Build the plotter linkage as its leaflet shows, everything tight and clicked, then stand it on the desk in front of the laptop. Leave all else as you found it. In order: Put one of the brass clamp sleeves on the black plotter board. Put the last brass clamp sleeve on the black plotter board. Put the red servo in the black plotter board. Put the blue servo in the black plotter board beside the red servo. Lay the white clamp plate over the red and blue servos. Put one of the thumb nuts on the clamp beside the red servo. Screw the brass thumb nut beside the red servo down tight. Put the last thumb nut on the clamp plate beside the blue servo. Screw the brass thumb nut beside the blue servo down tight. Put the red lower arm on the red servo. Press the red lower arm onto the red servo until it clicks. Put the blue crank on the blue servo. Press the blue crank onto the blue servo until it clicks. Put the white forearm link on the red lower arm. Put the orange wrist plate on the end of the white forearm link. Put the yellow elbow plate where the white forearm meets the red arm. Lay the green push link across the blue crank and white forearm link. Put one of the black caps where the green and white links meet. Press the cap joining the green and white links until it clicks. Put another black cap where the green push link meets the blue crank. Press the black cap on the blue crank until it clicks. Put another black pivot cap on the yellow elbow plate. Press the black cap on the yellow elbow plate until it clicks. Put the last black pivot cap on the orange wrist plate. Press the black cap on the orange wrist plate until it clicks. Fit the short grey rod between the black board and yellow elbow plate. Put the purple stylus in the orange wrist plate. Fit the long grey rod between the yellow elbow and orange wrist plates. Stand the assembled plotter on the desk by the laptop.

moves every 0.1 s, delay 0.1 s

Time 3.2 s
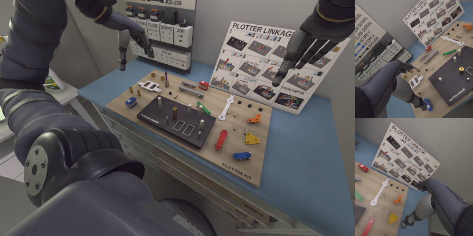C549 R567542324500600500564500577096t515488623i521606624m504606625r487607622l472604602e603518248 L468549353500600500436500423096t515512623i521394624m504394625r487393622l472396602e395554319 E540549

hold
R500498500 L500498500
R500493500e500493500 L500493500e500493500
R500487500e500486500 L500486500e500486499
R500481499e500481500 L500481499e500481500
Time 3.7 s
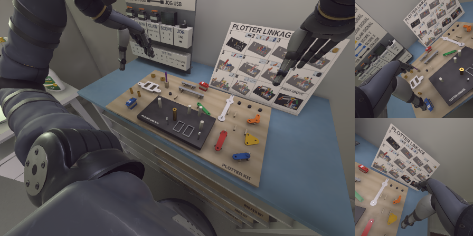C549 R567542324500600500564500577096t515488623i521606624m504606625r487607622l472604602e603518248 L468549353500600500436500423096t515512623i521394624m504394625r487393622l472396602e395555319 E540549

R500476499e499479500 L500477499e501479502
R500475500e499478500 L500475500e502477503
R500478500e499479500 L500477500e501478501
R500481500e500481500 L500481500e500481500
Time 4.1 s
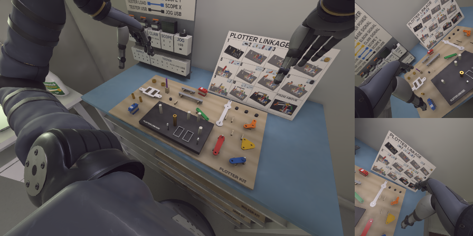C549 R567540324500600500564500577096t515488623i521606624m504606625r487607622l472604602e603518248 L468547353500600500436500423096t515512623i521394624m504394625r487393622l472396602e396555320 E540549

R500482500e500481500 L500482499e500482500
R500481500e500480500 L500480499e500481500
R500480499e500480500 L500480500e500480500
R500480499e500480500 L500480500e500480500
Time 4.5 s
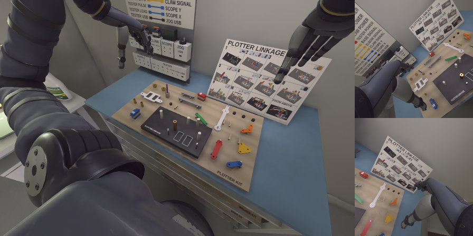C549 R567540324500600500564500577096t515488623i521606624m504606625r487607622l472604602e603518248 L468547353500600500436500423096t515512623i521394624m504394625r487393622l472396602e396555320 E540549

R500480500e500481500 L500481500e500480500
R500481500e500481500 L500482500e500481499
R500482500e500481500 L500482500e500481499
R500482500e501481500 L500481500e500481500
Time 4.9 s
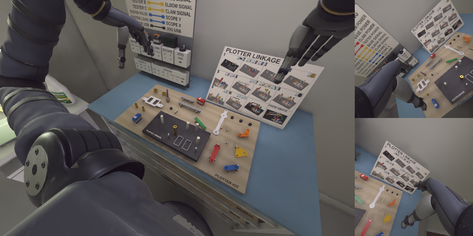C549 R566540324500600500564500577096t515488623i521606624m504606625r487607622l472604602e603518248 L468548353500600500436500423096t515512623i521394624m504394625r487393622l472396602e396554320 E540549

R500481500e501481500 L501481499e499480499
R500484499e502482500 L501484499e498482498
R500490499e502487500 L500490500e498488498
hold
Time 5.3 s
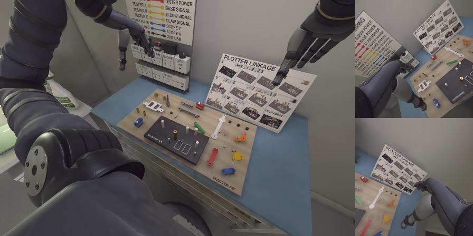C549 R566542324500600500564500577096t515488623i521606624m504606625r487607622l472604602e603519248 L468549353500600500436500423096t515512623i521394624m504394625r487393622l472396602e395555320 E540549

hold
hold
hold
hold
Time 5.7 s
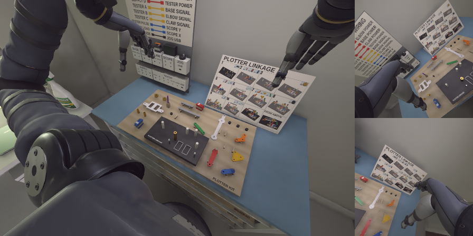C549 R567543324500600500564500577096t515488623i521606624m504606625r487607622l472604602e603518248 L468550353500600500436500423096t515512623i521394624m504394625r487393622l472396602e395555319 E540549

B500500501
R500499500 B499500508
B498500520
B496500535
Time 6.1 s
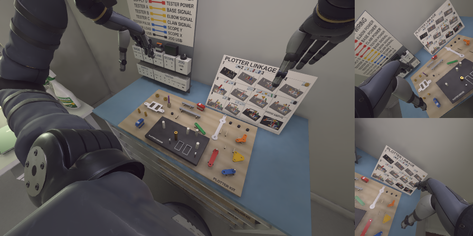C549 R566543324500600500564500577096t515488623i521606624m504606625r487607622l472604602e603518247 L468549353500600500436500423096t515512623i521394624m504394625r487393622l472396602e396555320 E540549

R497499500 L497499499 B494500547
R497499500 B493500557
B493500565
B492499570
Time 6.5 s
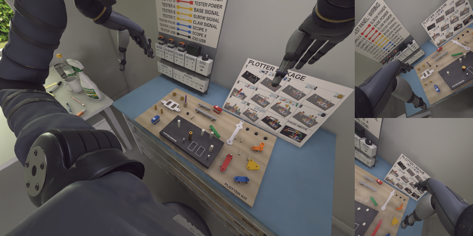C549 R566542324500600500564500577096t515488623i521606624m504606625r487607622l472604602e604518245 L468549353500600500436500423096t515512623i521394624m504394625r487393622l472396602e398555322 E540549

R500500500 L500500500 B491499573
B491499573
B492499570
B492500565
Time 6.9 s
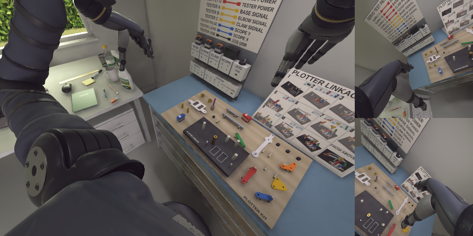C549 R566542324500600500564500577096t515488623i521606624m504606625r487607622l472604602e604518245 L468549353500600500436500423096t515512623i521394624m504394625r487393622l472396602e398555322 E540549

B493500558
B494500549
B495500538
R502500499 B497500525
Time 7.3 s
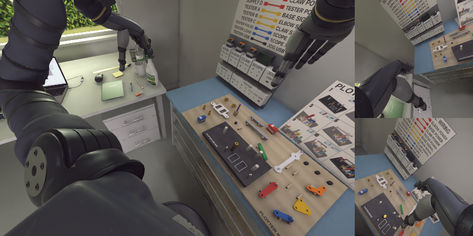C549 R566542324500600500564500577096t515488623i521606624m504606625r487607622l472604602e604518247 L468549353500600500436500423096t515512623i521394624m504394625r487393622l472396602e397555321 E540549

L502500500 B499500512
L504500500
hold
hold
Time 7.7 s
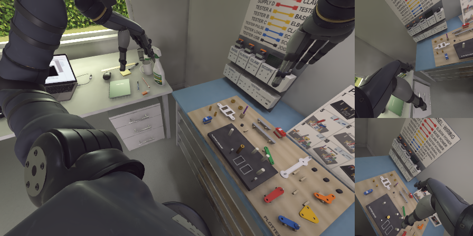C549 R566542324500600500564500577096t515488623i521606624m504606625r487607622l472604602e603518248 L468549353500600500436500423096t515512623i521394624m504394625r487393622l472396602e395555319 E540549

hold
E499500
E486502
E459506
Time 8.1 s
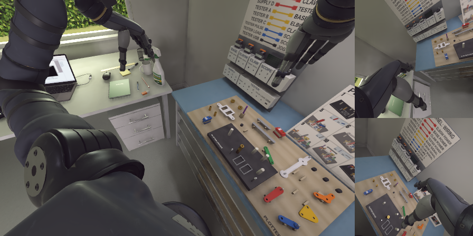C549 R566542324500600500564500577096t515488623i521606624m504606625r487607622l472604602e603518248 L468549353500600500436500423096t515512623i521394624m504394625r487393622l472396602e395555319 E540549

E425512
E397516
E383518
E388517
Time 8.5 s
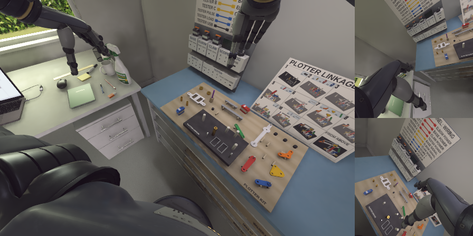C552 R532541341500600500536500593096t515488623i521606624m504606625r487607622l472604602e592517281 L430548337500600500464500407096t515512623i521394624m504394625r487393622l472396602e372554281 E521552

E410514
E444509
hold
hold
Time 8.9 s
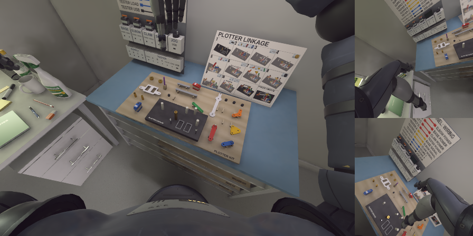C556 R490540346500600500500500600096t515488623i521606624m504606625r487607622l472604602e568516311 L396547305500600500500500400096t515512623i521394624m504394625r487393622l472396602e362552232 E500556

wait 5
L500500500
L500501501
L499502501500500499500
L498502501
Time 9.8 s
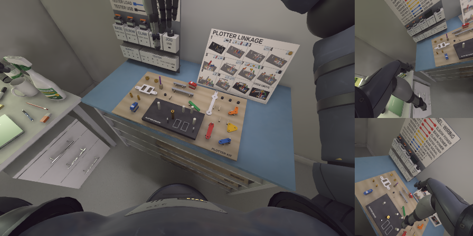C556 R488540345500600500498500600096t515488623i521606624m504606625r487607622l472604602e566516312 L395547303500600500502500400096t515512623i521394624m504394625r487393622l472396602e362552229 E499556

L497503502500500498500
L496504503500499497500
L496506504500499497500e501508500
L496507505500500497500e500510500
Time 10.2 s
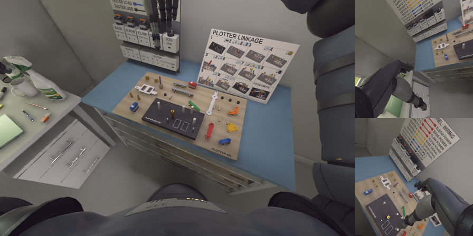C556 R488540345500600500498500600096t515488623i521606624m504606625r487607622l472604602e566516313 L394549304503600500503500400096t515512623i521394624m504394625r487393622l472396602e362553228 E499556

L495507506500500497500e501507501
L495509506500500496500e501509500
L495510507501500495500e501511498
L495512509501500495500e501513499
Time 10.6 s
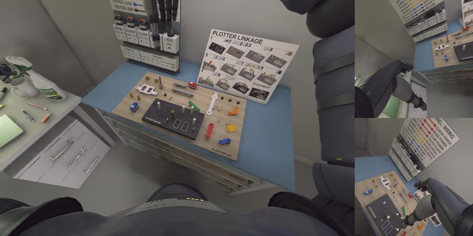C556 R488541345500600500498500600096t515488623i521606624m504606625r487607622l472604602e566516313 L392553306509600500503499400096t515512623i521394624m504394625r487393622l472396602e363558228 E499556

L496513510500500495500e501512501
L497514511500501495500e501513502
L498515512501501494500e502514503
L499516514501501494500e503517507
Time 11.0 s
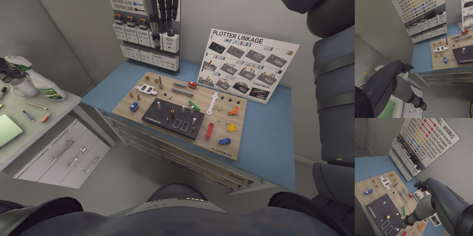C556 R488540345500600500498500600096t515488623i521606624m504606625r487607622l472604602e566516312 L390558311516599500502500400096t515512623i521394624m504394625r487393622l472396602e363562229 E499556

L501517515501502494500e503516508
L504518517501503494500e503515509
L506520518500503494500e503515510
L509519520501504494500e504516513
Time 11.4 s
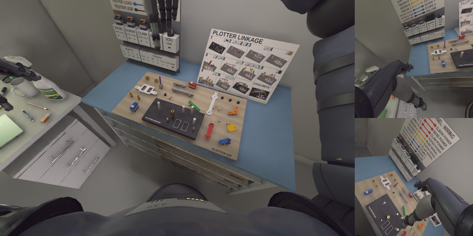C556 R488540345500600500498500600096t515488623i521606624m504606625r487607622l472604602e566516313 L391566318526597500499500400096t515512623i521394624m504394625r487393622l472396602e364569232 E499556

L512519521501504494500e505517515
L515519522501505495500e505515517
L518519524502506495500e506514519
L521518525502506496500e506513521
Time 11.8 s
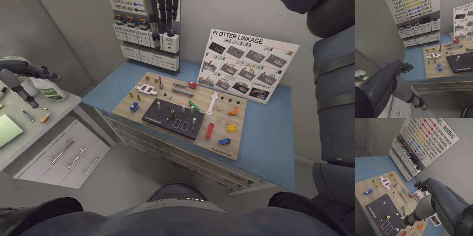C556 R488540345500600500498500600096t515488623i521606624m504606625r487607622l472604602e566516313 L396574327534594499492502400096t515512623i521394624m504394625r487393622l472396602e366575239 E499556

L523517525501506497500e506510522
L526515525501507497500e507509524
L529514524502508498500e508507525
L530513524502508499500e508505525
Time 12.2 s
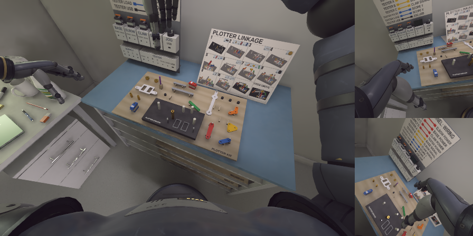C556 R488540345500600500498500600096t515488623i521606624m504606625r487607622l472604602e566516312 L407582338539592496482504402096t515512623i521394624m504394625r487393622l472396602e369579249 E499556

L531512523502508500500e507502524
L532511522502508501500e507499525
L532509521503508502500e507496525
L531508519503508503500e508494525
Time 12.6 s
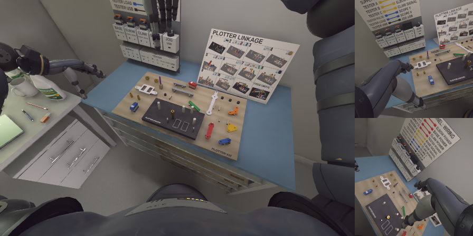C556 R488540345500600500498500600096t515488623i521606624m504606625r487607622l472604602e566516312 L420587348538592493469506405096t515512623i521394624m504394625r487393622l472396602e372580261 E499556

L530508518502508504500e508492524
L528507516503507505500e507490522
L526506515503507506500e507489521
L524505514503507506500e507488520
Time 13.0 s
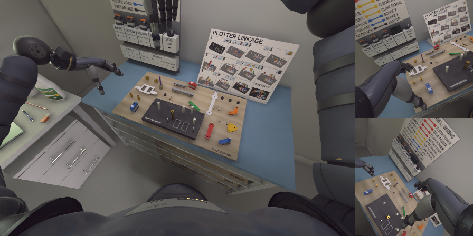C556 R488540345500600500498500600096t515488623i521606624m504606625r487607622l472604602e566516312 L433591356531595492458506410096t515512623i521394624m504394625r487393622l472396602e376577272 E499556

L521504513503506506500e506486518
L519504511503506506500e506486516
L516503510503505507500e506486515
L513503509503505507500e506486514
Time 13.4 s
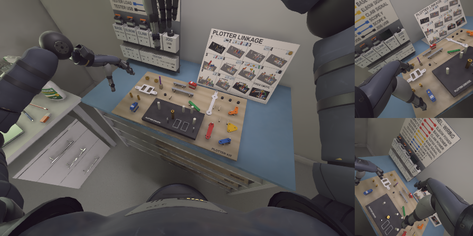C556 R488540345500600500498500600096t515488623i521606624m504606625r487607622l472604602e566516312 L442593362521598493448505415096t515512623i521394624m504394625r487393622l472396602e379571280 E499556

L511503509503504506500e505486512
L509503508503504506500e505485511
L507502507503503506500e504488508
L505501506502503505500e504490507
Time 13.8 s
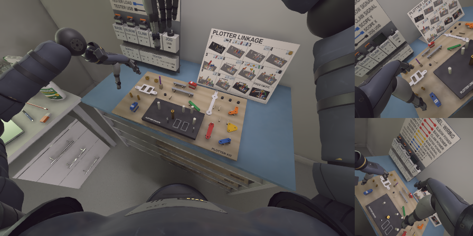C556 R488540345500600500498500600096t515488623i521606624m504606625r487607622l472604602e566516312 L447595366510599496442503419096t515512623i521394624m504394625r487393622l472396602e381564286 E499556

L503501505502502505500e503490506
L503501505502502504500e503489506
L502500504501502503500e503492505
L501500502501501503500e502495503
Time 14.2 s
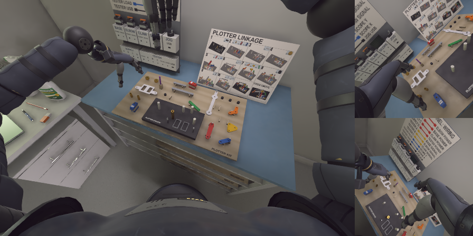C556 R488540345500600500498500600096t515488623i521606624m504606625r487607622l472604602e566516312 L448596369503600499438501421096t515512623i521394624m504394625r487393622l472396602e383560289 E499556

L501500501e501496502
hold
hold
hold
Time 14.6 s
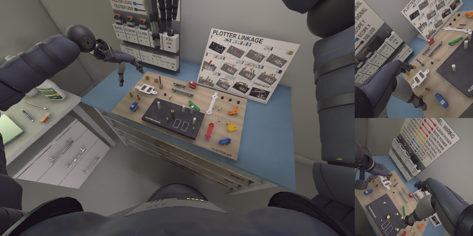C556 R488540345500600500498500600096t515488623i521606624m504606625r487607622l472604602e566515312 L448595370500600500438500422096t515512623i521394624m504394625r487393622l472396602e384558290 E499556

hold
hold
R500501499499500501500
R498503498498500503500
R496505496496499505500e505502501
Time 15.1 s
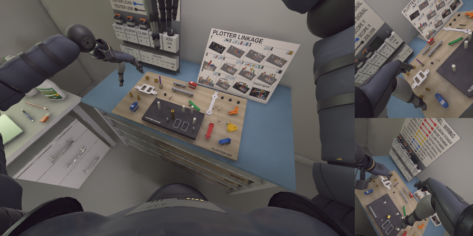C556 R488540345499600499498501600096t515488623i521606624m504606625r487607622l472604602e566516312 L449595370500600500438500422096t515512623i521394624m504394625r487393622l472396602e384558290 E499556

R495507493493499508500e508501500 L500500500
R494508490491500511500e511503500
R492509487489500513500e512507501 L500500500
R490508484486500516500e514508501
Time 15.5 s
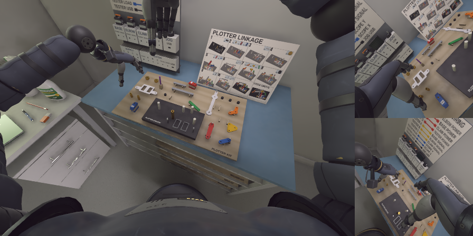C556 R485544341485598488496512599096t515488623i521606624m504606625r487607622l472604602e569517313 L448596370500600500438500422096t515512623i521394624m504394625r487393622l472396602e384558290 E499556

R489506482483502519500e517509500
R489504478480503520500e518509499
R488500475477504522500e520511499
R488494474474506524500e522512498
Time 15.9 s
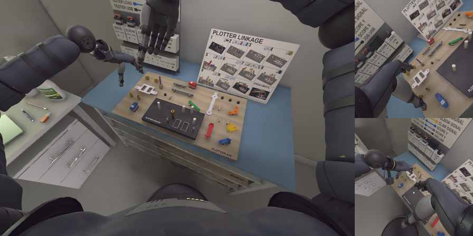C556 R478546331458583463492537593096t515488623i521606624m504606625r487607622l472604602e576521313 L448596370500600500438500422096t515512623i521394624m504394625r487393622l472396602e384558290 E499556

R490488474470508525500e524514497
R493482476467510526500e525515496
R496475480463512527500e527516494
R499468485460514527500e527517493
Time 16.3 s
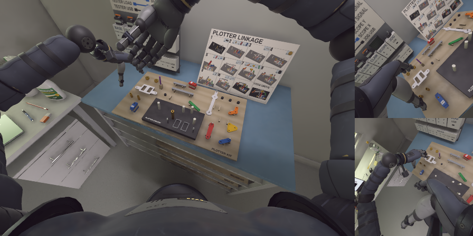C556 R473538319427538443482571569096t515488623i521606624m504606625r487607622l472604602e586527312 L448596370500600500438500422096t515512623i521394624m504394625r487393622l472396602e384558290 E499556

R504464493456515526500e527516491
R510462502453516525500e526517490
R516462513451517524500e527518488
R522466524448518524500e527518486
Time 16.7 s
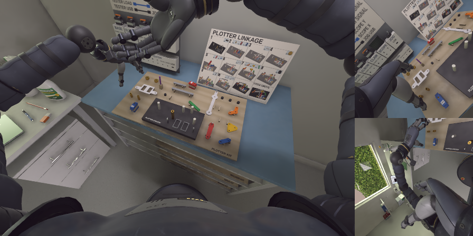C556 R475519319413470461461590518096t515488623i521606624m504606625r487607622l472604602e598533308 L448596370500600500438500422096t515512623i521394624m504394625r487393622l472396602e384558290 E499556

R529473533446519523500e527518484
R535483541445519522500e527517482
R540495546444518521500e526518481
R544509547443518521500e524518480
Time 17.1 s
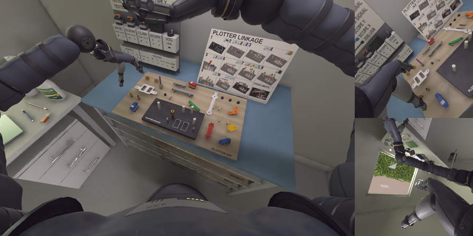C556 R489508337428436527431564467096t515488623i521606624m504606625r487607622l472604602e610540301 L448595370500600500438500422096t515512623i521394624m504394625r487393622l472396602e384558290 E499556

R546522546443519520500
R548535541444519519500
R548547533445519518500
R547555523447519516500e518511476
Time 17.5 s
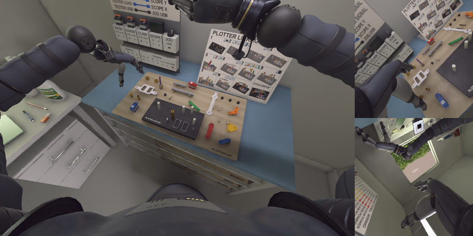C556 R510521358461473588408503460096t515488623i521606624m504606625r487607622l472604602e620547291 L448596370500600500438500422096t515512623i521394624m504394625r487393622l472396602e384558290 E499556

R545561513449519515500e517510477
R542565502451519514500e515507477
R539564491453519512500e513505478
R535561481456518510500
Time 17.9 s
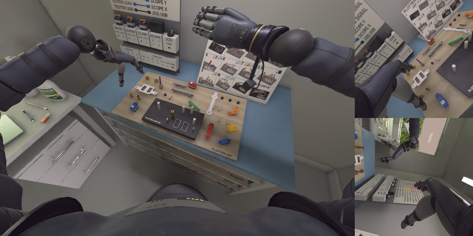C556 R531552363487540591406465502096t515488623i521606624m504606625r487607622l472604602e628551281 L448596370500600500438500422096t515512623i521394624m504394625r487393622l472396602e384558290 E499556

R531557474459517509500
R527551469462516507500
R523545466465515505500
R519538465469514504500
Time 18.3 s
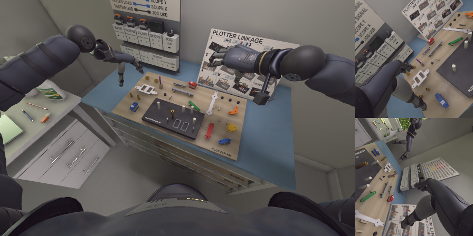C556 R545578349498585553417469546096t515488623i521606624m504606625r487607622l472604602e633552271 L448595370500600500438500422096t515512623i521394624m504394625r487393622l472396602e383558290 E499556

R516532465473512503500
R513525467476510502500
R510519471480509501500
R508515477484507501500
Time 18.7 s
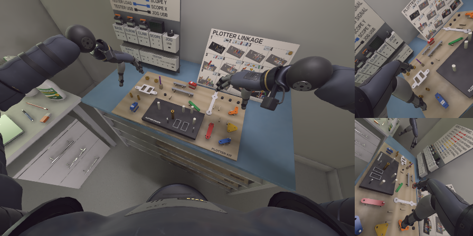C556 R552591333500599516429488569096t515488623i521606624m504606625r487607622l472604602e635552264 L448595370500600500438500422096t515512623i521394624m504394625r487393622l472396602e384558290 E499556

R506510482488505501500
R504506488492503500500
R502503494496502499500
hold
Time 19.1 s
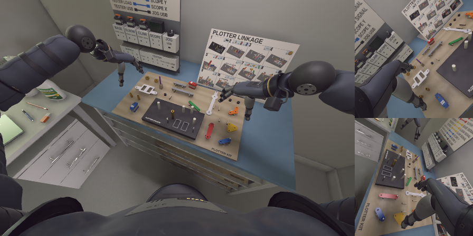C556 R554596325500600501434499575096t515488623i521606624m504606625r487607622l472604602e636552261 L448595370500600500438500422096t515512623i521394624m504394625r487393622l472396602e384558290 E499556

hold
R500499500
hold
hold
R500499500
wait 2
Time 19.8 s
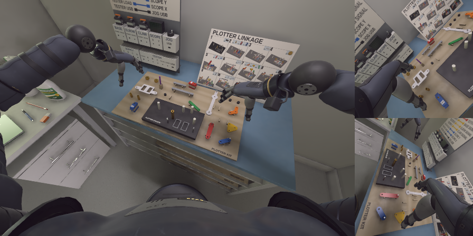C556 R554595325500600500434500575096t515488623i521606624m504606625r487607622l472604602e636552261 L448596370500600500438500422096t515512623i521394624m504394625r487393622l472396602e384558290 E499556

hold
Li499500500m500504500
Li498500500m500524497r500516501l500505502
Li496500500m501551480r500543492l502529507
Li495500500m502556456r502563465l506558492
Lm502536456r503549448l507559464
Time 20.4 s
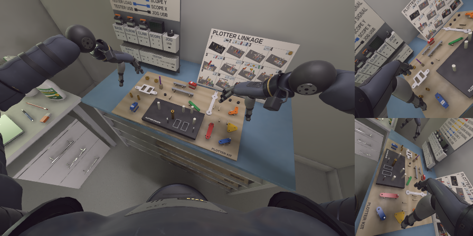C556 R554595325500600500434500575096t515488623i521606624m504606625r487607622l472604602e636552261 L448596370500600500438500422090t515512623i519394624m504420621r487411622l472404606e384558290 E499556

Lm501513472r502524457l505535455
Lm501503491r501504479l502509465
Lm500501495l500499486
L500501500t500498501i500502501r500499495l500499494
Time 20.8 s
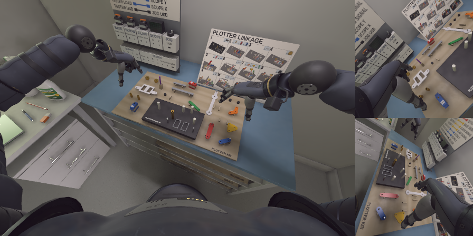C556 R554595325500600500434500575096t515488623i521606624m504606625r487607622l472604602e636552261 L448595370500600500438500422071t515512623i515396624m506456578r490460571l479462565e384558290 E499556

L499507501500502500500t500490501i500511501
L498517503500505500500t500489501i500512501
L497530506500507500500t500486501i500512500
L496540508500509501500i500510500
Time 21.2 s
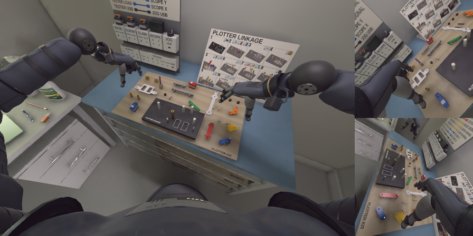C556 R554595325500600500434500575096t515488623i521606624m504606625r487607622l472604602e636552262 L448599371500600500435500424059t515506624i515406626m506456575r490460566l478461559e384560290 E499556

L496542508501510500500t500495499i500511500
L496539508501510500500t500498498i500511500
L497533506500508500500t500492499i500511499
L498526505500506500500t500489500i500512500
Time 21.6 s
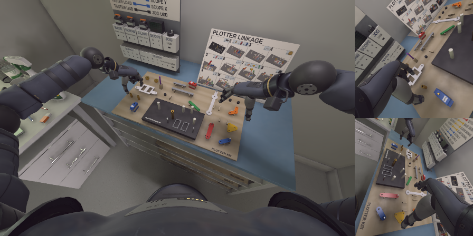C556 R554595325500600500434500575096t515488623i521606624m504606625r487607622l472604602e636552261 L446617374500600500425500434043t515496625i515419626m506457575r490460566l478461559e387568291 E499556

L499517503500504500500t500489500i500510500
L499510502501503500500t500489500i500504500
L499505501t500490500i500503500
Lt500490500
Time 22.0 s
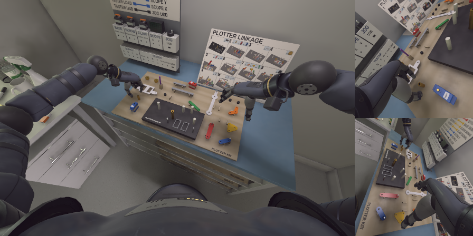C556 R554595325500600500434500575096t515488623i521606624m504606625r487607622l472604602e636552261 L445625376500600500420500440024t515483624i516431626m506457574r490460566l478461559e390572293 E499556

Lt500494499i500511498m500500499r500500499
Lt500499500i500501500m500499500r500501500
Lt500493498i500507498m500500499r500500499
Lt500499501i500496501m500500501r500500501
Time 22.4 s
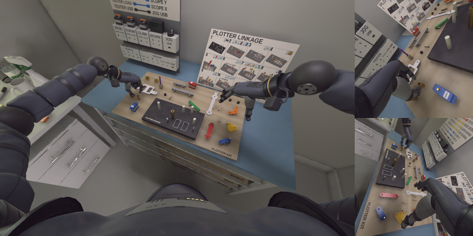C556 R554595325500600500434500575096t515488623i521606624m504606625r487607622l472604602e636552261 L445626376500600501420500440012t515475624i516437625m506457574r490460566l478461559e390572293 E499556

Lt500499500
hold
hold
L500505499499500500500i499499500
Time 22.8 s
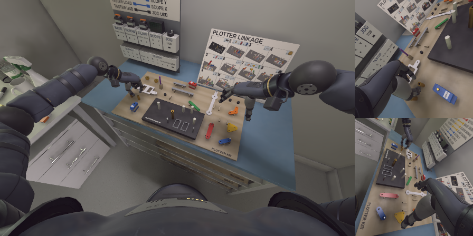C556 R554595325500600500434500575096t515488623i521606624m504606625r487607622l472604602e636552261 L445625376500600501420500440013t515473624i516434625m506456575r490460566l478461559e390572293 E499556

L500511499
L500514499
L500513499
L500509499
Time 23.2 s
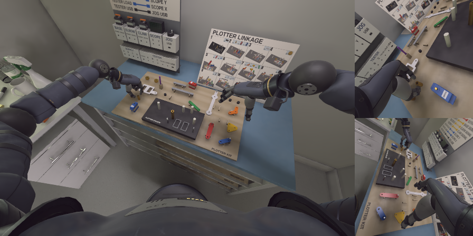C556 R554595325500600500434500575096t515488623i521606624m504606625r487607622l472604602e636552261 L445629376500600500420500440013t515473624i515433625m506456575r490460566l478461559e390574293 E499556

L500505500
Le500497501
hold
hold
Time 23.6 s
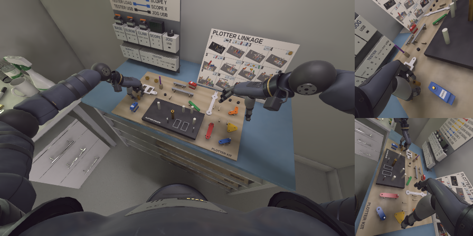C556 R554595325500600500434500575096t515488623i521606624m504606625r487607622l472604602e636552261 L446632376500600500420500440013t515473624i515433625m506456575r490460566l478461559e391575293 E499556

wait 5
Lt500496500i500505500
hold
Li501506500
Lt500497500i501506500
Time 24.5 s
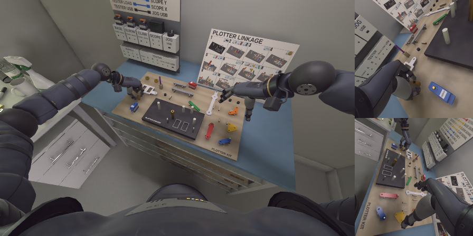C556 R554595325500600500434500575096t515488623i521606624m504606625r487607622l472604602e636552261 L445632376500600500420500440009t515471624i515436626m506456575r490460566l478461559e391574293 E499556

Lt500497500i501505500
Li500506500
Lt499497500i500506500
Lt500496500i500501499
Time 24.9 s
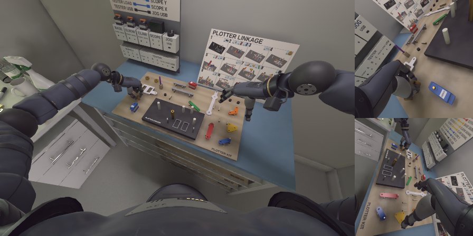C556 R554595325500600500434500575096t515488623i521606624m504606625r487607622l472604602e636552261 L445632376500600500420500440003t515468624i516442626m506456575r490460566l478461559e391574293 E499556

L499500499t500498499i501505498m500500499r500500499
Lt501494498i502509497m500500497r500500497l501500498
Lt501493498i502511497
Lm500500497r500500497l501500497
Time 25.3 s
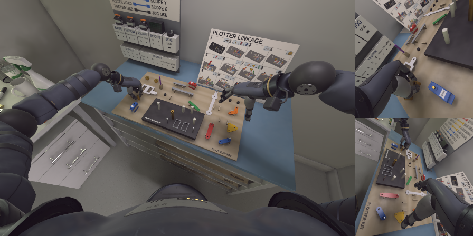C556 R554595325500600500434500575096t515488623i521606624m504606625r487607622l472604602e636552261 L445632375500600500420500440002t515467624i516443626m506456574r490460565l478461559e391574293 E499556

Lt501493498m500500497r500500497
R499500500 Lm500500497r500500497l501500498
Lm500500497r500500497l500500498
Lm500500497r500500497l500500498
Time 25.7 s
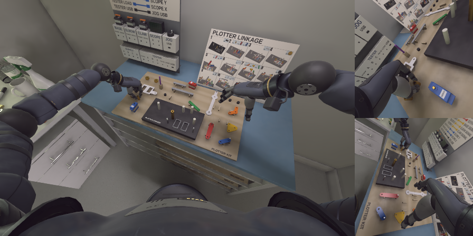C556 R554596325500600500434500575096t515488623i521606624m504606625r487607622l472604602e636552262 L445632375500600500420500440001t515466624i516443626m506456570r490460562l479461556e391574293 E499556

hold
Lm500500497r500499497l500499498
hold
Lm500500497l500499498
L500497500
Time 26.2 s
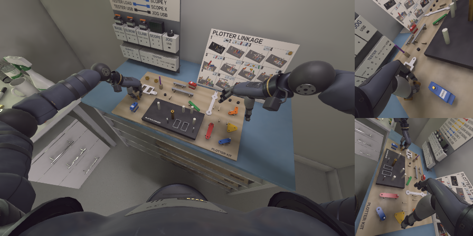C556 R554596325500600500434500575096t515488623i521606624m504606625r487607622l472604602e636552262 L445632375500600500420500440001t515466624i516443626m506456566r490459558l478460553e391574293 E499556

L500491500t502493498m500499498r500499499l500499499
L500485500
R500499499 L499483499
L501480499r499499499
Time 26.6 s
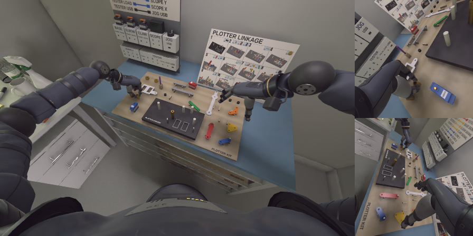C556 R554596325500600500434500575096t515488623i521606624m504606625r487607622l472604602e636552262 L445629376500600500420500440002t516466624i517444626m506455563r490459557l478459552e390573293 E499556

L503474499
L509469494
L518466486
L528469477
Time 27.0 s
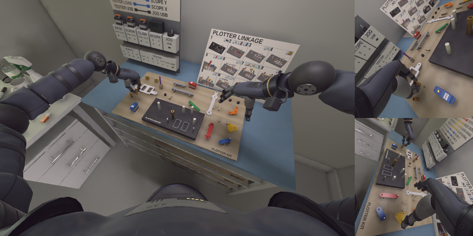C556 R554595325500600500434500575096t515488623i521606624m504606625r487607622l472604602e636552261 L447618374500600500420500440002t516467624i517444626m506455563r490458556l478458551e388569292 E499556

L538477470e497487501
L543486466
L545492465
L546497464
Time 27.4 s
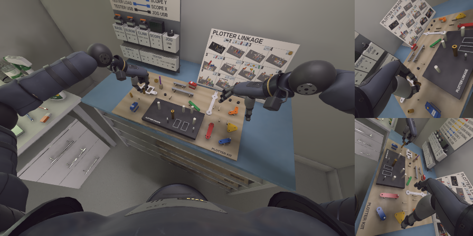C556 R554595325500600500434500575096t515488623i521606624m504606625r487607622l472604602e636552262 L463607362500600500420500440002t516467624i517444626m506455563r490458556l478458551e387564293 E499556

L547498464
L547498464
L546499464
L546499464
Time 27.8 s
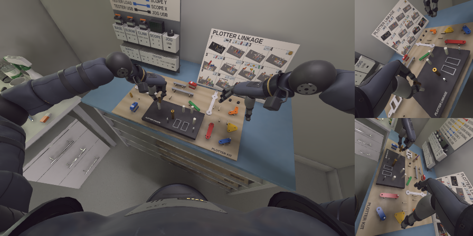C556 R554595325500600500434500575096t515488623i521606624m504606625r487607622l472604602e636552262 L483606346500600500420500440002t516467624i517444626m506455563r490458556l478458551e392565297 E499556

L545498464
L543498465e531501519
L541499468
L536500472
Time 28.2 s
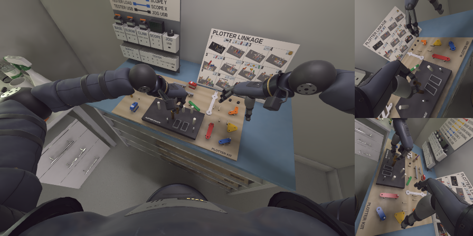C556 R554595325501600500434500575096t515488623i521606624m504606625r487607622l472604602e636552262 L503606331500600500420500440002t516467624i517444626m506455563r490458556l478458551e404566305 E499556

L530504476
L522509483
L513514489
L506515495
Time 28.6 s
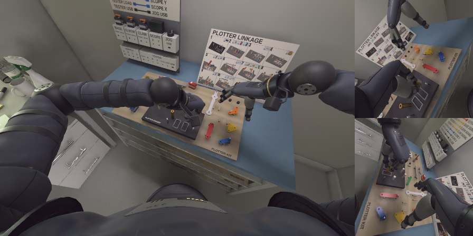C556 R554595325500600500434500575096t515488623i521606624m504606625r487607622l472604602e636552262 L517607320500600500420500440002t516467624i517444626m506455563r490458556l478458551e417569310 E499556

L502511498
R500500500 L500506500
hold
hold
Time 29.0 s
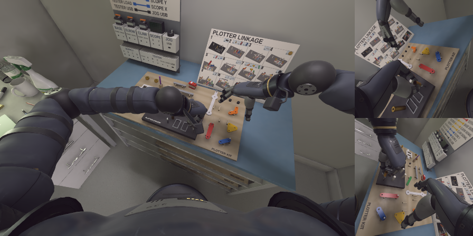C556 R554595325500600500434500575096t515488623i521606624m504606625r487607622l472604602e636552262 L518612319500600500420500440002t516467624i517444626m506455563r490458556l478458551e418572310 E499556

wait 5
L500501500
L500502501499499500500
L499503501
L499503501499500500500
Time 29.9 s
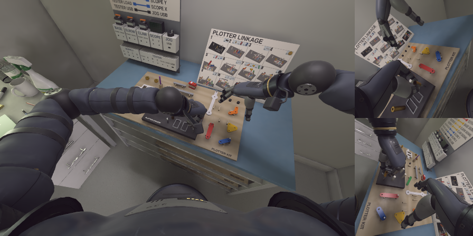C556 R554595325500600500434500575096t515488623i521606624m504606625r487607622l472604602e636552262 L518613319500600499420499439002t516467624i517444626m506455563r490458556l478458551e418573310 E499556

L500503501
L500503501
L500503500
L500503500
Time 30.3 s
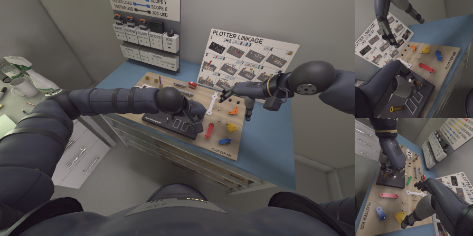C556 R554595325500600500434500575096t515488623i521606624m504606625r487607622l472604602e636552261 L518614320500600498420499440002t516467624i517444626m506455563r490458556l478458551e418573310 E499556

L500503500
L500504499
L500505500
L499506500
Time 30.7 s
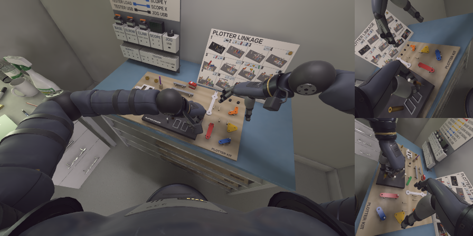C556 R554595325500600500434500575096t515488623i521606624m504606625r487607622l472604602e636552261 L518616320500600498420499440002t516467624i517444626m506455563r490458556l478458551e418574309 E499556

L499506500
L500505500
L500505500
L500506500
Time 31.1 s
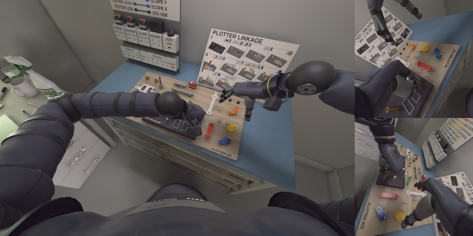C556 R554595325500600500434500575096t515488623i521606624m504606625r487607622l472604602e636552261 L518618320500600498420499440002t516467624i517444626m506455563r490458556l478458551e418576309 E499556

L500506500e499500500
L500505500
L499505500
L499506500
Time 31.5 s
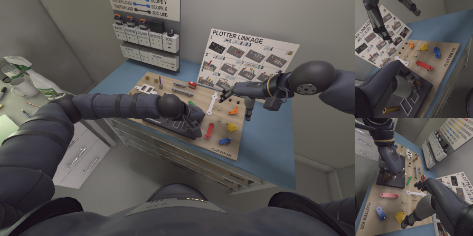C556 R554595325500600500434500575096t515488623i521606624m504606625r487607622l472604602e636552262 L518621320500600498420499440002t516467624i517444626m506455563r490458556l478458551e418576309 E499556

L500505500
L500505500
L500505500
L499504500
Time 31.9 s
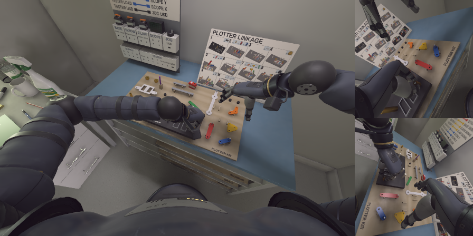C556 R554595325500600500434500575096t515488623i521606624m504606625r487607622l472604602e636552262 L518623320500600498420499439002t516467624i517444626m506455563r490458556l478458551e418578308 E499556

L499503499
L500503499
L500503500
hold
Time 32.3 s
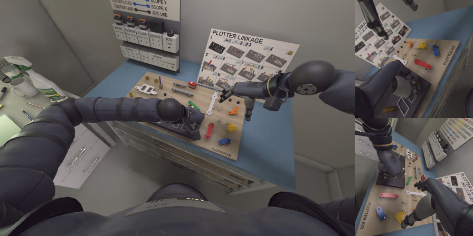C556 R554595325500600500434500575096t515488623i521606624m504606625r487607622l472604602e636552262 L518625320500600498420499439002t516467624i517444626m506455563r490458556l478458551e417579308 E499556

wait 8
Lt501496499i500504499
Lt500501500i500501500
Lt500502500i500499500
Lt500503500i500497500
Lt500504500i500496500
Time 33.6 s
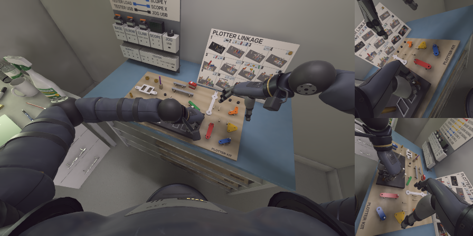C556 R554595325500600500434500575096t515488623i521606624m504606625r487607622l472604602e636552262 L518625320500600498420499439004t516468624i516443626m506455563r490458556l478458551e418579308 E499556

Lt500507500i499489499m500500502r500501502l500500501
Lt499505500i499491499m500501505r501503503l500501504
Lt499502500m500501504r500501506l500501503
L500500500m500501507r500501504l501502505
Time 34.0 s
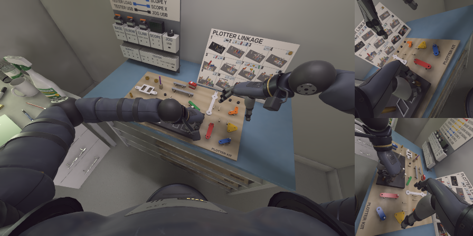C556 R554595325500600500434500575096t515488623i521606624m504606625r487607622l472604602e636552262 L518625320500600498420499440015t516474624i516433625m506456566r490460558l478459554e418579308 E499556

Lr500500503l501501503
Lm500500505r500500502l500500503
Lr500500502l500500502
L500495500m500500502r500500502
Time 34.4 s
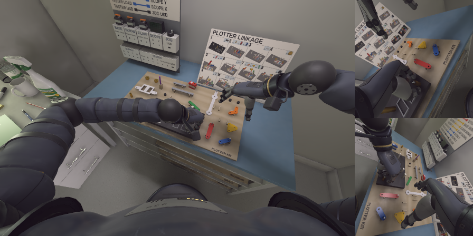C556 R554595325500600500434500575096t515488623i521606624m504606625r487607622l472604602e636552262 L518625320500600498420499440014t515474624i515432625m506457572r490460563l478460558e418579308 E499556

L499486500r500500502
L496476502r500500502l501500501
L491468506
L481467514500498500500
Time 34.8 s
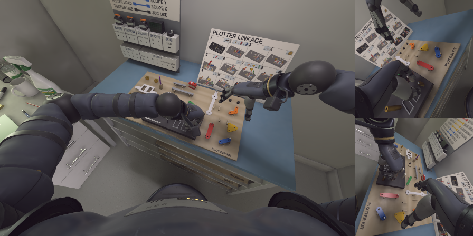C556 R554595325500600500434500575096t515488623i521606624m504606625r487607622l472604602e636552261 L517618321500600499420499440014t515474624i515432625m506457574r490460565l479460559e417576308 E499556

L468475524500497500500
L458486530500496500500e462484486
L453496534500496500500e462488482
L451502536500496500500
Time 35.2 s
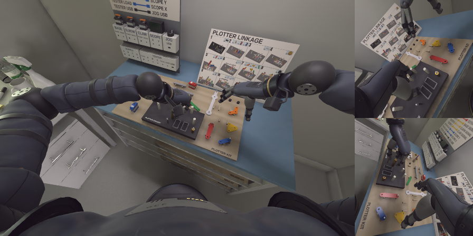C556 R554595325500600500434500575096t515488623i521606624m504606625r487607622l472604602e636552261 L502609331500600499424499436014t515474624i515432625m506457574r490460566l479460559e405568306 E499556

L451506536500496500500
L452508535500495500500
L452508535500495500500
L451508536501496500500
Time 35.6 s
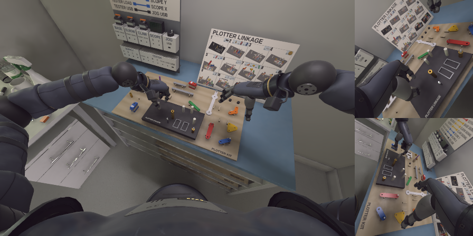C556 R554595325500600500434500575096t515488623i521606624m504606625r487607622l472604602e636552261 L480611347500600499428499431014t515474624i515432625m506457574r490460566l479460559e392566296 E499556

L451508536501496500500
L451508535500495500500e489495490
L452507536500495500500
L453507535501496501500
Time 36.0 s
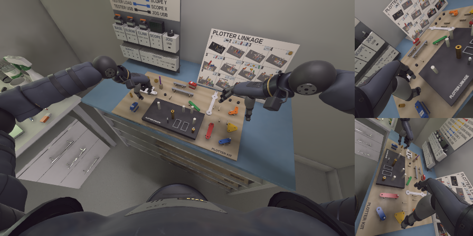C556 R554595325500600500434500575096t515488623i521606624m504606625r487607622l472604602e636552261 L459615363501600499433500426014t515474624i515432625m506457574r490460566l479460559e385565290 E499556

L456508532501496501500
L461508529501496500500
L467509524501497500500
L476513517500498500500
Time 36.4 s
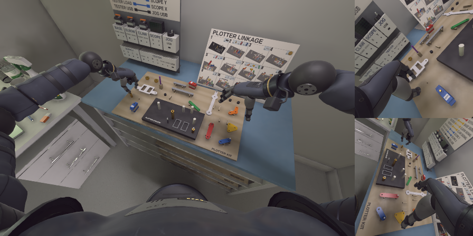C556 R554595325500600500434500575096t515488623i521606624m504606625r487607622l472604602e636552261 L440618377500600500437500422014t515474624i515432625m506457574r490460566l479460559e385566290 E499556

L485517510
L493517505
L498512502501499501500
L500506500
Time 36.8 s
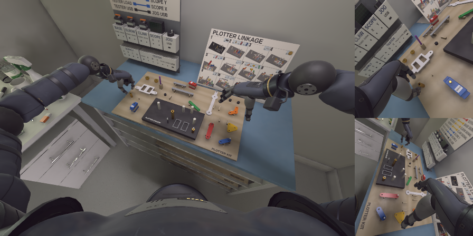C556 R554595325500600500434500575096t515488623i521606624m504606625r487607622l472604602e636552261 L434625381501600499438500421014t515474624i515432625m506457574r490460566l479460559e387569291 E499556

hold
hold
L500500500
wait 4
L500505500
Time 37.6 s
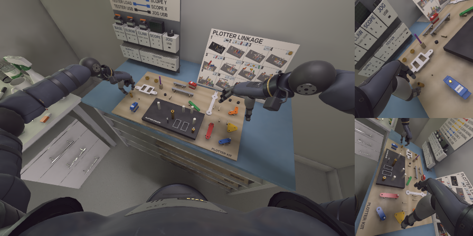C556 R554595325500600500434500575096t515488623i521606624m504606625r487607622l472604602e636552262 L434626381500600500439500421014t515474624i515432625m506457574r490460566l479460559e387570290 E499556

L500510499
L500512499
L500512500
L500509500
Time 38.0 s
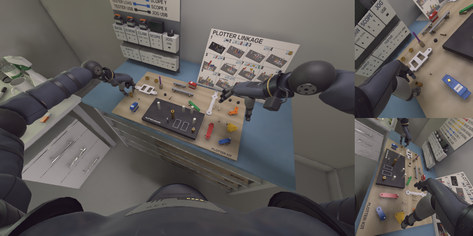C556 R554595325500600500434500575096t515488623i521606624m504606625r487607622l472604602e636552261 L434630380500600500439500421014t515474624i515432625m506457574r490460566l479460559e387571290 E499556

L500505500
hold
hold
hold
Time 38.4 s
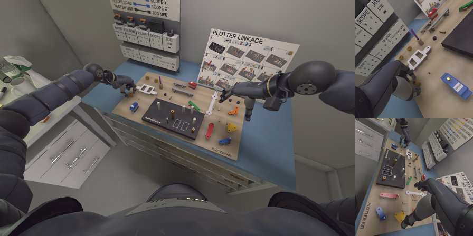C556 R554595325500600500434500575096t515488623i521606624m504606625r487607622l472604602e636552262 L434632381500600500439500421014t515474624i515432625m506457574r490460566l479460559e388573290 E499556

Lt500496500i500504500
hold
Lt500496500
Lt500496500i500504500
Li500504500
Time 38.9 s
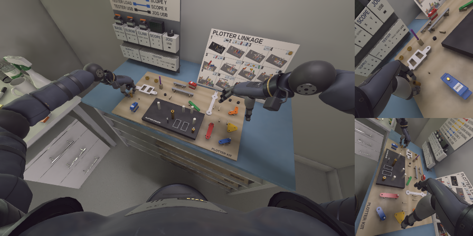C556 R554595325500600500434500575096t515488623i521606624m504606625r487607622l472604602e636552262 L434632381500600500439500421008t515470624i516436625m506457574r490460566l479460559e388573290 E499556

Lt500497500i500504500
Lt499497500i500504500
Lt499496500i500504500
Lt500496500i501504500
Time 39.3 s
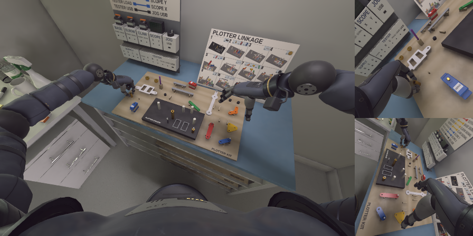C556 R554595325500600500434500575096t515488623i521606624m504606625r487607622l472604602e636552262 L434632381500600500439500421003t515466624i516440625m506457574r490460566l479460559e388573290 E499556

Lt501500500i500501500
Lt501496498i501505498m500500499r500500499
Lt501492497i501508497m500500497r500500497l500500497
hold
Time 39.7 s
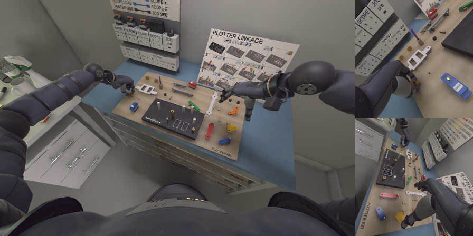C556 R554595325500600500434500575096t515488623i521606624m504606625r487607622l472604602e636552262 L434632381500600500439500421001t515466624i516442625m506457573r490460565l479460559e388573290 E499556

Lt500492498m500500497r500500497
Lm500500497r500500497l501499498
Lm500500497l501499498
Lm500500497r500500497l501499498
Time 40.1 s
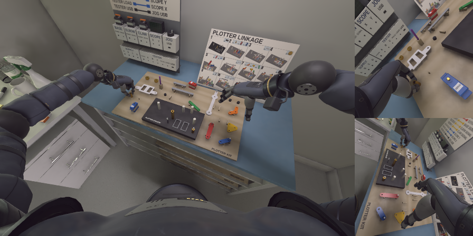C556 R554595325500600500434500575096t515488623i521606624m504606625r487607622l472604602e636552262 L434632381500600500439500421001t515465624i516442625m507456570r490460561l479460556e388573290 E499556

Lm500500497r500499497l500500498
hold
Lm500500497r500499498l500500498
L500497500
L500490500
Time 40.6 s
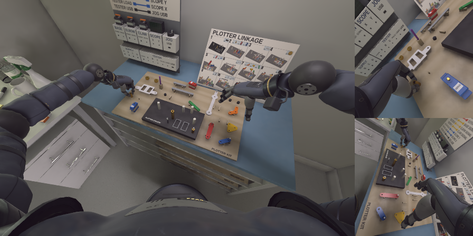C556 R554595325500600500434500575096t515488623i521606624m504606625r487607622l472604602e636552262 L434632381500600500439500421001t515465624i516442625m507456566r490459558l479459553e388573290 E499556

L499485500t501492498m500499498r500499499l500499498e497491500
L499483499e497491501
L502481498e496490499
L506477495500498500500r499499499
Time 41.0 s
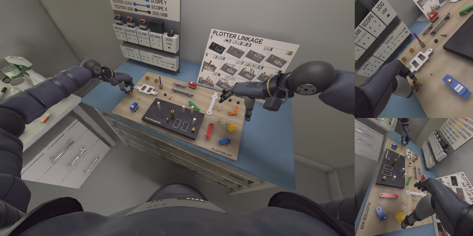C556 R554595325500600500434500575096t515488623i521606624m504606625r487607622l472604602e636552262 L434627381500600500439500421001t515465624i516442625m507455563r490458557l478459551e387570290 E499556

L514477488500495500500
L525481477499490500500
L534485468499486500500
L540489463500483500500
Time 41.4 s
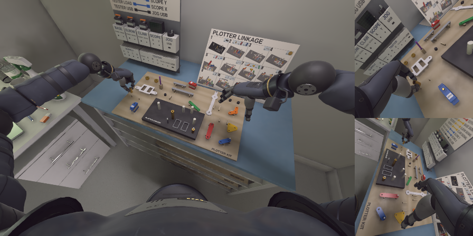C556 R554596325500600500434500575096t515488623i521606624m504606625r487607622l472604602e636552261 L440618375500600500445500416001t515465624i516442625m507455563r490458556l478458551e384565288 E499556

L544492461500482499500
L544493461499482499500
L544492461499482500500
L544492461499482500500
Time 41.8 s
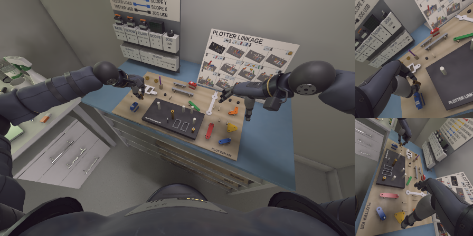C556 R554595325500600500434500575096t515488623i521606624m504606625r487607622l472604602e636552262 L459614358500600500469500405001t515465624i516442625m507455563r490458556l478458551e384566289 E499556

L542493463499483500500e530505526
L539494465499484500500e534504527
L534494469500485500500
L529495474499488500500
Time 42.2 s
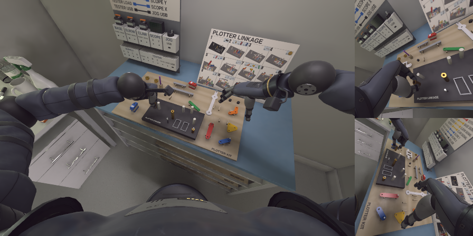C556 R554595325500600500434500575096t515488623i521606624m504606625r487607622l472604602e636552262 L477610342501600500494500400001t515465624i516442625m507455563r490458556l478458551e396568299 E499556

L523499479499491500500
L517504484499493500500
L511507490499495501500
L505507496
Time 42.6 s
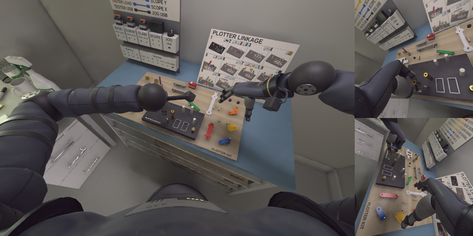C556 R554596325500600500434500575096t515488623i521606624m504606625r487607622l472604602e636552262 L487610332501600500510500400001t515465624i516442625m507455563r490458556l478458551e409572306 E499556

L502506499
hold
hold
hold
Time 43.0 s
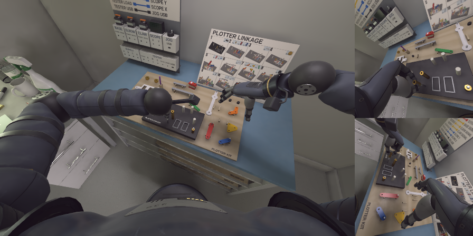C556 R554596325500600500434500575096t515488623i521606624m504606625r487607622l472604602e636552261 L489612331500600500512500401001t515465624i516442625m507455563r490458556l478458551e411573307 E499556

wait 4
L499501500501500500500
L499503500
L500504500501500500500
L500504500502500500500
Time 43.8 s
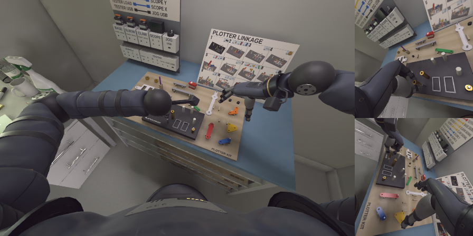C556 R554596325500600500434500575096t515488623i521606624m504606625r487607622l472604602e636552261 L489613331500600500512500401001t515465624i516442625m507455563r490458556l478458551e411573307 E499556

L500504500
L500504500
L500503500
L500503500
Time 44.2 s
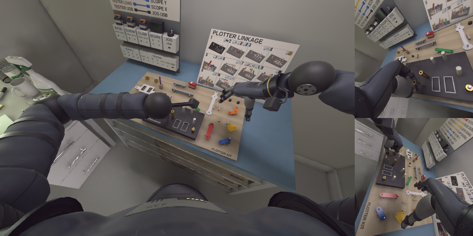C556 R554596325500600500434500575096t515488623i521606624m504606625r487607622l472604602e636552262 L489615331500600502512502401001t515465624i516442625m507455563r490458556l478458551e411574306 E499556

L500503500
L500504500
L499505500
L499506500e499499500
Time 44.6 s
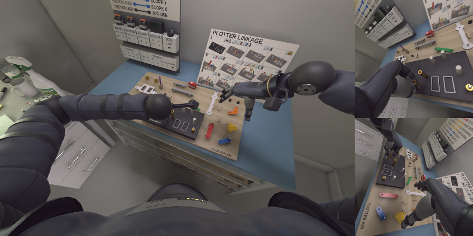C556 R554596325500600500434500575096t515488623i521606624m504606625r487607622l472604602e636552261 L489616331500600502512502401001t515465624i516442625m507455563r490458556l478458551e411575306 E499556

L500506500
L500505500
L500505499
L500505500
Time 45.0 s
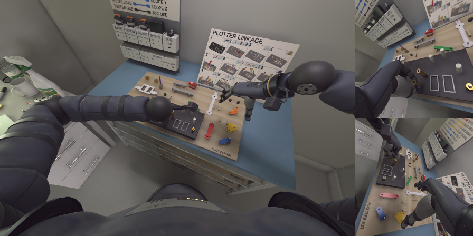C556 R554595325500600500434500575096t515488623i521606624m504606625r487607622l472604602e636552261 L489619331500600502512502401001t515465624i516442625m507455563r490458556l478458551e411575306 E499556

L500506500
L500506500
L500505500
L500505500
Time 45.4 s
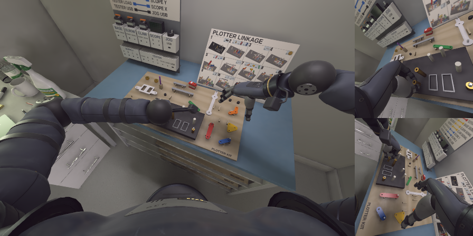C556 R554595325500600500434500575096t515488623i521606624m504606625r487607622l472604602e636552262 L489621331500600502512502401001t515465624i516442625m507455563r490458556l478458551e411577305 E499556

L500506500
L500506500
L500505500
L500503500
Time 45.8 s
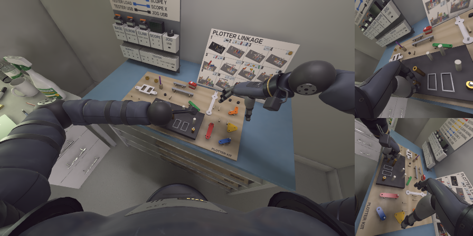C556 R554595325500600500434500575096t515488623i521606624m504606625r487607622l472604602e636552262 L489624332500600502512502401001t515465624i516442625m507455563r490458556l478458551e411578305 E499556

L500502500
L500502500
L500502500
L499502500
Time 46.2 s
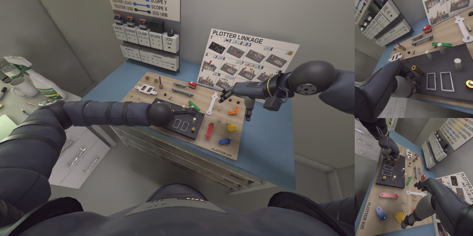C556 R554595325500600500434500575096t515488623i521606624m504606625r487607622l472604602e636552262 L489625332500600502512502401001t515465624i516442625m507455563r490458556l478458551e411579305 E499556

hold
hold
L500501500
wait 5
Rm500499500
Ri498500500m500485500r500492501l500498501
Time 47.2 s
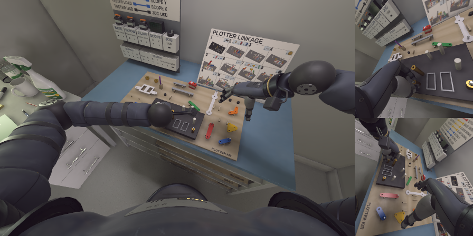C556 R554595325500600500434500575096t515488623i521606624m504606625r487607622l472604602e636552262 L489625332500600502512502401001t515465624i516442625m507455563r490458556l478458551e411579305 E499556

Ri496500500m500453485r500462496l502480507
Ri495500500m501444465r502437471l505448498
Ri496500500m502457453r502445450l507437471
Rm502481463r502472451l505457452
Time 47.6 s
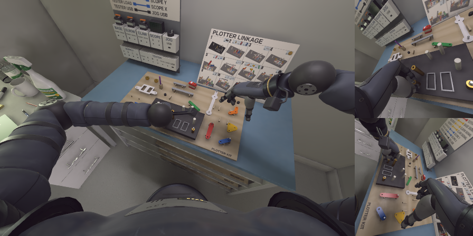C556 R554595325500600500434500575077t515488623i517606624m505554602r488554607l475567608e636552262 L489625332500600502512502401001t515465624i516442625m507455563r490458556l478458551e411579305 E499556

Rr501495472
hold
Rr500500497
R498501504500502501500t500508501i500487501r500500498l501500498 Lt500496499i500503499
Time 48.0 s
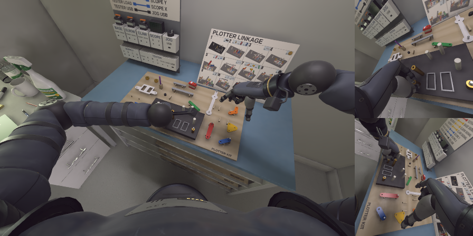C556 R554595325500600500434500575072t515488623i515605624m506543575r490540568l478539561e636552262 L489625332500600502512502401001t515465624i516442625m507455563r490458556l478458551e411579305 E499556

R495503511500505501500t500512501i500483501 Lt500499500i500501500
R491506522499510500500t500513501i500485501 Lt500502500i500499500
R486509534499516499500t500513500i500487500 Lt500503500i500497500
R482511543500521500500t500513500i500486500 L499497500t500504500i500496500
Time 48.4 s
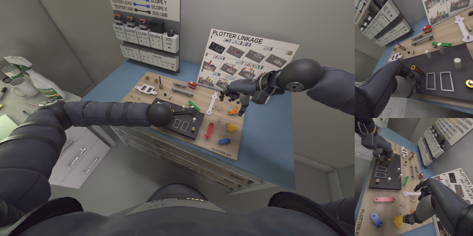C556 R551597332500600499443500582051t515500624i515589625m506543575r490540566l479539560e634553267 L489625332500600502512502401003t515466624i516441625m507455563r490458556l478458551e410579305 E499556

R479512548501525500500t500513500i500488500 L499488500t500505500i499494500m500500502r500501502l500501501
R479513551501526500500t500512500i500489500 L497479505500502500500m500500504r501503503l501502505
R478513552500526499500t500511500i500496500 L491474512500505500500m500501504r500502506l500501504e488479501
R478513552500526499500t500509500i500496500 L482474522500509500500m500501507r500501504l501502504
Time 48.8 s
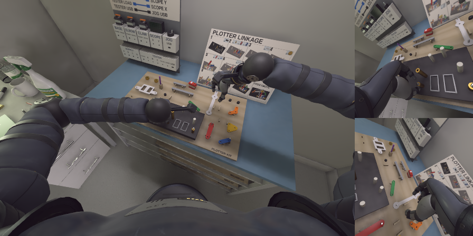C556 R542603353499600499477501597028t515515624i515574625m506543575r490540566l479539560e622558288 L488619333500600502510502400011t515471624i515435625m507455566r490460559l478460553e410577305 E499556

R478513552501526500500t500502499i500494499m500500499l500500499 L473478533500514500500t500501500m499500504r500500503l500501504
R478514552501526500500t501516496i502479495m500500497r500500497l500500498 L468482541499517500500m499499504r500500502l501501504
R478513552501526499500t500502500i500498500m500501500r500500499l500501500e444505534 L466484543499519500500m500500502r500500502
R479512550501525499500t501517496i502487496m500500499r500500498l500501499e441501530 L466485543500519499500m500500502r500500502
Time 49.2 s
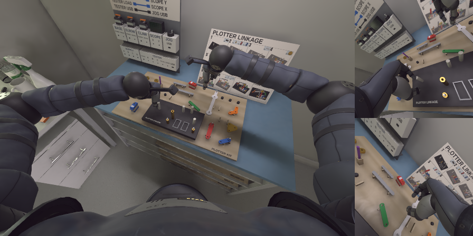C556 R533609376499600499516502599010t516527623i516561623m506543573r490540565l479539559e601563307 L476610348499600501488501401012t515472624i515434625m506456571r490460563l479461558e397567300 E499556

R481511546501524499500t499495502i498511503m500500502r500500502l500500501 L467486543500518499500m500500502r500500502l500500501
R484512539501520500500 L468486541500517500500m500500502r500500502
R487514532501516500500 L471487537500516500500
R492517523501512500500 L476489532500513500500
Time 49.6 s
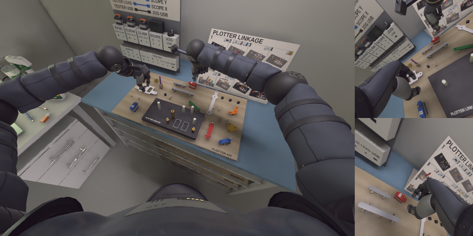C556 R525614395499600499547502588015t515526624i515568625m506543574r490540566l478539560e576564317 L462604366500600500461500408012t515472624i515434625m506456573r490460565l479461559e389561294 E499556

R495518513501507500500t500498500i500501500 L480491527501511500500
R498516506501503499500 L484495521501509500500
R500511502 L488501515500507500500
R500506500 L493505509500505500500
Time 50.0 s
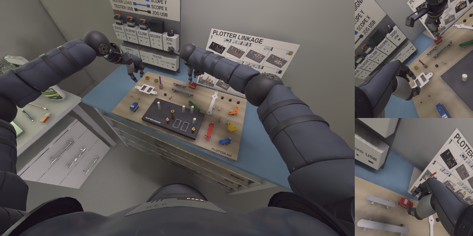C556 R523621400500600499555501583018t515523624i515570626m506543575r490540566l478539560e563566318 L453601377500600500447500415012t515472624i515434625m506456574r490460566l479461559e389559295 E499556

L497507504
L499505501e499498499
L500502500
hold
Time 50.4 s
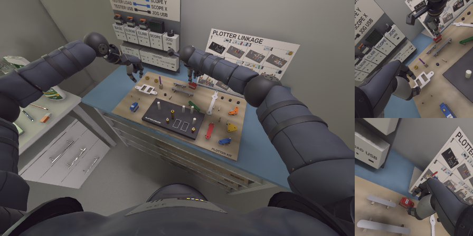C556 R523622400500600500555500583018t515523624i515570626m506543575r490540566l478539560e563567318 L452603379501600500445500417012t515472624i515434625m506456574r490460566l479461559e390560296 E499556

hold
hold
R500500500
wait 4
R500500500
hold
hold
R501507499
R502513499
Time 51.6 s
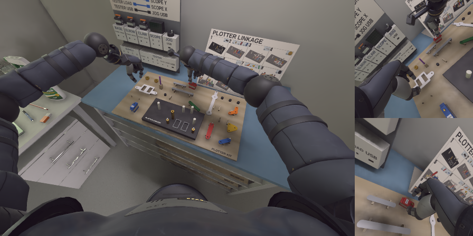C556 R523622400500600500555500583018t515523624i515570626m506543575r490540566l478539560e562567318 L452603379500600500445500417012t515472624i515434625m506456574r490460566l479461559e390560296 E499556

R502515499
R501514499
R500512499
R500507500
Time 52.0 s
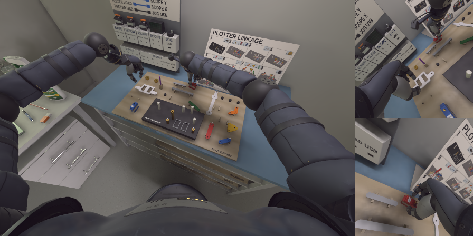C556 R523629400500600499555501583018t515523624i515570626m506543575r490540566l478539560e562571318 L452603379500600500445500417012t515472624i515434625m506456574r490460566l479461559e390560296 E499556

hold
hold
hold
Rt500505500i500494500
hold
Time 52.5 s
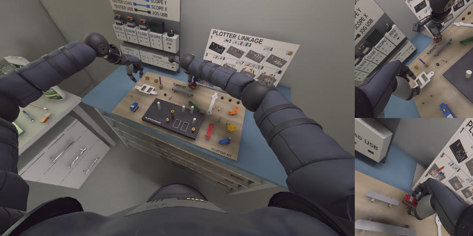C556 R523630400500600500555500584018t515523624i515570626m506543575r490540566l478539560e562571317 L452603379500600500445500417012t515472624i515434625m506456574r490460566l479461559e390560296 E499556

Ri500494499
Rt500504500i500493499
Rt500503500i500494500
Rt500504500i500496500
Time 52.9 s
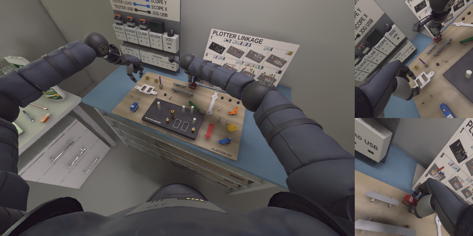C556 R523630400500600500555500583009t515529624i515562625m506543575r490540566l478539560e562571317 L452603379500600500445500417012t515472624i515434625m506456574r490460566l479461559e390560296 E499556

Rt500502499i500498499
Rt501507498i501494497m500500498r500500498l501500498
Rt501512496i502488495m500500497r500500497
Rt501514496i502488496l501501497
Rm500500497r500500497
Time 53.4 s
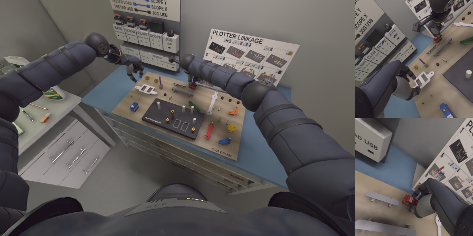C556 R523630400500600500555500583007t515530624i516560625m506544573r490540565l479539558e562571317 L452603379500600500445500417012t515472624i515434625m506456574r490460566l479461559e390560296 E499556

Rm500500497r500500497l501500497
Ri502488496m500500497l500500498
Rm500500497r500500497l500500498
Rm500500497l500500498
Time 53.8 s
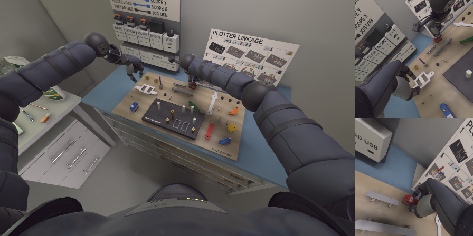C556 R523630400500600500555500583007t515531624i516561625m507544569r490540561l479540555e562572317 L452603379500600500445500417012t515472624i515434625m506456574r490460566l479461559e390560296 E499556

hold
Rm500500497r500501497l500501498
hold
R500495500
R500488499t502512497m500501498r500501499l500501499
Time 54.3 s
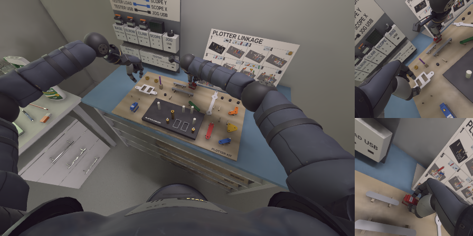C556 R523630400500600500555500583007t515531624i516561625m507544565r490541558l478540552e562572317 L452603379500600500445500417012t515472624i515434625m506456574r490460566l479461559e390560296 E499556

R498479494500496500500e514489501
R495473484500489500500e527487500
R491474472500480500500m500500499r500501499l500501499e539489496
R488479462500473500500
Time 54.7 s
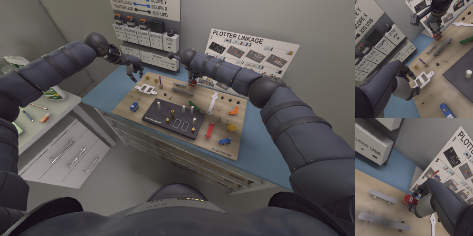C556 R522622397500600500548500588007t515531624i516561625m507545564r490541557l478541552e568568318 L452603379501600500445500417012t515472624i515434625m506456574r490460566l479461559e390560296 E499556

R486484455500469500500
R484487453499467501500
R484488453499466501500
R484488454499466500500e528494489
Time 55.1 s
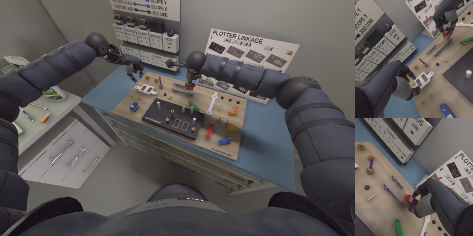C556 R516614378500600501506499600007t515531624i516561625m507545563r490542556l478542551e586566314 L452603379501600500445500417012t515472624i515434625m506456574r490460566l479461559e390560296 E499556

R484488454499467500500e524492490
R484488454499467500500e522493490
R484488454500467501500e518493491
R484487454500467501500
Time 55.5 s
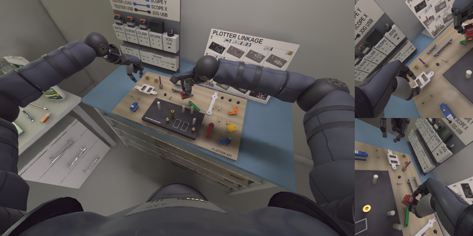C556 R510609358501600501457500590007t515531624i516561625m507545563r490542556l478542551e597563309 L452603379501600500445500417012t515472624i515434625m506456574r490460566l479461559e390560296 E499556

R485491454499467500500
R485497456499468500500
R487507463499472501500
R490519472499479501500
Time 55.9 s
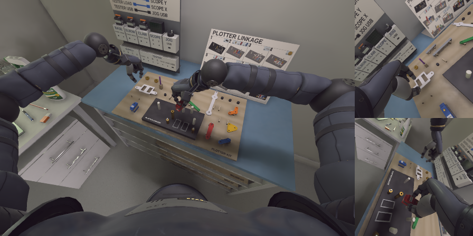C556 R503606338500600501419500559007t515531624i516561625m507545563r490542556l478542551e601561307 L452603379500600500445500417012t515472624i515434625m506456574r490460566l479461559e390560296 E499556

R493526482499487500500
R496525491500493500500
R498519497
R500513499
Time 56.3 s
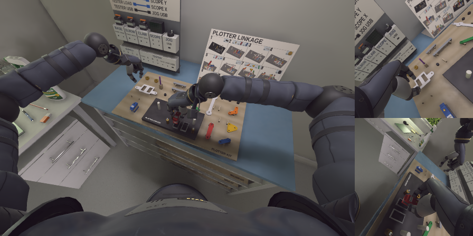C556 R500615330500600501408500540007t515531624i516561625m507545563r490542556l478542551e601567306 L452603379500600500445500417012t515472624i515434625m506456574r490460566l479461559e390560296 E499556

R500507499
hold
R500500500
hold
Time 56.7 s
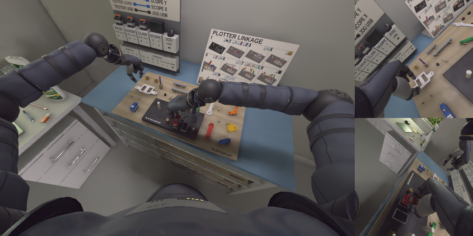C556 R500619329500600501408499539007t515531624i516561625m507545563r490542556l478542551e601569305 L452603379500600500445500417012t515472624i515434625m506456574r490460566l479461559e390560296 E499556

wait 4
R500500500
R500502500499499499500
R501503499
R501503499500499499500
R500504500
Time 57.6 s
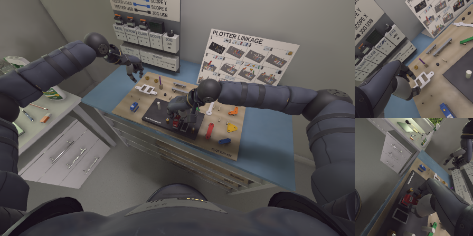C556 R500620329501600500408501539007t515531624i516561625m507545563r490542556l478542551e601569305 L452603379500600500445500417012t515472624i515434625m506456574r490460566l479461559e390560296 E499556

R500503500
R500503500
R500502500
R500502499
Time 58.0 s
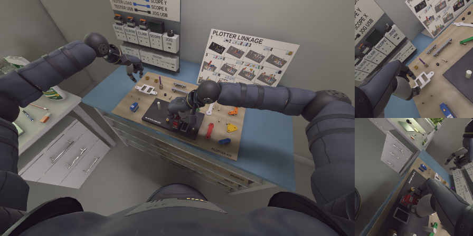C556 R500622329501600500408501538007t515531624i516561625m507545563r490542556l478542551e601569305 L452603379500600500445500417012t515472624i515434625m506456574r490460566l479461559e390560296 E499556

R500502499
R500503500
R500503500
R500502500
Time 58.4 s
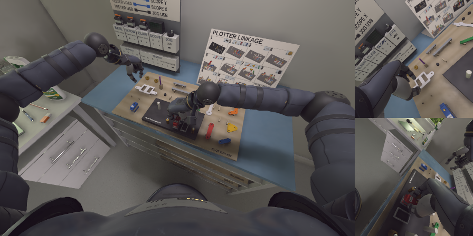C556 R500623329501600500408501538007t515531624i516561625m507545563r490542556l478542551e601570305 L452603379500600500445500417012t515472624i515434625m506456574r490460566l479461559e390560296 E499556

R500501500
R500501500
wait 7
Rt500506498i501494498
Rt500499500i500499500
Rt500498500i500502500
Rt500497500i500503500
hold
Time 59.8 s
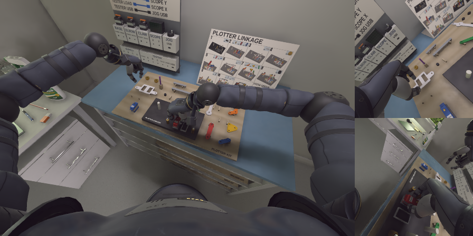C556 R500623329501600500408501538009t515529624i516562625m507545563r490542556l478542551e601570305 L452603379500600500445500417012t515472624i515434625m506456574r490460566l479461559e390560296 E499556

Rt500499500
hold
hold
R500495500
R500486500e501489503
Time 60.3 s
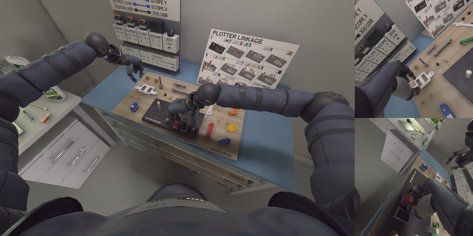C556 R500624329501600500408501538012t515527624i516564625m507545563r490542556l478542551e601571305 L452603379500600500445500417012t515472624i515434625m506456574r490460566l479461559e390560296 E499556

R500476500i500501500m500499503r500499502l500499502
R500468500i499502500m500499507r500499504
R500467500m500498507l501498505
R500471499m500498504r500499506l501497504
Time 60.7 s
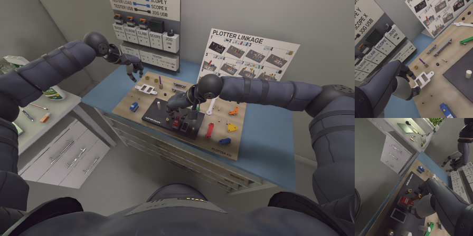C556 R500614329501600500408501538012t515527624i516565625m507544566r490541558l478541552e601564306 L452603379500600500445500417012t515472624i515434625m506456574r490460566l479461559e390560296 E499556

R500479500i500501500m500499503l501498505
R500487500r500499504l500499504
R500493500m500500502
Rm500500502r500500502
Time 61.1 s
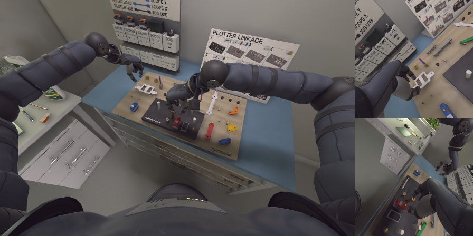C556 R500604329501600500408501538012t515527624i515567625m507542571r490540564l479539558e601560307 L452603379500600500445500417012t515472624i515434625m506456574r490460566l479461559e390560296 E499556

Rm499501502
hold
hold
Rm500501501 B500500497
B500500485
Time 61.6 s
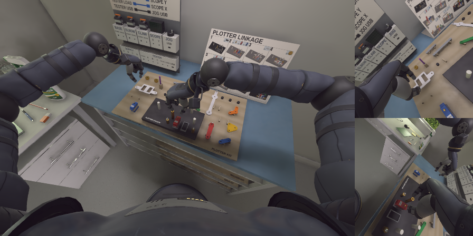C556 R500603329501600500408501538013t515527624i515567625m506543573r490540566l478539559e601559307 L452603379500600500445500417012t515472624i515434625m506456574r490460566l479461559e390560296 E499556

Rm500501501 B500500469
R503500500 L503500500 B500500454
B500500442
R502499500 B500500434
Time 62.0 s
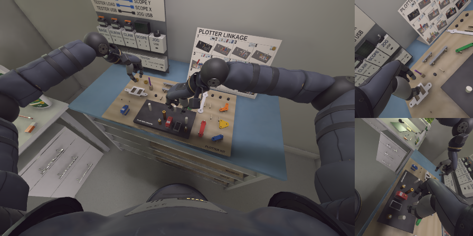C556 R500603329501600500408501538013t515527624i515567625m506543574r490540566l478539559e599559309 L452603379501600500445500417012t515472624i515434625m506456574r490460566l479461559e388560293 E499556

L501500500 B500500431
B500500433
B500500438
B500500446
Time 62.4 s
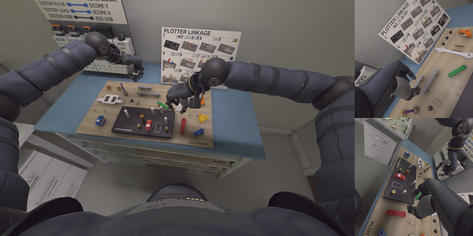C556 R500603329501600500408501538013t515527624i515567625m506543574r490540566l478539559e599559309 L452603379500600500445500417012t515472624i515434625m506456574r490460566l479461559e388560293 E499556

B500500458
B500500473
R498500500 L498499499
L497500499
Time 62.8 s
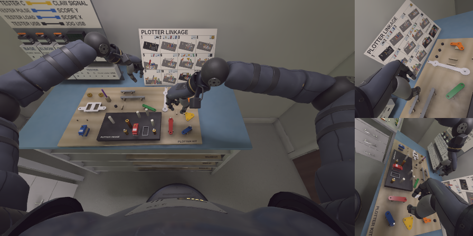C556 R500603329501600500408501538013t515527624i515567625m506543574r490540566l478539559e601559307 L452603379500600500445500417012t515472624i515434625m506456574r490460566l479461559e389560296 E499556

hold
hold
hold
hold
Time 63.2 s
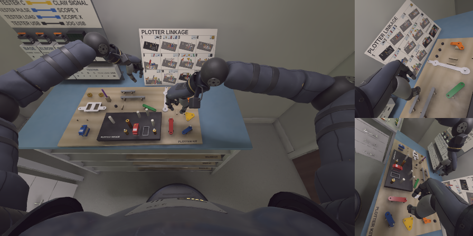C556 R500603329501600500408501538013t515527624i515567625m506543574r490540566l478539559e601559307 L452603379500600500445500417012t515472624i515434625m506456574r490460566l479461559e390560296 E499556

hold
hold
E509500
E533499
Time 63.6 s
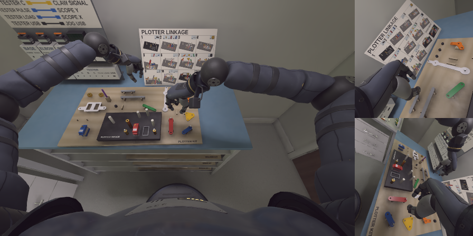C556 R500603329501600500408501538013t515527624i515567625m506543574r490540566l478539559e601559307 L452603379500600500445500417012t515472624i515434625m506456574r490460566l479461559e390560296 E499556

E565497
E594496
E606496
E598497
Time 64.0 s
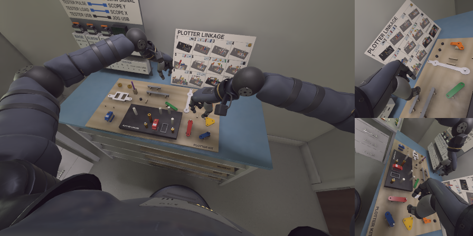C555 R528603325501600500422501563013t515527624i515567625m506543574r490540566l478539559e618560275 L496603387500600500423500436012t515472624i515434625m506456574r490460566l479461559e413560325 E515555

E569498
hold
hold
hold
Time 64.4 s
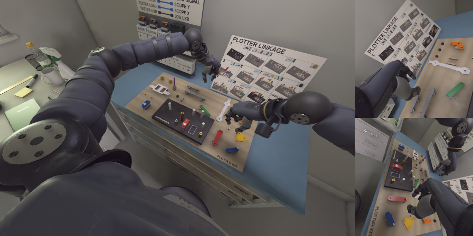C555 R554604313501600499444501583013t515527624i515567625m506543574r490540566l478539559e626560239 L541604382500600500408500461012t515472624i515434625m506456574r490460566l479461559e443560346 E532555

hold
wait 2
R501500501 L499500500t500501500i500499500
R505498504 L492501498500503500500t500505500i500496500
R510497509 L482502497500506500500
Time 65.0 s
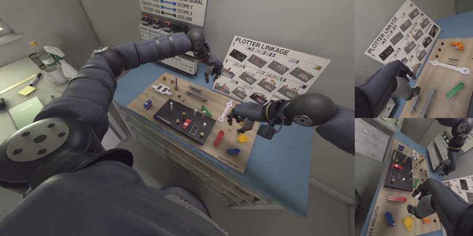C555 R555604313501600499444501583013t515527624i515567625m506543574r490540566l478539559e626560238 L542604381500600500408500462012t515472624i515434625m506456574r490460566l479461559e444560347 E533555

R517495514 L469504495500510500500
R522493518 L458506493500514500500t500501500i500498500
R522493518501500501500 L450506492500517500500i500499500
R519495516 L445507491500518500500
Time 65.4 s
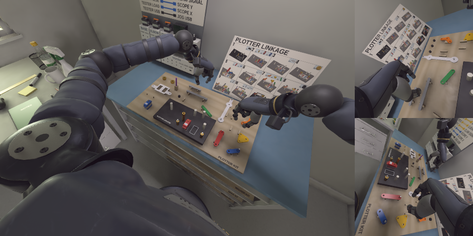C555 R562602319501600499444501583013t515527624i515567625m506543574r490540566l478539559e626559238 L530605379500600500403500476018t515477624i515430625m506456574r490460566l479461559e433561344 E533555

R514501511 L443507490499519500500
R509506507 L443508490499519501500
R505507504 L443508491499519501500
R502506501 L444507490499519500500
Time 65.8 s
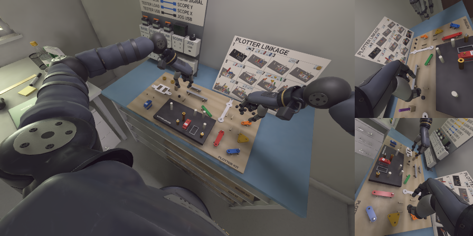C555 R569602324500600500444500583013t515527624i515567625m506543574r490540566l478539559e626560238 L505609375500600500400500503019t515477624i515430625m506456574r490460566l479461559e415562336 E533555

L444507490500519500500
R500501500 L444508490500519500500
L447507491499518501500
L453507493499517501500
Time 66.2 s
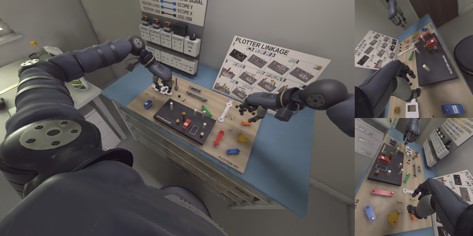C555 R569603325500600500444500583013t515527624i515567625m506543574r490540566l478539559e626561238 L481612370501600501405500531019t515477624i515430625m506456574r490460566l479461559e402559327 E533555

L461509494499514500500
L469513495499510500500
L479516496500507501500
L489517498500504501500
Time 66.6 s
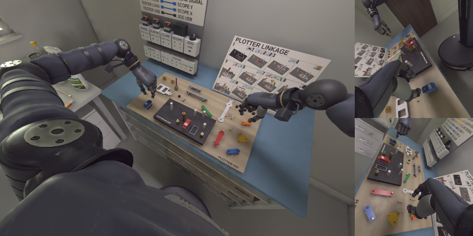C555 R569603325500600500444500583013t515527624i515567625m506543574r490540566l478539559e626561238 L463616367501600500414501550019t515477624i515430625m506456574r490460566l479461559e396557322 E533555

L495513500
L499509500
hold
hold
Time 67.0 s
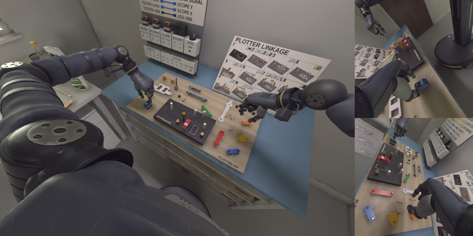C555 R569603325500600500444500583013t515527624i515567625m506543574r490540566l478539559e626561238 L460622367500600500416500554019t515477624i515430625m506456574r490460566l479461559e396558322 E533555

hold
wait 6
R501500499 L501500500
hold
hold
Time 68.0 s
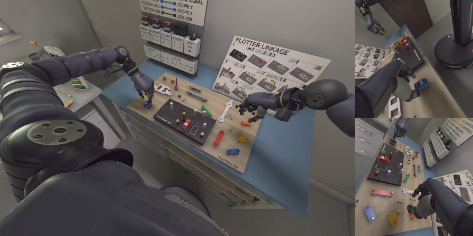C555 R569603325500600500444500583013t515527624i515567625m506543574r490540566l478539559e626561238 L460622367500600500416500553019t515477624i515430625m506456574r490460566l479461559e396558322 E533555

hold
L501506499
L502512499
L501515499
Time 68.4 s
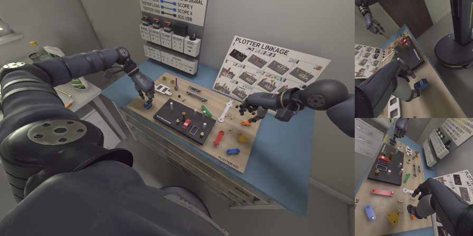C555 R569603325500600500444500583013t515527624i515567625m506543574r490540566l478539559e626561238 L460624367500600500416500554019t515477624i515430625m506456574r490460566l479461559e396558322 E533555

L500515500e502500502
L500511500
L500506500
L500504499
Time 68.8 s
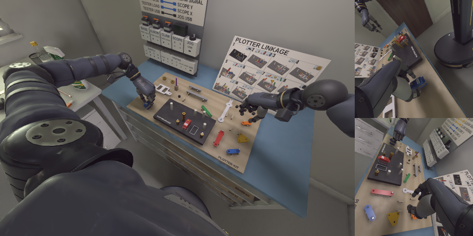C555 R569603325500600500444500583013t515527624i515567625m506543574r490540566l478539559e626561238 L461630367500600500415500553019t515477624i515430625m506456574r490460566l479461559e397559323 E533555

hold
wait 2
Lt500495500i500505500
hold
Lt500495500i500505500
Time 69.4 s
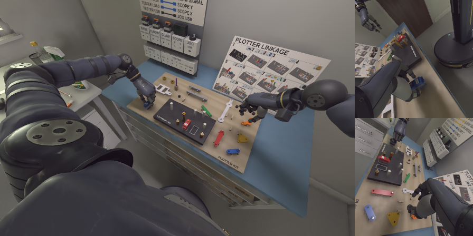C555 R569603325500600500444500583013t515527624i515567625m506543574r490540566l478539559e626561238 L461630367500600500415500553017t515476624i515430625m506456574r490460566l479461559e398560323 E533555

Lt500496500i500505500
Lt500496500i500505500
Lt500496500i500505500
Lt500501500i500502500
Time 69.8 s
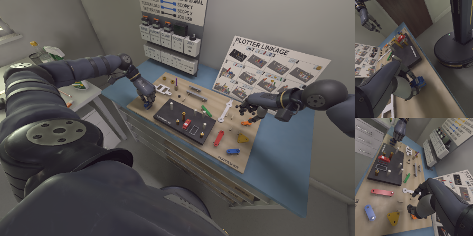C555 R569603325500600500444500583013t515527624i515567625m506543574r490540566l478539559e626561238 L461630367500600500415500553009t515470624i515437626m506456574r490460566l479461559e398560323 E533555

Lt501495498i501506498
Lt501490497i502511496m500500497r500500497l501500498
Lt501485495i502514495
Lt501486496m500500497r500500497l501499497
Lt501486496m500500497r500500497l501500497
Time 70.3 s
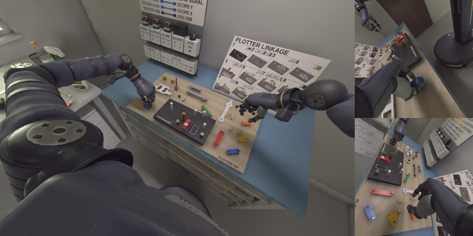C555 R569603325500600500444500583013t515527624i515567625m506543574r490540566l478539559e626561238 L461630367500600500415500553007t515470624i516439625m507456572r490460564l479461558e398559323 E533555

Lm500500497r500500497
Lm500500497r500500497l500500498
Lm500500497r500500497l500500498
hold
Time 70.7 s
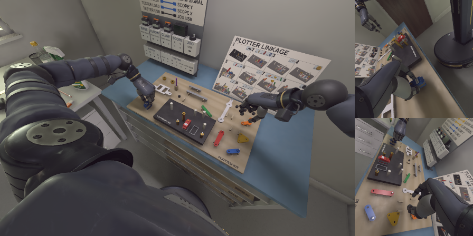C555 R569603325500600500444500583013t515527624i515567625m506543574r490540566l478539559e626561238 L461630367500600500415500553006t515469624i516439625m507456568r490460560l479461554e398560323 E533555

Lm500500497r500499498l500499498
hold
L500495500m500500497r500499498l500499498
L500486500
L506477496
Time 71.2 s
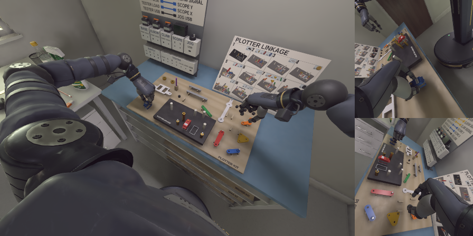C555 R569603325500600500444500583013t515527624i515567625m506543574r490540566l478539559e626561238 L461629367500600500416500554006t515469624i516439625m507456564r490459557l479460552e398559323 E533555

L515471489t502486496m500499499r499498499l500499499
L527470480
L539473471
L546477466
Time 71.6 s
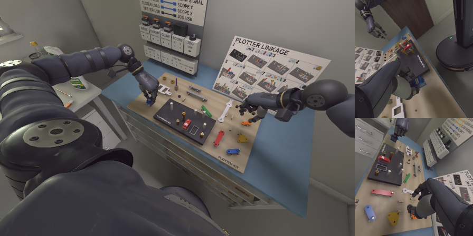C555 R569603325500600500444500583013t515527624i515567625m506543574r490540566l478539559e626561238 L470617360500600500415500553007t515469624i516439625m507455563r490458556l478459551e396557322 E533555

L549479465
L549479465
L548479466e519502517
L548481466
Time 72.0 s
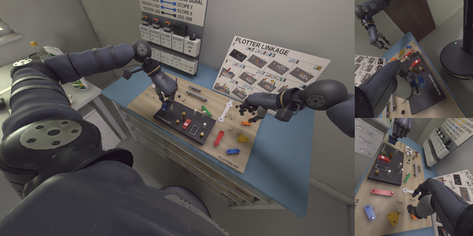C555 R569603325500600500444500583013t515527624i515567625m506543574r490540566l478539559e626561238 L491607345500600500416499554007t515469624i516439625m507455563r490458556l478459551e401558326 E533555

L548483465
L545491467
L540502471
L531516477
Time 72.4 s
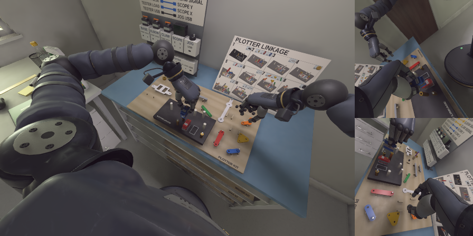C555 R569603325500600500444500583013t515527624i515567625m506543574r490540566l478539559e626561238 L511602331499600500416499554007t515469624i516439625m507455563r490458556l478459551e413561335 E533555

L521528484
L511531491
L505528496
L502520498e501506499
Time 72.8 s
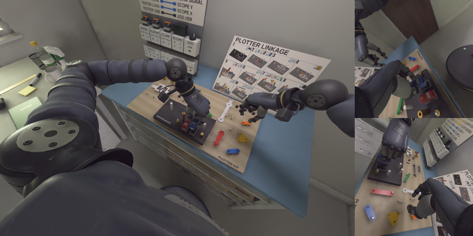C555 R569603325500600500444500583013t515527624i515567625m506543574r490540566l478539559e626561238 L520613324499600500416500553007t515469624i516439625m507455563r490458556l478459551e422567339 E533555

L500513499e501500500
L500507500e499499500
Le499502499
hold
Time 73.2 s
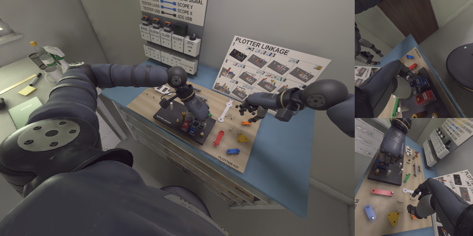C555 R569603325500600500444500583013t515527624i515567625m506543574r490540566l478539559e626561238 L520619324500600500415500553007t515469624i516439625m507455563r490458556l478459551e422568339 E533555

hold
L500500500500501500500
hold
hold
hold
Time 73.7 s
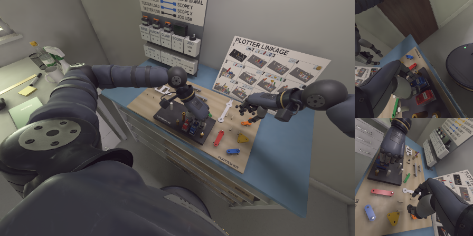C555 R569604325500600500444500583013t515527624i515567625m506543574r490540566l478539559e626561238 L520619324500600500416500554007t515469624i516439625m507455563r490458556l478459551e422569339 E533555

L500500500499500500500
L500501500
L501503500498500500500
L501503500498500500500
L501503501498500500500
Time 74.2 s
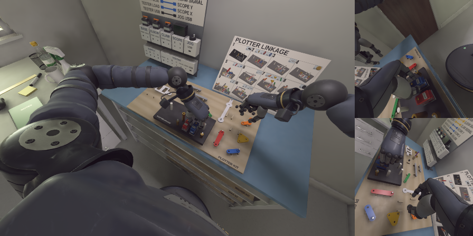C555 R569604325500600500444500583013t515527624i515567625m506543574r490540566l478539559e626561238 L520620324500600498416501554007t515469624i516439625m507455563r490458556l478459551e423569339 E533555

L500503500
L500502500
L500502500
L500503500
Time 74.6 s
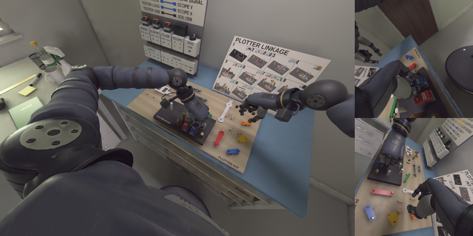C555 R569604325500600500444500583013t515527624i515567625m506543574r490540566l478539559e626561238 L520621324500600496416502554007t515469624i516439625m507455563r490458556l478459551e423570338 E533555

L500503500
L500502500
L500502500
L500502500
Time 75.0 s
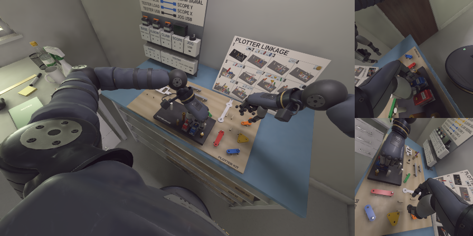C555 R569604325500600500444500583013t515527624i515567625m506543574r490540566l478539559e626561238 L520622324500600496416502554007t515469624i516439625m507455563r490458556l478459551e423571338 E533555

L500502500
hold
L500502500
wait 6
L500500500
hold
hold
hold
L500500500
hold
hold
hold
Lt500490497i501509497
Lt500497499i500503499
Lt500501500i500499500
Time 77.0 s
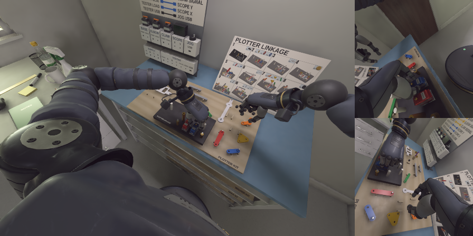C555 R569603325500600500444500583013t515527624i515567625m506543574r490540566l478539559e626561238 L520622325500600496416502554008t515470624i515439625m507455563r490458556l478459551e423571338 E533555

Lt500502500i500498500
Lt500503500i500497500
hold
Li500498500m500500501
Li500498500m500499504r500502503l501502503
Lm500502507r500502506l501502505
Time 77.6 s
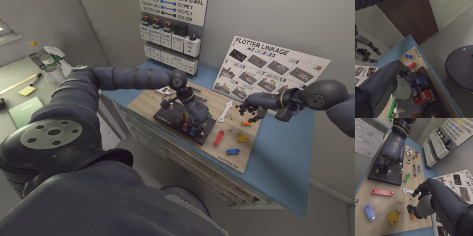C555 R569603325500600500444500583013t515527624i515567625m506543574r490540566l478539559e626561238 L520622325500600496416502554013t515473624i515435625m507455563r490458556l478459551e423571338 E533555

Lm499502507r500501505l500501504
L500498500i500499500m499501503r500500503l500500502
L500493499m500500502r500500502l500500502
L500487499m500501503r500500502
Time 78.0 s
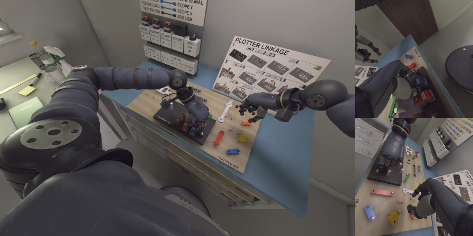C555 R569604325500600500444500583013t515527624i515567625m506543574r490540566l478539559e626561238 L520622325500600496416502554013t515473624i516433625m506456570r490459561l478460555e423571338 E533555

L500479500r500500502
L500474500m500500502r500500502l500500502
L500477500m500499502r500500502
L500482500r500500502
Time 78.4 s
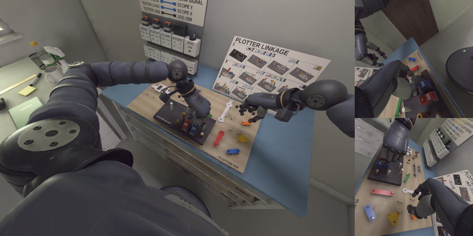C555 R569604325500600500444500583013t515527624i515567625m506543574r490540566l478539559e626561238 L520613324500600497416502554013t515473624i516433625m506457573r490460564l478461558e423568339 E533555

L500488500r500500502l501500501
L500493500l501500501
L500497500
hold
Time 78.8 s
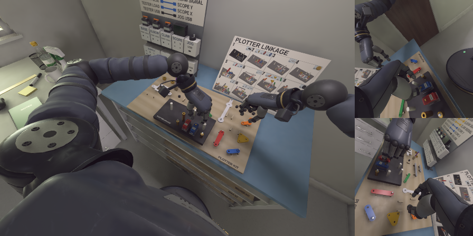C555 R569604325500600500444500583013t515527624i515567625m506543574r490540566l478539559e626561238 L520608324500600497416502554013t515473624i516433625m506457574r490460566l479461559e423566340 E533555

hold
L498494503500498501500t500506500i499494500
L495490509500495501500t500515500i499485500
L488495521501488500500t500522500i500478500
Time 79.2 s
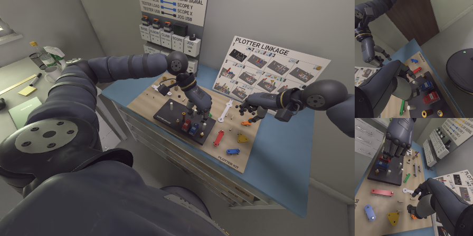C555 R569604325500600500444500583013t515527624i515567625m506543574r490540566l478539559e626561238 L520606326499600496415501552017t515476624i515430625m506457574r490460566l479461559e423565340 E533555

L481503534501480500500t500519500i500481500
L475508544501474500500i500489500
L471510550501470500500
L470511552501469500500
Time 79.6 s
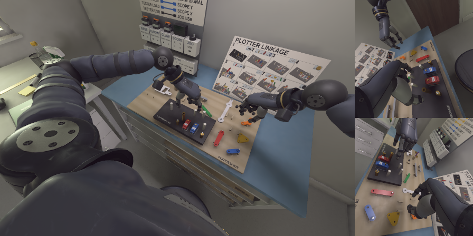C555 R569603325500600500444500583013t515527624i515567625m506543574r490540566l478539559e626561238 L511608342500600498402501522049t515497624i515409625m506457574r490460566l479461559e413563335 E533555

L471511553501469500500
L471511553501469500500e483490488
L470511553501469501500
L470511553501468501500
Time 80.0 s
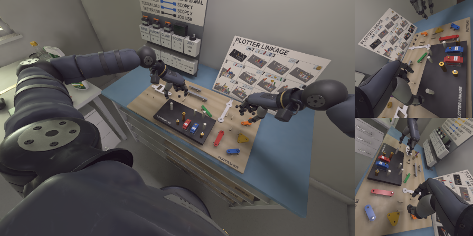C555 R569603325500600500444500583013t515527624i515567625m506543574r490540566l478539559e626561238 L497613365501600498403500474050t515498624i515409625m506457574r490460566l479461559e403559328 E533555

L471512552501469501500
L473511550501470501500
L475510546501472501500
L479512539501476501500
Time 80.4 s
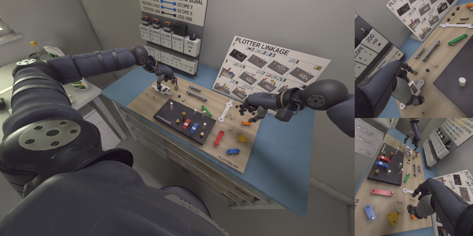C555 R569603325500600500444500583013t515527624i515567625m506543574r490540566l478539559e626561238 L485617388500600499425500434050t515498624i515409625m506457574r490460566l479461559e401559327 E533555

L483514532501481501500
L489517521501488500500
L495519511501493500500
L498516504
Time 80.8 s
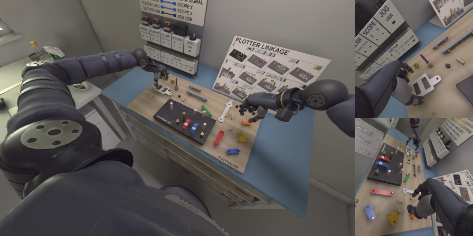C555 R569603325500600500444500583013t515527624i515567625m506543574r490540566l478539559e626561238 L478624400500600500444500417050t515498624i515409625m506457574r490460566l479461559e404561328 E533555

L500509501
L500504500
hold
hold
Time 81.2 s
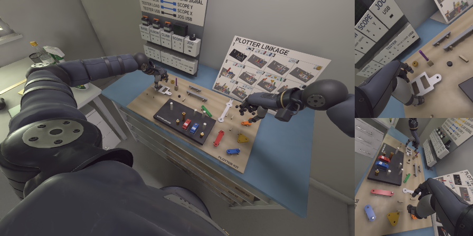C555 R569603325500600500444500583013t515527624i515567625m506543574r490540566l478539559e626561238 L477628401500600500445500416050t515498624i515409625m506457574r490460566l479461559e405563329 E533555

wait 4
L500505500500499500500
L499511499500498500500
L499513499
L500512500
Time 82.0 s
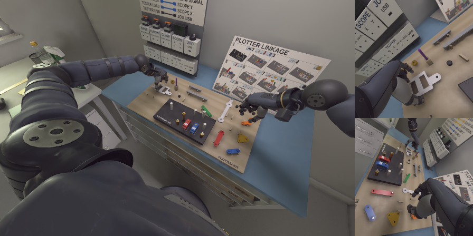C555 R569603325500600500444500583013t515527624i515567625m506543574r490540566l478539559e626561238 L477630401500600500446500416050t515498624i515409625m506457574r490460566l479461559e405563329 E533555

L500509500
L500505500
L500502500
hold
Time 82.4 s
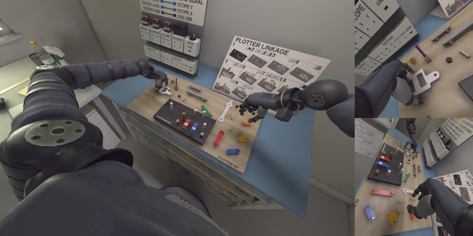C555 R569603325500600500444500583013t515527624i515567625m506543574r490540566l478539559e626561238 L477634401500600500447500415050t515498624i515409625m506457574r490460566l479461559e406565329 E533555

hold
Lt500494500i500504500
Li500505500
Lt500494500
Lt500495500i500505500
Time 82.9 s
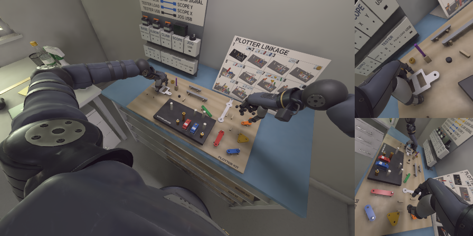C555 R569603325500600500444500583013t515527624i515567625m506543574r490540566l478539559e626561238 L477634401500600500447500416044t515494624i515412625m506457574r490460566l479461559e406565329 E533555

Lt500495500i500505500
Lt500495500i500505500
Lt500498500i500502500
Lt501491500i501509500m500500498r500500498l500500499
Lt501485499i501515499m500500497r500500497l500500497
Lt501482498i502518498m500500497l501500497
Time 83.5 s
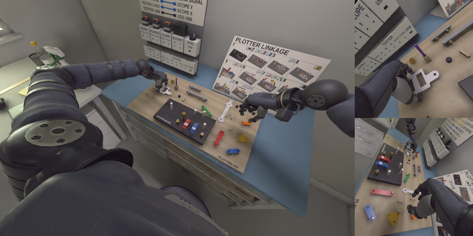C555 R569603325500600500444500583013t515527624i515567625m506543574r490540566l478539559e626561238 L477634401500600500447500415037t515489624i515416626m506457573r490460565l479461559e406565329 E533555

Lt501482498i502518498m500500497r500500497
Lt501482498m500500497r500500497l501499498
Li501518498m500500497l500500498
Lm500500497r500500497l500500498
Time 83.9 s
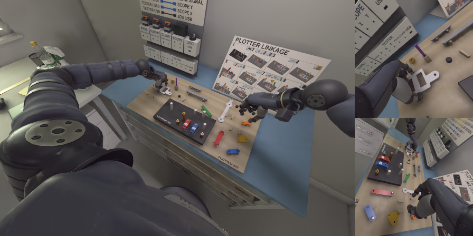C555 R569603325500600500444500583013t515527624i515567625m506543574r490540566l478539559e626561238 L477634401500600500447500415036t515488624i516417625m506457569r490460562l479460556e406565329 E533555

Lm500500497l500500498
hold
Lm500500497r500499497l500499498
hold
L500498499
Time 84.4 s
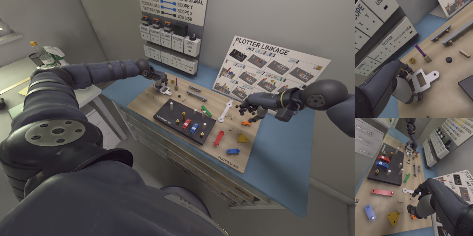C555 R569603325500600500444500583013t515527624i515567625m506543574r490540566l478539559e626561238 L477634401500600500447500415036t515488624i515417625m506456566r490460559l479460553e406565329 E533555

L500491499m500499498r500499499l500499499
L501482499
L504471494
L508463486m500499500r499499499
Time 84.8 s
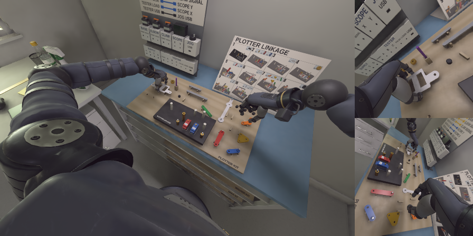C555 R569603325500600500444500583013t515527624i515567625m506543574r490540566l478539559e626561238 L477630400500600500447500415037t515488624i515417625m506456563r490458557l478459552e405564329 E533555

L517464473
L525470461e496491498
L530480453e500493501
L532489449
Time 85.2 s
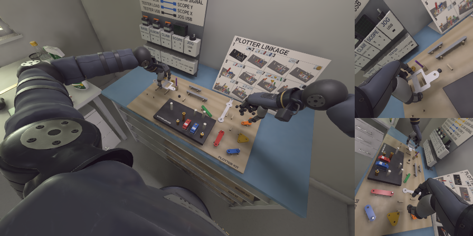C555 R569603325500600500444500583013t515527624i515567625m506543574r490540566l478539559e626561238 L484616389500600501447500415037t515488624i515417625m506455563r490458556l478458551e402560327 E533555

L533494447
L533497447
L533497448
L533496448
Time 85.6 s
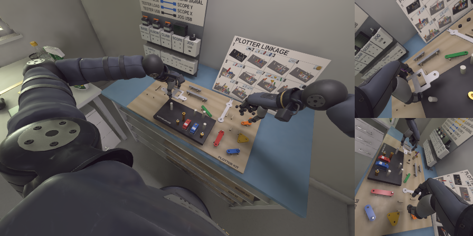C555 R569603325500600500444500583013t515527624i515567625m506543574r490540566l478539559e626561238 L499612366500600501447501415037t515488624i515417625m506455563r489458556l478458551e406561330 E533555

L532496449
L530497452e537510519
L525496457499501500500e536509516
L519493463e533509512
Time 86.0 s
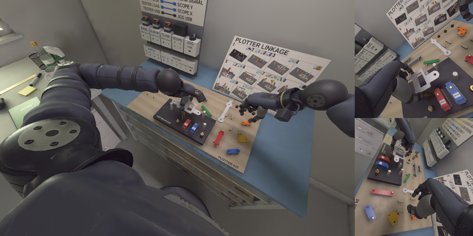C555 R569603325500600500444500583013t515527624i515567625m506543574r490540566l478539559e626561238 L513611344500600501447501415037t515488624i515417625m506455563r489458556l478458551e419566338 E533555

L509492470e524505508
L501491476
L496499483
L494509489
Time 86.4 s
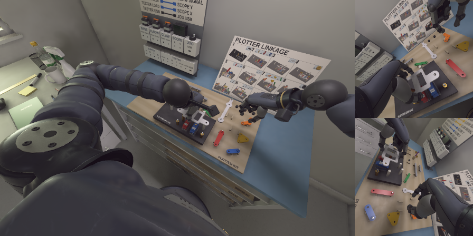C555 R569603325500600500444500583013t515527624i515567625m506543574r490540566l478539559e626561238 L517607330500600500446500416037t515488624i515417625m506455563r489458556l478458551e430569342 E533555

L495518494
L498521497
L499517499
L500510500
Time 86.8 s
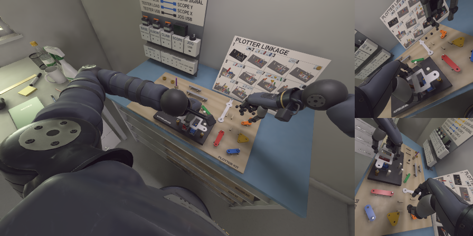C555 R569603325500600500444500583013t515527624i515567625m506543574r490540566l478539559e626561238 L516614327500600500446500416037t515488624i515417625m506455563r489458556l478458551e429572340 E533555

L500504500
hold
hold
hold
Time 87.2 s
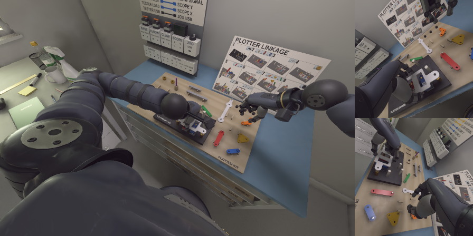C555 R569603325500600500444500583013t515527624i515567625m506543574r490540566l478539559e626561238 L516616327500600500446500416037t515488624i515417625m506455563r489458556l478458551e428574340 E533555

hold
L500500500
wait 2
L500501500
L499503500
L499504500
L499504501499499500500
L499503501
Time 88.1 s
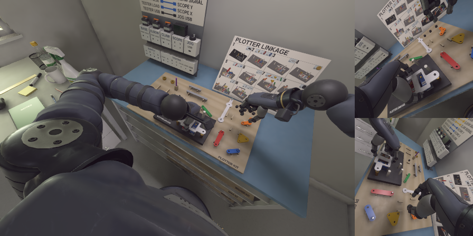C555 R569603325500600500444500583013t515527624i515567625m506543574r490540566l478539559e626561238 L516618327500600500446500416037t515488624i515417625m506455563r489458556l478458551e428574339 E533555

L499503500
L500503500
L500503500
L500503499
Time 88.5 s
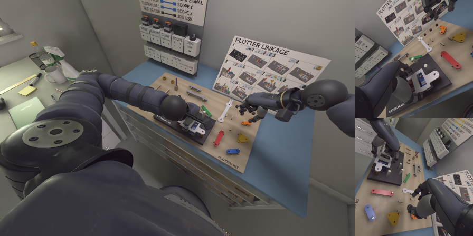C555 R569603325500600500444500583013t515527624i515567625m506543574r490540566l478539559e626561238 L515619327500600499447499415037t515488624i515417625m506455563r489458556l478458551e427575339 E533555

L500504499
L500505500
L500504500
L500503500
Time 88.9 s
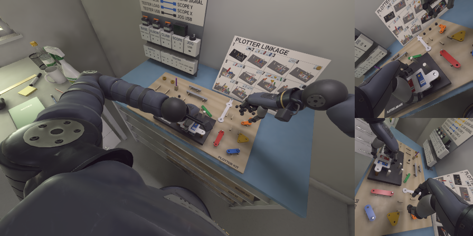C555 R569603325500600500444500583013t515527624i515567625m506543574r490540566l478539559e626561238 L515621327500600499447499415037t515488624i515417625m506455563r489458556l478458551e427575339 E533555

L500503500
L500503500
hold
hold
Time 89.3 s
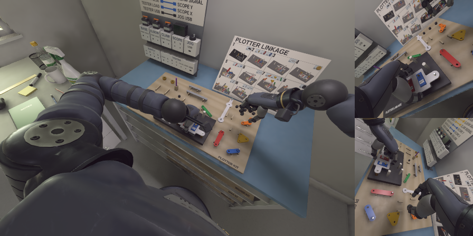C555 R569603325500600500444500583013t515527624i515567625m506543574r490540566l478539559e626561238 L515622327500600499447499415037t515488624i515417625m506455563r489458556l478458551e427576338 E533555

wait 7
Lt501491499i500509499
Lt500499500i500501500
Lt500502500i500498500
Lt500503500i500497500
Lt500504500i500496500
Lt500505500i500495500m500501503r500501502l500501502
Li500497500m500501506r500501504l500501504
Ll500501503
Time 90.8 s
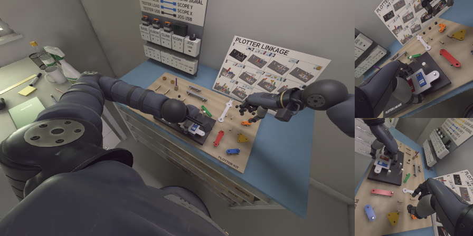C555 R569603325500600500444500583013t515527624i515567625m506543574r490540566l478539559e626561238 L515622327500600499447499415046t515494624i515411625m506455564r490458557l478459552e427576338 E533555

Lm500500506r500501506l501502503
Lm500500505l501502503
L500496500m500501505r500501505l501501503
L500489499r500500502
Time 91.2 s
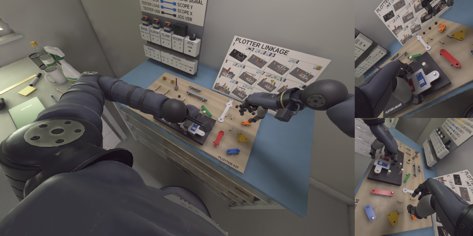C555 R569603325500600500444500583013t515527624i515567625m506543574r490540566l478539559e626561238 L515622327500600499447499415047t515496624i515411625m506456572r490460564l478461557e427576338 E533555

L500482499r500500502l501500502e501489505
L500475500
L500475500
L500479500
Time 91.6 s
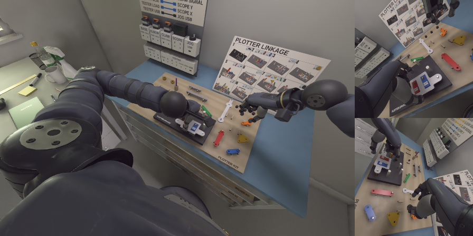C555 R569603325500600500444500583013t515527624i515567625m506543574r490540566l478539559e626561238 L515614327500600499447499415047t515496624i515411625m506457574r490460566l479461559e428572340 E533555

L500484500
L500489500
L500495500
hold
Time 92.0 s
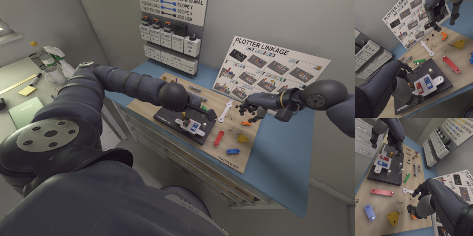C555 R569604325500600500444500583013t515527624i515567625m506543574r490540566l478539559e626561238 L515607327500600499447499415047t515496624i515411625m506457574r490460566l479461559e429569341 E533555

hold
hold
L497500508t500492500i500509500
L494500518t500488500i500512500
L489501530i500512500
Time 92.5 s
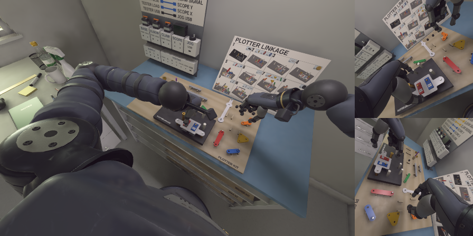C555 R569604325500600500444500583013t515527624i515567625m506543574r490540566l478539559e626561238 L515607329500600499447499415045t515495624i515412625m506457574r490460566l479461559e428569341 E533555

L485502540t500490500i500505500
L482502548t500498500i500505500
L481502553t500498500i500504500
L480502555501500500500t500497500
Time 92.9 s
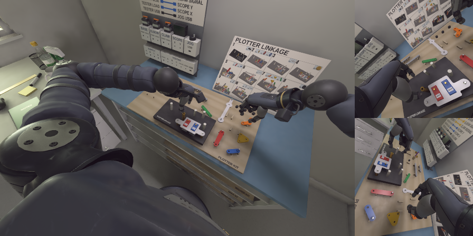C555 R569603325500600500444500583013t515527624i515567625m506543574r490540566l478539559e626561238 L509608345500600499447499415027t515482624i515424625m506457574r490460566l479461559e415565336 E533555

L480501555i500503500e481489490
L480501555501500499500t501491499i501509499m500500498r500500498l500499499
L480502555t500498500i500503500m500499500r501500500l500499500
L480502554t500501500i500498500l500500501
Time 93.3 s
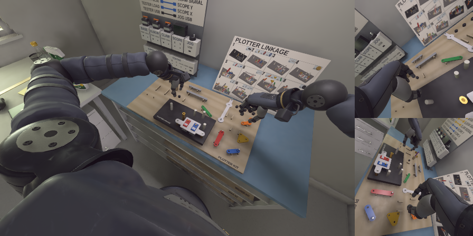C555 R569604325500600500444500583013t515527624i515567625m506543574r490540566l478539559e626561238 L500609370500600499446499416021t515479624i515429625m506457574r490460566l479461559e407561331 E533555

L480502555501500500500r500500501l500500501
L481502555i500497500m500500501
L481502554
L481502554
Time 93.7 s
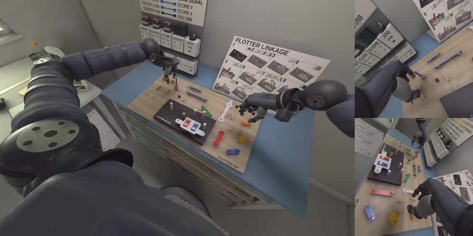C555 R569604325500600500444500583013t515527624i515567625m506543574r490540566l478539559e626561238 L491610394500600499446500416022t515479624i515427625m506456574r490460566l479461559e409561332 E533555

L481504553
L483511547e520505511
L486519539e520505510
L491525528
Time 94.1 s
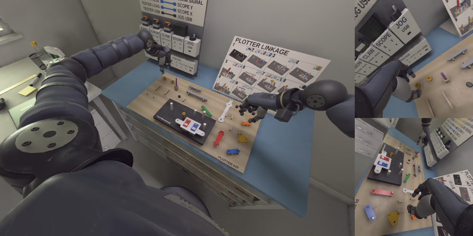C555 R569604325500600500444500583013t515527624i515567625m506543574r490540566l478539559e626561238 L482613417500600499446500416023t515479624i515427625m506456574r490460566l479461559e416563337 E533555

L495528518
L498527509
L499523503
L500515500501500500500
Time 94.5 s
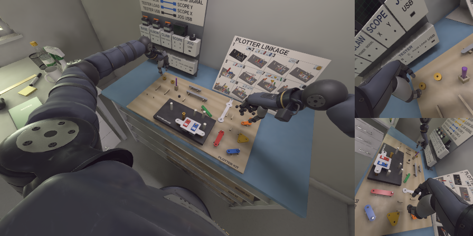C555 R569603325500600500444500583013t515527624i515567625m506543574r490540566l478539559e626561238 L479624426500600499446500416023t515479624i515427625m506456574r490460566l479461559e423567339 E533555

L500509500
hold
L501501499
hold
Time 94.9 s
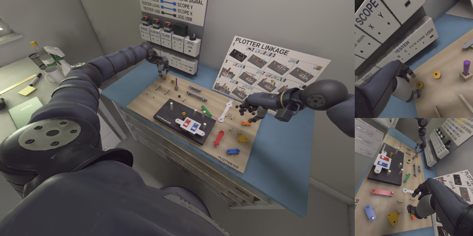C555 R569603325500600500444500583013t515527624i515567625m506543574r490540566l478539559e626561238 L479628426500600500446500416023t515479624i515427625m506456574r490460566l479461559e424569339 E533555

hold
hold
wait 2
L499505500
L497510500500500501500
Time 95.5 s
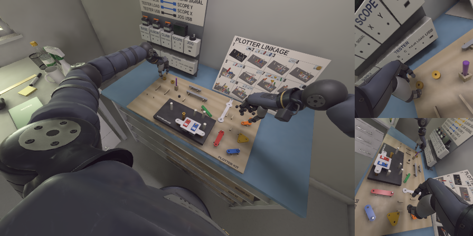C555 R569603325500600500444500583013t515527624i515567625m506543574r490540566l478539559e626561238 L479629426500600500446501416023t515479624i515427625m506456574r490460566l479461559e424569339 E533555

L498513500
L499512500
L500509500
L500506500
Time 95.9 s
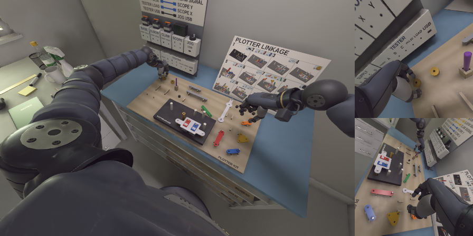C555 R569603325500600500444500583013t515527624i515567625m506543574r490540566l478539559e626561238 L478634426499600500446500416023t515479624i515427625m506456574r490460566l479461559e425571339 E533555

hold
hold
hold
Lt500494500i500504500
hold
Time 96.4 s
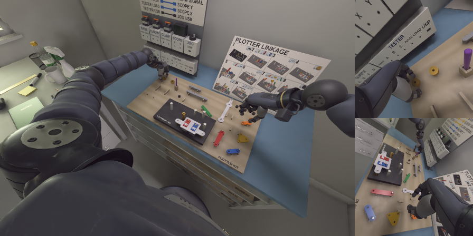C555 R569603325500600500444500583013t515527624i515567625m506543574r490540566l478539559e626561238 L478635426499600500446500416022t515479624i515427625m506456574r490460566l479461559e425572339 E533555

Li500505500
Lt500495500i500505500
Lt500496500i500505500
Lt500496500i500505500
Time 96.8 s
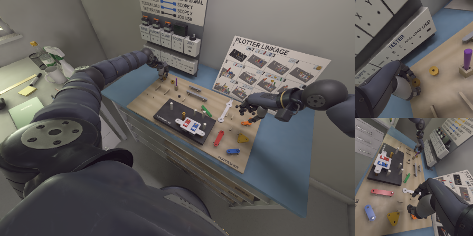C555 R569603325500600500444500583013t515527624i515567625m506543574r490540566l478539559e626561238 L478635426499600500446500416013t515473624i515433625m506456574r490460566l479461559e425572339 E533555

Lt500499500i500501500
Lt500495499i500505499m500500499r500500499l500500499
Lt501491497i501509497m500500497r500500497l500500497
Lt501490497i502510497l501500497
Lt501489497i502511497m500500497r500500497
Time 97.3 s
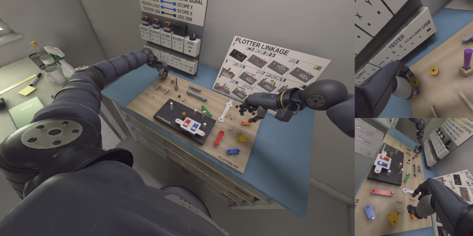C555 R569603325500600500444500583013t515527624i515567625m506543574r490540566l478539559e626561238 L478635426499600500446500416010t515471624i515435625m507456573r490460564l478461558e425572339 E533555

Lm500500497r500500497l501499498
Lt501489497m500500497l501499498
Lt501488497i501511497m500500497r500500497l500500498
Lm500500497r500500497l500500498
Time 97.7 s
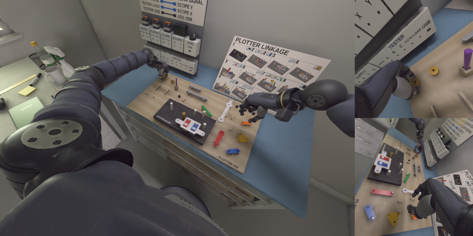C555 R569603325500600500444500583013t515527624i515567625m506543574r490540566l478539559e626561238 L478635426499600500446500416010t515471624i516435625m507456569r490460561l479460555e425572339 E533555

Lm500500497l500500498
Lm500500497r500499497l500499498
hold
L500495499m500500497l500499498
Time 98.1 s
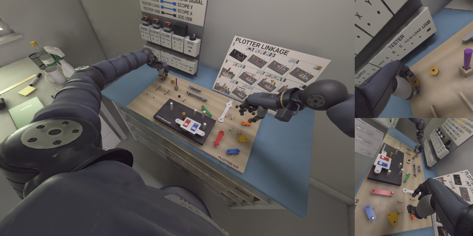C555 R569603325500600500444500583013t515527624i515567625m506543574r490540566l478539559e626561238 L478635426499600500446500416010t515470624i515435625m507456565r490459558l479460552e425572339 E533555

L500487499
L502479494500502500500m500499498r500499499l500499499
L504474483500506500500
L507474468500510500500
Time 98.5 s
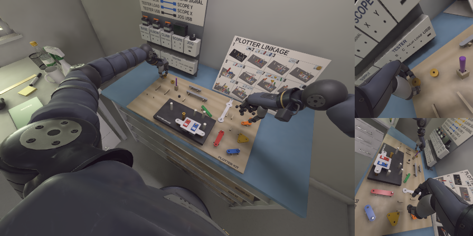C555 R569603325500600500444500583013t515527624i515567625m506543574r490540566l478539559e626561238 L479629424499600500444500417010t515470624i515435625m507455563r490459557l478459551e423570339 E533555

L511480453499515500500r499498499
L513486443499518499500e470487485
L514488440499519499500e472486484
L514488439499520500500
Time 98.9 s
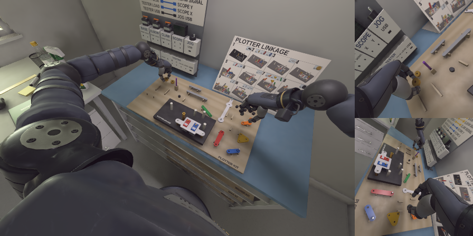C555 R569603325500600500444500583013t515527624i515567625m506543574r490540566l478539559e626561238 L484621403500600501427500432010t515470624i515435625m507455562r490457556l478458551e411564333 E533555

L514489439499520500500
L515490439499520500500
L515489439499520500500
L514489440499520500500
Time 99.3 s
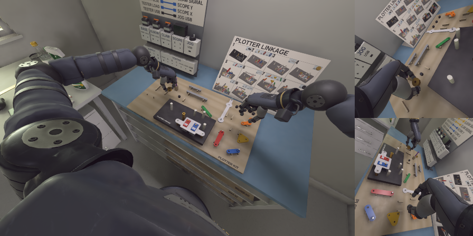C555 R569604325500600500444500583013t515527624i515567625m506543574r490540566l478539559e626561238 L490616377500600501410500457010t515470624i515435625m507455562r490457556l478458551e402560327 E533555

L514489440498520499500
L514489442498519499500
L513490445499518500500
L512492451499516500500
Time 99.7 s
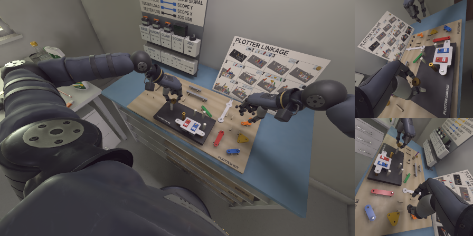C555 R569604325500600500444500583013t515527624i515567625m506543574r490540566l478539559e626561238 L496611351500600500401500484010t515470624i515435625m507455562r490457556l478458551e398558323 E533555

L511495459499513500500
L508502469499510500500
L505511480499507500500
L503515489499504500500
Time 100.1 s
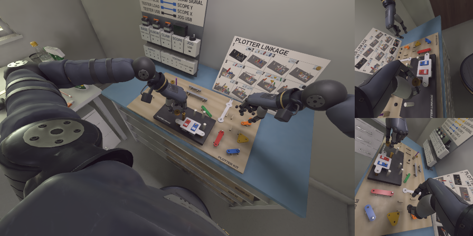C554 R569604325500600500444500583013t515527624i515567625m506543574r490540566l478539559e626561238 L500610335500600500400500502010t515470624i515435625m507455562r490457556l478458551e398558324 E533555

L501512495
L500507499
hold
hold
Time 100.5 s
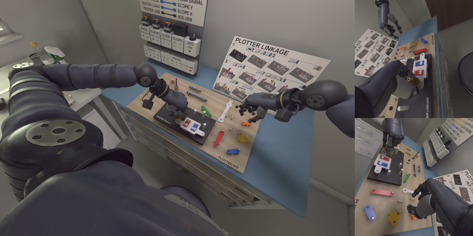C555 R569604325500600500444500583013t515527624i515567625m506543574r490540566l478539559e626561238 L501615333500600499400500505010t515470624i515435625m507455562r490457556l478458551e399560324 E533555

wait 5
L500501500
L500502501501500500500
L500503501
L500503501
L500503501t500489497i502512497
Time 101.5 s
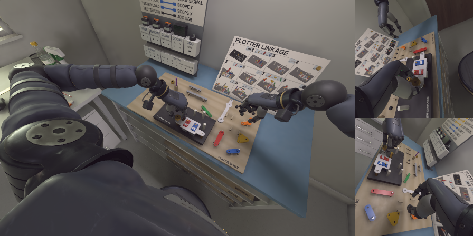C555 R569604325500600500444500583013t515527624i515567625m506543574r490540566l478539559e626561238 L501616334500600500400500505010t515470624i515435625m507455562r490457556l478458551e399560324 E533555

L500503501501500499500
L500503501
L500503501500500500500
L500503500
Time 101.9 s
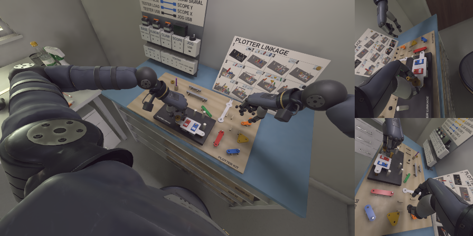C555 R569604325500600500444500583013t515527624i515567625m506543574r490540566l478539559e626561238 L501617334501600501400501505010t515470624i515435625m507455562r490457556l478458551e399560324 E533555

L500502500
L500502500
L500503500
hold
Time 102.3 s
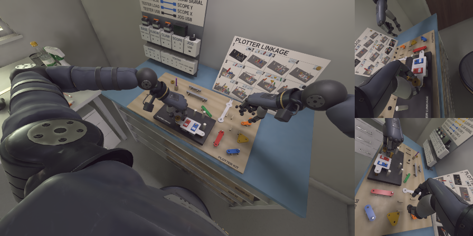C555 R569604325500600500444500583013t515527624i515567625m506543574r490540566l478539559e626561238 L501619334500600501400500505010t515470624i515436625m507455562r490457556l478458551e399561324 E533555

L500501500
L500501500
hold
L500501500
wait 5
R491501501500503500500t500495500i500504500 Lt501494499i501506499
R480502503500507500500 Lt500499500i500501500
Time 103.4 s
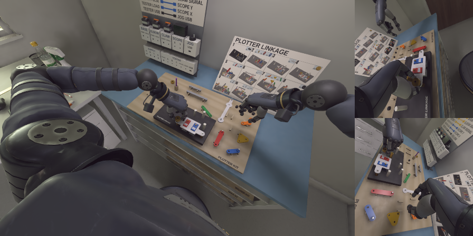C554 R569604325500600500444500583013t515527624i515567625m506543574r490540566l478539559e626561238 L501619334500600501400500505010t515470624i516436625m507455562r490457556l478458551e399561324 E533555

R465503505500511500500 Lt500501500i500498500
R454504506500516500500 L500500500t500502500i500497500
R446505507500519500500 L500493500t500504500i500496500
R441505508500520500500 L499485501t500505500i500496500m500501503r500501502l500501501
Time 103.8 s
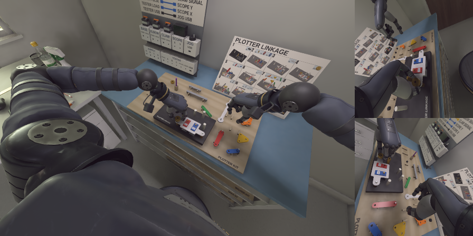C554 R555605326500600500459500591020t515523624i515571625m506544574r490540566l478539559e622562247 L501619334500600501400500505013t514472624i515434626m507455562r490457556l478458551e399561324 E533555

R439505508500520500500 L493482505500497500500m500501507r501504504l501503503
R440505507500520500500e452505547 L486483510500494500500m500501508r500501505l500501504
R442505507500520500500e447501544 L475492517500491500500m500501507r500501503l500501503
R445505507500519500500 L468501523500488500500m499500505r500499505l500499504
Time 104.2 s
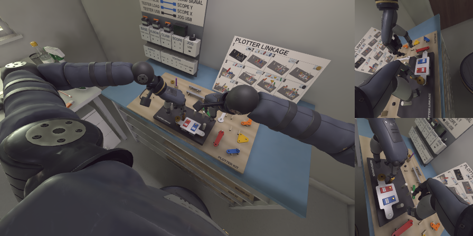C555 R529607330500600499488501599020t515522624i515571625m506544574r490540566l478539559e604564267 L498612336500600501400500500019t514477624i515430626m507456568r490460559l478460553e396558322 E533555

R451504506500517499500 L467508524499488500500l501501504
R459504505501514499500 L470513522499489500500t501500500m500500502l501501504
R469507504501511500500 L479520516500492500500r500500502
R477511503500508501500 L488525509500495500500m500500501
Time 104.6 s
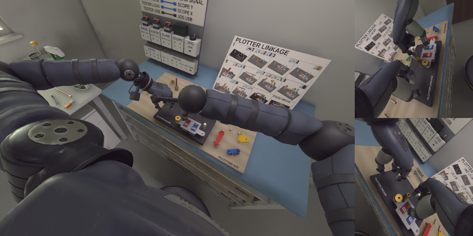C555 R508609333501600500514500599020t515522624i515571625m506544574r490540566l478539559e581566281 L484615346500600500402500483019t514477624i516429626m506457573r490459564l479461558e389551313 E533555

R488516501500504500500 L495524504r500501501
R496520500500502500500 L499520501r500501501
R500516500 L501513500
R501510500 L501508499
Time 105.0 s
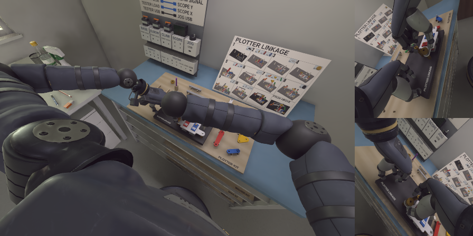C555 R501616333500600500522500598020t515522624i515571625m506544574r490540566l478539559e573570282 L481625349500600500402500478019t515477624i516429626m506457574r490459565l479461559e389552313 E533555

hold
hold
hold
L500502500
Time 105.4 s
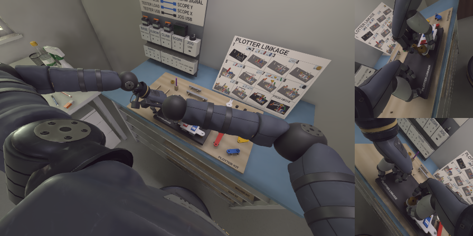C555 R501619333500600500522500598020t515522624i515571625m506544574r490540566l478539559e573571282 L481627349500600500402500478019t515477624i516429626m506457574r490460566l479461559e389552314 E533555

L500506500
L500510500
L499512500i499499500
L499515500
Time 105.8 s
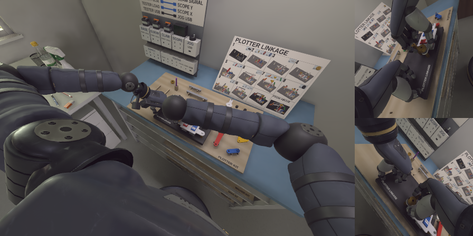C554 R501618334500600500522500598020t515522624i515571625m506544574r490540566l478539559e573571283 L481628350501600500402501478019t515478624i516430625m506457574r490460566l479461559e390553315 E533555

L499517500
hold
L498517500t500497500i500502500
Lt501493499i501506499m500500498r500500498l500499499
Lt501488498i501510498m500500497r500500497l501500497
Lm500500497
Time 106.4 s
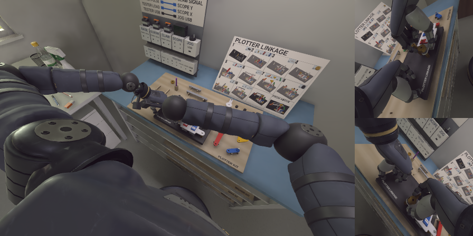C554 R501618334500600500522500598020t515522624i515571625m506544574r490540566l478539559e572571283 L481628350500600501402500478019t515479624i515431625m506457574r490460566l479461559e390554316 E533555

R500501503 Lm500500497r500500497l501499497
R501502504 Li500502500m500500497r500500497l501500497
R501503504 L499514499t500497501i500498501m500500497
Lt500500501i500496501m500500497r500500497l500500498
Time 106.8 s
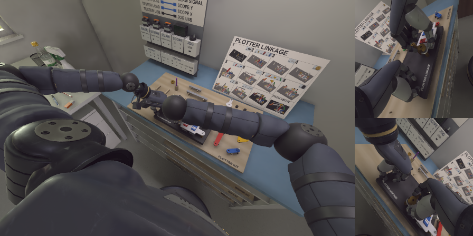C554 R501618334500600500522500598020t515522624i515571625m506544574r490540566l478539559e573571283 L481629350500600500402500478008t516472622i516440623m506457570r490460562l479460555e390554316 E533555

L499514500500500500500t500501502i500494502m500500497r499499498
Lt499503502i499493502m500499499l499499500
Lm500499501r499499501
Lt499505502i498493502m500500503r500499502l500500502
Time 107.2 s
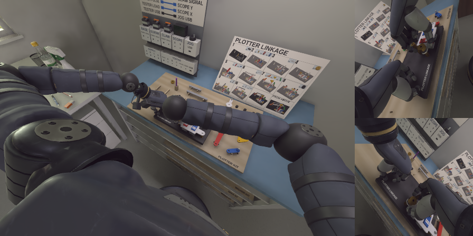C554 R501619334500600500522500598020t515522624i515571625m506544574r490540566l478539559e573572283 L481629350500600501402500478007t516470623i517439623m506457566r490459559l479460553e390553316 E533555

Lm500500503r500500503l501500502
Li499493501m500500503r500500503l501501503
R501502504 Lm500500503
R501502505 Lt499505501i499493501r500500502
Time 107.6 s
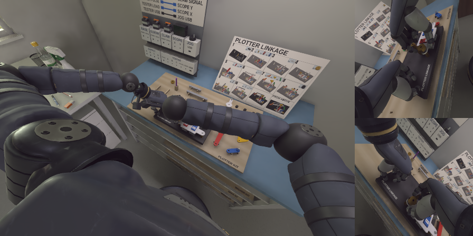C554 R501619334500600500522500598020t515522624i515571625m506544574r490540566l478539559e573572283 L481629350500600501402500478008t516470623i516438624m506456569r490459562l479460556e390553316 E533555

L499514499l500500501
Lm500500501
hold
hold
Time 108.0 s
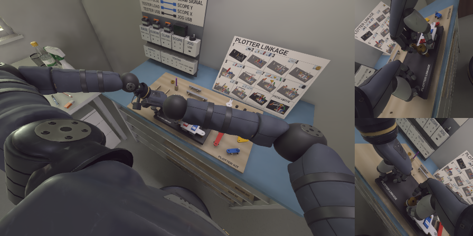C554 R501619335500600500522500598020t515522624i515571625m506544574r490540566l478539559e573572283 L481629350500600501402500478009t515471623i516436623m506457572r490459564l478461558e390553315 E533555

Rt500504500i500496500 Lt500505502m500500501r500500501
hold
hold
Rt500500501i500496500
Rt500498500 L498514500
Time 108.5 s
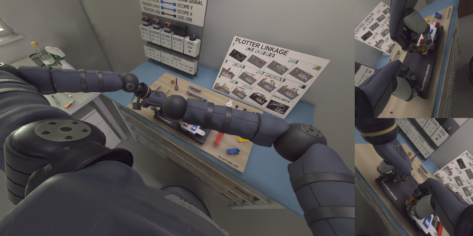C554 R501619335500600500522500598016t515525624i515568625m506544574r490540566l478539559e573572283 L481629350500600501402500478009t515471623i516436624m507457573r490459565l478461558e390553315 E533555

Ri500496500 Ll501500501
Rt500499500i500496500
Ri500496500
Ri500496500
Rt500503499i500498499
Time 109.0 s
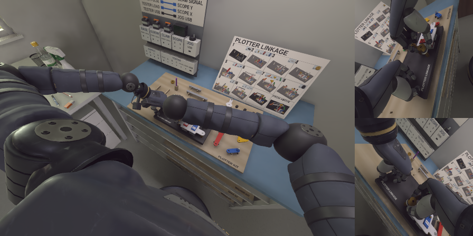C554 R501619335500600500522500598015t515523625i516563626m506544574r490540566l478539559e572572283 L481629350500600501402500478009t516471623i516435624m507457573r490459565l479461559e390553315 E533555

Rt501507498i501494498m500500498r500500498l501501499
Rt501508499m500500497r500500497l501501497
Ri501494498m500500497
Rt500506499m500500497r500500497
Rm500500497r500500497l500500498
Rm500500497l500500498
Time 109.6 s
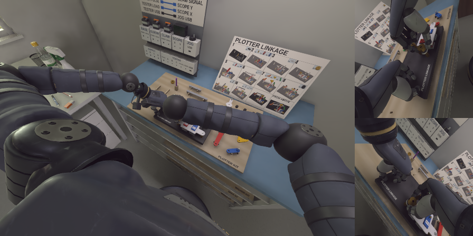C554 R501619335500600500522500598012t515526624i516563625m506544570r491540562l479540556e572572283 L481629350500600501402500478009t516471623i516435624m507457573r490459565l479461559e390553315 E533555

Rm500500497r500500497l500500498
Rm500500497l500501498
hold
Rm500500497r499501499l500501498
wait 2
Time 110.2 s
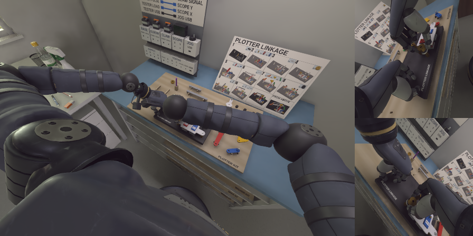C554 R501619335500600500522500598012t515526624i516563625m506544565r490541558l479541553e572572283 L481629350500600501402500478009t516471623i516435624m507457573r490459565l479461559e390553315 E533555

Rm500501500r500502499
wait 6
Rt500503499i500497499m500500501r500500501l500500501
Rt500496500i500504500m500500502r500499502l500500502
Rt498495500i502505500m500500503r500499503l500499502
Rt493497500i507503500m500500503l501499502
Rt487502500i512498500m500500503r500500502
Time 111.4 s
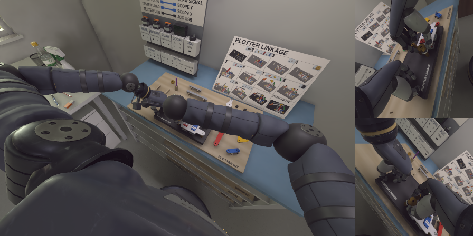C554 R501619335500600500522500598017t515524624i516565625m506545566r490542559l478541554e572572283 L481629350500600501402500478009t516471623i516435624m507457573r490459565l479461559e390553315 E533555

Rt485507500i514493500r500500502l501500502
Rt489509500i509492500m500500502
Rt498509500i503492499
Rt505509500i497491499r500500501l500500501
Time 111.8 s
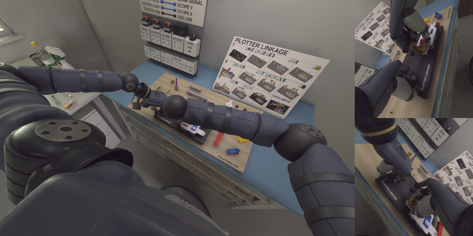C554 R501619335500600500522500598010t499527624i531561625m506545569r490542562l479540556e572572283 L481629350500600501402500478009t516471623i516435624m507457573r490459565l479461559e390553315 E533555

Rt508509499i494491498m500500501
Rt508505500
Ri496496498
Rt508503500i495496498r500500501
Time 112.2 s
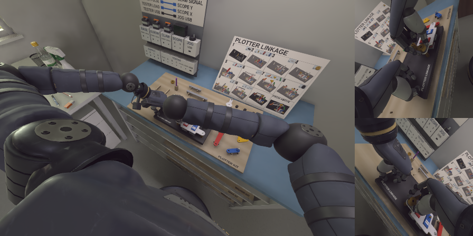C554 R501619335500600500522500598002t501533624i529555625m506545571r490542563l479540557e572572283 L481629350500600501402500478009t516471623i516435624m507457573r490459565l479461559e390553316 E533555

Rt509504499i494497498
Rt511504499i494497498m500500501
Rt511505498i493496497
Rt512506498i494495497
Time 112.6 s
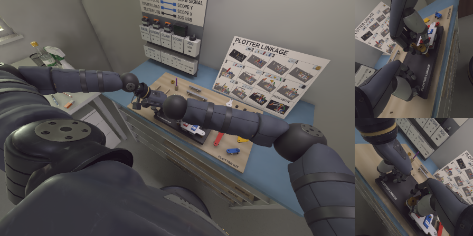C554 R501619335500600500522500598008t505529624i524559625m506545571r490542563l479540557e573572283 L481629350500600501402500478009t516471623i516435624m507457573r490459565l479461559e390553315 E533555

Ri494494498l500500501
Rt509508498
Rt505499500i498502500
Rt503496500i499504500
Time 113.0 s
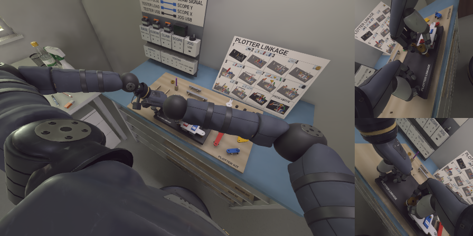C554 R501619335500600500522500598012t514526624i516562625m506545572r490542564l479540557e573572283 L481629350500600501402500478009t516471623i516435624m507457573r490459565l479461559e390553315 E533555

Rt501495500i499505500
Rt496497500i504503500
Rt488501500i510500500
Rt484506500i515495500
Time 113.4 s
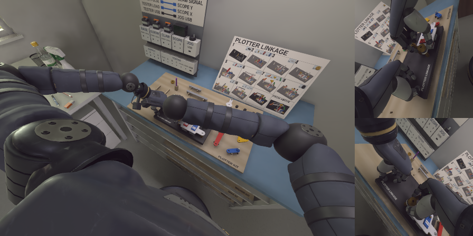C554 R501619335500600500522500598019t516522624i516567625m506545572r490542564l478540558e572572283 L481629350500600501402500478009t516471623i516435624m507457573r490459565l479461559e390553315 E533555

Rt485508500i513493500
Rt493509499i506492499
Rt502509499i499491498
Rt507510499i495490498
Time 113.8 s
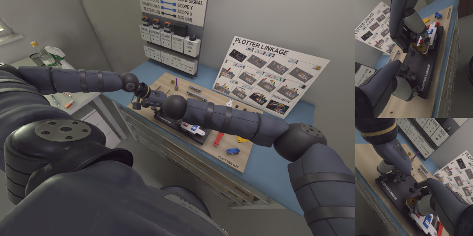C554 R501619335500600500522500598009t498529624i532560625m506545572r490542564l478540558e572572283 L481629350500600501402500478009t516471623i516435624m507457573r490459565l479461559e390553315 E533555

Rt508506500i495493499
Rt508504500
Rt508504500i495496498
Rt509503499i495497497
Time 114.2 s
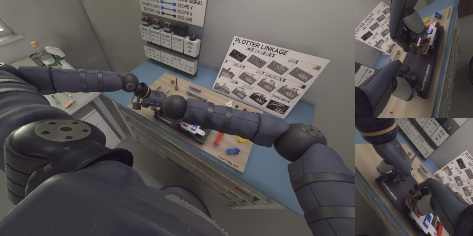C554 R501619335500600500522500598003t501532624i529556625m506545572r490542564l478540558e572572283 L481629350500600501402500478009t516471623i516435624m507457573r490459565l479461559e390553316 E533555

Rt510504499i493497498
Rt511504499i493496498
Rt511505498i493496498
Rt511507498i494494498
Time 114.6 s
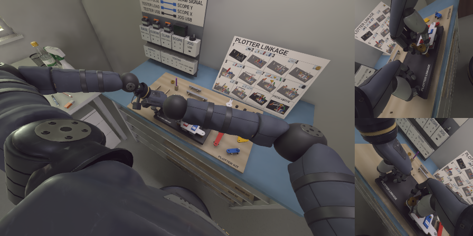C554 R501619335500600500522500598009t506528624i523560625m506545572r490542564l478540558e573572283 L481629350500600501402500478010t516471623i516435624m507457573r490459565l479461559e390553315 E533555

Rt510508498
Rt505500500i497501500
Rt504497500i499503500
Rt502495500i499505500
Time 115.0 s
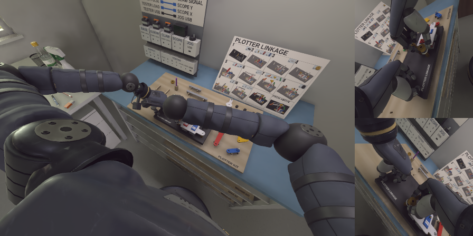C554 R501619335500600500522500598012t515526624i516562625m506545572r490542564l478540558e573572283 L481629350500600501402500478010t516471623i516435624m507457573r490459565l479461559e390553316 E533555

Rt499496500i502504500
R500502502t491499500i508502500
Rt485504500i514497500
Rt484508500i515493500
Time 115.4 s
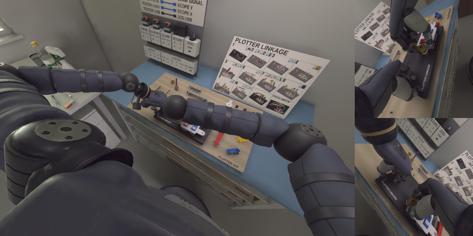C554 R501619335500600500522500598019t514522624i518567625m506545572r490542564l478540558e572572283 L481629350500600501402500478010t516471623i516435624m507457573r490459565l479461559e390553315 E533555

Rt490509499i509492499
Rt498509500i501491499
Rt505509499i495490498
Rt508509499i494491498
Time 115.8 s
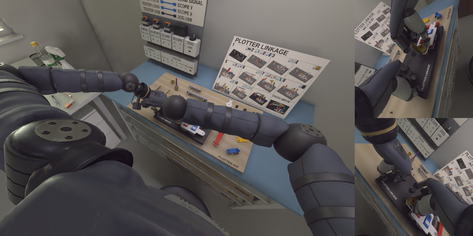C554 R501619335500600500522500598006t499531624i532559625m506545572r490542564l478540558e572572283 L481629350500600501402500478010t516471623i516435624m507457573r490459565l479461559e390553315 E533555

Rt508505500i496495499
Rt508504500i496496498
Rt509503500i495496498
Rt510504499i494497498
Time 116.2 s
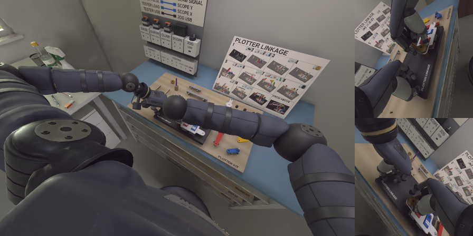C554 R501619335500600500522500598003t502532624i528556625m506545572r490542564l478540558e572572283 L481629350500600501402500478010t516471623i516435624m507457573r490459565l479461559e390553316 E533555

Rt511504498i493497497
Rt512505498i493496497
Rt511506498i493495497
Rt510507498
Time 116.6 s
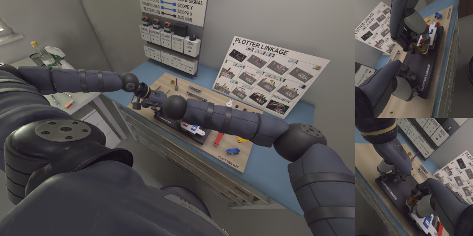C554 R501619335500600500522500598010t508528624i522561625m506545572r490542564l478540558e572572283 L481629350500600501402500478010t516471623i516435624m507457573r490459565l479461559e390553315 E533555

Ri497493498
Rt504498500i498502501
Rt502495500i498505501
Ri500505500
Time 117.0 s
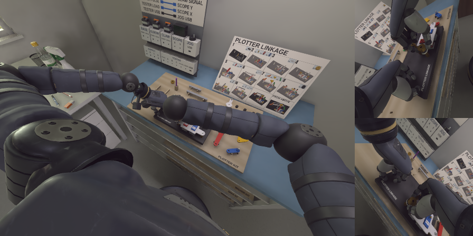C554 R501619335500600500522500598013t515526624i515563625m506545572r490542564l478540558e572572283 L481629350500600501402500478010t516471623i516435624m507457573r490459565l479461559e390553315 E533555

Rt494497500i505503500
Rt487502500i512499500
Rt483506500i515494500
Rt487509500i512492500
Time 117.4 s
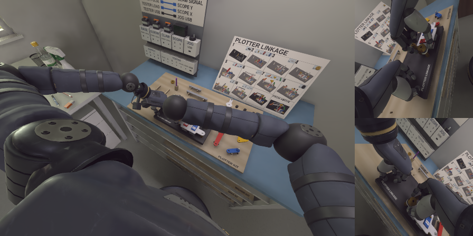C554 R501619335500600500522500598019t511522624i520567625m506545572r490542564l478540558e572572283 L481629350500600501402500478010t516471623i516435624m507457573r490459565l479461559e390553315 E533555

Rt495509500i505491499
Rt503510499i498491498
Rt507509499i494490497
Rt508505500i495494498
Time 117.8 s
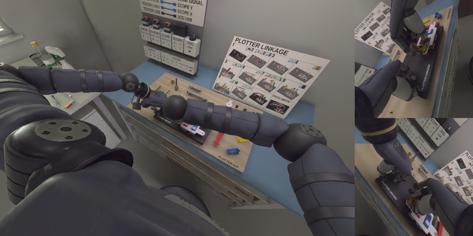C554 R501619335500600500522500598004t500532624i531557625m506545572r490542564l478540558e572572283 L481629350500600501402500478010t516471623i516435624m507457573r490459565l479461559e390553315 E533555

Rt508504500i496496499
Rt508504500i495496499
Rt509504499i494497498
Rt510504499i493497498
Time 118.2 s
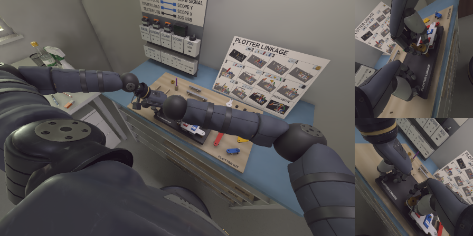C554 R501619335500600500522500598004t502532624i528557625m506545572r490542564l478540558e572572283 L481629350500600501402500478010t516471623i516435624m507457573r490459565l479461559e390553316 E533555

Rt511504498i493496497
Rt512506498i494495497
Rt511507498i495494498
Rt509508498
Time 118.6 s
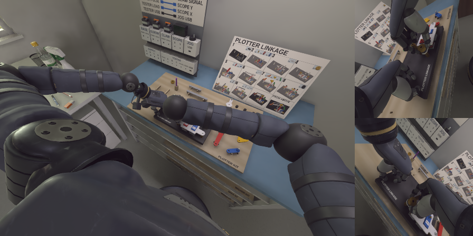C554 R501619335500600500522500598011t510527624i520561625m506545572r490542564l478540558e572572283 L481629350500600501402500478010t516471623i516435624m507457573r490459565l479461559e390553315 E533555

Rt504499500i497501500
Rt502496500i498504500
Rt502495500i499505500
Rt497496500i502504500
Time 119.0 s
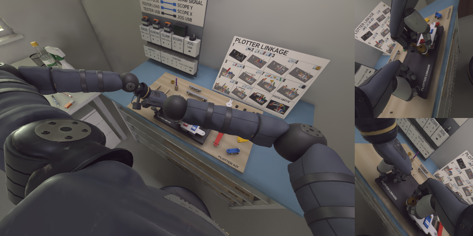C554 R501619335500600500522500598014t516525624i515564625m506545572r490542564l478540558e572572283 L481629350500600501402500478010t516471623i516435624m507457573r490459565l479461559e390553315 E533555

Rt490500500i509500500
Rt484505500i514495500
Rt484508500i514492500
Rt492509499i508492499
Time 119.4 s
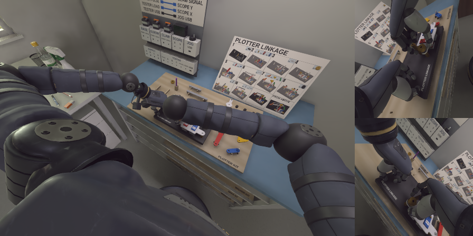C554 R501619335500600500522500598017t507523625i524566625m506545572r490542564l478540558e572572283 L481629350500600501402500478010t516471623i516435624m507457573r490459565l479461559e390553315 E533555

Rt500509500i500492499
Rt506510499i495491498
Rt507509499i494491498
Rt508505500i496495499
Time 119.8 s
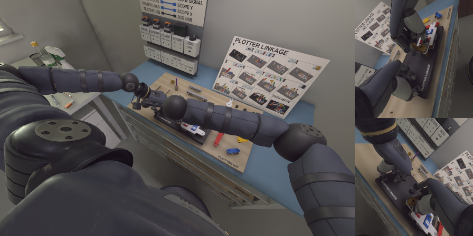C554 R501619335500600500522500598003t500532624i529556624m506545572r490542564l478540558e572572283 L481629350500600501402500478010t516471623i516435624m507457573r490459565l479461559e390553316 E533555

Rt509503500i496496498
Rt510503500i495496498
Rt510504499i494497498
Rt511504498i493496497
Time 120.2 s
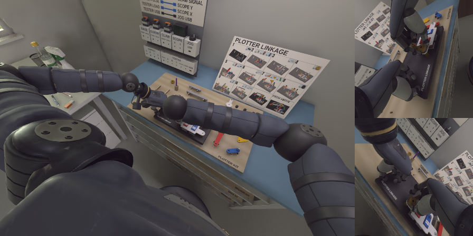C554 R501619335500600500522500598005t503531624i527557625m506545572r490542564l478540558e572572283 L481629350500600501402500478010t516471623i516435624m507457573r490459565l479461559e390553316 E533555

Rt511505498i493496497
Rt511506498i494494497
Rt510508498i496493498
Ri498493498
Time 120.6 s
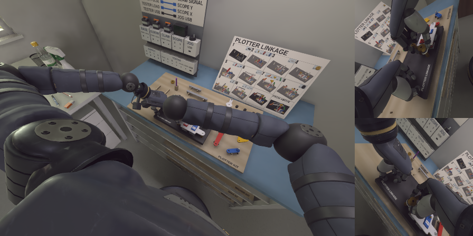C554 R501619335500600500522500598011t511527624i519562625m506545572r490542564l478540558e572572283 L481629350500600501402500478010t516471623i516435624m507457573r490459565l479461559e390553315 E533555

Rt504498500i498503500
Rt502495500i498505500
Rt500495500i500505500
Rt493497500i507502500
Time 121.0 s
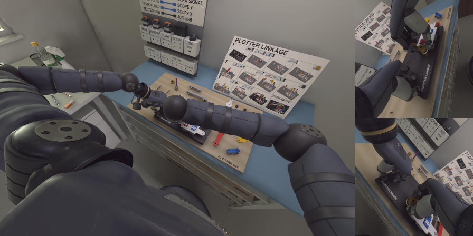C554 R501619335500600500522500598015t516525624i515564625m506545572r490542564l478540558e572572283 L481629350500600501402500478010t516471623i516435624m507457573r490459565l479461559e390553315 E533555

Rt486502500i513498500
Rt483507500i515493500
Rt488509500i510492500
Rt497509499i503491499
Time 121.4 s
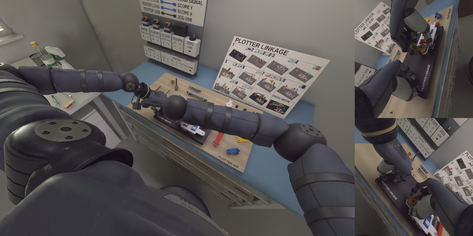C554 R501619335500600500522500598016t504524625i527564625m506545572r490542564l478540558e572572283 L481629350500600501402500478010t516471623i516435624m507457573r490459565l479461559e390553315 E533555

Rt505510499i497491498
Rt507509499i494491498
Rt508505500
Ri496496499
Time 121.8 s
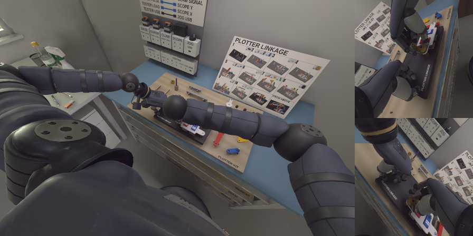C554 R501619335500600500522500598002t501533624i529555624m506545572r490542564l478540558e572572283 L481629350500600501402500478010t516471623i516435624m507457573r490459565l479461559e390553316 E533555

R500502503t509504500i496496498
Rt509504499i494497497
Rt511504499i493497498
Rt512505498i493497498
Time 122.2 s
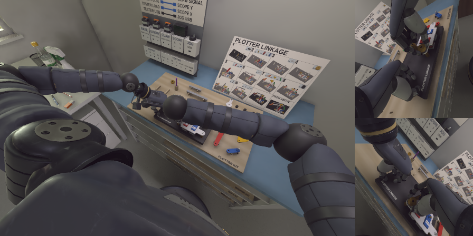C554 R501619335500600500522500598006t503530624i527557625m506545572r490542564l478540558e572572283 L481629350500600501402500478010t516471623i516435624m507457573r490459565l479461559e390553316 E533555

Rt512506498i494495498
Rt511507498i495494498
hold
Rt504499500i497502500
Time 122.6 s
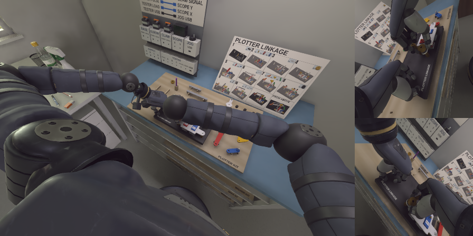C554 R501619335500600500522500598012t512526624i518561625m506545572r490542564l478540558e572572283 L481629350500600501402500478010t516471623i516435624m507457573r490459565l479461559e390553315 E533555

Rt502496500i498505500
Rt502496500i499505500
Rt496497500i503504500
Rt489501500i511500500
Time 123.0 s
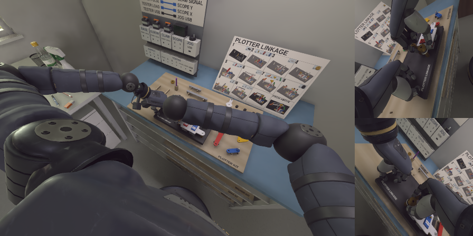C554 R501619335500600500522500598017t516523624i515565625m506545572r490542564l478540558e572572283 L481629350500600501402500478010t516471623i516434624m507457573r490459565l479461559e390553315 E533555

Rt483505500i515495500
Rt485508500i513492500
Rt493509499i506492499
Rt502510499i499491498
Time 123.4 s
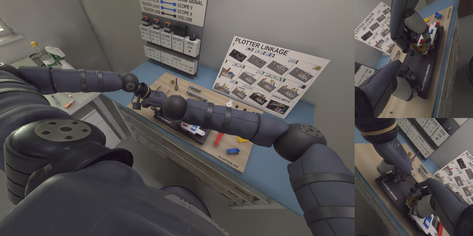C554 R501619335500600500522500598013t500526625i530563625m506545572r490542564l478540558e572572283 L481629350500600501402500478010t516471623i516434624m507457573r490459565l479461559e390553315 E533555

Rt507510499i494490498
Rt509506500
Ri496496499
Rt509504500i496496498
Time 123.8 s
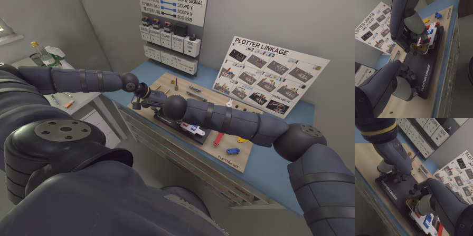C554 R501619335500600500522500598002t500533624i529555625m506545572r490542564l478540558e572572283 L481629350500600501402500478010t516471623i516434624m507457573r490459565l479461559e390553316 E533555

Rt509504499i495497497
Rt511504499i494497498
Rt511504499i493497498
Rt512506498i493496498
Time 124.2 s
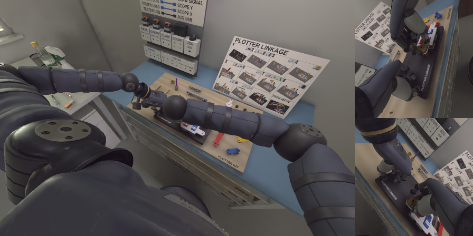C554 R501619335500600500522500598007t504530624i525558625m506545572r490542564l478540558e572572283 L481629350500600501402500478010t516471623i516434624m507457573r490459565l479461559e390553315 E533555

Rt511507498i494494498
Rt510508498
Rt505500500i497501500
Rt503497500i498504500
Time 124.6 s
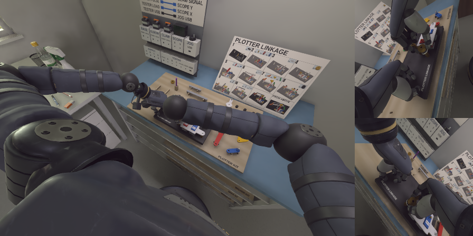C554 R501619335500600500522500598012t513526624i517562625m506545572r490542564l478540558e572572283 L481629350500600501402500478010t516471623i516434624m507457573r490459565l479461559e390553315 E533555

Rt502495500i498505500
Rt499496500i501504500
Rt492499500i508501500
Rt485504500i514497500
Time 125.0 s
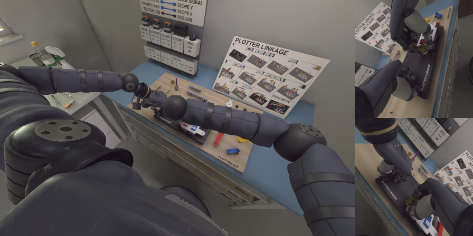C554 R501619335500600500522500598018t516522624i515566625m506545572r490542564l478540558e572572283 L481629350500600501402500478010t516471623i516434624m507457573r490459565l479461559e390553315 E533555

Rt484508500i515493500
Rt490509499i509492499
Rt499509499i502491499
Rt505510499i496491498
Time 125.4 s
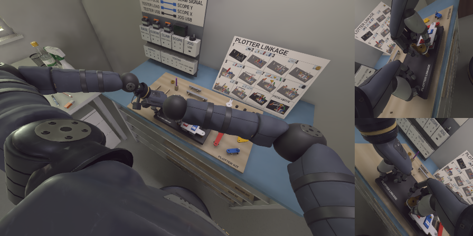C554 R501619335500600500522500598010t499528624i531561625m506545572r490542564l478540558e572572283 L481629350500600501402500478010t516471623i516434624m507457573r490459565l479461559e390553315 E533555

Rt507509500i494491498
Rt508505500i496495498
Ri496496499
Rt509504499i495497498
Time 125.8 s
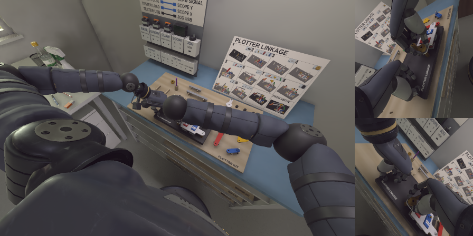C554 R501619335500600500522500598002t501532624i529555624m506545572r490542564l478540558e572572283 L481629350500600501402500478010t516471623i516434624m507457573r490459565l479461559e390553316 E533555

Rt510504499i494497498
Rt511504499i493497498
Rt511505499i493496498
Rt511507498i493495498
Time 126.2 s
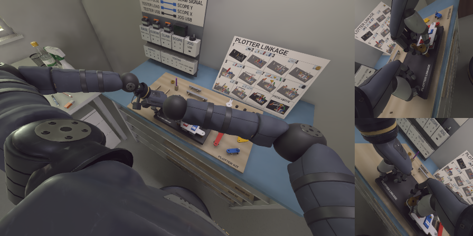C554 R501619335500600500522500598008t506529624i524559625m506545572r490542564l478540558e572572283 L481629350500600501402500478010t516471623i516434624m507457573r490459565l479461559e390553315 E533555

Rt510508498
Ri497493498
Rt504499500i498503500
Rt503496500i499505500
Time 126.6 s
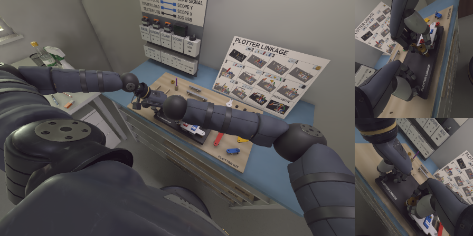C554 R501619335500600500522500598012t514526625i516562625m506545572r490542564l478540558e572572283 L481629350500600501402500478010t516471623i516434624m507457573r490459565l479461559e390553315 E533555

Rt501495500i500505500
Rt495497500i505503500
Rt487502500i512499500
Rt483507500i515494500
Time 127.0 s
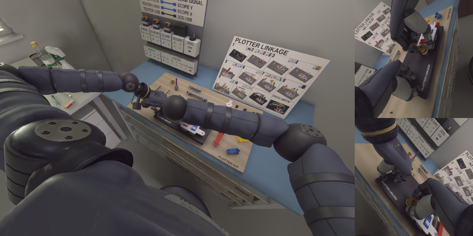C554 R501619335500600500522500598019t515522625i516567625m506545572r490542564l478540558e572572283 L481629350500600501402500478010t516471623i516434624m507457573r490459565l479461559e390553315 E533555

Rt487509499i512492499
Rt495509499i504492499
Rt503509499i498491498
Rt507509499i494491498
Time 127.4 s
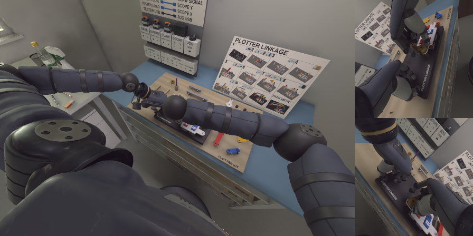C554 R501619335500600500522500598007t499530624i532559625m506545572r490542564l478540558e572572283 L481629350500600501402500478010t516471623i516434624m507457573r490459565l479461559e390553315 E533555

Rt508506500
Ri496496499
Rt509504500i496496499
Rt510504499i495497498
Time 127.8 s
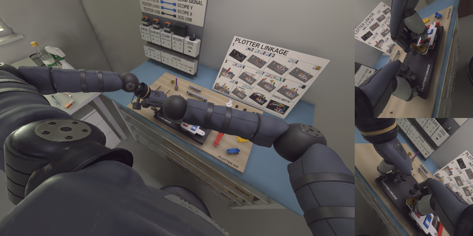C554 R501619335500600500522500598003t501532624i528556624m506545572r490542564l478540558e572572283 L481629350500600501402500478010t516471623i516434624m507457573r490459565l479461559e390553316 E533555

Rt511504499i493497498
Rt512505498i493497497
Rt512506498i493496498
Rt510507498i494494498
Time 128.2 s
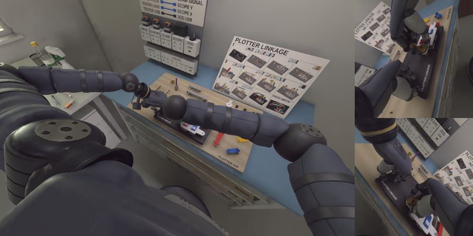C554 R501619335500600500522500598009t507528624i523560625m506545572r490542564l478540558e572572283 L481629350500600501402500478010t516471623i516434624m507457573r490459565l479461559e390553315 E533555

Rt509508498
Rt504499500i497501500
Rt503497500i499504500
Rt502496500i499505500
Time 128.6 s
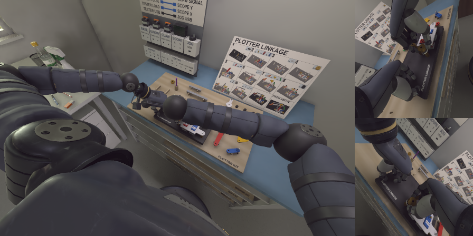C554 R501619335500600500522500598013t515526624i516562625m506545572r490542564l478540558e572572283 L481629350500600501402500478010t516471623i516434624m507457573r490459565l479461559e390553315 E533555

Rt498497500i503504500
Rt490500500i509501500
R500502502t484504500i514496500
Rt484508500i514493500e500496501
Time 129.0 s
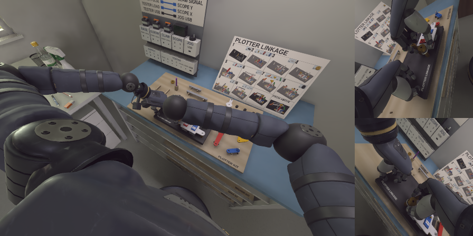C554 R501619335500600500522500598018t513522624i519567625m506545572r490542564l478540558e572572283 L481629350500600501402500478010t516471623i516434624m507457573r490459565l479461559e390553315 E533555

Rt491509500i507492500
Rt500509500i500491499
Rt506510499i495490498
Rt508508499i495491498
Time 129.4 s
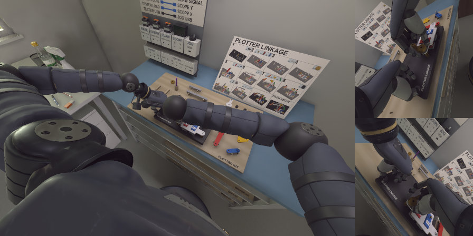C554 R501620335500600500522500598005t499531625i531558625m506545572r490542564l478540558e572571283 L481629350500600501402500478010t516471623i516434624m507457573r490459565l479461559e390553316 E533555

Rt508505499i496495498
Rt509504500i496496498
Rt510503499i495497497
Rt511504499i494497498
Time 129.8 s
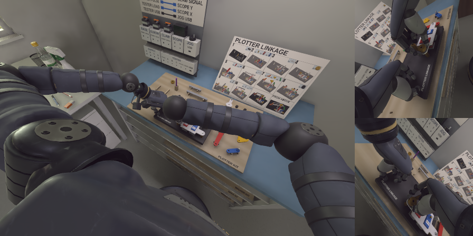C554 R501620335500600500522500598004t501532624i528556625m506545572r490542564l478540558e572571283 L481629350500600501402500478010t516471623i516434624m507457573r490459565l479461559e390553315 E533555

Rt511504499i493497498
Rt511506498i493496498
Rt511507498i494495498
Rt510508498i495494498
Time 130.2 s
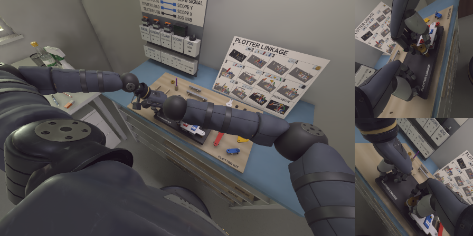C554 R501620335500600500522500598010t508527624i521561625m506545572r490542564l478540558e572571283 L481629350500600501402500478010t516471623i516434624m507457573r490459565l479461559e390553315 E533555

hold
Rt504498500i498503500
Rt502495500i499505500
Rt500495500i501505500
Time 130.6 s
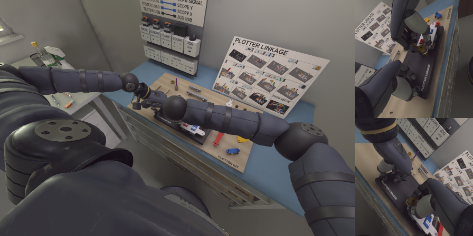C554 R501620335500600500522500598013t515526624i515563625m506545572r490542564l478540558e572571283 L481629350500600501402500478010t516471623i516434624m507457573r490459565l479461559e390553315 E533555

Rt493498500i506502500
Rt486503500i513498500
Rt483507500i515493500
Rt488509500i510492500
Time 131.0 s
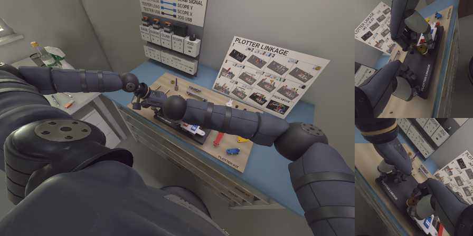C554 R501620335500600500522500598018t510522625i522566625m506545572r490542564l478540558e572571283 L481629350500600501402500478010t516471623i516434624m507457573r490459565l479461559e390553315 E533555

Rt497509499i503492499
Rt505510499i497491498
Rt508509499i494491498
Rt508505500
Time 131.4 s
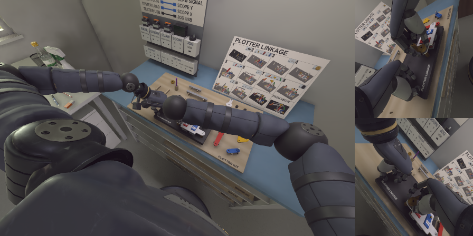C554 R501620335500600500522500598003t500532624i530556624m506545572r490542564l478540558e572571283 L481629350500600501402500478010t516471623i516434624m507457573r490459565l479461559e390553316 E533555

Rt508504500i496496499
Rt509504500i496496498
Rt510504499i495497497
Rt511504498i493497497
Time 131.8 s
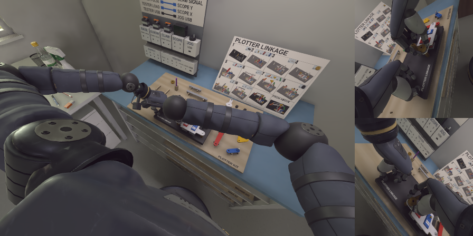C554 R501620335500600500522500598004t502531624i528556625m506545572r490542564l478540558e572571283 L481629350500600501402500478010t516471623i516434624m507457573r490459565l479461559e390553316 E533555

Rt512505498i493496497
Rt512506498i493495498
Rt510507498i494494498
Rt509508498
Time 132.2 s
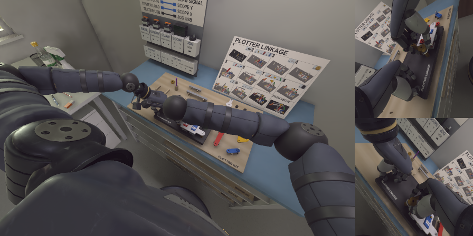C554 R501620335500600500522500598011t510527624i520561625m506545572r490542564l478540558e572571283 L481629350500600501402500478010t516471623i516434624m507457573r490459565l479461559e390553315 E533555

Rt504499500i497502500
Rt502496500i499505500
Rt501495500
Rt496497500i504503500
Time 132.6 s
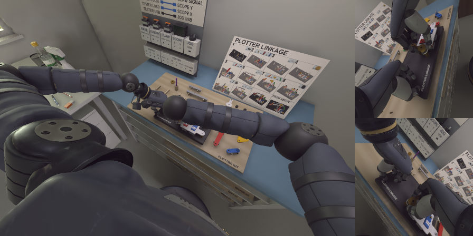C554 R501620335500600500522500598014t516525624i515564625m506545572r490542564l478540558e572571283 L481629350500600501402500478010t516471623i516434624m507457573r490459565l479461559e390553315 E533555

Rt489501500i511500500
Rt484506500i515495500
Rt485508500i513493500
Rt493509500i506492500
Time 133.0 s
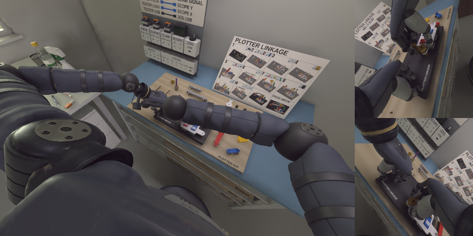C554 R501620335500600500522500598016t506524624i525565625m506545572r490542564l478540558e572571283 L481629350500600501402500478010t516471623i516434624m507457573r490459565l479461559e390553315 E533555

Rt502509500i499491499
Rt507510499i494490498
Rt509506500
hold
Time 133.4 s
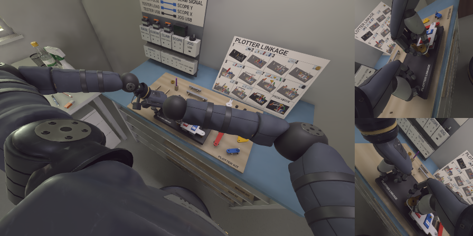C554 R501620335500600500522500598002t500532624i529555625m506545572r490542564l478540558e572571283 L481629350500600501402500478010t516471623i516434624m507457573r490459565l479461559e390553316 E533555

Rt509504500i496496498
Rt509504499i495497498
Rt510504498i493497497
Rt511504498i493496497
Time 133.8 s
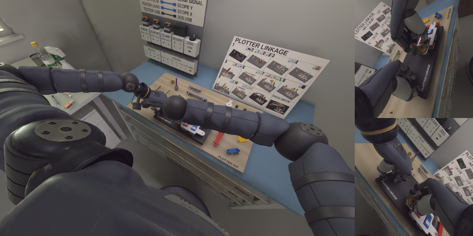C554 R501620335500600500522500598005t503531625i527557625m506545572r490542564l478540558e572571283 L481629350500600501402500478010t516471623i516434624m507457573r490459565l479461559e390553316 E533555

Rt511506498i493495497
Rt511507498i494494498
Rt510508498
Rt505500500i497501500
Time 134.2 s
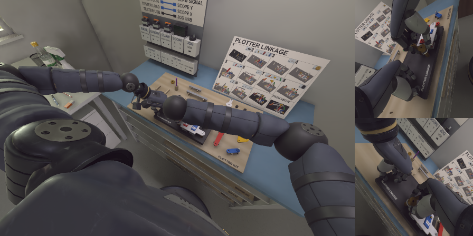C554 R501620335500600500522500598011t511527624i518561625m506545572r490542564l478540558e572571283 L481629350500600501402500478010t516471623i516434624m507457573r490459565l479461559e390553315 E533555

Rt503497500i498503500
Rt502495500i499505500
Rt499496500i502504500
Rt492499500i508502500
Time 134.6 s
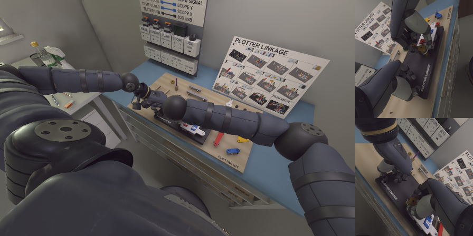C554 R501620335500600500522500598016t516524624i515565625m506545572r490542564l478540558e572571283 L481629350500600501402500478010t516471623i516434624m507457573r490459565l479461559e390553315 E533555

Rt485504500i514497500
Rt484508500i515493500
Rt490509500i509492500
Rt498509500i501491499
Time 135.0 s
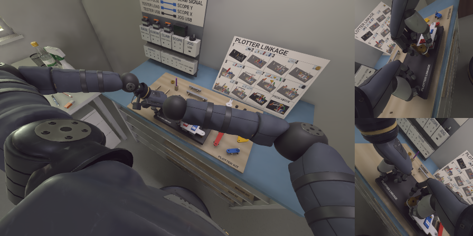C554 R501620335500600500522500598014t503525624i529564625m506545572r490542564l478540558e572571283 L481629350500600501402500478010t516471623i516434624m507457573r490459565l479461559e390553315 E533555

Rt505509499i495490498
Rt507509499i494491498
Rt508505500i496495499
Rt508504500i496496498
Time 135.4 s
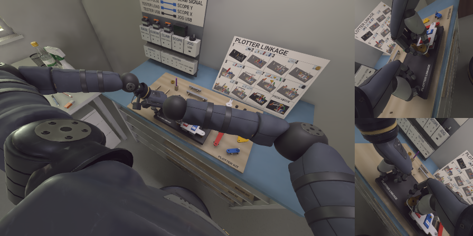C554 R501620335500600500522500598002t500533624i529555625m506545572r490542564l478540558e572571283 L481629350500600501402500478010t516471623i516434624m507457573r490459565l479461559e390553316 E533555

Rt509504500i495497498
Rt510504499i494497498
Rt511504498i493497497
Rt511505498i493496498
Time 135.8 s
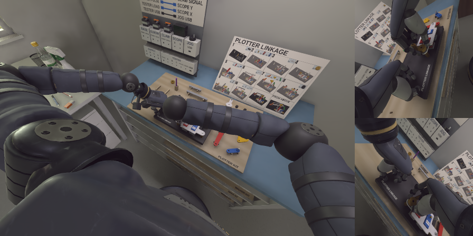C554 R501620335500600500522500598007t504530625i526558625m506545572r490542564l478540558e572571283 L481629350500600501402500478010t516471623i516434624m507457573r490459565l479461559e390553316 E533555

Rt511506498i494495498
Rt510508498i496494498
hold
Rt504498500i498502500
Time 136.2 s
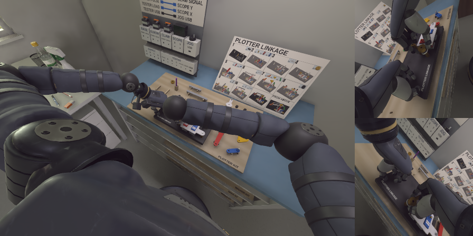C554 R501620335500600500522500598012t513526624i517562625m506545572r490542564l478540558e572571283 L481629350500600501402500478010t516471623i516434624m507457573r490459565l479461559e390553315 E533555

Rt503495500i498505500
Rt501495500i499505500
Rt495497500i505503500
Rt487502500i512499500
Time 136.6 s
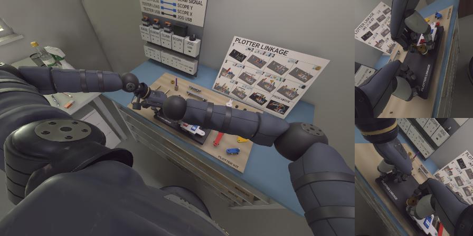C554 R501620335500600500522500598018t517523624i515566625m506545572r490542564l478540558e572571283 L481629350500600501402500478010t516471623i516434624m507457573r490459565l479461559e390553315 E533555

Rt483507500i515494500
Rt487509500i512492500
Rt495509499i505492499
Rt503509499i498491498
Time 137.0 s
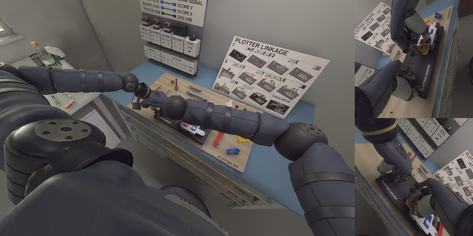C554 R501620335500600500522500598012t500527625i531562625m506545572r490542564l478540558e572571283 L481629350500600501402500478010t516471623i516434624m507457573r490459565l479461559e390553315 E533555

Rt507509499i494490498
Rt508506500i495493498
Rt508505500i496496499
Rt508504499i495497498
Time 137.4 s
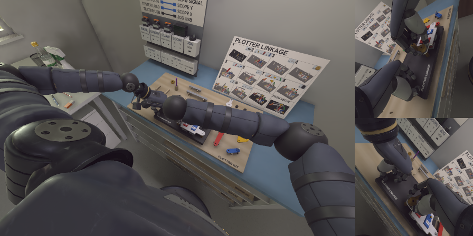C554 R501620335500600500522500598003t501532624i529555625m506545572r490542564l478540558e572571283 L481629350500600501402500478010t516471623i516434624m507457573r490459565l479461559e390553316 E533555

Rt509504499i494497498
Rt510504499i493497498
Rt511505499i493496498
Rt511506498i493495497
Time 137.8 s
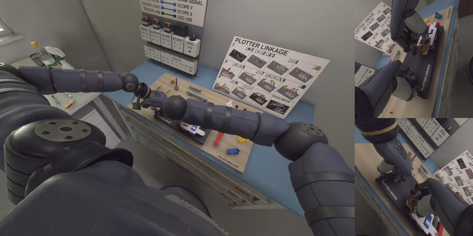C554 R501620335500600500522500598008t505529624i525559625m506545572r490542564l478540558e572571283 L481629350500600501402500478010t516471623i516434624m507457573r490459565l479461559e390553315 E533555

Rt511507498i495494498
Ri497493498
Rt505500500i498501500
Rt503497500i499504500
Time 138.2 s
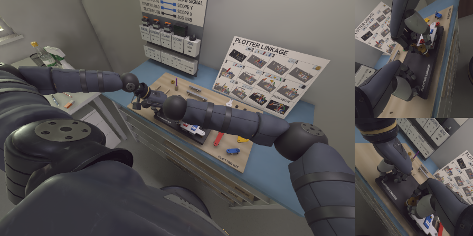C554 R501620335500600500522500598012t514526624i517562625m506545572r490542564l478540558e572571283 L481629350500600501402500478010t516471623i516434624m507457573r490459565l479461559e390553315 E533555

Rt502495500i499505500
Rt497496500i502504500
R500502502t490500500i509501500
Rt484505500i514496500
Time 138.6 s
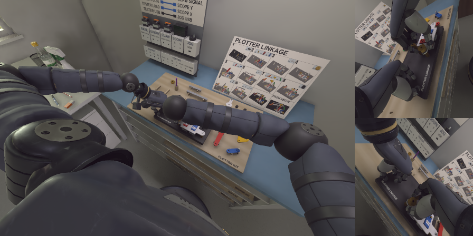C554 R501620335500600500522500598018t516522624i516566625m506545572r490542564l478540558e572571283 L481629350500600501402500478010t516471623i516434624m507457573r490459565l479461559e390553315 E533555

Rt484508500i514493500
Rt491509499i507492499
Rt500509499i500491498
Rt506510499i495490498
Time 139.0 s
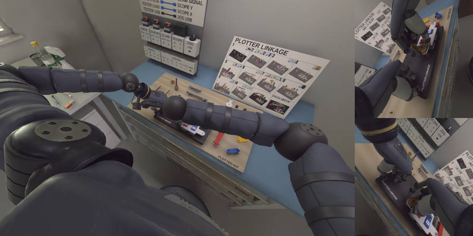C554 R501620335500600500522500598009t498528624i531561625m506545572r490542564l478540558e572571283 L481629350500600501402500478010t516471623i516434624m507457573r490459565l479461559e390553315 E533555

Rt508508499i495491498
Rt508505500i496495499
Rt509504500i496496498
Rt509504500i495497498
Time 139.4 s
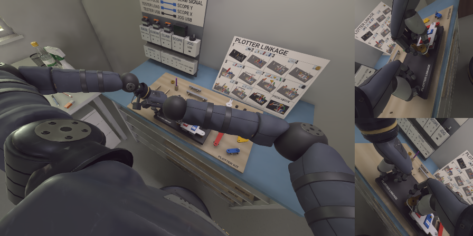C554 R501620335500600500522500598002t501533624i529555625m506545572r490542564l478540558e572571283 L481629350500600501402500478010t516471623i516434624m507457573r490459565l479461559e390553316 E533555

Rt510504499i494497498
Rt511504499i493497498
Rt512505498i493496498
Rt511506498i493495498
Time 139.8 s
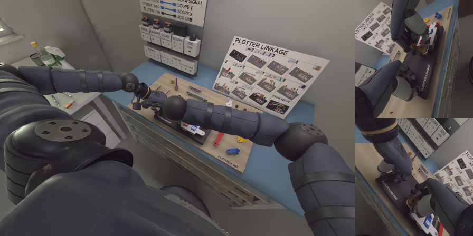C554 R501620335500600500522500598008t506529624i524559625m506545572r490542564l478540558e572571283 L481629350500600501402500478010t516471623i516434624m507457573r490459565l479461559e390553315 E533555

Rt510508498
hold
Rt503498500i498503500
Rt502495500i498505500
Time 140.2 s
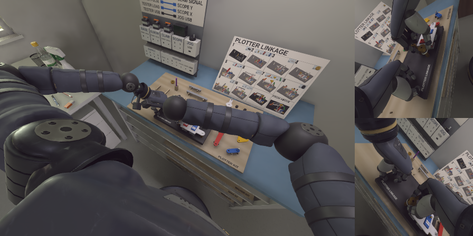C554 R501620335500600500522500598012t515526624i516562625m506545572r490542564l478540558e572571283 L481629350500600501402500478010t516471623i516434624m507457573r490459565l479461559e390553315 E533555

Rt500495500i500505500
Rt493498500i506502500
Rt486503500i513498500
Rt484507500i516493500
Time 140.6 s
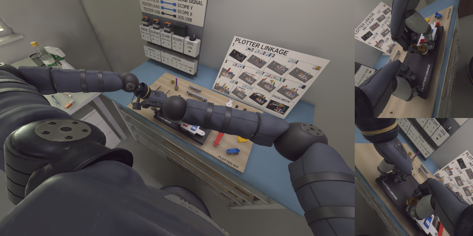C554 R501620335500600500522500598019t514522624i517567625m506545572r490542564l478540558e572571283 L481629350500600501402500478010t516471623i516434624m507457573r490459565l479461559e390553315 E533555

Rt489509500i511492500
Rt497509500i503492499
Rt504509499i496491498
Rt507509499i494491497
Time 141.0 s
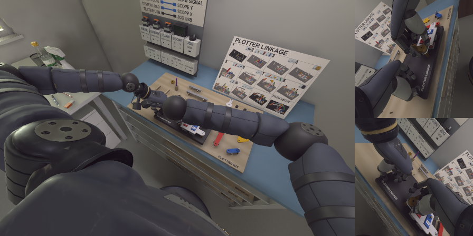C554 R501620335500600500522500598007t499530625i532559625m506545572r490542564l478540558e572571283 L481629350500600501402500478010t516471623i516434624m507457573r490459565l479461559e390553315 E533555

Rt508505499i495494498
Rt508504500
Rt508504499i495496498
Rt509504499i494497498
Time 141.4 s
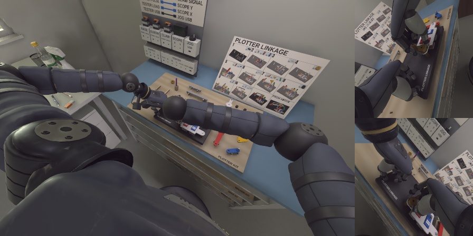C554 R501620335500600500522500598004t502531624i528556624m506545572r490542564l478540558e572571283 L481629350500600501402500478010t516471623i516434624m507457573r490459565l479461559e390553316 E533555

Rt511504499i494497498
Rt511505499i493496498
Rt511506498i493495498
Rt510508498i494494498
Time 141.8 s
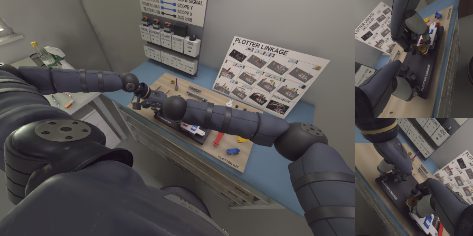C554 R501620335500600500522500598010t508528624i522560625m506545572r490542564l478540558e572571283 L481629350500600501402500478010t516471623i516434624m507457573r490459565l479461559e390553315 E533555

Rt509508498
Rt504499500i498502500
Rt502496500i499505500
Rt501495500
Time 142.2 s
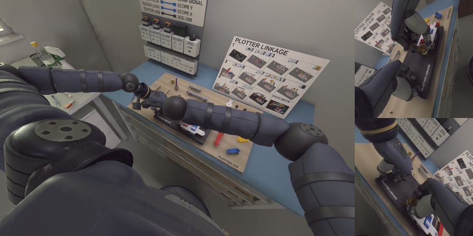C554 R501620335500600500522500598013t515526624i515562625m506545572r490542564l478540558e572571283 L481629350500600501402500478010t516471623i516434624m507457573r490459565l479461559e390553315 E533555

Rt496497500i504503500
Rt489501500i511499500
Rt484506500i515495500
Rt485508500i513493500
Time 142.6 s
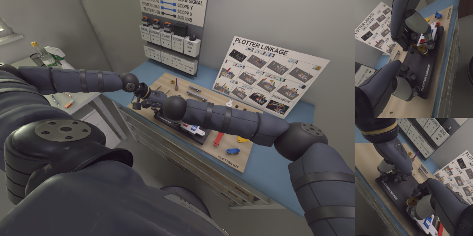C554 R501620335500600500522500598018t512522625i519566625m506545572r490542564l478540558e572571283 L481629350500600501402500478010t516471623i516434624m507457573r490459565l479461559e390553315 E533555

Rt493509499i506492499
Rt502509499i499491498
Rt507510499i494490498
Rt508506500
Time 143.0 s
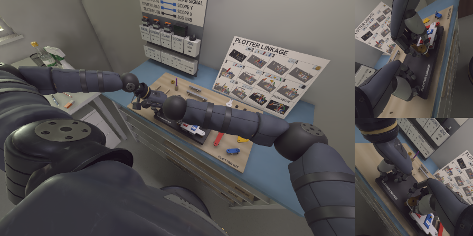C554 R501620335500600500522500598004t499532624i531557624m506545572r490542564l478540558e572571283 L481629350500600501402500478010t516471623i516434624m507457573r490459565l479461559e390553315 E533555

Rt508504500i496496499
Ri496496498
Rt510504499i495497498
Rt511504499i494497498
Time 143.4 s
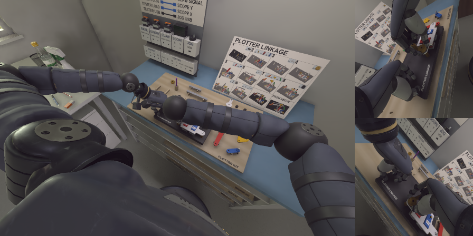C554 R501620335500600500522500598004t502531624i528556625m506545572r490542564l478540558e572571283 L481629350500600501402500478010t516471623i516434624m507457573r490459565l479461559e390553316 E533555

Rt511504498i493497497
Rt511506498i493495497
Rt511507498i494494498
Ri496493498
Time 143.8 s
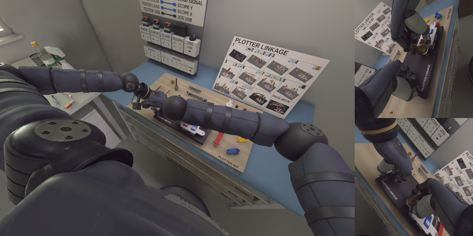C554 R501620335500600500522500598010t509527624i521561625m506545572r490542564l478540558e572571283 L481629350500600501402500478010t516471623i516434624m507457573r490459565l479461559e390553315 E533555

Rt506499500i497501500
Rt503497500i498503500
Rt503495500i499505500
Rt498496500i501504500
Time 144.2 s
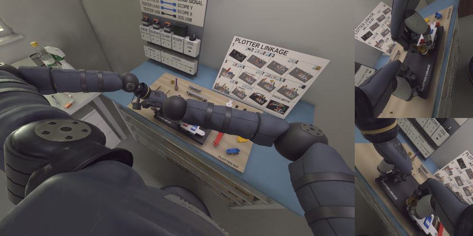C554 R501620335500600500522500598014t516525624i516564625m506545572r490542564l478540558e572571283 L481629350500600501402500478010t516471623i516434624m507457573r490459565l479461559e390553315 E533555

Rt491499500i508501500
Rt485504500i514497500
Rt484508500i515493500
Rt490509500i509492500
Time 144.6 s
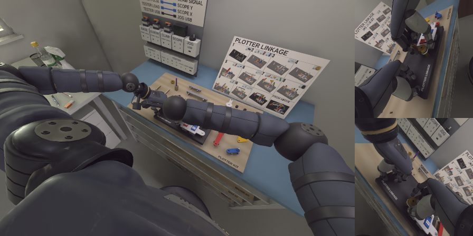C554 R501620335500600500522500598018t508523624i523566625m506545572r490542564l478540558e572571283 L481629350500600501402500478010t516471623i516434624m507457573r490459565l479461559e390553315 E533555

Rt498509500i501491499
Rt505509499i495490498
Rt508509499i494491497
Rt508505499i496495498
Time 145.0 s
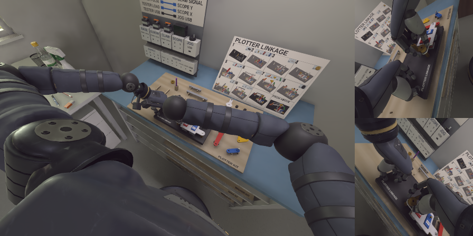C554 R501620335500600500522500598003t500532624i530556625m506545572r490542564l478540558e572571283 L481629350500600501402500478010t516471623i516434624m507457573r490459565l479461559e390553315 E533555

Rt508504500i496496498
Rt509504499i495497498
Rt510504499i494497498
Rt511504499i493497498
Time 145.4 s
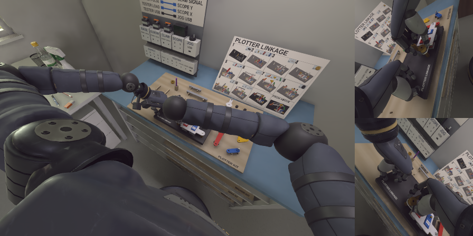C554 R501620335500600500522500598005t502531624i527557625m506545572r490542564l478540558e572571283 L481629350500600501402500478010t516471623i516434624m507457573r490459565l479461559e390553315 E533555

Rt511505499i493496498
Rt511506498i494495498
Rt510508498i495493498
Ri497493498
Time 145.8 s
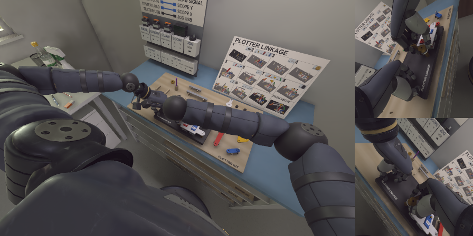C554 R501620335500600500522500598011t511527625i519561625m506545572r490542564l478540558e572571283 L481629350500600501402500478010t516471623i516434624m507457573r490459565l479461559e390553315 E533555

Rt504498500i498502500
Rt502495500i499505500
Rt501495500
Rt494497500i505503500
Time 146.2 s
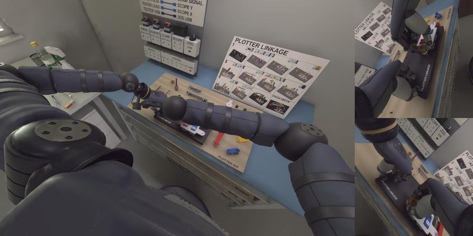C554 R501620335500600500522500598015t516525624i515564625m506545572r490542564l478540558e572571283 L481629350500600501402500478010t516471623i516434624m507457573r490459565l479461559e390553315 E533555

Rt487502500i512499500
Rt483507500i516494500
Rt487509499i512492499
Rt495509499i504492499
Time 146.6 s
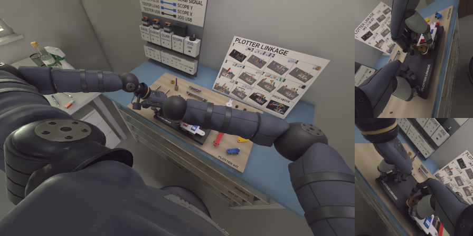C554 R501620335500600500522500598016t505524625i526565625m506545572r490542564l478540558e572571283 L481629350500600501402500478010t516471623i516434624m507457573r490459565l479461559e390553315 E533555

Rt503509499i497491498
Rt507509499i494491498
Rt508506500
Rt508504500
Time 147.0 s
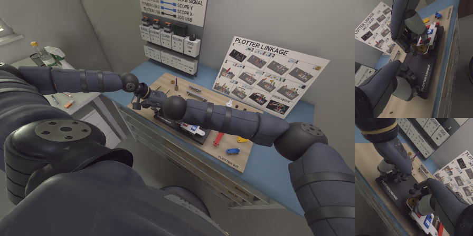C554 R501620335500600500522500598002t500533624i529555624m506545572r490542564l478540558e572571283 L481629350500600501402500478010t516471623i516434624m507457573r490459565l479461559e390553316 E533555

R500502503t509504500i496496498
Rt510504499i495497498
Rt511504499i493497498
Rt512505499i493497498
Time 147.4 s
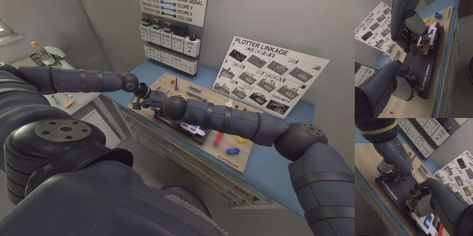C554 R501620335500600500522500598006t503530624i527557624m506545572r490542564l478540558e572571283 L481629350500600501402500478010t516471623i515434624m507457573r490459565l479461559e390553316 E533555

Rt512506498i493496498
Rt511507498i494494498
Rt509508498
Rt504499500i497501500
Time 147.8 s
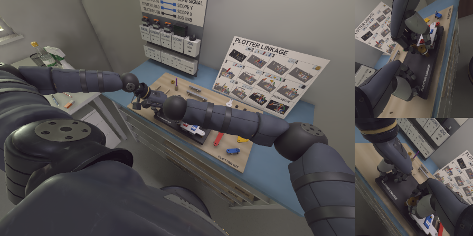C554 R501620335500600500522500598012t512527624i518561625m506545572r490542564l478540558e572571283 L481629350500600501402500478010t516471623i515434624m507457573r490459565l479461559e390553316 E533555

Rt503497500i499504500
Rt502495500i499505500
Rt498497500i503504500
Rt490500500i509501500
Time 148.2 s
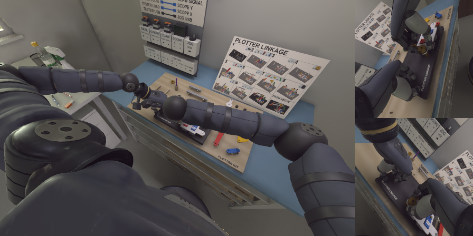C554 R501620335500600500522500598016t516524624i515565625m506545572r490542564l478540558e572571283 L481629350500600501402500478010t516471623i515434624m507457573r490459565l479461559e390553316 E533555

Rt484505500i514496500
Rt484508500i514493500
Rt491509500i507492500
Rt500509500i500491499
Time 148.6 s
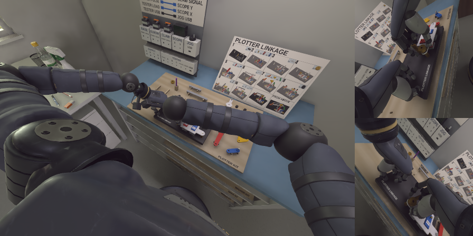C554 R501620335500600500522500598013t502526625i529563625m506545572r490542564l478540558e572571283 L481629350500600501402500478010t516471623i515434624m507457573r490459565l479461559e390553316 E533555

Rt506510499i495490498
Rt508508499i495491498
Rt508505499i496495498
Rt509504500i496496498
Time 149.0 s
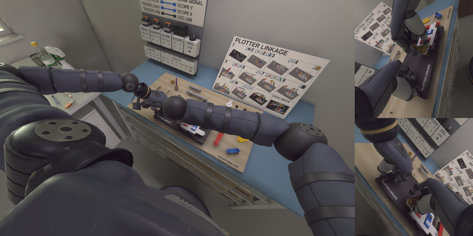C554 R501620335500600500522500598002t500533624i529555625m506545572r490542564l478540558e572571283 L481629350500600501402500478010t516471623i515434624m507457573r490459565l479461559e390553316 E533555

Rt510503500i495497498
Rt511504499i494497498
Rt511504498i493497497
Rt512506498i493496498
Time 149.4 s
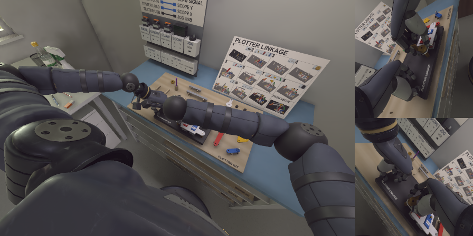C554 R501620335500600500522500598007t504530624i526558625m506545572r490542564l478540558e572571283 L481629350500600501402500478010t516471623i515434624m507457573r490459565l479461559e390553316 E533555

Rt511507498i494495498
Rt510508498i496494498
hold
Rt504498500i498503500
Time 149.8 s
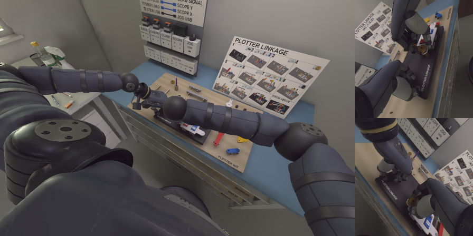C554 R501620335500600500522500598012t513526624i517562625m506545572r490542564l478540558e572571283 L481629350500600501402500478010t516471623i515434624m507457573r490459565l479461559e390553316 E533555

Rt503495500i498506500
Rt500496500i499505500
Rt493498500i506502500
Rt486503500i513497500
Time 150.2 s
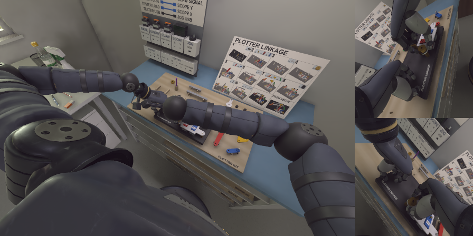C554 R501620335500600500522500598018t517523624i515566625m506545572r490542564l478540558e572571283 L481629350500600501402500478010t516471623i515434624m507457573r490459565l479461559e390553316 E533555

Rt484507500i516493500
Rt488509500i510492500
Rt497509499i503492499
Rt504509499i496491498
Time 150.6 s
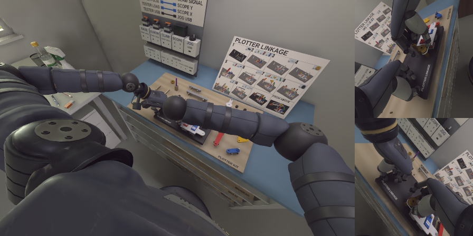C554 R501620335500600500522500598010t500527625i531561625m506545572r490542564l478540558e572571283 L481629350500600501402500478010t516471623i515434624m507457573r490459565l479461559e390553315 E533555

Rt507509499i494491498
Rt508505500i495494498
Ri496496498
Rt509504500i496496498
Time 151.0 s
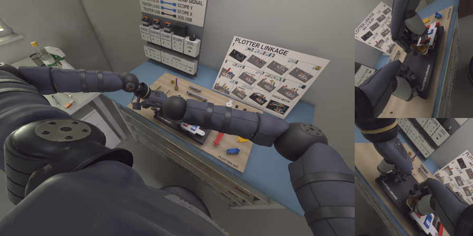C554 R501620335500600500522500598003t500532624i529555625m506545572r490542564l478540558e572571283 L481629350500600501402500478010t516471623i515434624m507457573r490459565l479461559e390553316 E533555

Rt510504499i495497498
Rt511504499i493497498
Rt512505498i493497498
Rt511506498i493495498
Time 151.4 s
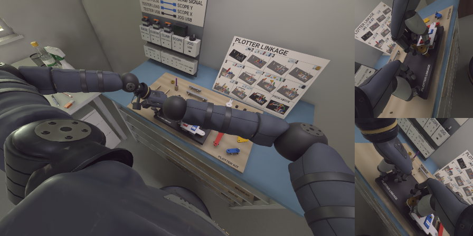C554 R501620335500600500522500598008t505529624i525559625m506545572r490542564l478540558e572571283 L481629350500600501402500478010t516471623i515434624m507457573r490459565l479461559e390553316 E533555

Rt510508498i494494498
Rt509509498i497493498
Rt505499500i498502500
Rt503496500i499505500
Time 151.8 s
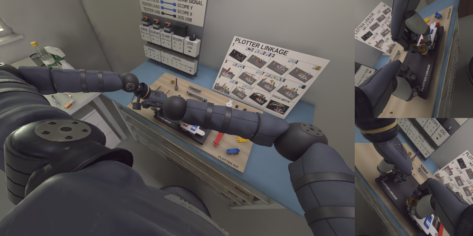C554 R501620335500600500522500598012t514526624i516562625m506545572r490542564l478540558e572571283 L481629350500600501402500478010t516471623i515434624m507457573r490459565l479461559e390553315 E533555

Rt501495500i499505500
Rt496497500i504504500
Rt488501500i510500500
Rt483506500i515495500
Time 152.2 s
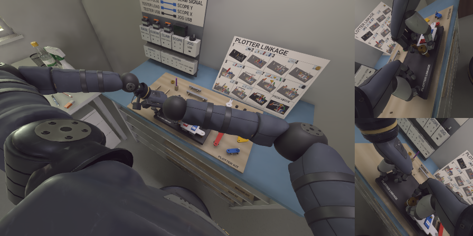C554 R501620335500600500522500598019t516522624i516567625m506545572r490542564l478540558e572571283 L481629350500600501402500478010t516471623i515434624m507457573r490459565l479461559e390553315 E533555

Rt485508500i513492500
Rt493509499i506492499
Rt502509499i499491498
Rt507510499i494490498
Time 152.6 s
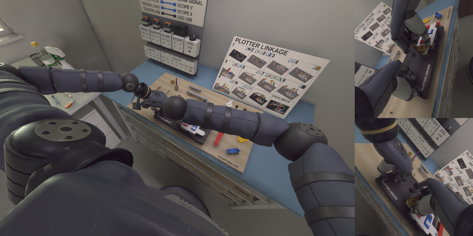C554 R501620335500600500522500598009t498529624i532560625m506545572r490542564l478540558e572571283 L481629350500600501402500478010t516471623i515434624m507457573r490459565l479461559e390553315 E533555

Rt509506500
Ri496495499
Rt509504500i496496498
Rt510504499i495497497
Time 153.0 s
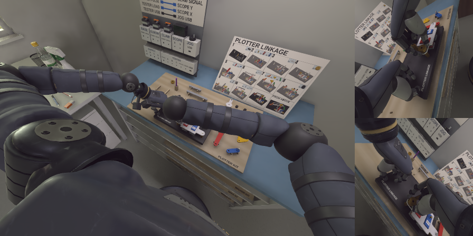C554 R501620335500600500522500598003t501532624i528555625m506545572r490542564l478540558e572571283 L481629350500600501402500478010t516471623i515434624m507457573r490459565l479461559e390553316 E533555

Rt511504499i494497498
Rt511505498i493497497
Rt511506498i493496498
Rt511507498i494494498
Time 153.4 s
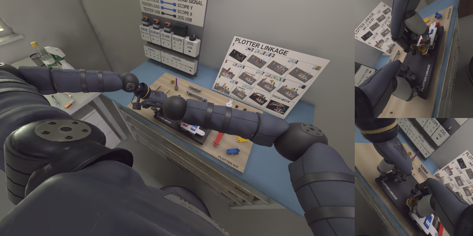C554 R501620335500600500522500598009t507528624i523560625m506545572r490542564l478540558e572571283 L481629350500600501402500478011t516471623i515434624m507457573r490459565l479461559e390553316 E533555

Rt510508498i496493498
Rt506500500i497501500
Rt503497500i498504500
Rt502495500i499505500
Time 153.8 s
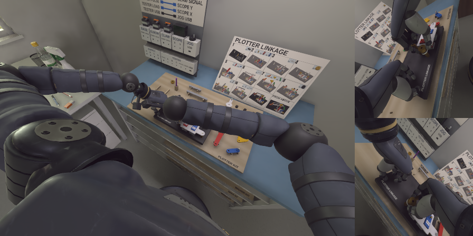C554 R501620335500600500522500598012t515526624i516562625m506545572r490542564l478540558e572571283 L481629350500600501402500478011t516471623i515434624m507457573r490459565l479461559e390553316 E533555

Rt498496500i501504500
Rt492499500i508501500
Rt485504500i514497500
Rt484508500i515493500
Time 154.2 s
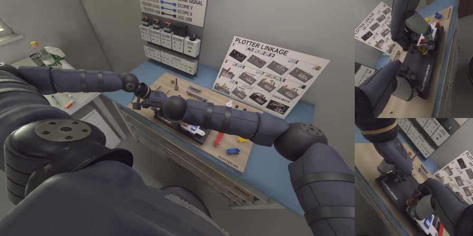C554 R501620335500600500522500598019t514522624i517567625m506545572r490542564l478540558e572571283 L481629350500600501402500478010t516471623i515434624m507457573r490459565l479461559e390553315 E533555

Rt490509500i509492500
Rt498509499i501491499
Rt505510499i495491498
Rt508509499i494491497
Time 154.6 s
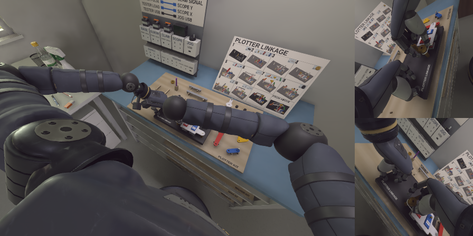C554 R501620335500600500522500598006t499530624i532558625m506545572r490542564l478540558e572571283 L481629350500600501402500478010t516471623i515434624m507457573r490459565l479461559e390553315 E533555

Rt508505500i496495498
Rt508504500
Rt509504499i495496498
Rt510504499i494497498
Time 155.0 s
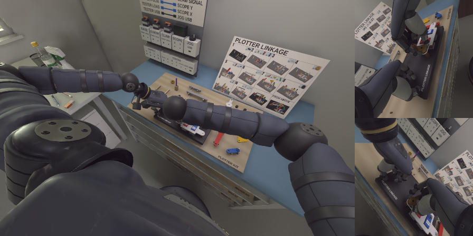C554 R501620335500600500522500598003t501532624i528556624m506545572r490542564l478540558e572571283 L481629350500600501402500478010t516471623i515434624m507457573r490459565l479461559e390553316 E533555

Rt512504499i493497498
Rt512505499i493496498
Rt511506498i493495498
Rt510508498i495494498
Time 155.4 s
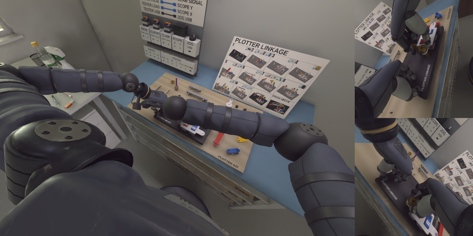C554 R501620335500600500522500598010t508527624i522560625m506545572r490542564l478540558e572571283 L481629350500600501402500478010t516471623i515434624m507457573r490459565l479461559e390553315 E533555

Rt508509498
Rt504499500i498503500
Rt503496500i499505500
Rt501495500i499505500
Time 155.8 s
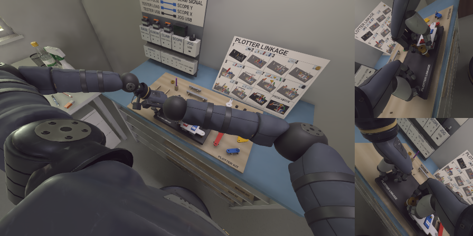C554 R501620335500600500522500598013t515526624i516562625m506545572r490542564l478540558e572571283 L481629350500600501402500478011t516471623i515434624m507457573r490459565l479461559e390553316 E533555

R500502502t495497500i505503500
Rt487502500i511499500
Rt483507500i515494500
Rt487509500i512492500
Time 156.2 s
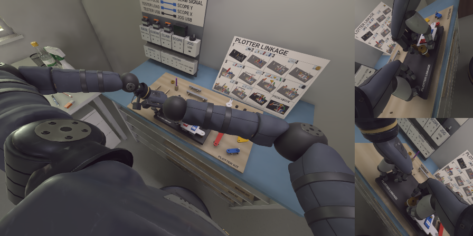C554 R501620335500600500522500598019t511522625i520566625m506545572r490542564l478540558e572571283 L481629350500600501402500478010t516471623i515434624m507457573r490459565l479461559e390553315 E533555

Rt495509499i505492499
Rt503509499i498491498
Rt507510499i494491498
Rt508506500
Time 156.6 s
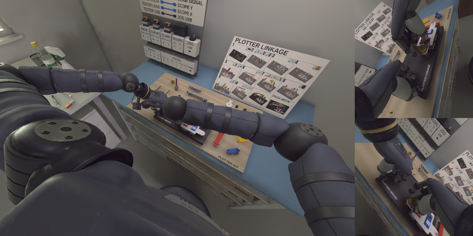C554 R501620335500600500522500598004t499532624i531557624m506545572r490542564l478540558e572571283 L481629350500600501402500478010t516471623i515434624m507457573r490459565l479461559e390553316 E533555

Rt508505500
Rt509504499i496496498
Rt509504499i494497498
Rt510504498i493497497
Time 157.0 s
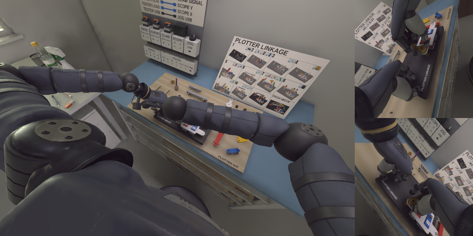C554 R501620335500600500522500598004t502531624i528556625m506545572r490542564l478540558e572571283 L481629350500600501402500478010t516471623i515434624m507457573r490459565l479461559e390553316 E533555

Rt511505498i493496497
Rt511506498i493495497
Rt510507498i494494498
Rt509508498
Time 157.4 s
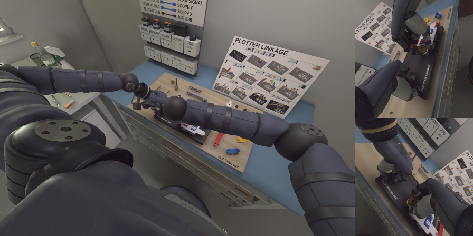C554 R501620335500600500522500598011t510527624i520561625m506545572r490542564l478540558e573571283 L481629350500600501402500478010t516471623i515434624m507457573r490459565l479461559e390553315 E533555

Rt505499500i498501500
Rt503496500i499504500
Rt502495500i499505500
Rt497497500i503504500
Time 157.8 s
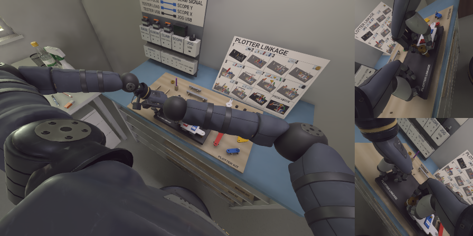C554 R501620335500600500522500598014t516525624i515564625m506545572r490542564l478540558e573571283 L481629350500600501402500478010t516471623i515434624m507457573r490459565l479461559e390553315 E533555

Rt489500500i509501500
Rt484505500i515496500
Rt485508500i514492500
Rt492509500i508492500
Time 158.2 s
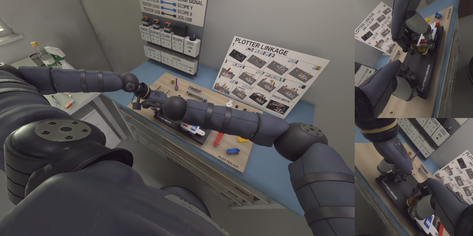C554 R501620335500600500522500598017t507523624i524566625m506545572r490542564l478540558e572571283 L481629350500600501402500478010t516471623i515434624m507457573r490459565l479461559e390553315 E533555

Rt500509500i500491499
Rt506510499i495490498
Rt507509499i494491498
Rt508505500i496495499
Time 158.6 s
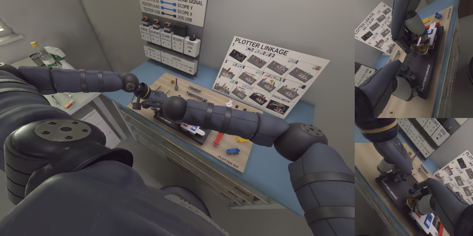C554 R501620335500600500522500598003t500532624i530555624m506545572r490542564l478540558e572571283 L481629350500600501402500478010t516471623i515434624m507457573r490459565l479461559e390553316 E533555

Rt508504500i495496498
Rt509504499i494497497
Rt510504499i494497498
Rt511505498i493497497
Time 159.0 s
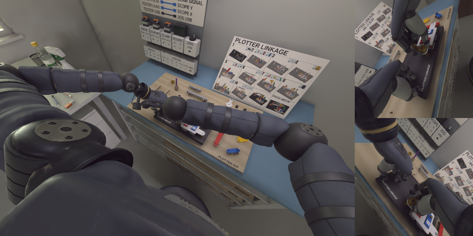C554 R501620335500600500522500598005t503531624i527557625m506545572r490542564l478540558e572571283 L481629350500600501402500478010t516471623i515434624m507457573r490459565l479461559e390553316 E533555

Rt511505498i493496498
Rt511506498i493495498
Rt510508498
hold
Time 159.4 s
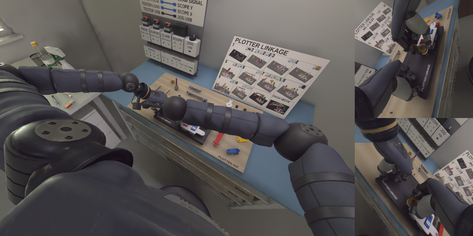C554 R501620335500600500522500598011t510527624i519562625m506545572r490542564l478540558e573571283 L481629350500600501402500478010t516471623i515434624m507457573r490459565l479461559e390553315 E533555

Rt505498500i498503500
Rt503495500i498505500
Rt502495500i500505500
Rt493498500i506502500
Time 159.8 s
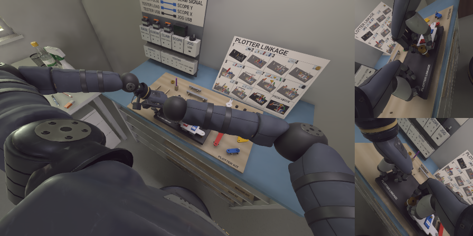C554 R501620335500600500522500598015t515524624i515564625m506545572r490542564l478540558e573571283 L481629350500600501402500478010t516471623i515434624m507457573r490459565l479461559e390553315 E533555

Rt486503500i513498500
Rt483507500i515493500
Rt489509500i511492500
Rt497509500i503492499
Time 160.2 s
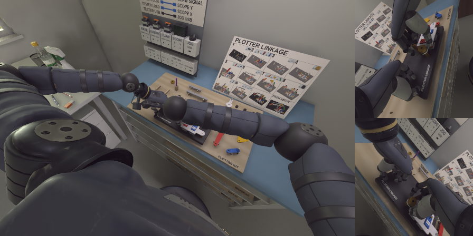C554 R501620335500600500522500598015t503525624i527564625m506545572r490542564l478540558e573571283 L481629350500600501402500478010t516471623i515434624m507457573r490459565l479461559e390553315 E533555

Rt505510499i497491498
Rt508509499i494491498
Rt508506500
Rt507504500i495495499
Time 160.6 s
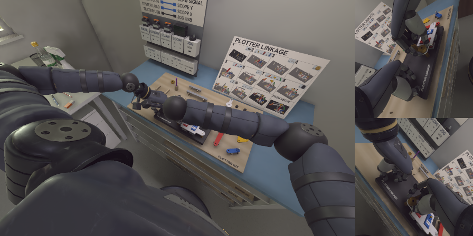C554 R501620335500600500522500598003t501533624i530556624m506545572r490542564l478540558e572571283 L481629350500600501402500478010t516471623i515434624m507457573r490459565l479461559e390553316 E533555

Rt508504500i495496498
Rt509504499i494497498
Rt511504498i493497497
Rt513504498i493496497
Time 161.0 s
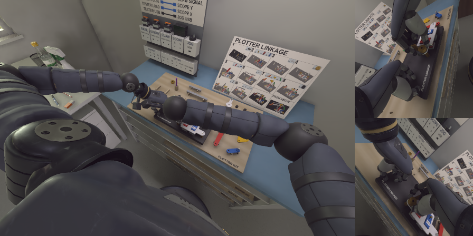C554 R501620335500600500522500598005t502531624i525558625m506545572r490542564l478540558e573571283 L481629350500600501402500478011t516471623i515434624m507457573r490459565l479461559e390553315 E533555

Rt513504499i493495498
Rt513506499i495494498
Rt512507499
Rt508506499i498494498
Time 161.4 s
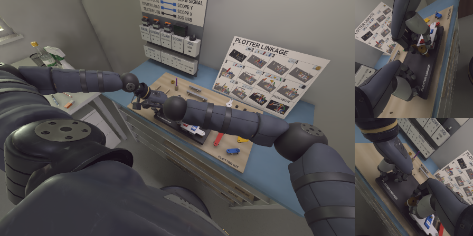C554 R501620335500600500522500598011t509527624i517562625m506545572r490542564l478540558e573571283 L481629350500600501402500478011t516471623i515434624m507457573r490459565l479461559e390553315 E533555

Rt507501499i499499499
Rt506495500i499505500
Rt505495500
Ri499504500
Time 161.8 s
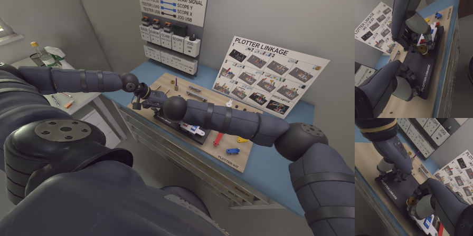C554 R501620335500600500522500598015t516524624i515564625m506545572r490542564l478540558e573571283 L481629350500600501402500478011t516471623i515434624m507457573r490459565l479461559e390553315 E533555

Rt499498500i500502500
hold
Rt500501500
Rt500501500i500501500m500500501
Rt499502500i499503500m500499502r500499501l500499501
Rm500499502r500499502l500500501
Rt499500500i499503500l500500501 L498511499
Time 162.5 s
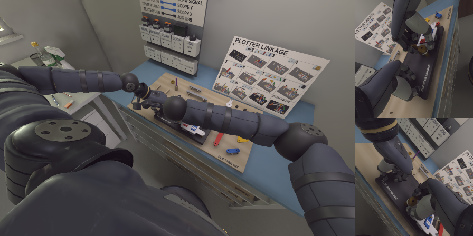C554 R501620335500600500522500598018t515523624i515569625m506544573r490541564l478540558e572571283 L481629350500600501402500478011t516471623i515434624m507457573r490459565l479461559e390553316 E533555

Ri500502500l500500501 L498499499t500506501i500496501m500500501
R500499502 L498485500t500508501i500495501r500501501l500500501
R500490500 L500469504i500496501m500500501
R502481499 L502462509500499500500
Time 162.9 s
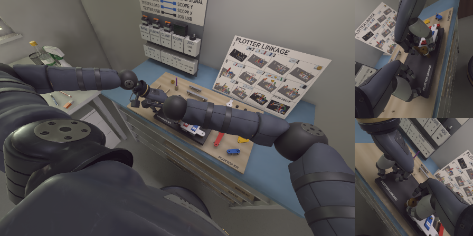C555 R501620334500600499522501598020t515522624i515571625m506544574r490541566l478540559e573571282 L481624349500600500402500478019t515477624i515430625m507457573r490460565l479461559e389552313 E533555

R510476498500499500500 L505465523500497500500
R521475497500497500500 L507473539499496500500i500499500
R538480496500495500500 L510484552499495500500
R552487494499494500500e549491480 L511494559500493500500
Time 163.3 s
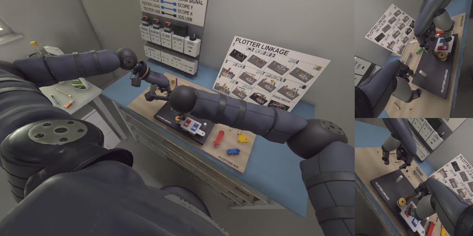C555 R508609334500600500519500598020t515522624i515571625m506544574r490541566l478539559e578567282 L483610362500600499404500474021t515479624i515428625m507457574r490460566l479461560e391553316 E533555

R559490493500494500500e554490473 L511501561500493500500
R560492491500494500500 L511504562500493500500
R560493491499493500500 L511506562501493501500e538515528
R560492492499493500500 L510508561501493501500e541511527
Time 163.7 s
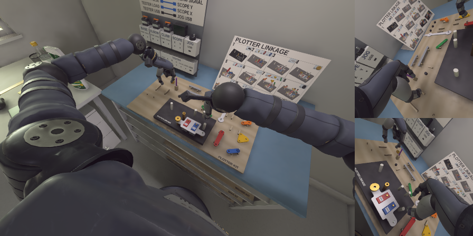C555 R534605330500600500510500600020t515522624i515571625m506544574r490541566l478539559e600563270 L487610389500600498407500464022t515479624i515427625m507457574r490460566l479461560e404562328 E533555

R557492493500494500500 L510513557501494500500
R552494493500494500500 L508520549501494500500
R544494494500495500500 L506528536501495501500
R537496495500496500500 L503532523
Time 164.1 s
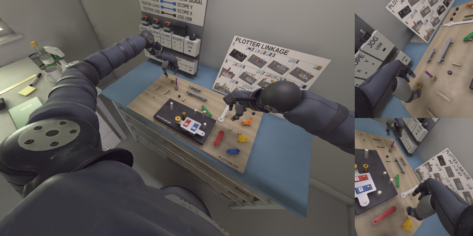C555 R558601327500600500500500600020t515522624i515571625m506544574r490541566l478539559e618561252 L491617412500600497410499455022t515479624i515427625m507457574r490460566l479461560e422567339 E533555

R528501496500497500500 L501530513
R520505497500498500500 L500525506502499500500
R510507498 L500518502
R503507499 L499511500
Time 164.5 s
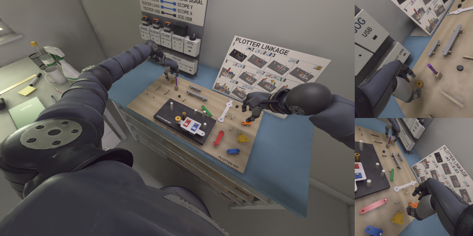C555 R569602326500600500496500600020t515522624i515571625m506544574r490541566l478539559e624561242 L492629417500600498411499454022t515479624i515427625m507457574r490460566l479461560e431572341 E533555

R500504500e500498500
hold
hold
hold
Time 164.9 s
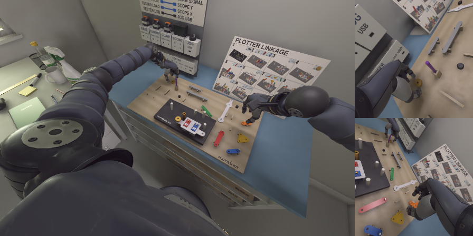C555 R569604326500600500496500600020t515522624i515571625m506544574r490541566l478539559e625561241 L492631417500600499411500454022t515479624i515427625m507457574r490460566l479461560e431574341 E533555

hold
hold
R500500500500499500500
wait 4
R500500499
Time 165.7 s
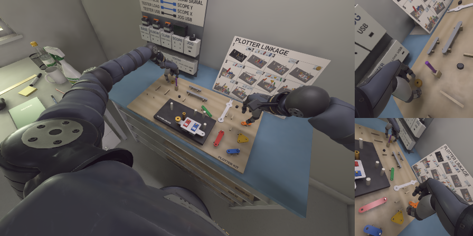C555 R569604326500600500495500600020t515522624i515571625m506544574r490541566l478539559e625561241 L492631417500600499411499454022t515479624i515427625m507457574r490460566l479461560e431574341 E533555

R500499498
R500499497
hold
hold
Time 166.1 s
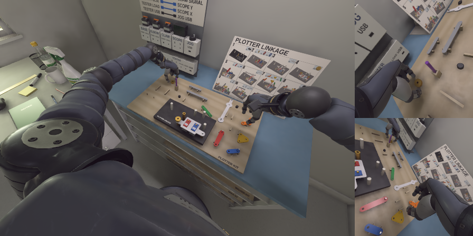C555 R569604325500600500495500600020t515522624i515571625m506544574r490541566l478539559e625561241 L492631417500600499411500454022t515479624i515427625m507457574r490460566l479461560e431574341 E533555

L500501500
L502506501
L503511501
L502511500
L501508500
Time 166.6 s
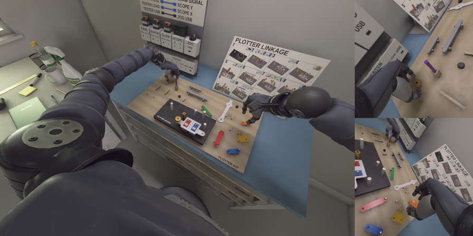C555 R569604325500600500495500600020t515522624i515571625m506544574r490541566l478539559e625561241 L493633418500600499411499454022t515479624i515427625m507457574r490460566l479461560e433575341 E533555

L500504500501500500500
hold
hold
hold
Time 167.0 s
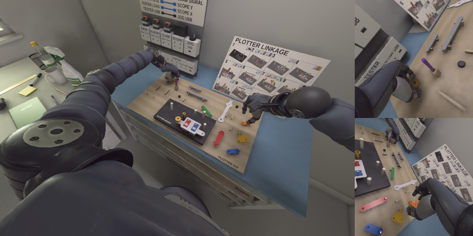C554 R569604325500600500495500600020t515522624i515571625m506544574r490541566l478539559e625561241 L493636418500600500411500454022t515479624i515427625m507457574r490460566l479461560e433576341 E533555

Lt500496500i500505500
hold
hold
Lt500497501i500505500
Li500505500
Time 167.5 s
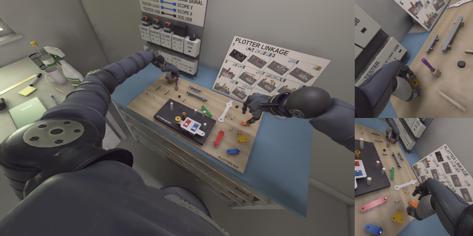C555 R569604325500600500495500600020t515522624i515571625m506544574r490541566l478539559e625561241 L493636418500600500411500454016t516475624i515431626m507457574r490460566l479461560e433576341 E533555

Lt500497500i500506500
Lt499494500i500506500
Li500501500
Lt500496499i501505499
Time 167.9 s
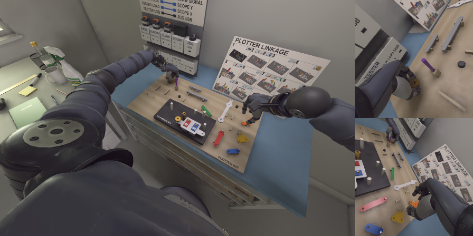C554 R569604325500600500495500600020t515522624i515571625m506544574r490541566l478539559e625561241 L493635418500600500411500454012t515473625i515435626m507457574r490460566l479461560e433576341 E533555

Lt501492497i501510497m500500498r500499498l500500498
Lt502489496i502514495m500500497r500500497
Li502513496m500500497l501500497
Lt501488497m500500497r500500497
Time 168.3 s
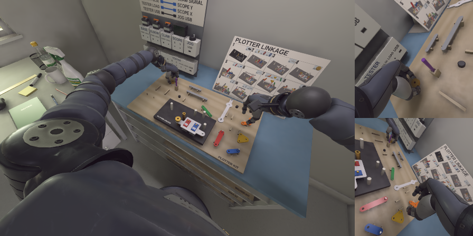C555 R569604325500600500495500600020t515522624i515571625m506544574r490541566l478539559e625561241 L493636418500600500411500454011t515472624i515437625m507456572r490460564l479461558e433576340 E533555

Lm500500497r500500497l501499498
Lt501487497m500500497l500500498
Lm500500497r500500497l500500498
hold
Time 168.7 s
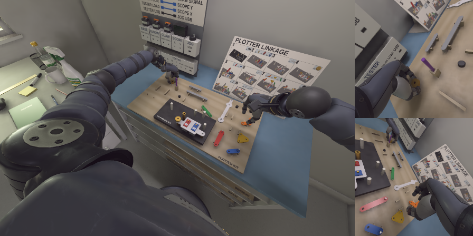C555 R569604325500600500495500600020t515522624i515571625m506544574r490541566l478539559e625561241 L493636418500600500411500454010t515472624i516437625m507456568r490460561l479460555e433576340 E533555

Lm500500497r500499497l500499498
hold
Lm500500497r500499498l500499498
L500495500
L500487500
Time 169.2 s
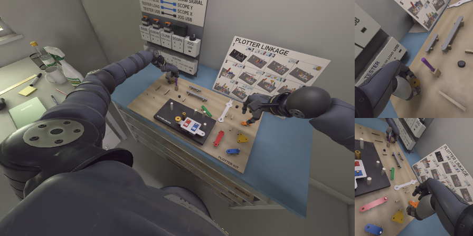C555 R569604325500600500495500600020t515522624i515571625m506544574r490541566l478539559e625561241 L493636418500600500411500454010t515472624i516436625m507456564r490459558l478459552e433576340 E533555

L501474498t502487497m500499499r499499499l500499499
L502460493
L506453483500501500500e480479499
L511454469500502500500r500498499
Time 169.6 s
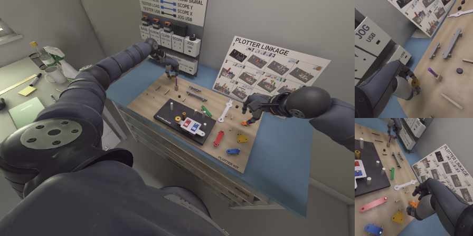C555 R569604325500600500495500600020t515522624i515571625m506544574r490541566l478539559e625561240 L494622415500600500411500454011t515472624i516436625m507455563r490458557l478458551e429572340 E533555

L515462456499503500500
L517473448499504500500
L519484443499505500500
L521493441499505500500
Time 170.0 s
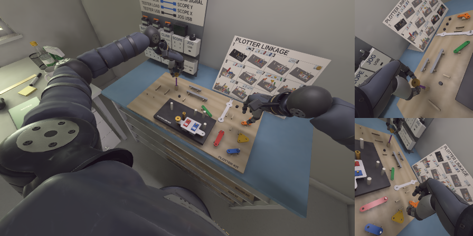C555 R569603325500600500495500600020t515522624i515571625m506544574r490541566l478539559e625561241 L500607396499600500409500458011t515472624i516436625m507455563r490457556l478458551e418564338 E533555

L521498440499505500500
R500500500 L521502440499505500500
L521504440499504499500e495499497
L520505440499504499500t503488497e499500499
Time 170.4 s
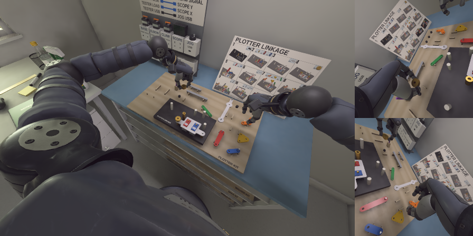C555 R569603325500600500495500600020t515522624i515571625m506544574r490541566l478539559e625561241 L510607369499600500406500465011t515472624i516436625m507455563r490457556l478458551e413564334 E533555

L520505440500505500500e505504502
L521506440500505500500e511508505
L521505442499504500500e515510507
L519505445499504500500e520511508
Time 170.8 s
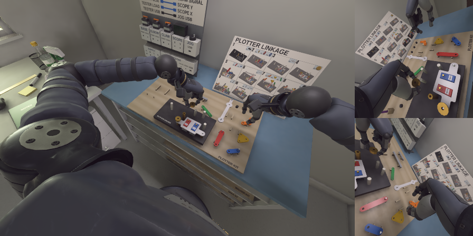C555 R569603325500600500495500600020t515522624i515571625m506544574r490541566l478539559e625561241 L519609343500600500404500471011t517472624i516436625m507455563r490457556l478458551e414565335 E533555

L517504450500504500500
L515503456499504500500
L512505465499503500500
L509508474500502500500
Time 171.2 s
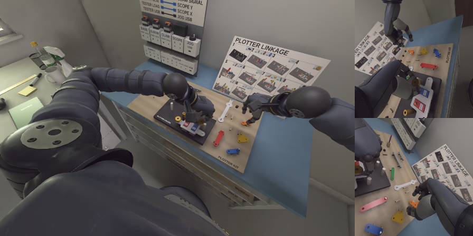C555 R569604325500600500495500600020t515522624i515571625m506544574r490541566l478539559e625561241 L526611322500600500403500477011t517472624i516436625m507455563r490457556l478458551e424571339 E533555

L505509484
L502509493
L500506498
L500502500
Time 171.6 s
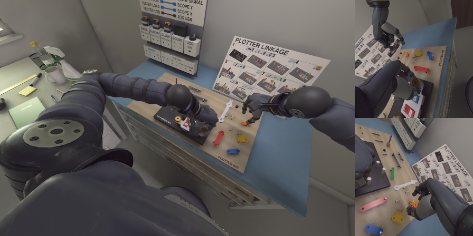C555 R569604325500600500495500600020t515522624i515571625m506544574r490541566l478539559e625561241 L528615316500600500403500478011t517472624i516436625m507455563r490457556l478458551e429575339 E533555

hold
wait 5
L500501500
L500503501t500487497
L500504501
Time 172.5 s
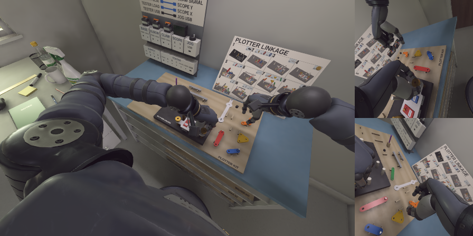C555 R569604325500600500495500600020t515522624i515571625m506544574r490541566l478539559e625561241 L528616316500600500403500478011t517472624i516436625m507455563r490457556l478458551e429576339 E533555

L500504501
L500504501
L500503501
L500502500
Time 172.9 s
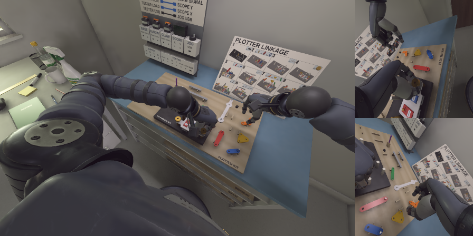C555 R569604325500600500495500600020t515522624i515571625m506544574r490541566l478539559e625561241 L528618317500600500403500478011t516472625i516436625m507455563r490457556l478458551e428576339 E533555

L500502500
L500503500
L500503500
L500502500
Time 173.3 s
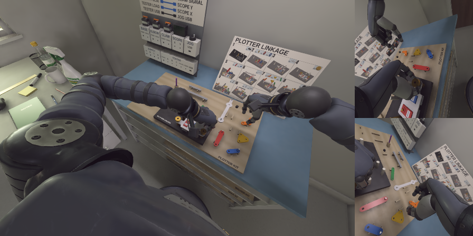C555 R569604325500600500495500600020t515522624i515571625m506544574r490541566l478539559e625561241 L528619317500600500403500478011t516472625i516436625m507455563r490457556l478458551e428577338 E533555

L500501500
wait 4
L500501500
hold
hold
hold
Rt500499500i500501500 Lt501494499i500506499
Lt500499500i500501500
Lt500502500i500499500
Lt500503500i500497500
Lt500504500i500496500
Lt500504500i500495500m500501503r500501502l500501501
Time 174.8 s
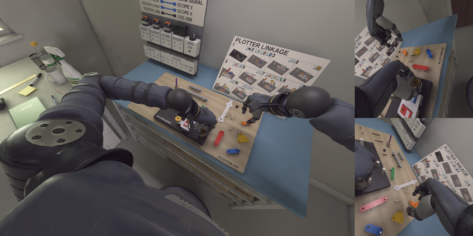C555 R569604325500600500495500600021t515522624i515572625m506544574r490541566l478539559e625561241 L528619317500600500403500478015t515475625i515434626m507455563r490457556l478458551e428577338 E533555

Lm500501506r500504504l500500503
Lt500501500r500501505l500501504
Lm499500506r500501503
Lm499500506r500499505l501502505
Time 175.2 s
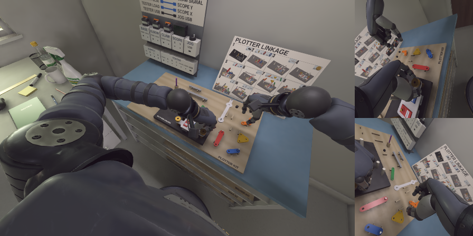C555 R569603325500600500495500600021t515522624i515572625m506544574r490541566l478539559e625561241 L528619317500600500403500478019t515478625i515430626m507456568r490459560l478459554e428577338 E533555

Ll501502503
Ll501501503
R495501499500502500500 L499496500r500500502
R487502497500506500500 L499488500l500500501
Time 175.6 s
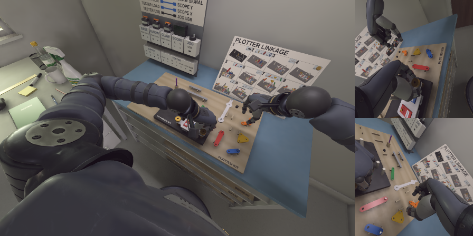C555 R569604325500600500495500600021t515522624i515572625m506544574r490541566l478539559e625561241 L528619317500600500403500478019t515477625i516429626m506457574r490459564l479461558e428577338 E533555

R474504495500511500500 L494484504500499500500r500501501l500500501
R460506492500517500500 L485485511500497500500r500501501
R450508490499521500500 L473489519500494500500
R445508490499523499500 L462493527500492500500
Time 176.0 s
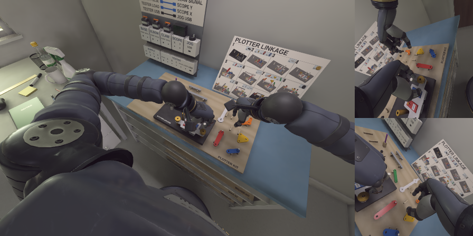C554 R556606322500600500516500599021t515522624i515572625m506544574r490541566l478539559e620564249 L523613320500600500403500474019t515477625i516429626m506457574r490460566l478461559e424573338 E533555

R448508490500522499500e455508547 L456496531499491500500m500500501
R454507490500519500500e455505540 L456496531499490500500
R463508492500516500500e461498532 L460501528500491500500
R472511494500513500500e469494524 L466508524501492500500
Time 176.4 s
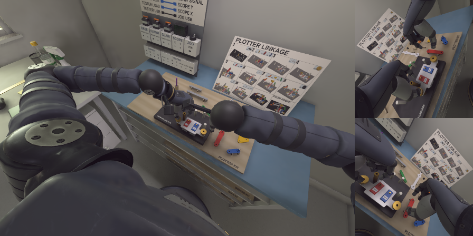C555 R535609318500600500545500589021t515522624i515572625m506544574r490541566l478539559e602567268 L505611333500600499408500461019t515477625i516429626m506457574r490460566l478461559e404563328 E533555

R482515496500508500500e480492515 L475517518500494500500
R492519498e490495507 L485526511500497500500
R499518500499501500500 L493529506
R501513500 L498525501500499500500
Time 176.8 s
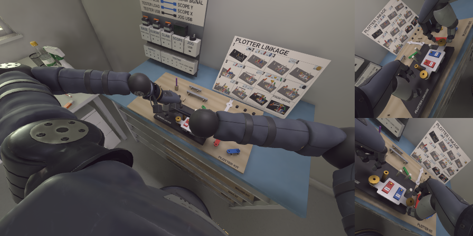C555 R528616317500600500554500584021t515522624i515572625m506544574r490541566l478539559e593565275 L495620340500600500411500455019t515477625i516429626m506457574r490460566l478461559e395557320 E533555

R500507500 L500519500
L500512499
L500506500
hold
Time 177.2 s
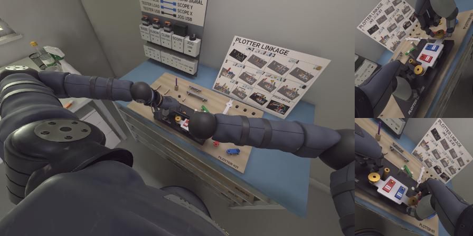C555 R528619317500600499555501584021t515522624i515572625m506544574r490541566l478539559e592567275 L494627340500600499411500454019t515477625i516429626m506457574r490460566l478461559e395560320 E533555

hold
hold
L500502499
L500506499
L500510500
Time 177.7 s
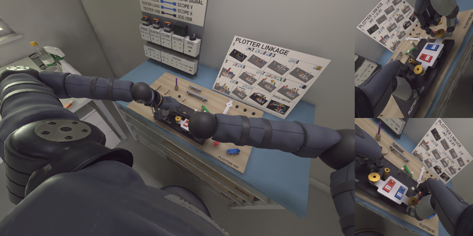C555 R528619317500600499554501584021t515522624i515572625m506544574r490541566l478539559e592567275 L495628341500600500411500454019t515477625i516429626m506457574r490460566l478461559e395560320 E533555

L500513500
L499515500t500499500i499500500
R501501502500500500500 L499517500
Lt501498500
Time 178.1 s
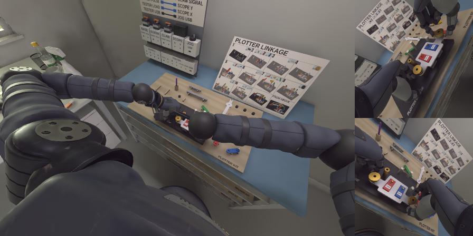C554 R528619317500600500554500584021t515522624i515572625m506544574r490541566l478539559e592567276 L495629341500600500411500454020t514479624i515430625m506457574r490460566l478461559e396561322 E533555

R500501502
L497517501t502497500i500499500
hold
Lt501497500i500503500
Lt501493499i501507499m500500498r500500498l501500498
R501501504 L498516501t502489498i502512498m500500497r500500497
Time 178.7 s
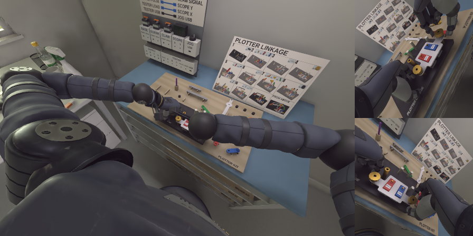C554 R528619317500600500554500584021t515522624i515572625m506544574r490541566l478539559e592567276 L495628341501600500411501454020t514478624i515430625m506457574r490460566l478461559e396561322 E533555

R501501505 L497515501m500500497l501500497
R501501504 L497514501m500500497r500500497
L498513501i500505499m500500497r500500497l501500497
Lt500495500i499499500m500500497
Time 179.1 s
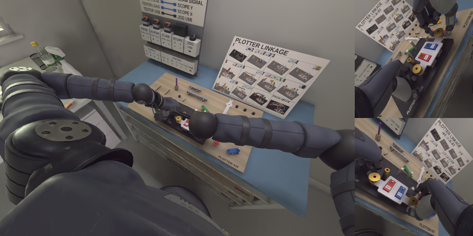C554 R528619317500600500554500584021t515522624i515572625m506544574r490541566l478539559e593567276 L495629341500600500411500454011t515474622i517439623m506457570r490460562l479461556e396561322 E533555

Lt500497501i499497501m500500497r500500497l500500498
Lt500499501i499495501m500500497l500499498
Li499494502m500499498r500499499l500499499
R501502504 Lt500501502i499493502m500499500l500499500
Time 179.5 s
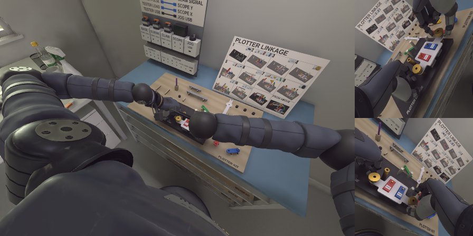C554 R528619317500600500554500584021t515522624i515572625m506544574r490541566l478539559e592567276 L495629341500600500411500454010t515473623i516439623m506457567r490460559l479460554e396561322 E533555

Li499493502m500500502r500499502l500500502
Lt500502502m500500503
Lt500502501i499494501m500500504r500500503l500501503
Lm500500503
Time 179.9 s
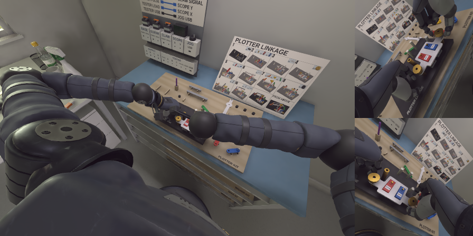C554 R528619318500600500554500584021t515522624i515572625m506544574r490541566l478539559e592567276 L495629341500600500411500454013t515474624i516436624m506456568r490459561l479460555e396561322 E533555

Rt500501500 Lr500500502
Rt500504500i500496500 Lm500500502l500500501
Li499495501r500500501
Rt500504500 Lt500502501
Rt500503500i500496500 Ll501500501
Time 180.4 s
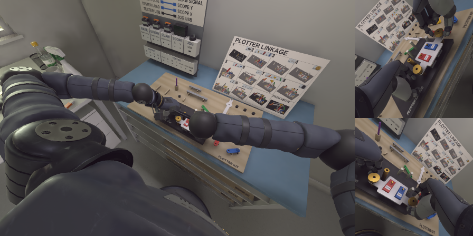C554 R528619318500600500554500584017t515524624i515570625m506544574r490541566l478539559e592567276 L495629341500600500411500454013t515474623i516435624m506456572r491459563l478461557e396561322 E533555

Rt500503500 Lm500500501r500500501
Rt500498500i500496500
Ri500496500
Rt500498500i500496500
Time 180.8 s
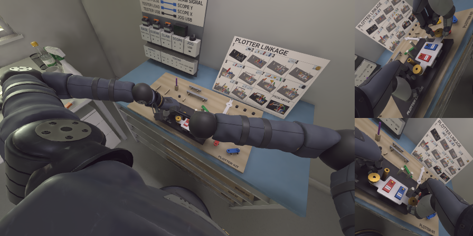C554 R528619318500600500554500584014t515526624i515566625m506544574r490541566l478539559e592567276 L495629341500600500411500454013t515474623i516435624m506457572r491459564l479461558e396561322 E533555

Ri500496500
Rt500503500i500498500l501500500
Rt501508499i501494498m500500497r500500498l501500498
Rr500500497
Rt501508499i501493498m500500497l501500497
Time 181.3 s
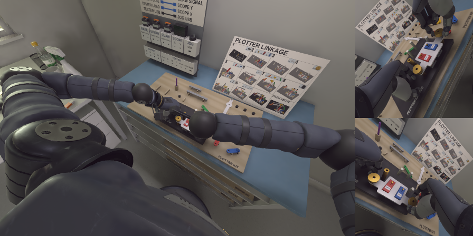C554 R528619318500600500554500584012t515526624i515563625m507544572r490541565l479540558e592567276 L495629341500600500411500454013t515474623i516435624m506457573r491459564l479461558e396561322 E533555

Rt500507499m500500497r500500497
Rm500500497r500500497l500500498
Rm500500497l500500498
Rm500500497r500500497l500500498
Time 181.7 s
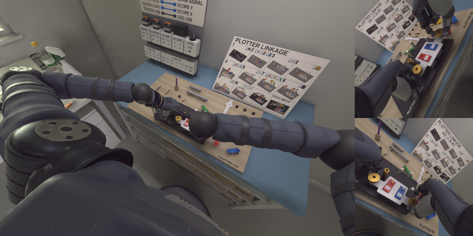C554 R528619318500600500554500584012t515527624i515563625m507544569r490540561l479540555e592567276 L495629341500600500411500454013t515474623i516435624m506457573r491459564l479461558e396561322 E533555

hold
Rm500500497r500501498l500501498
hold
hold
Rr499501499l500501499
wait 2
Rt501506499i501495499m500500501r500500501l500500501
Rt500497500i500503500m500500502r500499502l500499502
Rt499495500i501505500m500500503r500499503
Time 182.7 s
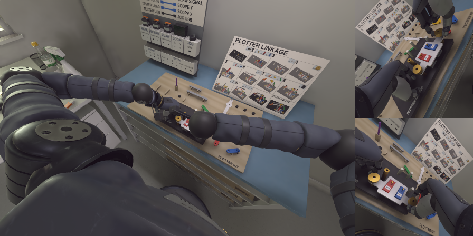C554 R528619318500600500554500584012t515527624i515563625m507544565r490542558l478541552e592567276 L495629341500600500411500454013t515474623i515435624m506457573r491459564l479461558e396561322 E533555

Rt495496500i505503500m500500503r500499503l501499502
Rt489500500i511499500m500500503l501500502
Rt485506500i514494500r500500502
Rt487508500i512493500m500500502
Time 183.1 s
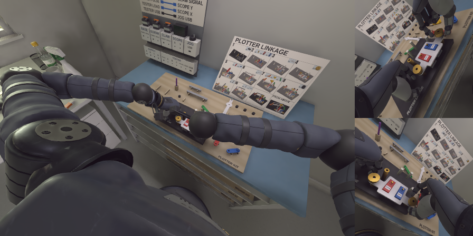C554 R528619318500600500554500584016t508524625i523566625m507544569r490541561l479540555e592567276 L495629341500600500411500454013t515474623i516435624m506457573r491459564l479461558e396561322 E533555

Rt495509500i505493500r500500502l500500501
Rt503509500i498492499
Rt507510500i494490498m500500501l500500501
Rt508506500
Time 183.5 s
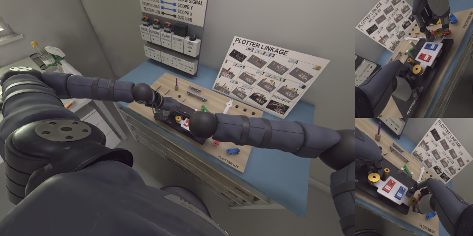C554 R528619318500600500554500584003t500533625i530557625m507544570r490541563l478540556e592567276 L495629341500600500411500454013t515474623i515435624m506457573r491459564l479461558e396561322 E533555

Ri496496498
Rt508504499i495496498r500500501
Rt510504499i495497498m500500501l501500501
Rt510504499i494497498
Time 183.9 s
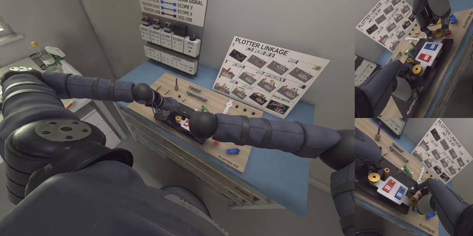C554 R528619318500600500554500584004t502532625i527557625m507544571r490541564l478540557e592567276 L495629341500600500411500454013t515474623i515435624m506457573r491459564l479461558e396561322 E533555

Rt511505499i494496498
Rt511506498i494495498
Rt510507498i494494498
Rt509508498
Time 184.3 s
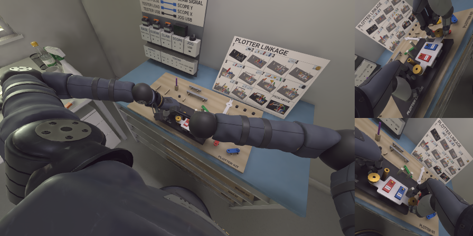C554 R528619318500600500554500584010t509528625i520562626m507544572r490541564l479540558e592567276 L495629341500600500411500454013t515474623i515435624m506457573r491459564l479461558e396561322 E533555

Rt505500500i497501500
Rt503497500i499504500
Rt502496500i500505500
Rt498497499i503504499
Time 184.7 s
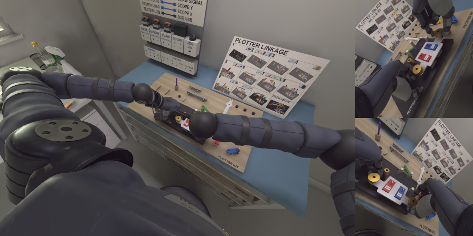C554 R528619318500600500554500584014t515525625i516565626m507544572r490541564l479540558e592567276 L495629341500600500411500454013t515474623i515435624m506457573r491459564l479461558e396561322 E533555

Rt491500500i508501500
Rt485504500i513496500
Rt485507500i513493500
Rt492508499i508492499
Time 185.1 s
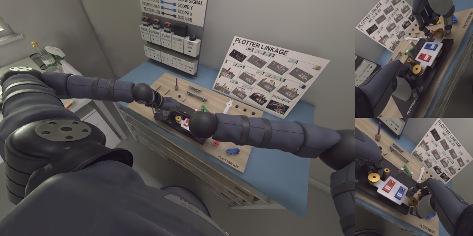C554 R528619318500600500554500584015t504525625i526565626m507544572r490541564l479540558e592567276 L495629341500600500411500454013t515474623i515435624m506457573r491459564l479461558e396561322 E533555

Rt500509500i501492499
Rt506510499i495491498
Rt507509499i494491498
Rt508505500i496495499
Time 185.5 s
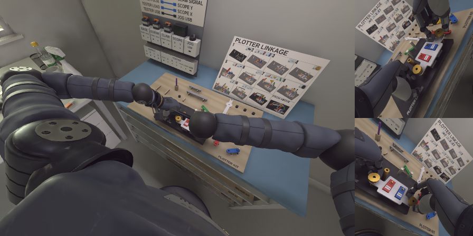C554 R528619318500600500554500584002t500533624i529556625m507544572r490541564l479540558e592567276 L495629341500600500411500454013t515474623i515435624m506457573r491459564l479461558e396561322 E533555

Rt508504500i496496499
Rt509504499i495497498
Rt510504499i494497498
Rt511505499i494496498
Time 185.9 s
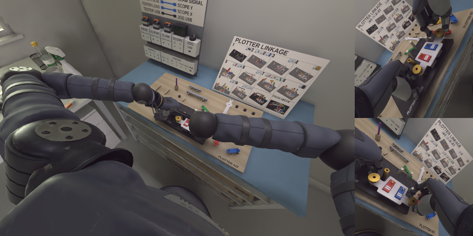C554 R528619318500600500554500584005t503531624i526558625m507544572r490541564l479540558e592567276 L495629341500600500411500454013t515474623i515435624m506457573r491459564l479461558e396561322 E533555

Rt511506499i494496498
Rt511507498i495495498
Rt510508498i496494498
Ri497493498
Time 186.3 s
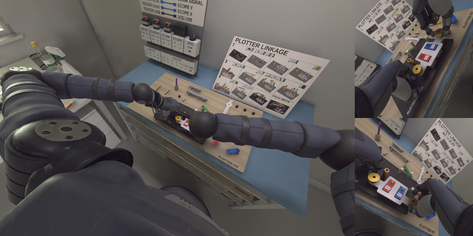C554 R528619318500600500554500584011t511527625i519562625m507544572r490541564l479540558e592567276 L495629341500600500411500454013t515474623i515435624m506457573r491459564l479461558e396561322 E533555

R500501503t503498500i497503500
Rt502495500i499505500
Rt500496500i501505500
Rt494498500i506503500
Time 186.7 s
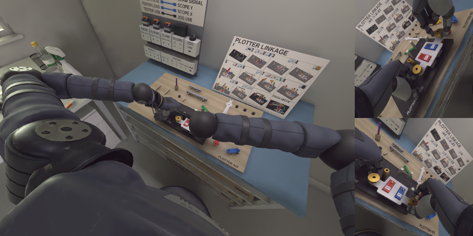C554 R528619318500600500554500584016t515524625i515565625m507544572r490541564l479540558e592567276 L495629341500600500411500454013t515474623i515435624m506457573r491459564l479461558e396561322 E533555

Rt488503500i512498500
Rt485507500i514494500
Rt489509500i511492500
Rt496509499i503492499
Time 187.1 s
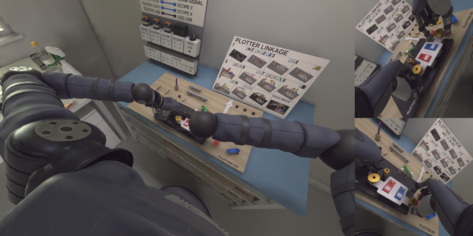C554 R528619318500600500554500584012t501527625i529564626m507544572r490541564l479540558e592567276 L495629341500600500411500454013t515474623i515435624m506457573r491459564l479461558e396561322 E533555

Rt504509499i497491498
Rt508509499i494491498
Rt508506500
Rt508505500i496496499
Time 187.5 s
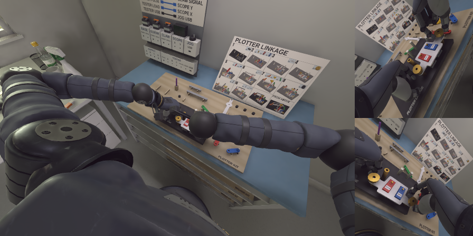C554 R528619318500600500554500584002t500533624i528556625m507544572r490541564l479540558e592567276 L495629341500600500411500454013t515474623i515435624m506457573r491459564l479461558e396561322 E533555

Rt509505499i496497498
Rt510505499i495497498
Rt511505499i494497498
Rt511506498i494497498
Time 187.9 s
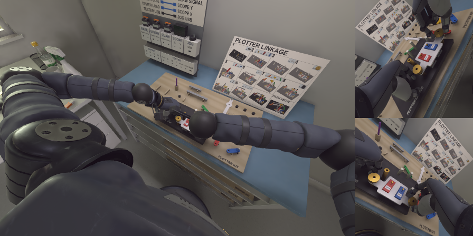C554 R528619318500600500554500584006t504530625i525558625m507544572r490541564l479540558e592567276 L495629341500600500411500454013t515474623i515435624m506457573r491459564l479461558e396561322 E533555

Rt511507498i494496498
Rt511508498i495495498
Ri496494498
Rt504500500i497502500
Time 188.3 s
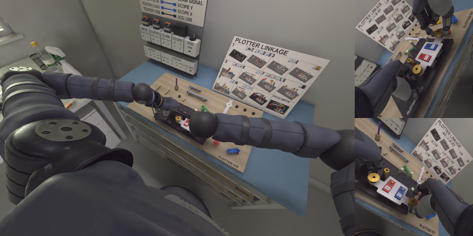C554 R528619318500600500554500584011t512527625i518562625m507544572r490541564l479540558e592567276 L495629341500600500411500454014t515474623i515435624m506457573r491459564l479461558e396561322 E533555

Rt502497500i498505500
Rt501496499i500506500
Rt497497500i504504500
Rt491501500i510500500
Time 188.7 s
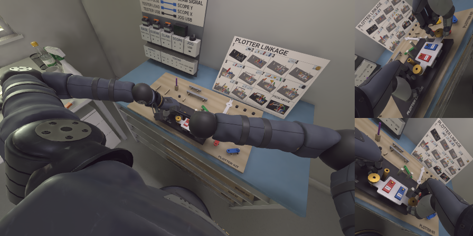C554 R528619318500600500554500584017t514524624i516567625m507544572r490541564l479540558e592567276 L495629341500600500411500454013t515474623i515435624m506457573r491459564l479461558e396561322 E533555

Rt486505500i514495500
Rt487508500i513492500
Rt493508500i506492500
Rt501509500i499491499
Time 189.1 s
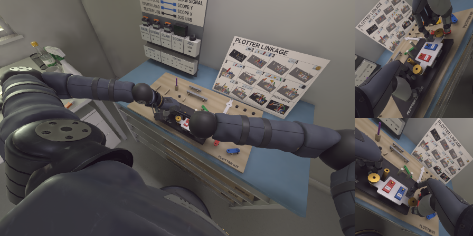C554 R528619318500600500554500584010t499528625i531562625m507544572r490541564l479540558e592567276 L495629341500600500411500454013t515474623i515435624m506457573r491459564l479461558e396561322 E533555

Rt506510499i494490498
Rt509507500
Ri496496499
Rt508505499i496497498
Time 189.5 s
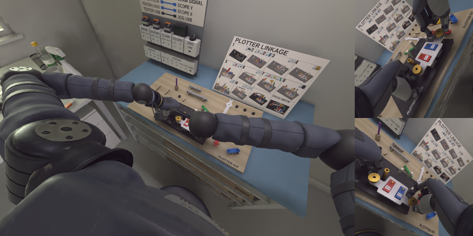C554 R528619318500600500554500584003t501532625i528555625m507544572r490541564l479540558e592567276 L495629341500600500411500454013t515474623i515435624m506457573r491459564l479461558e396561322 E533555

Rt509505499i495497498
Rt510505499i495497498
Rt511506498i494497498
Rt511507498i494496498
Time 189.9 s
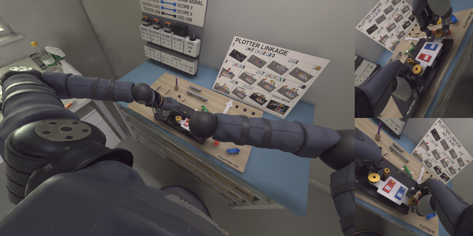C554 R528619318500600500554500584008t505529625i524559625m507544572r490541564l479540558e592567276 L495629341500600500411500454013t515474623i515435624m506457573r491459564l479461558e396561322 E533555

Rt510508498i494495498
Rt509509498i495494498
R500501502t505500500i496502500
Rt503498499i498504500
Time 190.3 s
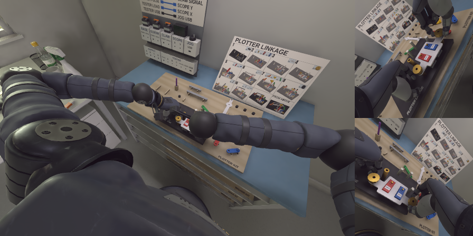C554 R528619318500600500554500584011t513526625i516562625m507544572r490541564l479540558e592567276 L495629341500600500411500454014t515474623i515435624m506457573r491459564l479461558e396561322 E533555

Rt502496499i500505500
Rt499497500i502504500
Rt492499500i507502500
Rt486504500i512497500
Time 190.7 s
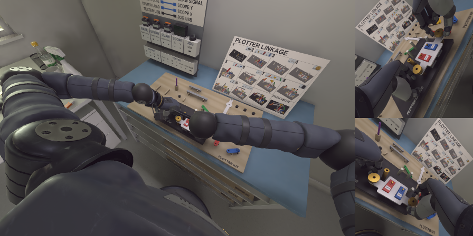C554 R528619318500600500554500584018t514523624i517567625m507544572r490541564l479540558e592567276 L495629341500600500411500454014t515474623i515435624m506457573r491459564l479461558e396561322 E533555

Rt485508500i514493500
Rt491508500i510492500
Rt499509500i502492499
Rt505509499i496491498
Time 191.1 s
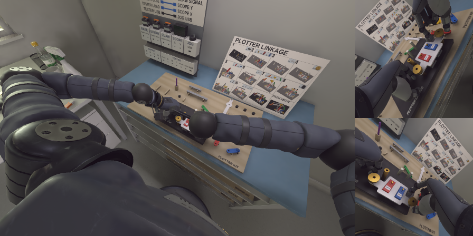C554 R528619318500600500554500584007t498530625i532560626m507544572r490541564l479540558e592567276 L495629341500600500411500454014t515474623i515435624m506457573r491459564l479461558e396561322 E533555

Rt508509499i494491497
Rt508506500i496495499
Rt508505500i496496499
Rt508504499i495496498
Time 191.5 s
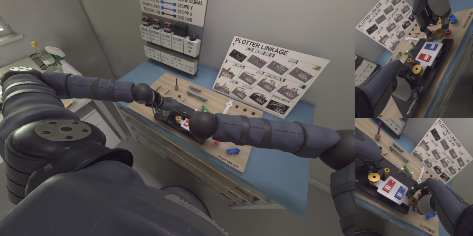C554 R528619318500600500554500584003t501532625i528556625m507544572r490541564l479540558e592567276 L495629341500600500411500454013t515474623i515435624m506457573r491459564l479461558e396561322 E533555

Rt509504499i494497498
Rt511505499i494496498
Rt511506499i494496498
Rt511507498i494495498
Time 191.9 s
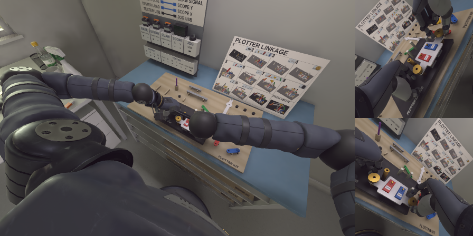C554 R528619318500600500554500584009t506528625i523560625m507544572r490541564l479540558e592567276 L495629341500600500411500454013t515474623i515435624m506457573r491459564l479461558e396561322 E533555

Rt510508498i495494498
hold
Rt504499500i498502500
Rt502496500i499505500
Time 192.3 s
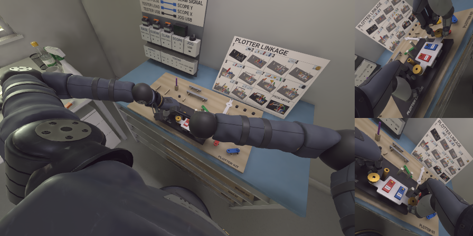C554 R528619318500600500554500584012t514527625i516562626m507544572r490541564l479540558e592567276 L495629341500600500411500454014t515474623i515435624m506457573r491459564l479461558e396561322 E533555

Rt501496500i500505500
Rt495498500i504503500
Rt489502500i511499500
Rt485506500i514494500
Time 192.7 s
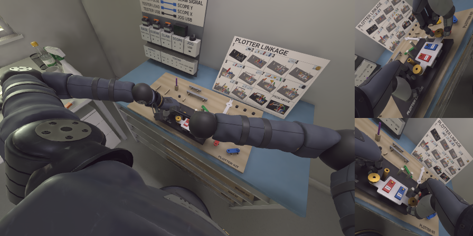C554 R528619318500600500554500584018t512523625i518567626m507544572r490541564l479540558e592567276 L495629341500600500411500454014t515474623i515435624m506457573r491459564l479461558e396561322 E533555

Rt487508499i512493499
Rt495508499i505492499
Rt503509499i498492498
Rt507510499i494490498
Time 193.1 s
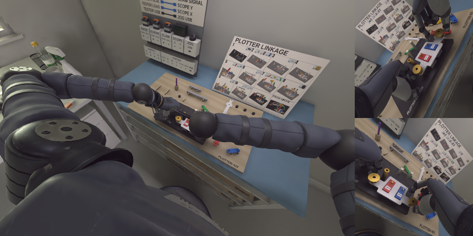C554 R528619318500600500554500584005t499531624i531559625m507544572r490541564l479540558e592567276 L495629341500600500411500454014t515474623i515435624m506457573r491459564l479461558e396561322 E533555

Rt508506500
Rt508505500i496496499
Rt508504500i496496499
Rt509504499i495497498
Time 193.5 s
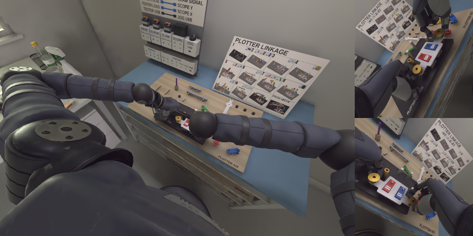C554 R528619318500600500554500584003t501532624i528556625m507544572r490541564l479540558e592567276 L495629341500600500411500454014t515474623i515435624m506457573r491459564l479461558e396561322 E533555

Rt510504499i494497498
Rt511505499i493497498
Rt512506499i494496498
Rt511507498i495494498
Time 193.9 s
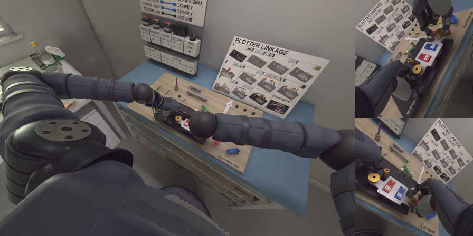C554 R528619318500600500554500584009t507528625i521561625m507544572r490541564l479540558e592567276 L495629341500600500411500454014t515474623i515435624m506457573r491459564l479461558e396561322 E533555

Rt509508498i496493498
Rt504500499i496501500
Rt502497500i498504500
Rt502496500i500505500
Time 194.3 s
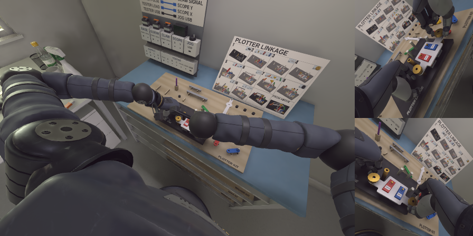C554 R528619318500600500554500584013t513526625i515563626m507544572r490541564l479540558e592567276 L495629341500600500411500454014t515474623i515435624m506457573r491459564l479461558e396561322 E533555

Rt498497500i503504500
Rt492500500i509501500
Rt486504500i513496500
Rt486508500i514493500
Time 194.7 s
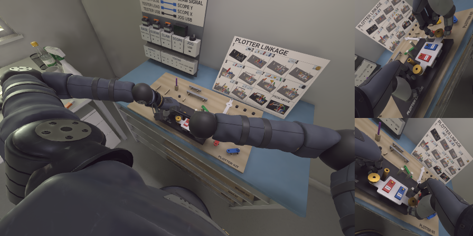C554 R528619318500600500554500584018t509523625i521567626m507544572r490541564l479540558e592567276 L495629341500600500411500454014t515474623i515435624m506457573r491459564l479461558e396561322 E533555

Rt492509500i508492500
Rt500509500i501492499
Rt506510499i495490498
Rt507509499i493491497
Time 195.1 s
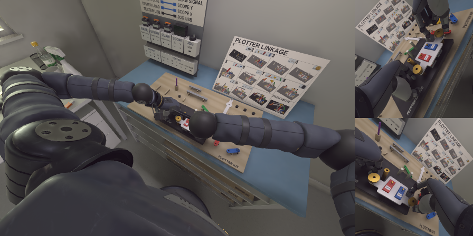C554 R528619318500600500554500584004t500532625i531558625m507544572r490541564l479540558e592567276 L495629341500600500411500454014t515474623i515435624m506457573r491459564l479461558e396561322 E533555

Rt508505499i496495498
Ri496496498
Rt509504499i496496498
Rt510504499i495497498
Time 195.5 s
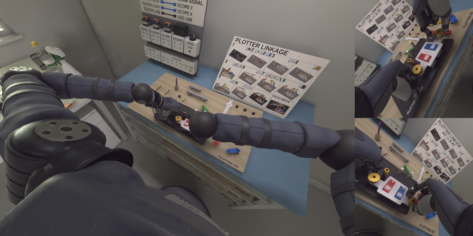C554 R528619318500600500554500584003t502532624i527557625m507544572r490541564l479540558e592567276 L495629341500600500411500454014t515474623i515435624m506457573r491459564l479461558e396561322 E533555

Rt511505499i494497498
Rt511506499i493496498
Rt511507498i493495498
Rt510508498i495494498
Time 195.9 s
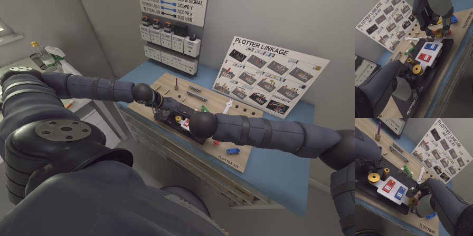C554 R528619318500600500554500584010t508528625i521561625m507544572r490541564l479540558e592567276 L495629341500600500411500454014t515474623i515435624m506457573r491459564l479461558e396561322 E533555

Ri497493498
Rt503499500i498502500
Rt501496500i499505500
Rt500496500i501505500
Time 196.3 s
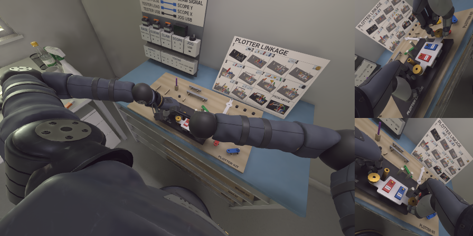C554 R528619318500600500554500584013t514526625i516564625m507544572r490541564l479540558e592567276 L495629341500600500411500454014t515474623i515435624m506457573r491459564l479461558e396561322 E533555

R500502502t494498500i506503500
Rt488502500i512498500
Rt485507500i514494500
Rt489509500i510492500
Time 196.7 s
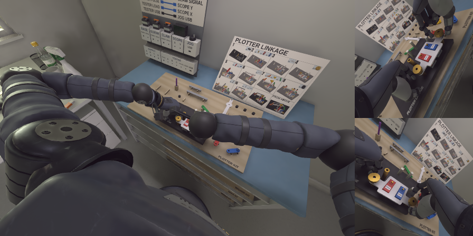C554 R528619318500600500554500584016t506524625i524566626m507544572r490541564l479540558e592567276 L495629341500600500411500454014t515474623i515435624m506457573r491459564l479461558e396561322 E533555

Rt496509499i503492499
Rt504509499i497491498
Rt508509499i495490498
Rt509505500i496494499
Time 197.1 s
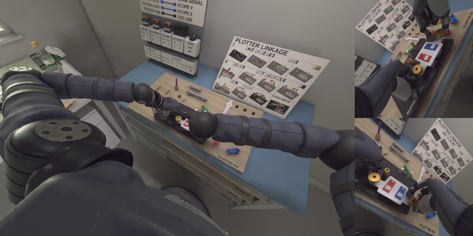C554 R528619318500600500554500584002t500533624i529556624m507544572r490541564l479540558e592567276 L495629341500600500411500454014t515474623i515435624m506457573r491459564l479461558e396561322 E533555

Ri496496499
Rt508504500i495496498
R500501503t509504499i494497498
Rt510504499i494497498
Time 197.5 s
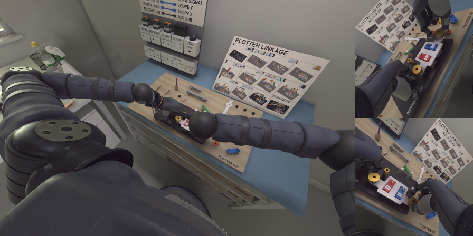C554 R528619318500600500554500584004t502532625i527557625m507544572r490541564l479540558e592567276 L495629341500600500411500454014t515474623i515435624m506457573r491459564l479461558e396561322 E533555

Rt511505498i494496497
Rt511506498i494495498
Rt511508498i495494498
Ri496494498
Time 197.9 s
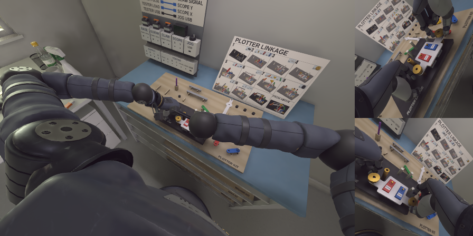C554 R528619318500600500554500584011t509527624i519562625m507544572r490541564l479540558e592567276 L495629341500600500411500454014t515474623i515435624m506457573r491459564l479461558e396561322 E533555

Rt505500500i497502500
Rt503497500i499504500
Rt501496500i500505500
Rt496497500i504503500
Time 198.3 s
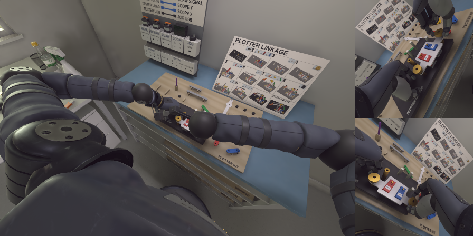C554 R528619318500600500554500584015t515525625i515565625m507544572r490541564l479540558e592567276 L495629341500600500411500454014t515474623i515435624m506457573r491459564l479461558e396561322 E533555

Rt490500500i510500500
Rt486505500i514495500
Rt486508500i513493500
Rt493509499i506492499
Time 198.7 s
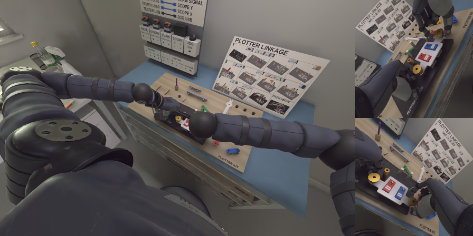C554 R528619318500600500554500584014t503525625i528565626m507544572r490541564l479540558e592567276 L495629341500600500411500454014t515474623i515435624m506457573r491459564l479461558e396561322 E533555

Rt501509499i499491498
Rt507510499i494490498
Rt509506500
Ri496496499
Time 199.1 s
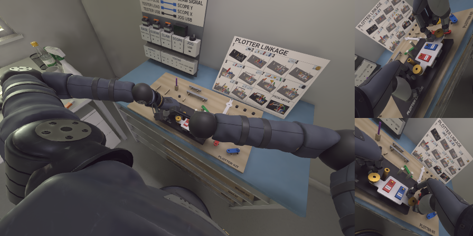C554 R528619318500600500554500584001t500533624i529555625m507544572r490541564l479540558e592567276 L495629341500600500411500454014t515474623i515435624m506457573r491459564l479461558e396561322 E533555

Rt508504500
Rt509504499i495497498
Rt510504499i494497498
Rt511505499i493497498
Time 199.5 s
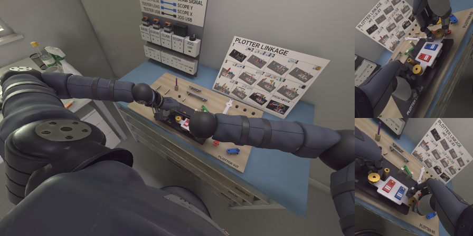C554 R528619318500600500554500584005t503531625i526558625m507544572r490541564l479540558e592567276 L495629341500600500411500454014t515474623i515435624m506457573r491459564l479461558e396561322 E533555

Rt511506498i494496498
Rt511507498i495495498
Rt510508498i496494498
Rt505500500i496501500
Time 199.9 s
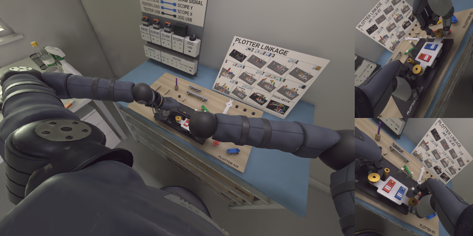C554 R528619318500600500554500584011t511527625i518562625m507544572r490541564l479540558e592567276 L495629341500600500411500454014t515474623i515435624m506457573r491459564l479461558e396561322 E533555

Rt503498500i498503500
Rt502496500i499505500
Rt499497500i502504500
Rt493499500i507502500
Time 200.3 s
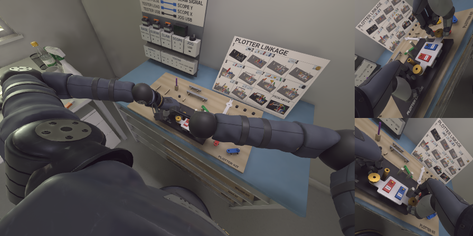C554 R528619318500600500554500584016t514524625i515566625m507544572r490541564l479540558e592567276 L495629341500600500411500454014t515474623i515435624m506457573r491459564l479461558e396561322 E533555

Rt487503500i513497500
Rt485507500i514493500
Rt490508500i509492500
Rt498509499i502492499
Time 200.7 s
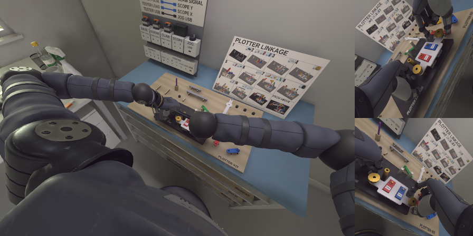C554 R528619318500600500554500584012t500527625i530563626m507544572r490541564l479540558e592567276 L495629341500600500411500454014t515474623i515435624m506457573r491459564l479461558e396561322 E533555

Rt505510499i496491498
Rt508509499i494491498
Rt509506500i496495499
Rt508504500i496496499
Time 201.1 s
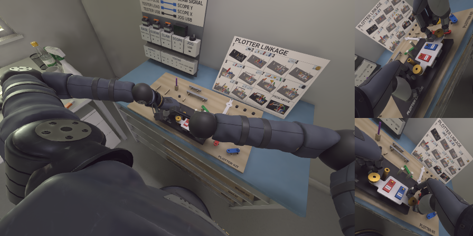C554 R528619318500600500554500584002t500533624i528556625m507544572r490541564l479540558e592567276 L495629341500600500411500454014t515474623i515435624m506457573r491459564l479461558e396561322 E533555

Rt509504500i496497498
Rt510504499i495497498
Rt511505499i494497498
Rt512505498i494496497
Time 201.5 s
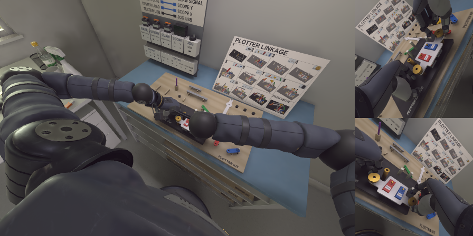C554 R528619318500600500554500584006t504530625i525559625m507544572r490541564l479540558e592567276 L495629341500600500411500454014t515474623i515435624m506457573r491459564l479461558e396561322 E533555

Rt511507498i494495498
Rt510508498i495494498
Rt508509498
Rt504499500i498502500
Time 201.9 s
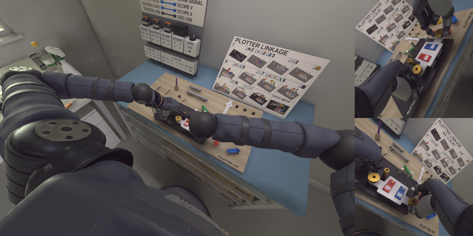C554 R528619318500600500554500584011t512527625i517562626m507544572r490541564l479540558e592567276 L495629341500600500411500454014t515474623i515435624m506457573r491459564l479461558e396561322 E533555

Rt502496500i499505500
Rt501496500i500505500
Rt496498500i505503500
Rt489501500i511499500
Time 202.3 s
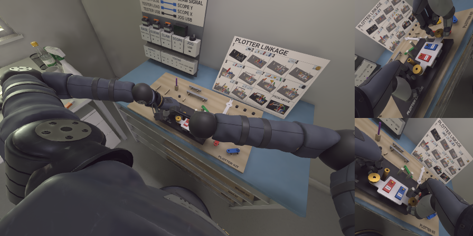C554 R528619318500600500554500584017t514523625i516567626m507544572r490541564l479540558e592567276 L495629341500600500411500454014t515474623i515435624m506457573r491459564l479461558e396561322 E533555

Rt485506500i514494500
Rt487508500i512493500
Rt495509499i505492499
Rt503509499i498491498
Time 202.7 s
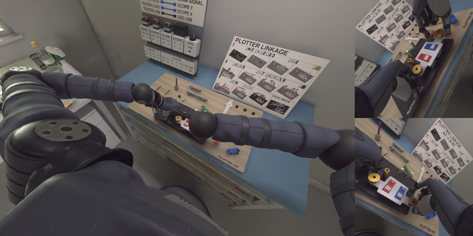C554 R528619318500600500554500584009t498528625i531561626m507544572r490541564l479540558e592567276 L495629341500600500411500454014t515474623i515435624m506457573r491459564l479461558e396561322 E533555

Rt508510499i494490498
Rt509506500i495493499
Ri496496499
Rt509505499i496497498
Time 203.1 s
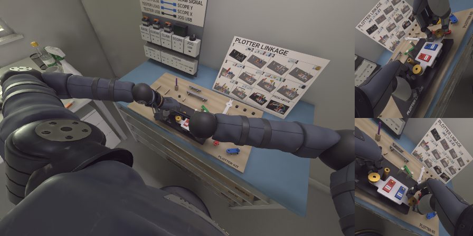C554 R528619318500600500554500584002t501532625i528555625m507544572r490541564l479540558e592567276 L495629341500600500411500454013t515474623i515435624m506457573r491459564l479461558e396561322 E533555

Rt509505499i495497498
Rt510505499i494497498
Rt511506499i494497498
Rt511507498i494496498
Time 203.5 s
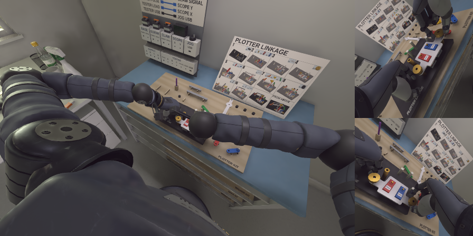C554 R528619318500600500554500584008t505529625i524559625m507544572r490541564l479540558e592567276 L495629341500600500411500454013t515474623i515435624m506457573r491459564l479461558e396561322 E533555

Rt510508498i494495498
Rt509508498
Rt505500500i497502500
Rt503497500i499504500
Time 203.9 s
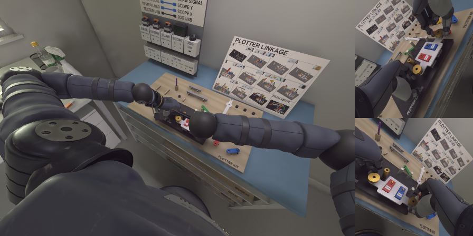C554 R528619318500600500554500584011t513527625i516562625m507544572r490541564l479540558e592567276 L495629341500600500411500454014t515474623i515435624m506457573r491459564l479461558e396561322 E533555

Rt502496500i499505500
Rt498497500i502504500
Rt491500500i508501500
Rt486504500i513496500
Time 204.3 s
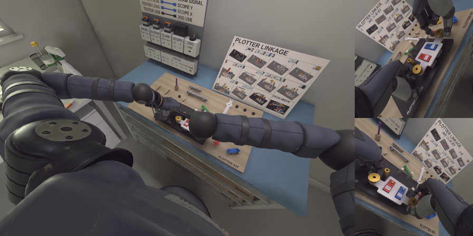C554 R528619318500600500554500584018t514523625i517567625m507544572r490541564l479540558e592567276 L495629341500600500411500454014t515474623i515435624m506457573r491459564l479461558e396561322 E533555

Rt486508500i514493500
Rt492508499i508492499
Rt500509499i501492499
Rt506510499i495491498
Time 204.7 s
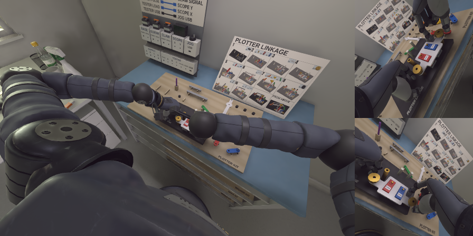C554 R528619318500600500554500584007t499530625i532560625m507544572r490541564l479540558e592567276 L495629341500600500411500454014t515474623i515435624m506457573r491459564l479461558e396561322 E533555

Rt507509499i494491498
Rt508506500i496495499
Rt508505500i496496499
Rt509504499i495497498
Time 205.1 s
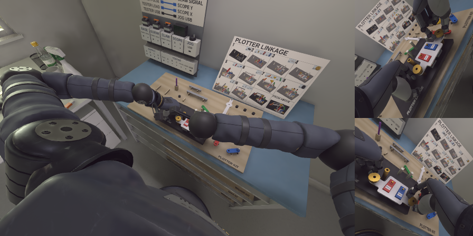C554 R528619318500600500554500584002t501532625i528556625m507544572r490541564l479540558e592567276 L495629341500600500411500454013t515474623i515434624m506457573r491459564l479461558e396561322 E533555

Rt510505499i495497498
Rt511505498i494497497
Rt511506498i494496498
Rt511507498i494495498
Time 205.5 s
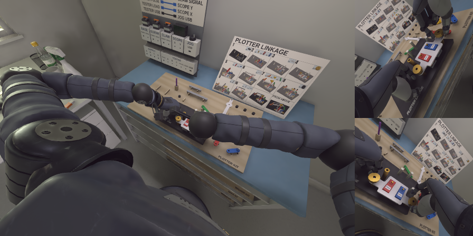C554 R528619318500600500554500584009t506528625i523560625m507544572r490541564l479540558e592567276 L495629341500600500411500454013t515474623i515435624m506457573r491459564l479461558e396561322 E533555

Rt509508498i495494498
Rt508509498
R500501502t503499500i498503500
Rt501496500i499506500
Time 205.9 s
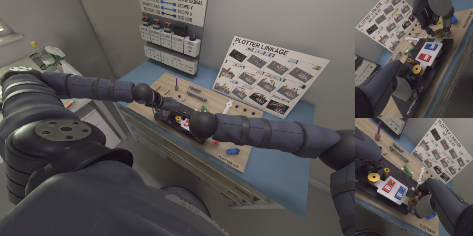C554 R528619318500600500554500584012t514527625i516562625m507544572r490541564l479540558e592567276 L495629341500600500411500454014t515474623i515435624m506457573r491459564l479461558e396561322 E533555

Rt500496500i501505500
Rt494498500i506503500
Rt488502500i512498500
Rt485507500i514494500
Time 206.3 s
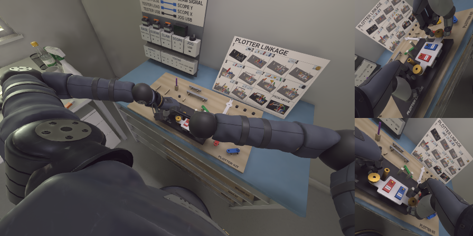C554 R528619318500600500554500584018t511523625i519567625m507544572r490541564l479540558e592567276 L495629341500600500411500454013t515474623i515435624m506457573r491459564l479461558e396561322 E533555

Rt489509500i510492500
Rt496509499i503492499
Rt504509499i497491498
Rt507509499i494490498
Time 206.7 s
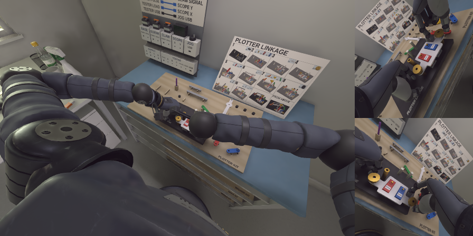C554 R528619318500600500554500584004t499532625i531559625m507544572r490541564l479540558e592567276 L495629341500600500411500454013t515474623i515435624m506457573r491459564l479461558e396561322 E533555

Rt508506500i495494499
Rt508505500
Rt509504499i496496498
Rt510504499i495496498
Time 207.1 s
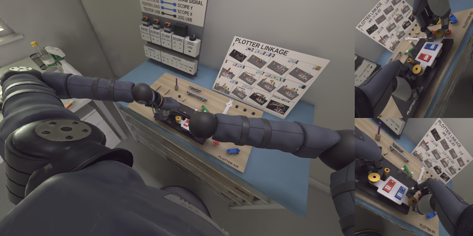C554 R528619318500600500554500584003t501532625i527557625m507544572r490541564l479540558e592567276 L495629341500600500411500454013t515474623i515434624m506457573r491459564l479461558e396561322 E533555

Rt511505499i494497498
Rt511506499i494496498
Rt511507498i494495497
Rt510508498i495494498
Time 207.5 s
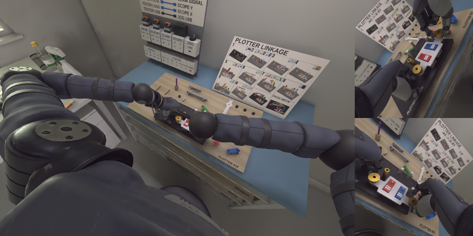C554 R528619318500600500554500584010t508528625i522561626m507544572r490541564l479540558e592567276 L495629341500600500411500454013t515474623i515434624m506457573r491459564l479461558e396561322 E533555

Rt509509498i496493498
Rt504500500i497502500
Rt502497500i498504500
Rt501496500i500505500
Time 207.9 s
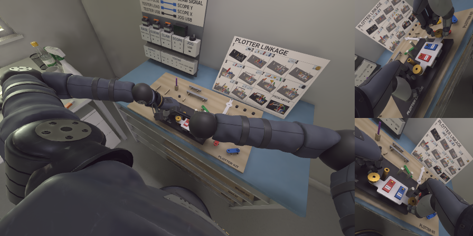C554 R528619318500600500554500584013t514526625i516564626m507544572r490541564l479540558e592567276 L495629341500600500411500454014t515474623i515435624m506457573r491459564l479461558e396561322 E533555

Rt497497500i504503500
Rt491500500i510500500
Rt486505500i514495500
Rt486508500i513493500
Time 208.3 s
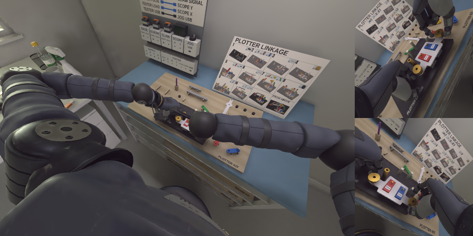C554 R528619318500600500554500584017t509523625i522567626m507544572r490541564l479540558e592567276 L495629341500600500411500454014t515474623i515435624m506457573r491459564l479461558e396561322 E533555

Rt493509499i506492499
Rt501509499i499492499
Rt507510499i494491498
Rt509506500
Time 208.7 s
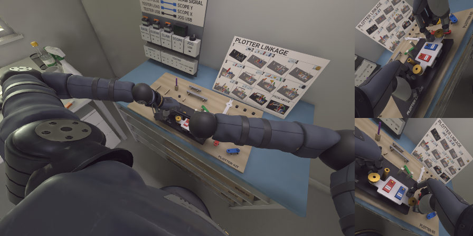C554 R528619318500600500554500584003t499533624i530557625m507544572r490541564l479540558e592567276 L495629341500600500411500454013t515474623i515434624m506457573r491459564l479461558e396561322 E533555

hold
Ri496496498
Rt509504499i495496498
Rt510504499i494496498
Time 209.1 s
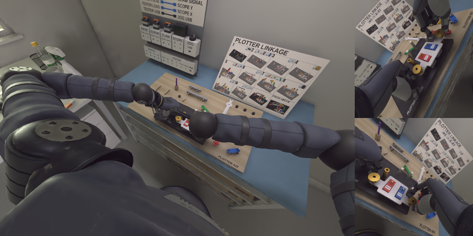C554 R528619318500600500554500584003t502532625i527557625m507544572r490541564l479540558e592567276 L495629341500600500411500454014t515474623i515435624m506457573r491459564l479461558e396561322 E533555

Rt511504499i493496498
Rt512506498i494495497
Rt511507498i494495498
Rt510508498i496494498
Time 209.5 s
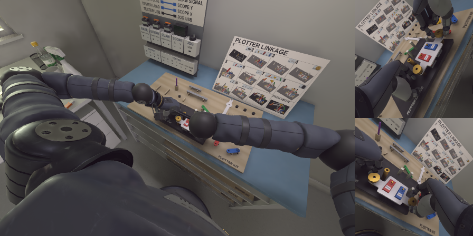C554 R528619318500600500554500584011t509527625i520562625m507544572r490541564l479540558e592567276 L495629341500600500411500454014t515474623i515435624m506457573r491459564l479461558e396561322 E533555

Rt505500500i496501500
Rt503498500i498503500
Rt501496500i499505500
Rt499497500i502504500
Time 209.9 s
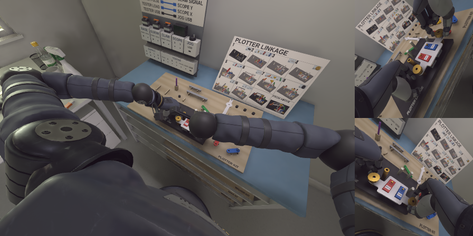C554 R528619318500600500554500584014t514525625i515565625m507544572r490541564l479540558e592567276 L495629341500600500411500454013t515474623i515435624m506457573r491459564l479461558e396561322 E533555

Rt493499500i508501500
Rt487503500i513497500
R500502502t485507500i514493500
Rt490508499i509492499
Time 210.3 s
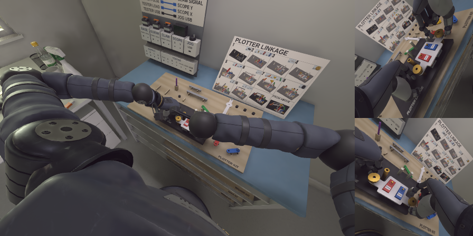C554 R528619318500600500554500584015t505524625i525566626m507544572r490541564l479540558e592567276 L495629341500600500411500454014t515474623i515435624m506457573r491459564l479461558e396561322 E533555

Rt498509499i502492499
Rt505510499i496491498
Rt508509499i494491498
Rt508506500i495495499
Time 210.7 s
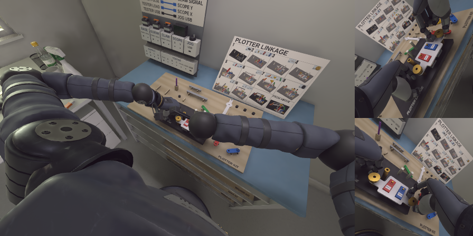C554 R528619318500600500554500584002t500533624i529556624m507544572r490541564l479540558e592567276 L495629341500600500411500454013t515474623i515434624m506457573r491459564l479461558e396561322 E533555

R501501503t508505500
Rt509504499i496496498
Rt510504499i495496498
Rt511505499i494497498
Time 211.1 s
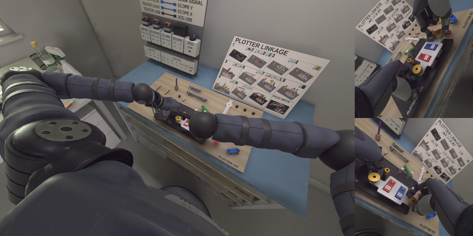C554 R528619318500600500554500584005t503531624i527557625m507544572r490541564l479540558e592567276 L495629341500600500411500454013t515474623i515434624m506457573r491459564l479461558e396561322 E533555

Rt511506499i493496498
Rt510507498i493495498
Rt509508498i495494498
Rt508509498i497493498
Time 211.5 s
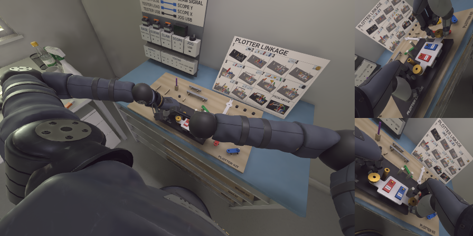C554 R528619318500600500554500584011t511527625i518562626m507544572r490541564l479540558e592567276 L495629341500600500411500454013t515474623i515434624m506457573r491459564l479461558e396561322 E533555

Rt503500500i498502500
Rt502497500i499505500
Rt500496499i500505499
Rt495498499i505503499
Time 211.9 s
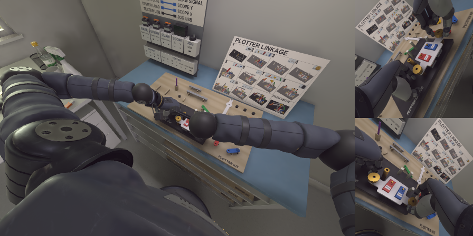C554 R528619318500600500554500584015t515524625i516565626m507544572r490541564l479540558e592567276 L495629341500600500411500454013t515474623i515434624m506457573r491459564l479461558e396561322 E533555

Rt489501500i511499500
Rt485506500i514495500
Rt487508500i512493500
Rt495509500i505492500
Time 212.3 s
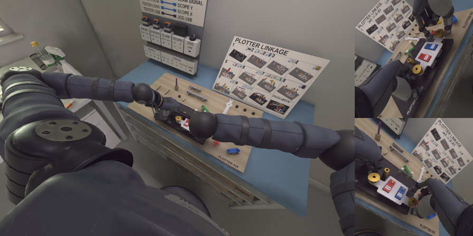C554 R528619318500600500554500584013t502526625i528564625m507544572r490541564l479540558e592567276 L495629341500600500411500454013t515474623i515434624m506457573r491459564l479461558e396561322 E533555

Rt503509500i498491499
Rt508510499i494490498
Rt508506500
Rt508505500i496496499
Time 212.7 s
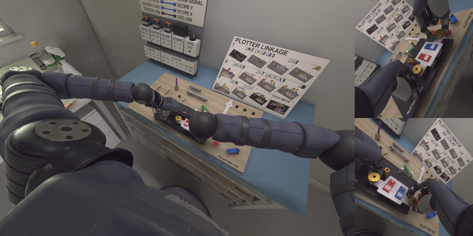C554 R528619318500600500554500584002t500533625i529556625m507544572r490541564l479540558e592567276 L495629341500600500411500454013t515474623i515434624m506457573r491459564l479461558e396561322 E533555

Rt508504499i495496498
Rt509504499i494497498
Rt510505499i494497498
Rt511505499i494496498
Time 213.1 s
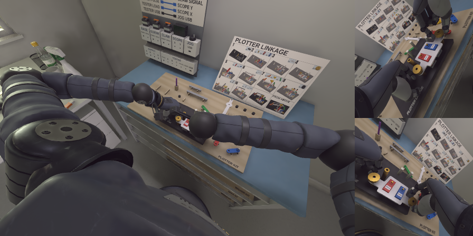C554 R528619318500600500554500584006t503530624i525558625m507544572r490541564l479540558e592567276 L495629341500600500411500454014t515474623i515434624m506457573r491459564l479461558e396561322 E533555

Rt511506498i494496498
Rt511507498i495495498
Rt510509498i496493498
Rt505500500i497501500
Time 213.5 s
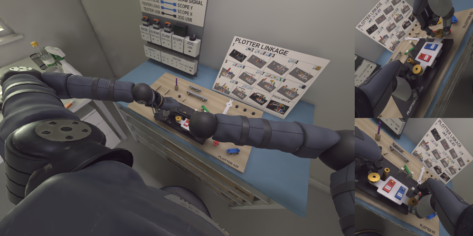C554 R528619318500600500554500584012t511526625i518562625m507544572r490541564l479540558e592567276 L495629341500600500411500454014t515474623i515434624m506457573r491459564l479461558e396561322 E533555

Rt502498500i498504500
Rt501496500i499505500
Rt498497500i503504500
Rt492500500i509501500
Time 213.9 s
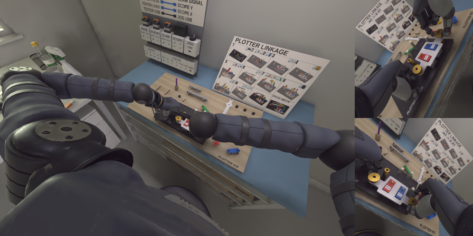C554 R528619318500600500554500584016t514524625i515566626m507544572r490541564l479540558e592567276 L495629341500600500411500454013t515474623i515434624m506457573r491459564l479461558e396561322 E533555

Rt486504500i513496500
Rt485508500i513493500
Rt492508499i508492499
Rt500509499i501492499
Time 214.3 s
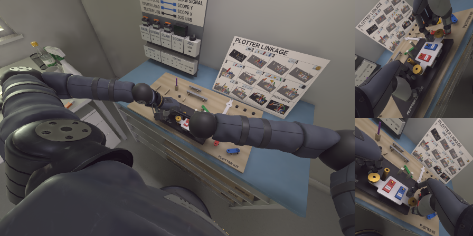C554 R528619318500600500554500584011t499527625i530563626m507544572r490541564l479540558e592567276 L495629341500600500411500454013t515474623i515434624m506457573r491459564l479461558e396561322 E533555

Rt506510499i495491498
Rt508509499i494491498
Rt508505500i496495499
Rt508505500
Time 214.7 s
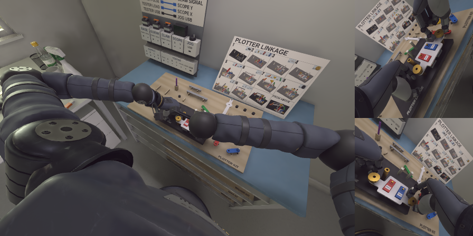C554 R528619318500600500554500584002t500533624i528556625m507544572r490541564l479540558e592567276 L495629341500600500411500454013t515474623i515434624m506457573r491459564l479461558e396561322 E533555

Rt509504500i496496498
Rt510504499i494497498
Rt511504499i493497498
Rt512505498i493496497
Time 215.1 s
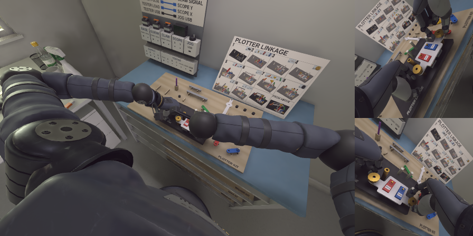C554 R528619318500600500554500584006t504530625i525559625m507544572r490541564l479540558e592567276 L495629341500600500411500454013t515474623i515434624m506457573r491459564l479461558e396561322 E533555

Rt511507498i494495497
Rt510508498i495494498
Rt508509498
R500501502t504499500i498502500
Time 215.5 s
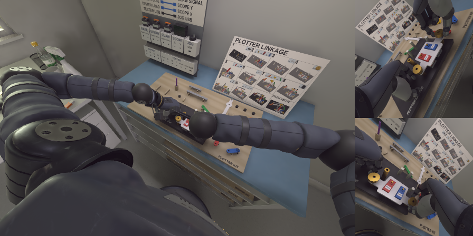C554 R528619318500600500554500584012t512526625i516563625m507544572r490541564l479540558e592567276 L495629341500600500411500454013t515474623i515434624m506457573r491459564l479461558e396561322 E533555

Rt502496500i500505500
Rt500496500i501505500
Rt494498500i506503500
Rt488502500i512498500
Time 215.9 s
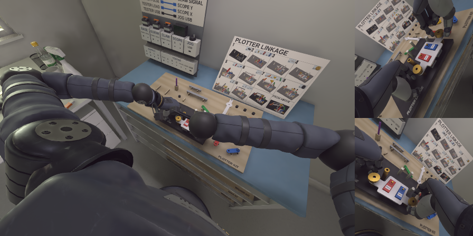C554 R528619318500600500554500584017t514523625i516567625m507544572r490541564l479540558e592567276 L495629341500600500411500454013t515474623i515434624m506457573r491459564l479461558e396561322 E533555

Rt485507500i514493500
Rt489509500i511492500
Rt496509499i503492499
Rt504509499i497491498
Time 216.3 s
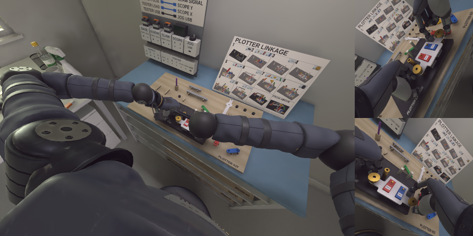C554 R528619318500600500554500584008t499529625i531561626m507544572r490541564l479540558e592567276 L495629341500600500411500454013t515474623i515434624m506457573r491459564l479461558e396561322 E533555

Rt508509499i494491498
Rt508506500
Rt508505500i496496499
Rt509504499i496496498
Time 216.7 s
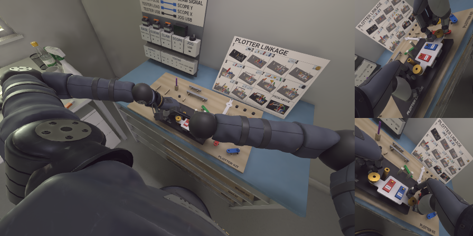C554 R528619318500600500554500584002t501533625i528556625m507544572r490541564l479540558e592567276 L495629341500600500411500454013t515474623i515434624m506457573r491459564l479461558e396561322 E533555

Rt510504499i495497498
Rt510504499i494497498
Rt511505499i493496498
Rt511506499i493495498
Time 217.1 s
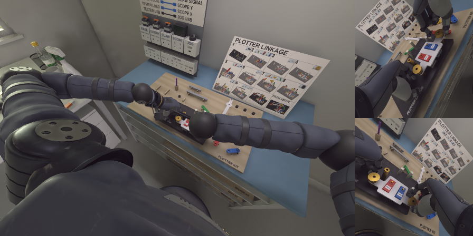C554 R528620318500600500554500584008t505529624i524560625m507544572r490541564l479540558e592567276 L495629341500600500411500454014t515474623i515434624m506457573r491459564l479461558e396561322 E533555

Rt511507498i495494498
Ri496493498
Rt504500500i497502500
Rt502497500i499504500
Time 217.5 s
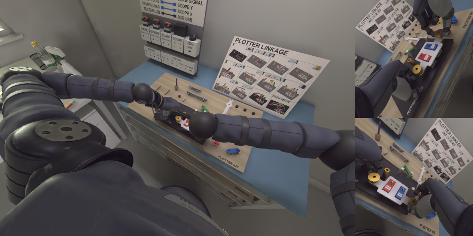C554 R528619318500600500554500584012t514526625i516563626m507544572r490541564l479540558e592567276 L495629341500600500411500454013t515474623i515434624m506457573r491459564l479461558e396561322 E533555

Rt500496500i500505500
Rt496497499i504503499
Rt490501500i510500500
Rt486505500i514495500
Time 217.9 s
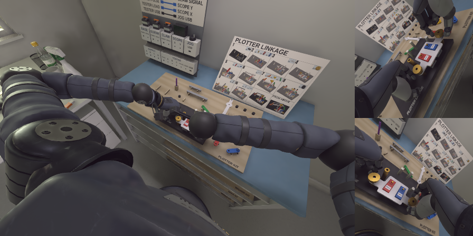C554 R528619318500600500554500584018t512523624i518567625m507544572r490541564l479540558e592567276 L495629341500600500411500454013t515474623i515434624m506457573r491459564l479461558e396561322 E533555

Rt487508500i513493500
Rt493508499i506492499
Rt501509500i499492499
Rt507510499i495491498
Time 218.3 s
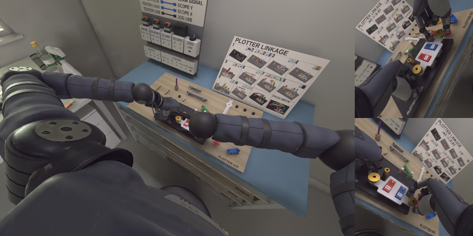C554 R528619318500600500554500584006t498531624i531559625m507544572r490541564l479540558e592567276 L495629341500600500411500454013t515474623i515434624m506457573r491459564l479461558e396561322 E533555

Rt509507500i495493498
Rt508505500i496495499
Rt508504500i496496499
Rt509504499i495497498
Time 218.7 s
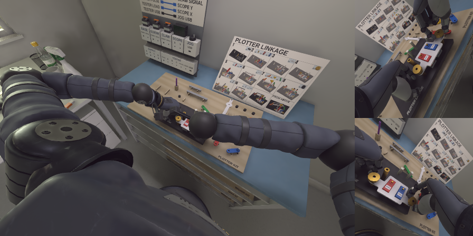C554 R528619318500600500554500584003t501532625i528556625m507544572r490541564l479540558e592567276 L495629341500600500411500454013t515474623i515434624m506457573r491459564l479461558e396561322 E533555

Rt510504499i494497498
Rt511505499i494497498
Rt511506498i494496498
Rt510507498i494495498
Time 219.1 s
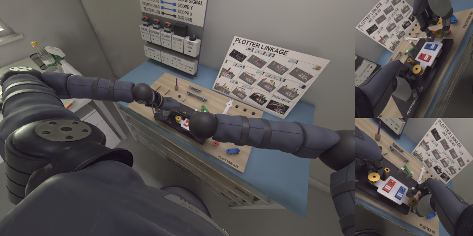C554 R528619318500600500554500584009t507529625i522560625m507544572r490541564l479540558e592567276 L495629341500600500411500454013t515474623i515434624m506457573r491459564l479461558e396561322 E533555

Rt510508498i495494498
Rt505500500i496501500
Rt503498500i498503500
Rt502496500i500505500
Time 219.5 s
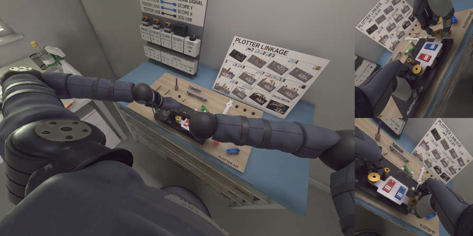C554 R528619318500600500554500584013t513526625i516563626m507544572r490541564l479540558e592567276 L495629341500600500411500454014t515474623i515434624m506457573r491459564l479461558e396561322 E533555

Rt499497500i502504500
Rt493499500i507502500
Rt487503500i512497500
Rt485507500i514493500
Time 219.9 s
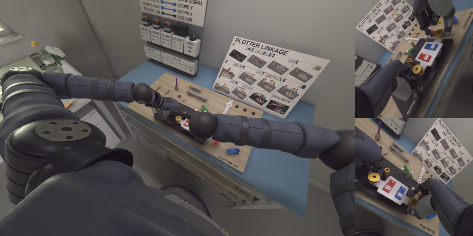C554 R528619318500600500554500584017t510523625i520567626m507544572r490541564l479540558e592567276 L495629341500600500411500454013t515474623i515434624m506457573r491459564l479461558e396561322 E533555

Rt490508499i509492499
Rt498509499i502492499
Rt505510499i496491498
Rt508509499i494491498
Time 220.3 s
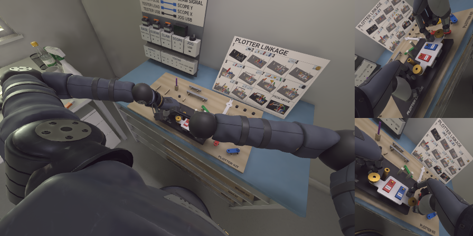C554 R528619318500600500554500584004t499532624i530558625m507544572r490541564l479540558e592567276 L495629341500600500411500454013t515474623i515434624m506457573r491459564l479461558e396561322 E533555

Rt508506500i496494499
Rt508504500i496496499
Rt509504500i496496498
Rt510504499i495497498
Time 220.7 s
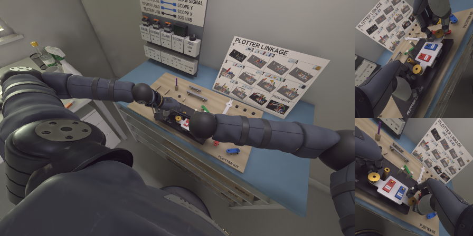C554 R528619318500600500554500584003t501532624i527557625m507544572r490541564l479540558e592567276 L495629341500600500411500454013t515474623i515434624m506457573r491459564l479461558e396561322 E533555

Rt511505499i494497498
Rt511505499i493496498
Rt511506498i494495498
Rt510508498i495494498
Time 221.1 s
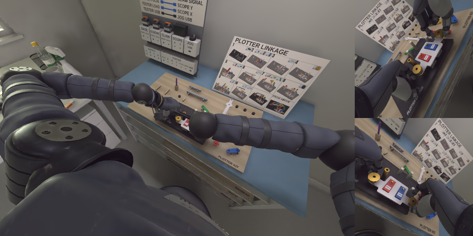C554 R528619318500600500554500584010t508528625i520561626m507544572r490541564l479540558e592567276 L495629341500600500411500454014t515474623i515434624m506457573r491459564l479461558e396561322 E533555

hold
Rt504499500i498502500
Rt502496500i499505500
Rt501496500i500505500
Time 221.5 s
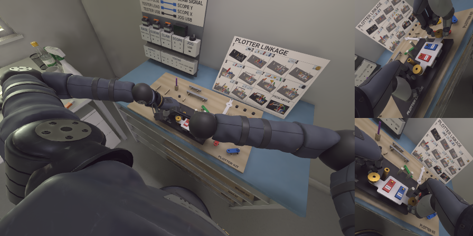C554 R528619318500600500554500584013t513526625i516563626m507544572r490541564l479540558e592567276 L495629341500600500411500454014t515474623i515434624m506457573r491459564l479461558e396561322 E533555

Rt496497500i505503500
Rt489501500i511499500
Rt485506500i514494500
Rt487508500i512493500
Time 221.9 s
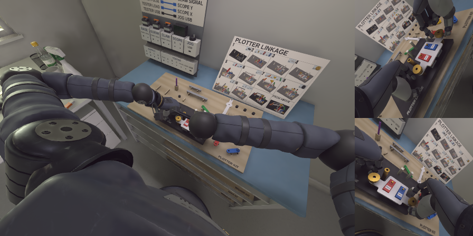C554 R528619318500600500554500584017t507523625i523566626m507544572r490541564l479540558e592567276 L495629341500600500411500454013t515474623i515434624m506457573r491459564l479461558e396561322 E533555

Rt495509499i505492499
Rt503509499i498492498
Rt508510499i494490498
Rt509506500i495493498
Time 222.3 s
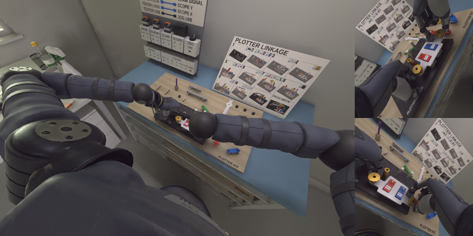C554 R528620318500600500554500584003t499533624i530556624m507544572r490541564l479540558e592567276 L495629341500600500411500454013t515474623i515434624m506457573r491459564l479461558e396561322 E533555

Ri496496499
Rt509504500i496496498
Rt509505499i495497498
Rt510505499i494497498
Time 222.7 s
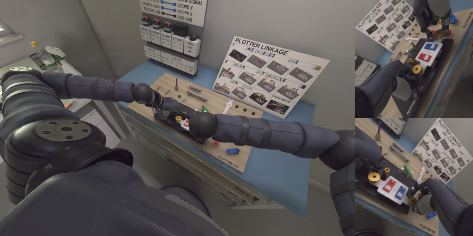C554 R528619318500600500554500584004t502531625i527557625m507544572r490541564l479540558e592567276 L495629341500600500411500454013t515474623i515434624m506457573r491459564l479461558e396561322 E533555

Rt511505498i493497498
Rt511506498i494496498
Rt511507498i495494498
Ri496493498
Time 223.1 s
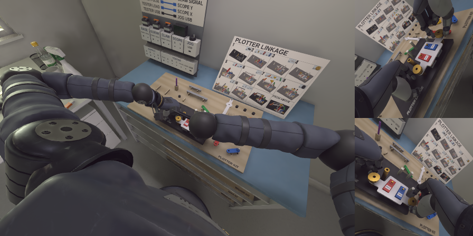C554 R528620318500600500554500584010t509527625i520562625m507544572r490541564l479540558e592567276 L495629341500600500411500454014t515474623i515434624m506457573r491459564l479461558e396561322 E533555

Rt505500500i497502500
Rt502497500i498504500
Rt501496500i499505500
R500502502t498497500i503504500
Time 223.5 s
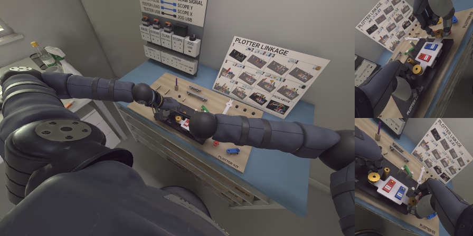C554 R528619318500600500554500584014t514525625i516565625m507544572r490541564l479540558e592567276 L495629341500600500411500454013t515474623i515434624m506457573r491459564l479461558e396561322 E533555

Rt492500500i509501500
Rt486504500i513496500
Rt485507500i513493500
Rt492508499i508492499
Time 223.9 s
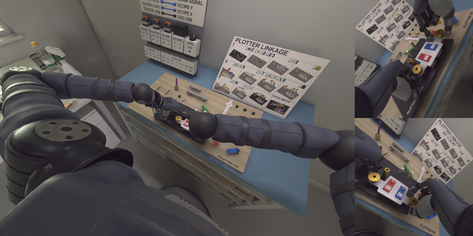C554 R528620318500600500554500584015t504525625i526565626m507544572r490541564l479540558e592567276 L495629341500600500411500454013t515474623i515434624m506457573r491459564l479461558e396561322 E533555

Rt500509499i501492499
Rt506510499i495491498
Rt507509499i494491498
Rt508505500i496495499
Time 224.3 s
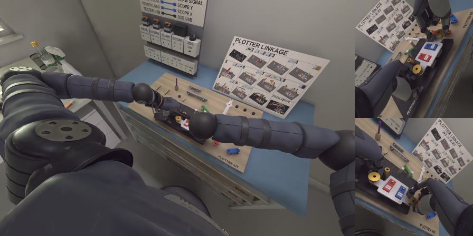C554 R528620318500600500554500584002t500533624i529556625m507544572r490541564l479540558e592567276 L495629341500600500411500454013t515474623i515434624m506457573r491459564l479461558e396561322 E533555

Rt508505500i496496499
Rt509504499i495496498
Rt510504499i495497498
Rt511505499i494496498
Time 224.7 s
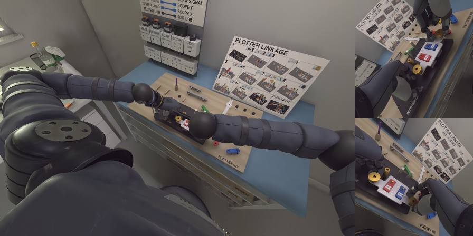C554 R528620318500600500554500584005t503531625i526558625m507544572r490541564l479540558e592567276 L495629341500600500411500454013t515474623i515434624m506457573r491459564l479461558e396561322 E533555

Rt511506499i494496498
Rt511507498i494495498
Ri495494498
Rt508509498
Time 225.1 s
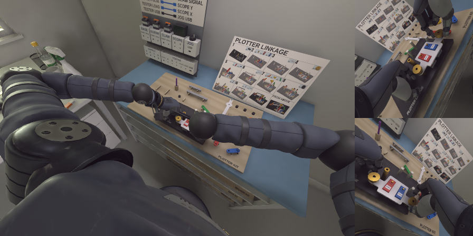C554 R528620318500600500554500584011t511527625i519562626m507544572r490541564l479540558e592567276 L495629341500600500411500454014t515474623i515434624m506457573r491459564l479461558e396561322 E533555

Rt503498500i498503500
Rt501495500i499505500
Rt500496500i501505500
Rt494498500i506502500
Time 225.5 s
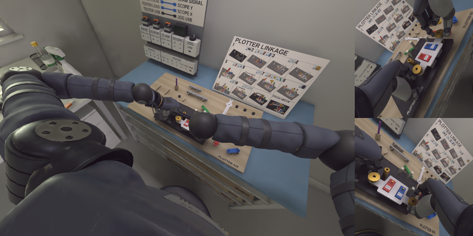C554 R528620318500600500554500584016t515524625i516566626m507544572r490541564l479540558e592567276 L495629341500600500411500454013t515474623i515434624m506457573r491459564l479461558e396561322 E533555

Rt488503500i512498500
Rt485507500i514494500
Rt489508499i510492499
Rt496508499i503492499
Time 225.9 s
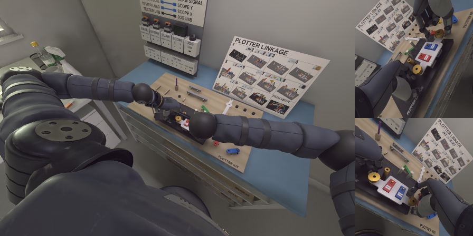C554 R528620318500600500554500584012t501527625i529564626m507544572r490541564l479540558e592567276 L495629341500600500411500454013t515474623i515434624m506457573r491459564l479461558e396561322 E533555

Rt504509499i497491498
Rt507509500i494491498
Rt508506500
Rt508505500i496496499
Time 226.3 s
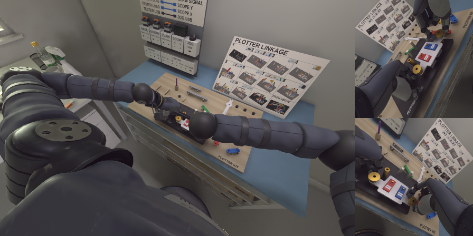C554 R528620318500600500554500584002t501533624i528556625m507544572r490541564l479540558e592567276 L495629341500600500411500454013t515474623i515434624m506457573r491459564l479461558e396561322 E533555

Ri496496498
Rt509504499i495497498
Rt510505499i494497498
Rt511505498i493496498
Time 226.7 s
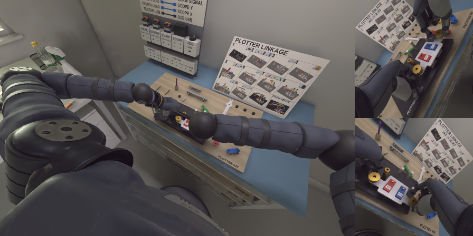C554 R528620318500600500554500584006t504530625i526559625m507544572r490541564l479540558e592567276 L495629341500600500411500454013t515474623i515434624m506457573r491459564l479461558e396561322 E533555

Rt511506498i494495498
Rt510507498i494494498
Rt508509498
Rt504500500i497502500
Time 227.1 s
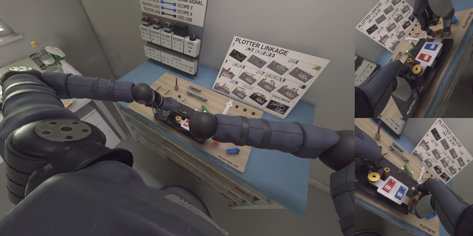C554 R528620318500600500554500584011t512527625i517562625m507544572r490541564l479540558e592567276 L495629341500600500411500454014t515474623i515434624m506457573r491459564l479461558e396561322 E533555

Rt502497500i499504500
Rt501496500i500505500
Rt497497500i504503500
Rt490500500i510500500
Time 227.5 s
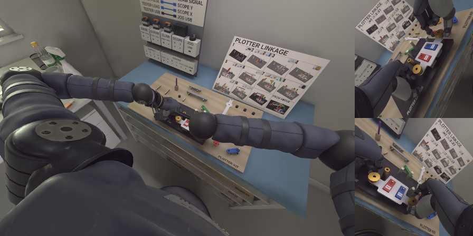C554 R528620318500600500554500584016t515524625i516566625m507544572r490541564l479540558e592567276 L495629341500600500411500454013t515474623i515434624m506457573r491459564l479461558e396561322 E533555

Rt485505500i514495500
Rt486508500i513493500
Rt493509499i506492499
Rt502509499i499492498
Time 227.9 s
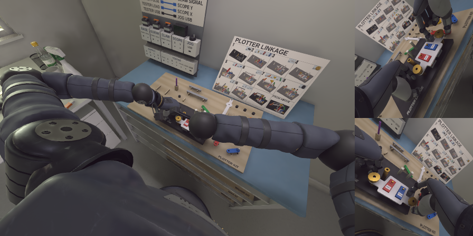C554 R528620318500600500554500584010t499528625i531562626m507544572r490541564l479540558e592567276 L495629341500600500411500454013t515474623i515434624m506457573r491459564l479461558e396561322 E533555

Rt507510499i494491498
Rt509506500
Ri496495499
Rt508504500
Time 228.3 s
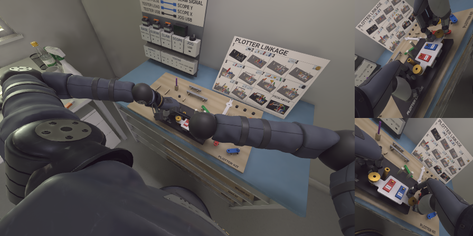C554 R528620318500600500554500584002t501533624i528557625m507544572r490541564l479540558e592567276 L495629341500600500411500454013t515474623i515434624m506457573r491459564l479461558e396561322 E533555

Rt509504499i495496498
Rt510504499i494496498
Rt511505499i493497498
Rt511506498i494496497
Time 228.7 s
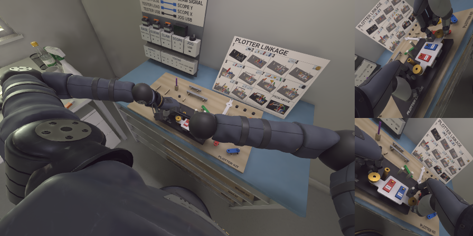C554 R528620318500600500554500584007t505529625i524559625m507544572r490541564l479540558e592567276 L495629341500600500411500454013t515474623i515434624m506457573r491459564l479461558e396561322 E533555

Rt510507498i494495498
Rt509508498i495493498
Rt505500500i496501500
Rt503498500i498503500
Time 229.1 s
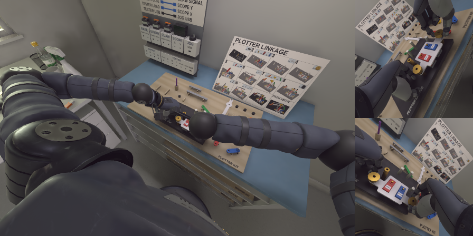C554 R528620318500600500554500584011t513527625i516563626m507544572r490541564l479540558e592567276 L495629341500600500411500454014t515474623i515434624m506457573r491459564l479461558e396561322 E533555

Rt502495500i500505500
Rt499496500i502504500
Rt493499500i508501500
Rt487504500i513497500
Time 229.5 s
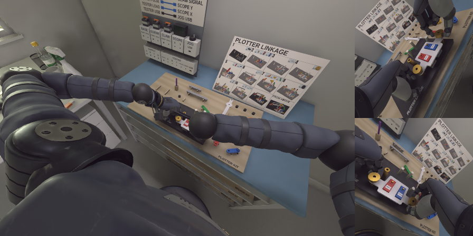C554 R528620318500600500554500584018t514523625i517567625m507544572r490541564l479540558e592567276 L495629341500600500411500454013t515474623i515434624m506457573r491459564l479461558e396561322 E533555

Rt485508500i514493500
Rt490508499i509492499
Rt498509499i502492499
Rt505509499i496491498
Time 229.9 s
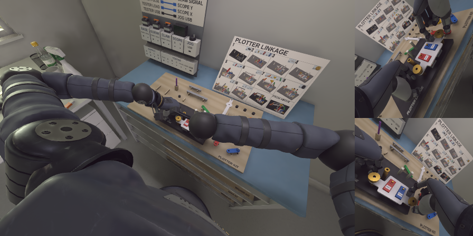C554 R528620318500600500554500584007t499530625i532560625m507544572r490541564l479540558e592567276 L495629341500600500411500454013t515474623i515434624m506457573r491459564l479461558e396561322 E533555

Rt508509499i494491498
Rt508506500i495494499
Rt508505500i496496499
Rt508504500i495496498
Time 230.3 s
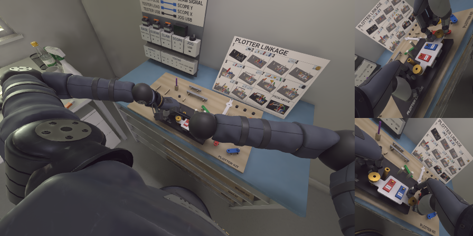C554 R528620318500600500554500584002t501533624i528556625m507544572r490541564l479540558e592567276 L495629341500600500411500454013t515474623i515434624m506457573r491459564l479461558e396561322 E533555

Rt510504499i495496498
Rt511504499i494496498
Rt511505498i493496497
Rt511507498i494495497
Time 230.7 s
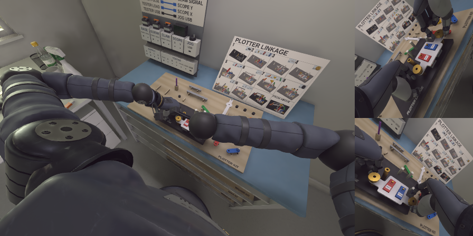C554 R528620318500600500554500584008t506529625i523560626m507544572r490541564l479540558e592567276 L495629341500600500411500454013t515474623i515434624m506457573r491459564l479461558e396561322 E533555

Rt510508498i495494498
Ri497493498
Rt503499500i497502500
Rt502496500i499505500
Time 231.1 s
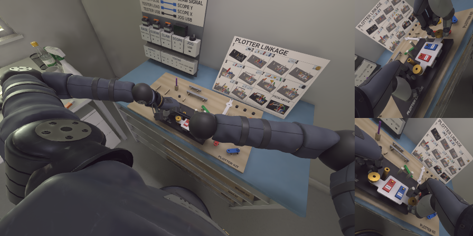C554 R528620318500600500554500584011t514527625i516563625m507544572r490541564l479540558e592567276 L495629341500600500411500454014t515474623i515434624m506457573r491459564l479461558e396561322 E533555

Rt501496500
Rt496498500i505503500
Rt489501500i511499500
Rt485506500i514494500
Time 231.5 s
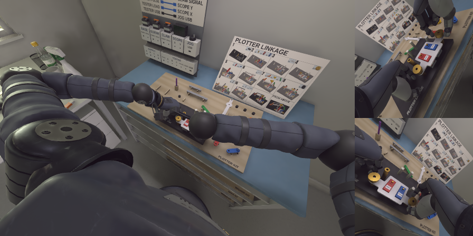C554 R528620318500600500554500584017t512523625i518567625m507544572r490541564l479540558e592567276 L495629341500600500411500454013t515474623i515434624m506457573r491459564l479461558e396561322 E533555

Rt487508500i512493500
Rt495509499i505492499
Rt503509499i498491498
Rt507510499i494490498
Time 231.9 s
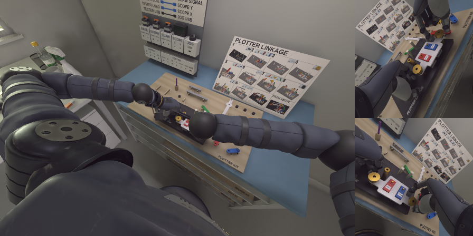C554 R528620318500600500554500584005t499532625i532559625m507544572r490541564l479540558e592567276 L495629341500600500411500454013t515474623i515434624m506457573r491459564l479461558e396561322 E533555

Rt508506500
Rt508505500i496496499
Rt508504499i495496498
Rt509504499i494497498
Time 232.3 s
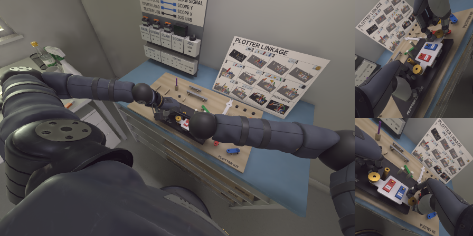C554 R528620318500600500554500584003t501533625i528556625m507544572r490541564l479540558e592567276 L495629341500600500411500454013t515474623i515434624m506457573r491459564l479461558e396561322 E533555

Rt510504499i494497498
Rt511505499i494496498
Rt512506499i494495498
Rt512507499i495494498
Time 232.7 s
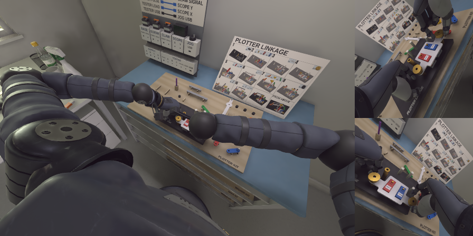C554 R528620318500600500554500584008t506529624i522561625m507544572r490541564l479540558e592567276 L495629341500600500411500454013t515474623i515434624m506457573r491459564l479461558e396561322 E533555

Rt511508498i496494498
Rt506499500i496501500
Rt504497500i498504500
Rt502495500i499505500
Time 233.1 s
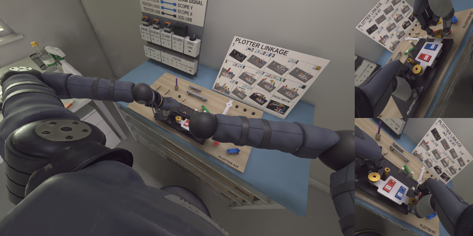C554 R528620318500600500554500584012t513526625i516563626m507544572r490541564l479540558e592567276 L495629341500600500411500454013t515474623i515434624m506457573r491459564l479461558e396561322 E533555

Rt498497499i503504499
Rt492500500i509501500
Rt486504500i513496500
Rt486507500i514493500
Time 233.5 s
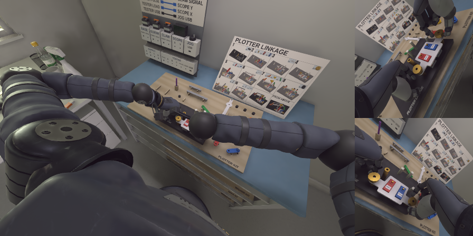C554 R528620318500600500554500584017t509523625i521567625m507544572r490541564l479540558e592567276 L495629341500600500411500454013t515474623i515434624m506457573r491459564l479461558e396561322 E533555

Rt492508500i508492500
Rt500509500i501492499
Rt506510499i495490498
Rt507509499i493491498
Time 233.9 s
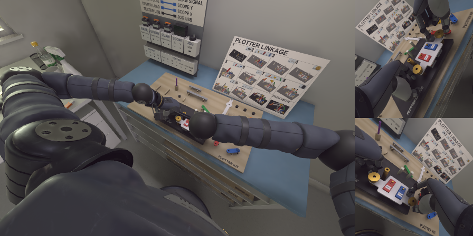C554 R528620318500600500554500584004t500532625i531558625m507544572r490541564l479540558e592567276 L495629341500600500411500454013t515474623i515434624m506457573r491459564l479461558e396561322 E533555

Rt508505500i496495499
Ri496496498
Rt509504499i496497498
R501502503t510504499i494497498
Rt511504499i493497498
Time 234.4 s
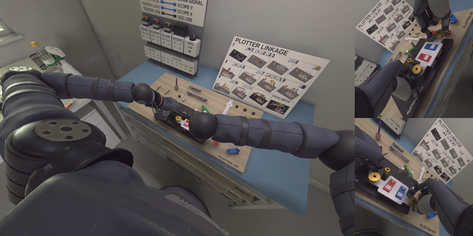C554 R528620318500600500554500584003t502532625i527557625m507544572r490541564l479540558e592567276 L495629341500600500411500454013t515474623i515434624m506457573r491459564l479461558e396561322 E533555

Rt512505499i493496498
R500501502t513506499i494496498
Rt512507498i495495498
Rt511508498
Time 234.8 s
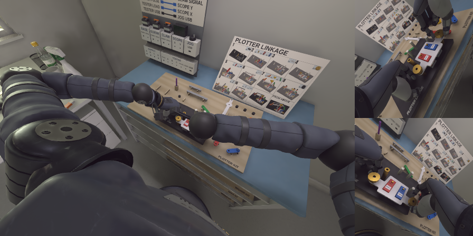C554 R528620318500600500554500584009t507528625i519561625m507544572r490541564l479540558e592567276 L495629341500600500411500454013t515474623i515434624m506457573r491459564l479461558e396561322 E533555

Rt507506498i499496498
Rt505499500i499502500
Rt504495500i499506500
hold
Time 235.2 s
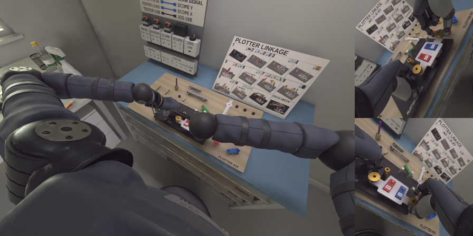C554 R528620318500600500554500584012t512526624i516563625m507544572r490541564l479540558e592567276 L495629341500600500411500454013t515474623i515434624m506457573r491459564l479461558e396561322 E533555

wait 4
Rt500501500i500501500m500500501
Rt500502500m499500502r500500502l500499501
Ri500501500l500499502
Rt501500500i500502500 L498508501
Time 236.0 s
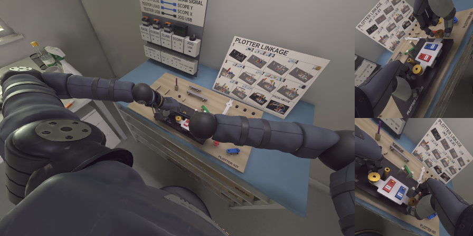C554 R528620318500600500554500584018t515523624i515569625m506544573r490540565l479540558e592567276 L495629341500600500411500454013t515474623i515434624m506457573r491459564l479461558e396561322 E533555

Rt500499500m500500501 L498496501
R500498502 L499484501
R500491500 L500474500t500502500i500498500m500500502r499500502l500500501
R500484499 L500470499
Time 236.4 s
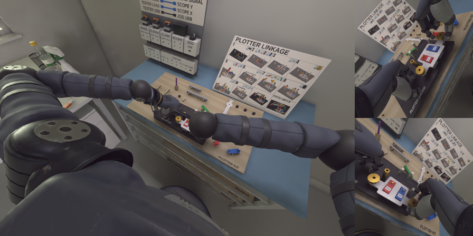C555 R528619317500600499554500584020t515522624i515571625m506544574r490541566l479539559e592567274 L494624340500600499411500454017t515476624i515431625m506456573r491459565l479461558e395559320 E533555

R500481499 L500471499i500499500m500500501
R500481500e502485502 L501474500
R500483500e502477503 L500479501
R500487500e500477503 L500485500
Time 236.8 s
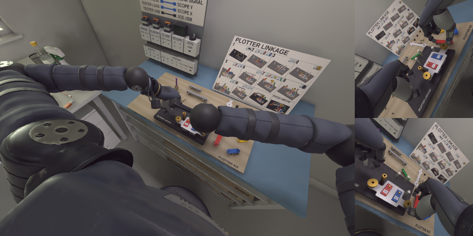C555 R528611318500600500554500584020t515522624i515571625m506544574r490541566l479539559e593563276 L495612340500600500411500454019t515477624i515429625m506456574r490459566l479461559e393556319 E533555

R500491500 L500490500
R500495500 L500495500
L501498500
hold
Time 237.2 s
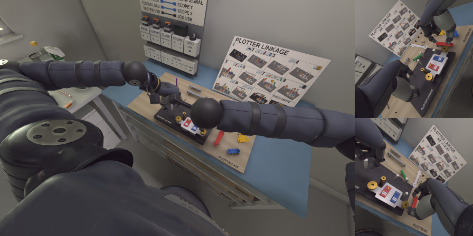C555 R528607318500600500554500584020t515522624i515571625m506544574r490541566l479539559e593556276 L494608341500600500411500454019t515477624i515429625m506456574r490459566l479461559e393555319 E533555

hold
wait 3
R500500498
hold
hold
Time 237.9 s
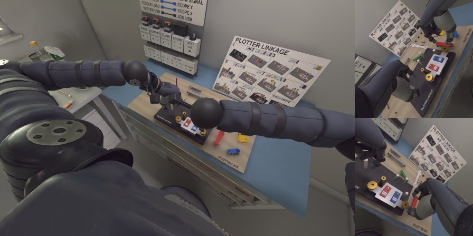C555 R528607317500600500554500584020t515522624i515571625m506544574r490541566l479539559e593556276 L495608340500600499411500454019t515477624i515429625m506456574r490459566l479461559e393555319 E533555

R500500499
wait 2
Lt500502501i500497501m500500502
Lt500511502i501490502m499499515
Lt500523502i504478502m498482538
Lt501527500i505474500m497458547
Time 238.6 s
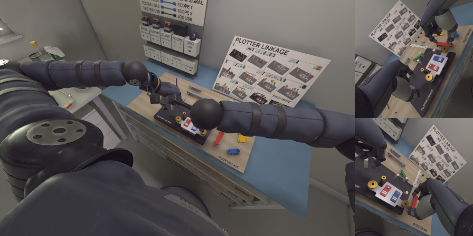C555 R528607317500600500554500584020t515522624i515571625m506544574r490541566l479539559e593556276 L495608340500600499411500454023t515480625i515426626m506457578r490459566l479461559e393555319 E533555

Lt501521498i505481499m499445534
Lt500515496i505487497m502454514
Li504492498
Lm502489499
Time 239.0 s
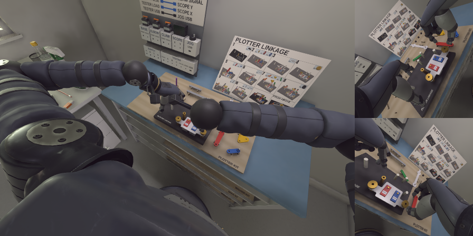C555 R528607317500600499554500584020t515522624i515571625m506544574r490541566l479539559e593556276 L495608340500600499411500454090t515507624i521400626m504405626r490459566l479461559e393555319 E533555

hold
hold
Rt500499501i500503501m500500502 Lm500499500
Rt500490502i501513502m499501515
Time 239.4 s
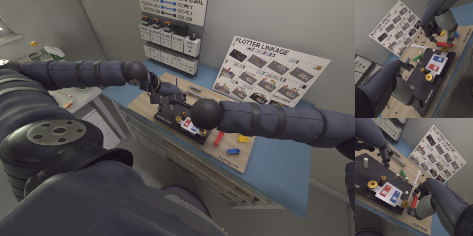C555 R528607317500600500554500584020t515522624i515571625m506544574r490541566l479539559e593556276 L495608340500600499411500454096t515512623i524394624m506394625r490459566l479461559e393555319 E533555

Rt500477501i503524501m498518538
Rt500470499i505528499m499548547
Rt500475497m499560534
Rt500485497i506512497m502539514
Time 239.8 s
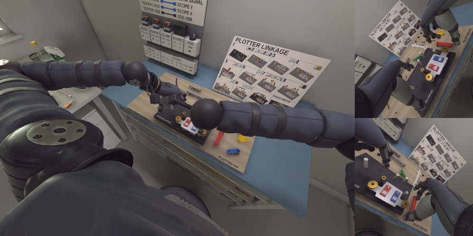C555 R528607317500600500554500584072t515498625i519598626m504572620r490541566l479539559e593556276 L495608340500600499411500454096t515512623i524394624m506394625r490459566l479461559e393555319 E533555

Rm502523501
hold
hold
hold
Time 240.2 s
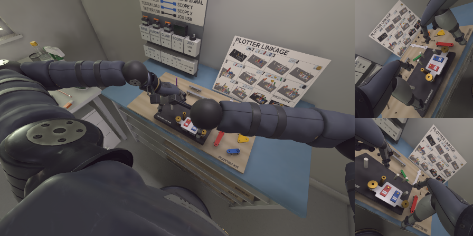C555 R528607317500600500554500584096t515488623i524602626m506606625r490541566l479539559e593556276 L495608340500600499411500454096t515512623i524394624m506394625r490459566l479461559e393555319 E533555

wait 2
R500500500500492500500t500510502i500497500m500494500 L501500498500507500500t500488502i500509501m500507500
R500501500500484500500t500516502i500491500m500488500 L503501496500515500500t500482502i500515501m500513500
R501501499500476500500t500515501m500488500 L506501495500523500500t500483501i500514500m500513500
R501501499500470500500t500510500m500488500 L508502493500529501500t500487500i500512500m500513500
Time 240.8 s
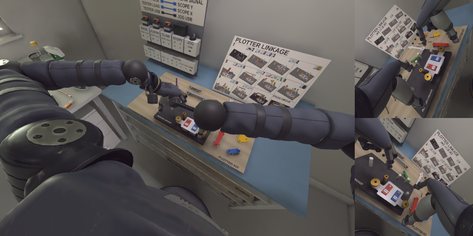C555 R528607317500600499544500590088t515496625i523597627m506601625r490541566l479539559e595556275 L495608340500600499407500464086t515503624i524403625m506400625r490459566l479461559e393555319 E533555

R501502499500468501500t500509499i500494499m500488500e525493481 L508502492501532500500t500487500i500513500m500513500
R500502499500468501500t500512500i500491500m500488500 L508502492500532500500t500484500i500513500m500512500
R500501499501467501500t500512500i500490500m500488500 L507502493500530500500t500487500i500512500m500512500
R500501499500467501500t500511500i500490500m500488500 L506503493500528500500t500496500m500512500
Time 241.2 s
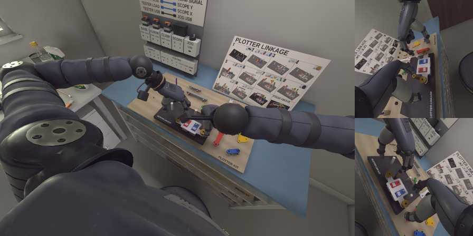C555 R528608317501600500498500600062t515510624i523587626m506586625r490541566l479539559e606554267 L498609336500600500400500509052t515485624i524419625m506417625r490459566l479461559e398559323 E533555

R501502499500467500500t500509500i500489500m500489500 L505506494500523500500t500498500i500505500m500506500
R501502500500467500500t500502500i500489500m500495500 L504509496500517500500t500498500i500504500m500505500
R500502500500467501500t500502500i500494500m500496500 L502509498500510500500t500499500i500501500m499500500
R500501500500468501500t500502499i500498499 L501508499t501494499i500503500m500503500r500500498l500500499
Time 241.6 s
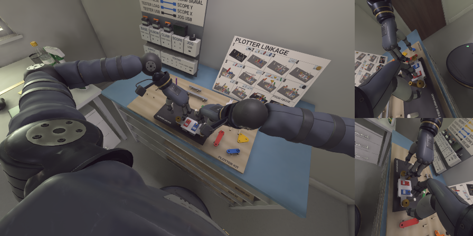C555 R528609316501600500450501586037t515521625i524574626m506573625r490541566l479539559e612552260 L501612334500600500410500543037t515479624i524427625m506427625r490459566l479461559e404563328 E533555

R500501500500469501500t500508499i500497499m500495499r500500498l500500499 L500504499500501500500t500499500i500501500m500501500r501500500l500501500
R500502500500471501500t500501500i500498500m500499500r500500499l500499500 L500501500t501495499i500503499m500503499r500500499l500500499
R500505500500476501500t500505499i500496500m500497499r500500499l500500499 Lt500502500i500499500m500501500r500500501l500500501
R500508499500482500500t500497500i500501500m500502500r500500501l500500501e497509503 L500500500i500499500
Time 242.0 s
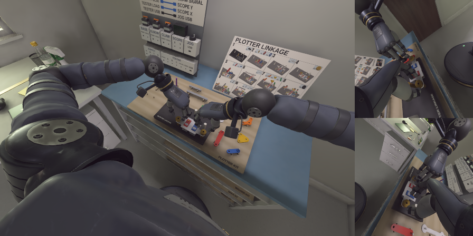C555 R528610317500600500416500554029t515525624i524570625m506569625r490540565l479539559e614552259 L501614334500600500412500547031t515476624i524430625m506429625r490460566l479461559e405565329 E533555

R500509499500490500500e497505503
R500507500500496500500t500497501e498504501 Le500496501
R500504500
hold
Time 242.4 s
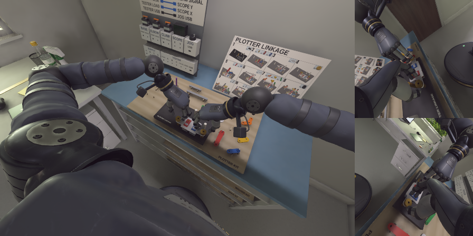C555 R528613316499600500408500539033t515523624i524571625m506571625r490540566l478539560e613555260 L501613334500600500412500547033t515477624i524429625m506429625r490459566l478461560e405564329 E533555

hold
hold
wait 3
R501504500500499499500 L501505500
R501509500 L502509500
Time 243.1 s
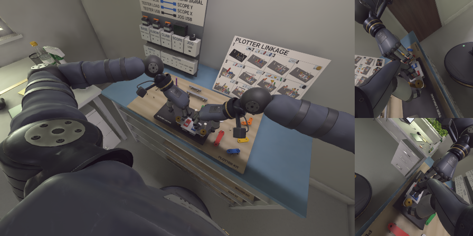C555 R528614316499600500408500539033t515523625i524571625m506571625r490541566l478539560e613556260 L501613334500600500412500547033t515477624i524429625m506429625r490459566l478461560e405563329 E533555

R500511500 L502511500
R500510500 L501510500
R501508500 L500508500
R501505500 L499505500
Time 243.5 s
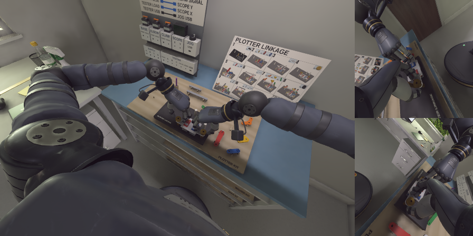C555 R528618316500600500407500538033t515523625i524571625m506571625r490541566l478539560e612558260 L502618334500600500412500547033t515477624i524429625m506429625r490459566l478461560e406565329 E533555

R500502500
L500500499500499500500
hold
hold
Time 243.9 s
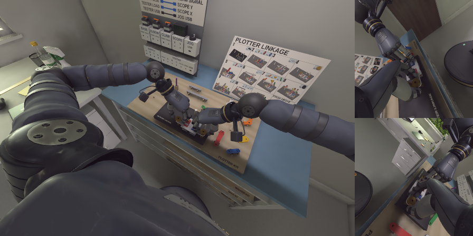C555 R528619316500600500408500538033t515523625i524571625m506571625r490541566l478539560e612559260 L502619334500600500411500546033t515477624i524429625m506429625r490459566l478461560e406565329 E533555

Rt500505500i500497500m500497500 L500500500t500497500i500503500m500503500
Rt500506500i500496500m500496500 Lt500496500i500504500m500504500
Rt500506500i500496500m500496500 Lm500504500
Rt500505500i500496500m500496500 Lt500497500i500504500m500504500
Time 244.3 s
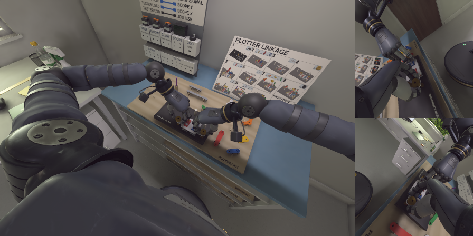C555 R528619316500600500408500538026t515527625i524568625m506568625r490541566l478539560e612559260 L502619334500600500411500546027t515475624i524432625m506432625r490459566l478461560e405565329 E533555

Rt500500499i500496500m500496500 Lt500497500i500504500m500504500
Ri500496500m500496500 Li500504500m500504500
Ri500496500m500496500 Lt500502500i500504500m500504500
Ri500501500m500501500 Lt500501500i500499500m501500500
Rt501513497i499495498m500496498r500500499l501500499 Lt501487497i499505499m500505498r500500498l501500499
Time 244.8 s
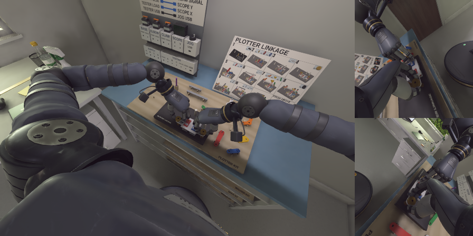C555 R528619317500600500407500538021t515527624i524564626m506563625r490541566l478539560e612559260 L502619334500600500411500546022t515473624i524436625m506437626r490459566l478461560e406565329 E533555

Rt503526492i498489496m499490495r500500497l501500497 Lt502474492i498511496m499511495r500500497l501500497
Rt504534487i498483494m499484493 Lt502474492i498512496m499512495
Rt504532487r500500497 Lt502477492i498512496r500500497l501500497
Rt504532486i497483494m500484493r500500497l501500497 Lm500511495r500500497l501500498
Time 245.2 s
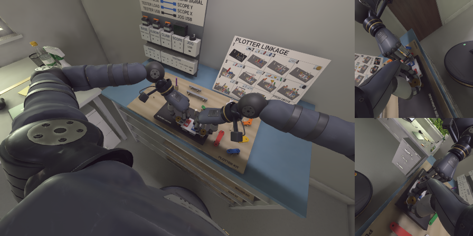C555 R528619316500600500407500538017t515531624i524563625m506562624r490540564l479539557e612559260 L502619334500600500411500546017t516470624i523437625m506438625r490460563l479461557e405565329 E533555

Ll501499498
Rr500500497 Lt501478492r500500497l500500498
Rm499485493r500500497l500500498
Lr500499497l500500498
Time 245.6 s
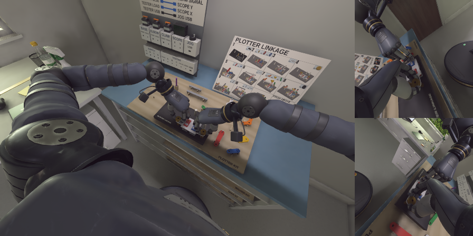C555 R528619316500600500407500538017t515531624i523563625m507562625r490540560l480539555e612559260 L502619334500600500411500546017t516470624i523437625m506438625r490460560l479460554e405565329 E533555

Rr500501497l500500498
hold
Lm500511496r500499498l500499498
R500500500501501500500r499501499l500501499 L500500500500502500500
R500500500501510500500 L500500500500510500500
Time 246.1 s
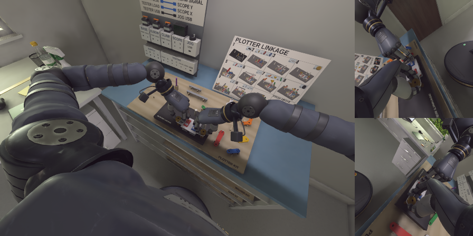C555 R528619316500600500408500538017t515531624i523563625m507562624r490541557l479539552e612559260 L502619334500600500411500546017t516470624i523437625m506438625r490458557l479460552e405565329 E533555

R500500500500520500500 L500500500501520500500t500477492r499499499l500499499
R500500500500526500500r500501499l500501499 L500500500500526500500t500474490i498514495m500512494
R500500500500528500500 L500500499500528500500t500471488i498516494m500513494
R500500500500528500500 L499500499500527500500t501468486i498518493m500514493
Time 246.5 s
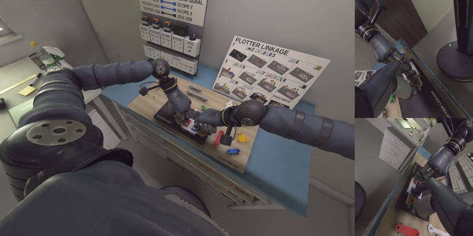C555 R528619316501600500423500564017t512531624i523562625m507563625r490542556l478541551e613556259 L502619334500600500429500571017t516470624i523436625m506439625r490458556l478458551e410568332 E533555

R501500501500526500500t508532486i498484494r500501499l500501500 L499500499500526501500t500468486
R501500501500523500500 L500500499500523501500
R501500501500519500500 L499500499500518501500
R500500500500511500500t511532486 L499500499500510501500
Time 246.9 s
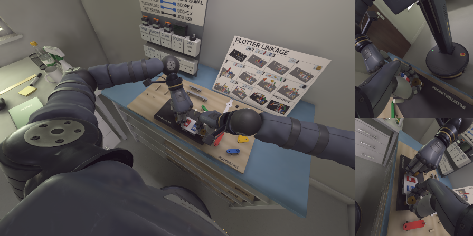C555 R528619316500600500451500587016t511531623i525562625m507562624r490543556l478542551e613559259 L502619334500600500459500591016t520469624i524437625m506440624r490458556l478458551e419571336 E533555

Lt495469486m499512494
L498500500500501500500
hold
Rt513532486
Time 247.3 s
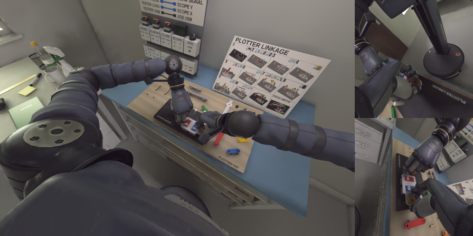C555 R528619316500600500456500590015t510532623i525562625m507562624r490543556l478542551e612561260 L502619334500600500465500594015t520469624i524437625m505440624r490458556l478458551e422572337 E533555

Lt493469486
hold
Rt514532485i495483493
R498499499
hold
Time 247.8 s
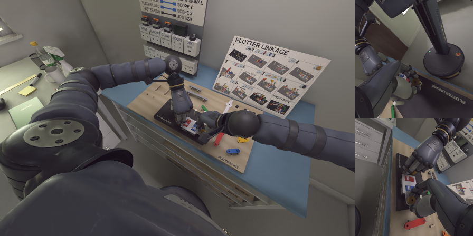C555 R528619316500600500456500590016t511531623i524562625m507562624r490543556l478542551e612561260 L502619334500600500464500593015t519469624i524437625m505440624r490458556l478458551e421572337 E533555

Lt493469486
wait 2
Rt507518494i499491497m499493497 Lt495484494i499509497m501506497
Rt499500500i500499500m500499500 Lt501500500i500501500m500501500
Rt500499500i500501500m500501500 Lt500501500i500499500m500499500
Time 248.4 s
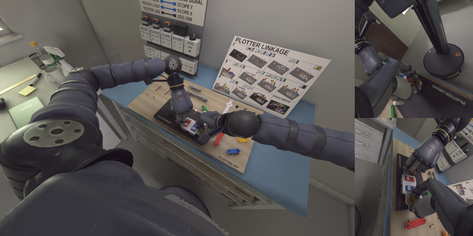C555 R528619316500600500456500590017t513531624i524563625m506561624r490543556l478542551e612561260 L502619334500600500464500593016t518469624i524436625m505440624r490458556l478458551e421572337 E533555

Rt500498500i499503500m500503500 Lt500502500i500497500m499497500
R500500500t501497500i499504500m500504500 Lt499503500i500496500m500496500
Rt502493500i500507500m500507500r500499502l500499501 Lt498506500i500494500m500492500r500501502l500501501
Rt503493500r500497503l501498505 Lt497506500i500496500m501492500r501503503l501503503
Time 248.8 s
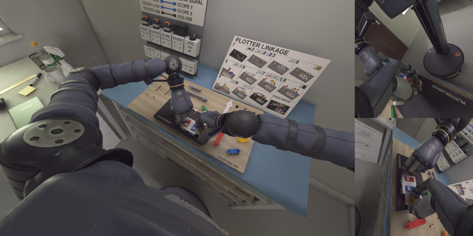C555 R528619316500600500456500590024t512527624i523567625m506565625r490543556l478542551e612561260 L502619334500600500465500594023t519473624i524433625m505436624r490458556l478458551e422572337 E533555

Rt502496500i501502500r500498506l500499503 Lt497504500r500502506l501502505
Rr500499504l501498506 Lm501498501r500501504
Rt501501500i500499500m500501500 Lr500500503
Rr500500502 Lt499500500r500500502l500499503
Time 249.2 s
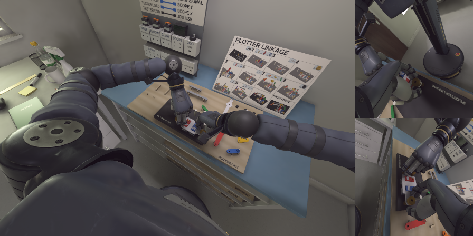C555 R528619316500600500456500590033t514522624i524570625m507570625r490541561l478540556e612561260 L502619334500600500465500594033t516478624i524429625m506429625r490460561l479461555e422572337 E533555

Rr500500502l500500502 Lr500500502
R500500500500496500500r500500502 L500500499500497500500r500500502l500500503
R500500500500490500500r500500502e503492499 L500500499500490500500r500500502e491494497
R500500500500483500500r500500502 L500499500500482500500r500500502
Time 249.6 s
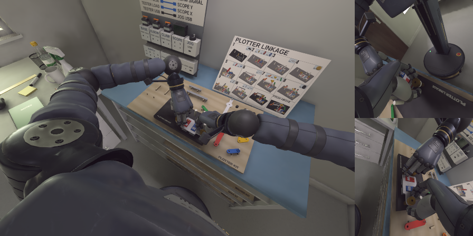C555 R528619316500600500452500588033t515523624i524570625m507571625r490541563l478539559e612560260 L502619334500600500461500592033t515478624i524429625m506430625r490460564l478460558e421572337 E533555

R500500500500475500500r500500502 L500499500500475500500r500500502
R500500500500471500500 L500500499500472500500
R501499501500472500500r500500501 L500500499500472499500
R500499501500476501500 L500499500500475499500
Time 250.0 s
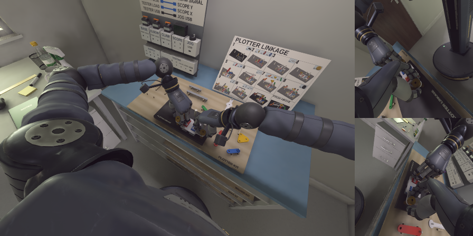C555 R528619316501600500423501564033t515523624i524570625m507571625r490540565l478539559e613555260 L502619334499600500430500571033t515478624i524429625m506430625r490460566l478461559e413569334 E533555

R500499500500480501500 L499499500500480500500
R500500500500485500500 L500500500500486500500
R500500500500490500500 L500500500500491500500
R500500500500495500500 L500500500500495500500
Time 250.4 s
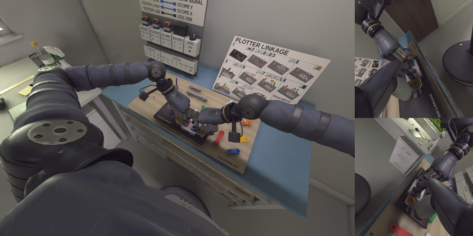C555 R528619317500600500409500541033t515523624i524570625m507571625r490540566l478539559e612556261 L502619334500600500413500549033t515478624i524429625m506430625r490460566l478461559e407566330 E533555

hold
L500500499
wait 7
R501500500
hold
hold
hold
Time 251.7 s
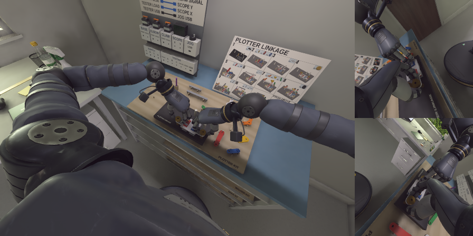C555 R528619317500600500408500539033t515523624i524570625m507571625r490540566l478539559e612557261 L502619334500600500412500547033t515478624i524429625m506430625r490460566l478461559e406566329 E533555

Rt500504500i500495500m500496500 Lt500496501i500504500m500505500
hold
Ri500495500 Li500505500m501505500
Rt500503501i500495500m500496501 Lt500495500i500505500m501505500
Ri501500500m500496501 Lt500494500i500505500m500505500
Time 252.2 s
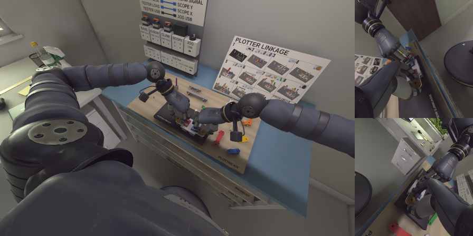C555 R528619317500600500408500539025t515526624i524566625m507567625r490540566l478539559e612557261 L502619334500600500412500547025t515474625i524434625m506435625r490460566l478461559e406566329 E533555

Rt500503500i500500499m500496500 Lt500499500i500505500m500506500
Rt500505500i500501500m500494500 Li500505500m500501499
Rt500506500m500494500 Lt500491497i499503499m500504498
Rt500505499i499497500m500497499 Lt502476492i498508497m499509495r500499498l501500498
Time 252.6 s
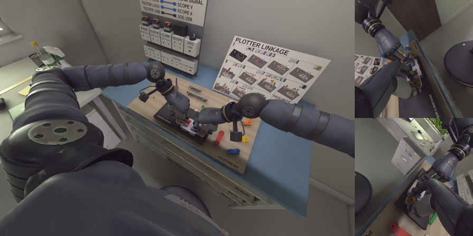C555 R528619317500600500408500539020t515529625i524567625m507563626r490540566l478539559e612557261 L502619334500600500412500547020t515474625i524438626m507438626r490460566l478461559e406566329 E533555

Rt501516495i499492498m499493496r500500498l501500498 Lt503464486i497513495m499515494r500500497
Rt503527489i498487496m499488493r500500497 Lt504463484i497516493m499516492l501500497
Rt503527489l501501497 Lr500500497
Rt503525491i498487496m500488495r500500497 Lr500500497l500500498
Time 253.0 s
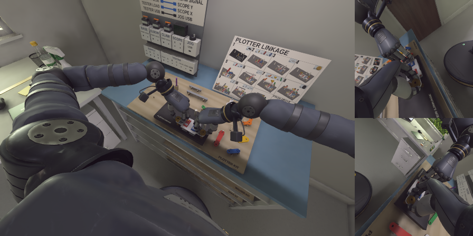C555 R528619317500600500408500539016t515532624i524565625m506561625r490540564l479539557e612557260 L502619334500600500412500547016t515471624i523439625m506439625r490460563l479460557e406566329 E533555

Rt504527489i498485495m499487494r500500497l501501498 Li498516494r500500497l500500498
Rt504530487i498483494m499485493l500500498 Lr500500497l500500498
Rt505534485i497482494m499484493r500500497l500500498
Rm500486493l500500498 Lr500499497l500499498
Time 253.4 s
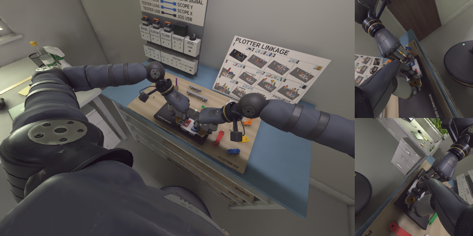C555 R528619317500600500408500539015t515532624i524565625m505559624r490540561l479540555e612557260 L502619334499600500412500547016t516470624i524439625m506439625r490460560l479460554e406566329 E533555

Rr500501497l500501498
Rt505534484l500501498
R500500499 Lr500499498l500499498
Rr500501498l500501498
hold
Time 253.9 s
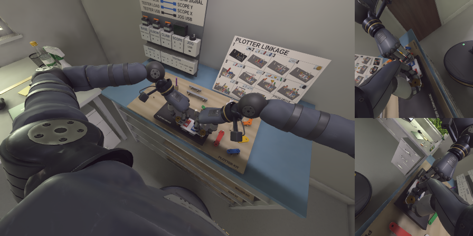C555 R528619317500600500408500539015t515532624i524565625m506559625r490541557l478541552e612557260 L502619334499600500412500547016t516470624i525439625m506439625r490459557l478459552e406566329 E533555

R500500499500504500500 L501499499500504499500r499498499
R500500499500511500500r499502499e502488499 L501499499500511499500
R500500499500517500500 L501500499500518500500
R500500499500521500500 L501500499500521500500
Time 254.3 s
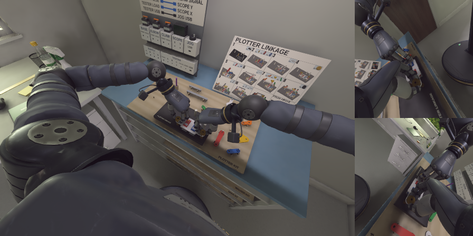C555 R528619317500600500413500549015t513532624i524565625m506560625r490543556l478542551e613555260 L502619334500600500417500556016t517470624i524438625m506440625r490457556l478459551e407566330 E533555

R500500500500522500500 L501500499500522500500
R500499500501521500500 L500500499500521500500t498465485i497517493m499513494
R500499500501519500500t511532485i497482493m499485493 L500500498500519500500
R498499500500515500500t511531485i497477491m500496499 L500499499500517500500t494466485i497519493e514501508
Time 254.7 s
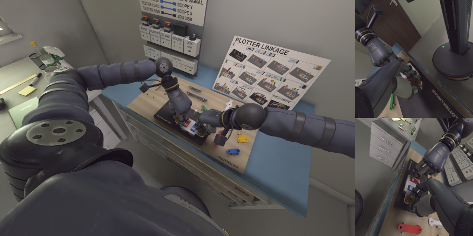C555 R529619317500600501432500574006t510536623i524565626m506549620r490543556l478542551e613552260 L502619334500600500438500579015t523470624i524437625m505442624r490457556l478459551e413570333 E533555

R497499500500510500500t511530486m500501503 L500499499500512500500
R497499500500505500500t511529487i496478492m500496499 Lt492467485
hold
Rt512530486m500495497 L501499499500501500500t490467485
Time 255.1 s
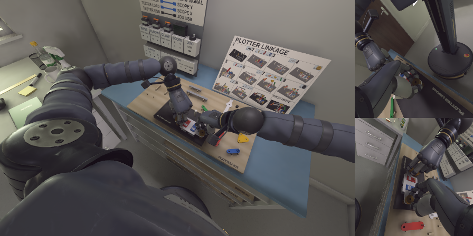C555 R529619317500600500442500582004t510537623i526564625m505548621r490543556l478542551e613554260 L501619334500600500449500586014t523469624i526438625m504442624r490457556l478459551e417570335 E533555

hold
Rt513530486 Lt489467485
Rt507516495i497489497m500498499 Lt495483494i497509497m501506497
Rt499500500i500499500m499500500 Lt501500500i500500501m500501500
Rt500499500i500501500m500502500 Lt500501500i500499500m500499500
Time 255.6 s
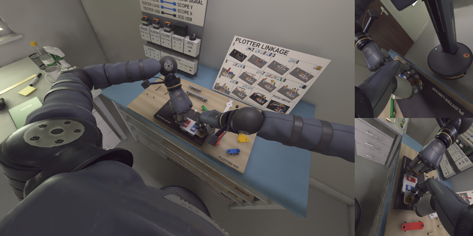C555 R529619317500600501442500582004t510536623i526564626m506547620r490543556l478542551e613554260 L501619334500600500449500586014t523469624i526438625m504442624r490457556l478459551e417570336 E533555

Rt500498499i500503499m500503500 Lt499502500i501497500m500497500
Rt501498499i500504499m500505500 L500500500t498503500i500496499m500495500
Rt502493500i500508500m500514503r500499502l500499501 Lt496506499i500492499m500490500r500501502l500501501
Rt505488501i499507500m500522504r501496504l501497503 Lt493506500i499494500m501490501r501503503l501503503
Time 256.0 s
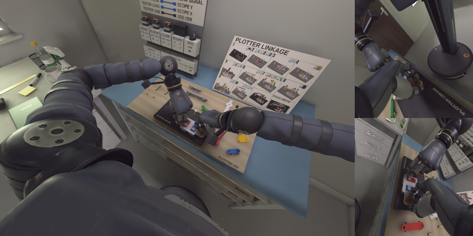C555 R528619317500600501442499582010t509533623i526566625m505549620r490543556l478542551e613554260 L502619334500600500450500586021t524473624i526435625m504439624r490457556l478459551e417570336 E533555

Rt506488501i498503500m501524504r500499505l500499504 Lt493504500i498496500r500501505l501502505
Rt504494501i498499500m501511502r500499503l500499503 Lr500501504
Rt501500501m501502501r500500506l501499506 Lt497499500m501499500r500499505l500500503
Lr500501505l500499503
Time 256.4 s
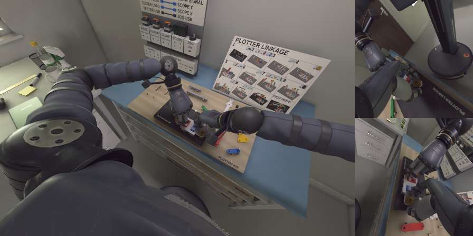C555 R528619317500600500442500582037t515521624i524572625m506574625r490541560l478540554e613554260 L502619334500600500450500587034t517478624i524429625m505430625r490459560l479461555e418570336 E533555

Rt500502500r500499505 Lt499499500l500500504
Rr500500502 Lr500501503l500500502
Ll500500501
Ll501500501
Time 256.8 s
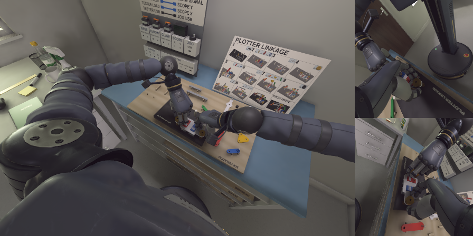C555 R528619317500600500442500582033t515523624i524571625m507571625r490540566l479539559e613554260 L502619334500600500450500587033t515477624i524429625m506429625r490460566l478461559e418570336 E533555

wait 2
R500491499 L500492500t500509500i500491500m500491500
R502481499 L501484499500499500500t500517500i500483500m500482500
R510475499 L506483497500493500500t500524500i500476500m500476500
R521473498 L511486495500485500500t500526499i499477500m500474500
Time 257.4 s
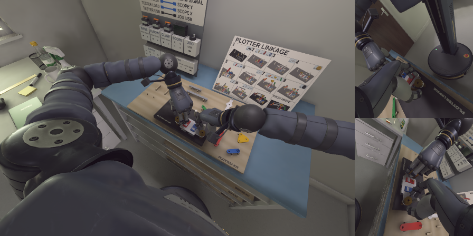C555 R529615317500600500442500582033t515523624i524571625m507571625r490540566l479539559e613552259 L502616334500600500449500586048t515484625i524421625m506421625r490460566l479461560e417569336 E533555

R538478496 L518492493500477500500t500519499m500481500
R552484494 L523497492500472500500
R560489493e526491454 L525499490500469500500i500496499m500497500
R561491494 L526500490500468500500
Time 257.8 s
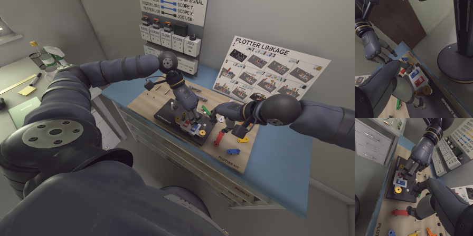C555 R544606315500600501442500582033t515523624i524571625m507571625r490540566l479539559e622546247 L509612331500600500425500566096t515510624i523398625m506395625r490460566l479461560e417568336 E533555

R558492494499500500500 L525500490500468499500
R554492495 L525501490500469499500
R548494495 L525501491500469500500
R540496496 L525501491500468500500
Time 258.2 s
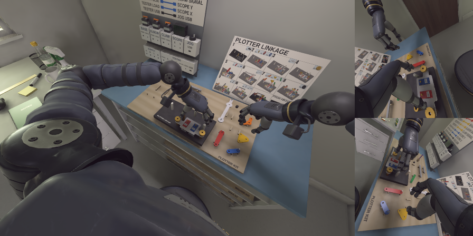C554 R570602313500600500442500582033t515523624i524571625m507571625r490540566l479539559e630545229 L520612327499600500403499523096t515511623i523395624m506395626r490460566l479461560e419569337 E533555

R531500497e504500483 L525501490501468500500
R522504498 L525500490501468499500
R512506499 L525500491500468499500e544516508
R504507500 L525501491500468500500e551516507
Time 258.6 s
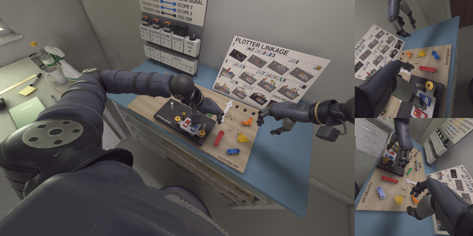C554 R584601311500600500442500582033t515523624i524571625m507571625r490540566l479539559e632546221 L531612323500600500403500475096t515511623i523395624m506395626r490460566l479461560e431575340 E533555

R501505500 L526503491500468500500
L525507491500469500500
L522514491500471501500
L518520492501475501500
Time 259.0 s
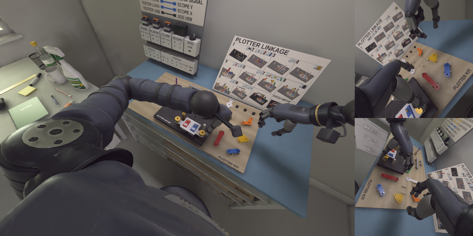C555 R585603311500600500442500582033t515523624i524571625m507571625r490540566l479539559e632547220 L543614319501600500426500433096t515511623i523395624m506395626r490460566l479461560e454583341 E533555

L512523495501484501500
L506521497500492500500
L502515499
L500509500
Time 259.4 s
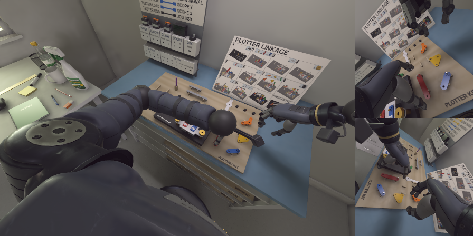C555 R585603311500600500442500582033t515523624i524571625m507571625r490540566l479539559e632547220 L548623317500600500446500416096t515511623i523395624m506395626r490460566l479461560e466591337 E533555

L499504500
hold
L500500500
hold
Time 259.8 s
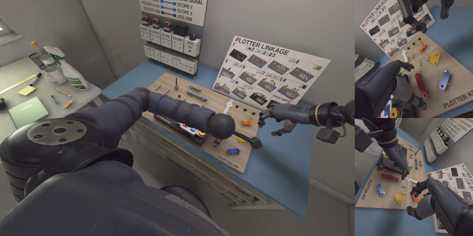C555 R585603311500600500442500582033t515523624i524571625m507571625r490540566l479539559e632547220 L549625317500600500446500416096t515511623i523395624m506395626r490460566l479461560e466592336 E533555

L500500500
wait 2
L500507500500499500500e499499500
L499514501
L499516501
L499516501
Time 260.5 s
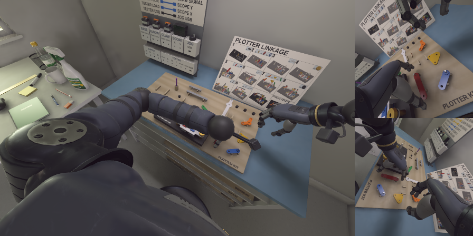C555 R585604311500600500442500582033t515523624i524571625m507571625r490540566l479539559e632547220 L549628317500600500446500416096t515511623i523395624m506395626r490460566l479461560e465592336 E533555

L500512500
L500508500
L500504500
hold
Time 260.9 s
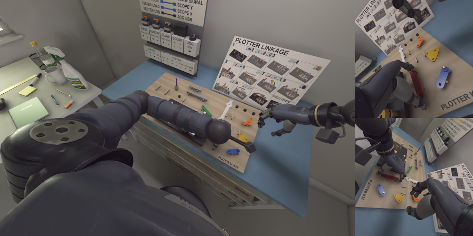C555 R585604311500600500442500582033t515523624i524571625m507571625r490540566l479539559e632547220 L548634317500600500447500415096t515511623i523395624m506395626r490460566l479461560e464595335 E533555

hold
hold
Lt500492501i500508501m500504500
hold
Lt500493501i500507501m500504500
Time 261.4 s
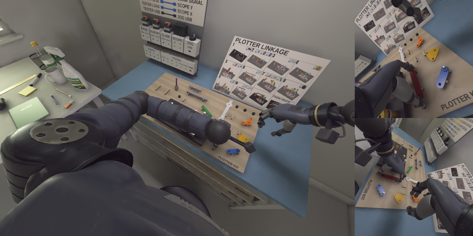C555 R585604311500600500442500582033t515523624i524571625m507571625r490540566l479539559e632547220 L548634317500600500447500415094t515507624i523400625m506397626r490460566l479461560e464595335 E533555

Lt500499500m500504500
Lt500501500i500499500m500505500
hold
Lt500499500i500499500m500499500
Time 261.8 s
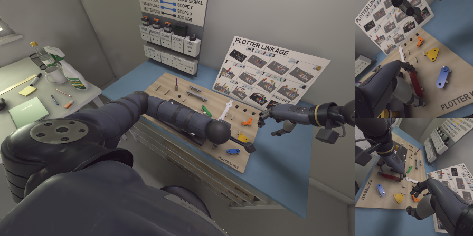C555 R585604311500600500442500582033t515523624i524571625m507571625r490540566l479539559e632547220 L548634317500600500447500415089t515506624i523402626m506401625r490460566l479461560e464595335 E533555

Lt500493501i500502500m500501500r500500499l500500499
Lt500488502i500505501m500503500r500500497l500500497
Lt500487502i500506501m500507500
Li500506501r500500497
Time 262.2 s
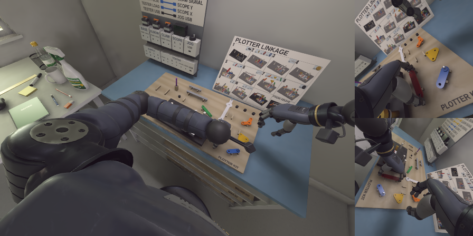C555 R585604311500600500442500582033t515523624i524571625m507571625r490540566l479539559e632547220 L548634317500600500447500415085t515502625i524403626m506401625r490460565l479461558e464595335 E533555

Lm500507500r500500497l501499497
Lr500500497
Lr500500497
Li499505501r500500497l500500498
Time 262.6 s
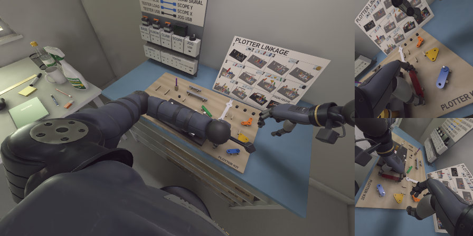C555 R585604311500600500442500582033t515523624i524571625m507571625r490540566l479539559e632547220 L548634317500600500447500415084t516502625i524404626m506401625r490460561l479460555e464595335 E533555

hold
Lr500499497l500500498
hold
L500496500
L500489500r499499499l500499499
L499479501
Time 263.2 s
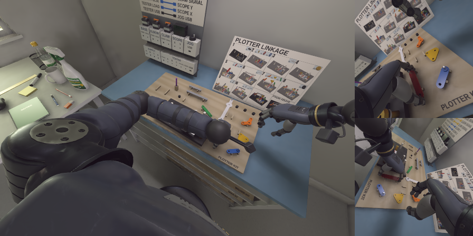C555 R585604311500600500442500582033t515523624i524571625m507571625r490540566l479539559e632547220 L548634317500600500447500415084t515502625i524404626m506401625r491459557l479460552e464595335 E533555

L496470502500500501500
L489464507m501507501r500499499l500499499e497482511
L480463514500501500500e483478514
L470468522
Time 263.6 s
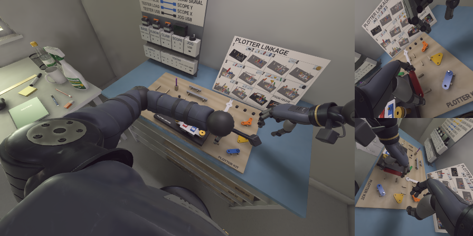C554 R585604311500600500442500582033t515523624i524571625m507571625r490540566l479539559e632547220 L546621319499600500447500415084t515502625i524404626m506402625r490458557l478459551e464590338 E533555

L462477527500501500500
L461485527500502500500
L464491525
L468496522500501501500
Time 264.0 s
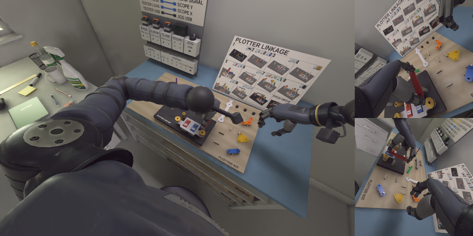C555 R585603311500600500442500582033t515523624i524571625m507571625r490540566l479539559e632547220 L531610329500600500445500417084t515502625i524404626m506402626r490458556l478458551e446581341 E533555

L473501519e461486494
L481506515
L489512509
L494514504500501500500
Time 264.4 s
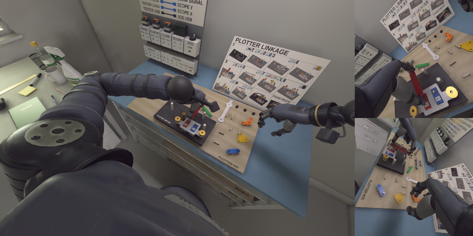C555 R585604311500600500442500582033t515523624i524571625m507571625r490540566l479539559e632547220 L519611338499600500444500417084t516502625i524404626m506402626r490458556l478458551e429576339 E533555

L498511501
L500506500
hold
hold
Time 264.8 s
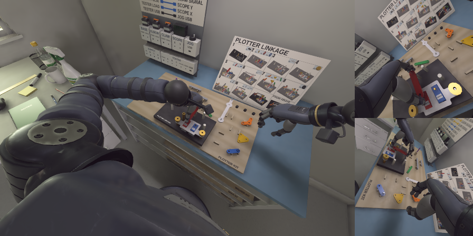C555 R585604311500600500442500582033t515523624i524571625m507571625r490540566l479539559e632547220 L518615339499600500443500418084t515502625i524404626m506402626r490458556l478458551e425577337 E533555

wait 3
Li498505501m501506500r500499500
hold
hold
L500501500
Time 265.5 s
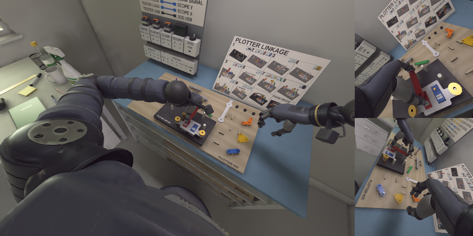C555 R585604311500600500442500582033t515523624i524571625m507571625r490540566l479539559e632547220 L518616339499600500443500418085t516502625i523404626m506402626r490457556l478458551e425578337 E533555

L499502500500502499500
L499504500499503499500
L499504500499503499500
L500504500
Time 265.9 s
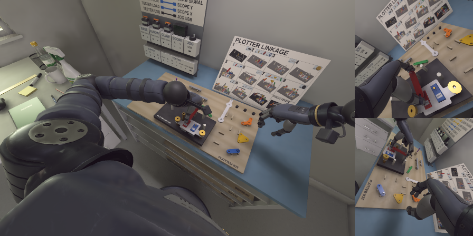C555 R585604311500600500442500582033t515523624i524571625m507571625r490540566l479539559e632547220 L518617339500600499441500419085t516502625i523404626m506402626r490457556l478458551e424577337 E533555

L500503500
L500502500
L500501500
L500501500
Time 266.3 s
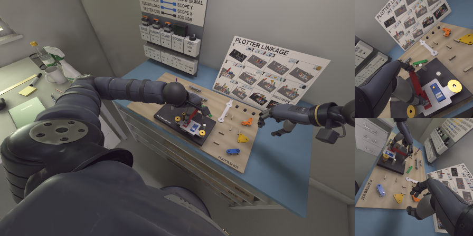C555 R585604311500600500442500582033t515523624i524571625m507571625r490540566l479539559e632547220 L517618339501600499440500420085t516502625i523404626m506402626r490457556l478458551e423578336 E533555

hold
L499500500
hold
L500500499
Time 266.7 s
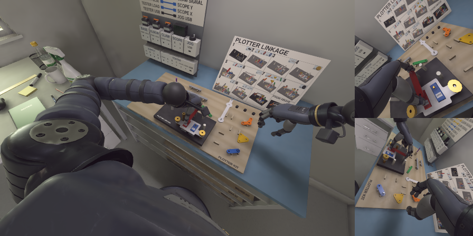C555 R585604311500600500442500582033t515523624i524571625m507571625r490540566l479539559e632547220 L517618339501600499440500420084t516502625i523404626m506402626r490457556l478458551e423578336 E533555

hold
L501500499
hold
hold
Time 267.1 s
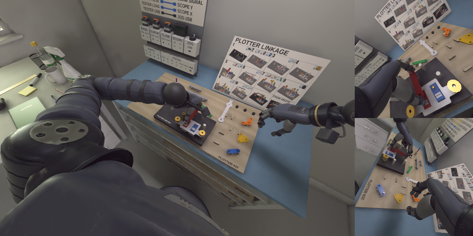C555 R585604311500600500442500582033t515523624i524571625m507571625r490540566l479539559e632547220 L518618339501600499440500420085t515502625i523404626m506402626r490457556l478458551e423578336 E533555

L500500500
L499501500
L499502500
L500502500
hold
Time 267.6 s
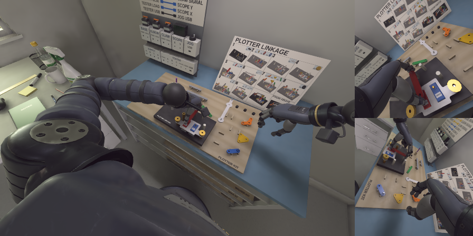C555 R585604311500600500442500582033t515523624i524571625m507571625r490540566l479539559e632547220 L517619339501600499440500420085t515502625i523404626m506402626r490457556l478458551e423578336 E533555

hold
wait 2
Lt499490501i499505500m501507500
hold
hold
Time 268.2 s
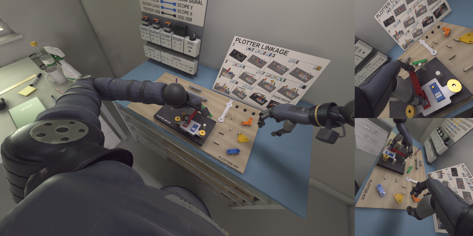C555 R585604311500600500442500582033t515523624i524571625m507571625r490540566l479539559e632547220 L518619339501600499440500420084t515503625i523404626m506402626r490457556l478458551e423578336 E533555

Lt500495500i500502500m501503500
Lt500499500i500500501m500499500
Lt500501500i500498500m500498500
Lt500503500i500498500m500497500
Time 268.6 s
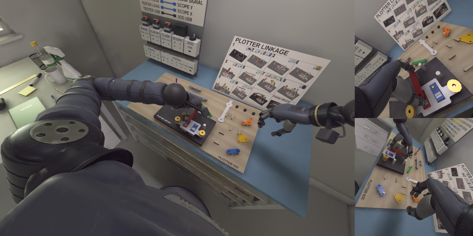C555 R585604311500600500442500582033t515523624i524571625m507571625r490540566l479539559e632547220 L518619339501600499440500420086t515503624i524403626m506401626r490457556l478458551e423578336 E533555

Li500497500m500497500
hold
Lt500502500i500498500m500499500r500501502l500501503
Lt500502500i500499500r500502506
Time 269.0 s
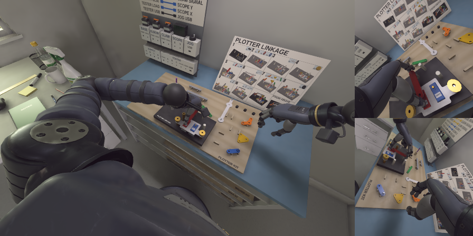C555 R585604311500600500442500582033t515523624i524571625m507571625r490540566l479539559e632547220 L518619339501600499440500420093t515506624i524399626m506398626r490457556l478458551e423578336 E533555

Lt500502500i500498500r500501505l501502506
Lr500501503l500501503
L500497500t500501500r500500502l500500503
L500493500r500500502l500500502
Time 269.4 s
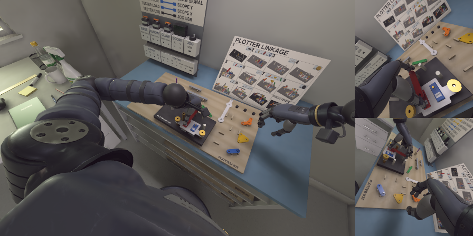C555 R585604311500600500442500582033t515523624i524571625m507571625r490540566l479539559e632547220 L518619339501600499440500420095t515508624i524399626m506398626r490459561l478460556e423578336 E533555

L500490500r500500502
L500490500r500500502
L502493502r500500502l500500501
L505497506
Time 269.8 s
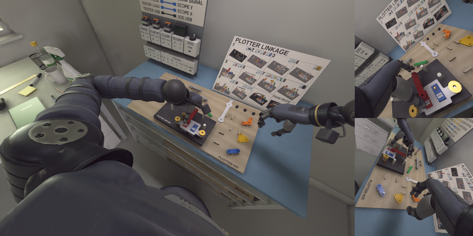C555 R585604311500600500442500582033t515523624i524571625m507571625r490540566l479539559e632547220 L518615339501600499440500420095t515509624i524399626m506398626r490459564l478460558e423577336 E533555

L507499509r500500502
L508500510r500501501
L506501507l501501501
L503502503
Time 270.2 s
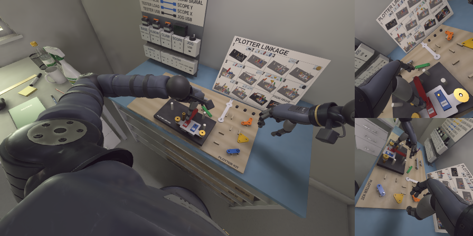C555 R585604311500600500442500582033t515523624i524571625m507571625r490540566l479539559e632547220 L521615343501600499440500420095t515509624i524399626m506398626r490459566l478460559e426577337 E533555

L500503501
L499505500
L500507499
L500508499
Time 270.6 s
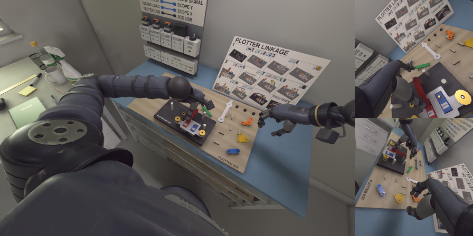C555 R585604311500600500442500582033t515523624i524571625m507571625r490540566l479539559e632547220 L521617343501600499440500420095t515509624i524399626m506398626r490460566l479461559e426578337 E533555

L500508500
L499510500
L499511499
Lt502497501
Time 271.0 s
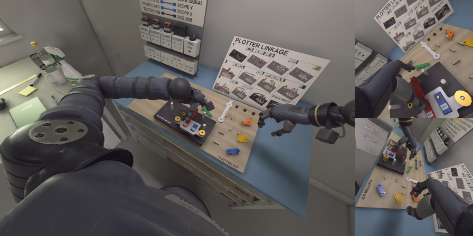C554 R585604311500600500442500582033t515523624i524571625m507571625r490540566l479539559e632547221 L521618343500600499440499420096t514511623i524399626m506398626r490460566l479461559e426579337 E533555

L498505499
L498499499t503496501
L498493500
L499490500
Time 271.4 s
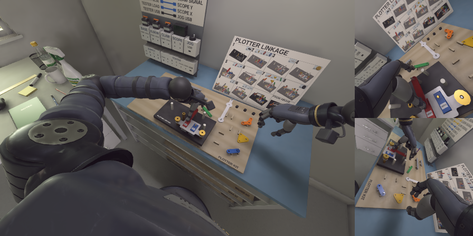C555 R585604311500600500442500582033t515523624i524571625m507571625r490540566l479539559e632547220 L521617343500600498440498420095t515509624i524399626m506398626r490460566l479461559e427579337 E533555

L500491500
Lt499501500
Lt499502500
hold
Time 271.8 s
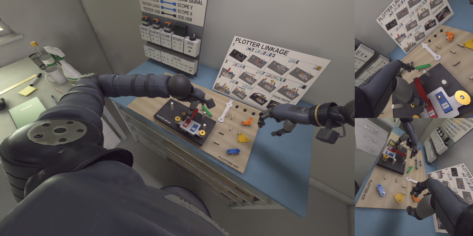C554 R585604311500600500442500582033t515523624i524571625m507571625r490540566l479539559e632547220 L521614343501600499440500420094t516508624i524399626m506398626r490460566l479461559e426578338 E533555

hold
R496492503 L503494496500502500500t500490501i500505500m500508500e503495503
R492484506 L507489492500505500500t500487501i500508500m500511500
R488478508 L516493484500510500500t500489500i500507499m500511500
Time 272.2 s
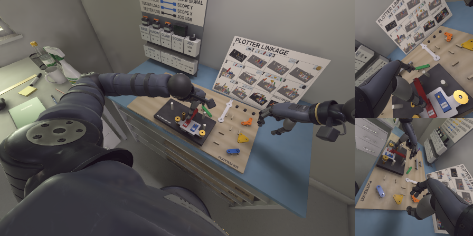C555 R584601312500600500442500582033t515523624i524571625m507571625r490540566l479539559e632546221 L522613342501600499438500421087t515504625i523403627m506402626r490460566l479461559e427577338 E533555

R486475510 L525500474500515500500t500494499m500504500
R487477509 L534504465501520500500t500499499i500504498m500504499
R490481507 L539506460501524500500t500498500i500503500m500503500
R493488504 L541507457500525500500t500496500i500501500e540508505
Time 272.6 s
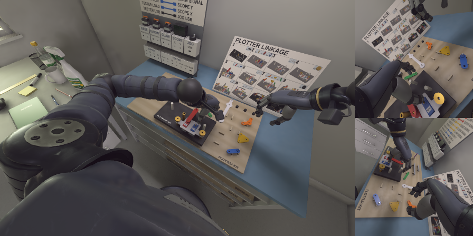C555 R579591316500600500442500582033t515523624i524571625m507571625r490540566l479539559e631542226 L534613329500600500420500440070t515496624i523410625m506410625r490460566l479461559e437579340 E533555

R496493503 L540507457500525500500t500499500i500501500
R498497501 L538507460500524500500
L534507463500522500500
L529508468500518499500
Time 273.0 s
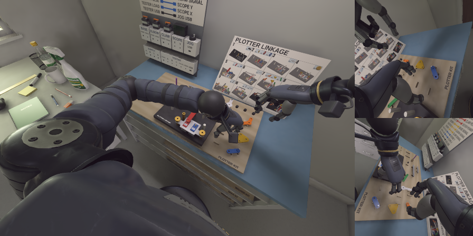C555 R577588317500600500442500582033t515523624i524571625m507571625r490540566l479539559e630540228 L551616311499600500404499473067t515494624i523412625m506412626r490460566l479461559e455583341 E533555

R500500500 L523511475500514499500
L515515484499510499500
L508517491499505499500
L503514496500502500500
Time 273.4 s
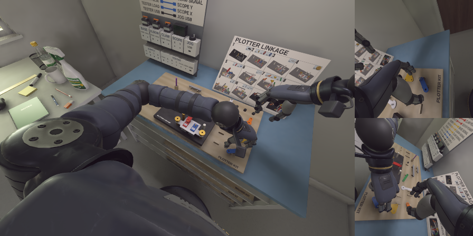C554 R577588317500600500442500582033t515523624i524571625m507571625r490540566l479539559e630540228 L560622302500600500400500492067t515494624i523412625m506412626r490460566l479461559e466586339 E533555

L501509499
hold
hold
L499500500
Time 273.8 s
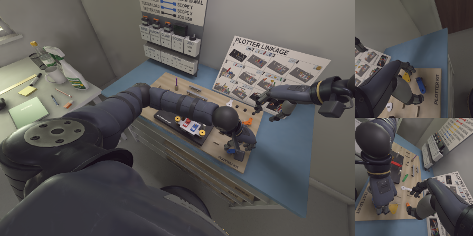C555 R577589317500600500442500582033t515523624i524571625m507571625r490540566l479539559e630540228 L561625301500600500400500493067t515494624i523412625m506412626r490460566l479461559e467588338 E533555

hold
hold
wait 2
L500507501500499500500
L501514502
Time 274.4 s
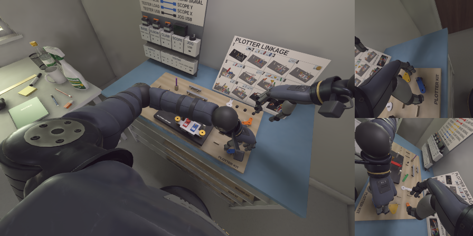C555 R577589317500600500442500582033t515523624i524571625m507571625r490540566l479539559e630540228 L561625301500600500400500493067t515494624i523412625m506412626r490460566l479461559e466588338 E533555

L501517502500499499500
L500517501
L499513500
L500508500e499500500
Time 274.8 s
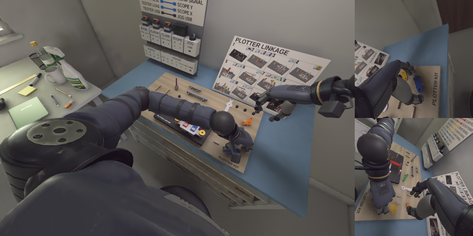C555 R577589317500600500442500582033t515523624i524571625m507571625r490540566l479539559e630540228 L561632302500600500400500492067t515494624i523412625m506412626r490460566l479461559e465592336 E533555

hold
L500501500
hold
hold
Lt500496500i500505500m500504500
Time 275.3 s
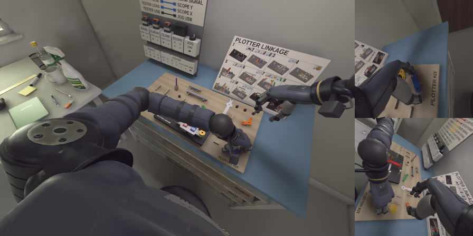C555 R577589317500600500442500582033t515523624i524571625m507571625r490540566l479539559e630540228 L561634302501600500400501492067t515494624i523412625m506412626r490460566l479461559e465592336 E533555

Lt500495500m500505500
Lt500495500i500505500m500505500
Lt500495500i500505500m500505500
Lt500495500i500505500m500505500
Li500505500m500505500
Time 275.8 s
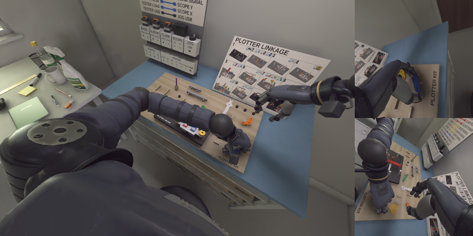C555 R577589317500600500442500582033t515523624i524571625m507571625r490540566l479539559e630540228 L561634302501600500400501492057t515489624i523418625m506417626r490460566l479461559e464592336 E533555

Lt500501500i501500500m500505500
Li500499500m500506500
Lt500496500i500502500m500502499
Lt500491500i499505500m500503499r500500498l500500498
Lt500487499i499506500m500505498r500500497
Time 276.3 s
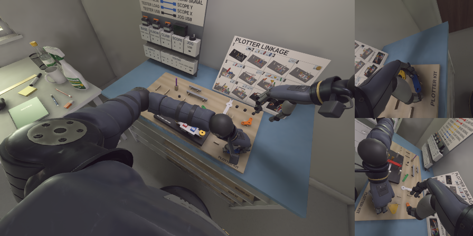C555 R577589317500600500442500582033t515523624i524571625m507571625r490540566l479539559e630540228 L561634302501600500400501492052t515488624i524420625m506422626r490460566l479461559e464592336 E533555

Ll501500497
Li500508499m500508498r500500497
Lt501489499r500500497l501499497
Li499508499
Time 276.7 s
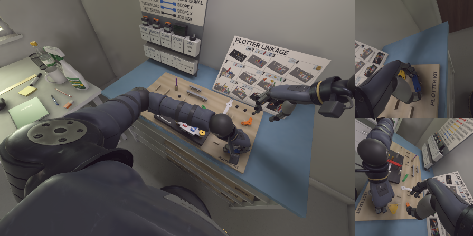C555 R577589317500600500442500582033t515523624i524571625m507571625r490540566l479539559e630540228 L561634302501600500400501492049t515486624i524420626m506422625r490460562l479461556e464592336 E533555

Lm500507499r500500497l500500498
Lt502489499r500500497l500500498
hold
L499499500
L499492500r499499498l500499498
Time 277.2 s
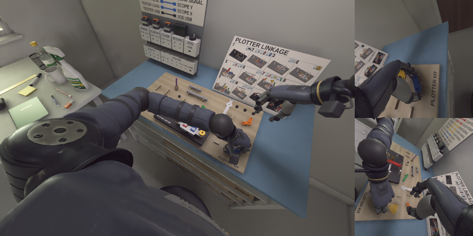C555 R577589317500600500442500582033t515523624i524571625m507571625r490540566l479539559e630540228 L561634302501600500400501492049t515486625i524420625m506423625r491460559l479460553e464592336 E533555

L498484500
L495474503
L489467508t500488499m500505499r500498499l500499499
L477467517500501501500
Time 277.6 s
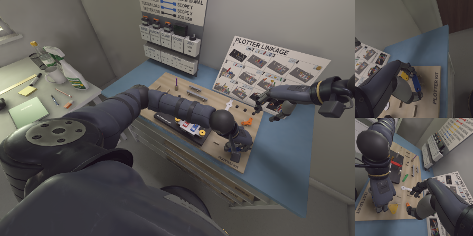C555 R577589317500600500442500582033t515523624i524571625m507571625r490540566l479539559e630540228 L560628302501600500400501492049t516486625i524421625m506424625r490459557l478459551e464589338 E533555

L465471524499502501500
L458477528
R499499500 L457483529500502500500
L461486527
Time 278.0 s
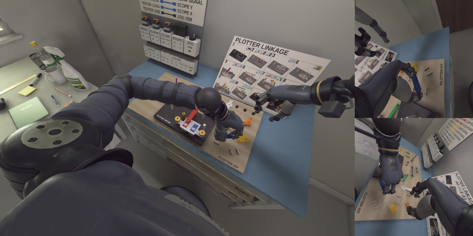C555 R577589317500600500442500582033t515523624i524571625m507571625r490540566l479539559e630540228 L546615312500600500400500493049t515487625i524421625m506424625r490458556l478458551e449580342 E533555

L465489524500501501500
L470494520e462483494
L476500517
L483508511500501500500
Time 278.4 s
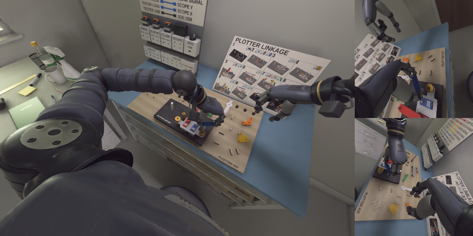C555 R577588317500600500442500582033t515523624i524571625m507571625r490540566l479539559e630540228 L531610322500600500400500495049t515487625i524421625m506424625r490458556l478458551e429572340 E533555

L490514506
L496513503
L499508501
L500504500
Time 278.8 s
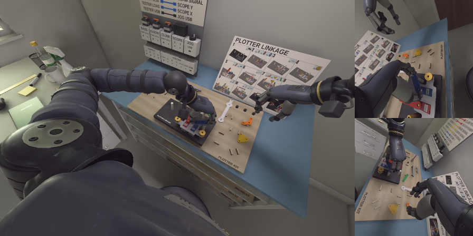C555 R577588317500600500442500582033t515523624i524571625m507571625r490540566l479539559e630540228 L526614326500600500400500496049t515487625i524421625m506424625r490458556l478458551e422572338 E533555

hold
hold
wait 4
L501501500
L501502500500499501500
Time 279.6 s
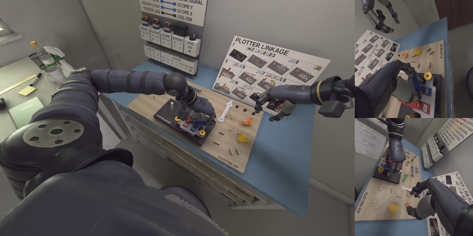C555 R577588317500600500442500582033t515523624i524571625m507571625r490540566l479539559e630540228 L526616326500600500400500496049t515487625i524421625m506424625r490458556l478458551e422572338 E533555

L501504501500498501500
L501504501
L501504500500499500500
L500503500
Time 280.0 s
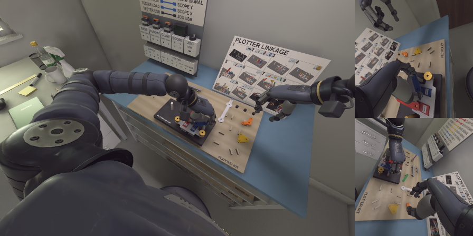C555 R577588317500600500442500582033t515523624i524571625m507571625r490540566l479539559e630540228 L526617326499600500400499494049t515487625i524421625m506424625r490458556l478458551e423573338 E533555

L500502500
hold
L500501500
hold
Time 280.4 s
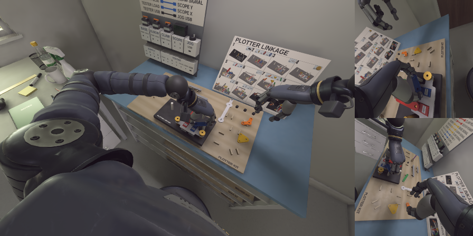C555 R577588317500600500442500582033t515523624i524571625m507571625r490540566l479539559e630540228 L526618326499600500400499494049t515487625i524421625m506424625r490458556l478458551e423573338 E533555

L499501500t500488498m501504499r500499500
hold
L499500499
L500500499
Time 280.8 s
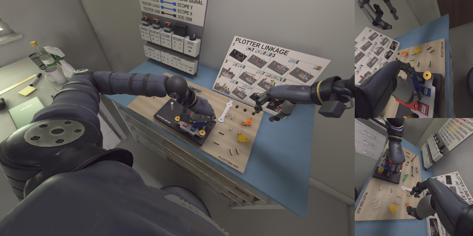C555 R577588317500600500442500582033t515523624i524571625m507571625r490540566l479539559e630540228 L526618326499600500400499494049t515486624i524421625m506423625r490457556l478458551e423574337 E533555

L501500499
L501500500
hold
hold
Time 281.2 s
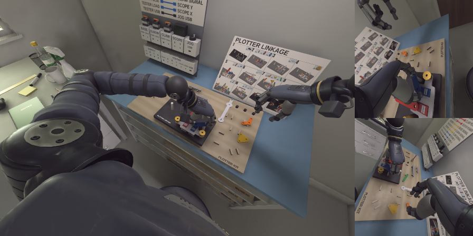C555 R577588317500600500442500582033t515523624i524571625m507571625r490540566l479539559e630540228 L526618326499600500400499494049t514487624i524421625m506423625r490457556l478458551e423574338 E533555

L500501500
L500502500
hold
Lt502488499
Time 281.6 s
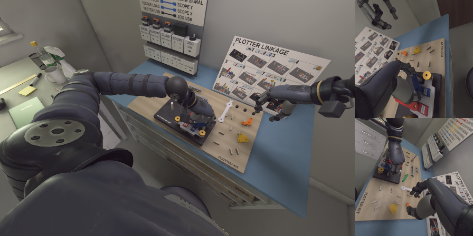C555 R577588317500600500442500582033t515523624i524571625m507571625r490540566l479539559e630540228 L526619326499600500400499494049t514487624i524421625m506423625r490457556l478458551e423574337 E533555

hold
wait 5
L500500500501499500500
L500500501500497500500
L500500500500498500500
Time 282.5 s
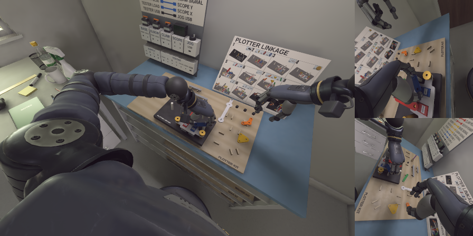C555 R577588317500600500442500582033t515523624i524571625m507571625r490540566l479539559e630540228 L526619326499600501400499493049t515487624i524421625m506423625r490457556l478458551e423574337 E533555

L500500500
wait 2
Lt501494500i499504500m500502500
Lt500499500i500500501m500501500
Lt500501500i500498500m500498500
Lt500503500i500497500m500497500
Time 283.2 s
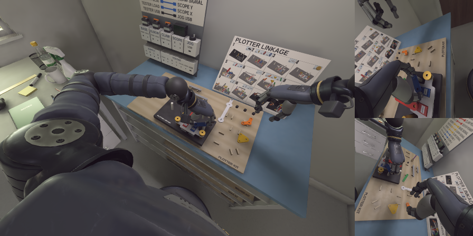C555 R577588317500600500442500582033t515523624i524571625m507571625r490540566l479539559e630540228 L526619326499600501400499491051t515487624i524420626m506423626r490457556l478458551e423574337 E533555

Lt500504500i500496500m500496500
Lt500506500i500495500m500492500r500501502l500501501
Lt500503500r500500504l501502505
Lr500501504l500501504
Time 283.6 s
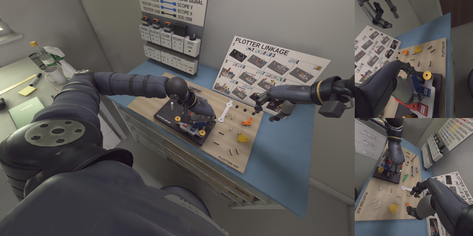C555 R577588317500600500442500582033t515523624i524571625m507571625r490540566l479539559e630540228 L526619326499600501400499491059t515491624i524416626m506418626r490457556l478459551e423574337 E533555

Lm500499500r500503504l501502504
Lr500503504l500501504
Lr500501504l501501504
Lr500499503
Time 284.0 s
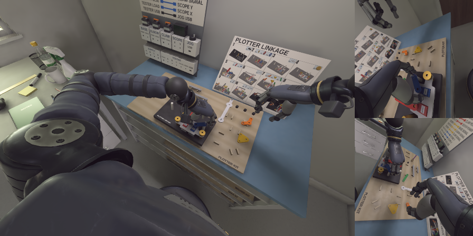C555 R577588317500600500442500582033t515523624i524571625m507571625r490540566l479539559e630540228 L526619326499600501400499491064t515493624i524414626m506414626r490460562l479461556e423574337 E533555

L500498500r500500502
L500493500r500500502l500500501
L500490500
L500490500
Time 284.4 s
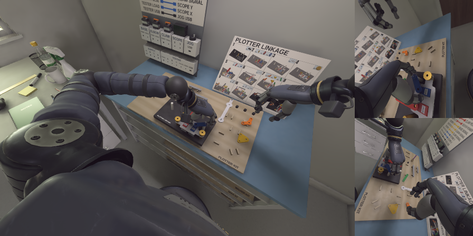C555 R577588317500600500442500582033t515523624i524571625m507571625r490540566l479539559e630540228 L526618326499600501400499491064t515493624i524414626m506414626r490460565l479461559e423574338 E533555

L502493500
L507497500
L510499501
L511500501
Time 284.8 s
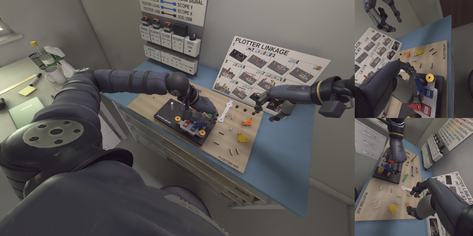C555 R577588317500600500442500582033t515523624i524571625m507571625r490540566l479539559e630540228 L527615327499600501400499491064t515493624i524414626m506414626r490460566l479461560e425573339 E533555

L509501501
L504502500
L500503500500499500500
L499505500
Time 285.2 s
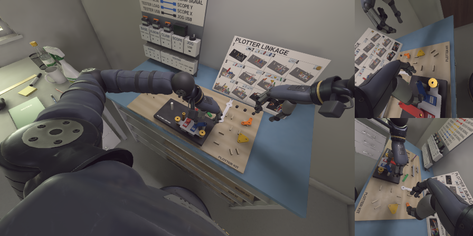C555 R577588317500600500442500582033t515523624i524571625m507571625r490540566l479539559e630540228 L531615327499600501400499491064t515493624i524414626m506414626r490460566l479461560e429574340 E533555

L500507500
L500508500
L500511500
L499513500t500498501
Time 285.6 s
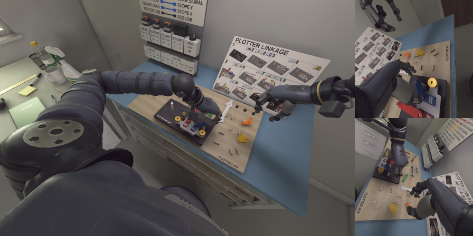C554 R577588317500600500442500582033t515523624i524571625m507571625r490540566l479539559e630540229 L531617327499600501400499491065t515494624i524414626m506414626r490460566l479461560e429575340 E533555

L499513500t501497501
L498513501t501496501
L498509501t502495501
L498503501t502494501
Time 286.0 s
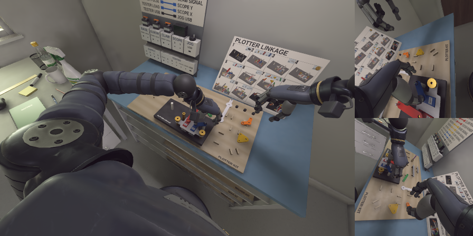C554 R577588317500600500442500582033t515523624i524571625m507571625r490540566l479539559e630540229 L531617327497600501400498491066t514495624i524414626m506414626r490460566l479461560e430575340 E533555

L498497501
L499493500t502495500
L500492499t500499500
Lt499502500
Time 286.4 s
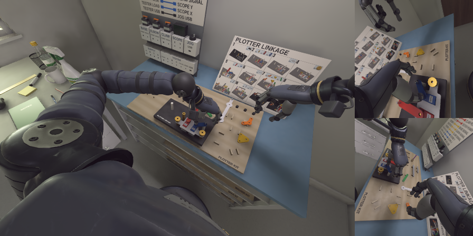C555 R577588317500600500442500582033t515523624i524571625m507571625r490540566l479539559e630540228 L531615327498600500400498491061t516490625i524414626m506414626r490460566l479461560e429574339 E533555

Lt499503500
hold
hold
L500493500
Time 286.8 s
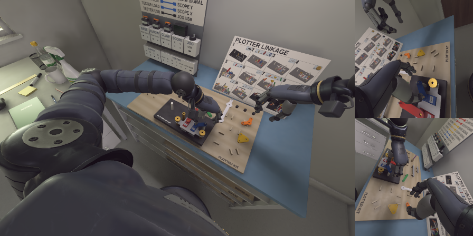C555 R577588317500600500442500582033t515523624i524571625m507571625r490540566l479539559e630540228 L531614327499600501400499491063t515492625i524414626m506414626r490460566l479461560e429574340 E533555

L500486500
L500482500
L500483500e502489504
L500488500
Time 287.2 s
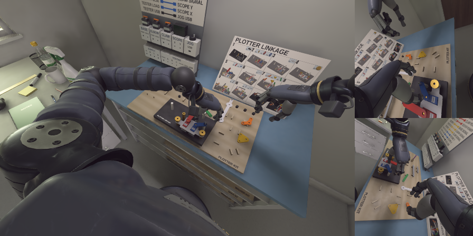C555 R577588317500600500442500582033t515523624i524571625m507571625r490540566l479539559e630540228 L531609327499600501400499491063t515492625i524414626m506414626r490460566l479461560e429572340 E533555

L500493500
L500496500
hold
hold
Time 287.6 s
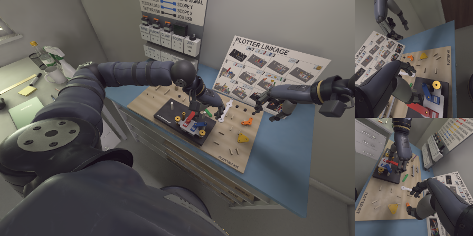C555 R577588317500600500442500582033t515523624i524571625m507571625r490540566l479539559e630540228 L531605327499600501400499491063t515492625i524414626m506414626r490460566l479461560e429569341 E533555

hold
Lt500501500i499499500m500501499
Lt500505500i498494500m499512496
Lt500512500i495487500m499530481
Lt500517499i494483499m499537464
Lt500515498i493487498m500528460
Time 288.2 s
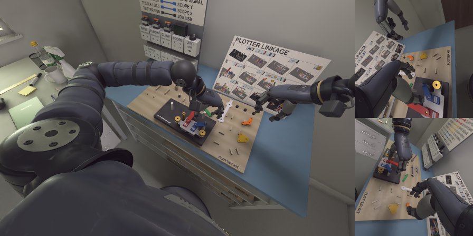C555 R577588317500600500442500582033t515523624i524571625m507571625r490540566l479539559e630540228 L531605327499600501400499491065t515500625i521404626m505436614r490460566l479461560e429569341 E533555

Lt500509498m501513471
Lm501504484
Lm501501492
hold
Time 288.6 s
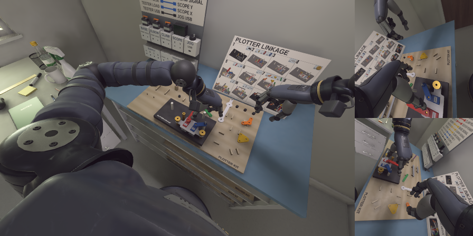C555 R577588317500600500442500582033t515523624i524571625m507571625r490540566l479539559e630540228 L531605327499600501400499491071t515512623i515395624m506456577r490460566l479461560e429569341 E533555

hold
L501501501500501500500t500498501i500501501
L505503505500503500500t500486501i500509501
L511506510500506500500t500484500i500511501
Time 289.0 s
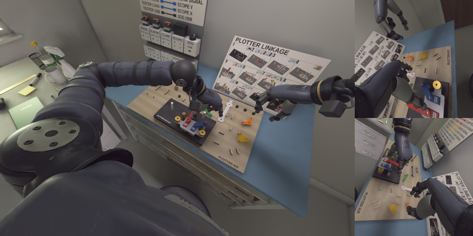C555 R577588317500600500442500582033t515523624i524571625m507571625r490540566l479539559e630540228 L531606328499600501400499492070t515511623i515397624m506456574r490460566l479461560e430569341 E533555

L520511517500510500500t500488500i500514496
L528515525500514500500t500493496i500513490
L533518530500517500500t501491491i501514483
L536520533500518499500t501488483i501511486
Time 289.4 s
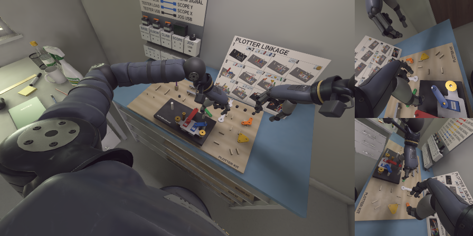C555 R577588317500600500442500582033t515523624i524571625m507571625r490540566l479539559e630540228 L541611336499600500400499509043t515495623i515416619m506456574r490460566l479461560e437572343 E533555

L537521534500519499500t500490486i501510492
L536521534500519499500t500490491i501510498
L534519532500517499500t501490497i501505500
L530518529501515499500t501495499i501505500
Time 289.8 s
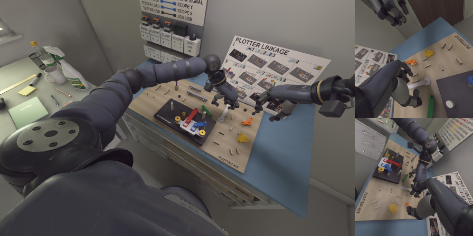C555 R577588317500600500442500582033t515523624i524571625m507571625r490540566l479539559e630540228 L557620351499600499407500537023t516481607i517429608m506456574r490460566l479461560e457576344 E533555

L523518523501513500500
L517519517501510500500i500502500
L511519511t500499500
L505518505501502500500t500497500
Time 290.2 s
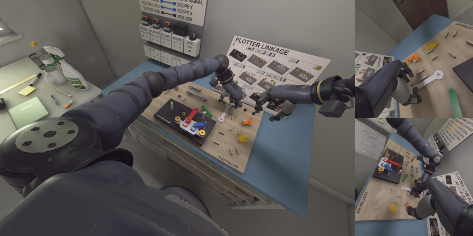C555 R577588317500600500442500582033t515523624i524571625m507571625r490540566l479539559e630540228 L567629360500600499415500553018t517477607i517432608m506456574r490460566l479461560e477577341 E533555

L501513502t500500499i500501500
L500508501t500498499i500504499m500500498r500500498l500499499
Lt500499500i500501500m500501500r499500500l500499500
Lt500496500i500502499m500500499r500500499l500500499
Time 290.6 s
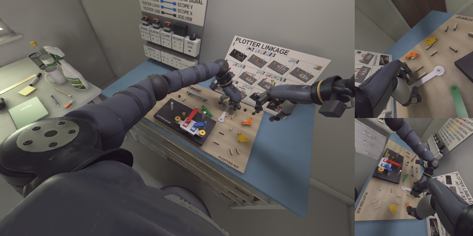C555 R577588317500600500442500582033t515523624i524571625m507571625r490540566l479539559e630540228 L567634361499600499416500554015t517475606i517434607m506456573r490460565l479461559e481579339 E533555

Lt501499501i500498501m500500501r500500501l500500501
hold
Lt500501500
Li500499500
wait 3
L500506500500501499500
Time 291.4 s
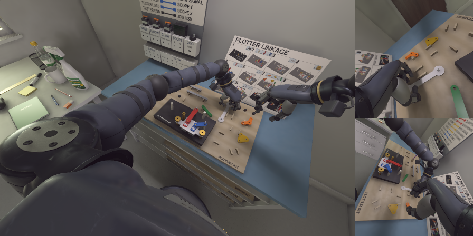C555 R577588317500600500442500582033t515523624i524571625m507571625r490540566l479539559e630540228 L567634361499600500416500554014t517474606i517432608m506456574r490460566l478461560e481579339 E533555

L500511500
L500514500
L500513500
L500509500
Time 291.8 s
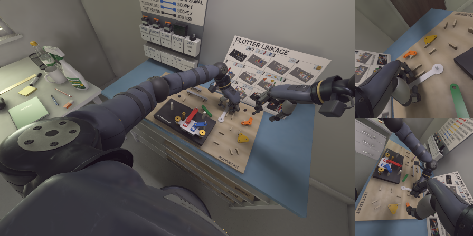C555 R577588317500600500442500582033t515523624i524571625m507571625r490540566l479539559e630540228 L567638361500600500416501555014t517474606i517432608m506456574r490460566l478461560e482581338 E533555

L500505500
L499503500
L499503500
hold
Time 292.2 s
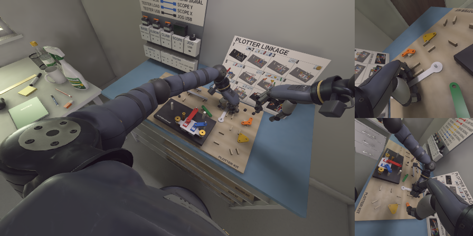C554 R577588317500600500442500582033t515523624i524571625m507571625r490540566l479539559e630540228 L568640361501600500416501555014t517474606i518433607m506456574r490460566l478461560e483582337 E533555

Li499500501
Lt501496501i500504501
hold
Lt500496500i500505500
Lt500497500i501505500
Li501505500
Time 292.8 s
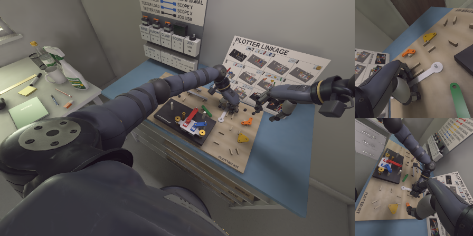C554 R577588317500600500442500582033t515523624i524571625m507571625r490540566l479539559e630540229 L568640361501600500416501555009t517470606i518436608m506456574r490460566l478461560e483582337 E533555

Lt500498500i500505500
Lt500498500i500505500
Lt500497500
Lt500501500i500500501
Lt500499499i500502499m500500499r500500499l501500499
Lt501498498i501503498m500500497r500500497l501500498
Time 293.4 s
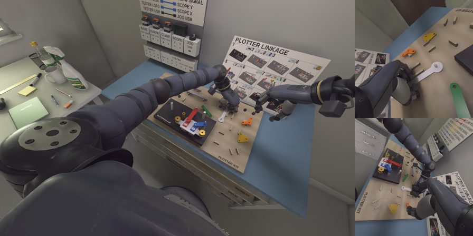C554 R577588317500600500442500582033t515523624i524571625m507571625r490540566l479539559e630540228 L568640361501600500416501554005t517468606i518440608m506456574r490460566l478461560e483582337 E533555

Lt501496498i501504498l501500497
Lm500500497r500500497
Lt500497499i501505499m500500497r500500497l500500498
Lt500496499m500500497l500500498
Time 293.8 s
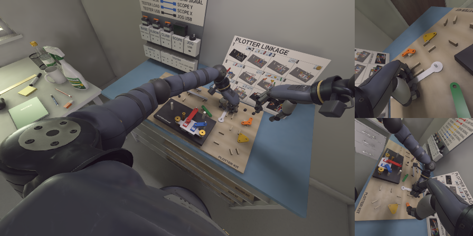C554 R577588317500600500442500582033t515523624i524571625m507571625r490540566l479539559e630540228 L568640361501600500416501554004t518467606i518440607m507456571r490460563l479461557e483582337 E533555

Lt500496498i501506498m500500497r500499497l500500498
Lt500495497i501507497m500500497l500499498
Lt500494497i501508497m500500497r500499498l500499498
L498502499t500493497m500500497r500499498l500499498
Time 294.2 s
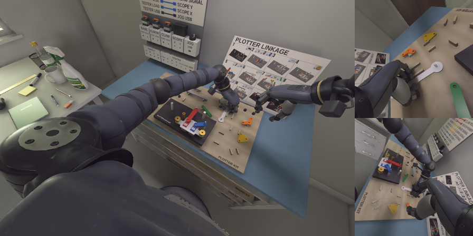C554 R577588317500600500442500582033t515523624i524571625m507571625r490540566l479539559e630540228 L568640361501600500416501554004t518467606i518440607m507456567r490459560l479460554e483582337 E533555

L498495500e497495503
L498487500m500499498r499499498l500499498e495491505
L498475499500502500500i502509495m500499498r499499498
L495467498500504500500i502508496l500499498
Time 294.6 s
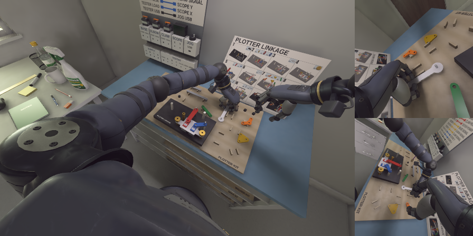C555 R577588317500600500442500582033t515523624i524571625m507571625r490540566l479539559e630540228 L567637361500600500416500555004t518467606i518440608m507456564r490458558l478459552e482580338 E533555

L486461497500509500500t500496498i501506497
L476458496500516500500t500497499i500505498
L466464494500523500500m500500501l501500501
L459472493500529500500t501495498i501506497
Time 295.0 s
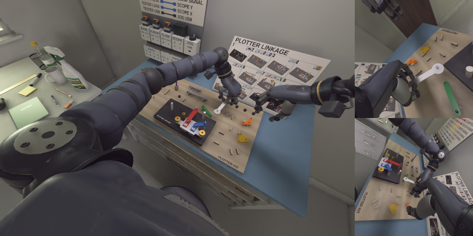C555 R577589317500600500442500582033t515523624i524571625m507571625r490540566l479539559e630540228 L560619360501600500428500569004t517467607i518441608m507455563r490458556l478458551e476575342 E533555

L456482492500531501500t501494497e483489507
L456489492499531501500t501493496i502507496m500500499l500500499
L455494492499531501500t500492496
L456496492500531501500i501508496r500499499
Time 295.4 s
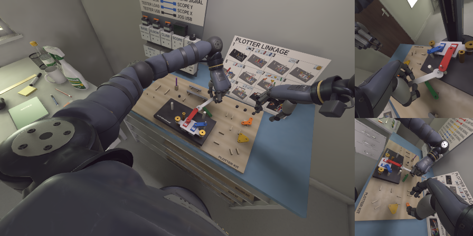C555 R577588317500600500442500582033t515523624i524571625m507571625r490540566l479539559e630540228 L541612356501600500466500594004t518468607i519441608m507455563r490457557l478458551e468570345 E533555

L456497492500531501500e482492504
L457497492499531501500t501492496e479482505
L461498492499527501500e479478505
L466499493499523501500e482479504
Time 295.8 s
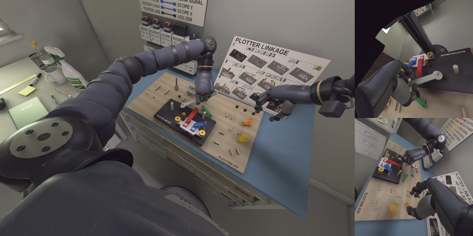C555 R577588317500600500442500582033t515523624i524571625m507571625r490540566l479539559e630540228 L522611352501600501511499599004t517468607i518441608m507455563r490457556l478458551e459567346 E533555

L475503495500518501500e486484502
L483507497500513501500e492490501
L491508499499507501500t501493496i502507496e496494500
L495508500t501492496i502507496e498497500
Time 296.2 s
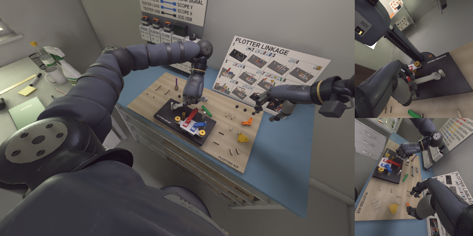C554 R577588317500600500442500582033t515523624i524571625m507571625r490540566l479539559e630540228 L512613350500600501535499594000t518463605i519446606m507455563r490457556l478458551e452560348 E533555

L499504500500500500500t500496499i500503499e499498500
L500501500t499502503i499499503m500501512r500503510l501503509e499497500
Lt499500503i499501503e500499500
Lt500498502
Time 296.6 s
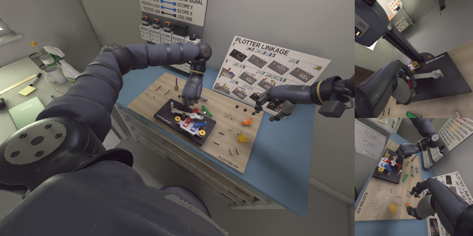C555 R577588317500600500442500582033t515523624i524571625m507571625r490540566l479539559e630540228 L512614350500600500536500593000t518461605i519448606m507457568r490459560l479460555e452558348 E533555

Lt500496501
L500498500t500505500i499492500
L500491500t500513501i499486500
L500485500e500488501
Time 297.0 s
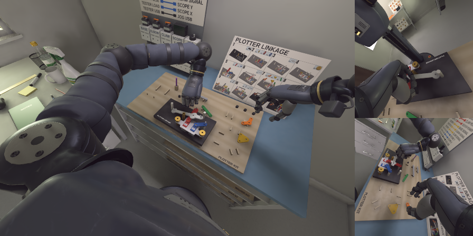C555 R577588317500600500442500582033t515523624i524571625m507571625r490540566l479539559e630540228 L512613350500600500536500593000t517462607i519444608m507456574r490460566l479461559e452558348 E533555

L500483500e499481501
L500484500t500502499i499498500
L500489500
L500493500
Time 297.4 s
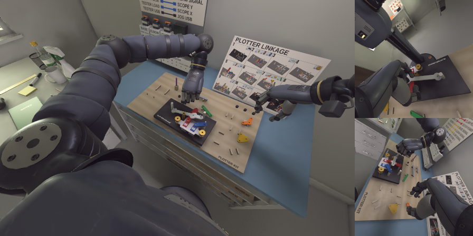C554 R577588317500600500442500582033t515523624i524571625m507571625r490540566l479539559e630540228 L512606351500600500535500593012t518472607i518434608m507456574r490460566l479461559e451552348 E533555

hold
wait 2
Lt500502502i499498503
Lt500509511i498488512
Lt501524517i497473516
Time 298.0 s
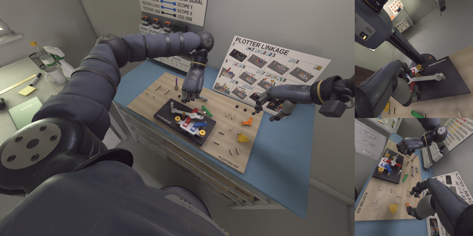C555 R577588317500600500442500582033t515523624i524571625m507571625r490540566l479539559e630540228 L512605351500600500535500593012t518472607i517434609m507456574r490460566l479461559e451552348 E533555

Lt500532515i499466512
Lt500529506i500477504
Lt497519500i501487499
hold
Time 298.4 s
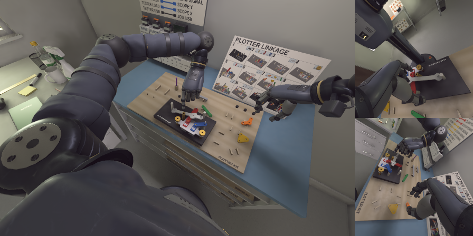C555 R577588317500600500442500582033t515523624i524571625m507571625r490540566l479539559e630540228 L512605351500600500535500593061t518503625i515398625m507456574r490460566l479461559e451552348 E533555

hold
hold
hold
hold
L499499499500493501500t500487501i500508501
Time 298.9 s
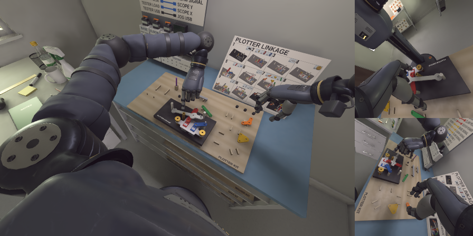C555 R577588317500600500442500582033t515523624i524571625m507571625r490540566l479539559e630540228 L512605351500600500536500593071t515512623i515396624m507456574r490460566l479461559e451552348 E533555

L499499499501485502500t500483501i500512501
L498498498501477503500i500512501
L498498498500471504500t500488500i500506499
L498498498499469505500t500486500i500507499e482497498
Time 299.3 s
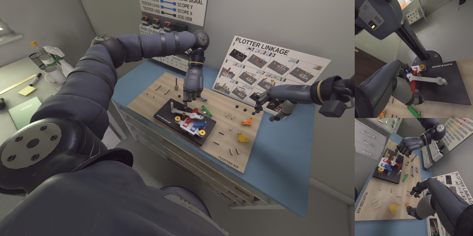C555 R577588317500600500442500582033t515523624i524571625m507571625r490540566l479539559e630540228 L511605350496600501509500600048t515496624i515410626m507456574r490460566l479461559e448552348 E533555

L499498498499469504500t500485500i500509499
L499497499499469504500t500488500i500510500
L498497499498468504500t500491500i500512500
L497498499497468504500t500493500i500512500
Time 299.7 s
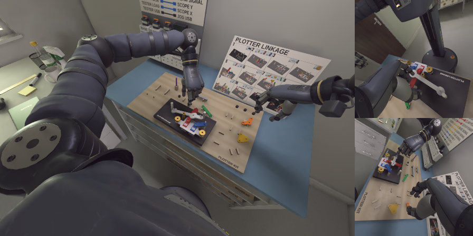C555 R577588317500600500442500582033t515523624i524571625m507571625r490540566l479539559e630540228 L510604349489599496462500593027t515480624i515419625m507456574r490460566l479461559e439552346 E533555

L497498499497469503500t500499500i500511500e474496493
L497498499497469503500t500498500i500505500
L497498498496468503500i500502500
L497498498495468502500t500493499i500506499m500500498r500500499l500500499
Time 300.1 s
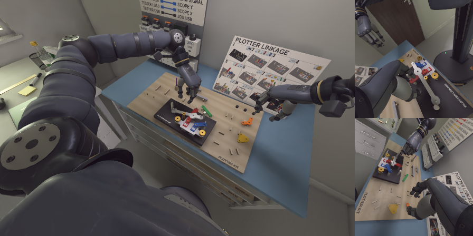C555 R577588317500600500442500582033t515523624i524571625m507571625r490540566l479539559e630540228 L509603348488598485423501564018t515477624i515431626m507456574r490460566l479461559e428551343 E533555

L497497499496469501500t500499500i500502500m499500500r500500501l500499500
L497498499496469501500t500495499i501507499m500500499r500500499l500500499
L497498499495468500500t500502500i500498500m500500501r500500501l500500501e473497486
L496498498495468500500
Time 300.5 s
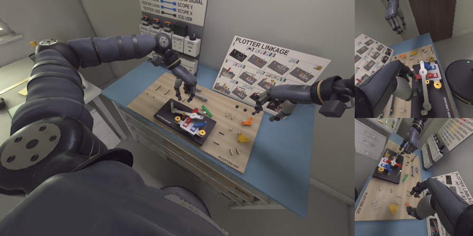C555 R577588317500600500442500582033t515523624i524571625m507571625r490540566l479539559e630540228 L508602347496597474402502521011t515472624i516435625m506456574r490460566l478461559e416551338 E533555

L496498498495469500500
L496498498495469499500
L496498498496468498500
L496498497496468498500
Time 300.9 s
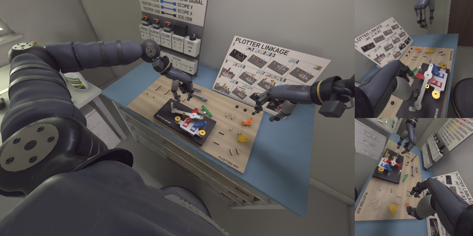C555 R577588317500600500442500582033t515523624i524571625m507571625r490540566l479539559e630540228 L507601347511594469404502473015t515475624i515432625m507456574r490460566l478461560e405550330 E533555

L496499497495469497500
L496502497495471497500
L497506497496475497500
L498511498498480498500
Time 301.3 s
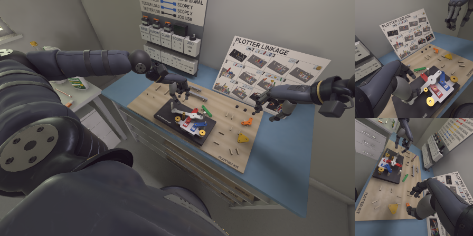C554 R577588317500600500442500582033t515523624i524571625m507571625r490540566l479539559e630540228 L506601346528592472426503433015t515475624i515432625m507456574r490460566l478461560e397550323 E533555

L498515499499486499500
L499513499500492499500
L500508500500497500500
hold
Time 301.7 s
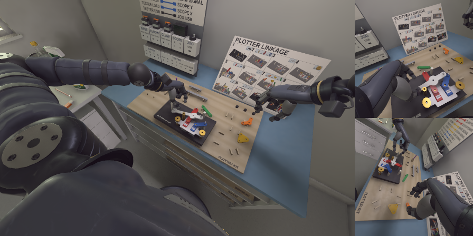C555 R577588317500600500442500582033t515523624i524571625m507571625r490540566l479539559e630540228 L506607345535591477439503421015t515475624i515432625m507456574r490460566l478461560e395552321 E533555

L500501500
hold
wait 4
L500508501
L500516501
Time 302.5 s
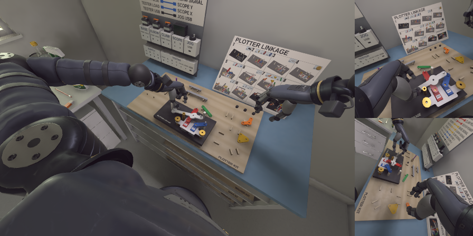C555 R577588317500600500442500582033t515523624i524571625m507571625r490540566l479539559e630540228 L506608345535591477439503421015t515475624i515432625m507456574r490460566l478461560e395552321 E533555

L500520501
L500520501
L500520500e504501505
L500519500e505500505
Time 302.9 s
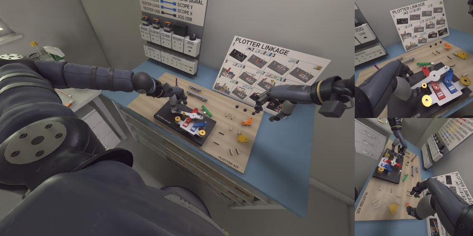C555 R577588317500600500442500582033t515523624i524571625m507571625r490540566l479539559e630540228 L506617346535591476439503421015t515475624i515432625m507456574r490460566l478461560e397553323 E533555

L500514500
L500510499
hold
L500501500
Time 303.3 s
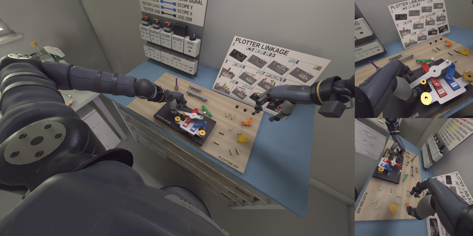C555 R577588317500600500442500582033t515523624i524571625m507571625r490540566l479539559e630540228 L506622346535591477439503421015t515475624i515432625m507456574r490460566l478461560e398554324 E533555

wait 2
Lt500497500i500503500
Lt500496500i500504500
hold
Lt500497500i500504500
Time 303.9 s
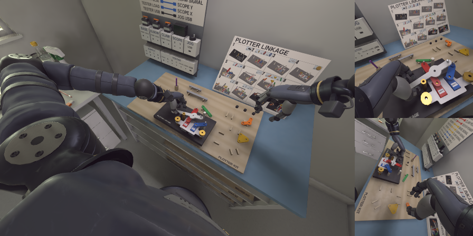C555 R577588317500600500442500582033t515523624i524571625m507571625r490540566l479539559e630540228 L506622346535591477439503421011t515472624i516435625m507456574r490460566l478461560e399554325 E533555

Lt500497500i500504500
Li500504500
Lt499497500i500504500
Lt499497500i500504500
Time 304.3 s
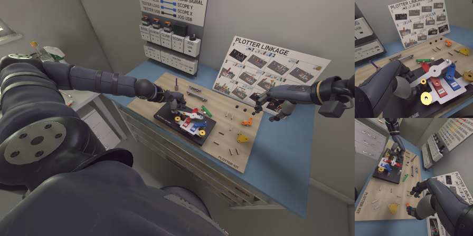C555 R577588317500600500442500582033t515523624i524571625m507571625r490540566l479539559e630540228 L506622346535591477439503421006t515469624i516439625m507456574r490460566l478461560e399554325 E533555

Li500499500
Lt501497499i501505498r500500499l501500499
Lt501492497i501510496m500500497r500500497l501500497
Lt501488496i502515495
Li502513496m500500497r500500497
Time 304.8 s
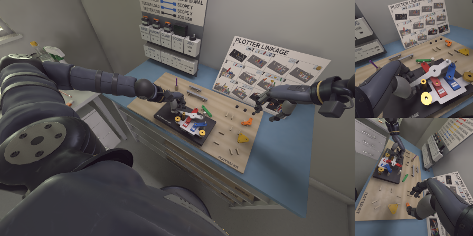C555 R577588317500600500442500582033t515523624i524571625m507571625r490540566l479539559e630540228 L506622346535591477439503421004t515468624i516441625m507456573r490460565l479461558e399554325 E533555

Lm500500497r500500497l501499497
Lt501488496m500500497
Lm500500497r500500497
Lm500500497r500500497l500500498
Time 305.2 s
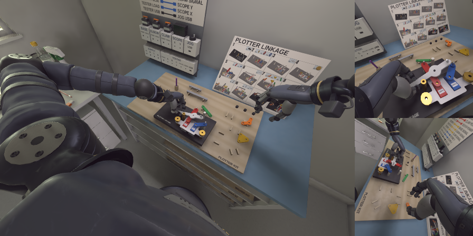C555 R577588317500600500442500582033t515523624i524571625m507571625r490540566l479539559e630540228 L506622346535591477439503421003t515467624i516441625m507456569r490460561l479460555e399554325 E533555

hold
Lm500500497r500499497l500500498
hold
L500498500m500500497r500499498l500499498
L500492500
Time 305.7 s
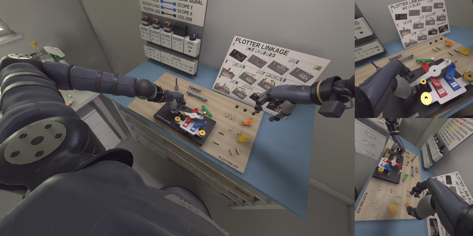C555 R577588317500600500442500582033t515523624i524571625m507571625r490540566l479539559e630540228 L506622346535591477439503421003t515467623i516441625m507456566r490459558l479460553e399554325 E533555

L500483500
L499473500m500499498r500499499l500499499
L500466500
L500465501500498500500
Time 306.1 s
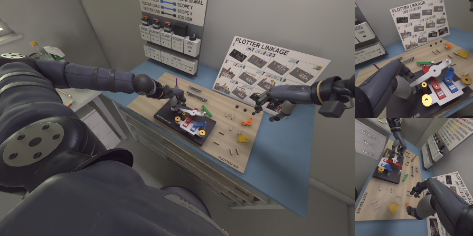C555 R577588317500600500442500582033t515523624i524571625m507571625r490540566l479539559e630540228 L506615346535591477439503421003t515467623i516441625m507456564r490459557l478459551e397553323 E533555

L500468502500496500500r499499499
L500475504500495500500
L501484505501494501500
L502493504504494507500
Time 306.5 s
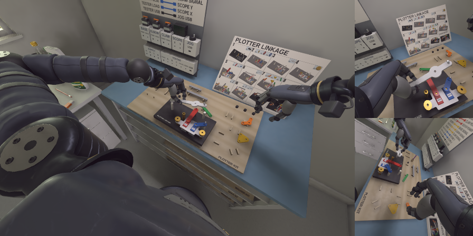C555 R577588317500600500442500582033t515523624i524571625m507571625r490540566l479539559e630540228 L506602347536591479443503418004t515467623i516441625m507455562r490458556l478458551e395551321 E533555

L503499503506495513500
L503503503507495514500
L503506503506494513500
L503512505506491514500e530494523
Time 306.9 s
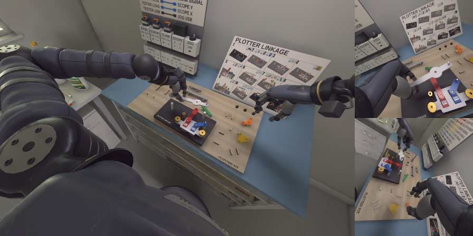C555 R577588317500600500442500582033t515523624i524571625m507571625r490540566l479539559e630540228 L506601349523597489450502413004t515467623i516441625m507455562r489457556l478458551e401549327 E533555

L503516507507489515500
L503516506505491512500
L502516504503494508500
L500512502502497504500
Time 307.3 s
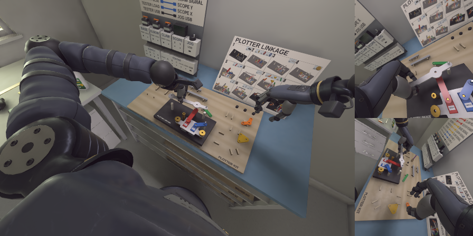C555 R577589317500600500442500582033t515523624i524571625m507571625r490540566l479539559e630540228 L506607352504600499462500407004t515467623i516441625m507455562r489457556l478458551e414548337 E533555

L500509500
hold
L500501500
hold
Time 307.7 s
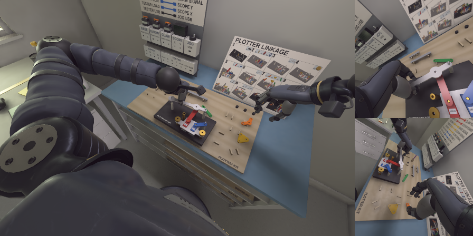C555 R577588317500600500442500582033t515523624i524571625m507571625r490540566l479539559e630540228 L507611352501600501465501406004t515467623i516441625m507455562r489457556l478458551e418549339 E533555

hold
hold
hold
hold
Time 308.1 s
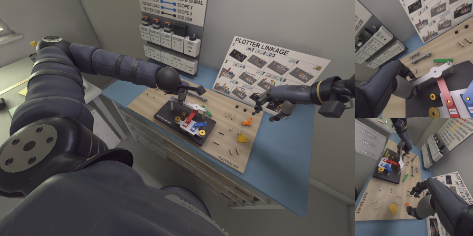C555 R577589317500600500442500582033t515523624i524571625m507571625r490540566l479539559e630540228 L506611352501600501465501406004t515467623i516441625m507455562r489457556l478458551e418549338 E533555

L500501500499500499500
L500502500498499497500
L499503500498499495500
L499503500499499494500
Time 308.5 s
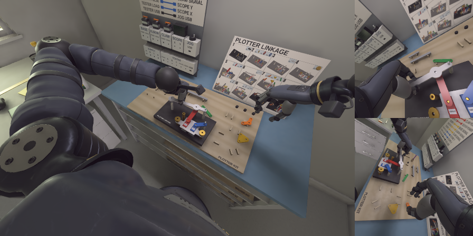C555 R577589317500600500442500582033t515523624i524571625m507571625r490540566l479539559e630540228 L506612352503600499465500406004t515467623i516441625m507455562r489457556l478458551e417550338 E533555

L500503500499499495500
L500502500
L500502500
L501502500
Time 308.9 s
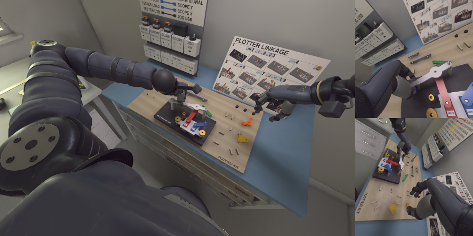C555 R577588317500600500442500582033t515523624i524571625m507571625r490540566l479539559e630540228 L507613352509600498467501406004t515467623i516441625m507455562r489457556l478458551e414551336 E533555

hold
L499501500
hold
L499500499
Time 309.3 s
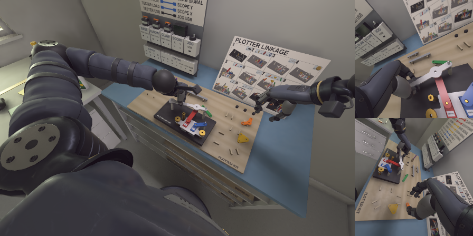C555 R577589317500600500442500582033t515523624i524571625m507571625r490540566l479539559e630540228 L507614353509600498467501406004t515467623i516441625m507455562r489457556l478458551e414551336 E533555

L500500498
L501501499
hold
L500501501
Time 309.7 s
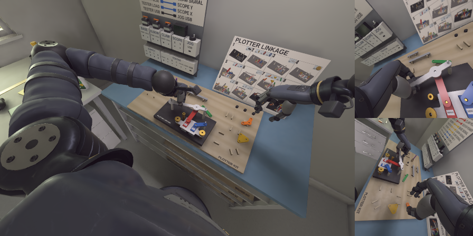C555 R577589317500600500442500582033t515523624i524571625m507571625r490540566l479539559e630540228 L507614352509600498467501406004t515467623i516441625m507455562r489457556l478458551e414552336 E533555

L500502501
L500503500
L500504500
L500505500
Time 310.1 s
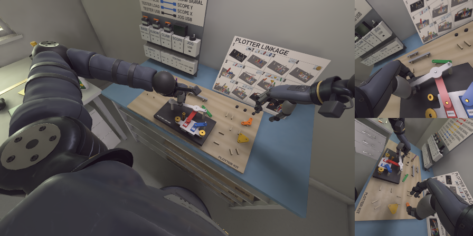C555 R577589317500600500442500582033t515523624i524571625m507571625r490540566l479539559e630540228 L507615352509600498467501406004t515467623i516441625m507455562r489457556l478458551e414552337 E533555

L500505500
L500503500
L500502500
L500503499t502488497r500499500
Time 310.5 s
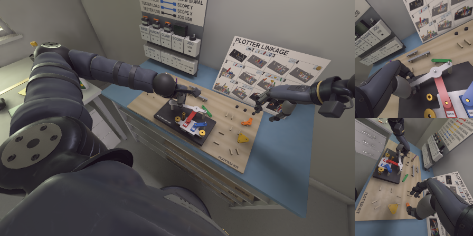C555 R577589317500600500442500582033t515523624i524571625m507571625r490540566l479539559e630540228 L507617352509600498466501406004t515467623i516441625m507455562r489457556l478458551e414553337 E533555

hold
hold
hold
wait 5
R499501492 Lt501494498i501506498
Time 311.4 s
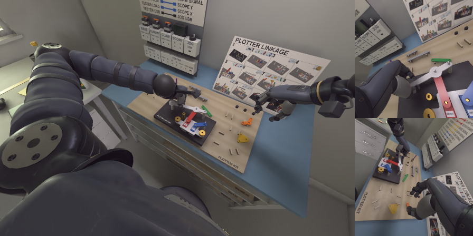C555 R577589317500600500442500582033t515523624i524571625m507571625r490540566l479539559e630540228 L507618352509600498467501406004t515467624i516441625m507455562r490457556l478458551e414553337 E533555

R499503483 Lt499500500i500501500
R498505472 Lt500501500i500498500
R497507462 L500499500t500503500i500497500
R496509454 L500492500t501504500i500496500
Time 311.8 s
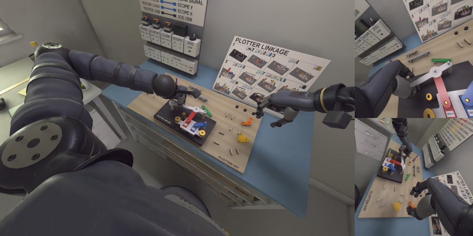C555 R576590310500600500442500582033t515523624i524571625m507571625r490540566l479539559e632541222 L507618352509600498467501406006t515468624i516440625m507455562r490457556l478458551e414553337 E533555

R495509451 L501483500t500508500i499491500m500500502r500501502l500501501
R495509453e502504458 L508476499500502500500t500516500i499484500m500503504r501504504l501502505e504487502
R496509458e500503460 L516475497500505501500t500522500i500477500m500501506r500501505l500501504
R498511466 L531482496500508501500t500526500i500474500m499500506r500501503l501502504
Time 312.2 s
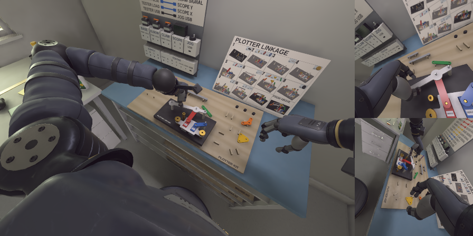C554 R574594289500600500442500582033t515523624i524571625m507571625r490540566l479539559e634544204 L508611352509600497465501406018t515476624i515431625m507455564r490458558l478459552e415550337 E533555

R498514474 L544492495501511502500i500481500m499500506r500499505l501501504
R499517484 L552502494501513502500m500500506l501501504
R500517492 L555510492501514501500l500499503e551500516
R500513497 L556513492501514501500r500500502l500500502
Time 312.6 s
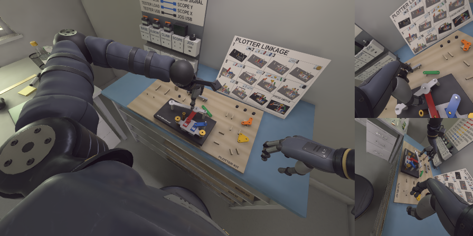C554 R573599277500600500442500582033t515523624i524571625m507571625r490540566l479539559e633546192 L525607350506600497451500413056t515502624i515405626m506457572r490459563l479461558e431547344 E533555

R499508499 L556513492501514501500m500500501
L556513492501514501500r500501501
L556512492501514501500r500501501e551506502
L556512492501514500500e550503498
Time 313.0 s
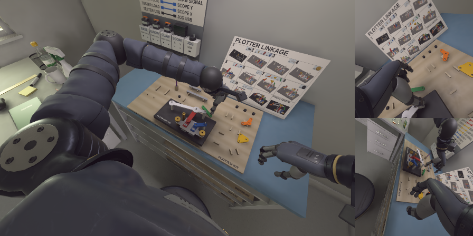C555 R573604276500600500442500582033t515523624i524571625m507571625r490540566l479539559e633548192 L550613347503600497434500425057t515503624i515404626m507456574r490459565l479461560e454550348 E533555

R500500500 L555512492501514500500
L551512493502513500500
L546512494502512500500
L539513495501510500500
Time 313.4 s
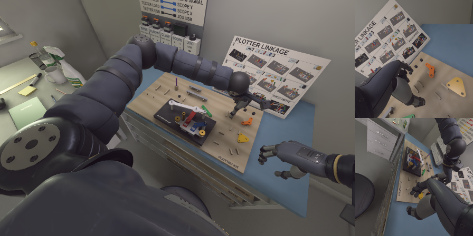C555 R573603277500600500442500582033t515523624i524571625m507571625r490540566l479539559e633548192 L574618343500600498419499441057t515503624i515404626m506456574r490460566l479461560e476552346 E533555

L530515496501507500500
L519517498501504500500
L509518499501502499500e511507495
L503514500e503505498
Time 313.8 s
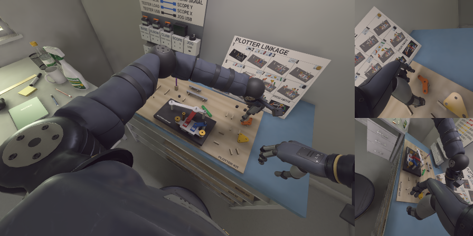C554 R573603277500600500442500582033t515523624i524571625m507571625r490540566l479539559e632548192 L588624341499600499413499451057t515503624i515404626m506456574r490460566l479461560e489557341 E533555

L500508501
L500504500
L500502500500500500500
hold
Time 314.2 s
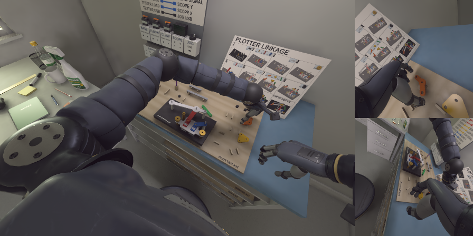C555 R573603277500600500442500582033t515523624i524571625m507571625r490540566l479539559e633548192 L589628341500600500413500451057t515503624i515404626m506456574r490460566l479461560e490558340 E533555

hold
hold
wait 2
L499507501500501500500
L499513501
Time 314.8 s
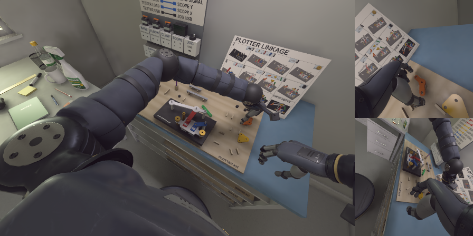C555 R573603277500600500442500582033t515523624i524571625m507571625r490540566l479539559e633548192 L589629341500600500413500451057t515503624i515404626m506456574r490460566l479461560e490559340 E533555

L499513501
L500509500
hold
L500501500
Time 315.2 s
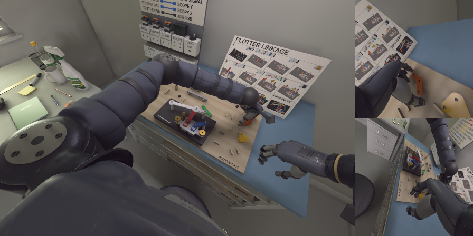C555 R573603277500600500442500582033t515523624i524571625m507571625r490540566l479539559e633548192 L588634341500600500412500452057t515503624i515404626m506456574r490460566l479461560e490562340 E533555

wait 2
Lt500494500i500503500
Li500504500
Lt500494500i500504500
Lt500494500i500504500
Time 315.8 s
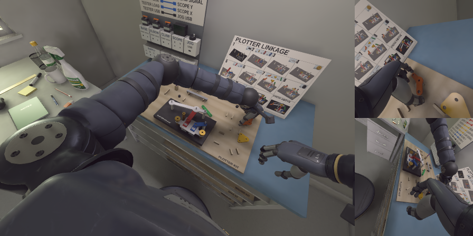C555 R573603277500600500442500582033t515523624i524571625m507571625r490540566l479539559e633548192 L588634342500600500412500452050t515497624i515408626m506456574r490460566l479461560e490562340 E533555

Lt500494500i500504500
Lt500494500i500504500
Lt500498500i500501500
Lt500494500i500505500m500500499r500500499l500500499
Lt501490500i501510500m500500497r500500497l501500497
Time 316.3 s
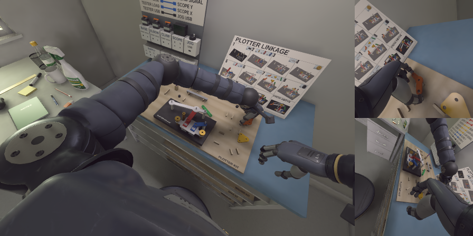C555 R573603277500600500442500582033t515523624i524571625m507571625r490540566l479539559e633548192 L588634342500600500412500452045t515494624i515410625m506456574r490460566l479461560e490562340 E533555

Lt500489500
Lt500488500i501511500m500500497r500500497
Lm500500497r500500497l501500497
Lm500500497
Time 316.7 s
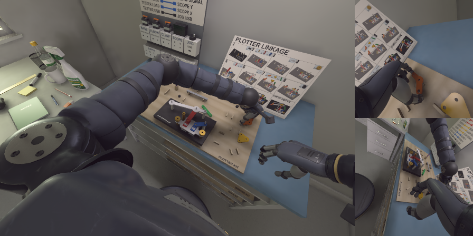C555 R573603277500600500442500582033t515523624i524571625m507571625r490540566l479539559e633548192 L588634342500600500412500452043t515492624i515411625m506456571r490460563l479461557e490562340 E533555

Lt501489500m500500497r500500497
Lm500500497r500500497l500500498
hold
Lm500500497r500499497l500499498
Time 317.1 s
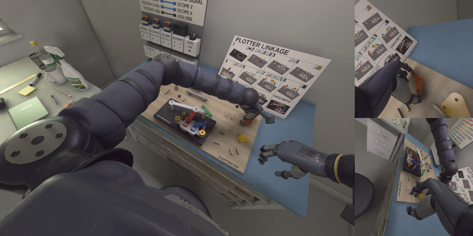C555 R573603277500600500442500582033t515523624i524571625m507571625r490540566l479539559e633548192 L588634342500600500412500452043t515492624i515411625m507456568r491460560l480461554e490562340 E533555

hold
L500499500
L500492500m500499498r499499499l500499499
L499483500
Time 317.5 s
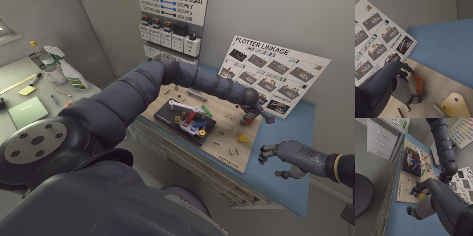C555 R573603277500600500442500582033t515523624i524571625m507571625r490540566l479539559e633548192 L588633342500600500412500452043t515492624i515411625m507456565r491459557l479460552e490562340 E533555

L494472501
L486464502t502488499r500498499l500499499e483477509
L473463505e472475512
L459468508e459478514
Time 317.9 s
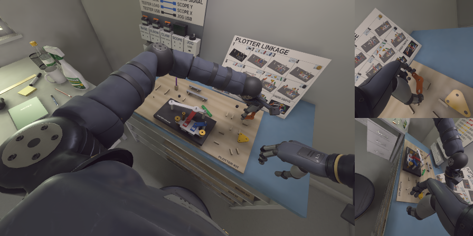C555 R573603277500600500442500582033t515523624i524571625m507571625r490540566l479539559e632548192 L584620342500600500412500452044t515492624i515411625m507455563r490458556l479459551e486555342 E533555

Re500500500 L449477510500501500500e449483513
L444485510e443489510
L442491511e442491505
Re500501500 L442493511
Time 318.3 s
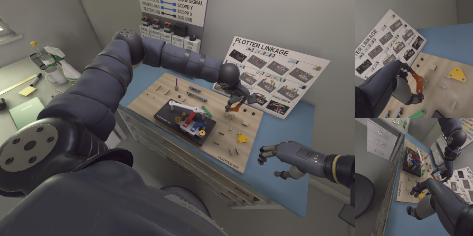C555 R573604277500600500442500582033t515523624i524571625m507571625r490540566l479539559e633548192 L562612346501600501412501453044t516492624i515411625m507455563r490457556l478459551e465549348 E533555

L442495511
L442493511499501500500t500489500
L441496511
L441494511
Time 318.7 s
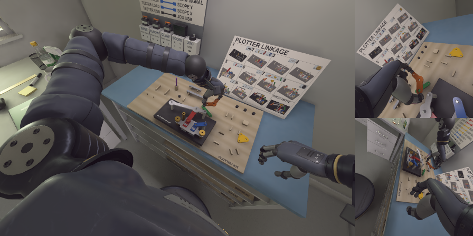C555 R573603277500600500442500582033t515523624i524571625m507571625r490540566l479539559e633548192 L536608351501600500412501453044t516492624i515411625m507455563r490457556l478459551e438546346 E533555

L442494511500501501500
L444494511
L447495510
L451496509
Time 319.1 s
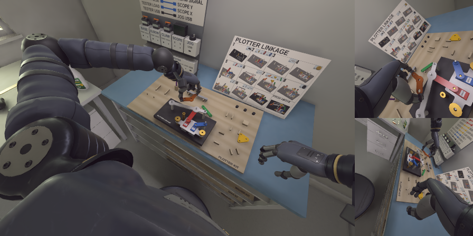C555 R573603277500600500442500582033t515523624i524571625m507571625r490540566l479539559e633548192 L511606356501600500411501454044t516492624i515411625m507455563r490457556l478459551e413547336 E533555

L459499508
L467503507
L478510505
L487515503
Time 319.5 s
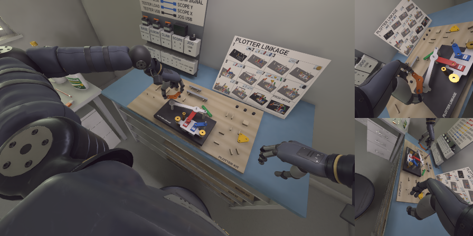C554 R573603277500600500442500582033t515523624i524571625m507571625r490540566l479539559e633548192 L494606359501600500411501454044t516492624i515411625m507455563r490457556l478459551e398549324 E533555

L494514501
L498509500
L500504500
L501501500
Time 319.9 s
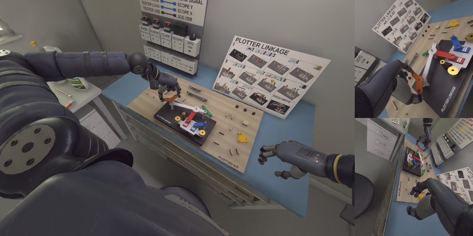C555 R573603277500600500442500582033t515523624i524571625m507571625r490540566l479539559e633548192 L492611359500600500411500454044t516492624i515411625m507455563r490457556l478459551e396550322 E533555

hold
hold
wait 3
L499501501499500500500
L499502501497500500500
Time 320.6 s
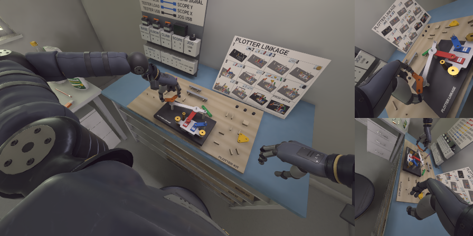C555 R573603277500600500442500582033t515523624i524571625m507571625r490540566l479539559e633548192 L492611359500600500411500454044t516492624i515411625m507455563r490457556l478459551e396550322 E533555

L499502501496499500500
L499502502497499500500
L499503501
L500503500
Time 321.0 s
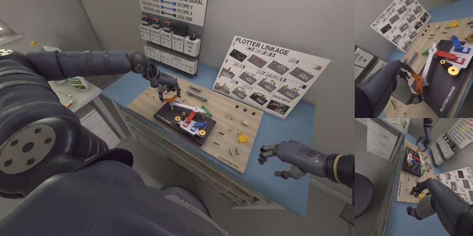C555 R573603277500600500442500582033t515523624i524571625m507571625r490540566l479539559e633548192 L491612360500600496412498453044t516492624i515411625m507455563r490457556l478459551e396550322 E533555

L500503500
L500502500
L500502500
hold
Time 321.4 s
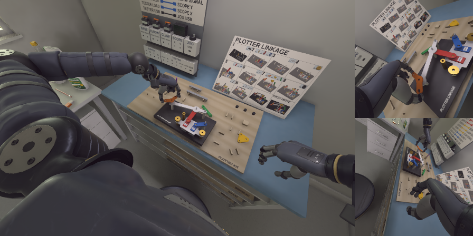C555 R573603277500600500442500582033t515523624i524571625m507571625r490540566l479539559e633548192 L491614360500600495412498453044t516492624i515411625m507455563r490457556l478459551e397550323 E533555

hold
hold
hold
hold
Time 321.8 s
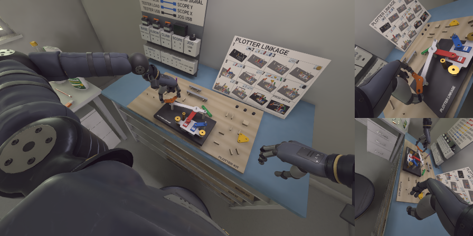C555 R573603277500600500442500582033t515523624i524571625m507571625r490540566l479539559e633548192 L491614360500600495412498453044t516492624i515411625m507455563r490457556l478459551e397550323 E533555

hold
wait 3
L500501500499499500500
hold
L500502500
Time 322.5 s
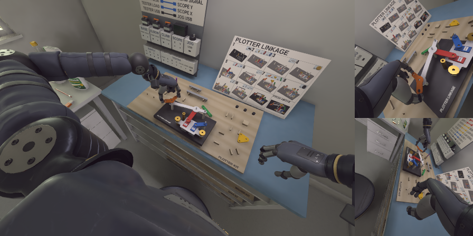C555 R573603277500600500442500582033t515523624i524571625m507571625r490540566l479539559e633548192 L491614360500600495412498453044t516492624i515411625m507455563r490457556l478459551e397550323 E533555

L500502500
L500502500
L500503500
L500503499
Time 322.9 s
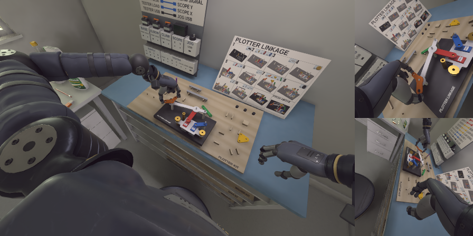C555 R573603277500600500442500582033t515523624i524571625m507571625r490540566l479539559e633548192 L491615360500600494412498453044t516492624i515411625m507455563r490457556l478459551e397551323 E533555

L500502500t499489499i500512500
L499502500
hold
hold
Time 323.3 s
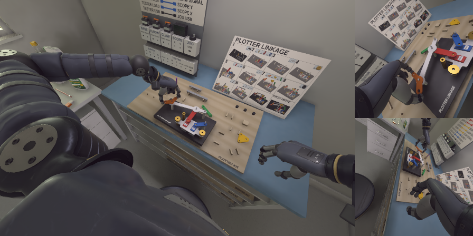C555 R573603277500600500442500582033t515523624i524571625m507571625r490540566l479539559e633548192 L491616360500600494412498453044t515492624i515411625m507455563r490457556l478459551e397551323 E533555

L500500500
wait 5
Rt500499501i500502501m500499500
Rt500492502i499510502m499491496
Rt500479502i496523502m498478479
Rt500471499i495529499m499473459
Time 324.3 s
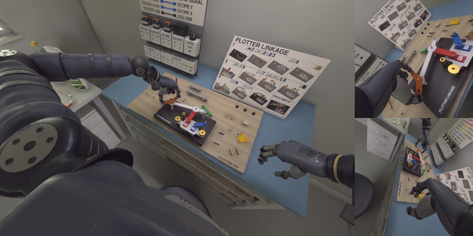C555 R573603277500600500442500582035t515521625i524574626m506569624r490540566l479539559e633548192 L491616360500600494412498453044t515492624i515411625m507455563r490457556l478459551e397551323 E533555

Rt500473497i494524496m501482459
Ri495513496
Rm500500488
Ri498502499
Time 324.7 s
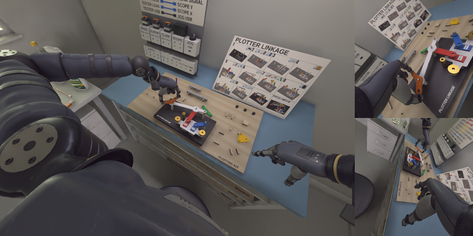C555 R573603277500600500442500582068t515490624i517604625m506543580r490540566l479539559e633548192 L491616360500600494412498453044t515492624i515411625m507455563r490457556l478459551e397551323 E533555

Rm500501497
R501502504500499500500t500507501i499492501 Lt501495500i501506500
R502506512500496500500t501511501i500488501 Lt501500500i500501500
R503512523500492500500t500514501i500484498 Lt500501500i500498500
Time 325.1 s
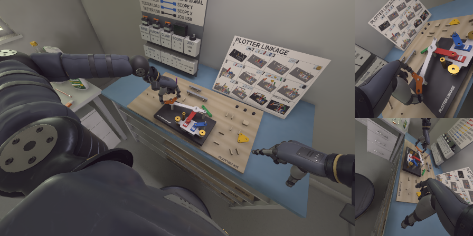C554 R574604277500600500442500581069t515490623i515604624m506544575r490540566l479539559e633548193 L491616360500600494412498453044t515492624i515411625m507455563r490457556l478459551e397551323 E533555

R504519534500488500500t500511497i500486491 Lt500503500i500497500
R506524543500485500500t500511491i500488487 L500496500t499503500i500496500
R507526549500484500500t500511485i500496492 L500489500t500507500i500496500m500501503r500501502l500501501
R506526549501484500500t500506491i500497493e493514553 L497481504t500505500i500499500m500500506r500503503l500502505
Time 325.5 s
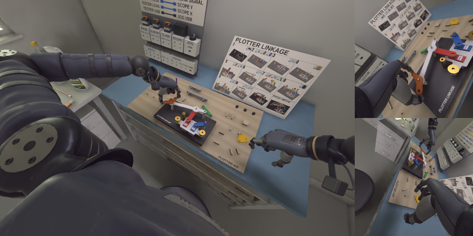C555 R575612291500600499429500570042t515506622i515583617m506544575r490540566l479539559e634551209 L491616360500600494412498453048t515495624i515408625m507455563r490457556l478459551e397551323 E533555

R506525546501484500500t500503493e490517548 L493476511501501499500m500500506r500502506l500501504
R505524539501486500500t500504499i501494497m500500499e488517542 L487477521501502499500m500500506r500501504l500501503
R504524531501489499500t500501497i500500499 L480481531501503500500m500501505l501501505
R504522523501492499500 L477486536502504501500m500501504r500499504
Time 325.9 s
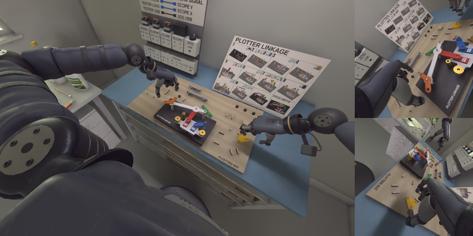C555 R578623311499600499414500551033t515514611i515579610m506544575r490540566l479539559e629558230 L488606365501600496411499454053t515500624i515406625m507456570r490460561l478460555e395550321 E533555

R502521513501496500500 L478490535502504500500
R501518505501498500500 L481493531502503500500r500500502e503496502
R501511502 L483494527502503500500m500500501r500500502e504496503
R501506500 L487497521r500501501e505498504
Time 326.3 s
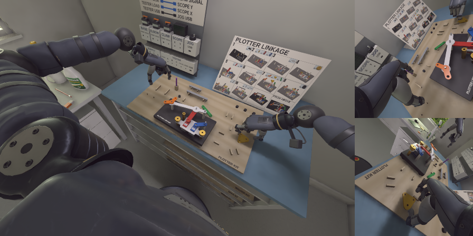C555 R579633318500600500410500544033t515514609i515580610m506544574r490540566l479539559e626564238 L479602380501600498409500459053t515500624i515407625m507457573r490459565l479461559e395549321 E533555

L491503515501501500500e503501503
L494506509501501501500r500501501e502500501
R500499500 L497507504
L499505501
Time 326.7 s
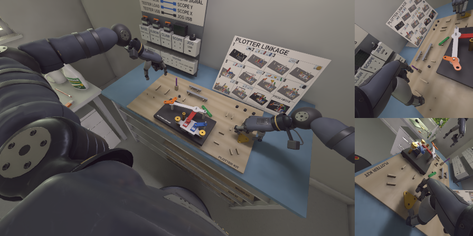C555 R579634318500600500410500544033t515514609i515580610m506544574r490540566l479539559e626565238 L474602387500600499408500461053t515500624i515407625m507457574r490460566l479461559e397548323 E533555

hold
hold
hold
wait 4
R500505499
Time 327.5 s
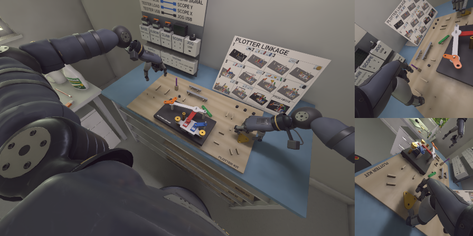C555 R579634318500600500410500544033t515514609i515580610m506544574r490540566l479539559e626565238 L474604388500600500408500461053t515500624i515407625m507457574r490460566l479461559e397549323 E533555

R499511499
R499513499
R500512500
R500509500
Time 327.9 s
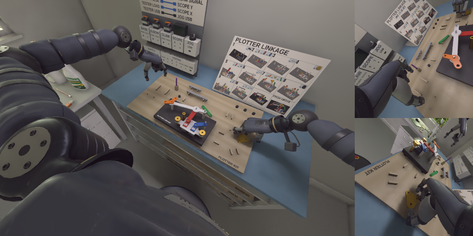C555 R579637318500600500410500544033t515514609i515580610m506544574r490540566l479539559e625567238 L474604388500600500408500461053t515500624i515407625m507457574r490460566l479461559e397549323 E533555

R500505500
R500503499
R500503499499500500500i500500501
hold
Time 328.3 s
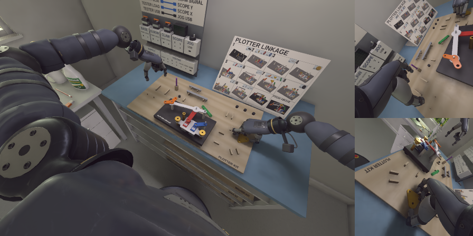C554 R579639318500600501410500544033t515514609i515580609m506544574r490540566l479539559e625568238 L474604388500600500408500461053t515500624i515407625m507457574r490460566l479461559e397549323 E533555

Rt500499501
Rt501504498i501495498
R500504499t501505498
R500505499
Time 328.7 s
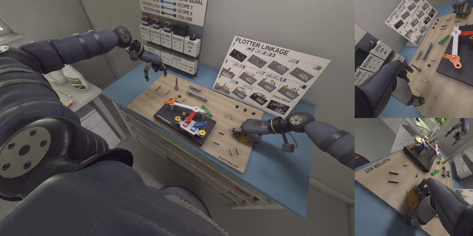C554 R579640318500600500410500544031t515515608i516578608m506544574r490540566l479539559e625568239 L474604388500600500408500461053t515500624i515407625m507457574r490460566l479461559e397549323 E533555

Rt501505499i501495500
Rt500502500i500498500
Rt500504499i500496499m500500498r500500498l500501499
Rt500504499m500500497r500500497l500501498
Rt500505499
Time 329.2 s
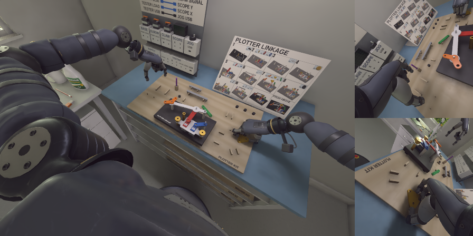C554 R579640318500600500410500544027t516518606i516575607m506544574r490540565l479539559e625569239 L474604388500600500408500461053t515500624i515407625m507457574r490460566l479461559e397549323 E533555

Rm500500497r500500497l500500498
R500502500
R500501500m501500498r500501498l500501498
R500495500
R499487500
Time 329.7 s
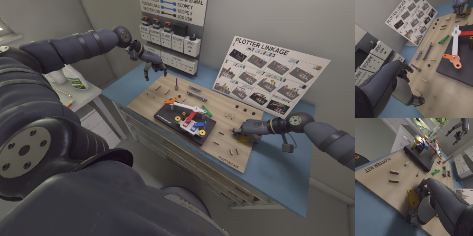C554 R579640318500600500410500544026t516519606i516576607m506544569r490541561l479540556e625569239 L474604388500600500408500461053t515500624i515407625m507457574r490460566l479461559e397549323 E533555

R496477502500503500500e503485501
R490469505500506500500i501495499m500500499r500500499l500500499e503478503
R479466512500514500500t501505499i501494499m500500498r499500498
R468468518500521500500t501506499m500500497r499501498l500500498 L500500500
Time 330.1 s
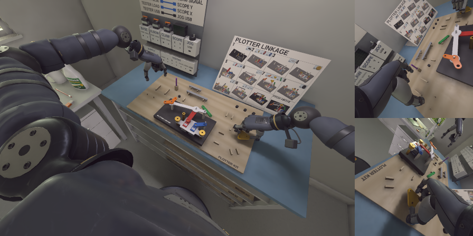C555 R577631319500600500412500548026t516519606i516575607m507544569r490541561l478541555e625563239 L474604388500600500408500461053t515500624i515407625m507457574r490460566l479461559e397549323 E533555

R462475521500524499500t501507499i501493498r500501498
R461482521500526500500i501492498m500500497r500501498l500501498
R461486521500526500500t500508498m500501498r500501498e483482529
R460486521500526500500e480499530 Le500500501
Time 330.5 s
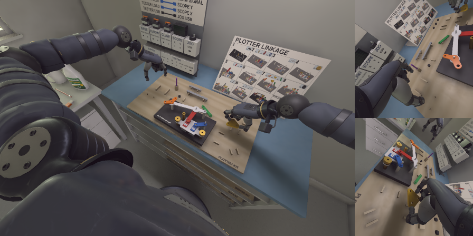C555 R561620328501600500434501575025t516519607i516575608m507544566r490542558l478541553e622551248 L474604388500600500408500461053t515500624i515407625m507457574r490460566l479461559e397549323 E533555

R459485523501528501500e476510532 Le500500501
R457485525501530501500m500500499r500501499l501500499e469507536
R457486524500529500500
R460486522500527499500
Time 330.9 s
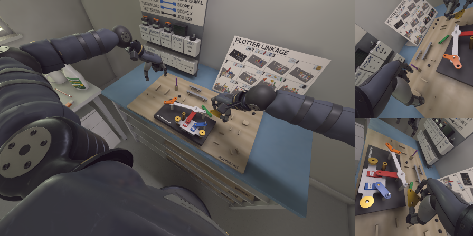C554 R543613338500600500470500595026t516519607i516575608m507545564r490543557l478542552e611552262 L474603388500600500408500461053t515500624i515407625m507457574r490460566l479461559e397549323 E533555

R465489520501524500500
R471495516501520500500
R478502512500516500500
R485509508500510500500e477514512
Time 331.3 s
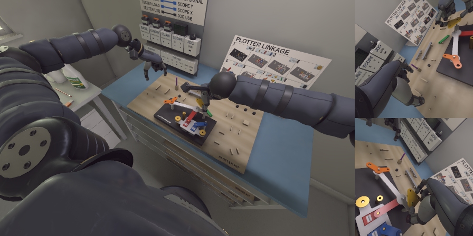C555 R528609346500600500506500600026t516519607i516575608m507545563r490543556l479542551e593551276 L474603388500600500408500461053t515500624i515407625m507457574r490460566l479461559e397549323 E533555

R492513504500505500500e488520505
R497512501e495518501
R500507500e499513499
hold
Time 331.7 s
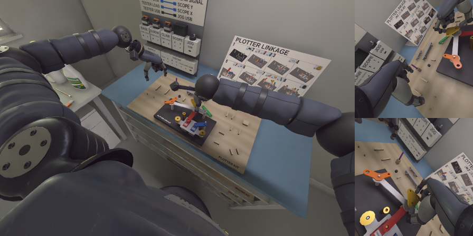C555 R523614349500600499516501599026t516519607i516575608m507545563r490543556l479542551e587558279 L474604388500600500408500461053t515500624i515407625m507457574r490460566l479461559e397549323 E533555

hold
R500501499
hold
hold
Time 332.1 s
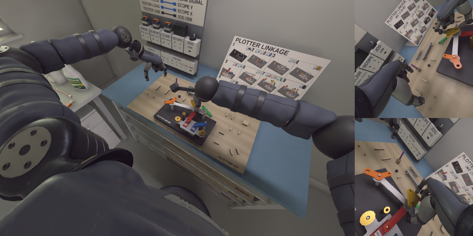C555 R523615349500600500516500599026t516519607i516575608m507545563r490543556l479542551e587560279 L474604388500600500408500461053t515500624i515407625m507457574r490460566l479461559e397549323 E533555

hold
hold
R500500500500500499500
R501500500500499497500e499502500
R501500500500497496500e497505501
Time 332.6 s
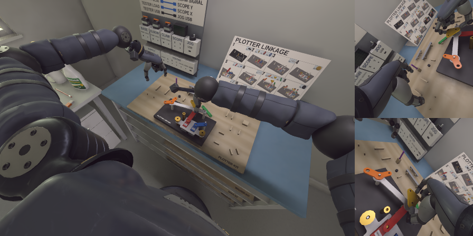C555 R523615349501600500516500599026t516519607i516575608m507545563r490543556l479542551e587560279 L474604388500600500408500461053t515500624i515407625m507457574r490460566l479461559e397549323 E533555

R500500499500496495500e498506500
R500501499501496495500
R500500500501496495500
R501500500500497496500
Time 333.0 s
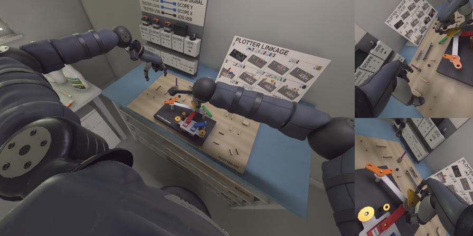C555 R524615349508600501510498600026t516519607i516575608m507545563r490543556l479542551e586562279 L474604388500600500408500461053t515500624i515407625m507457574r490460566l479461559e397549323 E533555

R501502499
R501503499
R500503500e499509499
R500503500e500511498
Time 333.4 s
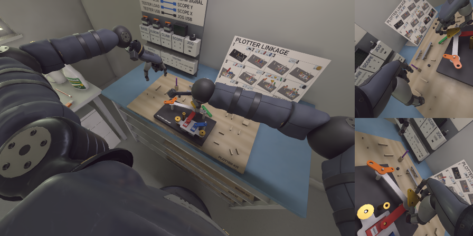C555 R524616349511599501508498600026t516519607i516575608m507545563r490543556l479542551e585561280 L474604388500600500408500461053t515500624i515407625m507457574r490460566l479461559e397549323 E533555

R500504500e499513498
R500505500e500510498
R500505500i501491497r500500499e499506499
R500503500
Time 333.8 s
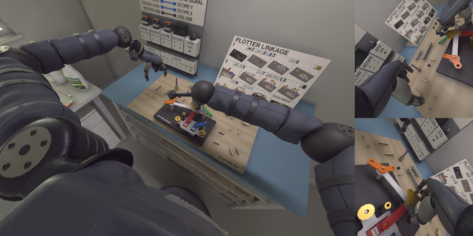C555 R524618349511599501508499600026t516519607i516575608m507545563r490543556l479542551e585566279 L474604388500600500408500461053t515500624i515407625m507457574r490460566l479461559e397549323 E533555

R500502500
R500502500
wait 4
R501501500
hold
hold
hold
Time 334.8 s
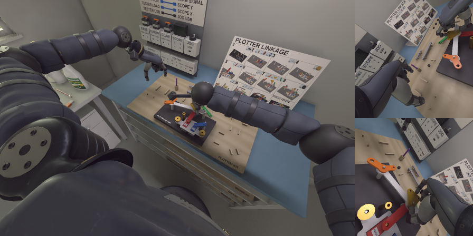C555 R524619349511599501508498600026t516519607i516575608m507545563r490543556l479541551e585567279 L474604388500600500408500461053t515500624i515407625m507457574r490460566l479461559e397549323 E533555

hold
Rt500505499i501495498 L509499496501500500500t500491500i500508500
Rt500501500i500499500 L519499491501499500500t500486500i500513500
Rt499499500i500501500 L531498486501497502500t500486500i500513500
R500500500t500497500i500503500 L542497481502496503500t500488500i500513500
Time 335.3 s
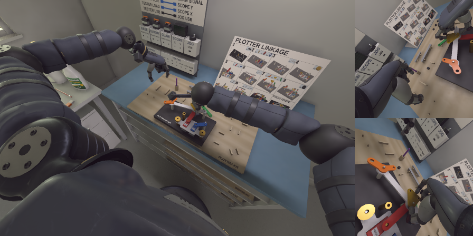C555 R524619349511599501508498600026t516519607i516575608m507545563r490543556l479541551e585567279 L479604385500600501408500460039t515490624i515416625m507457574r490460566l479461559e398549324 E533555

R500492499t499495502i499504501 L550496477503496503500t500490500i500512500
R502483498t500496503i499505503m500499502r500499502l500499502 L554496475502496503500t500491500i500511500e527489521
R510476494500499500500m500499506r500498504l500499503 L555496474502495502500t500493500i500505500
R520474488500498501500t500499501r500497505 L555496475503495503500t500498500i500503500
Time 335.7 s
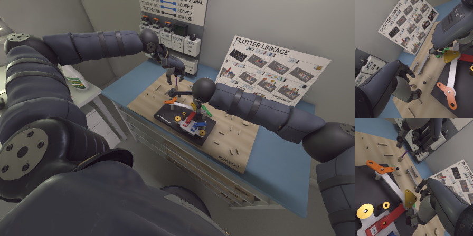C555 R525613348511599501508498600033t515514609i515580610m507544564r490543557l478541552e585565279 L501601375495600504411497454020t515478624i515430625m507457574r490460566l479461559e407545332 E533555

R534479481500497503500t500499500m499500506r500499506l501499505e539488479 L556499474502495503500t500498500
R545485475500497503500m499500505 L555504474502495503500i501504500r500500499
R550489471499496503500m500500505r500500504l500500503 L550512477502496504500t501494499i501508499m500500497r500500498l500499498
R549491471499496504500m500500503l500500502 L543520480502496503500t500499500i500501500m499500500r499500500l500500501
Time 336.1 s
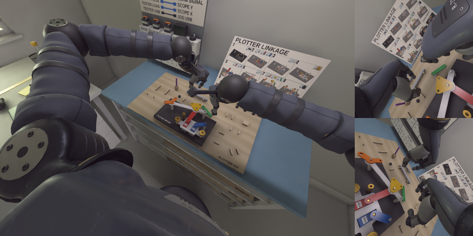C555 R540605339507600502503498600034t515513609i515581611m506544572r490541563l479540557e601562270 L525603364489599507415494448016t515476624i515433625m507457574r490460566l479461559e427541342 E533555

R545491473499496503500r500500502 L532528485502497502500i499498500m500500501r500500501l500500501
R540492476499497503500r500500501e533494459 L523533489501498500500e531511506
R534493480499497503500l500499501 L514535493
R529495483499497502500 L509534495i500499500
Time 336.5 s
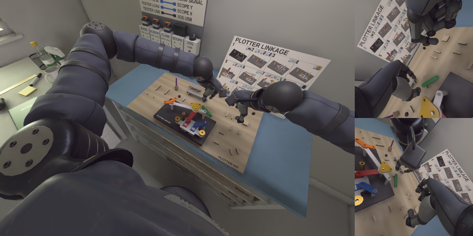C555 R559602328502600501498499600034t515513609i515581611m506544574r490541566l479540559e619561252 L538615359486599508417493444015t515475624i515432625m507457575r490460566l479461560e445544347 E533555

R523500487 L505530498500499500500
R516504491499499501500 L502523499
R508507495 L500516500
R503507498 L500509500
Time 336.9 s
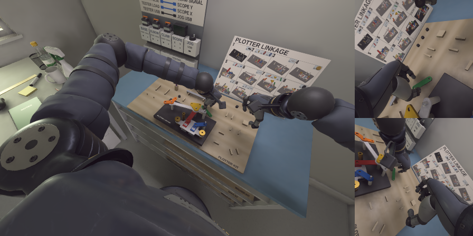C555 R568602323500600500495500600034t515513609i515581611m506544574r490540566l478539559e625560240 L540627358486599508418493444015t515475624i515432625m507457575r490460566l479461560e450551348 E533555

L500504500
hold
R500500500
hold
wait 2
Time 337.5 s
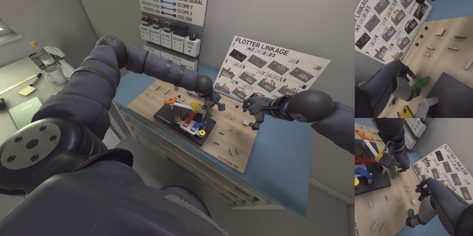C555 R569604322500600500495500600034t515513609i515581611m506544574r490540566l478539559e626561239 L540629358486599508418493444015t515475624i515432625m507457575r490460566l479461560e451553348 E533555

hold
L499505500
L499510501
L499512501
L500511500e504503500
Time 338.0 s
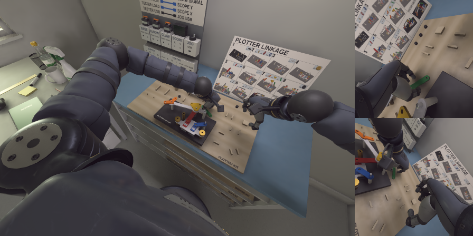C555 R569604322500600500495500600034t515513609i515581611m506544574r490540566l478539559e626561239 L540632358486599508418493444015t515475624i515432625m507457575r490460566l479461560e451554348 E533555

L500508500
L500504500
L500502500
hold
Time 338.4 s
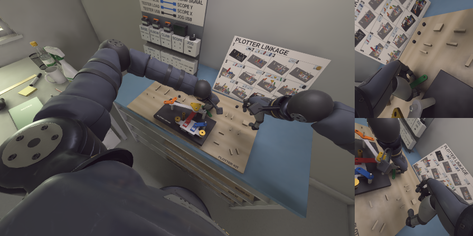C555 R569604322500600500495500600034t515513609i515581611m506544574r490540566l478539559e626561239 L540635358486599508418493444015t515475624i515432625m507457575r490460566l479461560e452555348 E533555

hold
Lt500496500i500504500
hold
Lt500496500
Lt500496500i500504500
Li500504500
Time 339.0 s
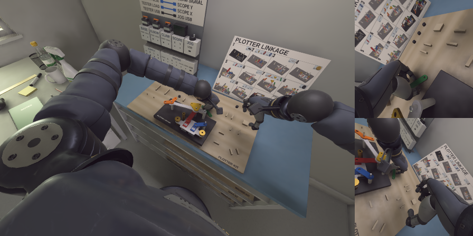C555 R569604322500600500495500600034t515513609i515581611m506544574r490540566l478539559e626561239 L540635358486599508418493444010t515471624i515435625m507457575r490460566l479461560e452555348 E533555

Lt500497500i501504500
Lt500496500i501505500
Li501505500
Lt500498500i500503500
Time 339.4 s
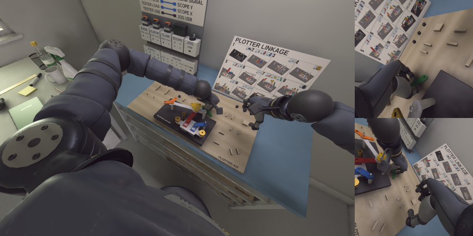C555 R569604322500600500495500600034t515513609i515581611m506544574r490540566l478539559e626561239 L540635358486599508418493444005t515468624i516438626m507457575r490460566l479461560e452555348 E533555

Lt500497499i500504498m500500499r500500499l500500499
Lt500492498i501508497m500500497r500500497l500500498
L499501500t501490497i502510497l501500497
Lm500500497r500500497
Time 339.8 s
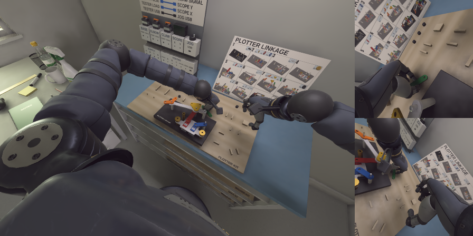C555 R569604322500600500495500600034t515513609i515581611m506544574r490540566l478539559e626561239 L540635358486599508418493444004t515467624i516440625m507457574r490460565l479461559e452555348 E533555

Lt501490497m500500497r500500497l501499497
Li501510497m500500497
Lm500500497r500500497l500500498
Lm500500497r500500497l500500498
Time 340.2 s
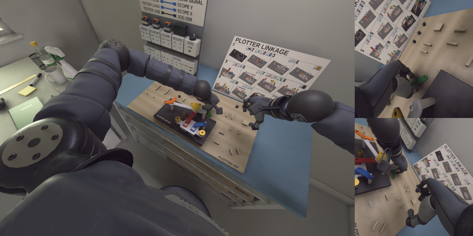C555 R569604322500600500495500600034t515513609i515581611m506544574r490540566l478539559e626561239 L540635358486599508418493444003t515466624i516440626m507456569r491460561l479460555e451555348 E533555

hold
Lm500500497r500499497l500499498
hold
L500497500m500500497r499499498l500499498
L500489500
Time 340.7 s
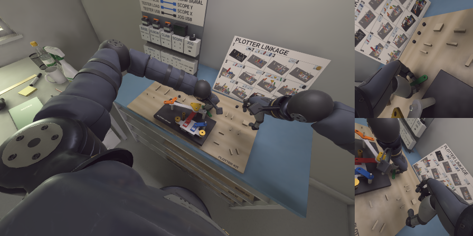C554 R569604322500600500495500600034t515513609i515581611m506544574r490540566l478539559e626561239 L540635358486599508418493444003t515466624i516440625m507456566r491460558l479460553e451555348 E533555

L500478499500501500500
L499468497500502500500m500499498r500498499l500499499
L497460491500508499500
L493454482498516498500e477473496
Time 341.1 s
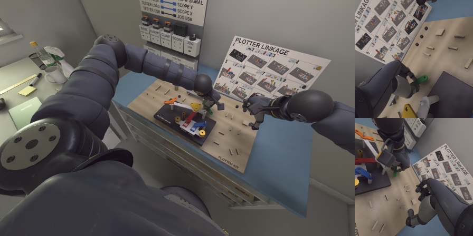C555 R569604322500600500495500600034t515513609i515581611m506544574r490540566l478539559e626561239 L540626357486599508417493445003t515466624i516440625m507456564r490459557l478459551e449551348 E533555

Re501499499 L489458473496522497500
L486469467495528495500
L486480466494529495500
L487489469493527496500
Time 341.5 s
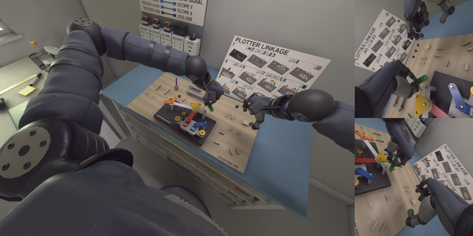C554 R569603322500600500495500600034t515513609i515581611m506544574r490540566l478539559e626561239 L536609347494600507403496474003t515466624i516440625m507455562r490458556l478458551e437542346 E533555

L491497476494521497500
L495509483496514499500
L497514490498508500500
L499511496499504500500
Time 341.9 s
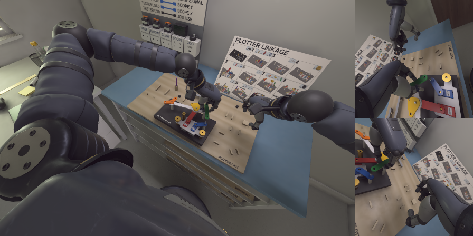C555 R569604322500600500495500600034t515513609i515581611m506544574r490540566l478539559e626561239 L532608335500600501400499506003t515466624i516440625m507455562r490458556l478458551e430543344 E533555

L499507499
hold
hold
hold
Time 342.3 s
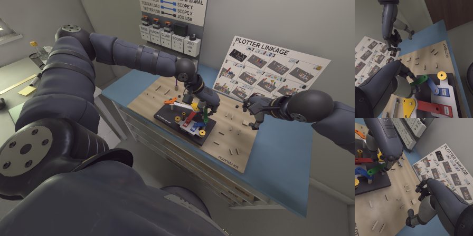C555 R569604322500600500495500600034t515513609i515581611m506544574r490540566l478539559e626561239 L531611334500600500400500510003t515466624i516440625m507455562r490458556l478458551e431545344 E533555

hold
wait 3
L500500501498500500500
L501501502496500500500
L501501503494499500500
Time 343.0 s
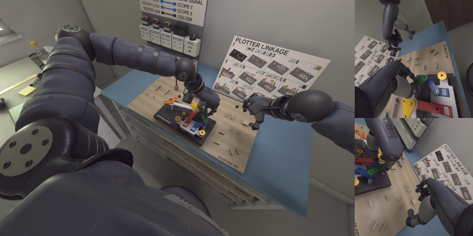C555 R569604322500600500495500600034t515513609i515581611m506544574r490540566l478539559e626561239 L531611335500600498400500509003t515466624i516440625m507455562r490458556l478458551e430545344 E533555

L501501503493499499500
L500501502495499499500
L500502500
L500502500
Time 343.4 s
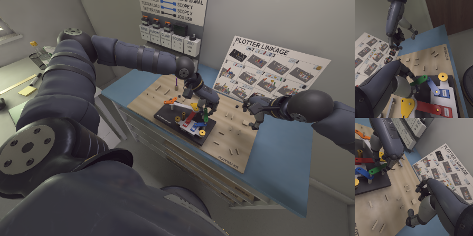C555 R569604322500600500495500600034t515513609i515581611m506544574r490540566l478539559e626561239 L532612335500600490400501508003t515466624i516440625m507455562r490458556l478458551e430547344 E533555

L500503500
hold
L500502499
hold
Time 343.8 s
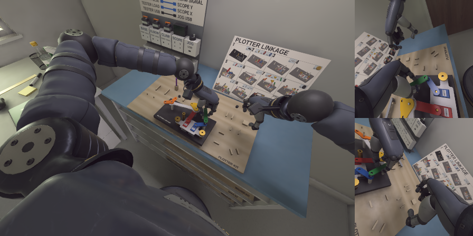C555 R569604322500600500495500600034t515513609i515581611m506544574r490540566l478539559e626561239 L532613335501600490400501508003t515466624i516440625m507455562r490458556l478458551e430547344 E533555

L500501499502500500500
L500502499503500500500
L500502499503500500500
L500502499503500500500
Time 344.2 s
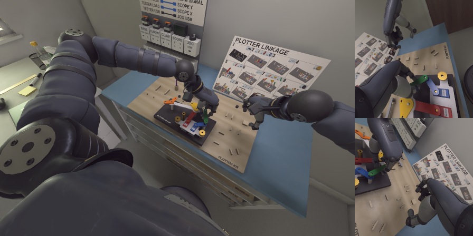C555 R569604322500600500495500600034t515513609i515581611m506544574r490540566l478539559e626561239 L532614335500600493400501508003t515466624i516440625m507455562r490458556l478458551e430547344 E533555

L500503499504500499500
L500504499503500499500
L500504499502500500500
L500503500
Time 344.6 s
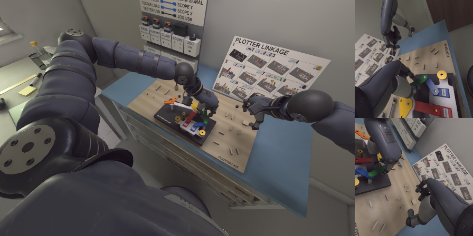C555 R569604322500600500495500600034t515513609i515581611m506544574r490540566l478539559e626561239 L532615335501600498400501508003t515466624i516440625m507455562r490458556l478458551e430547344 E533555

L500502500501500500500
L500502500
hold
hold
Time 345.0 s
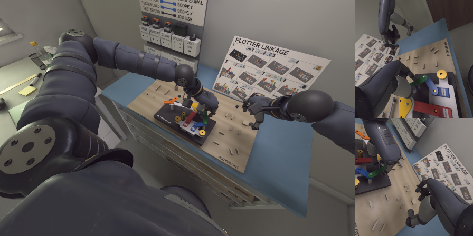C554 R569604322500600500495500600034t515513609i515581611m506544574r490540566l478539559e626561239 L532616335501600499400501508003t515466624i516440625m507455562r490458556l478458551e431548344 E533555

hold
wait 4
R494498492 Lt501495499i501505499
R488495484 Lt500499500i500501500
R484493477 Lt500502500i500498500
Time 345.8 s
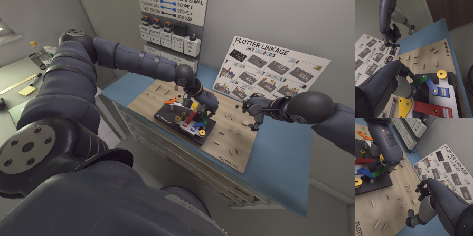C555 R567603320500600500495500600034t515513609i515581611m506544574r490540566l478539559e626561239 L532616335501600499400501508004t515467624i516440626m507455562r490458556l478458551e431548344 E533555

R482493474 L500499500t500503500i500497500
R484498476 L500491500t500504500i499496500
R488503482 L502483501t500506500i499494500m500500502r500501502l500501501
R493506490 L511481505500497500500m500501507r500503503l501503503
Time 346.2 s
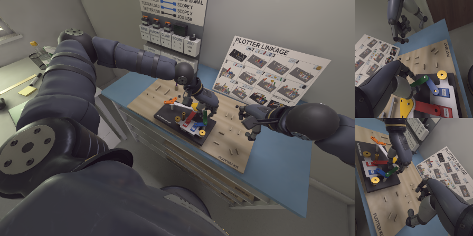C555 R560601310500600500495500600034t515513609i515581611m506544574r490540566l478539559e627561237 L532613335501600499400501508009t515470624i515436626m507455562r490458556l478458551e430547344 E533555

R497507496 L522485509500494500500m500501505r500502506l501502505e520489505
L536495515501492500500m500502505r500501504e535492508
L547506519500489501500m499500505r500500503l500500502e547497509
L553512522500487500500m499500505r500500502l500500503
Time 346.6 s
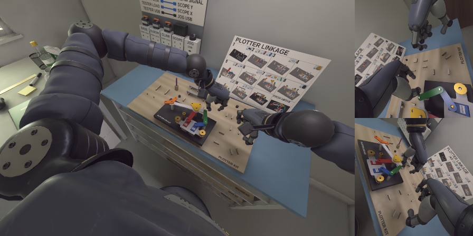C555 R559603308500600500495500600034t515513609i515581611m506544574r490540566l478539559e627562237 L544609340501600499400501498014t515474624i515432626m507457569r490460561l479461555e439543346 E533555

L556514523501486500500m499499504r500500502
R500500500 L556514523501486500500r500500502l500500503
L555514523501486500500m500500502r500500502
L553514523501487500500r500500502l500500502e555511491
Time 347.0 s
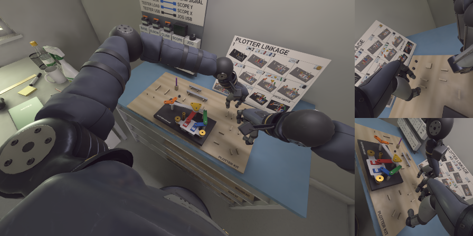C555 R559603308500600500495500600034t515513609i515581611m506544574r490540566l478539559e626562237 L568615350500600499403500478015t515474624i515432626m506457573r490460564l478461558e463546348 E533555

L550514521501487500500r500500502e554510487
L542514518501489499500e546512485
L534516514501491499500m500499500
L522518510501494499500
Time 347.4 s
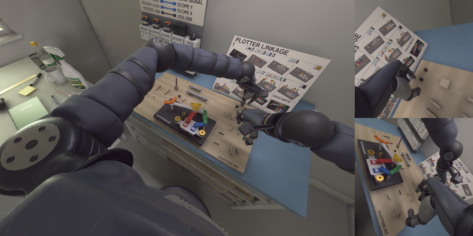C555 R559603308500600500495500600034t515513609i515581611m506544574r490540566l478539559e626563237 L588621359500600499408499461015t515474624i515432626m506457574r490460566l478461560e486551342 E533555

L512520506501497500500
L504516504
L501510501
L500505500
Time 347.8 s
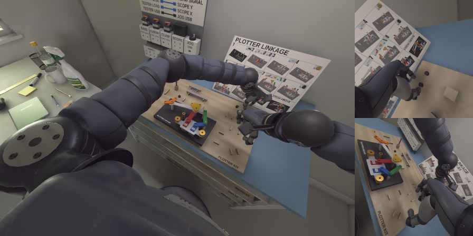C555 R559603308500600500495500600034t515513609i515581611m506544574r490540566l478539559e626562237 L593628361500600500410499457015t515474624i515432626m506456574r490460566l478461560e495558338 E533555

hold
hold
hold
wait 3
L500505500
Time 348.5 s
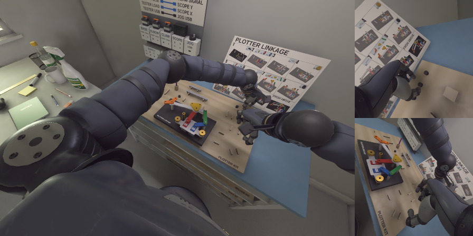C555 R559603308500600500495500600034t515513609i515581611m506544574r490540566l478539559e626563237 L593629361500600500410500457015t515474624i515432626m506456574r490460566l478461560e495558338 E533555

L499510500
L499513500
L500512501
L500508500
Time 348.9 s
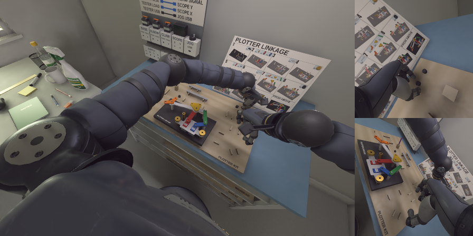C555 R559603308500600500495500600034t515513609i515581611m506544574r490540566l478539559e626563237 L593634361500600500410500457015t515474624i515432626m506456574r490460566l478461560e495561337 E533555

L500505500
hold
L500501500500499500500
hold
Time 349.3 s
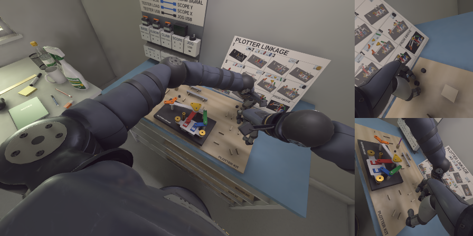C554 R559603308500600500495500600034t515513609i515581611m506544574r490540566l478539559e626563237 L593635361500600500410500457015t515474624i515432626m506456574r490460566l478461560e496562337 E533555

L499501500500500500500
hold
hold
L500501500t500496500i500506500
Lt500495500
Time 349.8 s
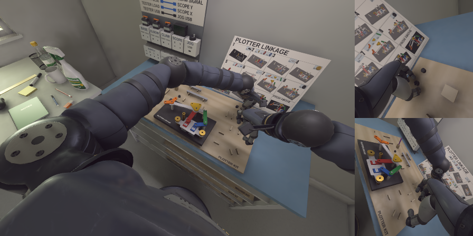C554 R559603308500600500495500600034t515513609i515581611m506544574r490540566l478539559e626563237 L593635361500600500410500457015t515474624i515432626m506456574r490460566l478461560e496562337 E533555

Lt500495500i501507500
Lt500496500i501508499
Lt500496500i501508499
Lt500496500i501507500
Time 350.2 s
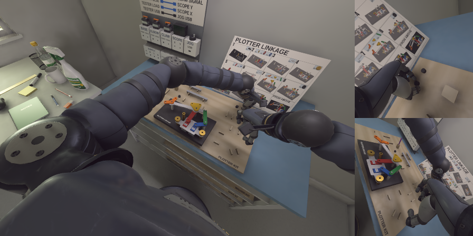C554 R559603308500600500495500600034t515513609i515581611m506544574r490540566l478539559e626563237 L593635361500600500410500457007t515469624i515438626m506456574r490460566l478461560e496562337 E533555

Lt500500499i500502500
Lt501496498i501505498r500500499l501500499
Lt501491497i502509496m500500497r500500497l501500497
hold
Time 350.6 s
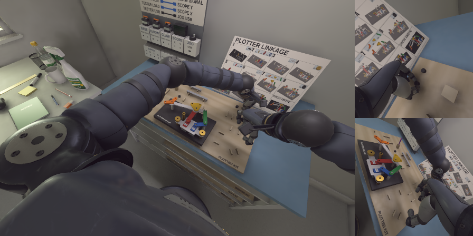C554 R559603308500600500495500600034t515513609i515581611m506544574r490540566l478539559e626563237 L593635361500600500410500457004t515468624i516441626m506456574r490460566l479461560e496562337 E533555

Lm500500497r500500497
Li501507498m500500497r500500497l501500497
Lm500500497
Lm500500497r500500497
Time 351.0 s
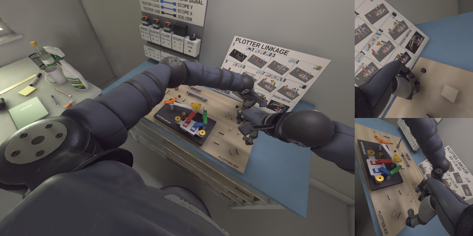C554 R559603308500600500495500600034t515513609i515581611m506544574r490540566l478539559e626563237 L593635361500600500410500457003t515467624i516442625m506456571r490460562l479461557e496562337 E533555

Lm500500497r500500497l500500498
hold
Lm500500497r500499498l500500498
hold
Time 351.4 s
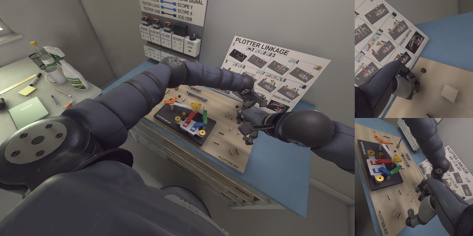C554 R559603308500600500495500600034t515513609i515581611m506544574r490540566l478539559e626562237 L593635361500600500410500457003t515467624i516442625m506456566r491460558l479461553e496562337 E533555

L500499500m500500497r499499498l500499498
L500492500
L498483499
L490474497500501500500m500499499r500498499l500499499e486480510
Re501497500 L479470493500503500500e475475514
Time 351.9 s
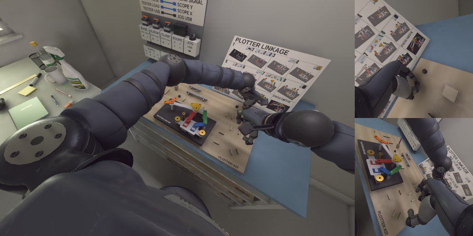C555 R559603308500600500495500600034t515513609i515581611m506544574r490540566l478539559e626562237 L592632361500600500410500457003t515467624i516442625m506456564r490459557l479460551e494560338 E533555

L464473490500505500500e459474518
Re500498500 L452478486500506500500e449477518
L446481484499507500500e443482515
L445482483499507501500e443484510
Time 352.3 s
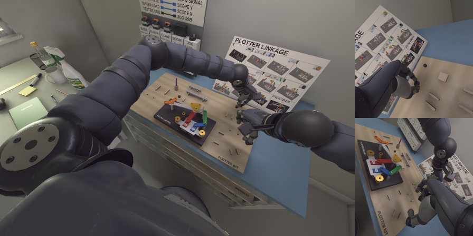C554 R559604308500600500495500600034t515513609i515581611m506544574r490540566l478539559e626562237 L578621357501600501407501463003t515467624i516442625m506455563r490458556l478459551e478550345 E533555

L446482483499507501500e446484505
L446483483499507501500
L450484485499507501500
L455486486499506501500
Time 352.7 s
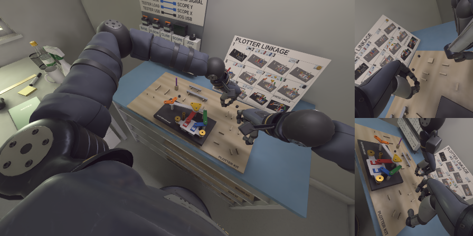C555 R559603308500600500495500600034t515513609i515581611m506544574r490540566l478539559e626562237 L554612349500600501404501472003t515467624i516442625m506455563r490458556l478459551e453543348 E533555

L462488489500505501500
L469491490500504501500
L477497492499503500500
L483502495499502500500e484498495
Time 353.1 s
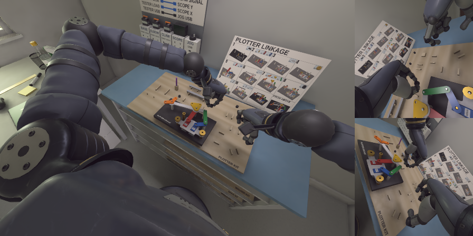C555 R559603308500600500495500600034t515513609i515581611m506544574r490540566l478539559e627562237 L537607344500600501402500480003t515467624i516442625m506455563r490458556l478459551e436541345 E533555

L490506498e492500498
L497506499e499503500
hold
L500502500
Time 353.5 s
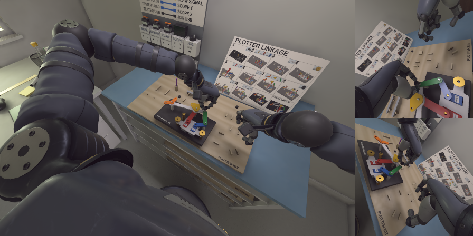C555 R559604308500600500495500600034t515513609i515581611m506544574r490540566l478539559e627562237 L533610343500600500402500481003t515467624i516442625m506455563r490458556l478459551e431542344 E533555

L500500500500501500500
hold
Lt502493498i501508497l500499500
hold
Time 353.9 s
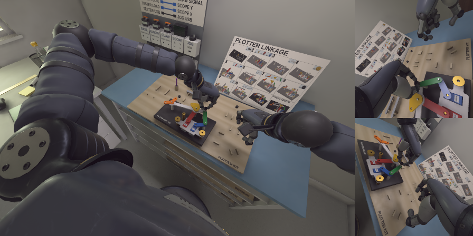C555 R559604308500600500495500600034t515513609i515581611m506544574r490540566l478539559e627562237 L533610343500600500402500482003t515467624i516442625m506455563r490458556l478459551e431542344 E533555

hold
L500500500
L500502501
L501504501
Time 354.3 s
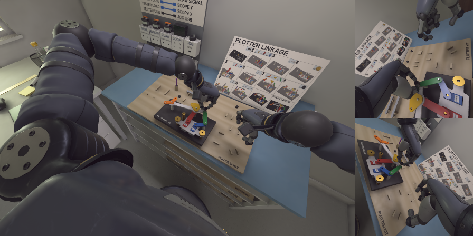C555 R559604308500600500495500600034t515513609i515581611m506544574r490540566l478539559e626562237 L533610343500600500402500482004t516467624i516442625m507455563r490457556l478458551e431542344 E533555

L501504501
L500504501
L500503501
L500502500
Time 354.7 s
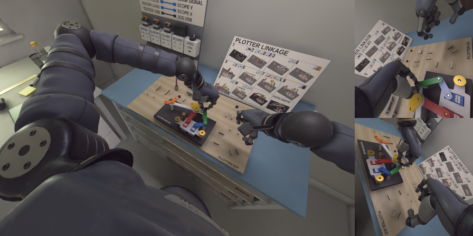C555 R559604308500600500495500600034t515513609i515581611m506544574r490540566l478539559e626562237 L533612343500600500402500482004t516467624i516442625m507455563r490457556l478458551e431543344 E533555

L501502500
L501502500
L499501500
L498501499
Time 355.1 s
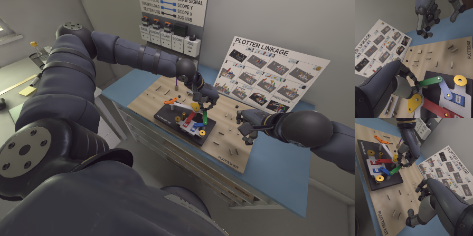C555 R559604308500600500495500600034t515513609i515581611m506544574r490540566l478539559e626562237 L533613343500600500402500482004t516467624i516442625m507455563r490457556l478458551e432544344 E533555

L499501499
L500501500
L501501500t500492498
L501502500
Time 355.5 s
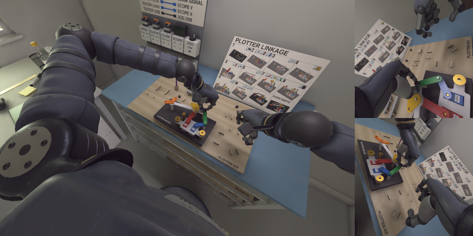C555 R559604308500600500495500600034t515513609i515581611m506544574r490540566l478539559e627562237 L533613343500600500402500482004t516467624i516442625m507455563r490457556l478458551e431544344 E533555

L500502500
hold
hold
L500500500
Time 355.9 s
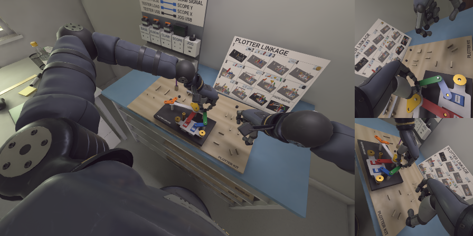C555 R559604308500600500495500600034t515513609i515581611m506544574r490540566l478539559e627562237 L533614343500600500402500482004t516467624i516442625m507455563r490457556l478458551e432544344 E533555

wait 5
Lt500496499i500504499
Lt500499500i500501500
Lt500502500i500498500
Lt500503500i500497500
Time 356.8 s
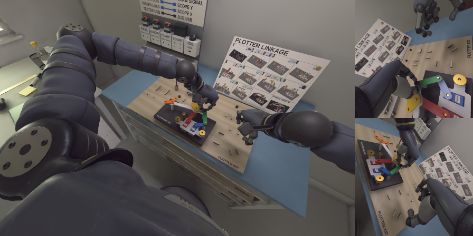C555 R559604308500600500495500600034t515513609i515581611m506544574r490540566l478539559e626562237 L533614343500600500402500482005t516468624i516441625m507455563r490457556l478458551e432544344 E533555

Lt500503500i500497500
hold
Li500497500m500500503r500502503l500501501
Li499497500m500501506r500502506l501502505
Lt499501500m500501504r500502506l500502504
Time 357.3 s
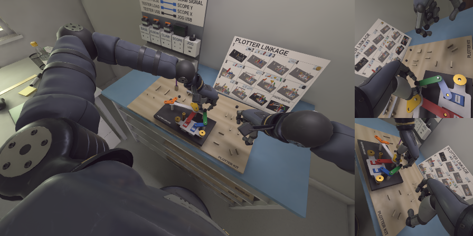C555 R559604308500600500495500600034t515513609i515581611m506544574r490540566l478539559e626562237 L533614343500600500402500482009t516471624i516438625m507455563r490458556l478458551e432544344 E533555

Lm500501506r500500503l501502506
Li500499500m500499504r500500502
Lr500500502l501501504
L500498500m500500502
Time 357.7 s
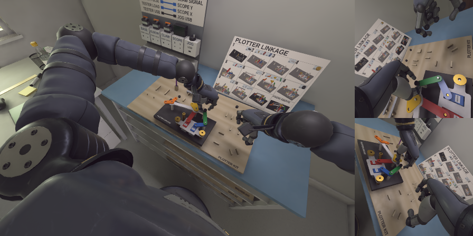C555 R559604308500600500495500600034t515513609i515581611m506544574r490540566l478539559e626562237 L533614343500600500402500482011t515472624i515435625m507456570r490460562l479461557e432544344 E533555

L500493500r500500502
L500490500m500500502r500500502
L500490500m500500502r500500502
L502493500
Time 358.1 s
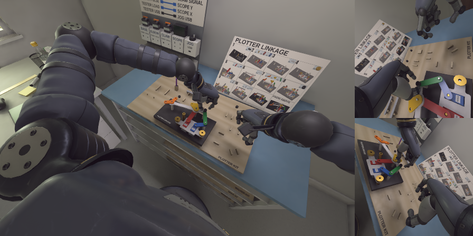C555 R559604308500600500495500600034t515513609i515581611m506544574r490540566l478539559e626562237 L533611343500600500402500482011t515472624i515434625m507456572r490460565l479461559e431543344 E533555

L506497500
L509500501
L511501501
L508501500
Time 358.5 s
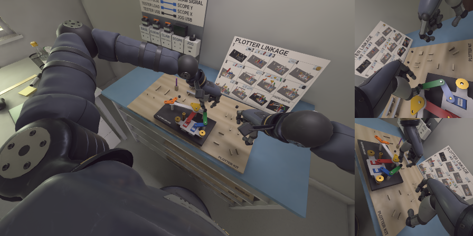C555 R559604308500600500495500600034t515513609i515581611m506544574r490540566l478539559e627562237 L535610344500600500402500482012t515472624i515434625m507456574r490460566l479461559e433543345 E533555

L503501500
L500503500
L500505500
L500506500
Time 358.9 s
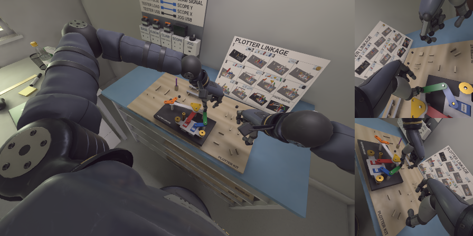C555 R559604308500600500495500600034t515513609i515581611m506544574r490540566l478539559e626562237 L537610344500600500402500482012t515472624i515434625m507456574r490460566l479461559e436543345 E533555

L500507500e502499500
L499509500
L499510500t500499500
L499511501
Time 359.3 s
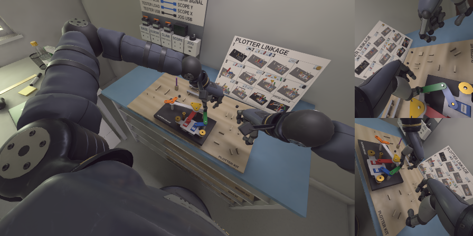C554 R559603308500600500495500600034t515513609i515581611m506544574r490540566l478539559e627562238 L538611344500600500402500482012t515472624i515434625m507456574r490460566l479461559e436542346 E533555

hold
L499508501t501499501
L500504501
L500499501
L499495500
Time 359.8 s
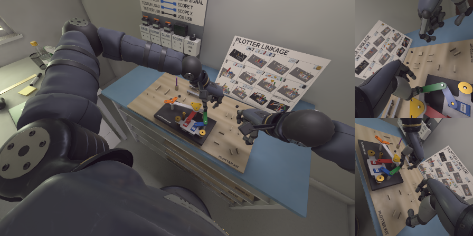C554 R559603308500600500495500600034t515513609i515581611m506544574r490540566l478539559e627562237 L537611344499600500402499482011t515472624i515434625m507456574r490460566l479461559e437542346 E533555

L499493500
hold
hold
hold
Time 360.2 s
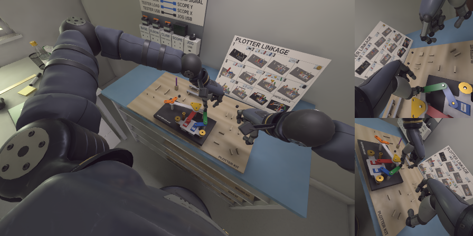C554 R559603308500600500495500600034t515513609i515581611m506544574r490540566l478539559e627561237 L537609344500600500402500482011t515471625i515434625m507456574r490460566l479461559e436541345 E533555

hold
R505498493 L504495500500499500500t500503500i500498500
R511496485 L510491501
R516494479 L522495503500497500500
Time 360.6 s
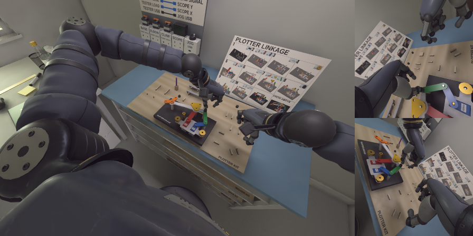C555 R560603307500600500495500600034t515513609i515581611m506544574r490540566l478539559e627561235 L538608344500600500402500482011t515472625i515434625m507456574r490460566l479461559e436541345 E533555

R519494476500500501500 L534503505500496500500
R517499479 L545510508500495500500
R511504485 L552513509500494500500e554505504
R506506492 L555514509500493500500e557507500
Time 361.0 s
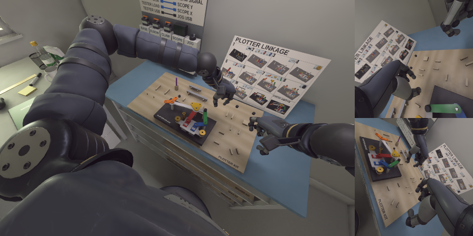C554 R567601298500600500495500600034t515513609i515581611m506544574r490540566l478539559e631560222 L552608346500600500403500476015t515474625i516433625m507456574r490460566l479461559e450541348 E533555

R502507497 L556514510501493499500e559508495
L556514510501494499500
R500501500 L556513510501494500500
L552513509500494500500
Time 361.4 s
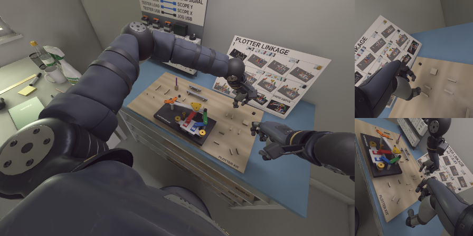C555 R568603295500600500495500600034t515513609i515581611m506544574r490540566l478539559e632561219 L576615351500600499406499467015t515474625i516433625m507456574r490460566l479461559e476545346 E533555

L547513508501494499500
L539514507501495499500
L531515505501496499500
L520517504501497499500
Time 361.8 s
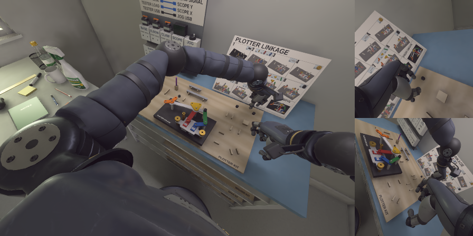C555 R568603295500600500495500600034t515513609i515581611m506544574r490540566l478539559e632561219 L597621354499600499409499459015t515474625i516433625m507456574r490460566l479461559e497553337 E533555

L510518503
L504514502
L501509501
hold
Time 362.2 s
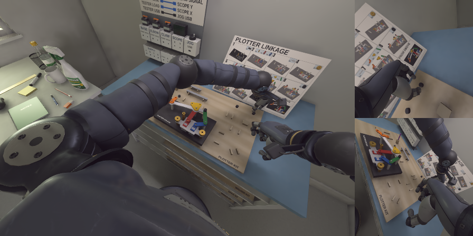C555 R568603295500600500495500600034t515513609i515581611m506544574r490540566l478539559e632561219 L603628355500600500410500457015t515474625i516433625m507456574r490460566l479461559e504559332 E533555

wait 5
L500500500
hold
hold
L500505500
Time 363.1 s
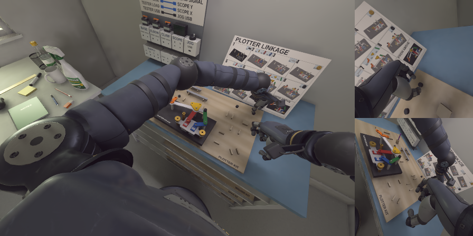C555 R568603295500600500495500600034t515513609i515581611m506544574r490540566l478539559e632561219 L603629355500600500410500457015t515474625i516433625m507456574r490460566l479461559e504560332 E533555

L499511499e502503498
L499513499
L499512500
L500509500
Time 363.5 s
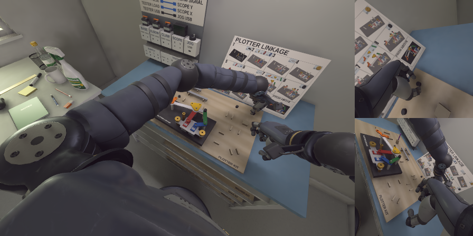C555 R568604295500600500495500600034t515513609i515581611m506544574r490540566l478539559e632561219 L603633355500600500410500457015t515474625i516433625m507456574r490460566l479461559e505562331 E533555

L500505500
hold
hold
Lt500493500i500505500
hold
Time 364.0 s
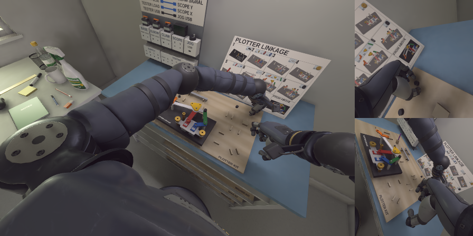C554 R568604296500600500495500600034t515513609i515581611m506544574r490540566l478539559e632561219 L603635355500600500410500457014t515474625i516432625m507456574r490460566l479461559e505563331 E533555

Li500505500
Lt500493499i500505500
Lt500493499i500505500
Li500505500
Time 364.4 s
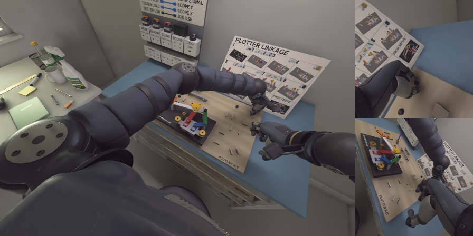C554 R568604296500600500495500600034t515513609i515581611m506544574r490540566l478539559e632561219 L603635355500600500410500457007t515469625i516438626m507456574r490460566l479461559e505563331 E533555

Lt500499499i500503499
Lt501494498i501506498m500501499r500500499l500499499
Lt501491497i502509497m500500497r500500497l501500497
hold
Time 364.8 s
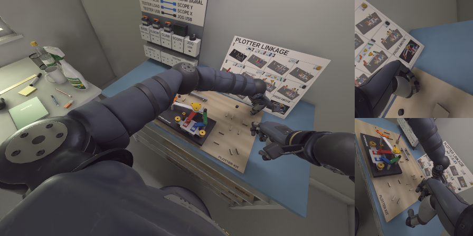C554 R568604296500600500495500600034t515513609i515581611m506544574r490540566l478539559e632561219 L603635355500600500410500457003t515467624i516440626m507456574r490460566l479461559e505563331 E533555

Lm500500497r500500497l501500497
Li501509497m500500497r500500497l500500497
Lm500500497
Lm500500497r500500497l500500498
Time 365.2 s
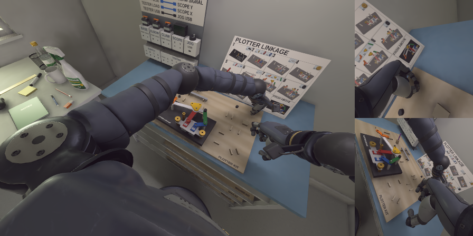C554 R568604296500600500495500600034t515513609i515581611m506544574r490540566l478539559e632561219 L603635355500600500410500457002t515466624i516440626m507456570r490460562l479461556e505563331 E533555

Lm500500497r500500497l500499498
hold
Lm500500497r500499498l500499498
hold
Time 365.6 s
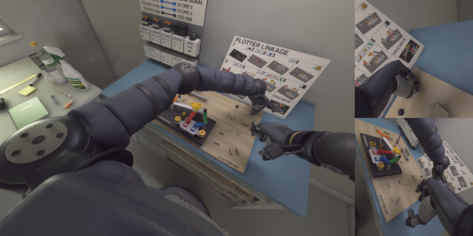C554 R568604296500600500495500600034t515513609i515581611m506544574r490540566l478539559e632561219 L603635355500600500410500457002t515466624i516441625m507456567r491460558l479460553e505563331 E533555

L499497500m500500497r499499498l500499499
L499488500
L495478499
L486472495500501500500m500499499r500498499l500499499
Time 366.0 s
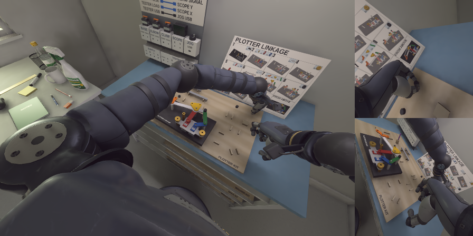C555 R568604295500600500495500600034t515513609i515581611m506544574r490540566l478539559e632561219 L602632355500600500410500457002t515466624i516441625m507456563r490459557l478459552e504562331 E533555

L472473489500503500500e468471522
L458478483500505500500
L449482480499506500500
L446485478499506501500
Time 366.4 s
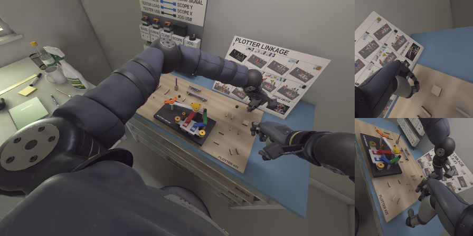C555 R568604296499600500495500600034t515513609i515581611m506544574r490540566l478539559e632561219 L588621349501600501408501462003t515466624i516441625m507455563r490457556l478458551e491551340 E533555

L445485478499506501500e449482514
L446485478499506501500e448484510
L446486478499506501500e449486506
L446487478499506501500e450487502
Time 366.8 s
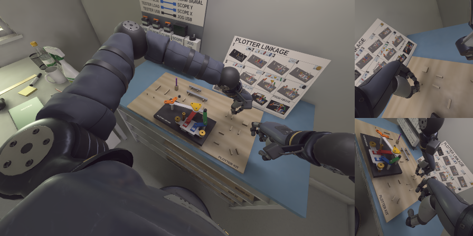C555 R568604295499600500495500600034t515513609i515581611m506544574r490540566l478539559e632561219 L565615340501600500405501470003t515466624i516441625m507455563r490457556l478458551e468543347 E533555

L448486479499505501500
L452487481500505501500
L459489483500505501500
L465491485499504501500
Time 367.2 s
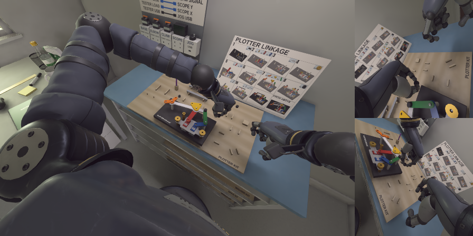C555 R568603296500600500495500600034t515513609i515581611m506544574r490540566l478539559e632561219 L543608331501600501403501477003t515466624i516441625m507455563r490457556l478458551e446539347 E533555

L472495489499503501500
L479501492
L487505495499502500500
L494507497e495501499
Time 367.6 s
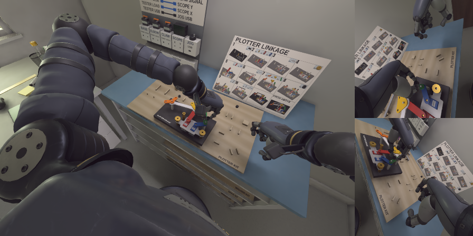C555 R568603296500600500495500600034t515513609i515581611m506544574r490540566l478539559e632561219 L532607326500600500402500481003t515466624i516441625m507455563r490457556l478458551e433539344 E533555

L499506499
L500503499500500501500
L500501500
hold
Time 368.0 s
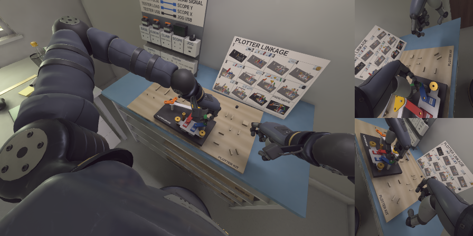C555 R568604295500600500495500600034t515513609i515581611m506544574r490540566l478539559e632561219 L531610326500600500402500482003t515466624i516441625m507455563r490457556l478458551e432540344 E533555

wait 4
L500501500
L500502500
L501503501501500499500
L501504501
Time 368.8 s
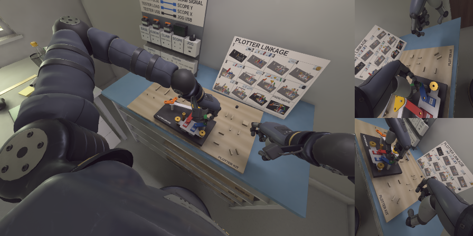C555 R568604295500600500495500600034t515513609i515581611m506544574r490540566l478539559e632561219 L531610326500600500402500482003t515466624i516441625m507455563r490457556l478458551e432540344 E533555

L500504501
L500503501
L501502500
L501502500
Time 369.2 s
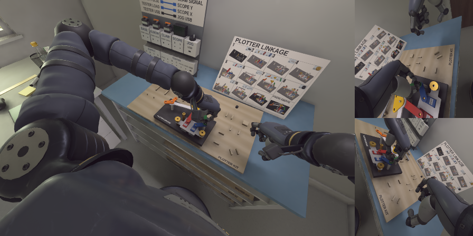C555 R568604295500600500495500600034t515513609i515581611m506544574r490540566l478539559e632561219 L531612327500600500402501482003t515466624i516441625m507455563r490457556l478458551e432542344 E533555

hold
L498501500
L498501499
L500501499
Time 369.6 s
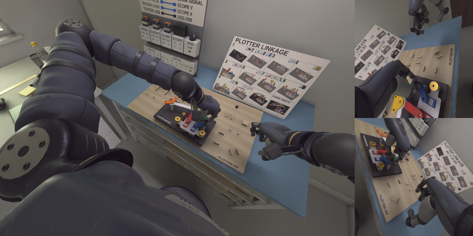C555 R568604296500600500495500600034t515513609i515581611m506544574r490540566l478539559e632561219 L531613327500600500402501482003t515466624i516441625m507455563r490457556l478458551e432542344 E533555

L501501500
L501502500
L500502500
L500502500
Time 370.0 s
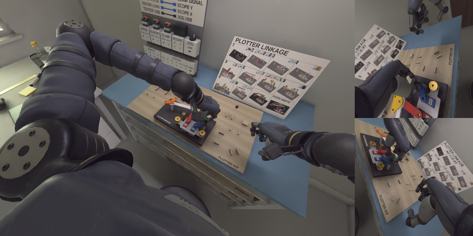C555 R568604295500600500495500600034t515513609i515581611m506544574r490540566l478539559e632561219 L531613326500600500402500482003t515466624i516441625m507455563r490457556l478458551e433542344 E533555

hold
hold
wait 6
Lt501496499i501504499
Lt500499500i500501500
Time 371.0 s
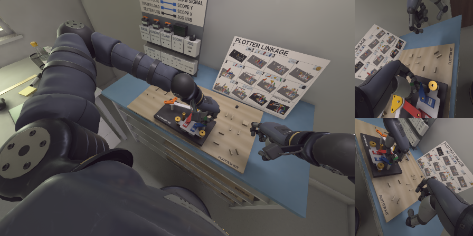C555 R568604295500600500495500600034t515513609i515581611m506544574r490540566l478539559e632561219 L531614326501600500402501482003t515466624i516441625m507455563r490457556l478458551e433543344 E533555

Lt500502500i500498500
Lt500503500i499497500
Lt500504500i499496500
hold
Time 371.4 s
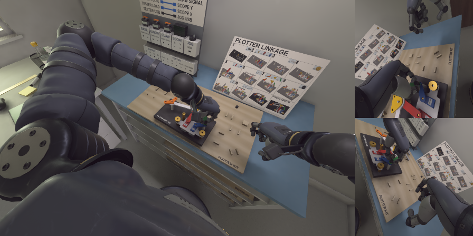C555 R568604295500600500495500600034t515513609i515581611m506544574r490540566l478539559e632561219 L531614326501600500402501482007t515469624i515439625m507455563r490457556l478458551e433543344 E533555

Li500497500m500500502r500501502l500501501
Lm500502506r500502506l501502505
Lm499501504r500501505l500502504
Lm499501507r500501503l501501506
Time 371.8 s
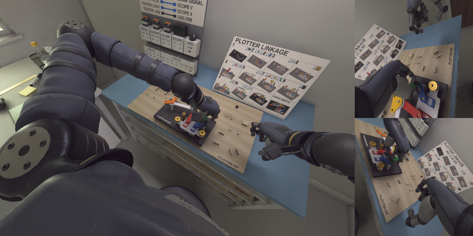C555 R568604295500600500495500600034t515513609i515581611m506544574r490540566l478539559e632561219 L531614326501600500402501482010t515471625i515435626m507456566r490459559l478460553e433543344 E533555

Lr500500502
Lm500499504r500500502l501500504
L500497500m500500502r500500502l500500502
L500493500m500500502r500500502
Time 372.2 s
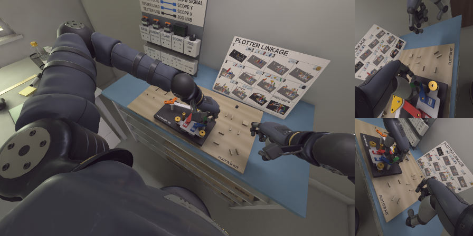C555 R568604295500600500495500600034t515513609i515581611m506544574r490540566l478539559e632561219 L531614326500600500402501482011t515471625i515435626m506456572r490459563l479461558e433543344 E533555

L500490500m500500502r500500502
L500490500m500500502r500500502
L502493500
L506497501r500501501
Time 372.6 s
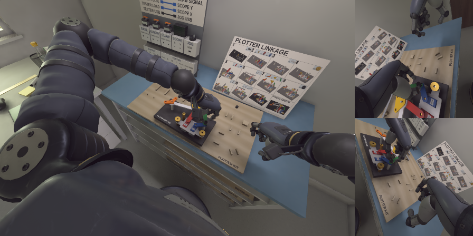C555 R568604296500600500495500600034t515513609i515581611m506544574r490540566l478539559e632561219 L531610326501600500402501482011t515471625i515435626m506456574r490459565l478461559e432541344 E533555

L510499503
L511500503
L508501501
L503502500
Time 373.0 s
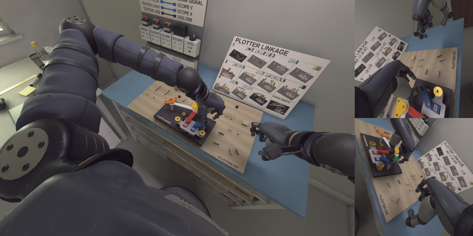C555 R568604295500600500495500600034t515513609i515581611m506544574r490540566l478539559e632561219 L535609327500600500402500482011t515471625i515435626m506456574r490460566l478461559e436540345 E533555

L500503500
L500505500
L500506500
L500506500
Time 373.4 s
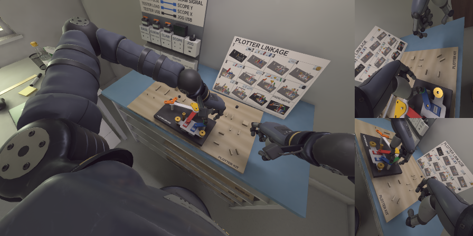C555 R568604296500600500495500600034t515513609i515581611m506544574r490540566l478539559e632561219 L536611328501600500402501482011t515472625i515435626m506456574r490460566l478461559e437541345 E533555

L500508500e504501500
L500509500
L499510501
L499510501
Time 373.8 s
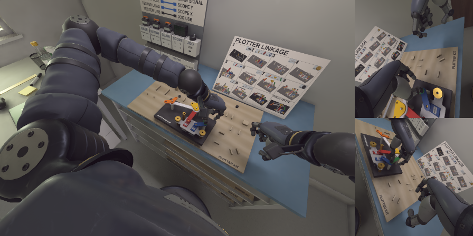C554 R568604296500600500495500600034t515513609i515581611m506544574r490540566l478539559e632561219 L536611328501600501402501482011t514472624i515435626m506456574r490460566l478461559e438540346 E533555

L499508501
L499503501
L499498501t502500500
L500494501
L500492500
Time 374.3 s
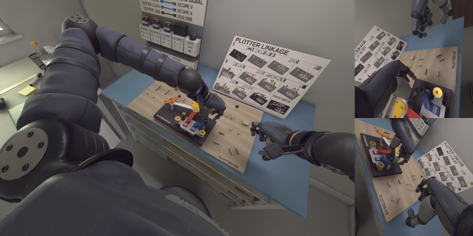C555 R568604295500600500495500600034t515513609i515581611m506544574r490540566l478539559e632561219 L536610327500600500402500482011t515471624i515435626m506456574r490460566l478461559e437540345 E533555

hold
Lt499500500
hold
hold
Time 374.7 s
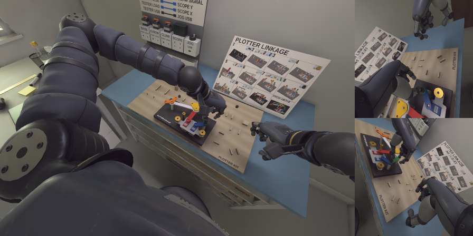C554 R568603296500600500495500600034t515513609i515581611m506544574r490540566l478539559e632561219 L536608328500600500402501482011t516472624i515435626m506456574r490460566l478461559e437539345 E533555

L502495502t500503500i500498500
L506491505
L515495512t500502500
L525503520
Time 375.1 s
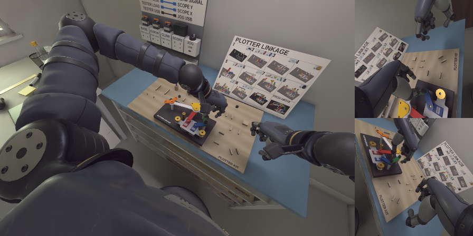C555 R568604296500600500495500600034t515513609i515581611m506544574r490540566l478539559e632561219 L537607328501600500402501482014t515474624i515433626m506456574r490460566l478461559e438538345 E533555

L534510528e532501505
L539514533
L541515534
L541514534500500500500
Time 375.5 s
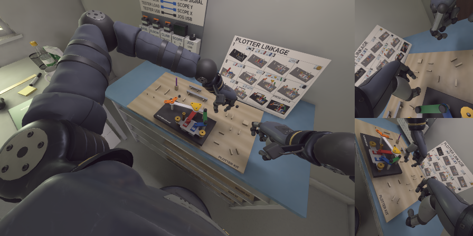C555 R568603295500600500495500600034t515513609i515581611m506544574r490540566l478539559e632561219 L551610340500600500402500482014t515474624i515433626m506456574r490460566l478461559e450539347 E533555

L541514535
L541515534e541517497
L539514532e540516494
Re500498500 L535513529
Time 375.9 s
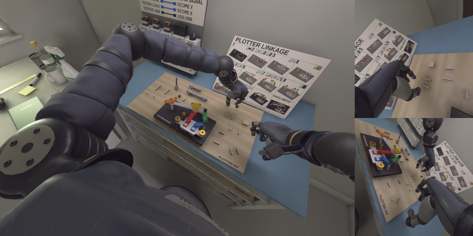C555 R568603295500600500495500600034t515513609i515581611m506544574r490540566l478539559e632561219 L569616355499600499402499482014t515474624i515433626m506456574r490460566l478461559e469546347 E533555

L528514524
L521516518
L513519511
L507518506
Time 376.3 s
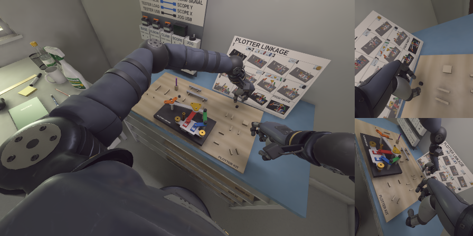C555 R568604295500600500495500600034t515513609i515581611m506544574r490540566l478539559e632561219 L582623365500600499402499482014t515474624i515433626m506456574r490460566l478461559e483554343 E533555

L502513503
L500508501
hold
hold
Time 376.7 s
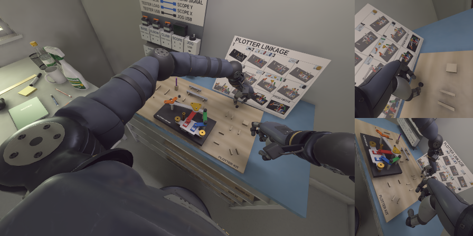C555 R568604295500600500495500600034t515513609i515581611m506544574r490540566l478539559e632561219 L583629367500600500402500482014t515474624i515433626m506456574r490460566l478461559e486559342 E533555

L500500500
hold
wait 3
L500505500
L500510499
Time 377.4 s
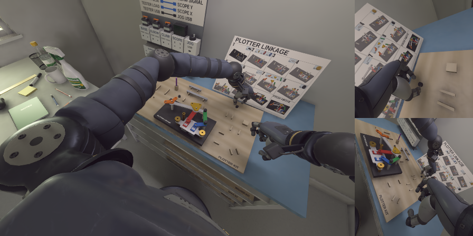C555 R568604295500600500495500600034t515513609i515581611m506544574r490540566l478539559e632561219 L583629367500600500402500482014t515474624i515433626m506456574r490460566l478461559e487559342 E533555

L500513499
L500512500
L500509500
L500504500
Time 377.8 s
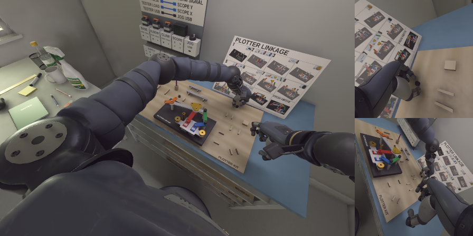C555 R568604295500600500495500600034t515513609i515581611m506544574r490540566l478539559e632561219 L583634367500600500402500482014t515474624i515433626m506456574r490460566l478461559e487563341 E533555

L500502500
hold
Li499499500
hold
Lt500496500i500504500
Lt500495500i500505500
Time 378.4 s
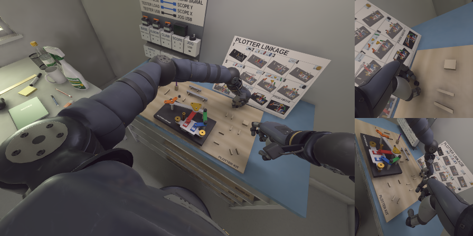C554 R568604296500600500495500600034t515513609i515581611m506544574r490540566l478539559e632561219 L584635367500600500402500482014t515474624i515433625m506456574r490460566l478461559e488563341 E533555

hold
Lt500496500i500506500
Lt500496500i501506500
Lt500496500i501506500
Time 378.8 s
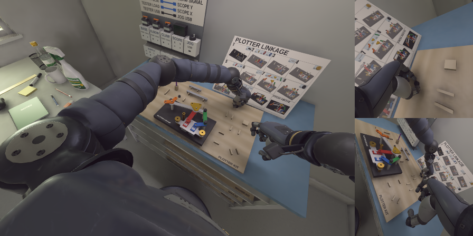C554 R568604296500600500495500600034t515513609i515581611m506544574r490540566l478539559e632561219 L584635367500600500402500482007t515469624i515437626m506456574r490460566l478461559e488563341 E533555

Lt500496500i501508499
Lt500499500i501505499
Lt500495498i501508497m500500498r500500499l501500499
Lt501491497i502510496m500500497r500500497l501500497
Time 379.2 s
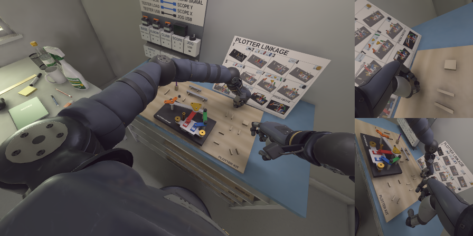C554 R568604296500600500495500600034t515513609i515581611m506544574r490540566l478539559e632561219 L584635367500600500402500482004t515468625i516441626m506456574r490460566l478461559e488563341 E533555

Li501509497
Lt501490497m500500497r500500497
Lm500500497r500500497l500500498
Lm500500497l500500498
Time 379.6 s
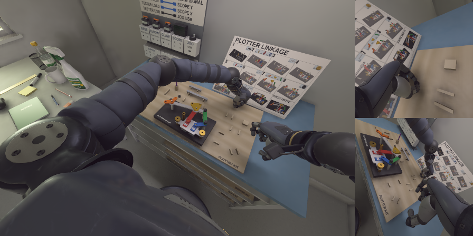C554 R568604296500600500495500600034t515513609i515581611m506544574r490540566l478539559e632561219 L584635367500600500402500482003t515467624i516442626m506456571r490460562l479461556e488563341 E533555

Lt501491498i502509497m500500497r500500497l500500498
Lm500500497r500500497l500499498
hold
Lm500500497r500499498l500499498
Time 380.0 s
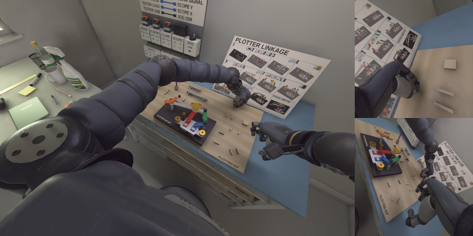C554 R568604296500600500495500600034t515513609i515581611m506544574r490540566l478539559e632561219 L584635367500600500402500482003t515467624i516442626m506456567r490460559l479460553e488563341 E533555

L499500499
L499493499
L498483499m500499498r499499499l500499499
L490474497500501500500
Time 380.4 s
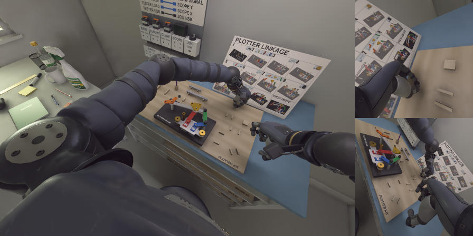C555 R568604295500600500495500600034t515513609i515581611m506544574r490540566l478539559e632561219 L583633367500600500402500482003t515467624i517442626m507456565r490459557l478459552e487563341 E533555

L479470493500502500500
L464473488500504500500m500500499r500499499e460474514
L452477484500506500500e448476513
L446480482499507500500e444482509
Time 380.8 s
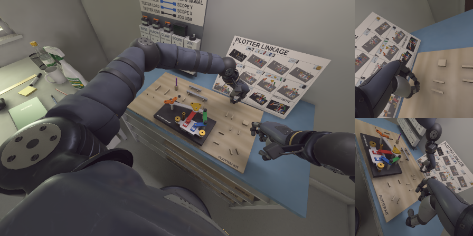C555 R568604295499600500495500600034t515513609i515581611m506544574r490540566l478539559e632561219 L572622363500600501401500486003t515467624i517442626m507455563r490458556l478458551e475553346 E533555

L445482482499507501500e444486504
L445482482499507501500e443487499
L446484481499507501500e445491495
L451484482499507500500e450495492
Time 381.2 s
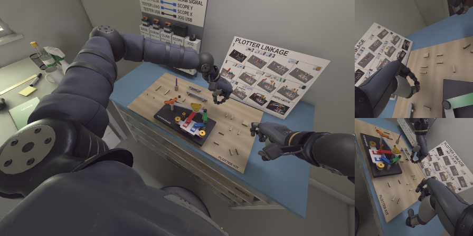C555 R568604295499600500495500600034t515513609i515581611m506544574r490540566l478539559e632560219 L548614355500600501400500497003t515467624i517442626m507455563r490458556l478458551e450546348 E533555

L455485485499506500500e456497490
L461488487500505501500e462497489
L468491489500504501500
L476496492499503501500
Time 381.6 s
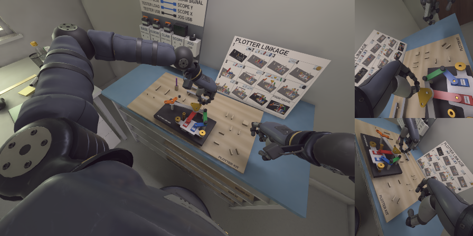C554 R568604295500600500495500600034t515513609i515581611m506544574r490540566l478539559e632561219 L529608348500600501400500505003t515467624i517442626m507455563r490458556l478458551e430544343 E533555

L483501495499503501500t502490497r500499499
L491506497
L497507499
hold
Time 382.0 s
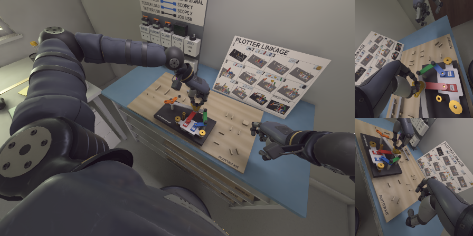C555 R568604295500600500495500600034t515513609i515581611m506544574r490540566l478539559e632561219 L523608346499600500400499508003t516467624i517442626m507455563r490457556l478458551e422545340 E533555

L500501500
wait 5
L500501500
L500502500500500499500
L500504501
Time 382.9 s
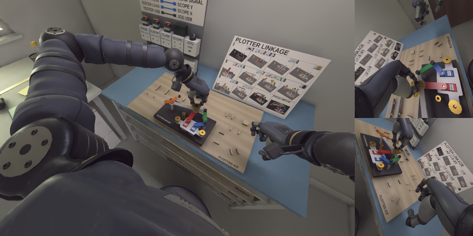C555 R568604295500600500495500600034t515513609i515581611m506544574r490540566l478539559e632561219 L523609346499600500400499508003t516466624i517441626m507455563r490457556l478458551e422545341 E533555

L500504501
L501504501
L501503500
L501502500
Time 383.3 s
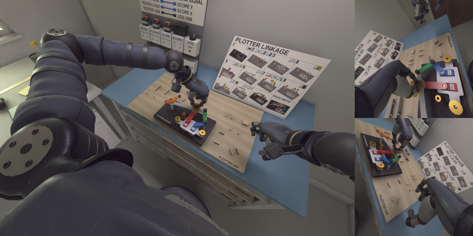C555 R568604295500600500495500600034t515513609i515581611m506544574r490540566l478539559e632561219 L523611347500600500400500508003t516466624i517441626m507455563r490457556l478458551e422546341 E533555

L501502500
L500502500
L498501500
L498501500
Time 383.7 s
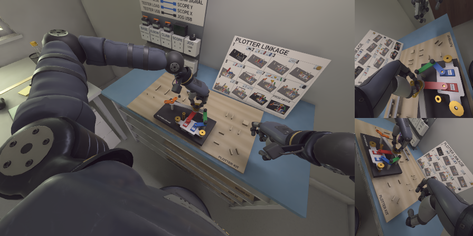C555 R568604295500600500495500600034t515513609i515581611m506544574r490540566l478539559e632561219 L523612347500600500400500508003t516466624i517441626m507455563r490457556l478458551e422547341 E533555

L500501500
L501501500
L500502499
L500502499
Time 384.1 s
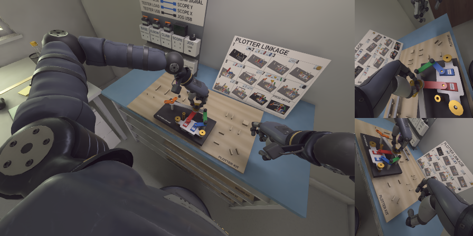C555 R568604295500600500495500600034t515513609i515581611m506544574r490540566l478539559e632561219 L523612347500600500400500508003t516466624i517441626m507455563r490457556l478458551e422547341 E533555

L500502500
hold
hold
hold
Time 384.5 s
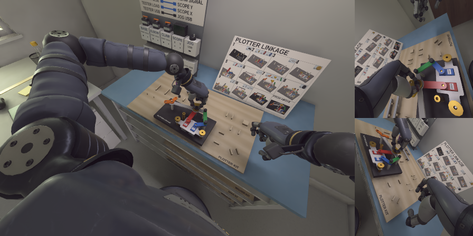C555 R568604295500600500495500600034t515513609i515581611m506544574r490540566l478539559e632561219 L523613347500600500400500508003t516466624i517441626m507455563r490457556l478458551e422547341 E533555

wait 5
Lt500495499i500504499
Lt499500500i500501500
Lt500502500i500499500
Lt500503500i500497500
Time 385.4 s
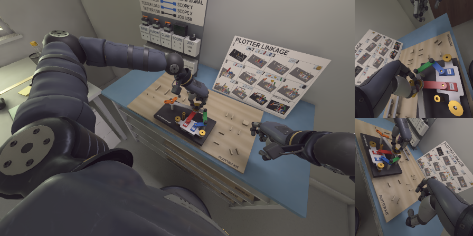C555 R568604295500600500495500600034t515513609i515581611m506544574r490540566l478539559e632561219 L523613347500600500400500508004t516467624i516441626m507455563r490457556l478458551e422547341 E533555

Lt501504500i500496500
Lt500504500i499495500m500500502r500501502l500501501
Lt499502500m500503504r500502506l500500503
Lm500500505r500501504l501502505
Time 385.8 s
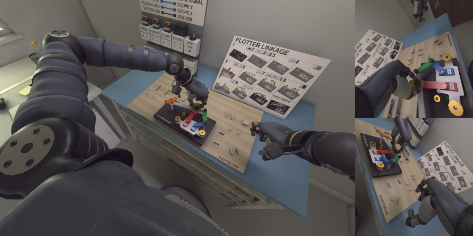C555 R568604295500600500495500600034t515513609i515581611m506544574r490540566l478539559e632561219 L523613347500600500400500508010t516471625i516437626m507455563r490457556l478458551e422547341 E533555

Lm500502506r500503504l500501503
Lm500500507r500501505l501502504
hold
Lm500499504l501501503
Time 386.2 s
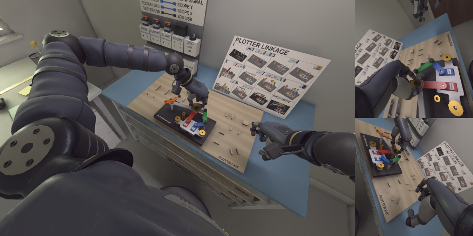C555 R568604295500600500495500600034t515513609i515581611m506544574r490540566l478539559e632561219 L523613347500600500400500508011t515472625i515434626m507457570r490461562l478460556e422547341 E533555

L500497500r500500502
L500493500r500500501l500500502
L500490500
L500490500
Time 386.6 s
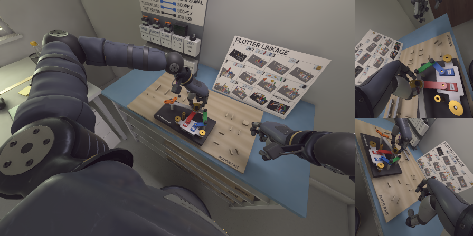C555 R568604295500600500495500600034t515513609i515581611m506544574r490540566l478539559e632561219 L523612347500600500400500508011t515472625i515434626m507456574r490460566l479461559e422547341 E533555

L502492499
L507497499
L510500499
L511500499e509497504
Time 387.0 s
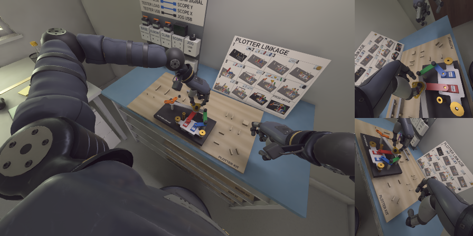C554 R568604296500600500495500600034t515513609i515581611m506544574r490540566l478539559e632561219 L524609346500600500400500508011t515472625i515434626m507456574r490460566l479461560e423546341 E533555

L508500499e508496503
L503502499
L500503500
L500505500
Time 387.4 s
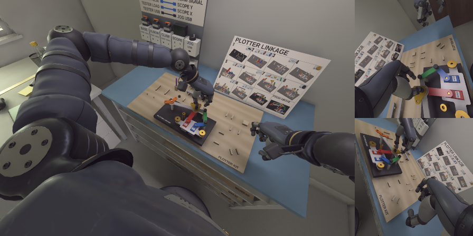C555 R568604295500600500495500600034t515513609i515581611m506544574r490540566l478539559e632561219 L527609346500600500400500508011t515472625i515434626m507456574r490460566l479461560e426545342 E533555

L500506500
L500507500
L500508500
L500509500499500500500
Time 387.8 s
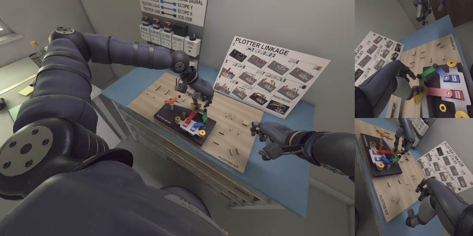C554 R568604296500600500495500600034t515513609i515581611m506544574r490540566l478539559e632561219 L528611346500600500400500508012t515472625i515434626m507456574r490460566l479461560e427546343 E533555

L499510500
hold
L499507500
L499503501t500499500
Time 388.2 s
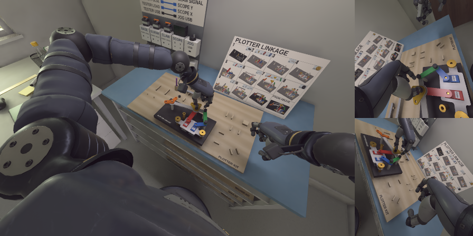C554 R568604296500600500495500600034t515513609i515581611m506544574r490540566l478539559e632561219 L528611346500600500400500508011t515472624i515434626m507456574r490460566l479461560e427546343 E533555

L500498501
L500493500
L500492500
hold
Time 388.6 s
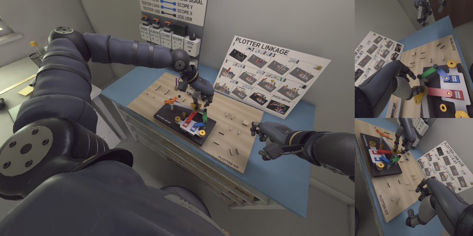C555 R568604295500600500495500600034t515513609i515581611m506544574r490540566l478539559e632561219 L528609346500600499400500508011t515471624i515434626m507456574r490460566l479461560e426545342 E533555

hold
L500500500
hold
L499497501t500503500i499498499
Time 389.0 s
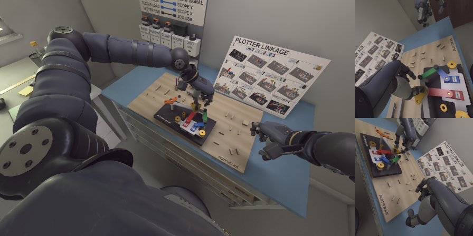C555 R568604295500600500495500600034t515513609i515581611m506544574r490540566l478539559e632561219 L528609346500600499400500508011t515471624i515434626m507456574r490460566l479461560e426545342 E533555

L497493504
L493494511
L488501520i500499500
L483509530e490503496
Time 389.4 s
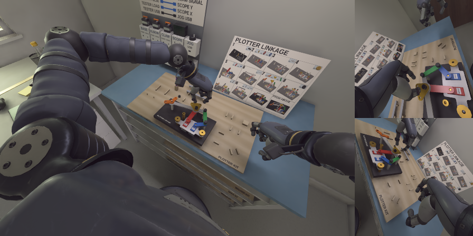C554 R568604296500600500495500600034t515513609i515581611m506544574r490540566l478539559e632561219 L525607350500600499400500508014t515474624i515433625m507456574r490460566l479461560e425545342 E533555

L477515539501500500500
L475517543
L474518544
L475517543
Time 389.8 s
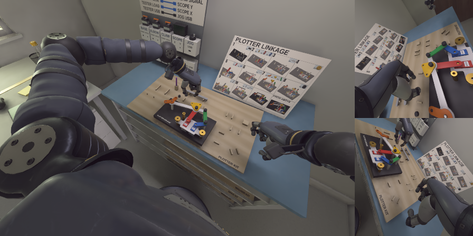C555 R568603295500600500495500600034t515513609i515581611m506544574r490540566l478539559e632560219 L515613367501600500400501508014t515474624i515433625m507456574r490460566l479461560e421548340 E533555

L477516539
L480516533
L485518526e507506503
L490519518
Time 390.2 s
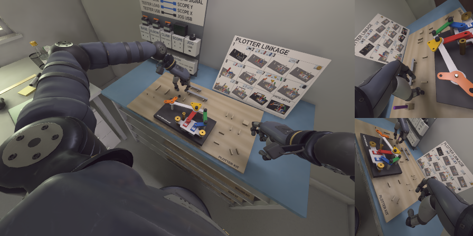C555 R568603295500600500495500600034t515513609i515581611m506544574r490540566l478539559e632560219 L506620383501600500400501508014t515474624i515433625m507456574r490460566l479461560e421554340 E533555

L494518510
L497516504
L499510502
L500505500
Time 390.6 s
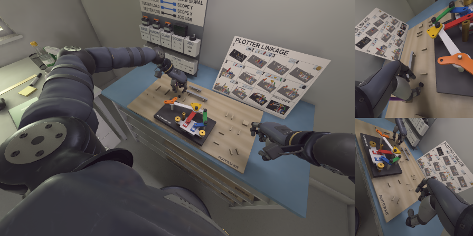C555 R568604295500600500495500600034t515513609i515581611m506544574r490540566l478539559e632561219 L503628387500600500400500508014t515474624i515433625m507456574r490460566l479461560e424557341 E533555

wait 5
L500500500
hold
hold
L500505499500500501500
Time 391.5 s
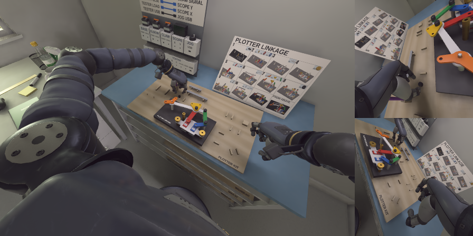C555 R568604295500600500495500600034t515513609i515581611m506544574r490540566l478539559e632561219 L503629387500600500400500508014t515474624i515433625m507456574r490460566l479461560e424558341 E533555

L500511499
L500513500
L500511500
L500508500
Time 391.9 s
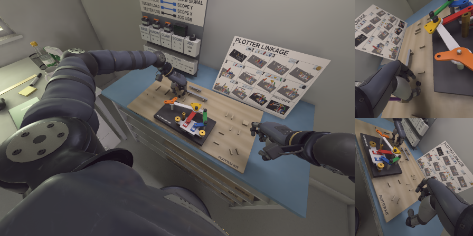C555 R568604295500600500495500600034t515513609i515581611m506544574r490540566l478539559e632561219 L503633387499600500400499508014t515474624i515433625m507456574r490460566l479461560e425559341 E533555

L500505499
L500502499
L500501500
hold
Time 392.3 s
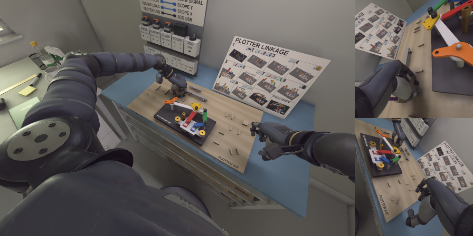C555 R568604295500600500495500600034t515513609i515581611m506544574r490540566l478539559e632561219 L503635387500600500400500508014t515474624i515433625m507456574r490460566l479461560e425560341 E533555

L500500500
Lt500496500i500503500
Lt500495500i500504500
hold
Lt500496500i500504500
Lt500497500i500504500
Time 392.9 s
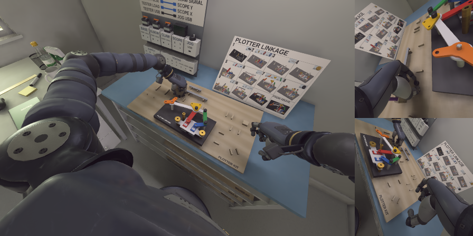C555 R568604295500600500495500600034t515513609i515581611m506544574r490540566l478539559e632561219 L503635387500600500400500508009t515470624i515436625m507456574r490460566l479461560e425560341 E533555

Lt500496500i500504500
Lt500496500i501505500
Lt500496500i501505500
Lt500498499i500503499
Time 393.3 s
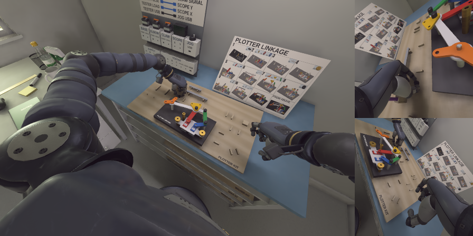C555 R568604296500600500495500600034t515513609i515581611m506544574r490540566l478539559e632561219 L503635387500600500400500508004t515467624i515439626m507456574r490460566l479461560e425560341 E533555

Lt501494498i501507497m500500498r500499498l500500498
Lt501492497i501508497m500500497r500500497l501500497
Lt501491497i501509497
Li501508498m500500497r500500497l501499497
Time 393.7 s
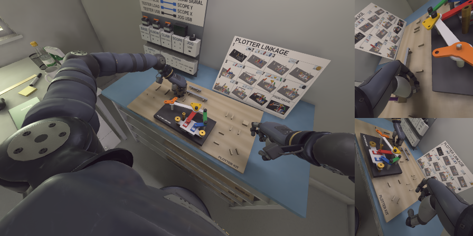C555 R568604295500600500495500600034t515513609i515581611m506544574r490540566l478539559e632561219 L503636387500600500400500508002t515466624i516440625m507456572r490460564l479461558e425560341 E533555

Lm500500497r500500497
Lm500500497l500500498
Lm500500497r500500497l500500498
hold
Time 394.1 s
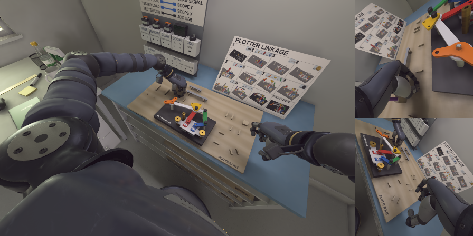C555 R568604296500600500495500600034t515513609i515581611m506544574r490540566l478539559e632561219 L503635387500600500400500508002t515466624i516440625m507456569r490460561l479460555e425560341 E533555

Lm500500497r500499497l500499498
L500499500
L500492500m500500497l500499498
L500482498500502500500m500500497r499499499
L497470490500508500500e493486499
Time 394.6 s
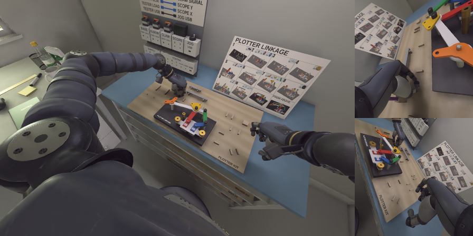C555 R568604295500600500495500600034t515513609i515581611m506544574r490540566l478539559e632561219 L503634387500600500400500508002t515465624i516440625m507456565r491459557l479459553e425560341 E533555

L493462480500515500500
L489461470500523500500m500499499r500499499l500499499
L487464462499530500500
L488468461499530500500
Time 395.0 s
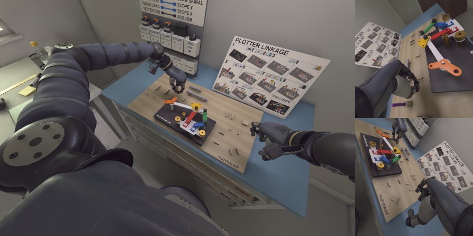C555 R568604296500600500495500600034t515513609i515581611m506544574r490540566l478539559e632561219 L500619379500600501404500529002t515465624i516440625m507456563r490458557l478459552e420554340 E533555

L489472465499527500500
L490478471499523500500e495492498
L492485476499520500500e498494500
L494497482499515500500e500499501
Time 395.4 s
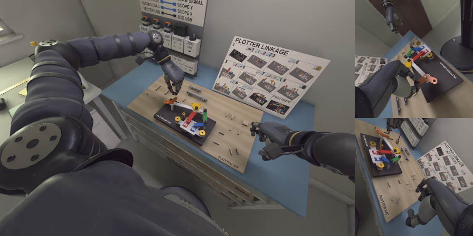C555 R568604296500600500495500600034t515513609i515581611m506544574r490540566l478539559e632561219 L495607363500600501424500565003t515465624i516440625m507455562r490458556l478458551e415551337 E533555

L496508488499509501500e501502501
L498511493499504501500e501502501
L500509497
L500505499500501500500
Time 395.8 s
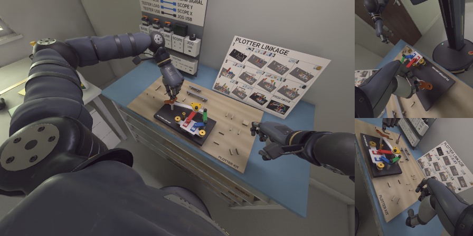C555 R568604295500600500495500600034t515513609i515581611m506544574r490540566l478539559e632561219 L494608357500600500435500576003t515465624i516440625m507455562r490458556l478458551e415550337 E533555

hold
hold
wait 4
L500501500
L500502501
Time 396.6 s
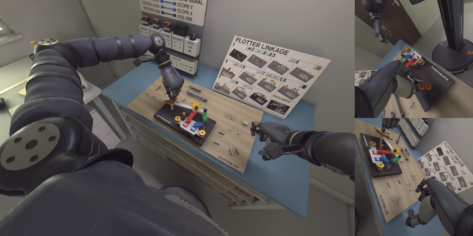C555 R568604295500600500495500600034t515513609i515581611m506544574r490540566l478539559e632561219 L494609357500600500436500577003t515465624i516440625m507455562r490458556l478458551e416551337 E533555

L501503501
L501503500
L501503500
L500503500
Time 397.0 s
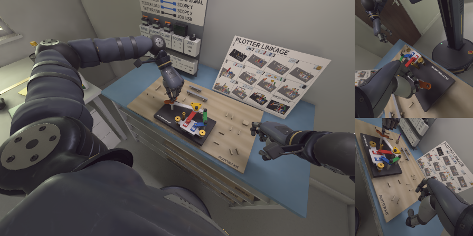C555 R568604295500600500495500600034t515513609i515581611m506544574r490540566l478539559e632561219 L494611358500600500436500577003t515465624i516440625m507455562r490458556l478458551e416551338 E533555

L500503500
L501502499
L500501499500500499500
L499501501t500493498i501509497r500499500
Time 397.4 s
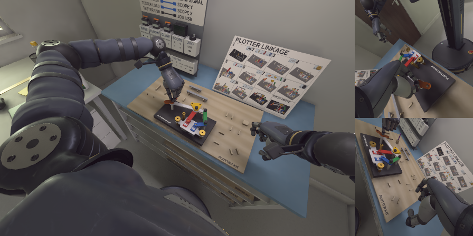C555 R568604295500600500495500600034t515513609i515581611m506544574r490540566l478539559e632561219 L494612357500600500436500577003t515465624i516440625m507455562r490458556l478458551e416552338 E533555

hold
L500501500
L500502499
L500502499
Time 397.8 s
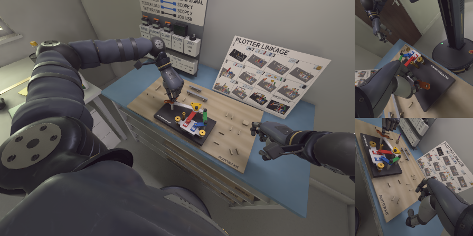C555 R568604295500600500495500600034t515513609i515581611m506544574r490540566l478539559e632561219 L494612358501600500436501577003t515466624i516441625m507455562r490457556l478458551e416552338 E533555

hold
L500501500
L500502500
hold
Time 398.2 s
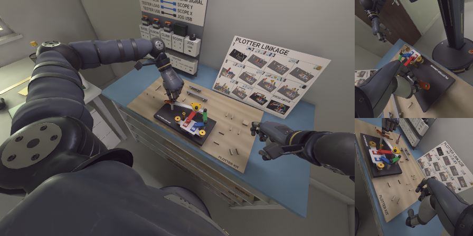C555 R568604295500600500495500600034t515513609i515581611m506544574r490540566l478539559e632561219 L494613358501600500436500577003t515466624i516441625m507455562r490457556l478458551e416552338 E533555

hold
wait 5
Lt501496499i501504499
Lt501500500i500501500
Lt500502500i500498500
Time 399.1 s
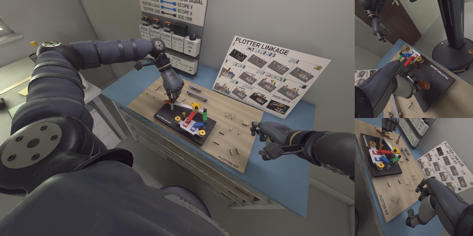C555 R568604295500600500495500600034t515513609i515581611m506544574r490540566l478539559e632561219 L494613358501600500436500577003t515466624i516441625m507455562r490457556l478458551e416552338 E533555

Lt500503500i500497500
Lt500503500i500496500
hold
Lt500502500m500500502r500502504l500501501
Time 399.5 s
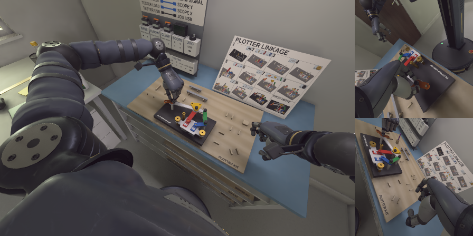C555 R568604295500600500495500600034t515513609i515581611m506544574r490540566l478539559e632561219 L494613358501600500436500577008t515469624i516438625m507455562r490457556l478458551e416552338 E533555

Li500499500m499501507r500501504l501502505
Lm499502508r500503504l500502504
Lt500501500i499499500m500501504r500501505l501501506
L500497500m500500502r500501505
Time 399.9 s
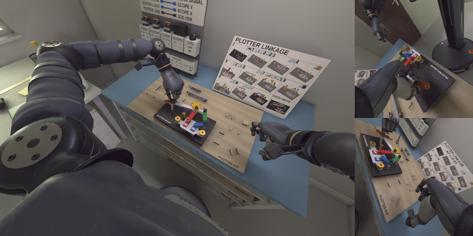C555 R568604295500600500495500600034t515513609i515581611m506544574r490540566l478539559e632561219 L494613358501600500436500577010t515471624i516435626m506456568r490459560l478460554e416552338 E533555

L500493500m500500502l501501504
L500490500r500500502l500500502
L500490499m500500502r500500502l500500501
L502493498m500500502r500500501
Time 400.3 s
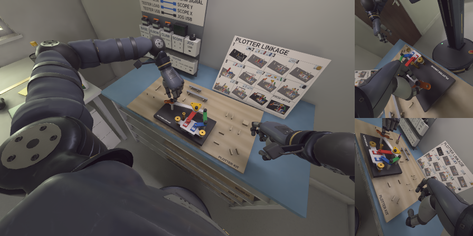C555 R568604295500600500495500600034t515513609i515581611m506544574r490540566l478539559e632561219 L494611358501600500436500577010t515471624i515434626m506457571r490460565l479461559e416552337 E533555

L505497495m500500502
L507499493m500500502
L507500492m500499502
L505501493
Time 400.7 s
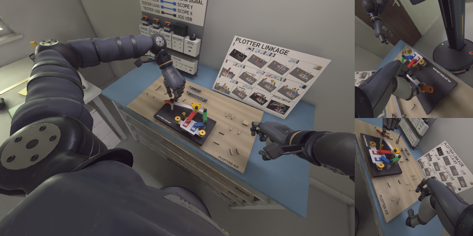C555 R568604295500600500495500600034t515513609i515581611m506544574r490540566l478539559e632561219 L496609356501600500436500577010t515471624i515434626m507457573r490460566l479461559e416551338 E533555

L502502497
L501503499
L500505500
L500506500
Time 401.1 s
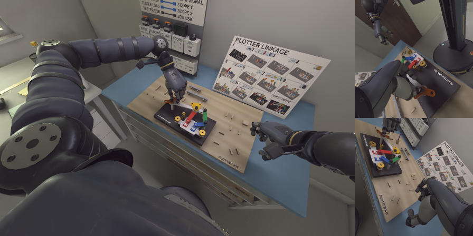C555 R568604295500600500495500600034t515513609i515581611m506544574r490540566l478539559e632561219 L497610354501600500436500577011t515471624i515435626m507456574r490460566l479461559e416552338 E533555

L500506500
L500508500
L500510500
L499510500t499500501
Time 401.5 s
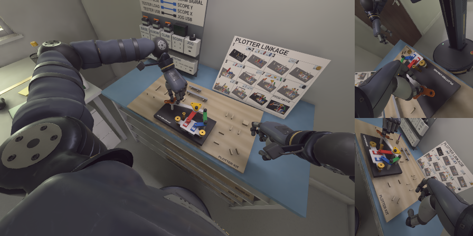C554 R568604296500600500495500600034t515513609i515581611m506544574r490540566l478539559e632561219 L497611355501600501436500576011t515472624i515435626m507456574r490460566l479461559e417552338 E533555

L499510500
L499508500
L499503500
L499499501e499496500
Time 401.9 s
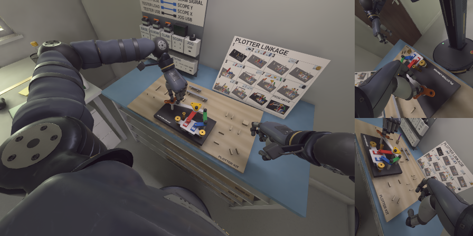C554 R568604296500600500495500600034t515513609i515581611m506544574r490540566l478539559e632561219 L497611355500600501436499576011t515472624i515435626m507456574r490460566l479461559e417552339 E533555

L500495501
L500493500t500502501
Lt500501500
hold
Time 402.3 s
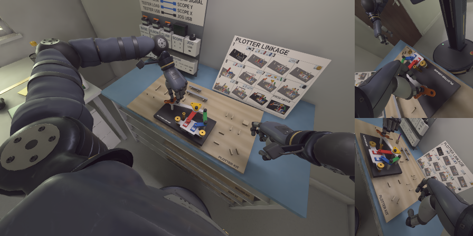C555 R568604295500600500495500600034t515513609i515581611m506544574r490540566l478539559e632560219 L497609354500600500436500577011t514472625i515435626m507456574r490460566l479461559e416551338 E533555

hold
L500500500
L501497501500498500500i500499500
L503492504500494500500
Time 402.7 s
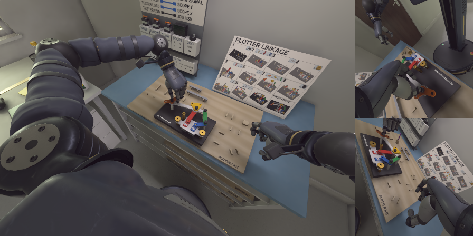C555 R568604295500600500495500600034t515513609i515581611m506544574r490540566l478539559e632561219 L497609354501600500436500577012t515472625i515435626m507456574r490460566l479461559e416551338 E533555

L508493512500487500500
L514499521500477500500
L518505526500471500500
L519508528500468500500
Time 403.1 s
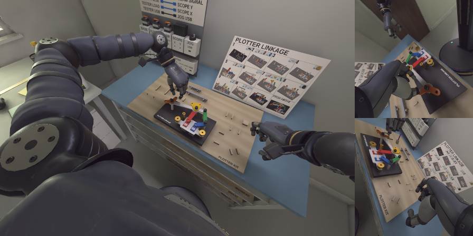C554 R568604296500600500495500600034t515513609i515581611m506544574r490540566l478539559e632561219 L501607359500600500421500562012t515472625i515434626m507456574r490460566l479461559e417550338 E533555

L519509529500466500500e504499503
L519510530500466500500e506497503
L520509529501467500500e510494504
L520509529501467500500
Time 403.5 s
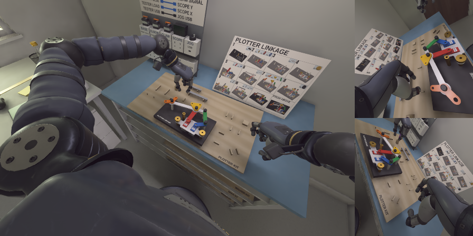C555 R568604295500600500495500600034t515513609i515581611m506544574r490540566l478539559e632561219 L509611372500600499401500516012t515472625i515434626m507456574r490460566l479461559e419550339 E533555

L520509530501466500500
L520510530501466500500
L520509529501466500500
L520509529501466500500
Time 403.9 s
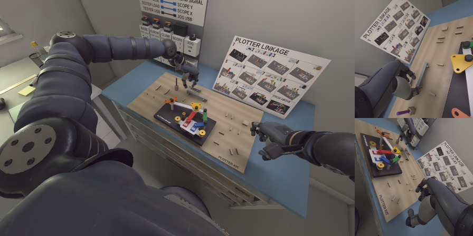C555 R568604295500600500495500600034t515513609i515581611m506544574r490540566l478539559e632561219 L518615385499600499406499466012t515472625i515434626m507456574r490460566l479461559e427548343 E533555

L520510529501467500500e534494509
L519513527501469500500e536498508
L515516522501475500500e532504506
L509520515501484500500e524508504
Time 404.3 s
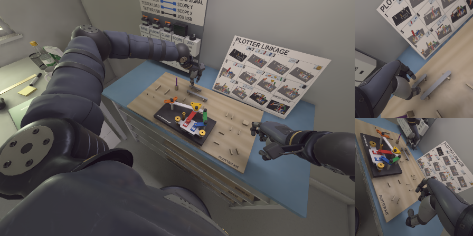C555 R568604296500600500495500600034t515513609i515581611m506544574r490540566l478539559e632560219 L526620398500600499433499426012t515472625i515434626m507456574r490460566l479461559e441546347 E533555

L504519508501491500500
L501513503
L500507500
hold
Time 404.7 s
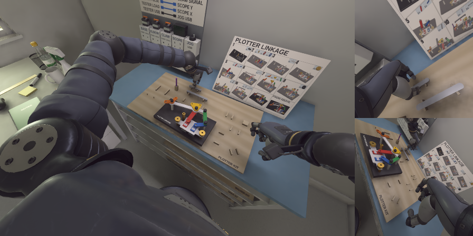C555 R568604295500600500495500600034t515513609i515581611m506544574r490540566l478539559e632561219 L529628402500600499446500416012t515472625i515434626m507456574r490460566l479461559e448550348 E533555

hold
hold
hold
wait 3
L500505500
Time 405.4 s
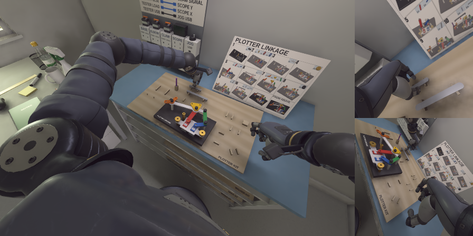C555 R568604295500600500495500600034t515513609i515581611m506544574r490540566l478539559e632561219 L529628402500600500446500416012t515472625i515434626m507456574r490460566l479461559e448550348 E533555

L500510500
L500512500
L500510501
L500508500
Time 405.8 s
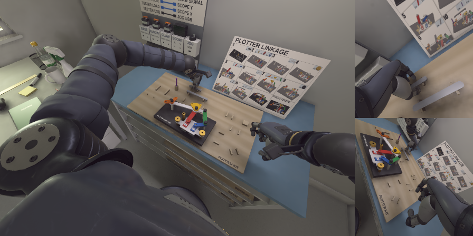C555 R568604295500600500495500600034t515513609i515581611m506544574r490540566l478539559e632561219 L529632402500600500446500416012t515472625i515434626m507456574r490460566l479461559e449552348 E533555

L500504500
L500501500
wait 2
Lt500494500i500506500
hold
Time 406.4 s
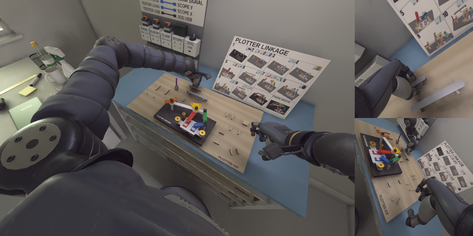C555 R568604295500600500495500600034t515513609i515581611m506544574r490540566l478539559e632561219 L529634402500600500446500416012t515472625i515434626m507456574r490460566l479461559e450553348 E533555

Lt501494500i501506500
L500500500t501494500i501506500
Lt500494500i501506500
Lt500498499i500502499
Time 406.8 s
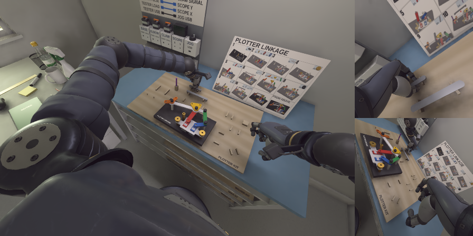C555 R568604295500600500495500600034t515513609i515581611m506544574r490540566l478539559e632561219 L529634402500600500446500416002t515466625i516440626m507456574r490460566l479461559e450553348 E533555

Lt501494497i501506497m500500499r500500499l500500499
Lt501490496i502510496m500500497r500500497l500500497
Ll501500497
Lt501490497m500500497r500500497
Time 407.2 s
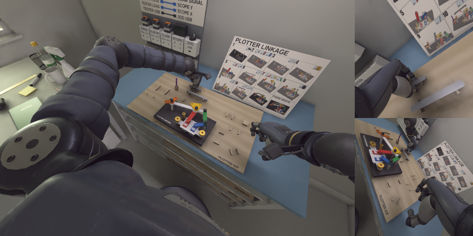C555 R568604295500600500495500600034t515513609i515581611m506544574r490540566l478539559e632561219 L529634402500600500446500416001t515465624i516441625m507456573r490460564l478461558e450553348 E533555

Lm500500497r500500497l501499498
Lm500500497l500500498
Lm500500497r500500497l500500498
Lm500500497r500500497l500500498
hold
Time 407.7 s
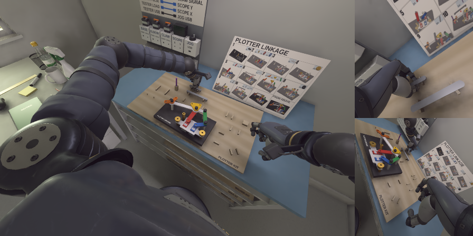C555 R568604295500600500495500600034t515513609i515581611m506544574r490540566l478539559e632561219 L529634402500600500446500416001t515465624i517441625m507456569r490460561l479460555e450553348 E533555

Lm500500497r500499498l500499498
L500496500
L500489500m500500497r500499498l500499498
L499480496501502500500
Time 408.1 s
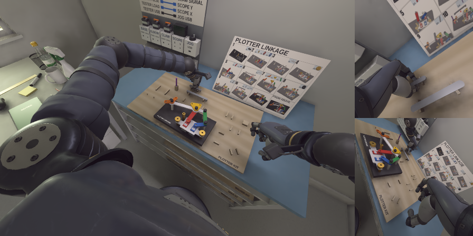C555 R568604295500600500495500600034t515513609i515581611m506544574r490540566l478539559e632561219 L529633402500600500446500416001t515465624i517441625m507456565r490459558l479459552e449553348 E533555

L498472490501507501500
L494471481500515501500t502490497m500499499r499499499l500499499e479483497
L491475469499525500500e469485494
L488481461499531500500e465491492
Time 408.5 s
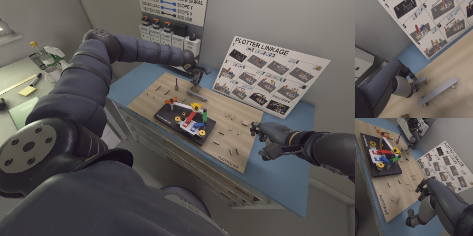C555 R568604295500600500495500600034t515513609i515581611m506544574r490540566l478539559e632561219 L528623398499600501437500423001t515465624i517441625m507455563r490459556l478459551e443547347 E533555

L487484459500533500500r500498500e467494491
L488486459499533500500
L489486459499533500500
L489486459499533500500
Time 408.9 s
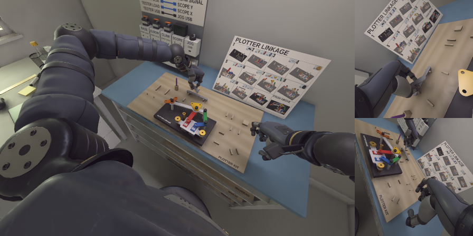C555 R568604296500600500495500600034t515513609i515581611m506544574r490540566l478539559e632561219 L523615380499600501408500461001t516465624i517441625m507455563r490457556l478458551e429544343 E533555

L488487459499534500500
L488487459499534500500
L488487459499533500500
L489489461499531501500e496499498
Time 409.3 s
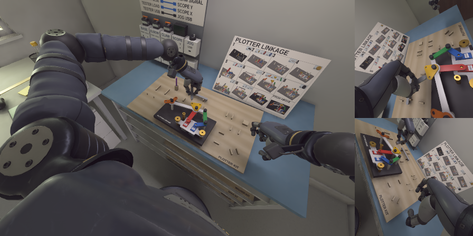C555 R568604295500600500495500600034t515513609i515581611m506544574r490540566l478539559e632561219 L518609362500600501401500510001t516465624i517441625m507455563r490457556l478458550e421546340 E533555

L490493465499528501500e498498499
L492500473499522500500e500501500
L495509482499514500500
L497514491499508501500
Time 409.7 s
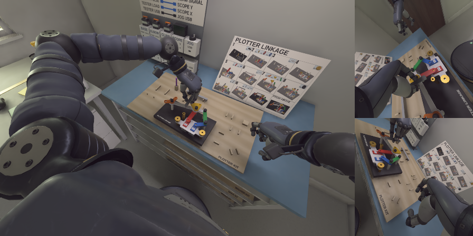C554 R568604295500600500495500600034t515513609i515581611m506544574r490540566l478539559e632561219 L513606347500600501413499549001t516465624i517441625m507455563r490457556l478458550e419547339 E533555

L499512496
L500507499
hold
hold
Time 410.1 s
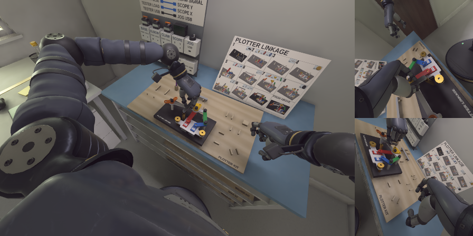C555 R568604295500600500495500600034t515513609i515581611m506544574r490540566l478539559e632561219 L513610345499600501417499555001t516465624i517441625m507455563r490457556l478458550e420548340 E533555

hold
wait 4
L500500501499500500500
L500501502496500499500
L501501503495499499500
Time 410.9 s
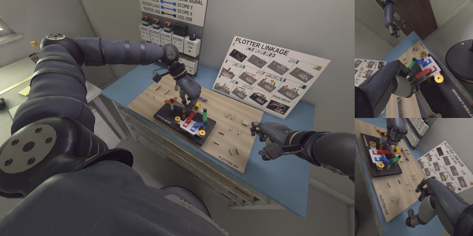C555 R568604296500600500495500600034t515513609i515581611m506544574r490540566l478539559e632561219 L513611345499600499417500555001t516465624i517441625m507455563r490457556l478458550e420549340 E533555

L501501503495499500500
L501502503496499500500
L500503501
L500502500
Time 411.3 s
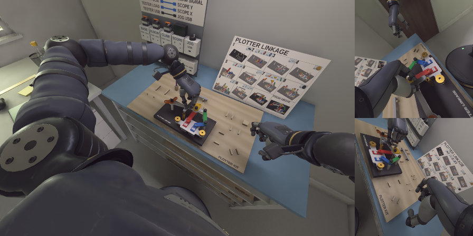C555 R568604295500600500495500600034t515513609i515581611m506544574r490540566l478539559e632561219 L513612346500600492416504554001t516465624i517441625m507455563r490457556l478458550e421550340 E533555

L500502500500500500500
L500502500
L499502499500499500500
hold
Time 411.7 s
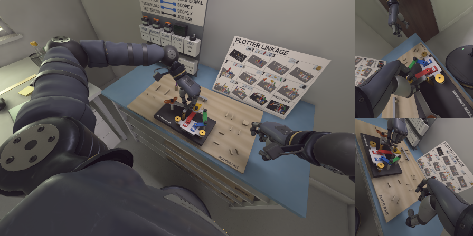C555 R568604295500600500495500600034t515513609i515581611m506544574r490540566l478539559e632561219 L513613346500600492416504554001t516465624i517441625m507455563r490457556l478458550e422550340 E533555

L499501499501500499500
L499502499502500498500
L499502499502500498500
L500502499503500499500
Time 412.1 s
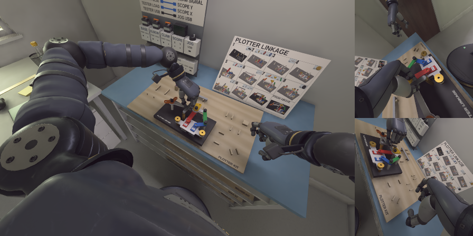C555 R568604295500600500495500600034t515513609i515581611m506544574r490540566l478539559e632561219 L513613346502600494415505553001t516465624i517441625m507455563r490457556l478458550e420551340 E533555

L500502499503500499500
L499503499502500498500
L499503499
L500503500501500499500
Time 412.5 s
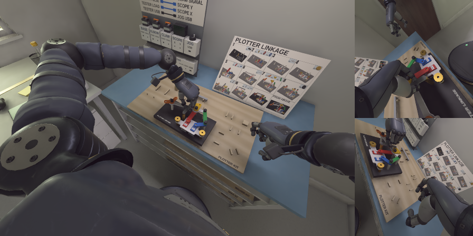C555 R568604296500600500495500600034t515513609i515581611m506544574r490540566l478539559e632561219 L512615345504600497416505553001t516465624i517441625m507455563r490457556l478458550e419551339 E533555

L500502500
L500501500501500500500
hold
hold
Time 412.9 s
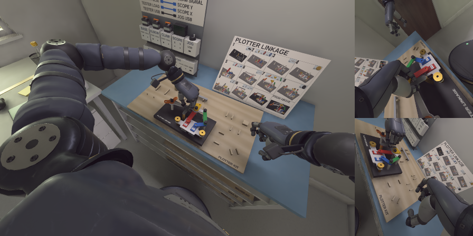C555 R568604295500600500495500600034t515513609i515581611m506544574r490540566l478539559e632561219 L512615346505600499416504553001t516465624i517441625m507455563r490457556l478458550e418552339 E533555

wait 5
Lt501495499i500505499
Lt499500500i500501500
Lt500502500i500499500
Lt500503500i500497500
L500501500t501504500i500496500
Lt500504500i499495500m500500502r500501502l500501501
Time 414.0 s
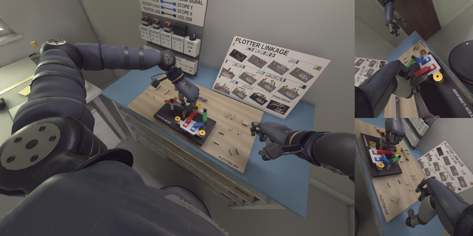C555 R568604295500600500495500600034t515513609i515581611m506544574r490540566l478539559e632561219 L512615346505600499416504553005t515467624i516439626m507455563r490457556l478458550e418551339 E533555

Lm500502506r500502506l501502505
Lt499502500m500501504r500501504l500502504
Lm500501507r500503504l501502506
Lr500502504
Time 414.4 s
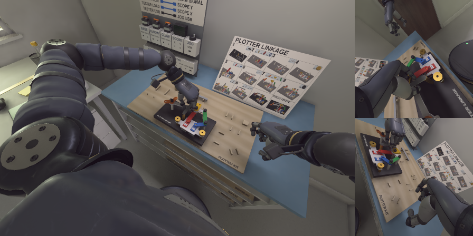C555 R568604295500600500495500600034t515513609i515581611m506544574r490540566l478539559e632561219 L512615346505600499416504553010t515471624i516435626m507456567r490458561l478460555e418552339 E533555

Lt500501500m499500505r500501505l501500504
Ll500500502
L500495500m500500502
L500487501m500500502l500500501
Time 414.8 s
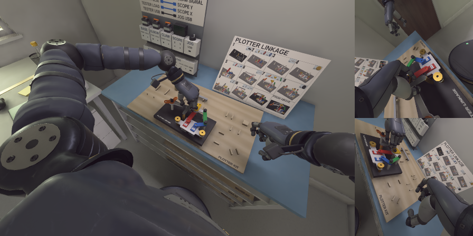C555 R568604295500600500495500600034t515513609i515581611m506544574r490540566l478539559e632561219 L512615346504600499416504553011t515472624i516435626m506456573r490460566l479461559e418552339 E533555

L498484508500498500500
L495487519500495500500
L492491533500492501500e499495499
L489495547500488501500e501495500
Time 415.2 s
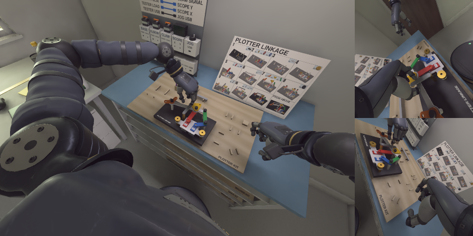C554 R568604296500600500495500600034t515513609i515581611m506544574r490540566l478539559e632561219 L511609352505600499413504549011t515472624i516435626m506456574r490460566l479461560e417550339 E533555

L487498555500486501500e504498502
L486499558500486502500e508500504
L487498557501486502500e513500507
L488498554501486501500e514500507
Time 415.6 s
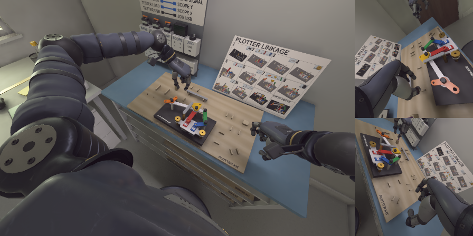C555 R568603295500600500495500600034t515513609i515581611m506544574r490540566l478539559e632561219 L505608376502600499405503530011t515472624i516435626m506456574r490460566l479461560e419549339 E533555

L489498548501488501500
L490499541500490501500
L493502533500492501500
L495506525501494501500
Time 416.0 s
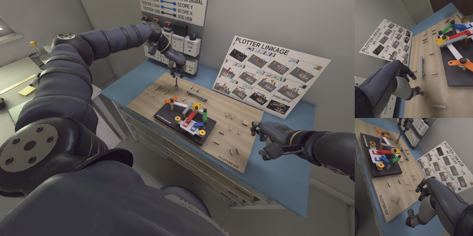C555 R568603295500600500495500600034t515513609i515581611m506544574r490540566l478539559e632560219 L500607396501600499401502513011t515472624i516435626m506456574r490460566l479461560e426549342 E533555

L497508515501496501500
L498507506
L499506501
hold
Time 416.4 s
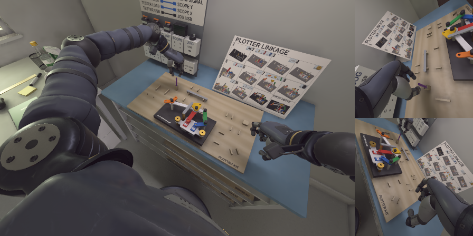C555 R568603295500600500495500600034t515513609i515581611m506544574r490540566l478539559e632560219 L499610401500600500400501508011t515472624i516435626m506456574r490460566l479461560e430551344 E533555

hold
hold
hold
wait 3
L500505501
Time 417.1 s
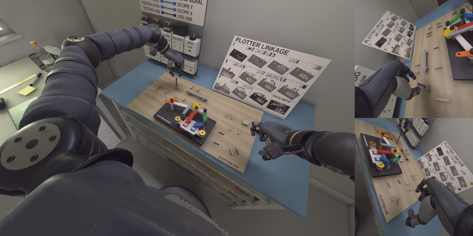C555 R568603295500600500495500600034t515513609i515581611m506544574r490540566l478539559e632560219 L499611401500600500400500508011t515472624i516435626m506456574r490460566l479461560e430551344 E533555

L500511501500499500500
L500515500
L500515500
L500510500
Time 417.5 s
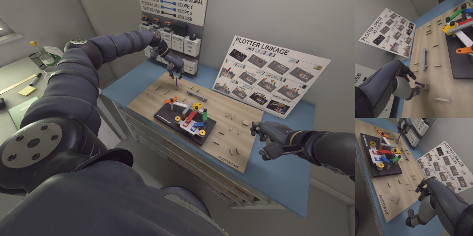C555 R568603295500600500495500600034t515513609i515581611m506544574r490540566l478539559e632560219 L499616402500600500400500508011t515472624i516435626m506456574r490460566l479461560e430553344 E533555

L500506500
hold
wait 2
Lt500495500i500506500
hold
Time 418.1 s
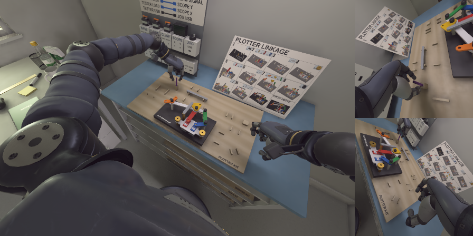C555 R568603295500600500495500600034t515513609i515581611m506544574r490540566l478539559e632560219 L499618402500600500400500508011t515472624i516435626m506456574r490460566l479461560e431555344 E533555

Lt500495500i500507500
Lt500496500i501507500
Lt500496500i501507500
Lt500496500i501507499
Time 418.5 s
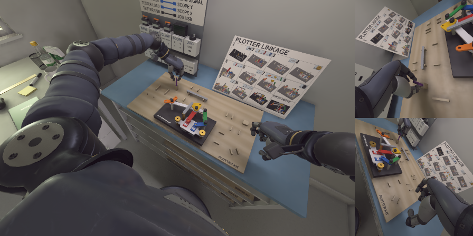C555 R568603295500600500495500600034t515513609i515581611m506544574r490540566l478539559e632560219 L499618402500600500400500508002t515466624i516442626m506456574r490460566l479461560e431555344 E533555

Li500504499
Lt500496499i501506498m500500499
Lt501491497i502509497m500500497r500500497l500500498
Lt501488495i502513495l501500497
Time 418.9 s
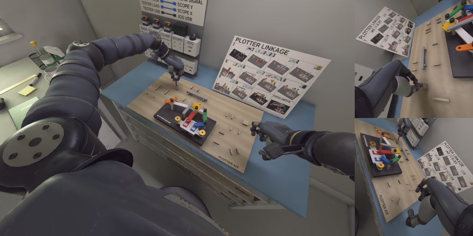C555 R568603295500600500495500600034t515513609i515581611m506544574r490540566l478539559e632560219 L499618402500600500400500508000t515465625i516445626m506456574r490460566l479461560e431555344 E533555

Lm500500497r500500497
L500500499t501488496i502513495m500500497r500500497l501499497
Lm500500497r500500497
L500500500i502512496m500500497l500500498
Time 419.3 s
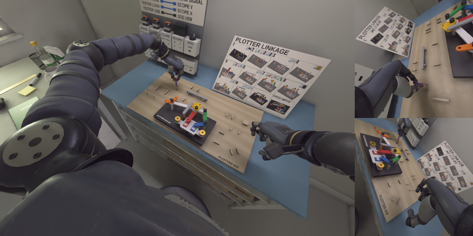C555 R568603295500600500495500600034t515513609i515581611m506544574r490540566l478539559e632560219 L499618402500600500400500508000t515465624i516447626m506456570r490460562l479461556e431555344 E533555

Lm500500497r500500497l500500498
hold
Lm500500497r500499497l500499498
hold
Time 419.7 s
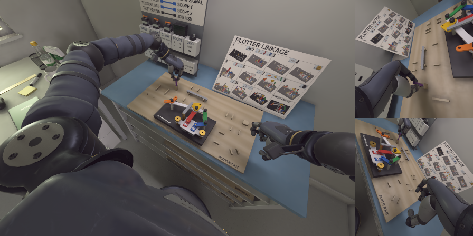C555 R568603295500600500495500600034t515513609i515581611m506544574r490540566l478539559e632560219 L499618402500600500400500508000t515464624i516446626m506456567r490460559l479460554e431555344 E533555

L500496500m500500497l500499498
L500490500m500499498r499499499e500493501
L500484500e499488500
L500482499e498491500
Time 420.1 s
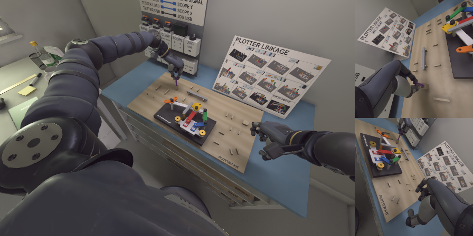C555 R568604295500600500495500600034t515513609i515581611m506544574r490540566l478539559e632561219 L499616402500600500400500508000t515464624i516447626m506456563r490459557l478459552e431554344 E533555

L500481499t502487496r500499499l500499499e497492500
L499480499
L497476492499503501500
L494474478499508501500
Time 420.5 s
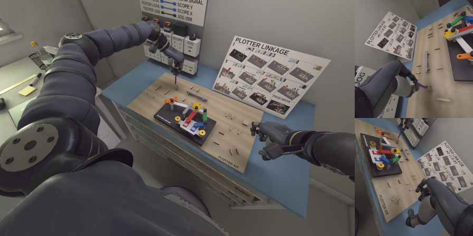C555 R568604295500600500495500600034t515513609i515581611m506544574r490540566l478539559e632561219 L499607401500600500400500508000t515464624i516446626m506455563r490458556l478458551e429550344 E533555

L490475463500513500500
L486480450500517500500
L483485445500519500500e467496483
L484488446499519500500e471496483
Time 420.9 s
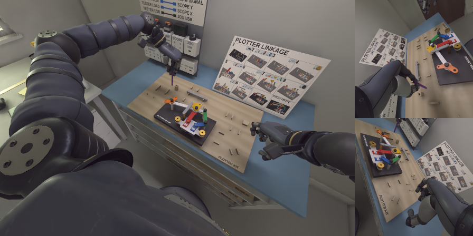C555 R568604296500600500495500600034t515513609i515581611m506544574r490540566l478539559e632561219 L494597384499600500404499529000t515464624i516446626m506455563r490458556l478458551e419546339 E533555

L486489451499517500500e475498484
L488491458499514500500
L491495467499511500500
L493501475499509500500
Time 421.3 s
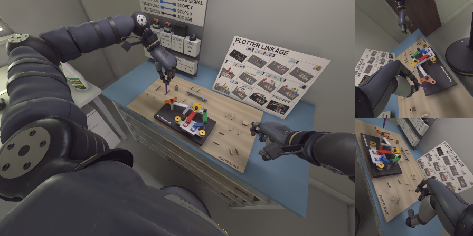C554 R568604296500600500495500600034t515513609i515581611m506544574r490540566l478539559e632561219 L488593363500600501414500550000t515464624i516446626m506455563r490458556l478458551e407546332 E533555

L496505484499506500500
L498507493
L499506498499501501500
hold
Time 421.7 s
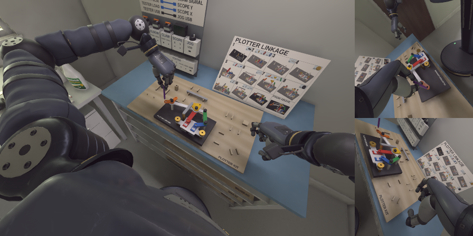C555 R568604295500600500495500600034t515513609i515581611m506544574r490540566l478539559e632561219 L486595358500600500418500557000t515464624i516446626m506455563r490458556l478458551e404547330 E533555

hold
hold
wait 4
L501501500498500498500
L501502501497500497500
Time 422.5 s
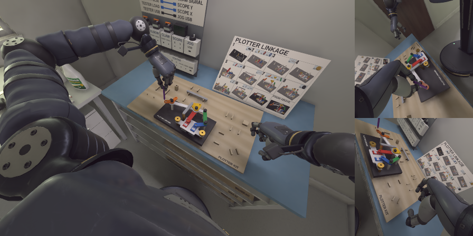C555 R568604295500600500495500600034t515513609i515581611m506544574r490540566l478539559e632561219 L486595358500600499418500557000t515464624i516446626m506455563r490458556l478458551e405547330 E533555

L501503501496500496500
L501503501496500497500
L501502501498500498500
L500502500t502488496i502513495m500500499r500499500
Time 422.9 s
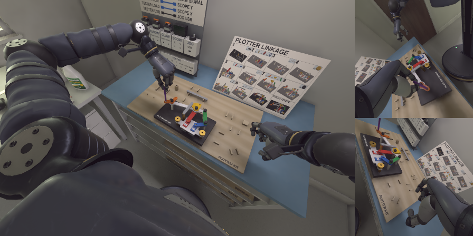C555 R568604295500600500495500600034t515513609i515581611m506544574r490540566l478539559e632561219 L487596358504600494418507557000t515464624i516446626m506455563r490458556l478458551e405548330 E533555

L500503500
L500504500
L500504500
L500504500
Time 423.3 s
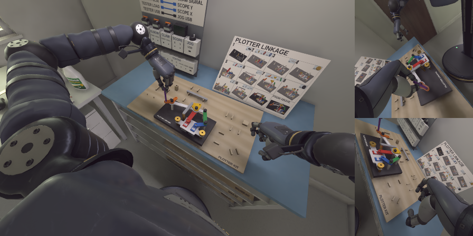C555 R568604295500600500495500600034t515513609i515581611m506544574r490540566l478539559e632561219 L487598358505600494418508557000t515464624i516446626m506455562r490457556l478458551e405548330 E533555

L500503499
L500503499
hold
hold
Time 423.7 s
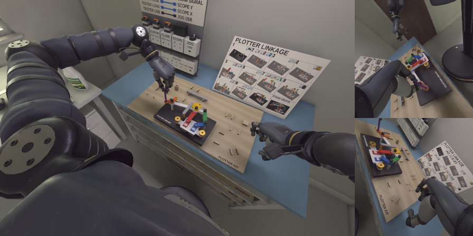C555 R568604295500600500495500600034t515513609i515581611m506544574r490540566l478539559e632561219 L487599358505600494418508557000t515464624i516446626m506455562r490457556l478458551e405549330 E533555

hold
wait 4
L500506500
L500512500
L500514500
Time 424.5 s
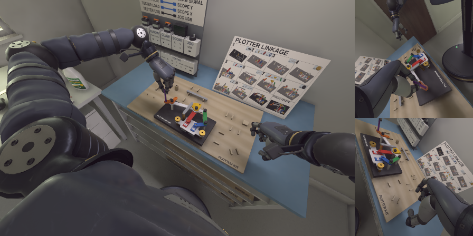C555 R568604296500600500495500600034t515513609i515581611m506544574r490540566l478539559e632561219 L487601358505600494418508557000t515464624i516446626m506455562r490457556l478458551e405549330 E533555

L500514500
L500514500
L499514500499500500500
L500511500
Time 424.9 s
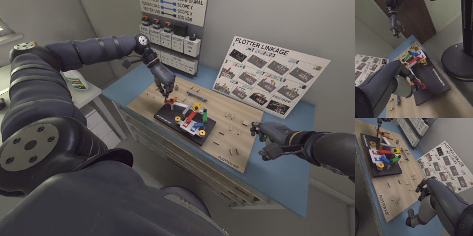C555 R568604295500600500495500600034t515513609i515581611m506544574r490540566l478539559e632561219 L487607358505600494418508557000t515464624i516446626m506455562r490457556l478458551e405550331 E533555

L500509500
L500507499e500498501
L500505499
hold
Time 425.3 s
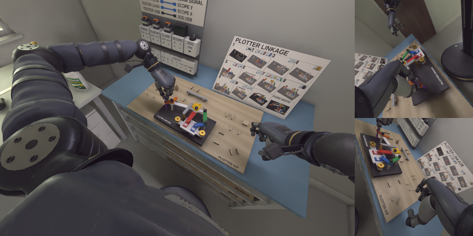C555 R568604295500600500495500600034t515513609i515581611m506544574r490540566l478539559e632561219 L487612358505600493418508557000t515464624i516446626m506455562r490457556l478458551e406551331 E533555

Lt503488497
hold
hold
Lt501494498i501506498
Lt500500499i500500501
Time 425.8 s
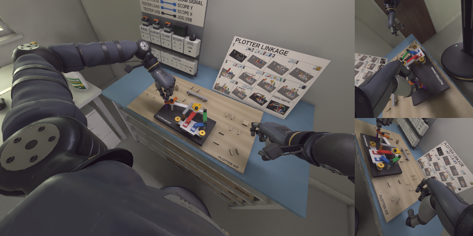C555 R568604295500600500495500600034t515513609i515581611m506544574r490540566l478539559e632561219 L487612358505600493418508557000t516464625i516447626m506455562r490457556l478458551e406551331 E533555

Lt500502500i500499500
Lt500503500i500498500
Lt500504500i500497500
Lt500508500i499489499m500500502r500501502l500501501
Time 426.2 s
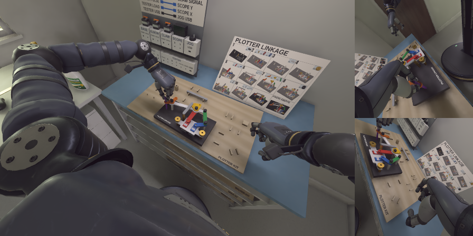C555 R568604295500600500495500600034t515513609i515581611m506544574r490540566l478539559e632561219 L487612358505600493418508557002t515467624i516445626m506455562r490457556l478458551e406551331 E533555

Lt500508500i499488499m500503504r500500504l501503503
Lt500504500i499491499m500501507r500501504l500501504
Li499496500m500500504r500503504l501502504
Lm500500503r500503504l501501506
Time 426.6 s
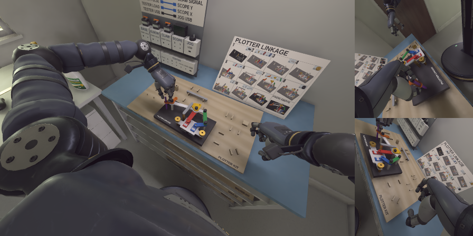C555 R568604295500600500495500600034t515513609i515581611m506544574r490540566l478539559e632561219 L487612358505600493418508557014t515474624i515433625m506457568r490458560l478460554e406551331 E533555

Lm500499504r500501504
Li500501500m500499504r500499503
L500495500m500499504r500500502
L500487500r500500502
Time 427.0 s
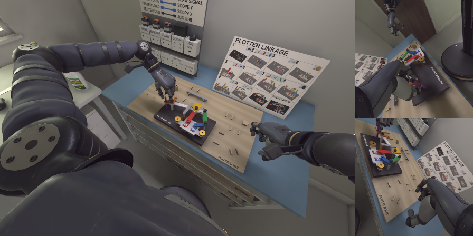C555 R568604295500600500495500600034t515513609i515581611m506544574r490540566l478539559e632561219 L487612358505600493418508557014t515473624i515433625m506456572r490459564l479461559e406551331 E533555

L504483503500495500500m500500502
L511483507501488500500
L518490511501481501500m500500501
L524500515501474501500
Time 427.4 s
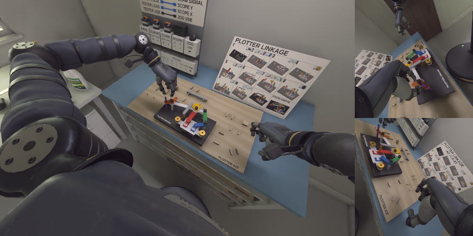C555 R568604296500600500495500600034t515513609i515581611m506544574r490540566l478539559e632561219 L490605360505600494411507546014t515473624i515433625m506456574r490460566l479461559e405550331 E533555

L528507518501470501500
Re500501500 L528510519501468501500e509495506
L529511519501468501500
L529512518501468502500
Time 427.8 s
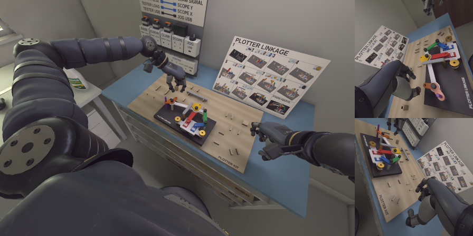C555 R568604295500600500495500600034t515513609i515581611m506544574r490540566l478539559e632561219 L502608368505600497400505502014t515473624i515433625m506456574r490460566l479461559e408548333 E533555

L529512518501468502500
L529512518501469501500
L529512518501469501500e529499515
L529511519501468501500e535502516
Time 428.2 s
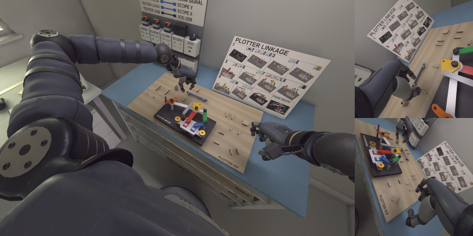C555 R568604295500600500495500600034t515513609i515581611m506544574r490540566l478539559e632561219 L515613376502600499410502456014t515473624i515433625m506456574r490460566l479461559e417546338 E533555

L528513518501469501500e537504515
L526516517501471502500e540508514
L521519514500477502500e537510511
L513520509500485501500
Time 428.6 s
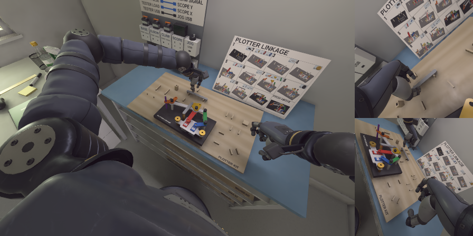C555 R568604295500600500495500600034t515513609i515581611m506544574r490540566l478539559e632561219 L526619384500600500438500422014t515473624i515433625m506456574r490460566l479461559e433548345 E533555

L505518504501492500500
L502512502
L500507501
hold
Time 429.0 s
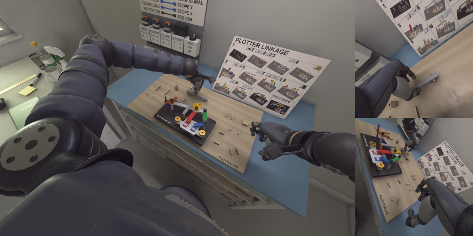C555 R568604295500600500495500600034t515513609i515581611m506544574r490540566l478539559e632561219 L529626386500600500446500416014t515473624i515433625m506456574r490460566l479461559e441551347 E533555

L500501499
hold
hold
hold
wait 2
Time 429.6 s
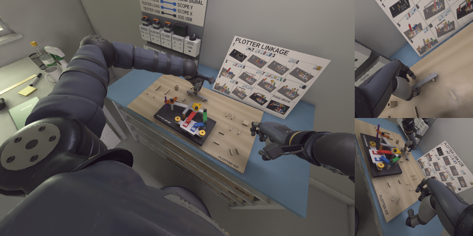C555 R568604295500600500495500600034t515513609i515581611m506544574r490540566l478539559e632561219 L529626386500600500446500416014t515473624i515433625m506456574r490460566l479461559e441552347 E533555

L500505501
L499510501500500501500
L499512500
L500511500
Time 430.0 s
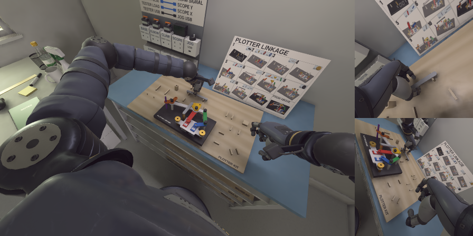C555 R568604295500600500495500600034t515513609i515581611m506544574r490540566l478539559e632561219 L529629386499600500446500416014t515473624i515433625m506456574r490460566l479461559e441553347 E533555

L500508500
L500504500
hold
hold
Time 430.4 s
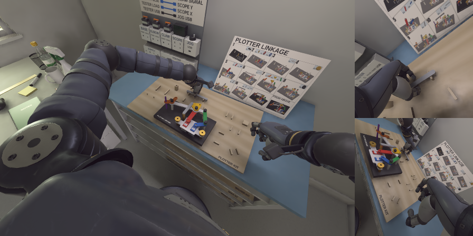C555 R568604295500600500495500600034t515513609i515581611m506544574r490540566l478539559e632561219 L528632386499600500446500416014t515473624i515433625m506456574r490460566l479461559e442555347 E533555

L500500500
hold
Lt500496500i500504500
Lt499495500i500505500
hold
Lt500496500i501505500
Lt500496500i500505500
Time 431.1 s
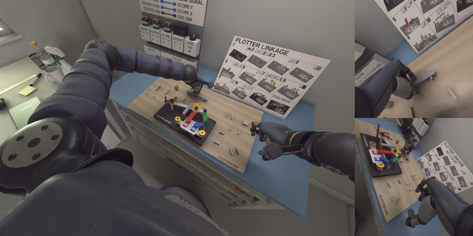C555 R568604295500600500495500600034t515513609i515581611m506544574r490540566l478539559e632561219 L529632386499600500446500416007t515469624i515437625m506456574r490460566l479461559e442555347 E533555

Lt500496500i500505500
Lt500496500i500505500
Lt500498499i500503499
Lt501494498i501507498m500500498r500500498l500500499
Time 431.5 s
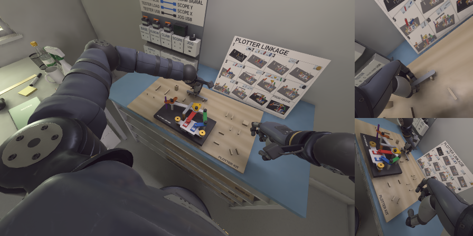C555 R568604295500600500495500600034t515513609i515581611m506544574r490540566l478539559e632561219 L529632386499600500446500416003t515466625i516441626m506456574r490460566l479461559e442555347 E533555

Lt501490497i502510496m500500497r500500497l500500497
Lt501490497l501500497
Lt501489497i502510497m500500497r500500497
Lm500500497r500500497l501499497
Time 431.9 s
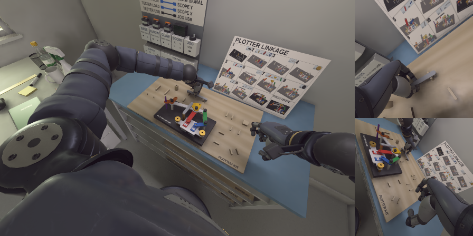C555 R568604295500600500495500600034t515513609i515581611m506544574r490540566l478539559e632561219 L529632386499600500446500416001t515466624i516443625m507456572r490460563l479461557e442555347 E533555

Lm500500497
Lm500500497r500500497
Lm500500497r500500497l500500498
hold
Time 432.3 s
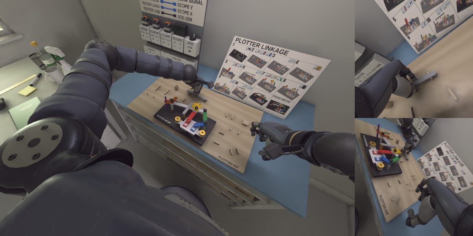C555 R568604295500600500495500600034t515513609i515581611m506544574r490540566l478539559e632561219 L529632386499600500446500416001t515465624i516442626m507456568r490460560l479460554e442555347 E533555

Lt502490497m500500497r500499498l500500498
L500499500
L500492500
L500484499m500499498r499499499l500499499
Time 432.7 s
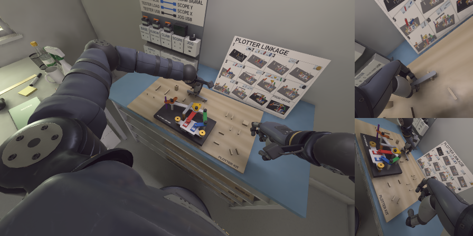C555 R568604295500600500495500600034t515513609i515581611m506544574r490540566l478539559e632561219 L529632386499600500446500416001t515465624i516442626m507456565r491459558l479460552e442555347 E533555

L498476497500499500500e495486500
L495472492
L488469480500496500500r500499499l500499500
L482469467499493500500
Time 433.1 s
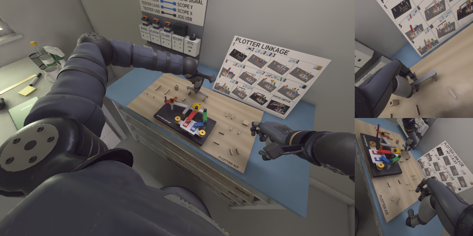C555 R568604295500600500495500600034t515513609i515581611m506544574r490540566l478539559e632561219 L527622384500600500447500415002t515465624i516442626m507455563r490458557l479459551e439550346 E533555

L479472462499492500500
L478478462500493500500e478489492
L481483466500494500500
L485487471499494500500
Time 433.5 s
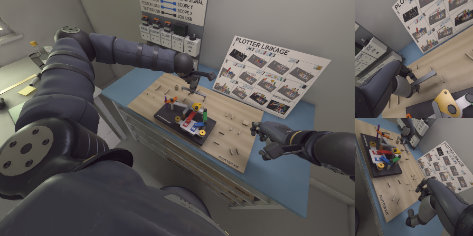C554 R568603296500600500495500600034t515513609i515581611m506544574r490540566l478539559e632560219 L519610369500600500456501410002t515465624i516442626m507455563r490458556l478458551e429544343 E533555

L488493478499496500500
L491499485499497501500
L495504491
L499506496
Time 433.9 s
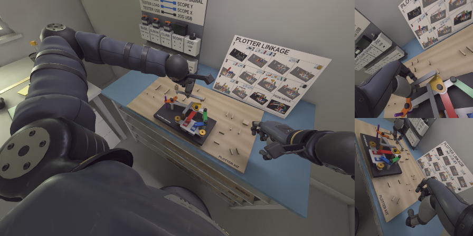C554 R568603296500600500495500600034t515513609i515581611m506544574r490540566l478539559e632560219 L513606359501600500463500407002t515465624i516442626m507455563r490458556l478458551e424543341 E533555

L500505499
L500502500
hold
hold
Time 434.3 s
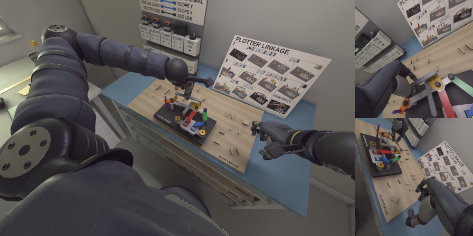C555 R568603295500600500495500600034t515513609i515581611m506544574r490540566l478539559e632560219 L513608358500600500463500407002t515465624i516442626m507455563r490458556l478458551e424544341 E533555

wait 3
L499500500500499499500
L499501500501498498500
L498501500502497497500
L498501501502497497500
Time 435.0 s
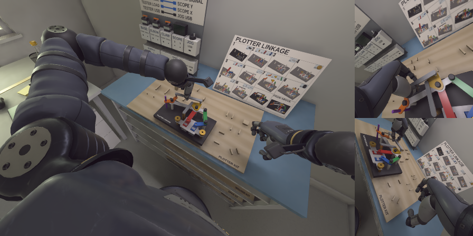C555 R568603295500600500495500600034t515513609i515581611m506544574r490540566l478539559e632560219 L513608358502600501465501406002t515465624i516442626m507455563r490458556l478458551e424544341 E533555

L499502501501498498500
L500503500
L500503499
L500502499
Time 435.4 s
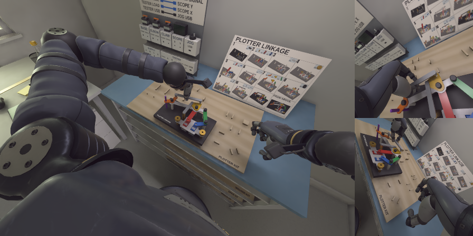C555 R568603295500600500495500600034t515513609i515581611m506544574r490540566l478539559e632560219 L512609358504600502467503406002t515465624i516442626m507455563r490458556l478458551e423546341 E533555

L500502500
L500502500
hold
L500501500500500501500
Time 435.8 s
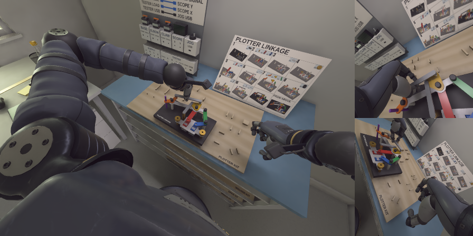C555 R568603295500600500495500600034t515513609i515581611m506544574r490540566l478539559e632560219 L512610358504600502467503406002t515465624i516442626m507455563r490458556l478458551e423546341 E533555

L500502500
L501502499501500501500
L501502499501500502500
L500502500501500502500t503490497i501510496r500499499
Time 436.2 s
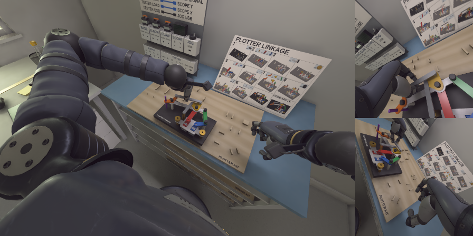C555 R568603295500600500495500600034t515513609i515581611m506544574r490540566l478539559e632560219 L513611358503600503467503406002t515465624i516442626m507455563r490458556l478458551e424546341 E533555

L500502500
L500502500500499501500
L500502500
L501502500
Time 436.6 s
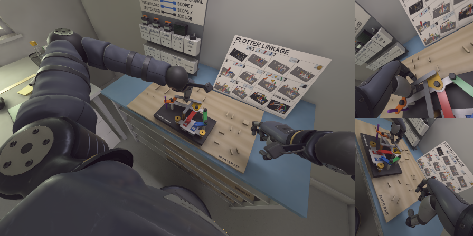C555 R568603295500600500495500600034t515513609i515581611m506544574r490540566l478539559e632560219 L513612358501600503468503405002t516466624i516442625m507455563r490457556l478458551e425546342 E533555

hold
hold
hold
L500500500
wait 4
R497500503497507500500 Lt501495499i501505499
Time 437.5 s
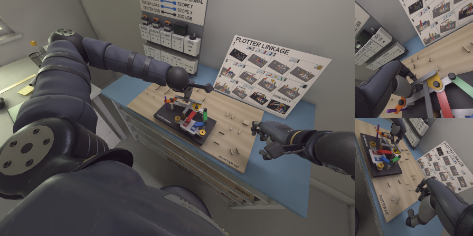C555 R568603295500600500495500600034t515513609i515581611m506544574r490540566l478539559e632560219 L513613358501600503468503405002t516466624i516443625m507455563r490457556l478458551e426547342 E533555

R494499507494515501500 Lt499500500i500501500
R490499512490522502500 Lt500502500i500499500
R488499514488527503500 L499499500t500503500i499497500
R488499514487530504500e481495547 L499493500t501503500i500496500
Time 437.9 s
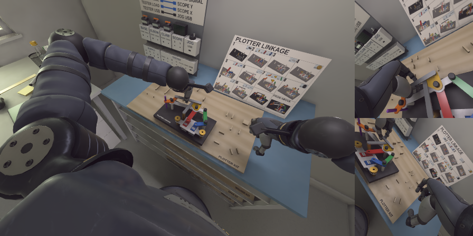C555 R565603299496599489521512597034t515513609i515581611m506544574r490540566l478539559e629560230 L513613358500600503468503405004t515468625i516441626m507455563r490457556l478458551e426547342 E533555

R489499513488530506500e481496539 L499487500
R489499513489530507500 L497486500498497501500t500501500i500497500m500500502r500501502l500501502
R489499512489530509500 L494489501495492502500m500501506r500502506l500501503
R489499513491530510500e488493520 L489492504489486502500m500501504r500501504l501503504
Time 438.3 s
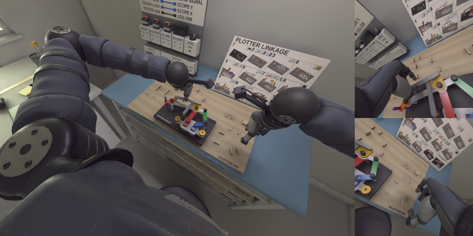C554 R559603304478595477559532574034t515513609i515581611m506544574r490540566l478539559e621560248 L512608358500600501471501404009t516470625i516437626m507455564r490457557l478459552e425545342 E533555

R490500512492530510500e491491515 L484493506484481501500m500501507r500503504l501501505
R490500511493530511500e492501511 L480494506482477500500i499500500m500499504r500502504l500500503
R489500510495530513500 L478496506481476500500t499500500l500500503
R489500510496530513500 L477497506481475498500m499500502e487497494
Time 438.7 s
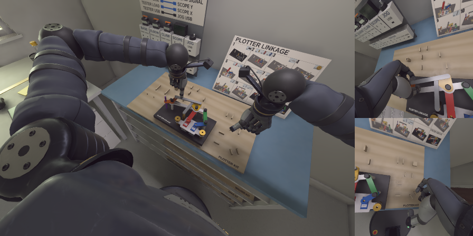C555 R554602309452586482578551537034t515513609i515581611m506544574r490540566l478539559e617559255 L504605360502597477501477403009t516470625i515436626m507456571r490461563l478460557e423543341 E533555

R489500510497530514500 L477497506481475496500m499500502r500500502l500500502
R489500509499530514500 L476497506481476494500
R489500509501530513500 L476498505482476492500m500500502r500499501l500500501
R488500508503530513500 L475498504483475491500r500499501
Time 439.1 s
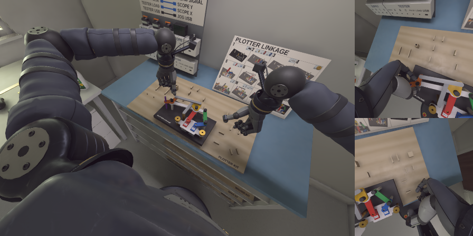C555 R548602315433574507574567499034t515513609i515581611m506544574r490540566l478539559e615565255 L494604361523586454532449420009t515470625i515436626m506456573r490461565l478460559e416544337 E533555

R487501508504530513500 L475497504484475489500m500501501
R488501507505527512500 L476498503486476488500
R488502506505522510500e488539494 L477499503488478488500
R490504505504517508500e466571495 L481500502490482489500
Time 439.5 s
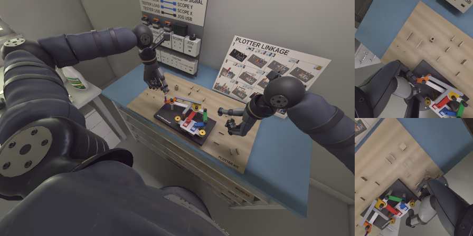C555 R542602320431559541554580476034t515513609i515581611m506544574r490540566l478539559e615573252 L485602363555568451546427450008t515470625i515436626m506456574r490460566l478461559e404547330 E533555

R494507503503514506500e455574494 L485502501492486490500
R498509502502509503500e469545494 L489504501495489493500
R499508501501504500500e488517496 L492506501497492495500
R500505500 L496507500498496498500
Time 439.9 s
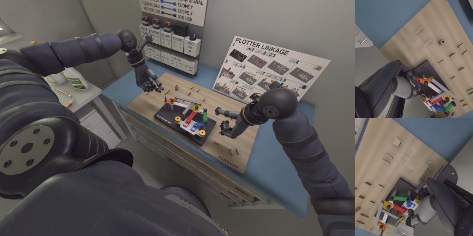C555 R540605321434552554543585470034t515513609i515581611m506544574r490540566l478539559e601599250 L480603363572555458544416467008t515470625i515436626m506456574r490460566l478461559e396549322 E533555

L499506500
L500504500
hold
hold
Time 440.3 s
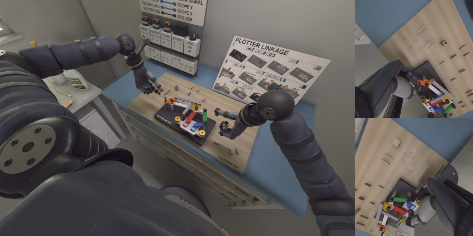C555 R540606321435553555544585470034t515513609i515581611m506544574r490540566l478539559e600600249 L479606364574553459544416469008t515470625i515436626m506456574r490460566l478461559e395550321 E533555

hold
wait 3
E508496
E530486
E563471
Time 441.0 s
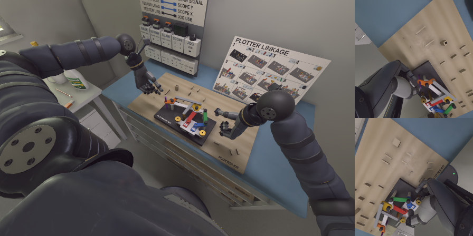C554 R541606321436553555544585470034t515513609i515581611m506544574r490540566l478539559e600600249 L480606364573553458544416469008t515470625i515436626m506456574r490460566l478461559e396550322 E533554

E595456
E620445
E632439
E629441
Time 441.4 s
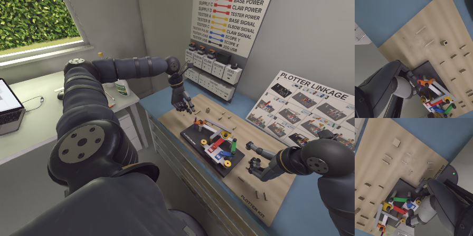C545 R569609300458553574531585457034t515513609i515581611m506544574r490540566l478539559e601603212 L527609361555553435531416456008t515470625i515436626m506456574r490460566l478461559e433553350 E553545

E611449
E580463
hold
hold
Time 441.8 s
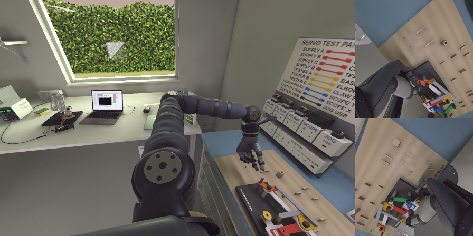C532 R595614256499553585506585447034t515513609i515581611m506544574r490540566l478539559e580608163 L587614330517553417505416447008t515470625i515436626m506456574r490460566l478461559e500558366 E582532

hold
hold
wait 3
E495501
E477507
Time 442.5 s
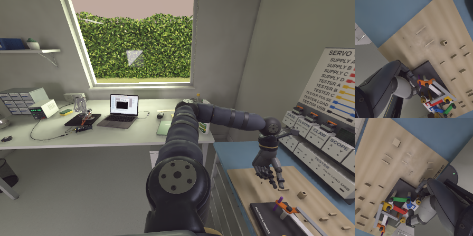C530 R597615249505553585502585447034t515513609i515581611m506544574r490540566l478539559e575609158 L594615324511553416502416446008t515470625i515436626m506456574r490460566l478461559e510559365 E586530

E447515
E414524
E384532
E365538
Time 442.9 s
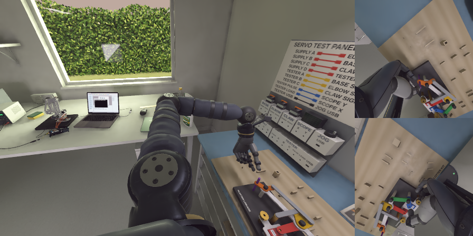C533 R591614267489553584512585448034t515513609i515581611m506544574r490540566l478539559e587608173 L574614339526553420512416448008t515470625i515436626m506456574r490460566l478461559e484558365 E575533

E357540
E362539
E380534
E408526
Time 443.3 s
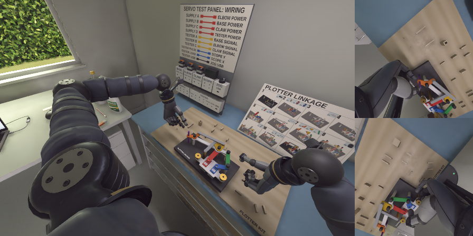C543 R553610312444553563539585464034t515513609i515581611m506544574r490540566l478539559e602604233 L498610363567553449539416463008t515470625i515436626m506456574r490460566l478461559e409554332 E541543

E444516
hold
hold
hold
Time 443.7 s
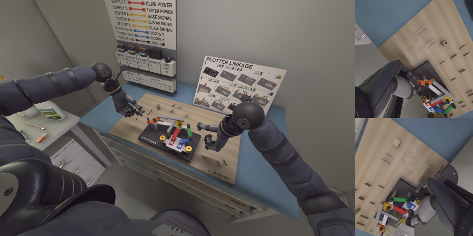C548 R524608325427553543548585478034t515513609i515581611m506544574r490540566l478539559e596602265 L456608356580553472549416477008t515470625i515436626m506456574r490460566l478461559e381552299 E523548

hold
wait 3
Lt500506501i500491500m500499503r500500501
Lt499527501i499469498m499492519r499499511l501501504
Lt499548495i501449491m498459540r497480539l500495527
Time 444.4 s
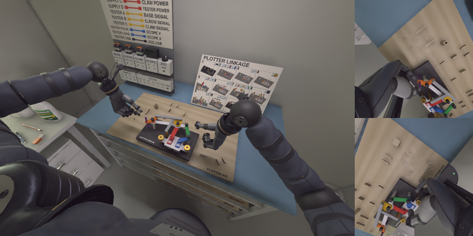C548 R523608326426553542549585479034t515513609i515581611m506544574r490540566l478539559e595602266 L455608356580553473549416478013t515473625i515432626m506456576r490460567l478461560e380552298 E522548

Lt498555485i502446482m496427533r496439546l495464545
Lt501542481i505466486m497427515r496416528l490424527
Lt501523484i506481488m501452496r500433504l490420498
Li504493495m502478493
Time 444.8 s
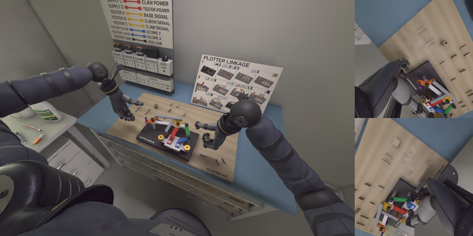C548 R523608326426553542549585479034t515513609i515581611m506544574r490540566l478539559e595602266 L455608356580553473549416478096t514531612i518375611m502384614r486393615l470410605e380552298 E522548

Lr502486492l500481485
Lm500495498l501495495
Rt500497504i500505502m500501504r500500501 Ll501498497
Rt501484510i500519504m499508519r499500512l500500502 Lr500498499
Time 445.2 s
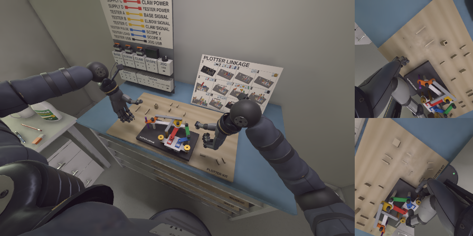C548 R523608326426553542549585479034t515513609i515581611m506544574r490540566l478539559e595602266 L455608356580553473549416478096t515536606i521370607m504370609r488370605l469376584e380552298 E522548

Rt501469508i503533501m498540539r497520539l499505527
Rt500459497i505541495m498573533r494560547l495537545
Rt497465488i506528493m499573515r497585527l490578528
Rt498479487i504517493r500567504l493578502
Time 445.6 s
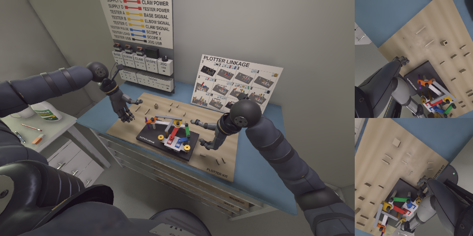C548 R523608326426553542549585479096t516477617i518620612m504594616r486574613l479555598e595602266 L455608356580553473549416478096t515536606i521370607m504369608r488369604l470377586e380552298 E522548

Rt500492492i502506497m500523492l494549483
Rr502514492
R500500500m500505498l499506493 L501500500
R495504502 L505503498500499500500
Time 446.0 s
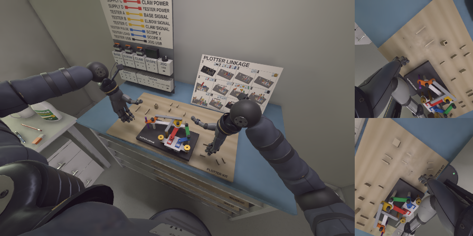C548 R523608326426553542549585479096t515464606i521630607m504630608r488627607l471620589e595602266 L455608356580553473549416478096t515536606i521370607m504369608r488369604l470377586e380552298 E522548

R490509504500501500500r500502499l499504495 L510508495
R486513506 L514514493
R484515507 L518517492500500499500
R485515507 L518516492
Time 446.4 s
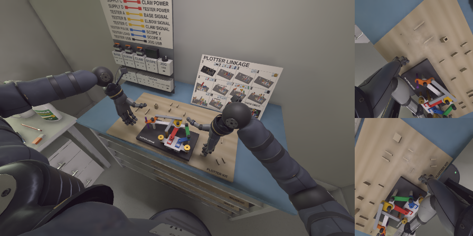C548 R518612328427553542548585478096t516463606i521630607m504630608r488631604l470623585e592603267 L460612353580553474549415478096t515536606i521370607m504369608r488369604l470377586e381553299 E522548

R487514505 L514514493
R490513503 L510513495
R493512503 L507512497500499500500
R496509502 L504509498
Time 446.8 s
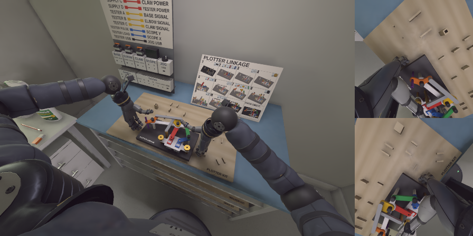C548 R513618330426553542548585478096t516463606i521630607m504630608r488631604l470624585e588606268 L466619351581553474548415479096t515536606i521370607m504369608r488369604l470377586e383554302 E522548

R497507501 L502506499
hold
hold
L500500500
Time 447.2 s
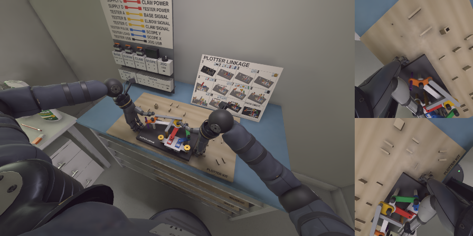C548 R512621330426553542548585478096t516463606i521630607m504630608r488631604l470624585e587607267 L466621351581553474548415479096t515536606i521370607m504369608r488369604l470377586e383554303 E522548

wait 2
R498500501 L502500498
R496501502 L504500497500501500500
R495501502 L505500497
R494500502 L506500497
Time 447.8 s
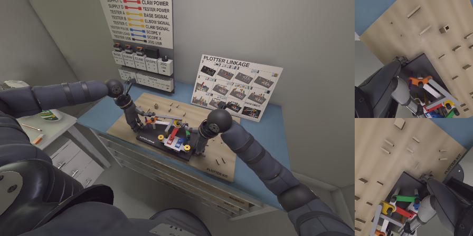C548 R511621331427553543549585478096t516463606i521630607m504630608r488631604l470624585e586607268 L467621350581553474548415478096t515536606i521370607m504369608r488369604l470377586e383554303 E522548

R494499502 L507500497
R493500503 L507500497m500502501
R492500503500499501500 L508500496m500504502
R492500503i499497502m500496503r499498502 L509501496m500505503
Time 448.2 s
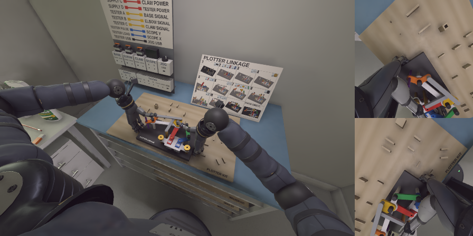C548 R509621332427554542550584478096t516463606i521632605m504634605r488633603l470624585e584606269 L469621349580554474550416478096t515536606i521368605m504366605r488367603l470377586e384554304 E522548

R492500503m500494504r499497502 L508501496i500504503m500507504r499504502
Ri499495503m500493505r499496503 Li500505504m500508505r499505503
Ri500494504m500491506r500495503 Lm500509506r499505504
Ri500493504m500490506r500494504 Li500506505m500510507r499506504
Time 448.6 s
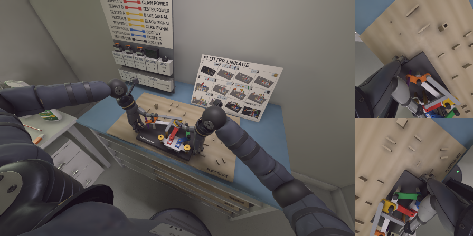C548 R508621332428556541551583477096t516463606i521633604m504635605r487634602l470624585e583606270 L469621349579556474551417477096t515536606i521367605m504365605r488367602l470377586e384554305 E522548

Ri500493505m500489507r500494504 Li500507505m500511507r499506505
R492499503i499493505m500489507r500493504 L508500496i500507505m500512507
R491499503i499492505m500488507r500493505 L509500496i500508505m500512507r499506505
R491499503i500492506m500487508 L510500495m500513507r499507505
R490498503i500491506r500493505 Li500508506m499514508
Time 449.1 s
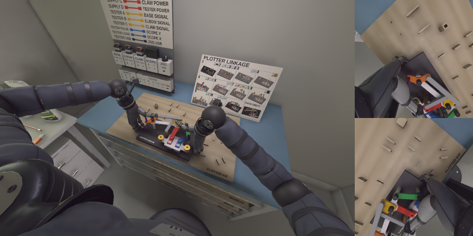C548 R508622332429557541552582477096t516463606i521632605m504634605r487633603l470624585e583605271 L469621349579556475552417477096t515536606i521368605m504366606r488367603l470377586e385554305 E522548

R490497503i500491506m501486508r500492505 L511499495i500509506m499515508r499508505
R490496503i500491507m501485509 L511497495
R490493503i500490507m501484509r500492506 L511494495i500510506m500516508r499509505
R490489503r500491506 L511491495498500495500m500517509
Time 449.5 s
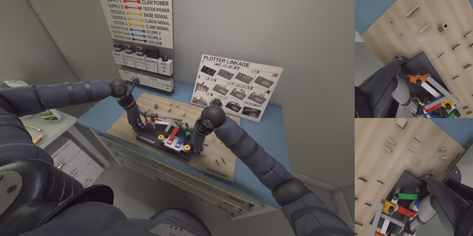C548 R509621332429558540553582476096t516463606i521632605m504634606r488633603l470624585e582605271 L469621349578557474552418477096t515536606i521368605m504366606r487367603l470377586e385554304 E522548

R489486502i499489507m500482509 L511488494i500510507m500518509r499509506
R488484502r499490506 L511486494i500510507
R488484502i499488507m499481509 L511487494i500511507m500519509
R489486502i499488508m499480509 L511489494r499509506
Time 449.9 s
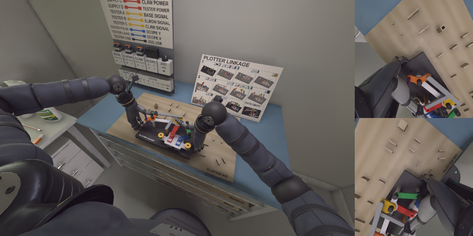C548 R509617332429558540553582476096t516463606i522632606m505634606r488632603l470624585e582604272 L469617349578557475553418477096t515536606i521368606m504366606r487368604l470377586e384554304 E522548

R489489502i499487508m500479509r499490507 L511491494m499520509
R489492502m500479509r499490507 L512494494i500511507r499509506
R488494502m500479509 Li500512507m499520509
Rm500479508r499490506 Lm500521509r500509506
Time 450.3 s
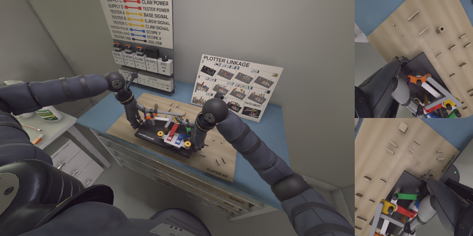C548 R509615332429558540553581476096t516463606i521631607m504633607r488631604l470624585e582602273 L469614349578557475553418477096t515536606i521369606m504367607r487369604l470377586e384553303 E522548

Ri499487507m500478508 Lr500510506
Lm500522509
Rm500478508
L513497493i499512507m499522509
Rm499478509e492508497 Lm499522509
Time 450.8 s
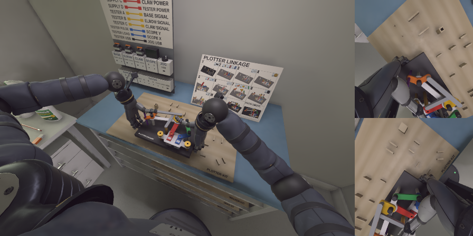C548 R509615332429558540553581476096t516463606i521629607m504631607r488630605l470624585e582602273 L469614349578558475553418477096t515536606i521370607m504368607r488369604l470377585e384553303 E522548

Lr499509505 B493500500
Lm499523509 B480500500
Ri499489507 B465500500
Rm500478509 B454500500
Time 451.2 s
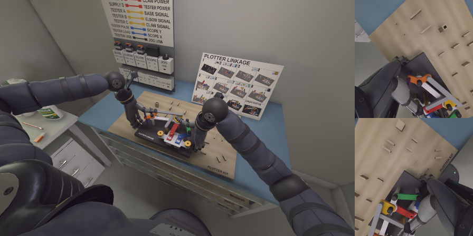C548 R509615331429558540553581476096t516463606i521629607m504631607r487630605l470624585e581603273 L469615348578558474553418477096t515536606i521370607m504368607r487370604l470377585e384553303 E522548

Rm500477509 Lm500523509 B446500501
B443500501
Rr499492505 Lm500524509 B444500500
Ri499489506 B450500500
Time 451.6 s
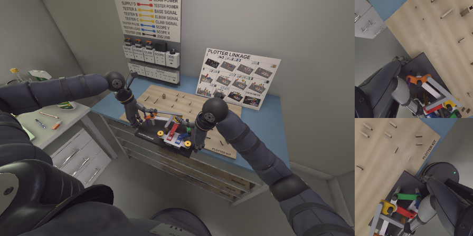C548 R509615332429558540554581476096t516463606i521630607m504631607r487630605l470624585e582603276 L469614349578558475553419477096t515536606i521370607m504369607r487370605l470377585e385553307 E522548

Li500511507 B460500500
Rm500476509 Lr500508505 B474500500
Lr500507505 B488500501
Lm500524509 B497500505
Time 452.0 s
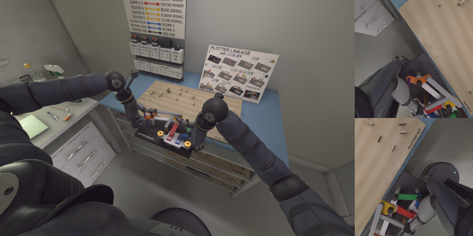C548 R509614332430558540554581476096t516463606i521629607m504631607r487630605l470624585e582603275 L469614350578558475553419476096t515536606i521371607m504369607r487370605l470376585e385553305 E522548

Rr500493504 B497500514
B494500527
L510497490 B490500538
R484494500m500475509 Lm499525510 B487499548
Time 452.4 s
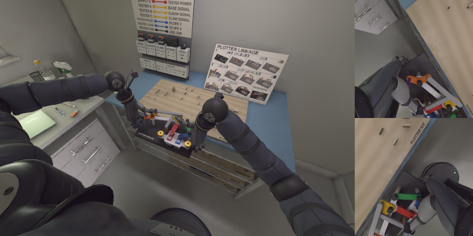C548 R509615332429558540553581476096t516463606i521629607m504631607r487630605l470624585e581603272 L469614349578558475553419477096t515536606i521371607m504369607r488370605l470376585e385553305 E522548

L511498492r499507504 B485499556
B484499563
R487495503 Li500510506r499506504 B482499568
Rr500494504 B480499573
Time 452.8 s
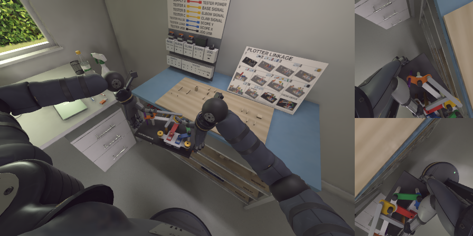C548 R509615332429558540553581476096t516463606i521629607m504631607r487630605l470624585e582603271 L469614349578558475553419477096t515536606i521371608m504369608r487370605l470376585e386553307 E522548

Ri499490506 B480498576
R486495502 B480498578
Rm500474509 L513498492497500494500i500509506r499505503 B479498575
B480499572
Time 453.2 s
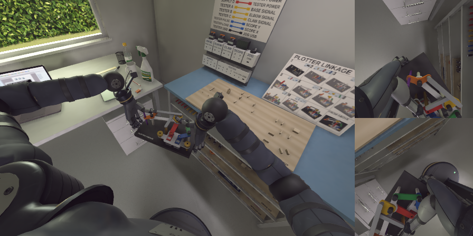C548 R509615332429559540554581476096t516463606i521629607m504631607r488630605l470624585e583603272 L469614349578558475553418477096t515536606i521371608m504369608r487370605l470376585e387553307 E522548

B482499568
Li500510505r500505503 B483499564
R488496503 B484499557
Rr499494504 L514498493 B487499548
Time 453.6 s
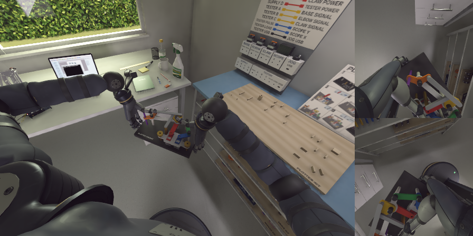C548 R509615332429559540553581476096t516463606i521629607m504631607r488630605l470624585e582603272 L468614349578558475553419477096t515536606i521371607m504369608r487370605l470376585e386553306 E522548

Lm500526509 B490499539
R489496503m500473509 Li500509506 B493499528
Rm500473510r500495504 L516498494 B496500517
R490496503 L516498494
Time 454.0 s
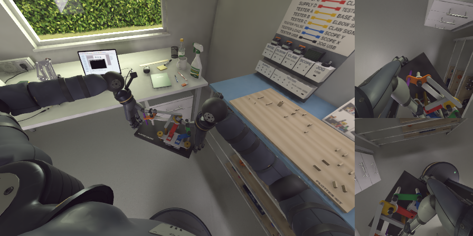C548 R509615332429558540554581476096t516463606i521629607m504631607r487630605l470624585e581603273 L469614349578558475553418477096t515536606i521371607m504369608r488370605l470376585e384553304 E522548

Ri499491506 Lm499526509
Li499509505
Lr499504503
Rm499472510
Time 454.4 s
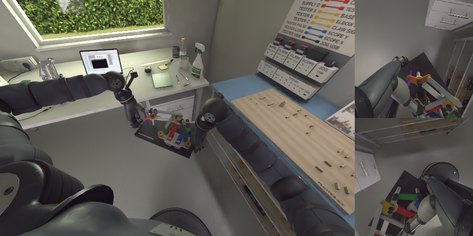C548 R509615332429558540553581476096t516463606i521630607m504631608r488631605l470624585e581603273 L469614349578558475553419477096t515536606i521371607m504369608r488370605l470376585e384553303 E522548

Rr499494503 Li499508505
Li500508505
hold
Rm500472509r500495503 Lm500527509r500504502
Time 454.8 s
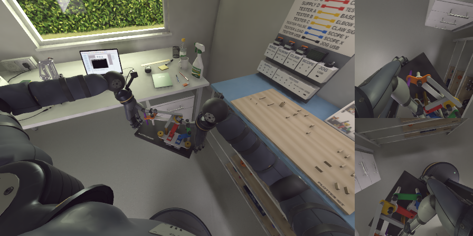C548 R509615332429558540553581476096t516463606i521630607m504631608r487630605l470624585e581603273 L469614349578558475553419477096t515536606i521371607m504369608r487369605l470376585e384553303 E522548

hold
Rm500471509 B500500502
B503500511
B507500527
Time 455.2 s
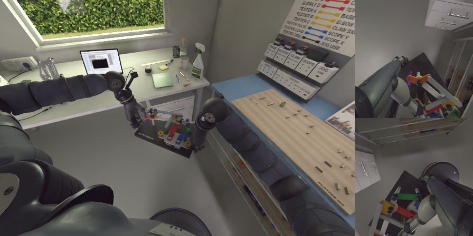C548 R509615332429558540554581476096t516463606i521630607m504631608r487630605l470624585e581603273 L469614349578558475553419477096t515536606i521371607m504369608r488370604l470376584e384553304 E522548

R486495504 L512499494 B511500544
R485496504i499491505 Li499507505m499527509 B515501556
Rr500496503 L510499493 B517501563
R486496503 B517501565
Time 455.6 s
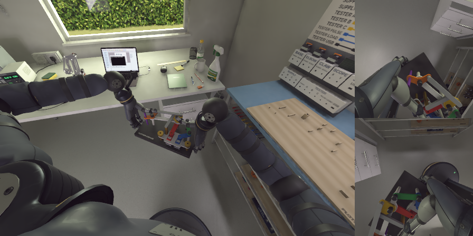C548 R509615332429558540553581476096t516463606i521629607m504631608r487630605l470624585e582603270 L469614349578558475553419477096t515536606i521370607m504369608r488370604l470376584e386553305 E522548

Lr499503503 B515501561
R487495502 Li500508505 B513501551
Ri500491505 B510500537
L515498493m500528509 B506500520
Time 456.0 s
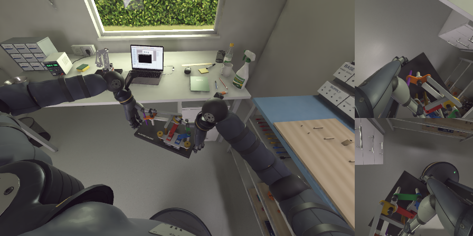C548 R509615332429558540553581476096t516463606i521629607m504631608r487630605l470624585e581603271 L469614349578558475553418477096t515536606i521370607m504369608r487369605l470376584e385553304 E522548

R489495502
Ri499492505 L516497492r500504502 B500500500
B500500500
B501500502
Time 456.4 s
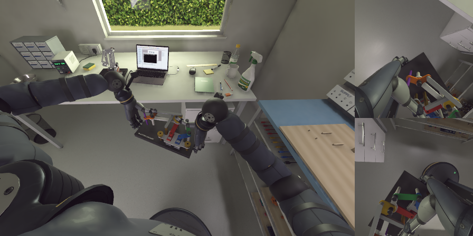C548 R509615332429558540554581476096t516463606i521629607m504631608r488631605l470624585e581603273 L469614349578558475553419477096t515536606i521370607m504369608r487369605l470376584e384553304 E522548

Rr500496502 B501500504
B501500506
Rr500497502 B502500507
Lr500503502 B502500508
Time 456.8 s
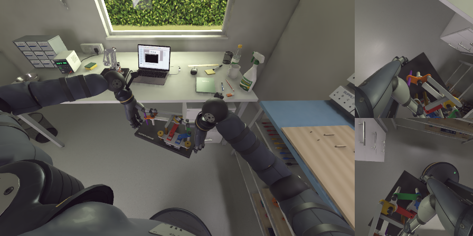C548 R509615332429559540554581476096t516463606i521629607m504631608r488630604l470624585e581603273 L469614349578558475553419477096t515536606i521370607m504369608r487369604l470376584e384553304 E522548

Li500508504m499529509 B502500508
B502500509
Ri499492505 B503500510
B503500511
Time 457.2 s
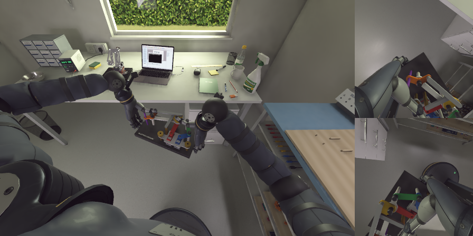C548 R509615332429559540554581476096t516463606i521630607m504631607r488631604l470624585e581603273 L469614349578558475553419477096t515536606i521371607m504369608r488369604l470376584e384553304 E522548

B503500512
Li500507505 B503500513
B504500513
Rr499497503 B504500514
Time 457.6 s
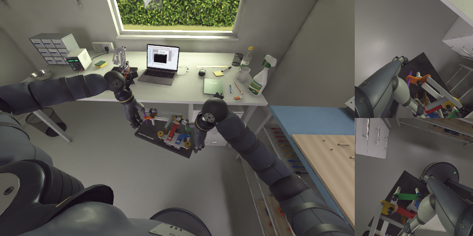C548 R509615332429559540554581476096t516463606i521630607m504631607r488631604l470624585e581603272 L469614349578558475553419477096t515536606i521371607m504369608r488369604l470376584e384553304 E522548

R488495503 Li500507505 B504500515
B504500515
B504500515
B504500516
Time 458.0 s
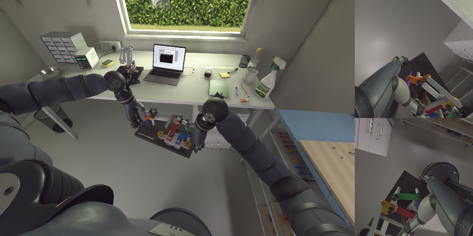C548 R509615332429558540554581476096t516463606i521630607m504631607r487631605l470624585e581603272 L469614349578558475553419477096t515536606i521370607m504369608r488369604l470376584e384553304 E522548

B504500517
Rr500496502 B504500517
B505500517
B505500518
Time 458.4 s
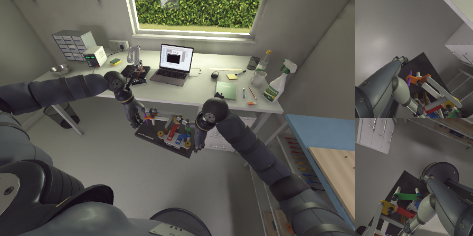C548 R509615332429558540554581476096t516463606i521630607m504631608r487631605l470624585e581603272 L469614349578558475553419477096t515536606i521370607m504369608r488369604l470376584e384553304 E522548

Ri499493505 Li500507504 B505500518
B505500518
Lr499502502 B504500518
B504500518
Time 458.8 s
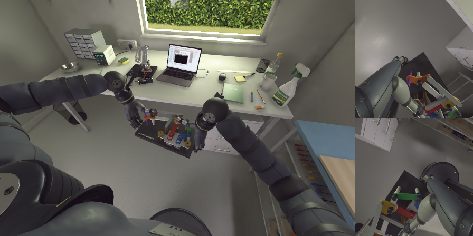C548 R509615332429558540554581476096t516463606i521630607m504631607r487631604l470624585e581603272 L469614349578558475553419477096t515536606i521370607m504369608r488369604l470376584e384553304 E522548

Ri499492505 B505500517
B505500517
B505500517
Rr500497502 B504500517
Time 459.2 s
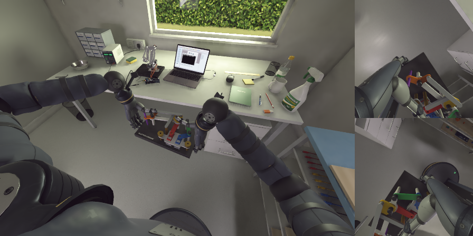C548 R509615332429558540554581476096t516463606i521630607m504631608r487631604l470624585e581603272 L469614349578558475553419477096t515536606i521370607m504369608r487369605l470376584e384553304 E522548

Lr500503502 B504500517
B504500517
B504500516
R487496503 B504500515
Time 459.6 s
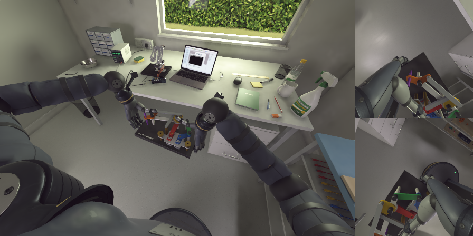C548 R509615332429558540554581476096t516463606i521630607m504631607r488631604l470624585e581603272 L469614349578558475553419477096t515536606i521370607m504369608r487369605l470376584e384553304 E522548

L513498493m500529510 B504500514
B504500514
Li500506505 B504500514
B503500513
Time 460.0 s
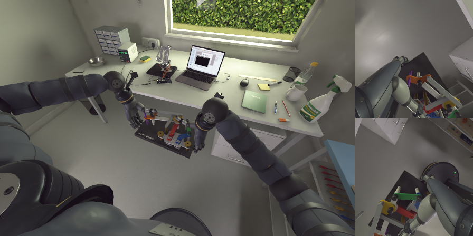C548 R509615332429558540554581476096t516463606i521630607m504631607r488631604l470624585e581603272 L469614349578558475553419477096t515536606i521370607m504369608r488369605l470376584e384553304 E522548

Li499506504 B503500512
B503500511
B503500510
B502500509
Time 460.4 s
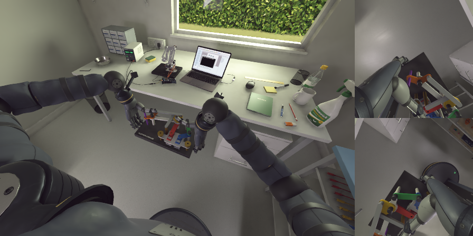C548 R509615332429558540554581476096t516463606i521630607m504631607r488631604l470624585e581603273 L469614349578558475553419477096t515536606i521370607m504369608r488369605l470376584e384553304 E522548

B502500508
B502500507
Lm499529509 B502500506
B502500506
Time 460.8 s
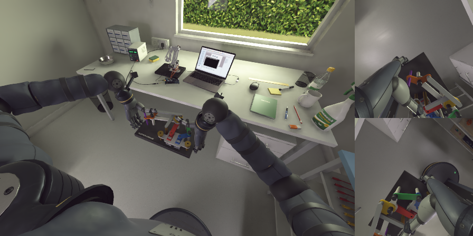C548 R509615332429558540554581476096t516463606i521630607m504631607r488631604l470624585e581603273 L469614349578558475553419477096t515536606i521370607m504369608r488369605l470376584e384553304 E522548

B501500505
Li500507504r499503501 B501500503
B501500502
Rm500471509
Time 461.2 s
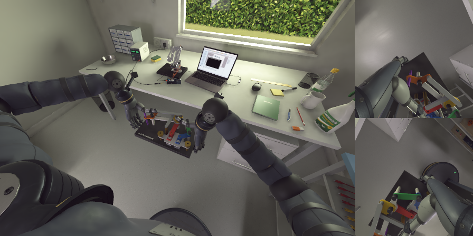C548 R509615332429558540554581476096t516463606i521630607m504631607r488631604l470624585e581603273 L469614349578558475553419477096t515536606i521370607m504369607r487369604l470376584e384553304 E522548

B502500500
Ri500492504r499497502 B510500499
B522500500
Lr500502502 B533500500
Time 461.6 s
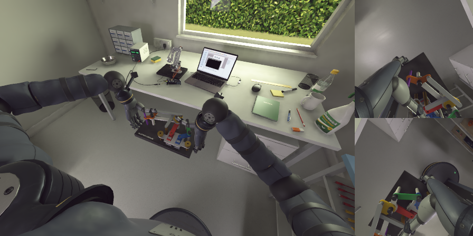C548 R509614332430558540554581476096t516463606i521630607m504631607r487631604l470624585e581603273 L469614350578558475553419477096t515536606i521370607m504369607r487369604l470376584e384553304 E522548

B543500500
B552500500
Ri499493505 Lr500503502 B558500501
B562500500
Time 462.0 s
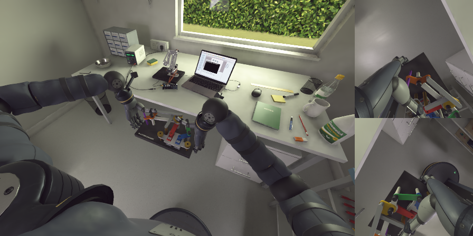C548 R509615332429558540554581476096t516463606i521629607m504631607r487631604l470624585e580603270 L469614349578558475553419477096t515536606i521370607m504369607r487369604l470376584e383553301 E522548

Rr500497502 Li500506504 B564500500
B565500500
Lr500502503 B563500500
B558500500
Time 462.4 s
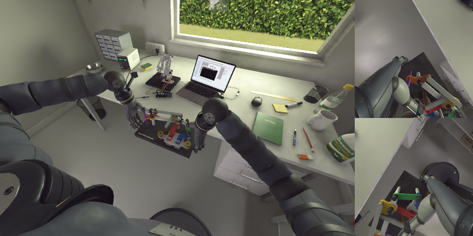C548 R509615332429558540554581476096t516463606i521630607m504631607r488631604l470624585e579603269 L469614349578558475553419477096t515536606i521370607m504369607r487369604l470376584e383553300 E522548

B551500500
B544500500
B534500500
Lr500504502 B523500500
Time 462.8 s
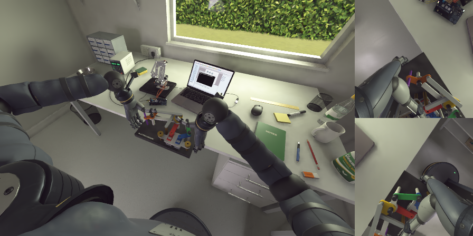C548 R509615332429558540553581476096t516463606i521630607m504631607r488631604l470624585e580603271 L469614349578558475553419477096t515536606i521370607m504369607r487368605l470376584e383553301 E522548

B512500499
Lr500504501
B501500500
Rm499471509 B501500500
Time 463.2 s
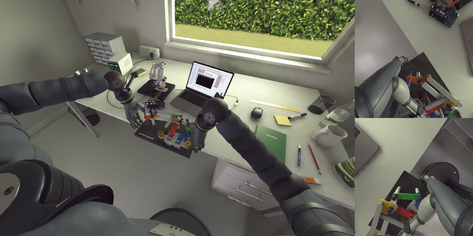C548 R509615332429558540554581476096t516463606i521630607m504631607r488631604l470624585e581603273 L469614349578558475553419477096t515536606i521370607m504369607r487369604l470376584e384553303 E522548

B503500500
Lr501503502 B504500499
Li500506505 B505500499
B506500500
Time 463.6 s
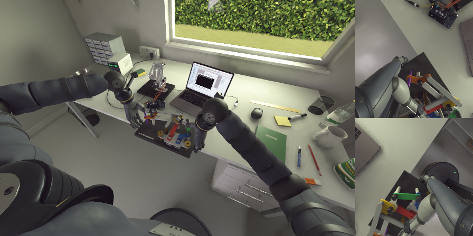C548 R509615332429558540554581476096t516463606i521630607m504631607r488631604l470624585e581603273 L469614349578558475553419477096t515536606i521370607m504369607r488369604l470376584e384553303 E522548

B507500500
Li500507504 B507500500
B508500500
Lr500503503 B509500500
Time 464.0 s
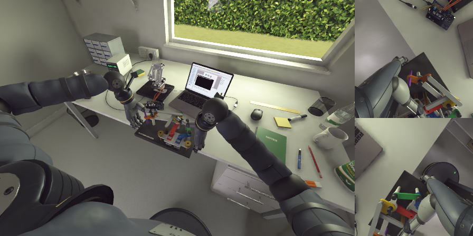C548 R509615332429558540553581476096t516463606i521630607m504631607r488631604l470624585e581603272 L469614349578558475553419477096t515536606i521370607m504369607r488369604l470376584e384553303 E522548

Ri499492505 B510500500
B510500500
Rr499498503 B510500500
B510500500
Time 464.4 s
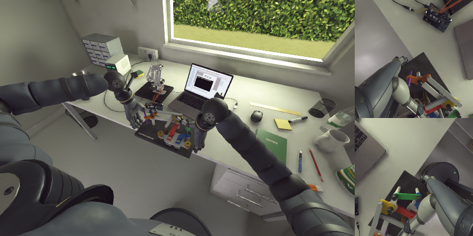C548 R509615332429558540554581476096t516463606i521630607m504631607r488631604l470624585e581603272 L469614349578558475553419477096t515536606i521370607m504369607r488369605l470376584e384553303 E522548

B510500500
B510500500
Rr500496502 Li499507504r499503502 B511500500
B511500500
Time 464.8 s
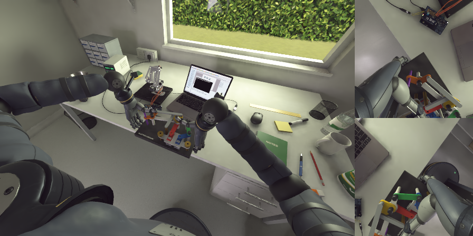C548 R509615332429558540554581476096t516463606i521630607m504631607r487632605l470624585e581603272 L469614349578558475553419477096t515536606i521370607m504369607r488369605l470376584e384553303 E522548

Rr500496501 B510500500
B509500500
B509500500
B509500500
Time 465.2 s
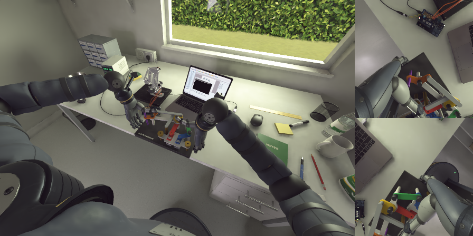C548 R509615332429558540554581476096t516463606i521630607m504631607r487631604l470624585e581603272 L469614349578558475553419477096t515536606i521370607m504369607r487369605l470376584e384553303 E522548

B508500500
Lr500504502 B507500500
B507500500
B506500500
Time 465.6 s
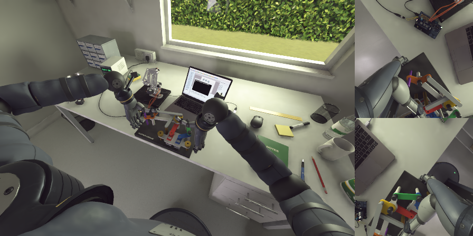C548 R509615332429558540554581476096t516463606i521630607m504631607r487631604l470624585e581603273 L469614349578558475553419477096t515536606i521370607m504369607r487369604l470376584e384553303 E522548

Li500506504r500503502 B505500500
Rr501497502 B504500500
Rm500471509 B503500500
Rr501497503
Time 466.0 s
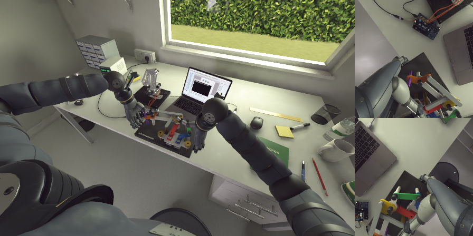C548 R509615332429558540554581476096t516463606i521630607m504631607r487631604l470624585e581603273 L469614349578558475553419477096t515536606i521370607m504369607r487369604l470376584e384553303 E522548

hold
hold
Rr500497502 B501500500
B502500500
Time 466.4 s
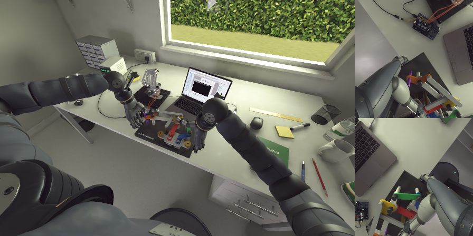C548 R509615332429558540554581476096t516463606i521630607m504631607r488631605l470624585e581603273 L469614349578558475553419477096t515536606i521370607m504369607r487369604l470376584e384553304 E522548

Lm500529510r501503502 B502500500
B502500500
B503500500
Ri500492506r500496502 B504500500
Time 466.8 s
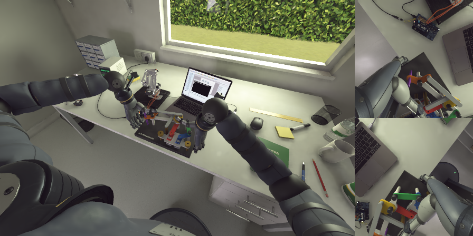C548 R509615332429558540554581476096t516463606i521630607m504631607r488631604l470624585e581603273 L469614349578558475553419477096t515536606i521370607m504369608r488369604l470376584e384553303 E522548

B504500500
B504500500
Ri499492505 Lr500502502 B505500500
Lr499502502 B505500500
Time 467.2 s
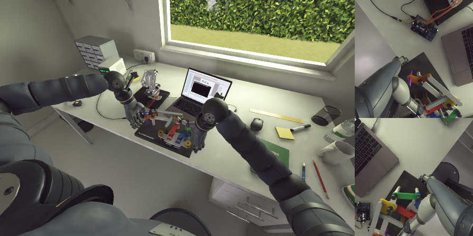C548 R509615332429558540554581476096t516463606i522630607m504631608r488631604l470624585e581603273 L469614349578558475553419477096t515536606i521370607m504369607r488369604l470376584e384553303 E522548

Rr499497502 B505500500
B505500500
Lm499529510 B505500500
B505500500
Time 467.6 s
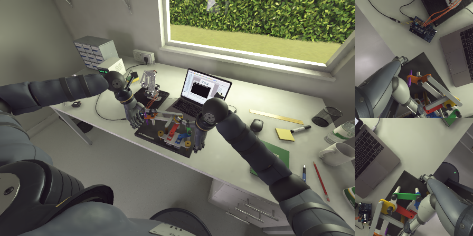C548 R509615332429558540554581476096t516463606i521630607m504631608r487631604l470624585e581603273 L469614349578558475553419477096t515536606i521370607m504369607r488369604l470376584e384553303 E522548

B505500500
Ri499492504 Lr500503502 B505500500
B505500500
B505500500
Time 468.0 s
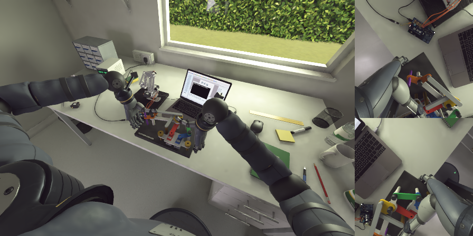C548 R509615332429558540554581476096t516463606i521630607m504631607r487631604l470624585e581603273 L469614349578558475553419477096t515536606i521370607m504369607r487369604l470376584e384553303 E522548

Li500507505 B504500500
B503500500
B503500500
B503500500
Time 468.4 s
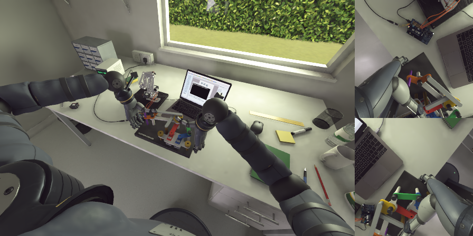C548 R509615332429558540554581476096t516463606i521630607m504631607r487631604l470624585e581603273 L469614349578558475553419477096t515536606i521370607m504369608r488369604l470376584e384553303 E522548

Rr500497503
B501500500
hold
hold
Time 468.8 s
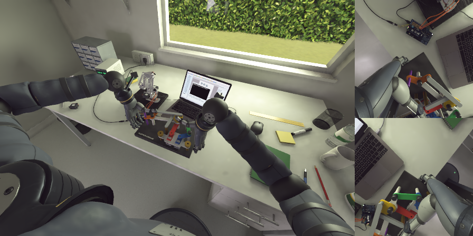C548 R509615332429558540554581476096t516463606i521630607m504631607r487631605l470624585e581603273 L469614349578558475553419477096t515536606i521370607m504369608r488369604l470376584e384553303 E522548

Rr500497502 Li499507504
hold
hold
R488495503 L513498493
R489495505 L513498495r500504502
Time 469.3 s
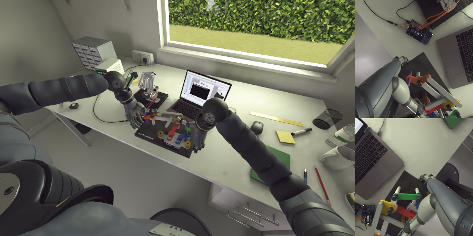C548 R509615332429558540554581476096t516463606i521630607m504631607r488631605l470624585e581603273 L469614349578558475553419477096t515536606i521370607m504369608r488369604l470376584e384553303 E522548

R490495507 L514498498i500507504
R491496507i499493505r500496502 L514498498
R490496505 L514498497
Rm499471509 Lr500503502
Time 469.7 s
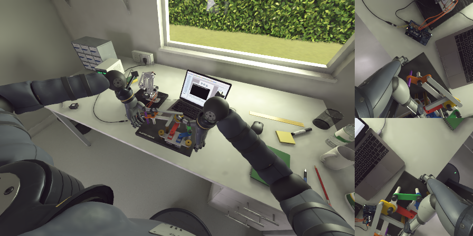C548 R510615334429558540553581476096t516463606i521629607m504631608r488631605l470624585e581603273 L470614351578558475553418477096t515536606i521371607m504369608r488370604l470376584e385553304 E522548

R488495503
Li500506504r500502502
hold
hold
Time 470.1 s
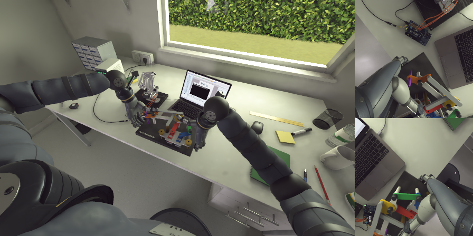C548 R510615334429558540553581476096t516463606i521630607m504631608r487630605l470624585e581603273 L470614351578558475553418477096t515536606i521371607m504369608r488369604l470376584e385553305 E522548

R488496502r500497501 L512499493
R488501502e496510498 L512504493e501507501
R488510502i499493504e496519498 L512512493e501516501
R488518502r500498502e496525498 L512520494e501521502
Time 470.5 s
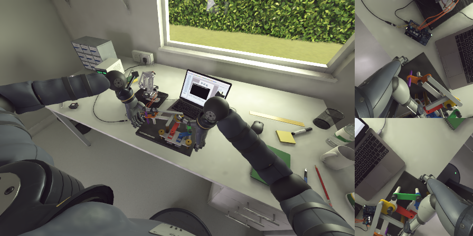C548 R510615334429558540553581476096t516463606i521630607m504631608r487630604l470624585e581602273 L470614351578558475553418477096t515536606i521370607m504369608r488369605l470376584e385552305 E522548

R488521502e496527497 L512524494e501523502
R488521502e496527496 L513523494e501523502
R488517502m500472510e496525498 L513519493e501522502
R488514502i499494504e496524499 L512516493i499506504e501521501
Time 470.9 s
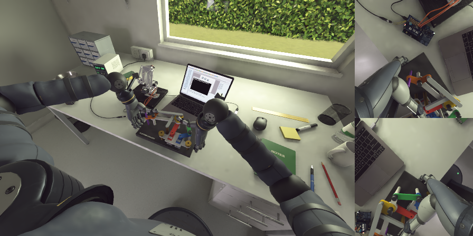C548 R510617334429558540553581476096t516463606i521629607m504631608r487631604l470624585e581603272 L470616351578557475553418477096t515536606i521371607m504369608r488369605l470376584e385552305 E522548

R488511503e496522501 L512513494e500521501
R488504503r500498502e496515501 L512506494e501515501
hold
Ri500493504
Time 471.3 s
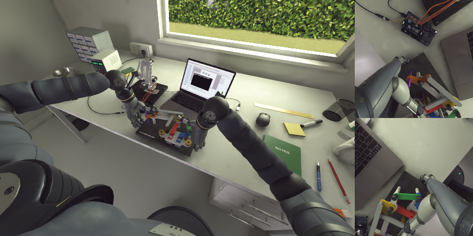C548 R510615334429558540553581476096t516463606i521630607m504631608r487631604l470624585e581603273 L470614351578557475553418477096t515536606i521370607m504369608r487369605l470376584e385553304 E522548

Li500505504
hold
hold
R489497502m500471509r500497502 L512500493m499529509
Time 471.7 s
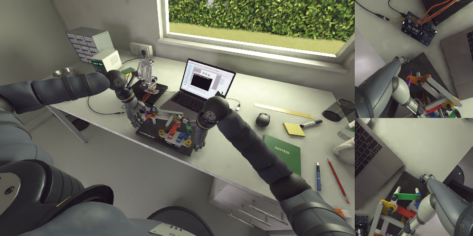C548 R510615334429558540553581476096t516463606i521630607m504631608r488631604l470624585e581603273 L470614351578557475553418477096t515536606i521370607m504369608r488369605l470376584e385553305 E522548

R489498502 L512501493i500506504
R488499502 L512502493
R488500502i499494504 L512502494
R488500503m499471509 L512502494
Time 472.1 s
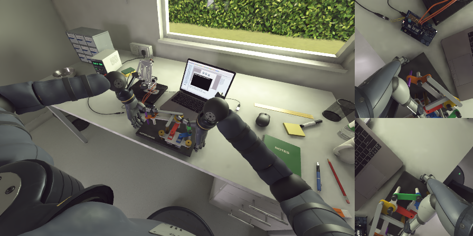C548 R510616334429558540553581476096t516463606i521630607m504631608r488631604l470624585e581603273 L470615351578557475553418477096t515536606i521370607m504369608r487369605l470376584e385553305 E522548

R489500503 L512502494r500502501
R489499502 L512502494
R488499502 L512502494
R488499502 Li500506503
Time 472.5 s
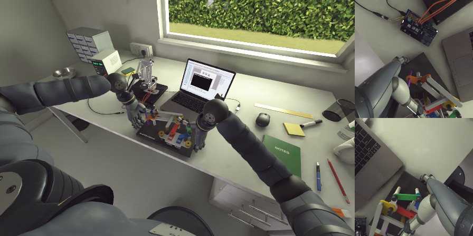C548 R510617334429558540553581476096t516463606i521629607m504630608r488631605l470624585e581604272 L469617351578557475553418477096t515536606i521370607m504369608r487369604l470376584e385554305 E522548

L512500494
Rr499498501
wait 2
Ri499496503m499473509 Lm500527510
R489499502m499473510 L512500493i500504503
R489500502 L512501493
Rm499474510 L512501494
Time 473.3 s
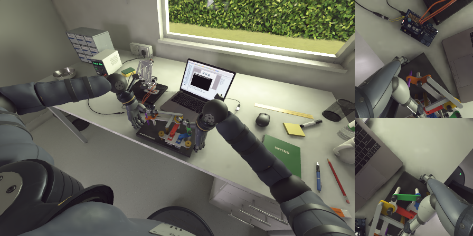C548 R510618334429558540553581477096t516463606i521629607m504629608r487630605l470624585e581604272 L469617351578558475553418477096t515536606i521371607m504370608r487370605l470376584e385554305 E522548

R488501503 L512502494
Rr500499500 Li500504503m499526510r500501501
Ri499497502m499475510
Li500503503
Rm499476510r500500501
Lr500500501
hold
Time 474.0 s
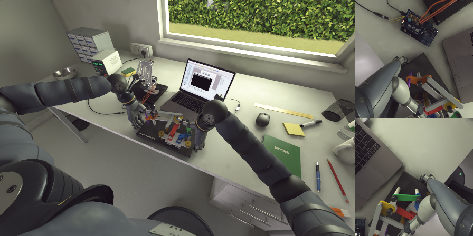C548 R510618334430559540554581476096t516463606i521629608m504629608r487630605l470624585e581604273 L469618351578558475553419477096t515536606i521370608m504370608r488369605l470376584e385554306 E522548

R490500501i500498502 L510501495i500504502m499525510
R495500499m499477510 L505502497
R501501497i500498501m498477510r501500500 L499502500r499501500
R505501496m498479509r500501499 L495502502i500501501m500522509r500500499
R508501495i500502498m498483506 L493501503i500498499m500518507
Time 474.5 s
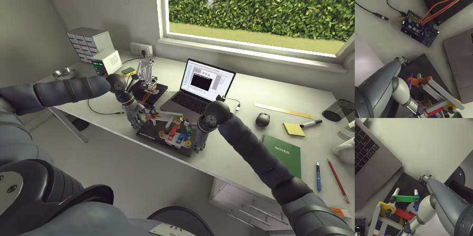C548 R511618333429557541553582477096t516463606i521627609m505624611r487630605l470624585e583605271 L468618352578557475552418477096t515536606i521374609m504376611r487370606l470376584e385554305 E522548

R510500493m498488504 L490500504i500497498m500512505
R511496493501501503500m499493502 L489496504i500497498m500507502
R511488494i500501499m499502499 L490487504m500500499
R509479496m501514494e510490504 L491478504m500489496
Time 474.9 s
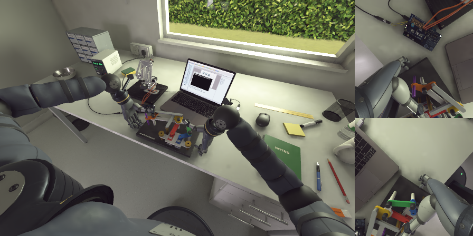C548 R516618330427554542549584478096t516463606i521629607m503610617r487631604l470624585e587607266 L463618354580553474549416478096t515536606i521371608m504390618r488369605l470376584e383554303 E522548

R508469497m501518492e511482510 L492469504m500483493
R509462495m502515493e505484511 L491463502m501484493
R510460491m501508496e494494509 L487460501m501490494
R510463489e488500508 L484462500
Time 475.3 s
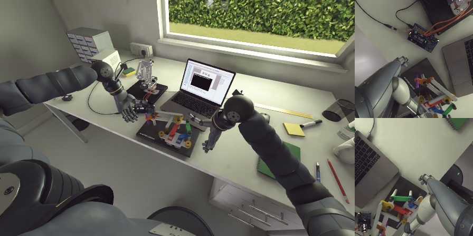C548 R520605328427553542549585478096t516463606i521629607m504627610r487631604l470624585e591601270 L460605355581553474549415479096t515536606i521370607m504374611r488369605l470376584e381553300 E522548

R508474492500499500500e494500505 L483466499
R504489497 L486473499
L493486499
hold
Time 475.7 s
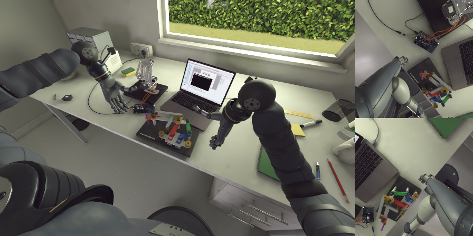C548 R523594325426553541549585479096t516463606i521629607m504630609r487631604l470624585e588600272 L453590355581553474549415479096t515536606i521370607m504370608r488369605l470376584e379551296 E522548

hold
L500500500
L500500500
hold
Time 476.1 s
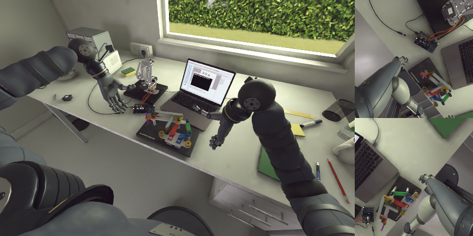C548 R523594325426553541549585479096t516463606i521629607m504630609r487631604l470624585e588600272 L452589355581553474549415479096t515536606i521370607m504370608r488369605l470376584e379551296 E522548

hold
hold
hold
hold
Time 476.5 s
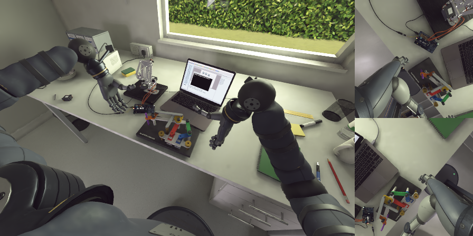C548 R523594325426553541549585479096t516463606i521629607m504630609r487631604l470624585e588600272 L452589355581553474548415479096t515536606i521370607m504370608r488369605l470376584e379551296 E522548

done
